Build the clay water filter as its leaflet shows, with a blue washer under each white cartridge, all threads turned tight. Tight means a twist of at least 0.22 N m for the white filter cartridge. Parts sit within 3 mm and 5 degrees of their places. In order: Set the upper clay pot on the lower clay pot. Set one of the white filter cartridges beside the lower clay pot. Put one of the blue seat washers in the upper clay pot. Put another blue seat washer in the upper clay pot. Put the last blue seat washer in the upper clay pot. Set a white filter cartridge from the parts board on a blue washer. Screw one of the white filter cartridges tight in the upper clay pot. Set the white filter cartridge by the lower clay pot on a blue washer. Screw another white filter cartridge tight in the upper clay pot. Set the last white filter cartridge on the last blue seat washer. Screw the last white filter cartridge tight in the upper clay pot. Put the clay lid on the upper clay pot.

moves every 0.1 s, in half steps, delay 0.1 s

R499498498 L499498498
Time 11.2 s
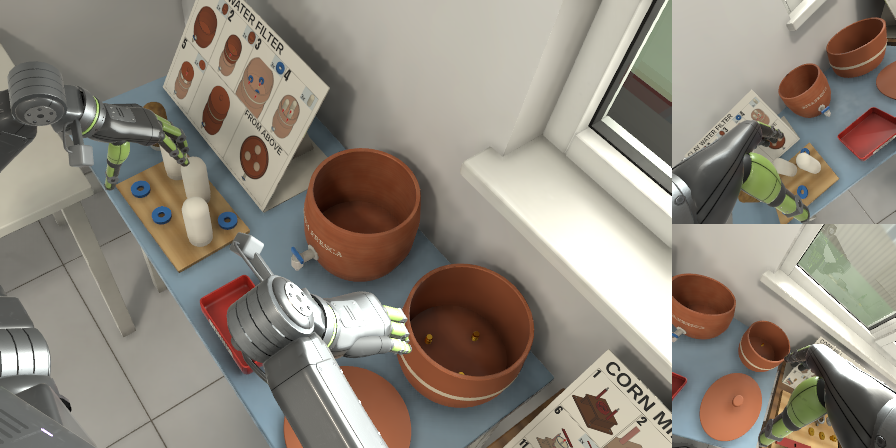C555 R517692344500600500588500547096t515488623i521606624m504606625r487607622l472604602e531662265 L440708422500600499412500452096t515512623i521394624m504394625r487393622l472396602e366709399

R501494497 L499494498
R501484497e499484503 L501482497e500486500
R501468497e501468502 L501466497e499468498
R499454498e499456503 L501454497e499456498
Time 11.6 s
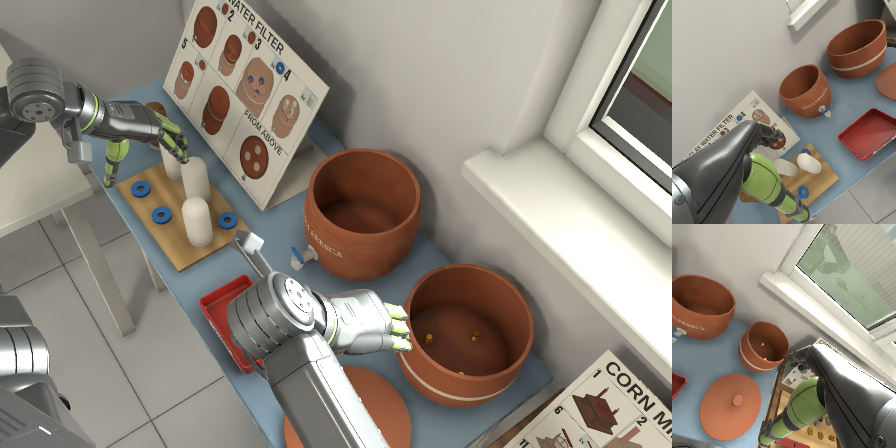C555 R517690344500600499588500547096t515488623i521606624m504606625r487607622l472604602e531661266 L440705422500600499412500452096t515512623i521394624m504394625r487393622l472396602e366708400

R500446496e496452501 L500446496e501452502
R499448496e496454501 L499446496e503456503
R499454498e499458503 L499454498e501460502
R499456498e499458503 L499456498e500460500
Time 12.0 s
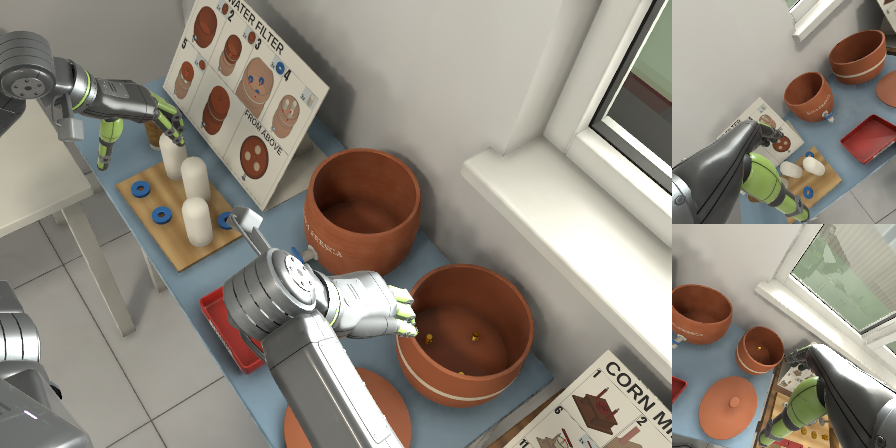C555 R517679343500600500588500547096t515488623i521606624m504606625r487607622l472604602e530651265 L440695422500600499412500452096t515512623i521394624m504394625r487393622l472396602e366698400

R499458498e499458503 L499458498e499460498
R500458496e499458503 L501456497e499460498
R500458496e499458503 L501456497e497460499
R499456496e499458503 L499456496e499460498
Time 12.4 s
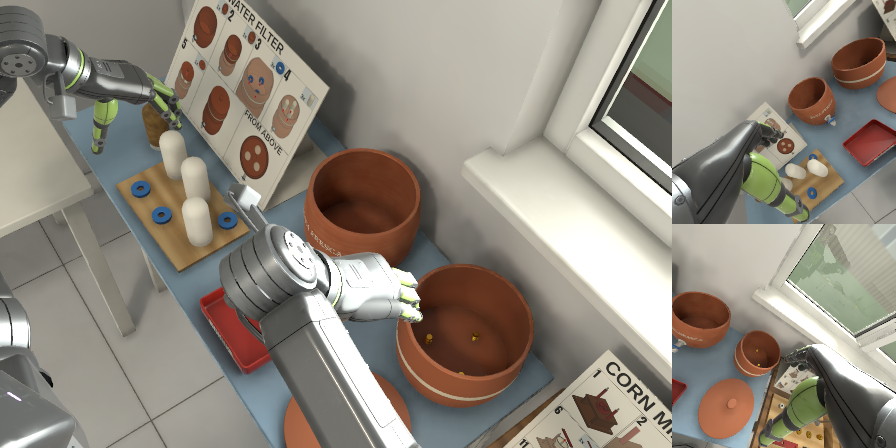C555 R517670344500600499588500547096t515488623i521606624m504606625r487607622l472604602e530642266 L440686422500600499412500452096t515512623i521394624m504394625r487393622l472396602e366689400

R499462496e501460502 L499462496e497464497
R499476496e503470503 L499474496e493472494
hold
R499498498
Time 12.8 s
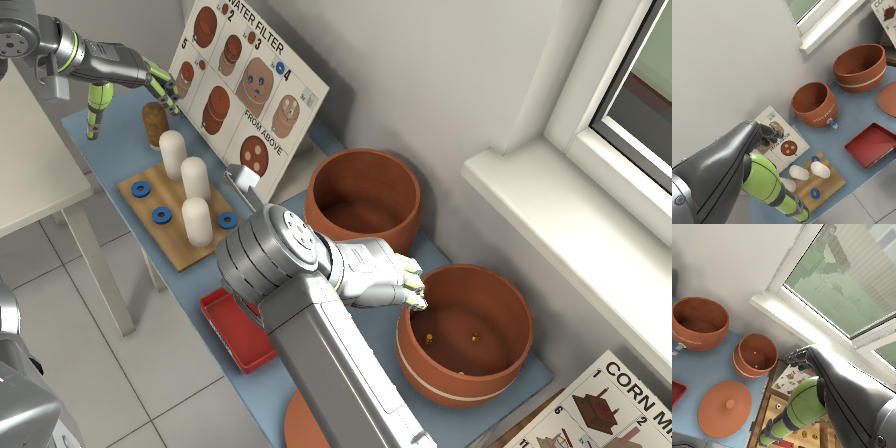C555 R517664343500600499588500548096t515488623i521606624m504606625r487607622l472604602e531634265 L440679422500600499412500452096t515512623i521394624m504394625r487393622l472396602e366681399

hold
hold
hold
B501501500
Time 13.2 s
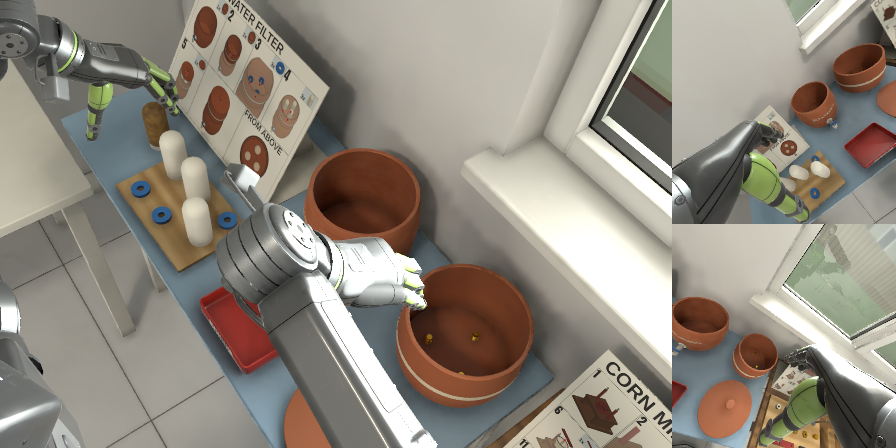C555 R517664344500600499588500547096t515488623i521606624m504606625r487607622l472604602e531633266 L440679422500600499412500452096t515512623i521394624m504394625r487393622l472396602e365681399

B506508500
B515518499
B524529498
B532538498
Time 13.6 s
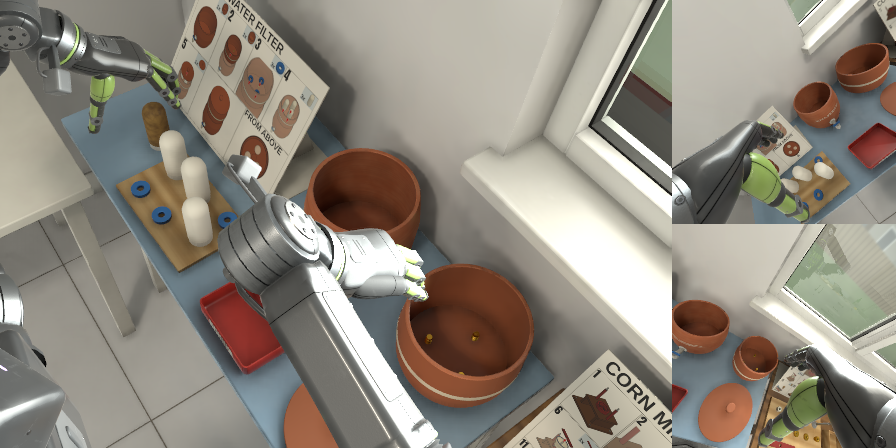C555 R518663348500600500588500547096t515488623i521606624m504606625r487607622l472604602e531633270 L441678426501600500412500452096t515512623i521394624m504394625r487393622l472396602e366681404

B536544498
R502500506 B538547497
B537545497
B534541498
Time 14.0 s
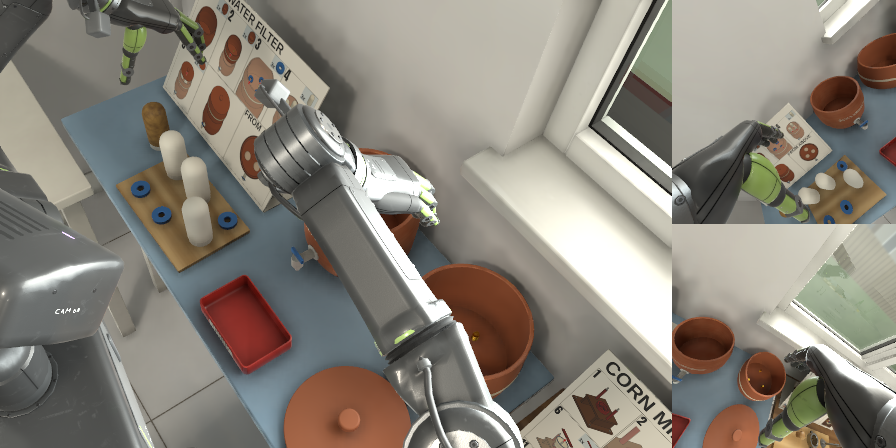C555 R524664374500600499589500547096t515488623i521606624m504606625r487607622l472604602e536633293 L447680454500600499412500453096t515512623i521394624m504394625r487393622l472396602e372681427

B528534499
B519524499
B510512499
hold
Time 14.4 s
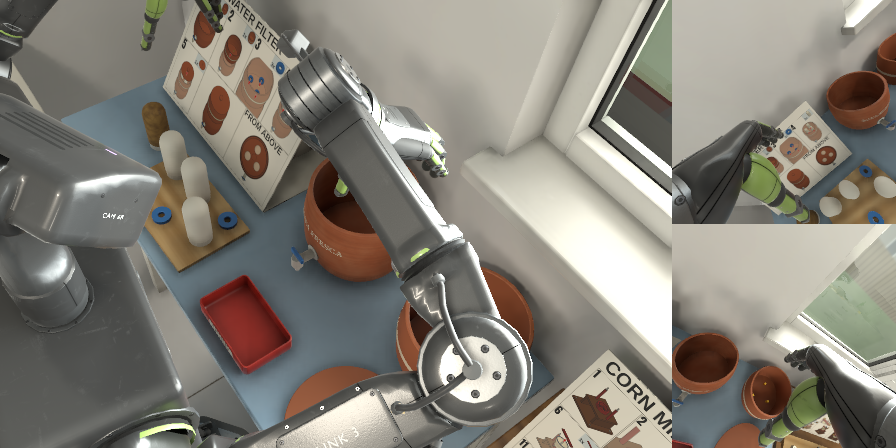C555 R528664391500600499589501546096t515488623i521606624m504606625r487607622l472604602e540633310 L452680470500600498412499453096t515512623i521394624m504394625r487393622l472396602e376681446

hold
hold
hold
hold
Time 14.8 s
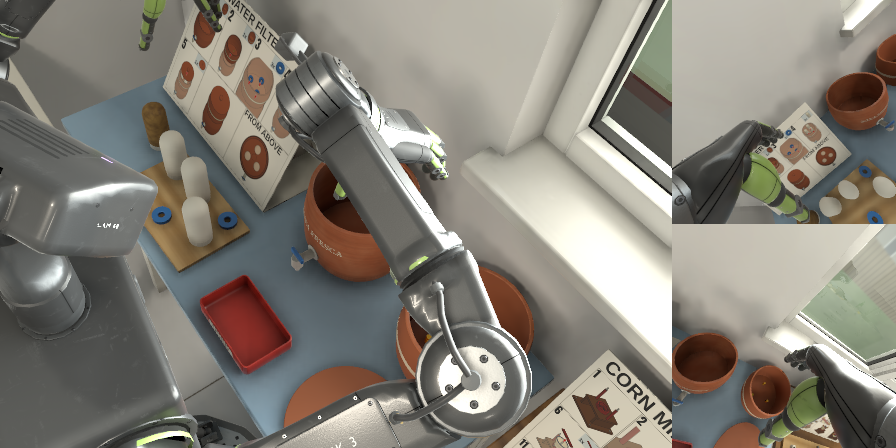C555 R527663388500600500589500546096t515488623i521606624m504606625r487607622l472604602e540633311 L451679468500600499411500453096t515512623i521394624m504394625r487393622l472396602e376681448

hold
hold
hold
hold
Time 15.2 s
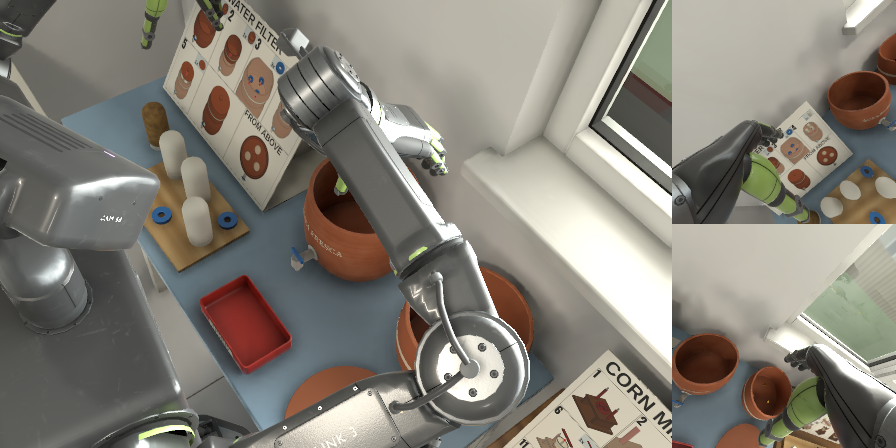C555 R528664390500600499589500546096t515488623i521606624m504606625r487607622l472604602e540633312 L451680470500600499412500453096t515512623i521394624m504394625r487393622l472396602e376681448

hold
hold
Le508512503
L497498499e515520507
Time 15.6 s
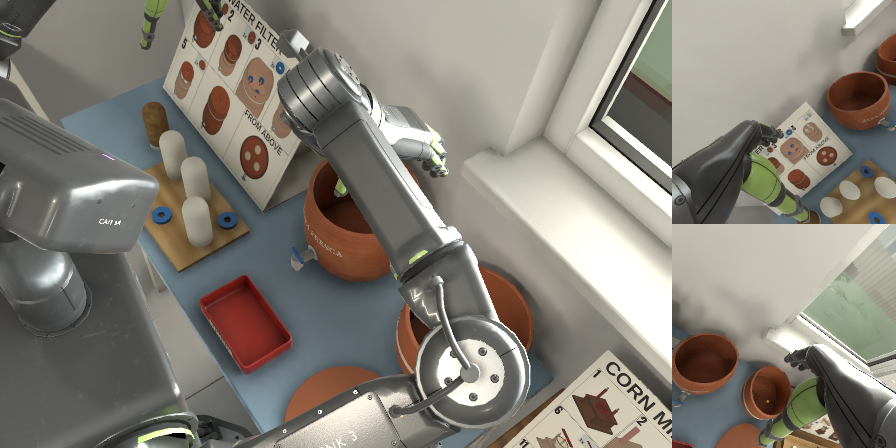C555 R528664390500600500589500546096t515488623i521606624m504606625r487607622l472604602e540633312 L451679469500600499412500453096t515512623i521394624m504394625r487393622l472396602e376681448

Le515520507
Le517518506
Le517518506
L497496497e517518506
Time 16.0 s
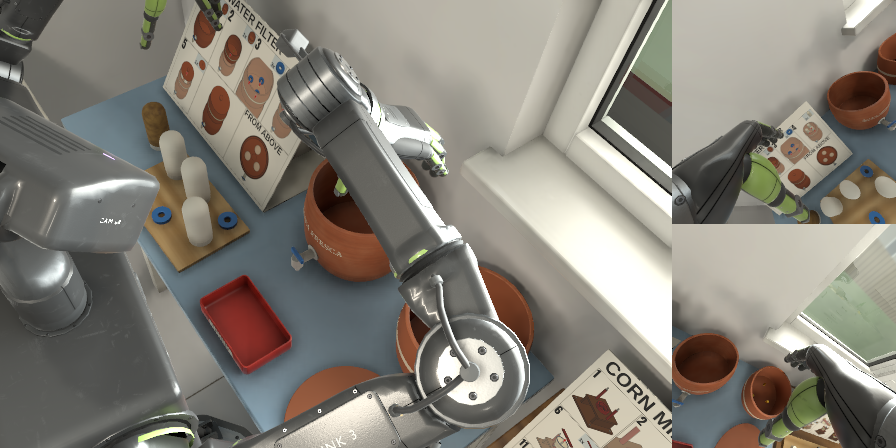C555 R528663390500600500589500546096t515488623i521606624m504606625r487607622l472604602e540633312 L451679469500600499411500454096t515512623i521394624m504394625r487393622l472396602e380685449

L497498497500498500500e522520507
Le524520508
Le524518508
L497498497e526520507
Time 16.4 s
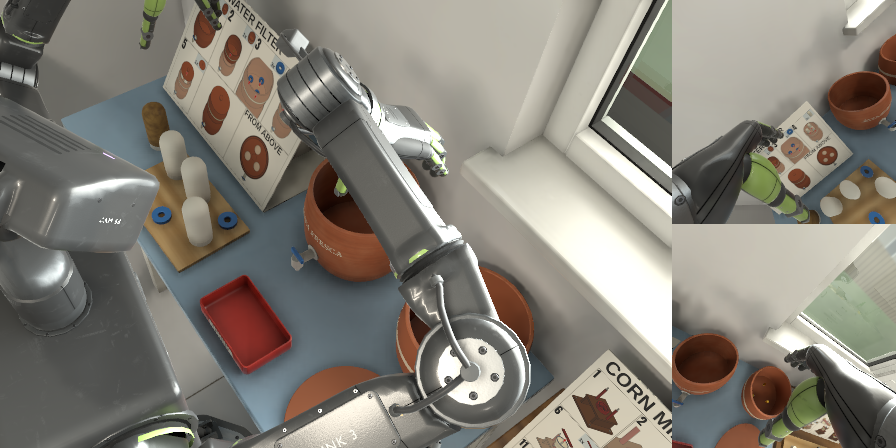C555 R528664390500600499589500546096t515488623i521606624m504606625r487607622l472604602e540633311 L452679469501600499412500453096t515512623i521394624m504394625r487393622l472396602e384689451

R506504493500512500500t500511501i500489501m500488500r500488500l500491504e494490502 L505508492t500489501i500511501m500512500r500512500l500509504e520520503
R517516487500532500500e485472499 L522528485e509524496
R527530481499558503500t500513501i500487501m500488500r500489500l500493504e471452503 L538550475t500487501i500513501m500512500r500512500l500507504
R538538477500582504500t500512500i500489500m500488500r500489500l501493503e453436512 L550566468t500488500i500511500m500512500r500512500l501507503
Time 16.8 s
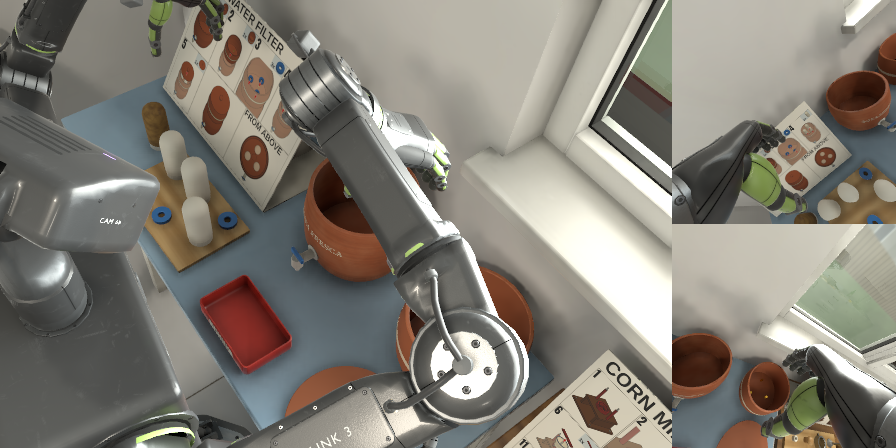C555 R530667388500600499595501531083t515498624i521595625m504596625r488596622l472596606e539631311 L455684467500600499412500453083t515502624i521405625m504404625r487404622l472404606e388693451

R545540472500596504500t500512500i500489500m500488500r500488500l501489503e445442525 L559572463t500491500i500507500m500508500r500507500l501510503
R545540472501604504500t500509500i500497500m500498500r500494500l501494502e455468539 L562572461t500490500i500504500m500502500r500506500l501507502
R543540473501606502500t500503500i500498500m500497500r500497500l500495501e469494548 L562562459500504500500t500497500i500503500m500504500r500504500l500505501
R543540473501606502500t500509500i500495500m500497500r500498500e479510551 L565554456501510502500t500492500i500505500r500504500l500502500
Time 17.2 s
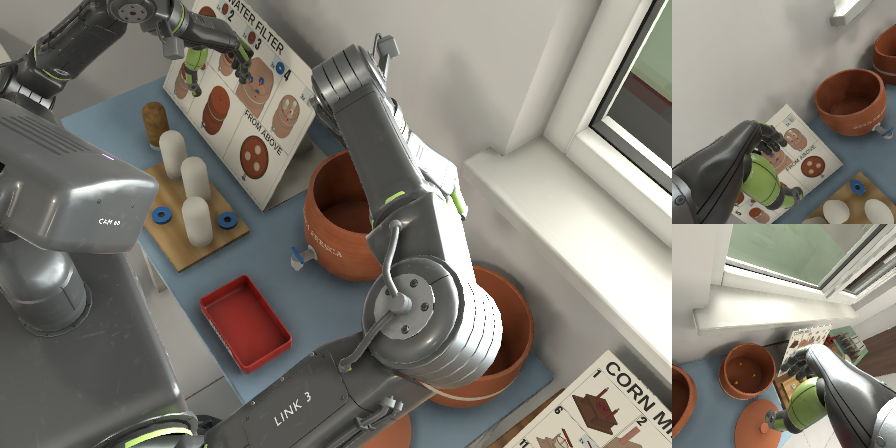C555 R539676383496600501591504460061t515510624i521585626m504586625r488585622l473588609e529620315 L467699460500600499411499454063t515490624i521413626m504412625r488413622l473412609e388698449

R542538475503606503500t501522497i500487499m500491499r500498500e504538544 L568542455501518502500t501479497i500512499m500508499e512468519
R539536474505606502500t500504500i500499500m500499500e524562536 L571532451500524500500t500496500i500502500m500501500e520448524
R536534476503598501500t500493500i500503500m500501500e520552529 L566522453498526501500t500506500i500498500m500501500e526446529
R530530478502586499500e505530524 L555514460499524503500m500499500e539470524
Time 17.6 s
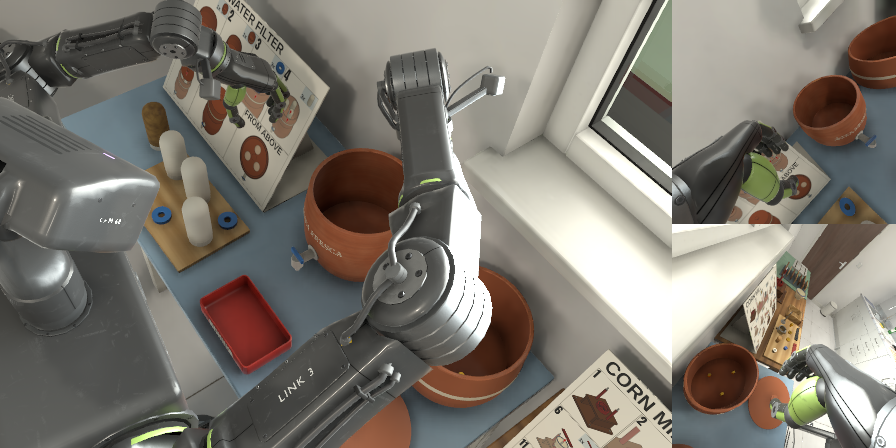C555 R548684379497600506535507407043t515522624i521579626m504581625r488584622l473586609e530627324 L482709450497600499406497467045t516479624i521421625m504418625r488416622l473414609e390690453

R525526482502580499500t500492500e503522518 L549506466498522501500e554510518
R525528482504586500500e509528512 L554506462498524501500
R531532480504596499500 L564508454499530503500
R536536476504604499500 L572508447500534504500
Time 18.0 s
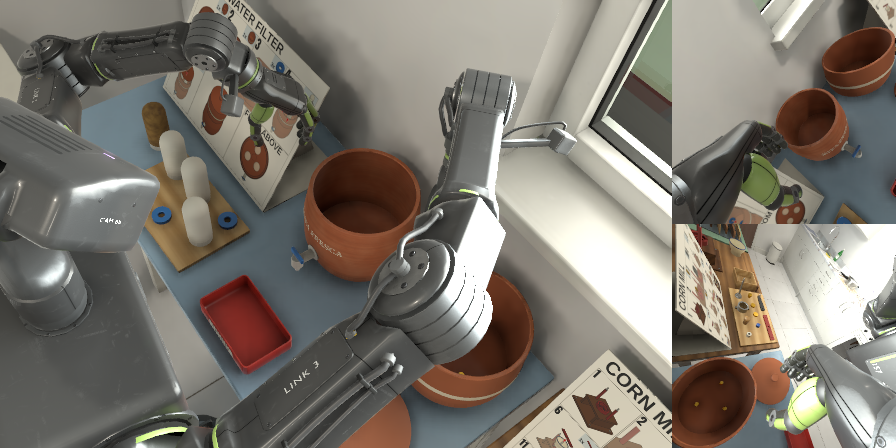C555 R554691375503600509472509404057t515511624i521583626m504583625r488584622l473586609e531633327 L494711442495600498401495486057t515489624i521417625m504418625r488416622l473414609e403691457

R538536475504606499500 L572506447500536504500
R538536475503606497500 L570506448501536504500
R534534476503606497500 L569506446501538504500
R534534476502606495500 L571506445501538504500
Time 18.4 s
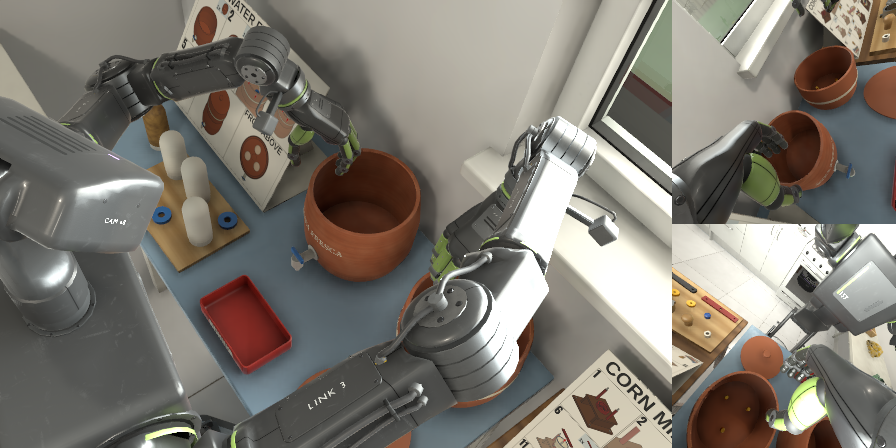C555 R563699371511599505412512453057t515511624i521583626m504583625r488584622l473586609e539642322 L510713431491600501401491513057t515489624i521417625m504417625r488416622l473414609e426700456

R536536476500606496500e537524430 L573508444500538504500
R538540477501606497500e533520425 L577510443501540504500
R543544477500606496500 L580510440501540504500
R543546477499606496500 L585508437503540503500
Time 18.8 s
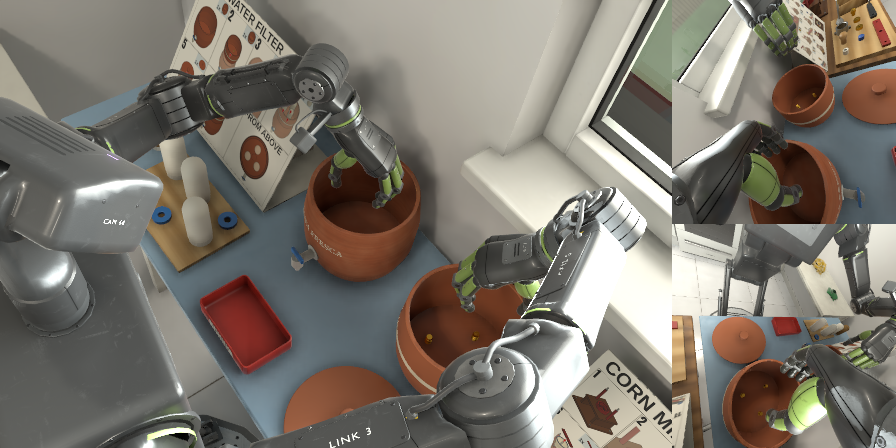C555 R572708366514599495406515530057t515511624i521583626m504583625r488584622l473586609e546646307 L526715419488599505410487542057t515489624i521417625m504417625r488416622l473414609e447702451

R540552476499606496500e515512428 L588510434503540503500
R536558478499588496500e515524443 L591518431503540503500
R531564482501558497500e512536465 L589530432503536501500
R523564487501530497500e511544485 L574546446502524499500
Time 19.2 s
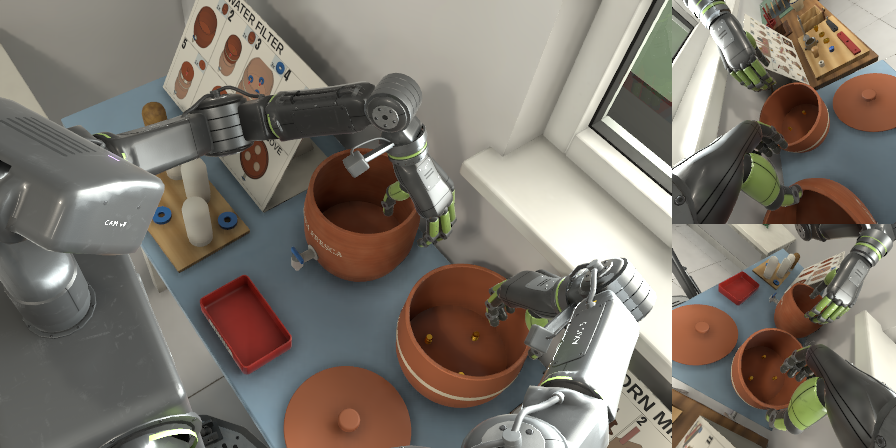C555 R581721361508598484447518583057t515511624i521583626m504583625r488584622l473586609e549648293 L546719404487599511427483566057t515489624i521417625m504417625r488416622l473414609e468699440

R514558492 L552560463502510499500
R506544498499502498500 L527560481
R500534500 L507552495
R496520500 L498534501
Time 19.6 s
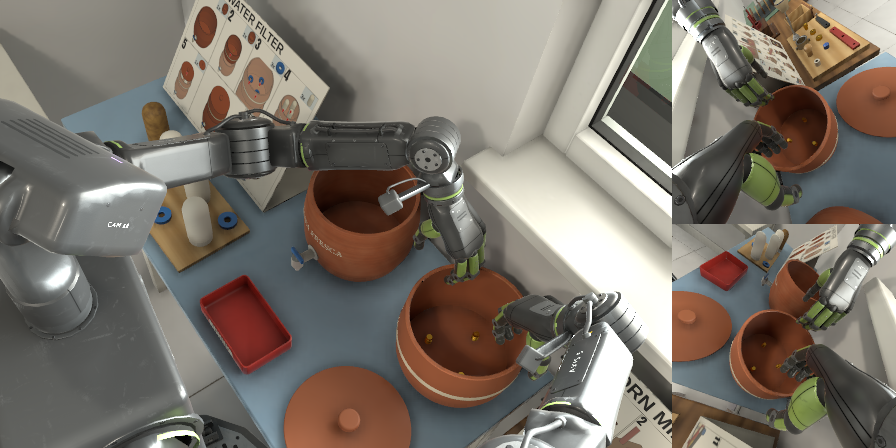C555 R584733359507598484456518588057t515511624i521583626m504583625r488584622l473586609e551656291 L556731397487598513433482572057t515489624i521417625m504417625r488416622l473414609e478700430

R496506500
hold
hold
hold
hold
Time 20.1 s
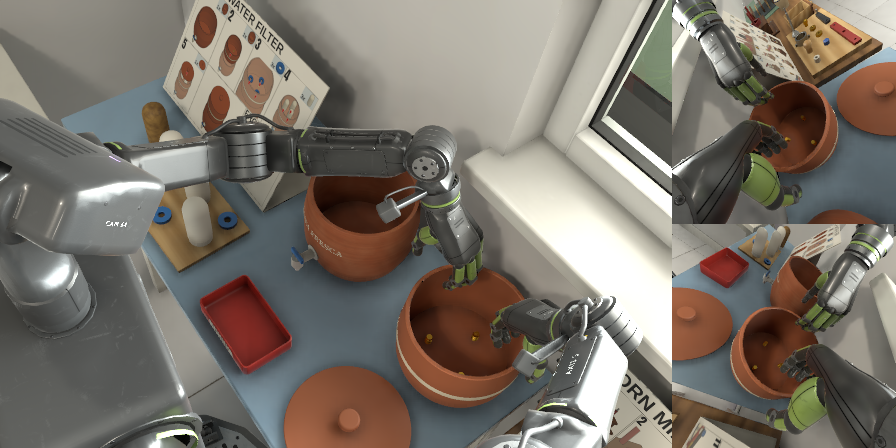C555 R584735359508598484455518588057t515511624i521583626m504583625r488584622l473586609e551657291 L556734397488598513432483571057t515489624i521417625m504417625r488416622l473414609e477702429

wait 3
R496496500 L496496500
R494494500 L494496500
hold
hold
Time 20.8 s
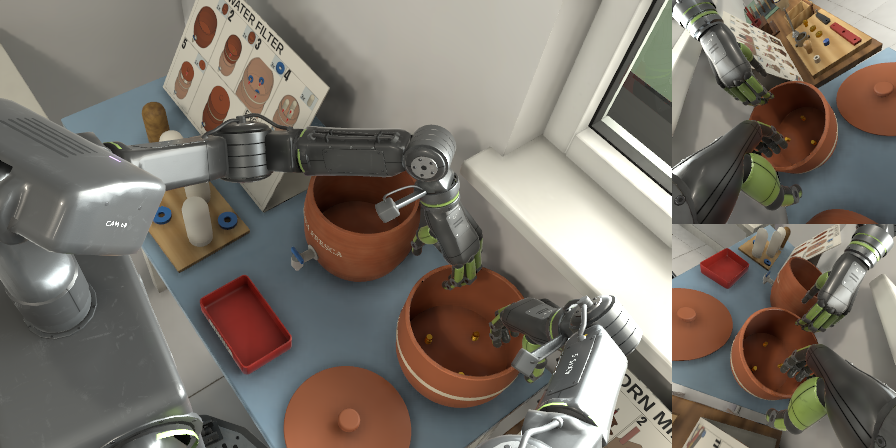C555 R583734359508598484455518588057t515511624i521583626m504583625r488584622l473586609e551657291 L556734397488598512432483571057t515489624i521417625m504417625r488416622l473414609e477702429

R497500499 L497500499
R496518500 L499516496499502498500
R496536500500498500500 L500534494499504498500
R497546497 L499546496
R500546496 L496546501500502500500
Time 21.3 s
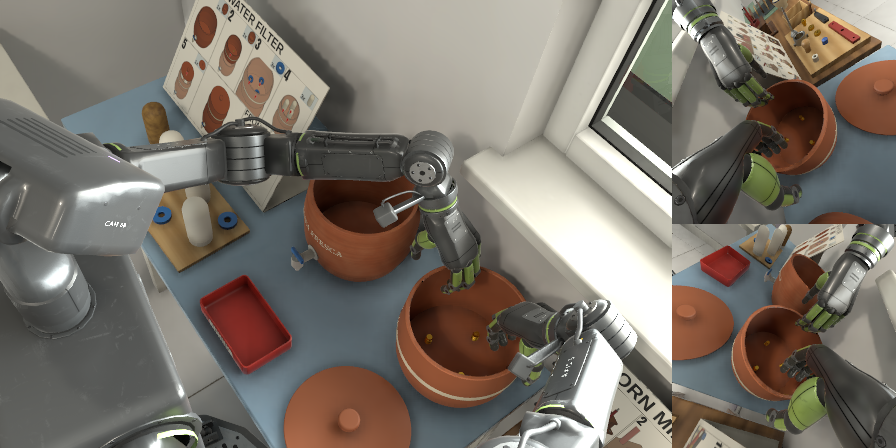C555 R583739359508598484455518587057t515511624i521583626m504583625r488584622l473586609e552659291 L556738396489599512433483572057t515489624i521417625m504417625r488416622l473414609e476704429

R502540495 L495540504
R500530496 L493528505
R499514496 L495514504
L496504501
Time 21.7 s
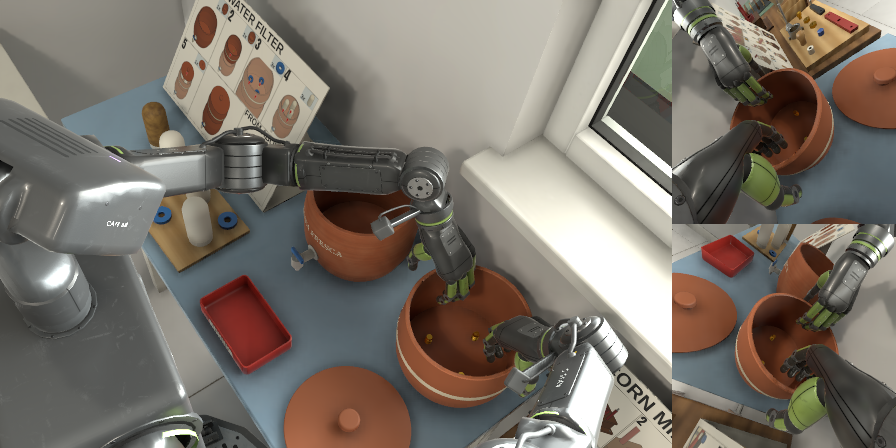C555 R584748358508598484454518587057t515511624i521583626m504583625r488584622l473586609e552665293 L556746397489599512434483573057t515489624i521417625m504417625r488416622l473414609e475708428

hold
hold
Rt500506500i500495500m500495500r500495500l500496500 Lt500494500i500505500m500505500r500505500l500506500
hold
Ri500495500m500495500r500495500l500496500 Li500505500r500505500l500505500
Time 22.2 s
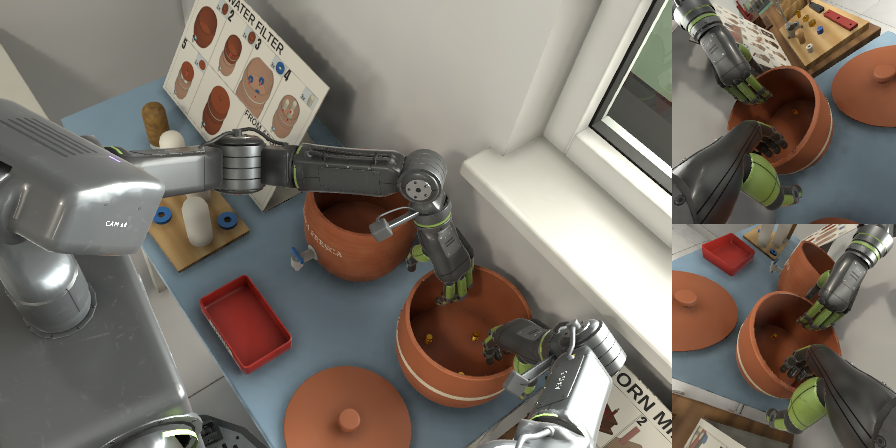C555 R584748358508598484454518587057t515511624i521583626m504583625r488583622l473585609e552665292 L556747397489599512434483573057t515489624i521417625m504418625r488416622l473415609e474708428

R496498501500502500500t500504500i500495500m500495500r500495500l500496500 Lt500496500i500505500m500504500r500505500l500505500
Rt500504500i500495500m500495500r500495500l500496500 Lt500496500i500505500m500505500r500505500l500506500
Ri500494500m500495500r500495500l500496500 Li500505500r500505500
Rt500503500i500494500m500495500r500495500l500496500 L497496499499502498500t500496500i500505500m500504500r500505500l500505500
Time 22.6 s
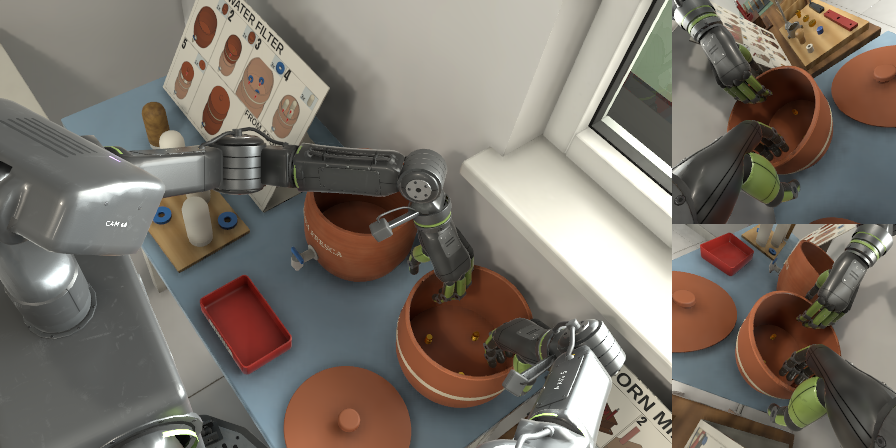C555 R584748358508598484455518588042t515518624i521575626m504575625r488576622l473579609e552665292 L556747397489599512434483573042t515482624i521425626m504425625r488424622l473424609e474708428

Rt500503500i500494500m500495500r500495500l500496500 Lt500496500i500505500m500504500r500505500l500505500
Rt500504500i500494500m500495500r500495500l500496500 Li500506500m500504500r500505500l500505500
Rt500504500i500494500m500495500r500494500l500496500 Lt500496500i500506500m500504500r500505500l500505500
Rt500504500i500494500m500495500r500494500l500495500 Lt499496500i500506500m500504500r500505500l499500500
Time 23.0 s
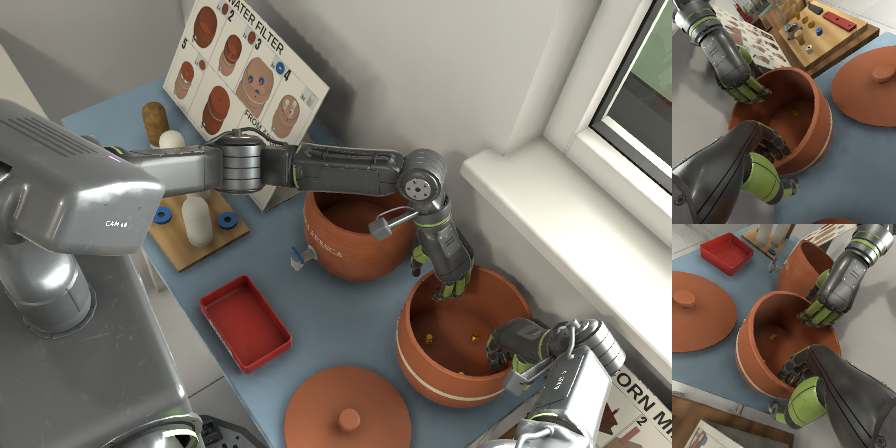C555 R584748358508598484455518588032t515522624i521568626m504569625r488570622l472574609e552665292 L556747397490599512434484574032t516478624i521431626m504430625r488430622l473430609e474708428

Rt500504500i500494500m500495500r500494500l500495500 Lt499496500i500506500m500504500r500505500l500499500
R497496499500502500500t500504500i500494500m500495500r500494500l500495500 Lt500496500i500506500m500504500r500505500
Rt499504500i500494500m500495500r500494500l500500499 L496498501500500500500t500495500i500506500m500504500r500505500
Rt499504500i500494500m500495500r500494500l500501500 Lt500495500i500506500m500504500r500505500
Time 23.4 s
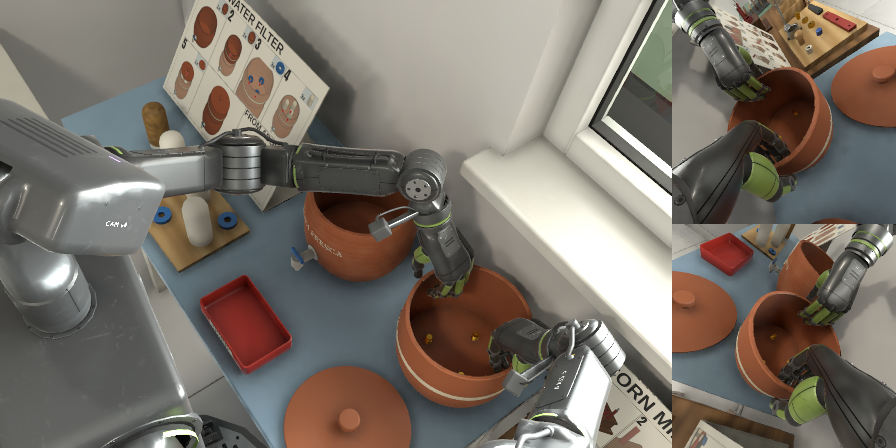C555 R584748358507598484455518588020t516526624i521560626m504563625r488562622l472569610e552665292 L556747397490599512434484574022t515473624i521439626m504435625r488436622l473429609e474708428

R499498498t500505500i500494500m500495500r500499499 Lt500495500i500506500m500504500r500501500
Rt500505500i500494500m500495500r500500499 Lt500495500i500506500m500504500
Rt500505500m500495500 Lt500495500i500506499m500504500
Rt500505500i500498499m500499500 Lt500495500i500502499m500504500
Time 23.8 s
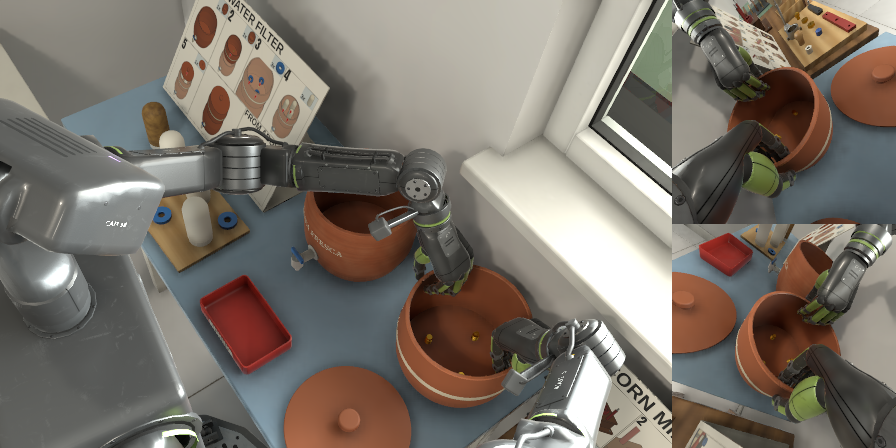C555 R584748358507598484456518588009t515532624i521554626m504557626r487561622l472571609e552665292 L556747397490599512434484574010t515467624i521445626m504439625r487438622l473429609e474708428

Rt500505500i500498499 Lt500497500m500504500
Rt501512496i499489496m500495498r500498499l500499500 Lt500500499m500505500
Rt503525489i498483493m500491496r500496499l500498500 Lt500492497i500506498m500501499r500502499
Rt504535482i498477489m501488494r501495498 L498498501500502500500t502479492i499513495m500504497r500504499l500501500
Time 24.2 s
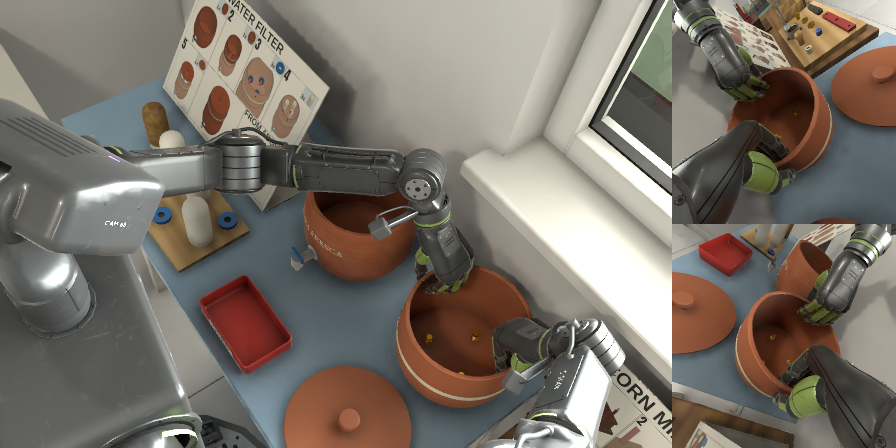C555 R584748358507598484456518588004t515535625i521552626m504556626r487561622l473570610e552665292 L556747397490599512434484574007t515466625i521445626m504443626r488438622l473429609e474708428

Ri497479490l500498499 Lt504467485i498519492m500507496r500505498l500502500
Rm501491495r501496499l500497499 Lt504465483i498521491m500509496
Lr501506498
Rt504533483i497478489l500498500 Li496520490r501505498l500502500
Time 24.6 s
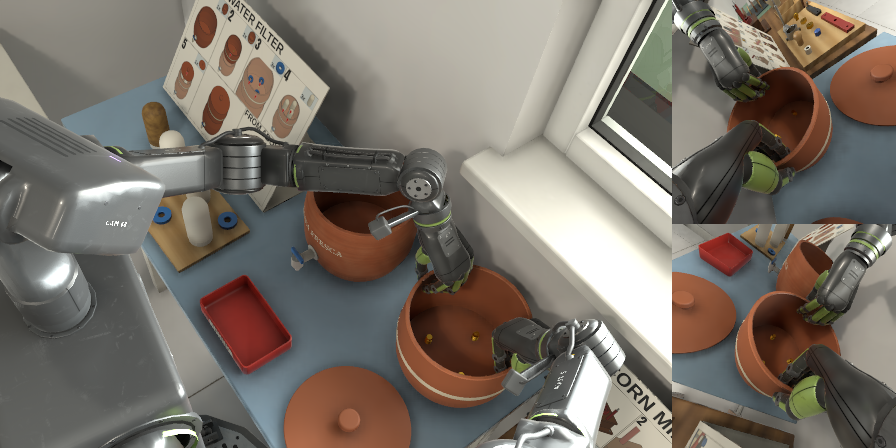C555 R584748358507598484456518588003t515536624i522551626m505555625r488560621l473569609e552665292 L556747397489599512435484574003t515463624i522447626m504443625r487439622l473430609e474708428

L498498501
hold
R499494498 L498496501
R497480497 L496480500
R494460496 L495460498
R488434492m500490495r500495498 L488434492
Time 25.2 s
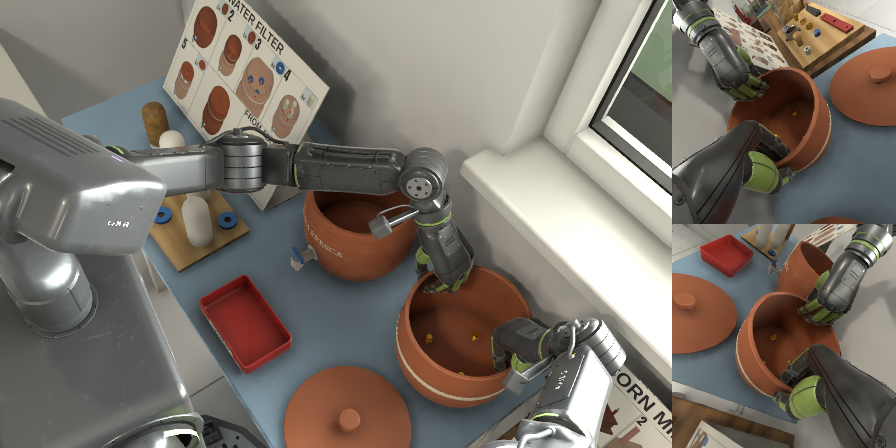C555 R584747358507598484455518588003t515536624i521552626m505555625r488560622l473569609e552665292 L555746397489599512435484575003t515463624i523447626m503443625r488439621l473431609e474708428

R479410484 L479410484
R468398478 L470398477
R461396476 L465398475
R461398481500504500500 L462400480
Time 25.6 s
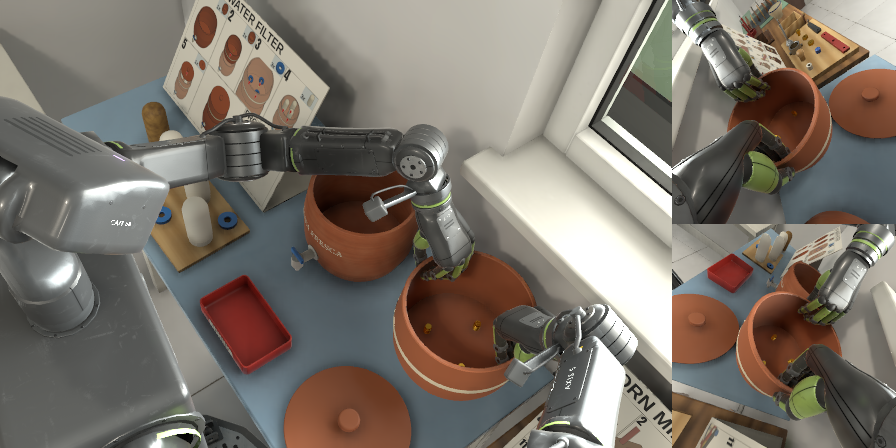C555 R579730354507598484455518588003t515536624i521552626m504555625r488560621l473568609e551654284 L551729393490599512435484575003t515463624i523447626m503443625r488439621l473430609e475704431

R462396491e482440475 L464398490
R464396507e480442493 L468396506
R466398524e482450509 L468400523498500501500
R459412544e485458529 L463414542e489454532
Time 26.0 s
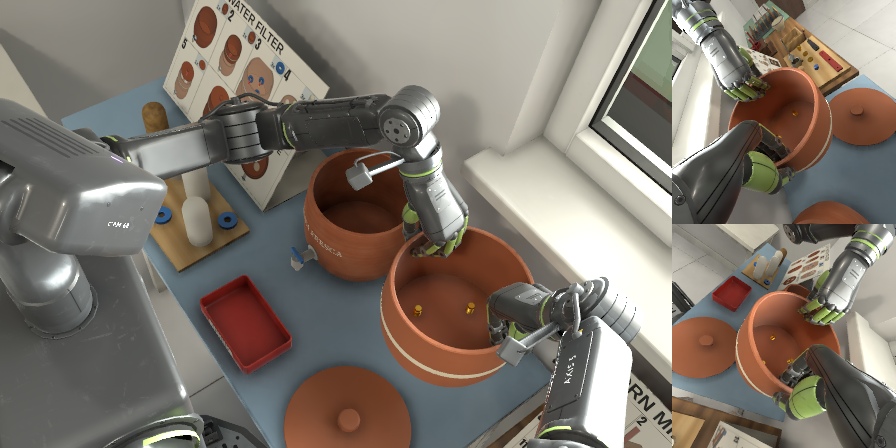C555 R572710353507598484457517588003t515536624i521551626m504555625r488560621l473568609e547641277 L544708393490599513436484575003t515463624i523447626m503443625r488439621l473430609e476696434

R451428562 L455430560e468450551
R443454575 L445452575i497521490m501509495r500504499l499502500e450466555
R440476583 L441474580500500500500e436476557
R438488584 L440488583e428484553
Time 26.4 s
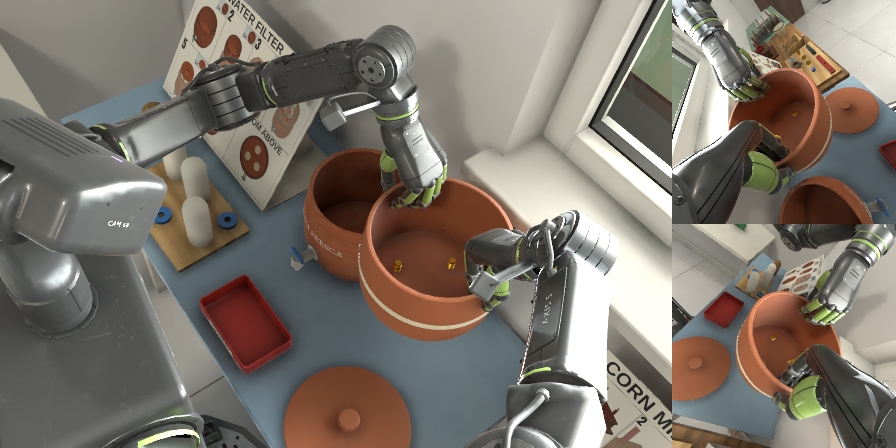C555 R562698367507598484457518588003t515535624i521551626m504555625r488560621l473568609e544633285 L534697406490599512436484575003t515463624i521447626m503443625r488439622l473430609e470688444

R436492584 L440492583e426488548
R437492582 L440492583e431496537
R440494583500502500500 L442492582500500500500
R449494584 L449494584
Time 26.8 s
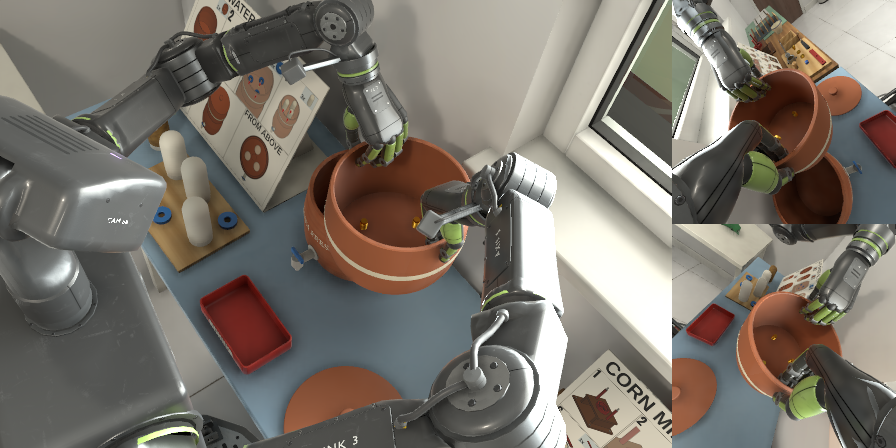C555 R549698386507598483457518588003t515535624i521551626m504555625r488559621l473568609e541630300 L522697425490599512436484575003t514463624i519447626m504444625r488439622l473430609e454685454

R458494587 L460496586
R476496582 L476494582
R488496575 L488496575
R496498563 L495500564
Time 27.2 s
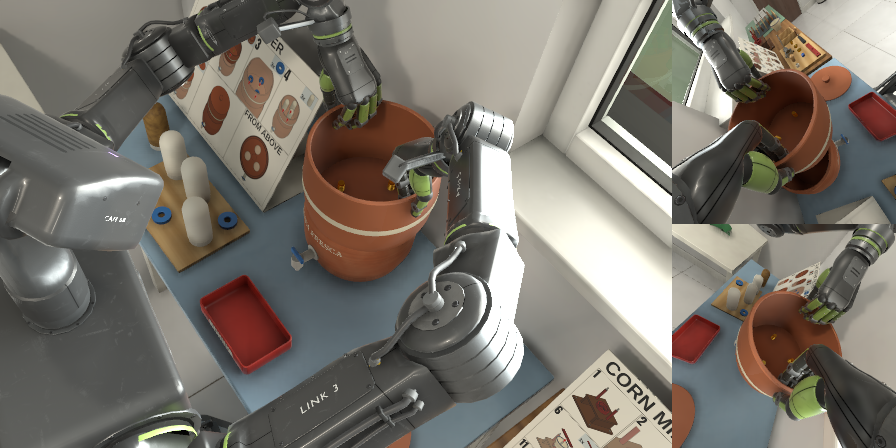C555 R542699405507598483457518588003t515535624i521551626m504555625r488560621l473568609e537633318 L514697444490599512437485576003t514463624i519447626m504444625r488439622l472431609e443685458

R498502550e486546559 L498502552
R498510533e495550543 L498508535
R498514518e496540529 L498512518
R500508504 L498508505
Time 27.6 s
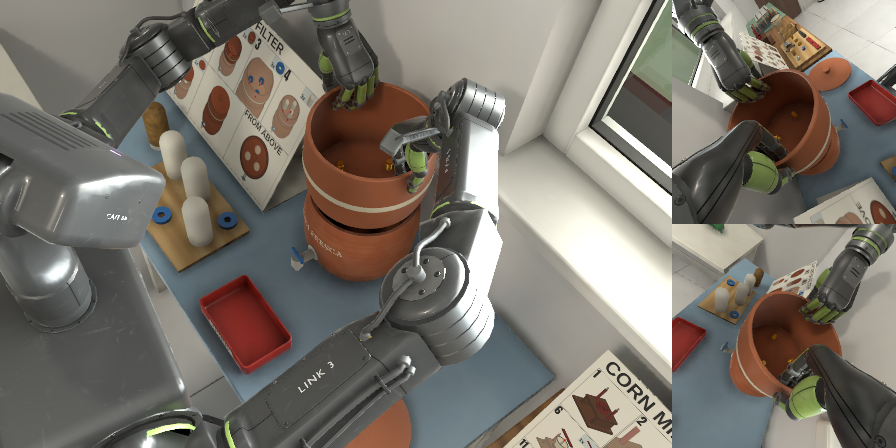C555 R542702416507598483457518588003t515535624i521551626m504555625r488560621l473568609e534641330 L514700455490599512437485576003t514463624i519447626m504444625r488439622l472431609e442684459

Lt506466483r500505499l499503500
R498492494501502497500 L499492496
hold
hold
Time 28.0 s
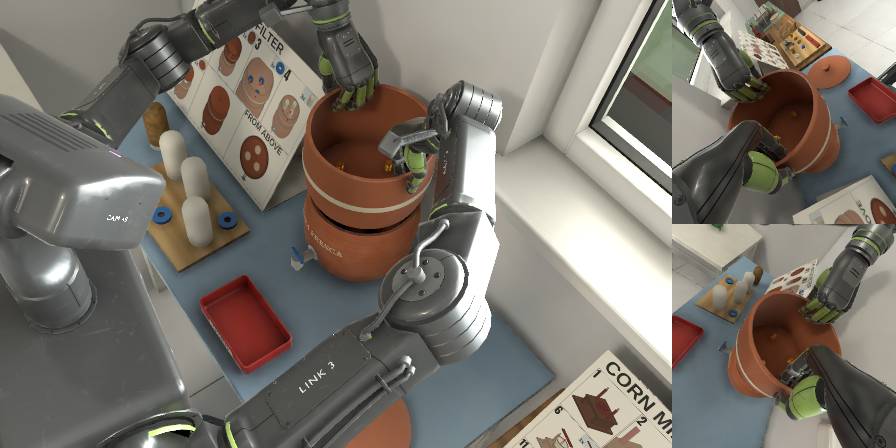C555 R542703417507598484457518589003t515535624i521551626m504555625r488560621l473568609e534643331 L515701456490599512437484576003t514463624i519447626m504444625r487439622l472431610e441684459

R499492496500502500500t505534483m500491496
hold
hold
hold
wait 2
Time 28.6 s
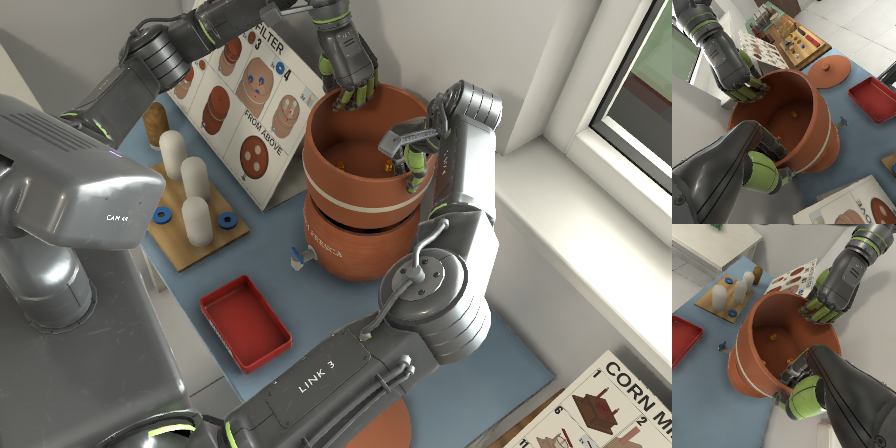C555 R542703417507598484457518589003t515535624i521551626m504555625r488560621l473568609e534643331 L515701456490599512437484576003t514463624i519447626m504444625r487439622l472431610e441684459

R499492492 L497490493
R500492489 L499490492
hold
hold
L497492497
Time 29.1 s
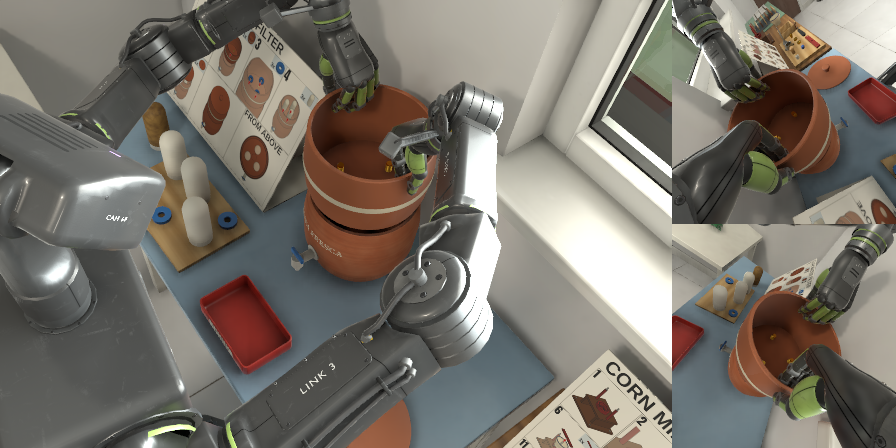C555 R542703416507598484457518589003t515535624i521551626m504555625r488560621l473568609e534643330 L515701455490599512437484576003t514463624i519447626m504444625r487439622l472431610e442684459

hold
R498496494 L497494497
R498500494 L497498497t506467483m501508496r501506498l500504499
R498502494e505520507 L499502498
R499504496e505524507 L499504498
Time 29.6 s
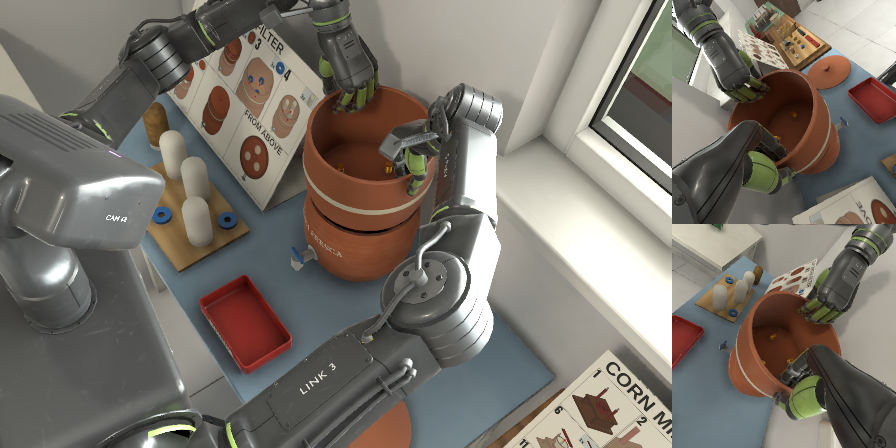C555 R542704416507598484457518589003t515535624i521551626m504555626r488560621l473568609e534643330 L515702455490599512437484576003t514463624i519447626m504444625r487439622l472432609e441685459

R500504496i498479490l498498500 L499504498
R499504496 L497504499
R498502494497502499500 L497502499
R498502494e499518513 L497502497500498500500
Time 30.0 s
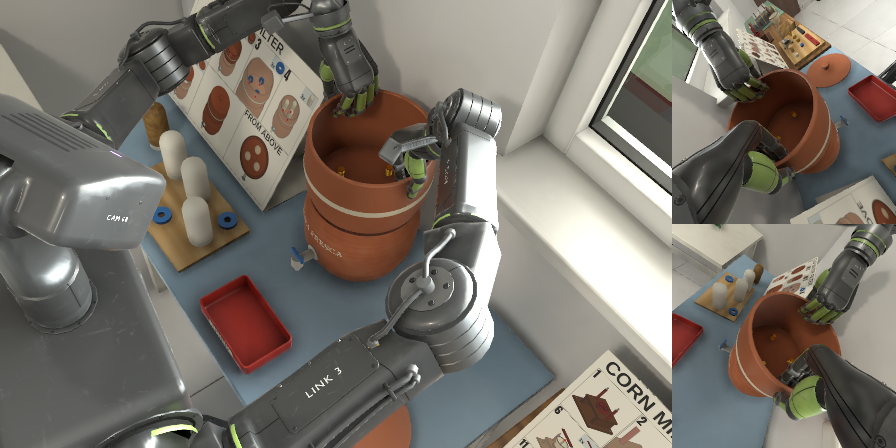C555 R543706416507598484457518589003t515536624i521551626m504555626r488560621l472568609e536646330 L515705456490599512437484576003t514463624i519447626m504444625r487439622l472432609e441686459

R499502496e501522508 L497502497
R499504496 L497504497
R499504496 L497504499
R498504494 L497504497
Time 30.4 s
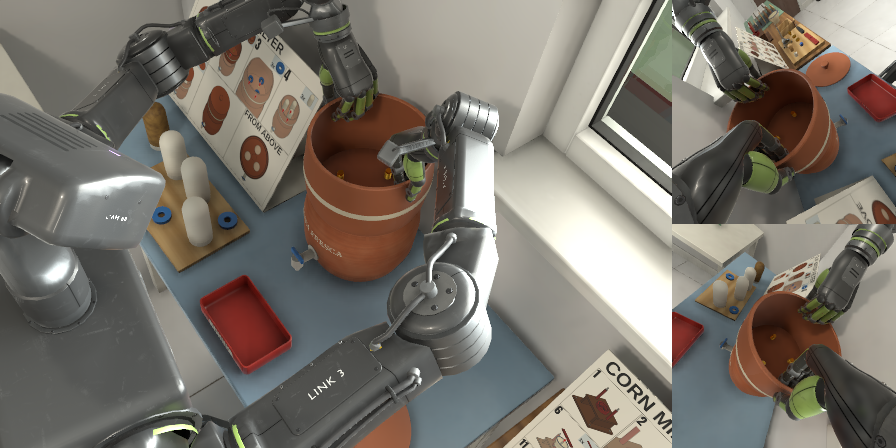C555 R542708417507598483458519589003t515536624i520552626m504555626r488560621l472568609e536649331 L515707456490599511437485576003t514463624i519447626m504444625r487439622l472432609e440687458

R498502494e502522506 L497502497499498498500
R498504494e502524506 L497504497
R498506494e500518506 L497506497
Re497508510 Lm500507497l499503500
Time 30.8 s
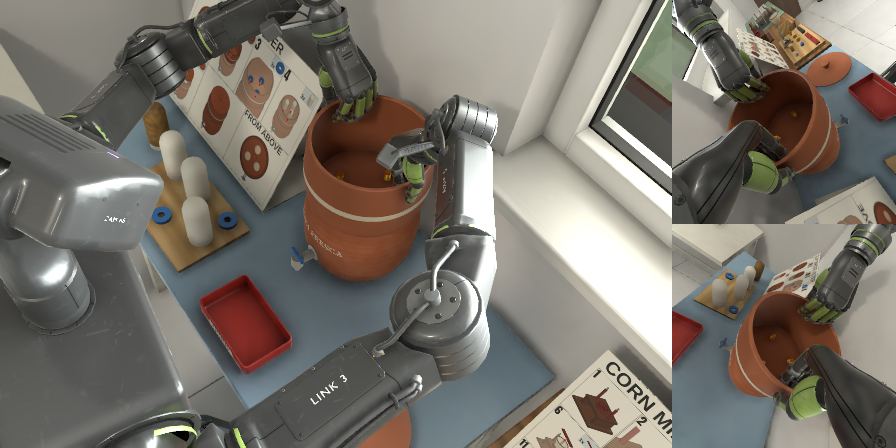C555 R542709417507598483458518589003t514536624i520551626m504555625r488560621l472568609e537652331 L515708456491599511437486576003t514463624i519447626m504444624r487440622l472432609e440687458

hold
hold
R499494498500500500500 L499492498500500500500
hold
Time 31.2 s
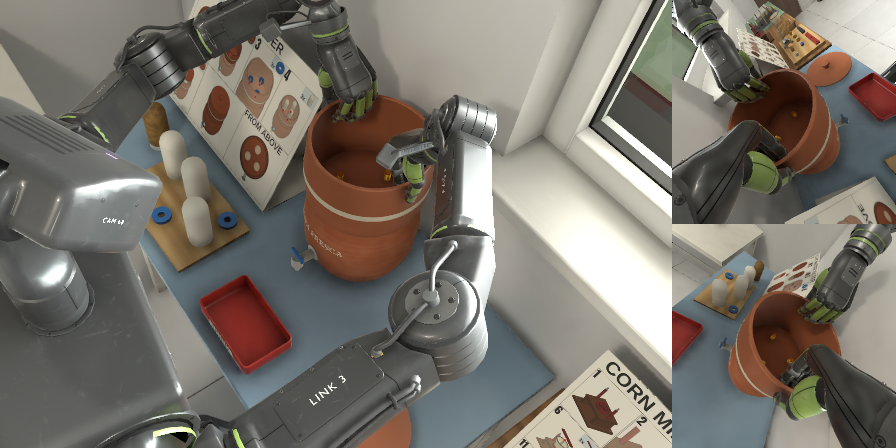C555 R542709417507598483458518589003t514535624i520551626m504555625r488560621l472568609e537652331 L515708456491599511437486576003t514463624i519447626m504444624r487440622l472431609e440688458

hold
Rr500496499l500497500 L498494494
R496492495500500500500 L498492494
L499490496500500500500
hold
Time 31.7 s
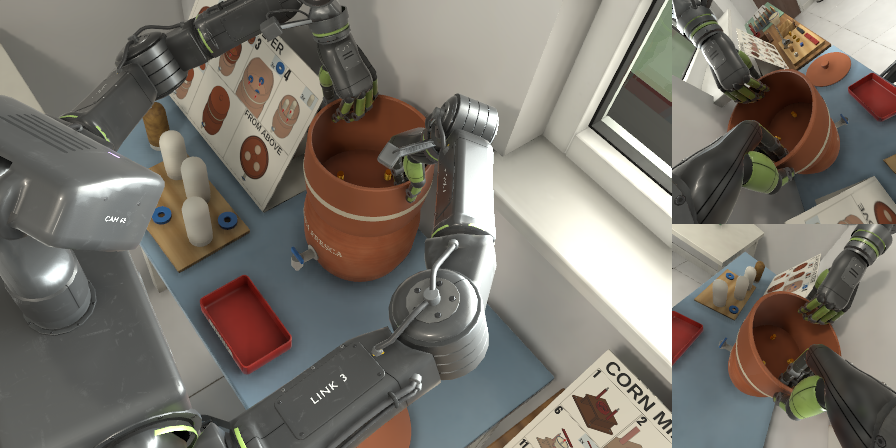C555 R543709417507598483457518588003t515535624i520551626m504555625r487560622l472568609e537652331 L515708456491599511437486576003t514463624i519447626m504444625r487440622l472432609e440687458

hold
L498492494
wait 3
R498492494500500500500
Rt506533484i499480491l499497500 Lt506469485m501506497r500505498
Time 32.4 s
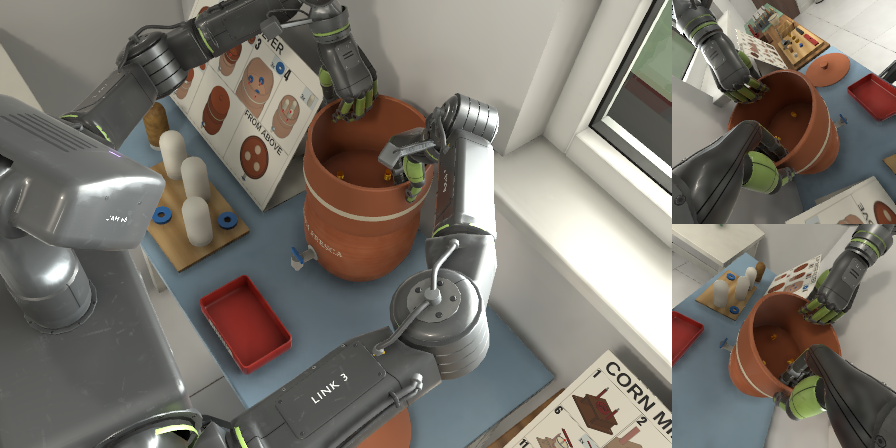C555 R542709417507598483457518588003t515535624i520551626m504555625r487560622l472568609e537652331 L515708456491599511438486577003t514463624i519447626m504444625r487440622l472432609e440687458

R498502494t502517494i500490496m501496498r500498499l500499500 L497500497t503484494i500510496m500503499r500502499l500502500
R498508494499504498500t500499500i500500499m500501500r500501500l500501500 L497508497501498502500t500501500i500499500m500499500r500499500l500499500
R497510493t500498500i500503500m500503500r500503500l500503500e501518504 L497510497t500502500i500497500m500497500r500497500l500497500
R498510494497504499500t500496500i500504500m499504500r500505500l500504500e501522504 L497510497501498502500t500504500i500496500m500495500r500495500l500496500
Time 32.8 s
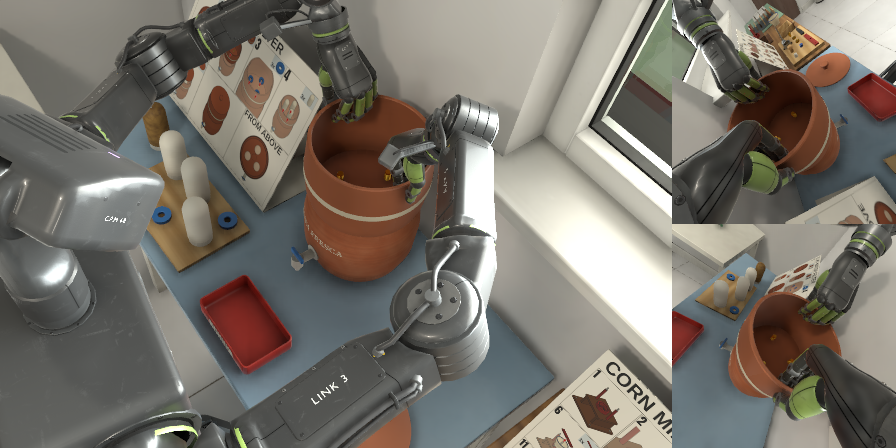C555 R542709417507598484457518588004t515535624i521552626m504555625r487560622l473568609e537652331 L515708456491599511437486577004t514464624i519446626m504444625r487439622l472432609e440688458

Rt501489500i500516500m500512500r500511500l500511500 Lt501511500i500485499m500488500r500489500l500489500
Rt500479500i499524499m500519500r500519500l500517500 Lt501520499i500479499m500481500r500483500l501486500
R499486498t500486500i500517499r500513500l500511500e497508508 L500486496t501515500i501482500m500485501r500489500l501491500
R501468502i500511500m500510500r500506500l500503499e492504512 L502468493l500498500
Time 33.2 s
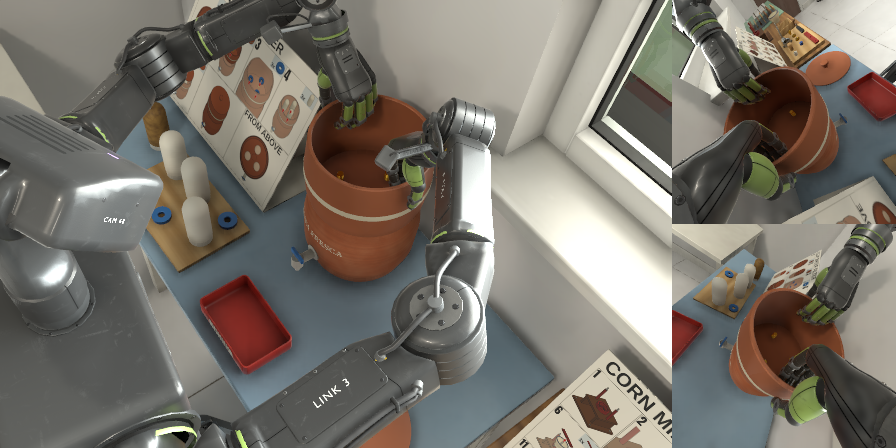C555 R542711417507598482459519589028t515524624i521566626m503567626r487572622l472579610e538655331 L515710456490599511437485576028t515475624i519433625m504432625r487428622l472421610e440688458

R501450502l500496499 L503450492i501497500l500503500
R501440502l500496500 L503438492i501499500
R498438501 L502438493e519460504
R499446498 L500446496e510458505
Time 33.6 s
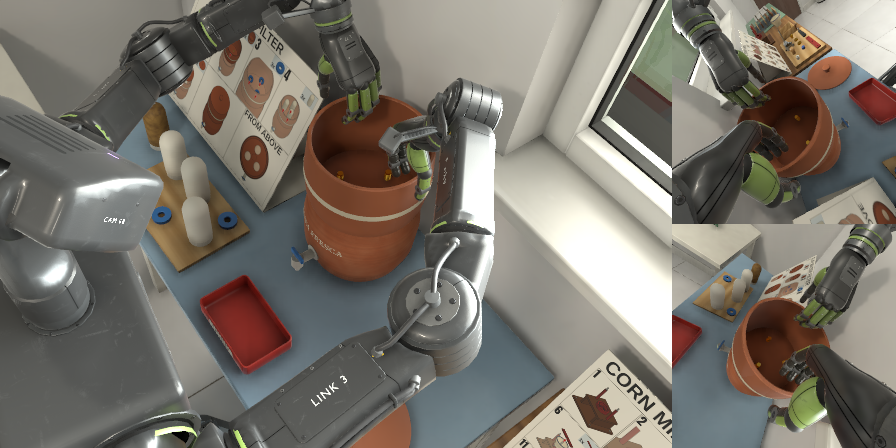C555 R543701418507598482459519589046t515516624i521577626m503577626r487578622l473581609e536652333 L516701455490599511437485576045t515483624i521423625m504423626r487423622l473420609e443684458

R499464496l500499500 L499462498
R499484496 L499482496
R499496496
hold
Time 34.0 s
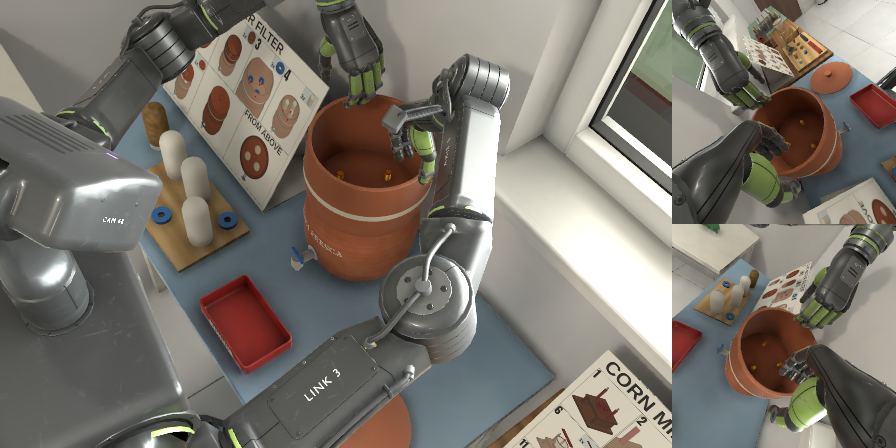C555 R543694418507598482459519589046t515516624i521577626m503577626r487578622l473579609e534649334 L516693455490599511437485576046t515484624i521423625m504423626r487423622l473420609e444678459

hold
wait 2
Lt500503501i499495501m500505497r500502499
Lt500513501i498485501m501521485r501516492l501508499
Lt500522500i496478500m501528469r502533474l504528490
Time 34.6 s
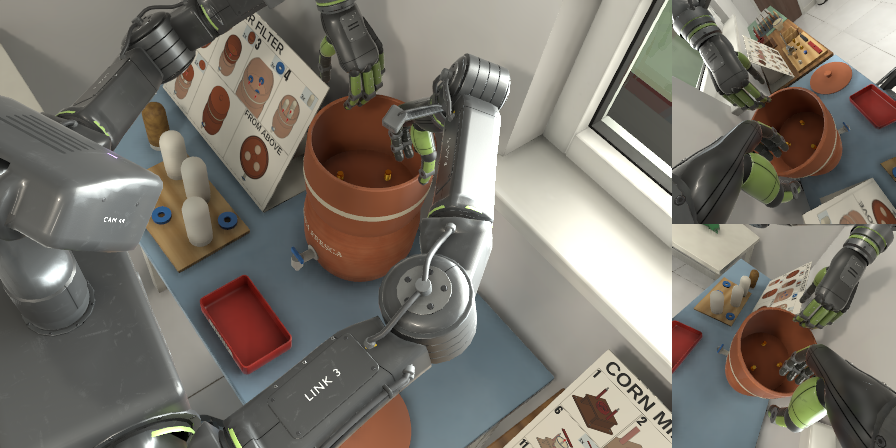C555 R543694418507598482459519589046t515516624i521577626m503577626r487578622l473579609e534649334 L516693455490599511437485576046t515484625i521422626m504424625r487423622l473420609e444678459

Lt500524498i495480498m502526458r502533456l506541468
Lt500517498i496486497m501513465r502519455l504531455
Lt500509498m501505484r501505471
Lm501502493l500499482
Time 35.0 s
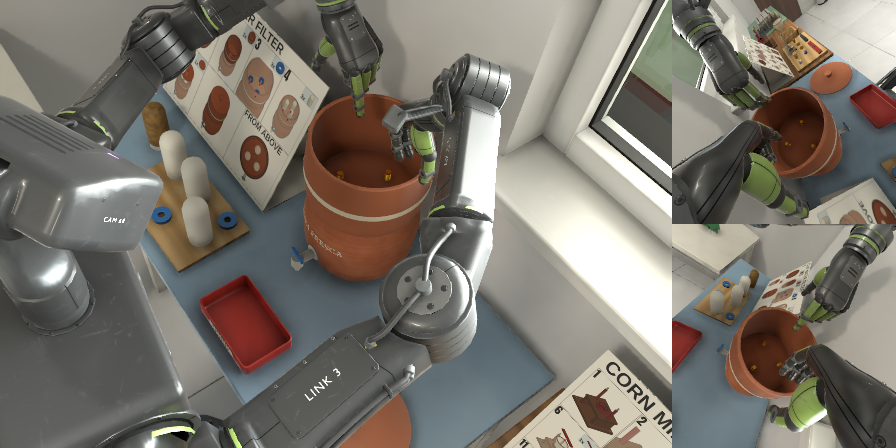C555 R543694418507598482459519589046t515516624i521577626m503577626r487578622l473579609e534649334 L516693455490599511437485576069t515510624i515396624m506456579r490460573l479463572e444678459

Lm500500497r500500497l500499494
Lr500500498l500499497
Rt501497501i500505501m501495497r501498499 Ll501500498
Rt500488501i498515501m501479485r501484493l500494500
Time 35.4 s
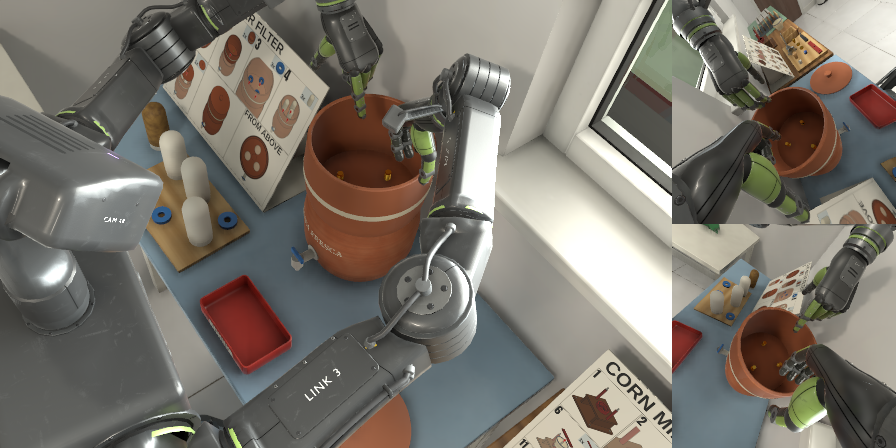C555 R543694418507598482459519589046t515516624i521577626m503577625r487578622l473579609e534649334 L516693455490599511437485576072t515512623i515395624m506457575r490460566l478461561e444678459

Rt500478500i496520499m502472470r502469477l504473490
Rt500476498i495522497m502474458r502467458l507459468
Rt500483498i496515497m502487465r501479453l505470457
Rt500491498i498508498r501493469l502488464
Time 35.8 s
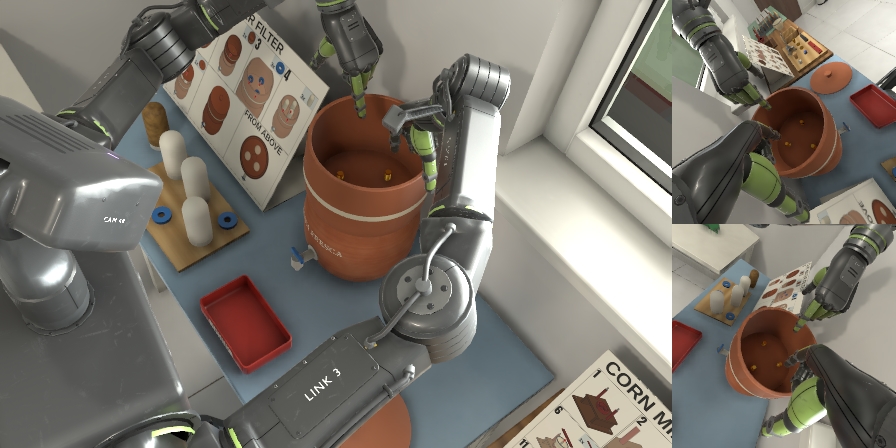C555 R543694418507598482459519589065t515493624i516601625m506545588r489543589l478543590e534649334 L516693455490599511437485576072t515512623i515395624m506456575r490460566l479461560e444678459

Rm500499492l500499482
Rr500501497l501500495
R498496490t500506502i500494502m500500499r500500498l500500496 L494496496t500493502i500506502
R500492472t500516502i500489502 L474490495499504498500t500488501i500511501e475494507
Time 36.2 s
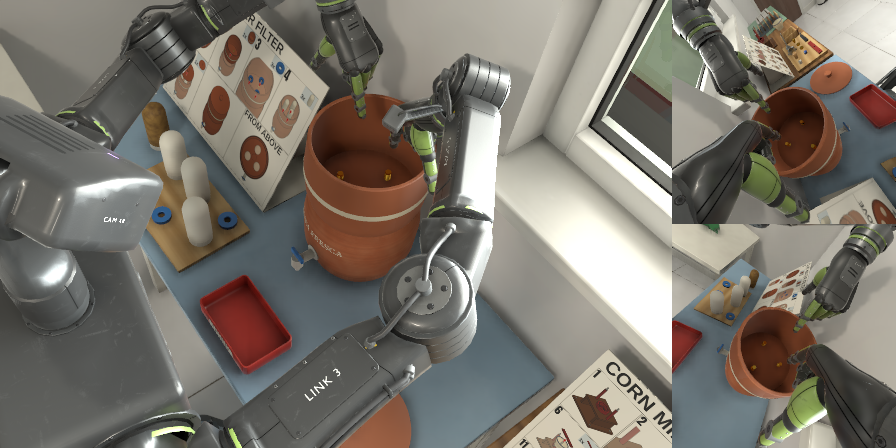C555 R543694418507598482459519589072t515488623i515606624m506543574r490541567l479539563e534649334 L516693455490599511437485576072t515512623i515395624m506456575r490460566l479461560e444678459

R503488447i500488501 L450488493497508497500t500489501i500512501e447490514
R505494419t500511500i500489500 L417496489497512497500t500489499i500511497
R506502399t500507499i500490499 L394512485496514495500t500491494i500511489
R509510389t500509499i500488500 L387538483494518496500t500489488i501513483
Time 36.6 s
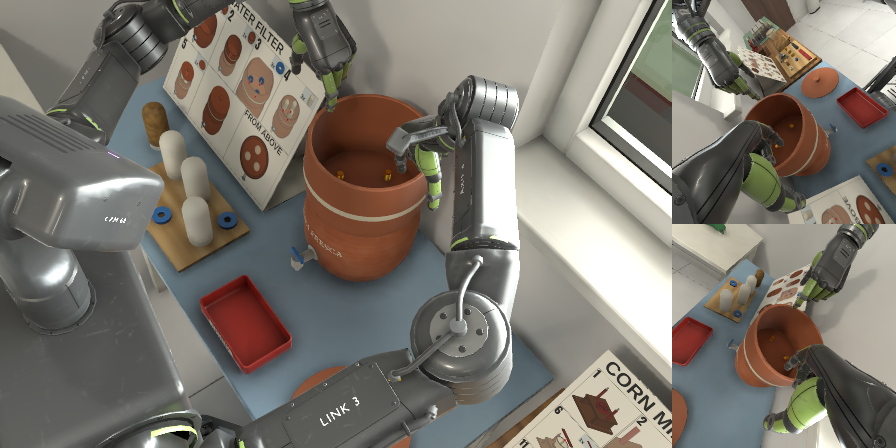C555 R544693405508598482459519589048t515504625i515591625m506544574r490540566l478539560e541647322 L502693454493599510442488581050t515498624i515411624m506456575r490460566l479461560e433678462

R509512389501498502500t500503500i500496500 L395564484492522497500t501489484i501510486
R511512389503492503500t501517499i501484499m500500498r500500498l501500498 L414590483492524497500t500495491i500503493
R513510388506484504500t500505500i500494500m500500499r500501500l501500499 L438608483492524497500t500495493i500501498
R515512387512472508500t501518498i501481498m500500498r500500498l501500498 L450618483490524497500t499495499i500504499m500500499r500500499l500500499
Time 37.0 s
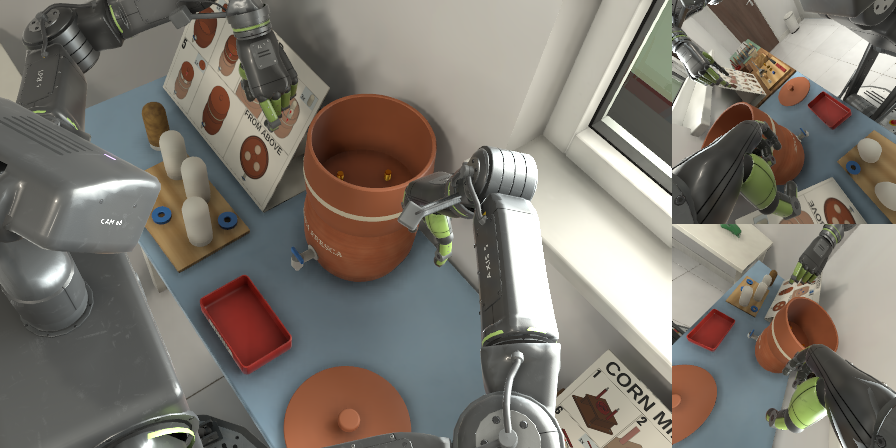C555 R546696382508599485455517588030t515516624i516577625m506544574r490540565l479539559e549647298 L482709451498600506455494589032t516486610i516422608m506456575r490460566l479461560e407679461

R514512385516462513500t500495500i500506500m500500501r500500501l500500501 L455620483492524497500t500497497i500501499r500500501
R513514388516460513500 L457618482492520497500t500494498i501507498m500500498r500500499l500500499
R511514393513466512500i499511501 L457618482493518498500t501501499i500498500m500500501r500500501l500500501
R509514407507480508500 L460614485497512499500m500500501
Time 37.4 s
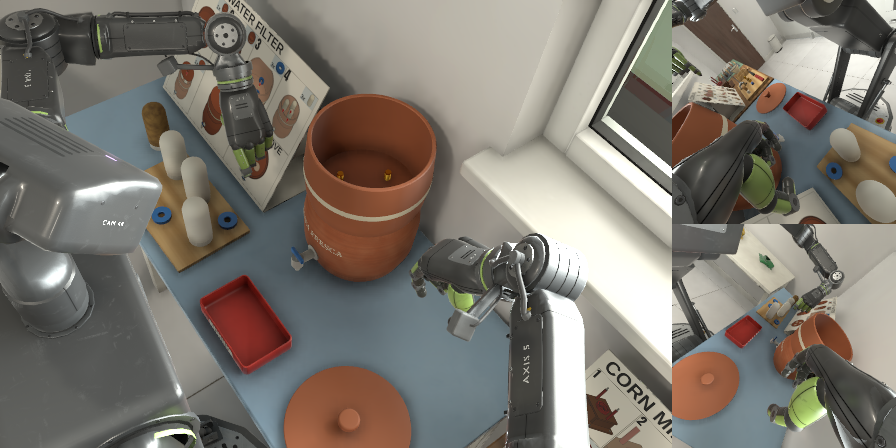C555 R548699358502600498433503574031t515515624i516578625m506544574r490540566l479539560e550656274 L473735447500600499470501595024t516481607i517427607m506456573r490460566l479461559e396679458

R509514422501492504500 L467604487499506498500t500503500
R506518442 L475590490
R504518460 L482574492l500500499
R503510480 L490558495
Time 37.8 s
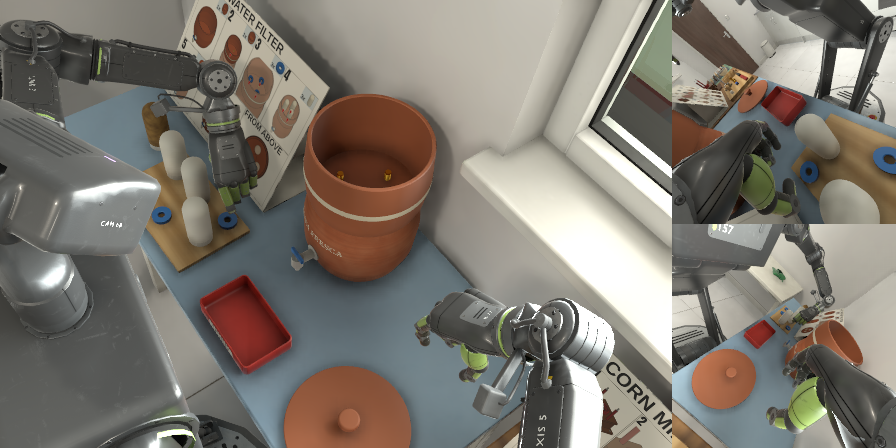C555 R550702344500600500429500570034t515513624i515580626m506544574r490540566l479539560e547661260 L467757444501600497474503596029t516483607i516423608m506456574r490460566l478461560e395682457

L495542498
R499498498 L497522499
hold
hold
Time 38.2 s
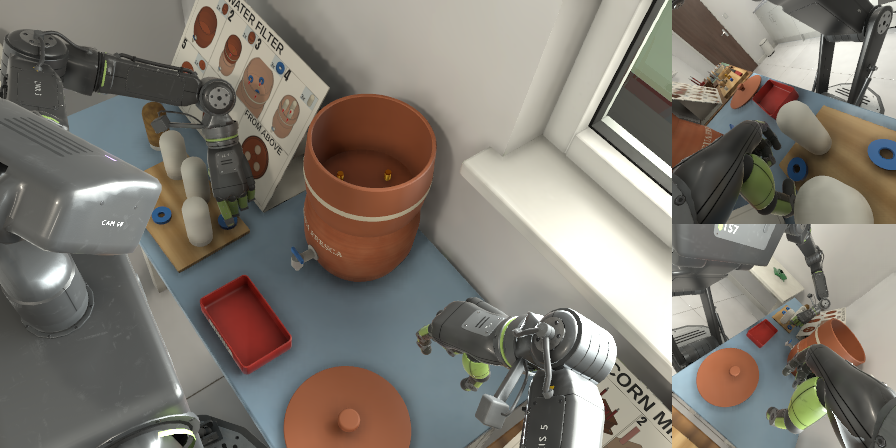C555 R550703342500600499429500570034t515513624i515580626m506544574r490540566l479539560e547662258 L466765444501600497473503596029t516483607i516423608m506456574r490460566l478461559e396686456

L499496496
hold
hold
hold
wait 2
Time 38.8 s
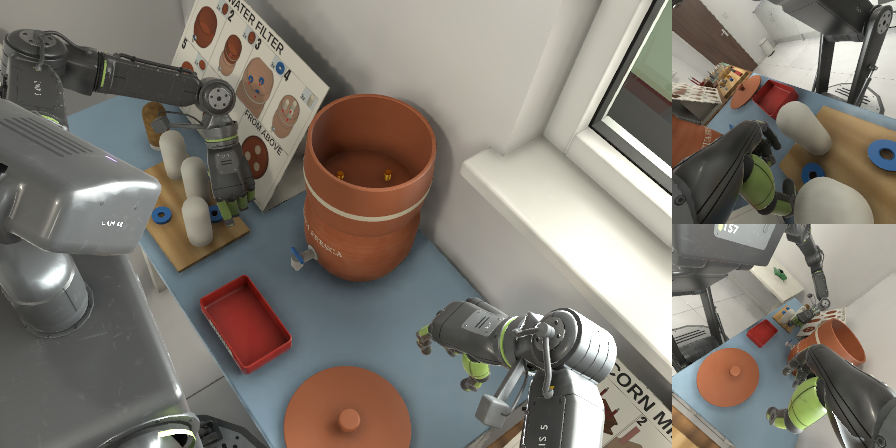C555 R550703342500600499429500570034t515513624i515580626m506544574r490540566l479539560e547662258 L466765444501600498473503596029t516483607i516423608m506456574r490460566l478461559e396686456

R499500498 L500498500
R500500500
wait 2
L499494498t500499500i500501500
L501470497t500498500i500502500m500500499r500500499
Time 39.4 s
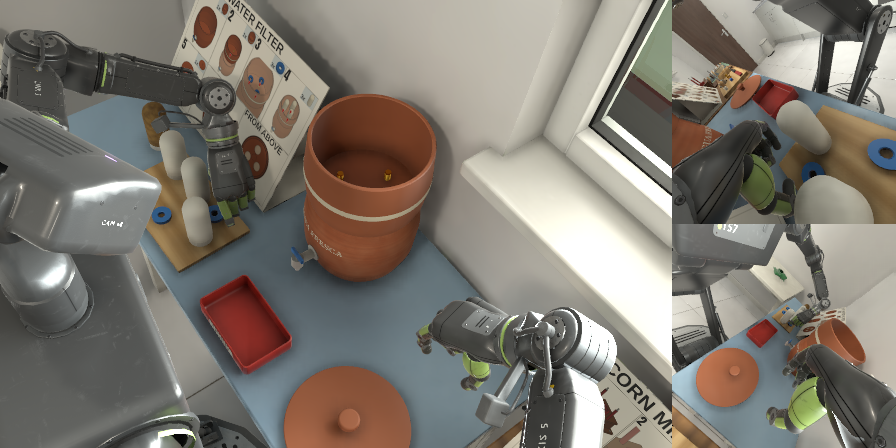C555 R550704343500600499429500570034t515513624i515580626m506544574r490540566l479539560e547662258 L466765444501600498473503596029t516483607i516423608m506456574r490460566l478461559e396686456

L501440497500492500500t500499500i500501500m501500500
L500412500502460499500
L496396501502424499500
R497498497 L491390504500406500500
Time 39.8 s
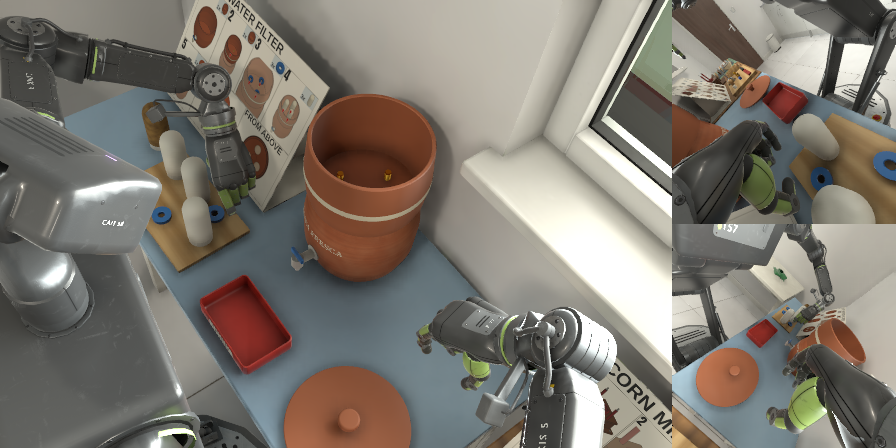C555 R550704343499600499429500570034t515513624i515580626m506544574r490540566l479539560e547662258 L466754445501600498462502592027t516482607i516424608m507456574r490460566l478461559e391677456

L487396505500400500500m499500500e447344452
L478416515500404500500
L467436525499412498500
L452462542499414498500
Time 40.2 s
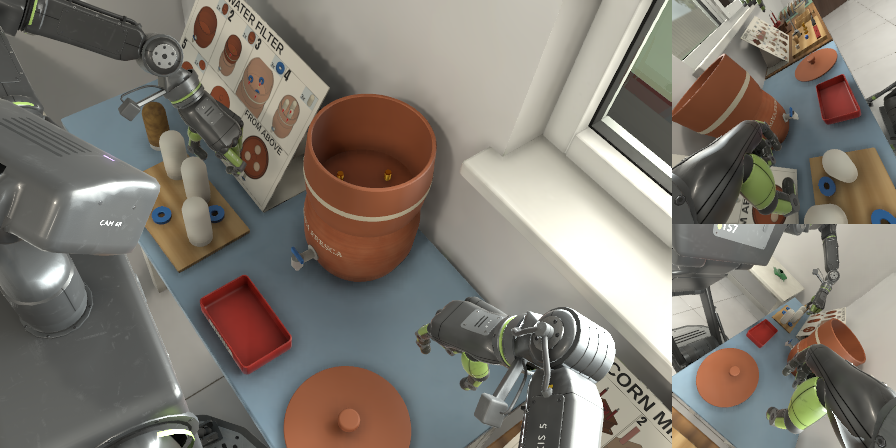C555 R550704343500600499429500570034t515513624i515580626m506544574r490540566l479539560e547662258 L463733447500600499411501545027t516482607i516424608m506456574r490460566l478461559e380645447

L443488552499414498500
L449516545500424500500
L465538533500436500500
L483546517500450500500
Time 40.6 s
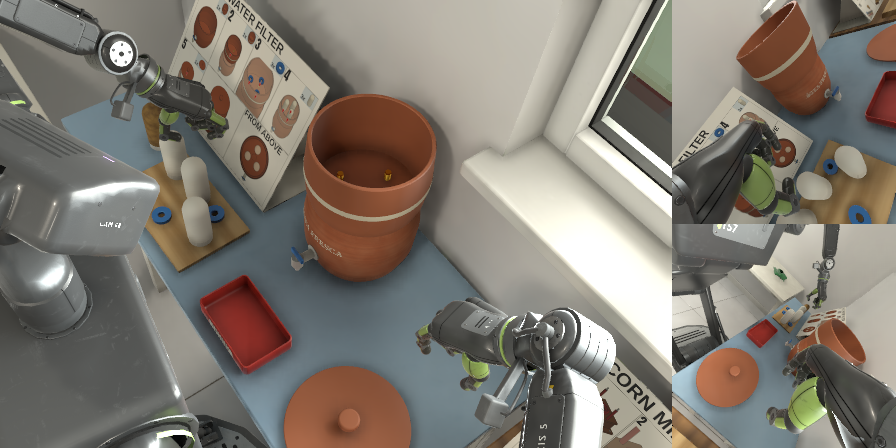C555 R550704342500600499429500570034t515513624i515580626m506544574r490540566l479539560e547662258 L453730457501600498401501484027t516482607i516424608m506456574r490460566l478461559e379628437

L496542506500466500500
L498524501500482500500
L497506499502494499500
L499498496
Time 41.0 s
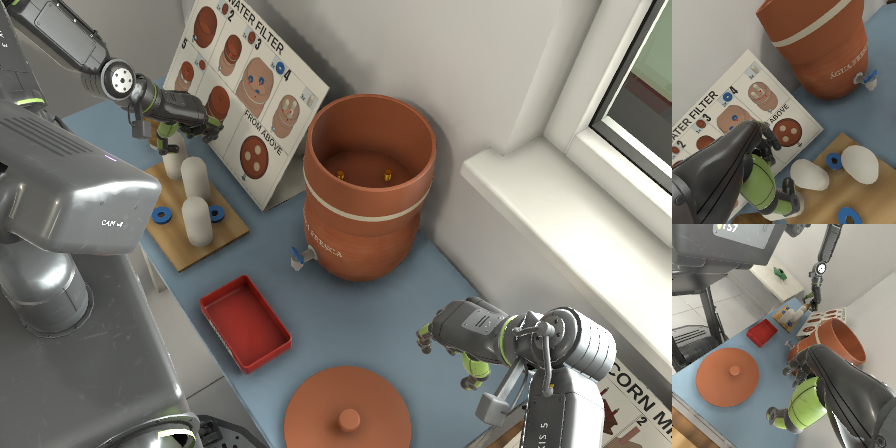C555 R550704343499600499429500570034t515513624i515580626m506544574r490540566l479539560e547662258 L450739459501600497410500457027t516482607i516424608m506456574r490460566l478461559e390625442

hold
L499498498
hold
Lt501502504i499497506
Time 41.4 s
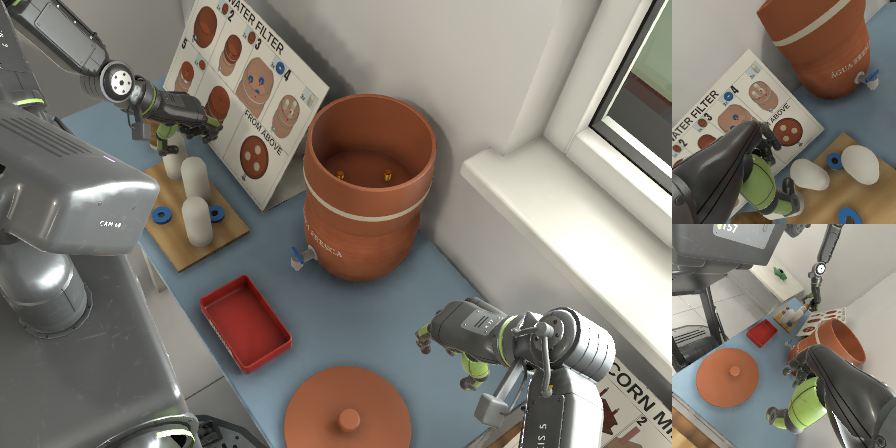C555 R550704343500600499429500570034t515513624i515580626m506544574r490540566l479539560e547662258 L450739459501600498410500457027t516482607i516424608m506456574r490460566l478461559e390625442

Lt502509512i498488514
Lt501520517i499477516
Lt500526512i500476509
Lt500521504
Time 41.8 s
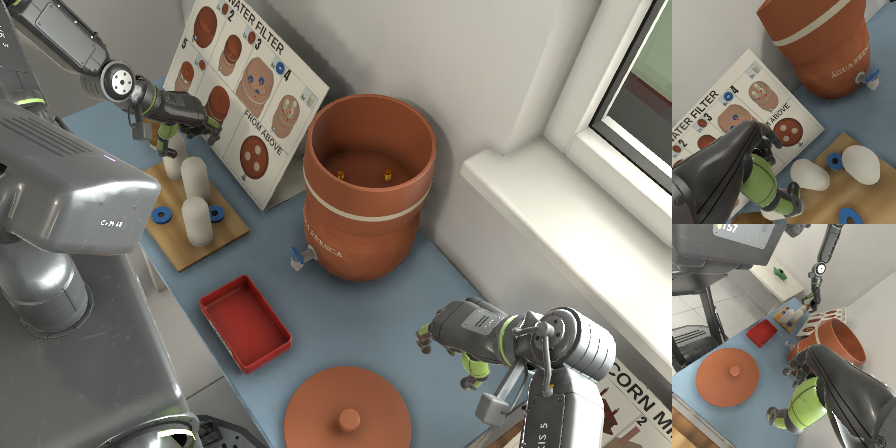C555 R550704343500600499429500570034t515513624i515580626m506544574r490540566l479539560e547662258 L450739459501600498410500457043t518491619i514410622m506456574r490460566l478461559e390625442

Lt499510500i501494500
Lt498504499
hold
L499500496t499490501i500505501
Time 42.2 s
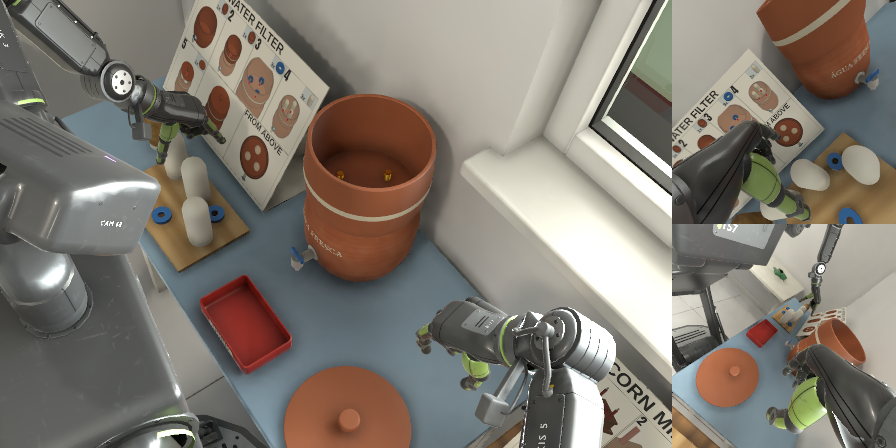C555 R550704343500600499429500570034t515513624i515580626m506544574r490540566l479539560e547662258 L450739459501600498410500457071t516512623i515395624m506456574r490460566l478461559e390625442

L497514497t500485501i500512501
L496530495t500486501i500512500
L496538495i500508499r500500501
L499540496i500509499
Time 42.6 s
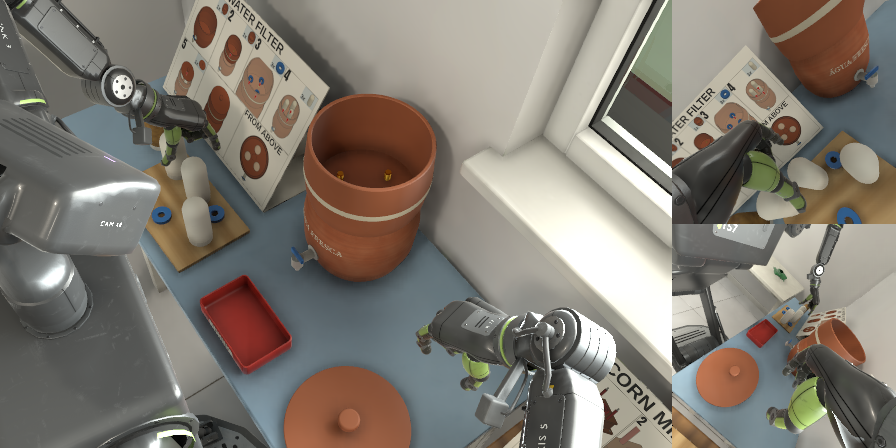C555 R550704343500600499429500570034t515513624i515580626m506544574r490540566l479539560e547662258 L450743459501600498410500457052t515499626i515408626m506456574r490460566l478461559e391628445

L499534498t500498498i500506500
L499526498t500497499i500506500
L499512498500500500500t500495500i500503500
Lt500495500
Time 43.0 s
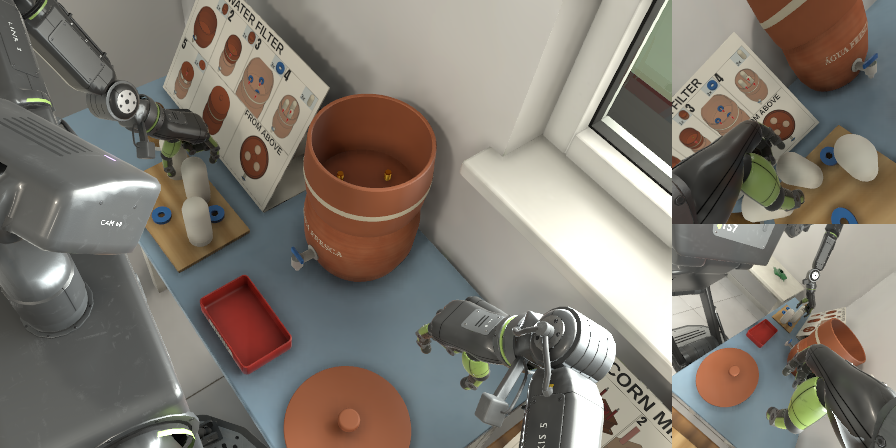C555 R550704343500600499429500570034t515513624i515580626m506544574r490540566l479539560e547662258 L450750459501600498410500457044t515494624i515416625m506456574r490460566l478461559e393634449

Li500504500
Lt500490500i500511500m500500498r500500498l501500499
Lt500498500i500503500m501500500r500500499l501500500
Lt500497500i500503500
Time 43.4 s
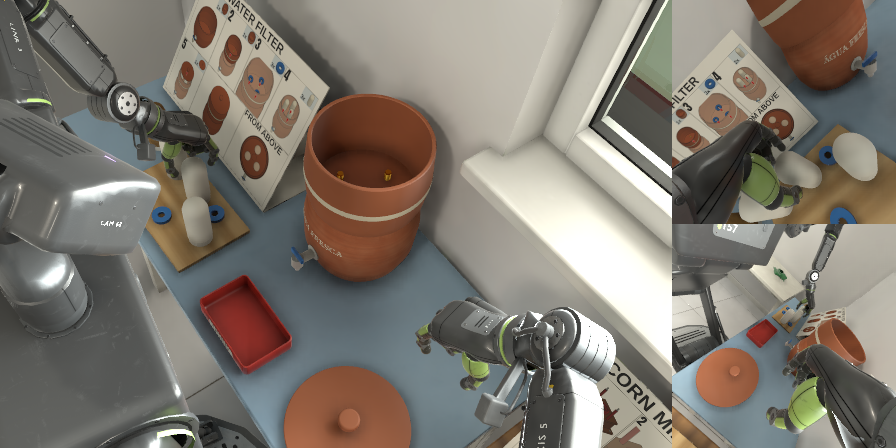C555 R550704343500600499429500570034t515513624i515580626m506544574r490540566l479539560e547662258 L450751459501600498410500457035t515489624i515421625m506456574r490460566l478461559e393635450

Lt500497500m500500501r500500501l500500501
Li499500500
Lt500496500i500499500
Lt500499500i500501500
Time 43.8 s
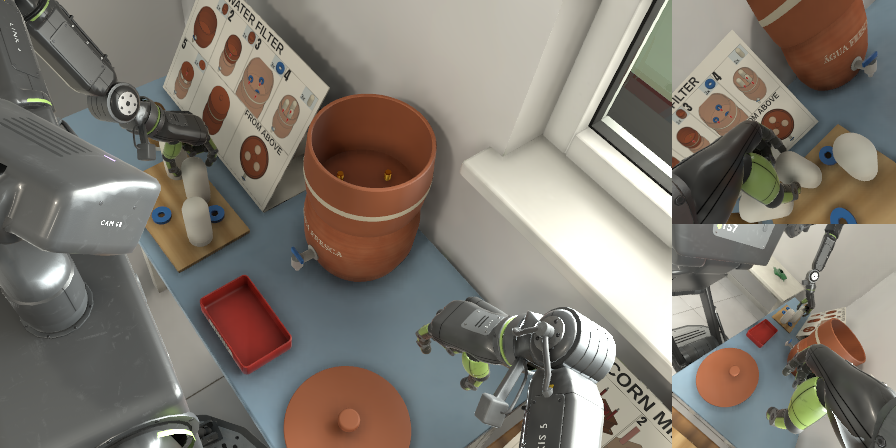C555 R550704343500600499429500570034t515513624i515580626m506544574r490540566l479539560e547662258 L450751459501600498410500457029t515484624i515424625m506456574r490460566l479461559e393635449

L499498498500502500500t500494499i501507499m500500499r500500499l500500499
Lt500489498i501513498m500500497r500500497l501500497
Lt500486498i501514498
Lt501486498m500500497r500500497
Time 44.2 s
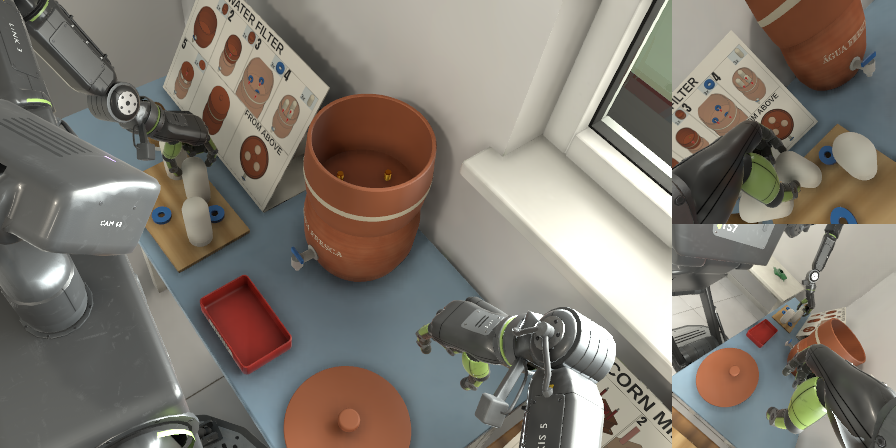C555 R550704343500600499429500570034t515513624i515580626m506544574r490540566l479539560e547662258 L450751459501600498409500458027t515483624i515425625m506456573r490460565l479461558e392635449

Lt501485498i501514498m500500497r500500497l501500498
Lm500500497l501500498
Lm500500497r500500497l500500498
L499494498m500500497r500500497l500500498
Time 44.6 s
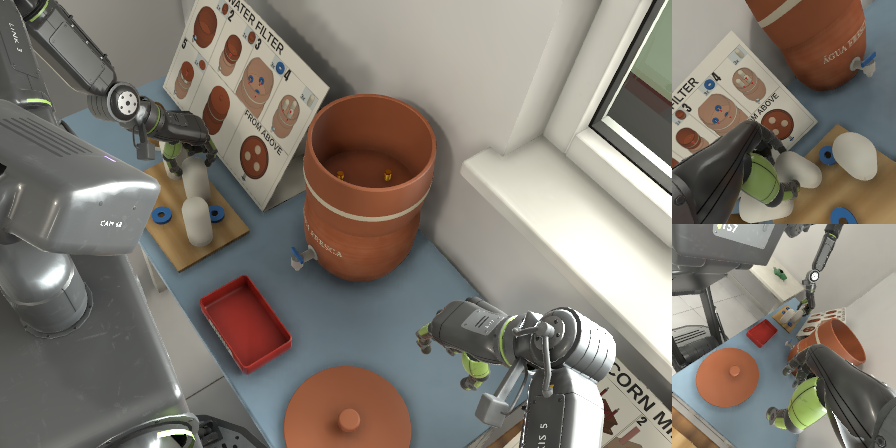C555 R550704343500600499429500570034t515513624i515580626m506544574r490540566l479539560e547662258 L450751459501600498409500458026t515482624i515426625m506456569r490460562l479461555e392635449

L503476497
L510458498m500500497r500499497l500499498
L533464496501498502500
L555480492e582470512
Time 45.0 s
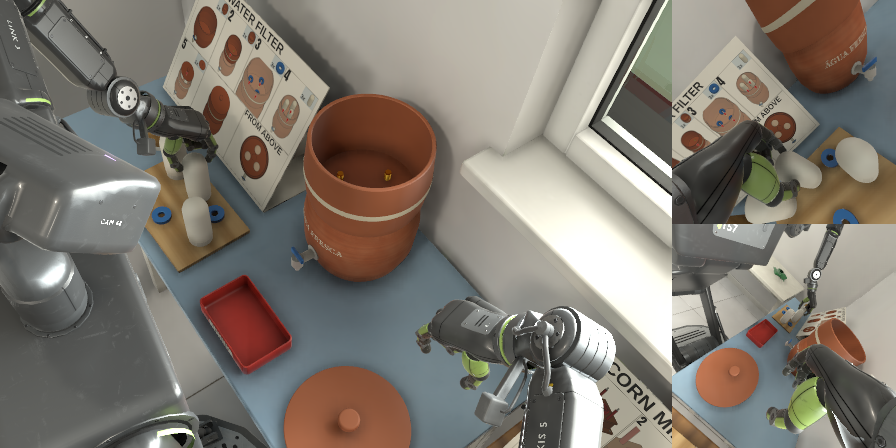C555 R550704343500600499429500570034t515513624i515580626m506544574r490540566l479539560e547662258 L451747459501600498409500458026t515482624i515426625m506456566r490460559l479461553e393631448

L570490482m500499498r500499499l500499499e611476515
L577490471502498499500e619476508
L577490462e611482500
L572490460r499499499l500499499e596488493
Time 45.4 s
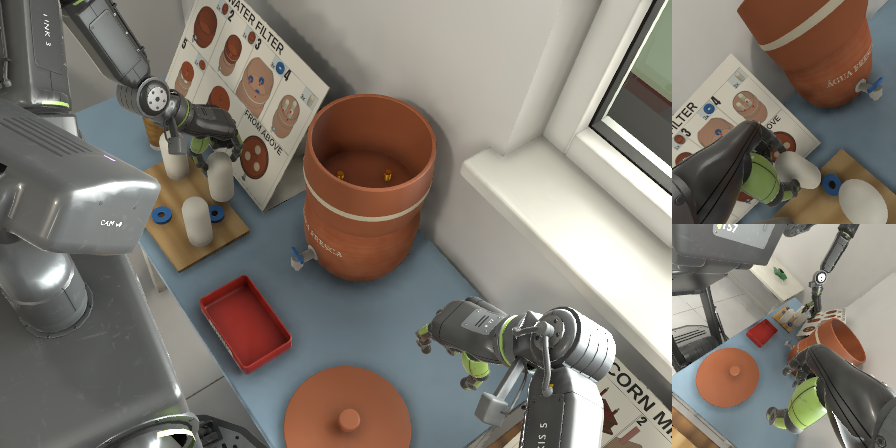C555 R550704343500600499429500570034t515513624i515580626m506544574r490540566l479539560e547662258 L464744456499600498410499456026t515482624i515426625m506456563r490459557l478459552e415625450

L568500459499500498500e590502494
L562514461e592514495
L545532472499502498500r500498499e581530503
L528542483e559542509
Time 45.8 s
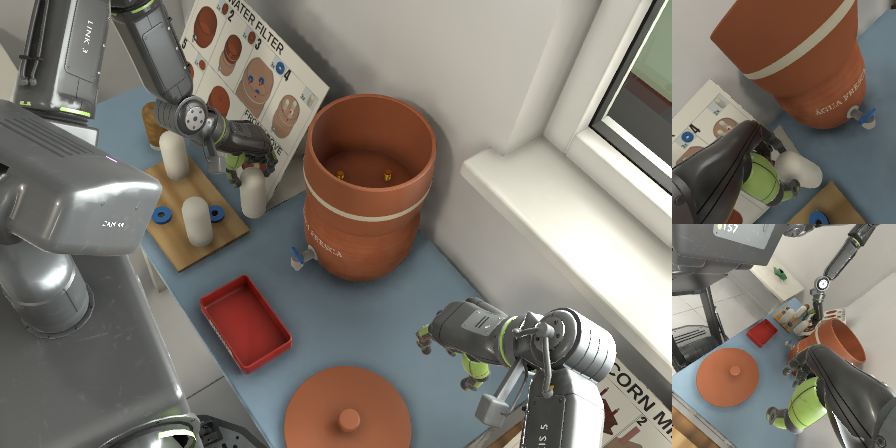C555 R550704342500600499429500570034t515513624i515580626m506544574r490540566l479539560e547662258 L478744449499600498411499455026t515482624i515426625m506455563r490458556l478458551e436625448

L512538493e531542514
L501528497
L497512499
hold
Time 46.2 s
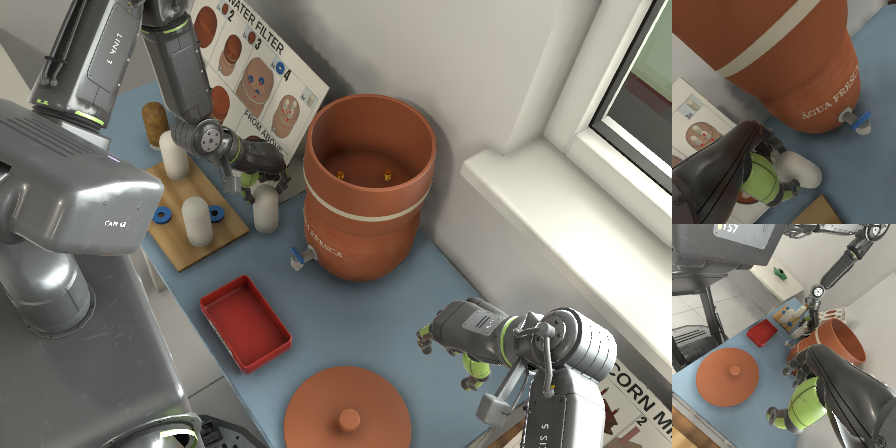C555 R550704343499600499429500570034t515513624i515580626m506544574r490540566l479539560e547662258 L483753446500600498410499456027t515482624i515426625m506455563r490457556l478458551e444633451

L497502499
hold
L500498500
hold
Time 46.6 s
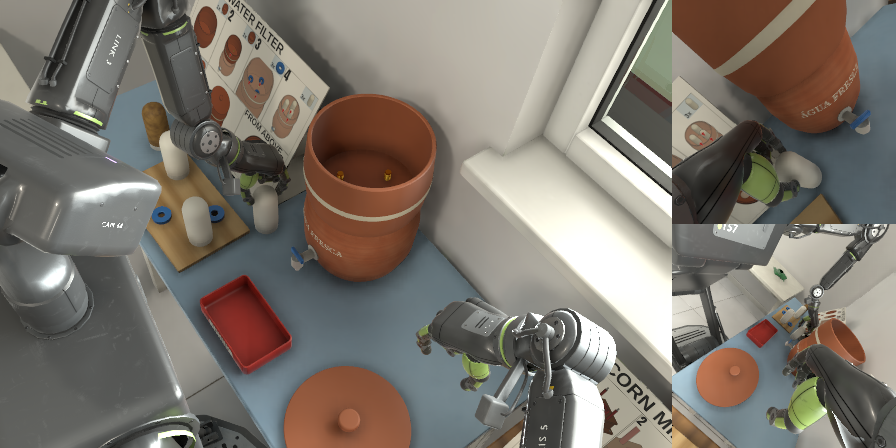C555 R550704342500600499429500570034t515513624i515580626m506544574r490540566l479539560e547662258 L483753446500600499410500456027t515482624i514426625m506455563r490457556l478458551e444633451

hold
hold
L496500500t500488498i502512498
L496504500t500495499i501505499
Lt500501500i500499500
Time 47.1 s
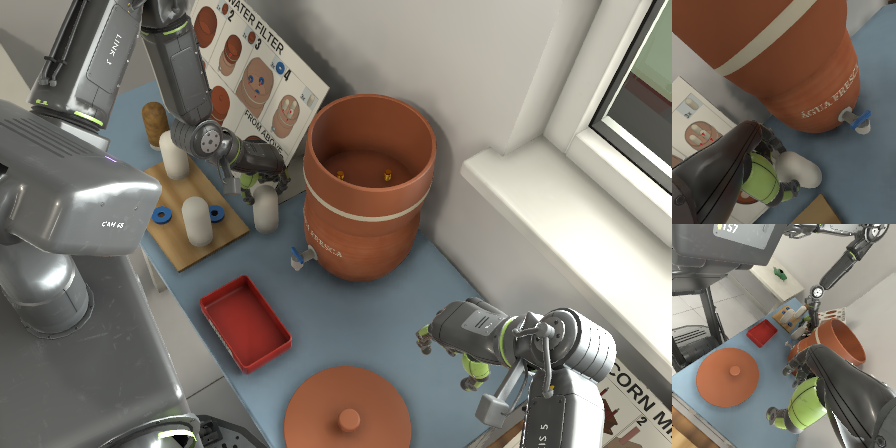C555 R550704342499600499429500570034t515513624i515580626m506544574r490540566l479539560e547662258 L483753446500600499410499456027t515482624i515426625m506455563r490457556l478458551e444633451

L497498499t500503500i500497500
L496478500t500504500i500495500
L496456500t500509500i500490500m500501504r500502504l500501503
L497444499t500507500i500492500m500502507
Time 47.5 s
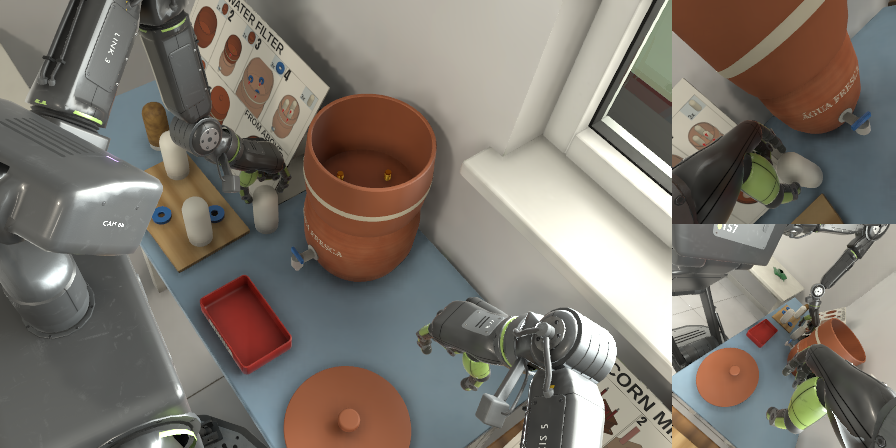C555 R550704343499600499429500570034t515513624i515580626m506544574r490540566l479539560e547662258 L483750446500600498410499456032t515486624i515421625m506455563r490457556l478458551e444631450

L497446499t500504500i500496500m500501509r500502507l501502506e490446468
L497464499r500500504l500501503e497466475
Lm500499504r500500504l500500503e501488491
Lr500500502l500500502
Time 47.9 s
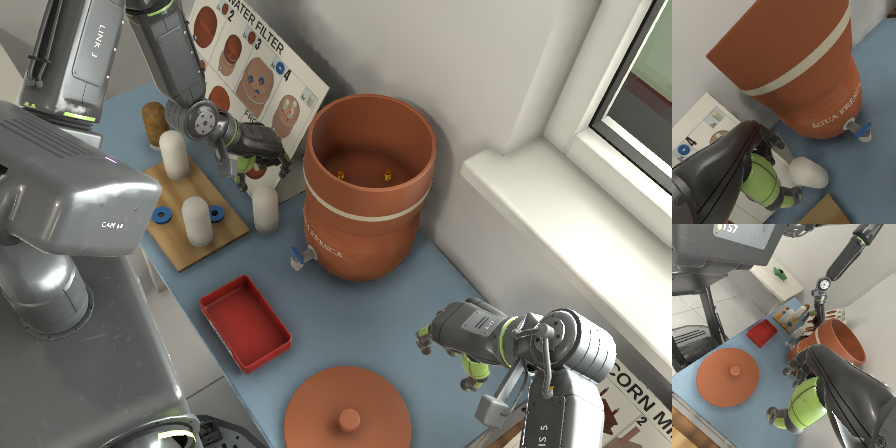C555 R550704342500600499429500570034t515513624i515580626m506544574r490540566l479539560e547662258 L483742446500600498410499456040t515491624i515415625m506457572r490459562l478460556e441621445

Lm500500502r500500502
Lr500500502
Ll501500501
Li500499500
Lt500505501i500494501
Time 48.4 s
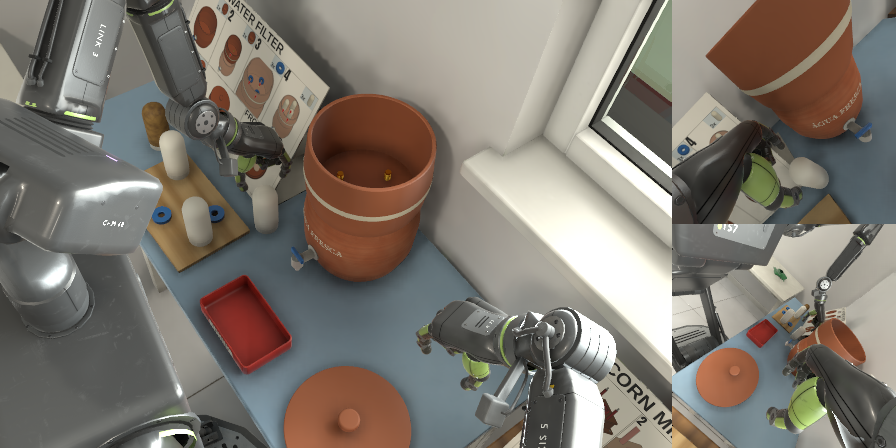C555 R550704343499600499429500570034t515513624i515580626m506544574r490540566l479539560e547662258 L483742446500600498410499456040t515491624i515416625m506457574r490459565l478460558e441621445

Lt500512500i500486500r500501500
Lt500518499i500484499
Lt500516498i501486498r500501501l500501501
Li501492498
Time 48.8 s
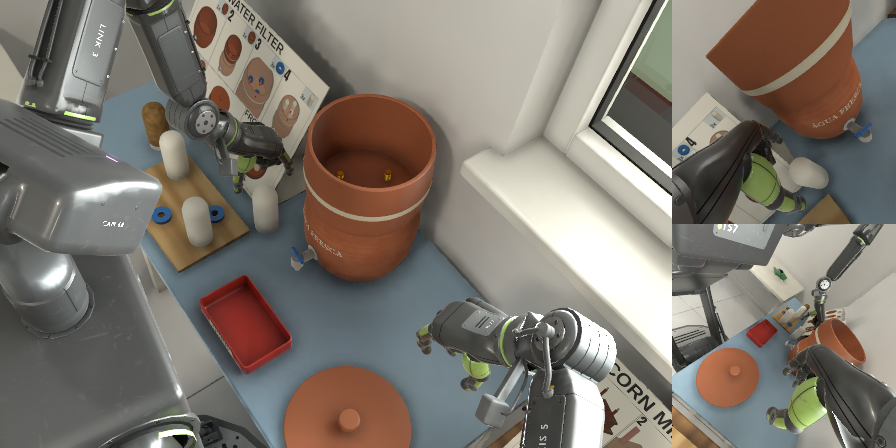C555 R550704343500600499429500570034t515513624i515580626m506544574r490540566l479539560e547662258 L483742446500600498410499456062t515506624i514400625m506457574r490460565l479460559e441621445

hold
hold
hold
hold
L484496502t500486501i499515501
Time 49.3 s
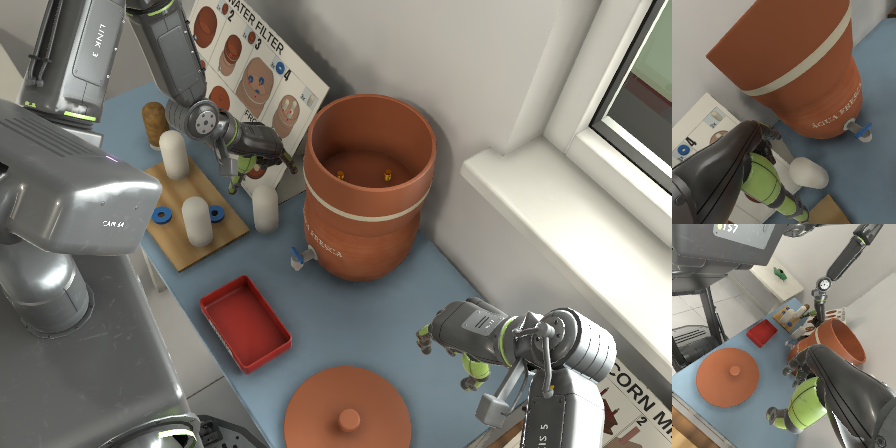C555 R550704342500600499429500570034t515513624i515580626m506544574r490540566l479539560e547662258 L483742446500600498410499456072t515512623i515395624m506457574r490460566l479461560e441621445

L466496507t500484501i499518498
L444502511t500486499i500516495
L426510513t500491493i501514483
L410516517t501489486i501510485
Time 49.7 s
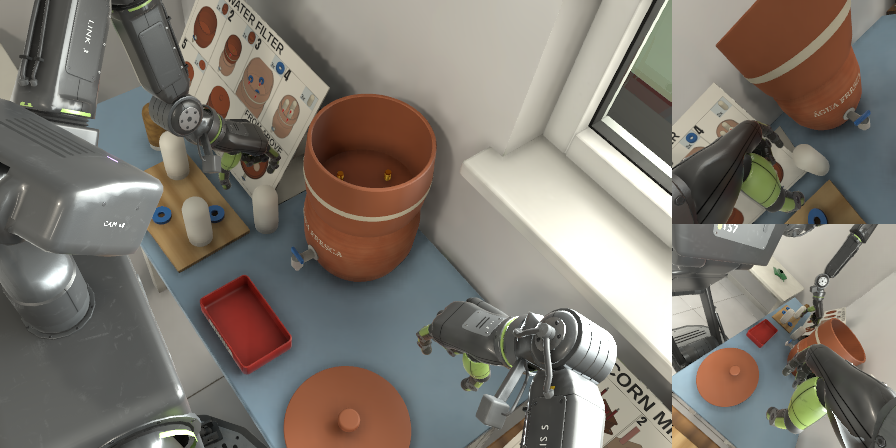C555 R550704342499600499429500570034t515513624i515580626m506544574r490540566l479539560e547662258 L474742448500600498410499456046t515496624i515414621m506457574r490460566l479461560e434621446

L401520521501502502500t501490484i500503492
L397520522501510502500t500496491i500501497
L402518523500518500500t499499498
L421512517500524500500t499498501i500504498m500500499r500500499l500500499
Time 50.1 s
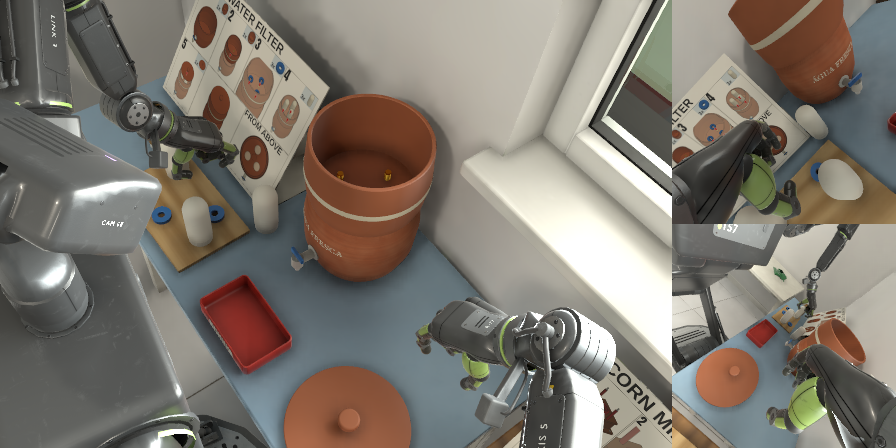C555 R550704343499600499429500570034t515513624i515580626m506544574r490540566l479539560e547662258 L454747452501600498408500461032t516486609i516422608m506457574r490460566l479461560e413626450

L442508511501526502500t500497498i500501500m500499500l501500500
L455504511501526502500t500497498i500503499m500500499
L457504512501526502500t501499497i500499500m500500501l500500501e476504492
L452504514501530502500t501500499e519494504
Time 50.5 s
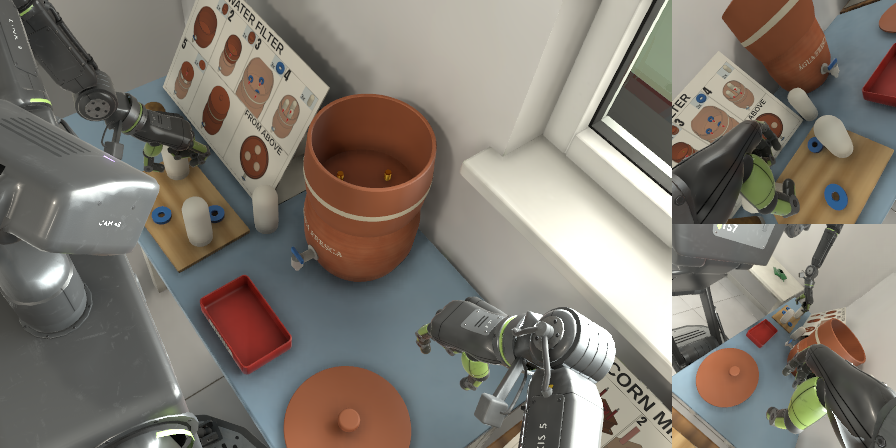C555 R550704343500600499429500570034t515513624i515580626m506544574r490540566l479539560e547662258 L442749456501600499402501479028t515483608i516425607m506456574r490460566l479461559e394630447

L438508517500540500500
L425514522500548500500
L426528520498540501500r500500501
L438540517498524501500
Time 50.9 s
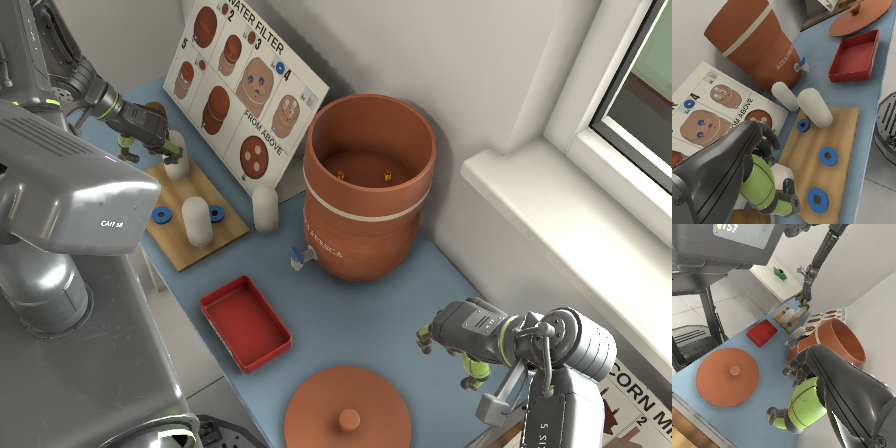C555 R550704343499600499429500570034t515513624i515580626m506544574r490540566l479539560e547662258 L429752461501600500400501508029t516483607i516423607m506457575r490460566l478461560e400630449

L457546510498510501500
L476546505
L490540502
L497532499
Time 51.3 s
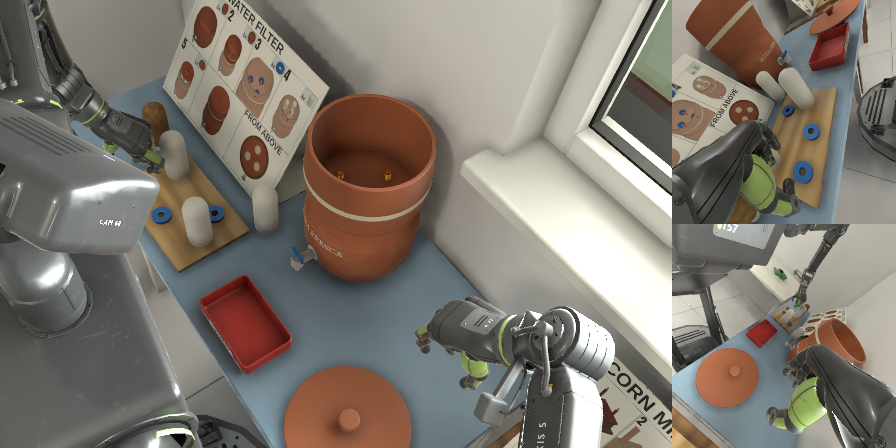C555 R550704343500600499429500570034t515513624i515580626m506544574r490540566l479539560e547662258 L421762463501600498401501515029t516483607i516423607m506457575r490460566l478461560e398640454

L499516498
hold
hold
hold
L501498497
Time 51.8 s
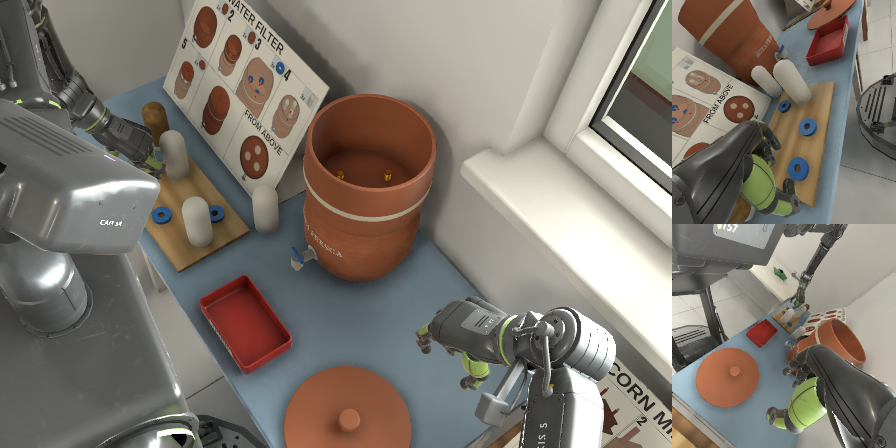C555 R550704343500600499429500570034t515513624i515580626m506544574r490540566l479539560e547662258 L420766463501600498401501515029t516483607i516423607m506457575r490460566l478461560e396645455

hold
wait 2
L501514497502500499500
L501532497
L500542496
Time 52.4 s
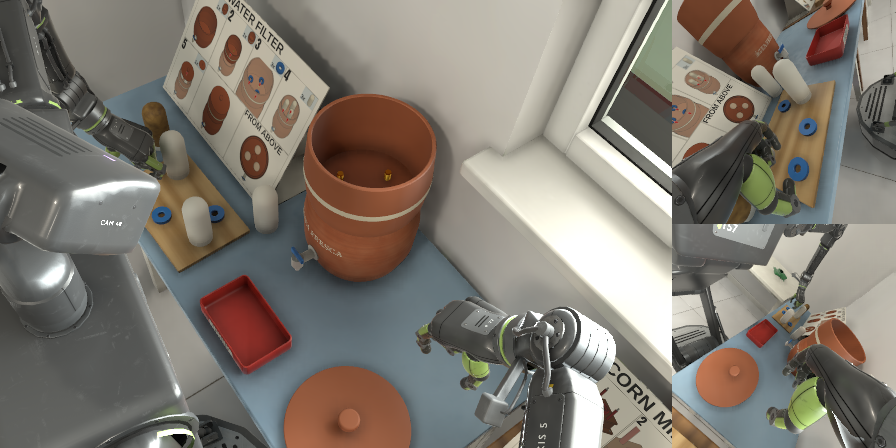C555 R550704343500600499429500570034t515513624i515580626m506544574r490540566l479539560e547662258 L421767463501600499401501515029t516483607i516423607m506457575r490460566l478461560e396646455

L499540498
L499534498
L499524498
L499510498
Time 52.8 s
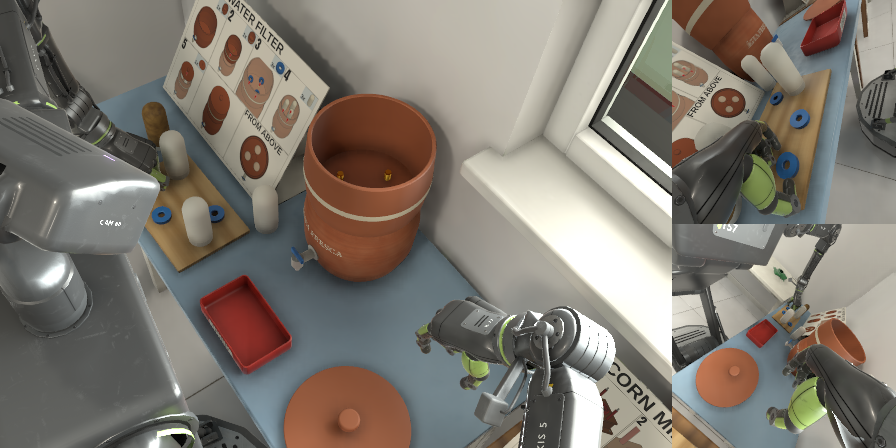C555 R550704343500600499429500570034t515513624i515580626m506544574r490540566l479539560e547662258 L421776463501600499401501515029t516483607i516423607m506457575r490460566l478461560e392655456

hold
hold
hold
Lt500494500i500505501
hold
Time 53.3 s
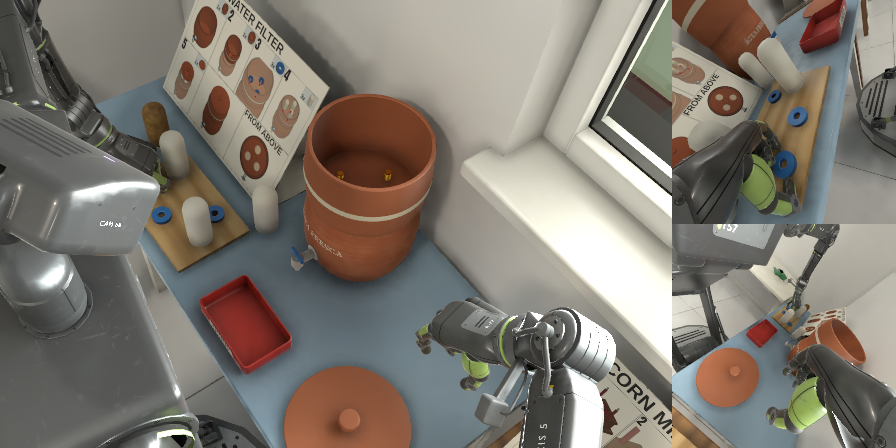C555 R550704343500600499429500570034t515513624i515580626m506544574r490540566l479539560e547662258 L421777463501600499401501515028t516483607i516423607m506457575r490460566l478461560e392656456

hold
Li501505500
Lt500503500i500501500
Lt500501499i500503499m500500498r500500498l501500498
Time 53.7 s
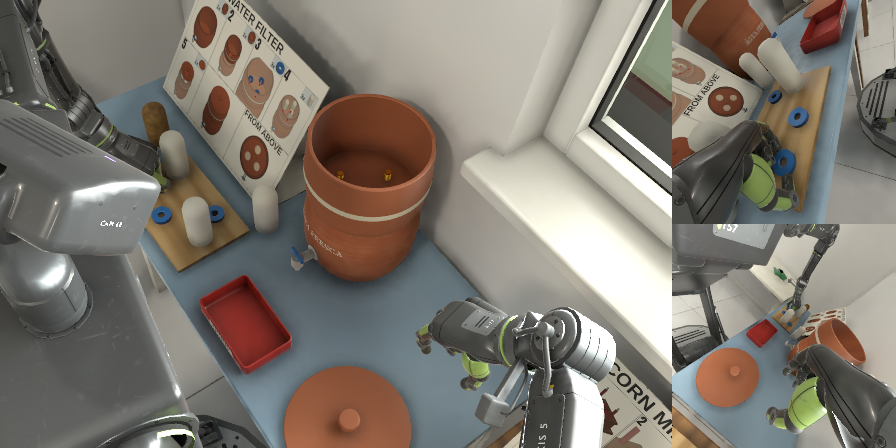C555 R550704343500600499429500570034t515513624i515580626m506544574r490540566l479539560e547662258 L421777463501600499401501515021t516478607i517427608m506457575r490460566l478461560e392656456

Lt500499499i500503499m500500497r500500497l501500497
Li500504499m500500497
Lt501496500m500500497r500500497l501500497
Li501504500m500500497r500500497
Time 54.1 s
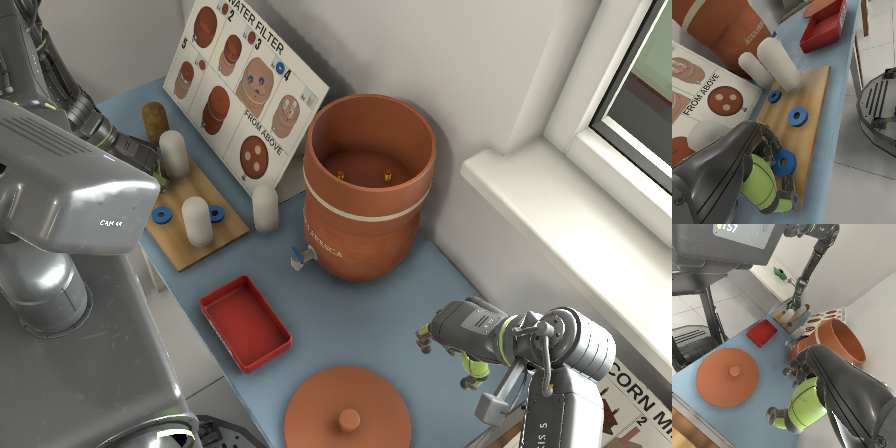C555 R550704343500600499429500570034t515513624i515580626m506544574r490540566l479539560e547662258 L421778463501600499401501515021t516479606i517429607m506456572r490460564l479461558e392656456

Lm500500497l500500498
Lm500500497r500500497l500500498
Lt500496499i500504499m500500497
Lm500500497r500499498l500499498
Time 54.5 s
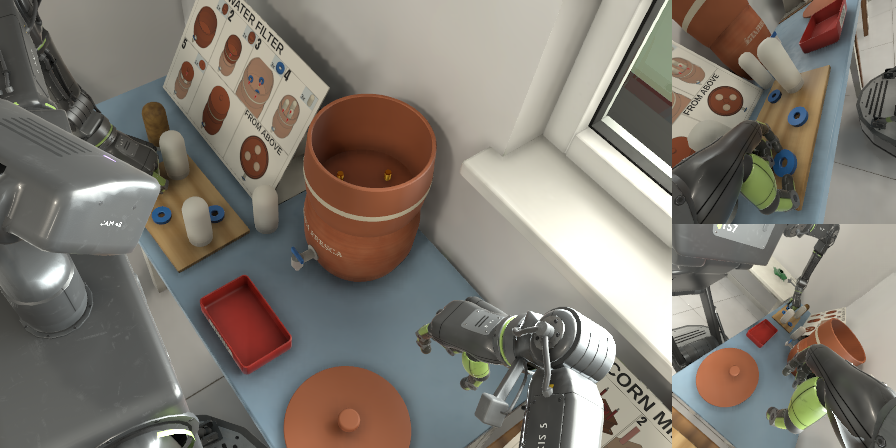C555 R550704343500600499429500570034t515513624i515580626m506544574r490540566l479539560e547662258 L421777463501600499401501515020t517478607i517430607m506456568r490460561l479461555e392656456

hold
L499498498m500499498r499499499
L497498499e487500494
Lr500499499l500499499e477506491
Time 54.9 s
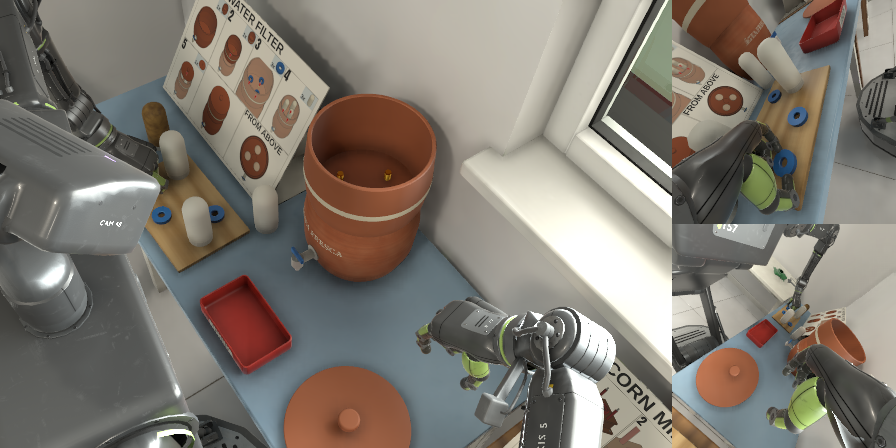C555 R550704343500600499429500570034t515513624i515580626m506544574r490540566l479539560e547662258 L421777463501600499401501515020t517478607i517430607m506456565r490459559l479460553e392656456

Lt500498499i500503499e477502490
L497498499i500503500m500500502r500499500l500500501e479504491
Lm500501502r500500501e482506492
L497498499m500501503r500500502e482506492
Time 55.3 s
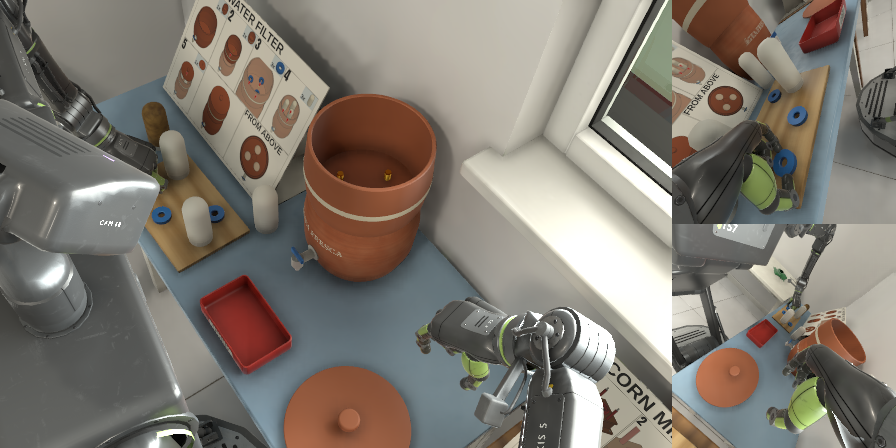C555 R550704343500600499429500570034t515513624i515580626m506544574r490540566l479539560e547662258 L421777463501600499401501516020t517478606i517429607m506455566r490458558l478459553e387657454

Le481502490
L497498497
L497498497500498500500e484504491
L497500497e481506490
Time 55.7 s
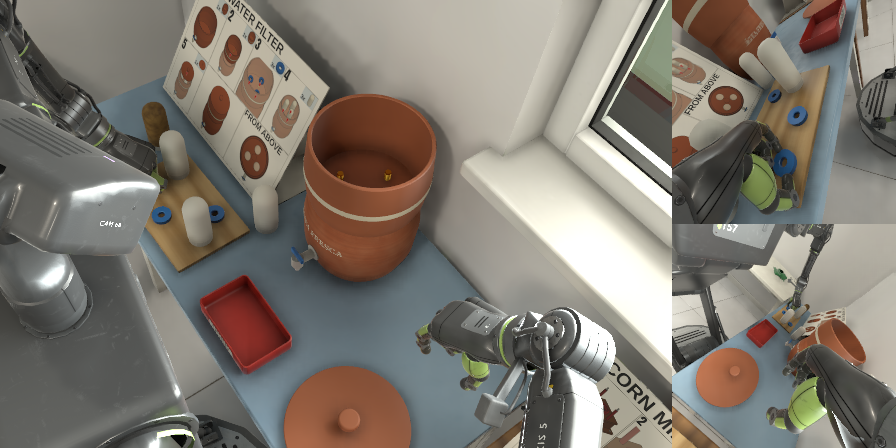C555 R550704343500600499429500570034t515513624i515580626m506544574r490540566l479539560e547662258 L421777463501600499401501516020t517478606i517429608m506456568r490459560l478460554e384657452

Le481508490
hold
L499500496l501500501e486506492
Lt500499500e480506488
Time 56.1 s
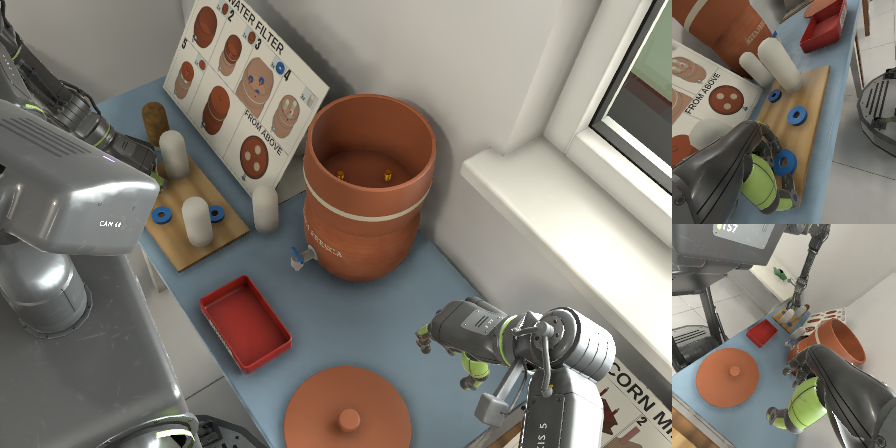C555 R550704343500600499429500570034t515513624i515580626m506544574r490540566l479539560e547662258 L421777463501600499401501516020t517478606i517429608m506456568r490459560l478460554e380659451

L499500496e480508488
Lt500498499i501504499m500500499e483508489
Lt500497499r500500499l500500499e483510489
L499502496i501505499m500499498r500499498l500499498
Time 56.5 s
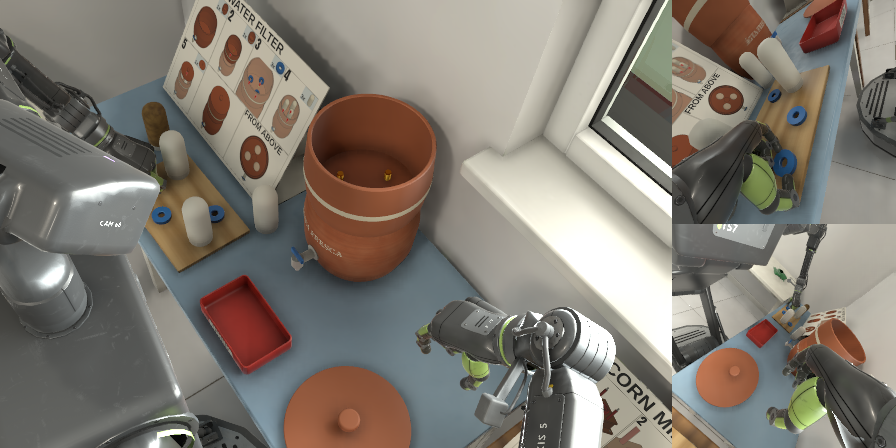C555 R550704343500600499429500570034t515513624i515580626m506544574r490540566l479539560e547662258 L421777463501600499401501516020t517478607i517429607m506456567r490459560l479460555e376660448

Lm500499498e486508490
L498502494498498501500e480512486
Lm500500499r499500499l500500499e482512487
L498502494500500500500e482514487
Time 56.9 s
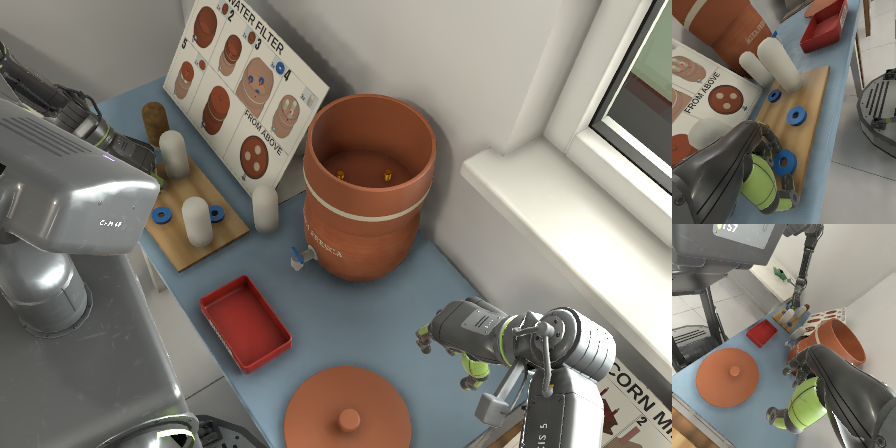C555 R550704343500600499429500570034t515513624i515580626m506544574r490540566l479539560e547662258 L421777463501600499401501515020t516478606i517430607m506455565r490458558l479459553e373662446

Le482512486
Le485516489
L498504494e485520489
L498488494e480506482
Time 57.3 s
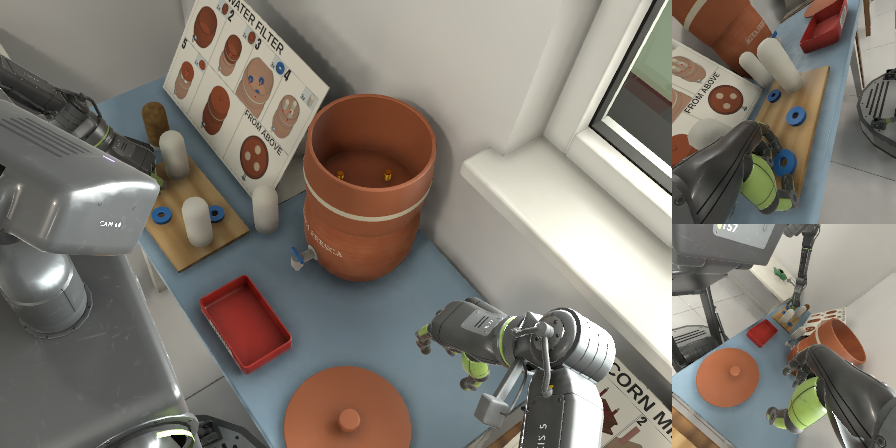C555 R550704343500600499429500570034t515513624i515580626m506544574r490540566l479539560e547662258 L421777463501600499401501516020t516478606i517430607m506456565r490458558l478459552e369665443

L498462494
L502426499i500504499
L504398499t500499499i500503499m500500501r500500501l500500501
L516382498500504500500m500500502e485430467
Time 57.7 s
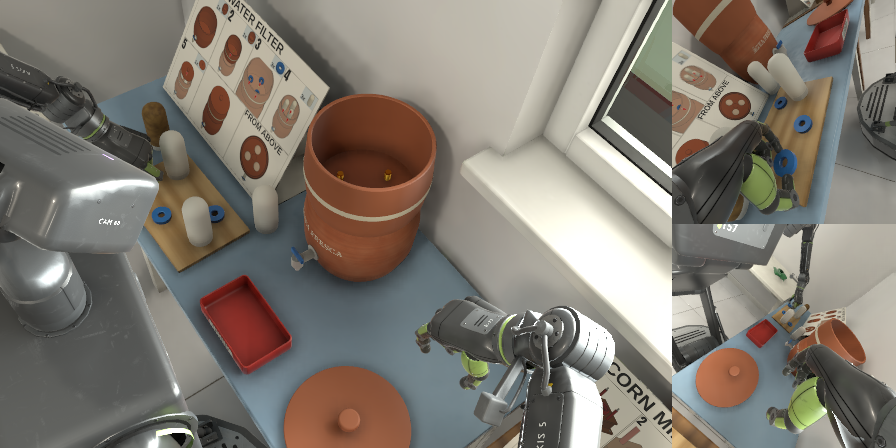C555 R550704343500600499429500570034t515513624i515580626m506544574r490540566l479539560e547662258 L421766463501600499401501516020t517478607i517430608m506456565r490458558l478459552e365661438

L536378499500510500500r500500502l501501502e494436472
L560384501501524502500t500498500e510448492
L581398499499540503500i501504499
L597412497499552503500t500497499m500500499r500500499
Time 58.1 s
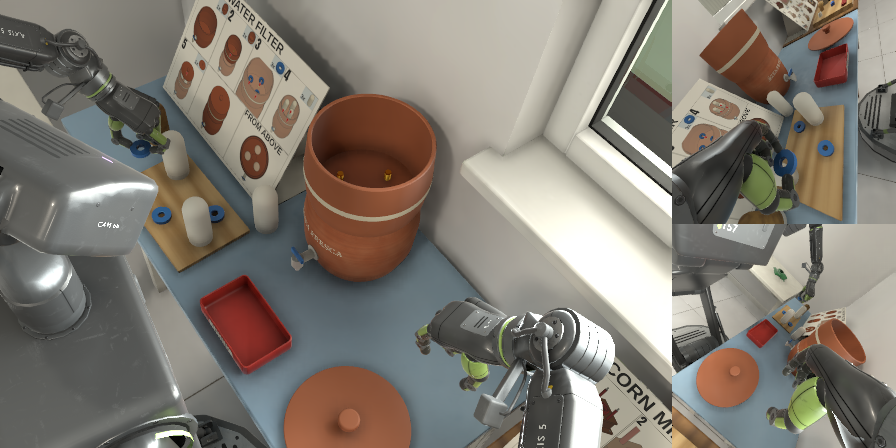C555 R550703342500600499429500570034t515513624i515580626m506544574r490540566l479539560e547662258 L430742463500600500404500528021t517478607i517429608m506456567r490458560l479460554e364647433

L606422498501560504500i501505498l500499499
L611428498501564504500i500504499e556558568
L613428498501568502500i500505498m500500499r500500499l500499499
L610428496503568501500l500500499
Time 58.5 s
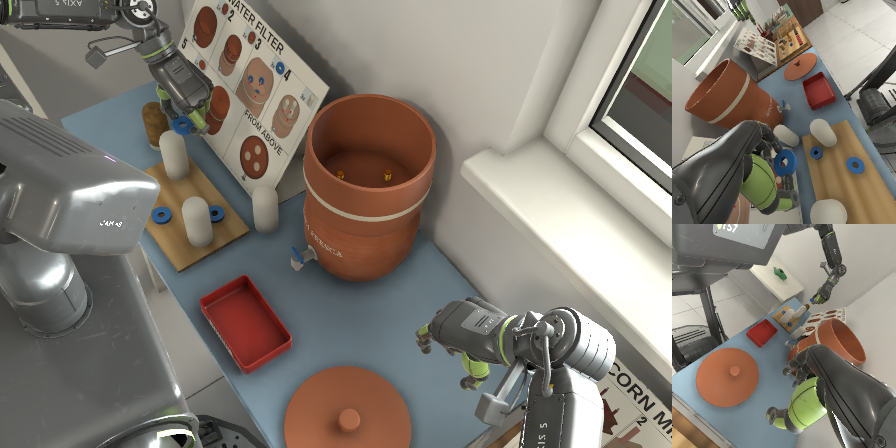C555 R550704343500600499429500570034t515513624i515580626m506544574r490540566l479539560e547662258 L453725462498600501427498568020t517478607i517430608m506456566r490458559l478459553e374651444

L607432493503568501500m500500499r500499499
L610434486503570501500e658616561
L613438476503572501500e681582542
L615442465503572501500e685530524
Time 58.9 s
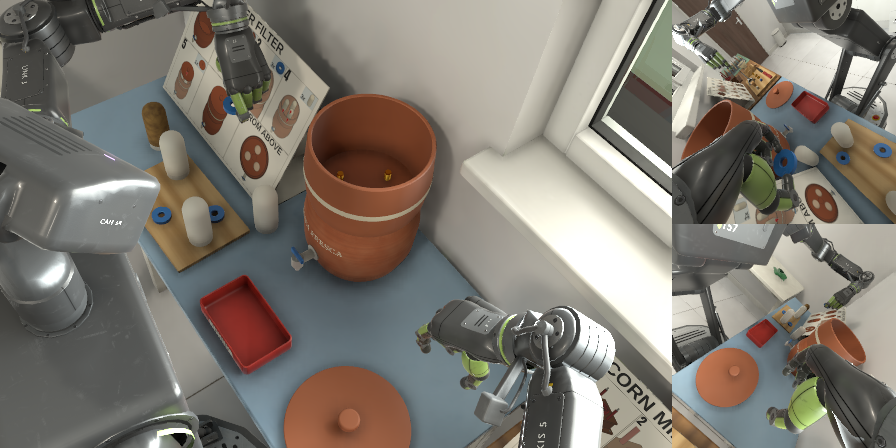C555 R550704343500600499429500570034t515513624i515580626m506544574r490540566l479539560e547662258 L477711461500600504470496595020t517478607i517430607m506456565r490457558l478459553e399675459

L613450453503570501500e667484507
L610456445504566500500e649452492
L608462440504564499500e642432480
Re501500504 L601480440503556497500i501504499e625438467
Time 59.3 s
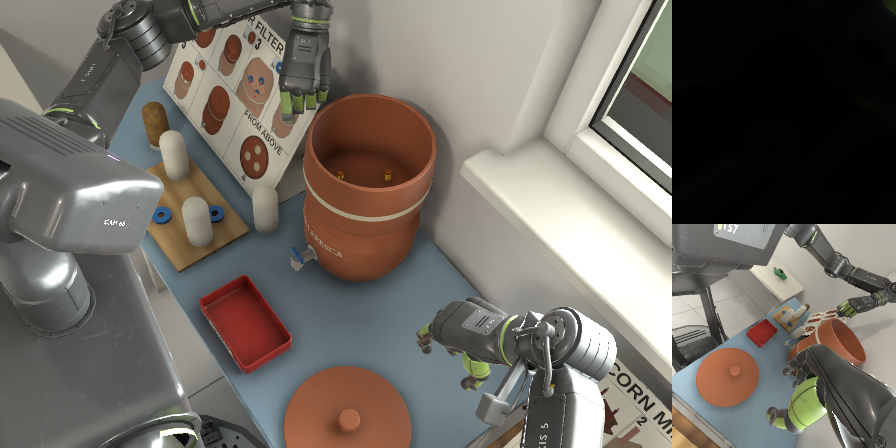C555 R550704343500600499429500570034t515513624i515580626m506544574r490540566l479539560e547662258 L501701451502600506521494598020t517478607i517430607m506456565r490457558l478459553e435675461

L594504445503550497500e612458457
L572532458501536497500e582478462
L544554475502520499500e550490474
L517560489502508499500e517502489
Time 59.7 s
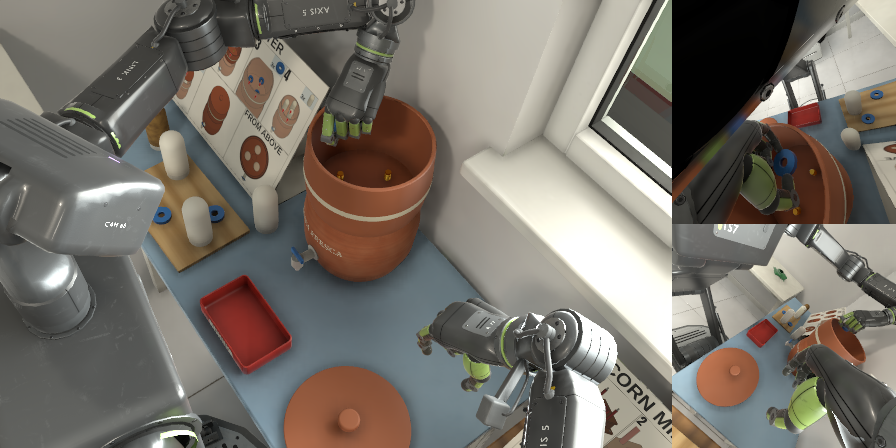C555 R550704342499600499429500570034t515513624i515580626m506544574r490540566l479539560e547662258 L520704440505600506551492585020t517478606i517430607m506456565r490457558l478459552e459665454

L503552497e505502496
L497532499e504498499
L497512499499500498500e502502499
Lt500499500i500503499m500500501r500501501l501500501
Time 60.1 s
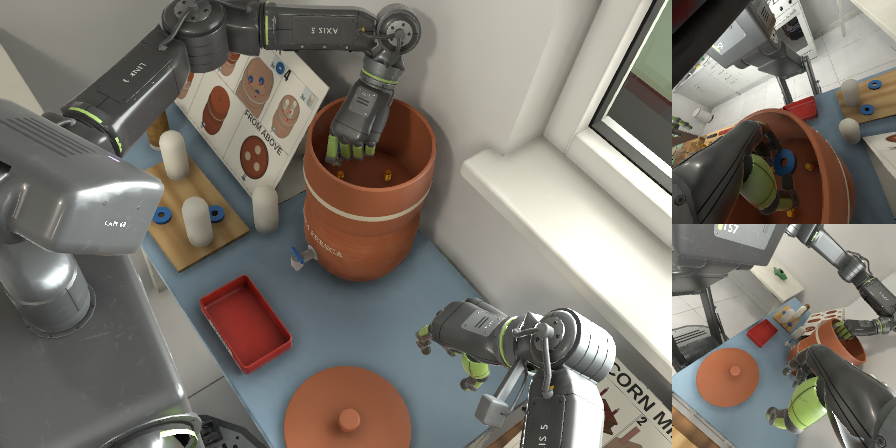C555 R550704342500600499429500570034t515513624i515580626m506544574r490540566l479539560e547662258 L521714439505600507553492584020t517478607i517430607m506456565r490457558l478459553e461665452

L497498499m500500502
Lr500501502l501500502
Lm500500502
hold
hold
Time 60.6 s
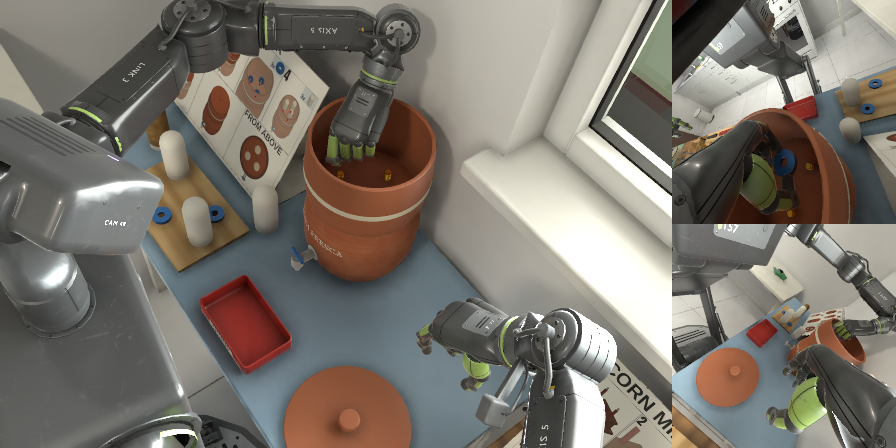C555 R550704342499600499429500570034t515513624i515580626m506544574r490540566l479539560e547662258 L521714439505600506553492584021t517478607i517430607m506456567r490458560l479459554e461665453

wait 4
L494520502
L491542504
L491554504
L493554503
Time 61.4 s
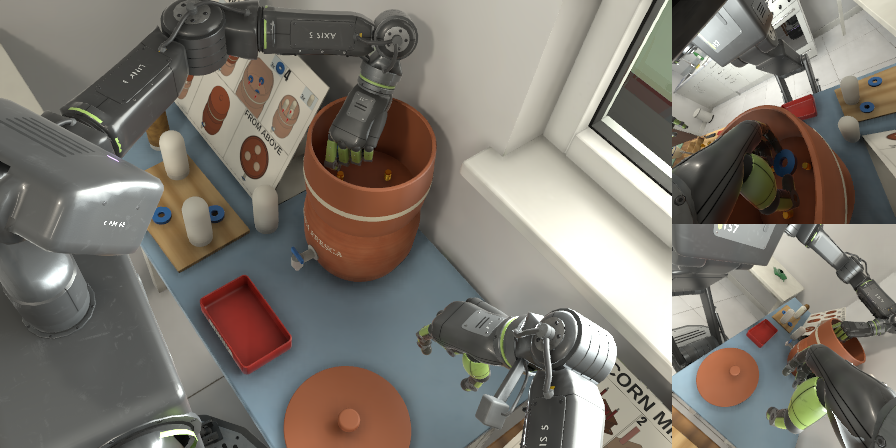C555 R550704342500600499429500570034t515513624i515580626m506544574r490540566l479539560e547662258 L521718440505600506553492584021t517478607i517430607m506456568r490458560l479459554e460667453

L492546501
L494534500
L497518499
hold
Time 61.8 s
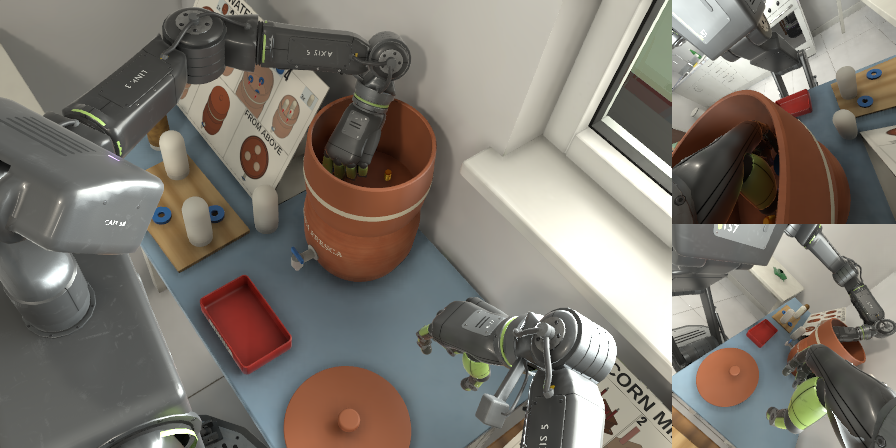C555 R550704343499600499429500570034t515513624i515580626m506544574r490540566l479539560e547662258 L520728440505600506553492584021t517478607i517430607m506456568r490458560l479459554e459672453

hold
hold
L497500499
L497504499
L497508499
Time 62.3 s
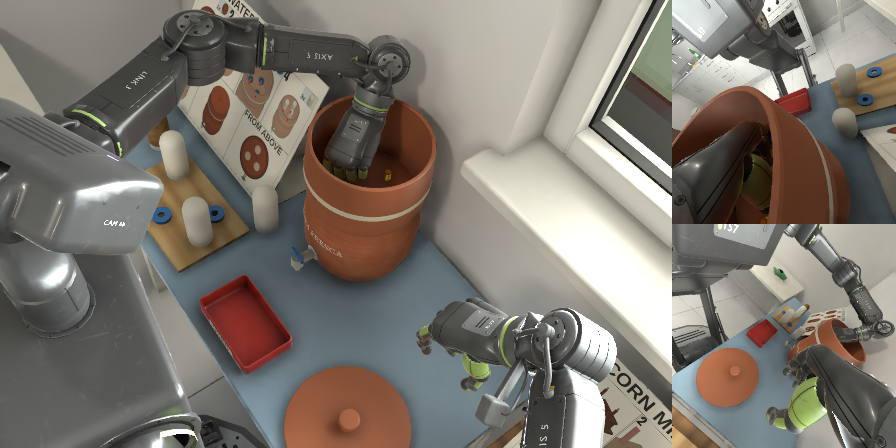C555 R550704342500600499429500570034t515513624i515580626m506544574r490540566l479539560e547662258 L520730440505600506553492584021t517478607i517430607m506456568r490458560l479459554e459672453

L497508499
L497508499
L497508499
L497508499
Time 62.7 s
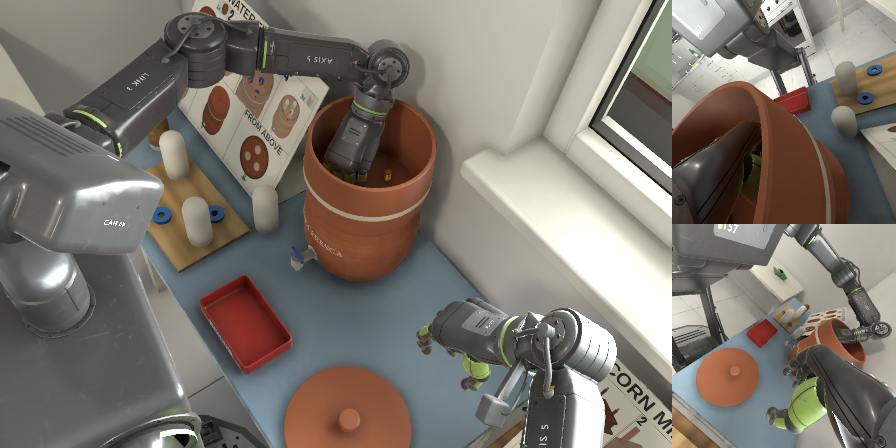C555 R550704342499600499429500570034t515513624i515580626m506544574r490540566l479539560e547662258 L520732440505600506553492584021t517478607i517430607m506456568r490458560l479459554e459673453

L497508499
L497510499
L499510498
L499508498
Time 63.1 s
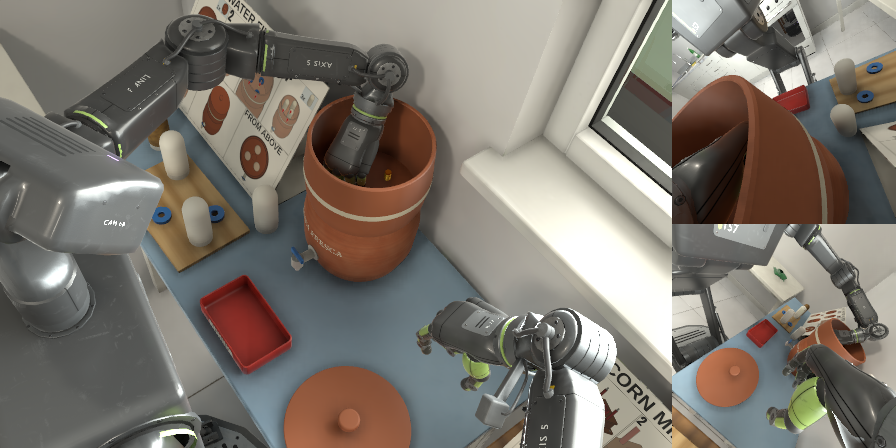C555 R550704342500600499429500570034t515513624i515580626m506544574r490540566l479539560e547662258 L520735440505600506553492584021t517478607i517430607m506456568r490458560l479459554e460674453

L497508499
L497506499
L497498499
hold
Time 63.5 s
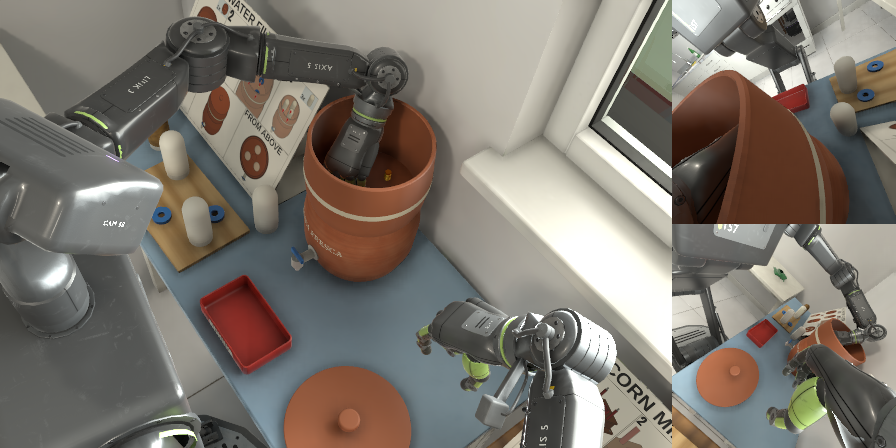C555 R550704342500600499429500570034t515513624i515580626m506544574r490540566l479539560e547662258 L520736440505600506553492585021t517478607i517430607m506456568r490458560l479459554e460675453

hold
hold
hold
hold
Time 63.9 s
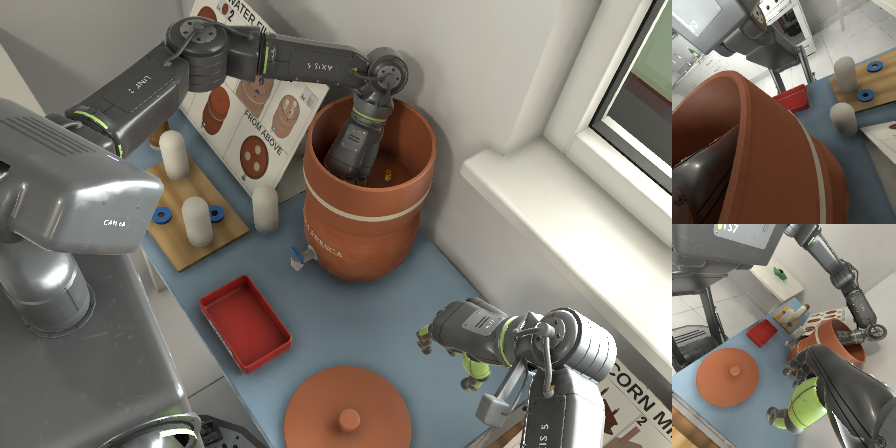C555 R550704342499600499429500570034t515513624i515580626m506544574r490540566l479539560e547662258 L520736440505600506553492584021t517478607i517430607m506456568r490458560l479459554e460675453

Lt499498499
Lt499499499i500501500
Lt500501500i500499500
Lt500503500i500498500
L497494499t498505500i499496500
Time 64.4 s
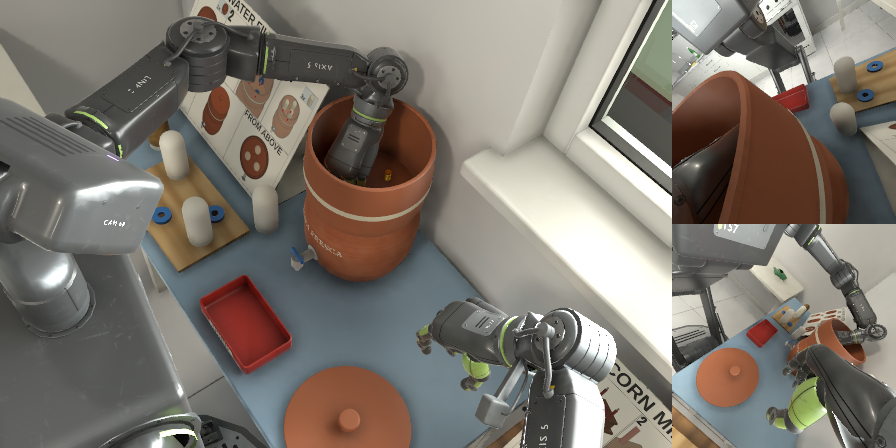C555 R550704342499600499429500570034t515513624i515580626m506544574r490540566l479539560e547662258 L520736440505600506553492584021t517479607i517430607m506456568r490458560l479459554e460675453

L497470499t499505500i499494500m500500502r500500502l500501501
L500440500502498499500t500503500m500501504r500501503l500501503
L499406498500488500500t501500500m500501505r500501504l500501504
L495384498498474501500r500501503l500501503
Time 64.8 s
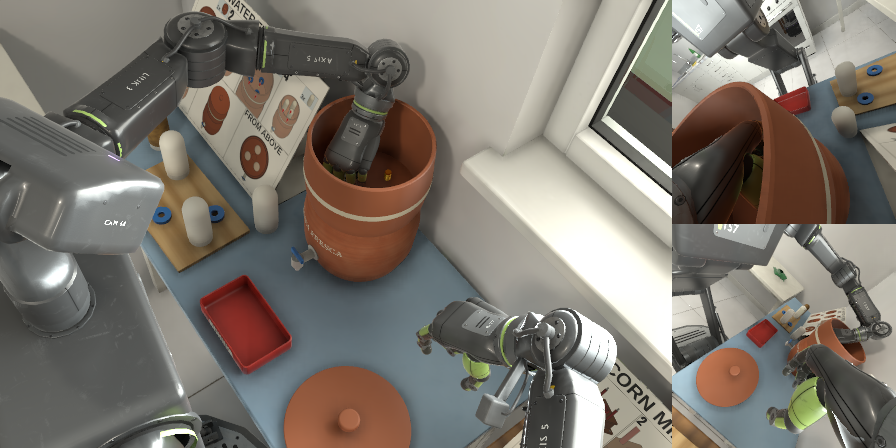C555 R550704343499600499429500570034t515513624i515580626m506544574r490540566l479539560e547662258 L520730440505600507552491585029t516484607i516424607m506456570r490459562l479460556e459672453

L484374498498460501500m500500503r500500502l500500502
L467378498498450501500r500500502
L432412496496444501500
L402458495496442500500l501500501
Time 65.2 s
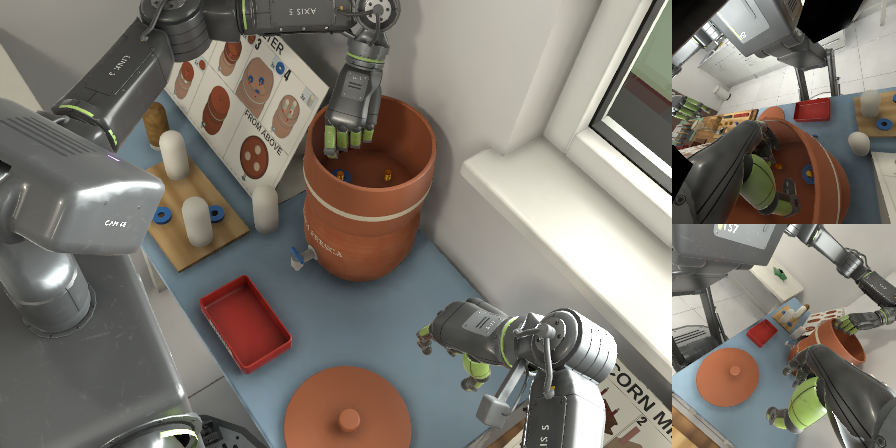C555 R550704342499600499429500570034t515513624i515580626m506544574r490540566l479539560e547662258 L518707440503600507533492594028t516483607i516423607m506457574r490460565l478461559e451662457

L383506496496438500500
L376542496496432500500
L383568502496430500500
L390582508494428500500
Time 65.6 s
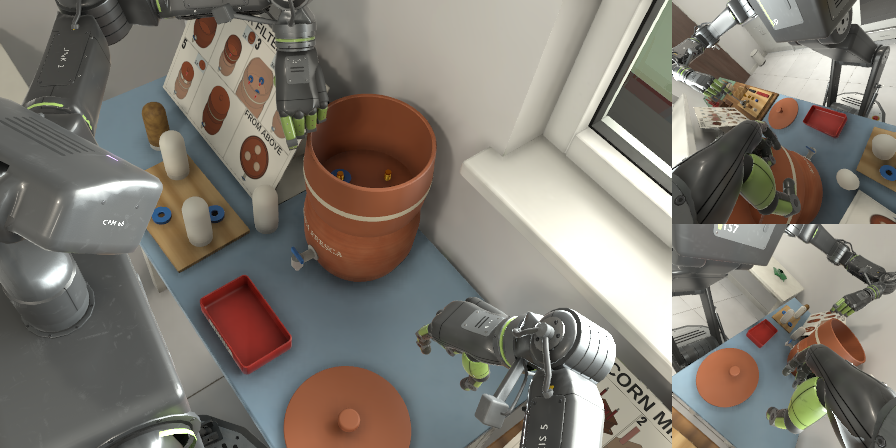C555 R550704343499600499429500570034t515513624i515580626m506544574r490540566l479539560e547662258 L493703440500600505482495598029t516483607i516423607m506457574r490460566l479461560e418664463

L403594516496430500500
L416602521497432499500
L429610523497436499500
Re501498502 L438616524497438497500e425500454
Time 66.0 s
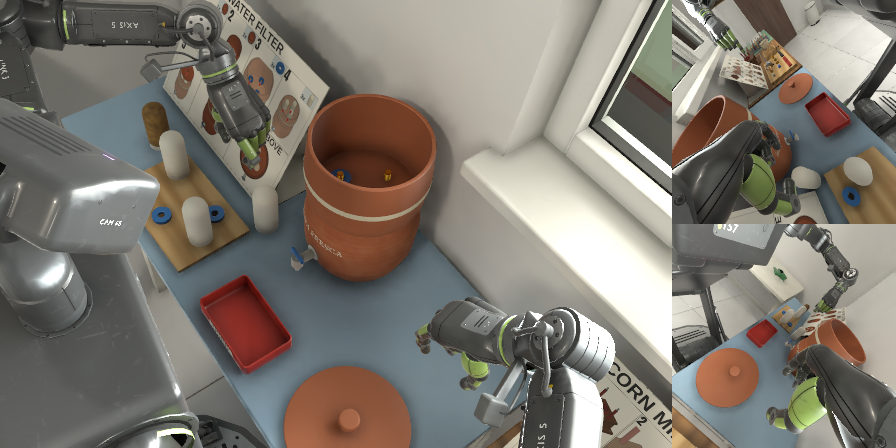C555 R550704343500600499429500570034t515513624i515580626m506544574r490540566l479539560e547662258 L472723443499600502435498576029t516483607i516423607m506457574r490460566l479461560e385668454

L450616521499444496500
L463610516501454497500
L476598509502468499500
L485586506501482497500
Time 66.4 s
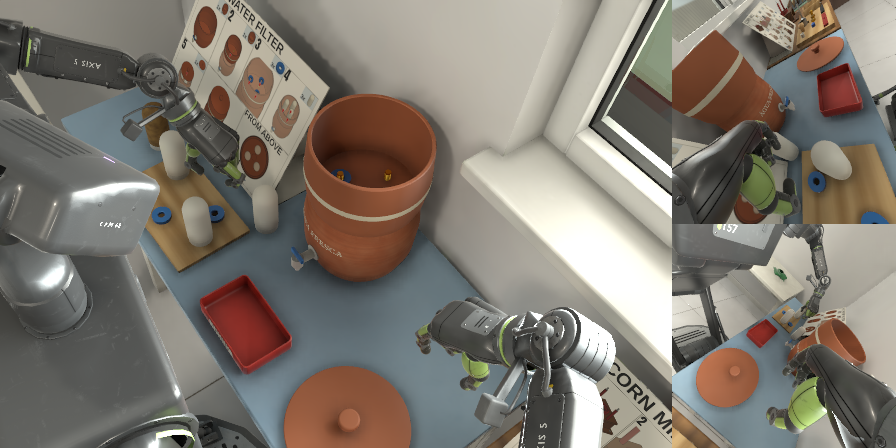C555 R550704343500600499429500570034t515513624i515580626m506544574r490540566l479539560e547662258 L462748448500600499409500542029t516483607i516423607m506457574r490460566l479461560e374668447

L494566502501492497500
L498546501
L499524498
hold
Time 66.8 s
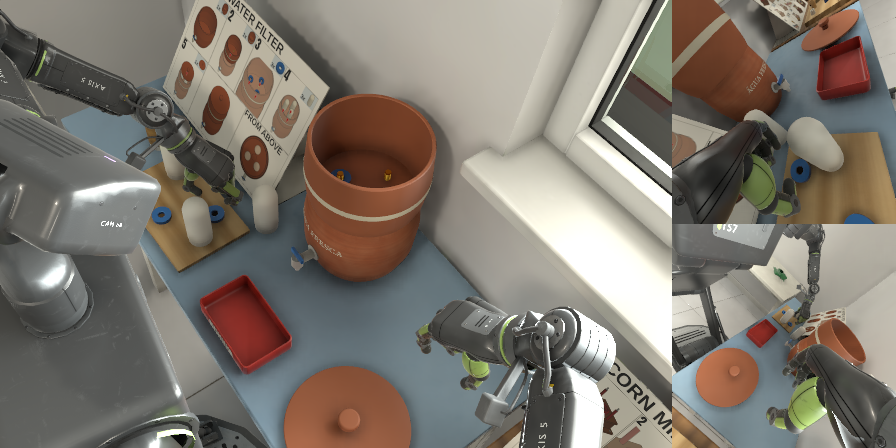C555 R550704343500600499429500570034t515513624i515580626m506544574r490540566l479539560e547662258 L460764449501600499406501534029t516483607i516423607m506457574r490460566l479461560e379669450

L499498498
hold
hold
L499498498
hold
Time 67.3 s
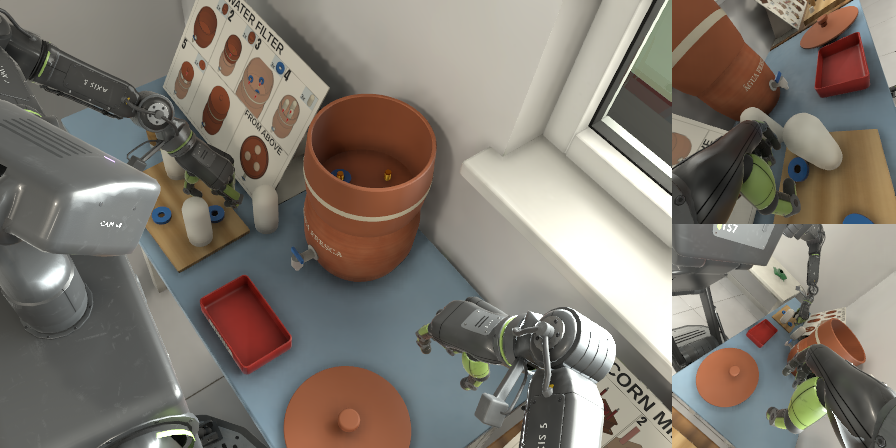C555 R550704343500600499429500570034t515513624i515580626m506544574r490540566l479539560e547662258 L460765449501600499406501534029t516483607i516423607m506457574r490460566l479461560e380669451

hold
L499514498
L499532498
L499540498
L499538498
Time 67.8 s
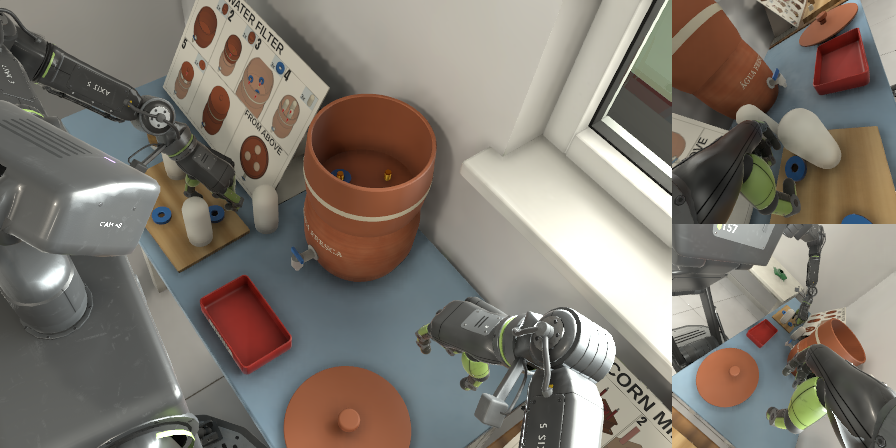C555 R550704343500600499429500570034t515513624i515580626m506544574r490540566l479539560e547662258 L460768449501600499406501534029t516483607i516423607m506457574r490460566l479461560e382670452

L499532498
L499522498
L499510498
hold
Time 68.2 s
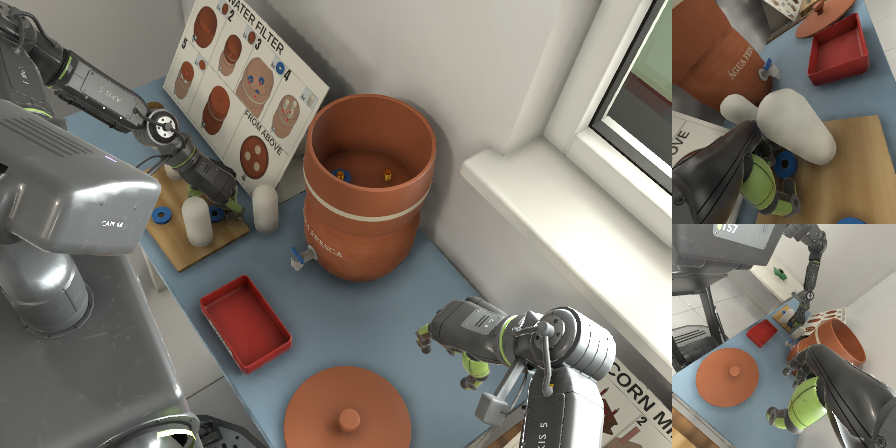C555 R550704343500600499429500570034t515513624i515580626m506544574r490540566l479539560e547662258 L460776449501600499406501534029t516483607i516423607m506457574r490460566l479461560e387672455

hold
L499500496501502502500
Lt500501500
Li500500501
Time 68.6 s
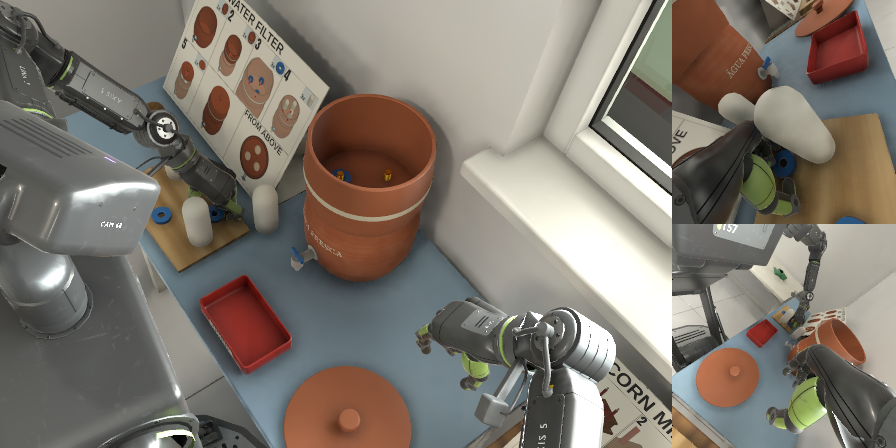C555 R550704343500600499429500570034t515513624i515580626m506544574r490540566l479539560e547662258 L460776449500600499406501534028t516483607i516423607m506457574r490460566l479461560e387672455

Lt500495500i500504501
hold
Li501505501
L497498499i501505501
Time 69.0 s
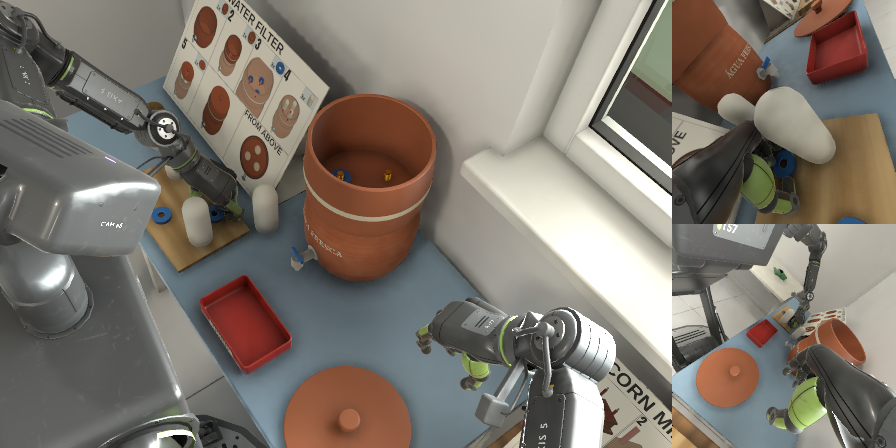C555 R550704343499600499429500570034t515513624i515580626m506544574r490540566l479539560e547662258 L460776449500600500406501535024t516480607i516425607m506457574r490460566l479461560e387672455

Lt501499500i501505501
L497500499t500503500i499500500
Lt500500499i500501499m500500499r500500499l500500499
Lt500498499i500502499m500500497r500500497l500500497
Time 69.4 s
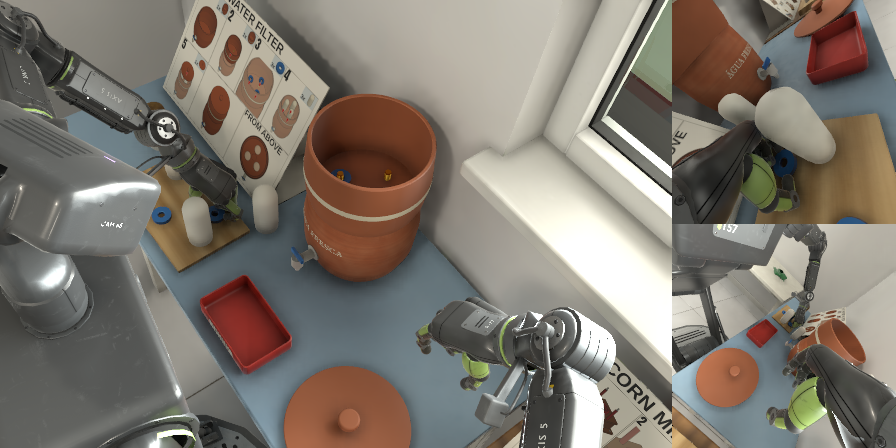C555 R550704343500600499429500570034t515513624i515580626m506544574r490540566l479539560e547662258 L460776449500600499406501535021t517479607i517429608m506457574r490460566l479461560e387672455

Lt500496499i500504499
Lm500500497r500500497
Lt500497499i500505499m500500497r500500497l501500498
L499500498m500500497l501499498
Lm500500497r500500497l500500498
L499502498m500500497r500500497l500500498
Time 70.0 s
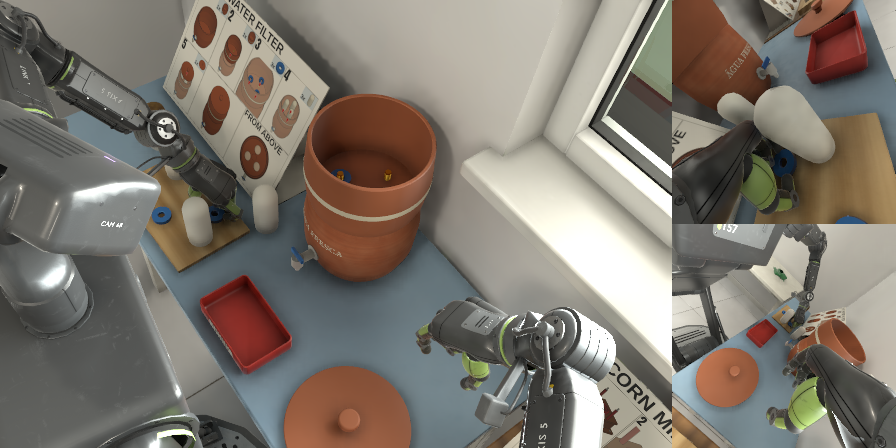C555 R550704343500600499429500570034t515513624i515580626m506544574r490540566l479539560e547662258 L460776449500600499406501535020t516478606i517430607m506456569r490460561l479460556e387672455

hold
L499500498m500500497r500499498l500499498
hold
hold
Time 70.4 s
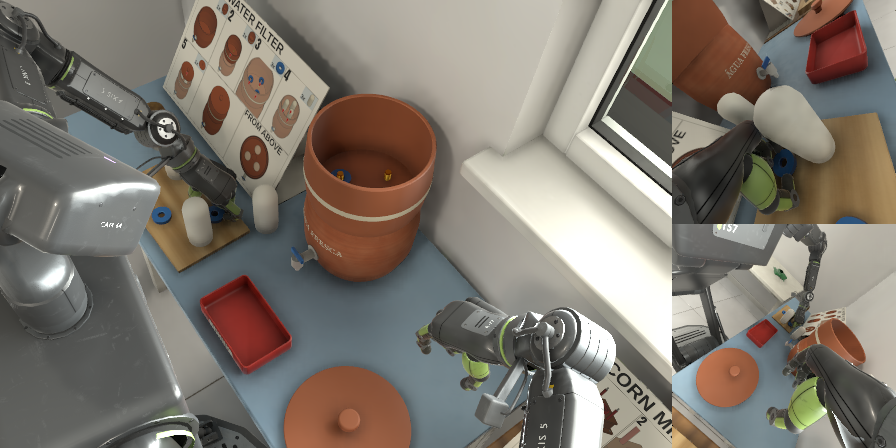C555 R550704343500600499429500570034t515513624i515580626m506544574r490540566l479539560e547662258 L460776449500600499406500535020t517478606i517430607m506456565r490459558l479460553e387672455

L497488499499500496500m500499499r499499499l500499499
L497476497497502493500
L497464497492502484500
L495456498486500475500
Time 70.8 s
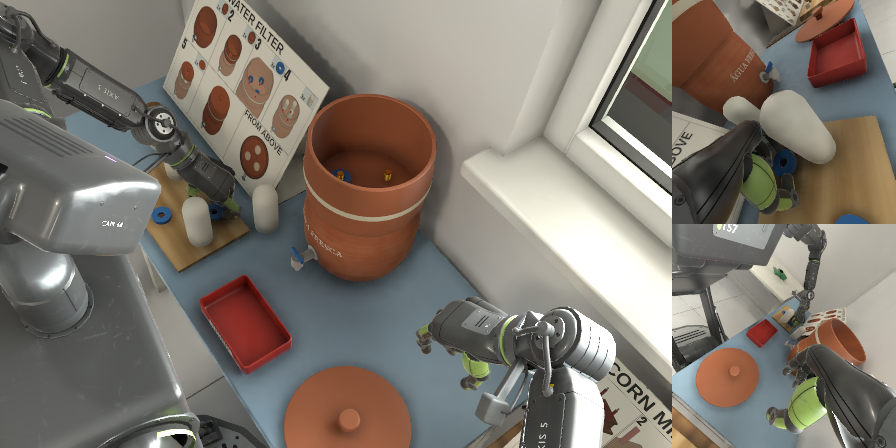C555 R550704343499600499429500570034t515513624i515580626m506544574r490540566l479539560e547662258 L460773449504600497407505536020t517477606i517430607m506456564r490458557l478459552e386672454

L494450500482500469500
L496446501483498466500
L498440501489480470500
L499434498493460477500
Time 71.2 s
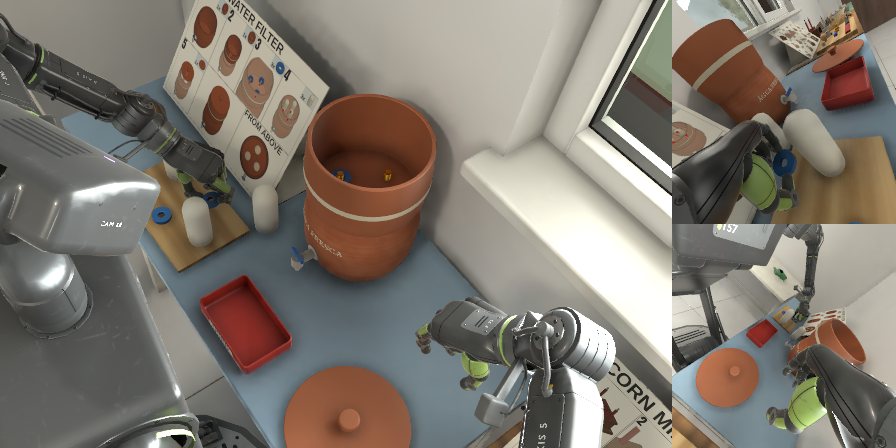C555 R550704343500600499429500570034t515513624i515580626m506544574r490540566l479539560e547662258 L460763449526595486410529531020t517477606i517430607m506455564r490458557l478459552e378670450

L500428496498434484500
L505424496501418487500
L507424497502434493500
L511428502500460500500
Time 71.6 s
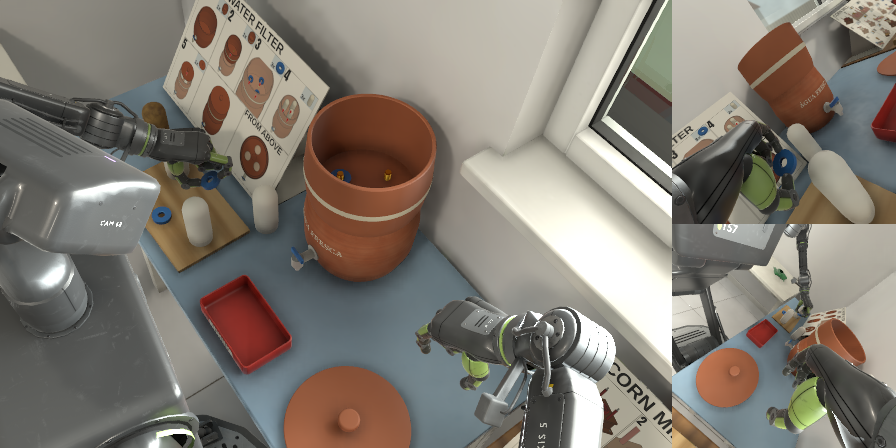C555 R550704343500600499429500570034t515513624i515580626m506544574r490540566l479539560e547662258 L461747450540592502410540485020t517477606i517430607m506455564r490458557l478459552e360670434

L515440511499482509500
L519452516498496516500
L521458516497500520500e545418545
L522462513498500522500e550424541
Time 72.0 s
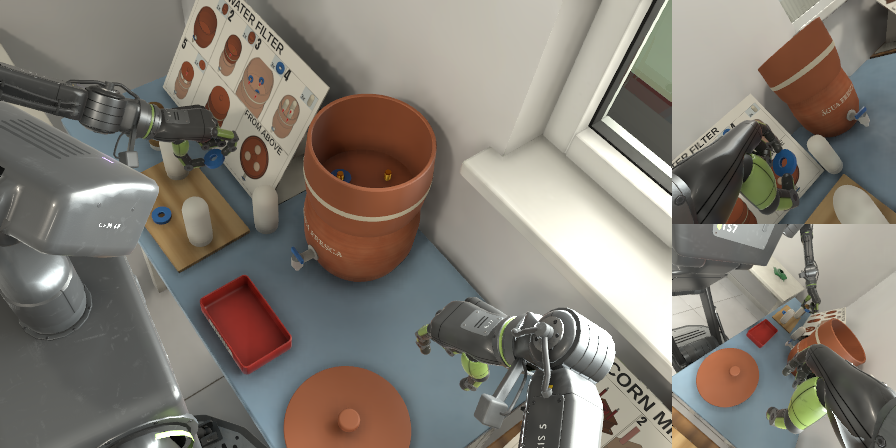C555 R550704343500600499429500570034t515513624i515580626m506544574r490540566l479539560e547662258 L464735452532595505409532474020t517477606i517430607m506455564r490458557l478459552e360662433

L521464511498500522500e554430535
L523470509498502522500e557438532
L523470510499502524500e553450527
L524470512499500524500e543470524
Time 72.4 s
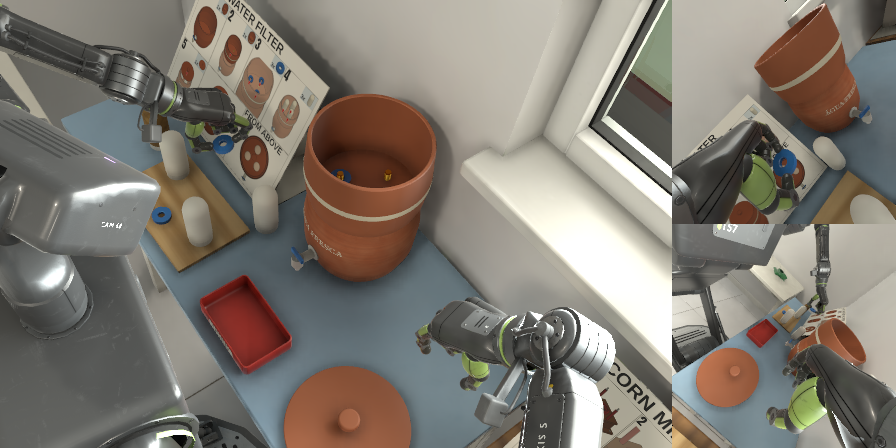C555 R550704343500600499429500570034t515513624i515580626m506544574r490540566l479539560e547662258 L467730455515599503405515474020t517477606i517430607m506455564r490458557l478459552e371647440

L521472511496500523500e532494522
L512480504497500514500
L504490499498500505500
hold
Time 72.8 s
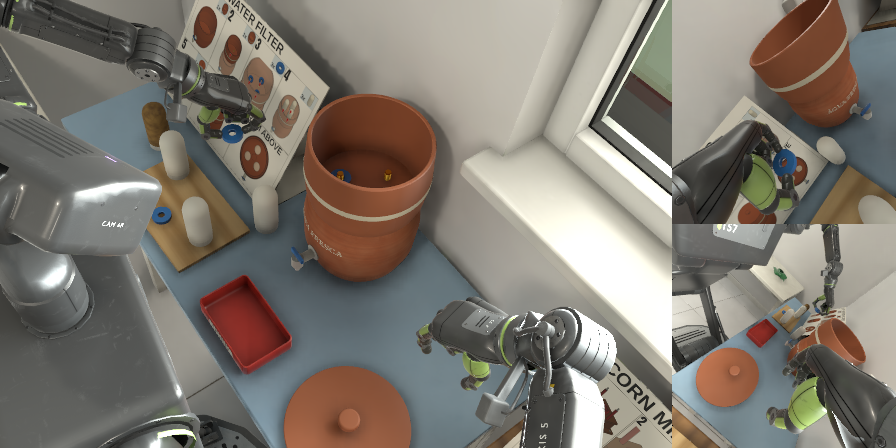C555 R550704343500600499429500570034t515513624i515580626m506544574r490540566l479539560e547662258 L470726456501600500403501474020t517477606i517430607m506455564r490458557l478459552e378643445

hold
L501470497500502500500
L509440495500504500500
L528414489500512500500
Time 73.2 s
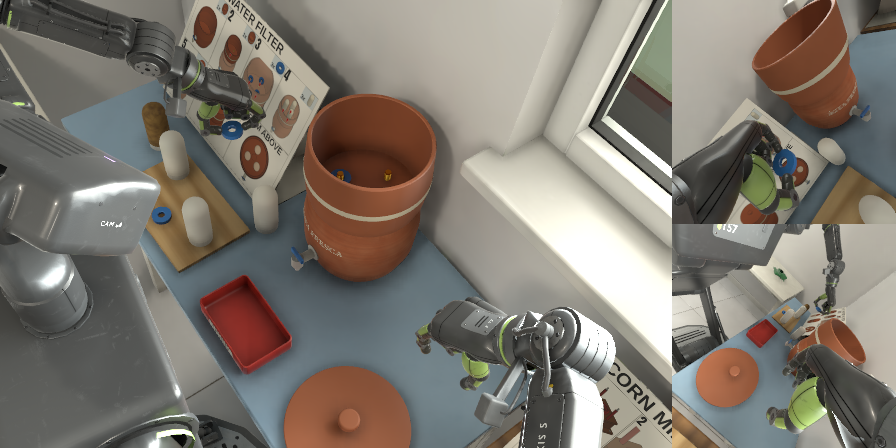C555 R550704343500600499429500570034t515513624i515580626m506544574r490540566l479539560e547662258 L471721456500600500403500475020t517477606i517430607m506455564r490458557l478459552e378642444

L545406483500522500500
L547432482500520500500
L539464483499514498500
L535482485499512498500e523554532
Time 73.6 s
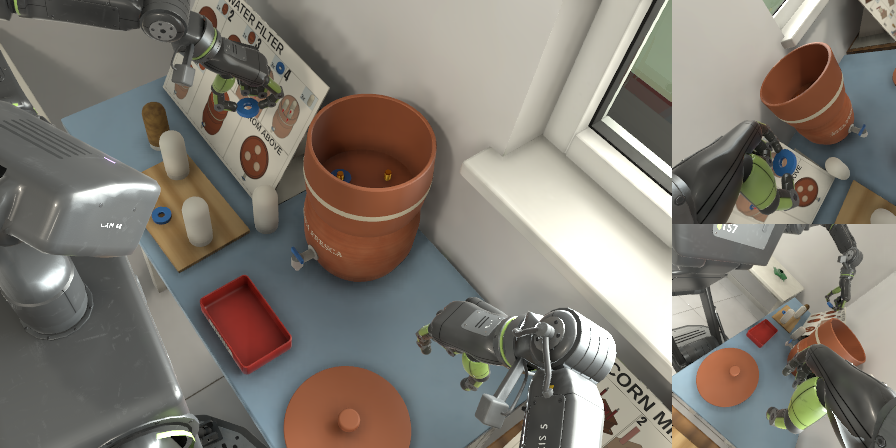C555 R550704342500600499429500570034t515513624i515580626m506544574r490540566l479539560e547662258 L479706453501600500401501488020t517477606i517430607m506455564r490458557l478459552e379644446

L534484483500512500500
L534484483500510500500
L533482485500510500500
L539484483498510501500e578664536
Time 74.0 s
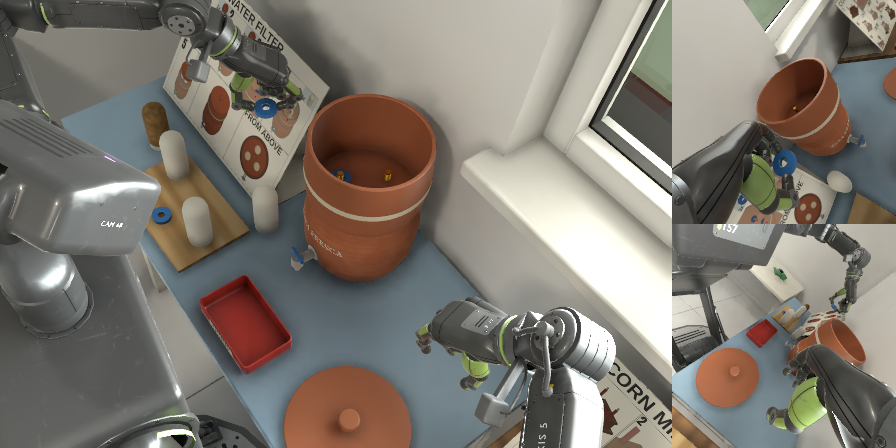C555 R550704343500600499429500570034t515513624i515580626m506544574r490540566l479539560e547662258 L487702450501600500400501496020t517477606i517430607m506455564r490458557l478459552e385658453

L552488474498514501500e611644526
L567488462500520500500
L577488455500522500500
L593492445502522499500
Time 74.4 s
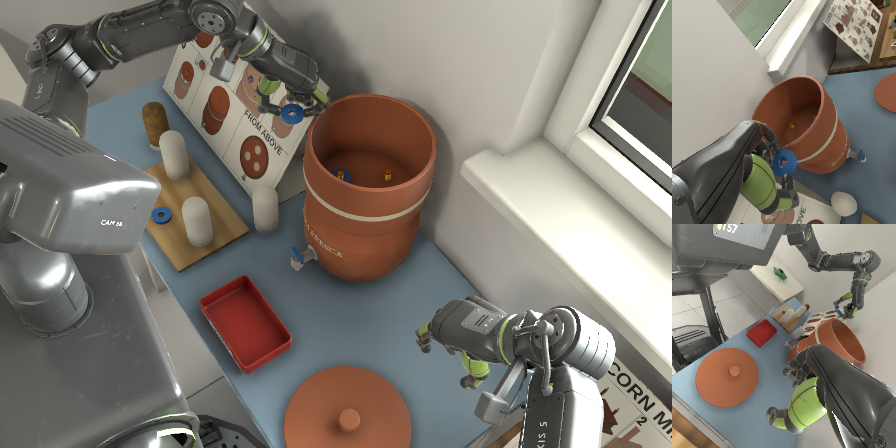C555 R550704343500600499429500570034t515513624i515580626m506544574r490540566l479539560e547662258 L499700444501600499400501509020t517477606i517430607m506455564r490458557l478459552e406687459

L604498437502520499500
L606510436
L595524440
L569542456
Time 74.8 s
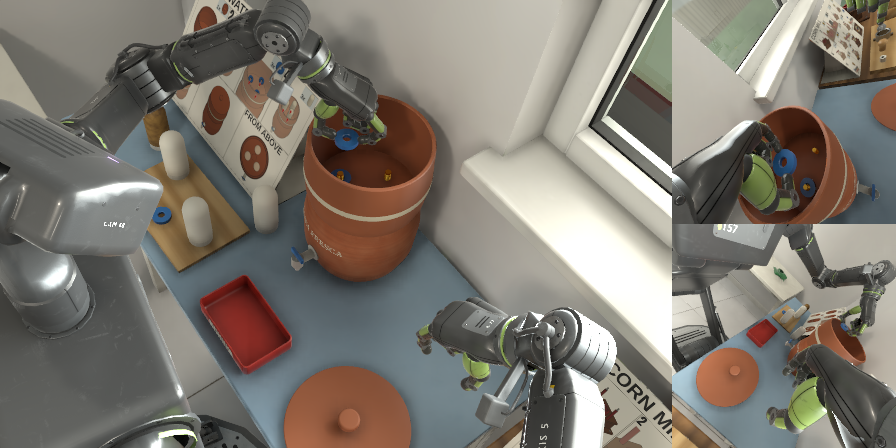C555 R550704343500600499429500570034t515513624i515580626m506544574r490540566l479539560e547662258 L521701431500600500402500520020t517477606i517430607m506455564r490458557l478459552e435694457

L545552472
L520554486499500498500
L506544493
L500524500
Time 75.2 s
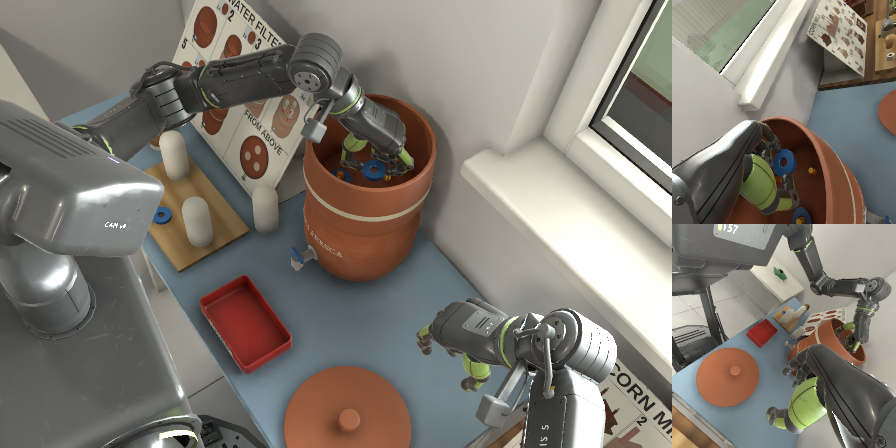C555 R550704342500600499429500570034t515513624i515580626m506544574r490540566l479539560e547662258 L530711426501600499402501520020t517477606i517430607m506455564r490458557l478459552e444700453

L498506501
hold
hold
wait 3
L497520497
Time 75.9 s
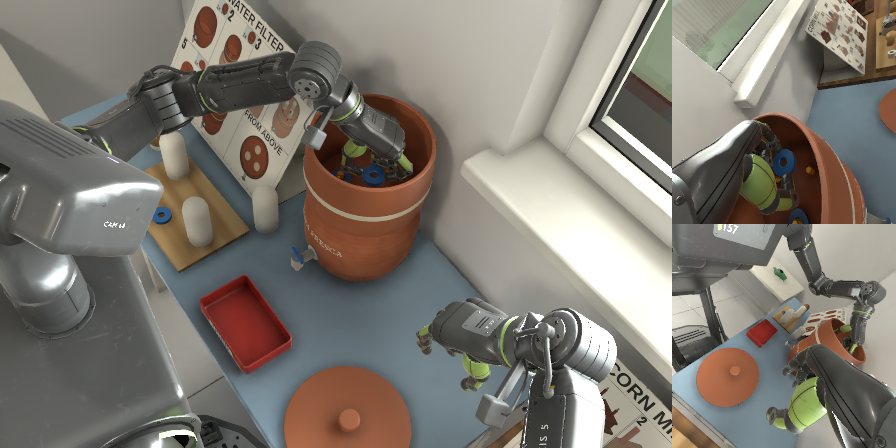C555 R550704342499600499429500570034t515513624i515580626m506544574r490540566l479539560e547662258 L530714426501600499402501520020t517477606i517430607m506455564r490458557l478459552e442701453

L497544493
L499556492
L499556492
L498548494
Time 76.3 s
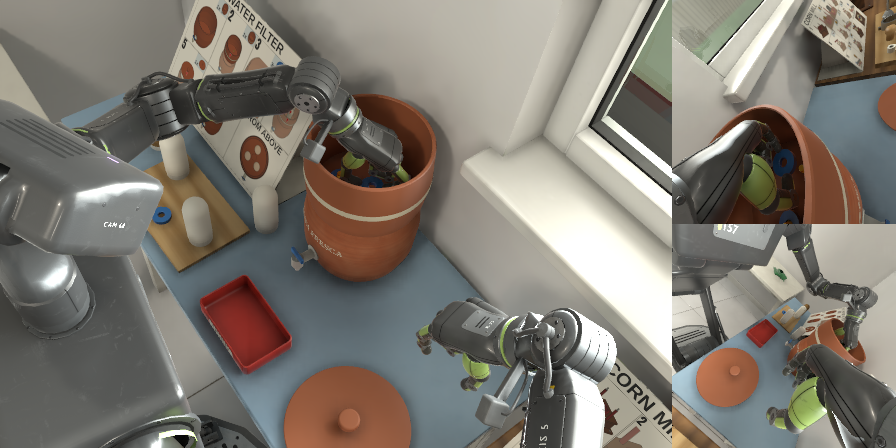C555 R550704342499600499429500570034t515513624i515580626m506544574r490540566l479539560e547662258 L530721425501600499402501520020t517477606i517430607m506455564r490458557l478459552e440705452

L497536497
L497518499
hold
hold
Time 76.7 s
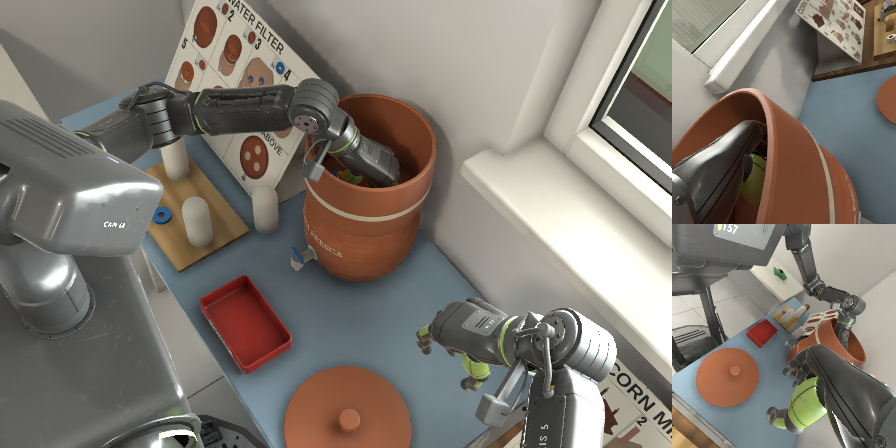C555 R550704342499600499429500570034t515513624i515580626m506544574r490540566l479539560e547662258 L530730424501600499402501520020t517477606i517430607m506455564r490458557l478459552e438708450

hold
L499502498
L500506500
L498510501
L497508499
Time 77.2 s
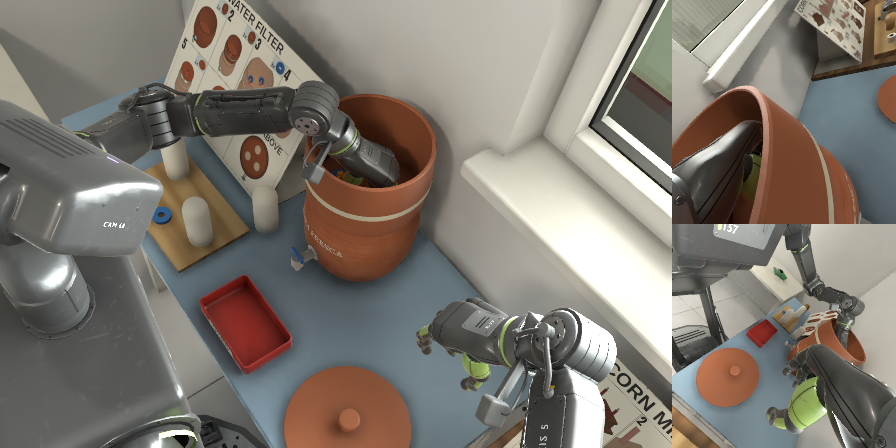C555 R550704342499600499429500570034t515513624i515580626m506544574r490540566l479539560e547662258 L531731424501600499402501520020t517477606i517430607m506455564r490458557l478459552e438709450

L497508499
L497510499
L499512498
L500508500
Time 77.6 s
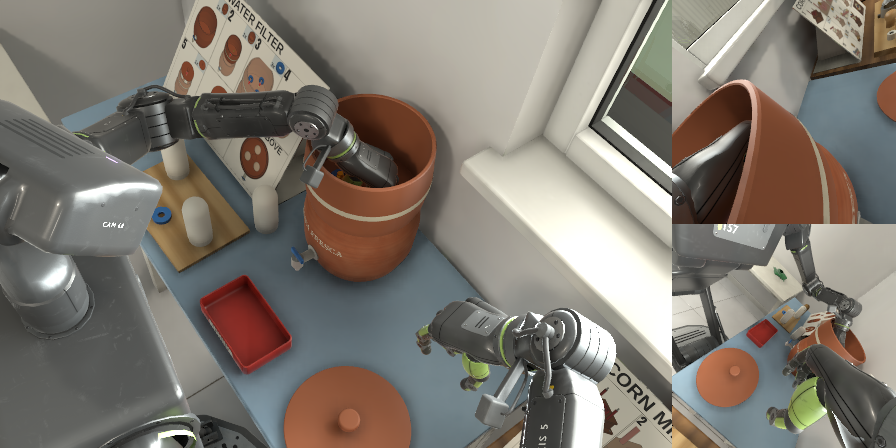C555 R550704342500600499429500570034t515513624i515580626m506544574r490540566l479539560e547662258 L530733424501600499402501520020t517477606i517430607m506455564r490458557l478459552e437709450

L497508499
L497508499
L499508498
L500506500
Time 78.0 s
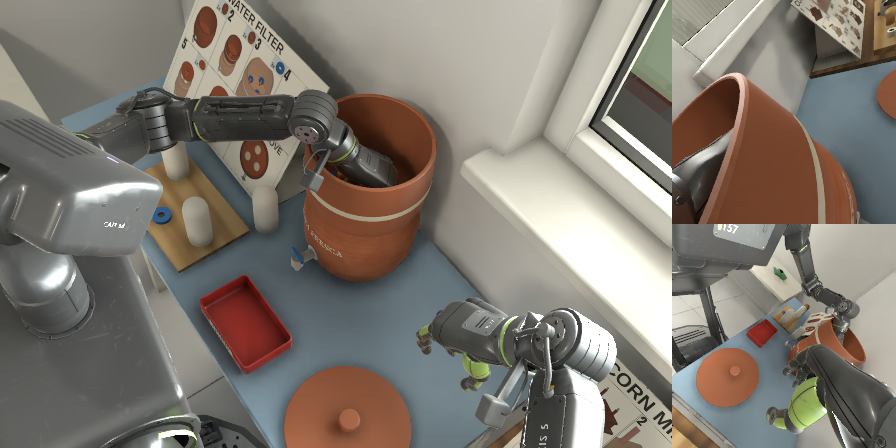C555 R550704342499600499429500570034t515513624i515580626m506544574r490540566l479539560e547662258 L531735424501600499402501520020t517477606i517430607m506455564r490458557l478459552e436710450

L497504499
hold
hold
L498502501501500502500t499499500i500503499
Lt499500500i500500501
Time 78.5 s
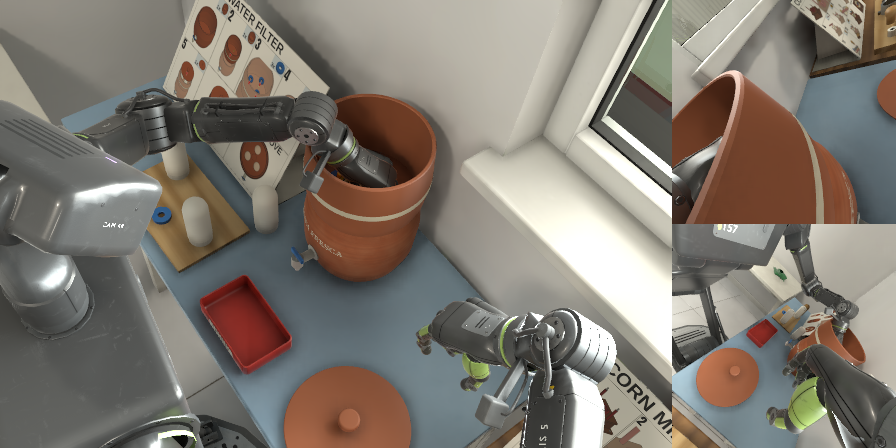C555 R550704342500600499429500570034t515513624i515580626m506544574r490540566l479539560e547662258 L531736424502600499402502520020t517477606i517430607m506455564r490458557l478459552e436711449

Lt500502500i500498500
L497498499t499505500i499495500
L497474499t498506500i499493500m500501503r500500502l500500502
L497444499t499505500i499493500m500501506l500501504
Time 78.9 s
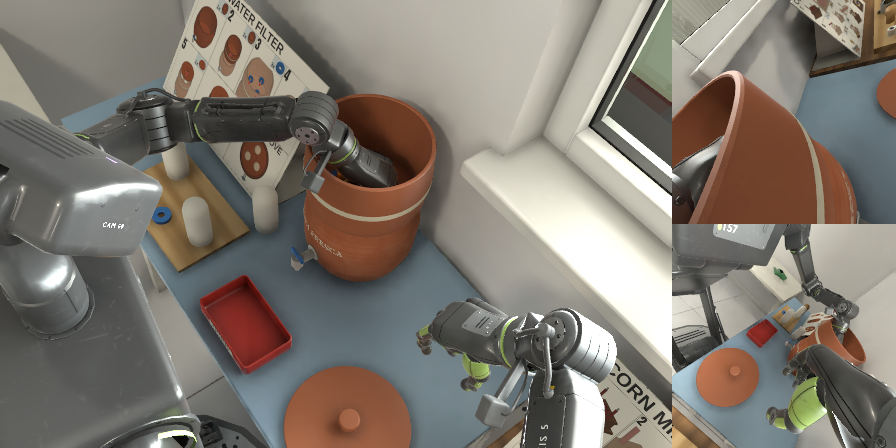C555 R550704342499600499429500570034t515513624i515580626m506544574r490540566l479539560e547662258 L530736424501600499402501520025t516481606i517427607m506455564r490458557l478459552e436711449

L498408501t500502500i499497500m500501507r500501506
L492386501m500500506r500500504l501502504
L477374500499498498500i500501501m500500504r500500504
L457378506m500500503r500500502l501501503
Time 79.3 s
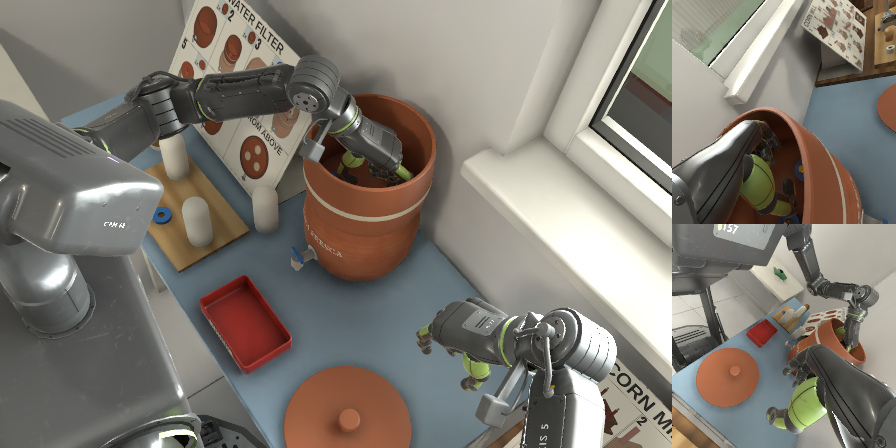C555 R550704342499600499429500570034t515513624i515580626m506544574r490540566l479539560e547662258 L529715424501600500402501520029t516483607i516422607m506457572r490459563l478460557e441704452

L427402511498500501500r500500502
L397430516
L379474520r500500501
L376504522r500501501
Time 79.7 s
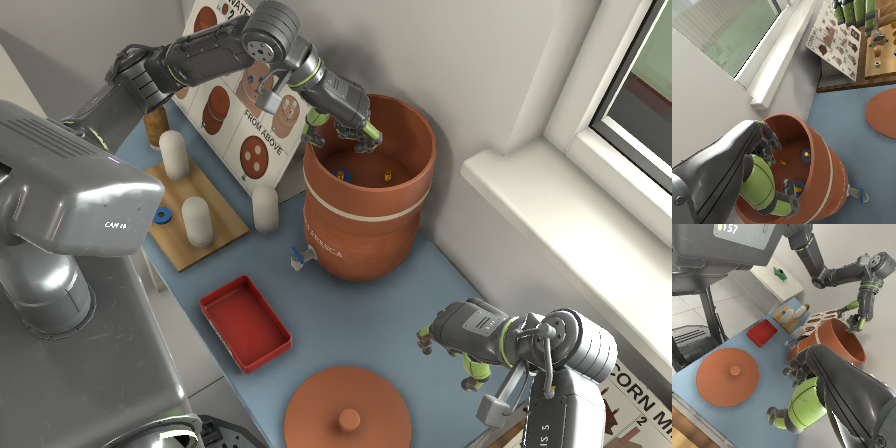C555 R550704342499600499429500570034t515513624i515580626m506544574r490540566l479539560e547662258 L512697428502600499402502519029t516483607i516423608m506457574r490459565l479461559e435694457

L403518516501500502500
L437520509501498502500
L453520507
L456518508e411442491
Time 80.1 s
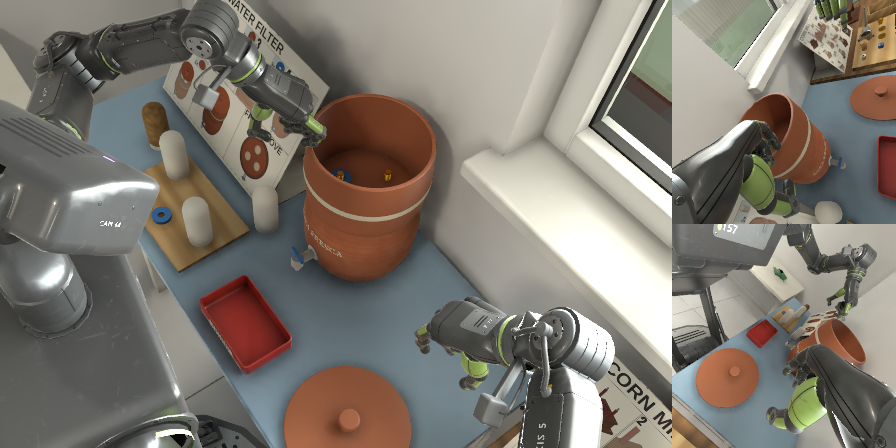C555 R550703343500600499429500570034t515513624i515580626m506544574r490540566l479539560e547662258 L494701431501600499402502518029t516483607i516423608m506457574r490460566l479461559e409690459

L453518507500498500500e394390485
L458516503e407338476
L463516504501498502500e433324464
L467514508500496500500e458364458
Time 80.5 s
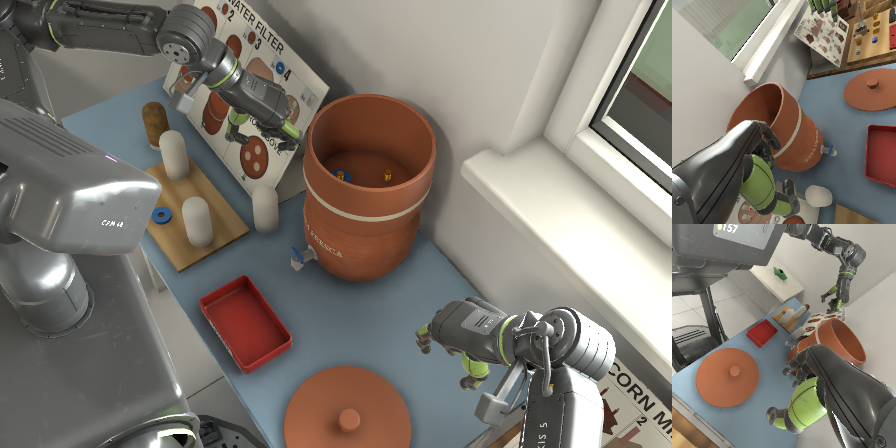C555 R550704343500600499429500570034t515513624i515580626m506544574r490540566l479539560e547662258 L485705433501600499401501517029t516483607i516423608m506457574r490460566l479461559e389667456

L470516505e473414463
L471514507499496498500e476440466
L467518508e479448467
L466518507502496499500e484454470
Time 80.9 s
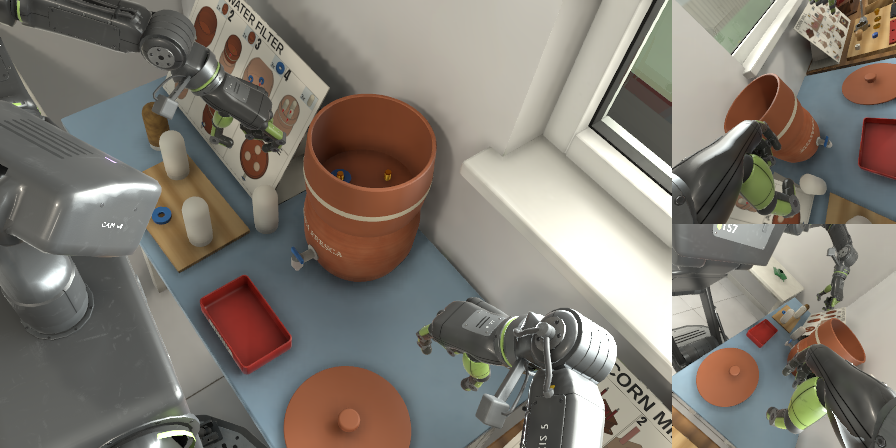C555 R550704343499600499429500570034t515513624i515580626m506544574r490540566l479539560e547662258 L478709435501600499401501514029t516483607i516423608m506457574r490460566l479461559e381644448

L454528509502494499500e480458465
L427554517500492500500e470462456
L406576523500490500500
L402588525501488502500
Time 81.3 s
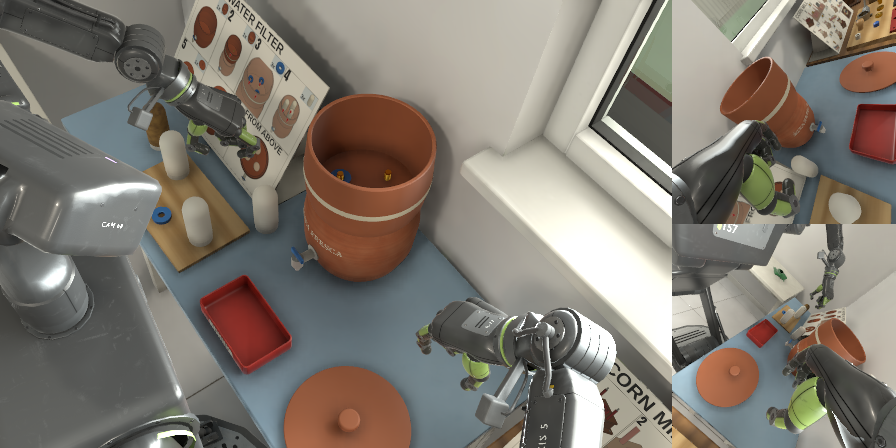C555 R550704342499600499429500570034t515513624i515580626m506544574r490540566l479539560e547662258 L466719438501600499400501509029t516483607i516423608m506457574r490460566l479461559e376635439

L409594524501486502500
L411598525501486502500
L417600523501488502500
L424598520499488503500e468562501
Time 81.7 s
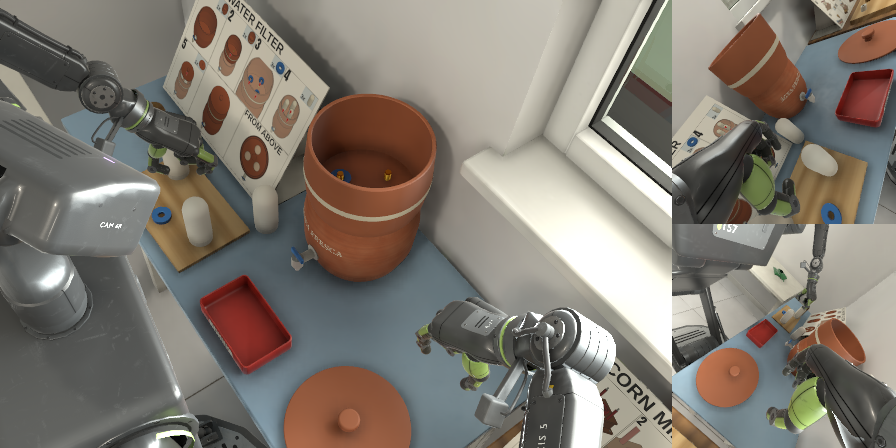C555 R550704343500600499429500570034t515513624i515580626m506544574r490540566l479539560e547662258 L448740444501600500400501499029t516483607i516423608m506457574r490460566l479461559e370637435

L433592515499490503500e470568499
L449580511501492502500e476566499
L464568505501494502500e483556500
L479556502e497544508
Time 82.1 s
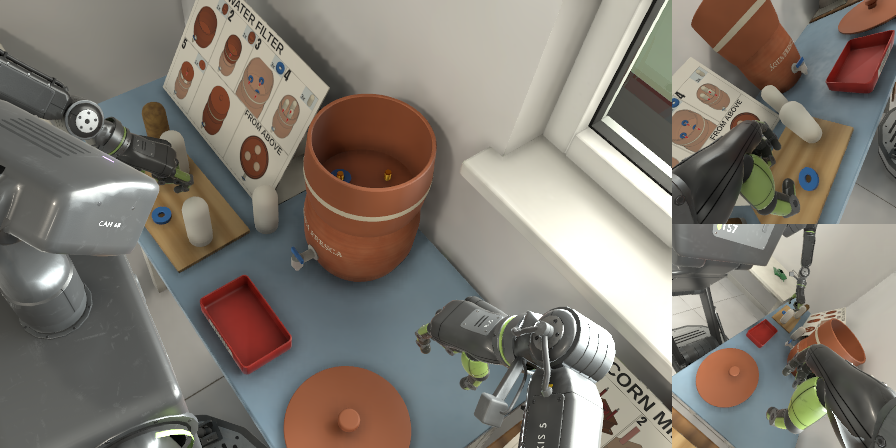C555 R550703343500600499429500570034t515513624i515580626m506544574r490540566l479539560e547662258 L436759447501600499400501492029t516483607i516423608m506457574r490460566l479461559e364652435

L489538500500498500500e504528509
Le501510504
L497502499
hold
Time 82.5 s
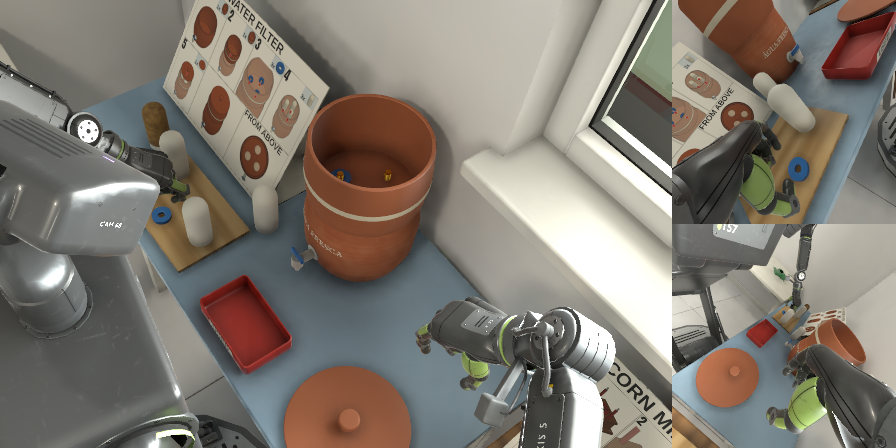C555 R550704343500600499429500570034t515513624i515580626m506544574r490540566l479539560e547662258 L434765448501600499400501491029t516483607i516423608m506457574r490460566l479461559e363659436

hold
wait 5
L501498497
hold
hold
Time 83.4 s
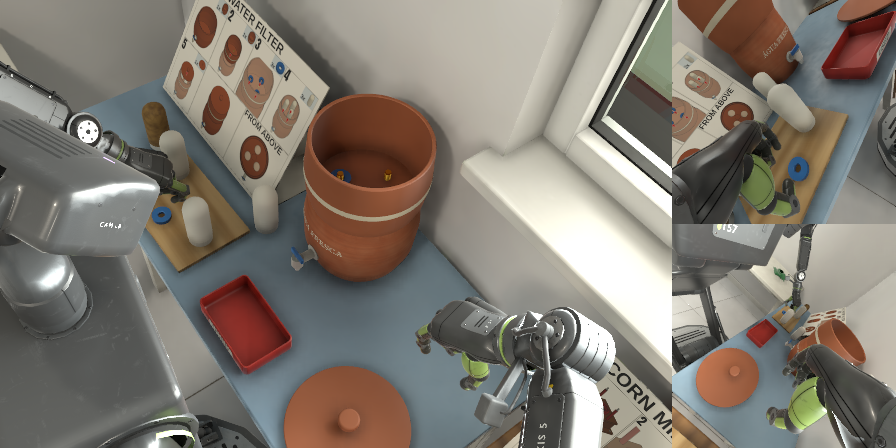C555 R550704343500600499429500570034t515513624i515580626m506544574r490540566l479539560e547662258 L434766448501600499400501491029t516483607i516423608m506457574r490460566l479461559e363658436

hold
L501514497
L501532497
L501540497
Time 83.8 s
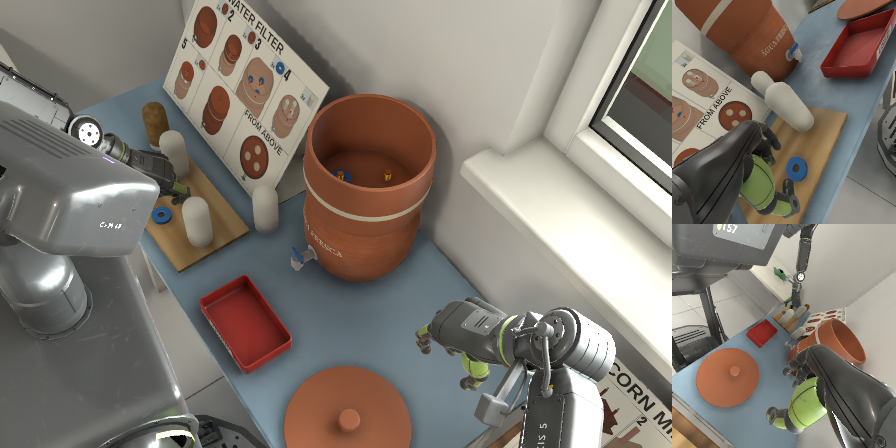C555 R550704343500600499429500570034t515513624i515580626m506544574r490540566l479539560e547662258 L434768447501600499400501491029t516483607i516423608m506457574r490460566l479461559e364659437

L499538498
L501530497
L501522497
L499510496
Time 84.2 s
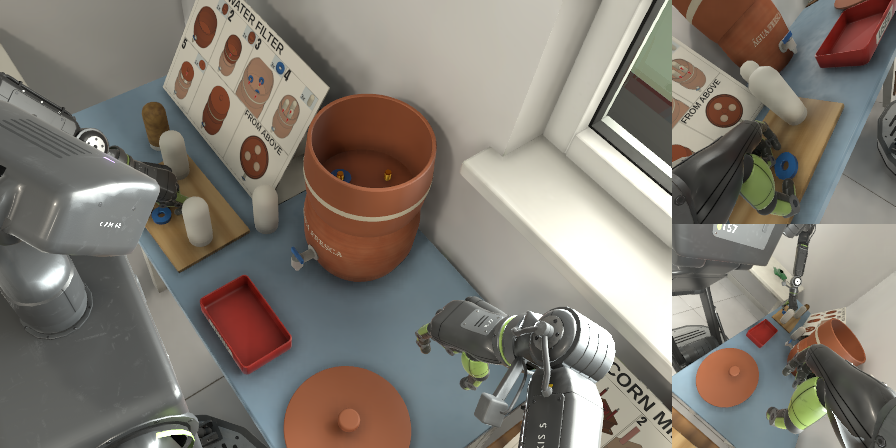C555 R550704343500600499429500570034t515513624i515580626m506544574r490540566l479539560e547662258 L435776448501600500400501491029t516483607i516423608m506457574r490460566l479461559e365667439

L499502496
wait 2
Lt501495500i501505500
hold
L499500496
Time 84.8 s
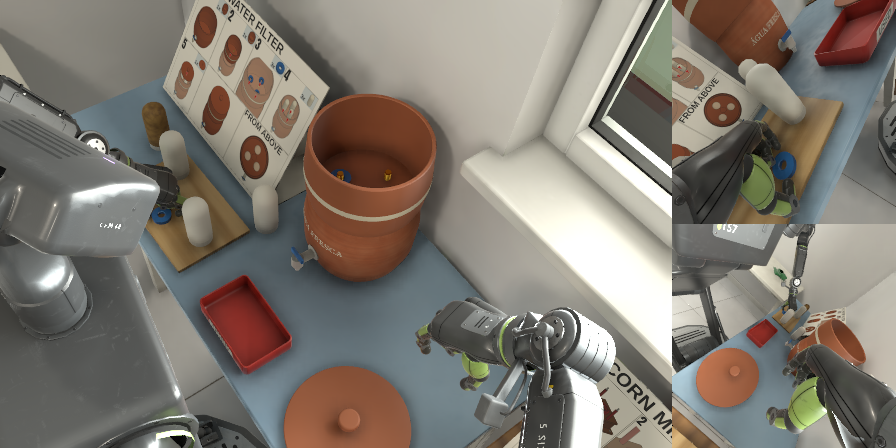C555 R550704343500600499429500570034t515513624i515580626m506544574r490540566l479539560e547662258 L435776448501600500400501491028t516483607i516424607m506457574r490460566l479461559e365668439

Li500505501
Lt500498500
Lt500502500i500501500
L497500499t500499499i500502499m500500498r500500499l500500499
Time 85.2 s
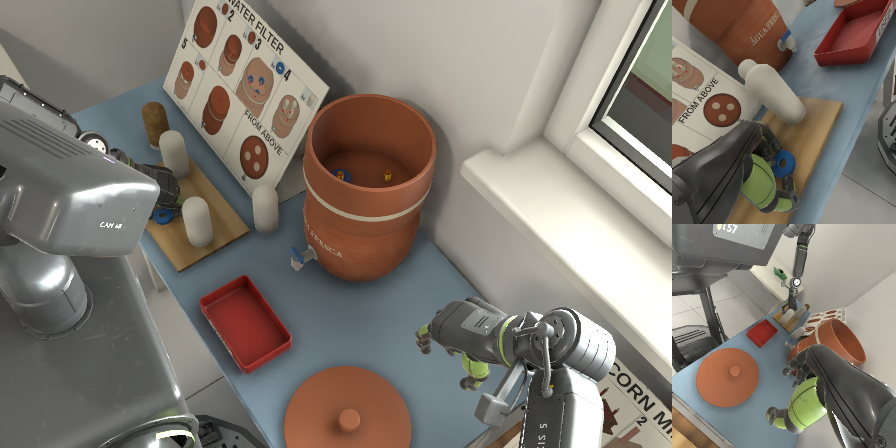C555 R550704343500600499429500570034t515513624i515580626m506544574r490540566l479539560e547662258 L435776447501600500400501491021t516479607i517429608m506457574r490460566l479461559e365668439

Lt500498499m500500497r500500497l501500497
Lt500495499i500504499m500500497
L499500498m500500497r500500497
Li501504499m500500497r500500497l500500498
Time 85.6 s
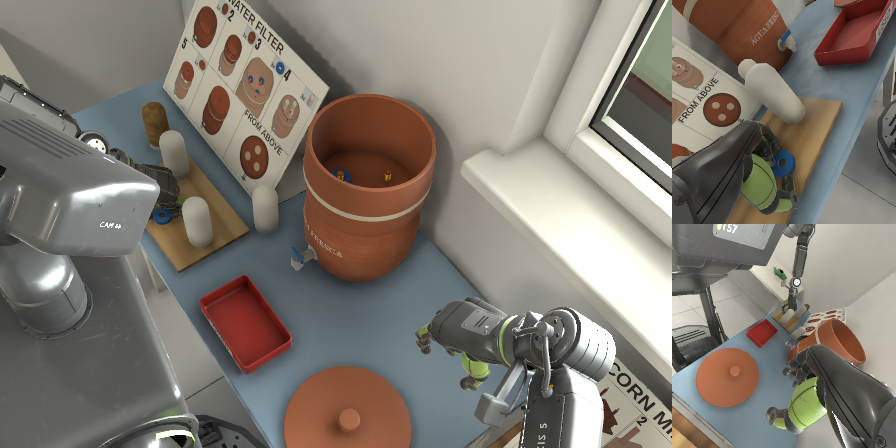C555 R550704343500600499429500570034t515513624i515580626m506544574r490540566l479539560e547662258 L435776447501600500400501491021t516478606i517429607m506457571r490460563l479461557e365668439

Lm500500497l500500498
Lm500500497r500500497l500499498
Lm500500497l501499498
hold
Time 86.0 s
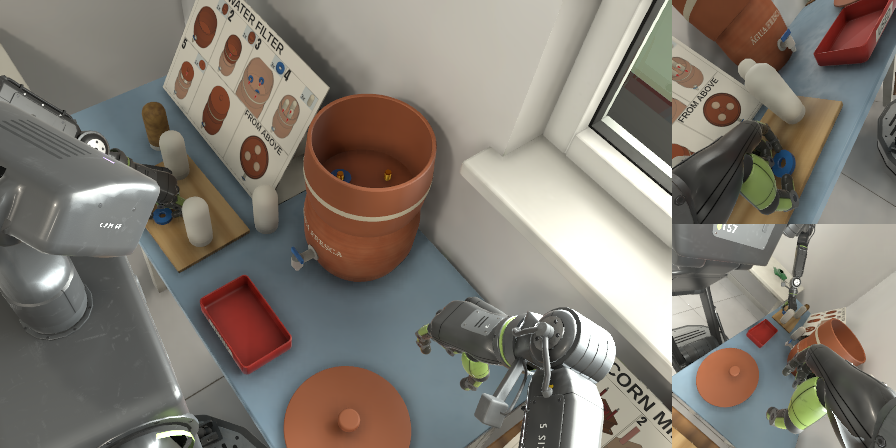C555 R550704343500600499429500570034t515513624i515580626m506544574r490540566l479539560e547662258 L435776447501600500400501491020t516478606i517430607m506457568r490460560l479461555e365668439

L499498498m500499498r500499498l500499498
hold
hold
Re500498500 Lt501497499r500498499e492510490
L504490499
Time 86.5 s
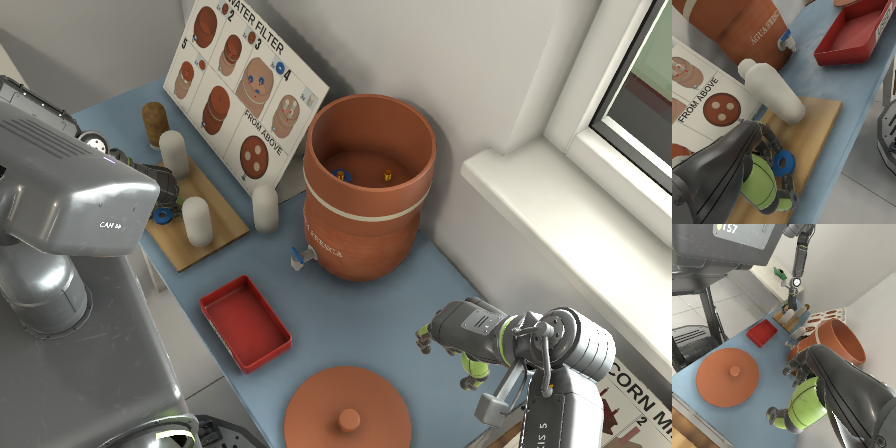C555 R550704343500600499429500570034t515513624i515580626m506544574r490540566l479539560e547662258 L435776447501600500400501491020t516478606i517430607m506456565r490459558l478459552e365668439

L511468502
L525446503e505462507
L539432502e489478487
L547426506e479492478
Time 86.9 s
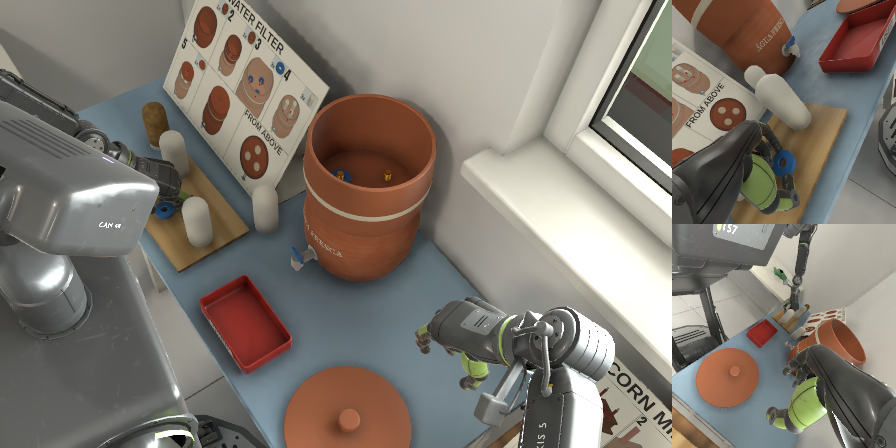C555 R550704343500600499429500570034t515513624i515580626m506544574r490540566l479539560e547662258 L437770448501600499400501492020t517478606i517429607m506456565r490457557l478459552e365664439

L557416508500498500500e480502480
L567402508498496501500
L574396508498484501500
L574400508498466501500
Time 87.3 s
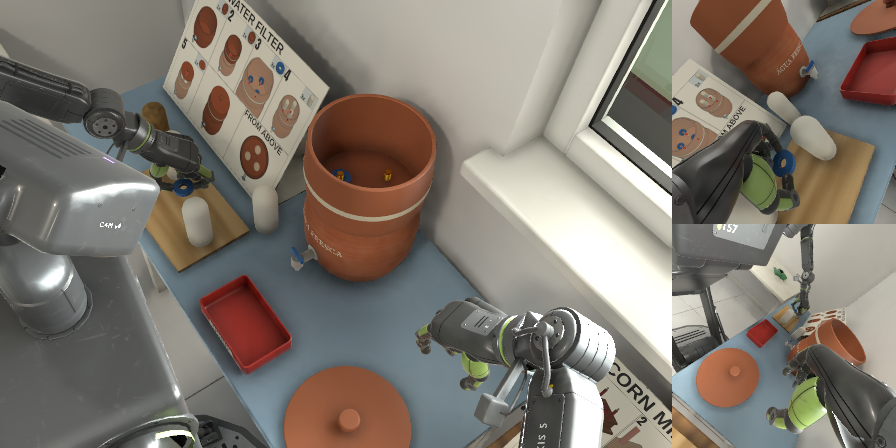C555 R550704343500600499429500570034t515513624i515580626m506544574r490540566l479539560e547662258 L449752450500600499400500490020t517478606i517429607m506456565r490457557l478459552e362664435

L571406507496452501500
L575400510496438500500e542528544
L577392511496428500500e569524562
L583390511494420500500
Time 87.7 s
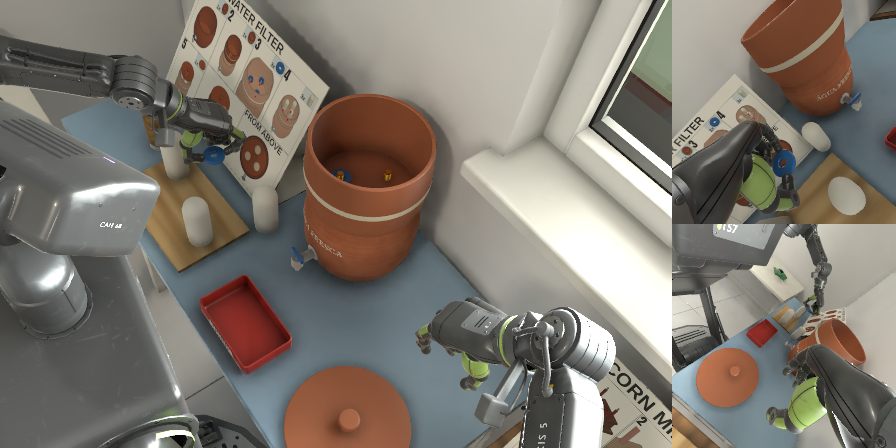C555 R550704343500600499429500570034t515513624i515580626m506544574r490540566l479539560e547662258 L465731452500600497409498459020t517478606i517429607m506456565r490457557l478459552e367668441

L588394507494418500500
L599408501494416500500
L609420493494418500500e701460562
L618438483494420500500e710452533
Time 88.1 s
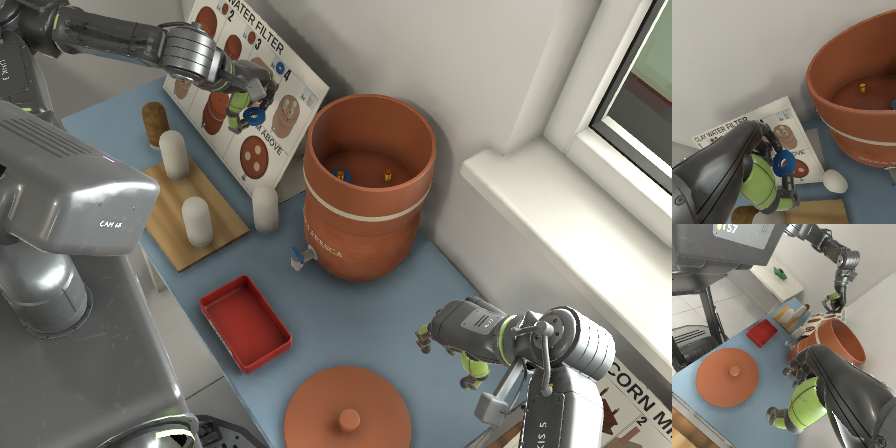C555 R550704343500600499429500570034t515513624i515580626m506544574r490540566l479539560e547662258 L484709454503600494449496414020t517478606i517429607m506456565r490457557l478459552e395667458

L627456473493422498500e705444503
L628478466495426498500e687434474
L626490465497434499500e671424448
L619508465499450498500e646430434
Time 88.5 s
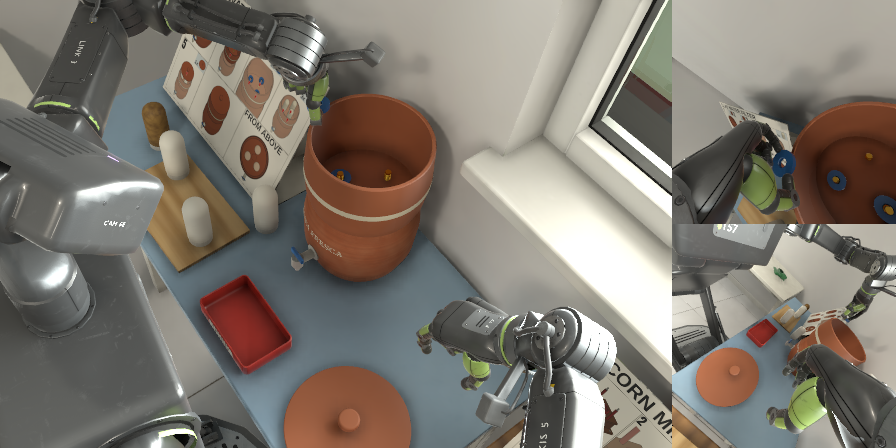C555 R550704343499600499429500570034t515513624i515580626m506544574r490540566l479539560e547662258 L511699449508599492504492400020t517478606i517429607m506456565r490457557l478459552e437655460

L608524469500466496500e620460433
L584540479500482496500e590496449
L555556487e561522468
L528558494
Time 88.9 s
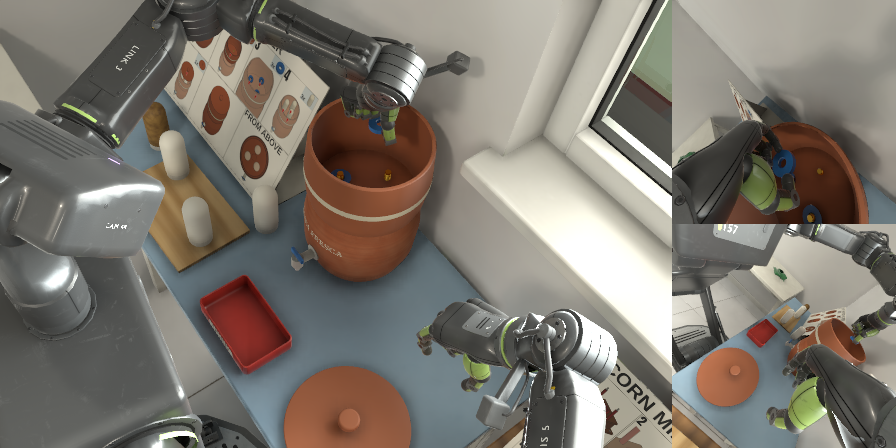C555 R550704342499600499429500570034t515513624i515580626m506544574r490540566l479539560e547662258 L534704442511599495532491406020t517478606i517429607m506456565r490457557l478459552e464646447

L507546497
L498526501
hold
hold
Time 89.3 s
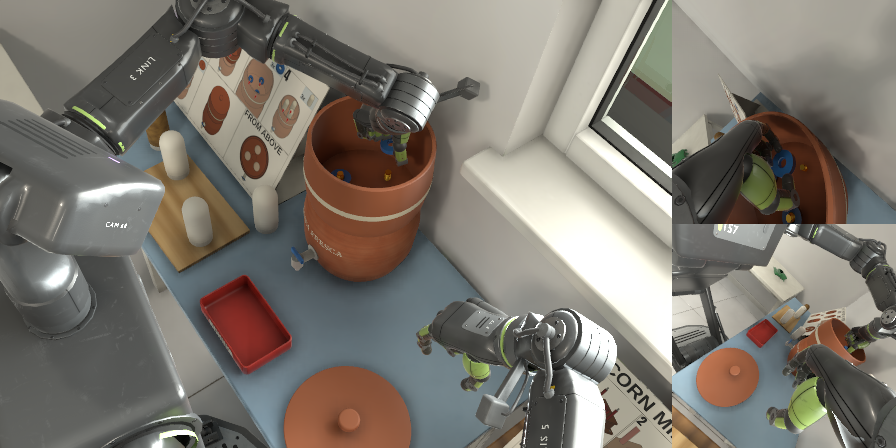C555 R550704342499600499429500570034t515513624i515580626m506544574r490540566l479539560e547662258 L538714441511599494531491405020t517478606i517429607m506456565r490457557l478459552e468651445

L497498499
hold
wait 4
L496498501
hold
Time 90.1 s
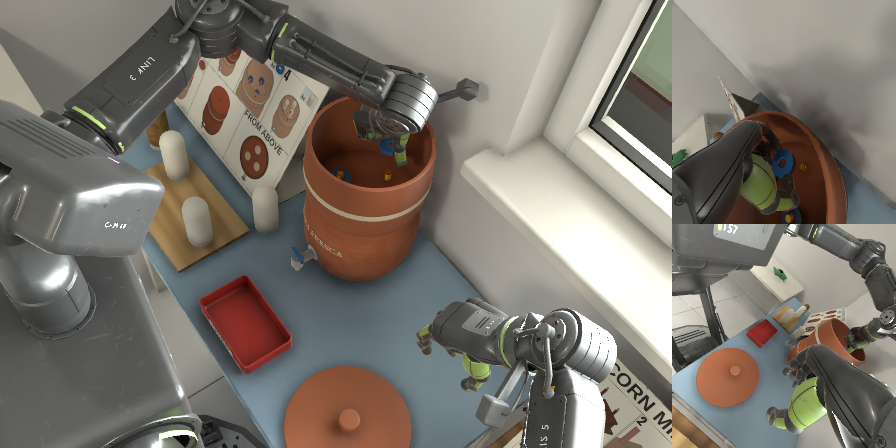C555 R550704342499600499429500570034t515513624i515580626m506544574r490540566l479539560e547662258 L538714441511599494531491405020t517478606i517429607m506456565r490457557l478459552e468651445

L496498501
hold
hold
L499520503501500502500
L501542504
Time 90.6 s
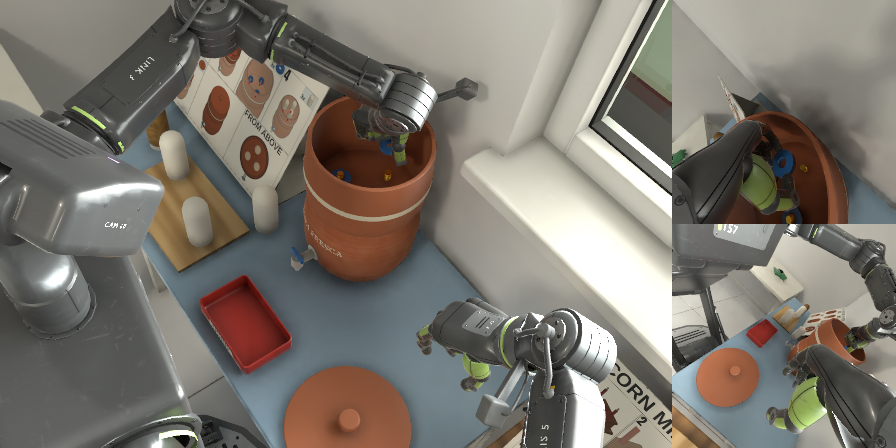C555 R550704342499600499429500570034t515513624i515580626m506544574r490540566l479539560e547662258 L538714442511599494531491405020t517478606i517429607m506456565r490457557l478459552e468651446

L502554506
L504554505500500500500
L501548502e511524496
L498536501e509518496
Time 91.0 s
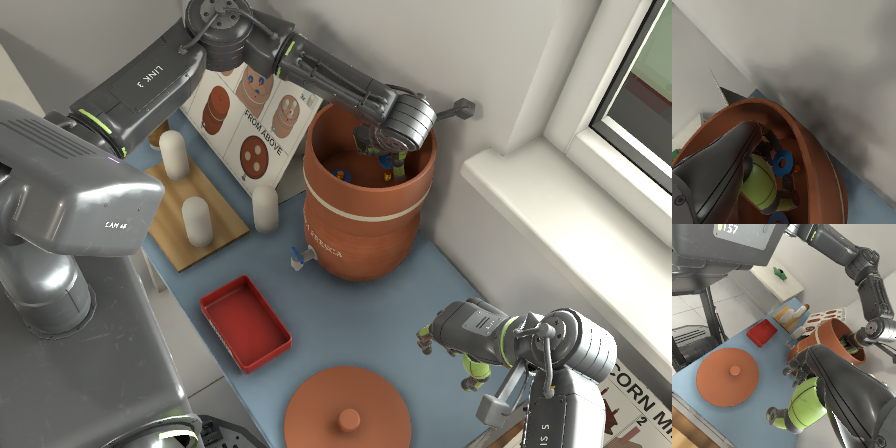C555 R550704342499600499429500570034t515513624i515580626m506544574r490540566l479539560e547662258 L539726443510599494531491405020t517478606i517429607m506456565r490457557l478459552e470657445

L498518501e504510499
Le505502496
L497498499
hold
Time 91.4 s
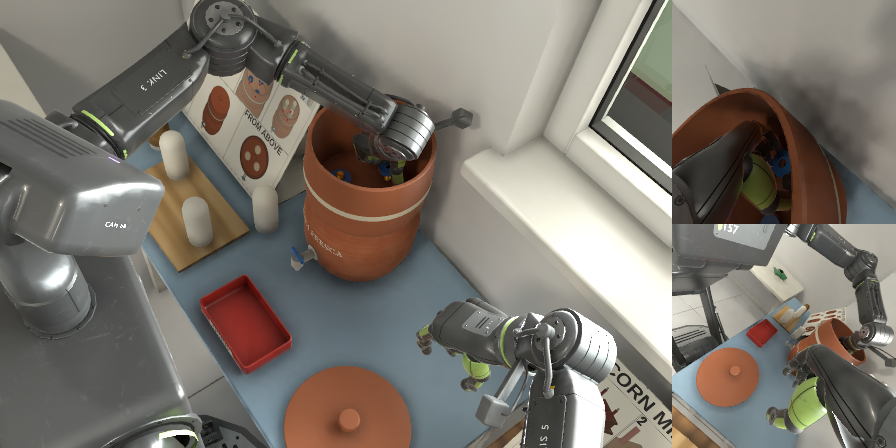C555 R550704342499600499429500570034t515513624i515580626m506544574r490540566l479539560e547662258 L539730443510599494531491405020t517478606i517429607m506456565r490457557l478459552e471659445

hold
L496502501
L498508501
L498510501
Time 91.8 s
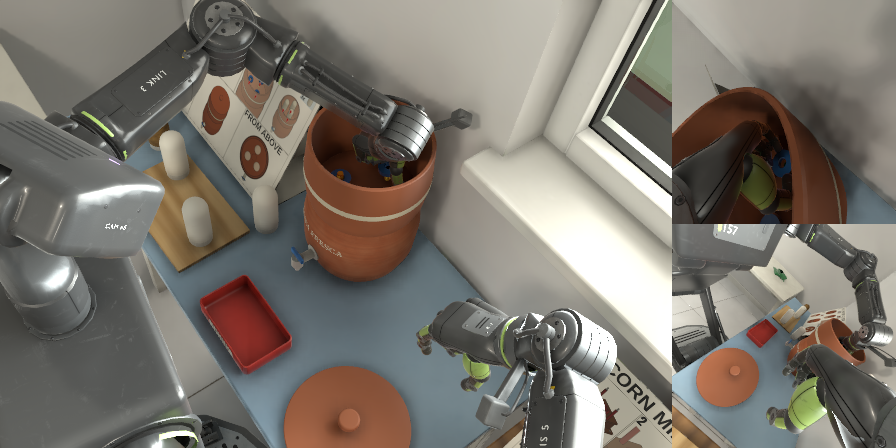C555 R550704342499600499429500570034t515513624i515580626m506544574r490540566l479539560e547662258 L539731443510599494531491405020t517478606i517429607m506456565r490457557l478459552e471659445

L497508499
L497508499
L497508499
L496510501
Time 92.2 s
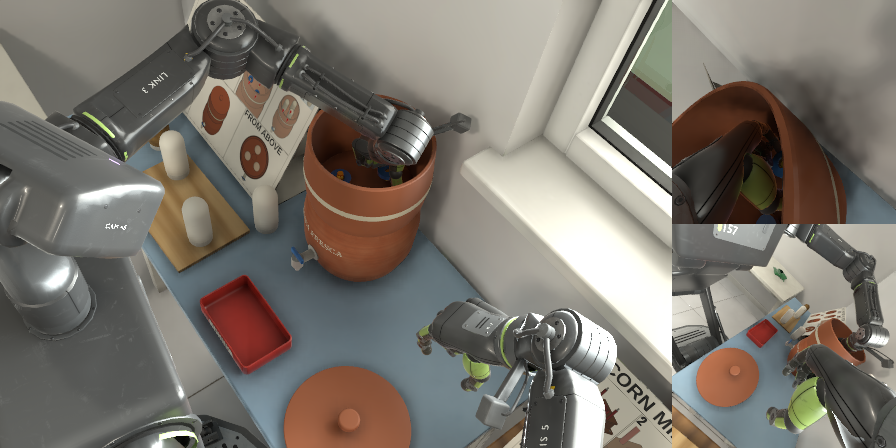C555 R550704342499600499429500570034t515513624i515580626m506544574r490540566l479539560e547662258 L539733443510599494531491405020t517478606i517429607m506456565r490457557l478459552e471660445

L496508501t499497499
L496510501
L496510501
L496510501
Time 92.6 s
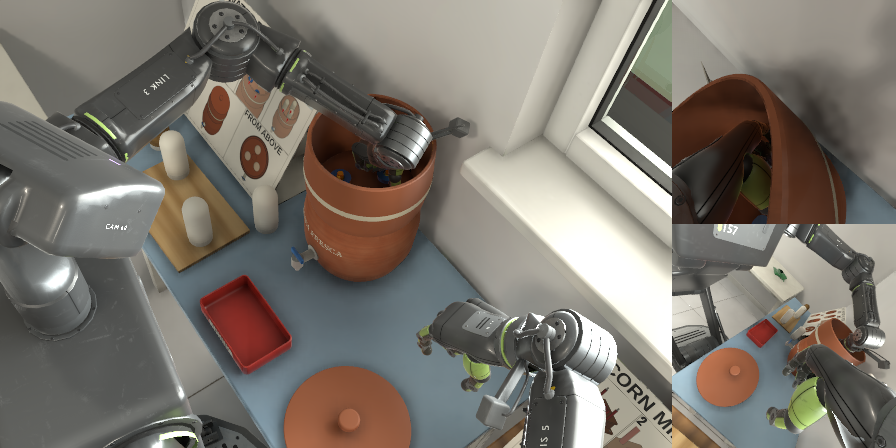C555 R550704342499600499429500570034t515513624i515580626m506544574r490540566l479539560e547662258 L539735442510599494531491405020t517478606i517430607m506456565r490457557l478459552e472661445

L496508501
hold
L498498501
hold
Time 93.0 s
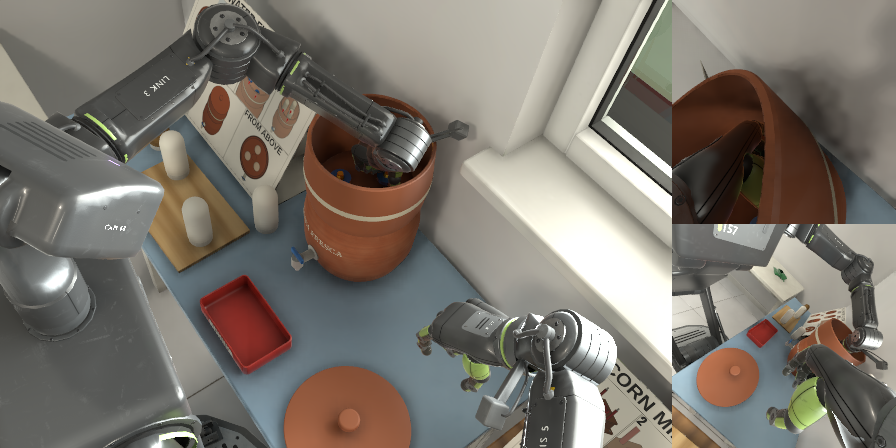C555 R550704342500600500429500570034t515513624i515580626m506544574r490540566l479539560e547662258 L539736443510599495531492405020t516478607i518430606m506456565r490457557l478459552e472662445

hold
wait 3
L496498501t500498499i500503500
Lt500499500i500501500
Lt500501500i500499500
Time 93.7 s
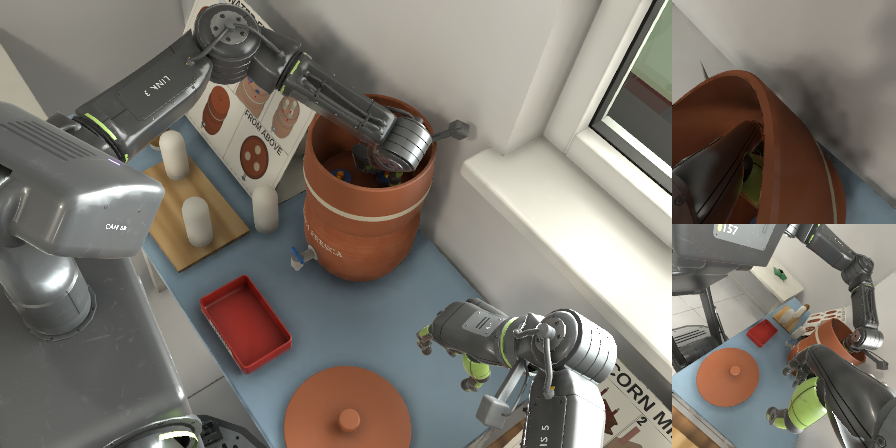C555 R550704342499600499429500570034t515513624i515580626m506544574r490540566l479539560e547662258 L539736443510599494531491405020t516478607i517430607m506456565r490457557l478459552e472662445

L496494501t500503500i500497500
L496472501t499504500i500496500
L496440501
L496406500m500500502r500501502l500500501
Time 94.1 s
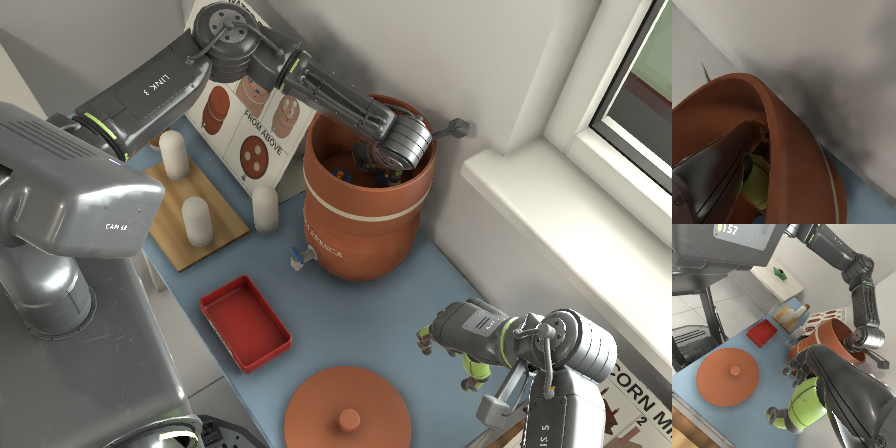C555 R550704342499600499429500570034t515513624i515580626m506544574r490540566l479539560e547662258 L539734443510599494531491405024t516480607i517427607m506456565r490457557l478459552e471661445

L489384498t500501500i499499500m500501505r500500503l500501504e478444504
L468378501i499499500m500501507r500500504l500501503e465438509
L445382508m500500506r500500504l501503503e445440519
L413408514498500501500m500500504r500500503l501501503e420450531
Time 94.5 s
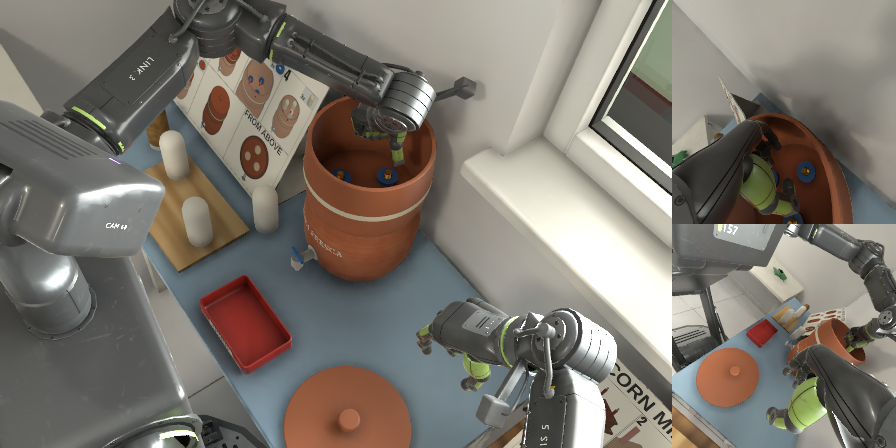C555 R550704342499600499429500570034t515513624i515580626m506544574r490540566l479539560e547662258 L536711443511599495531492405027t516482607i517425607m506457569r490458560l478460555e466650447

L388440519l501501503e398456535
L371480521m500500502r500500502e386480539
L367508521m500500501l500500502e385510540
L370524524505508513500e396520531
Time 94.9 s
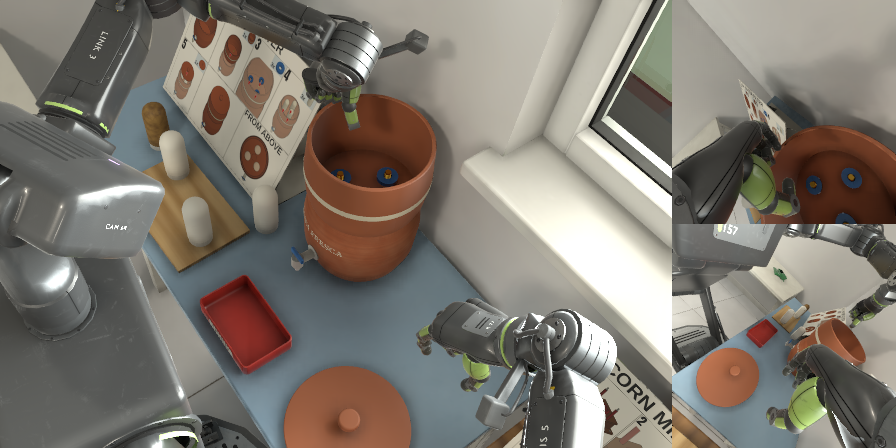C555 R550704342499600499429500570034t515513624i515580626m506544574r490540566l479539560e547662258 L514698447511599494531491405027t516483607i516425607m506457573r490458563l479462558e445641454

L373532525510514522500r500501501
L374536529508510516500
L374540533
L376544539501500504500r500501501
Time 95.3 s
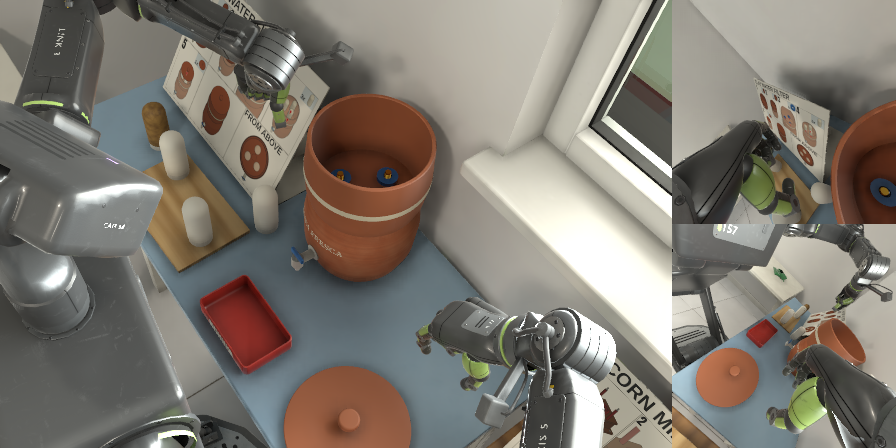C555 R550704343499600499429500570034t515513624i515580626m506544574r490540566l479539560e547662258 L486704454501600499525499403027t516483607i516425607m506456574r490459565l479461559e421648460

L378548545
L384552549
L390556553
L398560552e384576433
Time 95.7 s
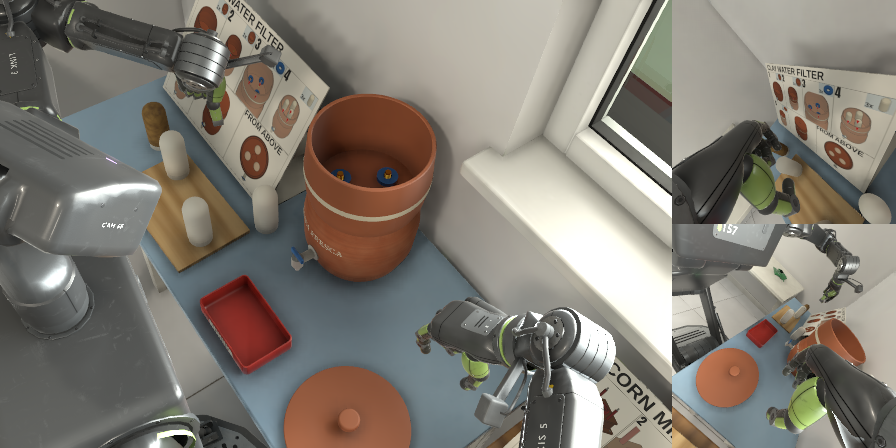C555 R550704343500600499429500570034t515513624i515580626m506544574r490540566l479539560e547662258 L460714464500600499525499403027t516483607i516425607m506456574r490460566l479461559e391667457

L409564548e405550431
L429564538
L448564526
L471554513
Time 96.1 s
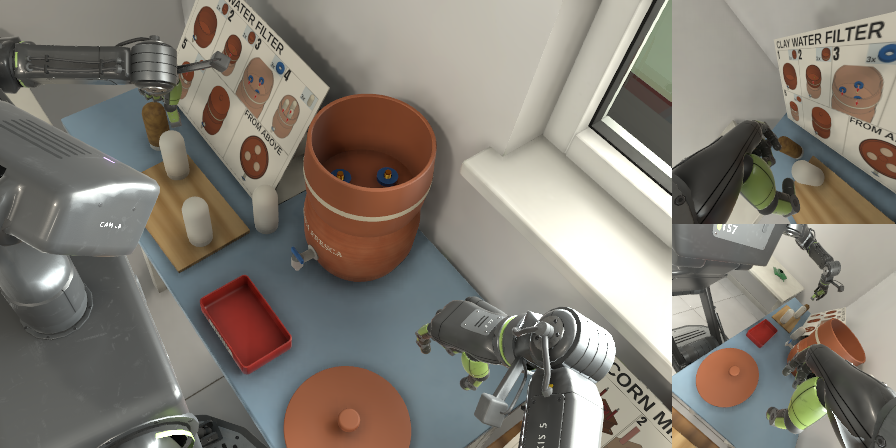C555 R550704343500600499429500570034t515513624i515580626m506544574r490540566l479539560e547662258 L441728475500600499525499403027t516483607i516425607m506456574r490460566l479461559e370680443

L487544505
L496524501
hold
hold
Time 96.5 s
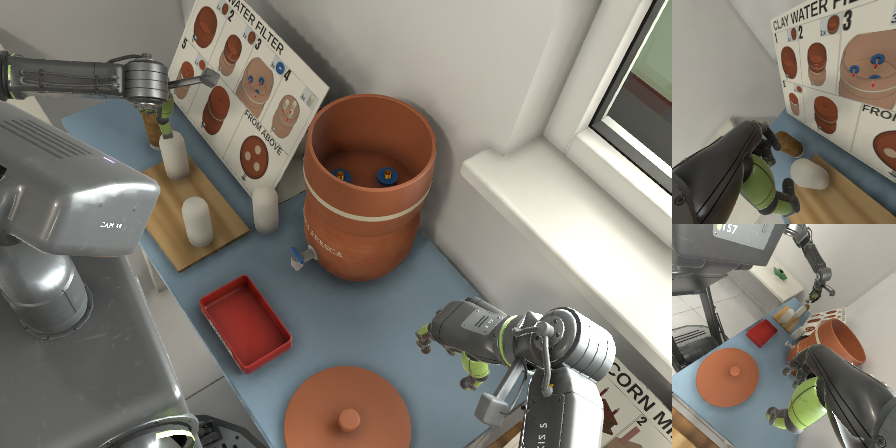C555 R550704343500600499429500570034t515513624i515580626m506544574r490540566l479539560e547662258 L437738477500600499525499403027t516483607i516425607m506456574r490460566l479461559e367680440

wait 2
L501498497
L503498497
L502496495
L500496496
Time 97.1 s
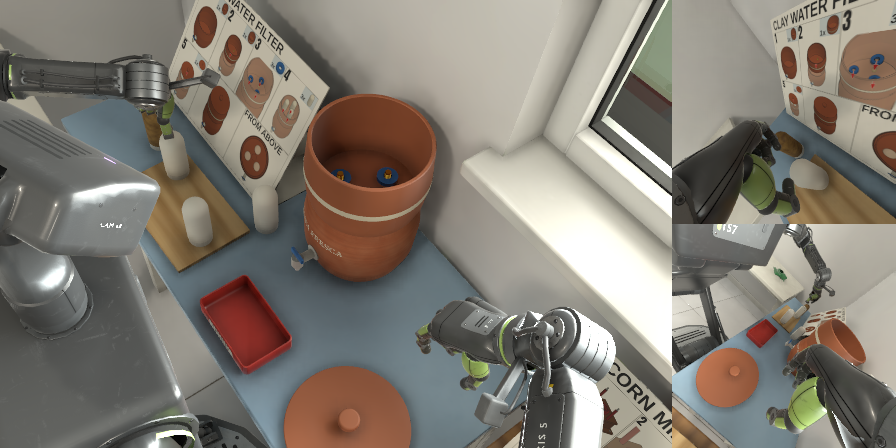C555 R550704343500600499429500570034t515513624i515580626m506544574r490540566l479539560e547662258 L438738477501600499525499403027t516483607i516425607m506456574r490460566l479461559e367680440

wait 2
Lt501500501i500499503
Lt502504508i499493511
Lt502514515i498482516
Lt498524515i499476513
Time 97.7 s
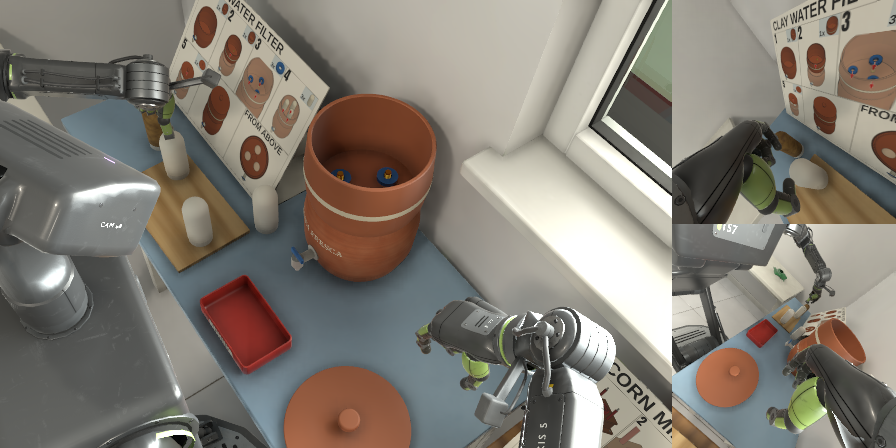C555 R550704343500600499429500570034t515513624i515580626m506544574r490540566l479539560e547662258 L438738477500600499525499403029t516483609i516422611m506456574r490460566l479461559e368680441

Lt498524508i500482506
Lt499515502
Lt500506499i501495499
Lt500503499
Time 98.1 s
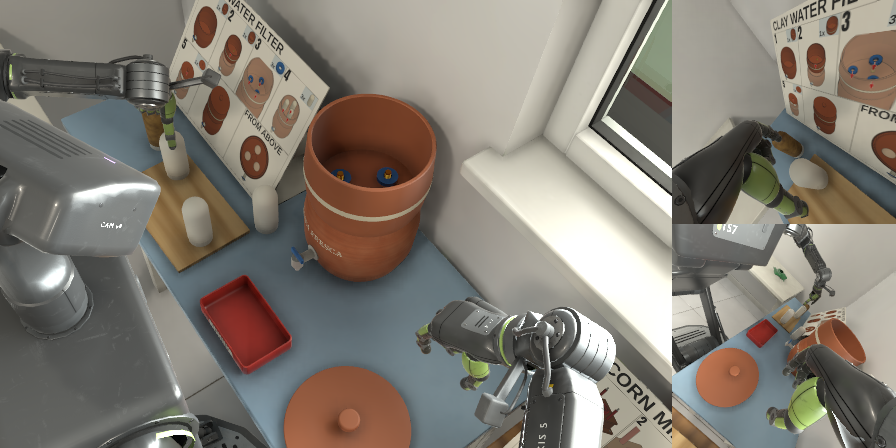C555 R550704343500600499429500570034t515513624i515580626m506544574r490540566l479539560e547662258 L438738477500600499525499403067t516509624i515398624m506456574r490460566l479461559e368680441

hold
Li500499500
hold
hold
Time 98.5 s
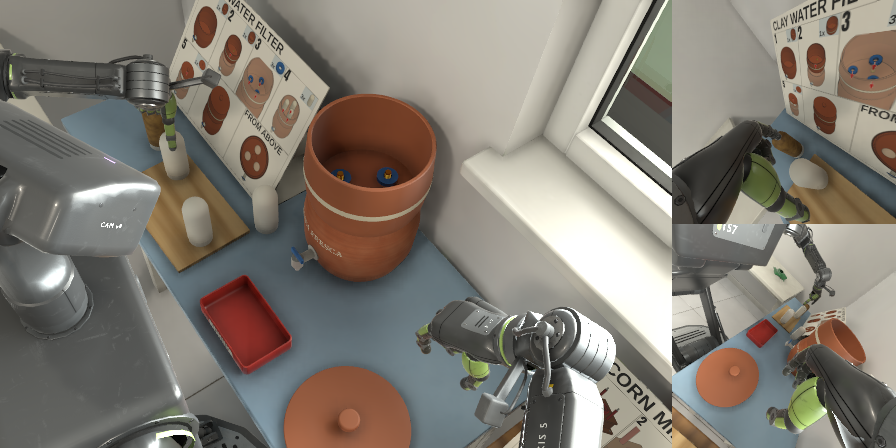C555 R550704343500600499429500570034t515513624i515580626m506544574r490540566l479539560e547662258 L438738477500600499525499403072t515512623i515394623m506456574r490460566l479461559e368680441

hold
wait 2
L499514498501500502500t500485502i500514502
L499532498t500482502i500517502e511484513
L499538498503500501500t500483501i500515501e513474517
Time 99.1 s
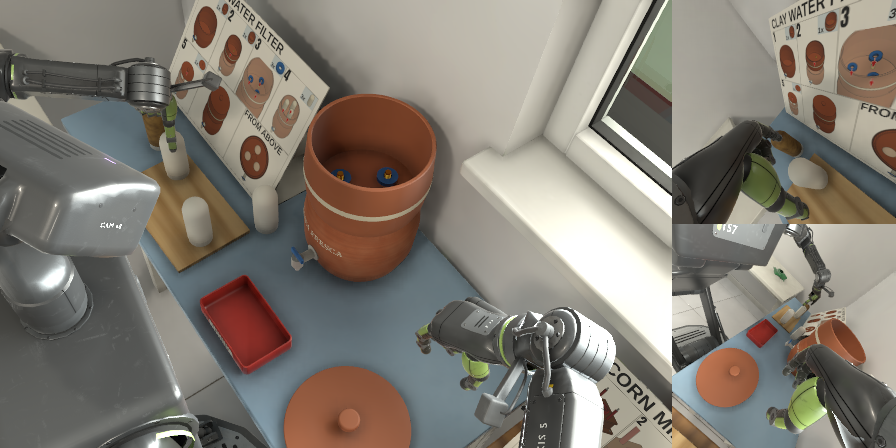C555 R550704343500600499429500570034t515513624i515580626m506544574r490540566l479539560e547662258 L438740477500600499525500403061t515505624i515402625m506456574r490460566l479461559e368680441

L499538496t500488500i500511500e515478516
L499532498t500497500i500503500e514484514
L499524498t500491500i500509500m500500497r500500498l500499498e511488511
L499512496t500497500i500501500m500500501r499500500l500499500e509492507
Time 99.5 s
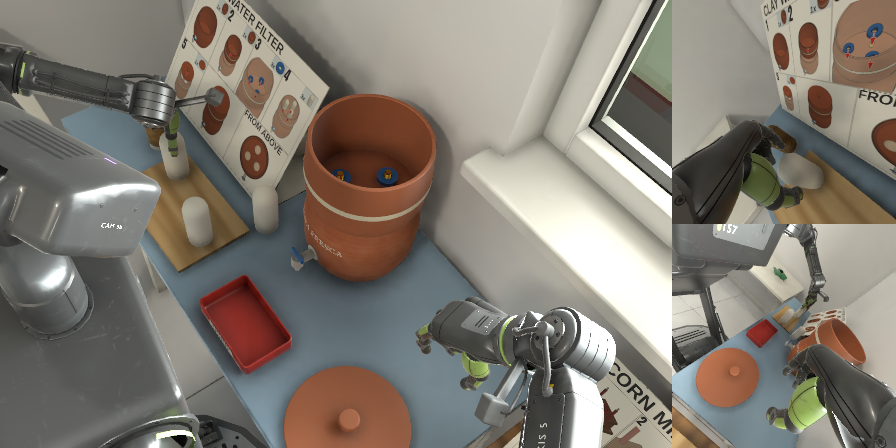C555 R550704343500600499429500570034t515513624i515580626m506544574r490540566l479539560e547662258 L438749477500600500525500403041t516492624i515415626m506456574r490460566l479461559e371675444

Lt500493500i500504500m500500499r500500499l500500499
L499498498t500501500i500499500m500500502r500500501l500500501
Lr500500501
Lt500497500i500505500m500500501
Li500504500
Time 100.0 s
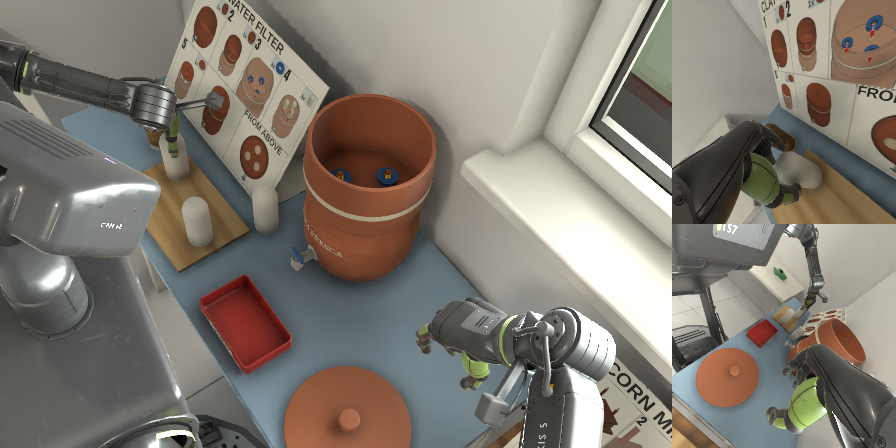C555 R550704343500600499429500570034t515513624i515580626m506544574r490540566l479539560e547662258 L438750477500600500525500403035t515488625i515418626m506457574r490460565l478461559e372674445

L499496498500502500500i500505500
Lt500496500i500505500e501492502
Lt500501500i500505500
Li499506500
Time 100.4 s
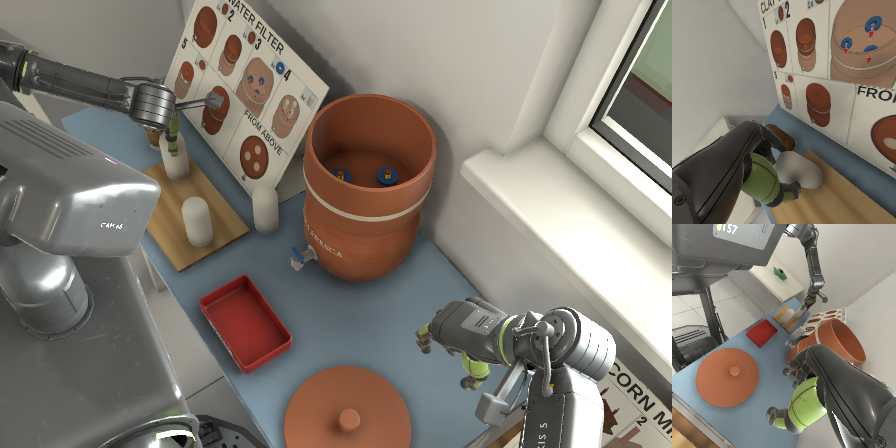C555 R550704343500600499429500570034t515513624i515580626m506544574r490540566l479539560e547662258 L438750477500600500525500403029t516484625i515423626m506457574r490460566l478461559e372673445

Lt500496499i500504499
Lt500489498i501509498m500500497r500500498l501500498
Lt501484498i502513497r500500497
Li501514497m500500497l501499497
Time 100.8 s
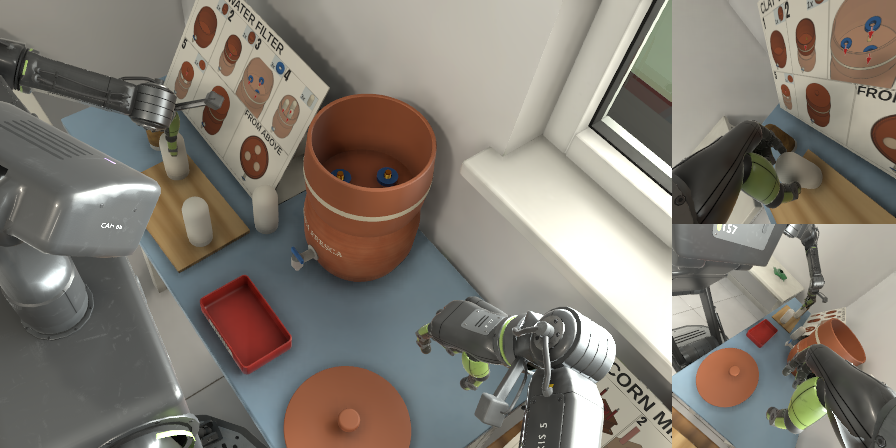C555 R550704343500600499429500570034t515513624i515580626m506544574r490540566l479539560e547662258 L438750477500600500524500403028t515484624i515426625m506456574r490460566l478461559e372673445

Lt500485498i501515497m500500497r500500497
Lm500500497r500500497l501500498
Li502515497m500500497l500500498
L501494497m500500497r500500497l500500498
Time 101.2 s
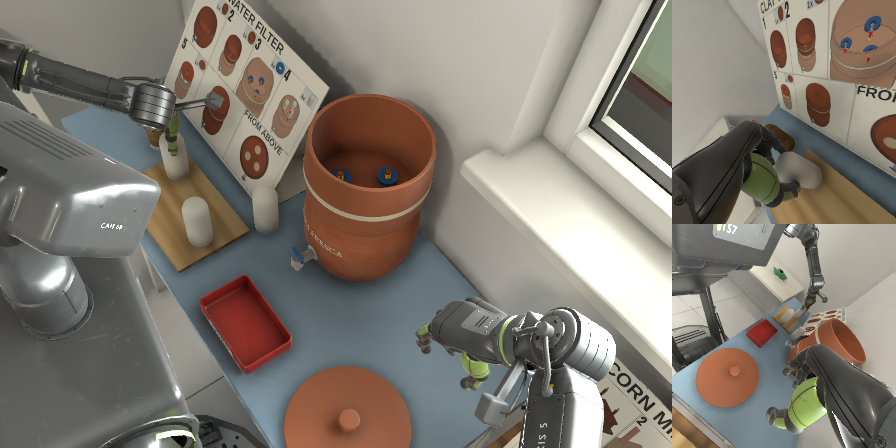C555 R550704343500600499429500570034t515513624i515580626m506544574r490540566l479539560e547662258 L438750477500600500524500403026t515483624i515427625m506456570r490460562l479460556e372673445

L509474496
L523448493m500500497r500499497l500499498
L545424489
L565408484m500500497r500499498l500499498
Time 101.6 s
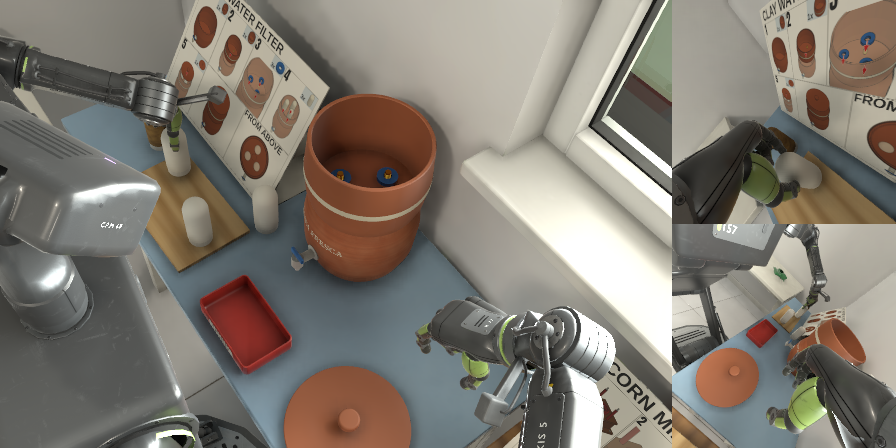C555 R550704343500600499429500570034t515513624i515580626m506544574r490540566l479539560e547662258 L440745476500600500525500403026t515483624i515427625m506456566r490460559l479460554e373673446

L580402480500498500500
L586402480
L591402480500498500500t502485497m500499499r500499499l500499499
L591400480500498500500
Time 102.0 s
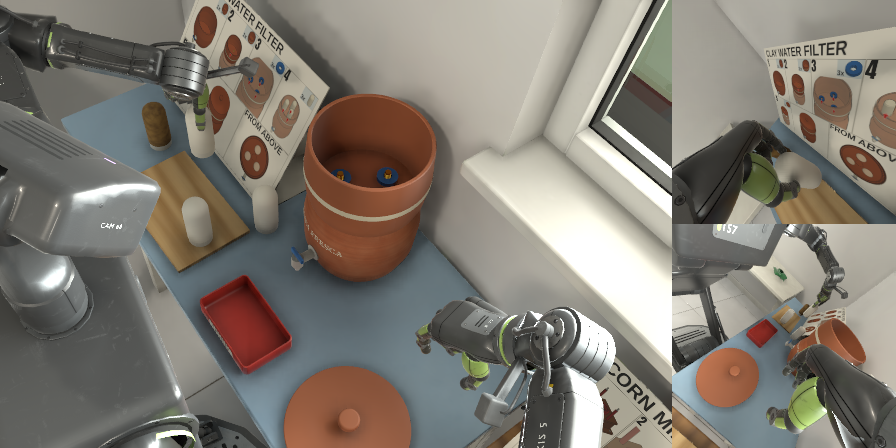C555 R550704343500600499429500570034t515513624i515580626m506544574r490540566l479539560e547662258 L456725473500600500525500403026t515483624i515427625m506456564r490459557l478459552e385671454

L588400479500498500500e602456532
L588400479500498500500t501485498r499499499e605446522
L586402480500498500500e600428509
L586402480e595414496
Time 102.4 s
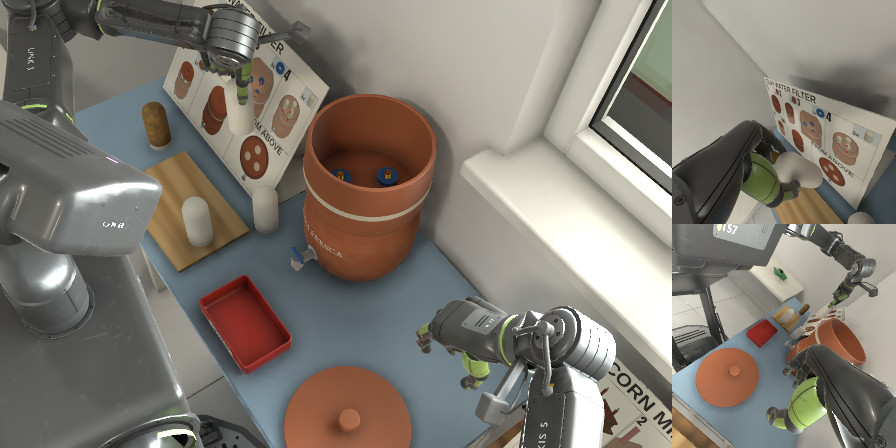C555 R550704343500600499429500570034t515513624i515580626m506544574r490540566l479539560e547662258 L476704469499600501527501404027t516483624i515427625m506455563r490458556l478458551e407661461

L586400480500498500500e592412484
L590400478e592410471
L593410473e590404455
L599420468e592400439
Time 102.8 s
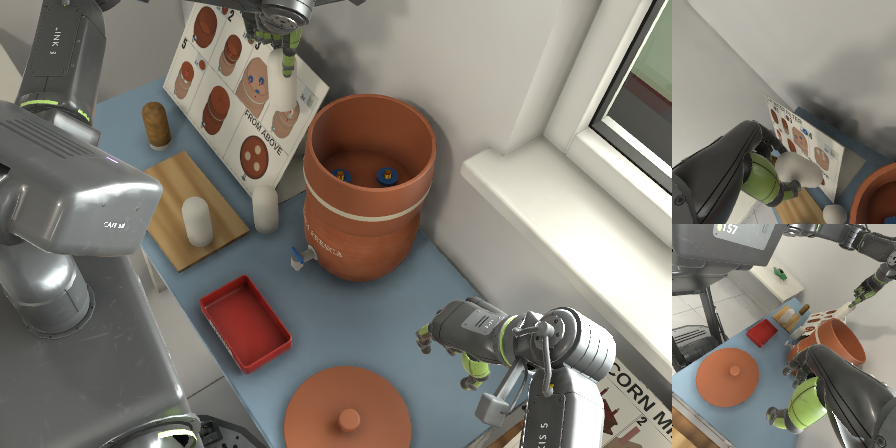C555 R550704343500600499429500570034t515513624i515580626m506544574r490540566l479539560e547662258 L492686465499600500528501404027t516483625i515427625m506455563r489457556l478458551e428643458

L604450458e601424434
L611480449e609462439
L605512445e607494449
L591530446e594512455
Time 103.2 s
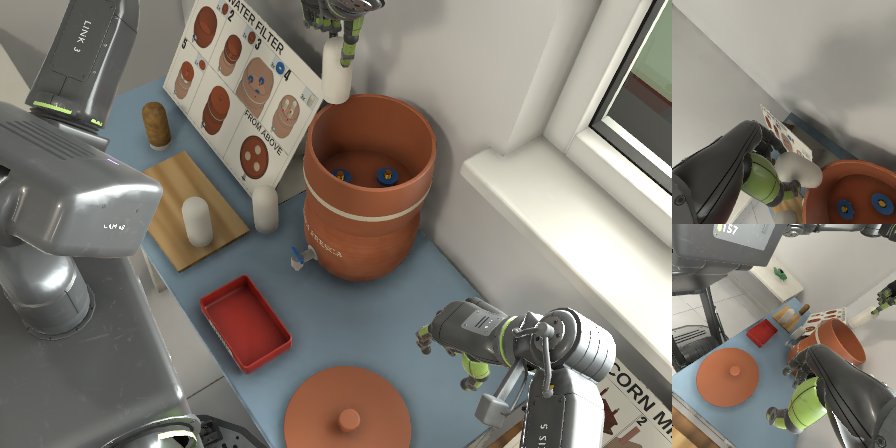C555 R550704342500600499429500570034t515513624i515580626m506544574r490540566l479539560e547662258 L517672455498600500529501404027t516483625i515427625m506455563r489457556l478458551e449627445

L574538452e581520460
L559536463501500497500e564522467
L541532474
L525526482
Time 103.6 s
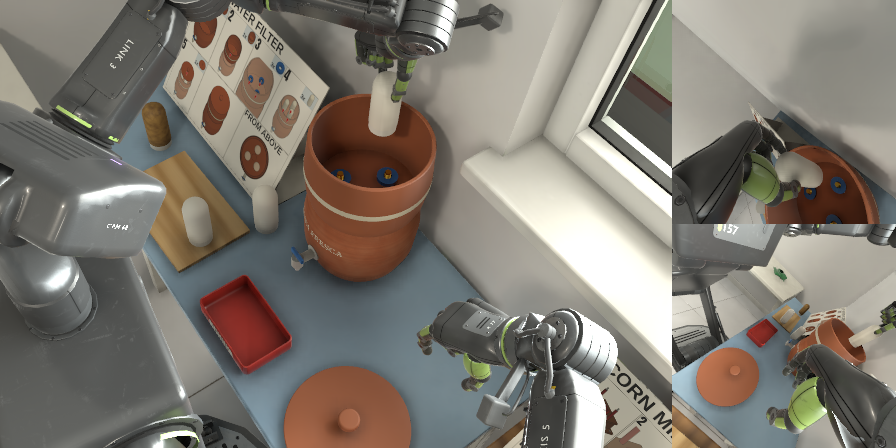C555 R550704342499600499429500570034t515513624i515580626m506544574r490540566l479539560e547662258 L535680445498600500529501404027t516483625i515427625m506455563r489457556l478458551e467630436

L510514492
L499504498
Lt500485497
hold
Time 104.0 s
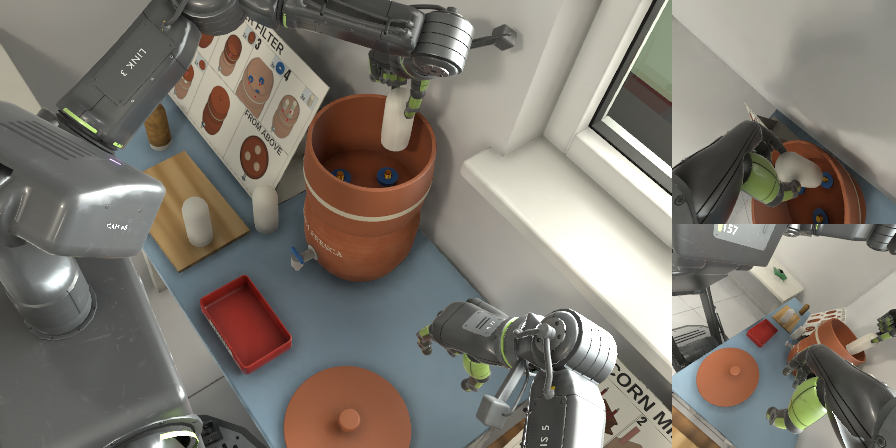C555 R550704342499600499429500570034t515513624i515580626m506544574r490540566l479539560e547662258 L539684442499600501528501404027t516483625i515427625m506455563r489457556l478458551e470632434

hold
hold
hold
hold
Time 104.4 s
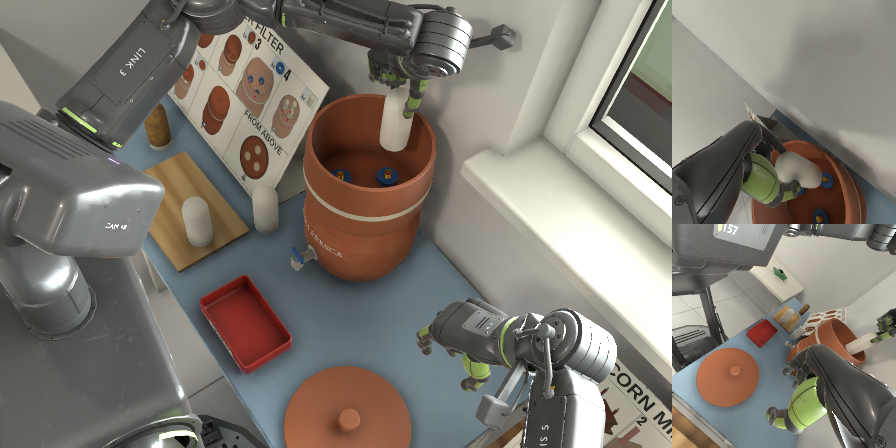C555 R550704342499600499429500570034t515513624i515580626m506544574r490540566l479539560e547662258 L539684442499600501528501404027t515482624i515427625m506455563r489457556l478458551e470632434

hold
L494498502
hold
hold
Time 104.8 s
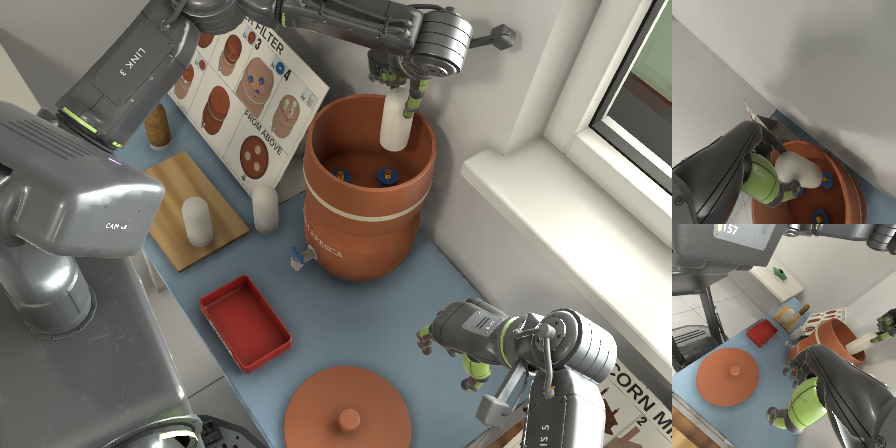C555 R550704342499600499429500570034t515513624i515580626m506544574r490540566l479539560e547662258 L539685443499600501528501404027t515482624i515427625m506455563r489457556l478458551e470632434

hold
L497524499500498500500
L498552501
L499566503
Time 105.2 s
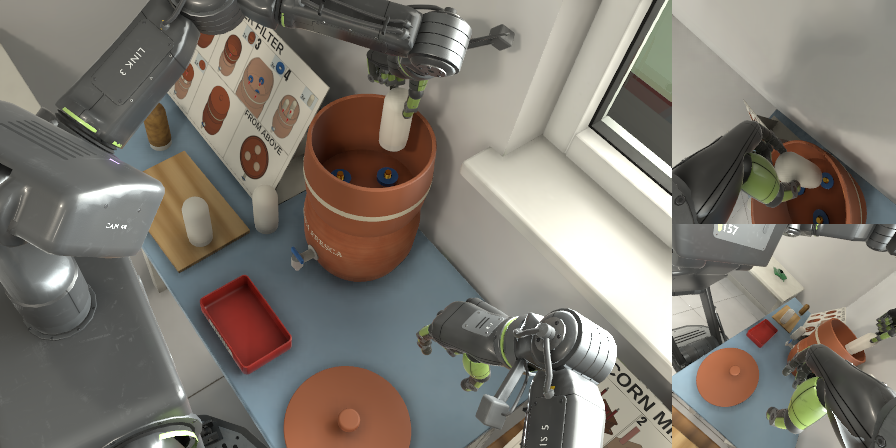C555 R550704342499600499429500570034t515513624i515580626m506544574r490540566l479539560e547662258 L539686443499600501529501404027t515482624i515427625m506455563r489457556l478458551e470633435

L500564504e511528506
L499558503e510524505
L498544501e510520503
L497522499
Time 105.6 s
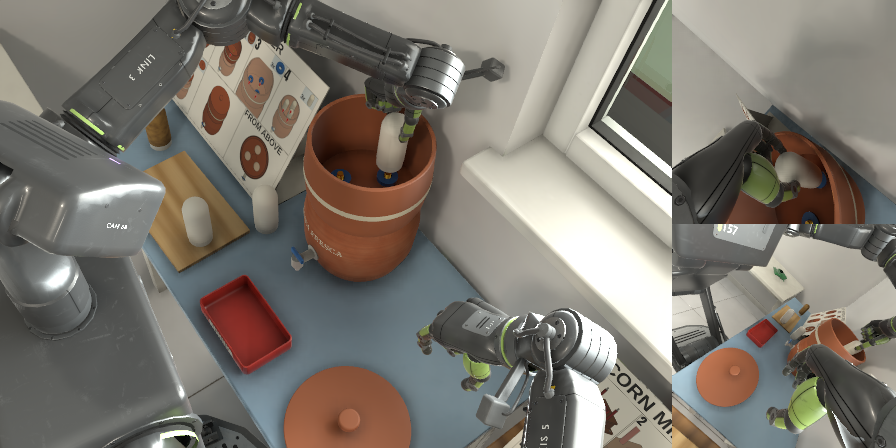C555 R550704342499600499429500570034t515513624i515580626m506544574r490540566l479539560e547662258 L539699443499600500529501404027t515482624i515427625m506455563r489457556l478458551e472639437

hold
hold
hold
L496500501
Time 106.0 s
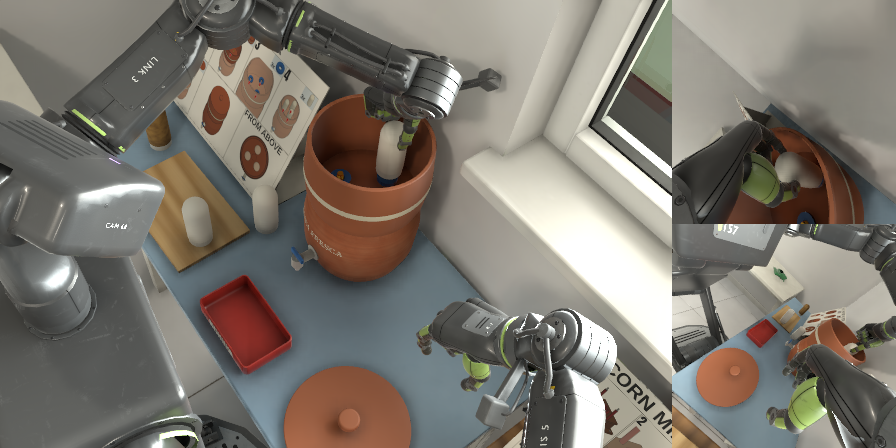C555 R550704342499600499429500570034t515513624i515580626m506544574r490540566l479539560e547662258 L539704443499600501529501404027t515482624i515427625m506455563r489457556l478458551e473640437

L496504501
L496508501
L498508501
L498508501
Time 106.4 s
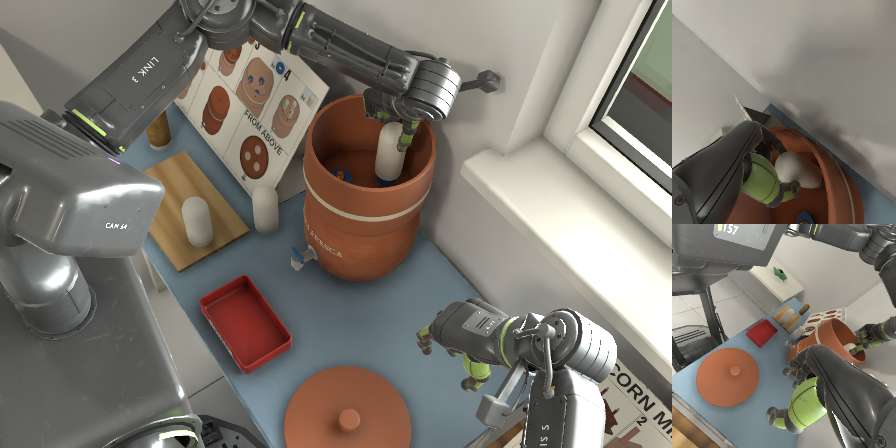C555 R550704342499600499429500570034t515513624i515580626m506544574r490540566l479539560e547662258 L539705443499600500529501404027t515482624i515427625m506455563r489457556l478458551e473641437

L497508499
L496506500
L496498501
hold
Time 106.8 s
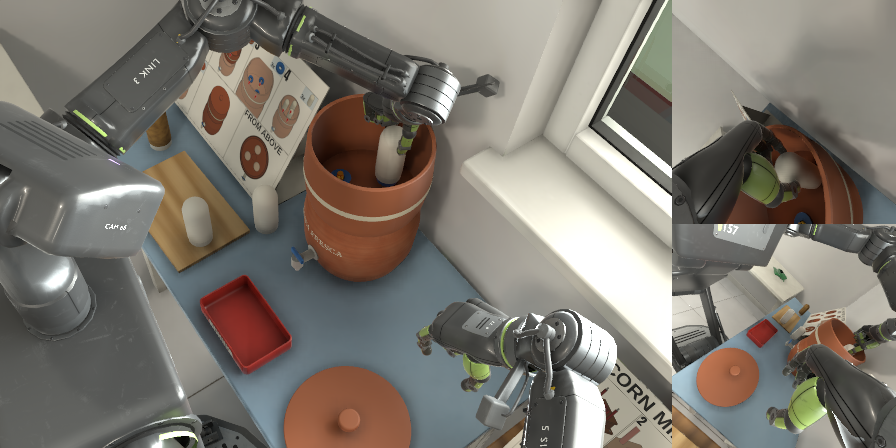C555 R550704342499600500429500570034t515513624i515580626m506544574r490540566l479539560e547662258 L539707443499600501529501404027t515483624i515427625m506455563r489457556l478458551e473642438

hold
hold
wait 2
L496498501500522500500
L496498501500546500500t500486498i501512498
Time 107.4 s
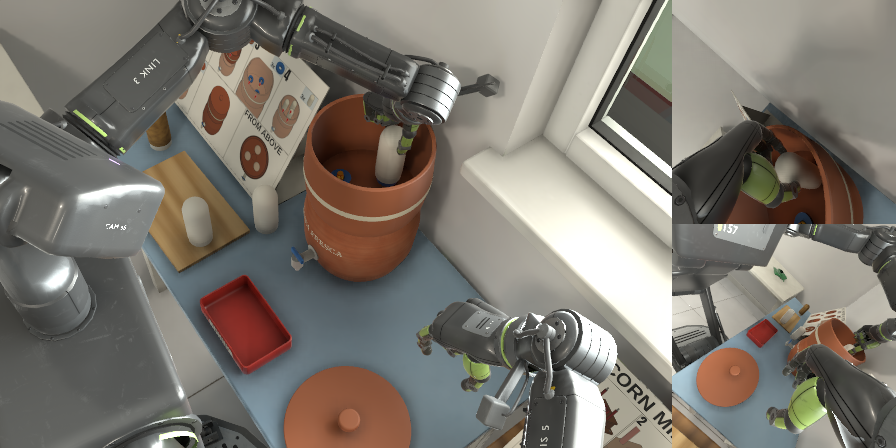C555 R550704342499600499429500570034t515513624i515580626m506544574r490540566l479539560e547662258 L539707443499600500529501404027t515483624i515427625m506455563r489457556l478458551e473642438

L496498501500564500500i501511498
L498498501500578500500t500487498e446492538
L498498501500590500500t500488498i502510498
L496498500499600498500t499488498e422508549
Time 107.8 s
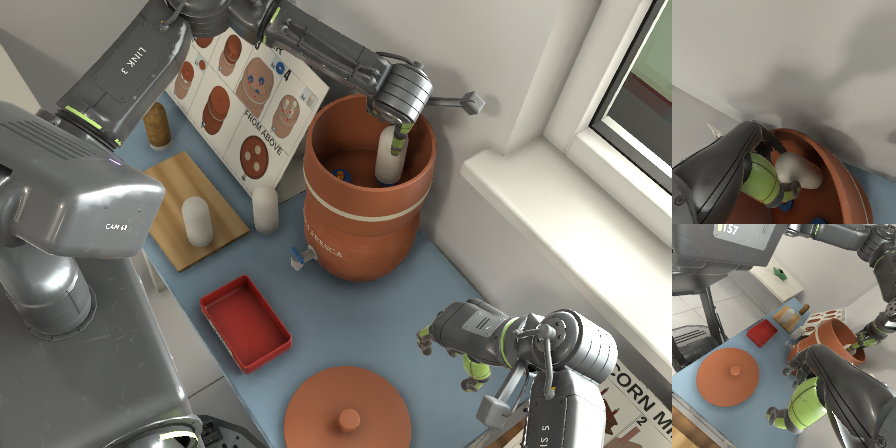C555 R550704342499600500429500570034t515513624i515580626m506544574r490540566l479539560e547662258 L539707443499600501485501401027t516483624i514427625m506455563r489457556l478458551e464640444

L496498500499604498500
L497498499500602500500t499489498e426524541
L497498499500596500500
L497498499499592498500
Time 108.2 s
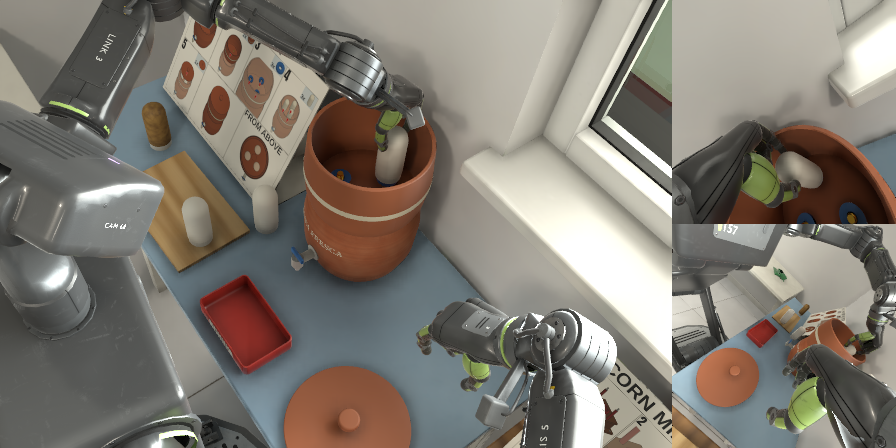C555 R550704342499600499429500570034t515513624i515580626m506544574r490540566l479539560e547662258 L539707443499600501428500431027t516483624i515427625m506455563r489457556l478458551e448643454

L496498500499586498500e464526518
L496498500499578498500
L497498499500574500500
L498498501500578500500e509564512
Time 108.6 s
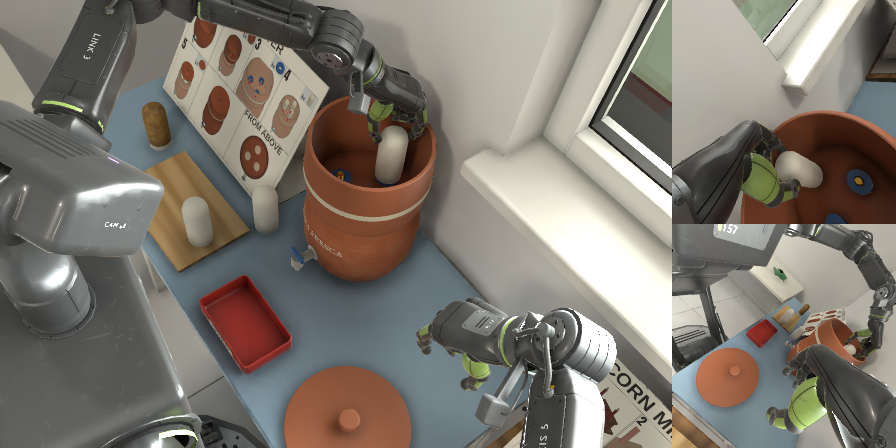C555 R550704342499600499429500570034t515513624i515580626m506544574r490540566l479539560e547662258 L539707443500600501400500496026t516482624i515426625m506455563r489457556l478458551e440649458

L498498501500582500500t499491499i501510499e523586509
L496498501500582500500i501511499e542578499
L496500500498582501500
L497500499498578501500t498492499i501512498
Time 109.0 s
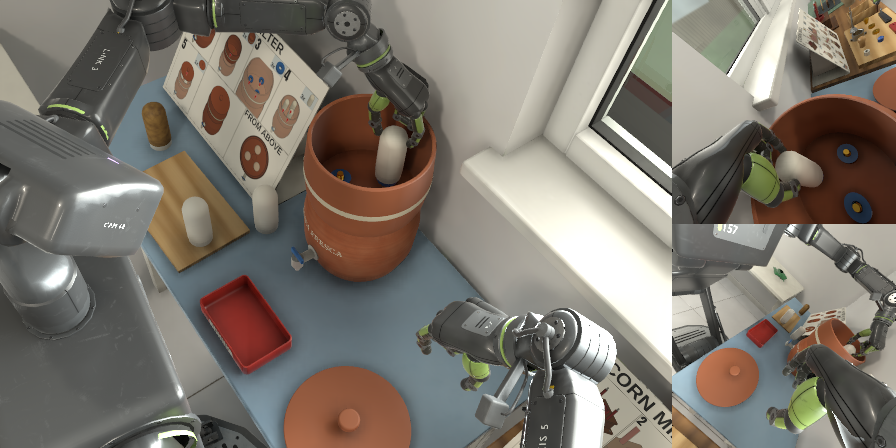C555 R550704342500600499429500570034t515513624i515580626m506544574r490540566l479539560e547662258 L539706442501600501415500553026t516481624i515425626m506455563r489457556l478458551e444663460

L497500499499568503500
L497500499501550502500
L496500500500524500500
hold
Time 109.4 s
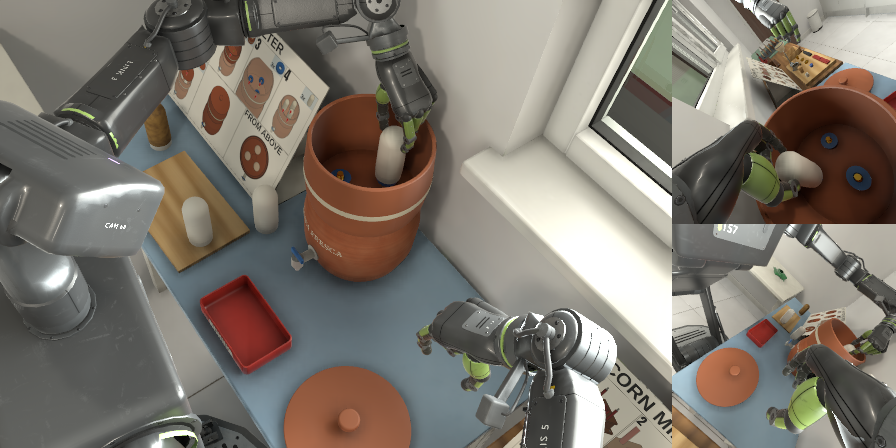C555 R550704342500600499429500570034t515513624i515580626m506544574r490540566l479539560e547662258 L539706442501600500450500587026t516482624i515426626m506455563r489457556l478458551e455667455

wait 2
Lt500495499i501506499
Lt500499500i500501500
L498498501t500502500i500498500
L497494499500496500500t500504500i500497500
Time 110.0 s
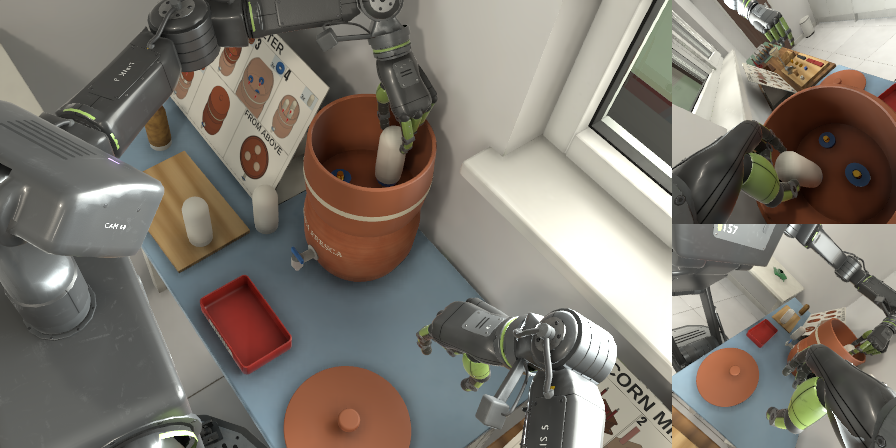C555 R550704342499600499429500570034t515513624i515580626m506544574r490540566l479539560e547662258 L539706442501600500452501588027t515482624i515424626m506455563r489457556l478458551e456667455

L497484499500478500500t500506500i500494500m500500502r500501501l500501501
L497476497500458500500m500501506r501503503l501502504
L495476498500438500500t500502500i500497500r500502506l500501503
L494482496500424500500m500500506r500501504l501502505e445480519
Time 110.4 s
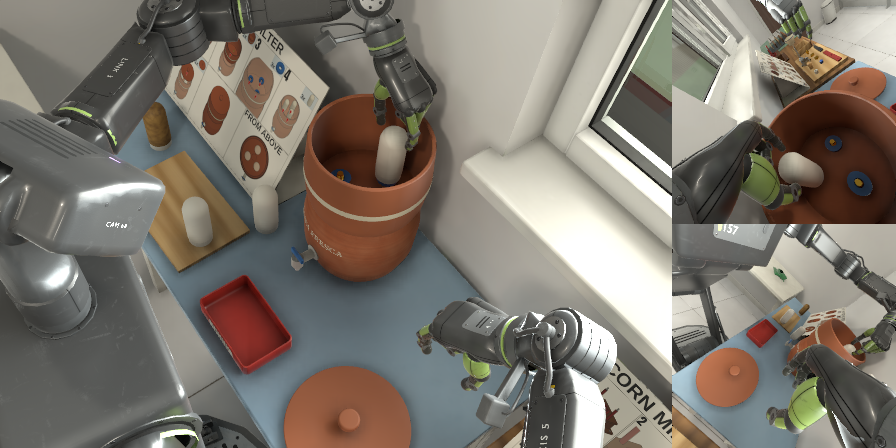C555 R550704343499600499429500570034t515513624i515580626m506544574r490540566l479539560e547662258 L539703442500600500434500575035t515487624i515419626m506456567r490460558l478459553e452666457

L497488497499418498500i500501500m500500506r500500503l500500503e446472514
L499494496499414498500r500500502l500500503
L499498496499412498500r500500502l500500502
L500498496499414498500m500500501r500500502
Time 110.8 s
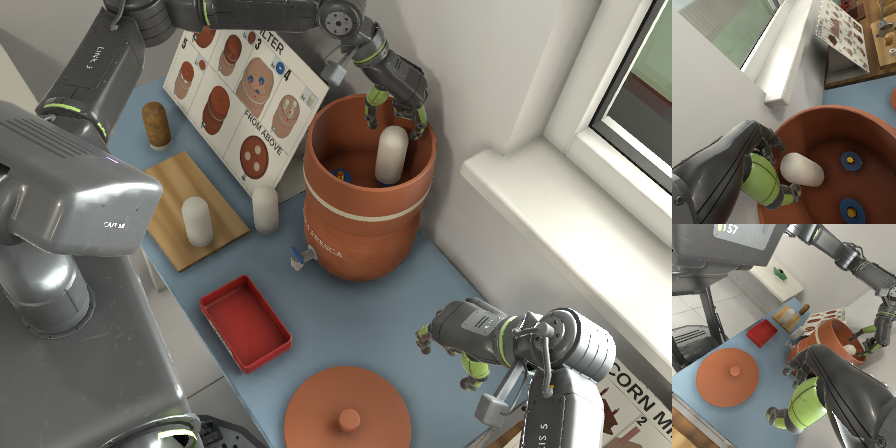C555 R550704343500600499429500570034t515513624i515580626m506544574r490540566l479539560e547662258 L538702442500600501403500523035t515487624i515419626m506456573r490460562l478460557e440660460

L499498498498412501500m500500501r500500502
L499498498498408501500r500500502l501500501e531490490
L499498498500402500500r500500502
L501498497500398500500
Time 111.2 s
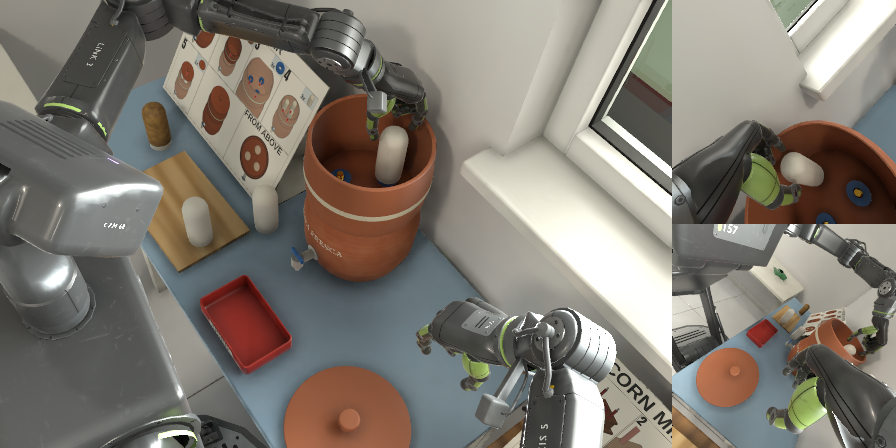C555 R550704342499600499429500570034t515513624i515580626m506544574r490540566l479539560e547662258 L538702442499600500409500458035t515487624i515419626m506456574r490460565l478460559e442656459

L502498499500396500500l500501501
L500500500500394500500e583478460
L497502499501396502500
L498508501501404502500e581490450
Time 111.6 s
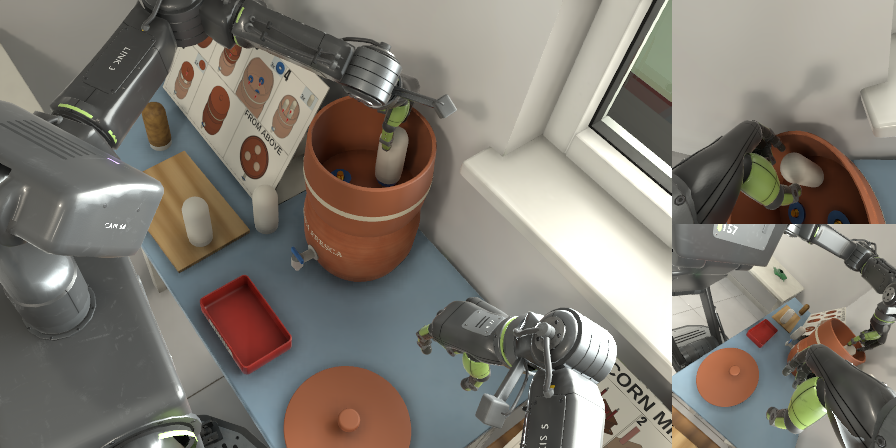C555 R550704343500600499429500570034t515513624i515580626m506544574r490540566l479539560e547662258 L539702442501600500464500407035t515487624i515419626m506456574r490460566l478461560e456653453

L500520500499416503500e569496452
L498520501498430501500e558488454
L497516499498448501500e541486463
L498508501500472500500e522494479
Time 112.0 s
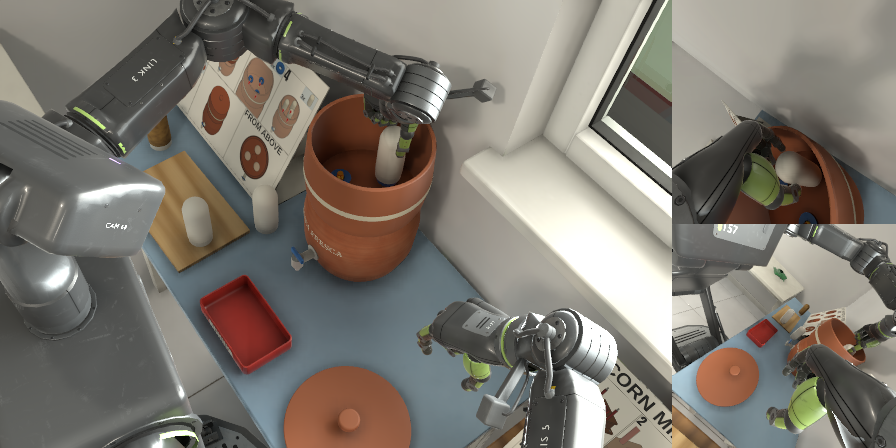C555 R550704342499600499429500570034t515513624i515580626m506544574r490540566l479539560e547662258 L539707442500600499521499402035t515487624i515419626m506456574r490460566l478461560e470651444

Le513496489
L496498500500498500500
hold
hold
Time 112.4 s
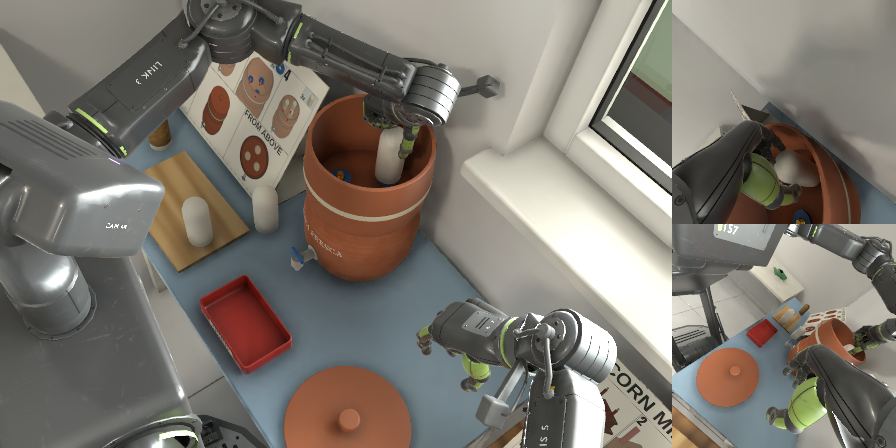C555 R550704342499600499429500570034t515513624i515580626m506544574r490540566l479539560e547662258 L539707442500600500529500404035t515487624i515419626m506456574r490460566l478461560e473649441

Lt500495500i500505500
hold
Lt500495500i500505500e502492495
L496498500500502500500t500496500i500501500
L496498500t500496500e500490496
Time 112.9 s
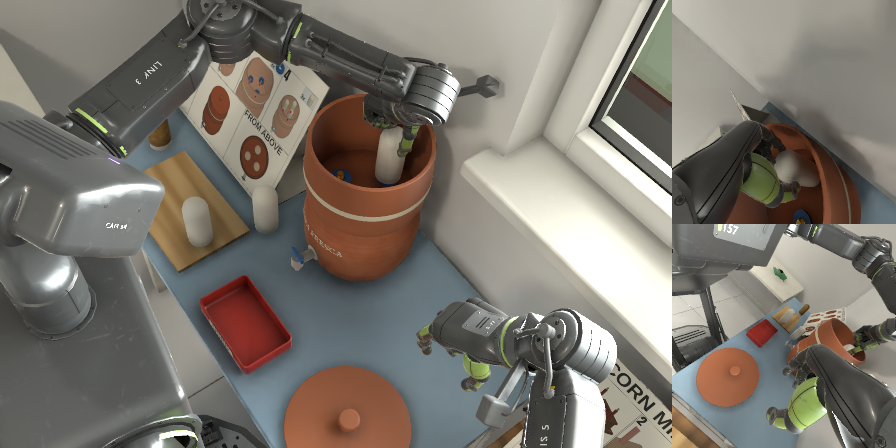C555 R550704342499600499429500570034t515513624i515580626m506544574r490540566l479539560e547662258 L539707442500600499529500404029t515483624i515422626m506456574r490460566l478461560e473648441

L496498500t500499500i500505499
Lt500495499i501510498m500500498r500499498l501500498
L496498500500504500500t500493499i501512498m500500497r500500497
L496498500500522500500i501510499m500500497l501499497
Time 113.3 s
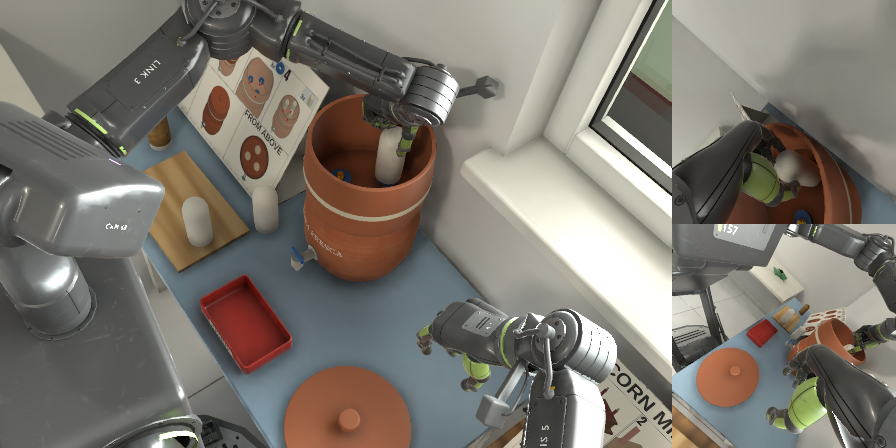C555 R550704342499600499429500570034t515513624i515580626m506544574r490540566l479539560e547662258 L539707442500600500529500404027t515482624i515423625m506456574r490460565l479461559e473647440

L497498499500544500500t500492499m500500497r500500497
L497498499500562500500m500500497r500500497l501500497
L497498499500578500500i501510499m500500497l500500498
L497500499500590500500t499493499m500500497r500500497l500500498
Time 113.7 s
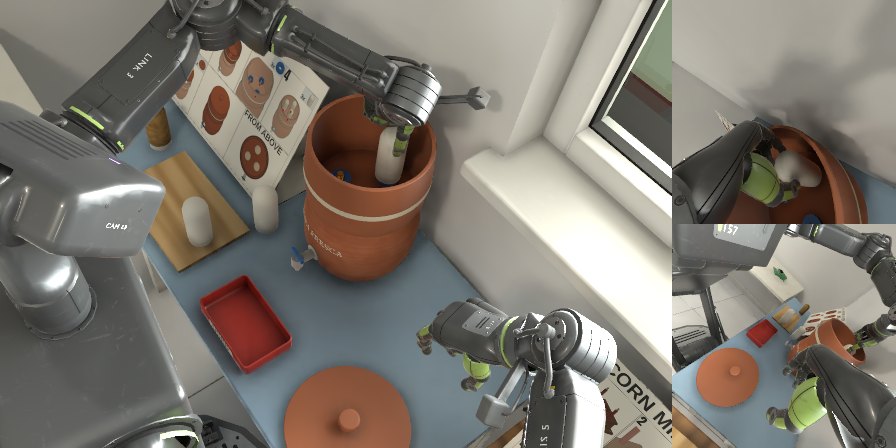C555 R550704342499600499429500570034t515513624i515580626m506544574r490540566l479539560e547662258 L539707443499600500500500400027t516482624i515424625m506456570r490460562l479460556e467646445

L497500499500598500500m500500497l500500498
L497500499499602498500
L497500499499604498500m500500497r500499498l500499498e424522537
L496500500500598500500
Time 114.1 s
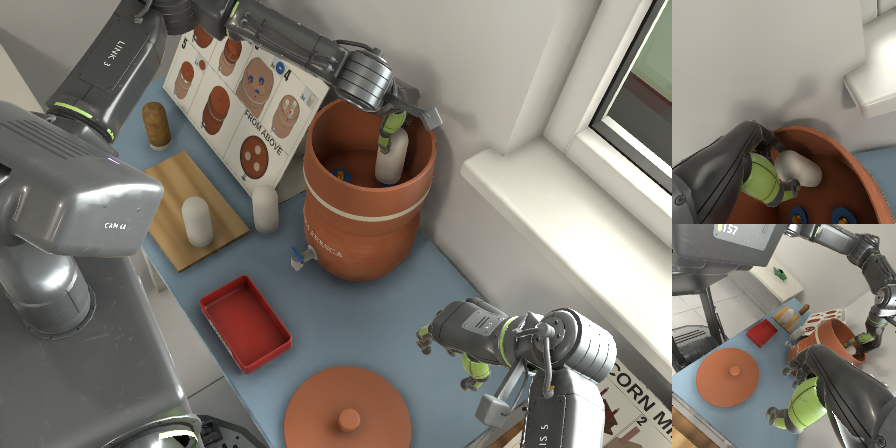C555 R550704342499600499429500570034t515513624i515580626m506544574r490540566l479539560e547662258 L539707443499600500434499425027t515481624i514424626m506456566r490460559l479460554e451649454

L497500499500592500500
L497500499500588500500m500499498r500499498l500499499
L497500499498582501500
L497500499498580501500
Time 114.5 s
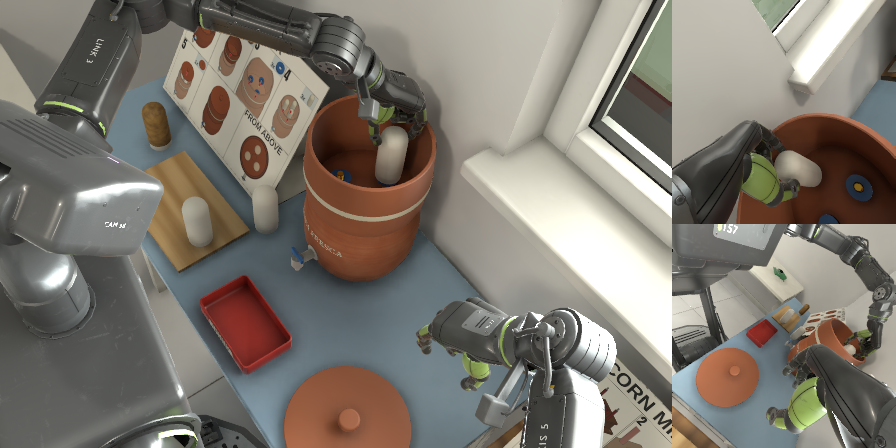C555 R550704343499600499429500570034t515513624i515580626m506544574r490540566l479539560e547662258 L539707442499600501401499485027t515481624i514424626m506456564r490459557l478459552e440654459

L497500499500578500500t499493499r499498499l500499499
L497500499500580500500e532558499
L497500499500582500500
L497500499500582500500
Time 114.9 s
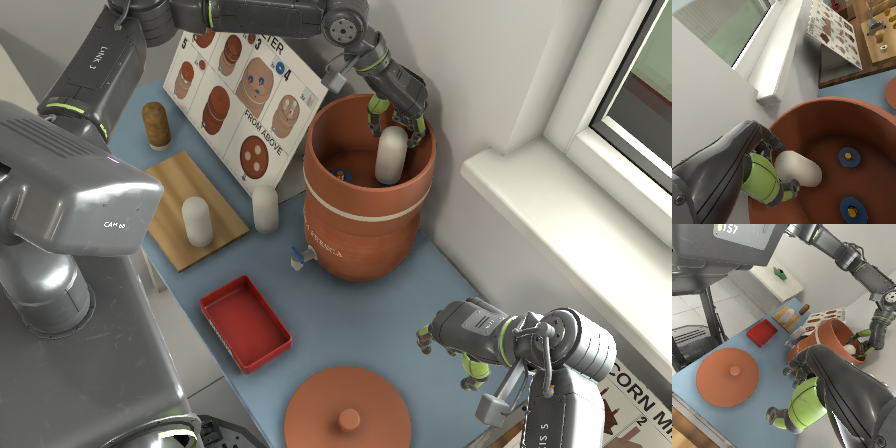C555 R550704342500600499429500570034t515513624i515580626m506544574r490540566l479539560e547662258 L539707442499600501410499543027t515482624i514424626m506455563r490457556l478458551e443662460

L497500499501578502500
L497500499501564502500
L497498499500544500500
hold
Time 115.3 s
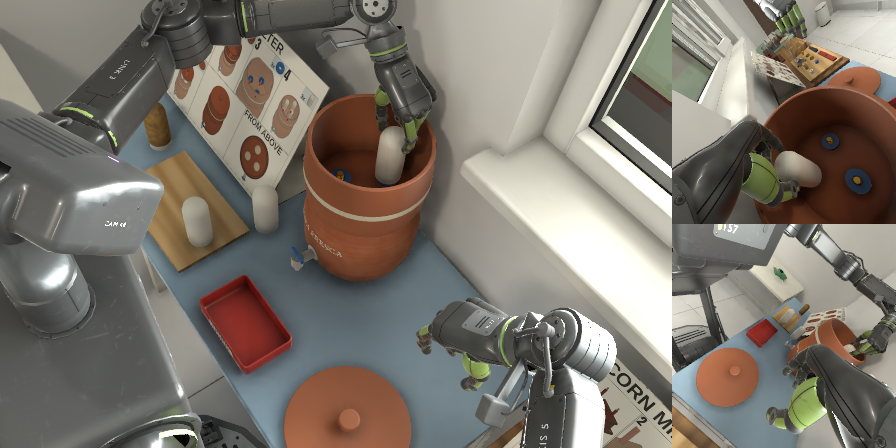C555 R550704342500600499429500570034t515513624i515580626m506544574r490540566l479539560e547662258 L539707442500600500446500584027t515482624i514424626m506455563r490457556l478458551e454667456

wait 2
Lt500496499i501505499
Lt501500500i500501500
Lt500502500i500498500
L497494499500496500500t500504500i500496500
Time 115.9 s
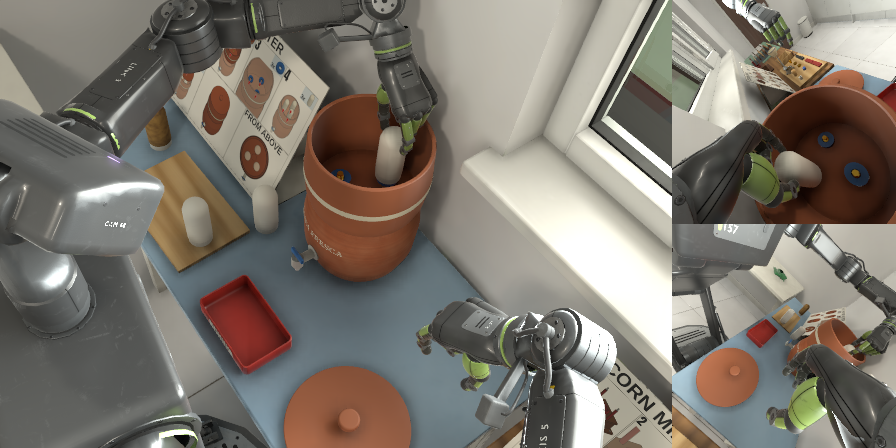C555 R550704342500600499429500570034t515513624i515580626m506544574r490540566l479539560e547662258 L539707442500600500453500588028t514483624i514424625m506455563r490457556l478458551e457667455

L497484499500478500500t500505500i500494500m500501503r500501502l500501501
L497474499502458499500i500496500m500501506r501504504l501502505
L495474498502438499500t501502500r500501505l500501503
L492480497499424498500i501500500m500500506r500501503l501502505
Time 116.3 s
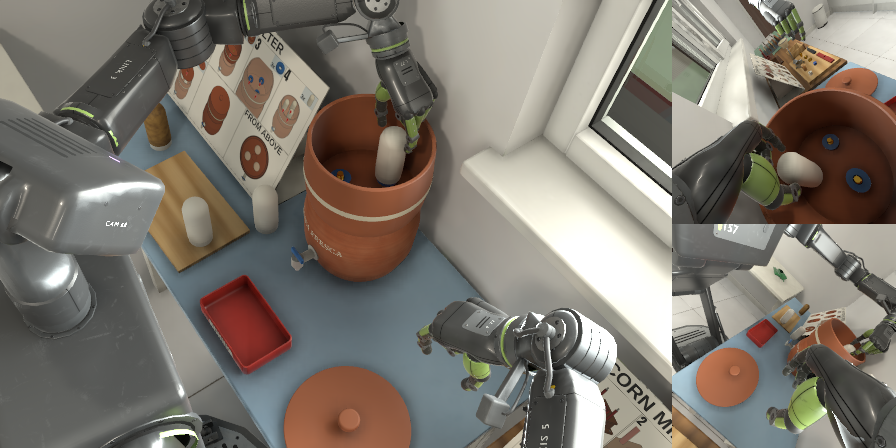C555 R550704342499600499429500570034t515513624i515580626m506544574r490540566l479539560e547662258 L539705442500600500443499582034t514487624i514419626m506456564r490458557l478458551e453666457

L495490498499416498500i501501500m500500506r500499505l500500503e446480516
L499494498499414498500t500499500e460470509
L499496498499414498500m500500503l500500502
L499498496497414499500r500500502
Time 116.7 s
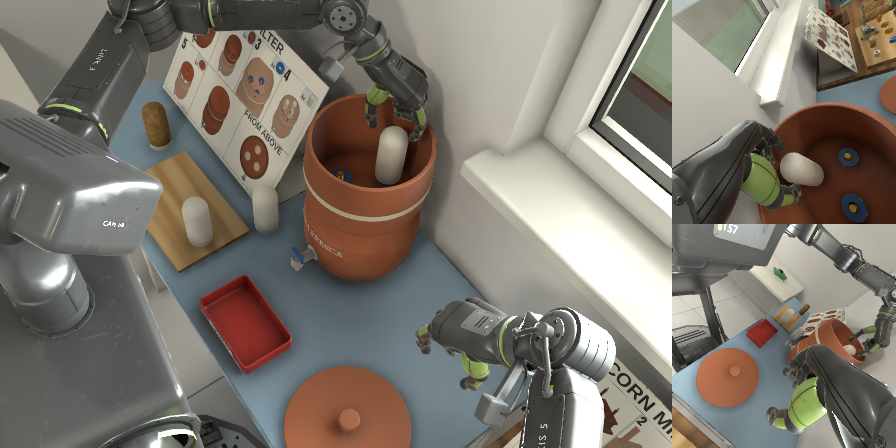C555 R550704343500600499429500570034t515513624i515580626m506544574r490540566l479539560e547662258 L538702442499600501405499532035t515488624i515419626m506457573r490459563l478460557e441661460

L499498496497412499500
L499498498500406500500l501500501e529490491
L500496500500402500500r500501501
L502498499500398500500
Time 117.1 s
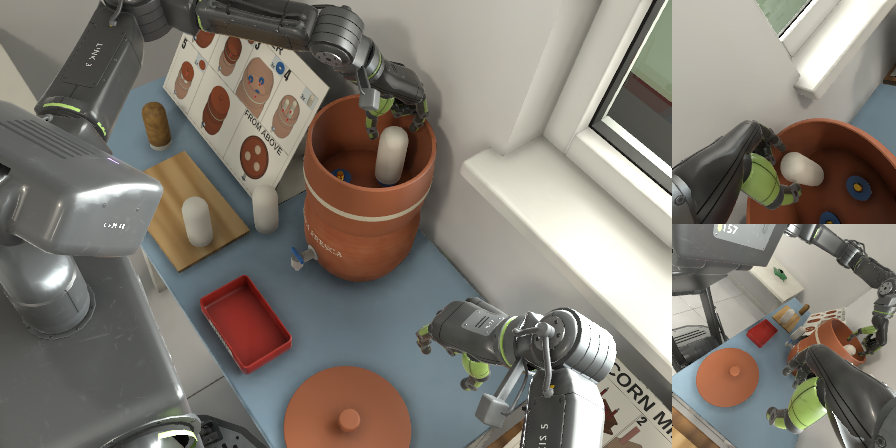C555 R550704343500600499429500570034t515513624i515580626m506544574r490540566l479539560e547662258 L538702442499600500406499466034t515487624i515419626m506457574r490459565l478460558e442657459

L500498500500396500500l500501501
L499500498501396502500e583478460
L497502499499396503500
L500508500501404502500e576494454
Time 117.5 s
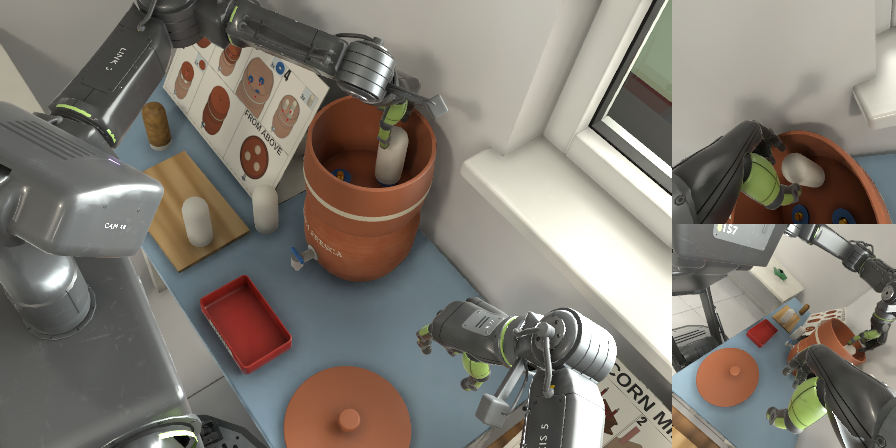C555 R550704343500600499429500570034t515513624i515580626m506544574r490540566l479539560e547662258 L539703442500600499455499411034t515487624i515419626m506456574r490460566l479461560e456654453

L500518500499416503500e569486450
L498520501499430503500e556474451
L498514501500446500500e543480460
L498506501502470499500e525490475
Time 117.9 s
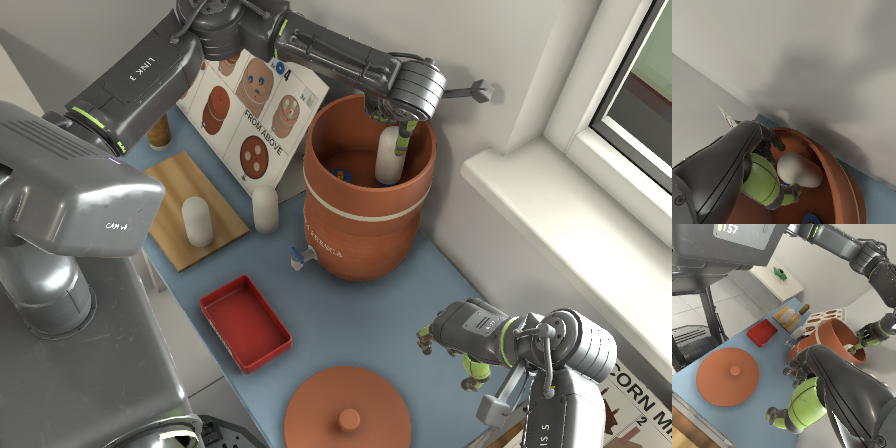C555 R550704342499600499429500570034t515513624i515580626m506544574r490540566l479539560e547662258 L539706443499600499516499401034t515487624i515419626m506456574r490460566l478461560e470651444

hold
L496500500
hold
Lt500495500i500505500
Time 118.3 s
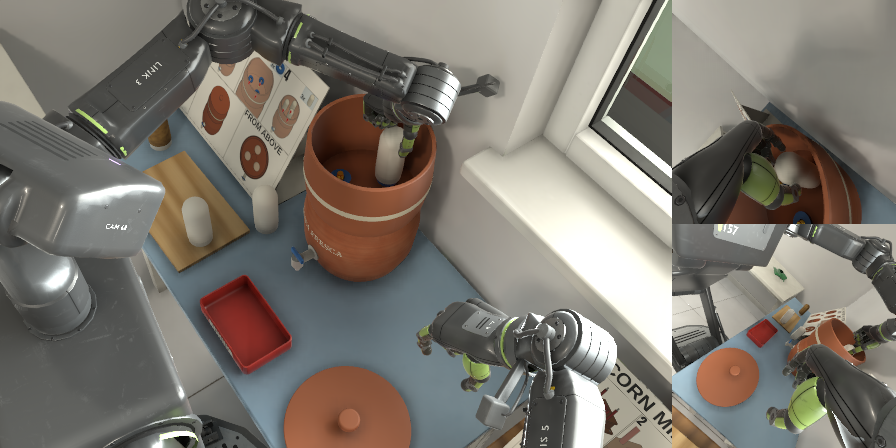C555 R550704342499600499429500570034t515513624i515580626m506544574r490540566l479539560e547662258 L539707443500600500529500404034t515487624i515419626m506456574r490460566l478461560e473649441

hold
Li500505500
Lt500496500i500505500
L497498499t500501500i500502500e502492495
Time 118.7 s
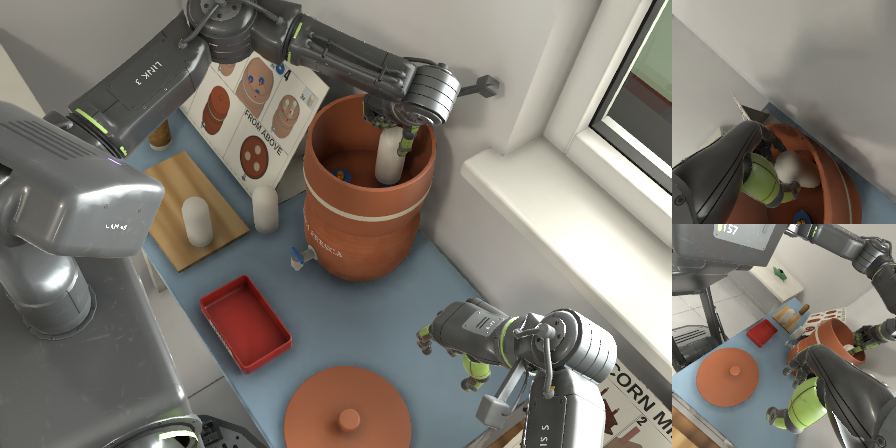C555 R550704342499600499429500570034t515513624i515580626m506544574r490540566l479539560e547662258 L539707443499600500529500404028t515483624i515423626m506456574r490460566l478461560e473649441

Lt500496500i500505499m500500499r500500499l500500499e502486493
L497498497500502500500t500492499i501509498m500500497r500500497l501500497
hold
L497498499498506501500t500492499i501510499m500500497r500500497l501499497
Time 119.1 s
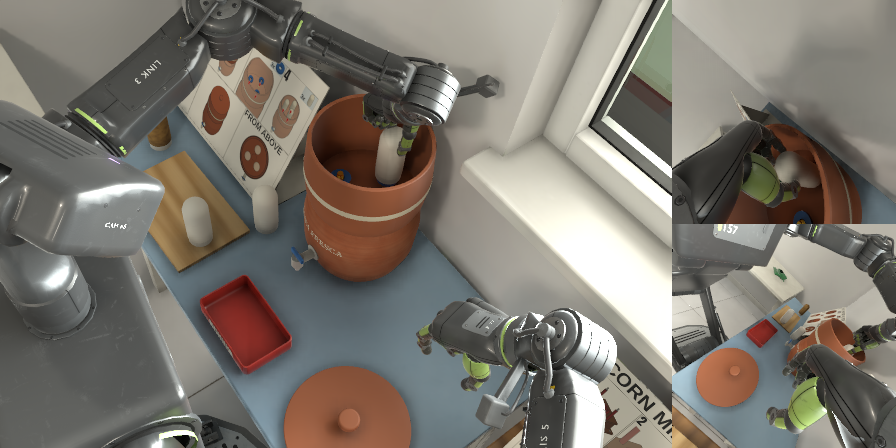C555 R550704342499600499429500570034t515513624i515580626m506544574r490540566l479539560e547662258 L539707443499600500529500404027t515482624i515424625m506456573r490460565l479461559e473647440

L497498499498524501500m500500497r500500497l501499497
L497498499499546498500m500500497
L496498500499564498500m500500497r500500497l500500498
L496498500500578500500m500500497r500500497l500500498
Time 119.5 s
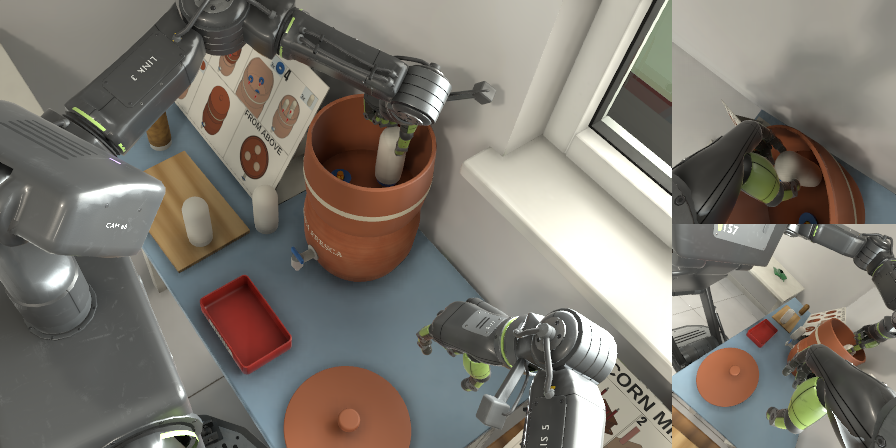C555 R550704342499600499429500570034t515513624i515580626m506544574r490540566l479539560e547662258 L539707443499600499511499401026t516481624i515424626m506456569r490460561l479460555e469647443

L497498499500590500500
L497500499500600500500m500500497r500499498l500499498
L497500497499604498500e420512541
L497500497499602498500
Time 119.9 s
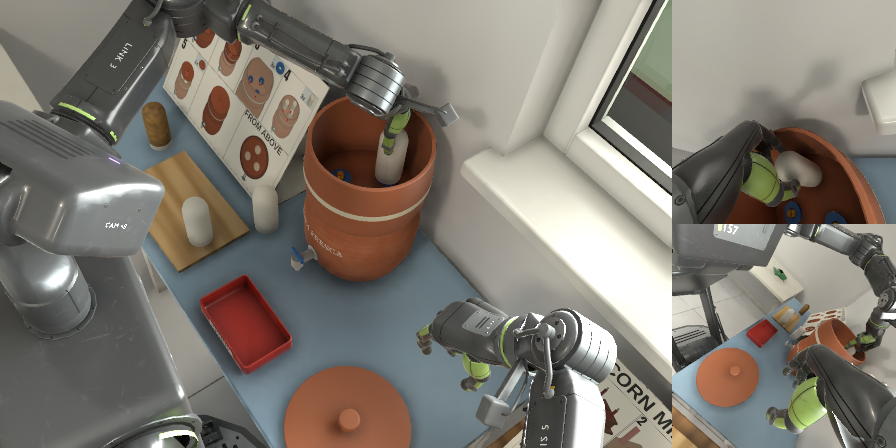C555 R550704342499600499429500570034t515513624i515580626m506544574r490540566l479539560e547662258 L539707443498600500448499414026t516481624i515425626m506456566r491460558l479460553e455648452

L496498500500598500500t499493499m500499498r499499499l500499499
L497500499500594500500
L497500499499588498500
L496498500499582498500r500499499
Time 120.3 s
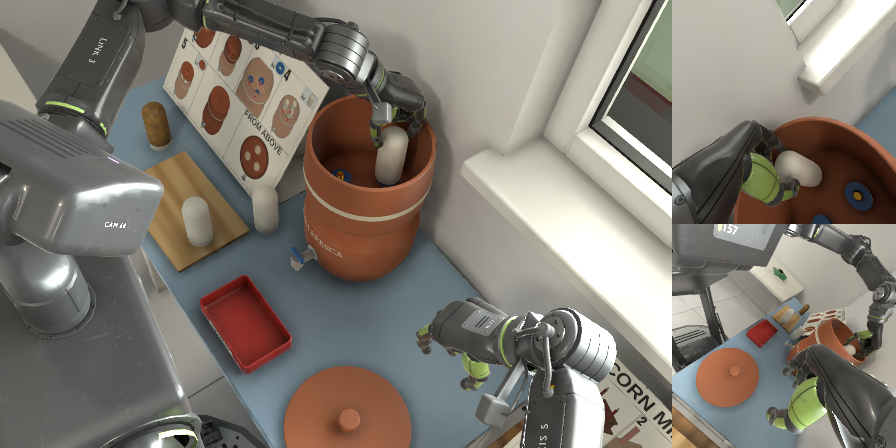C555 R550704343499600499429500570034t515513624i515580626m506544574r490540566l479539560e547662258 L539707442498600501404499471026t515481624i515424626m506456563r490459557l478459551e442652458

L498500501500580500500
L498500501500580500500
L497498499500580500500e533556498
L498500501500580500500
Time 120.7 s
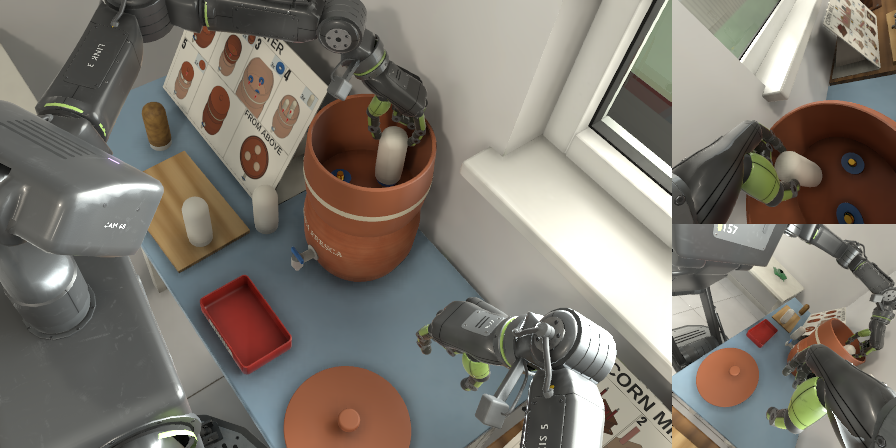C555 R550704342500600499429500570034t515513624i515580626m506544574r490540566l479539560e547662258 L539707442499600501405499531026t515481624i515425626m506455563r490458556l478458551e441659460

L498500501501582502500
L497498499501576502500
L497500499500564500500
L497500499500542500500
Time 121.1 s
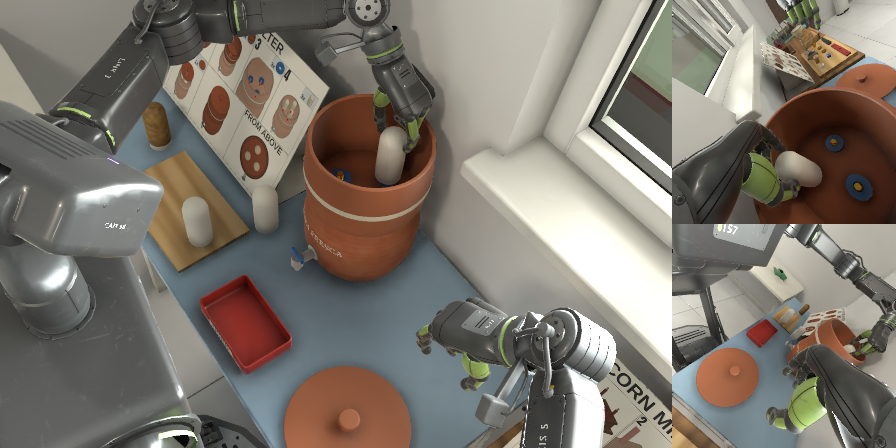C555 R550704342500600499429500570034t515513624i515580626m506544574r490540566l479539560e547662258 L539707442500600501438499578027t515481624i515425626m506455563r490458556l478458551e452666457

hold
hold
Lr500499499
Lt500496499i501504499r500499500
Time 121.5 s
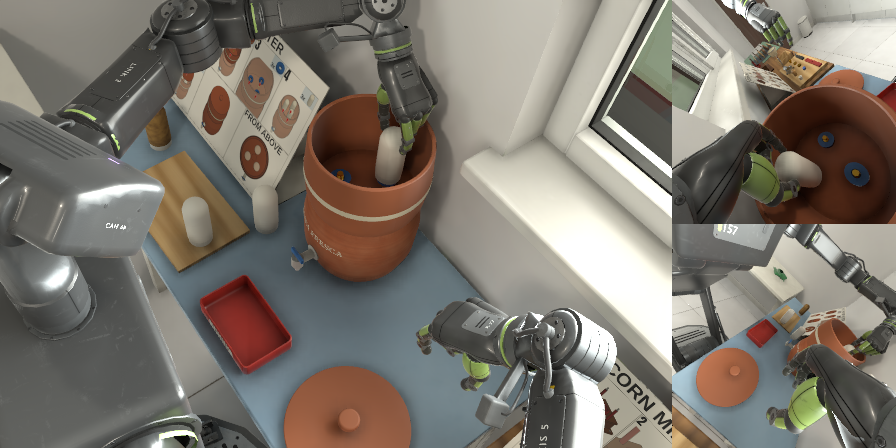C555 R550704342500600499429500570034t515513624i515580626m506544574r490540566l479539560e547662258 L539707442500600501453500588027t515482624i515425626m506455563r490457556l478458551e457667455

Lt500501500i500499500r500501500
L498496501t500502500i500498500r500501500
L497492499500496500500t500504500i500496500
L497484499500480500500t500506500i500494500m500501503r500501502l500501501
L497476499500458500500t500504500i500496500m500501507r500501503l500501503
L495476498501436497500m500502507r500501507l500501503
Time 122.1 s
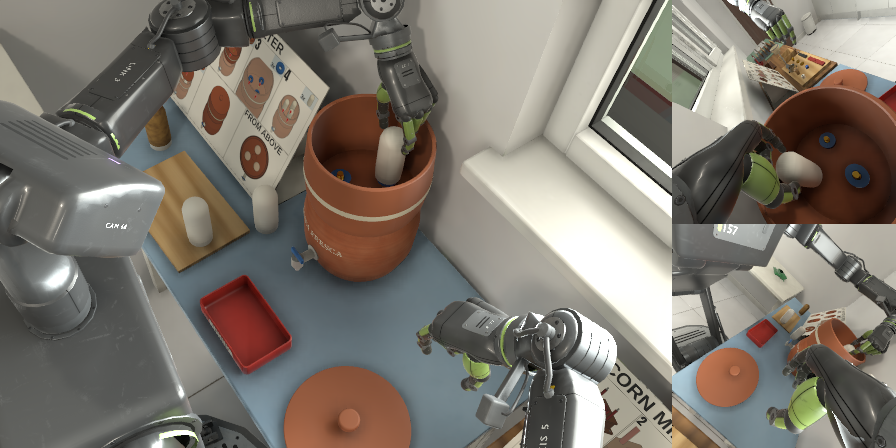C555 R550704342499600499429500570034t515513624i515580626m506544574r490540566l479539560e547662258 L539706442500600501448499585033t515486624i515421626m506456563r490459556l478459551e455667455

L492482497501424497500m500500506r500501506l501501505
L495488498499418498500m500500505l500501503e448478516
L499494498497414499500r500500503l500500503e460472509
L499496498497412499500t500499500l500500502
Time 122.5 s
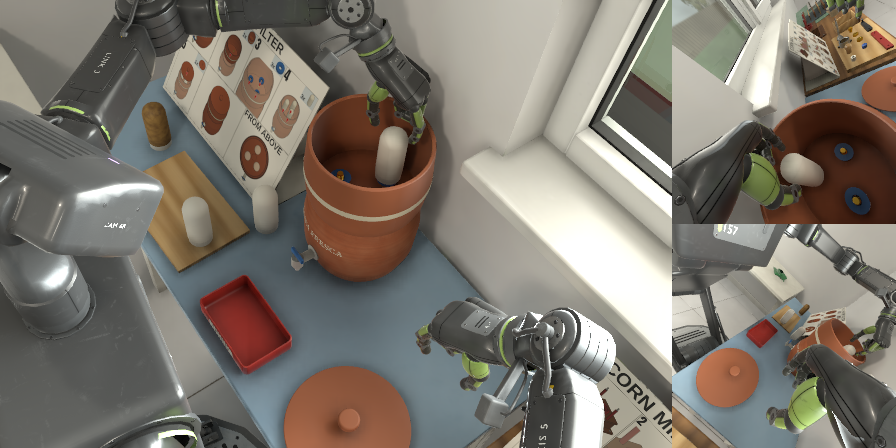C555 R550703343500600499429500570034t515513624i515580626m506544574r490540566l479539560e547662258 L538702442499600501412499547035t515488624i515419626m506457572r490460563l479460556e443663460

L499498496499414498500r500500502
L499498496500412500500l500500501
L499498498500406500500l500500501e529490491
L500498500500402500500m500500501
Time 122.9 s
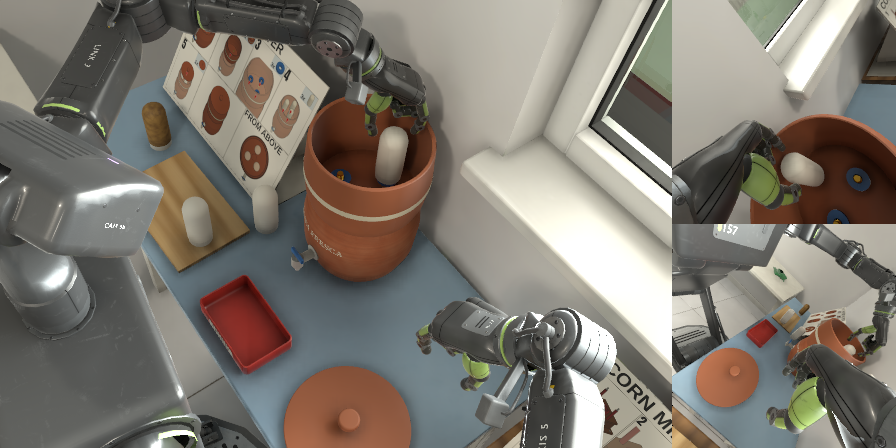C555 R550704343499600499429500570034t515513624i515580626m506544574r490540566l479539560e547662258 L538702442499600501401499484035t515487624i515419626m506457574r490460566l478460558e440658460

L500498500500398500500l501501501
L499498498500396500500
L499498498500396500500e583476460
L497502499500396500500
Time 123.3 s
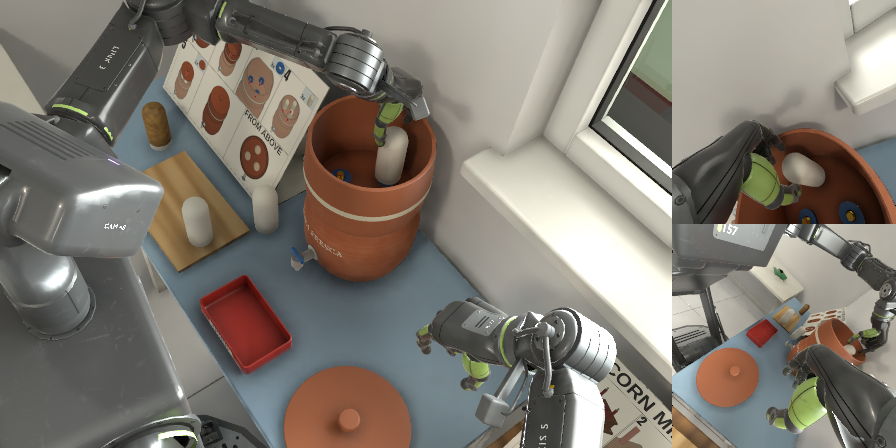C555 R550704343499600499429500570034t515513624i515580626m506544574r490540566l479539560e547662258 L539702442500600500438500421035t515487624i515419626m506457574r490460566l479461559e452656456

L498508501501404502500e578494453
L500520500499414503500e571488449
L501520502499430503500e555480453
L498514501500448500500e543480460
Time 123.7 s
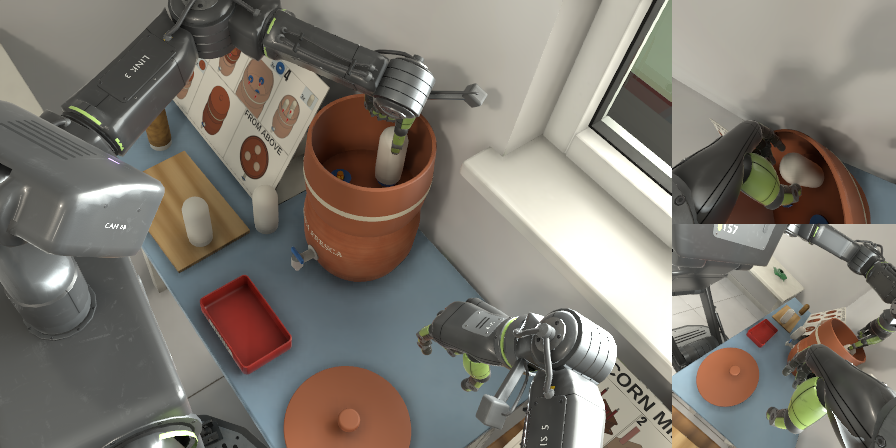C555 R550704342499600499429500570034t515513624i515580626m506544574r490540566l479539560e547662258 L539705443500600499504499400035t515487624i515419626m506457575r490460566l479461559e468652446

L496508500500470500500e525488475
hold
hold
hold
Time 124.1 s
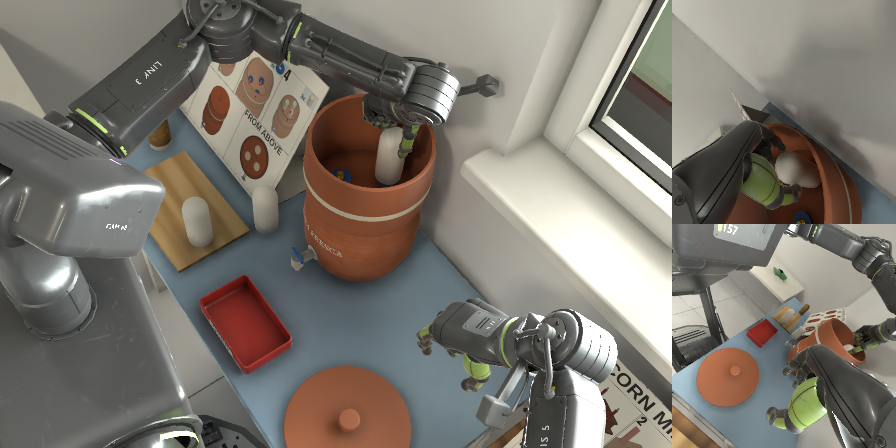C555 R550704342499600499429500570034t515513624i515580626m506544574r490540566l479539560e547662258 L539707443500600500529500404035t515487624i515419626m506457575r490460566l479461559e473649441

hold
Lt500499500i500501500
Lt500495500i500505500
L498498501
Li500505500
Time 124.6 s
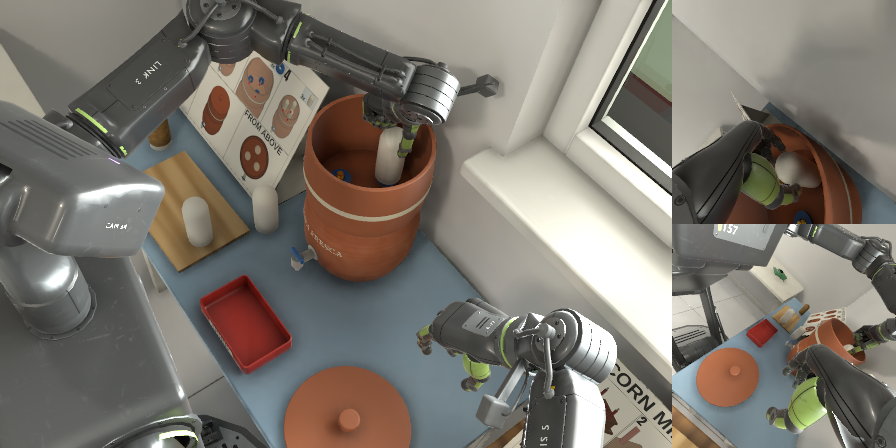C555 R550704342499600499429500570034t515513624i515580626m506544574r490540566l479539560e547662258 L539707443499600499529500404033t515486624i515420626m506457575r490460566l479461559e473649441

L497498499t500496500i500506500
Lt500501500i500506500
L497498497500502500500t500499500i500502500
Lt500495499i500506498m500500498r500499499l500500499
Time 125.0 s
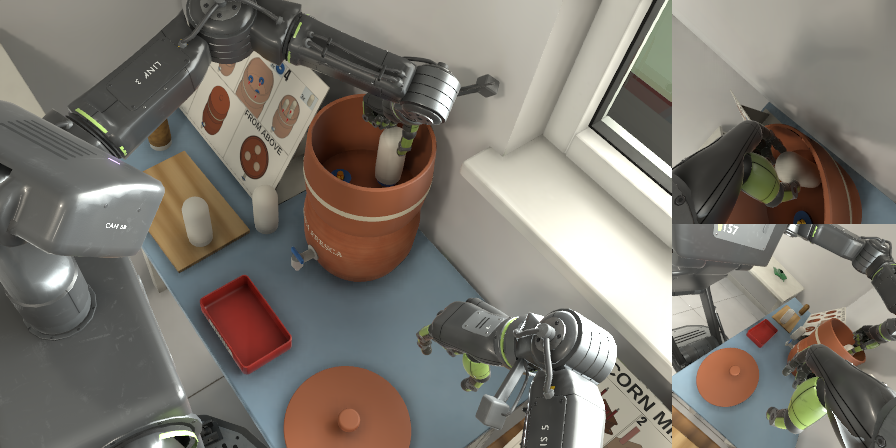C555 R550704342499600499429500570034t515513624i515580626m506544574r490540566l479539560e547662258 L539707443499600499529500404027t515483624i515425626m506457575r490460566l479461559e473649441

L497498497500504500500t500491499i501509498m500500497r500500497l500500497
L497498499500522500500m500500497l501500497
L497498499500544500500i501510499m500500497r500500497
L496498500500564500500m500500497r500500497l501499497
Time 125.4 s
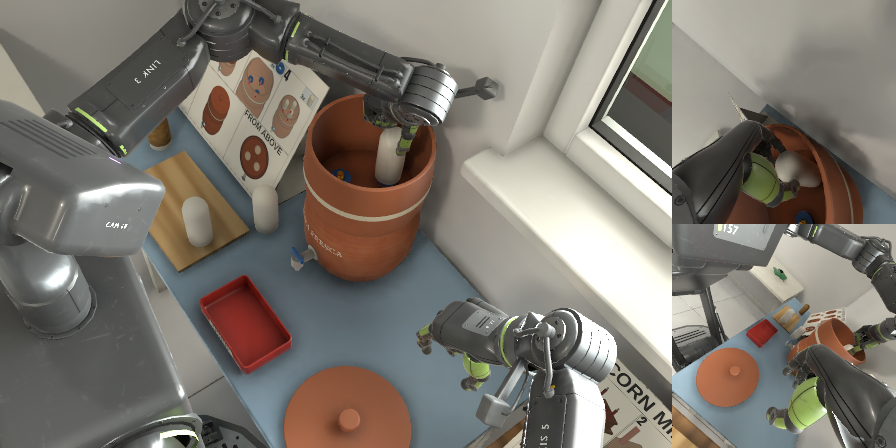C555 R550704342499600499429500570034t515513624i515580626m506544574r490540566l479539560e547662258 L539707443499600500522500402026t515481624i515425625m506457572r490460564l479461557e472649442

L496498500499576498500m500500497e447492535
L497498499499588498500m500500497r500500497
L497500499500600500500m500500497r500500497l500500498
L497500499500604500500
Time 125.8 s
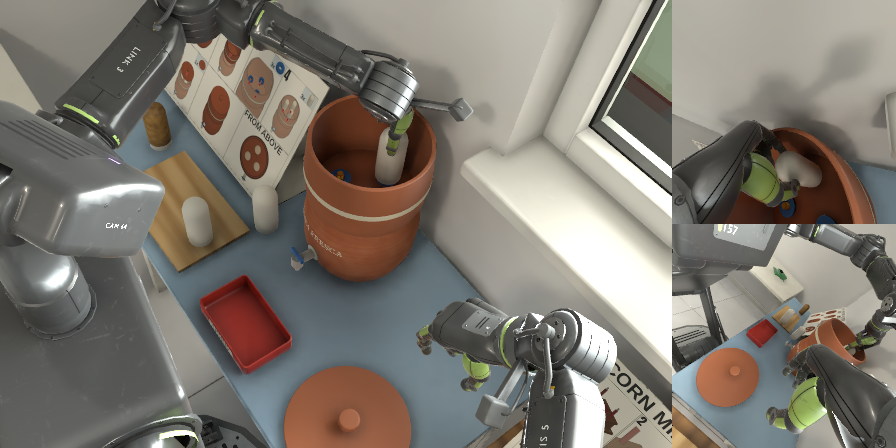C555 R550704342499600499429500570034t515513624i515580626m506544574r490540566l479539560e547662258 L539707443499600500467499406025t516481624i515425625m506457568r491460561l479460554e460648450

L497500499500604500500m500500497r499499498l500500498e424518536
L496500500500598500500
L496498500499594498500
L497500499499586498500m500499498r500499499l500499499
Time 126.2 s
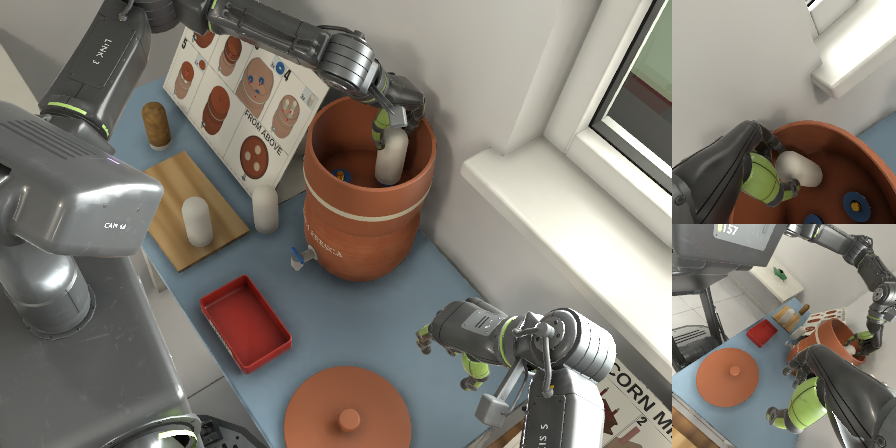C555 R550704342499600499429500570034t515513624i515580626m506544574r490540566l479539560e547662258 L539707443498600501411499454025t516481624i514425626m506457565r490459558l479460552e444651458

L497500499500582500500
L497500499500580500500
L498500501500580500500m500499499r500499499l500499499
L498498501500582500500e533560498
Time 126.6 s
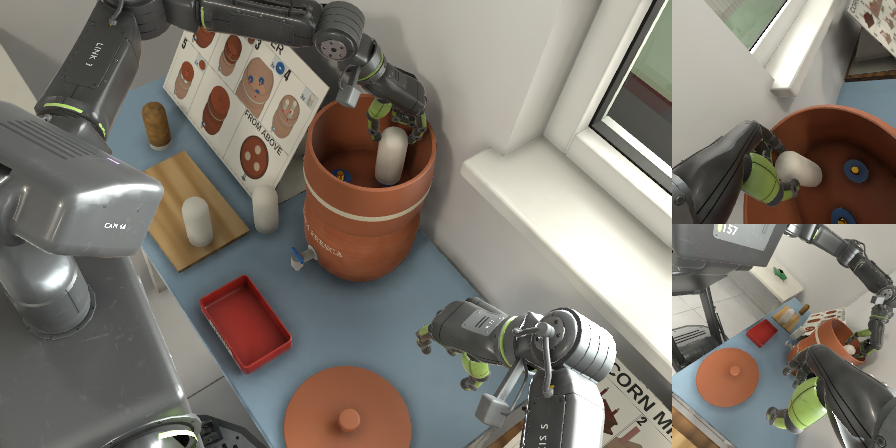C555 R550704343500600499429500570034t515513624i515580626m506544574r490540566l479539560e547662258 L539707442499600501401499515026t515481624i514425626m506456563r490459557l479459551e440658460

L498498501500584500500e550566491
L496500501500584500500
L497500499500576500500
L497500499500562500500
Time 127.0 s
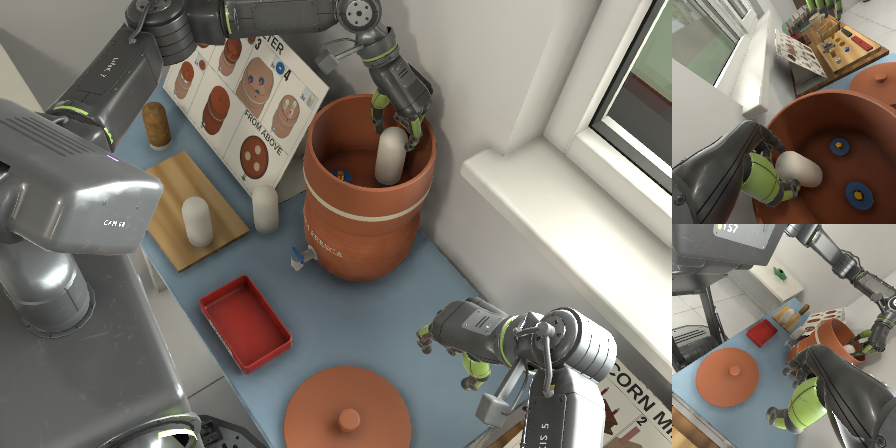C555 R550704343500600499429500570034t515513624i515580626m506544574r490540566l479539560e547661258 L539707442500600500428500569026t516481624i515425626m506455562r490458556l478458551e449668458

L497500499502542499500
hold
L497498499501504502500t498492499r499499499
hold
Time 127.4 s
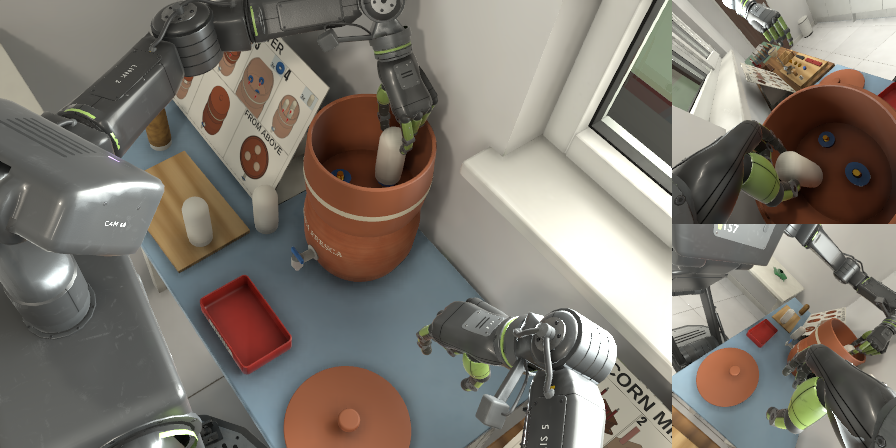C555 R550704342499600499429500570034t515513624i515580626m506544574r490540566l479539560e547661258 L539707442501600500453500588027t516482624i515426626m506455562r490458556l478458551e457669455

L498498501500500500500
hold
Lt500497499i501504499
Lt500501500i500499500
Lt500503500i500498500
L497496499t500505500i500496500
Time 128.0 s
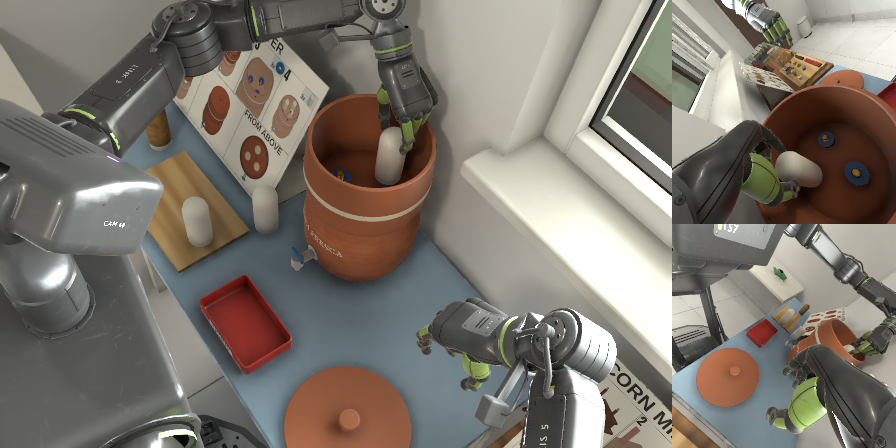C555 R550704342500600499429500570034t515513624i515580626m506544574r490540566l479539560e547661258 L539707442500600500454500589027t515482624i515425625m506455562r489457556l478458550e457669454

L497488499500486500500t500506500i500494500m500501503r500502502l500501502
L497478497500464500500t500503500m500502507r500501503l501502506
L495474498502444499500i500498500m500501508r500502507l500501504
L493478498502428499500m500501507l501502504e444480521
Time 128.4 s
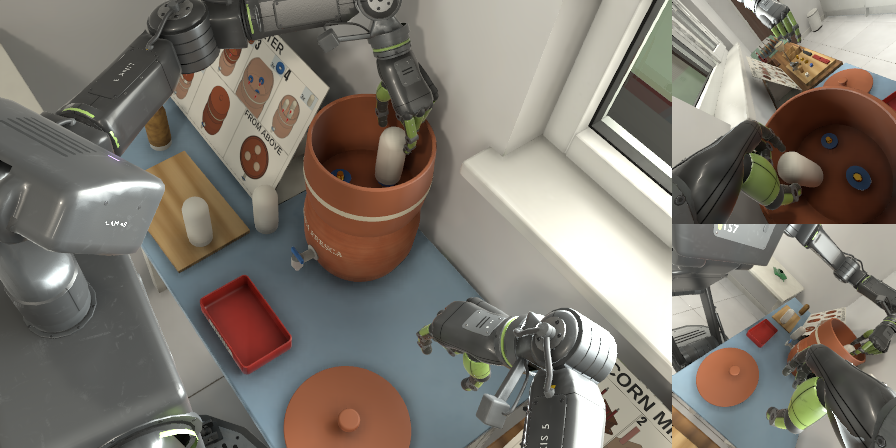C555 R550704343499600499429500570034t515513624i515580626m506544574r490540566l479539560e547661258 L539705442500600500443500582035t515488624i515419626m506456565r490459557l478459552e454668456

L495484498499418498500m500500505l500501504e439478519
L497492497499412498500r500500502l501501504e449478513
L499496496499412498500r500500502l501500502
L501500497499412498500m500500501r500500502l501500502
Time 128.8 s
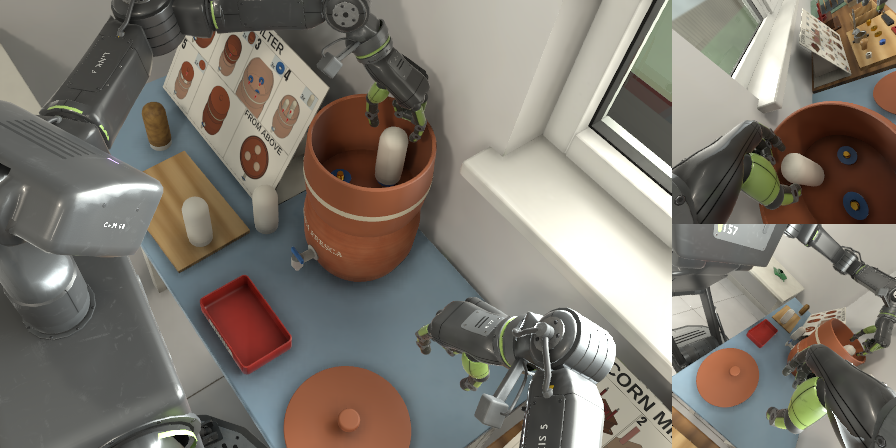C555 R550703342500600499429500570034t515513624i515580626m506544574r490540566l479539560e547662258 L539702442499600501407499536035t515487624i515419626m506457573r490460563l478461558e442664460

L501496497499412498500r500500502l500500501
L499498498498408501500e523492493
L499498498498400501500
L499498498500394500500
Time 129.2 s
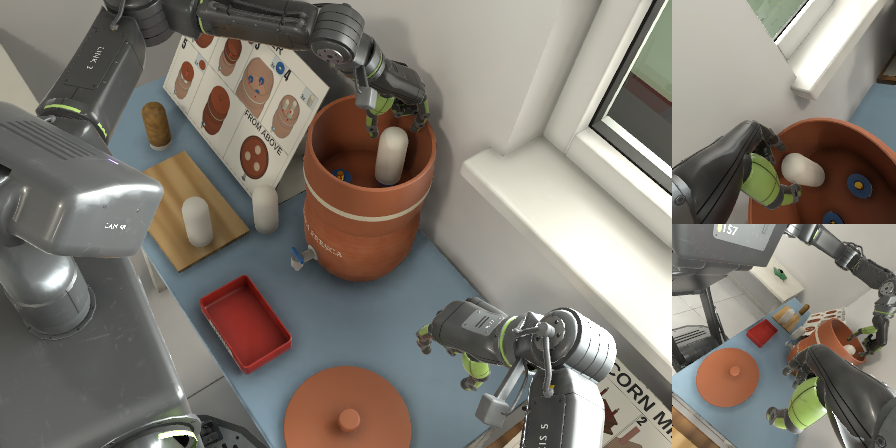C555 R550704343499600499429500570034t515513624i515580626m506544574r490540566l479539560e547662258 L539702442499600500404499472035t515487624i515419626m506457574r490460565l478461560e442660460

L499498498502394499500
L499498498500396500500e582480462
L499500498500396500500
L498506501501402502500e578488453
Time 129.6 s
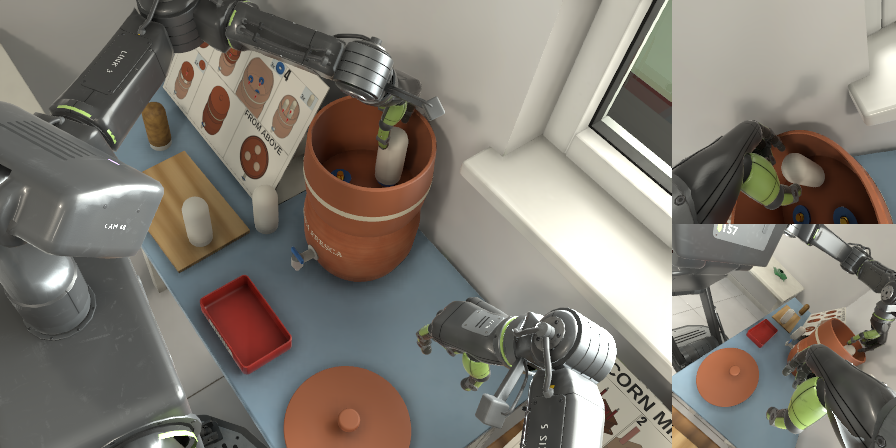C555 R550704342500600499429500570034t515513624i515580626m506544574r490540566l479539560e547662258 L539702442500600499452499413035t515487624i515419626m506457574r490460566l478461560e456657454

L498518501499412503500e571478449
L500520500499426503500e558470450
L498516501501442502500e546476457
L498508501500466500500e525490475
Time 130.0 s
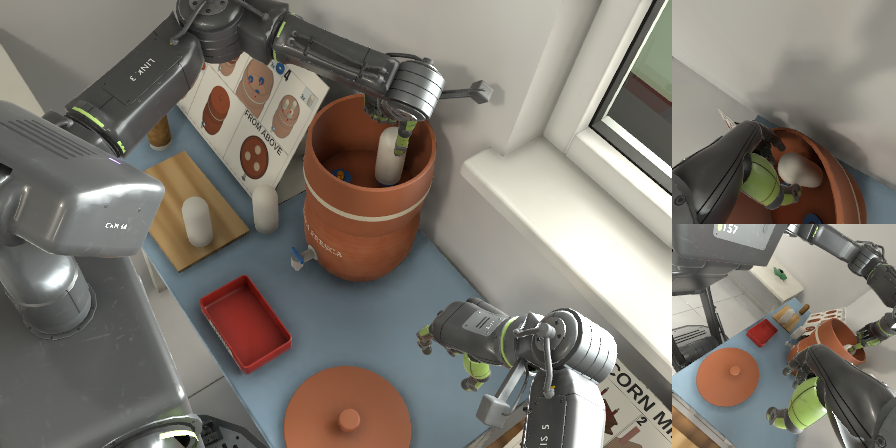C555 R550704342499600499429500570034t515513624i515580626m506544574r490540566l479539560e547662258 L539706442499600499515499401035t515487624i515419626m506457574r490460566l478461560e470652444

Le511496489
hold
hold
Lt500495500i500505500
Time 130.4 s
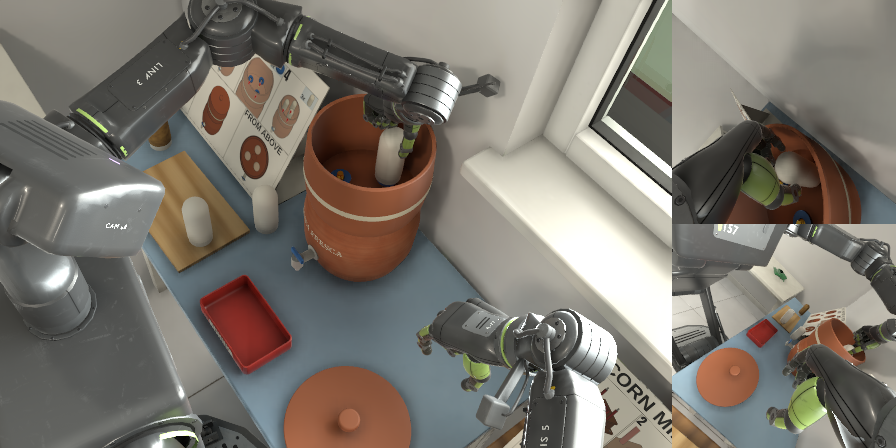C555 R550704342499600499429500570034t515513624i515580626m506544574r490540566l479539560e547662258 L539707443499600499530499404035t515487624i515419626m506457574r490460566l478461560e473651441

Le502492495
Lt500495500i500505500
Lt500496500i500505500e502486493
L495498498t500496500i500502500
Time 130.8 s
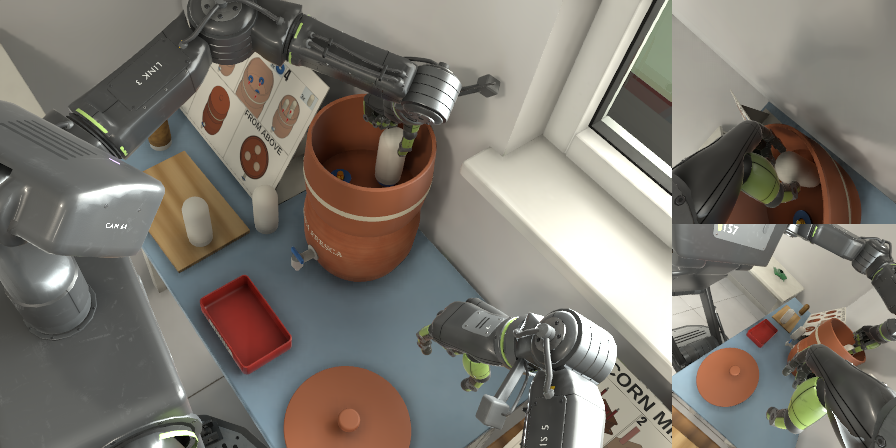C555 R550704342499600499429500570034t515513624i515580626m506544574r490540566l479539560e547662258 L540707443499600499529499404028t515483624i515423626m506457574r490460566l478461560e473649441

Lt500501500
L495498498500502500500t500497499i501506499m500500499r500500499l501500499
L496498500500506500500t500493499i501511498m500500497r500500497l501500497
L497498499500522500500
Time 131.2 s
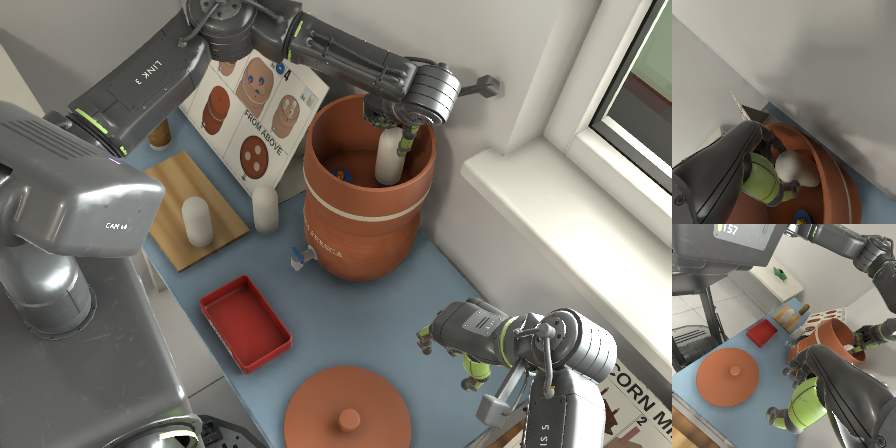C555 R550704342499600499429500570034t515513624i515580626m506544574r490540566l479539560e547662258 L539707442499600499529500404027t515482624i515424626m506457574r490460566l478461560e473648440

L497498499500542500500t500492499m500500497r500500497
L497498499500562500500m500500497r500500497l501499497
L497498499500578500500m500500497
L497498499500590500500m500500497r500500497
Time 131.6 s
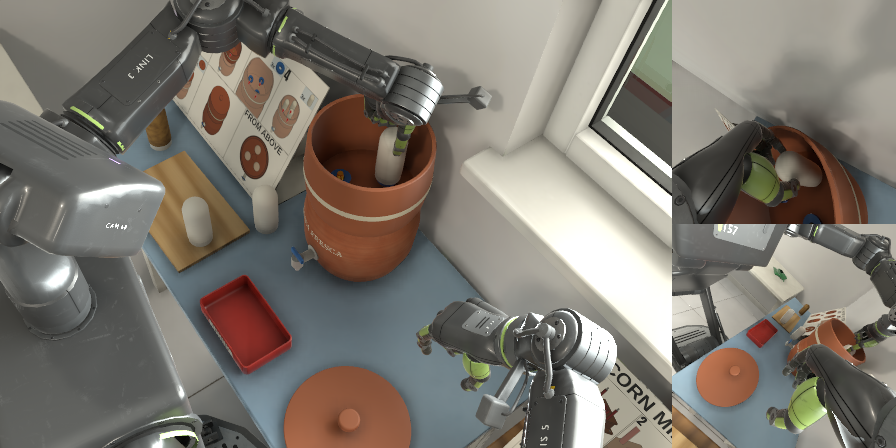C555 R550704342499600499429500570034t515513624i515580626m506544574r490540566l479539560e547662258 L539707443499600500500500400025t516481624i515425625m506457570r490460562l479461556e467647445

L497498499499598498500m500500497r500499497l500500498
L497498499499604498500
L497498499500604500500m500500497r500499497l500500498e424522537
L497498499500598500500
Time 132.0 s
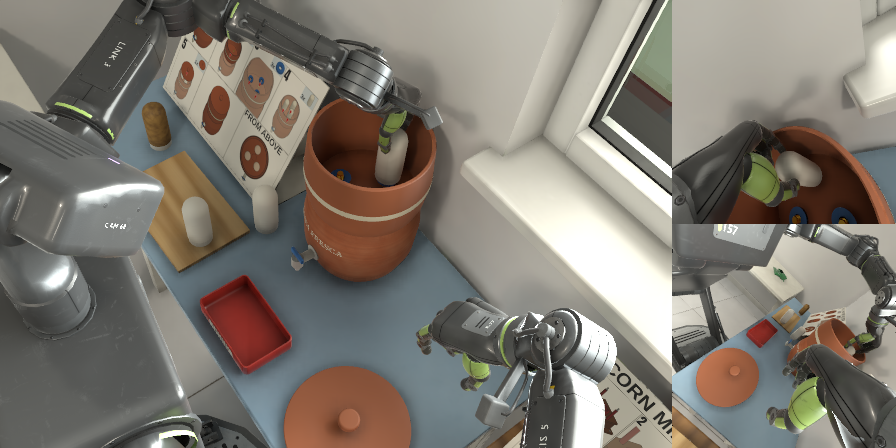C555 R550704342499600499429500570034t515513624i515580626m506544574r490540566l479539560e547662258 L539707442499600500434499425025t515480624i515425625m506457566r490459558l479460553e451650455

L497500497499592498500
L497498499499586498500m500499498r500499499l500499499
L497498499500582500500
L497500499502580499500
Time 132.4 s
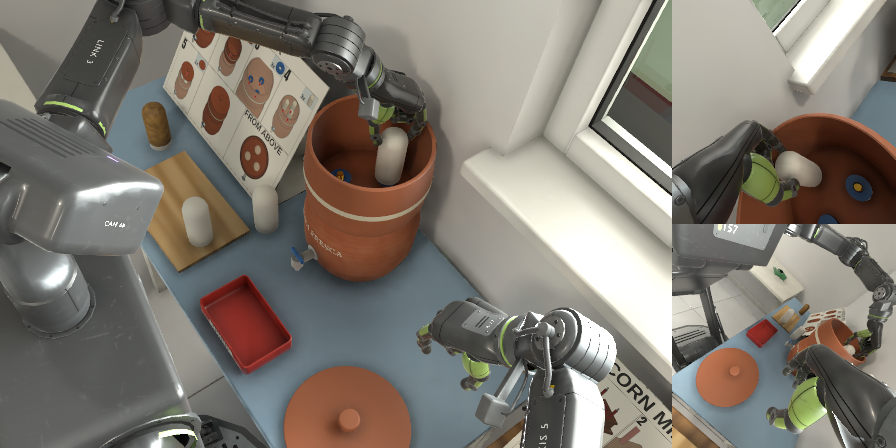C555 R550704343500600499429500570034t515513624i515580626m506544574r490540566l479539560e547662258 L539707442499600501401499485025t515480624i514425625m506456564r490459557l479460552e440655459

L497498499502582499500
L497498499500582500500m500499500r499499499l500499499e535554497
L497500499500584500500
L497500499500584500500
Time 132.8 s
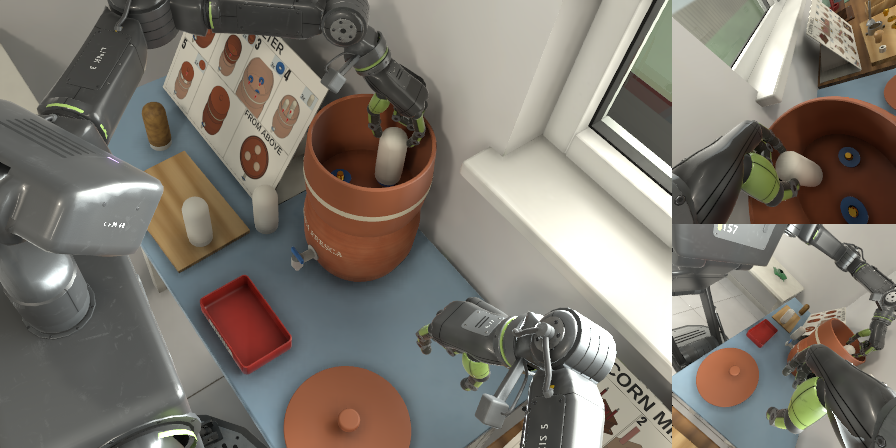C555 R550704342500600499429500570034t515513624i515580626m506544574r490540566l479539560e547661258 L539707442500600501410499544025t515481624i515425625m506456563r490458556l478459551e443663460

L499498498500576500500
L499498498500564500500
L497498497500540500500
L497498497502518499500t498491499
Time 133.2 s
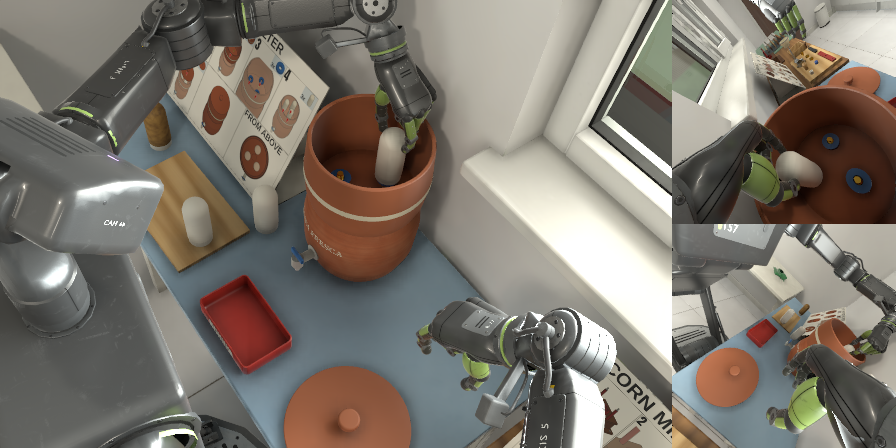C555 R550704343500600499429500570034t515513624i515580626m506544574r490540566l479539560e547661258 L539707442501600500447500585026t516481624i515426625m506455563r489457555l478458551e455668456

hold
L497498499
Lt500492499
Lt500496500i501504500
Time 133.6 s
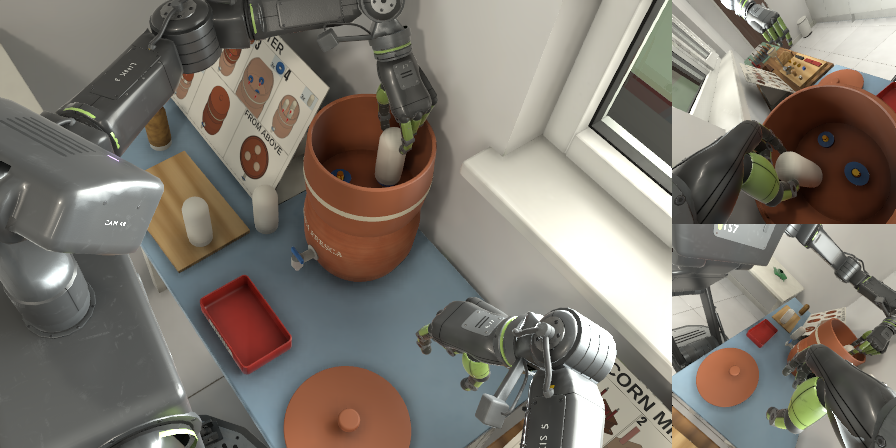C555 R550704342500600499429500570034t515513624i515580626m506544574r490540566l479539560e547661258 L539707442501600501454500589026t514481624i515426625m506455563r489457555l478458551e456668455

Lt500501500i500499500
Lt500502500i500498500
L497496499t500504500i500496500
L497488499500486500500t500506500i500495500m500501503r500501502l501501502
L497478499500464500500t500504500m500502507r500501503l500501503
L495474498500444500500t501502500m500502507r500502507l501502506
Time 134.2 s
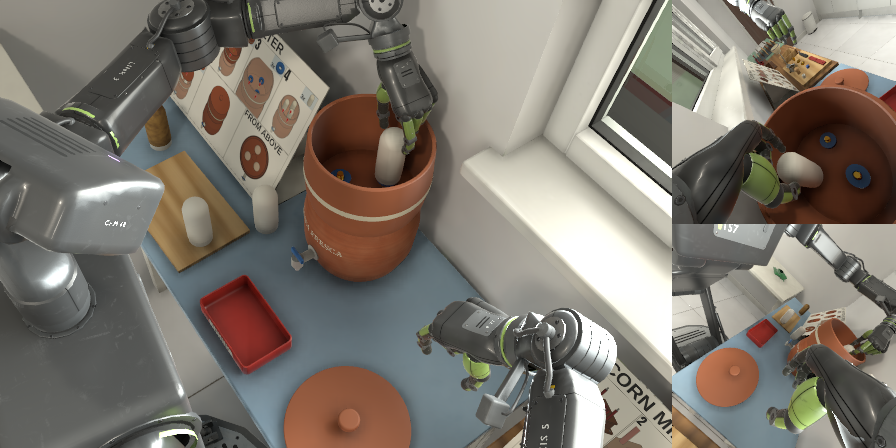C555 R550704342499600499429500570034t515513624i515580626m506544574r490540566l479539560e547661258 L539705442501600501447500585033t514486625i515421625m506455564r490458556l478459552e456667455

L495478498500428500500m500501507r500500505l500500504
L495486498499420498500m500500505r500501503l500500502
L497492497499416498500r500500502l500500502e451476512
L499496496499414498500r500500502e468470506
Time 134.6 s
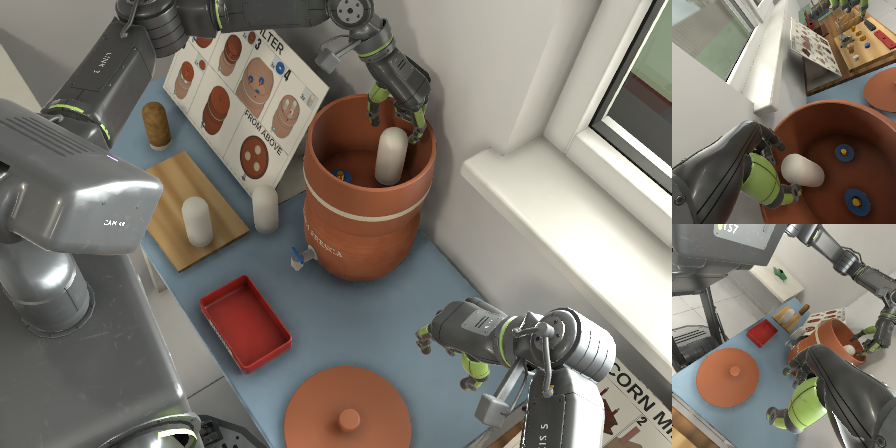C555 R550704342500600499429500570034t515513624i515580626m506544574r490540566l479539560e547661258 L539702442500600501411499545034t515487625i515419625m506457573r490459562l478460556e444665460

L501498497497414499500r500500502
L499498498497412499500m500500501r500500502l501500501
L499498498500406500500l501500501e523490493
L499498498500400500500r500500502
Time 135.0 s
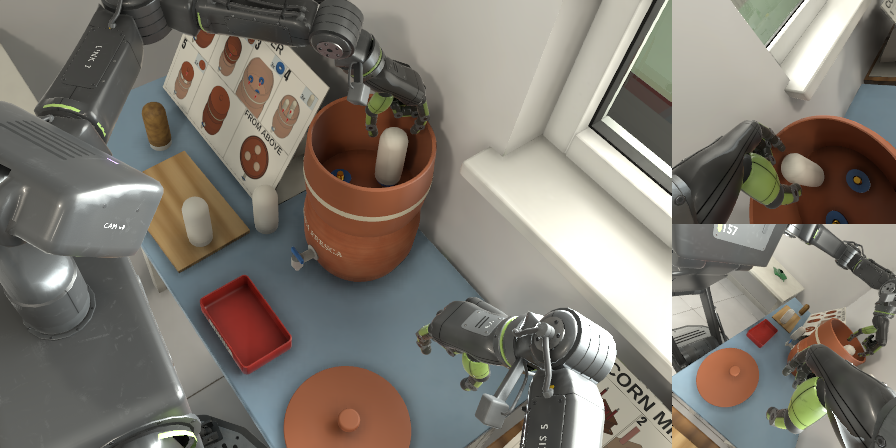C555 R550704342499600499429500570034t515513624i515580626m506544574r490540566l479539560e547662258 L539702442499600500402499482034t515487625i515419625m506457574r490459565l478460558e440659460

L501498497500396500500l500500501
L499498498500394500500l500501501
L499500498500394500500e583474460
L497500499500396500500
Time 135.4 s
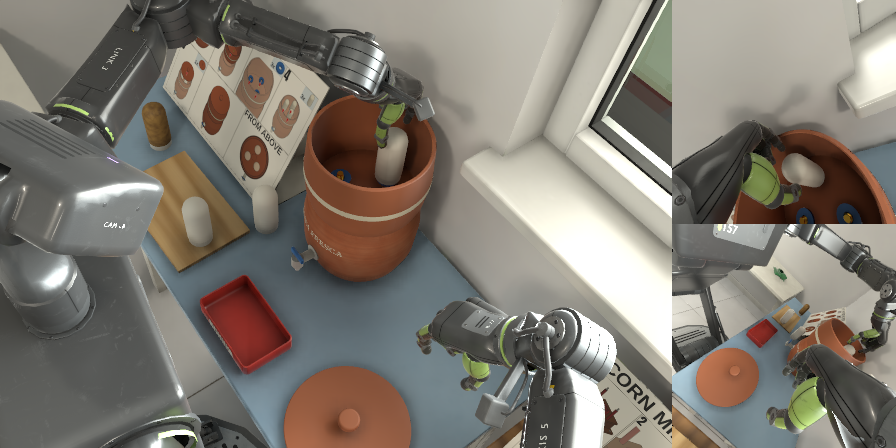C555 R550704343500600499429500570034t515513624i515580626m506544574r490540566l479539560e547662258 L539702442500600500434500424034t515487625i515419625m506457574r490459566l478460559e451657456

L498504501501402502500
L500516500499412503500e573490451
L500522500499426503500e561478451
L498518501500440500500e546480459
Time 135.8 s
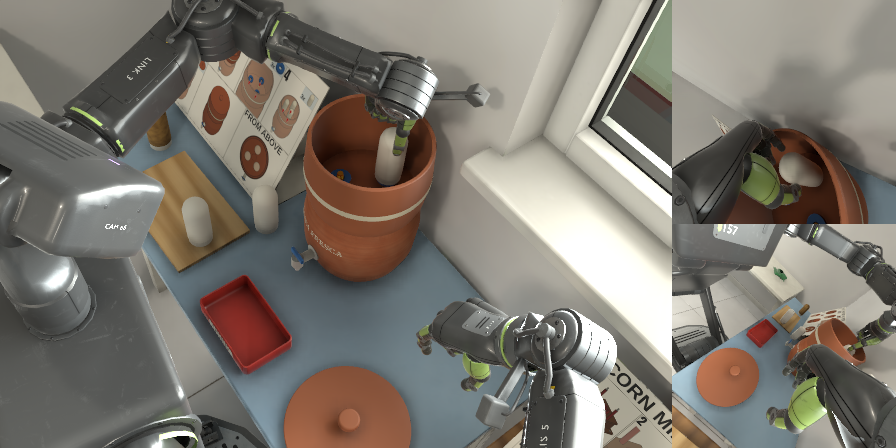C555 R550704342500600499429500570034t515513624i515580626m506544574r490540566l479539560e547662258 L539705442500600500507500400034t515487625i515419625m506457574r490459566l478461560e467654447

L497510499500464500500e528488472
hold
L496498500500498500500
hold
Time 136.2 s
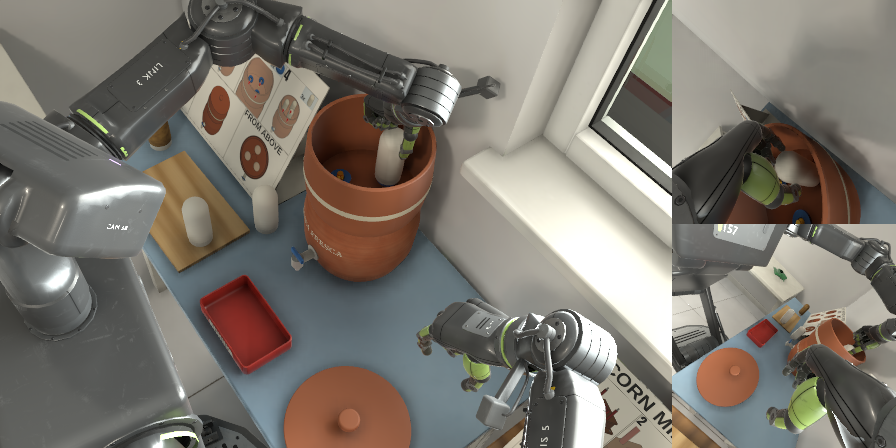C555 R550704342499600499429500570034t515513624i515580626m506544574r490540566l479539560e547662258 L540707442500600500529500404034t515487625i515419625m506457574r490459566l478461560e473650441

L498498501t500497500i500504500
Lt500495500i500505500
Li500505500e504492494
Lt500496500i500505500
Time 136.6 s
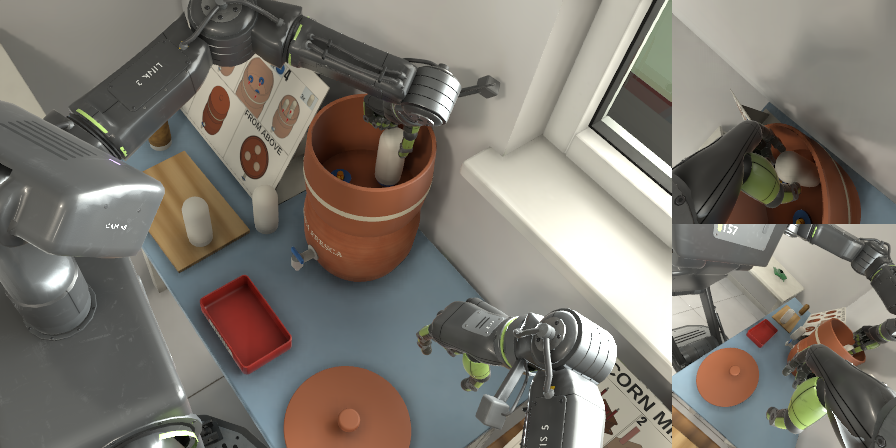C555 R550704342499600499429500570034t515513624i515580626m506544574r490540566l479539560e547662258 L540707442500600500529500404030t515484625i515423625m506457574r490459566l478461560e473650441

Lt500496500i501500500e502490495
L495500498t500496500
Lt499496500i500499500
Lt500495500
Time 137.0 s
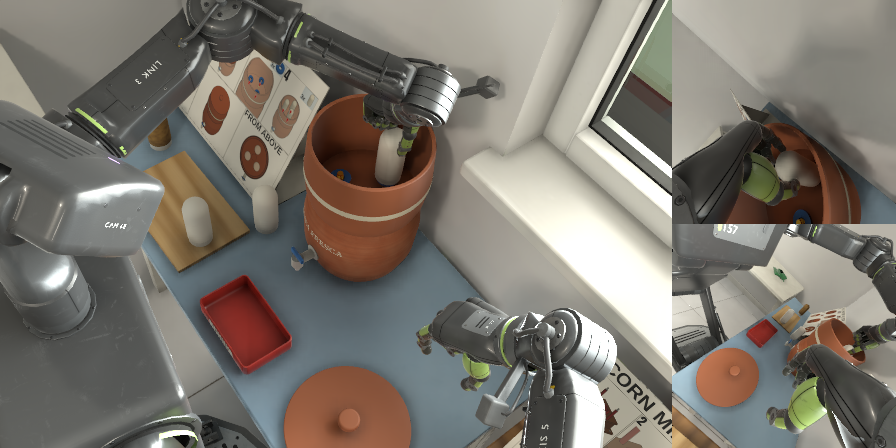C555 R550704342500600499429500570034t515513624i515580626m506544574r490540566l479539560e547662258 L539707442500600500529500404026t516480625i515422625m506457574r490459566l478461560e473648440

L496498500500502500500t500497499i500504499
L496498500500518500500t500494499i501509499m500500497r500500497l501499498
L496498501500540500500t500493498i501510499
L496498501500560500500i501510499m500500497l501499497e459490528
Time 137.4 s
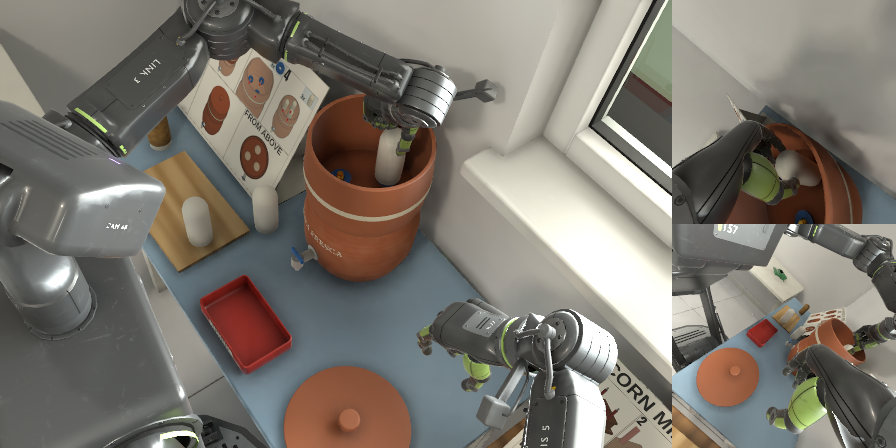C555 R550704342499600499429500570034t515513624i515580626m506544574r490540566l479539560e547662258 L539707442499600500520500402024t516479624i515423625m506457573r490459565l479461559e472648441

L497498499500574500500t499492498m500500497r500500497
L497498499500588500500m500500497l501500498
L498498501497598499500m500500497r500500497l500500498
L498498501497602499500t500492499m500500497r500500497l500500498
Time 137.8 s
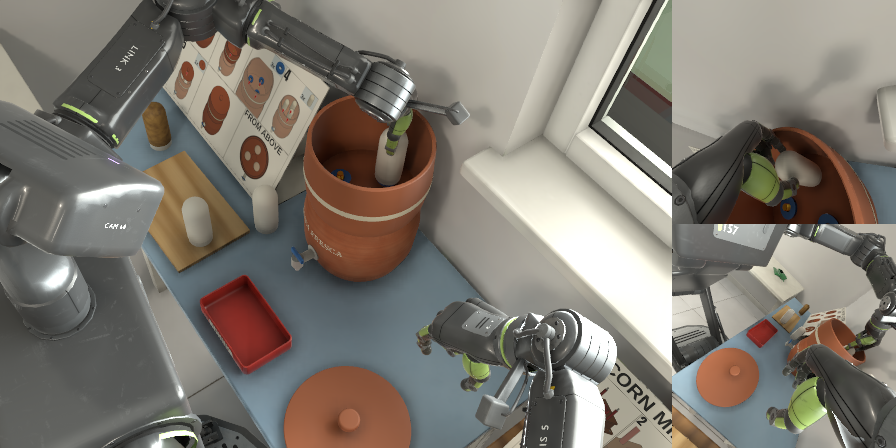C555 R550704342499600500429500570034t515513624i515580626m506544574r490540566l479539560e547662258 L539707442499600500462500408024t515479624i515423625m506457569r490459562l479460556e461647449

L497498499500604500500
L497498499502600499500t501491499i501508499m500500497r500499497l500499498
L499498498500594500500e450524521
L499498498500588500500m500500497r500499498l500499498
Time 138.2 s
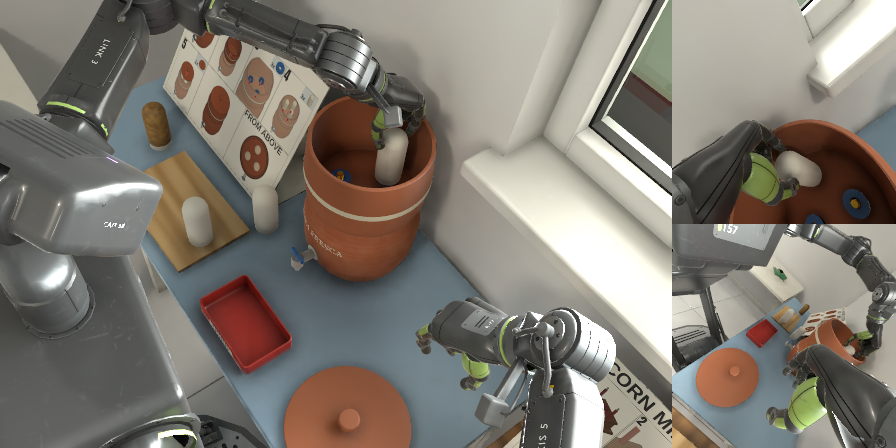C555 R550704343500600499429500570034t515513624i515580626m506544574r490540566l479539560e547662258 L539707442499600500409499458024t515479624i515424625m506457566r490459558l478459553e445652458

L499498498499584498500
L499498498499580498500m500499498r500499498l500499498
L499498498502582499500
L499498498502584499500e527550498
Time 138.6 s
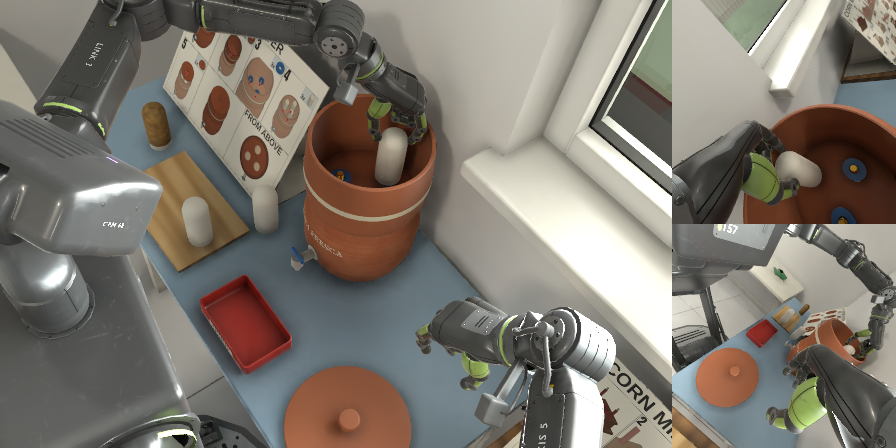C555 R550704343500600499429500570034t515513624i515580626m506544574r490540566l479539560e547662258 L539707442499600500402499518025t515480625i515425625m506456563r490458556l478458551e440657460

L499498498500584500500e548560492
L499500498501584502500
L499500496501578502500
L498498494500566500500t498490498m500499500r500499500
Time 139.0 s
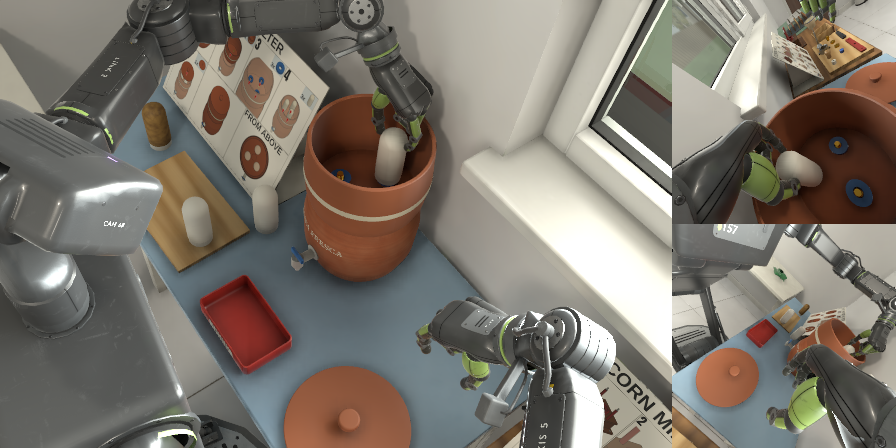C555 R550704343500600499429500570034t515513624i515580626m506544574r490540566l479539560e547662258 L539707442500600501430500572025t517480625i515425625m506456563r490458556l478458551e448667458

L498498494500548500500
L499498496501524502500
L499498496
hold
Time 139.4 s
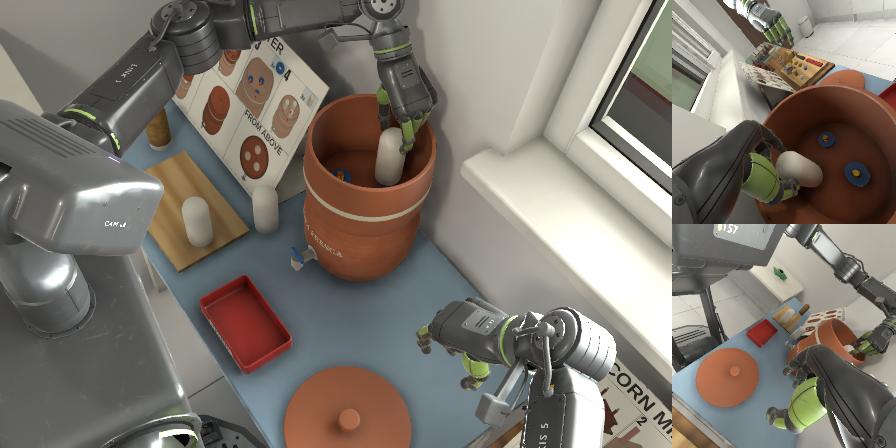C555 R550704343500600499429500570034t515513624i515580626m506544574r490540566l479539560e547662258 L539707442501600500453500588026t516480624i515425625m506455563r490457556l478458551e457668455

hold
Lt499495499i500503500
Lt500499500i500501500
L499496496t500502500i500498500
L499494496503496501500t500504500i500496500
L499484496500478500500t500506500i500494500m500501502r500501502l500501501
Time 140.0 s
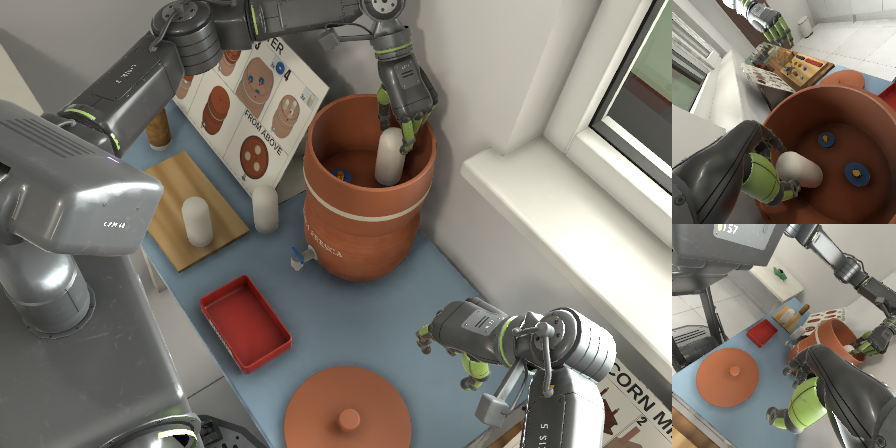C555 R550704343500600499429500570034t515513624i515580626m506544574r490540566l479539560e547662258 L539707442500600500453500588027t516482625i515425625m506455563r490457556l478458551e457668455

L497476497500456500500t499505500i500496500m500501506r500502504l500502504
L493476498502438499500t499503500r500501503l501503504e444480521
L493482498502424499500m500500506r500501506l501501505e440478521
L495488498499416498500t500499500m500500506e446478516
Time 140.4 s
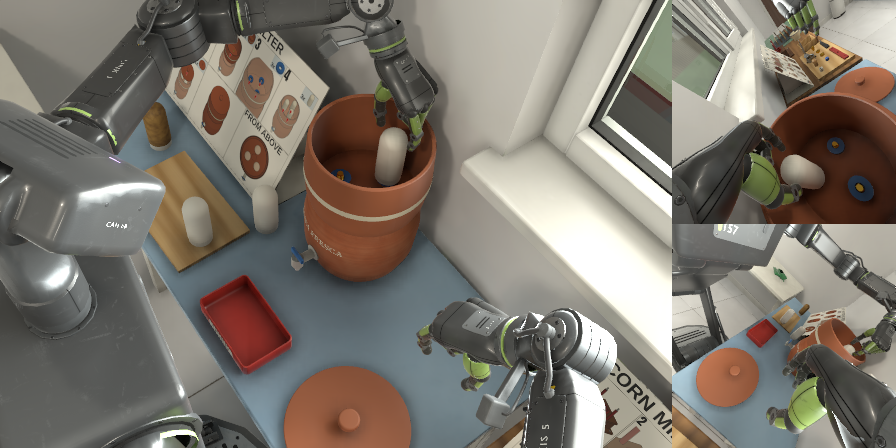C555 R550704342499600499429500570034t515513624i515580626m506544574r490540566l479539560e547662258 L539703442500600501430499571035t515488625i515419625m506456568r490459559l478460554e450666458

L499494496499416498500l500500502e459474509
L499498496497414499500r500500502l500500502
L500498496497412499500m500500501r500500502
L499498498500412500500l500500502
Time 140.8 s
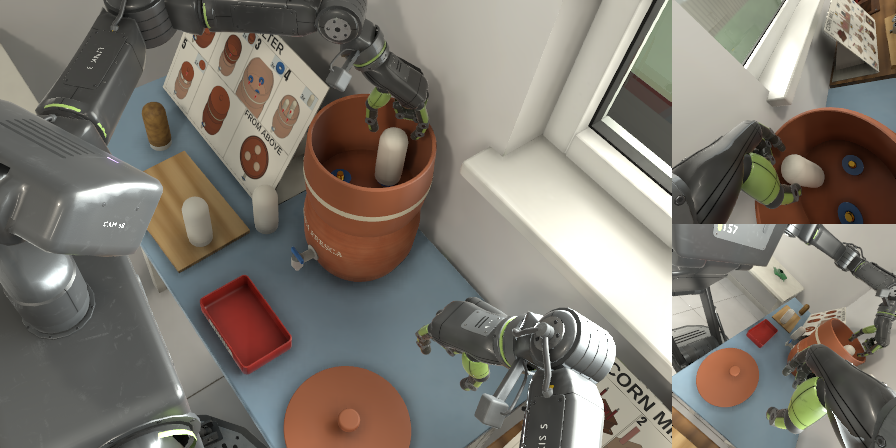C555 R550704343499600499429500570034t515513624i515580626m506544574r490540566l479539560e547662258 L539702442499600501401499516035t515487625i515419625m506456573r490459564l478461557e440660460

L499498498500404500500e531492490
L499498498500398500500r500501501
L499498498500396500500l501500501
L501496497500396500500
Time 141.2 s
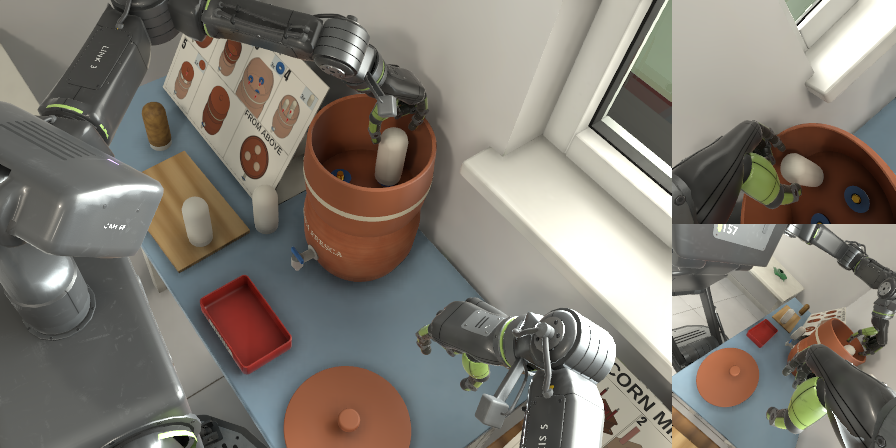C555 R550704342499600499429500570034t515513624i515580626m506544574r490540566l479539560e547662258 L539703442499600500414499449034t515487625i515419625m506456574r490459565l478461559e445658458

L499498498500396500500e586474456
L497502499499396503500
L498510501499404503500e581492450
L500520500499416503500e569490450
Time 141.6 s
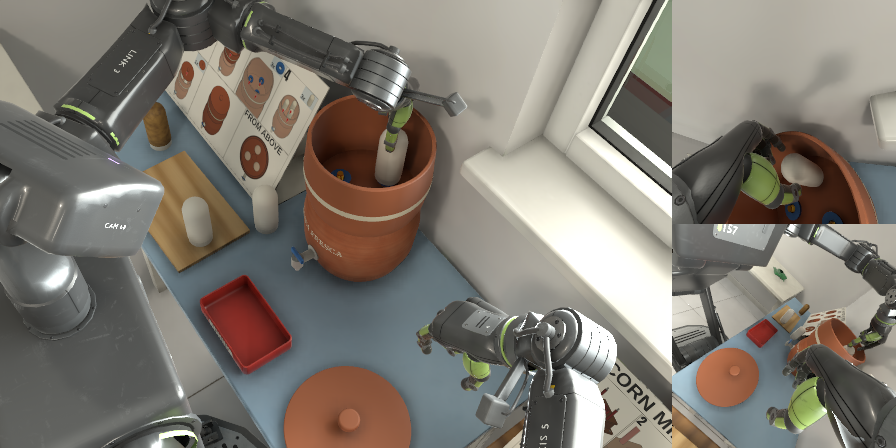C555 R550704342500600499429500570034t515513624i515580626m506544574r490540566l479539560e547662258 L539702442500600499474499403034t515487625i515419625m506456574r490460566l479461560e461654451

L500520500501430502500e555482453
L498514501500450500500e541482463
L496506500500474500500e522490479
L496500500
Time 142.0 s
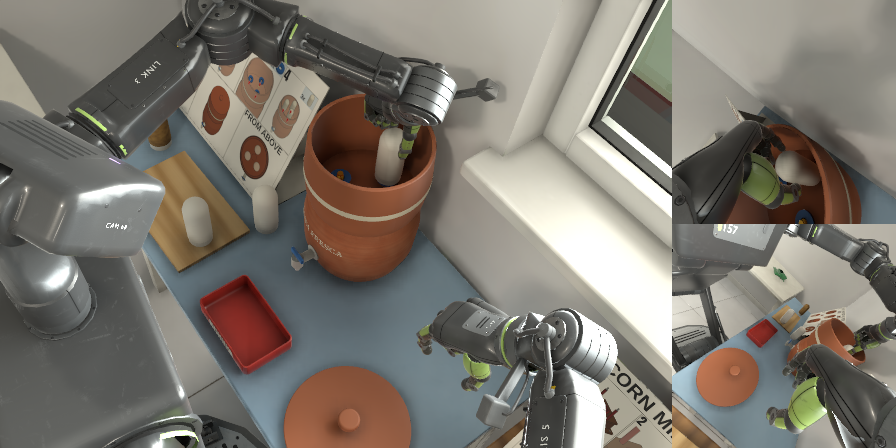C555 R550704342499600499429500570034t515513624i515580626m506544574r490540566l479539560e547662258 L540707442500600499526499403034t515487625i515419625m506456574r490460566l479461560e473650442

hold
L498498501
Lt500495500i500505500
hold
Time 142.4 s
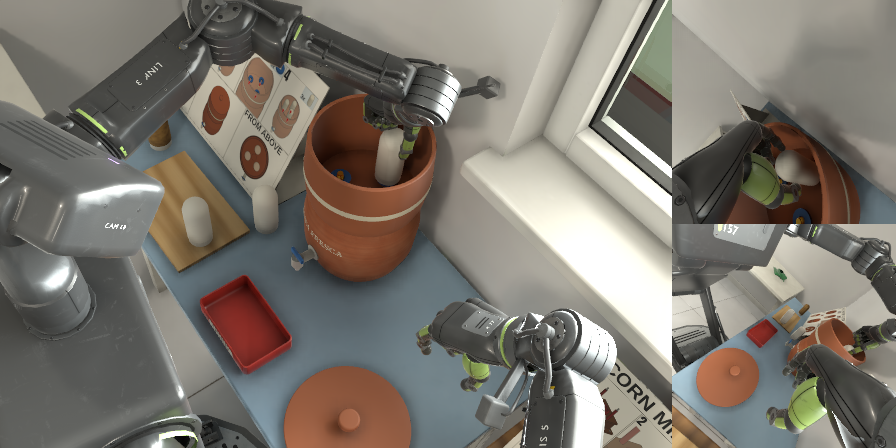C555 R550704342499600499429500570034t515513624i515580626m506544574r490540566l479539560e547662258 L540707442500600499529499404034t515487625i515419625m506456574r490460566l479461560e473650441

Lt500495500i500505500e502490495
L496498500t500496500i500499500
Lt500496500e500490496
L494498500t500496500
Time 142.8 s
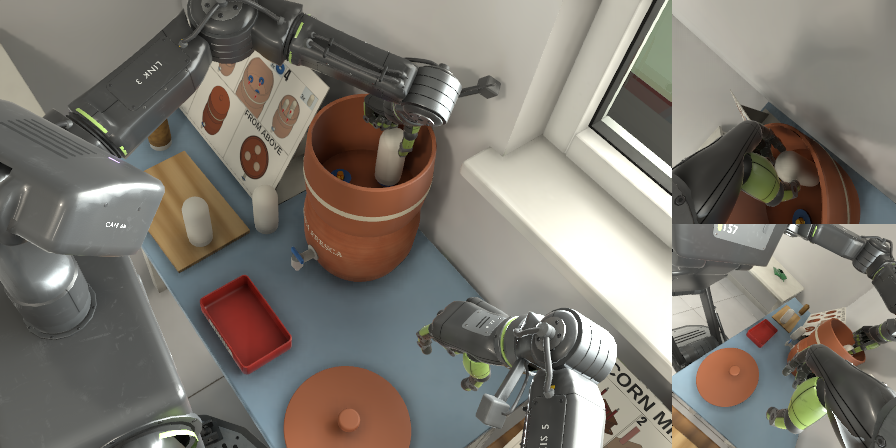C555 R550704342500600499429500570034t515513624i515580626m506544574r490540566l479539560e547662258 L540707442500600499529499404028t515482625i515422625m506456574r490460566l479461560e473649440

Lt500496500
Lt500495500
L496498501500506500500t499497499i500503500
L496498501500524500500t500494498i501508499m500500498r500499498l500500498
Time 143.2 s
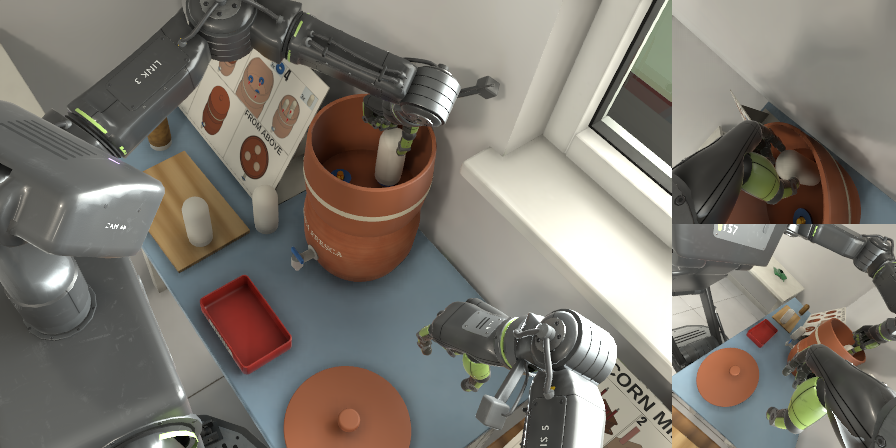C555 R550704342499600499429500570034t515513624i515580626m506544574r490540566l479539560e547662258 L539707442500600499529499404025t516478625i515421625m506456574r490460566l479461560e473648440

L496498501500542500500t500492498i501509499m500500497r500500497
L496498501500560500500t500491498m500500497l501500497
L496498501500574500500m500500497r500500497
L496498501500582500500m500500497r500500497l501500498
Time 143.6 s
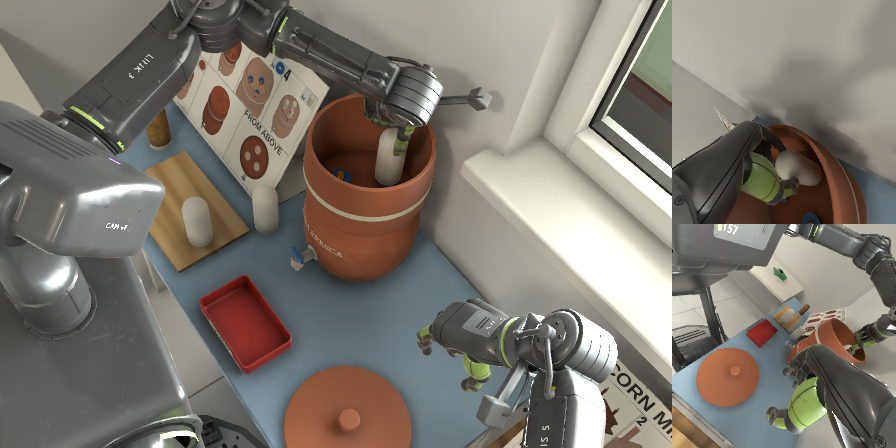C555 R550704342499600500429500570034t515513624i515580626m506544574r490540566l479539560e547662258 L539707442499600499500499400024t516478624i515423625m506456571r490460564l479461558e467647445

L498498501499590498500m500500497l500500498
L498498501499592498500m500500497r500500497l500500498
L498498501499590498500e434518534
L498498501500584500500m500500497r500500497l500499498
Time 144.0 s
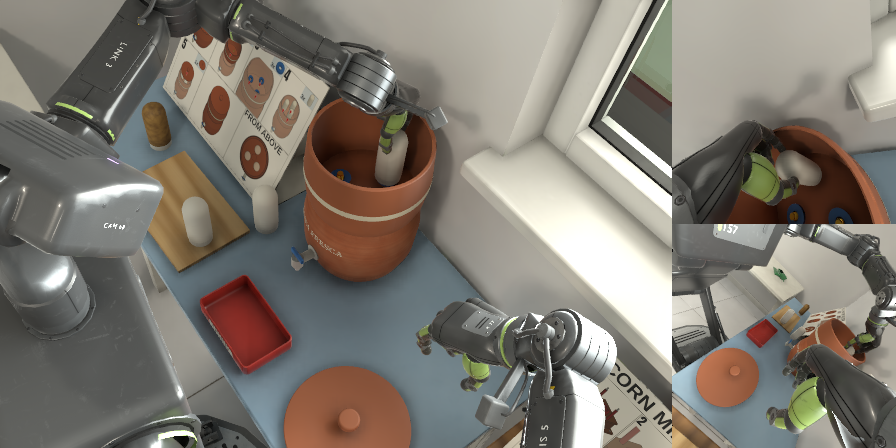C555 R550704342500600500429500570034t515513624i515580626m506544574r490540566l479539560e547662258 L539707442499600500440499420024t516478624i515423625m506456567r491460561l479461555e453649454

L500498500500574500500
L500498500499560498500m500500497r499499498l500499498
L500498500499544498500e479510508
L500498500499524498500
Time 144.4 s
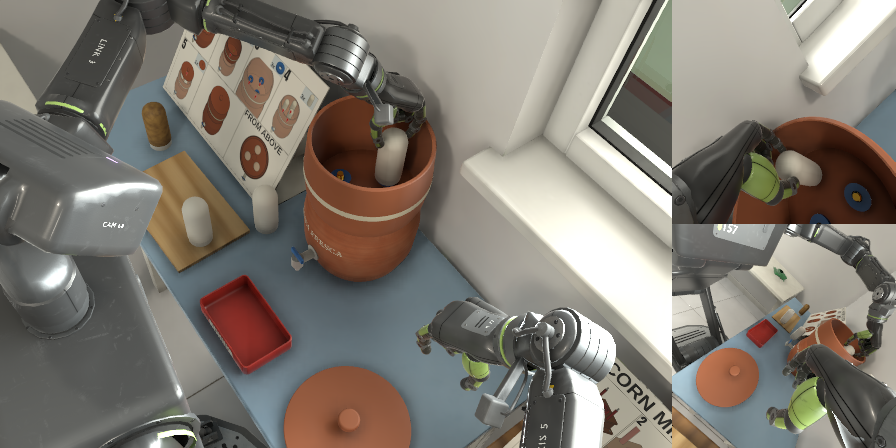C555 R550704343500600499429500570034t515513624i515580626m506544574r490540566l479539560e547662258 L539707442499600501407499464024t516478624i515424625m506456564r491460558l479460553e443653458

Lm500499499r500499499l500499499
hold
hold
L501500497500514500500t498488498i501508499r500498499
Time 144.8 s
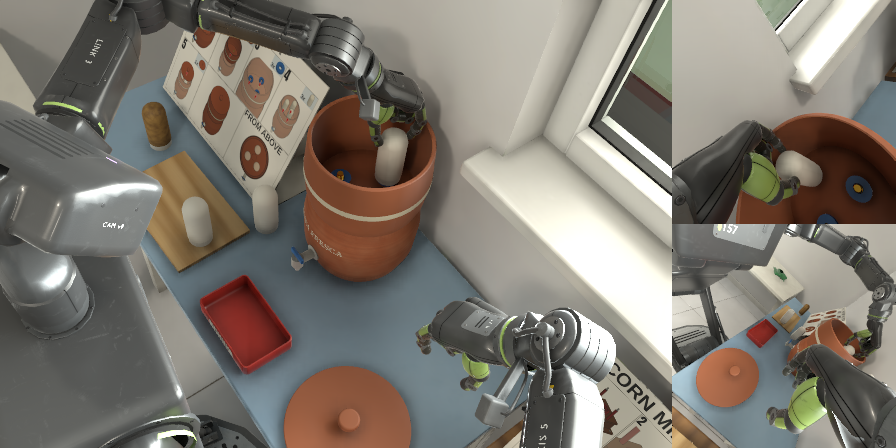C555 R550704342500600499429500570034t515513624i515580626m506544574r490540566l479539560e547662258 L539707442499600501403500475024t517479624i515424625m506455563r490459557l478459552e441653459

L501500497500528500500t499481496i502515498m500500501r500499500
L500502500500534500500t499477494i502518497r500499500
L498504501500534500500t499476493i502519496
L498504501500534500500
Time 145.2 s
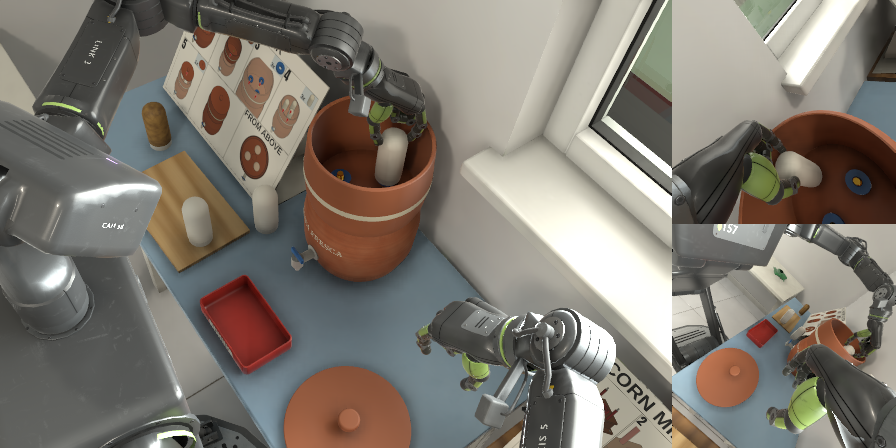C555 R550704342500600499429500570034t515513624i515580626m506544574r490540566l479539560e547662258 L539707442500600501400500491023t517478624i515425625m506455563r490458556l478458551e440655460

L500506500499534503500t498477494m500500499
L500506500499534503500t497478494r499499499
L500506500500536500500
L500506500500536500500t495478494e508510499
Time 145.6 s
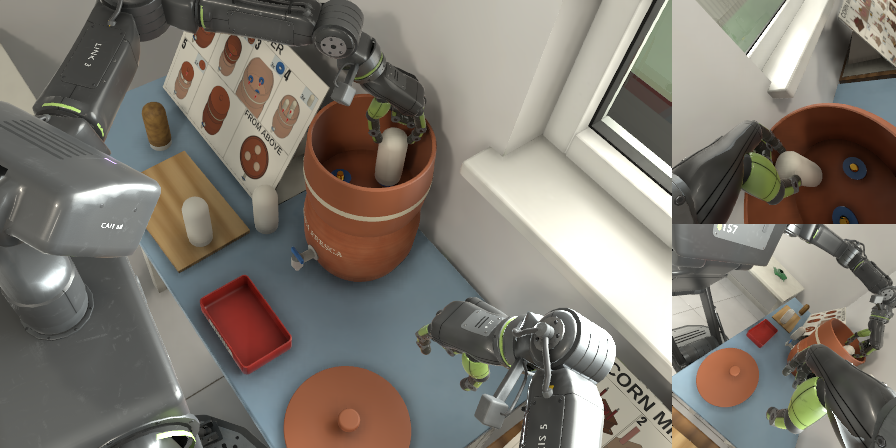C555 R550704342500600499429500570034t515513624i515580626m506544574r490540566l479539560e547662258 L539707442500600501401500516023t520478624i514425625m506455563r490457556l478458551e440658460

L500506500499534503500t493477494i504518496
L499506498499526503500
L499498498500494500500t490478494i504519496
hold
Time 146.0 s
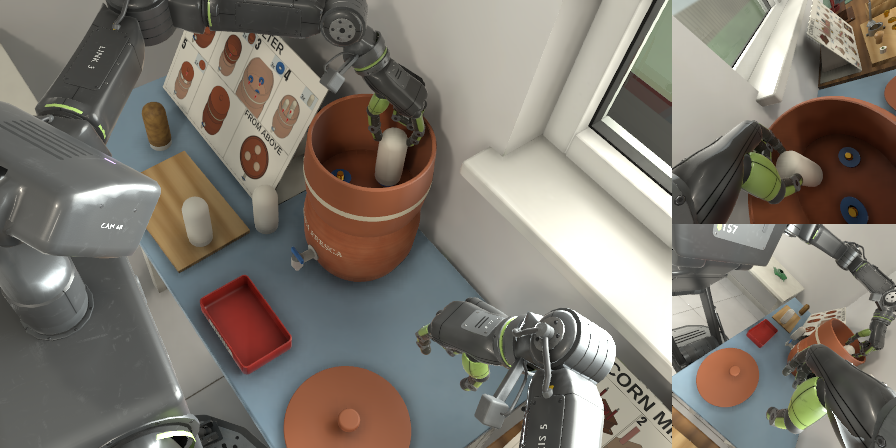C555 R550704342500600499429500570034t515513624i515580626m506544574r490540566l479539560e547662258 L539707442500600501407500538022t523477624i514425625m506455563r489457556l478458551e442660460

Lt489478494
hold
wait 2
L499498498500500500500t489478494
hold
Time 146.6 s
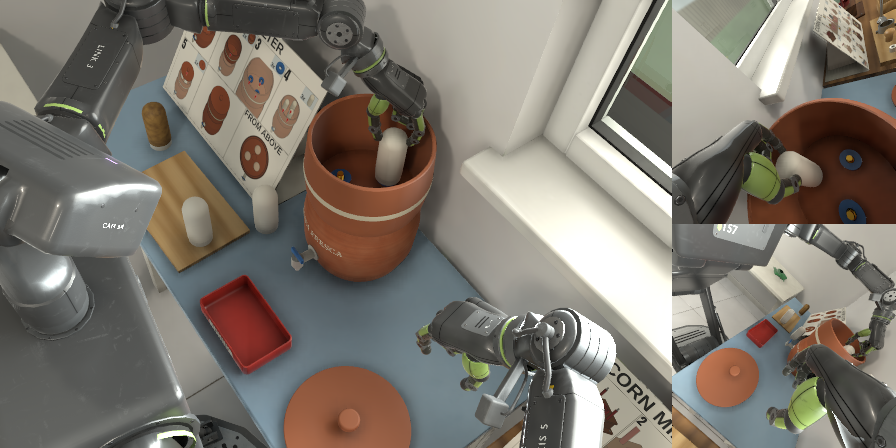C555 R550704342500600499429500570034t515513624i515580626m506544574r490540566l479539560e547662258 L539707442500600501405500531022t520477624i515426625m506455563r489457556l478458551e441659460

hold
hold
L500500500500490500500t495483496i503516497
L501500502500482500500t496493499i501506500
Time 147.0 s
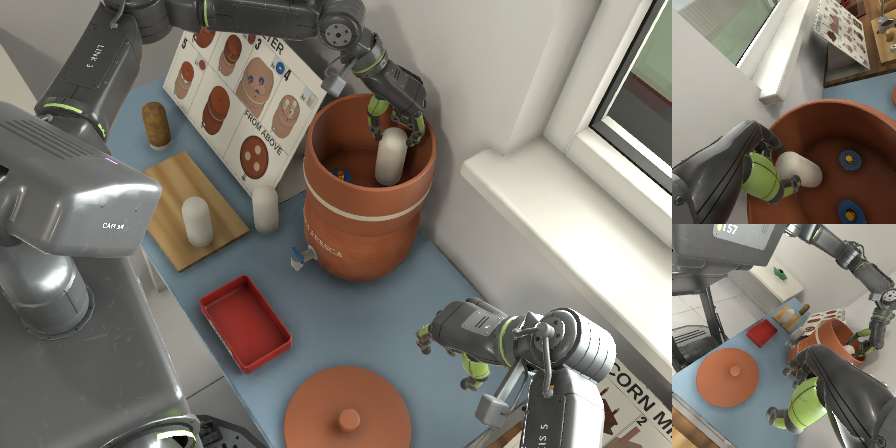C555 R550704342500600499429500570034t515513624i515580626m506544574r490540566l479539560e547662258 L539707442501600501405500531022t519477625i515426625m506455563r489457556l478458551e440659460

L499498503500486500500t501501500i500499500
L496492501t500503500i499497500
L487472501501510502500t500504500i499495500
L474452499498520501500t498511500i499491500m500501505r500501502l500500502
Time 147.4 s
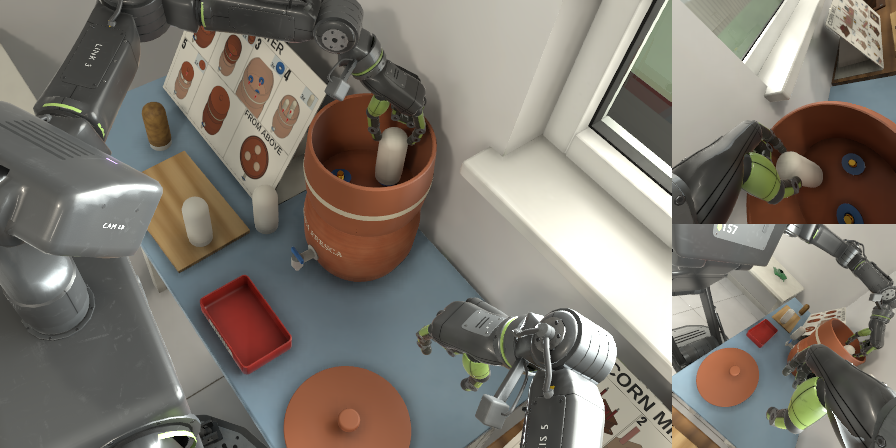C555 R550704342499600499429500570034t515513624i515580626m506544574r490540566l479539560e547662258 L539706443501600501402501522025t519480625i515424625m506455563r489457556l478458551e439658460

L440446499498516501500t497509500i500494500m500502507r500502506l501502505
L403450499500504500500t498506500i501498500m500501508r500502504l500501503
L380464499500492500500t498501499m500500506r501503504l501502505e391498507
L370478502498482501500m500500505r501502504l501501504
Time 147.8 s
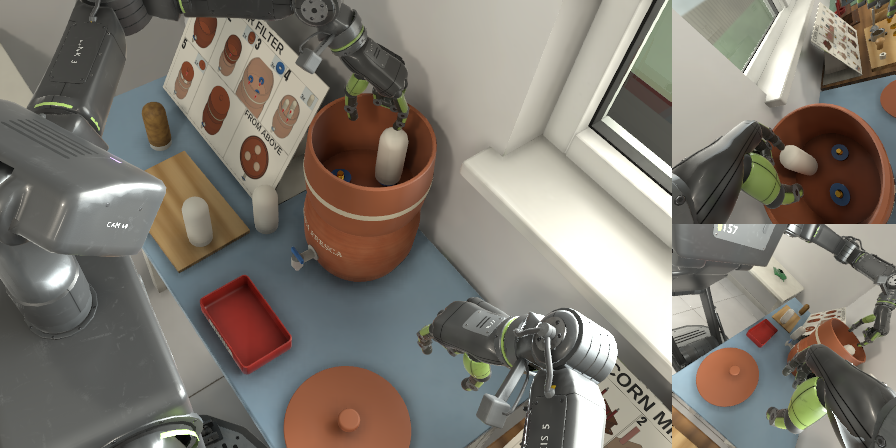C555 R550704343499600499429500570034t515513624i515580626m506544574r490540566l479539560e547662258 L530697443501600501405500532037t517489625i514417625m506457568r490459560l478460554e429657462

L368490503497474503500l501501503
L371500504497466503500r500500502l500500502
L384528506499464503500r500499501
L405560504498462501500r500499501
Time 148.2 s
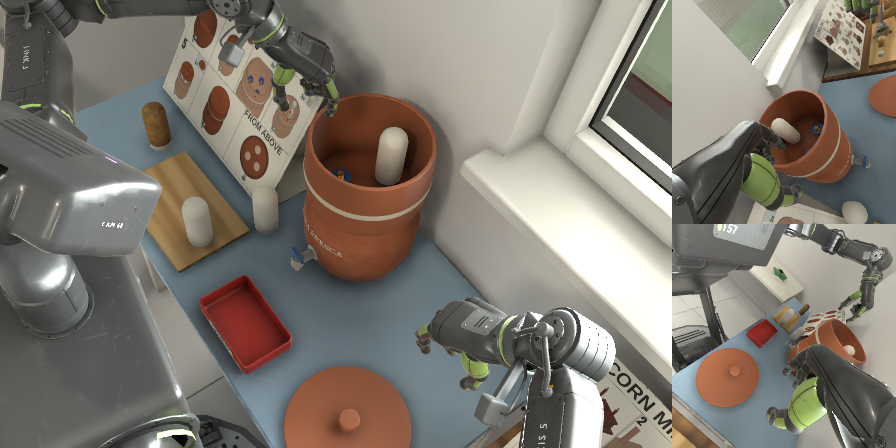C555 R550704343500600499429500570034t515513624i515580626m506544574r490540566l479539560e547662258 L499694445501600501401501514036t515489624i515418625m506457574r491461564l479461559e401662460

L439594502499462503500r500499501
L468616500499464503500r499500501
L487622499498470501500
L495614498500476500500
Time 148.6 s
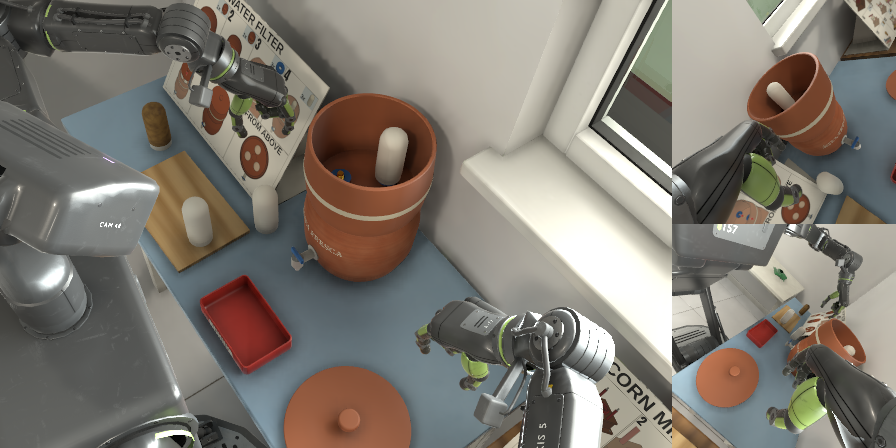C555 R550704343500600499429500570034t515513624i515580626m506544574r490540566l479539560e547662258 L485712446500600500401500486037t515489624i515418625m506457574r490460565l479461559e385670454

L497598497
L499582496
L497562499
L497544499
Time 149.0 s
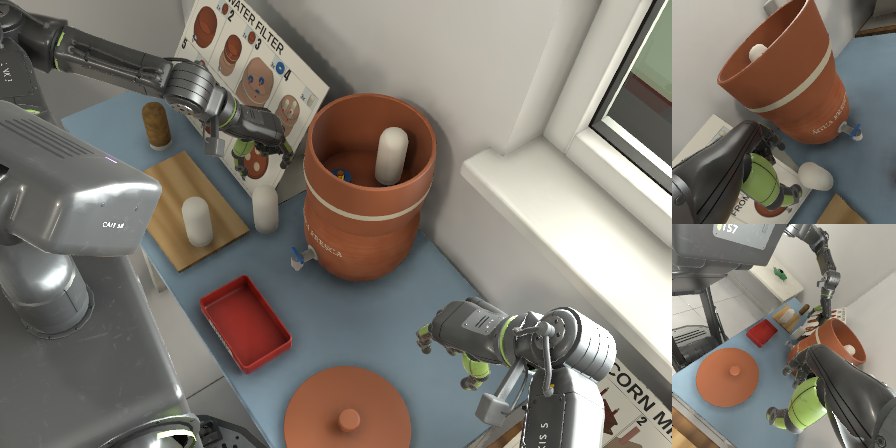C555 R550704343499600499429500570034t515513624i515580626m506544574r490540566l479539560e547662258 L485735446500600500403500476037t515489624i515418625m506457574r490460566l478461559e386670455

L499522498
L499506496
hold
hold
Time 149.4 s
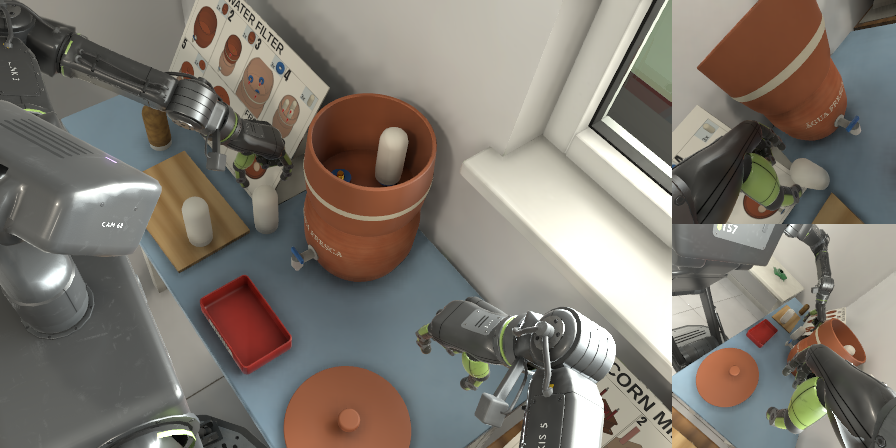C555 R550704343500600499429500570034t515513624i515580626m506544574r490540566l479539560e547662258 L485741446500600500403500476037t515489624i515418625m506457574r490460566l478461559e388671455

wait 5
L502496499
hold
hold
hold
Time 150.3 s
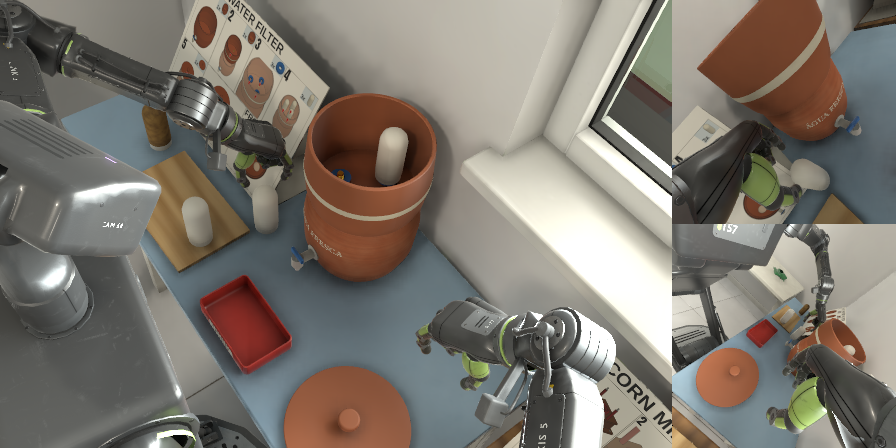C555 R550704343500600499429500570034t515513624i515580626m506544574r490540566l479539560e547662258 L485741446500600500403500476037t515489624i515418625m506457574r490460566l478461559e388671456

L499514496
L499532496500498500500
L499540498
L500538500
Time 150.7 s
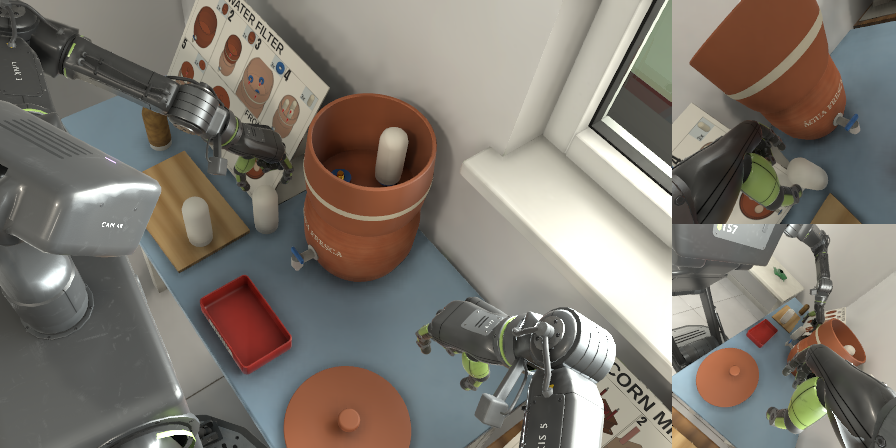C555 R550704343500600499429500570034t515513624i515580626m506544574r490540566l479539560e547662258 L485744445500600500403500475037t515489624i515418625m506457574r490460566l478461559e390671456

L499534498
L497526499
L497512499
hold
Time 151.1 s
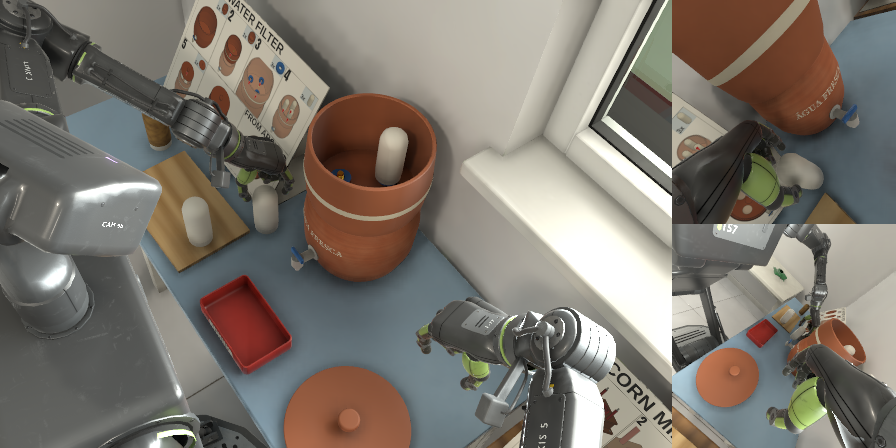C555 R550704343500600499429500570034t515513624i515580626m506544574r490540566l479539560e547662258 L485752446500600500403500475037t515489624i515418625m506457574r490460566l478461559e393672457

hold
L499498498t500495500i500505500
hold
Li500505500
L499498498500502500500t500501500i500505500
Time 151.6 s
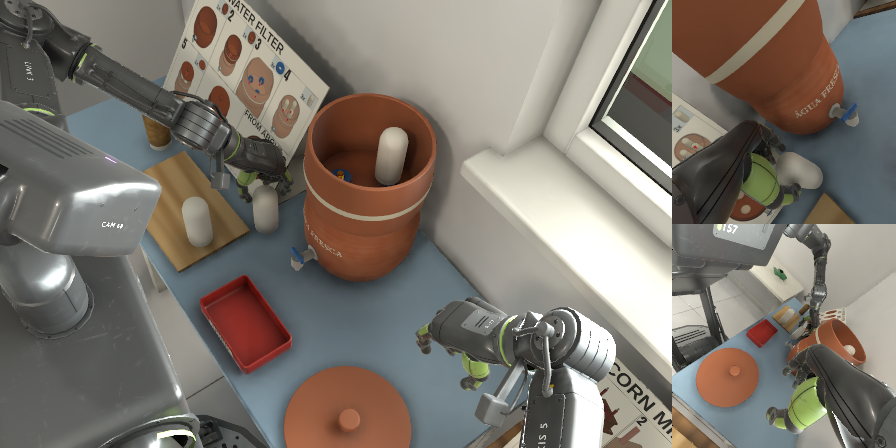C555 R550704343500600499429500570034t515513624i515580626m506544574r490540566l479539560e547662258 L485753446500600500403500475032t515486624i515421625m506457574r490460566l478461559e393672458

Li500505500
Li500505500
Li500502500
Lt500494500i500505499
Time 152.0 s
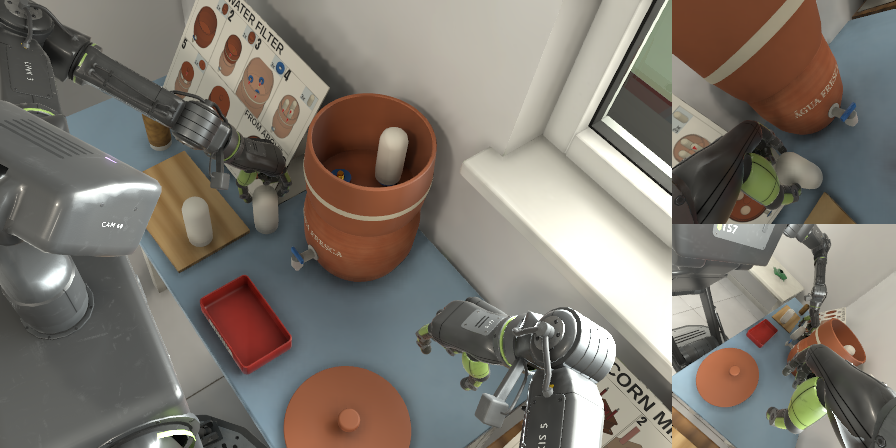C555 R550704343500600499429500570034t515513624i515580626m506544574r490540566l479539560e547662258 L485753446500600500403500476030t515487624i515426626m506457574r490460566l478461559e393672458

Lt500488499i501510498m500500497r500499498l501500498
Lt501484498i502514497r500500497
Lm500500497l501500497
Lt501485498i502515497m500500497r500500497
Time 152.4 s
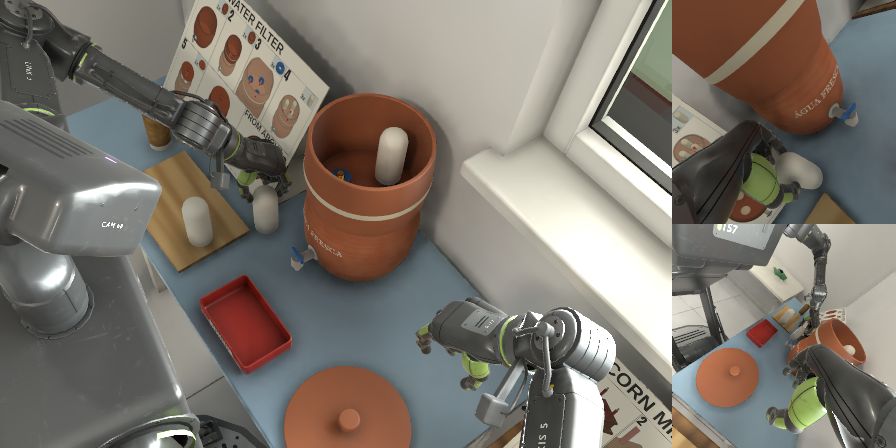C555 R550704343500600499429500570034t515513624i515580626m506544574r490540566l479539560e547662258 L485753446500600500403500476027t515484624i516428625m507457571r490460563l479461558e393672458

Li501515497m500500497r500500497l501500498
Lm500500497l500500498
L499498496m500500497r500499497l500500498
hold
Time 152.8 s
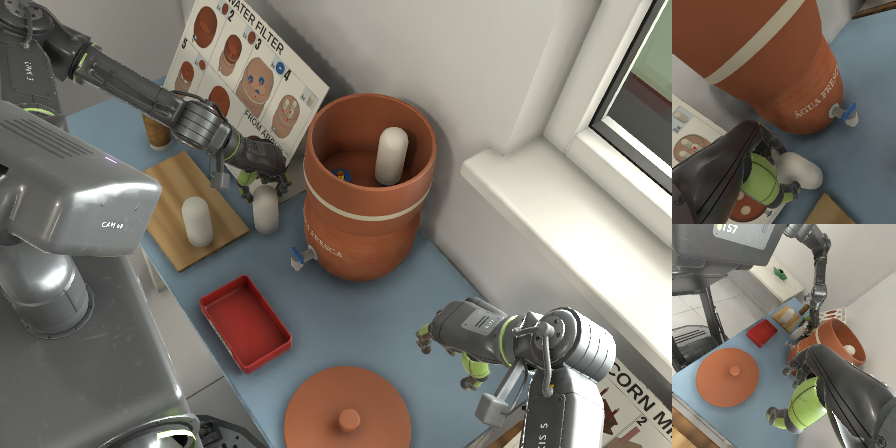C555 R550704343500600499429500570034t515513624i515580626m506544574r490540566l479539560e547662258 L485753446500600500403500476027t515484624i515428625m507457568r490460561l479461555e393672457

Lm500500497r500499497l500499498
hold
hold
L499470498500488500500m500499498r500499499l500499498
L499438498500474500500
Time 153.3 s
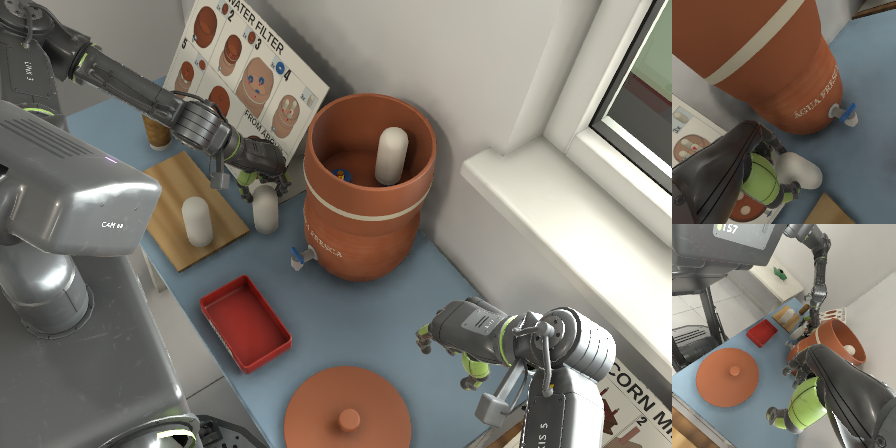C555 R550704343500600499429500570034t515513624i515580626m506544574r490540566l479539560e547662258 L485752445500600499403500475027t515484624i515428625m507457565r490459557l478460553e393672457

L501402497500456500500
L500378496500440500500m500499499r500499499l500499499
L502364495500430500500
L505360496500422500500
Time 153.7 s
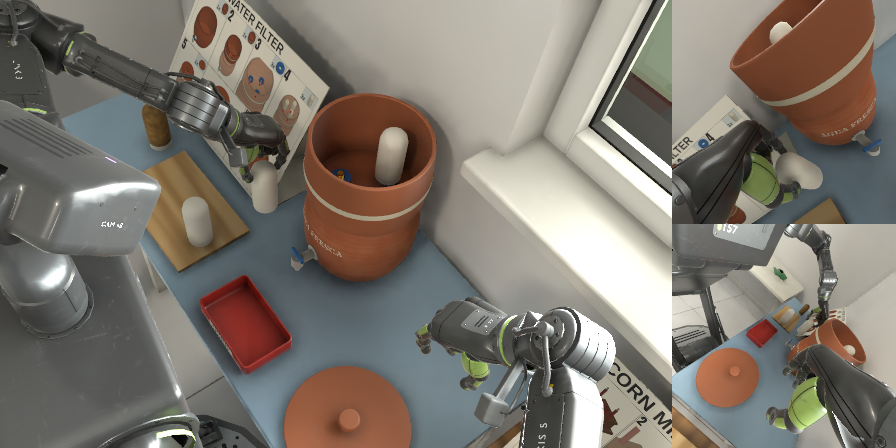C555 R550704343500600499429500570034t515513624i515580626m506544574r490540566l479539560e547662258 L485731445501600499418500442028t515484624i515428625m507455563r490458556l478458551e391670457

L507358495500416500500e598458527
L510362494501416502500e616440524
L512382493501428502500e609436512
L513404489499440503500e594434498
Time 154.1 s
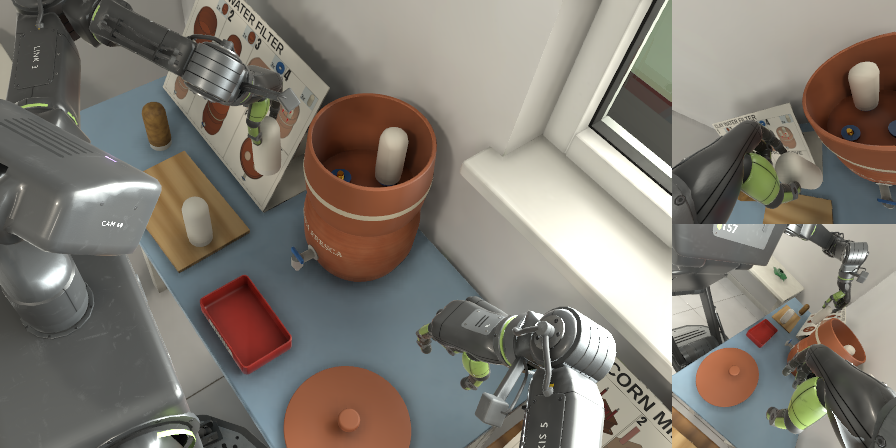C555 R550704343499600499429500570034t515513624i515580626m506544574r490540566l479539560e547662258 L486702445501600500466500406028t515484624i515428625m507455562r490458556l478458551e408662462

L513414489499446503500e574414487
L522412485499442503500e570376465
L539400479501432502500e577348438
L560404471501426502500e591350414
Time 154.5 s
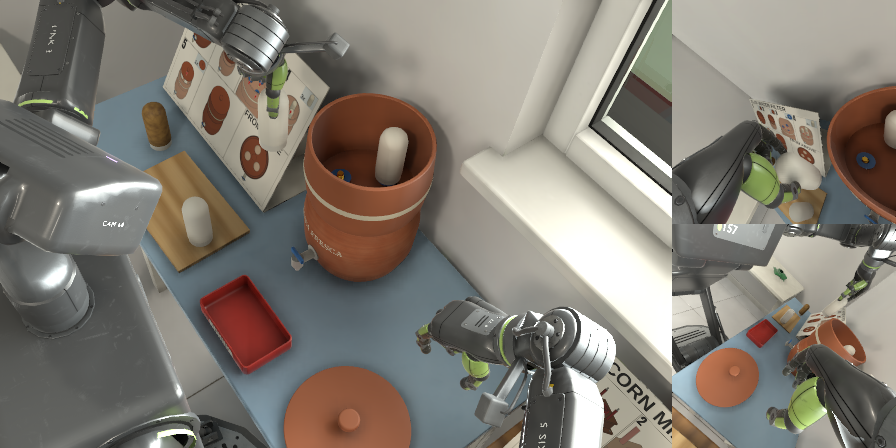C555 R550704343500600499429500570034t515513624i515580626m506544574r490540566l479539560e547662258 L490683443500600500509500400028t515484624i515428625m507455562r490458556l478458551e425643459

L587436458501424502500e618376393
L607474450501426502500e637410377
L610514452502434499500e639464389
L599534456501442497500e629514418
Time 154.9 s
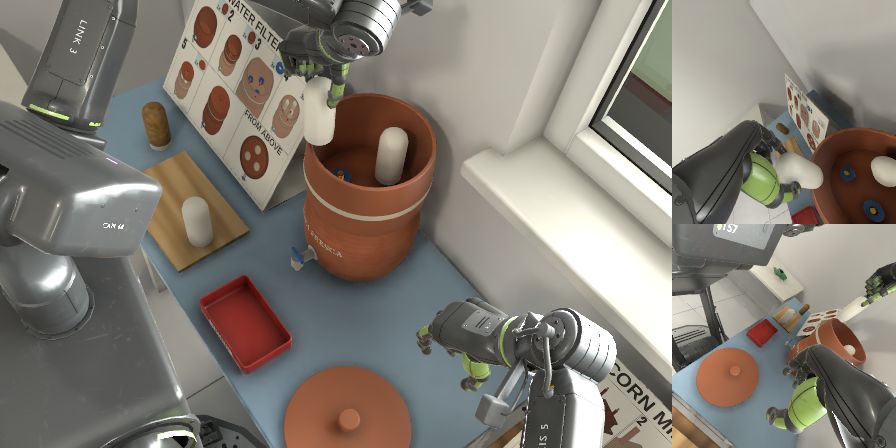C555 R550704342500600499429500570034t515513624i515580626m506544574r490540566l479539560e547662258 L510673434498600500561501421028t515484624i515428625m507455562r490458556l478458551e449616437

L581542465499458498500
L561540475499474498500
L540534482500488500500
L523526487
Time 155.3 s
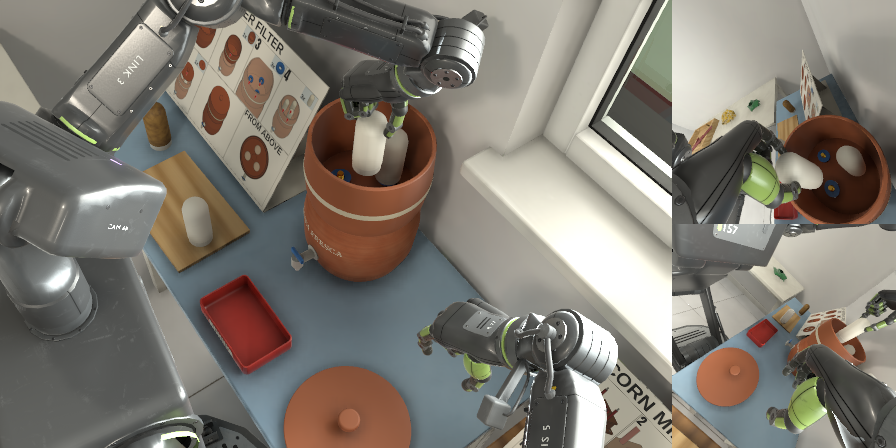C555 R550704342499600499429500570034t515513624i515580626m506544574r490540566l479539560e547662258 L527682426498600500581502441028t515484624i515428625m507455562r490458556l478458551e472622423

L508514493
hold
L496498501
L497496503499500498500
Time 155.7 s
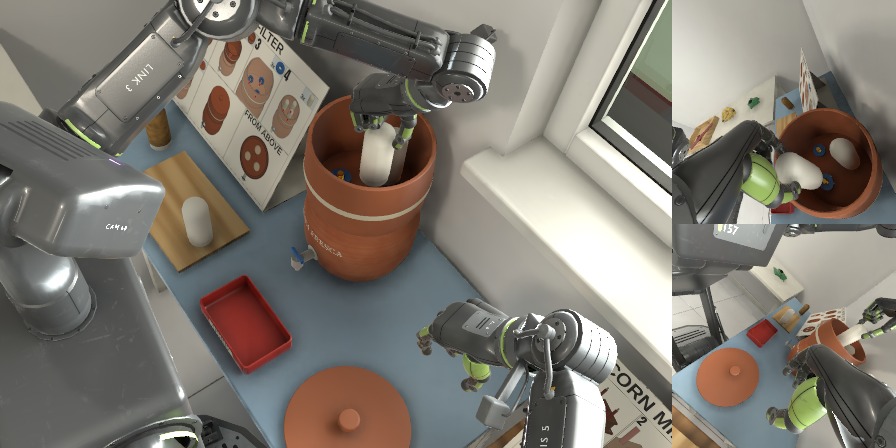C555 R550704342499600500429500570034t515513624i515580626m506544574r490540566l479539560e547662258 L529685425498600500581502441028t515484624i515428625m507455562r490458556l478458551e476625421

hold
L496498501
hold
hold
hold
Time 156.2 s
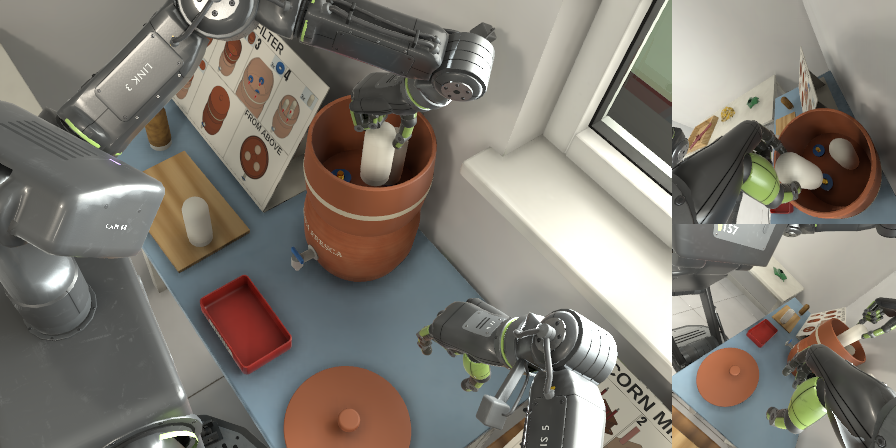C555 R550704342499600499429500570034t515513624i515580626m506544574r490540566l479539560e547662258 L529685425499600500581501441028t515484624i515428625m507455562r490458556l478458551e476625421

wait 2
L494496502
hold
L494498502
hold
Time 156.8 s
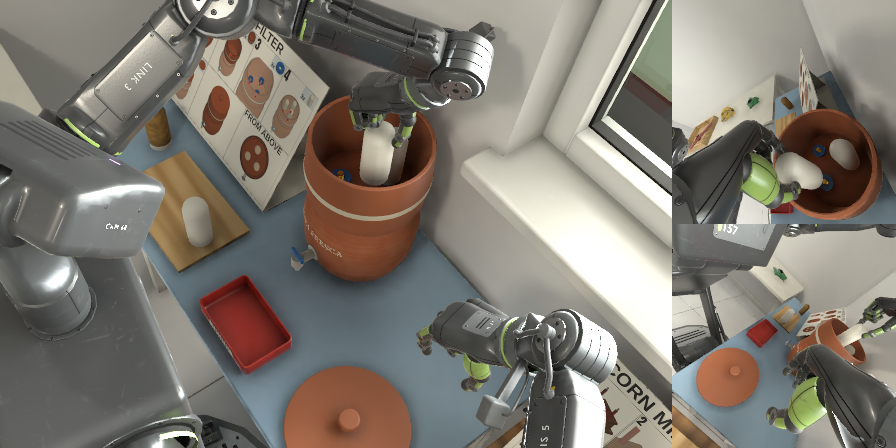C555 R550704342499600499429500570034t515513624i515580626m506544574r490540566l479539560e547662258 L529685425499600500581501441028t515484624i515428625m507455562r490458556l478458551e476625421

hold
L498524501
L498550501
L498564501
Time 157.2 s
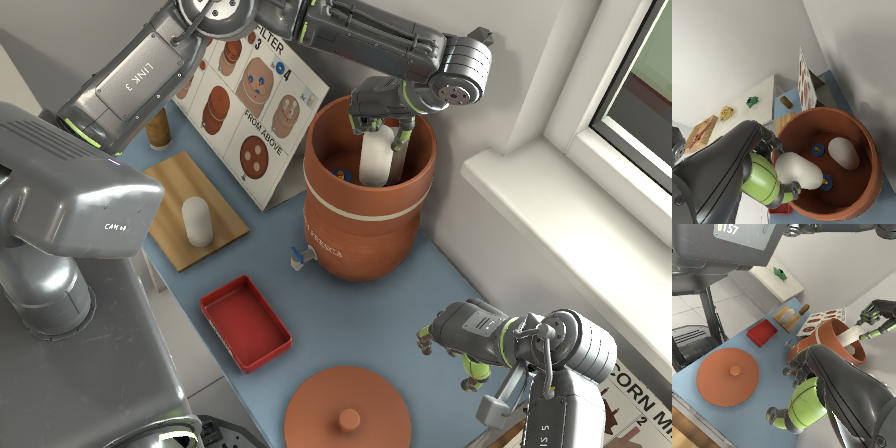C555 R550704342499600500429500570034t515513624i515580626m506544574r490540566l479539560e547662258 L529689425499600500581501441028t515484624i515428625m507455562r490458556l478458551e476626422

L497564499
L497556497
L497544497
L496522500
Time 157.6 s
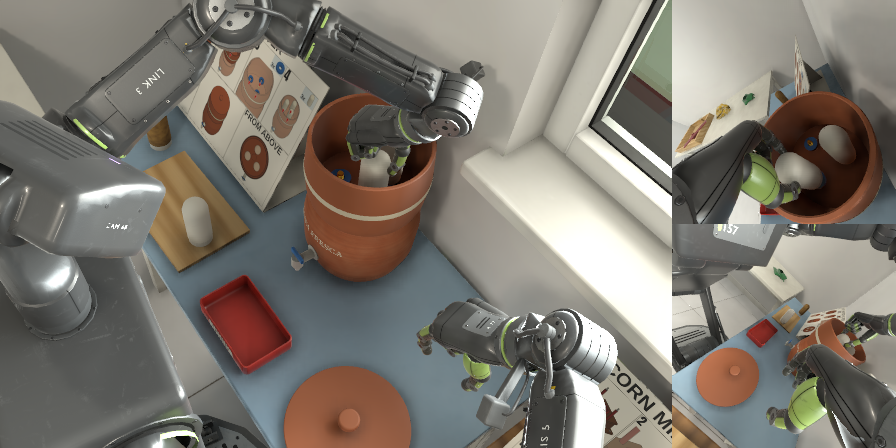C555 R550704342499600499429500570034t515513624i515580626m506544574r490540566l479539560e547662258 L529702425499600500581501441028t515484624i515428625m507455562r490458556l478458551e479632424

L496504501
hold
hold
L497498499
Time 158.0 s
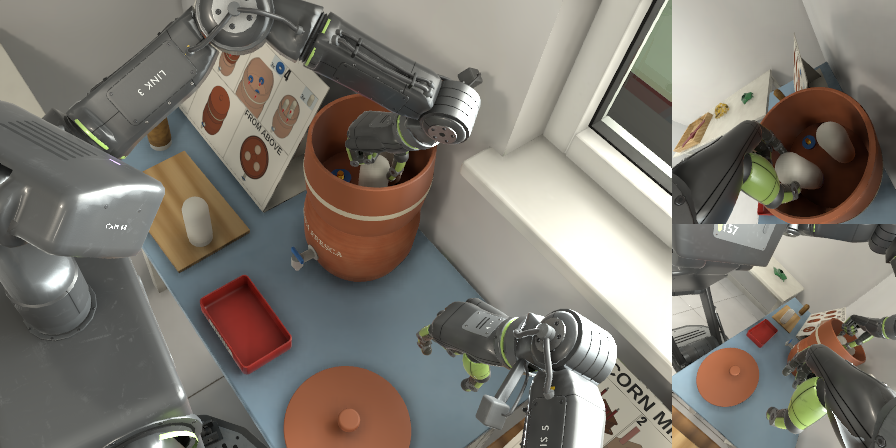C555 R550704342499600499429500570034t515513624i515580626m506544574r490540566l479539560e547662258 L529704425499600500581501441028t515484624i515428625m507455562r490458556l478458551e479633425

L497504499
L496508500
L496510500
L496508501
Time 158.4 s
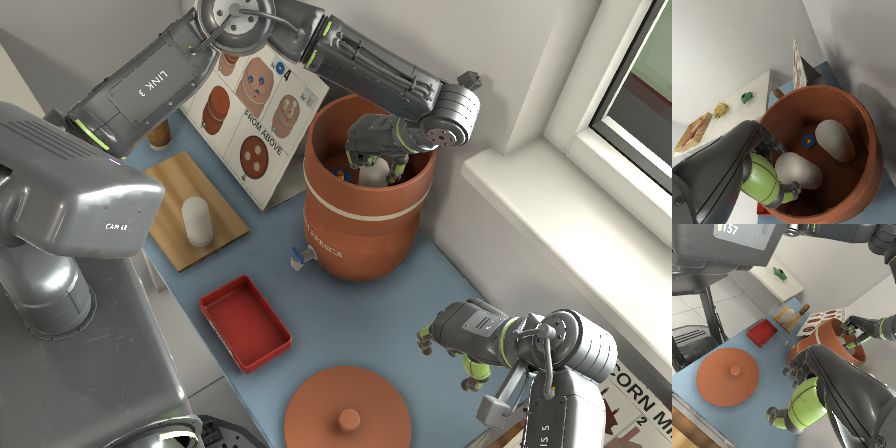C555 R550704342499600499429500570034t515513624i515580626m506544574r490540566l479539560e547662258 L529706425499600500581501441028t515484624i515428625m507455562r490458556l478458551e480634425

L498508501
L498508501
L496498501
hold
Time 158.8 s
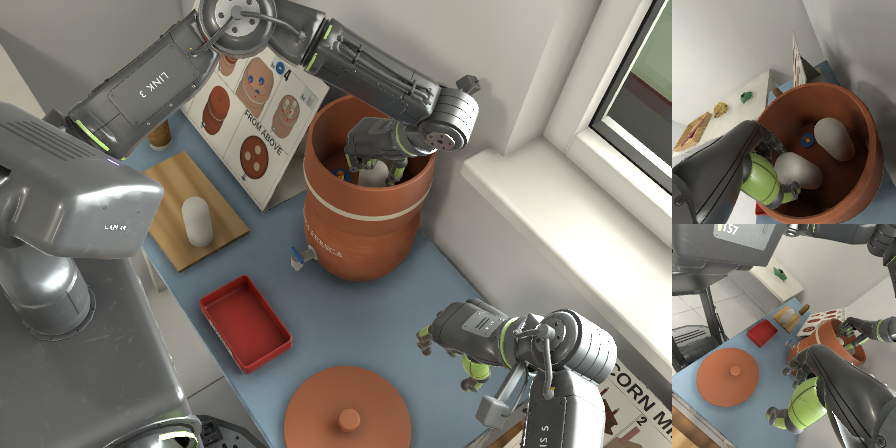C555 R550704342500600500429500570034t515513624i515580626m506544574r490540566l479539560e547662258 L529707425499600500581501441028t515484624i515428625m507455562r490458556l478458551e480635425

hold
hold
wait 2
L498498501500524500500
L499498503500552500500t500486498i502513497r500499500
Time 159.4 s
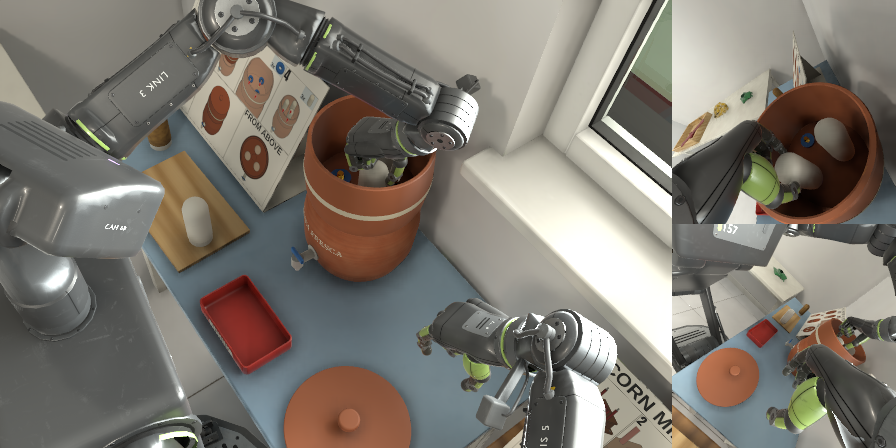C555 R550704342499600499429500570034t515513624i515580626m506544574r490540566l479539560e547662258 L529707425499600500581501441028t515484624i515428625m507455562r490458556l478458551e480635425

L499498503500574500500t500487498i502512497e473490525
L499498503500588500500t500488498i502511498
L499498503499602498500
L499498503501612497500
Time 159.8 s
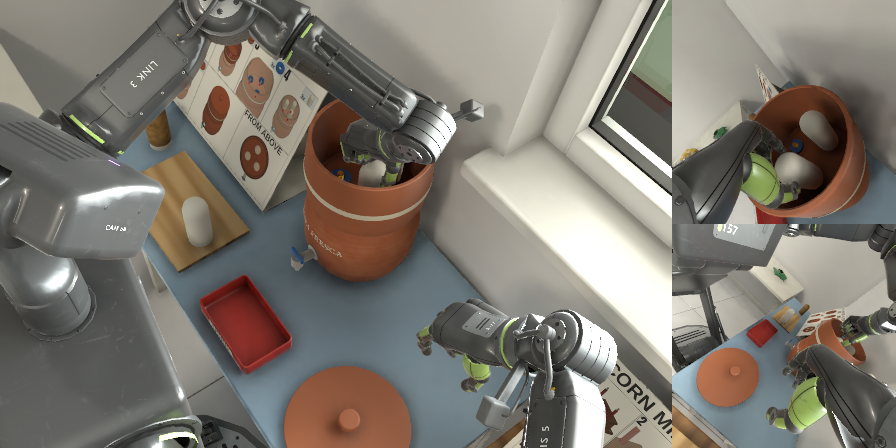C555 R550704342499600500429500570034t515513624i515580626m506544574r490540566l479539560e547662258 L529707425498600500542501409028t515485624i515428625m507455562r490457556l478458551e474632430

L500498500502616499500t500488499i501510498e430488552
L500500500502616499500
L500500500500616500500e413534576
L498498501500616500500
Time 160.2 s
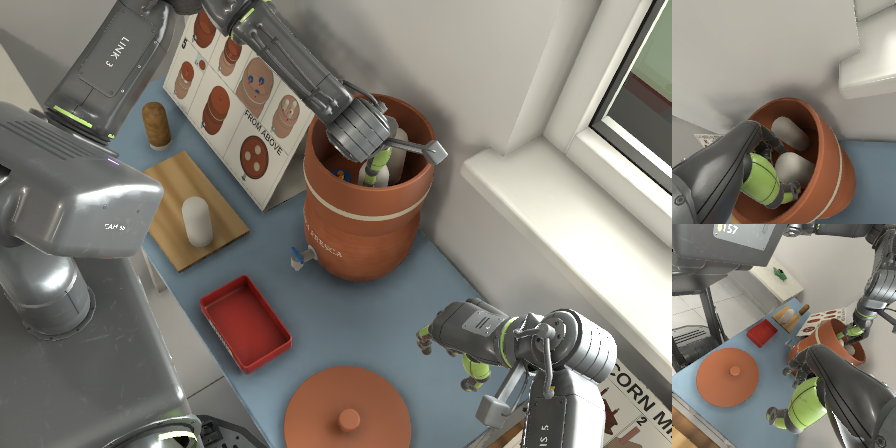C555 R550704342499600500429500570034t515513624i515580626m506544574r490540566l479539560e547662258 L530707425499600501459501409028t515485624i515428625m507455562r490457556l478458551e459629441

L498500501501606497500
L497500499501598497500e430534540
L497498499499590498500
L498498501499578498500
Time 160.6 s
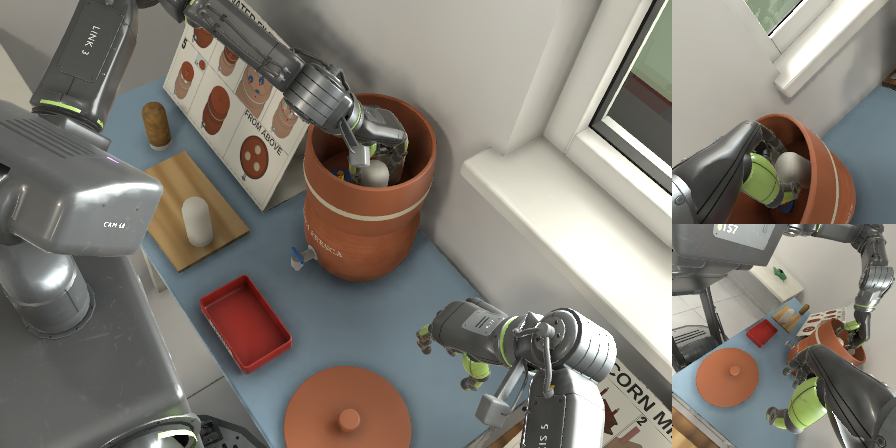C555 R550704343499600499429500570034t515513624i515580626m506544574r490540566l479539560e547662258 L530707425500600502409501459028t515484624i515428625m507455562r490457556l478458551e442638454

L498500501499570498500t499491498
L498500501500570500500e488554520
L498498501500570500500
L496498501498572501500
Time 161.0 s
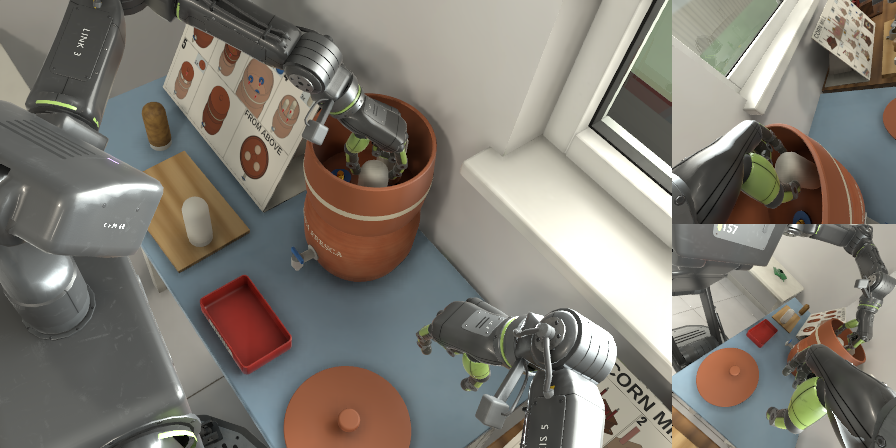C555 R550704342500600499429500570034t515513624i515580626m506544574r490540566l479539560e547662258 L530707424501600502403501523028t515484624i515427625m507455562r490457556l478458551e436646458

L497498499499574503500
L497498499499584503500
L496498500499592503500
L496500500499602503500
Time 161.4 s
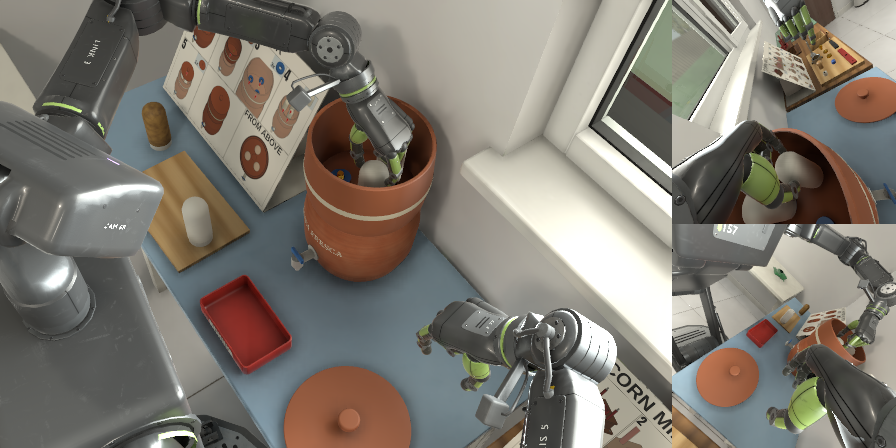C555 R550704342500600499429500570034t515513624i515580626m506544574r490540566l479539560e547662258 L530707424501600501425500566028t516483624i515427625m507455562r490457556l478458551e441655459

L496500500499610503500e594520466
L496498500499610503500
L496498500499602503500
L494498500499588503500e580502450
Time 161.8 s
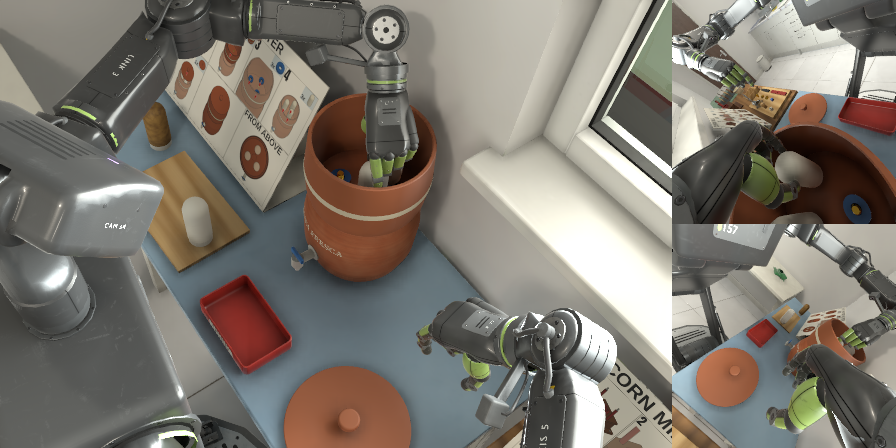C555 R550704342500600499429500570034t515513624i515580626m506544574r490540566l479539560e547662258 L530707423502600500502500600027t515483624i515426625m507455562r490457556l478458551e458660453

L494498500501570502500
L496498500501548502500
hold
L496498500501504502500
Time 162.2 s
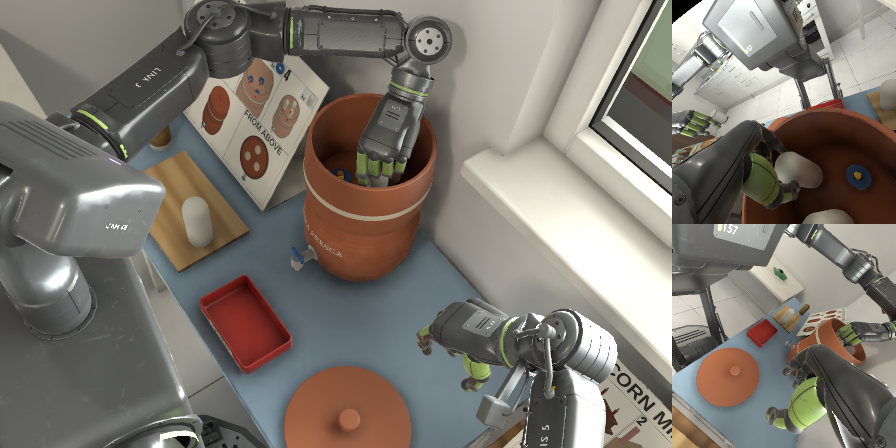C555 R550704342499600499429500570034t515513624i515580626m506544574r490540566l479539560e547662258 L530707423501600499552501585028t515483624i515427625m507455562r490457556l478458551e471661445

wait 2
Lt500496500i501505499
Lt501500500i500499500
L498498501t500502500i500497500
L500496504t500504500i500495500
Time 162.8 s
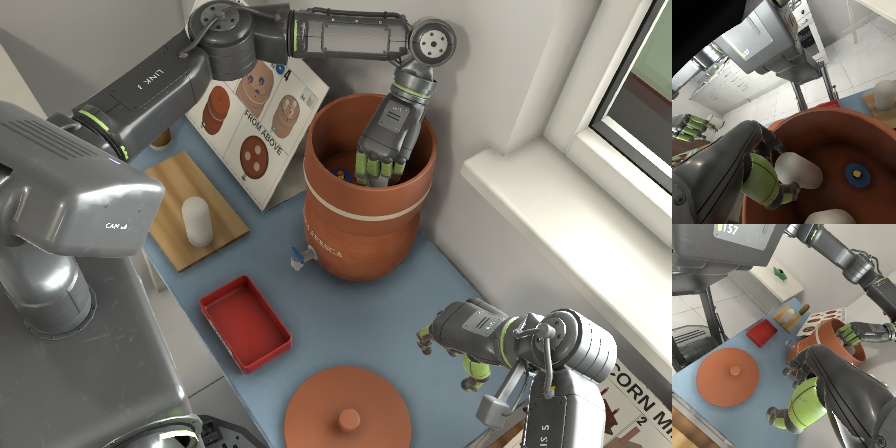C555 R550704342499600499429500570034t515513624i515580626m506544574r490540566l479539560e547662258 L530707423500600499554501584029t514484624i515426625m507455562r490457556l478458551e472661445

L500488504500484500500t500505500i500496500
L497478503500460500500t500502500
L495476504499438498500i500497500m500501503r500502502l501501502e451486534
L495480504499420498500m500502507r500503504l500501503e435486542
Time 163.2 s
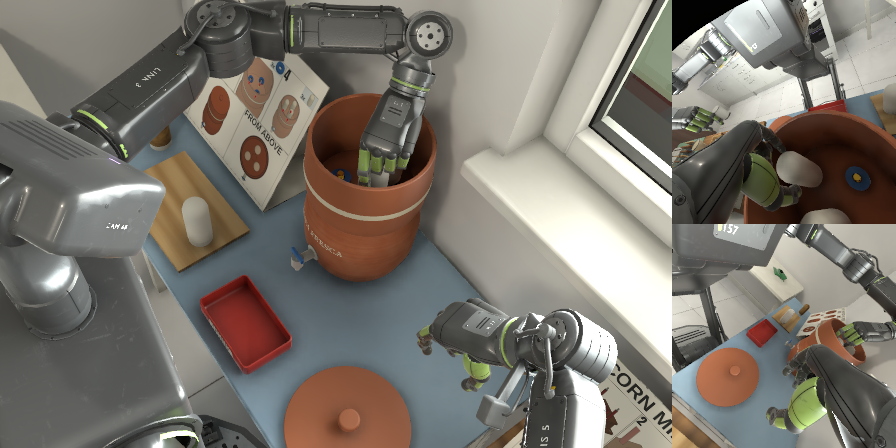C555 R550704342499600499429500570034t515513624i515580626m506544574r490540566l479539560e547662258 L530705424500600499541501591035t514488624i515422625m507455562r490457556l478458551e469660447

L495486504500404500500m500501508r500502507l500501503e415490545
L496494501499390498500m500501507l501502505e404490545
L498498501499388498500t501500501m500500505r500500504l501501503
L497498499499394498500l500500503
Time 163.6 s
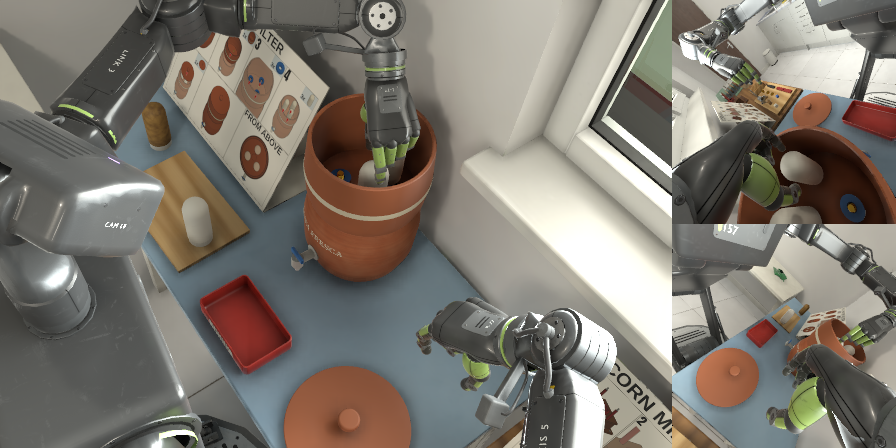C555 R550704342499600499429500570034t515513624i515580626m506544574r490540566l479539560e547662258 L530702425500600501474500596035t514488624i515419625m507457571r490460562l478460554e451657456

L499496496499404496500r500500502l500500502e434472512
L500496496499414496500m500500501r500500502e451454501
L499496496497422499500
L499498496497426499500l500500501
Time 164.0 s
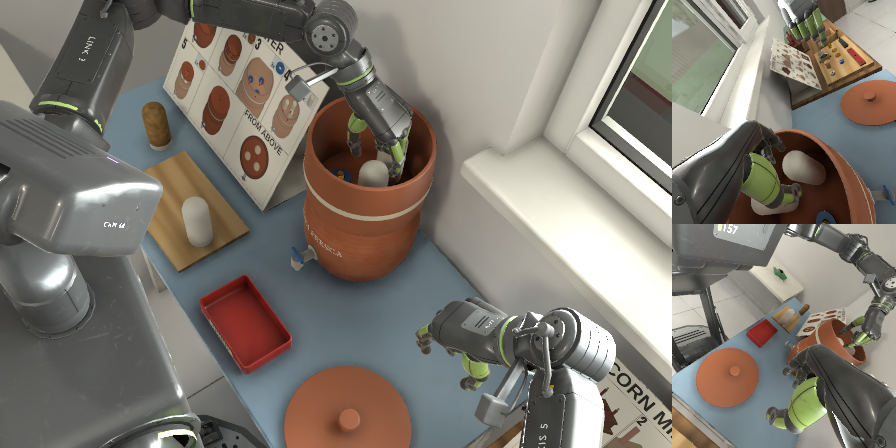C555 R550704343499600499429500570034t515513624i515580626m506544574r490540566l479539560e547662258 L530702425501600501416500554035t515488625i515419625m507457574r490460565l478460558e437650459

L499498496499426498500e496452484
L499498496500426500500e510468488
L499498496498424501500e524500495
L499498498498414501500l501501501e540524500
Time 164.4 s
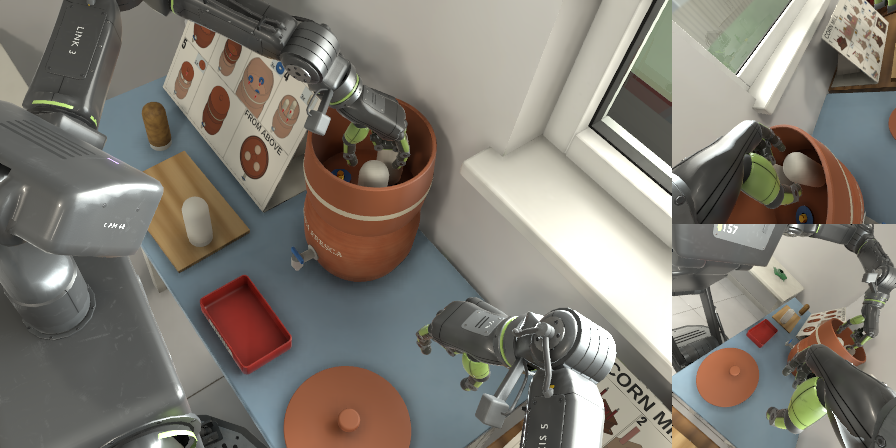C555 R550704342499600499429500570034t515513624i515580626m506544574r490540566l479539560e547662258 L529702425500600501400500502035t515488625i515419625m507457574r490460566l478460559e435642457

L500498500500404500500
L500498500500394500500
L499498498500386500500
L499498498501382502500e600468442
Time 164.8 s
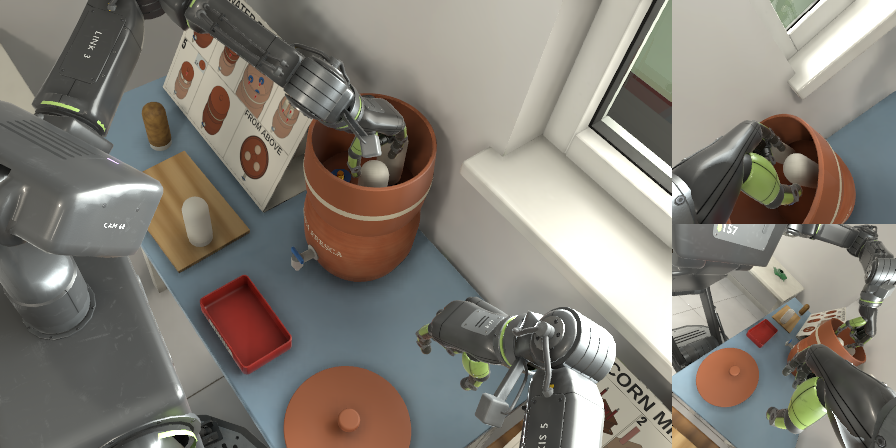C555 R550704343499600499429500570034t515513624i515580626m506544574r490540566l479539560e547662258 L529702425500600500421500438035t515488625i515419625m507457574r490460566l479461560e446643454

L497500499499382503500e599474434
L497498499499380503500e589480432
L496502500499382503500e580484429
L495504498501388502500e567484429
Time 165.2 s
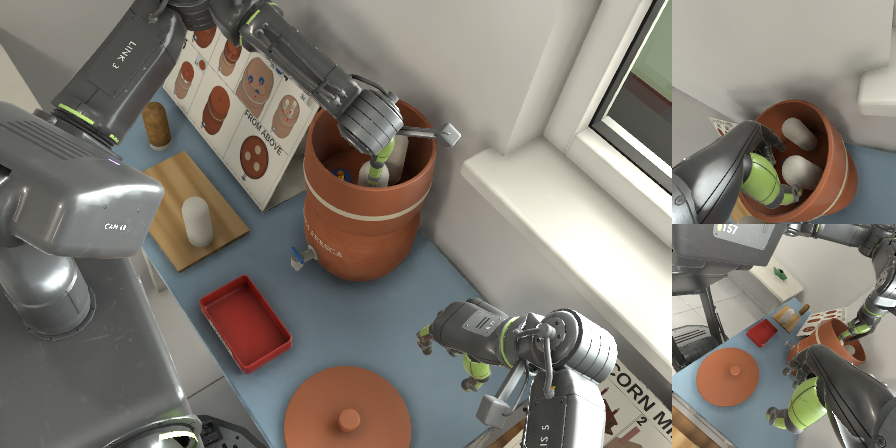C555 R550704342500600499429500570034t515513624i515580626m506544574r490540566l479539560e547662258 L530703425500600500497500400035t515488625i515419625m507457574r490460566l479461560e466638442

L494512496501398502500e557500442
L497518497498412501500e547516461
L497520499498430501500
L496512500500454500500
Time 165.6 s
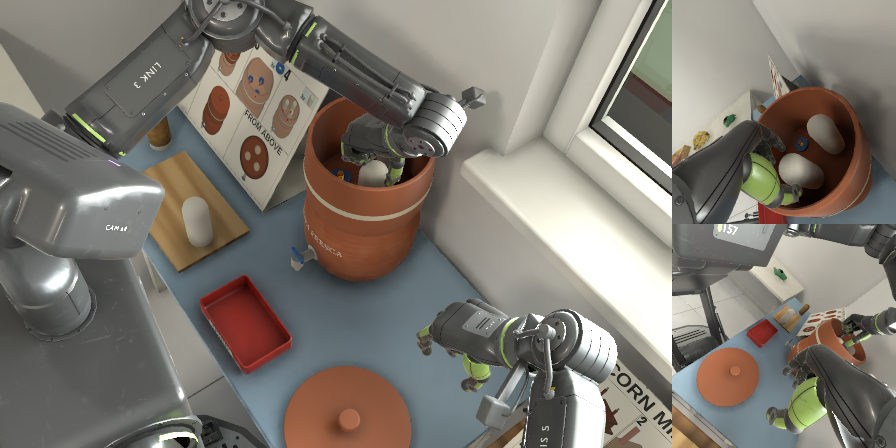C555 R550704342499600499429500570034t515513624i515580626m506544574r490540566l479539560e547662258 L529705424499600500567501426035t515488625i515419625m507457574r490460566l479461560e477637430

L496506500500480500500
hold
hold
Lt500499500i500501500
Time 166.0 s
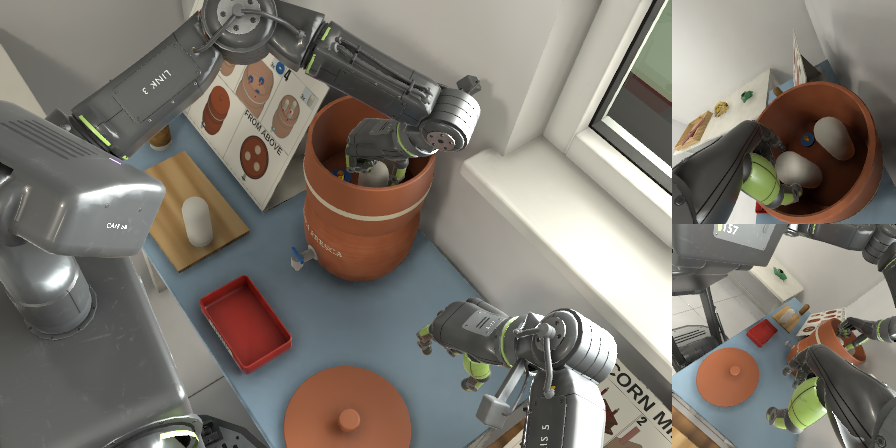C555 R550704342499600499429500570034t515513624i515580626m506544574r490540566l479539560e547662258 L529707424499600500581501441035t515488625i515419625m507457574r490460566l479461560e480640429

Lt500495500i500505500
hold
Li500505500
Lt500496500i500505500
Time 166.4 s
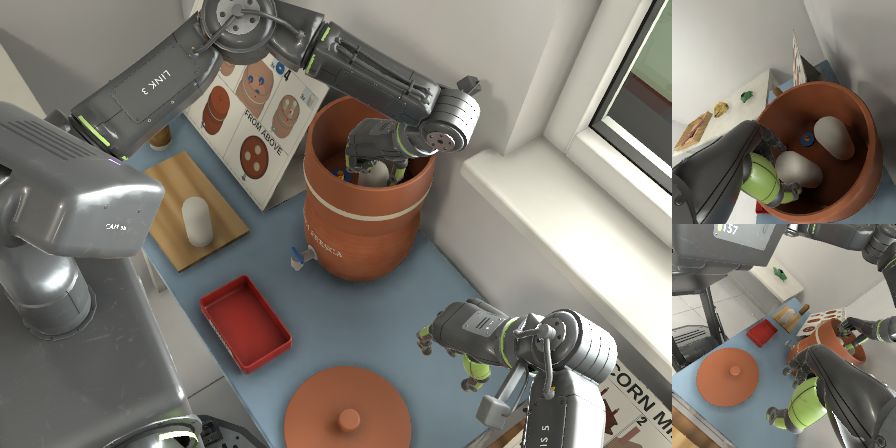C555 R550704342499600499429500570034t515513624i515580626m506544574r490540566l479539560e547662258 L529707424499600500581501441030t515484625i515423625m507457574r490460566l479461560e480640429

L496498500t500501500i500505500
L497498497t500496499i501504499
L497498499500502500500t500492499i501507499m500500497r500500497l500500498
L497498499500506500500t500490499i501507499l501500497
L497498499500524500500t500491499i501509499m500500497
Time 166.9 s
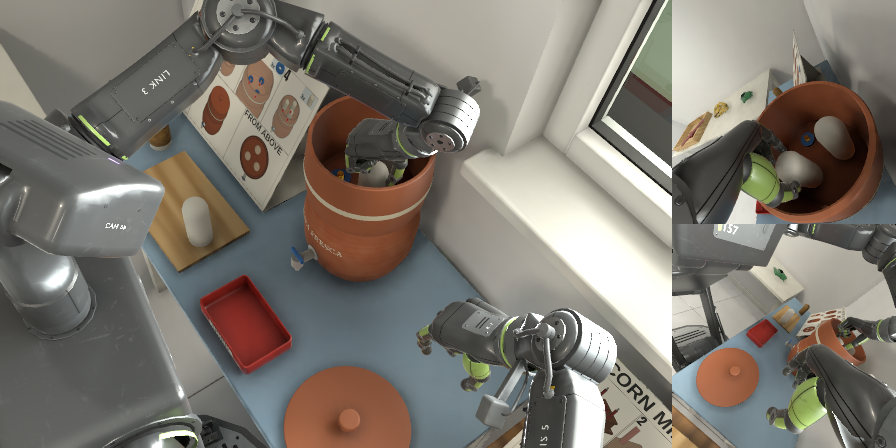C555 R550704342499600499429500570034t515513624i515580626m506544574r490540566l479539560e547662258 L529707424499600500580501441027t515483624i515425625m507457573r490460565l479461559e480640429

L496498500500548500500t500491499i501510499m500500497r500500497l501499497
L496498500499572498500m500500497
L496498501499588498500m500500497r500500497l500500498e464472522
L498500501500602500500m500500497r499500497l500500498
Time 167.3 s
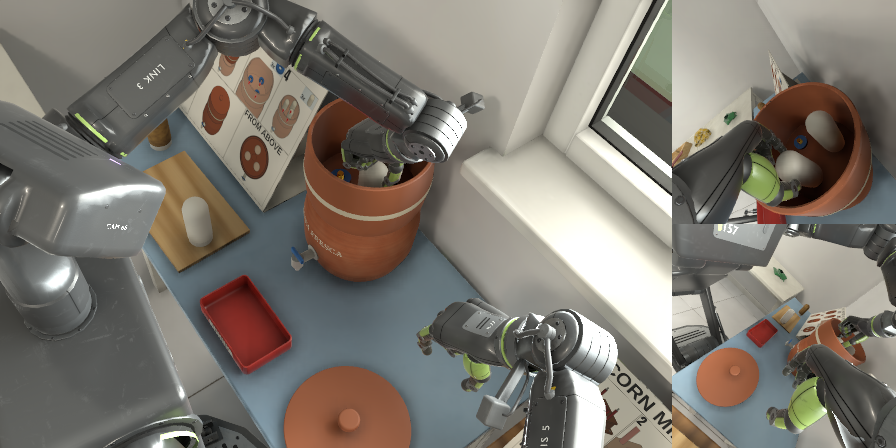C555 R550704342499600499429500570034t515513624i515580626m506544574r490540566l479539560e547662258 L529707424499600500557501418026t516482625i515425626m507457569r491460561l480460556e476637431

L497500499502614499500
L497500499500616500500t499491498m500500497r500499497l500499498e426490554
L497500499500618500500
L496500500499618498500e407512564
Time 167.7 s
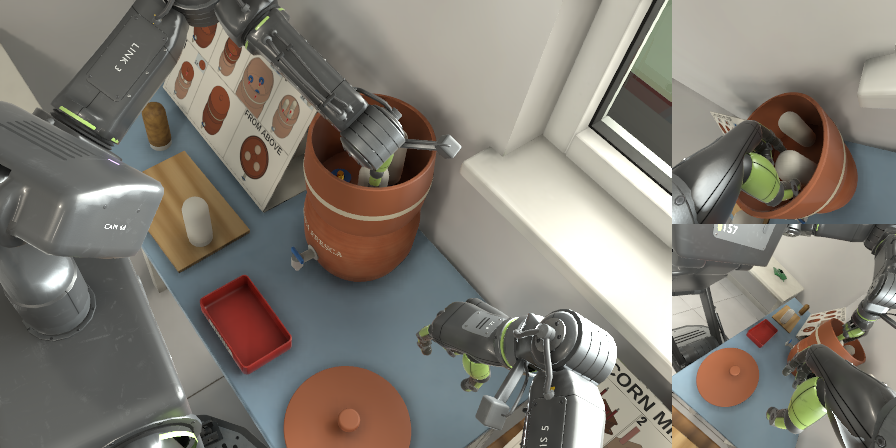C555 R550704342499600500429500570034t515513624i515580626m506544574r490540566l479539560e547662258 L529707424499600501480501402026t516481625i515425626m507457566r490460558l479460553e464632440

L496500500499616498500t499493499m500499498r499499499l500499499
L496498500500608500500
L497500497500600500500e427534539
L497500497499590498500m500499499r500499499l500499499
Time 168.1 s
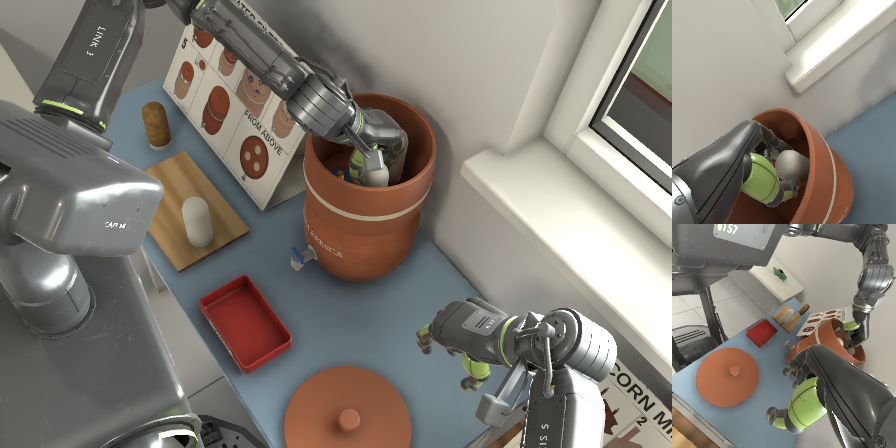C555 R550704343499600499429500570034t515513624i515580626m506544574r490540566l479539560e547662258 L529707424500600501418500443026t516481624i515424626m507456564r490459557l479459552e445637453

L496498500499578498500
L497500499498572501500
L497500499498570501500e490550519
L496500500498570501500
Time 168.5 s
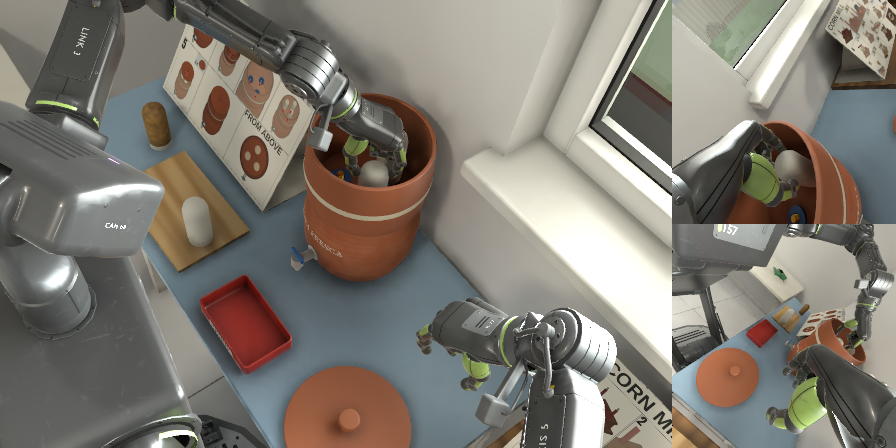C555 R550704342499600499429500570034t515513624i515580626m506544574r490540566l479539560e547662258 L529707424500600502401500511026t514481624i515424626m507455563r490458556l478458551e436643457

L496500501500572500500
L496500500501574502500
L496500500501584502500
L497500499499592503500
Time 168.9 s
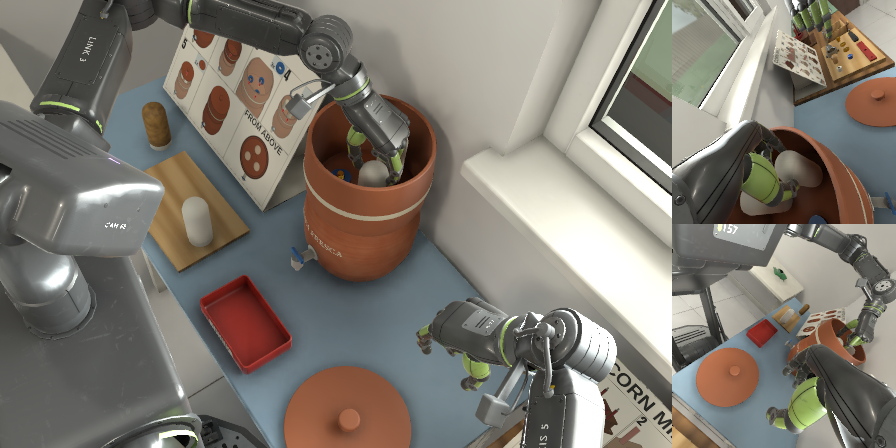C555 R550704342500600499429500570034t515513624i515580626m506544574r490540566l479539560e547662258 L530707424501600501420500560027t514481624i515424626m507455562r490458556l478458551e438653460

L497500499499602503500
L496500500501612502500e602520465
L496500500501610502500
L497500499501602502500t502493499r500499500
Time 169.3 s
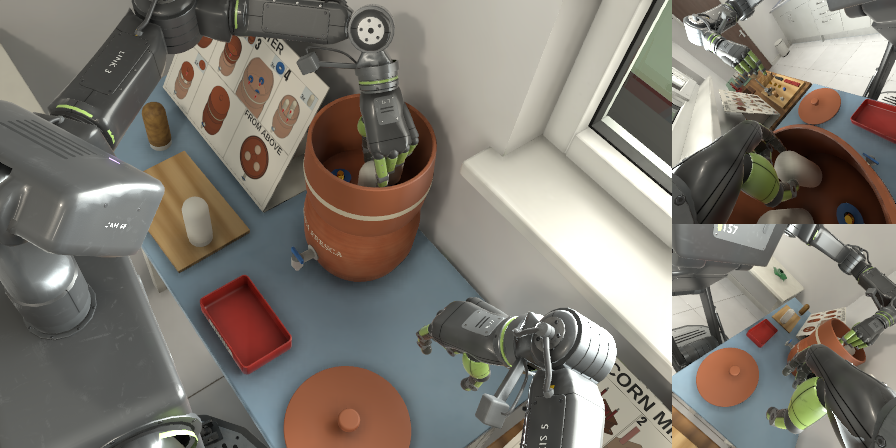C555 R550704343500600499429500570034t515513624i515580626m506544574r490540566l479539560e547662258 L530707424501600500483501599027t514481624i515425626m507455562r490458556l478458551e454660456

L496500500500586500500e580500450
L496498500502572499500
L496498500503548501500
L496498500503520501500
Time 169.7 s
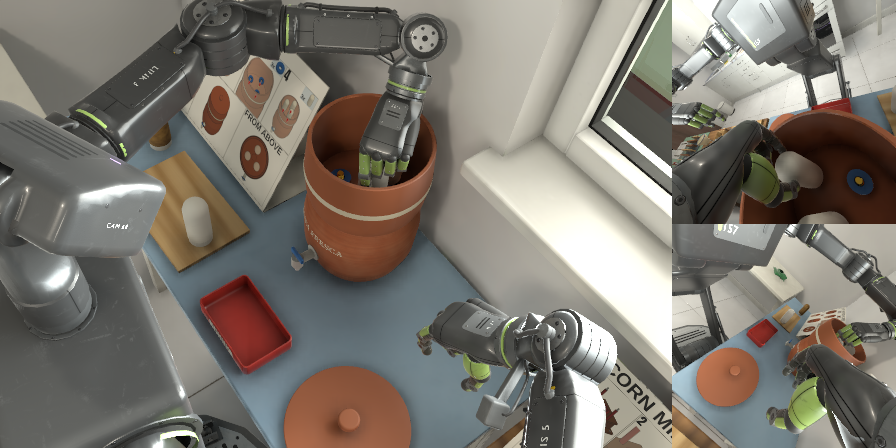C555 R550704342499600499429500570034t515513624i515580626m506544574r490540566l479539560e547662258 L530707424501600498547501588027t515482624i515426626m507455562r490457556l478458551e470661446

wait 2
Lt501493499i501506499
L496498501t500498500i500502500
L497498503t500501500i500499500
L498494505500494500500t500504500i500497500
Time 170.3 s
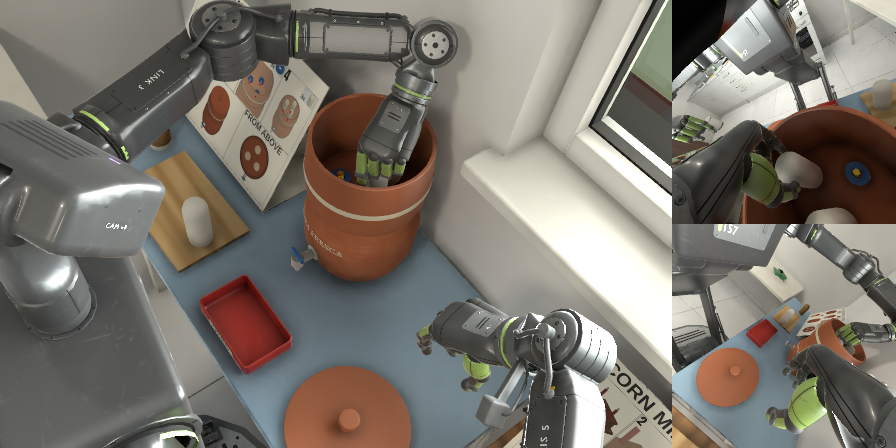C555 R550704342499600499429500570034t515513624i515580626m506544574r490540566l479539560e547662258 L530707423500600499555501584028t515483624i515426626m507455562r490457556l478458551e472660444

L498484505500474500500t500506500i500494500m500500501
L500476504500452500500t500504500i500493499m500501505r500500503l500500503
L497476503499430498500t500501500i500495500m500502507r500502506l501502505e448488537
L495482504499412498500i500499500m500502508r500501504l501503505e424486546
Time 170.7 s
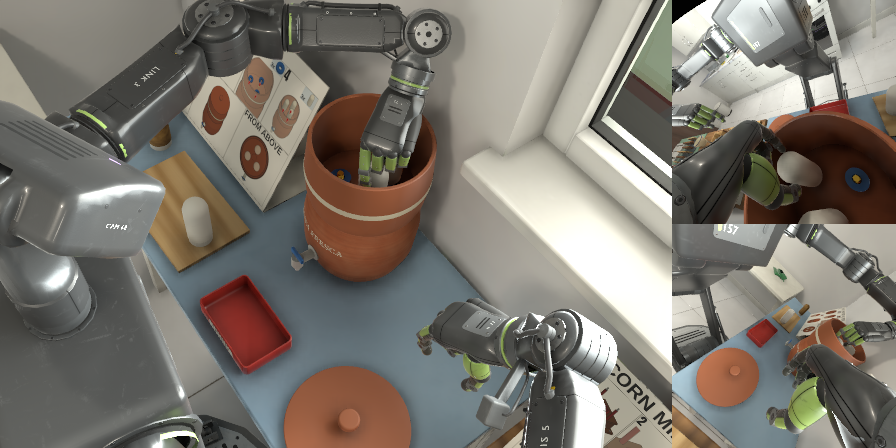C555 R550704342499600499429500570034t515513624i515580626m506544574r490540566l479539560e547662258 L530704424500600500538500592036t515488624i515420626m507455564r490457557l478458551e469660447

L495490504499398498500m500500506r500502506l501502504e409490548
L496496501499388498500m500499504l500500502e405490543
L497496499499390498500m500499503r500502503l500500502
L499496496499398496500r500500502l500500502e422474519
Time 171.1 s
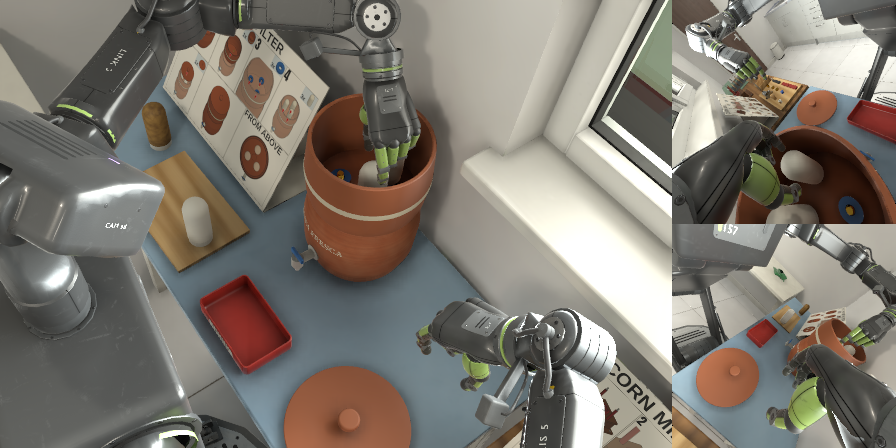C555 R550704342499600499429500570034t515513624i515580626m506544574r490540566l479539560e547662258 L530702425500600501466499594035t515487624i515419626m507456572r490459564l479461557e450657457

L499498496499408496500
L499496496497418499500r500500501e459456499
L499496496497422499500
L499496496499426498500
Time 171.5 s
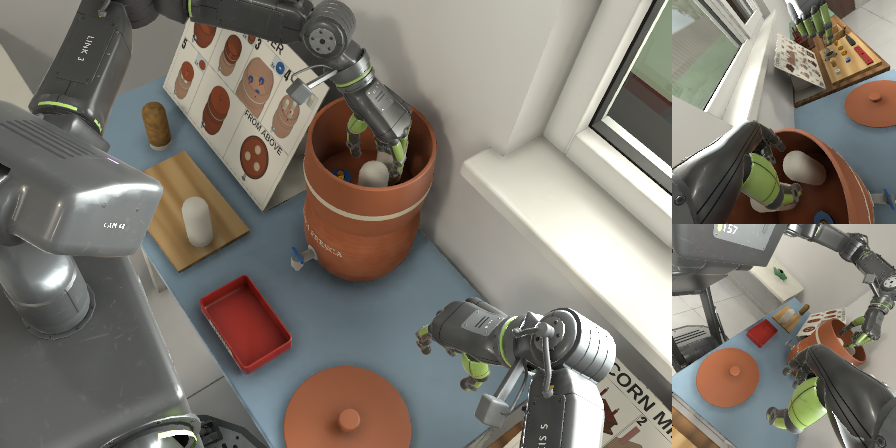C555 R550704342499600499429500570034t515513624i515580626m506544574r490540566l479539560e547662258 L530702425500600500414500550035t515487624i515419626m507456574r490460566l478461559e436650459

L499498496499426498500
L499498496500426500500e514482492
L499498498500420500500e530514499
L500498500498410501500e548522497
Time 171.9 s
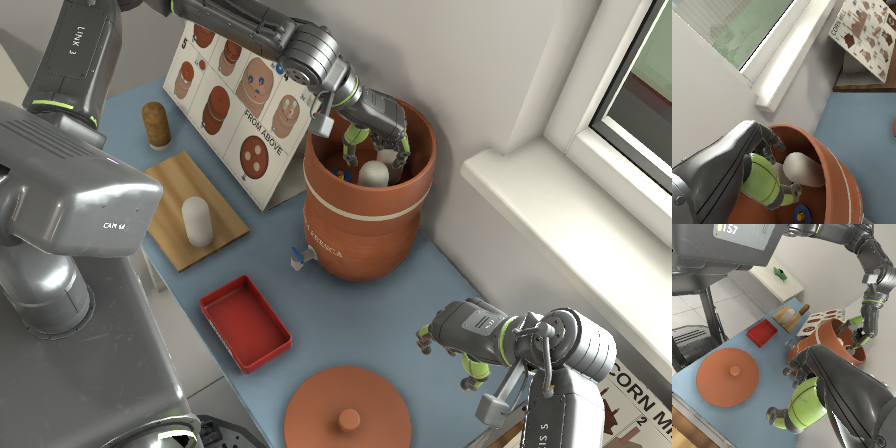C555 R550704342499600499429500570034t515513624i515580626m506544574r490540566l479539560e547662258 L529702425500600501400500497035t515487624i515419626m507456574r490460566l478461559e435642457

L498498501498400501500
L499498498500390500500
L499498496500384500500e600466447
L499498496501382502500e600464436
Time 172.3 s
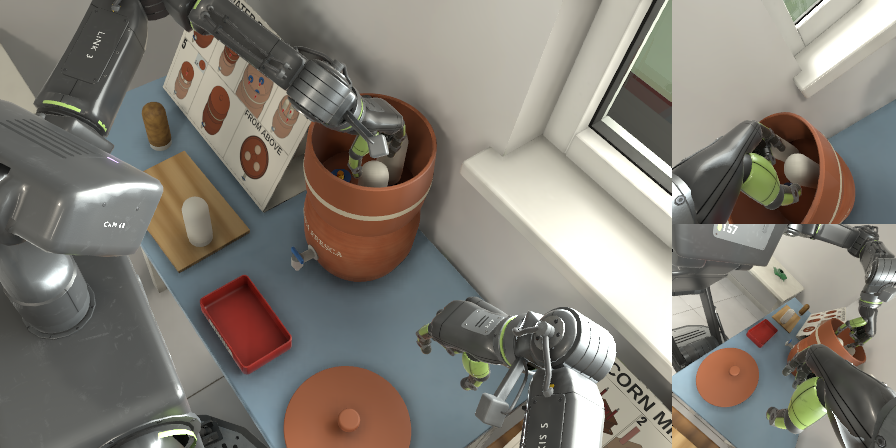C555 R550704343500600499429500570034t515513624i515580626m506544574r490540566l479539560e547662258 L529703425500600500427500432035t515487624i515419626m507456574r490460566l478461559e448643454

L497496499501382502500e594474432
L496500500499380503500e586488433
L496502500499382503500e575482428
L495508498499390503500e563490435
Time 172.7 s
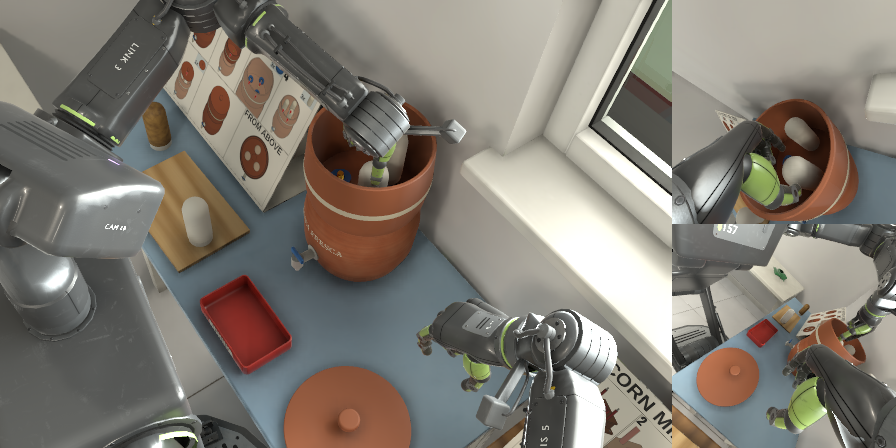C555 R550704342499600499429500570034t515513624i515580626m506544574r490540566l479539560e547662258 L530703425500600500505500400035t515487624i515419626m507456574r490460566l478461559e467637441

L496514495498404501500e552506450
L497520497498420501500e541522467
L497516499500438500500e530526482
L496510500500464500500e518518491
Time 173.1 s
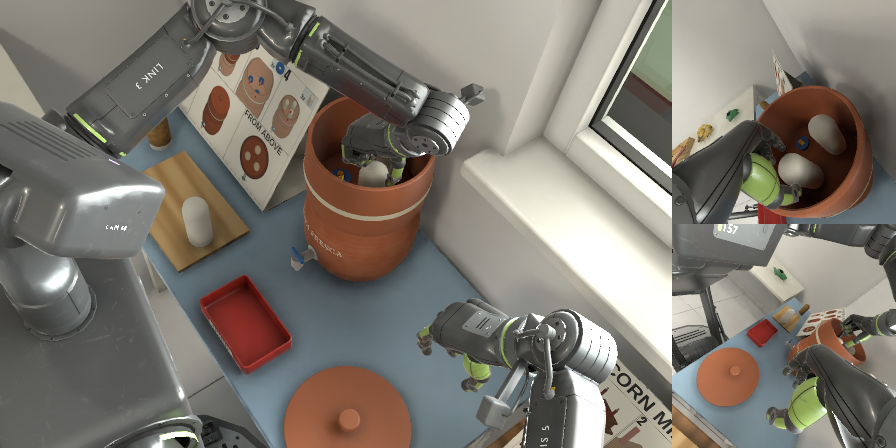C555 R550704342499600499429500570034t515513624i515580626m506544574r490540566l479539560e547662258 L530706424500600500570500429035t515487624i515419626m507456574r490460566l478461559e478637430

hold
hold
hold
Lt500495500i500505500
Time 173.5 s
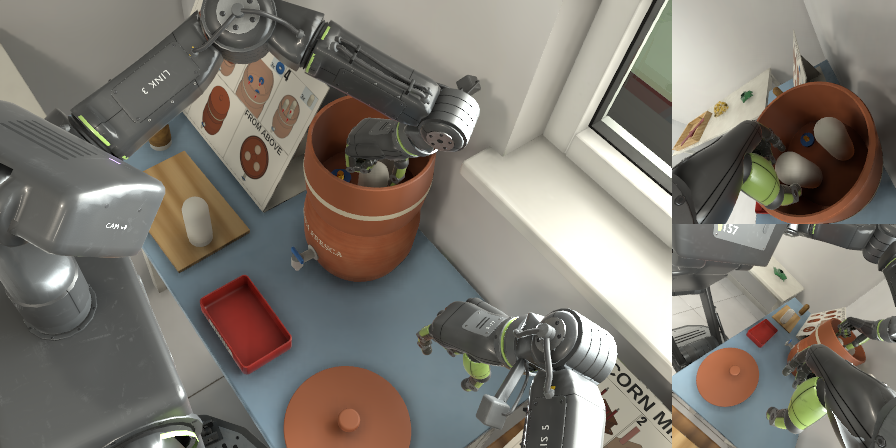C555 R550704342499600499429500570034t515513624i515580626m506544574r490540566l479539560e547662258 L529707424499600500581500441035t515487624i515419626m507456574r490460566l478461559e480639429

hold
L496500501i500506500
Lt500496500i500506500
L494498500t500501500i500506500
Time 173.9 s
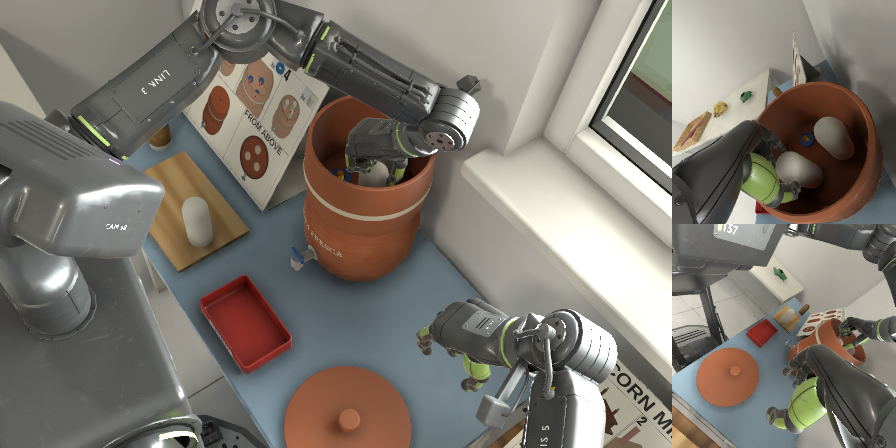C555 R550704342499600499429500570034t515513624i515580626m506544574r490540566l479539560e547662258 L529707424500600500581500441029t515484624i515424626m507456574r490460566l478461559e480639429

L493498498t500500499i500502500
Lt500495499i501506499m500500499r500500499
L497498499500506500500t500489499i501508498m500500497r500500497l500500497
L497498499500526500500l501500497
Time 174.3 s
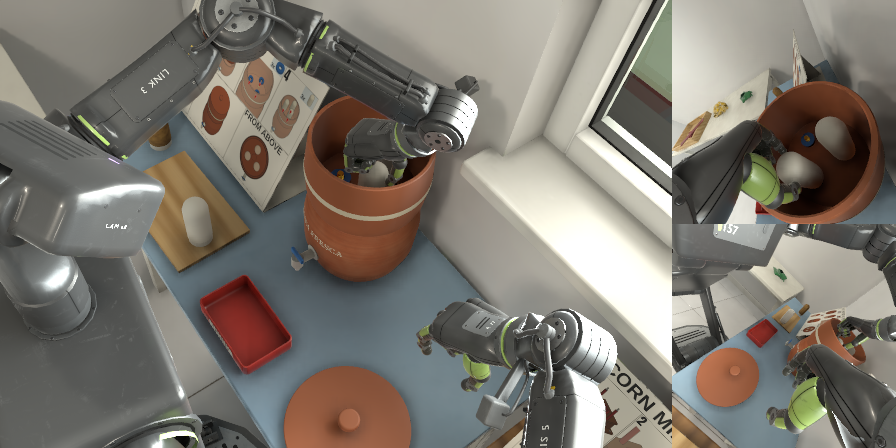C555 R550704342499600499429500570034t515513624i515580626m506544574r490540566l479539560e547662258 L529707424500600500581500441028t516485624i515427626m507456574r490460566l478461559e479639429

L496498500500548500500t500489499i501509498m500500497r500500497
L496498501500570500500t499491499m500500497r500500497l501499498
L496498501500588500500m500500497l501499498
L496498501500604500500m500500497r500500497l500500498e452474531
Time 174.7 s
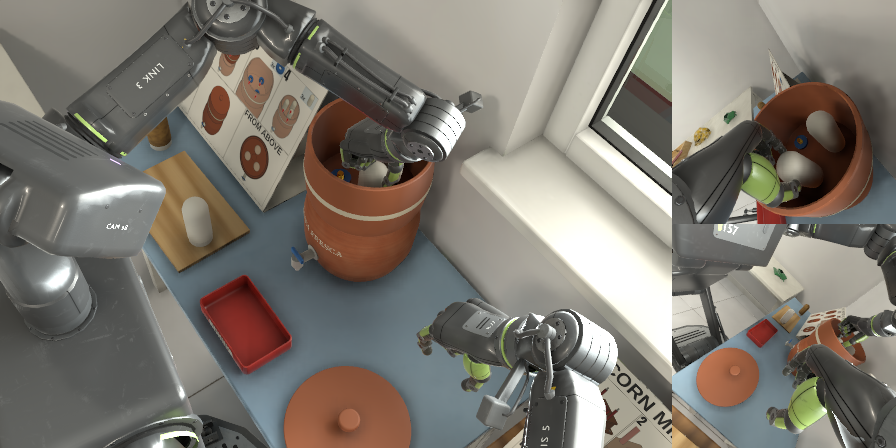C555 R550704342499600499429500570034t515513624i515580626m506544574r490540566l479539560e547662258 L529707424499600500557500418026t516483624i515427625m507456570r490460562l479460556e476637431

L496500500500612500500m500500497r500500497l500500498
L496500500502618499500
L496498500502618499500t498492499m500500497r500499497l500499498e416500560
L495498498500618500500
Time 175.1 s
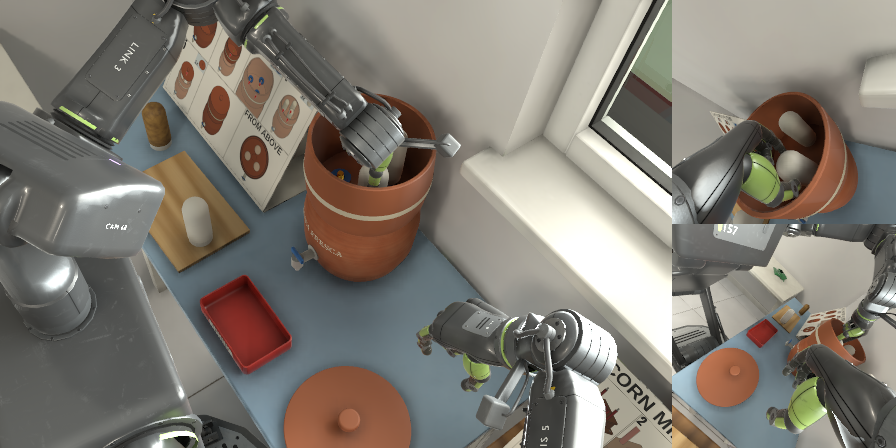C555 R550704342499600500429500570034t515513624i515580626m506544574r490540566l479539560e547662258 L529707425499600501479501402026t516482624i515426625m507456567r490460559l479460553e463633441

L495500498500616500500i501511498m500500497l500499498e405526560
L495500498499608498500t498494499m500499498r499499499
L493500498499600498500e425534539
L495498498499590498500
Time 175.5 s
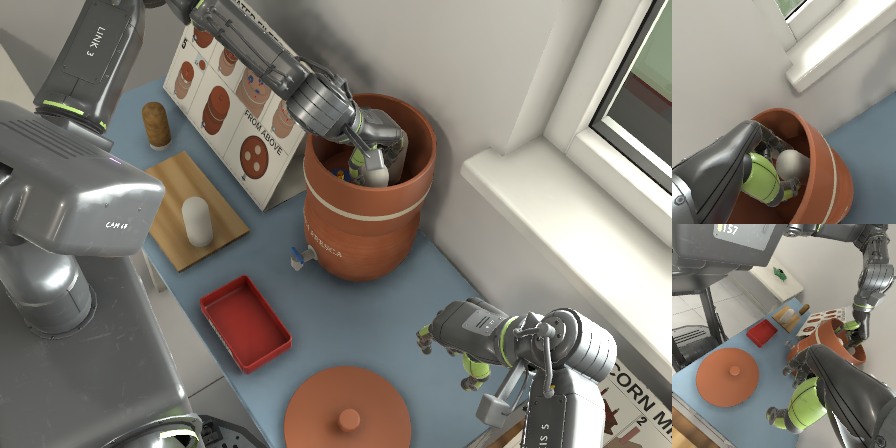C555 R550704343499600499429500570034t515513624i515580626m506544574r490540566l479539560e547662258 L529707424499600501413500450025t516480624i514424625m507456563r490459557l478459551e444637453

L496498500499580498500r500498499
L497500499499574498500
L498498501500570500500e490552519
L496498501500570500500
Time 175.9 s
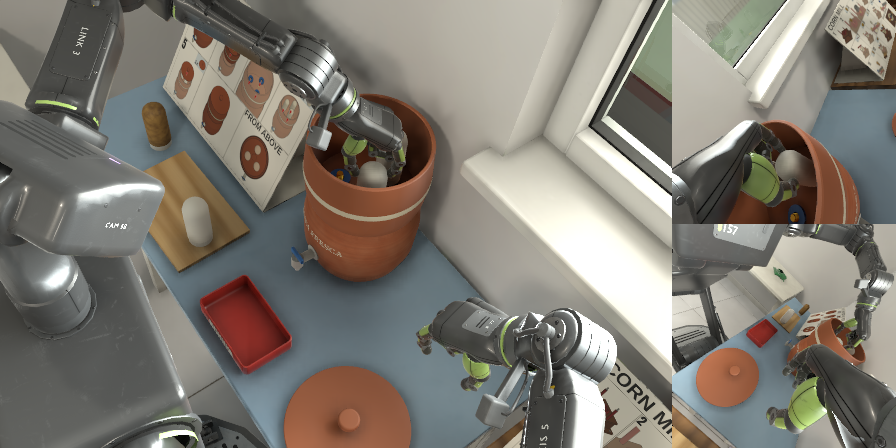C555 R550704342499600499429500570034t515513624i515580626m506544574r490540566l479539560e547662258 L529707424500600501401500511026t515480624i514424625m507455563r490457556l478459551e435643457

L496500501498572501500
L496500501498574501500
L496500500498584501500
L496500500501594502500
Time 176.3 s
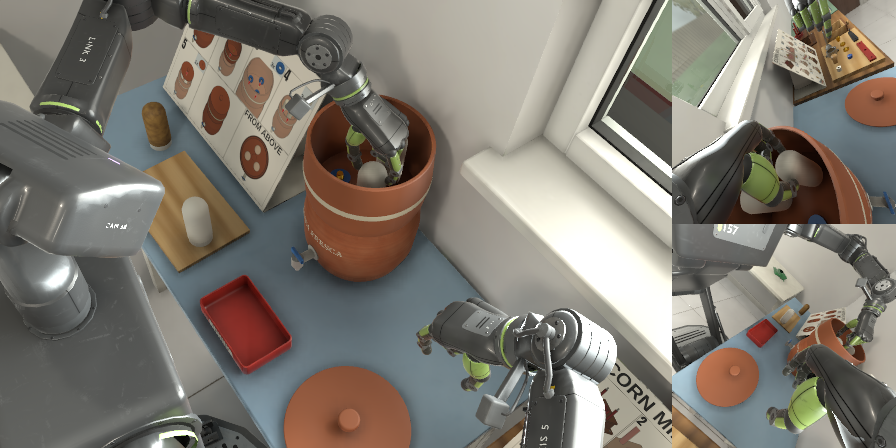C555 R550704342499600499429500570034t515513624i515580626m506544574r490540566l479539560e547662258 L529707424501600501420500560026t514480624i514425625m507455563r490457556l478459551e437654460

L496500501501602502500
L496500501499610503500e600520466
L496498500499610503500
L496498500501602502500e594502449
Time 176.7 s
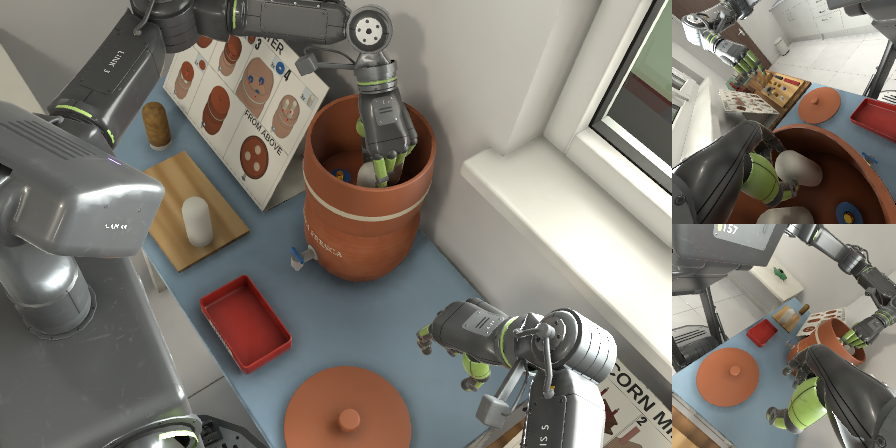C555 R550704342500600499429500570034t515513624i515580626m506544574r490540566l479539560e547662258 L529707424501600500483500599026t514480624i514424625m507455563r490457556l478459551e453660456

L496500501501588502500
L496498501501570502500
L496498501500546500500
L494498502500520500500
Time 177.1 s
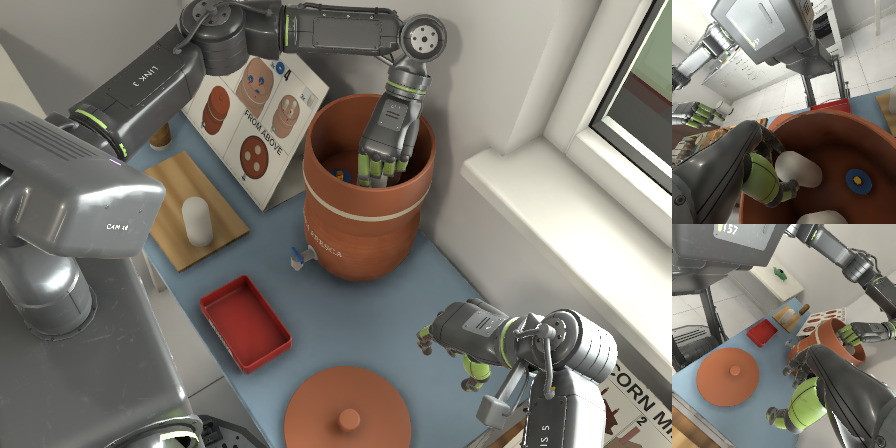C555 R550704342499600499429500570034t515513624i515580626m506544574r490540566l479539560e547662258 L529707424500600499547501588026t514481624i514425625m507455563r490457556l478459551e470661446

L494498502
hold
Lt502493499
L496498501t501497500i501505500
Lt500501500i500499500
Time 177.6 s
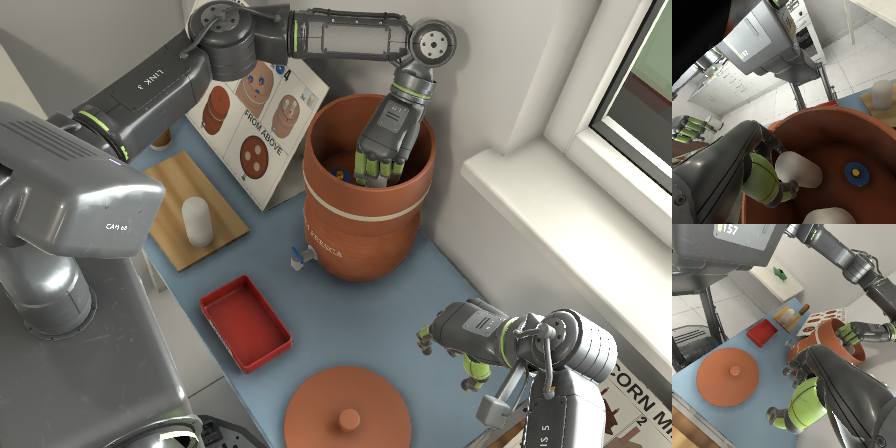C555 R550704342499600500429500570034t515513624i515580626m506544574r490540566l479539560e547662258 L529707424500600499555501584027t513482624i514426625m507455563r490457556l478459551e472661445

L497498503t500502500i500497500
L498496505t500504500i500496500
L500488504500484500500t501505500i501495500m500501503r500502502l500501501
L499478503500460500500t501504500i501496500m500501506r500501504l500501503e477490517
L496476501500436500500i501498500r500503505l501503504e448484533
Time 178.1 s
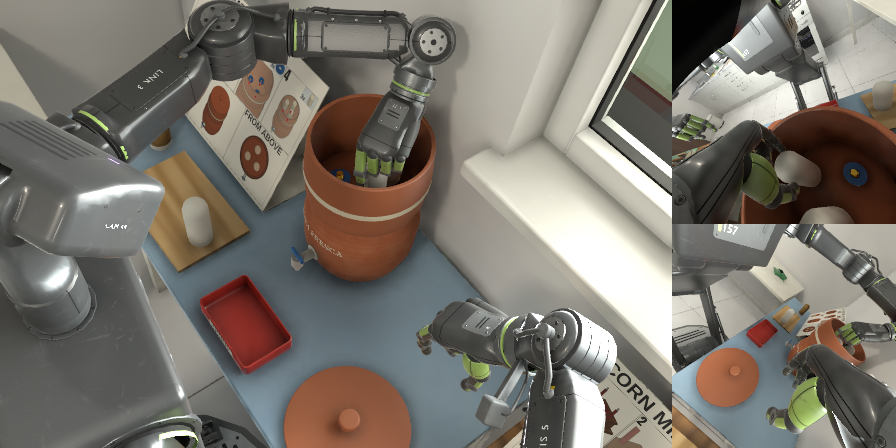C555 R550704342499600499429500570034t515513624i515580626m506544574r490540566l479539560e547662258 L530706424500600499551501586033t513485624i514421625m507455563r490457556l478459551e471661445

L495480504499418498500t501500500m500500506r500501506l501501506e431488544
L495486504499404498500t501500500m500500506l500500504e417494547
L496492501499390498500r500500504l500500503e406490545
L497496499499388498500l500500502e405488536
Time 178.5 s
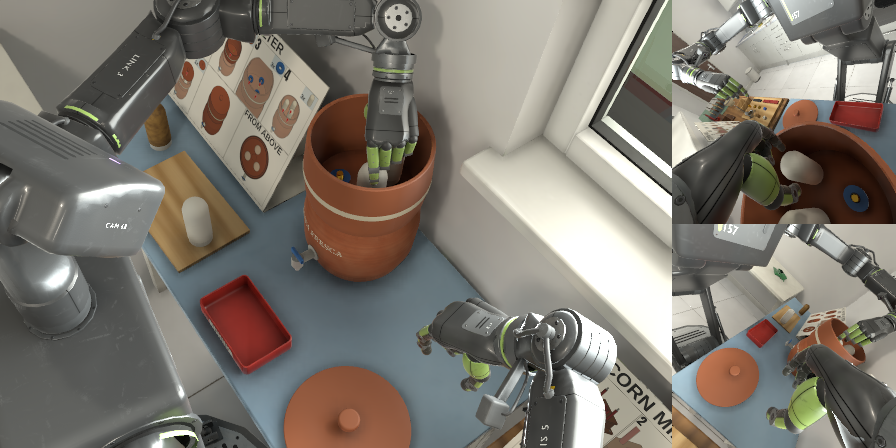C555 R550704342499600499429500570034t515513624i515580626m506544574r490540566l479539560e547662258 L529702425500600500496500600035t514487624i515419625m507456571r490460563l479461557e457658454

L497496499499394498500r500500502
L499496496499402496500l500500501e434472512
L500498496499412496500r500500501e449456502
L498496494497422499500
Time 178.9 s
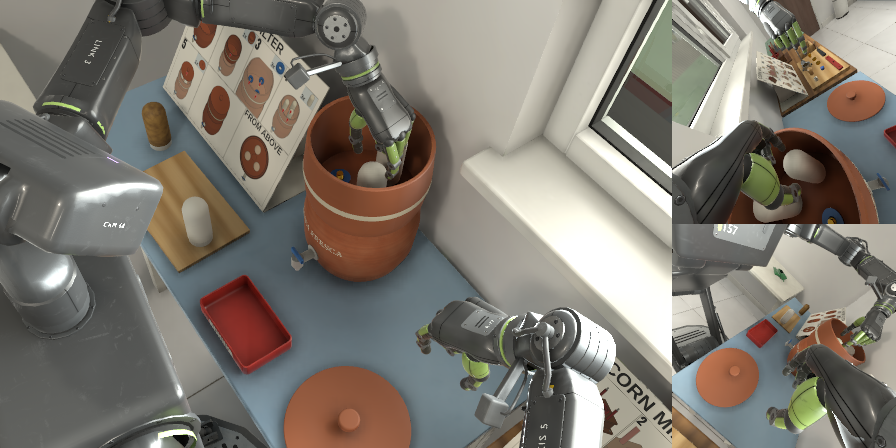C555 R550704343500600499429500570034t515513624i515580626m506544574r490540566l479539560e547662258 L529702425500600501426499567035t515487624i515419625m507456574r490460565l478461559e439653459

L499496496497426499500e483452489
L499498496499426498500
L499498496500426500500e509474490
L499498496500424500500e523504498
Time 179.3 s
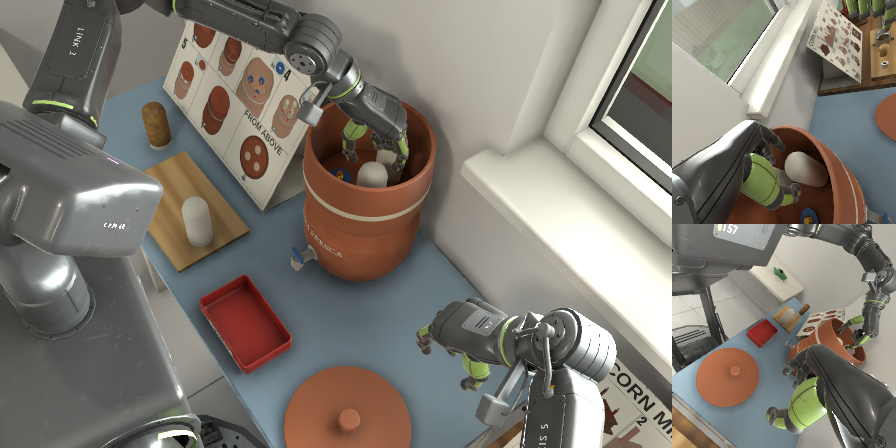C555 R550704342499600499429500570034t515513624i515580626m506544574r490540566l479539560e547662258 L529702425500600501401500516035t515487624i515419625m507456574r490460566l478461559e434643458

L499498498500414500500e540522500
L500498500498404501500
L500498500498394501500
L499498498500388500500
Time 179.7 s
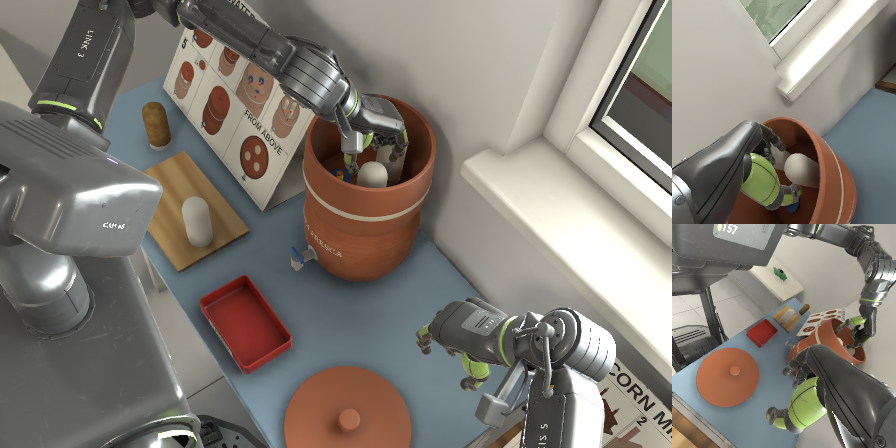C555 R550704343500600499429500570034t515513624i515580626m506544574r490540566l479539560e547662258 L529703425500600500411500455035t515487624i515419625m507456574r490460566l478461559e442644456

L499498496501382502500e600470442
L497500497499382503500e598472432
L497498499501380502500
L496500500499382503500e581484431
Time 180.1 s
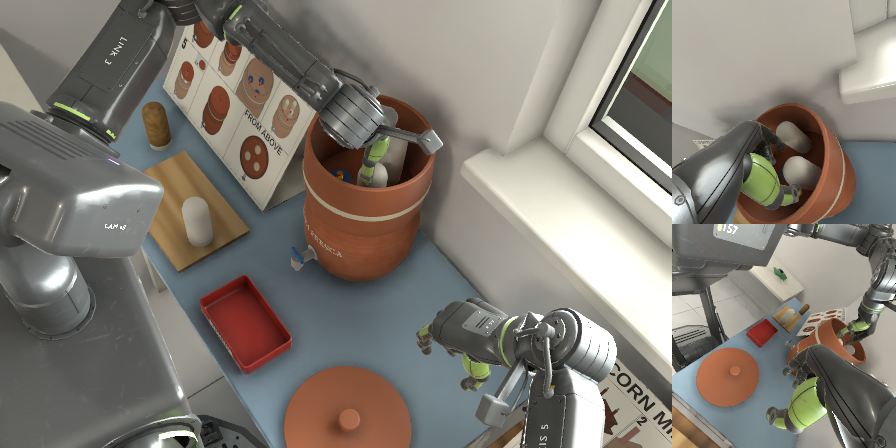C555 R550704342499600499429500570034t515513624i515580626m506544574r490540566l479539560e547662258 L529703425500600500475500403035t515487624i515419625m507456574r490460566l478461559e461638445

L495506498499388503500e568478427
L496510495501396502500e560496439
L496518495498412501500e547516461
L497520497498430501500
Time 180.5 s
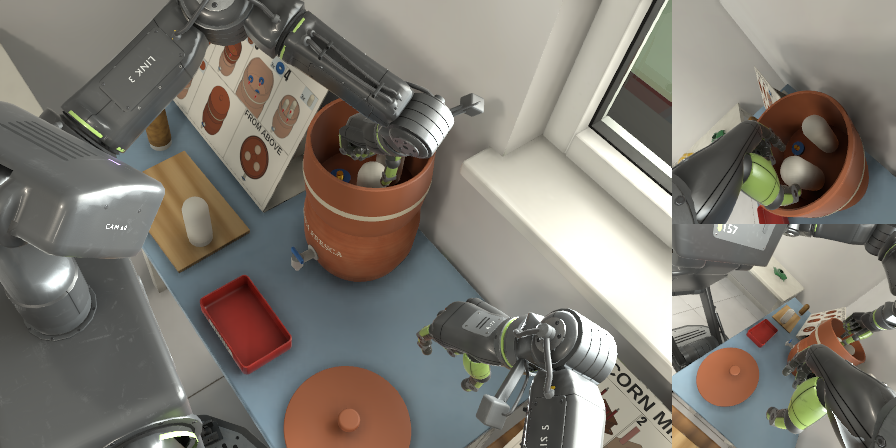C555 R550704342499600499429500570034t515513624i515580626m506544574r490540566l479539560e547662258 L529704425499600500555501417035t515487624i515419625m507456574r490460566l478461559e475636432

L496514500500454500500
L496506501500480500500
L496498501
hold
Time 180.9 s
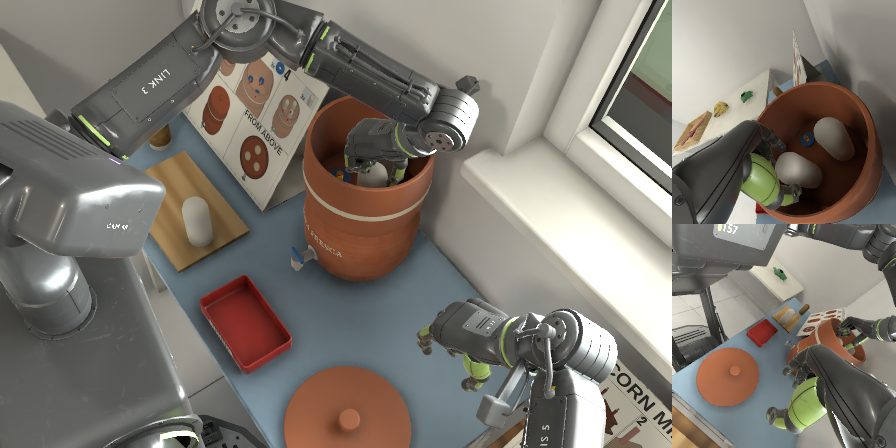C555 R550704342499600499429500570034t515513624i515580626m506544574r490540566l479539560e547662258 L529707424499600500581501441035t515487624i515419625m507456574r490460566l478461559e480639429

Lt500499500i500501500
Lt500495500i500505500
hold
Li500505500
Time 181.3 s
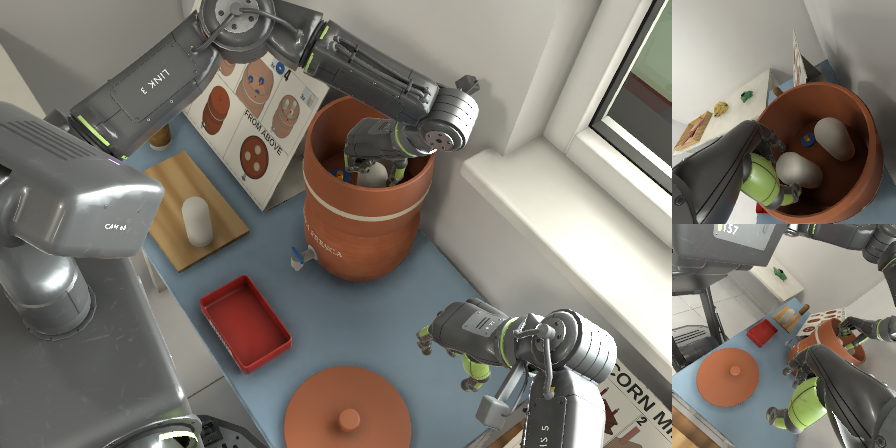C555 R550704342499600500429500570034t515513624i515580626m506544574r490540566l479539560e547662258 L529707424499600500581500441033t515486624i515420625m507456574r490460566l478461559e480639429

L496498500t500496500i500505500
L495498498t500501500i500505500
Li500505500
L495498498500502500500t500497500
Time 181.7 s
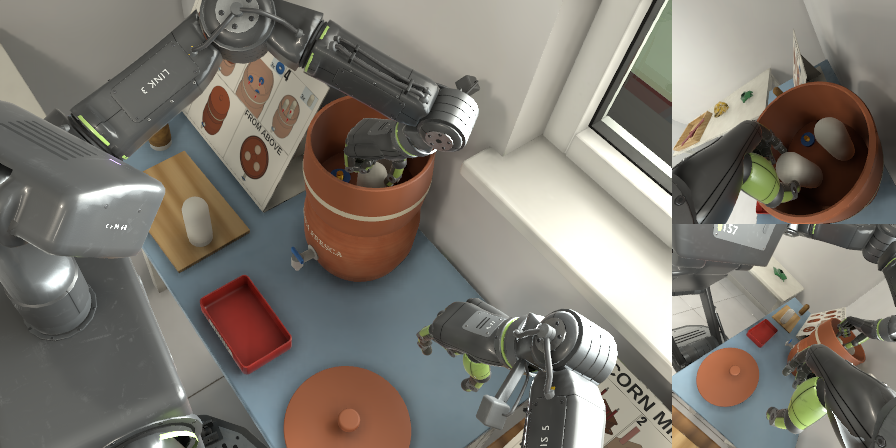C555 R550704342499600499429500570034t515513624i515580626m506544574r490540566l479539560e547662258 L529707424499600500581500441027t515483624i515425626m507456574r490460566l478461559e479639429

Lt501491499i501508498m500500497r500500497l501500498
L497498499500516500500i501508498
L497500499500540500500t500490499i501510498m500500497r500500497l501499497
L498498501500564500500m500500497r500500497
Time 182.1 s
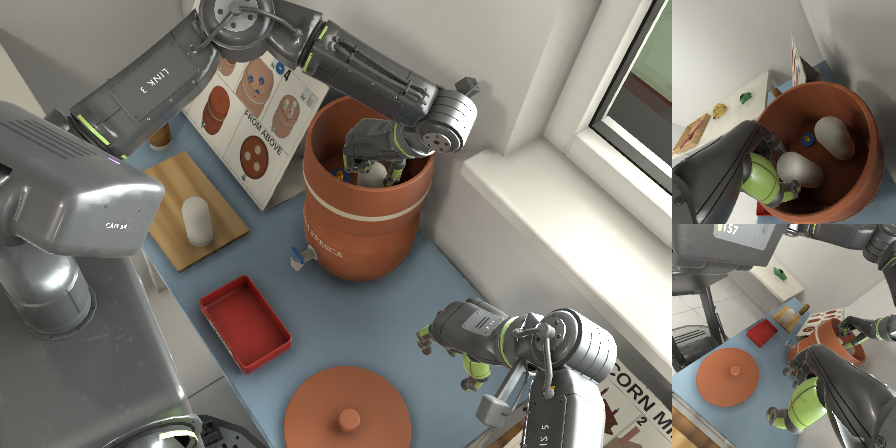C555 R550704342499600499429500570034t515513624i515580626m506544574r490540566l479539560e547662258 L529707424499600500578501437026t516483624i515427625m507456572r490460564l479461558e479639429

L498498501500582500500i501509499m500500497r500500497l501499498e470474516
L498500501499596498500i501510499m500500497r500500497l500500498
L496500501499608498500t499493499i501509499m500500497r500500497l500500498
L496500500500616500500m500500497l500500498e431486550
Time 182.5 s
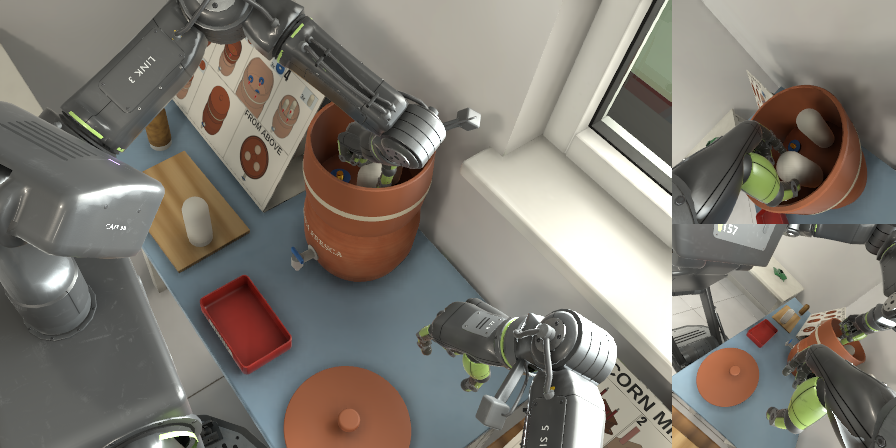C555 R550704342499600500429500570034t515513624i515580626m506544574r490540566l479539560e547662258 L529707424499600500531500405025t516481624i515426626m507456568r490460561l479460555e472634434

L497500499502618499500t499492499i502510498m500500497r500499498l500499498
L497500499502616499500m500500497r500499498l500499498e414508561
L496500500500618500500m500499498
L495500498500612500500e408530557
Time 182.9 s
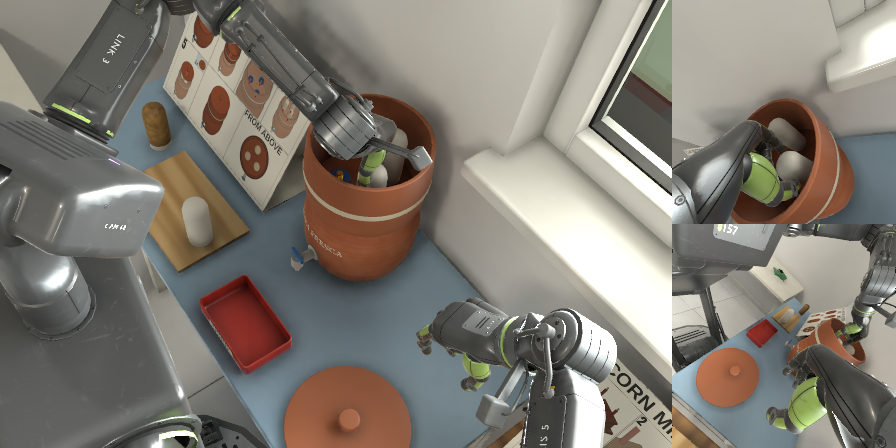C555 R550704342499600499429500570034t515513624i515580626m506544574r490540566l479539560e547662258 L529707424499600501447501415025t515481624i515426626m507456564r490459558l479459552e456633445

L495500498499600498500t499494499m500499499r499499499l500499499
L496500500499594498500
L497500499500584500500
L497500499500574500500r500498499
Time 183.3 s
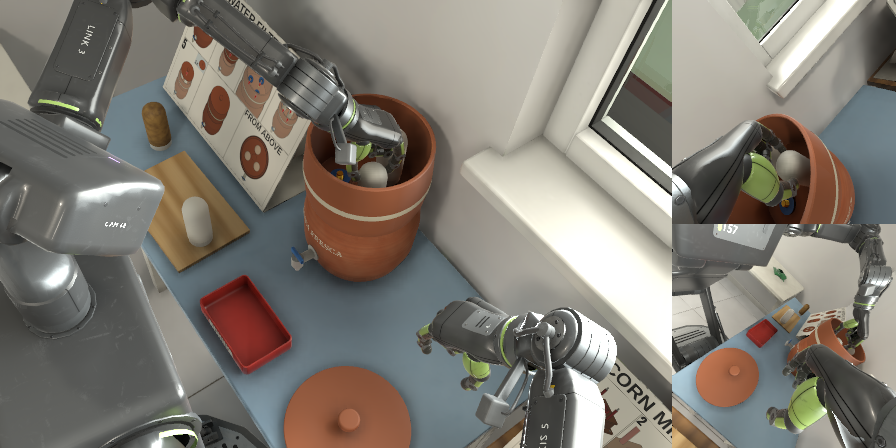C555 R550704343499600499429500570034t515513624i515580626m506544574r490540566l479539560e547662258 L529707424500600501403500477025t515480624i515424626m507455563r490458557l478458551e439640455

L497500499498570501500e485542516
L496500500498570501500e492554518
L496500500498570501500
L496500500498572501500
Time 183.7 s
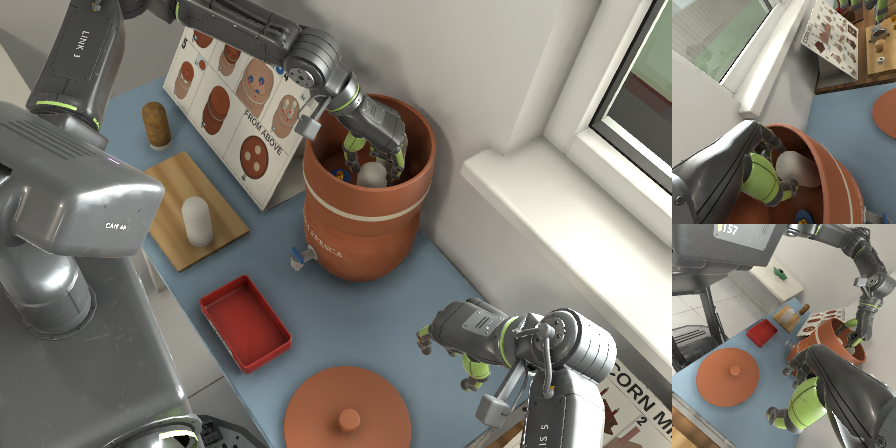C555 R550704342499600499429500570034t515513624i515580626m506544574r490540566l479539560e547662258 L529707424501600502405500531025t514480624i515425625m507455563r490457556l478458551e435648459

L496500500499580503500
L496500500499590503500t502494499
L496500500499598503500
L496500500499608503500e594518471
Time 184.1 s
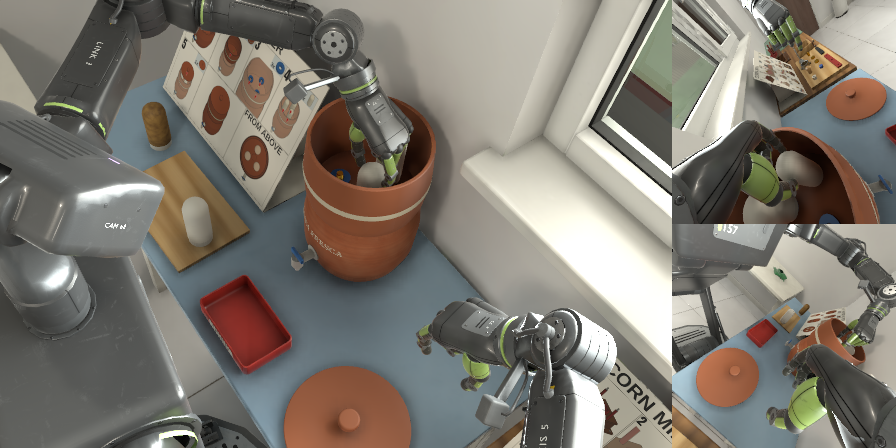C555 R550704342500600499429500570034t515513624i515580626m506544574r490540566l479539560e547662258 L529707424501600501440500580025t514480624i515425625m507455563r490457556l478458551e442657459

L497500499501612502500
L497500499501606502500
L496500500501594502500
L496498500501576502500e572500453
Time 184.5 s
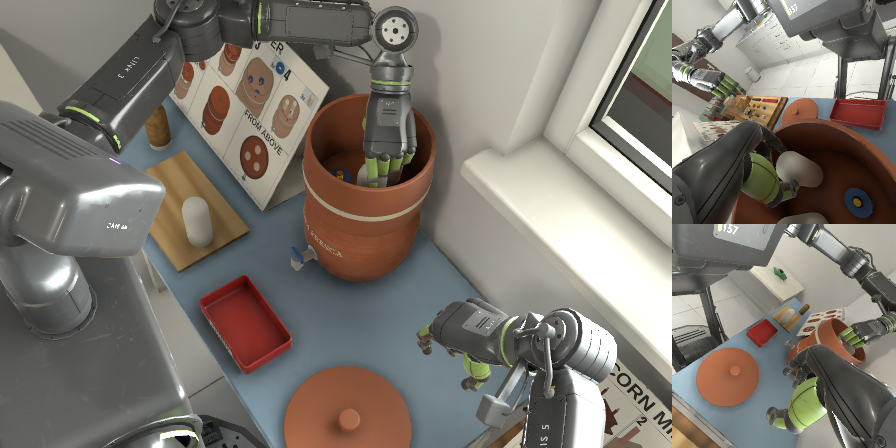C555 R550704342500600499429500570034t515513624i515580626m506544574r490540566l479539560e547662258 L529707423501600499515500599026t514481624i515426625m507455563r490457556l478458551e461660452

L496498500501558502500
L496498501500530500500
hold
L494498502502502499500
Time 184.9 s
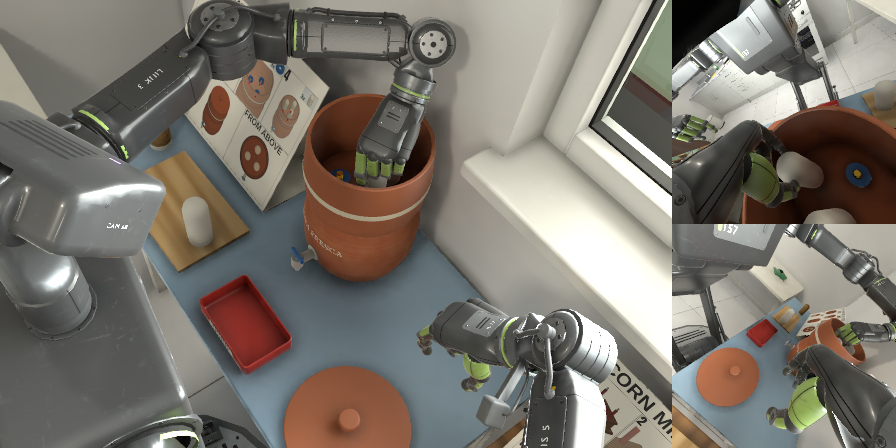C555 R550704342499600499429500570034t515513624i515580626m506544574r490540566l479539560e547662258 L530707423500600498554501584026t515482624i515427625m507455563r490457556l478458551e471661445

hold
hold
Lt501494499i500507499
L496498501500498500500t500499500i500502500
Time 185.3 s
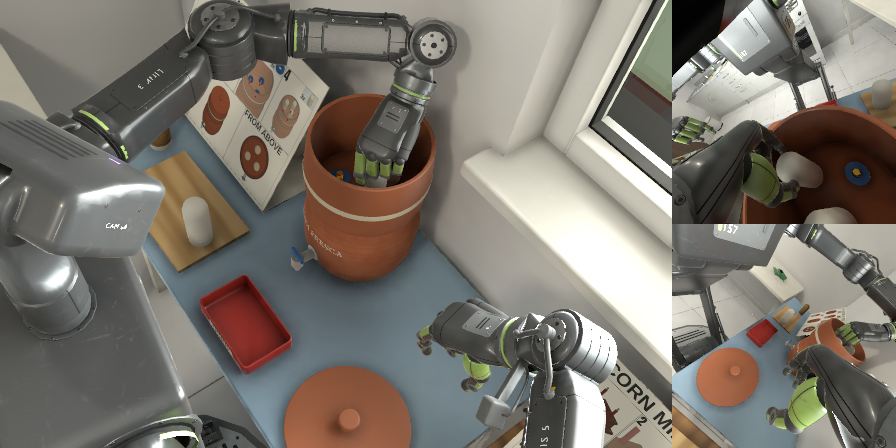C555 R550704342499600499429500570034t515513624i515580626m506544574r490540566l479539560e547662258 L529707423501600499555500583026t514482624i515427625m507455563r490457556l478458551e471660445

L497496503t500502500i500498500
L498494505500494500500t500504500i500496500
L500484504500476500500t501506500i501494500m500500501r500501501l500500501
L499476503500454500500t501504500i501495500m500501505r500502504l501502503e469488520
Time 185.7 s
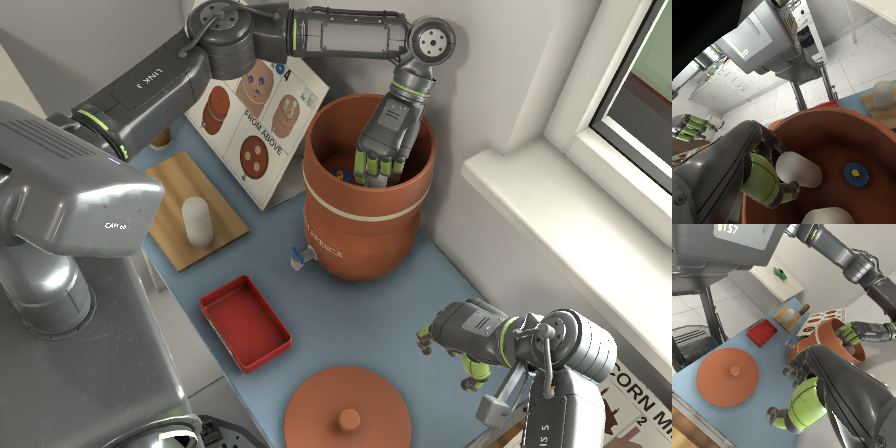C555 R550704342499600499429500570034t515513624i515580626m506544574r490540566l479539560e547662258 L529706424500600499552501586031t514484624i515423625m507455563r490457556l478458551e471660445

L497478503500432500500i500497500m500501506r500501503l501503504e446484533
L495484504500416500500m500500506r500502506l500501503
L494490502499402498500m500500506r500500504l500501502
L496494501501394497500m500501505r500500504l500500502e407490542
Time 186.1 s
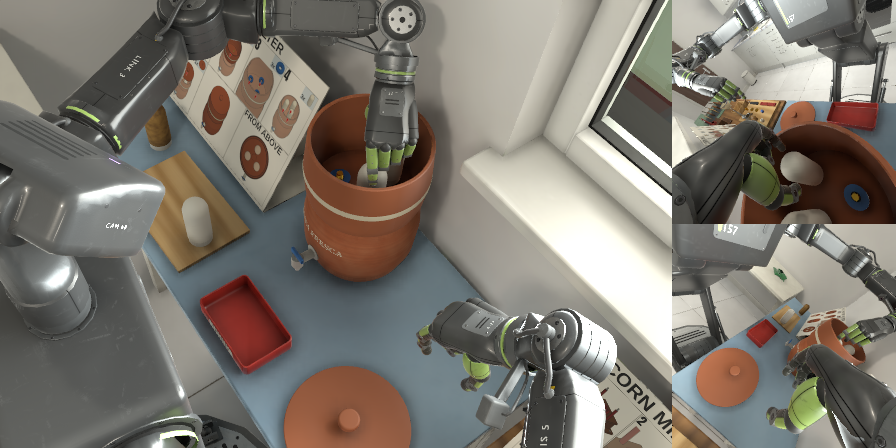C555 R550704342499600499429500570034t515513624i515580626m506544574r490540566l479539560e547662258 L529703425500600500501500600035t515487624i515419625m507456569r490459561l478460555e461658452

L497496499499392498500r500500503
L499500496499392498500m499500502l500500502e416474521
L498508494499400498500r500500502
L499512492499410498500m500500501r500500502l500500502e458462501
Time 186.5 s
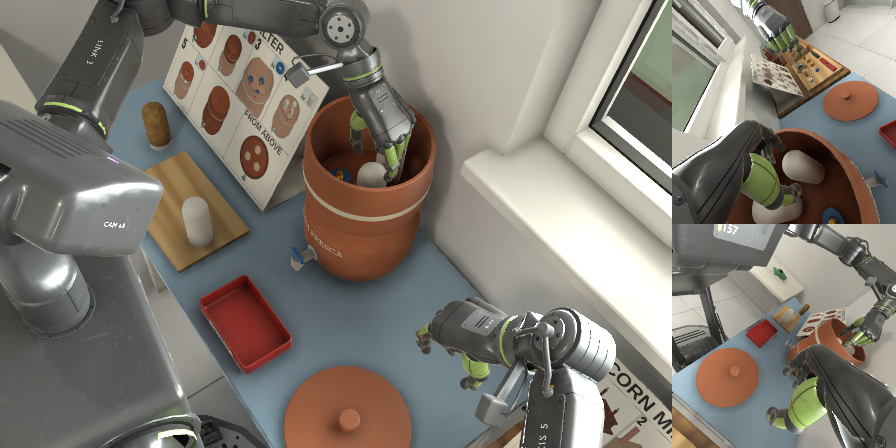C555 R550704343499600499429500570034t515513624i515580626m506544574r490540566l479539560e547662258 L529703425499600501429499570035t515487624i515419625m506456574r490459565l478461557e442654459

L499518492499424498500e478458493
L500516494499438498500r500501501e492460490
L499510496497462499500l501500501
hold
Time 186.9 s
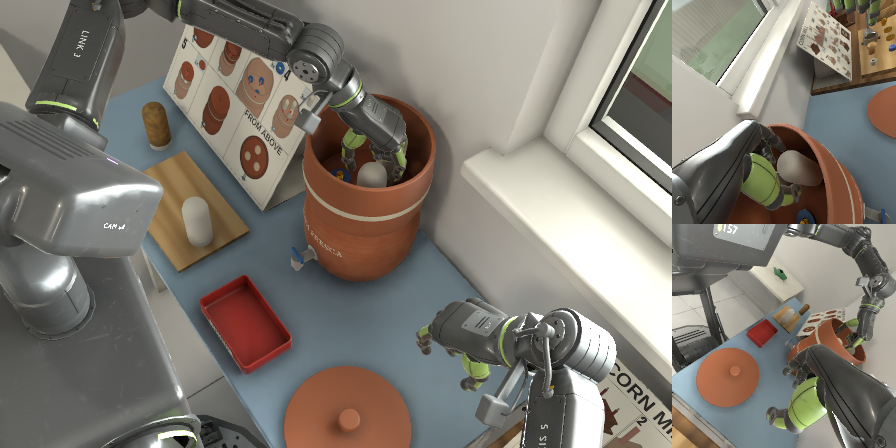C555 R550704342499600499429500570034t515513624i515580626m506544574r490540566l479539560e547662258 L529707424499600501403499526035t515487624i515419625m506457574r490460566l478461559e435646458

hold
L497498499
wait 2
L499498496
hold
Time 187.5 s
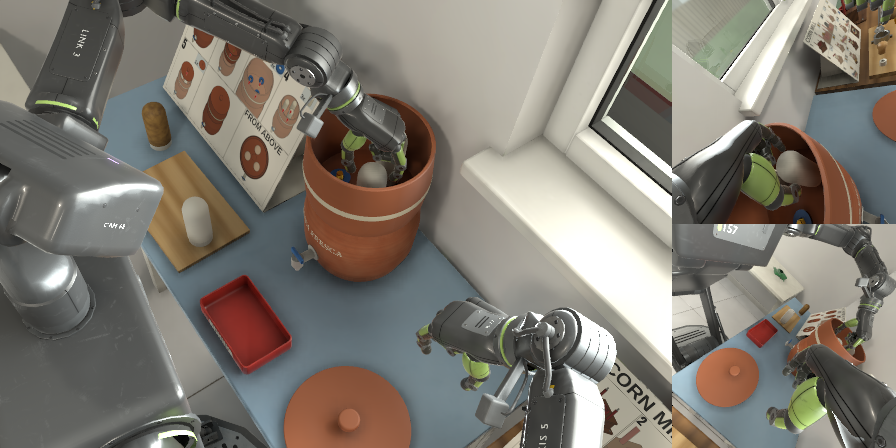C555 R550704343499600499429500570034t515513624i515580626m506544574r490540566l479539560e547662258 L529707424499600500403499523035t515487624i515419625m506457574r490460567l479461559e435645458

L499498498500498500500
hold
hold
Lt500496500i500504500
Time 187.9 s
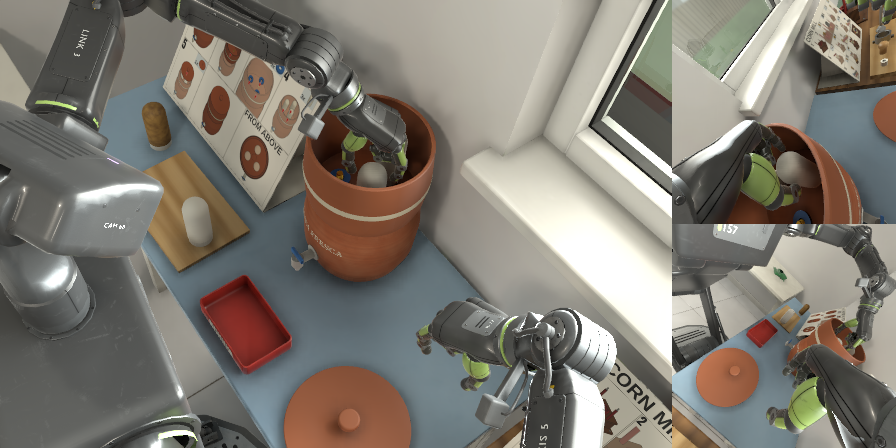C555 R550704342499600499429500570034t515513624i515580626m506544574r490540566l479539560e547662258 L529707424499600500402499522035t515487624i515419625m506457574r490460567l479461559e435645458

Lt500495500i500505500
Lt500495500i500505500
L497498499502502499500t500496500i500505500
Lt500496500i500505500
Li500501500
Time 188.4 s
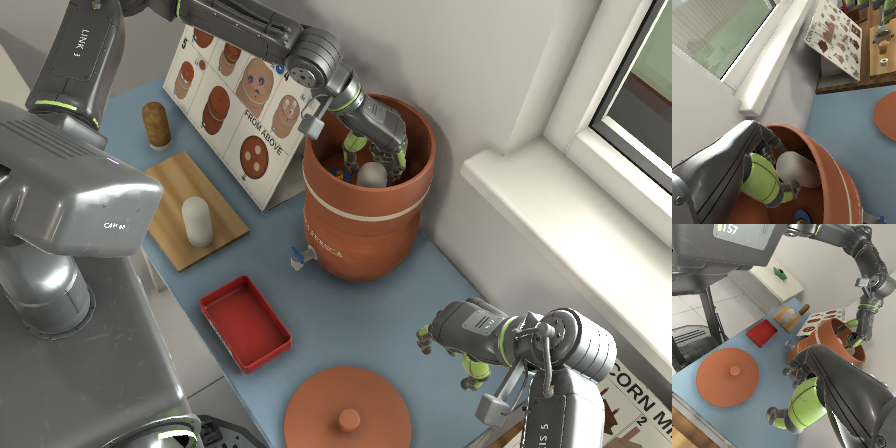C555 R550704342499600499429500570034t515513624i515580626m506544574r490540566l479539560e547662258 L529707424499600500403499523027t515482624i515424625m506457574r490460567l479461559e435645458

Lt500499500i500502500
L497498499500502500500t500495500i501507499m500500498r500500498l500500499
L497498499500512500500t500492499i501510498m500500497r500500497l500500497
L497500499500522500500m500500497
L497500499500532500500t500491498i501511498m500500497r500500497
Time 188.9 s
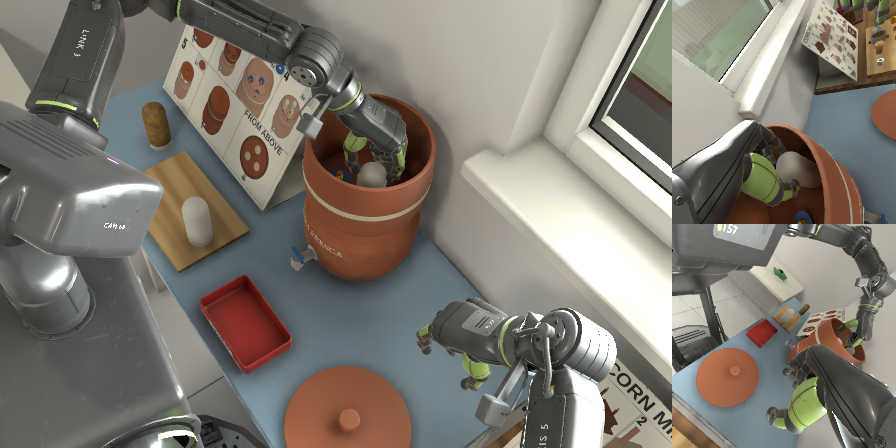C555 R550704342499600499429500570034t515513624i515580626m506544574r490540566l479539560e547662258 L529707424500600501404499527025t515481624i515426625m507457573r490460565l479461558e435646458

L497498499500538500500m500500497r500500497l501499498
L497498499500542500500t500492499m500500497r500500497l501499498
L497498499500542500500m500500497r500500497l501499498
L499498498500536500500m500500497r500500497l500500498
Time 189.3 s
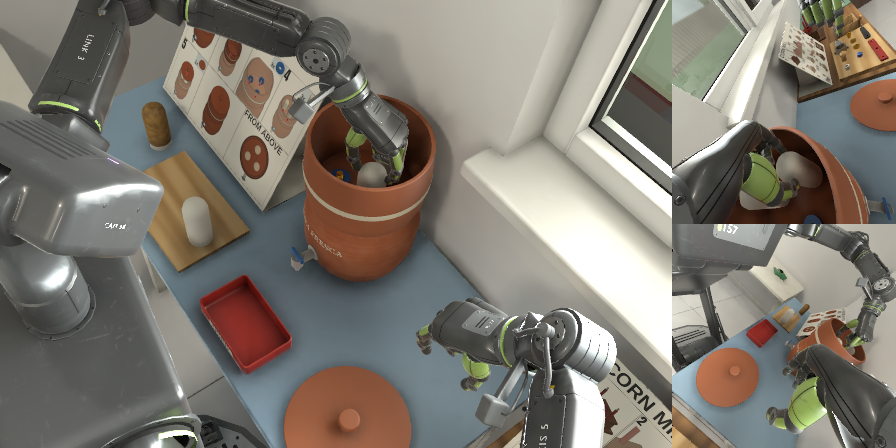C555 R550704342500600499429500570034t515513624i515580626m506544574r490540566l479539560e547662258 L529707424500600500414499551024t515480624i514426625m507457569r490460561l479460555e437651459

L497498499500528500500
L497498499500516500500i502510499m500500497r500499497l500500498
L497498499500506500500
hold
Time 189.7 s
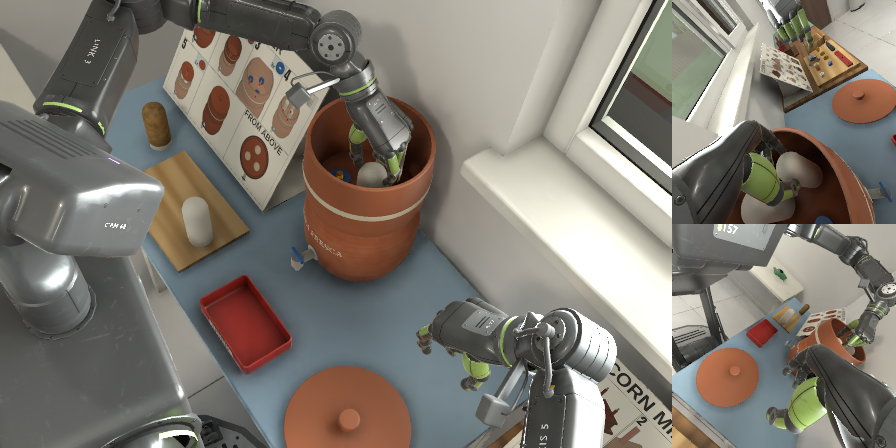C555 R550704342499600499429500570034t515513624i515580626m506544574r490540566l479539560e547662258 L529707423500600500426500568025t516481624i514426625m507456566r490460559l479460553e440654459

Lt498491498m500499498r499499499l500499499
L497500499500504500500t498489498i502512498
L497500499500516500500t499482496i503519495m500499500r499498500
L497502499500528500500t499479495i503523494m500499500r500498500e522506496
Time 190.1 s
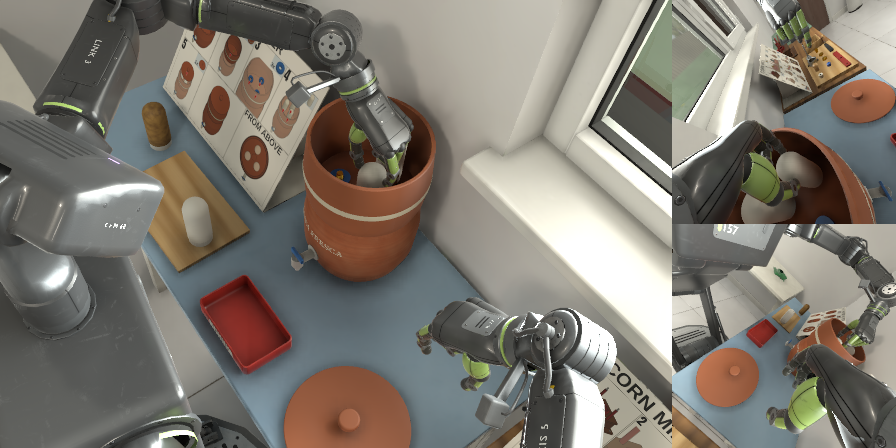C555 R550704342500600499429500570034t515513624i515580626m506544574r490540566l479539560e547662258 L529707423500600500427500569025t516481624i515426626m507456563r490459557l478459551e440654459

L497502499502534499500t499478495i503523494r500498499
L497504499502534499500
L497504499501534502500
L497506499501536502500
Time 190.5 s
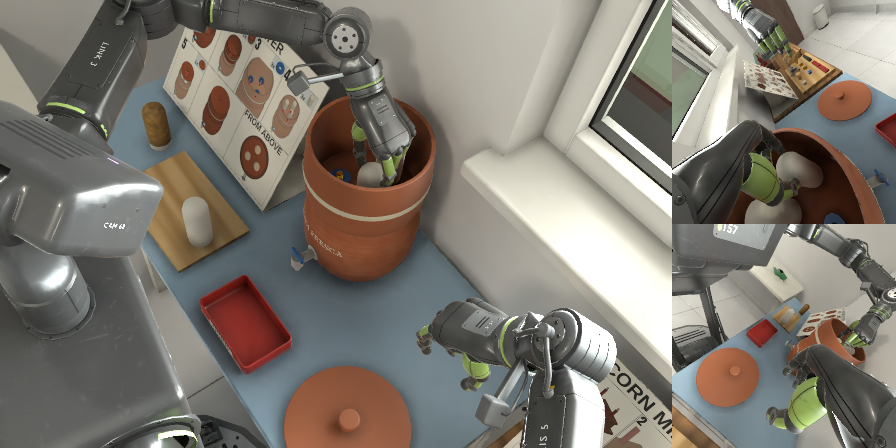C555 R550704342500600499429500570034t515513624i515580626m506544574r490540566l479539560e547662258 L529707423501600501444500583025t517480624i514427625m507455563r490457556l478459551e444656459

L498506501500536500500
L496506500501536502500
L496506500501528502500t494478494i504523494
L496506500501518502500
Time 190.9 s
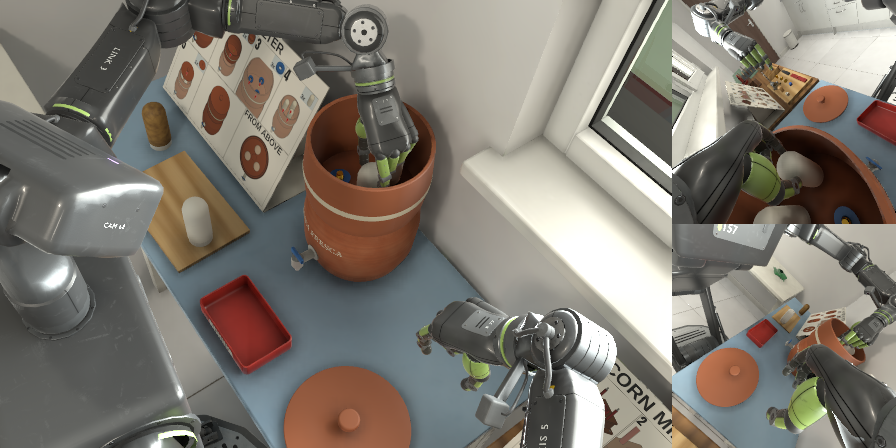C555 R550704342500600499429500570034t515513624i515580626m506544574r490540566l479539560e547662258 L530707423500600500467500594024t520480624i514427625m507455563r490457556l478458551e450658457

L497498499500496500500t491478494
hold
hold
hold
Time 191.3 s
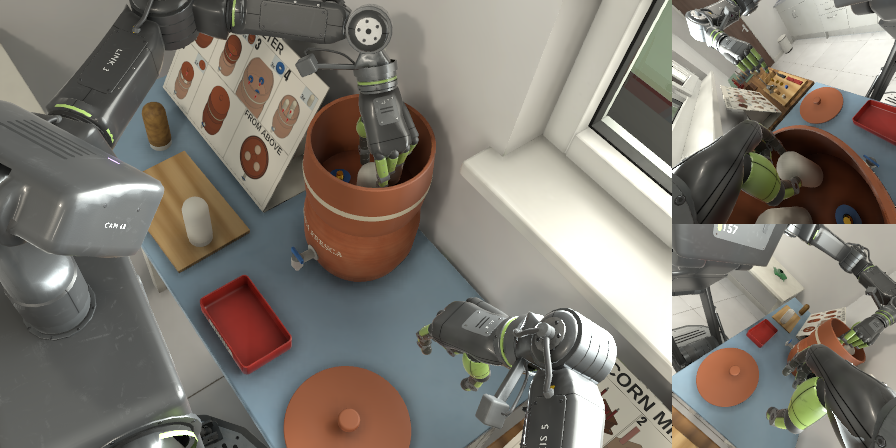C555 R550704343499600499429500570034t515513624i515580626m506544574r490540566l479539560e547662258 L529707423500600500469500595024t519480624i514427625m507455563r490457556l478458551e450658457

hold
L499498498500490500500t494486497i503516497
L497498499500480500500t499497500i501504500
L496496501500486500500t500501500i500498500
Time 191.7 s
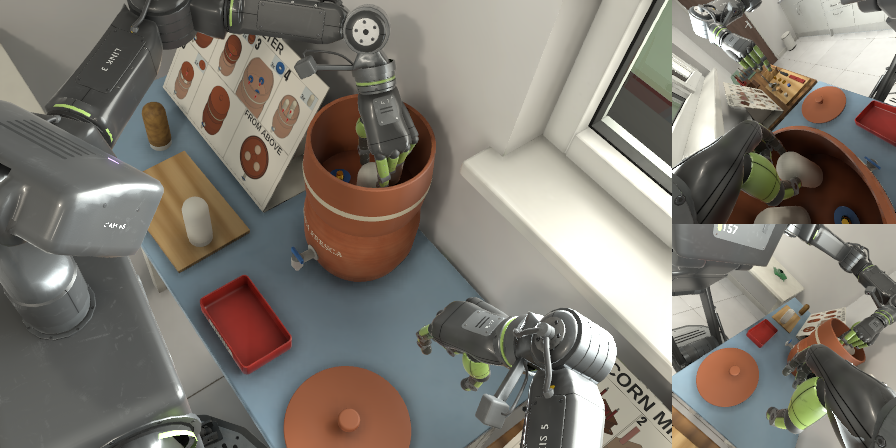C555 R550704342499600499429500570034t515513624i515580626m506544574r490540566l479539560e547662258 L529707423500600500463500593024t518480624i514427625m507455563r490457556l478458551e449658457

L497492503t501503500i500497500
L491472504500510500500t501506500i500494500m500500501r500501501l500500501
L478450500501520497500t498508500i500492500m500501505r500502503
L446442493502516499500t497506500m500500506r500503504l500502505e468476506
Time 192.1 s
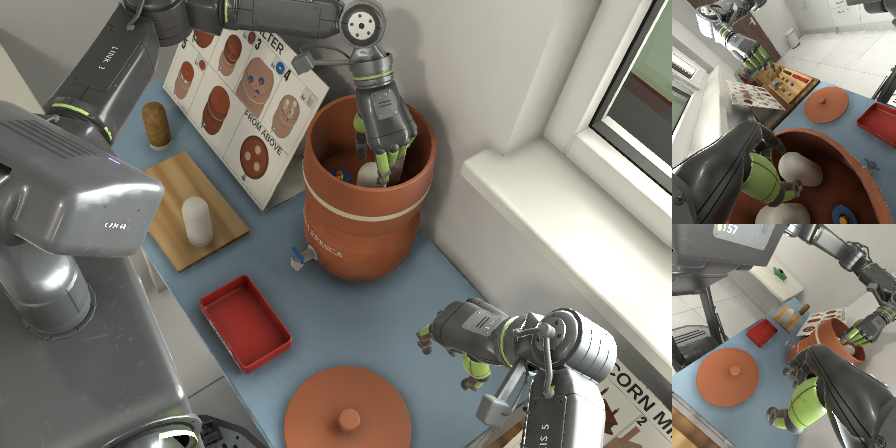C555 R550704342499600499429500570034t515513624i515580626m506544574r490540566l479539560e547662258 L528703424500600500464500593031t519484624i514422626m507455564r490457557l478458552e448657458

L411448491500504500500i501497500m500500506r500502506l500501503e429480516
L386470492498482501500t498501500i501500500m500500505r500500504l501503504e385496523
L375498498498458501500m500501504r500500503l501502503e351514519
L377530509498436501500m500501504r500500502
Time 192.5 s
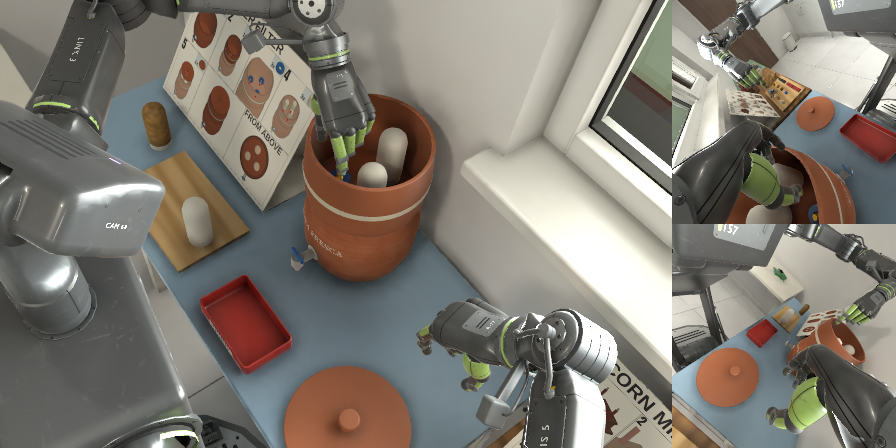C555 R550704342499600500429500570034t515513624i515580626m506544574r490540566l479539560e547662258 L509695423501600501459499591038t516489624i515417626m507455571r490459563l478461556e432654461

L386554516498424501500r500500502
L396572518498420501500r500500502l500499501
L402580518498424501500r500500502
L403582520498444501500l500499501
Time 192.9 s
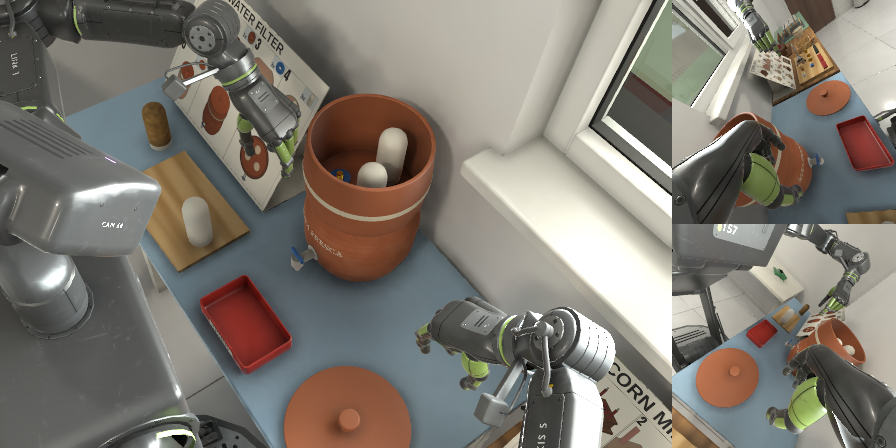C555 R550704343500600499429500570034t515513624i515580626m506544574r490540566l479539560e547662258 L485708427500600501417500556037t515489624i515417626m507456574r490460565l479462558e396665459

L405580521500468500500l500500501
L408576522500486500500e402542422
L416570521501496502500e421532427
L430560518e442520439
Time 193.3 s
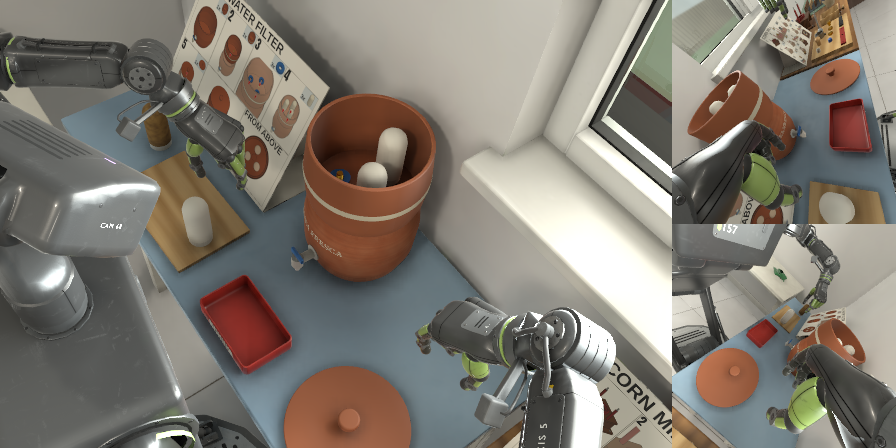C555 R550704343500600499429500570034t515513624i515580626m506544574r490540566l479539560e547662258 L465725433501600500407501536037t515489624i515417626m507456574r490460566l478461559e370676443

L441554514e457510450
L459546509e472506466
L474536506
L488518502
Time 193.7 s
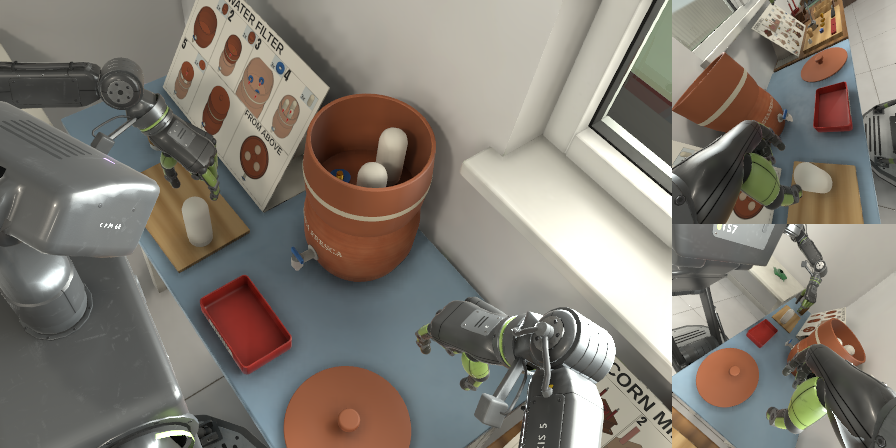C555 R550704343500600499429500570034t515513624i515580626m506544574r490540566l479539560e547662258 L454736436501600500407501536037t515489624i515417626m507456574r490460566l478461559e360680432

L496504500
hold
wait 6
L502498499
hold
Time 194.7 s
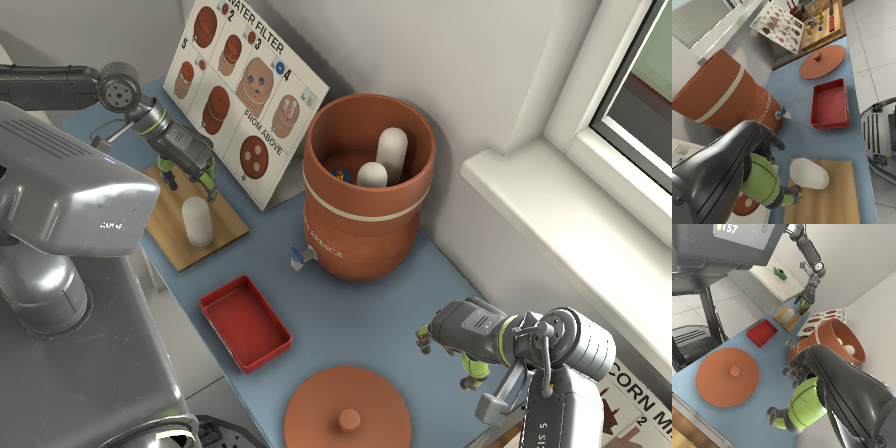C555 R550704343500600499429500570034t515513624i515580626m506544574r490540566l479539560e547662258 L453738436500600500407500536037t515489624i515417626m507456574r490460566l478461559e359680431

hold
hold
L502514499
L502532499
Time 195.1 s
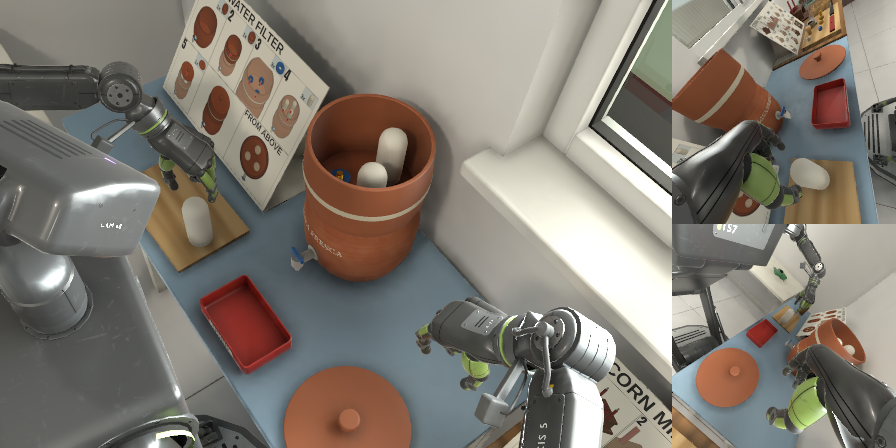C555 R550704343500600499429500570034t515513624i515580626m506544574r490540566l479539560e547662258 L454738436500600500407500536037t515489624i515417626m507456574r490460566l478461559e359680431

L499540498
L497540499
L499534498
L499526498
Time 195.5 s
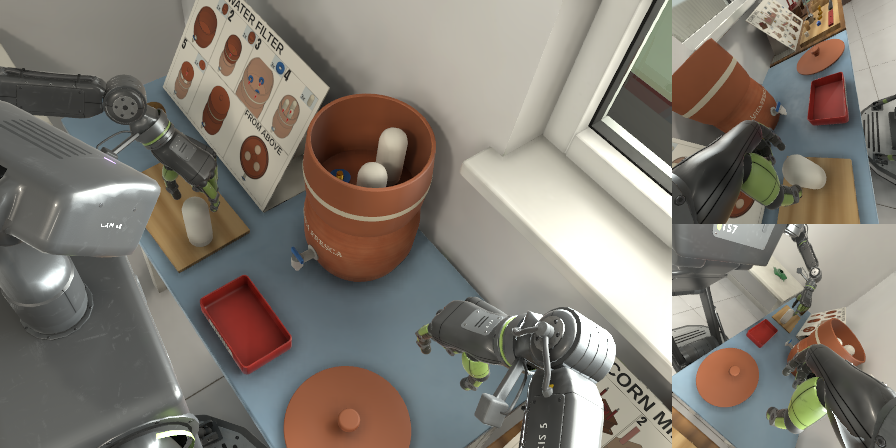C555 R550704343500600499429500570034t515513624i515580626m506544574r490540566l479539560e547662258 L454746436500600500407500536037t515489624i515417626m507456574r490460566l478461559e361679434

L499514498
hold
hold
hold
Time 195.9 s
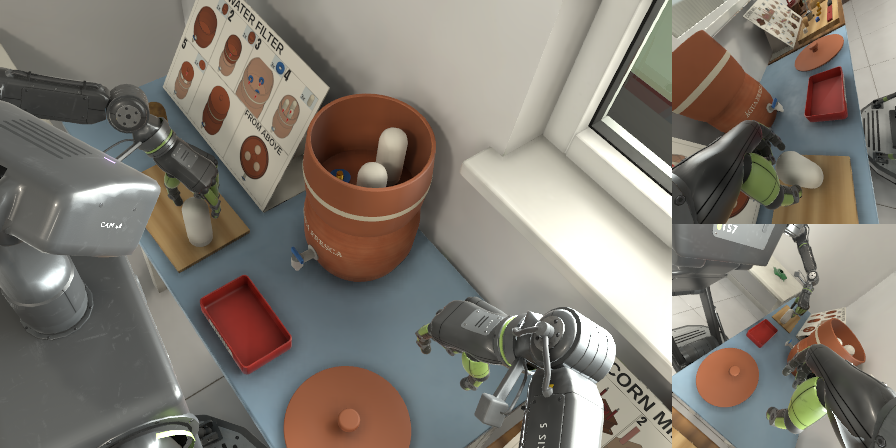C555 R550704343500600499429500570034t515513624i515580626m506544574r490540566l479539560e547662258 L454750436500600500407500536037t515489624i515417626m507456574r490460566l478461559e362678435

Lt500495500i500505500
hold
Li500505500
Lt500501500i500505500
Li500506500
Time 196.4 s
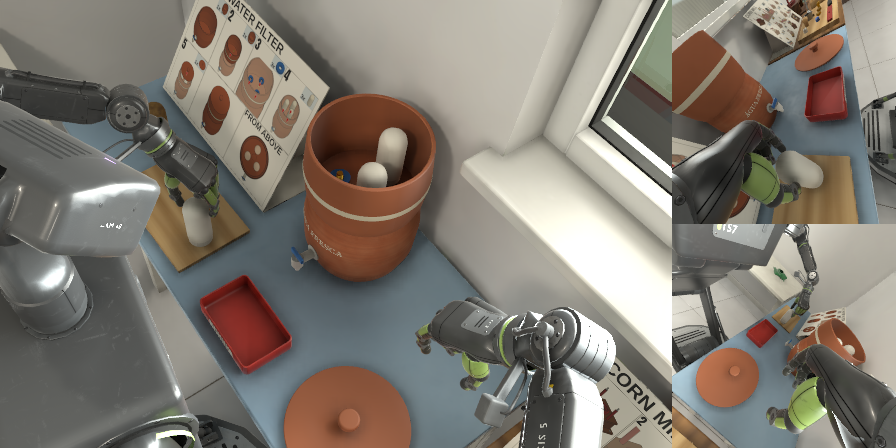C555 R550704343500600499429500570034t515513624i515580626m506544574r490540566l479539560e547662258 L454750436500600500407500536031t515485625i515422626m507456574r490460566l478461559e362678435

Li500506500
Li500506500
Lt500494500i501505499m500500499
Lt500488499i501509498m500500497r500500497l501499498
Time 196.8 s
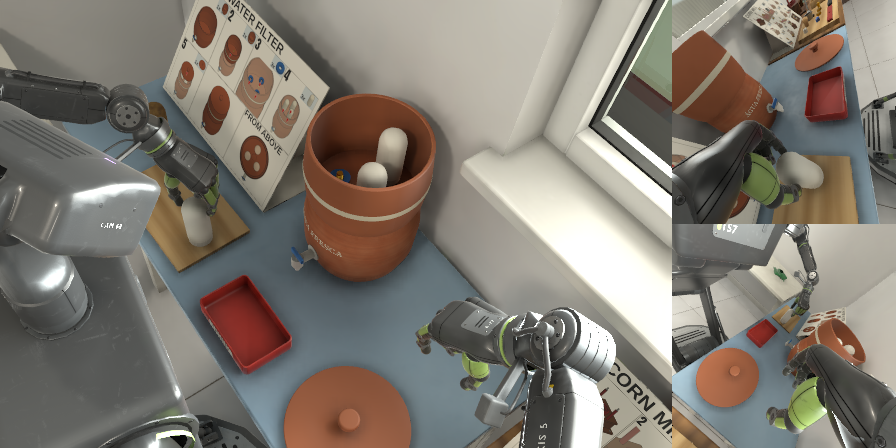C555 R550704343500600499429500570034t515513624i515580626m506544574r490540566l479539560e547662258 L454750436500600500407500536031t515488625i515428626m507456574r490460566l478461559e362678435

Lt501483498i502513497
Lm500500497r500500497l501499497
Lt501484498i501515497m500500497r500500497
L499494498m500500497r500500497l500500498
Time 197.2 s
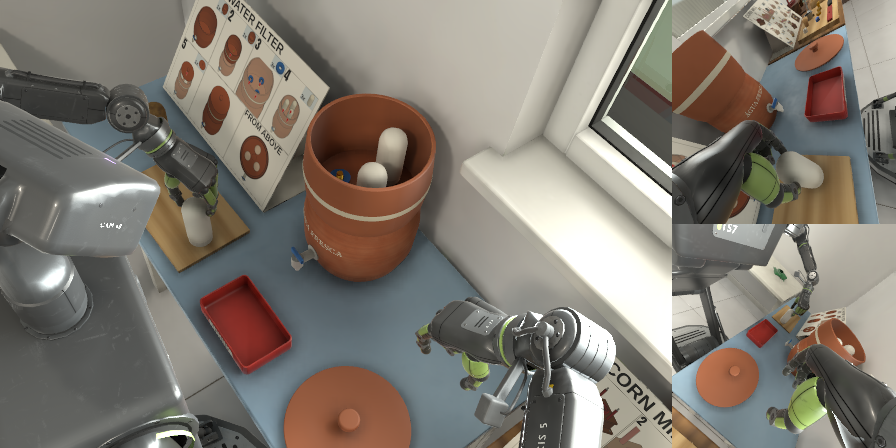C555 R550704343500600499429500570034t515513624i515580626m506544574r490540566l479539560e547662258 L454750436500600500407500536028t515485625i516428625m507456571r490460563l479460557e362678435

L499470498m500500497r500500497l500500498
L502440499
L514410503500490500500m500500497r500499497l500499498
L525390510500476500500e499504498
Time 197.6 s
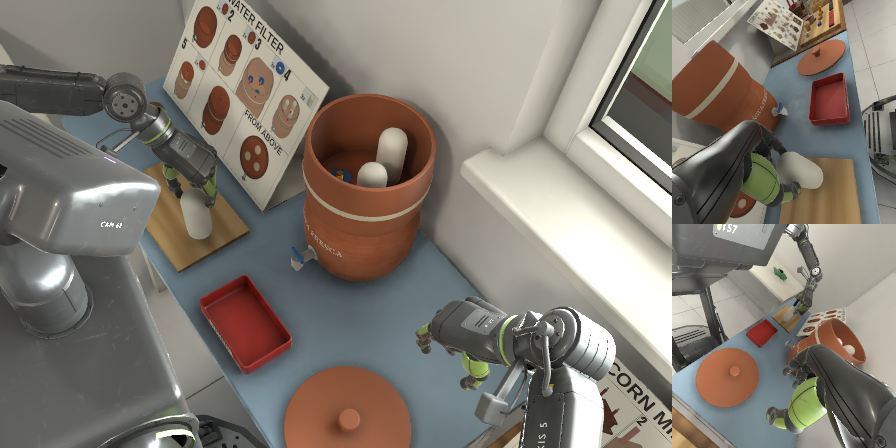C555 R550704343500600499429500570034t515513624i515580626m506544574r490540566l479539560e547662258 L455742437500600500406500535028t515485625i514428626m507456568r490460560l479460554e361678433

L540388515500454500500m500500497r500499497l500499498e511506511
L555392520500434500500e525494533
L562402523500424500500m500499498r500499498l500499498e547484555
L562410523499422498500e568478566
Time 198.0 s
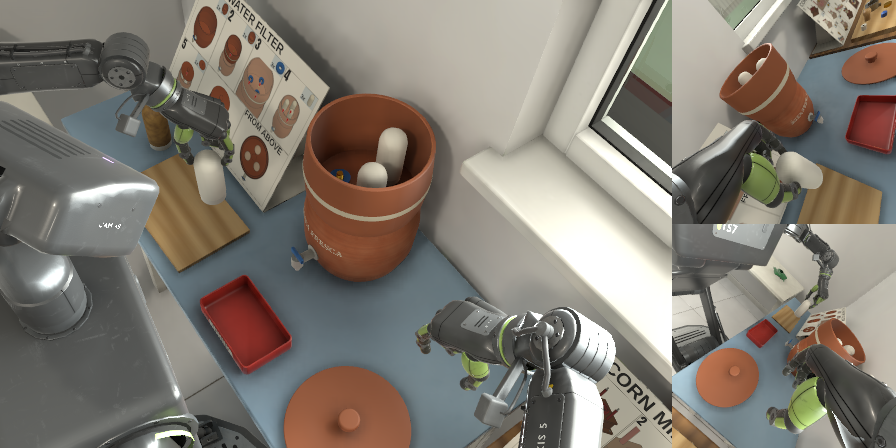C555 R550704343500600499429500570034t515513624i515580626m506544574r490540566l479539560e547662258 L464719440500600501400500498028t515485625i514428626m507456564r490459557l478459552e363678436

L562408523499418498500e585466577
L562408523500412500500
L565406524500406500500
L568402526500400500500
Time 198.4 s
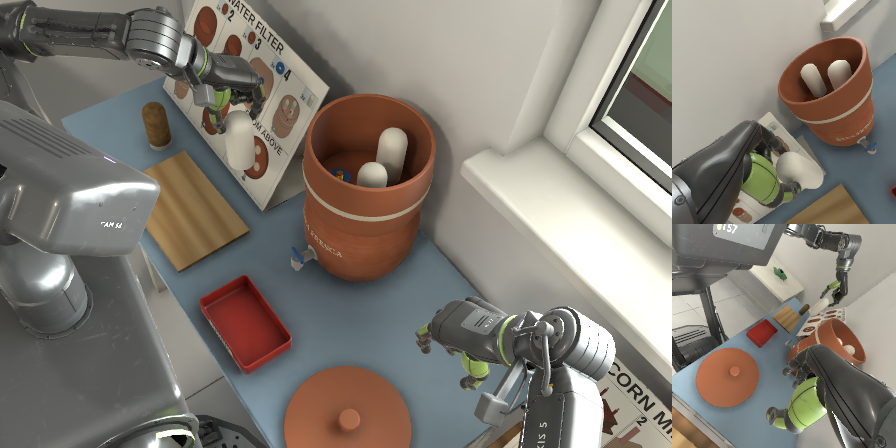C555 R550704343500600499429500570034t515513624i515580626m506544574r490540566l479539560e547662258 L477700446500600501420500440028t515485625i514428626m507455563r490458556l478458551e381670452

L567402524500400500500e671414539
L568406517498402501500e663398511
L568414510499408503500e638378479
L575426495499410503500e631356446
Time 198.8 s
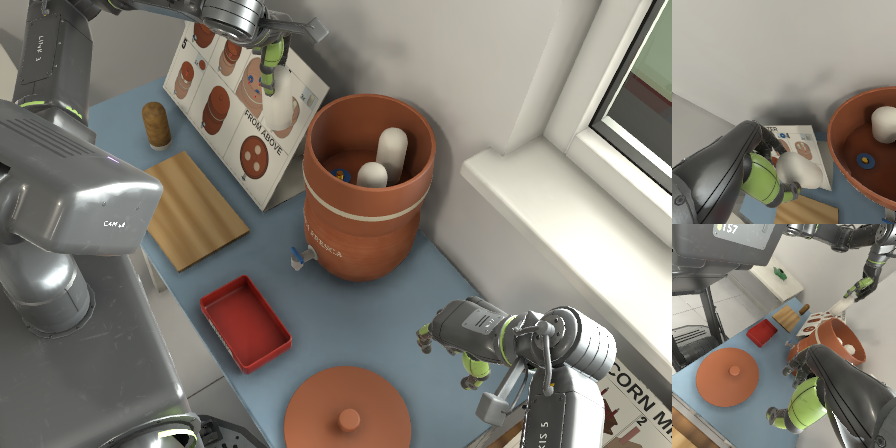C555 R550704343500600499429500570034t515513624i515580626m506544574r490540566l479539560e547662258 L492680451500600499480499402028t515485625i514428626m507455563r490458556l478458551e416652461

L586436478501408502500e634354413
L589460464503410501500e639380393
L587496452503418501500e636422390
L566532460502430499500e612472419
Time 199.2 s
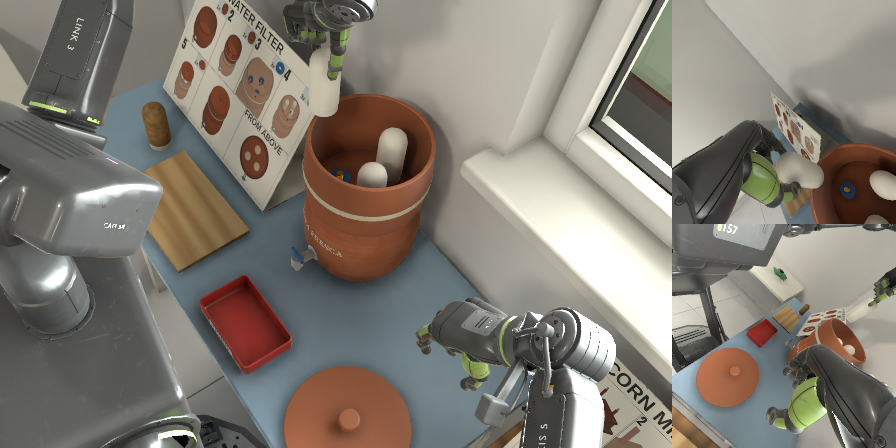C555 R550704342500600499429500570034t515513624i515580626m506544574r490540566l479539560e547662258 L511670446498600500546500411028t515485625i514428626m507455563r490458556l478458551e444624444

L535558478502442499500e579512459
L509564495499456498500
L498554501499468498500
L496532500499482498500
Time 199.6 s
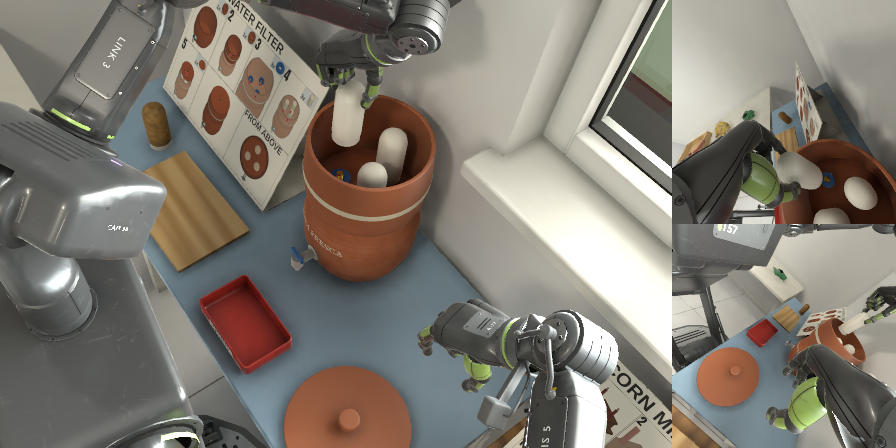C555 R551704342499600499429500570034t515513624i515580626m506544574r490540566l479539560e547662258 L518681441499600500577501436028t515485625i514428626m507455563r490458556l478458551e462623434

L497512499500492500500
hold
Lt500484497i503515496m500500499r499499500
hold
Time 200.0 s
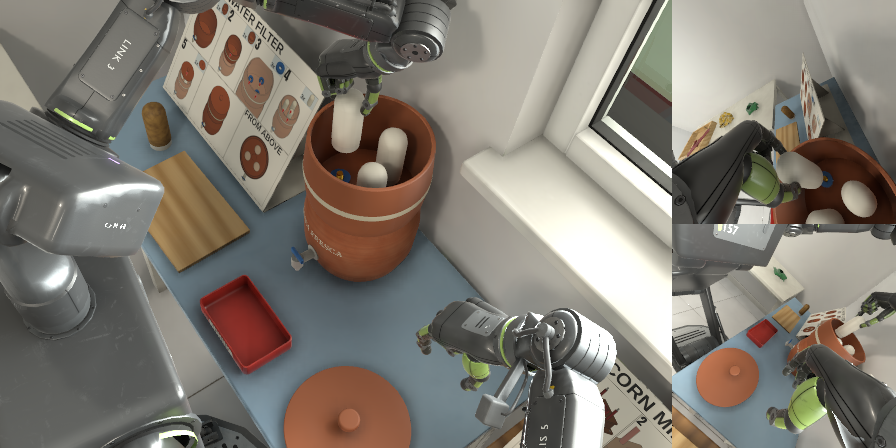C555 R550704342500600499429500570034t515513624i515580626m506544574r490540566l479539560e547662258 L518685441499600500581501441028t515485625i514428626m507455563r490458556l478458551e464625434

hold
hold
L496498500
hold
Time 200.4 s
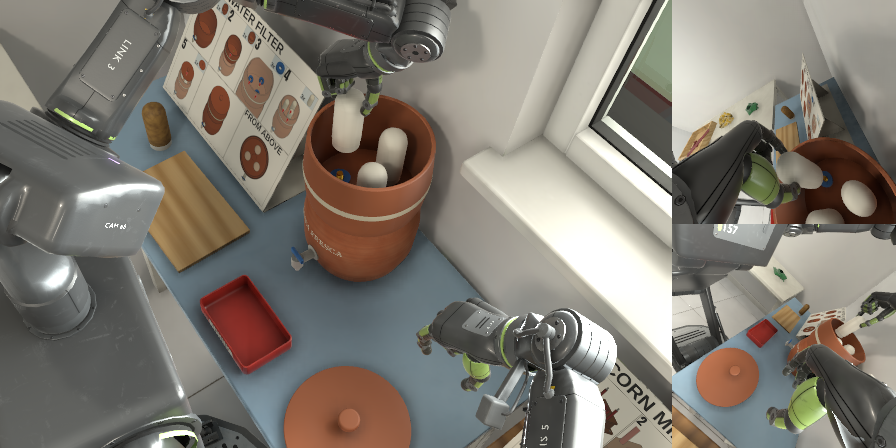C555 R550704342499600499429500570034t515513624i515580626m506544574r490540566l479539560e547662258 L518685441499600500580501441028t514485624i516428625m507455563r490457556l478458551e464625434

L496502500
L496526501
L494552502
L495564504499500498500
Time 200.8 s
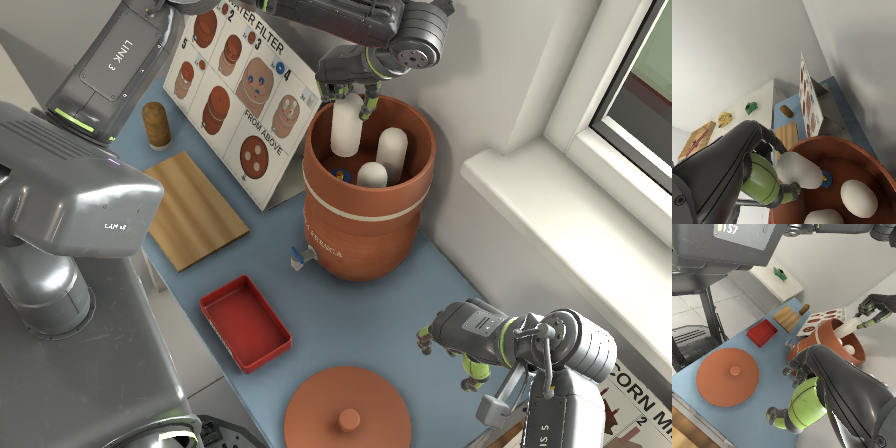C555 R550704342499600499429500570034t515513624i515580626m506544574r490540566l479539560e547662258 L518689441499600500580501441028t514485624i516428625m507455563r490457556l478458551e464626435

L493564503e509524512
L493556503e509520507
L494542500
L496520500t502484498i501515497
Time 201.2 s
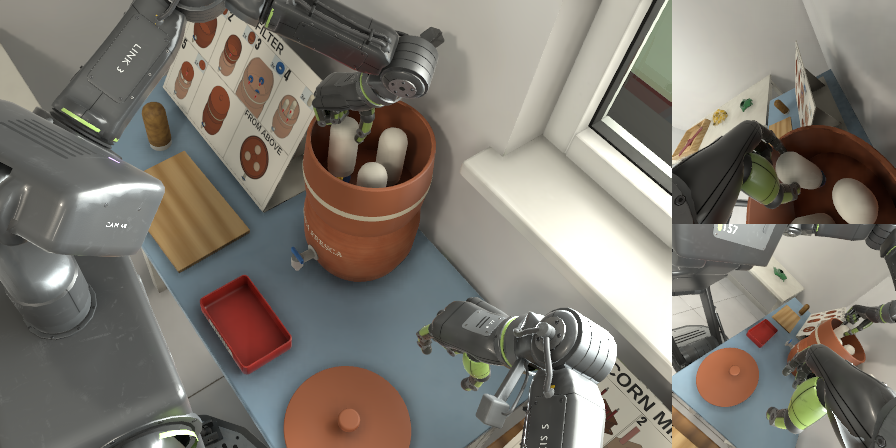C555 R550704342499600499429500570034t515513624i515580626m506544574r490540566l479539560e547662258 L517702442499600499580500441028t514485624i516428625m507455563r490457556l478458551e466631438

L497504499
hold
hold
hold
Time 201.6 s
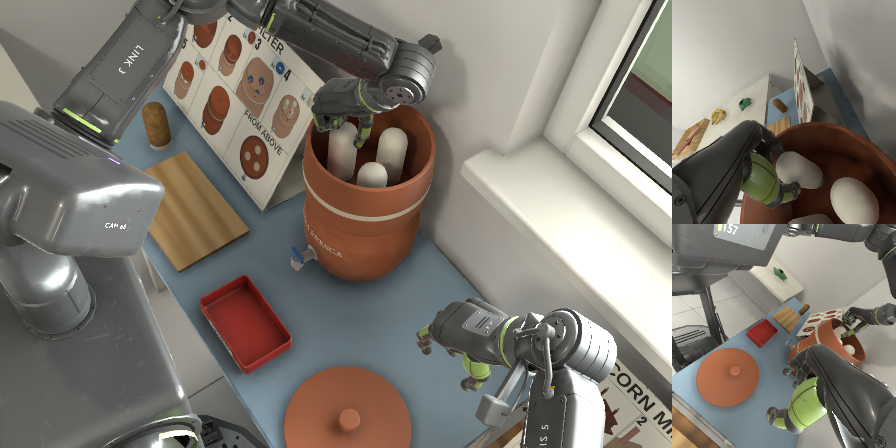C555 R550704342499600499429500570034t515513624i515580626m506544574r490540566l479539560e547662258 L517704442499600499580500441028t515484624i515428625m507455563r490457556l478458551e466632438

hold
L496496500
hold
hold
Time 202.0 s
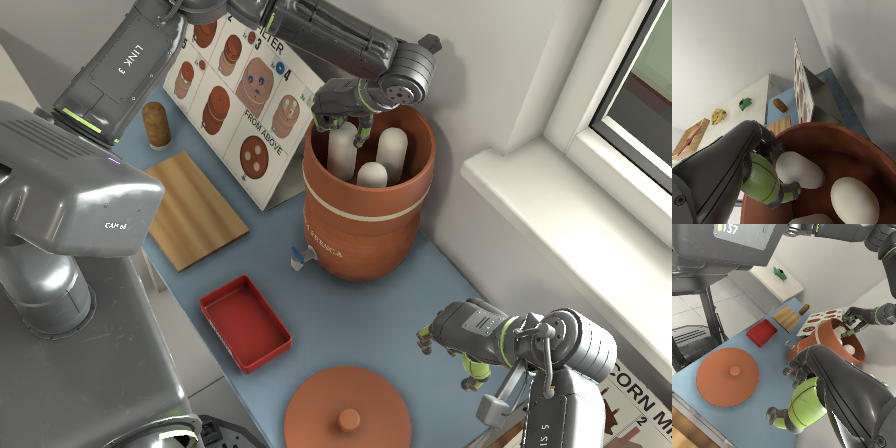C555 R550704342499600499429500570034t515513624i515580626m506544574r490540566l479539560e547662258 L517704442499600499580500441028t515484624i515428626m507455563r490457556l478458551e466632438

L496498501
L498500501
L498506501
L500508500
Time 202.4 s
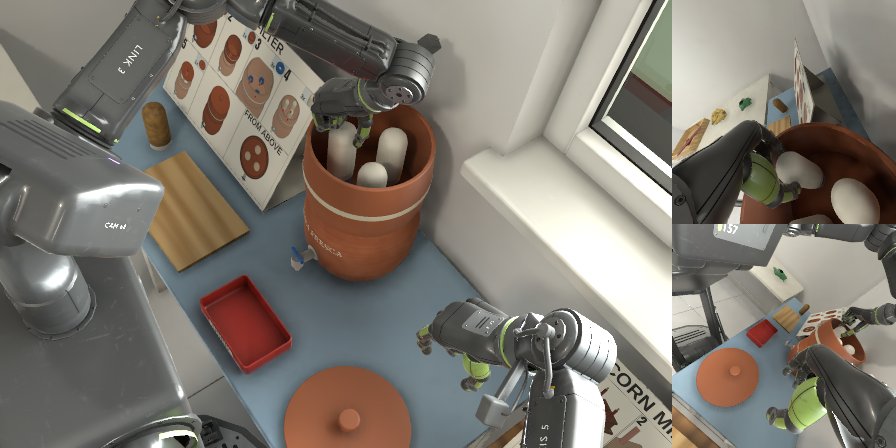C555 R550704342499600499429500570034t515513624i515580626m506544574r490540566l479539560e547662258 L517705442499600499580500441028t515484624i515428626m507455563r490457556l478458551e466632438

L498508501
L498508501
L497510499
L497508499
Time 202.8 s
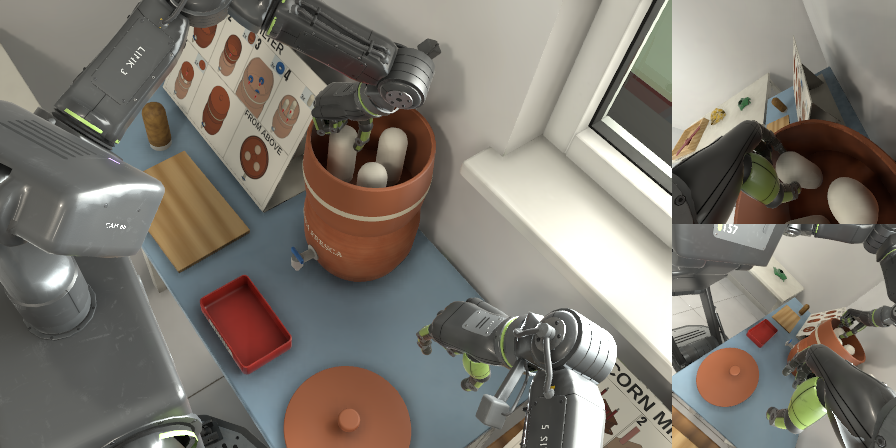C555 R550704342499600499429500570034t515513624i515580626m506544574r490540566l479539560e547662258 L517707442499600499580500441028t514484624i515428625m507455563r490457556l478458551e467634439

L498496501
hold
hold
hold
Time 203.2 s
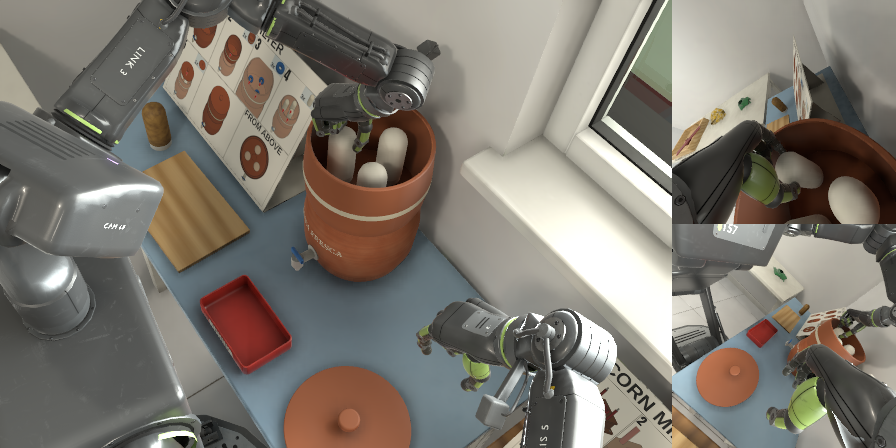C555 R550704342499600499429500570034t515513624i515580626m506544574r490540566l479539560e547662258 L517707442499600499580500441028t514484624i515428625m507455563r490457556l478458551e467634439

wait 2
L499498503500524500500t503485498i502514497
L499498503502552499500t503486498i502513497
L499498503502572499500t503487498
L500498504500588500500t502488498i502512497
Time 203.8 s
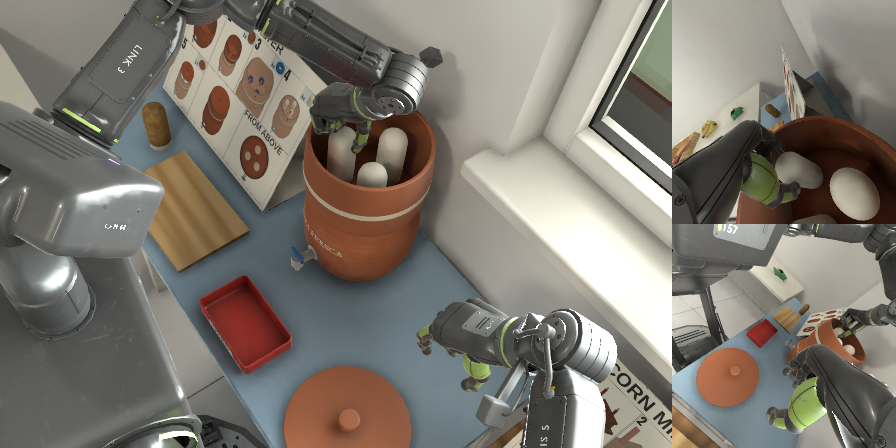C555 R550704342499600499429500570034t515513624i515580626m506544574r490540566l479539560e547662258 L517707442499600500568501427028t515484624i514428625m507455563r490457556l478458551e465633440

L500498504500604500500i502512498e437506543
L501498504499612498500i502511498e418528559
L501498504501616497500
L503498503501618497500e397548556
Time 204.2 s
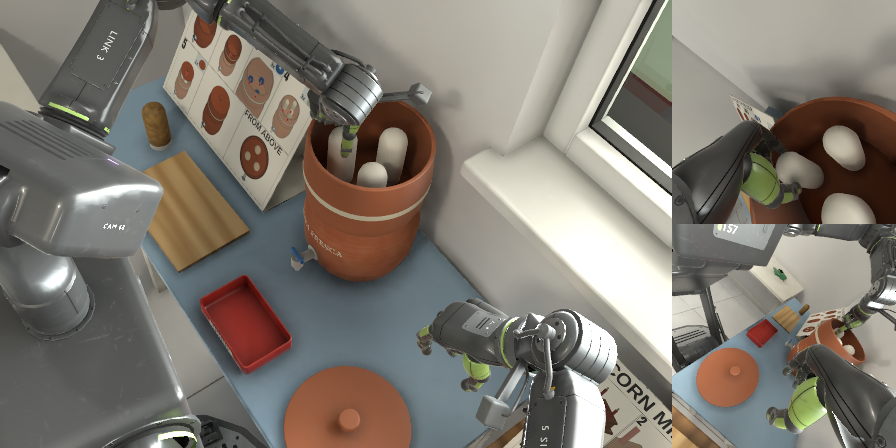C555 R550704342499600500429500570034t515513624i515580626m506544574r490540566l479539560e547662258 L517707443499600500502500400029t515485624i515428625m507455563r490457556l478458551e451634448

L503498501502616499500
L502498499502614499500
L502498499501604497500
L501498497499592498500
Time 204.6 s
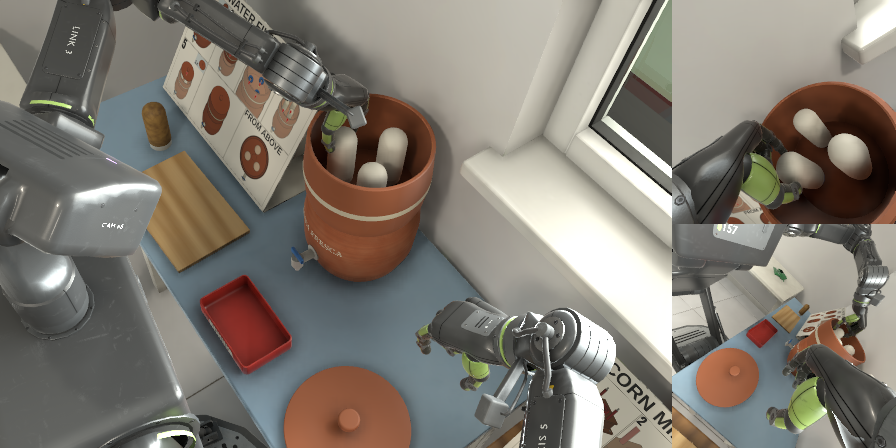C555 R550704343500600499429500570034t515513624i515580626m506544574r490540566l479539560e547662258 L518707443499600501424500435029t516486624i515429625m507455563r490457556l478458551e430644458

L501498497499586498500e458524508
L501498497499582498500t499488499i501510498
L499498498500576500500
L499498496500574500500
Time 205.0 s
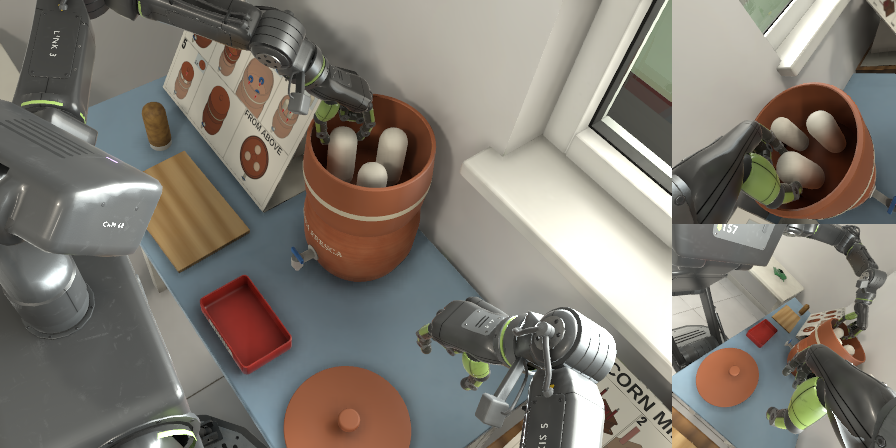C555 R550704343500600499429500570034t515513624i515580626m506544574r490540566l479539560e547662258 L519707443500600501400500495029t517485624i515428625m507455563r490457556l478458551e420650461

L499498496500576500500
L499498496498578501500
L499498496498580501500
L499498496498592501500t497490498
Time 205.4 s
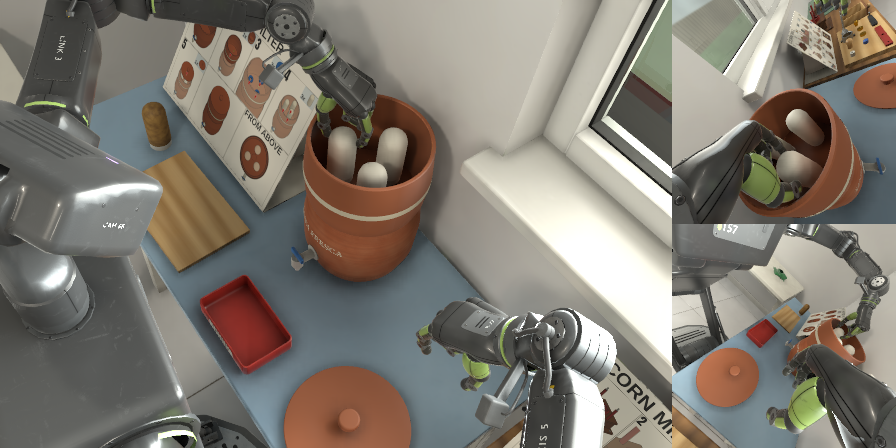C555 R550704342500600499429500570034t515513624i515580626m506544574r490540566l479539560e547662258 L519707442501600501413500549028t517484625i515427625m507455563r490457556l478458551e423655462

L498498494499604503500
L498498494499612503500e607508483
L498498494499614503500
L496498495501608502500e603502467
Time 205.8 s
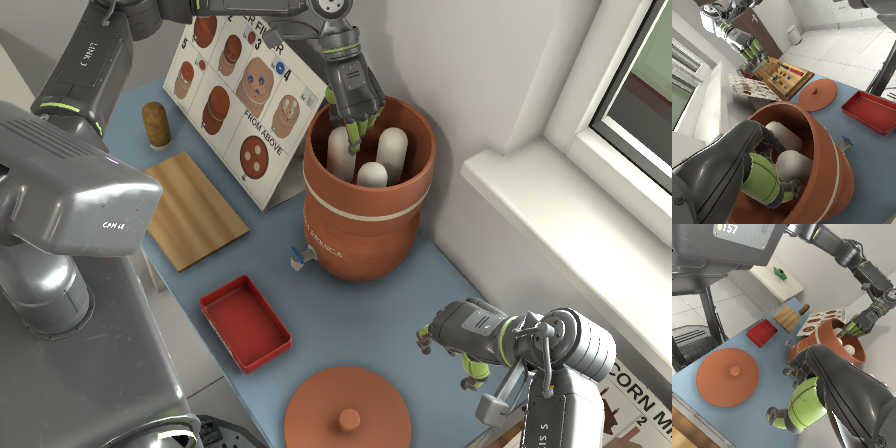C555 R550704342500600499429500570034t515513624i515580626m506544574r490540566l479539560e547662258 L519707441501600500469500595028t516483624i515426626m507455563r490457556l478458551e439658460

L494498496501598502500
L495498498499582503500
L495498498500564504500e559496469
L497498497501536504500
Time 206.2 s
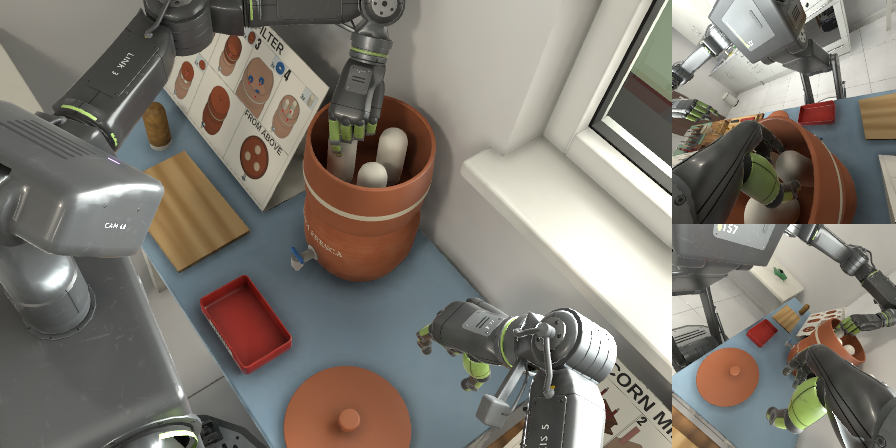C555 R550704342500600499429500570034t515513624i515580626m506544574r490540566l479539560e547662258 L518707441502600499539500592028t515483624i515426626m507455563r490457556l478458551e457659454

hold
hold
L497498499500502500500
hold
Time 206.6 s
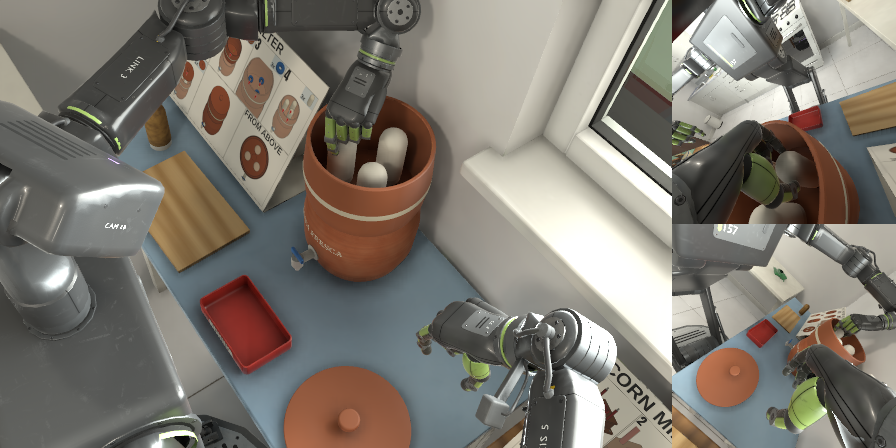C555 R550704342499600499429500570034t515513624i515580626m506544574r490540566l479539560e547662258 L518707441500600499553501585028t515483624i515427626m507455563r490457556l478458551e461658452

L497498499500500500500
Lt500493500i502509499
Lt500498500i501503500
Lt500501500i500499500
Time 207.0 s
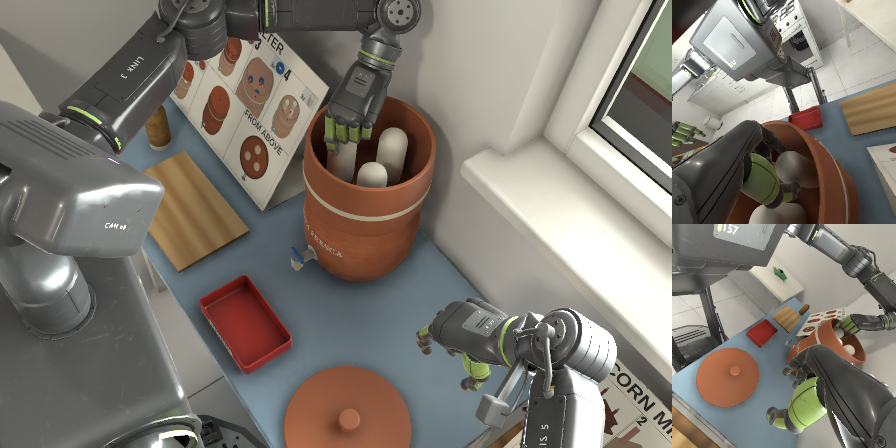C555 R550704342499600499429500570034t515513624i515580626m506544574r490540566l479539560e547662258 L518707441500600499554501584028t515484624i515427626m507455563r490457556l478458551e461658452

L498496501t500503500i499497500
L498494501500496500500t500505500i499495500
L499484498500474500500i500493500m500501505r500501502l500502504
L499476498500450500500t500501500i500495500m500501506r500502506l500501503
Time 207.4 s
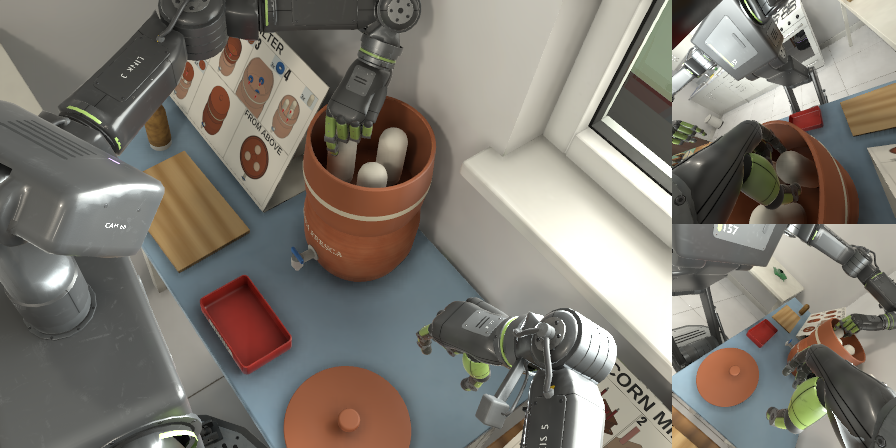C555 R550704342499600499429500570034t515513624i515580626m506544574r490540566l479539560e547662258 L518706441500600499551501586034t515488624i514422626m507455563r490457556l478458551e461658452

L499476498500428500500m500500506r500501504l501502506e449488524
L499482498499412498500m500500506l501500503
L499490498499400498500i500501500m500500506r500500502l500500503
L498496501499388498500l500500502e397496529
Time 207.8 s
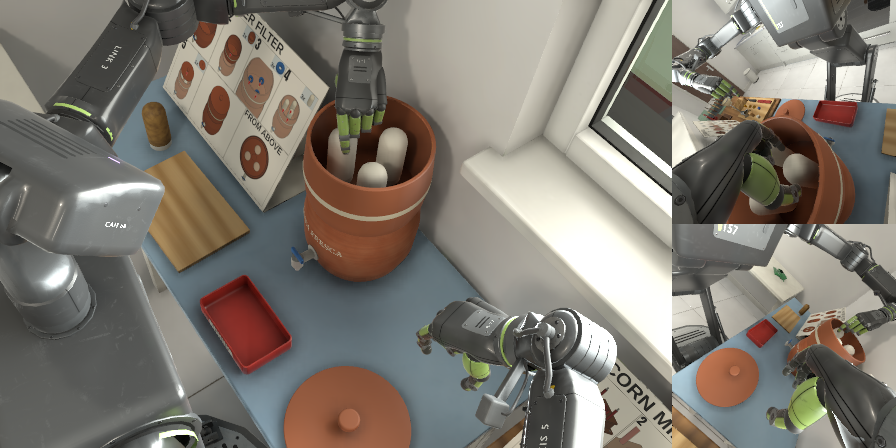C555 R550704342500600499429500570034t515513624i515580626m506544574r490540566l479539560e547662258 L519702441501600500497500600036t515488624i514419626m507456571r490459561l478460556e449656457

L498498501499386498500r500500502
L499498498499392498500r500500502
L500496496499402498500r500500502l501500501e430484503
L500496496499412498500r500500502e447472497
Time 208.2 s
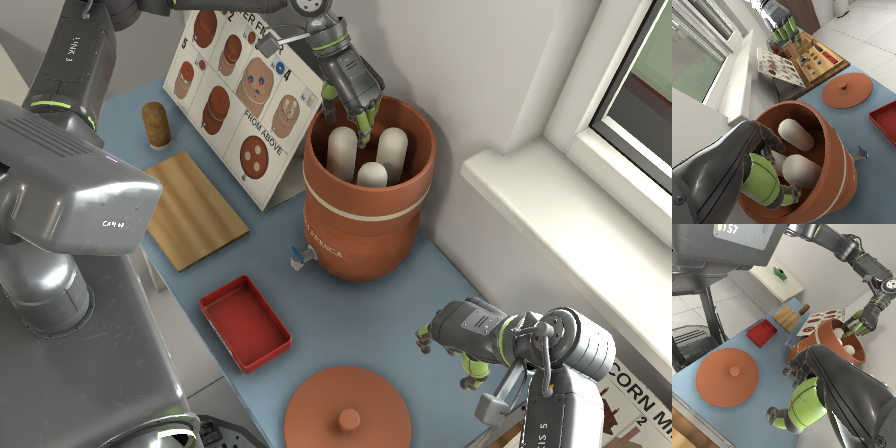C555 R550704343500600499429500570034t515513624i515580626m506544574r490540566l479539560e547662258 L519702441500600501425500566035t515488624i514419626m507456574r490459564l478460558e429655461

L500498496499418498500
L499498496499420498500l500501501
L499496496499422498500r500501501
L499496496499424498500e507488497
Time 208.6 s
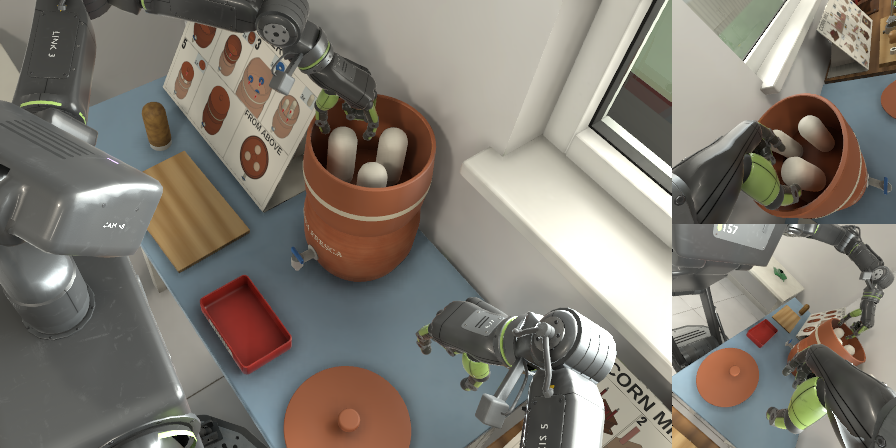C555 R550704343499600499429500570034t515513624i515580626m506544574r490540566l479539560e547662258 L519702441500600501401500511035t515488624i514419626m507456574r490459565l479461559e420650461

L499498498498420501500e524506501
L500498500498414501500
L502498499500406500500
L501496497500396500500
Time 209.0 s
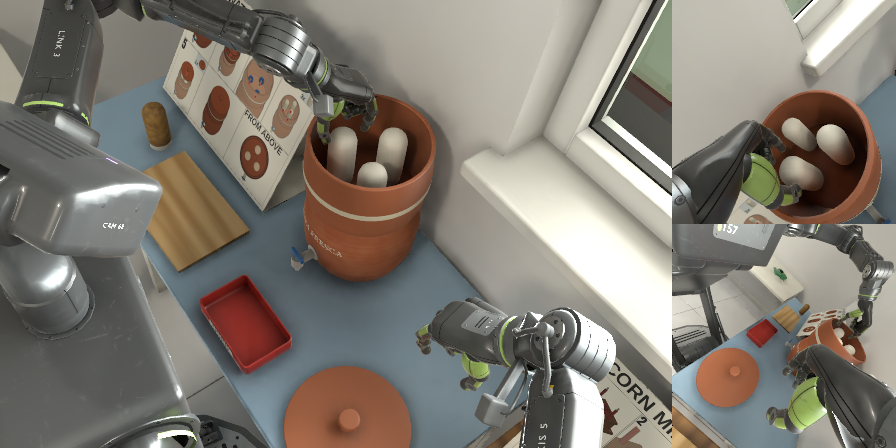C555 R550704343499600499429500570034t515513624i515580626m506544574r490540566l479539560e547662258 L519702441500600500413500451035t515488624i514419626m507456574r490460566l478461560e424649460

L501498497501386502500
L499500498501380502500
L499500498501382502500e608478459
L497500499499382503500e601478451
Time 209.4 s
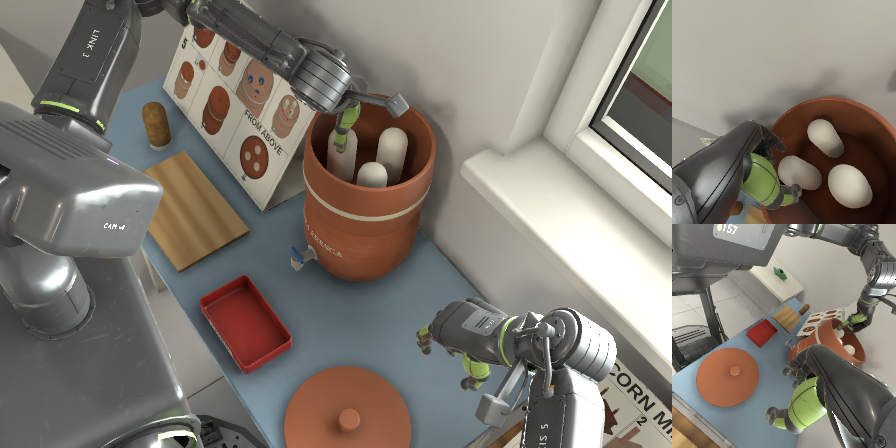C555 R550704342500600499429500570034t515513624i515580626m506544574r490540566l479539560e547662258 L519703441500600500477501403035t515488624i514419626m507456574r490460566l478461560e443642455

L496502500499384503500e589478447
L494510500499394503500e574482448
L494514500500404500500e558496461
L494518500500422500500e544510475
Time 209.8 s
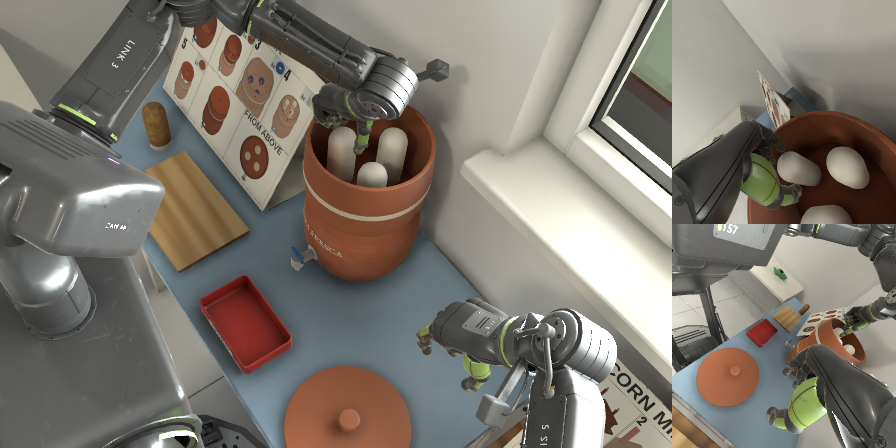C555 R550704342499600499429500570034t515513624i515580626m506544574r490540566l479539560e547662258 L519704441499600500556501417035t515488624i514419626m507456574r490460566l478461560e461638445

L494516502500444500500e530512484
L496508501500470500500
hold
hold
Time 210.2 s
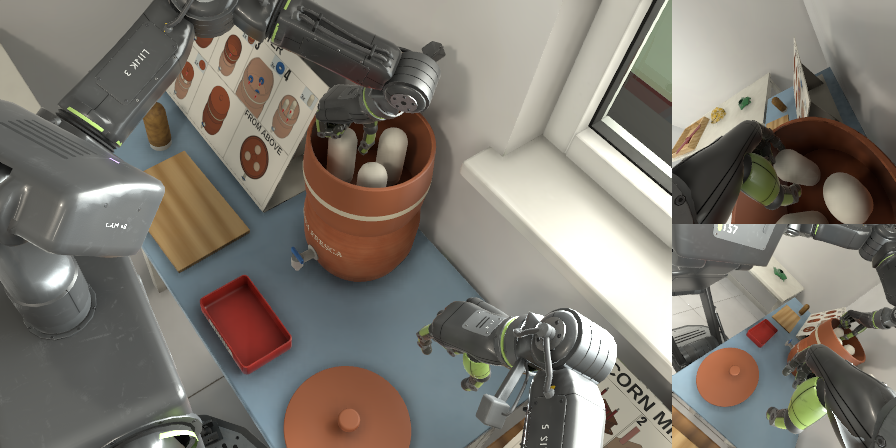C555 R550704342499600499429500570034t515513624i515580626m506544574r490540566l479539560e547662258 L519707441499600500581501442035t515488624i514419626m507456574r490460566l478461560e468639441

Lt500498500
Lt500495500
L497498503
L495498504t500495500
L495498504500502500500t500496500
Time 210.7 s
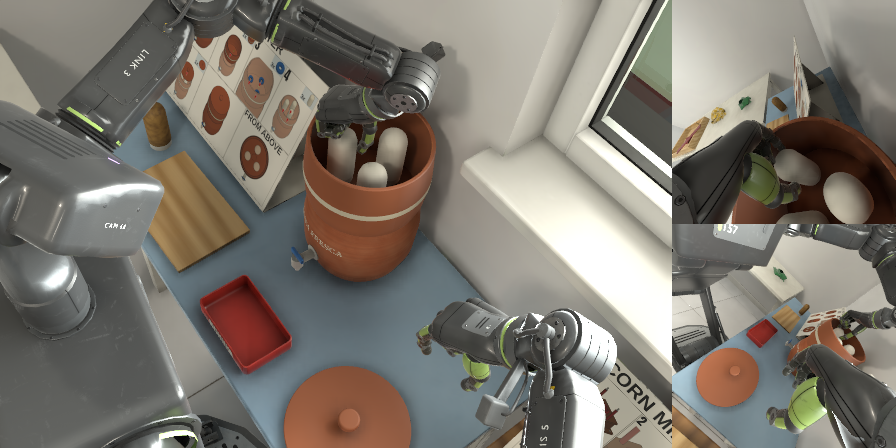C555 R550704342499600499429500570034t515513624i515580626m506544574r490540566l479539560e547662258 L519707441499600500581501441032t515484624i514419626m507456574r490460566l478461560e468639441

L495498504t500496500
Lt500497500
L496498501500504500500t501498500i501503500
L496500501500524500500t501494499i501507499m500500498r500500498l501499498
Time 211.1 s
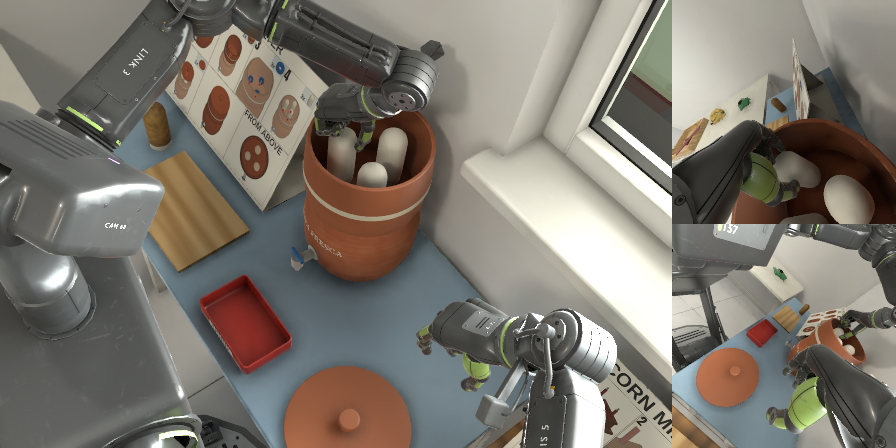C555 R550704342499600499429500570034t515513624i515580626m506544574r490540566l479539560e547662258 L518707442499600500580501440029t515482624i515419626m507456574r490460566l478461560e467639442

L496500501500548500500t501492499i501509499m500500497r500500497l501499497
L496498500500572500500t500490499i501509499m500500497
L496498500500588500500m500500497r500500497l501500497e454480520
L496498501500602500500i501506499m500500497r500500497
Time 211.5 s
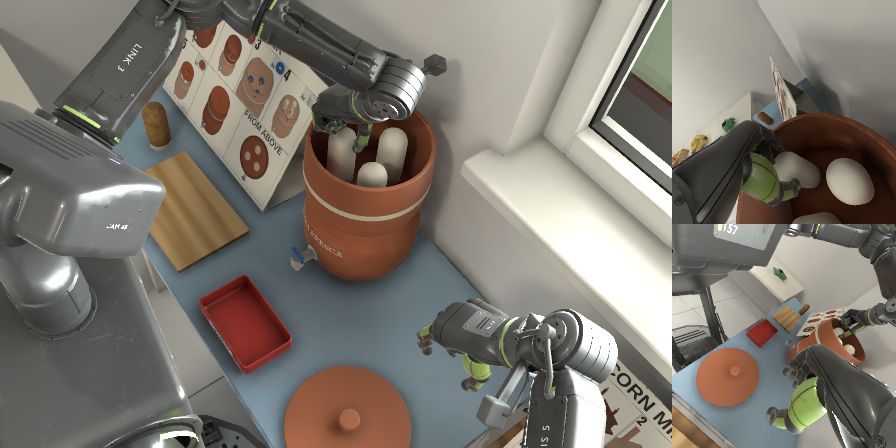C555 R550704342499600499429500570034t515513624i515580626m506544574r490540566l479539560e547662258 L518707442499600500563501423026t516481624i515424625m507456572r490460564l479460558e463638444

L494500502502612499500m500500497l500500498
L494500502501618497500m500500497r500499497l500500498e406506545
L494500502500620500500t498490498m500500497l500500498e395534551
L495500504502618499500
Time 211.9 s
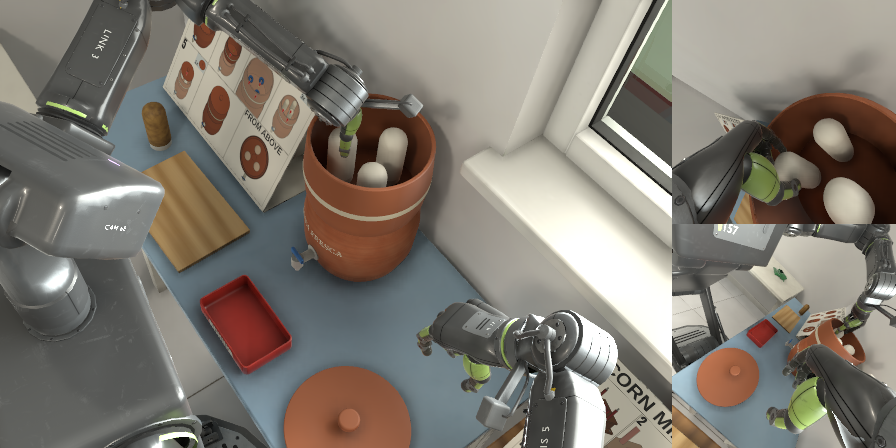C555 R550704342499600500429500570034t515513624i515580626m506544574r490540566l479539560e547662258 L518707442500600500480500402026t517481625i516425625m507456568r490460560l479460555e447636451

L496500506501612497500m500500497r500499497l500499498
L496498506501602497500
L496500506501590497500
L498500507501584497500m500499498r500499499l500499499e452524508
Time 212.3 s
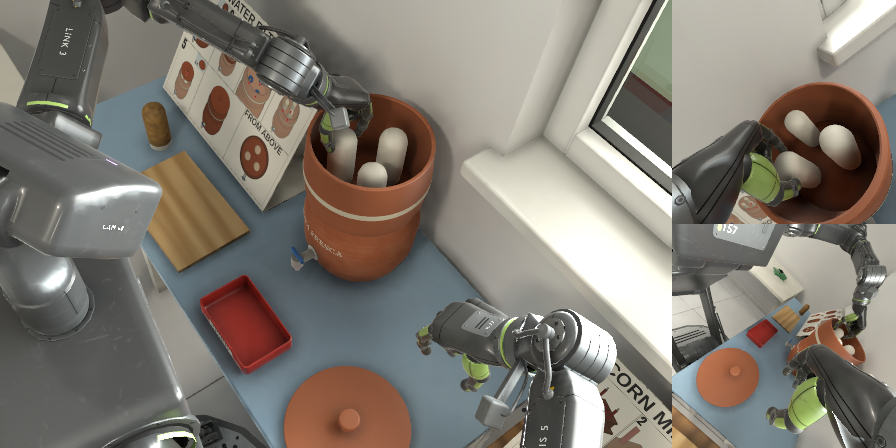C555 R550704342500600500429500570034t515513624i515580626m506544574r490540566l479539560e547662258 L518707442500600500414500448026t517481624i516425625m507456564r490459557l478460552e426646459

L498498505501582497500
L500498506501578497500
L500500506500576500500
L500498506500576500500
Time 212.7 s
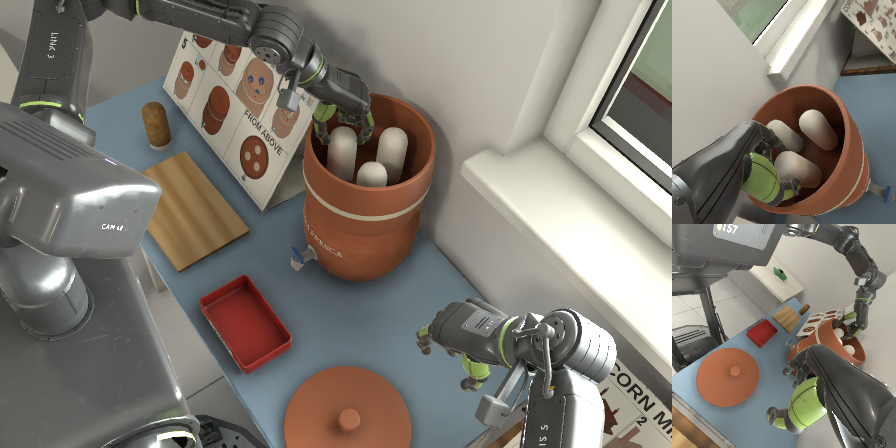C555 R550704342500600499429500570034t515513624i515580626m506544574r490540566l479539560e547662258 L518707442500600501400500507026t517481624i516425625m507455562r490458556l478459551e419651461

L501498504499578498500
L501498504499580498500
L501498502500590500500
L503498501500600500500
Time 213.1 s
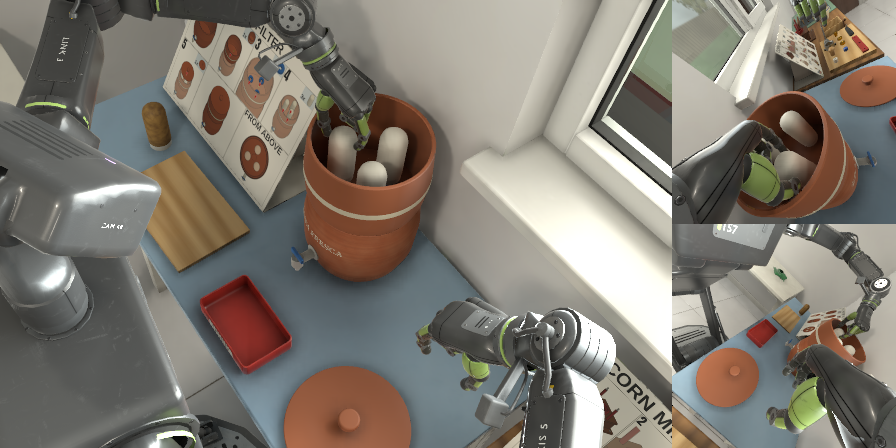C555 R550704343500600499429500570034t515513624i515580626m506544574r490540566l479539560e547662258 L518707442500600500420500560026t518480624i516424625m507455562r490458556l478459551e424656462

L503498501500610500500e601508485
L502498499500616500500
L504498499500612500500t496492498i500508499r500499499
L503498497498602501500e601502461
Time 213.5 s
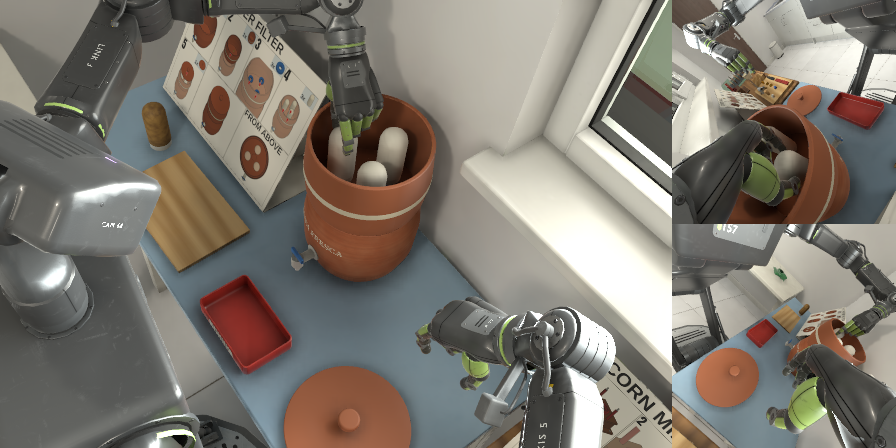C555 R550704343500600499429500570034t515513624i515580626m506544574r490540566l479539560e547662258 L518707442501600500487500599026t518479624i516423625m507455562r490458556l478459551e444658459

L502498495498586501500
L502498495500568500500
L502498495500542500500
hold
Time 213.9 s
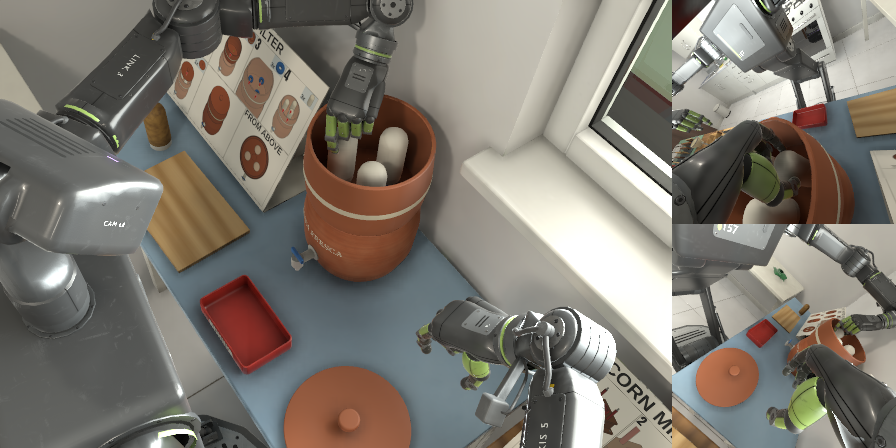C555 R550704343500600499429500570034t515513624i515580626m506544574r490540566l479539560e547662258 L518707443500600499548501588026t517480624i516423625m507455562r490457556l478459551e460659452

hold
hold
L499498498
hold
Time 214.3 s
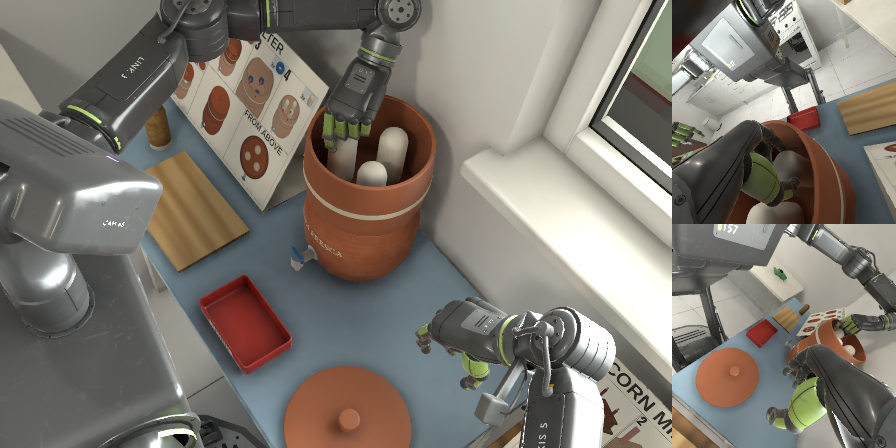C555 R550704343500600499429500570034t515513624i515580626m506544574r490540566l479539560e547662258 L518707443500600499555501584026t517480624i516424625m507455562r490457556l478459551e462659451

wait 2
L500498496
L502498493t498496500i500504500
Lt500501500i500499500
L503496492t500502500i500497500
L502492495500496500500t500504500i500495500
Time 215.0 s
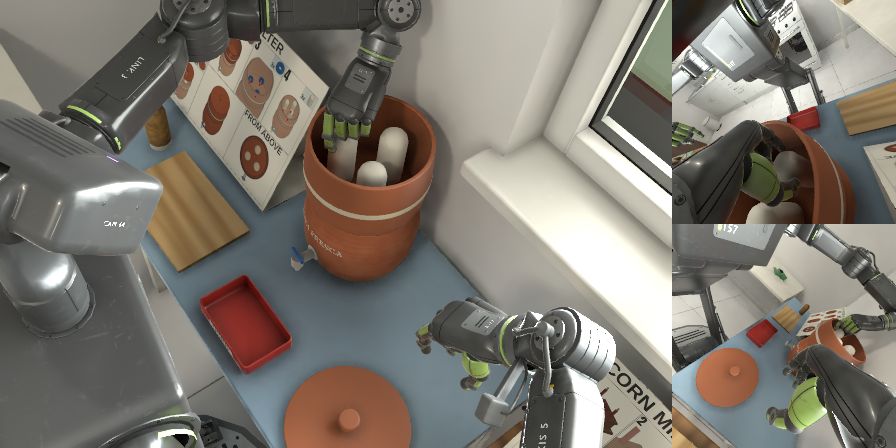C555 R550704343500600499429500570034t515513624i515580626m506544574r490540566l479539560e547662258 L518707443500600499555501584028t517481624i516423625m507455562r490457556l478459551e461659452

L500484496500476500500
L499476498500450500500t499503500i500499500m500500501r500500501
L499476498500428500500t499503500m500501505r500501502l500501504e447492524
L501482497499412498500m500501506r500502506l500501503e428490530
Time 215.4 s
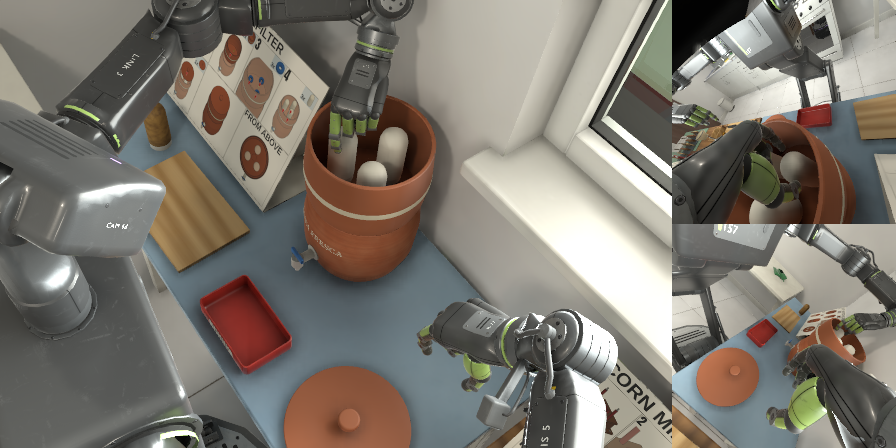C555 R550704342499600499429500570034t515513624i515580626m506544574r490540566l479539560e547662258 L519704442500600499532501595033t516485624i516419625m507455563r490457556l478459551e458658453

L499490498499396498500t499502500m500500506r500501504l501502506e406496534
L499494498499388498500m500500506r500503504l501501504e398498530
L499496498499386498500m499500505r500502504l500500503
L499496498499388498500m499501504l500500502e408488512
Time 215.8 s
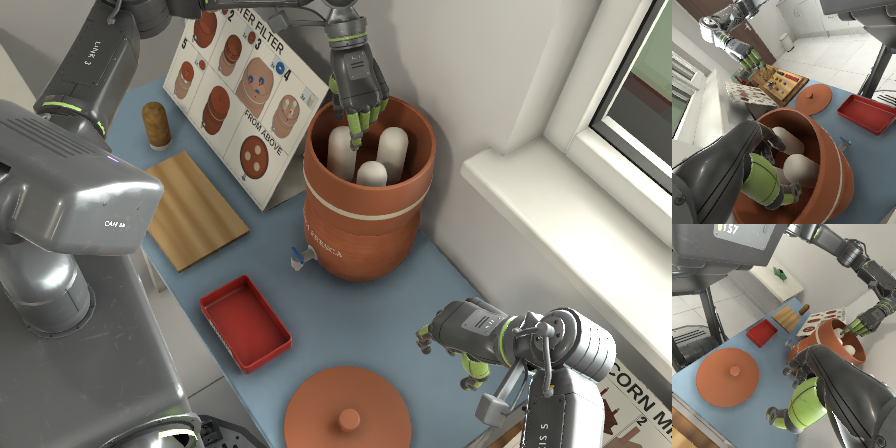C555 R550704343499600499429500570034t515513624i515580626m506544574r490540566l479539560e547662258 L519702442500600500457500590034t515487624i516420625m507456571r490460562l479461557e439656460

L499498496499398498500e426476503
L500498496499412498500m500500501r500500502
L500496496499420498500l501500501
L500498496499422498500r500499501e476472494
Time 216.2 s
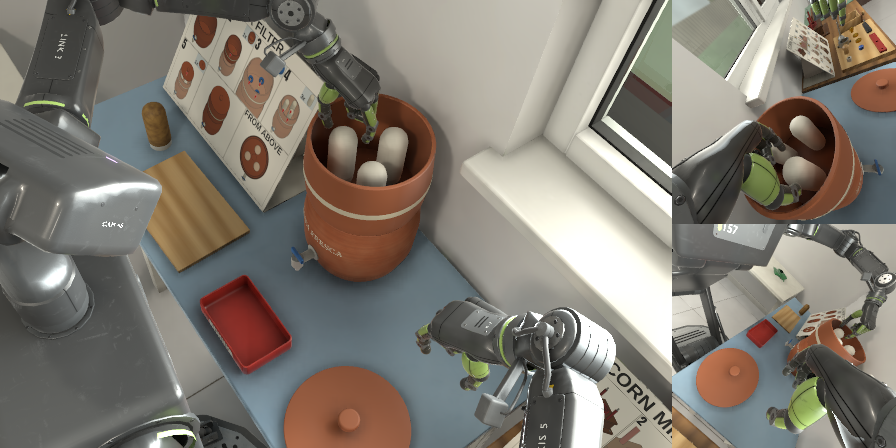C555 R550704342500600499429500570034t515513624i515580626m506544574r490540566l479539560e547662258 L519702442500600500408500539034t515487624i516420625m506456574r490461565l478461559e423653461

L500498496499422498500r500499501
L500496496499424498500e507488497
L499498496500418500500e524504501
L499498498498412501500
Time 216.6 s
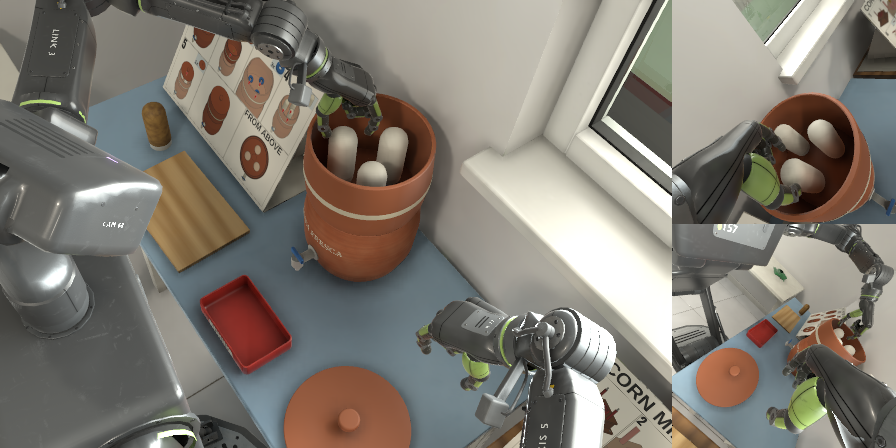C555 R550704343500600499429500570034t515513624i515580626m506544574r490540566l479539560e547662258 L519702441500600501402500482034t515487624i516420625m506456574r491460566l479461559e421648460

L502498499498404501500
L501498497500394500500
L500498496501386502500e604460469
L501498497501380502500
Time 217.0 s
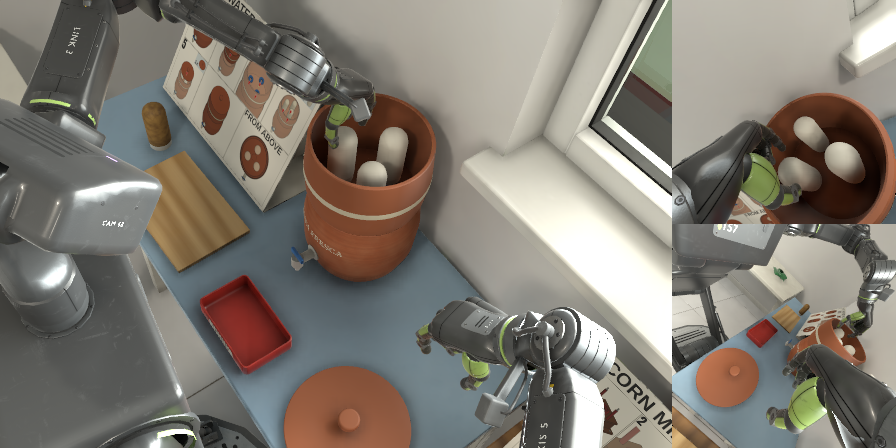C555 R550704343500600499429500570034t515513624i515580626m506544574r490540566l479539560e547662258 L520703441501600500439500421034t515487624i516420625m506456574r491460566l479461559e433645459

L499498498501380502500e609474454
L497498499499380503500
L497502499499384503500e590486449
L495512498499396503500e573488451
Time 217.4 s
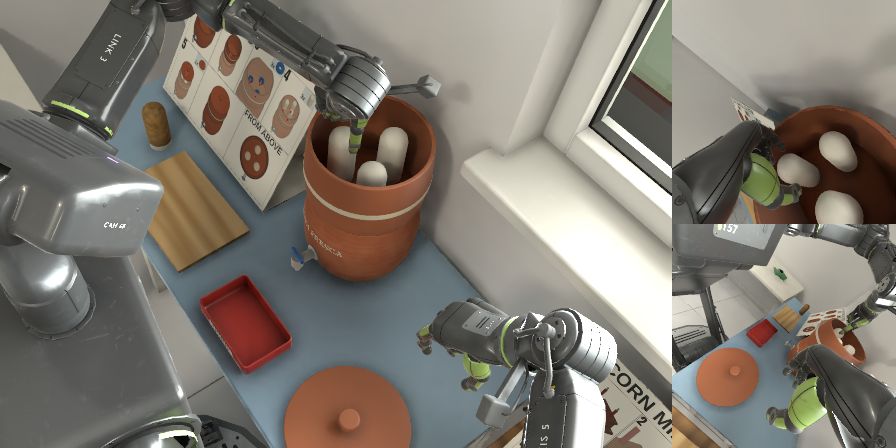C555 R550704342500600499429500570034t515513624i515580626m506544574r490540566l479539560e547661258 L520703441500600500523500403034t515487624i516420625m506456574r491460566l479461559e454640450

L493516498501408502500e557502463
L494520500499424503500e544514475
L494516500498446501500i499500500e530502478
L496508500499474498500e516496485
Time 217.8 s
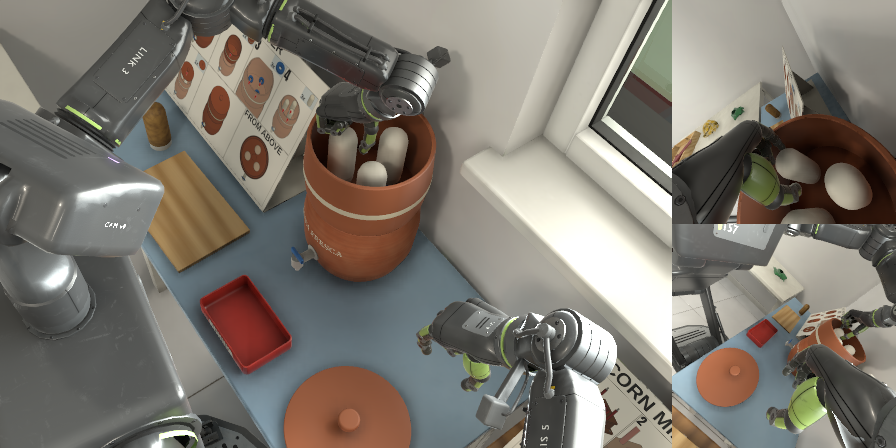C555 R550704342500600499429500570034t515513624i515580626m506544574r490540566l479539560e547662258 L519706441499600500576501435035t515487624i516418625m506456574r491460566l479461559e467639442

hold
L499498498500500500500i500502500
hold
Li500503500
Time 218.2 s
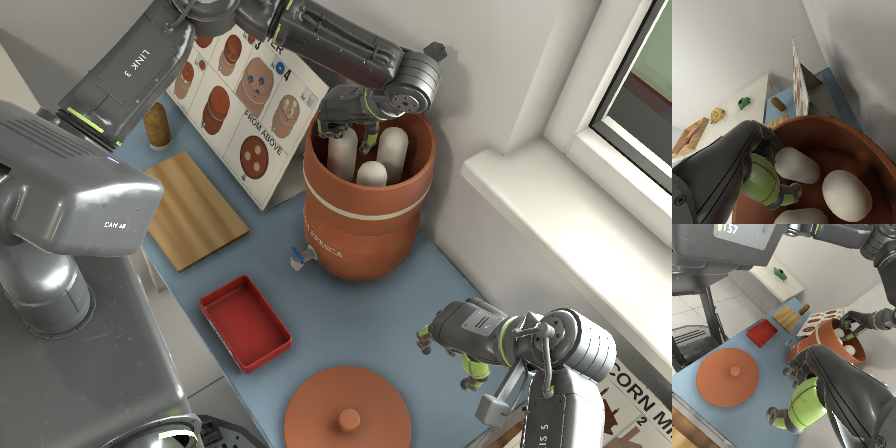C555 R550704342500600499429500570034t515513624i515580626m506544574r490540566l479539560e547662258 L519707441499600500581501441036t515487624i515417625m506456574r491460566l479461559e468638440

Lt500495500i500501500
L497498499
hold
L494498502t500496500i500501500
L493498503
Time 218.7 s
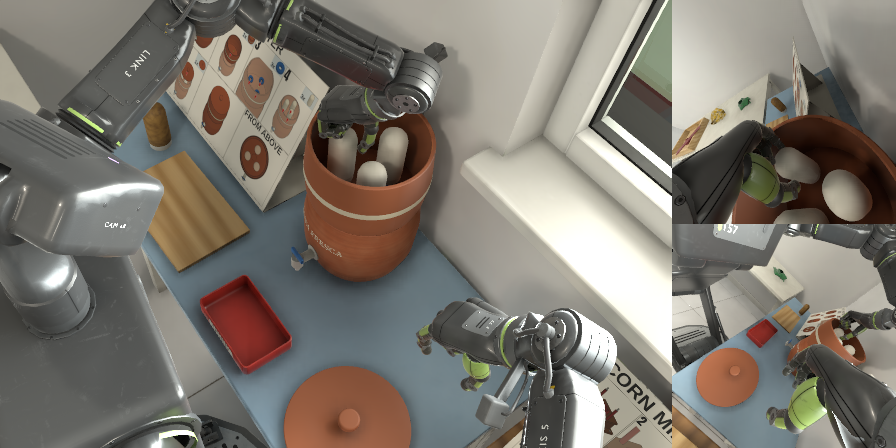C555 R550704342499600499429500570034t515513624i515580626m506544574r490540566l479539560e547662258 L519707441499600500580501441031t515483624i515417625m506456574r490460566l479461559e468638440

L491498504t500497500
L493498503t500497500
Lt500497500
L496498500500510500500t500501500
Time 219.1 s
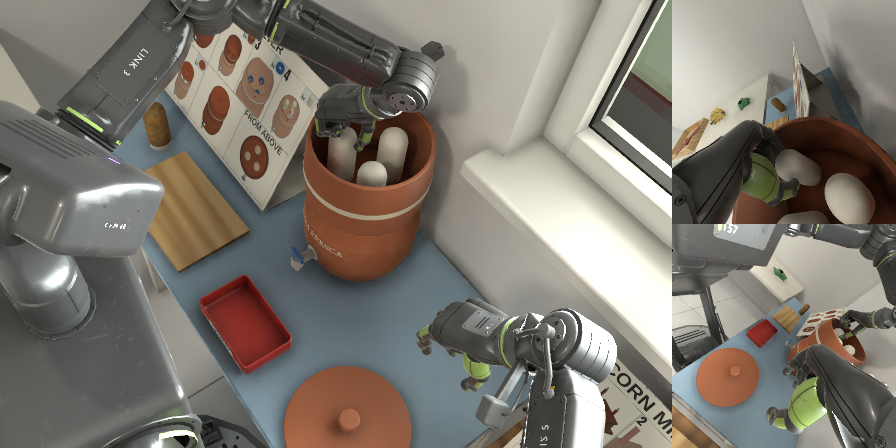C555 R550704342499600499429500570034t515513624i515580626m506544574r490540566l479539560e547662258 L518707442499600500580501440028t515480624i515418625m506456574r491460566l479461559e467638441

L496498500500532500500t500498499i500505500r500500499
L496498501500556500500t500493499i501509500m500500497r500500497l500500497
L496498501500576500500
L496498500499592498500t500491499i501507500m500500497r500500497e449482524
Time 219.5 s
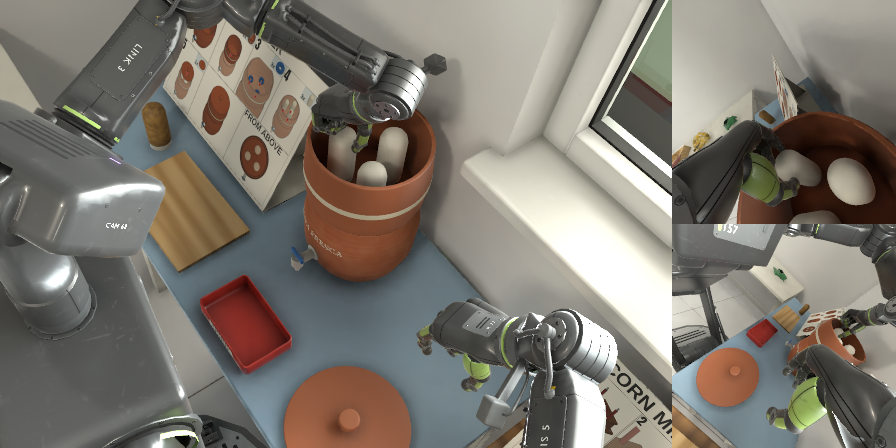C555 R550704342499600499429500570034t515513624i515580626m506544574r490540566l479539560e547662258 L518707442499600500559501419025t516479624i515422625m506456572r491460564l479461558e465637442

L496500501499606498500t500490498i501507499m500500497r500500497l501500498
L496500501500614500500m500500497l501499498
L496500501502616499500i501508499m500500497r499500497l501499498e407532553
L498500501501618497500i500508499m500500497r499500497l500500498
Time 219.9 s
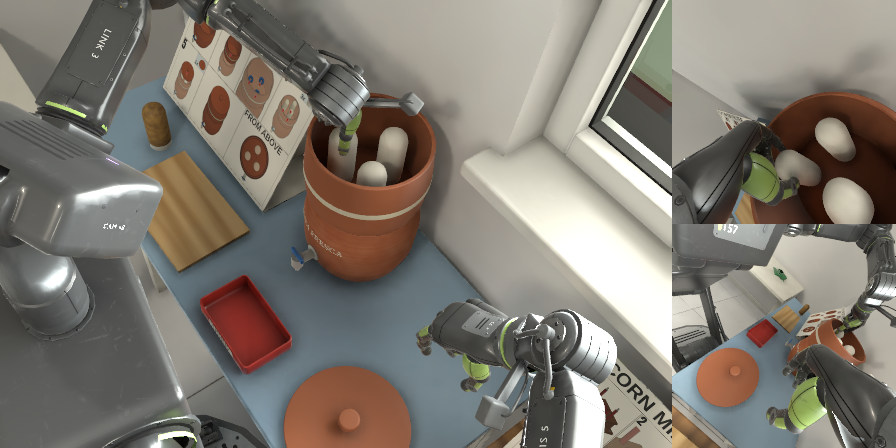C555 R550704342499600500429500570034t515513624i515580626m506544574r490540566l479539560e547662258 L518707442499600500484500401024t516478624i515422625m506456569r491460561l479460555e450635449

L499500503499618498500t500491499m500500497l500500498
L499500503500612500500m500500497r500499497l500500498e402540529
L500498500501598497500
L500500500499588498500m500499498l500499498
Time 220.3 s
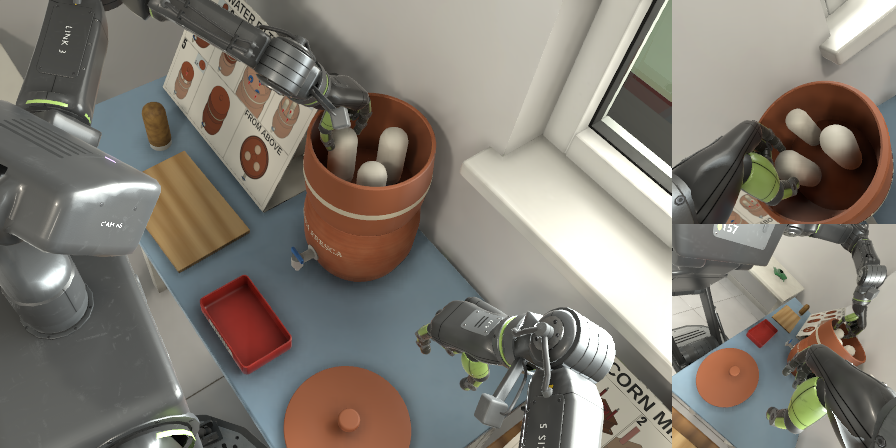C555 R550704343500600499429500570034t515513624i515580626m506544574r490540566l479539560e547662258 L517707442499600501415500447025t516479624i514423625m506456565r490460558l479460553e428644459

L501500502499582498500
L501500502499578498500m500499498r500499499
L500500500500576500500e495536508
L500500500500576500500
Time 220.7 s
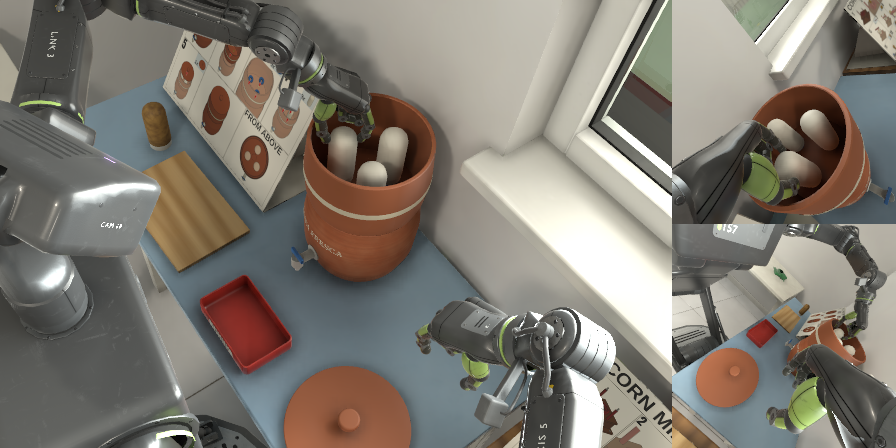C555 R550704343500600499429500570034t515513624i515580626m506544574r490540566l479539560e547662258 L518707442500600501400500505025t516480625i515424625m506455563r490459557l478459551e419650461

L502500499500576500500t499490498i501505500r499498499l500499500
L502500499500578500500
L501500497500584500500
L501500497498594501500
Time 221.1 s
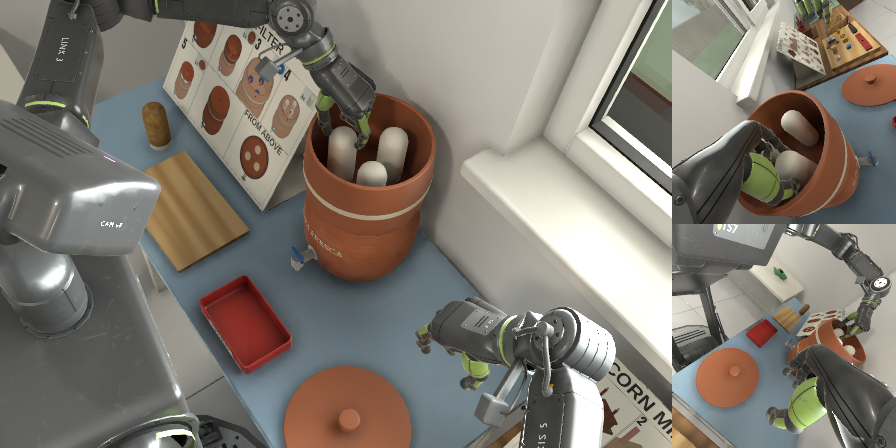C555 R550704343500600499429500570034t515513624i515580626m506544574r490540566l479539560e547662258 L518707442500600501415500552026t517480625i515424625m506455562r490457556l478458551e423656462

L503500497499606503500e595510490
L502500495499612503500
L502500495501614502500
L502500493499608503500e608502463
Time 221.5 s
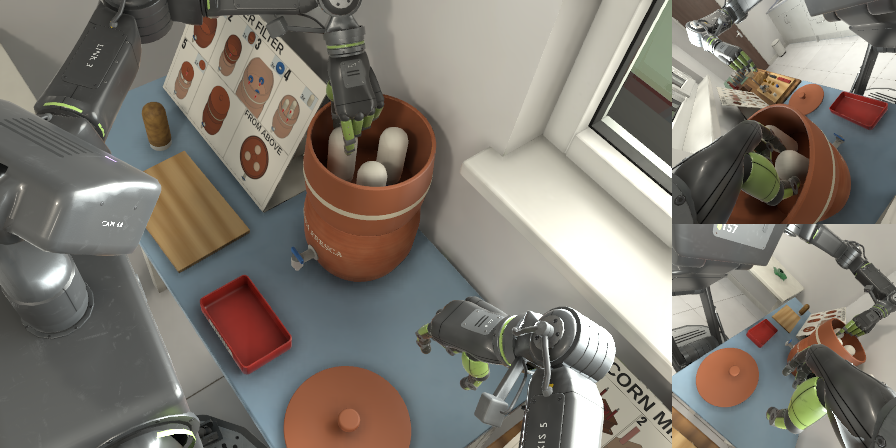C555 R550704343500600499429500570034t515513624i515580626m506544574r490540566l479539560e547662258 L518707442501600500484500599025t517479624i515423625m506455562r490457556l478458551e440659460

L500498494499596503500
L500498494501580502500
L499500492501558502500
L499498492501532502500
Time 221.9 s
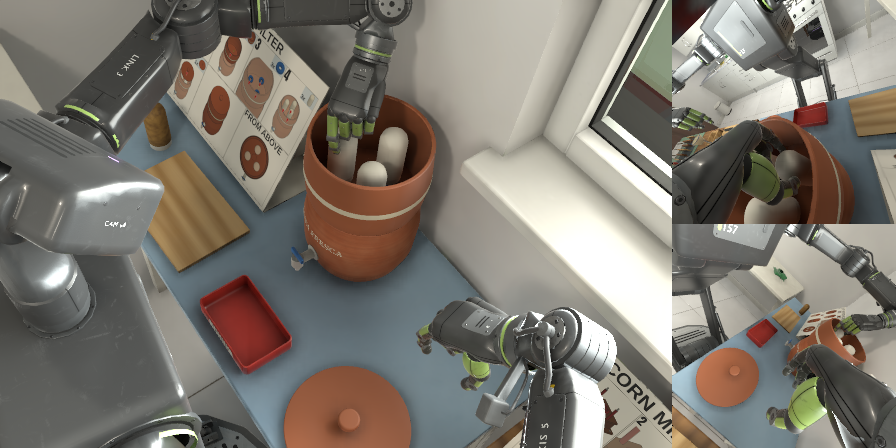C555 R550704343499600499429500570034t515513624i515580626m506544574r490540566l479539560e547662258 L518707442501600499547500588025t517479624i515423625m506455562r490457556l478458551e458659453

hold
Lt497490498i501506499
hold
L499498496500500500500
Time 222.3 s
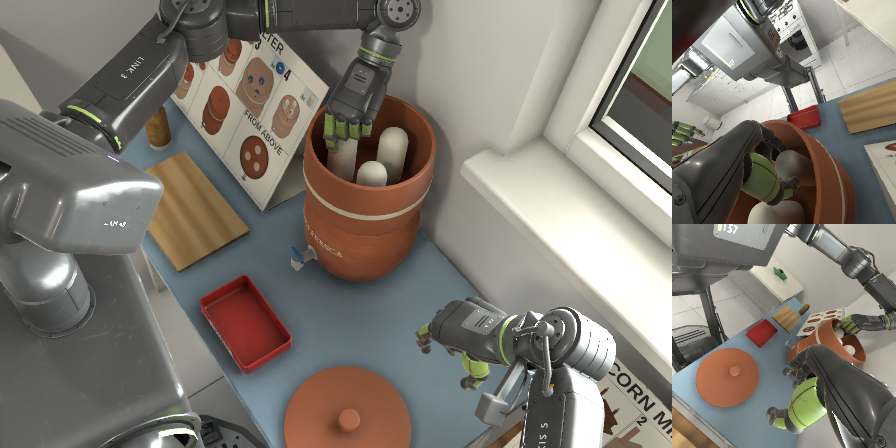C555 R550704343500600499429500570034t515513624i515580626m506544574r490540566l479539560e547662258 L518707442501600499554500584025t517479624i516423625m506455562r490457556l478458551e461659452

hold
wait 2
Lt498493499i500505500
L499498492501500502500t499498500i500502500
Lt500501500i500499500
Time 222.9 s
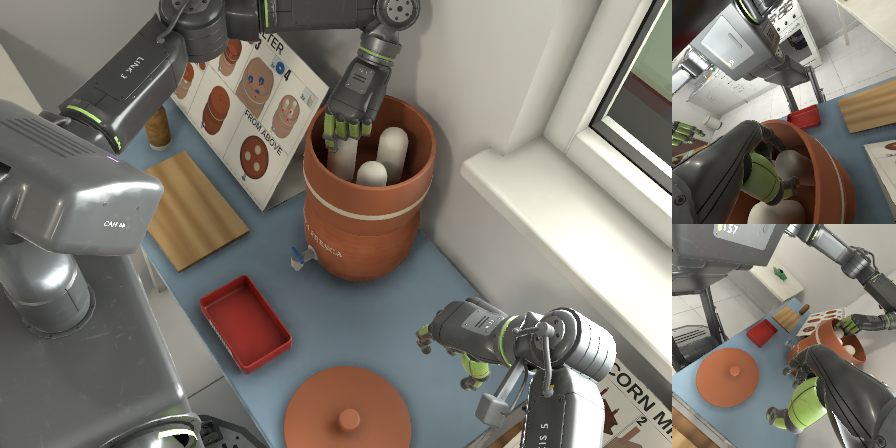C555 R550704343500600499429500570034t515513624i515580626m506544574r490540566l479539560e547662258 L518707443501600499554500584025t516479624i516423625m506455562r490457556l478458551e461659452

L500494494499496503500t500503500i500497500
L500484494499474503500t500504500i500495500
L500476496501450502500i500497500
L499476498500428500500t500504500i500499500m500500501r500501501l500500501e447492524
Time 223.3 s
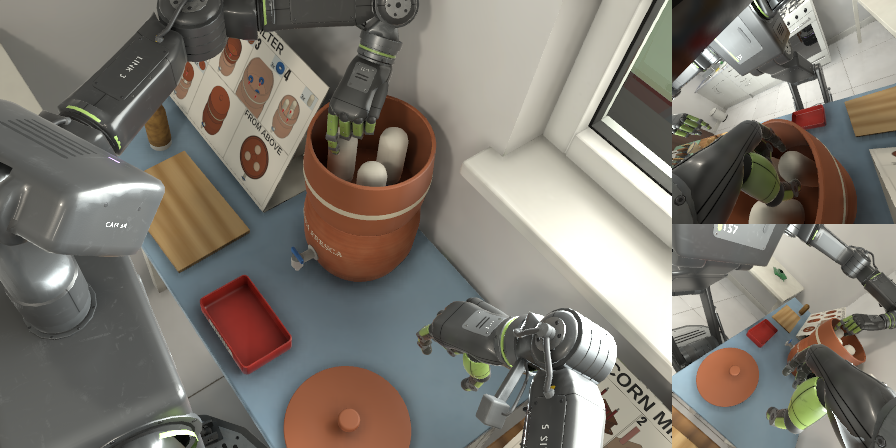C555 R550704342499600499429500570034t515513624i515580626m506544574r490540566l479539560e547662258 L519705442500600499543501590031t516483625i516419625m506455562r490457556l478458551e460659452

L499482498500412500500t499503500m500501505r500502504l501502503e430492529
L497490499500398500500t499503500m500502507l501503504e410496532
L497494499499388498500i499500500m500502508r500501507l500501504e394496530
L497496499499386498500m500500506l500501502
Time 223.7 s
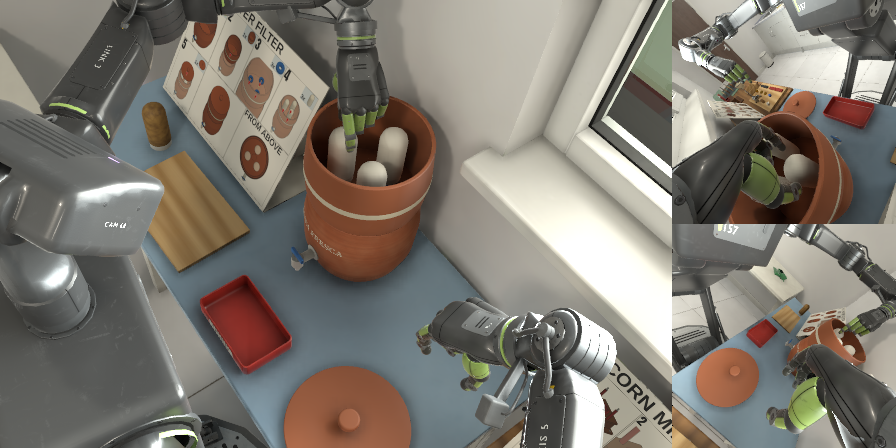C555 R550704342499600499429500570034t515513624i515580626m506544574r490540566l479539560e547662258 L519702441500600500487500599034t516486625i516419625m506456567r490459559l478460554e445658459

L499498496497388499500m500500505r500500504l500500502
L500498496499400496500r500500502e429482504
L500498496499410496500r500500502l501500502
L500496496499418498500
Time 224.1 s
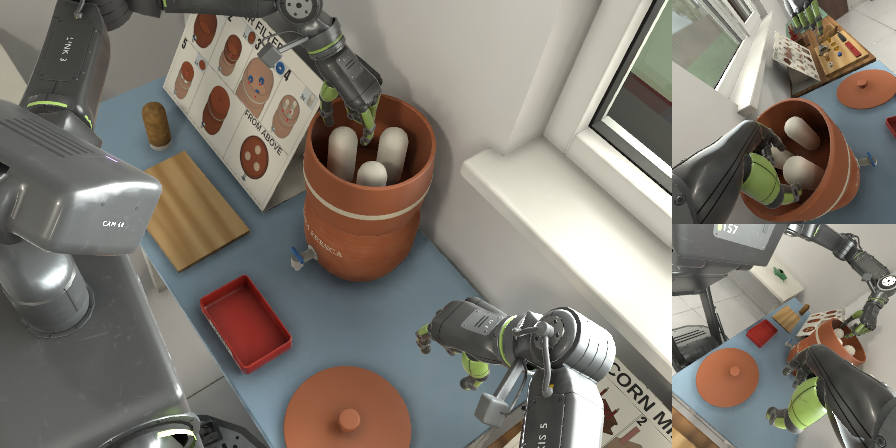C555 R550704343500600499429500570034t515513624i515580626m506544574r490540566l479539560e547662258 L519702442500600500415500552035t516487625i515419625m506457574r490459564l478460557e425655462

L499498496499420498500l500500502e481476495
L499496496499420498500l500500502
L499496496497420499500
L499498496498416501500e530500499
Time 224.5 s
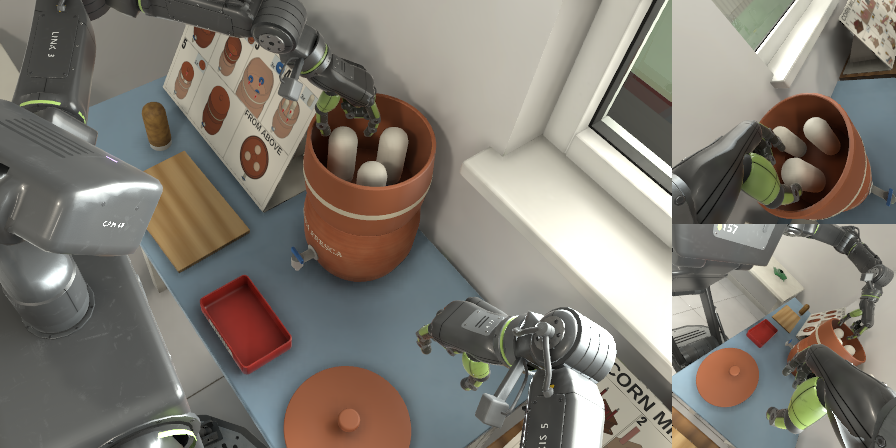C555 R550704343499600499429500570034t515513624i515580626m506544574r490540566l479539560e547662258 L519702441501600500400501495035t516487625i515419625m506457574r490459566l478460559e420650461

L501498497500412500500
L502498499500404500500
L501498497500392500500
L500500496499384503500e606462470
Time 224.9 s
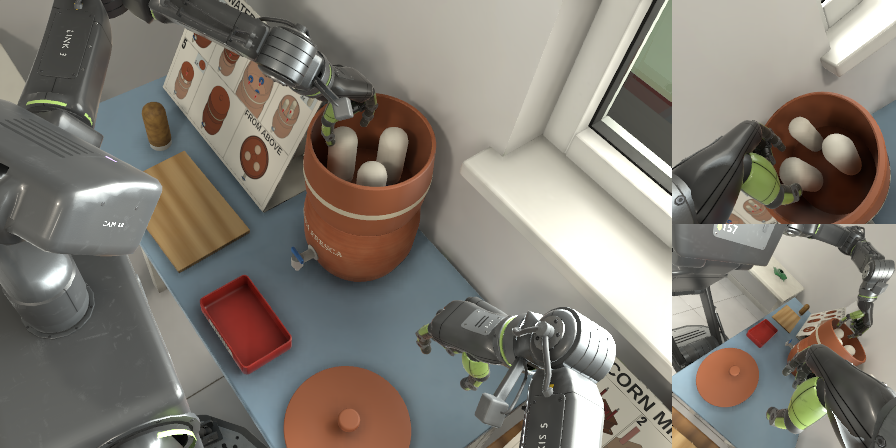C555 R550704343500600499429500570034t515513624i515580626m506544574r490540566l479539560e547662258 L519702441501600500425501433035t516487625i515419625m506457574r490459566l478460560e428648460

L499498498499380503500
L499496498501382502500
L499500496501382502500e603472445
L497506497499386503500e589468442
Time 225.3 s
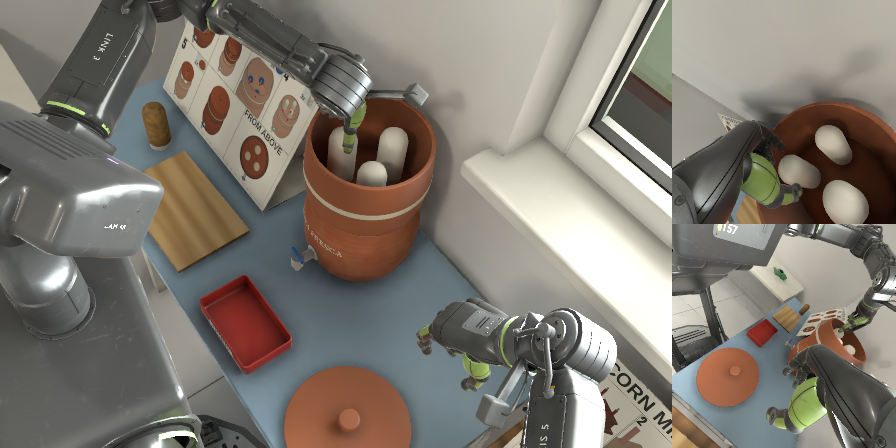C555 R550704342499600499429500570034t515513624i515580626m506544574r490540566l479539560e547662258 L520703441501600500503500400035t516487625i515419625m506457574r490459566l478460560e450642453

L494510500499396503500e572476447
L492518501499408503500e556498461
L494518500500424500500e543516477
L496514500500448500500e528514485
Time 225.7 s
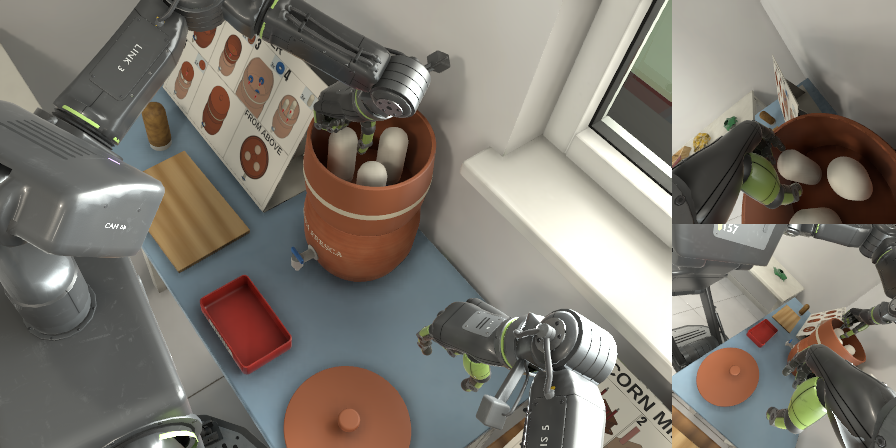C555 R550704342499600499429500570034t515513624i515580626m506544574r490540566l479539560e547662258 L519705441499600501565501424035t516487625i515419625m506457574r490459566l478460560e465638443

L496506501500476500500e515504490
L497500499
Li500501500
hold
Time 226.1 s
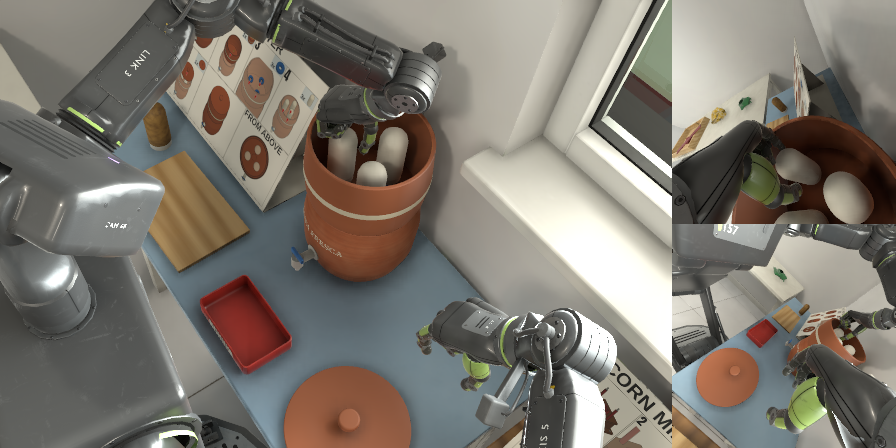C555 R550704342499600499429500570034t515513624i515580626m506544574r490540566l479539560e547662258 L519707441499600501581501441035t516487625i515418625m506457574r490459566l478460560e468639441

Lt499495500i501500500
Li501500500
Li500501500
L494498502t500496500i499500500
L493498505t500496500
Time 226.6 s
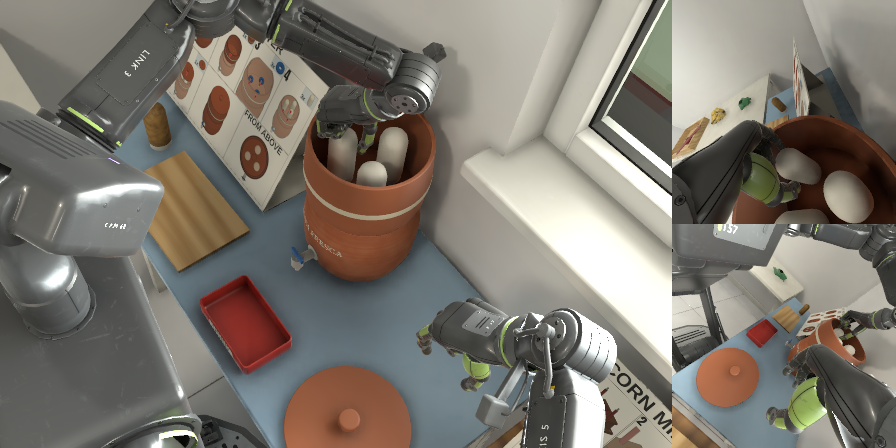C555 R550704342499600499429500570034t515513624i515580626m506544574r490540566l479539560e547662258 L519707441499600501581501441031t515483625i515418625m506457574r490459566l478460560e468639441

L493498505t500496500
L494498502t500496500
L496498501500502500500t500500499i500501500
L496498501500512500500t501496499i501505500m500500499r500500499l501500499
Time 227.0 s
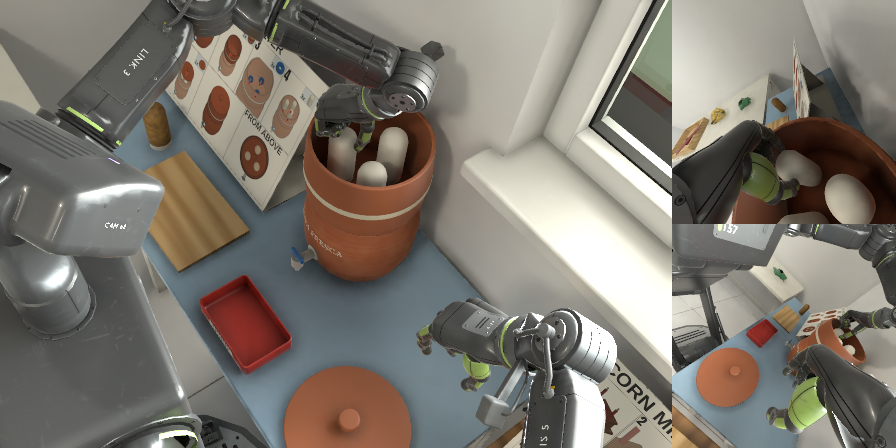C555 R550704342499600499429500570034t515513624i515580626m506544574r490540566l479539560e547662258 L518707442499600500581501441028t515480625i515418625m506457574r490459566l478460560e467639441

L496498501500534500500t501492498i501509499m500500497r500500497l501500497
L496498500500558500500
L494498500500578500500t500491499i501507500m500500497r500500497
L496498501500594500500t499491499m500500497r500500497l501500498e447482524
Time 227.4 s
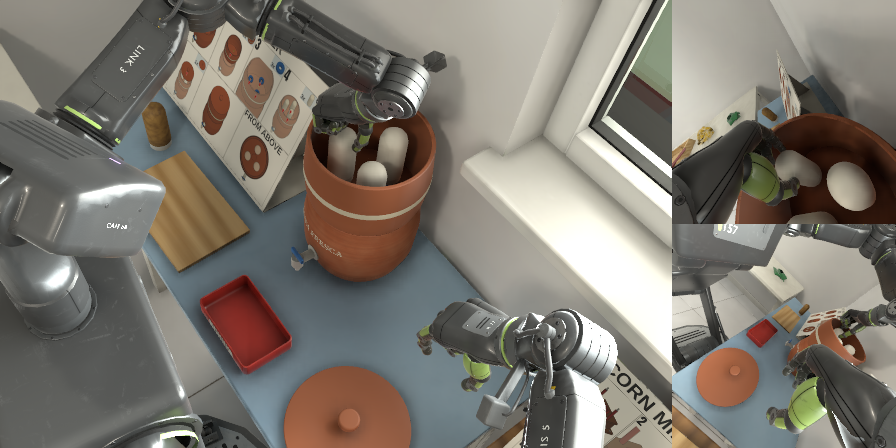C555 R550704342499600499429500570034t515513624i515580626m506544574r490540566l479539560e547662258 L518707442499600500564501423024t516479624i515423625m506457572r490459563l479460557e464638443

L496498501499608498500i501506500m500500497l501500498
L496500501501614497500m500500497r500500497l500500498e415498541
L496500501502616499500m500500497l500500498e402528552
L496500501500616500500m500500497r500499497l500500498
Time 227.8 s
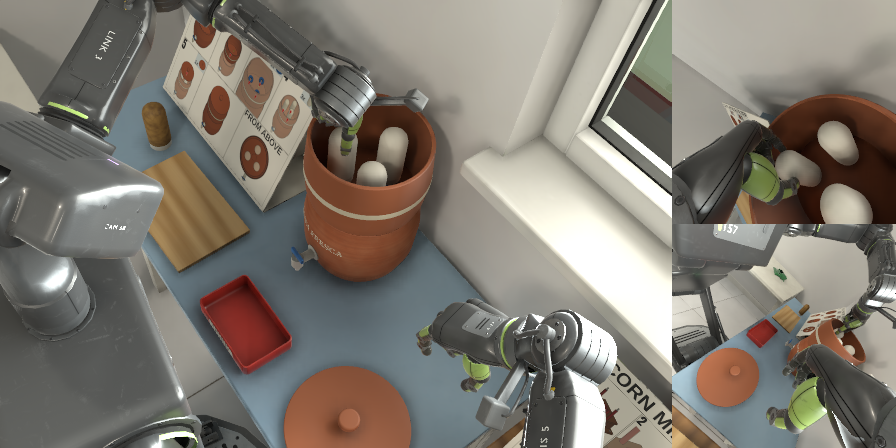C555 R550704342499600500429500570034t515513624i515580626m506544574r490540566l479539560e547662258 L518707442500600501492501400024t516479624i515423626m506457568r490460561l479460555e449635450

L499500503499614498500
L499500503501610497500m500500497r500499498l500499498
L499500503501598497500e421536517
L501500502499588498500
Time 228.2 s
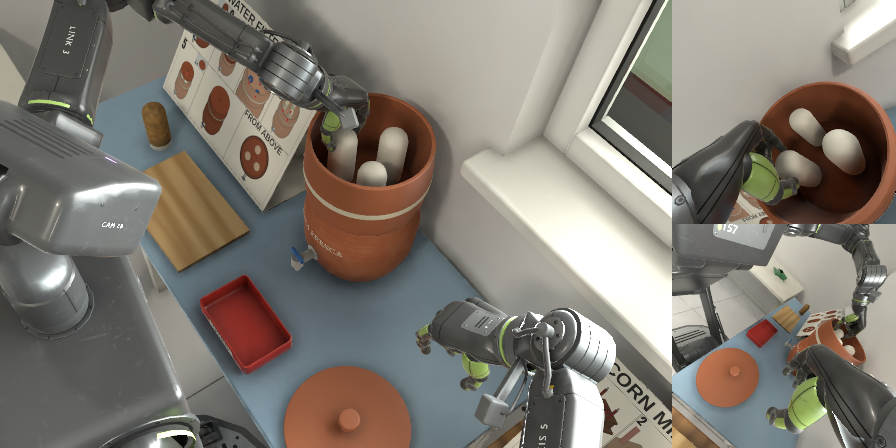C555 R550704342500600499429500570034t515513624i515580626m506544574r490540566l479539560e547662258 L517707442500600501420500440024t516479624i515423626m506457565r490459558l479460553e428645459

L500498500499582498500m500498499r500499499l500499499
L500500500499576498500
L501500502499574498500
L500498500500574500500
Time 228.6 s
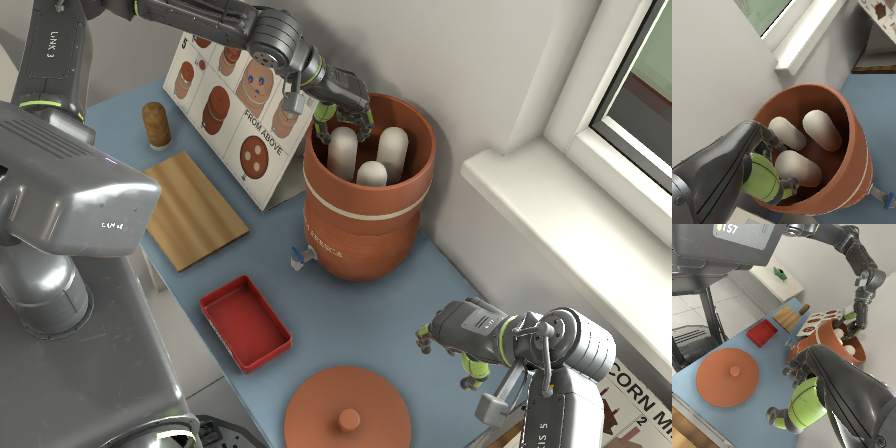C555 R550704343500600499429500570034t515513624i515580626m506544574r490540566l479539560e547662258 L517707442500600501400500497025t515479624i515423626m506455563r490458557l478459551e419651461

L502498499500576500500
L502500499500578500500
L501500497500582500500
L501500497500594500500
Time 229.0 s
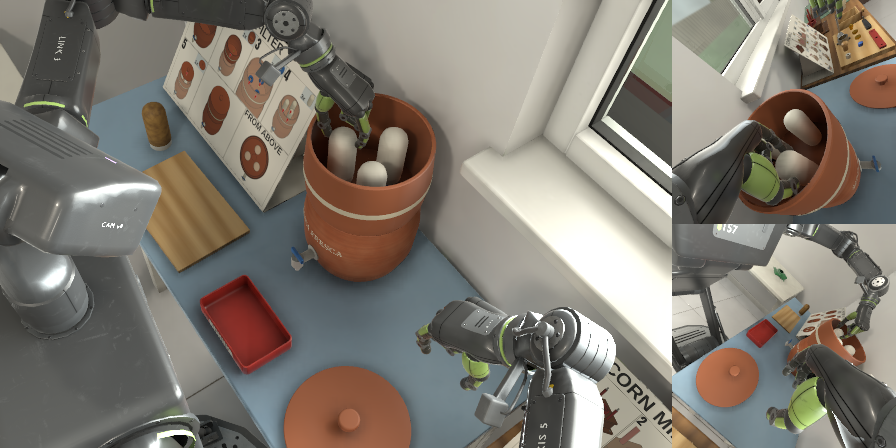C555 R550704343500600499429500570034t515513624i515580626m506544574r490540566l479539560e547662258 L518707442501600500414500551025t516479625i516423626m506455563r490458556l478459551e422655462

L501498497498604501500e589512492
L500498496499612503500
L502498495501616502500e617502470
L500498494501608502500
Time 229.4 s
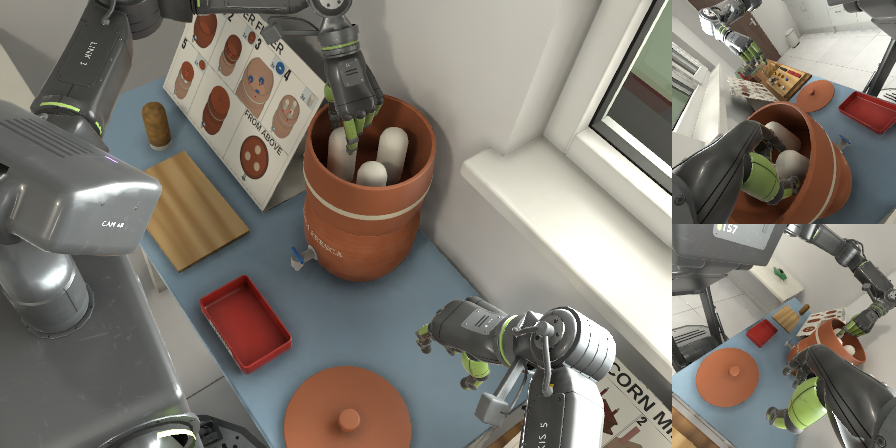C555 R550704343500600499429500570034t515513624i515580626m506544574r490540566l479539560e547662258 L518707443501600500472501596025t516479625i516423626m506455563r490458556l478459551e439658460

L500498494499596503500
L498498494499580503500e578498464
L498498494501560502500
L498498494501534502500
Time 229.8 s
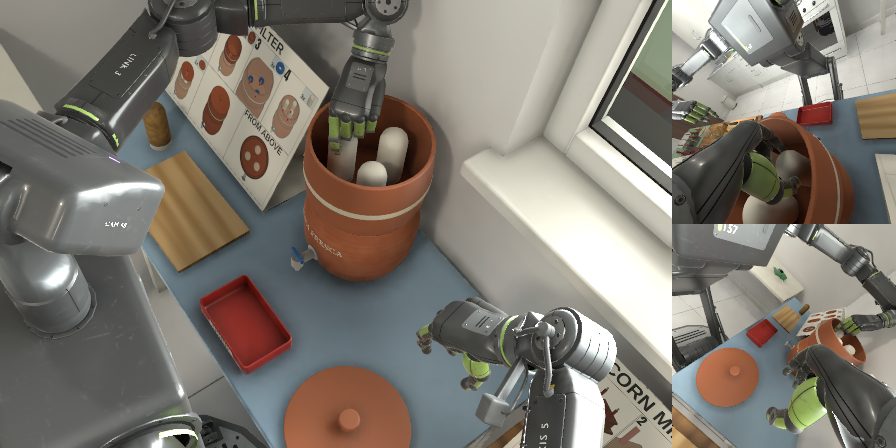C555 R550704343499600499429500570034t515513624i515580626m506544574r490540566l479539560e547662258 L518707442501600498541501591025t516479625i516423626m506455563r490458556l478459551e458658453

L498498494501512502500
hold
hold
Lt499493499i500504499r500499499
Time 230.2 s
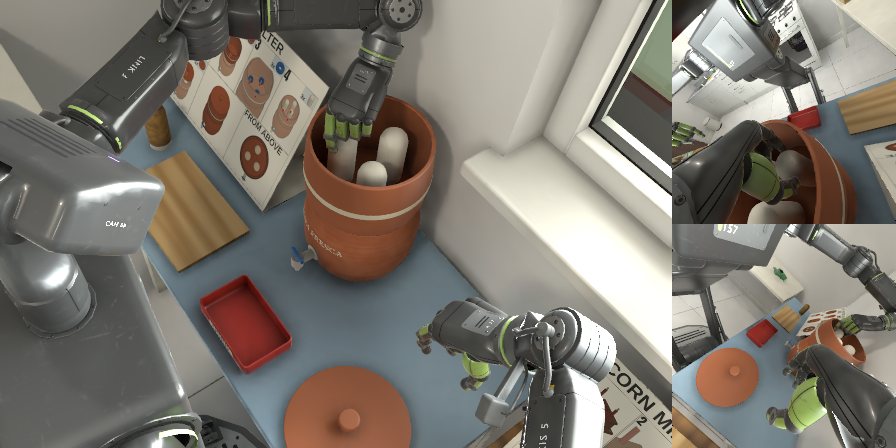C555 R550704343500600499429500570034t515513624i515580626m506544574r490540566l479539560e547662258 L519707442500600499555501584025t516479625i516423626m506455563r490458556l478459551e462658451

Lt500498500i500501500r500499500
Lt500501500i500499500r500501500
L499494496501496502500t500503500i500496500r500501500
L499484496501476502500t499506500i500494500m500500501r500501501
L499476496500452500500t499507500i500496500m500501505r500501502l500501501
L499476498500430500500t499505500i500499500m500502507r500501506l501502505
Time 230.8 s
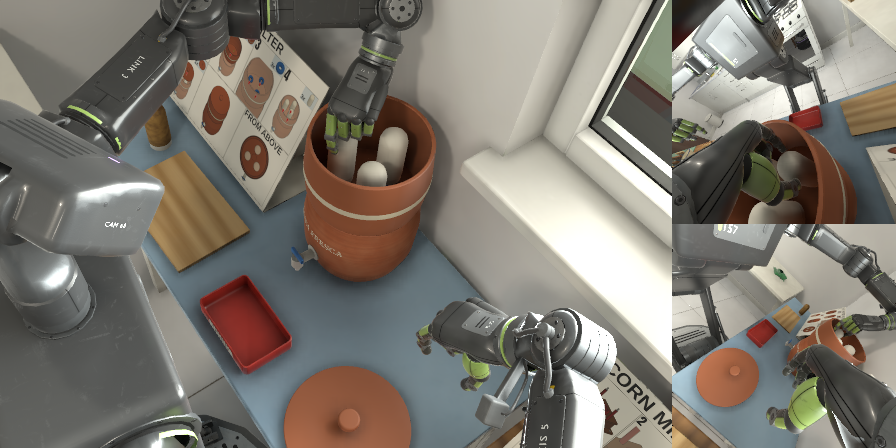C555 R550704342499600499429500570034t515513624i515580626m506544574r490540566l479539560e547662258 L519706442500600499549501587030t516483625i515420625m506455563r490458556l478458551e461657452

L499482498500414500500m500502508l500501504e430492529
L499490498500400500500m500500506l500501503e413490531
L499496498499392498500m500500504r500500502l500500502e400492530
L497498499499388498500r500500502
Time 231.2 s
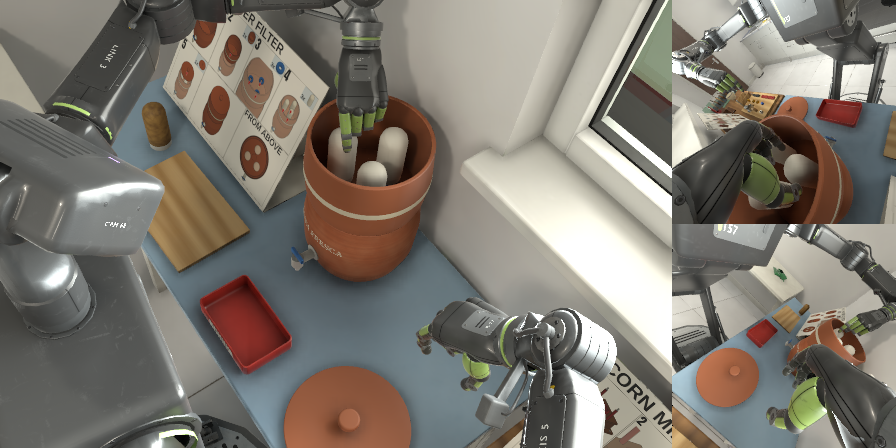C555 R550704343499600499429500570034t515513624i515580626m506544574r490540566l479539560e547662258 L519702442499600500489500599035t516487625i515419625m506457572r490459562l478460555e446655458

L497498499499388498500l501500502
L497508497499396498500m500500501r500500502e423488506
L497516497499408498500r500500502l500500502e444484500
L499518496499422498500l500500502e463484497
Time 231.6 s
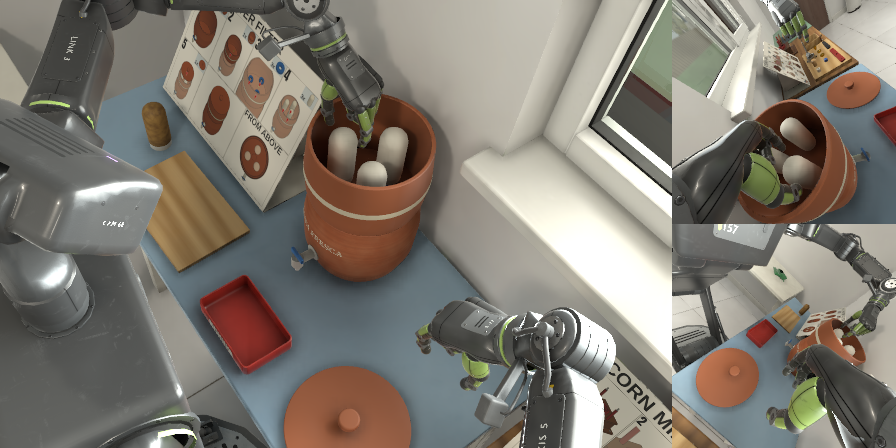C555 R550704343500600499429500570034t515513624i515580626m506544574r490540566l479539560e547662258 L519703442499600500421499561035t516488625i515419625m506457574r490459564l479460557e426654461

L499516496499440498500
L499508498500466500500
L497502499500488500500
hold
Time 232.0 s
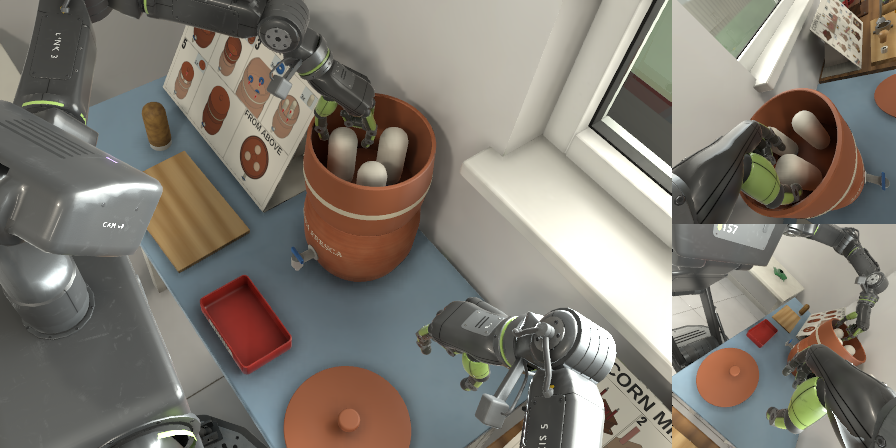C555 R550704342499600499429500570034t515513624i515580626m506544574r490540566l479539560e547662258 L519707442500600500402500521035t516488625i515419625m506457574r490459566l479460559e420651461

L497498499
Lt499495500i499505500
hold
Li500505500
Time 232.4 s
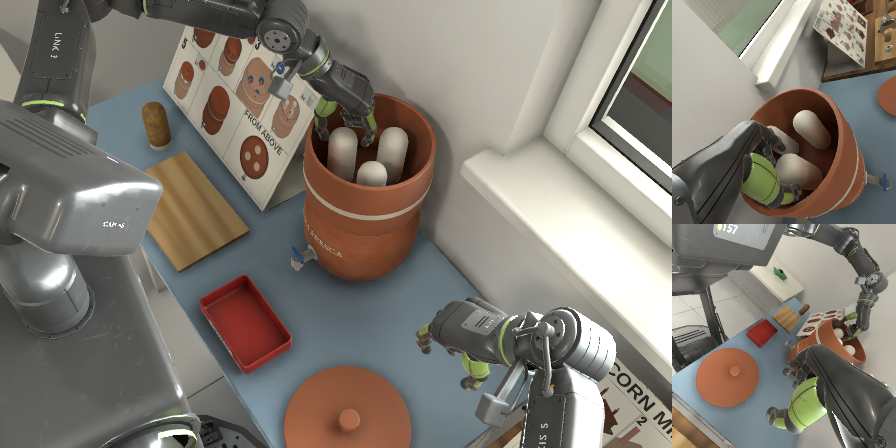C555 R550704343500600499429500570034t515513624i515580626m506544574r490540566l479539560e547662258 L519707442500600500402500520032t515486625i515421626m506457574r490459566l479460559e420651461

L497498499t500501500i500505500
L496498501i500505500
L495498504i500505500
L495498504i500503500
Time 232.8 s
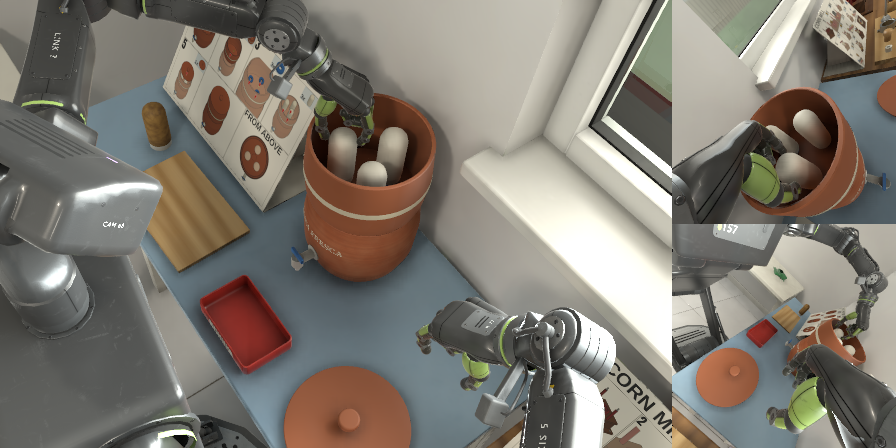C555 R550704343500600499429500570034t515513624i515580626m506544574r490540566l479539560e547662258 L518707442500600500402500520029t515485625i515426626m506457574r490459566l479460559e420651461

Lt500495499i500505499m500500499
L496498501500502500500t501490499i501510498m500500497r500500497l500500498
L498498501500512500500l501500497
L497498499500524500500t500492499i501511498m500500497
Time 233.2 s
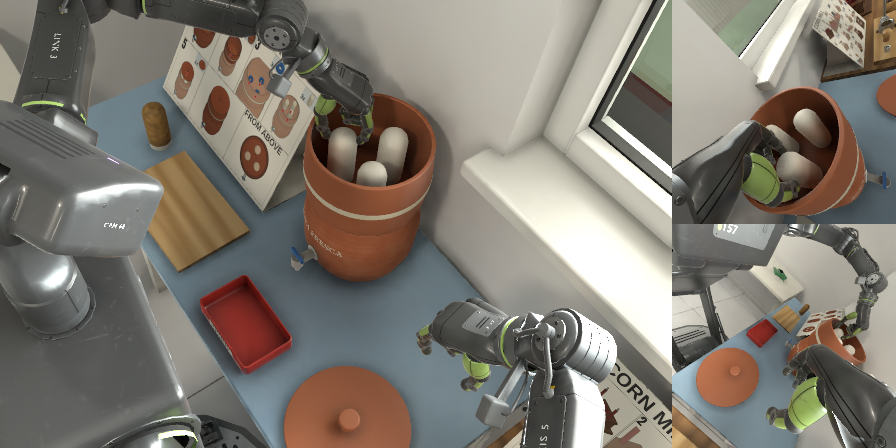C555 R550704342499600499429500570034t515513624i515580626m506544574r490540566l479539560e547662258 L518707442500600500403500522025t515482624i515427625m506457572r490459564l478460558e419652461

L497498499502534499500m500500497r500500497l501499498
L496500500503542501500m500500497l500500498
L497500499501546502500m500500497r499500497l500500498
L497498499500544500500m500500497r499500497l500500498
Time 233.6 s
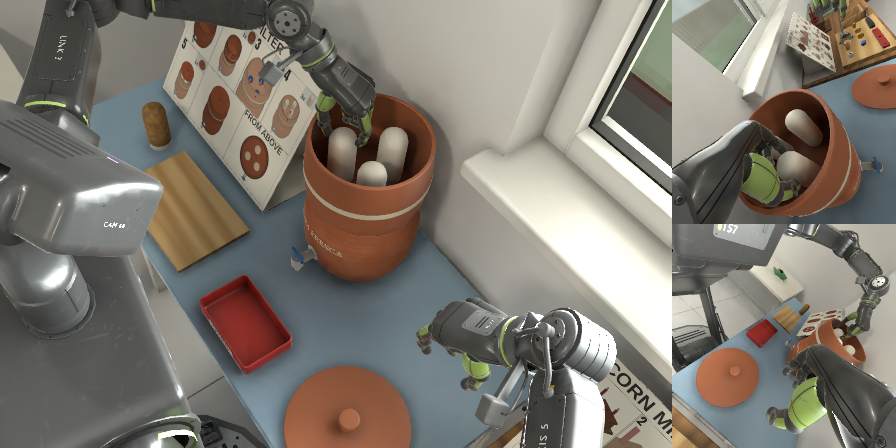C555 R550704342500600499429500570034t515513624i515580626m506544574r490540566l479539560e547662258 L518707442500600500412499547025t516481624i515427625m506457569r491459561l479460555e422654461

L496498500500538500500
L496498501500530500500t498494499m500500497r500499497l500499498
L498498501500516500500
L497498499500506500500
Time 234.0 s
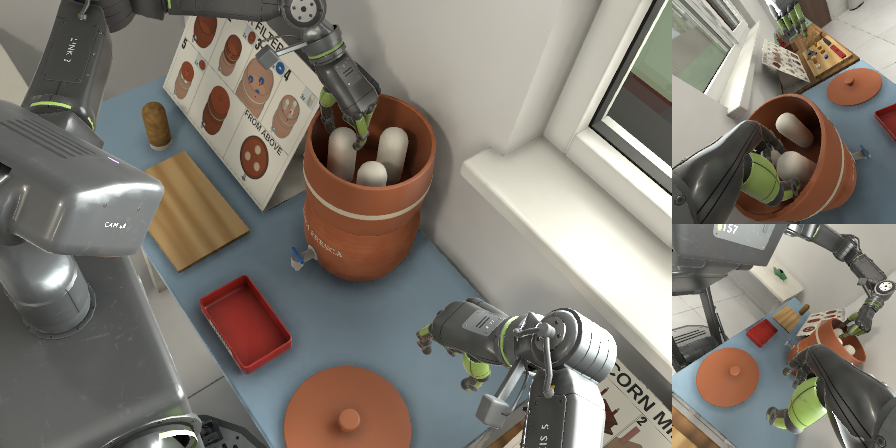C555 R550704342499600499429500570034t515513624i515580626m506544574r490540566l479539560e547662258 L518707442500600500427500568025t516481624i515427625m506457565r490459558l478459553e426656462

Lm500499498r500499499l500499498
hold
L496498501500502500500t499491499i502513498r500498499
L498500501500514500500t500484497i503520495m500499500r500499500l501500500e516494498
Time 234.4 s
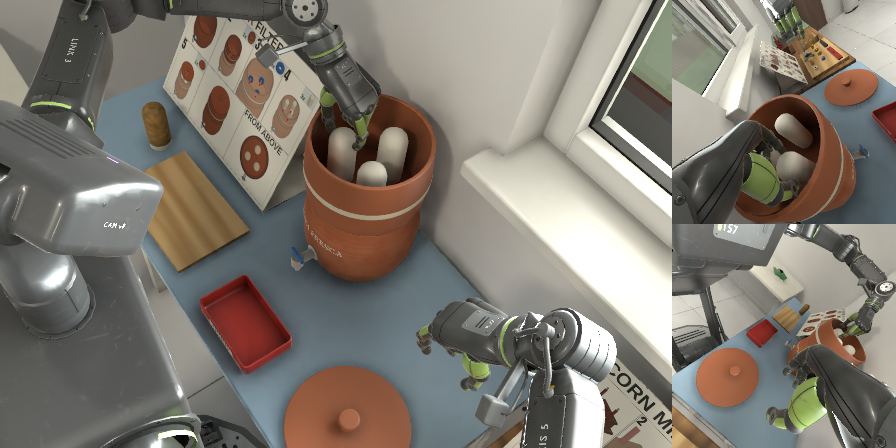C555 R550704342500600499429500570034t515513624i515580626m506544574r490540566l479539560e547662258 L518707442500600500428500569025t515481624i515427625m506456563r490458557l478458551e427656462

L498502501501526502500t500481496i503524494
L498502501501532502500t500480495i503525493
L498504501500534500500r500500499
L496504501500536500500
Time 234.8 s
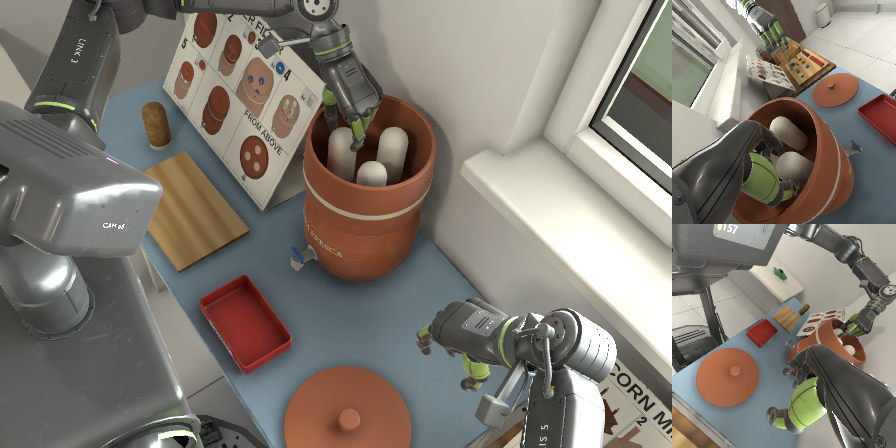C555 R550704342500600499429500570034t515513624i515580626m506544574r490540566l479539560e547662258 L518707442500600500442500582024t515480624i514428625m506455563r490457557l479458551e431656461

L496506501503536501500t500479495m500500499
L498506501503534501500
L498506501501534502500
L498506501501534502500
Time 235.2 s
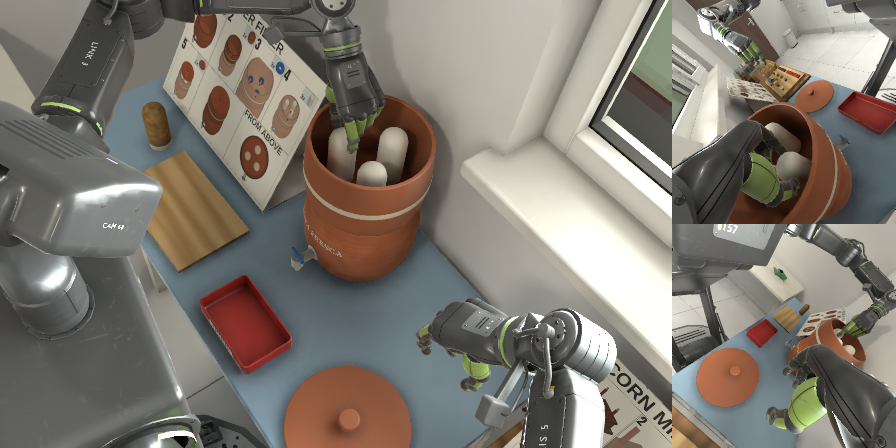C555 R550704342500600499429500570034t515513624i515580626m506544574r490540566l479539560e547662258 L518707442500600500465500594024t516480624i514428625m506455562r490457556l479458551e437657461

L498506501501536502500e539500489
L498506501500536500500
L496506501503536501500
L496506500503536501500t496480495
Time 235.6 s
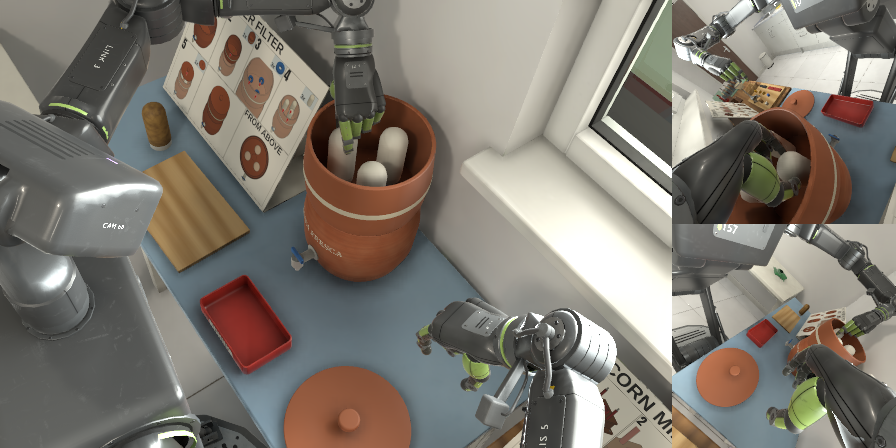C555 R550704342499600499429500570034t515513624i515580626m506544574r490540566l479539560e547662258 L519707442501600499491501600024t518480624i514428625m506455562r490457556l479458551e444657459

L496506500501534502500
L496506501501526502500
L496506501501518502500
L496498500500494500500t493480495
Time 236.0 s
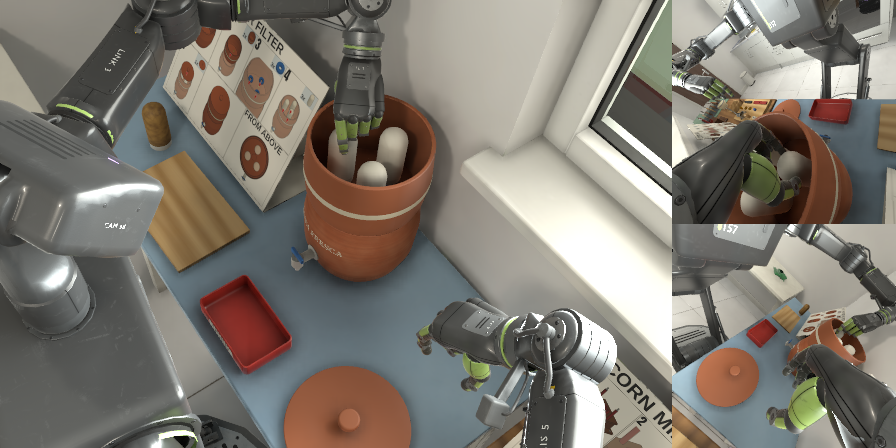C555 R550704342499600499429500570034t515513624i515580626m506544574r490540566l479539560e547662258 L519707442500600500511500599024t519480624i514428625m506455562r490457556l479458551e451658457

hold
hold
hold
hold
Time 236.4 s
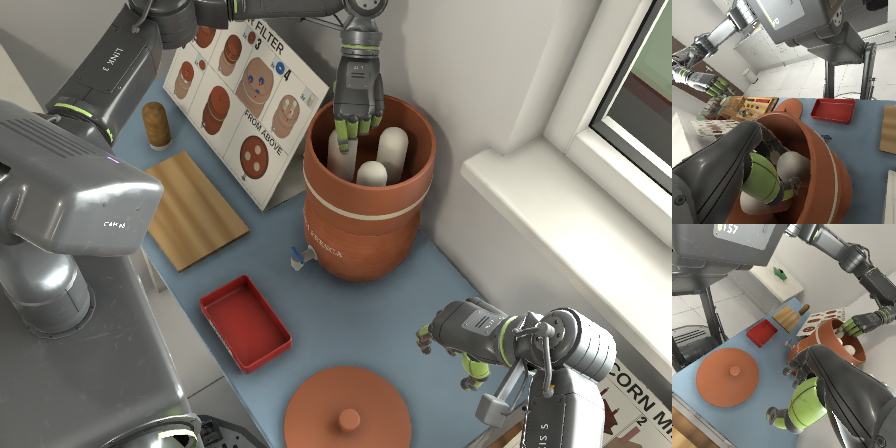C555 R550704343500600499429500570034t515513624i515580626m506544574r490540566l479539560e547662258 L518707442500600499507501600024t517480624i514428625m506455562r490457556l479458551e449658457

L497496499500492500500
L497494499500482500500t493480495
L499494498500486500500
L499494496
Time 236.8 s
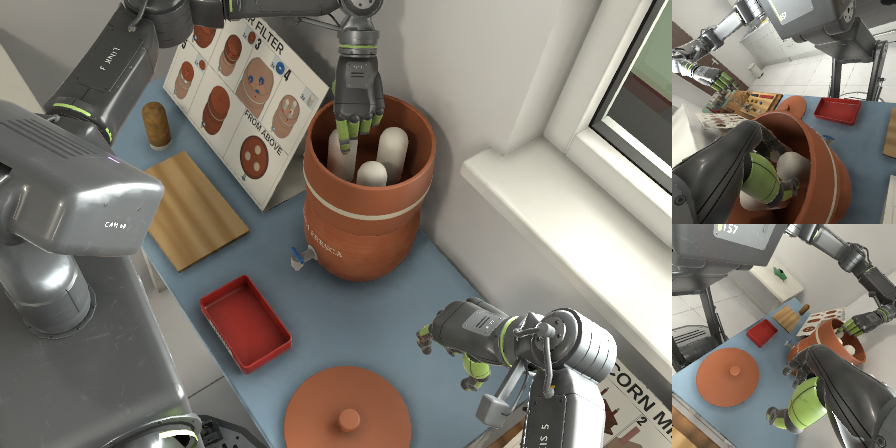C555 R550704343499600499429500570034t515513624i515580626m506544574r490540566l479539560e547662258 L518707442500600499498501600024t515480624i514428625m506455562r490457556l479458551e448658458

L500494494
hold
L500494494
L499494492
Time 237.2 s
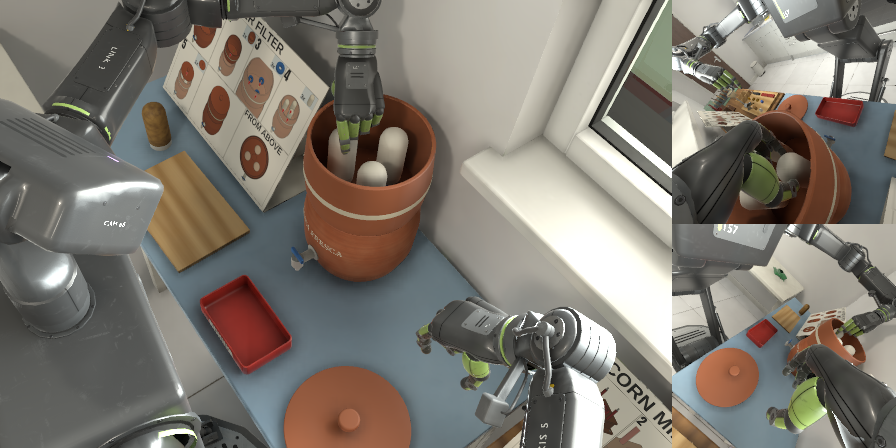C555 R550704343500600499429500570034t515513624i515580626m506544574r490540566l479539560e547662258 L518707442500600499497501600025t514481624i514429625m506455562r490457556l479458551e447658458

hold
hold
L500494496t497477495
L501494497
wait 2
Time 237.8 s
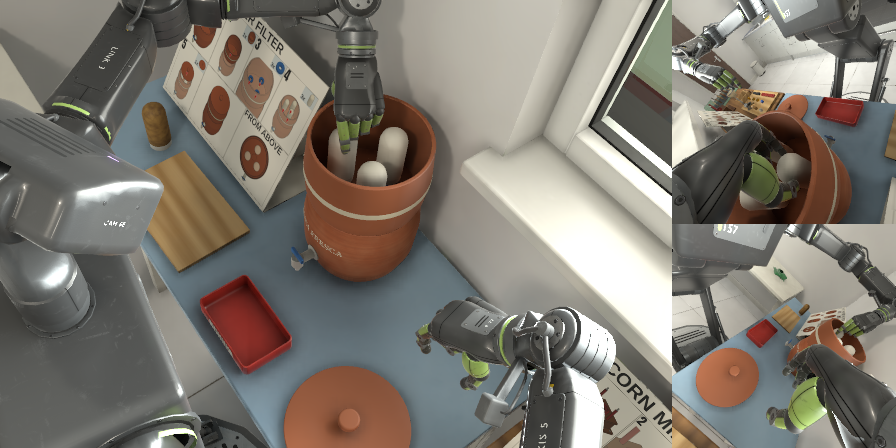C555 R550704343500600499429500570034t515513624i515580626m506544574r490540566l479539560e547662258 L518707441500600499497501600025t514482624i514430625m506455562r490457556l479458551e447658458

hold
L499492496499490498500
L499488496499480498500
L500488496501486497500
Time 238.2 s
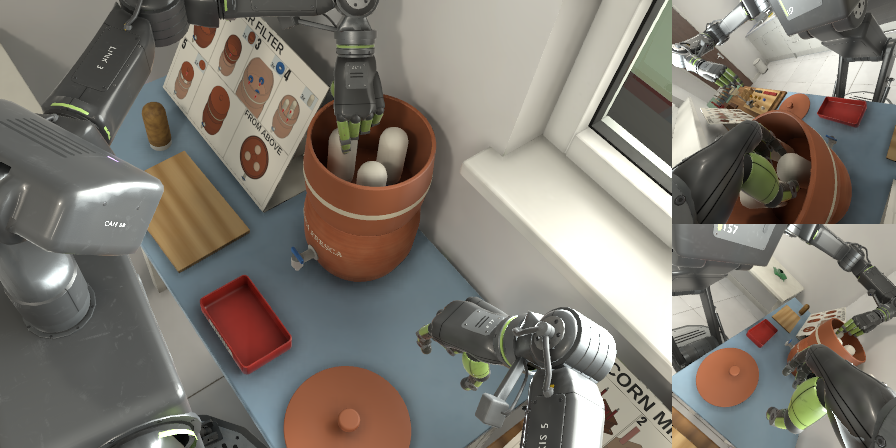C555 R550704343499600499429500570034t515513624i515580626m506544574r490540566l479539560e547662258 L518707441500600499492501600025t513482624i514430625m506455562r490457556l479458551e446658458

L502490493t500477495
L501490491500500500500
Le505488496
L499490492
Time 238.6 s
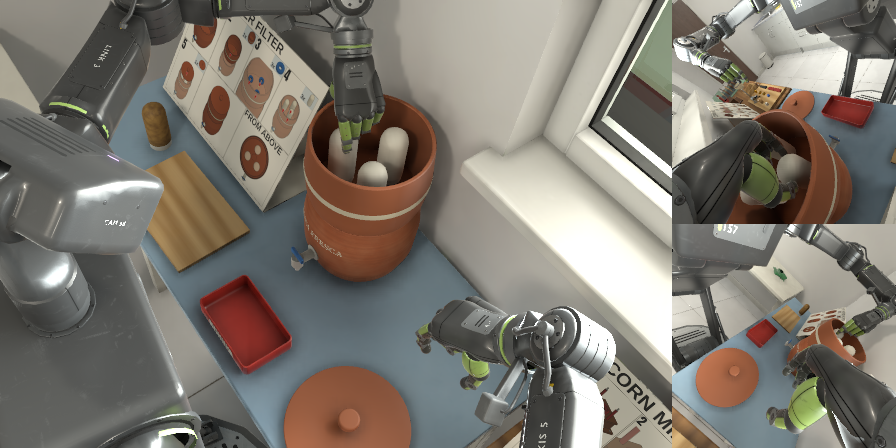C555 R550704343500600499429500570034t515513624i515580626m506544574r490540566l479539560e547662258 L518706441500600499488501599025t511483624i515431625m506455562r490457556l479458551e444658459

L501490491t502476494i503520494
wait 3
L499492496
Lt503476494
hold
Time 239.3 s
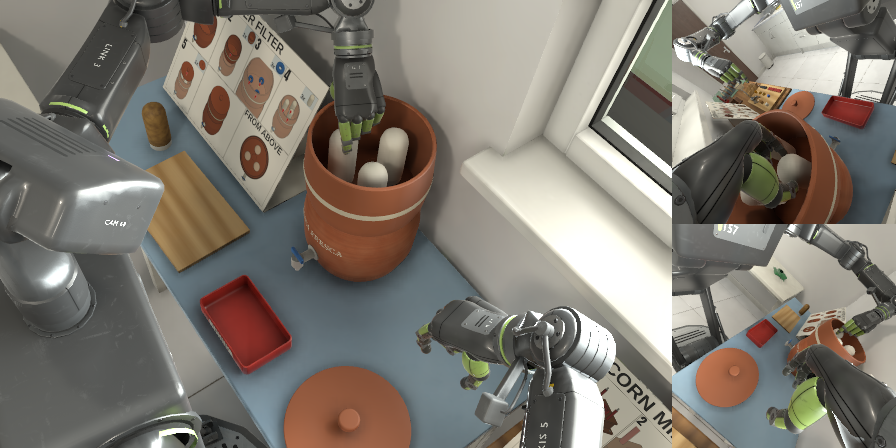C555 R550704343500600499429500570034t515513624i515580626m506544574r490540566l479539560e547662258 L518706441500600499488501599025t512482624i515431625m506455562r490457556l479458551e444657459

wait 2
L498492494
L497492493
hold
L497492493t504476495
L495492493
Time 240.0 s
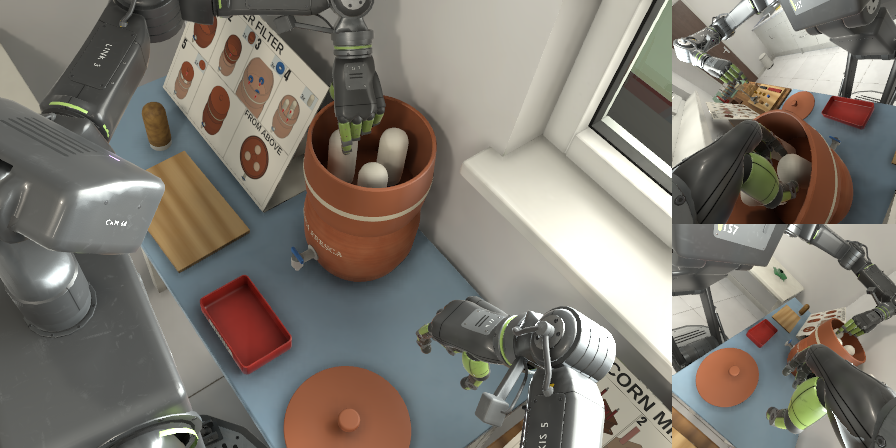C555 R550704343500600499429500570034t515513624i515580626m506544574r490540566l479539560e547662258 L518706440500600499488501599025t513483624i515431625m506455562r490457556l479458551e444657459

hold
hold
L499492496
L499492498
hold
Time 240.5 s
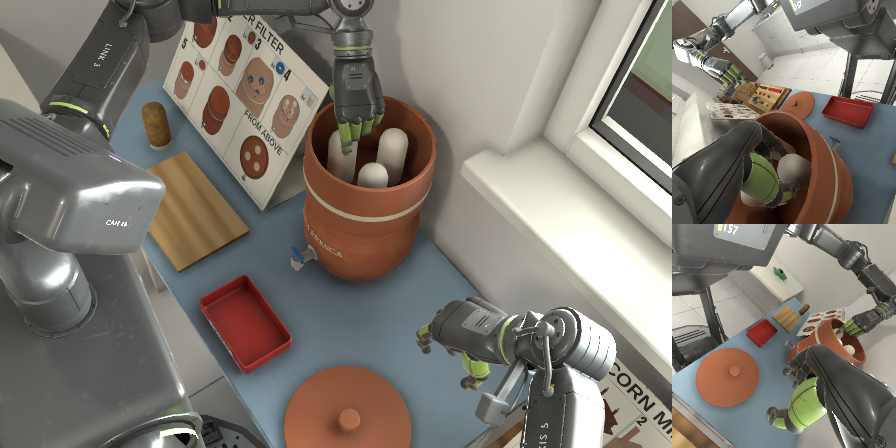C555 R550704343500600499429500570034t515513624i515580626m506544574r490540566l479539560e547662258 L518706440500600499488501599025t513483624i515431625m506455562r490457556l479458551e444657459

hold
hold
L497494497500502500500
L497498497500504500500
L499500496502508499500t504476494i503519494
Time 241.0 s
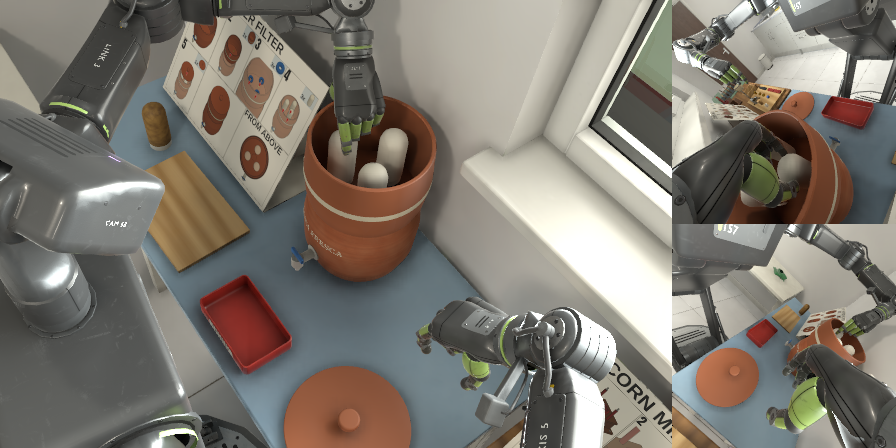C555 R550704343500600499429500570034t515513624i515580626m506544574r490540566l479539560e547662258 L518706440500600499489501599025t513482624i515431625m506455562r490457556l479458551e444657459

L497502497502510499500
L497502497500514500500
L497504497501518502500
L497504497501518502500
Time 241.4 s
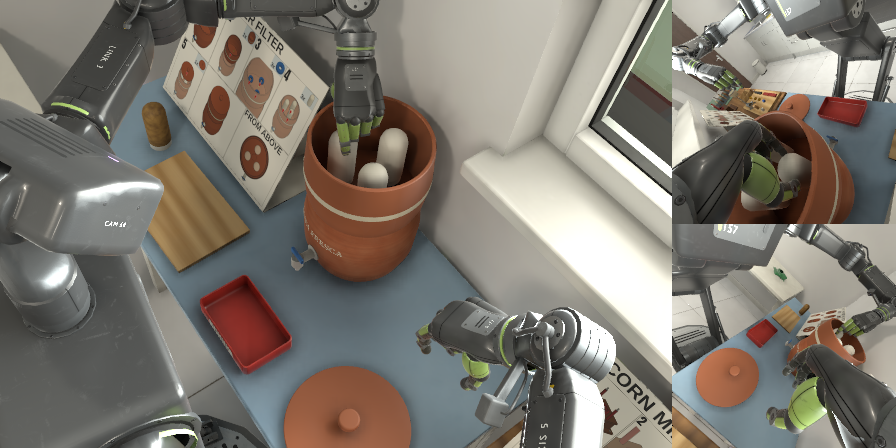C555 R550704343500600499429500570034t515513624i515580626m506544574r490540566l479539560e547662258 L518706440501600499497501600025t516482624i515431625m506455562r490457556l479458551e446657458

L495504498501518502500t500477495i503519495
L493504498501520502500
L493504498501520502500
L493504498500516500500t496476494
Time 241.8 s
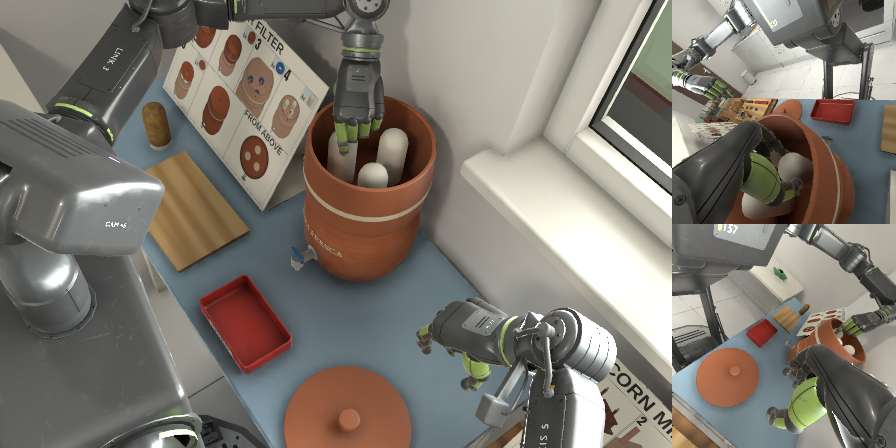C555 R550704342499600499429500570034t515513624i515580626m506544574r490540566l479539560e547662258 L519706440501600500511500599025t520482624i514430625m506455562r490457556l479458551e449658457

L493504498498512501500
L497498499500500500500t493477495
hold
L495498498t492477494i504521494
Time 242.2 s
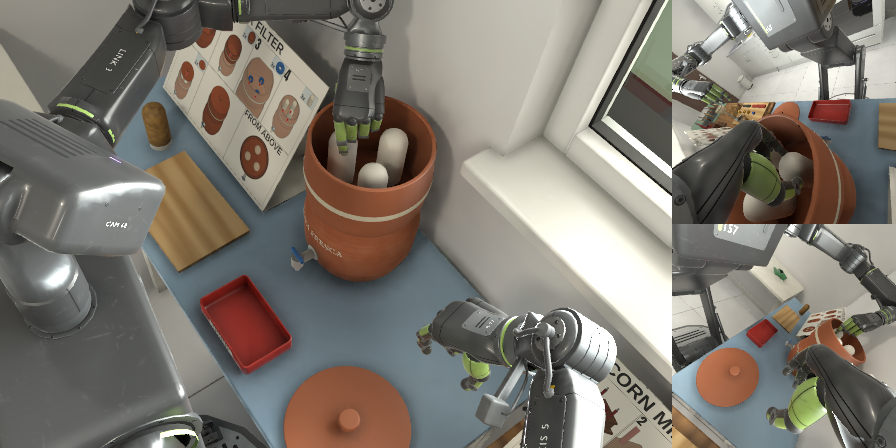C555 R550704343499600499429500570034t515513624i515580626m506544574r490540566l479539560e547662258 L519706440502600499514500599024t521481624i514430625m506455562r490457556l479458551e451658457

hold
hold
R496500500 L497498497500500500500t495479495i504520494
R485512499500504500500 L497498497500490500500t496490498i502510498
R471528503500508500500 L497498497500482500500t500501500i500499500
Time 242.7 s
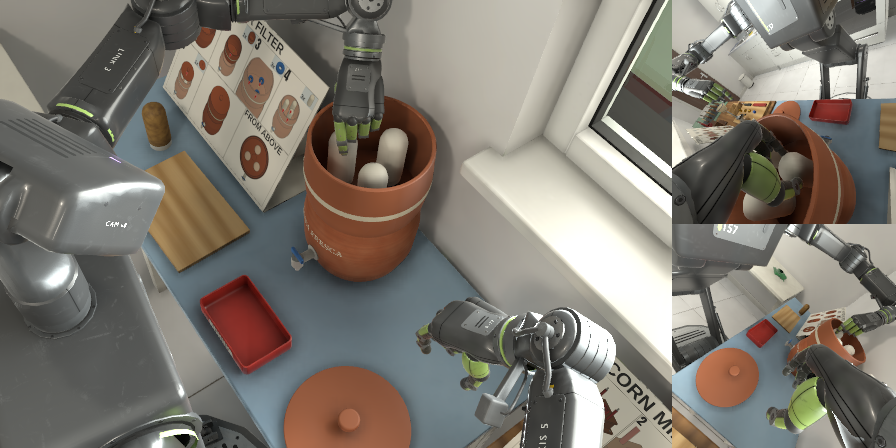C555 R550704343500600499429500570034t515513624i515580626m506544574r490540566l479539560e547662258 L519706440502600499512500599024t520482624i515430625m506455562r490457556l479458551e450658457

R456558504500516500500 L495496498500488500500t500502500i500497500
R442586505500526500500 L497490497t501503500i500495500
R436604505500532500500 L495472498500510500500t499507500i500490500m500501503r500501502l500501501
R434610506501536497500 L487452501500520500500t497506500m500502507r500501504l500501503
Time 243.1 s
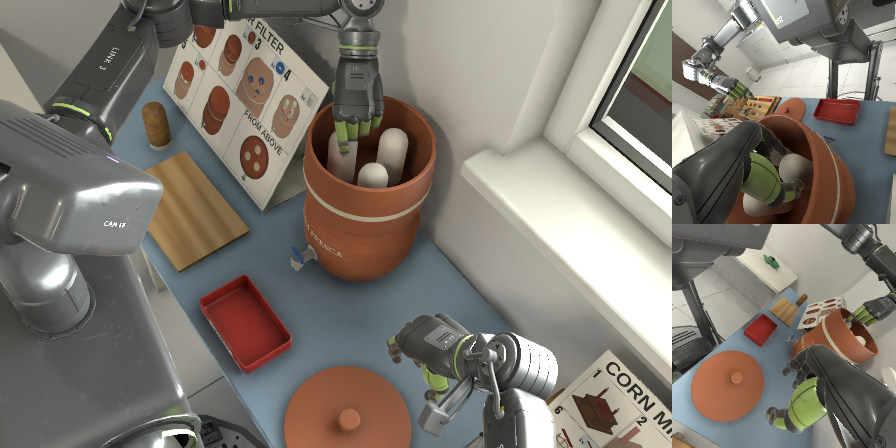C555 R540719344500600499440501580034t515513624i515580626m506544574r490540566l479539560e545666254 L518705440502600499505501600030t520485624i515426625m506455562r490457556l479458551e448658458

R438612505502536499500 L464442512500512500500t496502500i500495500m500502508r500503505l501503504e481472501
R444606504502530499500 L434444523500496500500m500501507r500501506l500501505e441476514
R452596503502522499500 L404460535500480500500t498498500m500499505
R462578502502514499500 L388484538501468502500r500500504l500501503
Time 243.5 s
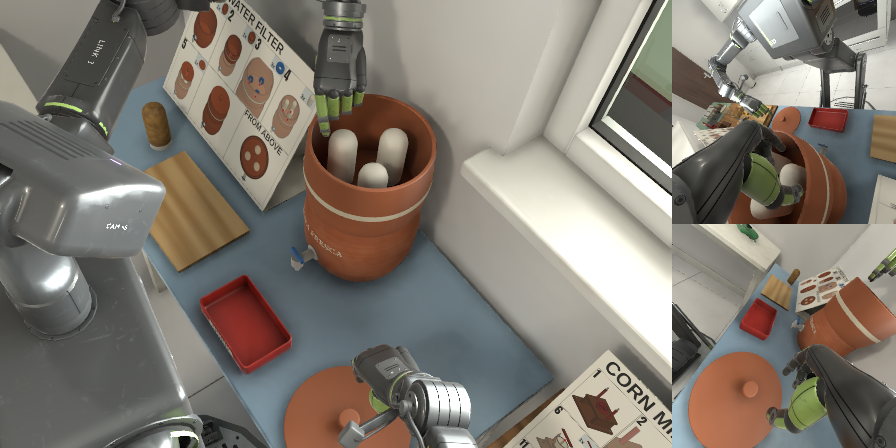C555 R527743345500600499460501592034t515513624i515580626m506544574r490540566l479539560e544673252 L509694444502600500509500600035t516488624i514419625m506457571r490460562l479461556e442654459

R474562499e502526512 L383498542501462502500m500499502l500500502
R485548499 L386504544499460503500m500500501r500500502
R493526498 L395502540498462501500l500500502
L406496534500468500500
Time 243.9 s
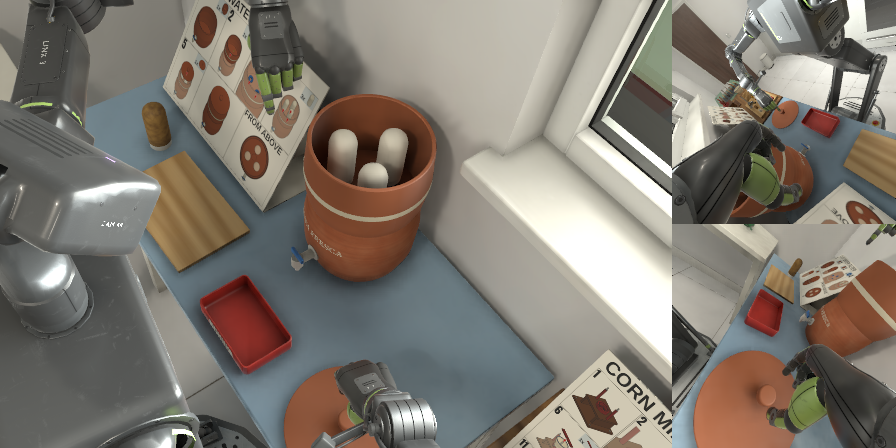C555 R522756346500600499464501593034t515513624i515580626m506544574r490540566l479539560e545680255 L484694454501600500481500598035t515488624i514419625m506456574r490460565l478461558e414658462

L421492528501474502500
R501498497 L432494524499480503500
L451502517499486503500
L468510510501490502500
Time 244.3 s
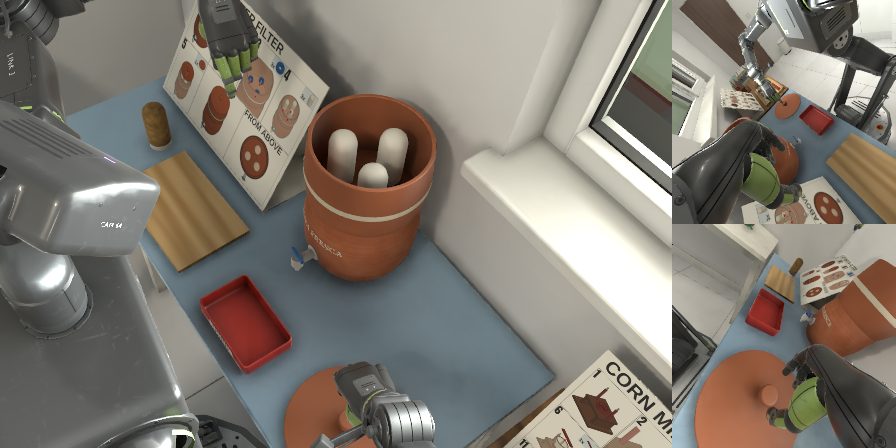C555 R522756345500600499465501594034t515513624i515580626m506544574r490540566l479539560e545680255 L468693460501600500463500593035t515488624i514419625m506456574r490460566l478461560e396664459

L484508504
L496502500
hold
hold
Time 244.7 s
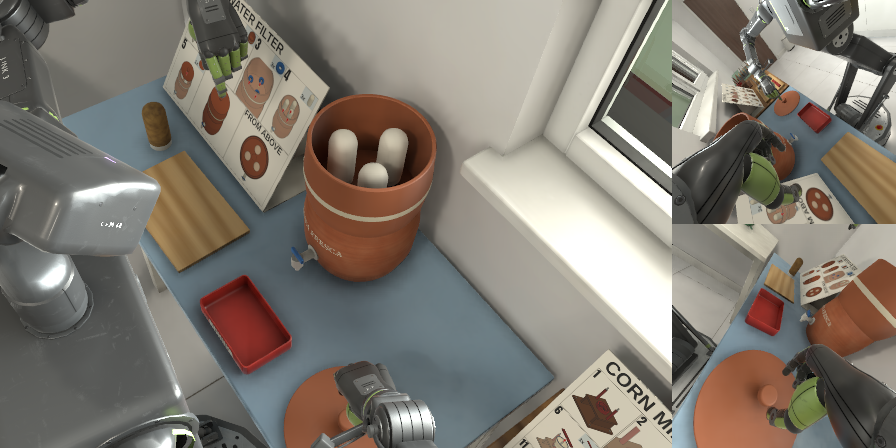C555 R523756346500600499464501593034t515513624i515580626m506544574r490540566l479539560e545680255 L465695462500600500460500592035t515488624i514419625m506456574r490460566l478461560e392666457

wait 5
L500496496
hold
hold
hold
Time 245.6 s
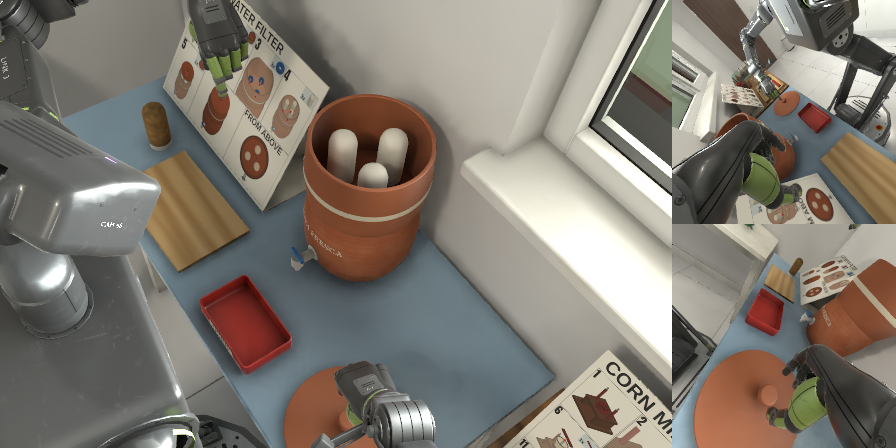C555 R523756345500600499465501593034t515513624i515580626m506544574r490540566l479539560e545680255 L465695462500600500460500592035t515488624i514419625m506456574r490459566l478461560e392666457

R501516497
R500536496500502500500
R499544496
R499542498
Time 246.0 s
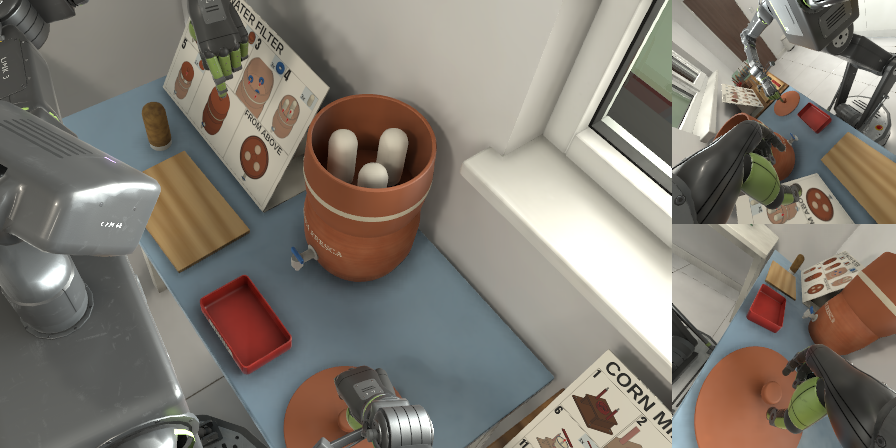C555 R523760345500600499465501594034t515513624i515580626m506544574r490540566l479539560e545682255 L465695462500600500460500592035t515488624i514419625m506456574r490459566l478461560e392666457

R499536498
R499526496
R499514496
hold
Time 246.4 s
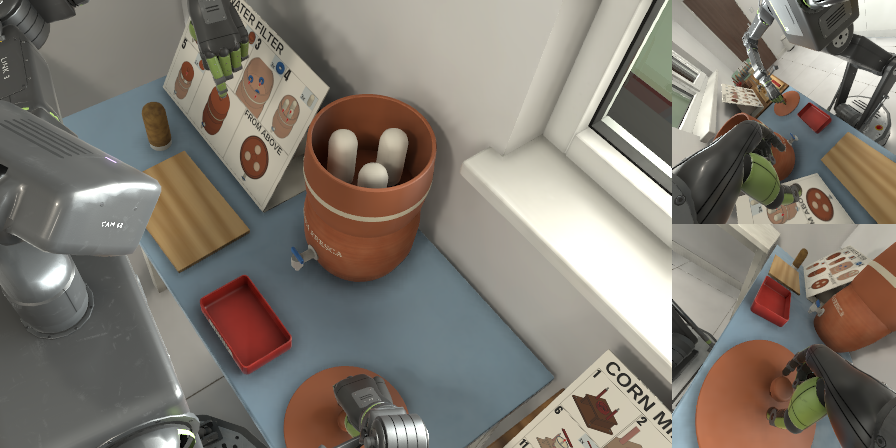C555 R523768345500600499465501594034t515513624i515580626m506544574r490540566l479539560e544687257 L465695462500600500460500592035t515488624i514419625m506456574r490459566l478461560e392666457

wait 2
Rt500506500i500495500
hold
Rt500506500i500495500
R499498498t500504500i500495500
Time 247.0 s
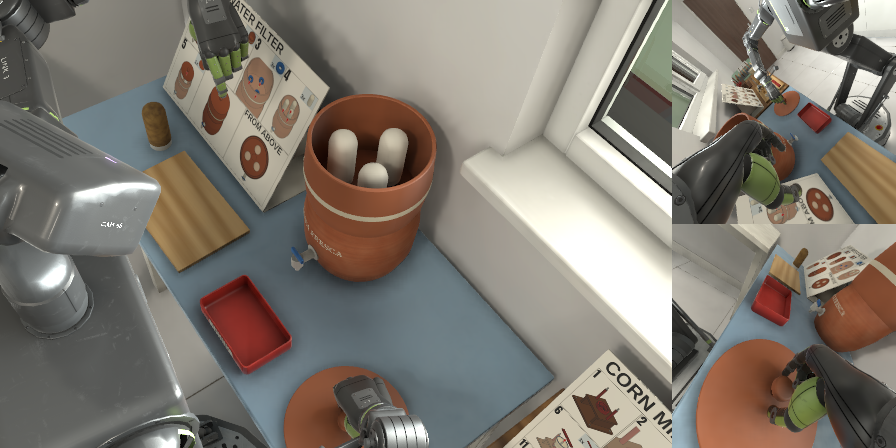C555 R523768345500600499465501594029t515517624i515577626m506544574r490540566l479539560e544687257 L465695462500600500460500592035t515488624i514419625m506456574r490459566l478461560e392666457

Rt500504500i500494500
Ri500494500
Rt500504500i500494500
Rt500504500i500494500
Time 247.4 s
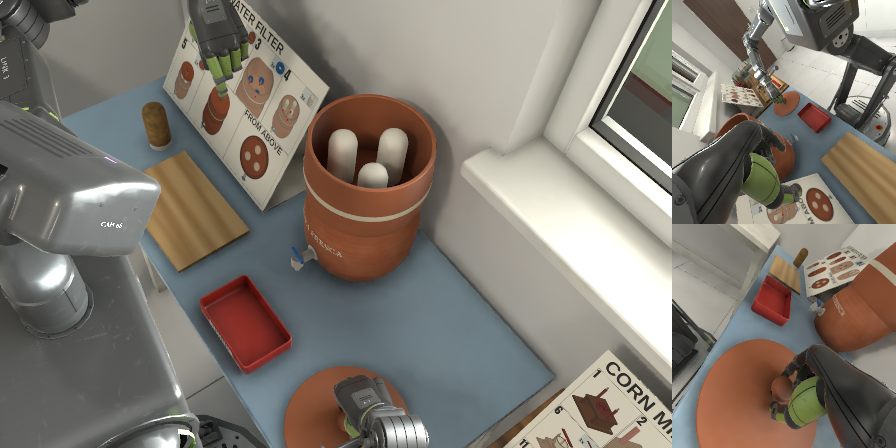C555 R523768345500600499465501594021t515522624i515571626m506544574r490540566l479539560e544687257 L465695462500600500460500592035t515488624i514419625m506456574r490459566l478461560e392666457

Ri500499500
Ri501495499
Rt500510498i501488497m500500498r500500498l500500498
R499498498t501518495i502480494m500500497r500500497l501500497
R499496498t502519494i503479493m500500497e503492503
R499480498t502520494i503479493m500500497r500500497l501501497
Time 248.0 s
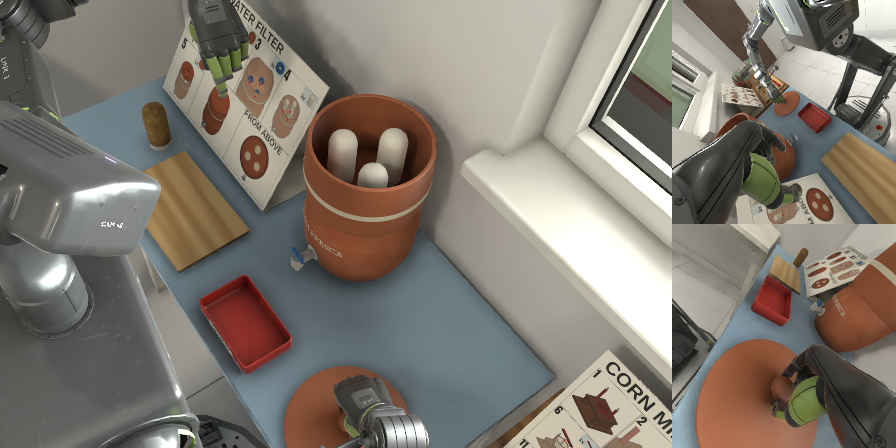C555 R523769345500600499465501594016t515525624i515567625m506544572r490540564l479539558e544687257 L465695462500600500460500592035t515488624i514419625m506456574r490459566l478461560e392666457

R499458498t502519495m500500497r500500497
R500432500i503480494m500500497l500500498
R497410499m500500497r500500497l500500498
R498394501e500452483
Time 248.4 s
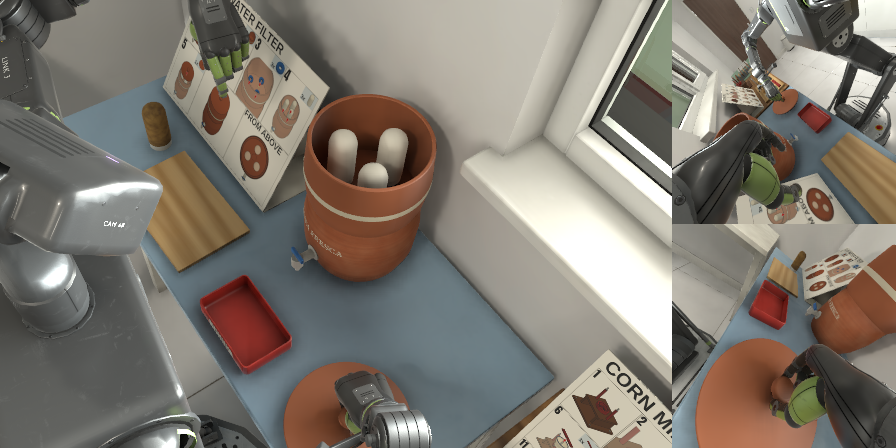C555 R523762345500600499465501594016t516524624i515566625m506544569r490540561l479540555e545683255 L465695462500600500460500592035t515488624i514419625m506456574r490459566l478461560e392666457

R498388505t501521494m500500497r500501497l500501498e503444490
R499390515e507446502
R499390526m500500497l500501498
R499398541
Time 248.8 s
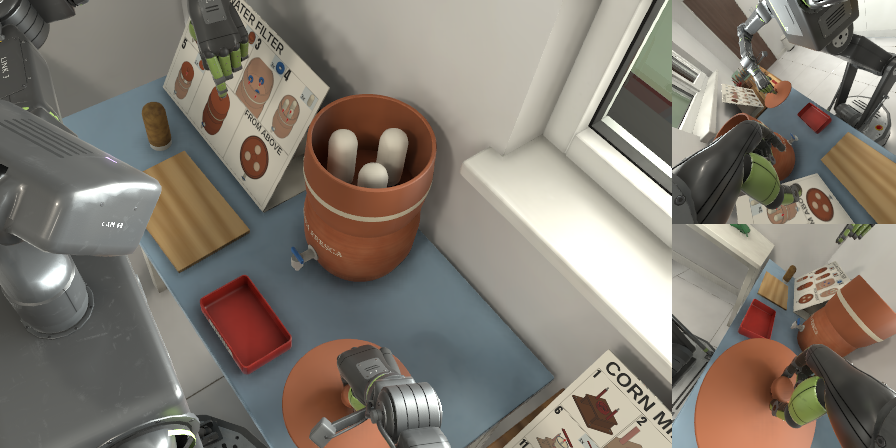C555 R523740347500600500466501594016t516524624i516566625m506544565r490541558l478541553e545673253 L465695462500600500460500592035t515488624i514419625m506456574r490459566l478461560e392666457

R499402554m500501498r499501499
R501408558e517436562
R501410559e510410565 L499498496
R501410559r500501499l500501499e503416563
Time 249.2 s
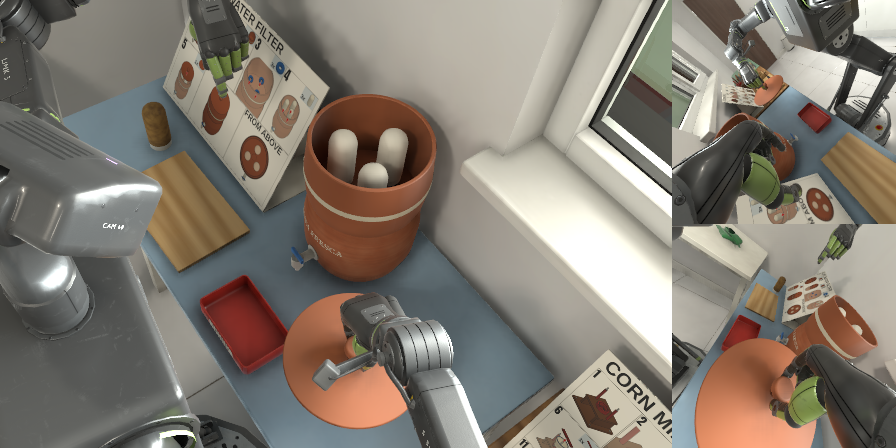C555 R523720358500600499465501594016t516524624i516566625m506545563r490542557l478541552e548663263 L465694462500600500460500592035t515488624i514419625m506456574r490459566l478461560e392666457

R499410558e499440560
R499406560e499452558
R501408564
R504418571
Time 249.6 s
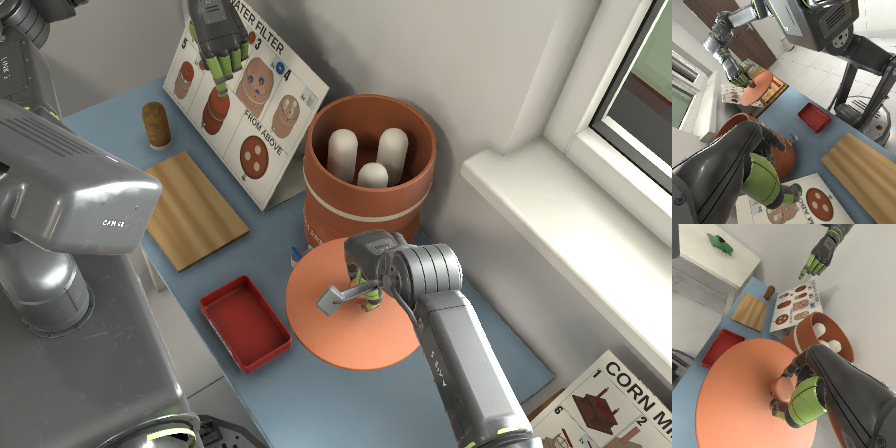C555 R523702371500600499465501594016t515524624i516566625m506545563r490542556l478542551e549648276 L465695462500600500460500592035t515488624i514419625m506456574r490459566l478461560e392666457

R503432580
R505450592
R508466600
R509480602
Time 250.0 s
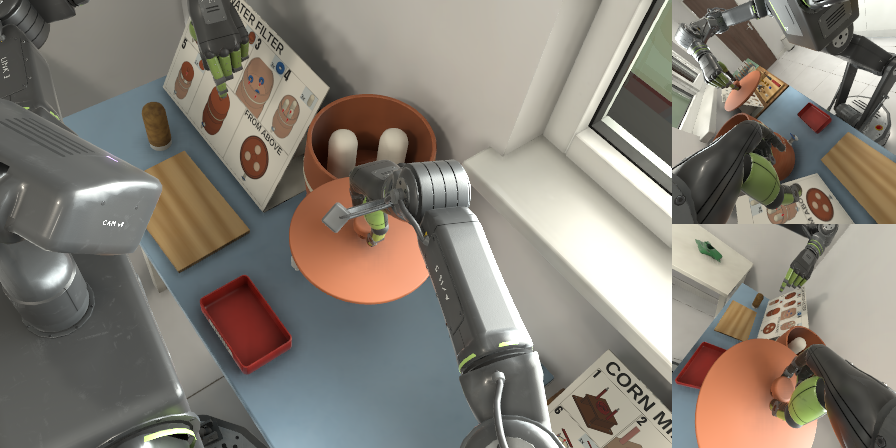C555 R525688390500600499465501594016t515524624i516566625m506545563r490542556l478542551e547642294 L465695462500600500460500592035t515488624i514419625m506456574r490459566l478461560e392666457

R509484602
R509486602
R509486597
R508486589
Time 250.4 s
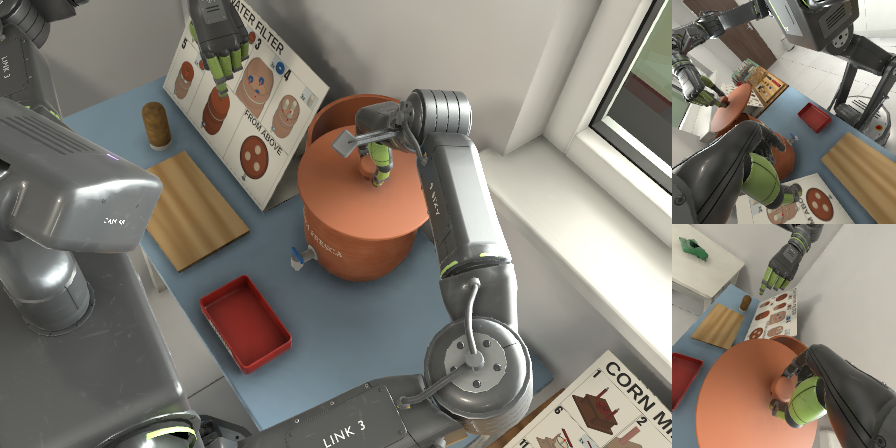C555 R527686413500600498465501594016t515524624i516566625m506545563r490542556l478542551e542643316 L465695462500600500460500592035t515488624i514419625m506456574r490459566l478461560e392666457

R507488581
R507492568
R506496555
R504502539
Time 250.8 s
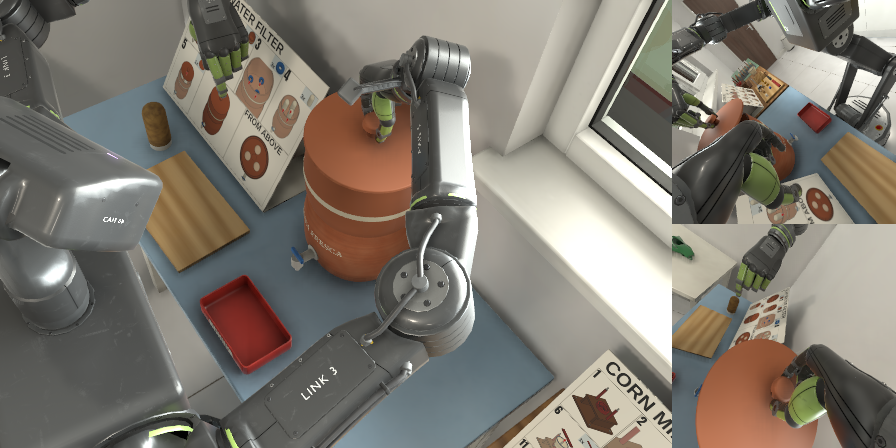C555 R528685431500600499465501594016t515524624i516566625m506545563r490542556l478542551e532646335 L465695462500600500460500592035t515488624i514419625m506456574r490459566l478461560e392666457

R502508523
R501504508
Rt503521494r500501500
hold
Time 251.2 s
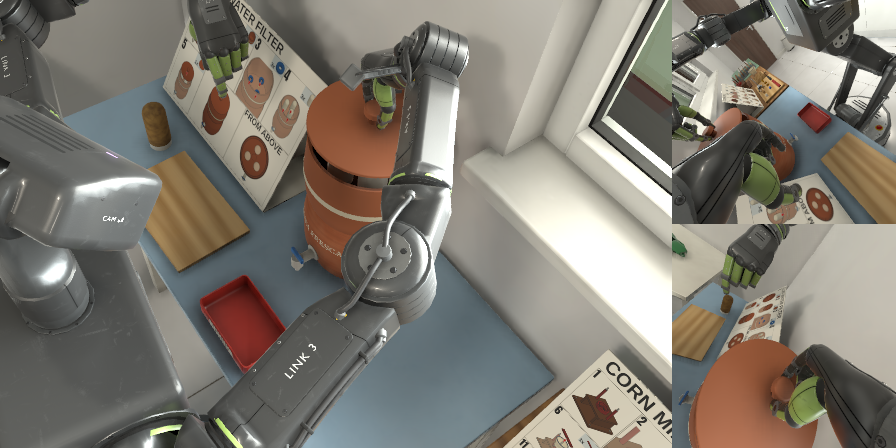C555 R529687438500600499465501594016t515524624i516566625m506545563r490542556l478542551e525650344 L465695462500600500460500592035t515488624i514419625m506456574r490459566l478461560e392666457

hold
hold
hold
hold
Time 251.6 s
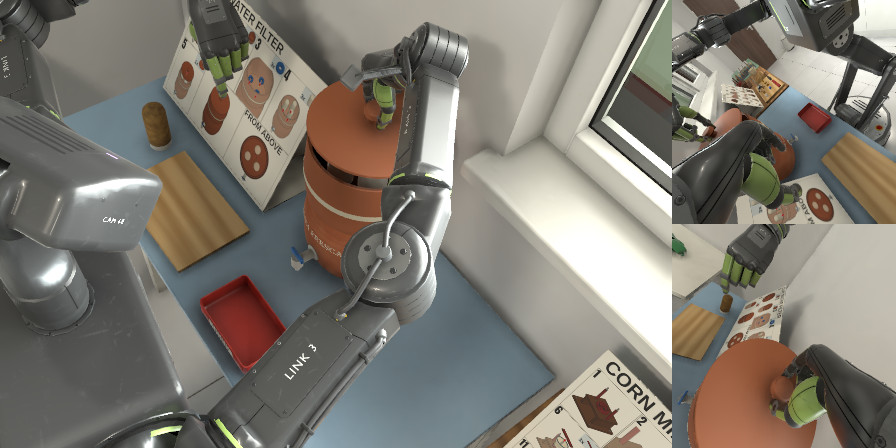C555 R529687438500600499465501594016t517524624i516566625m506545563r490543556l478542551e525649343 L465695462500600500460500592035t515488624i514419625m506456574r490459566l478461560e392666457

hold
R498492494
hold
R498496494
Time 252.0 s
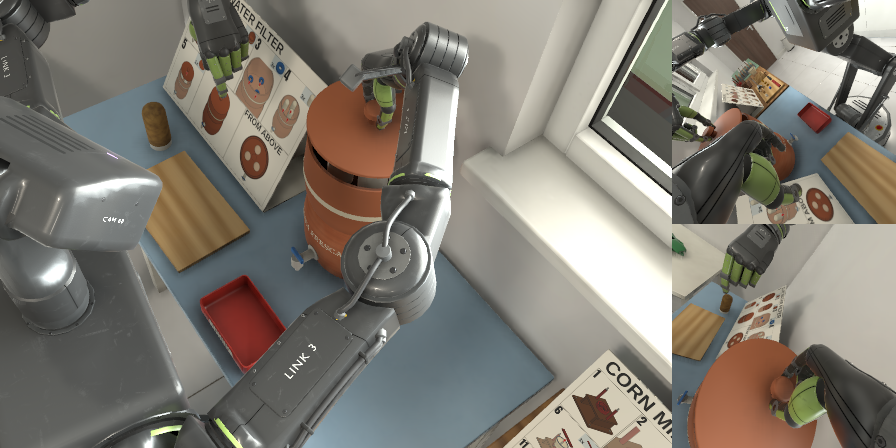C555 R529687438500600499466501594016t517524624i516566625m506545563r490543556l478542551e525649344 L465695462500600500460500592035t515488624i514419625m506456574r490459566l478461560e392666457

R498500494
R498502494
R497502493
R497502493
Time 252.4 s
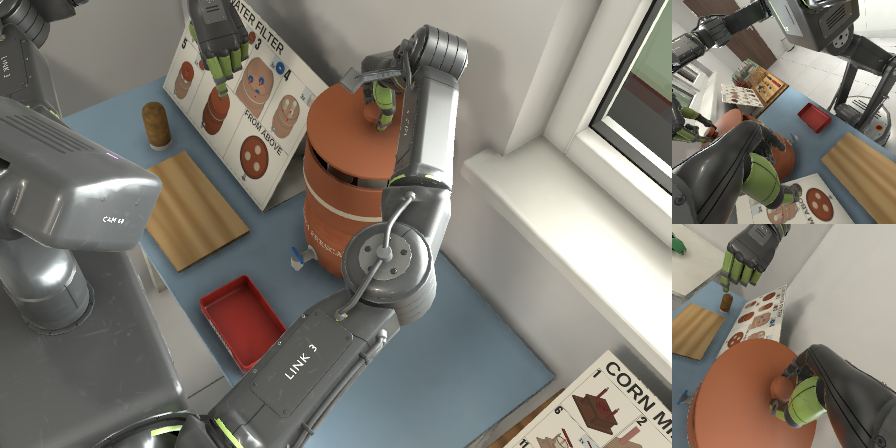C555 R529689438500600499465501594016t517524624i516566625m506545563r490543556l478542551e525650343 L465695462500600500460500592035t515488624i514419625m506456574r490459566l478461560e392666457

R499502492
R498502494
R498502494
R496502495
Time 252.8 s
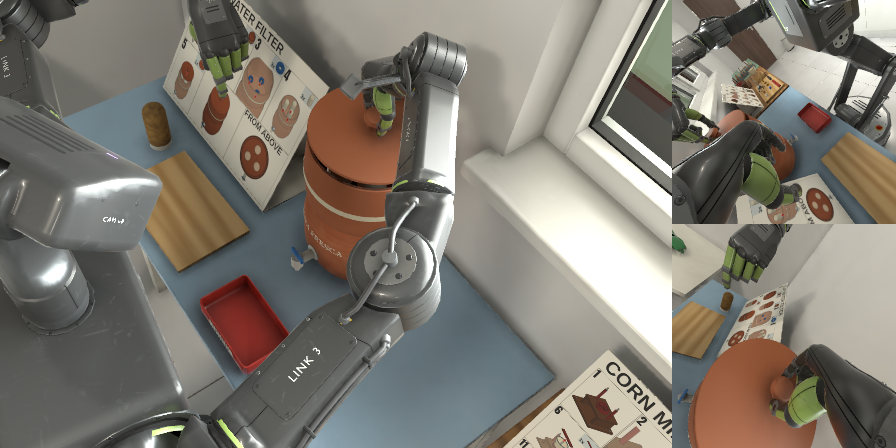C555 R530691438500600499466501594016t517524624i516566625m506545563r490543556l478542551e526651343 L465695462500600500460500592035t515488624i514419625m506456574r490459566l478461560e392666457

R498502494
R498502494
R498502494
R498502494
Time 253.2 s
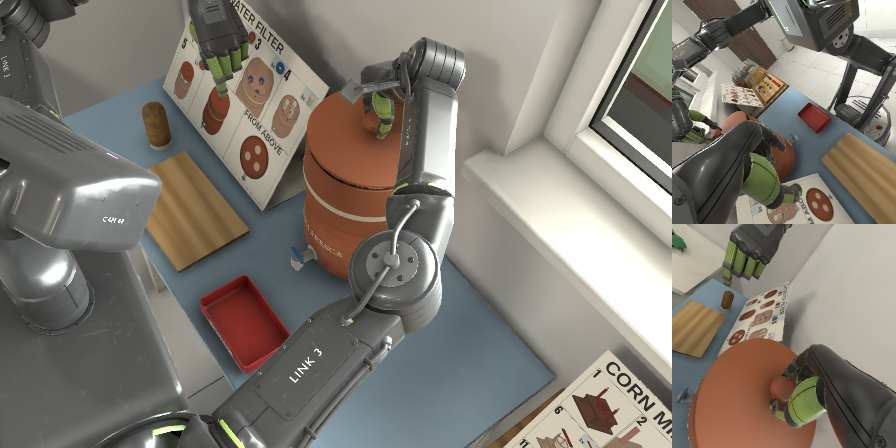C555 R529693438500600499465501594016t517524624i516566625m506545563r490543556l478542551e527652342 L465695462500600500460500592035t515488624i514419625m506456574r490459566l478461560e392666457

R498504494t500521494
R498504494
R498502494
hold
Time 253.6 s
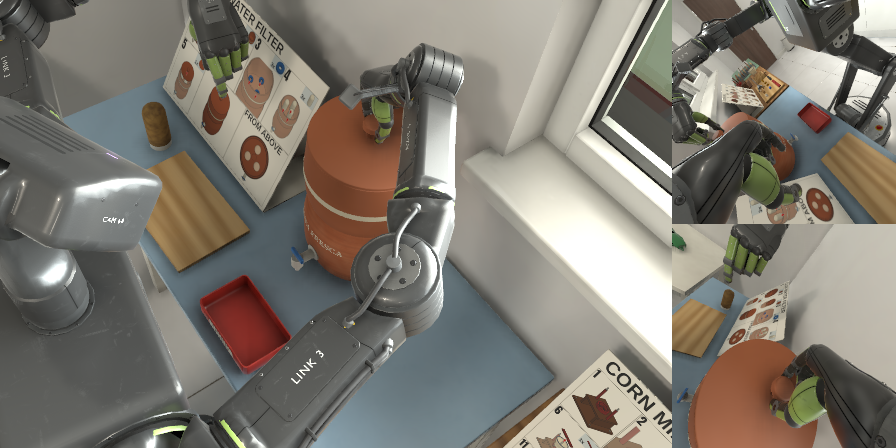C555 R529695438500600499466501594016t516525624i516566625m506545563r490543556l478542551e528653342 L465695462500600500460500592035t515488624i514419625m506456574r490459566l478461560e392666457

R499492496
R499492496
hold
hold
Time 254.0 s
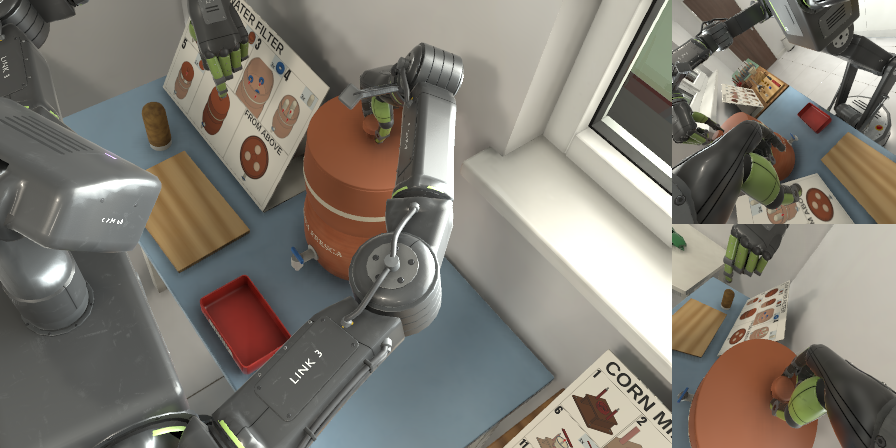C555 R529695438500600499466501594015t516525624i515566625m506545563r490543556l478542551e527653342 L465695462500600500460500592035t515488624i514419625m506456574r490459566l478461560e392666457

hold
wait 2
R498488494
R498486494
R497484493
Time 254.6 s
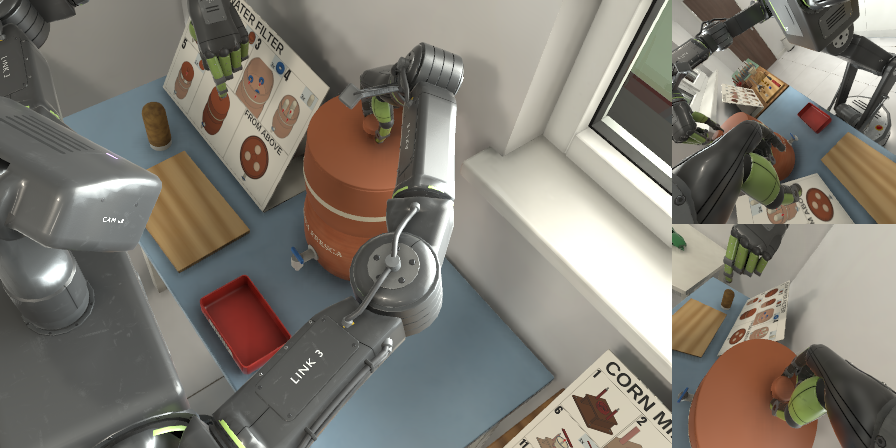C555 R529695438500600499466501594016t516525624i515566625m506545563r490543556l478542551e527653342 L465695462500600500460500592035t515488624i514419625m506456574r490459566l478461560e392666457

R496486491
hold
hold
R498496494
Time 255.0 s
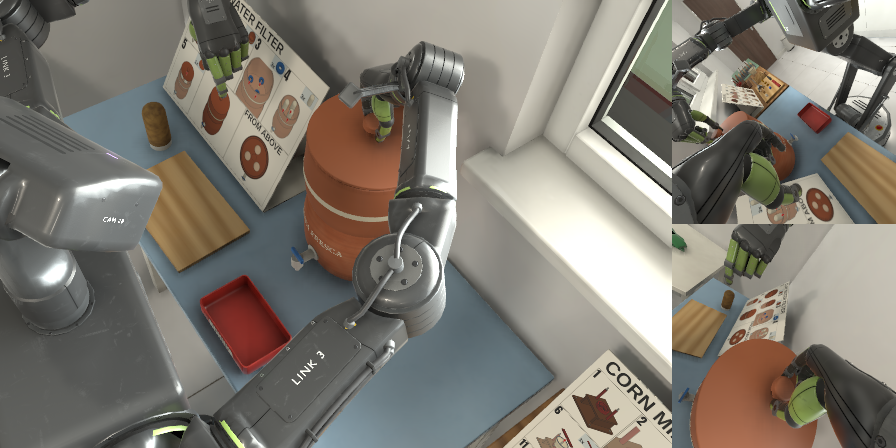C555 R529694437500600499466501594016t515525624i516566625m506545563r490543556l478542551e528652342 L465695462500600500460500592035t515488624i514419625m506456574r490459566l478461560e392666457

R496498495
R499498496
R499498496
hold
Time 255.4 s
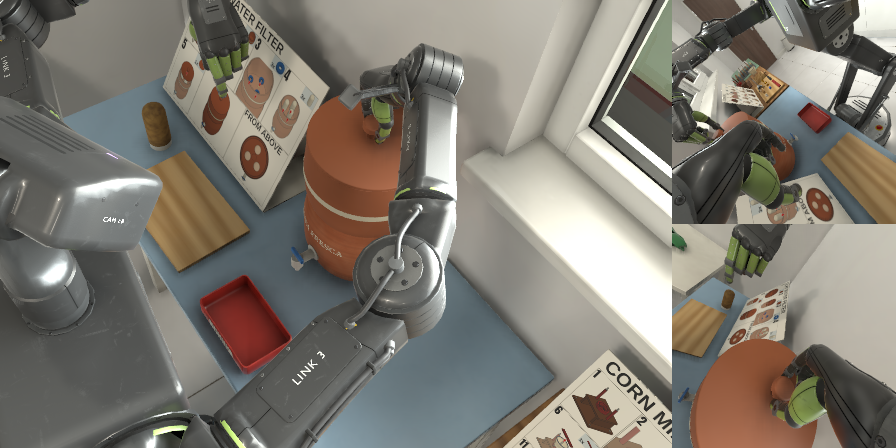C555 R529695438500600499466501594016t515525624i516566625m506545563r490543556l478542551e528653342 L465695462500600500460500592035t515488624i514419625m506456574r490459566l478461560e392666457

hold
R498498494t502515496i502485496
Rt500505499i500495499
R498498494500502500500t500499500i500501500
R498494494t500497500i500503500
R498470494t500495500i500504500
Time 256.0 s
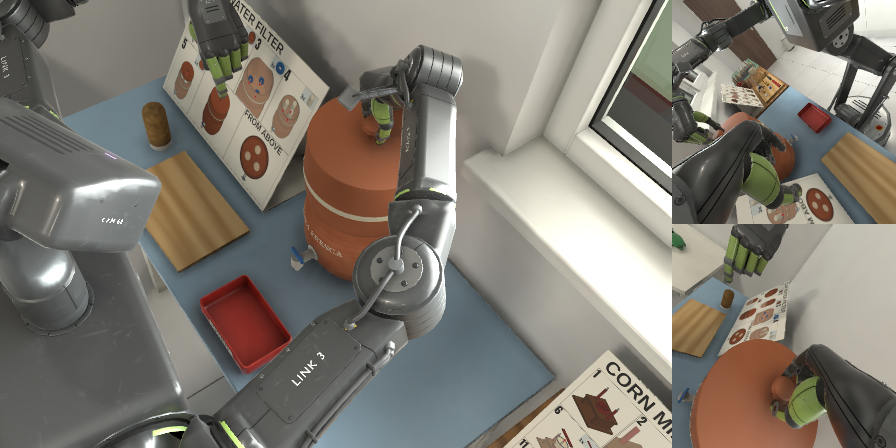C555 R529695437500600499466501594018t515524624i515568626m506545563r490543556l478542551e528653341 L465695462500600500460500592035t515488624i514419625m506456574r490459566l478461560e392666457

R499444492t500483500i500518499m500499505r500498503l500498503
R505430468t500484500i500518499m500498507r500497504l500499503
R512434442t500490500i500512499m500498508r500498507l501498506
R520456413t500498500i500502500m500500506l501499503
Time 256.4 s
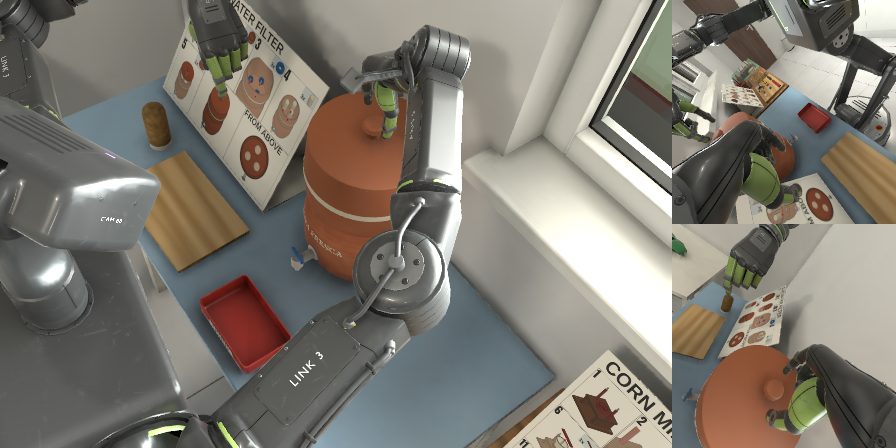C555 R530686435500600499466501594038t515511624i515583625m506544567r490541558l478541553e528648340 L465695462500600500460500592035t515488624i514419625m506456574r490459566l478461560e392666457

R525484392t500502500m500501504r500499503
R527498385r500500502l500500502
R524498388t500501500i500499500m500500502r500500502
R520498400r500500502
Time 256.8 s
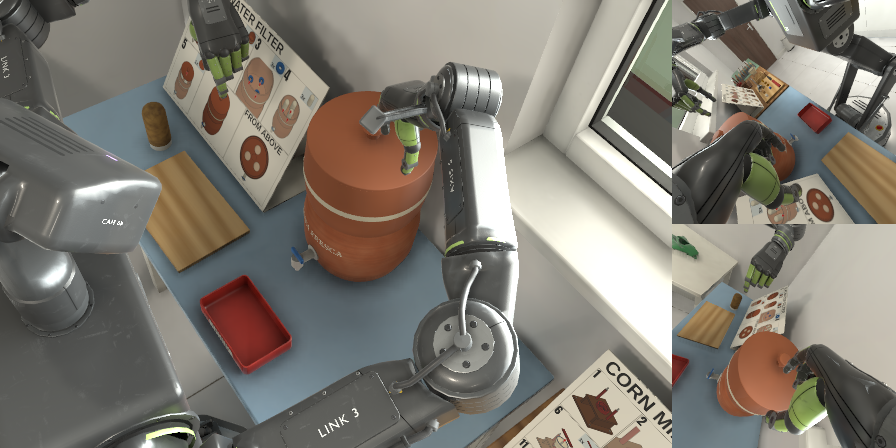C555 R535680412501600500467500594040t515509624i515585625m506544573r490540564l478540557e541643318 L465694461500600500460500592035t515488624i514419625m506456574r490459566l478461560e392666457

R518500414r500500502l500500502
R514500430
R510500449
R506500470l501499501
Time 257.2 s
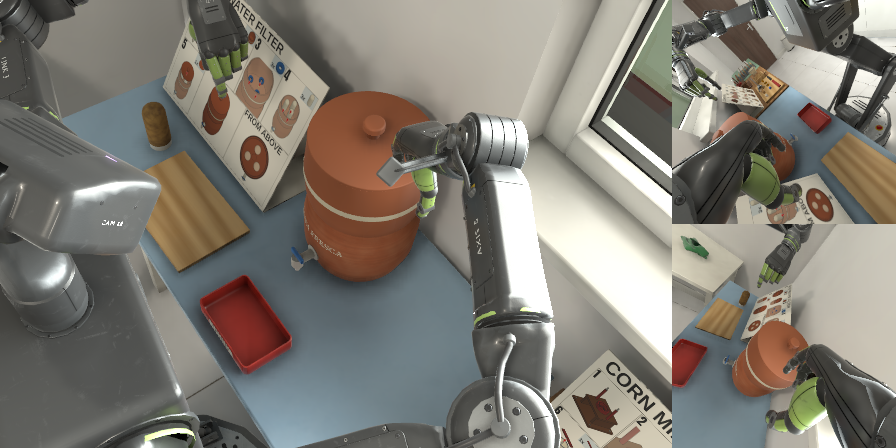C555 R539680395500600500467500594040t515509624i515584625m506543574r490540566l478540559e547643300 L465695461500600500460500592035t515488624i514419625m506456574r490459566l478461560e392666457

hold
hold
hold
hold
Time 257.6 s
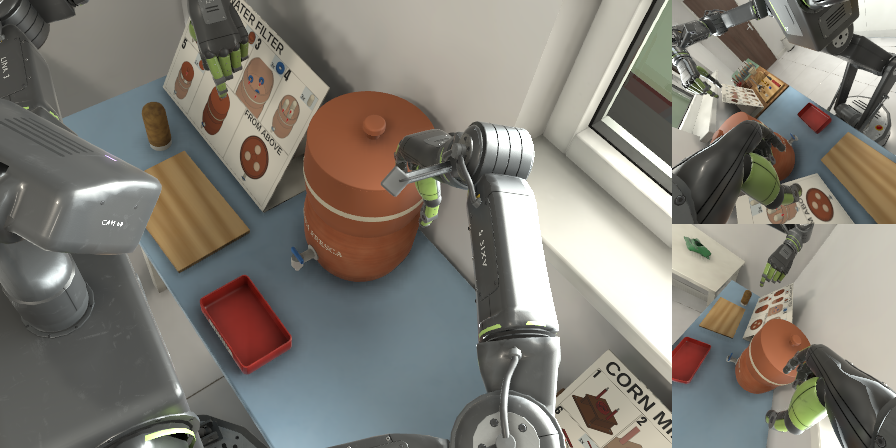C555 R540680393500600499466501594040t515509624i515584625m506543574r490540566l479539560e547643297 L465695462500600500460500592035t515488624i514419625m506456574r490459566l478461560e392666457

hold
hold
hold
hold
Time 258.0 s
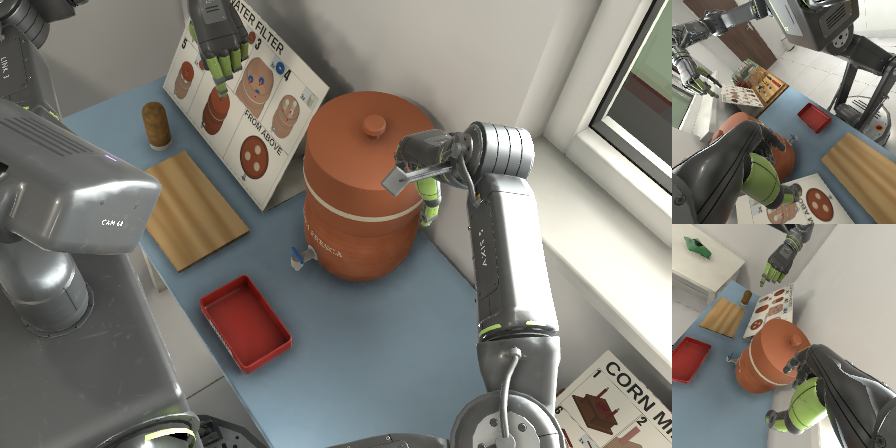C555 R540680393500600499466501594040t515509624i515584625m506543574r490540566l479539560e547643297 L465695462500600500460500592035t515488624i514419625m506456574r490459566l478461560e392666457

hold
hold
hold
hold
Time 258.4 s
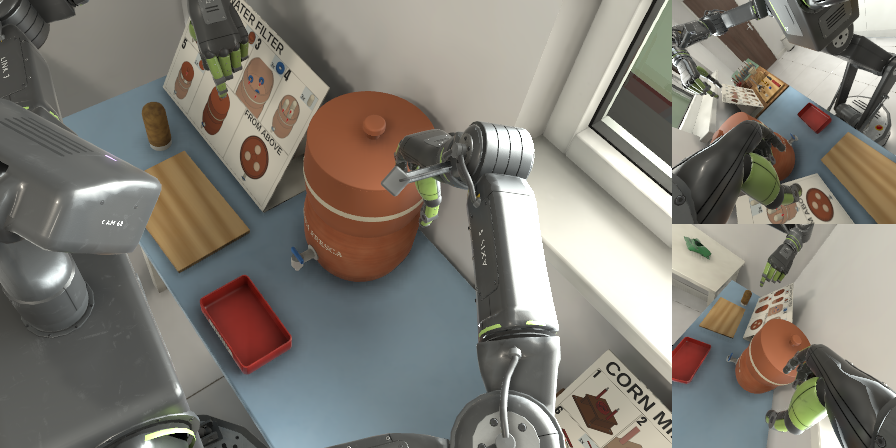C555 R540680393500600499466501594040t515509624i515584625m506543574r490540566l479539560e547643297 L465695462500600500460500592035t515488624i514419625m506456574r490459566l478461560e392666457

done
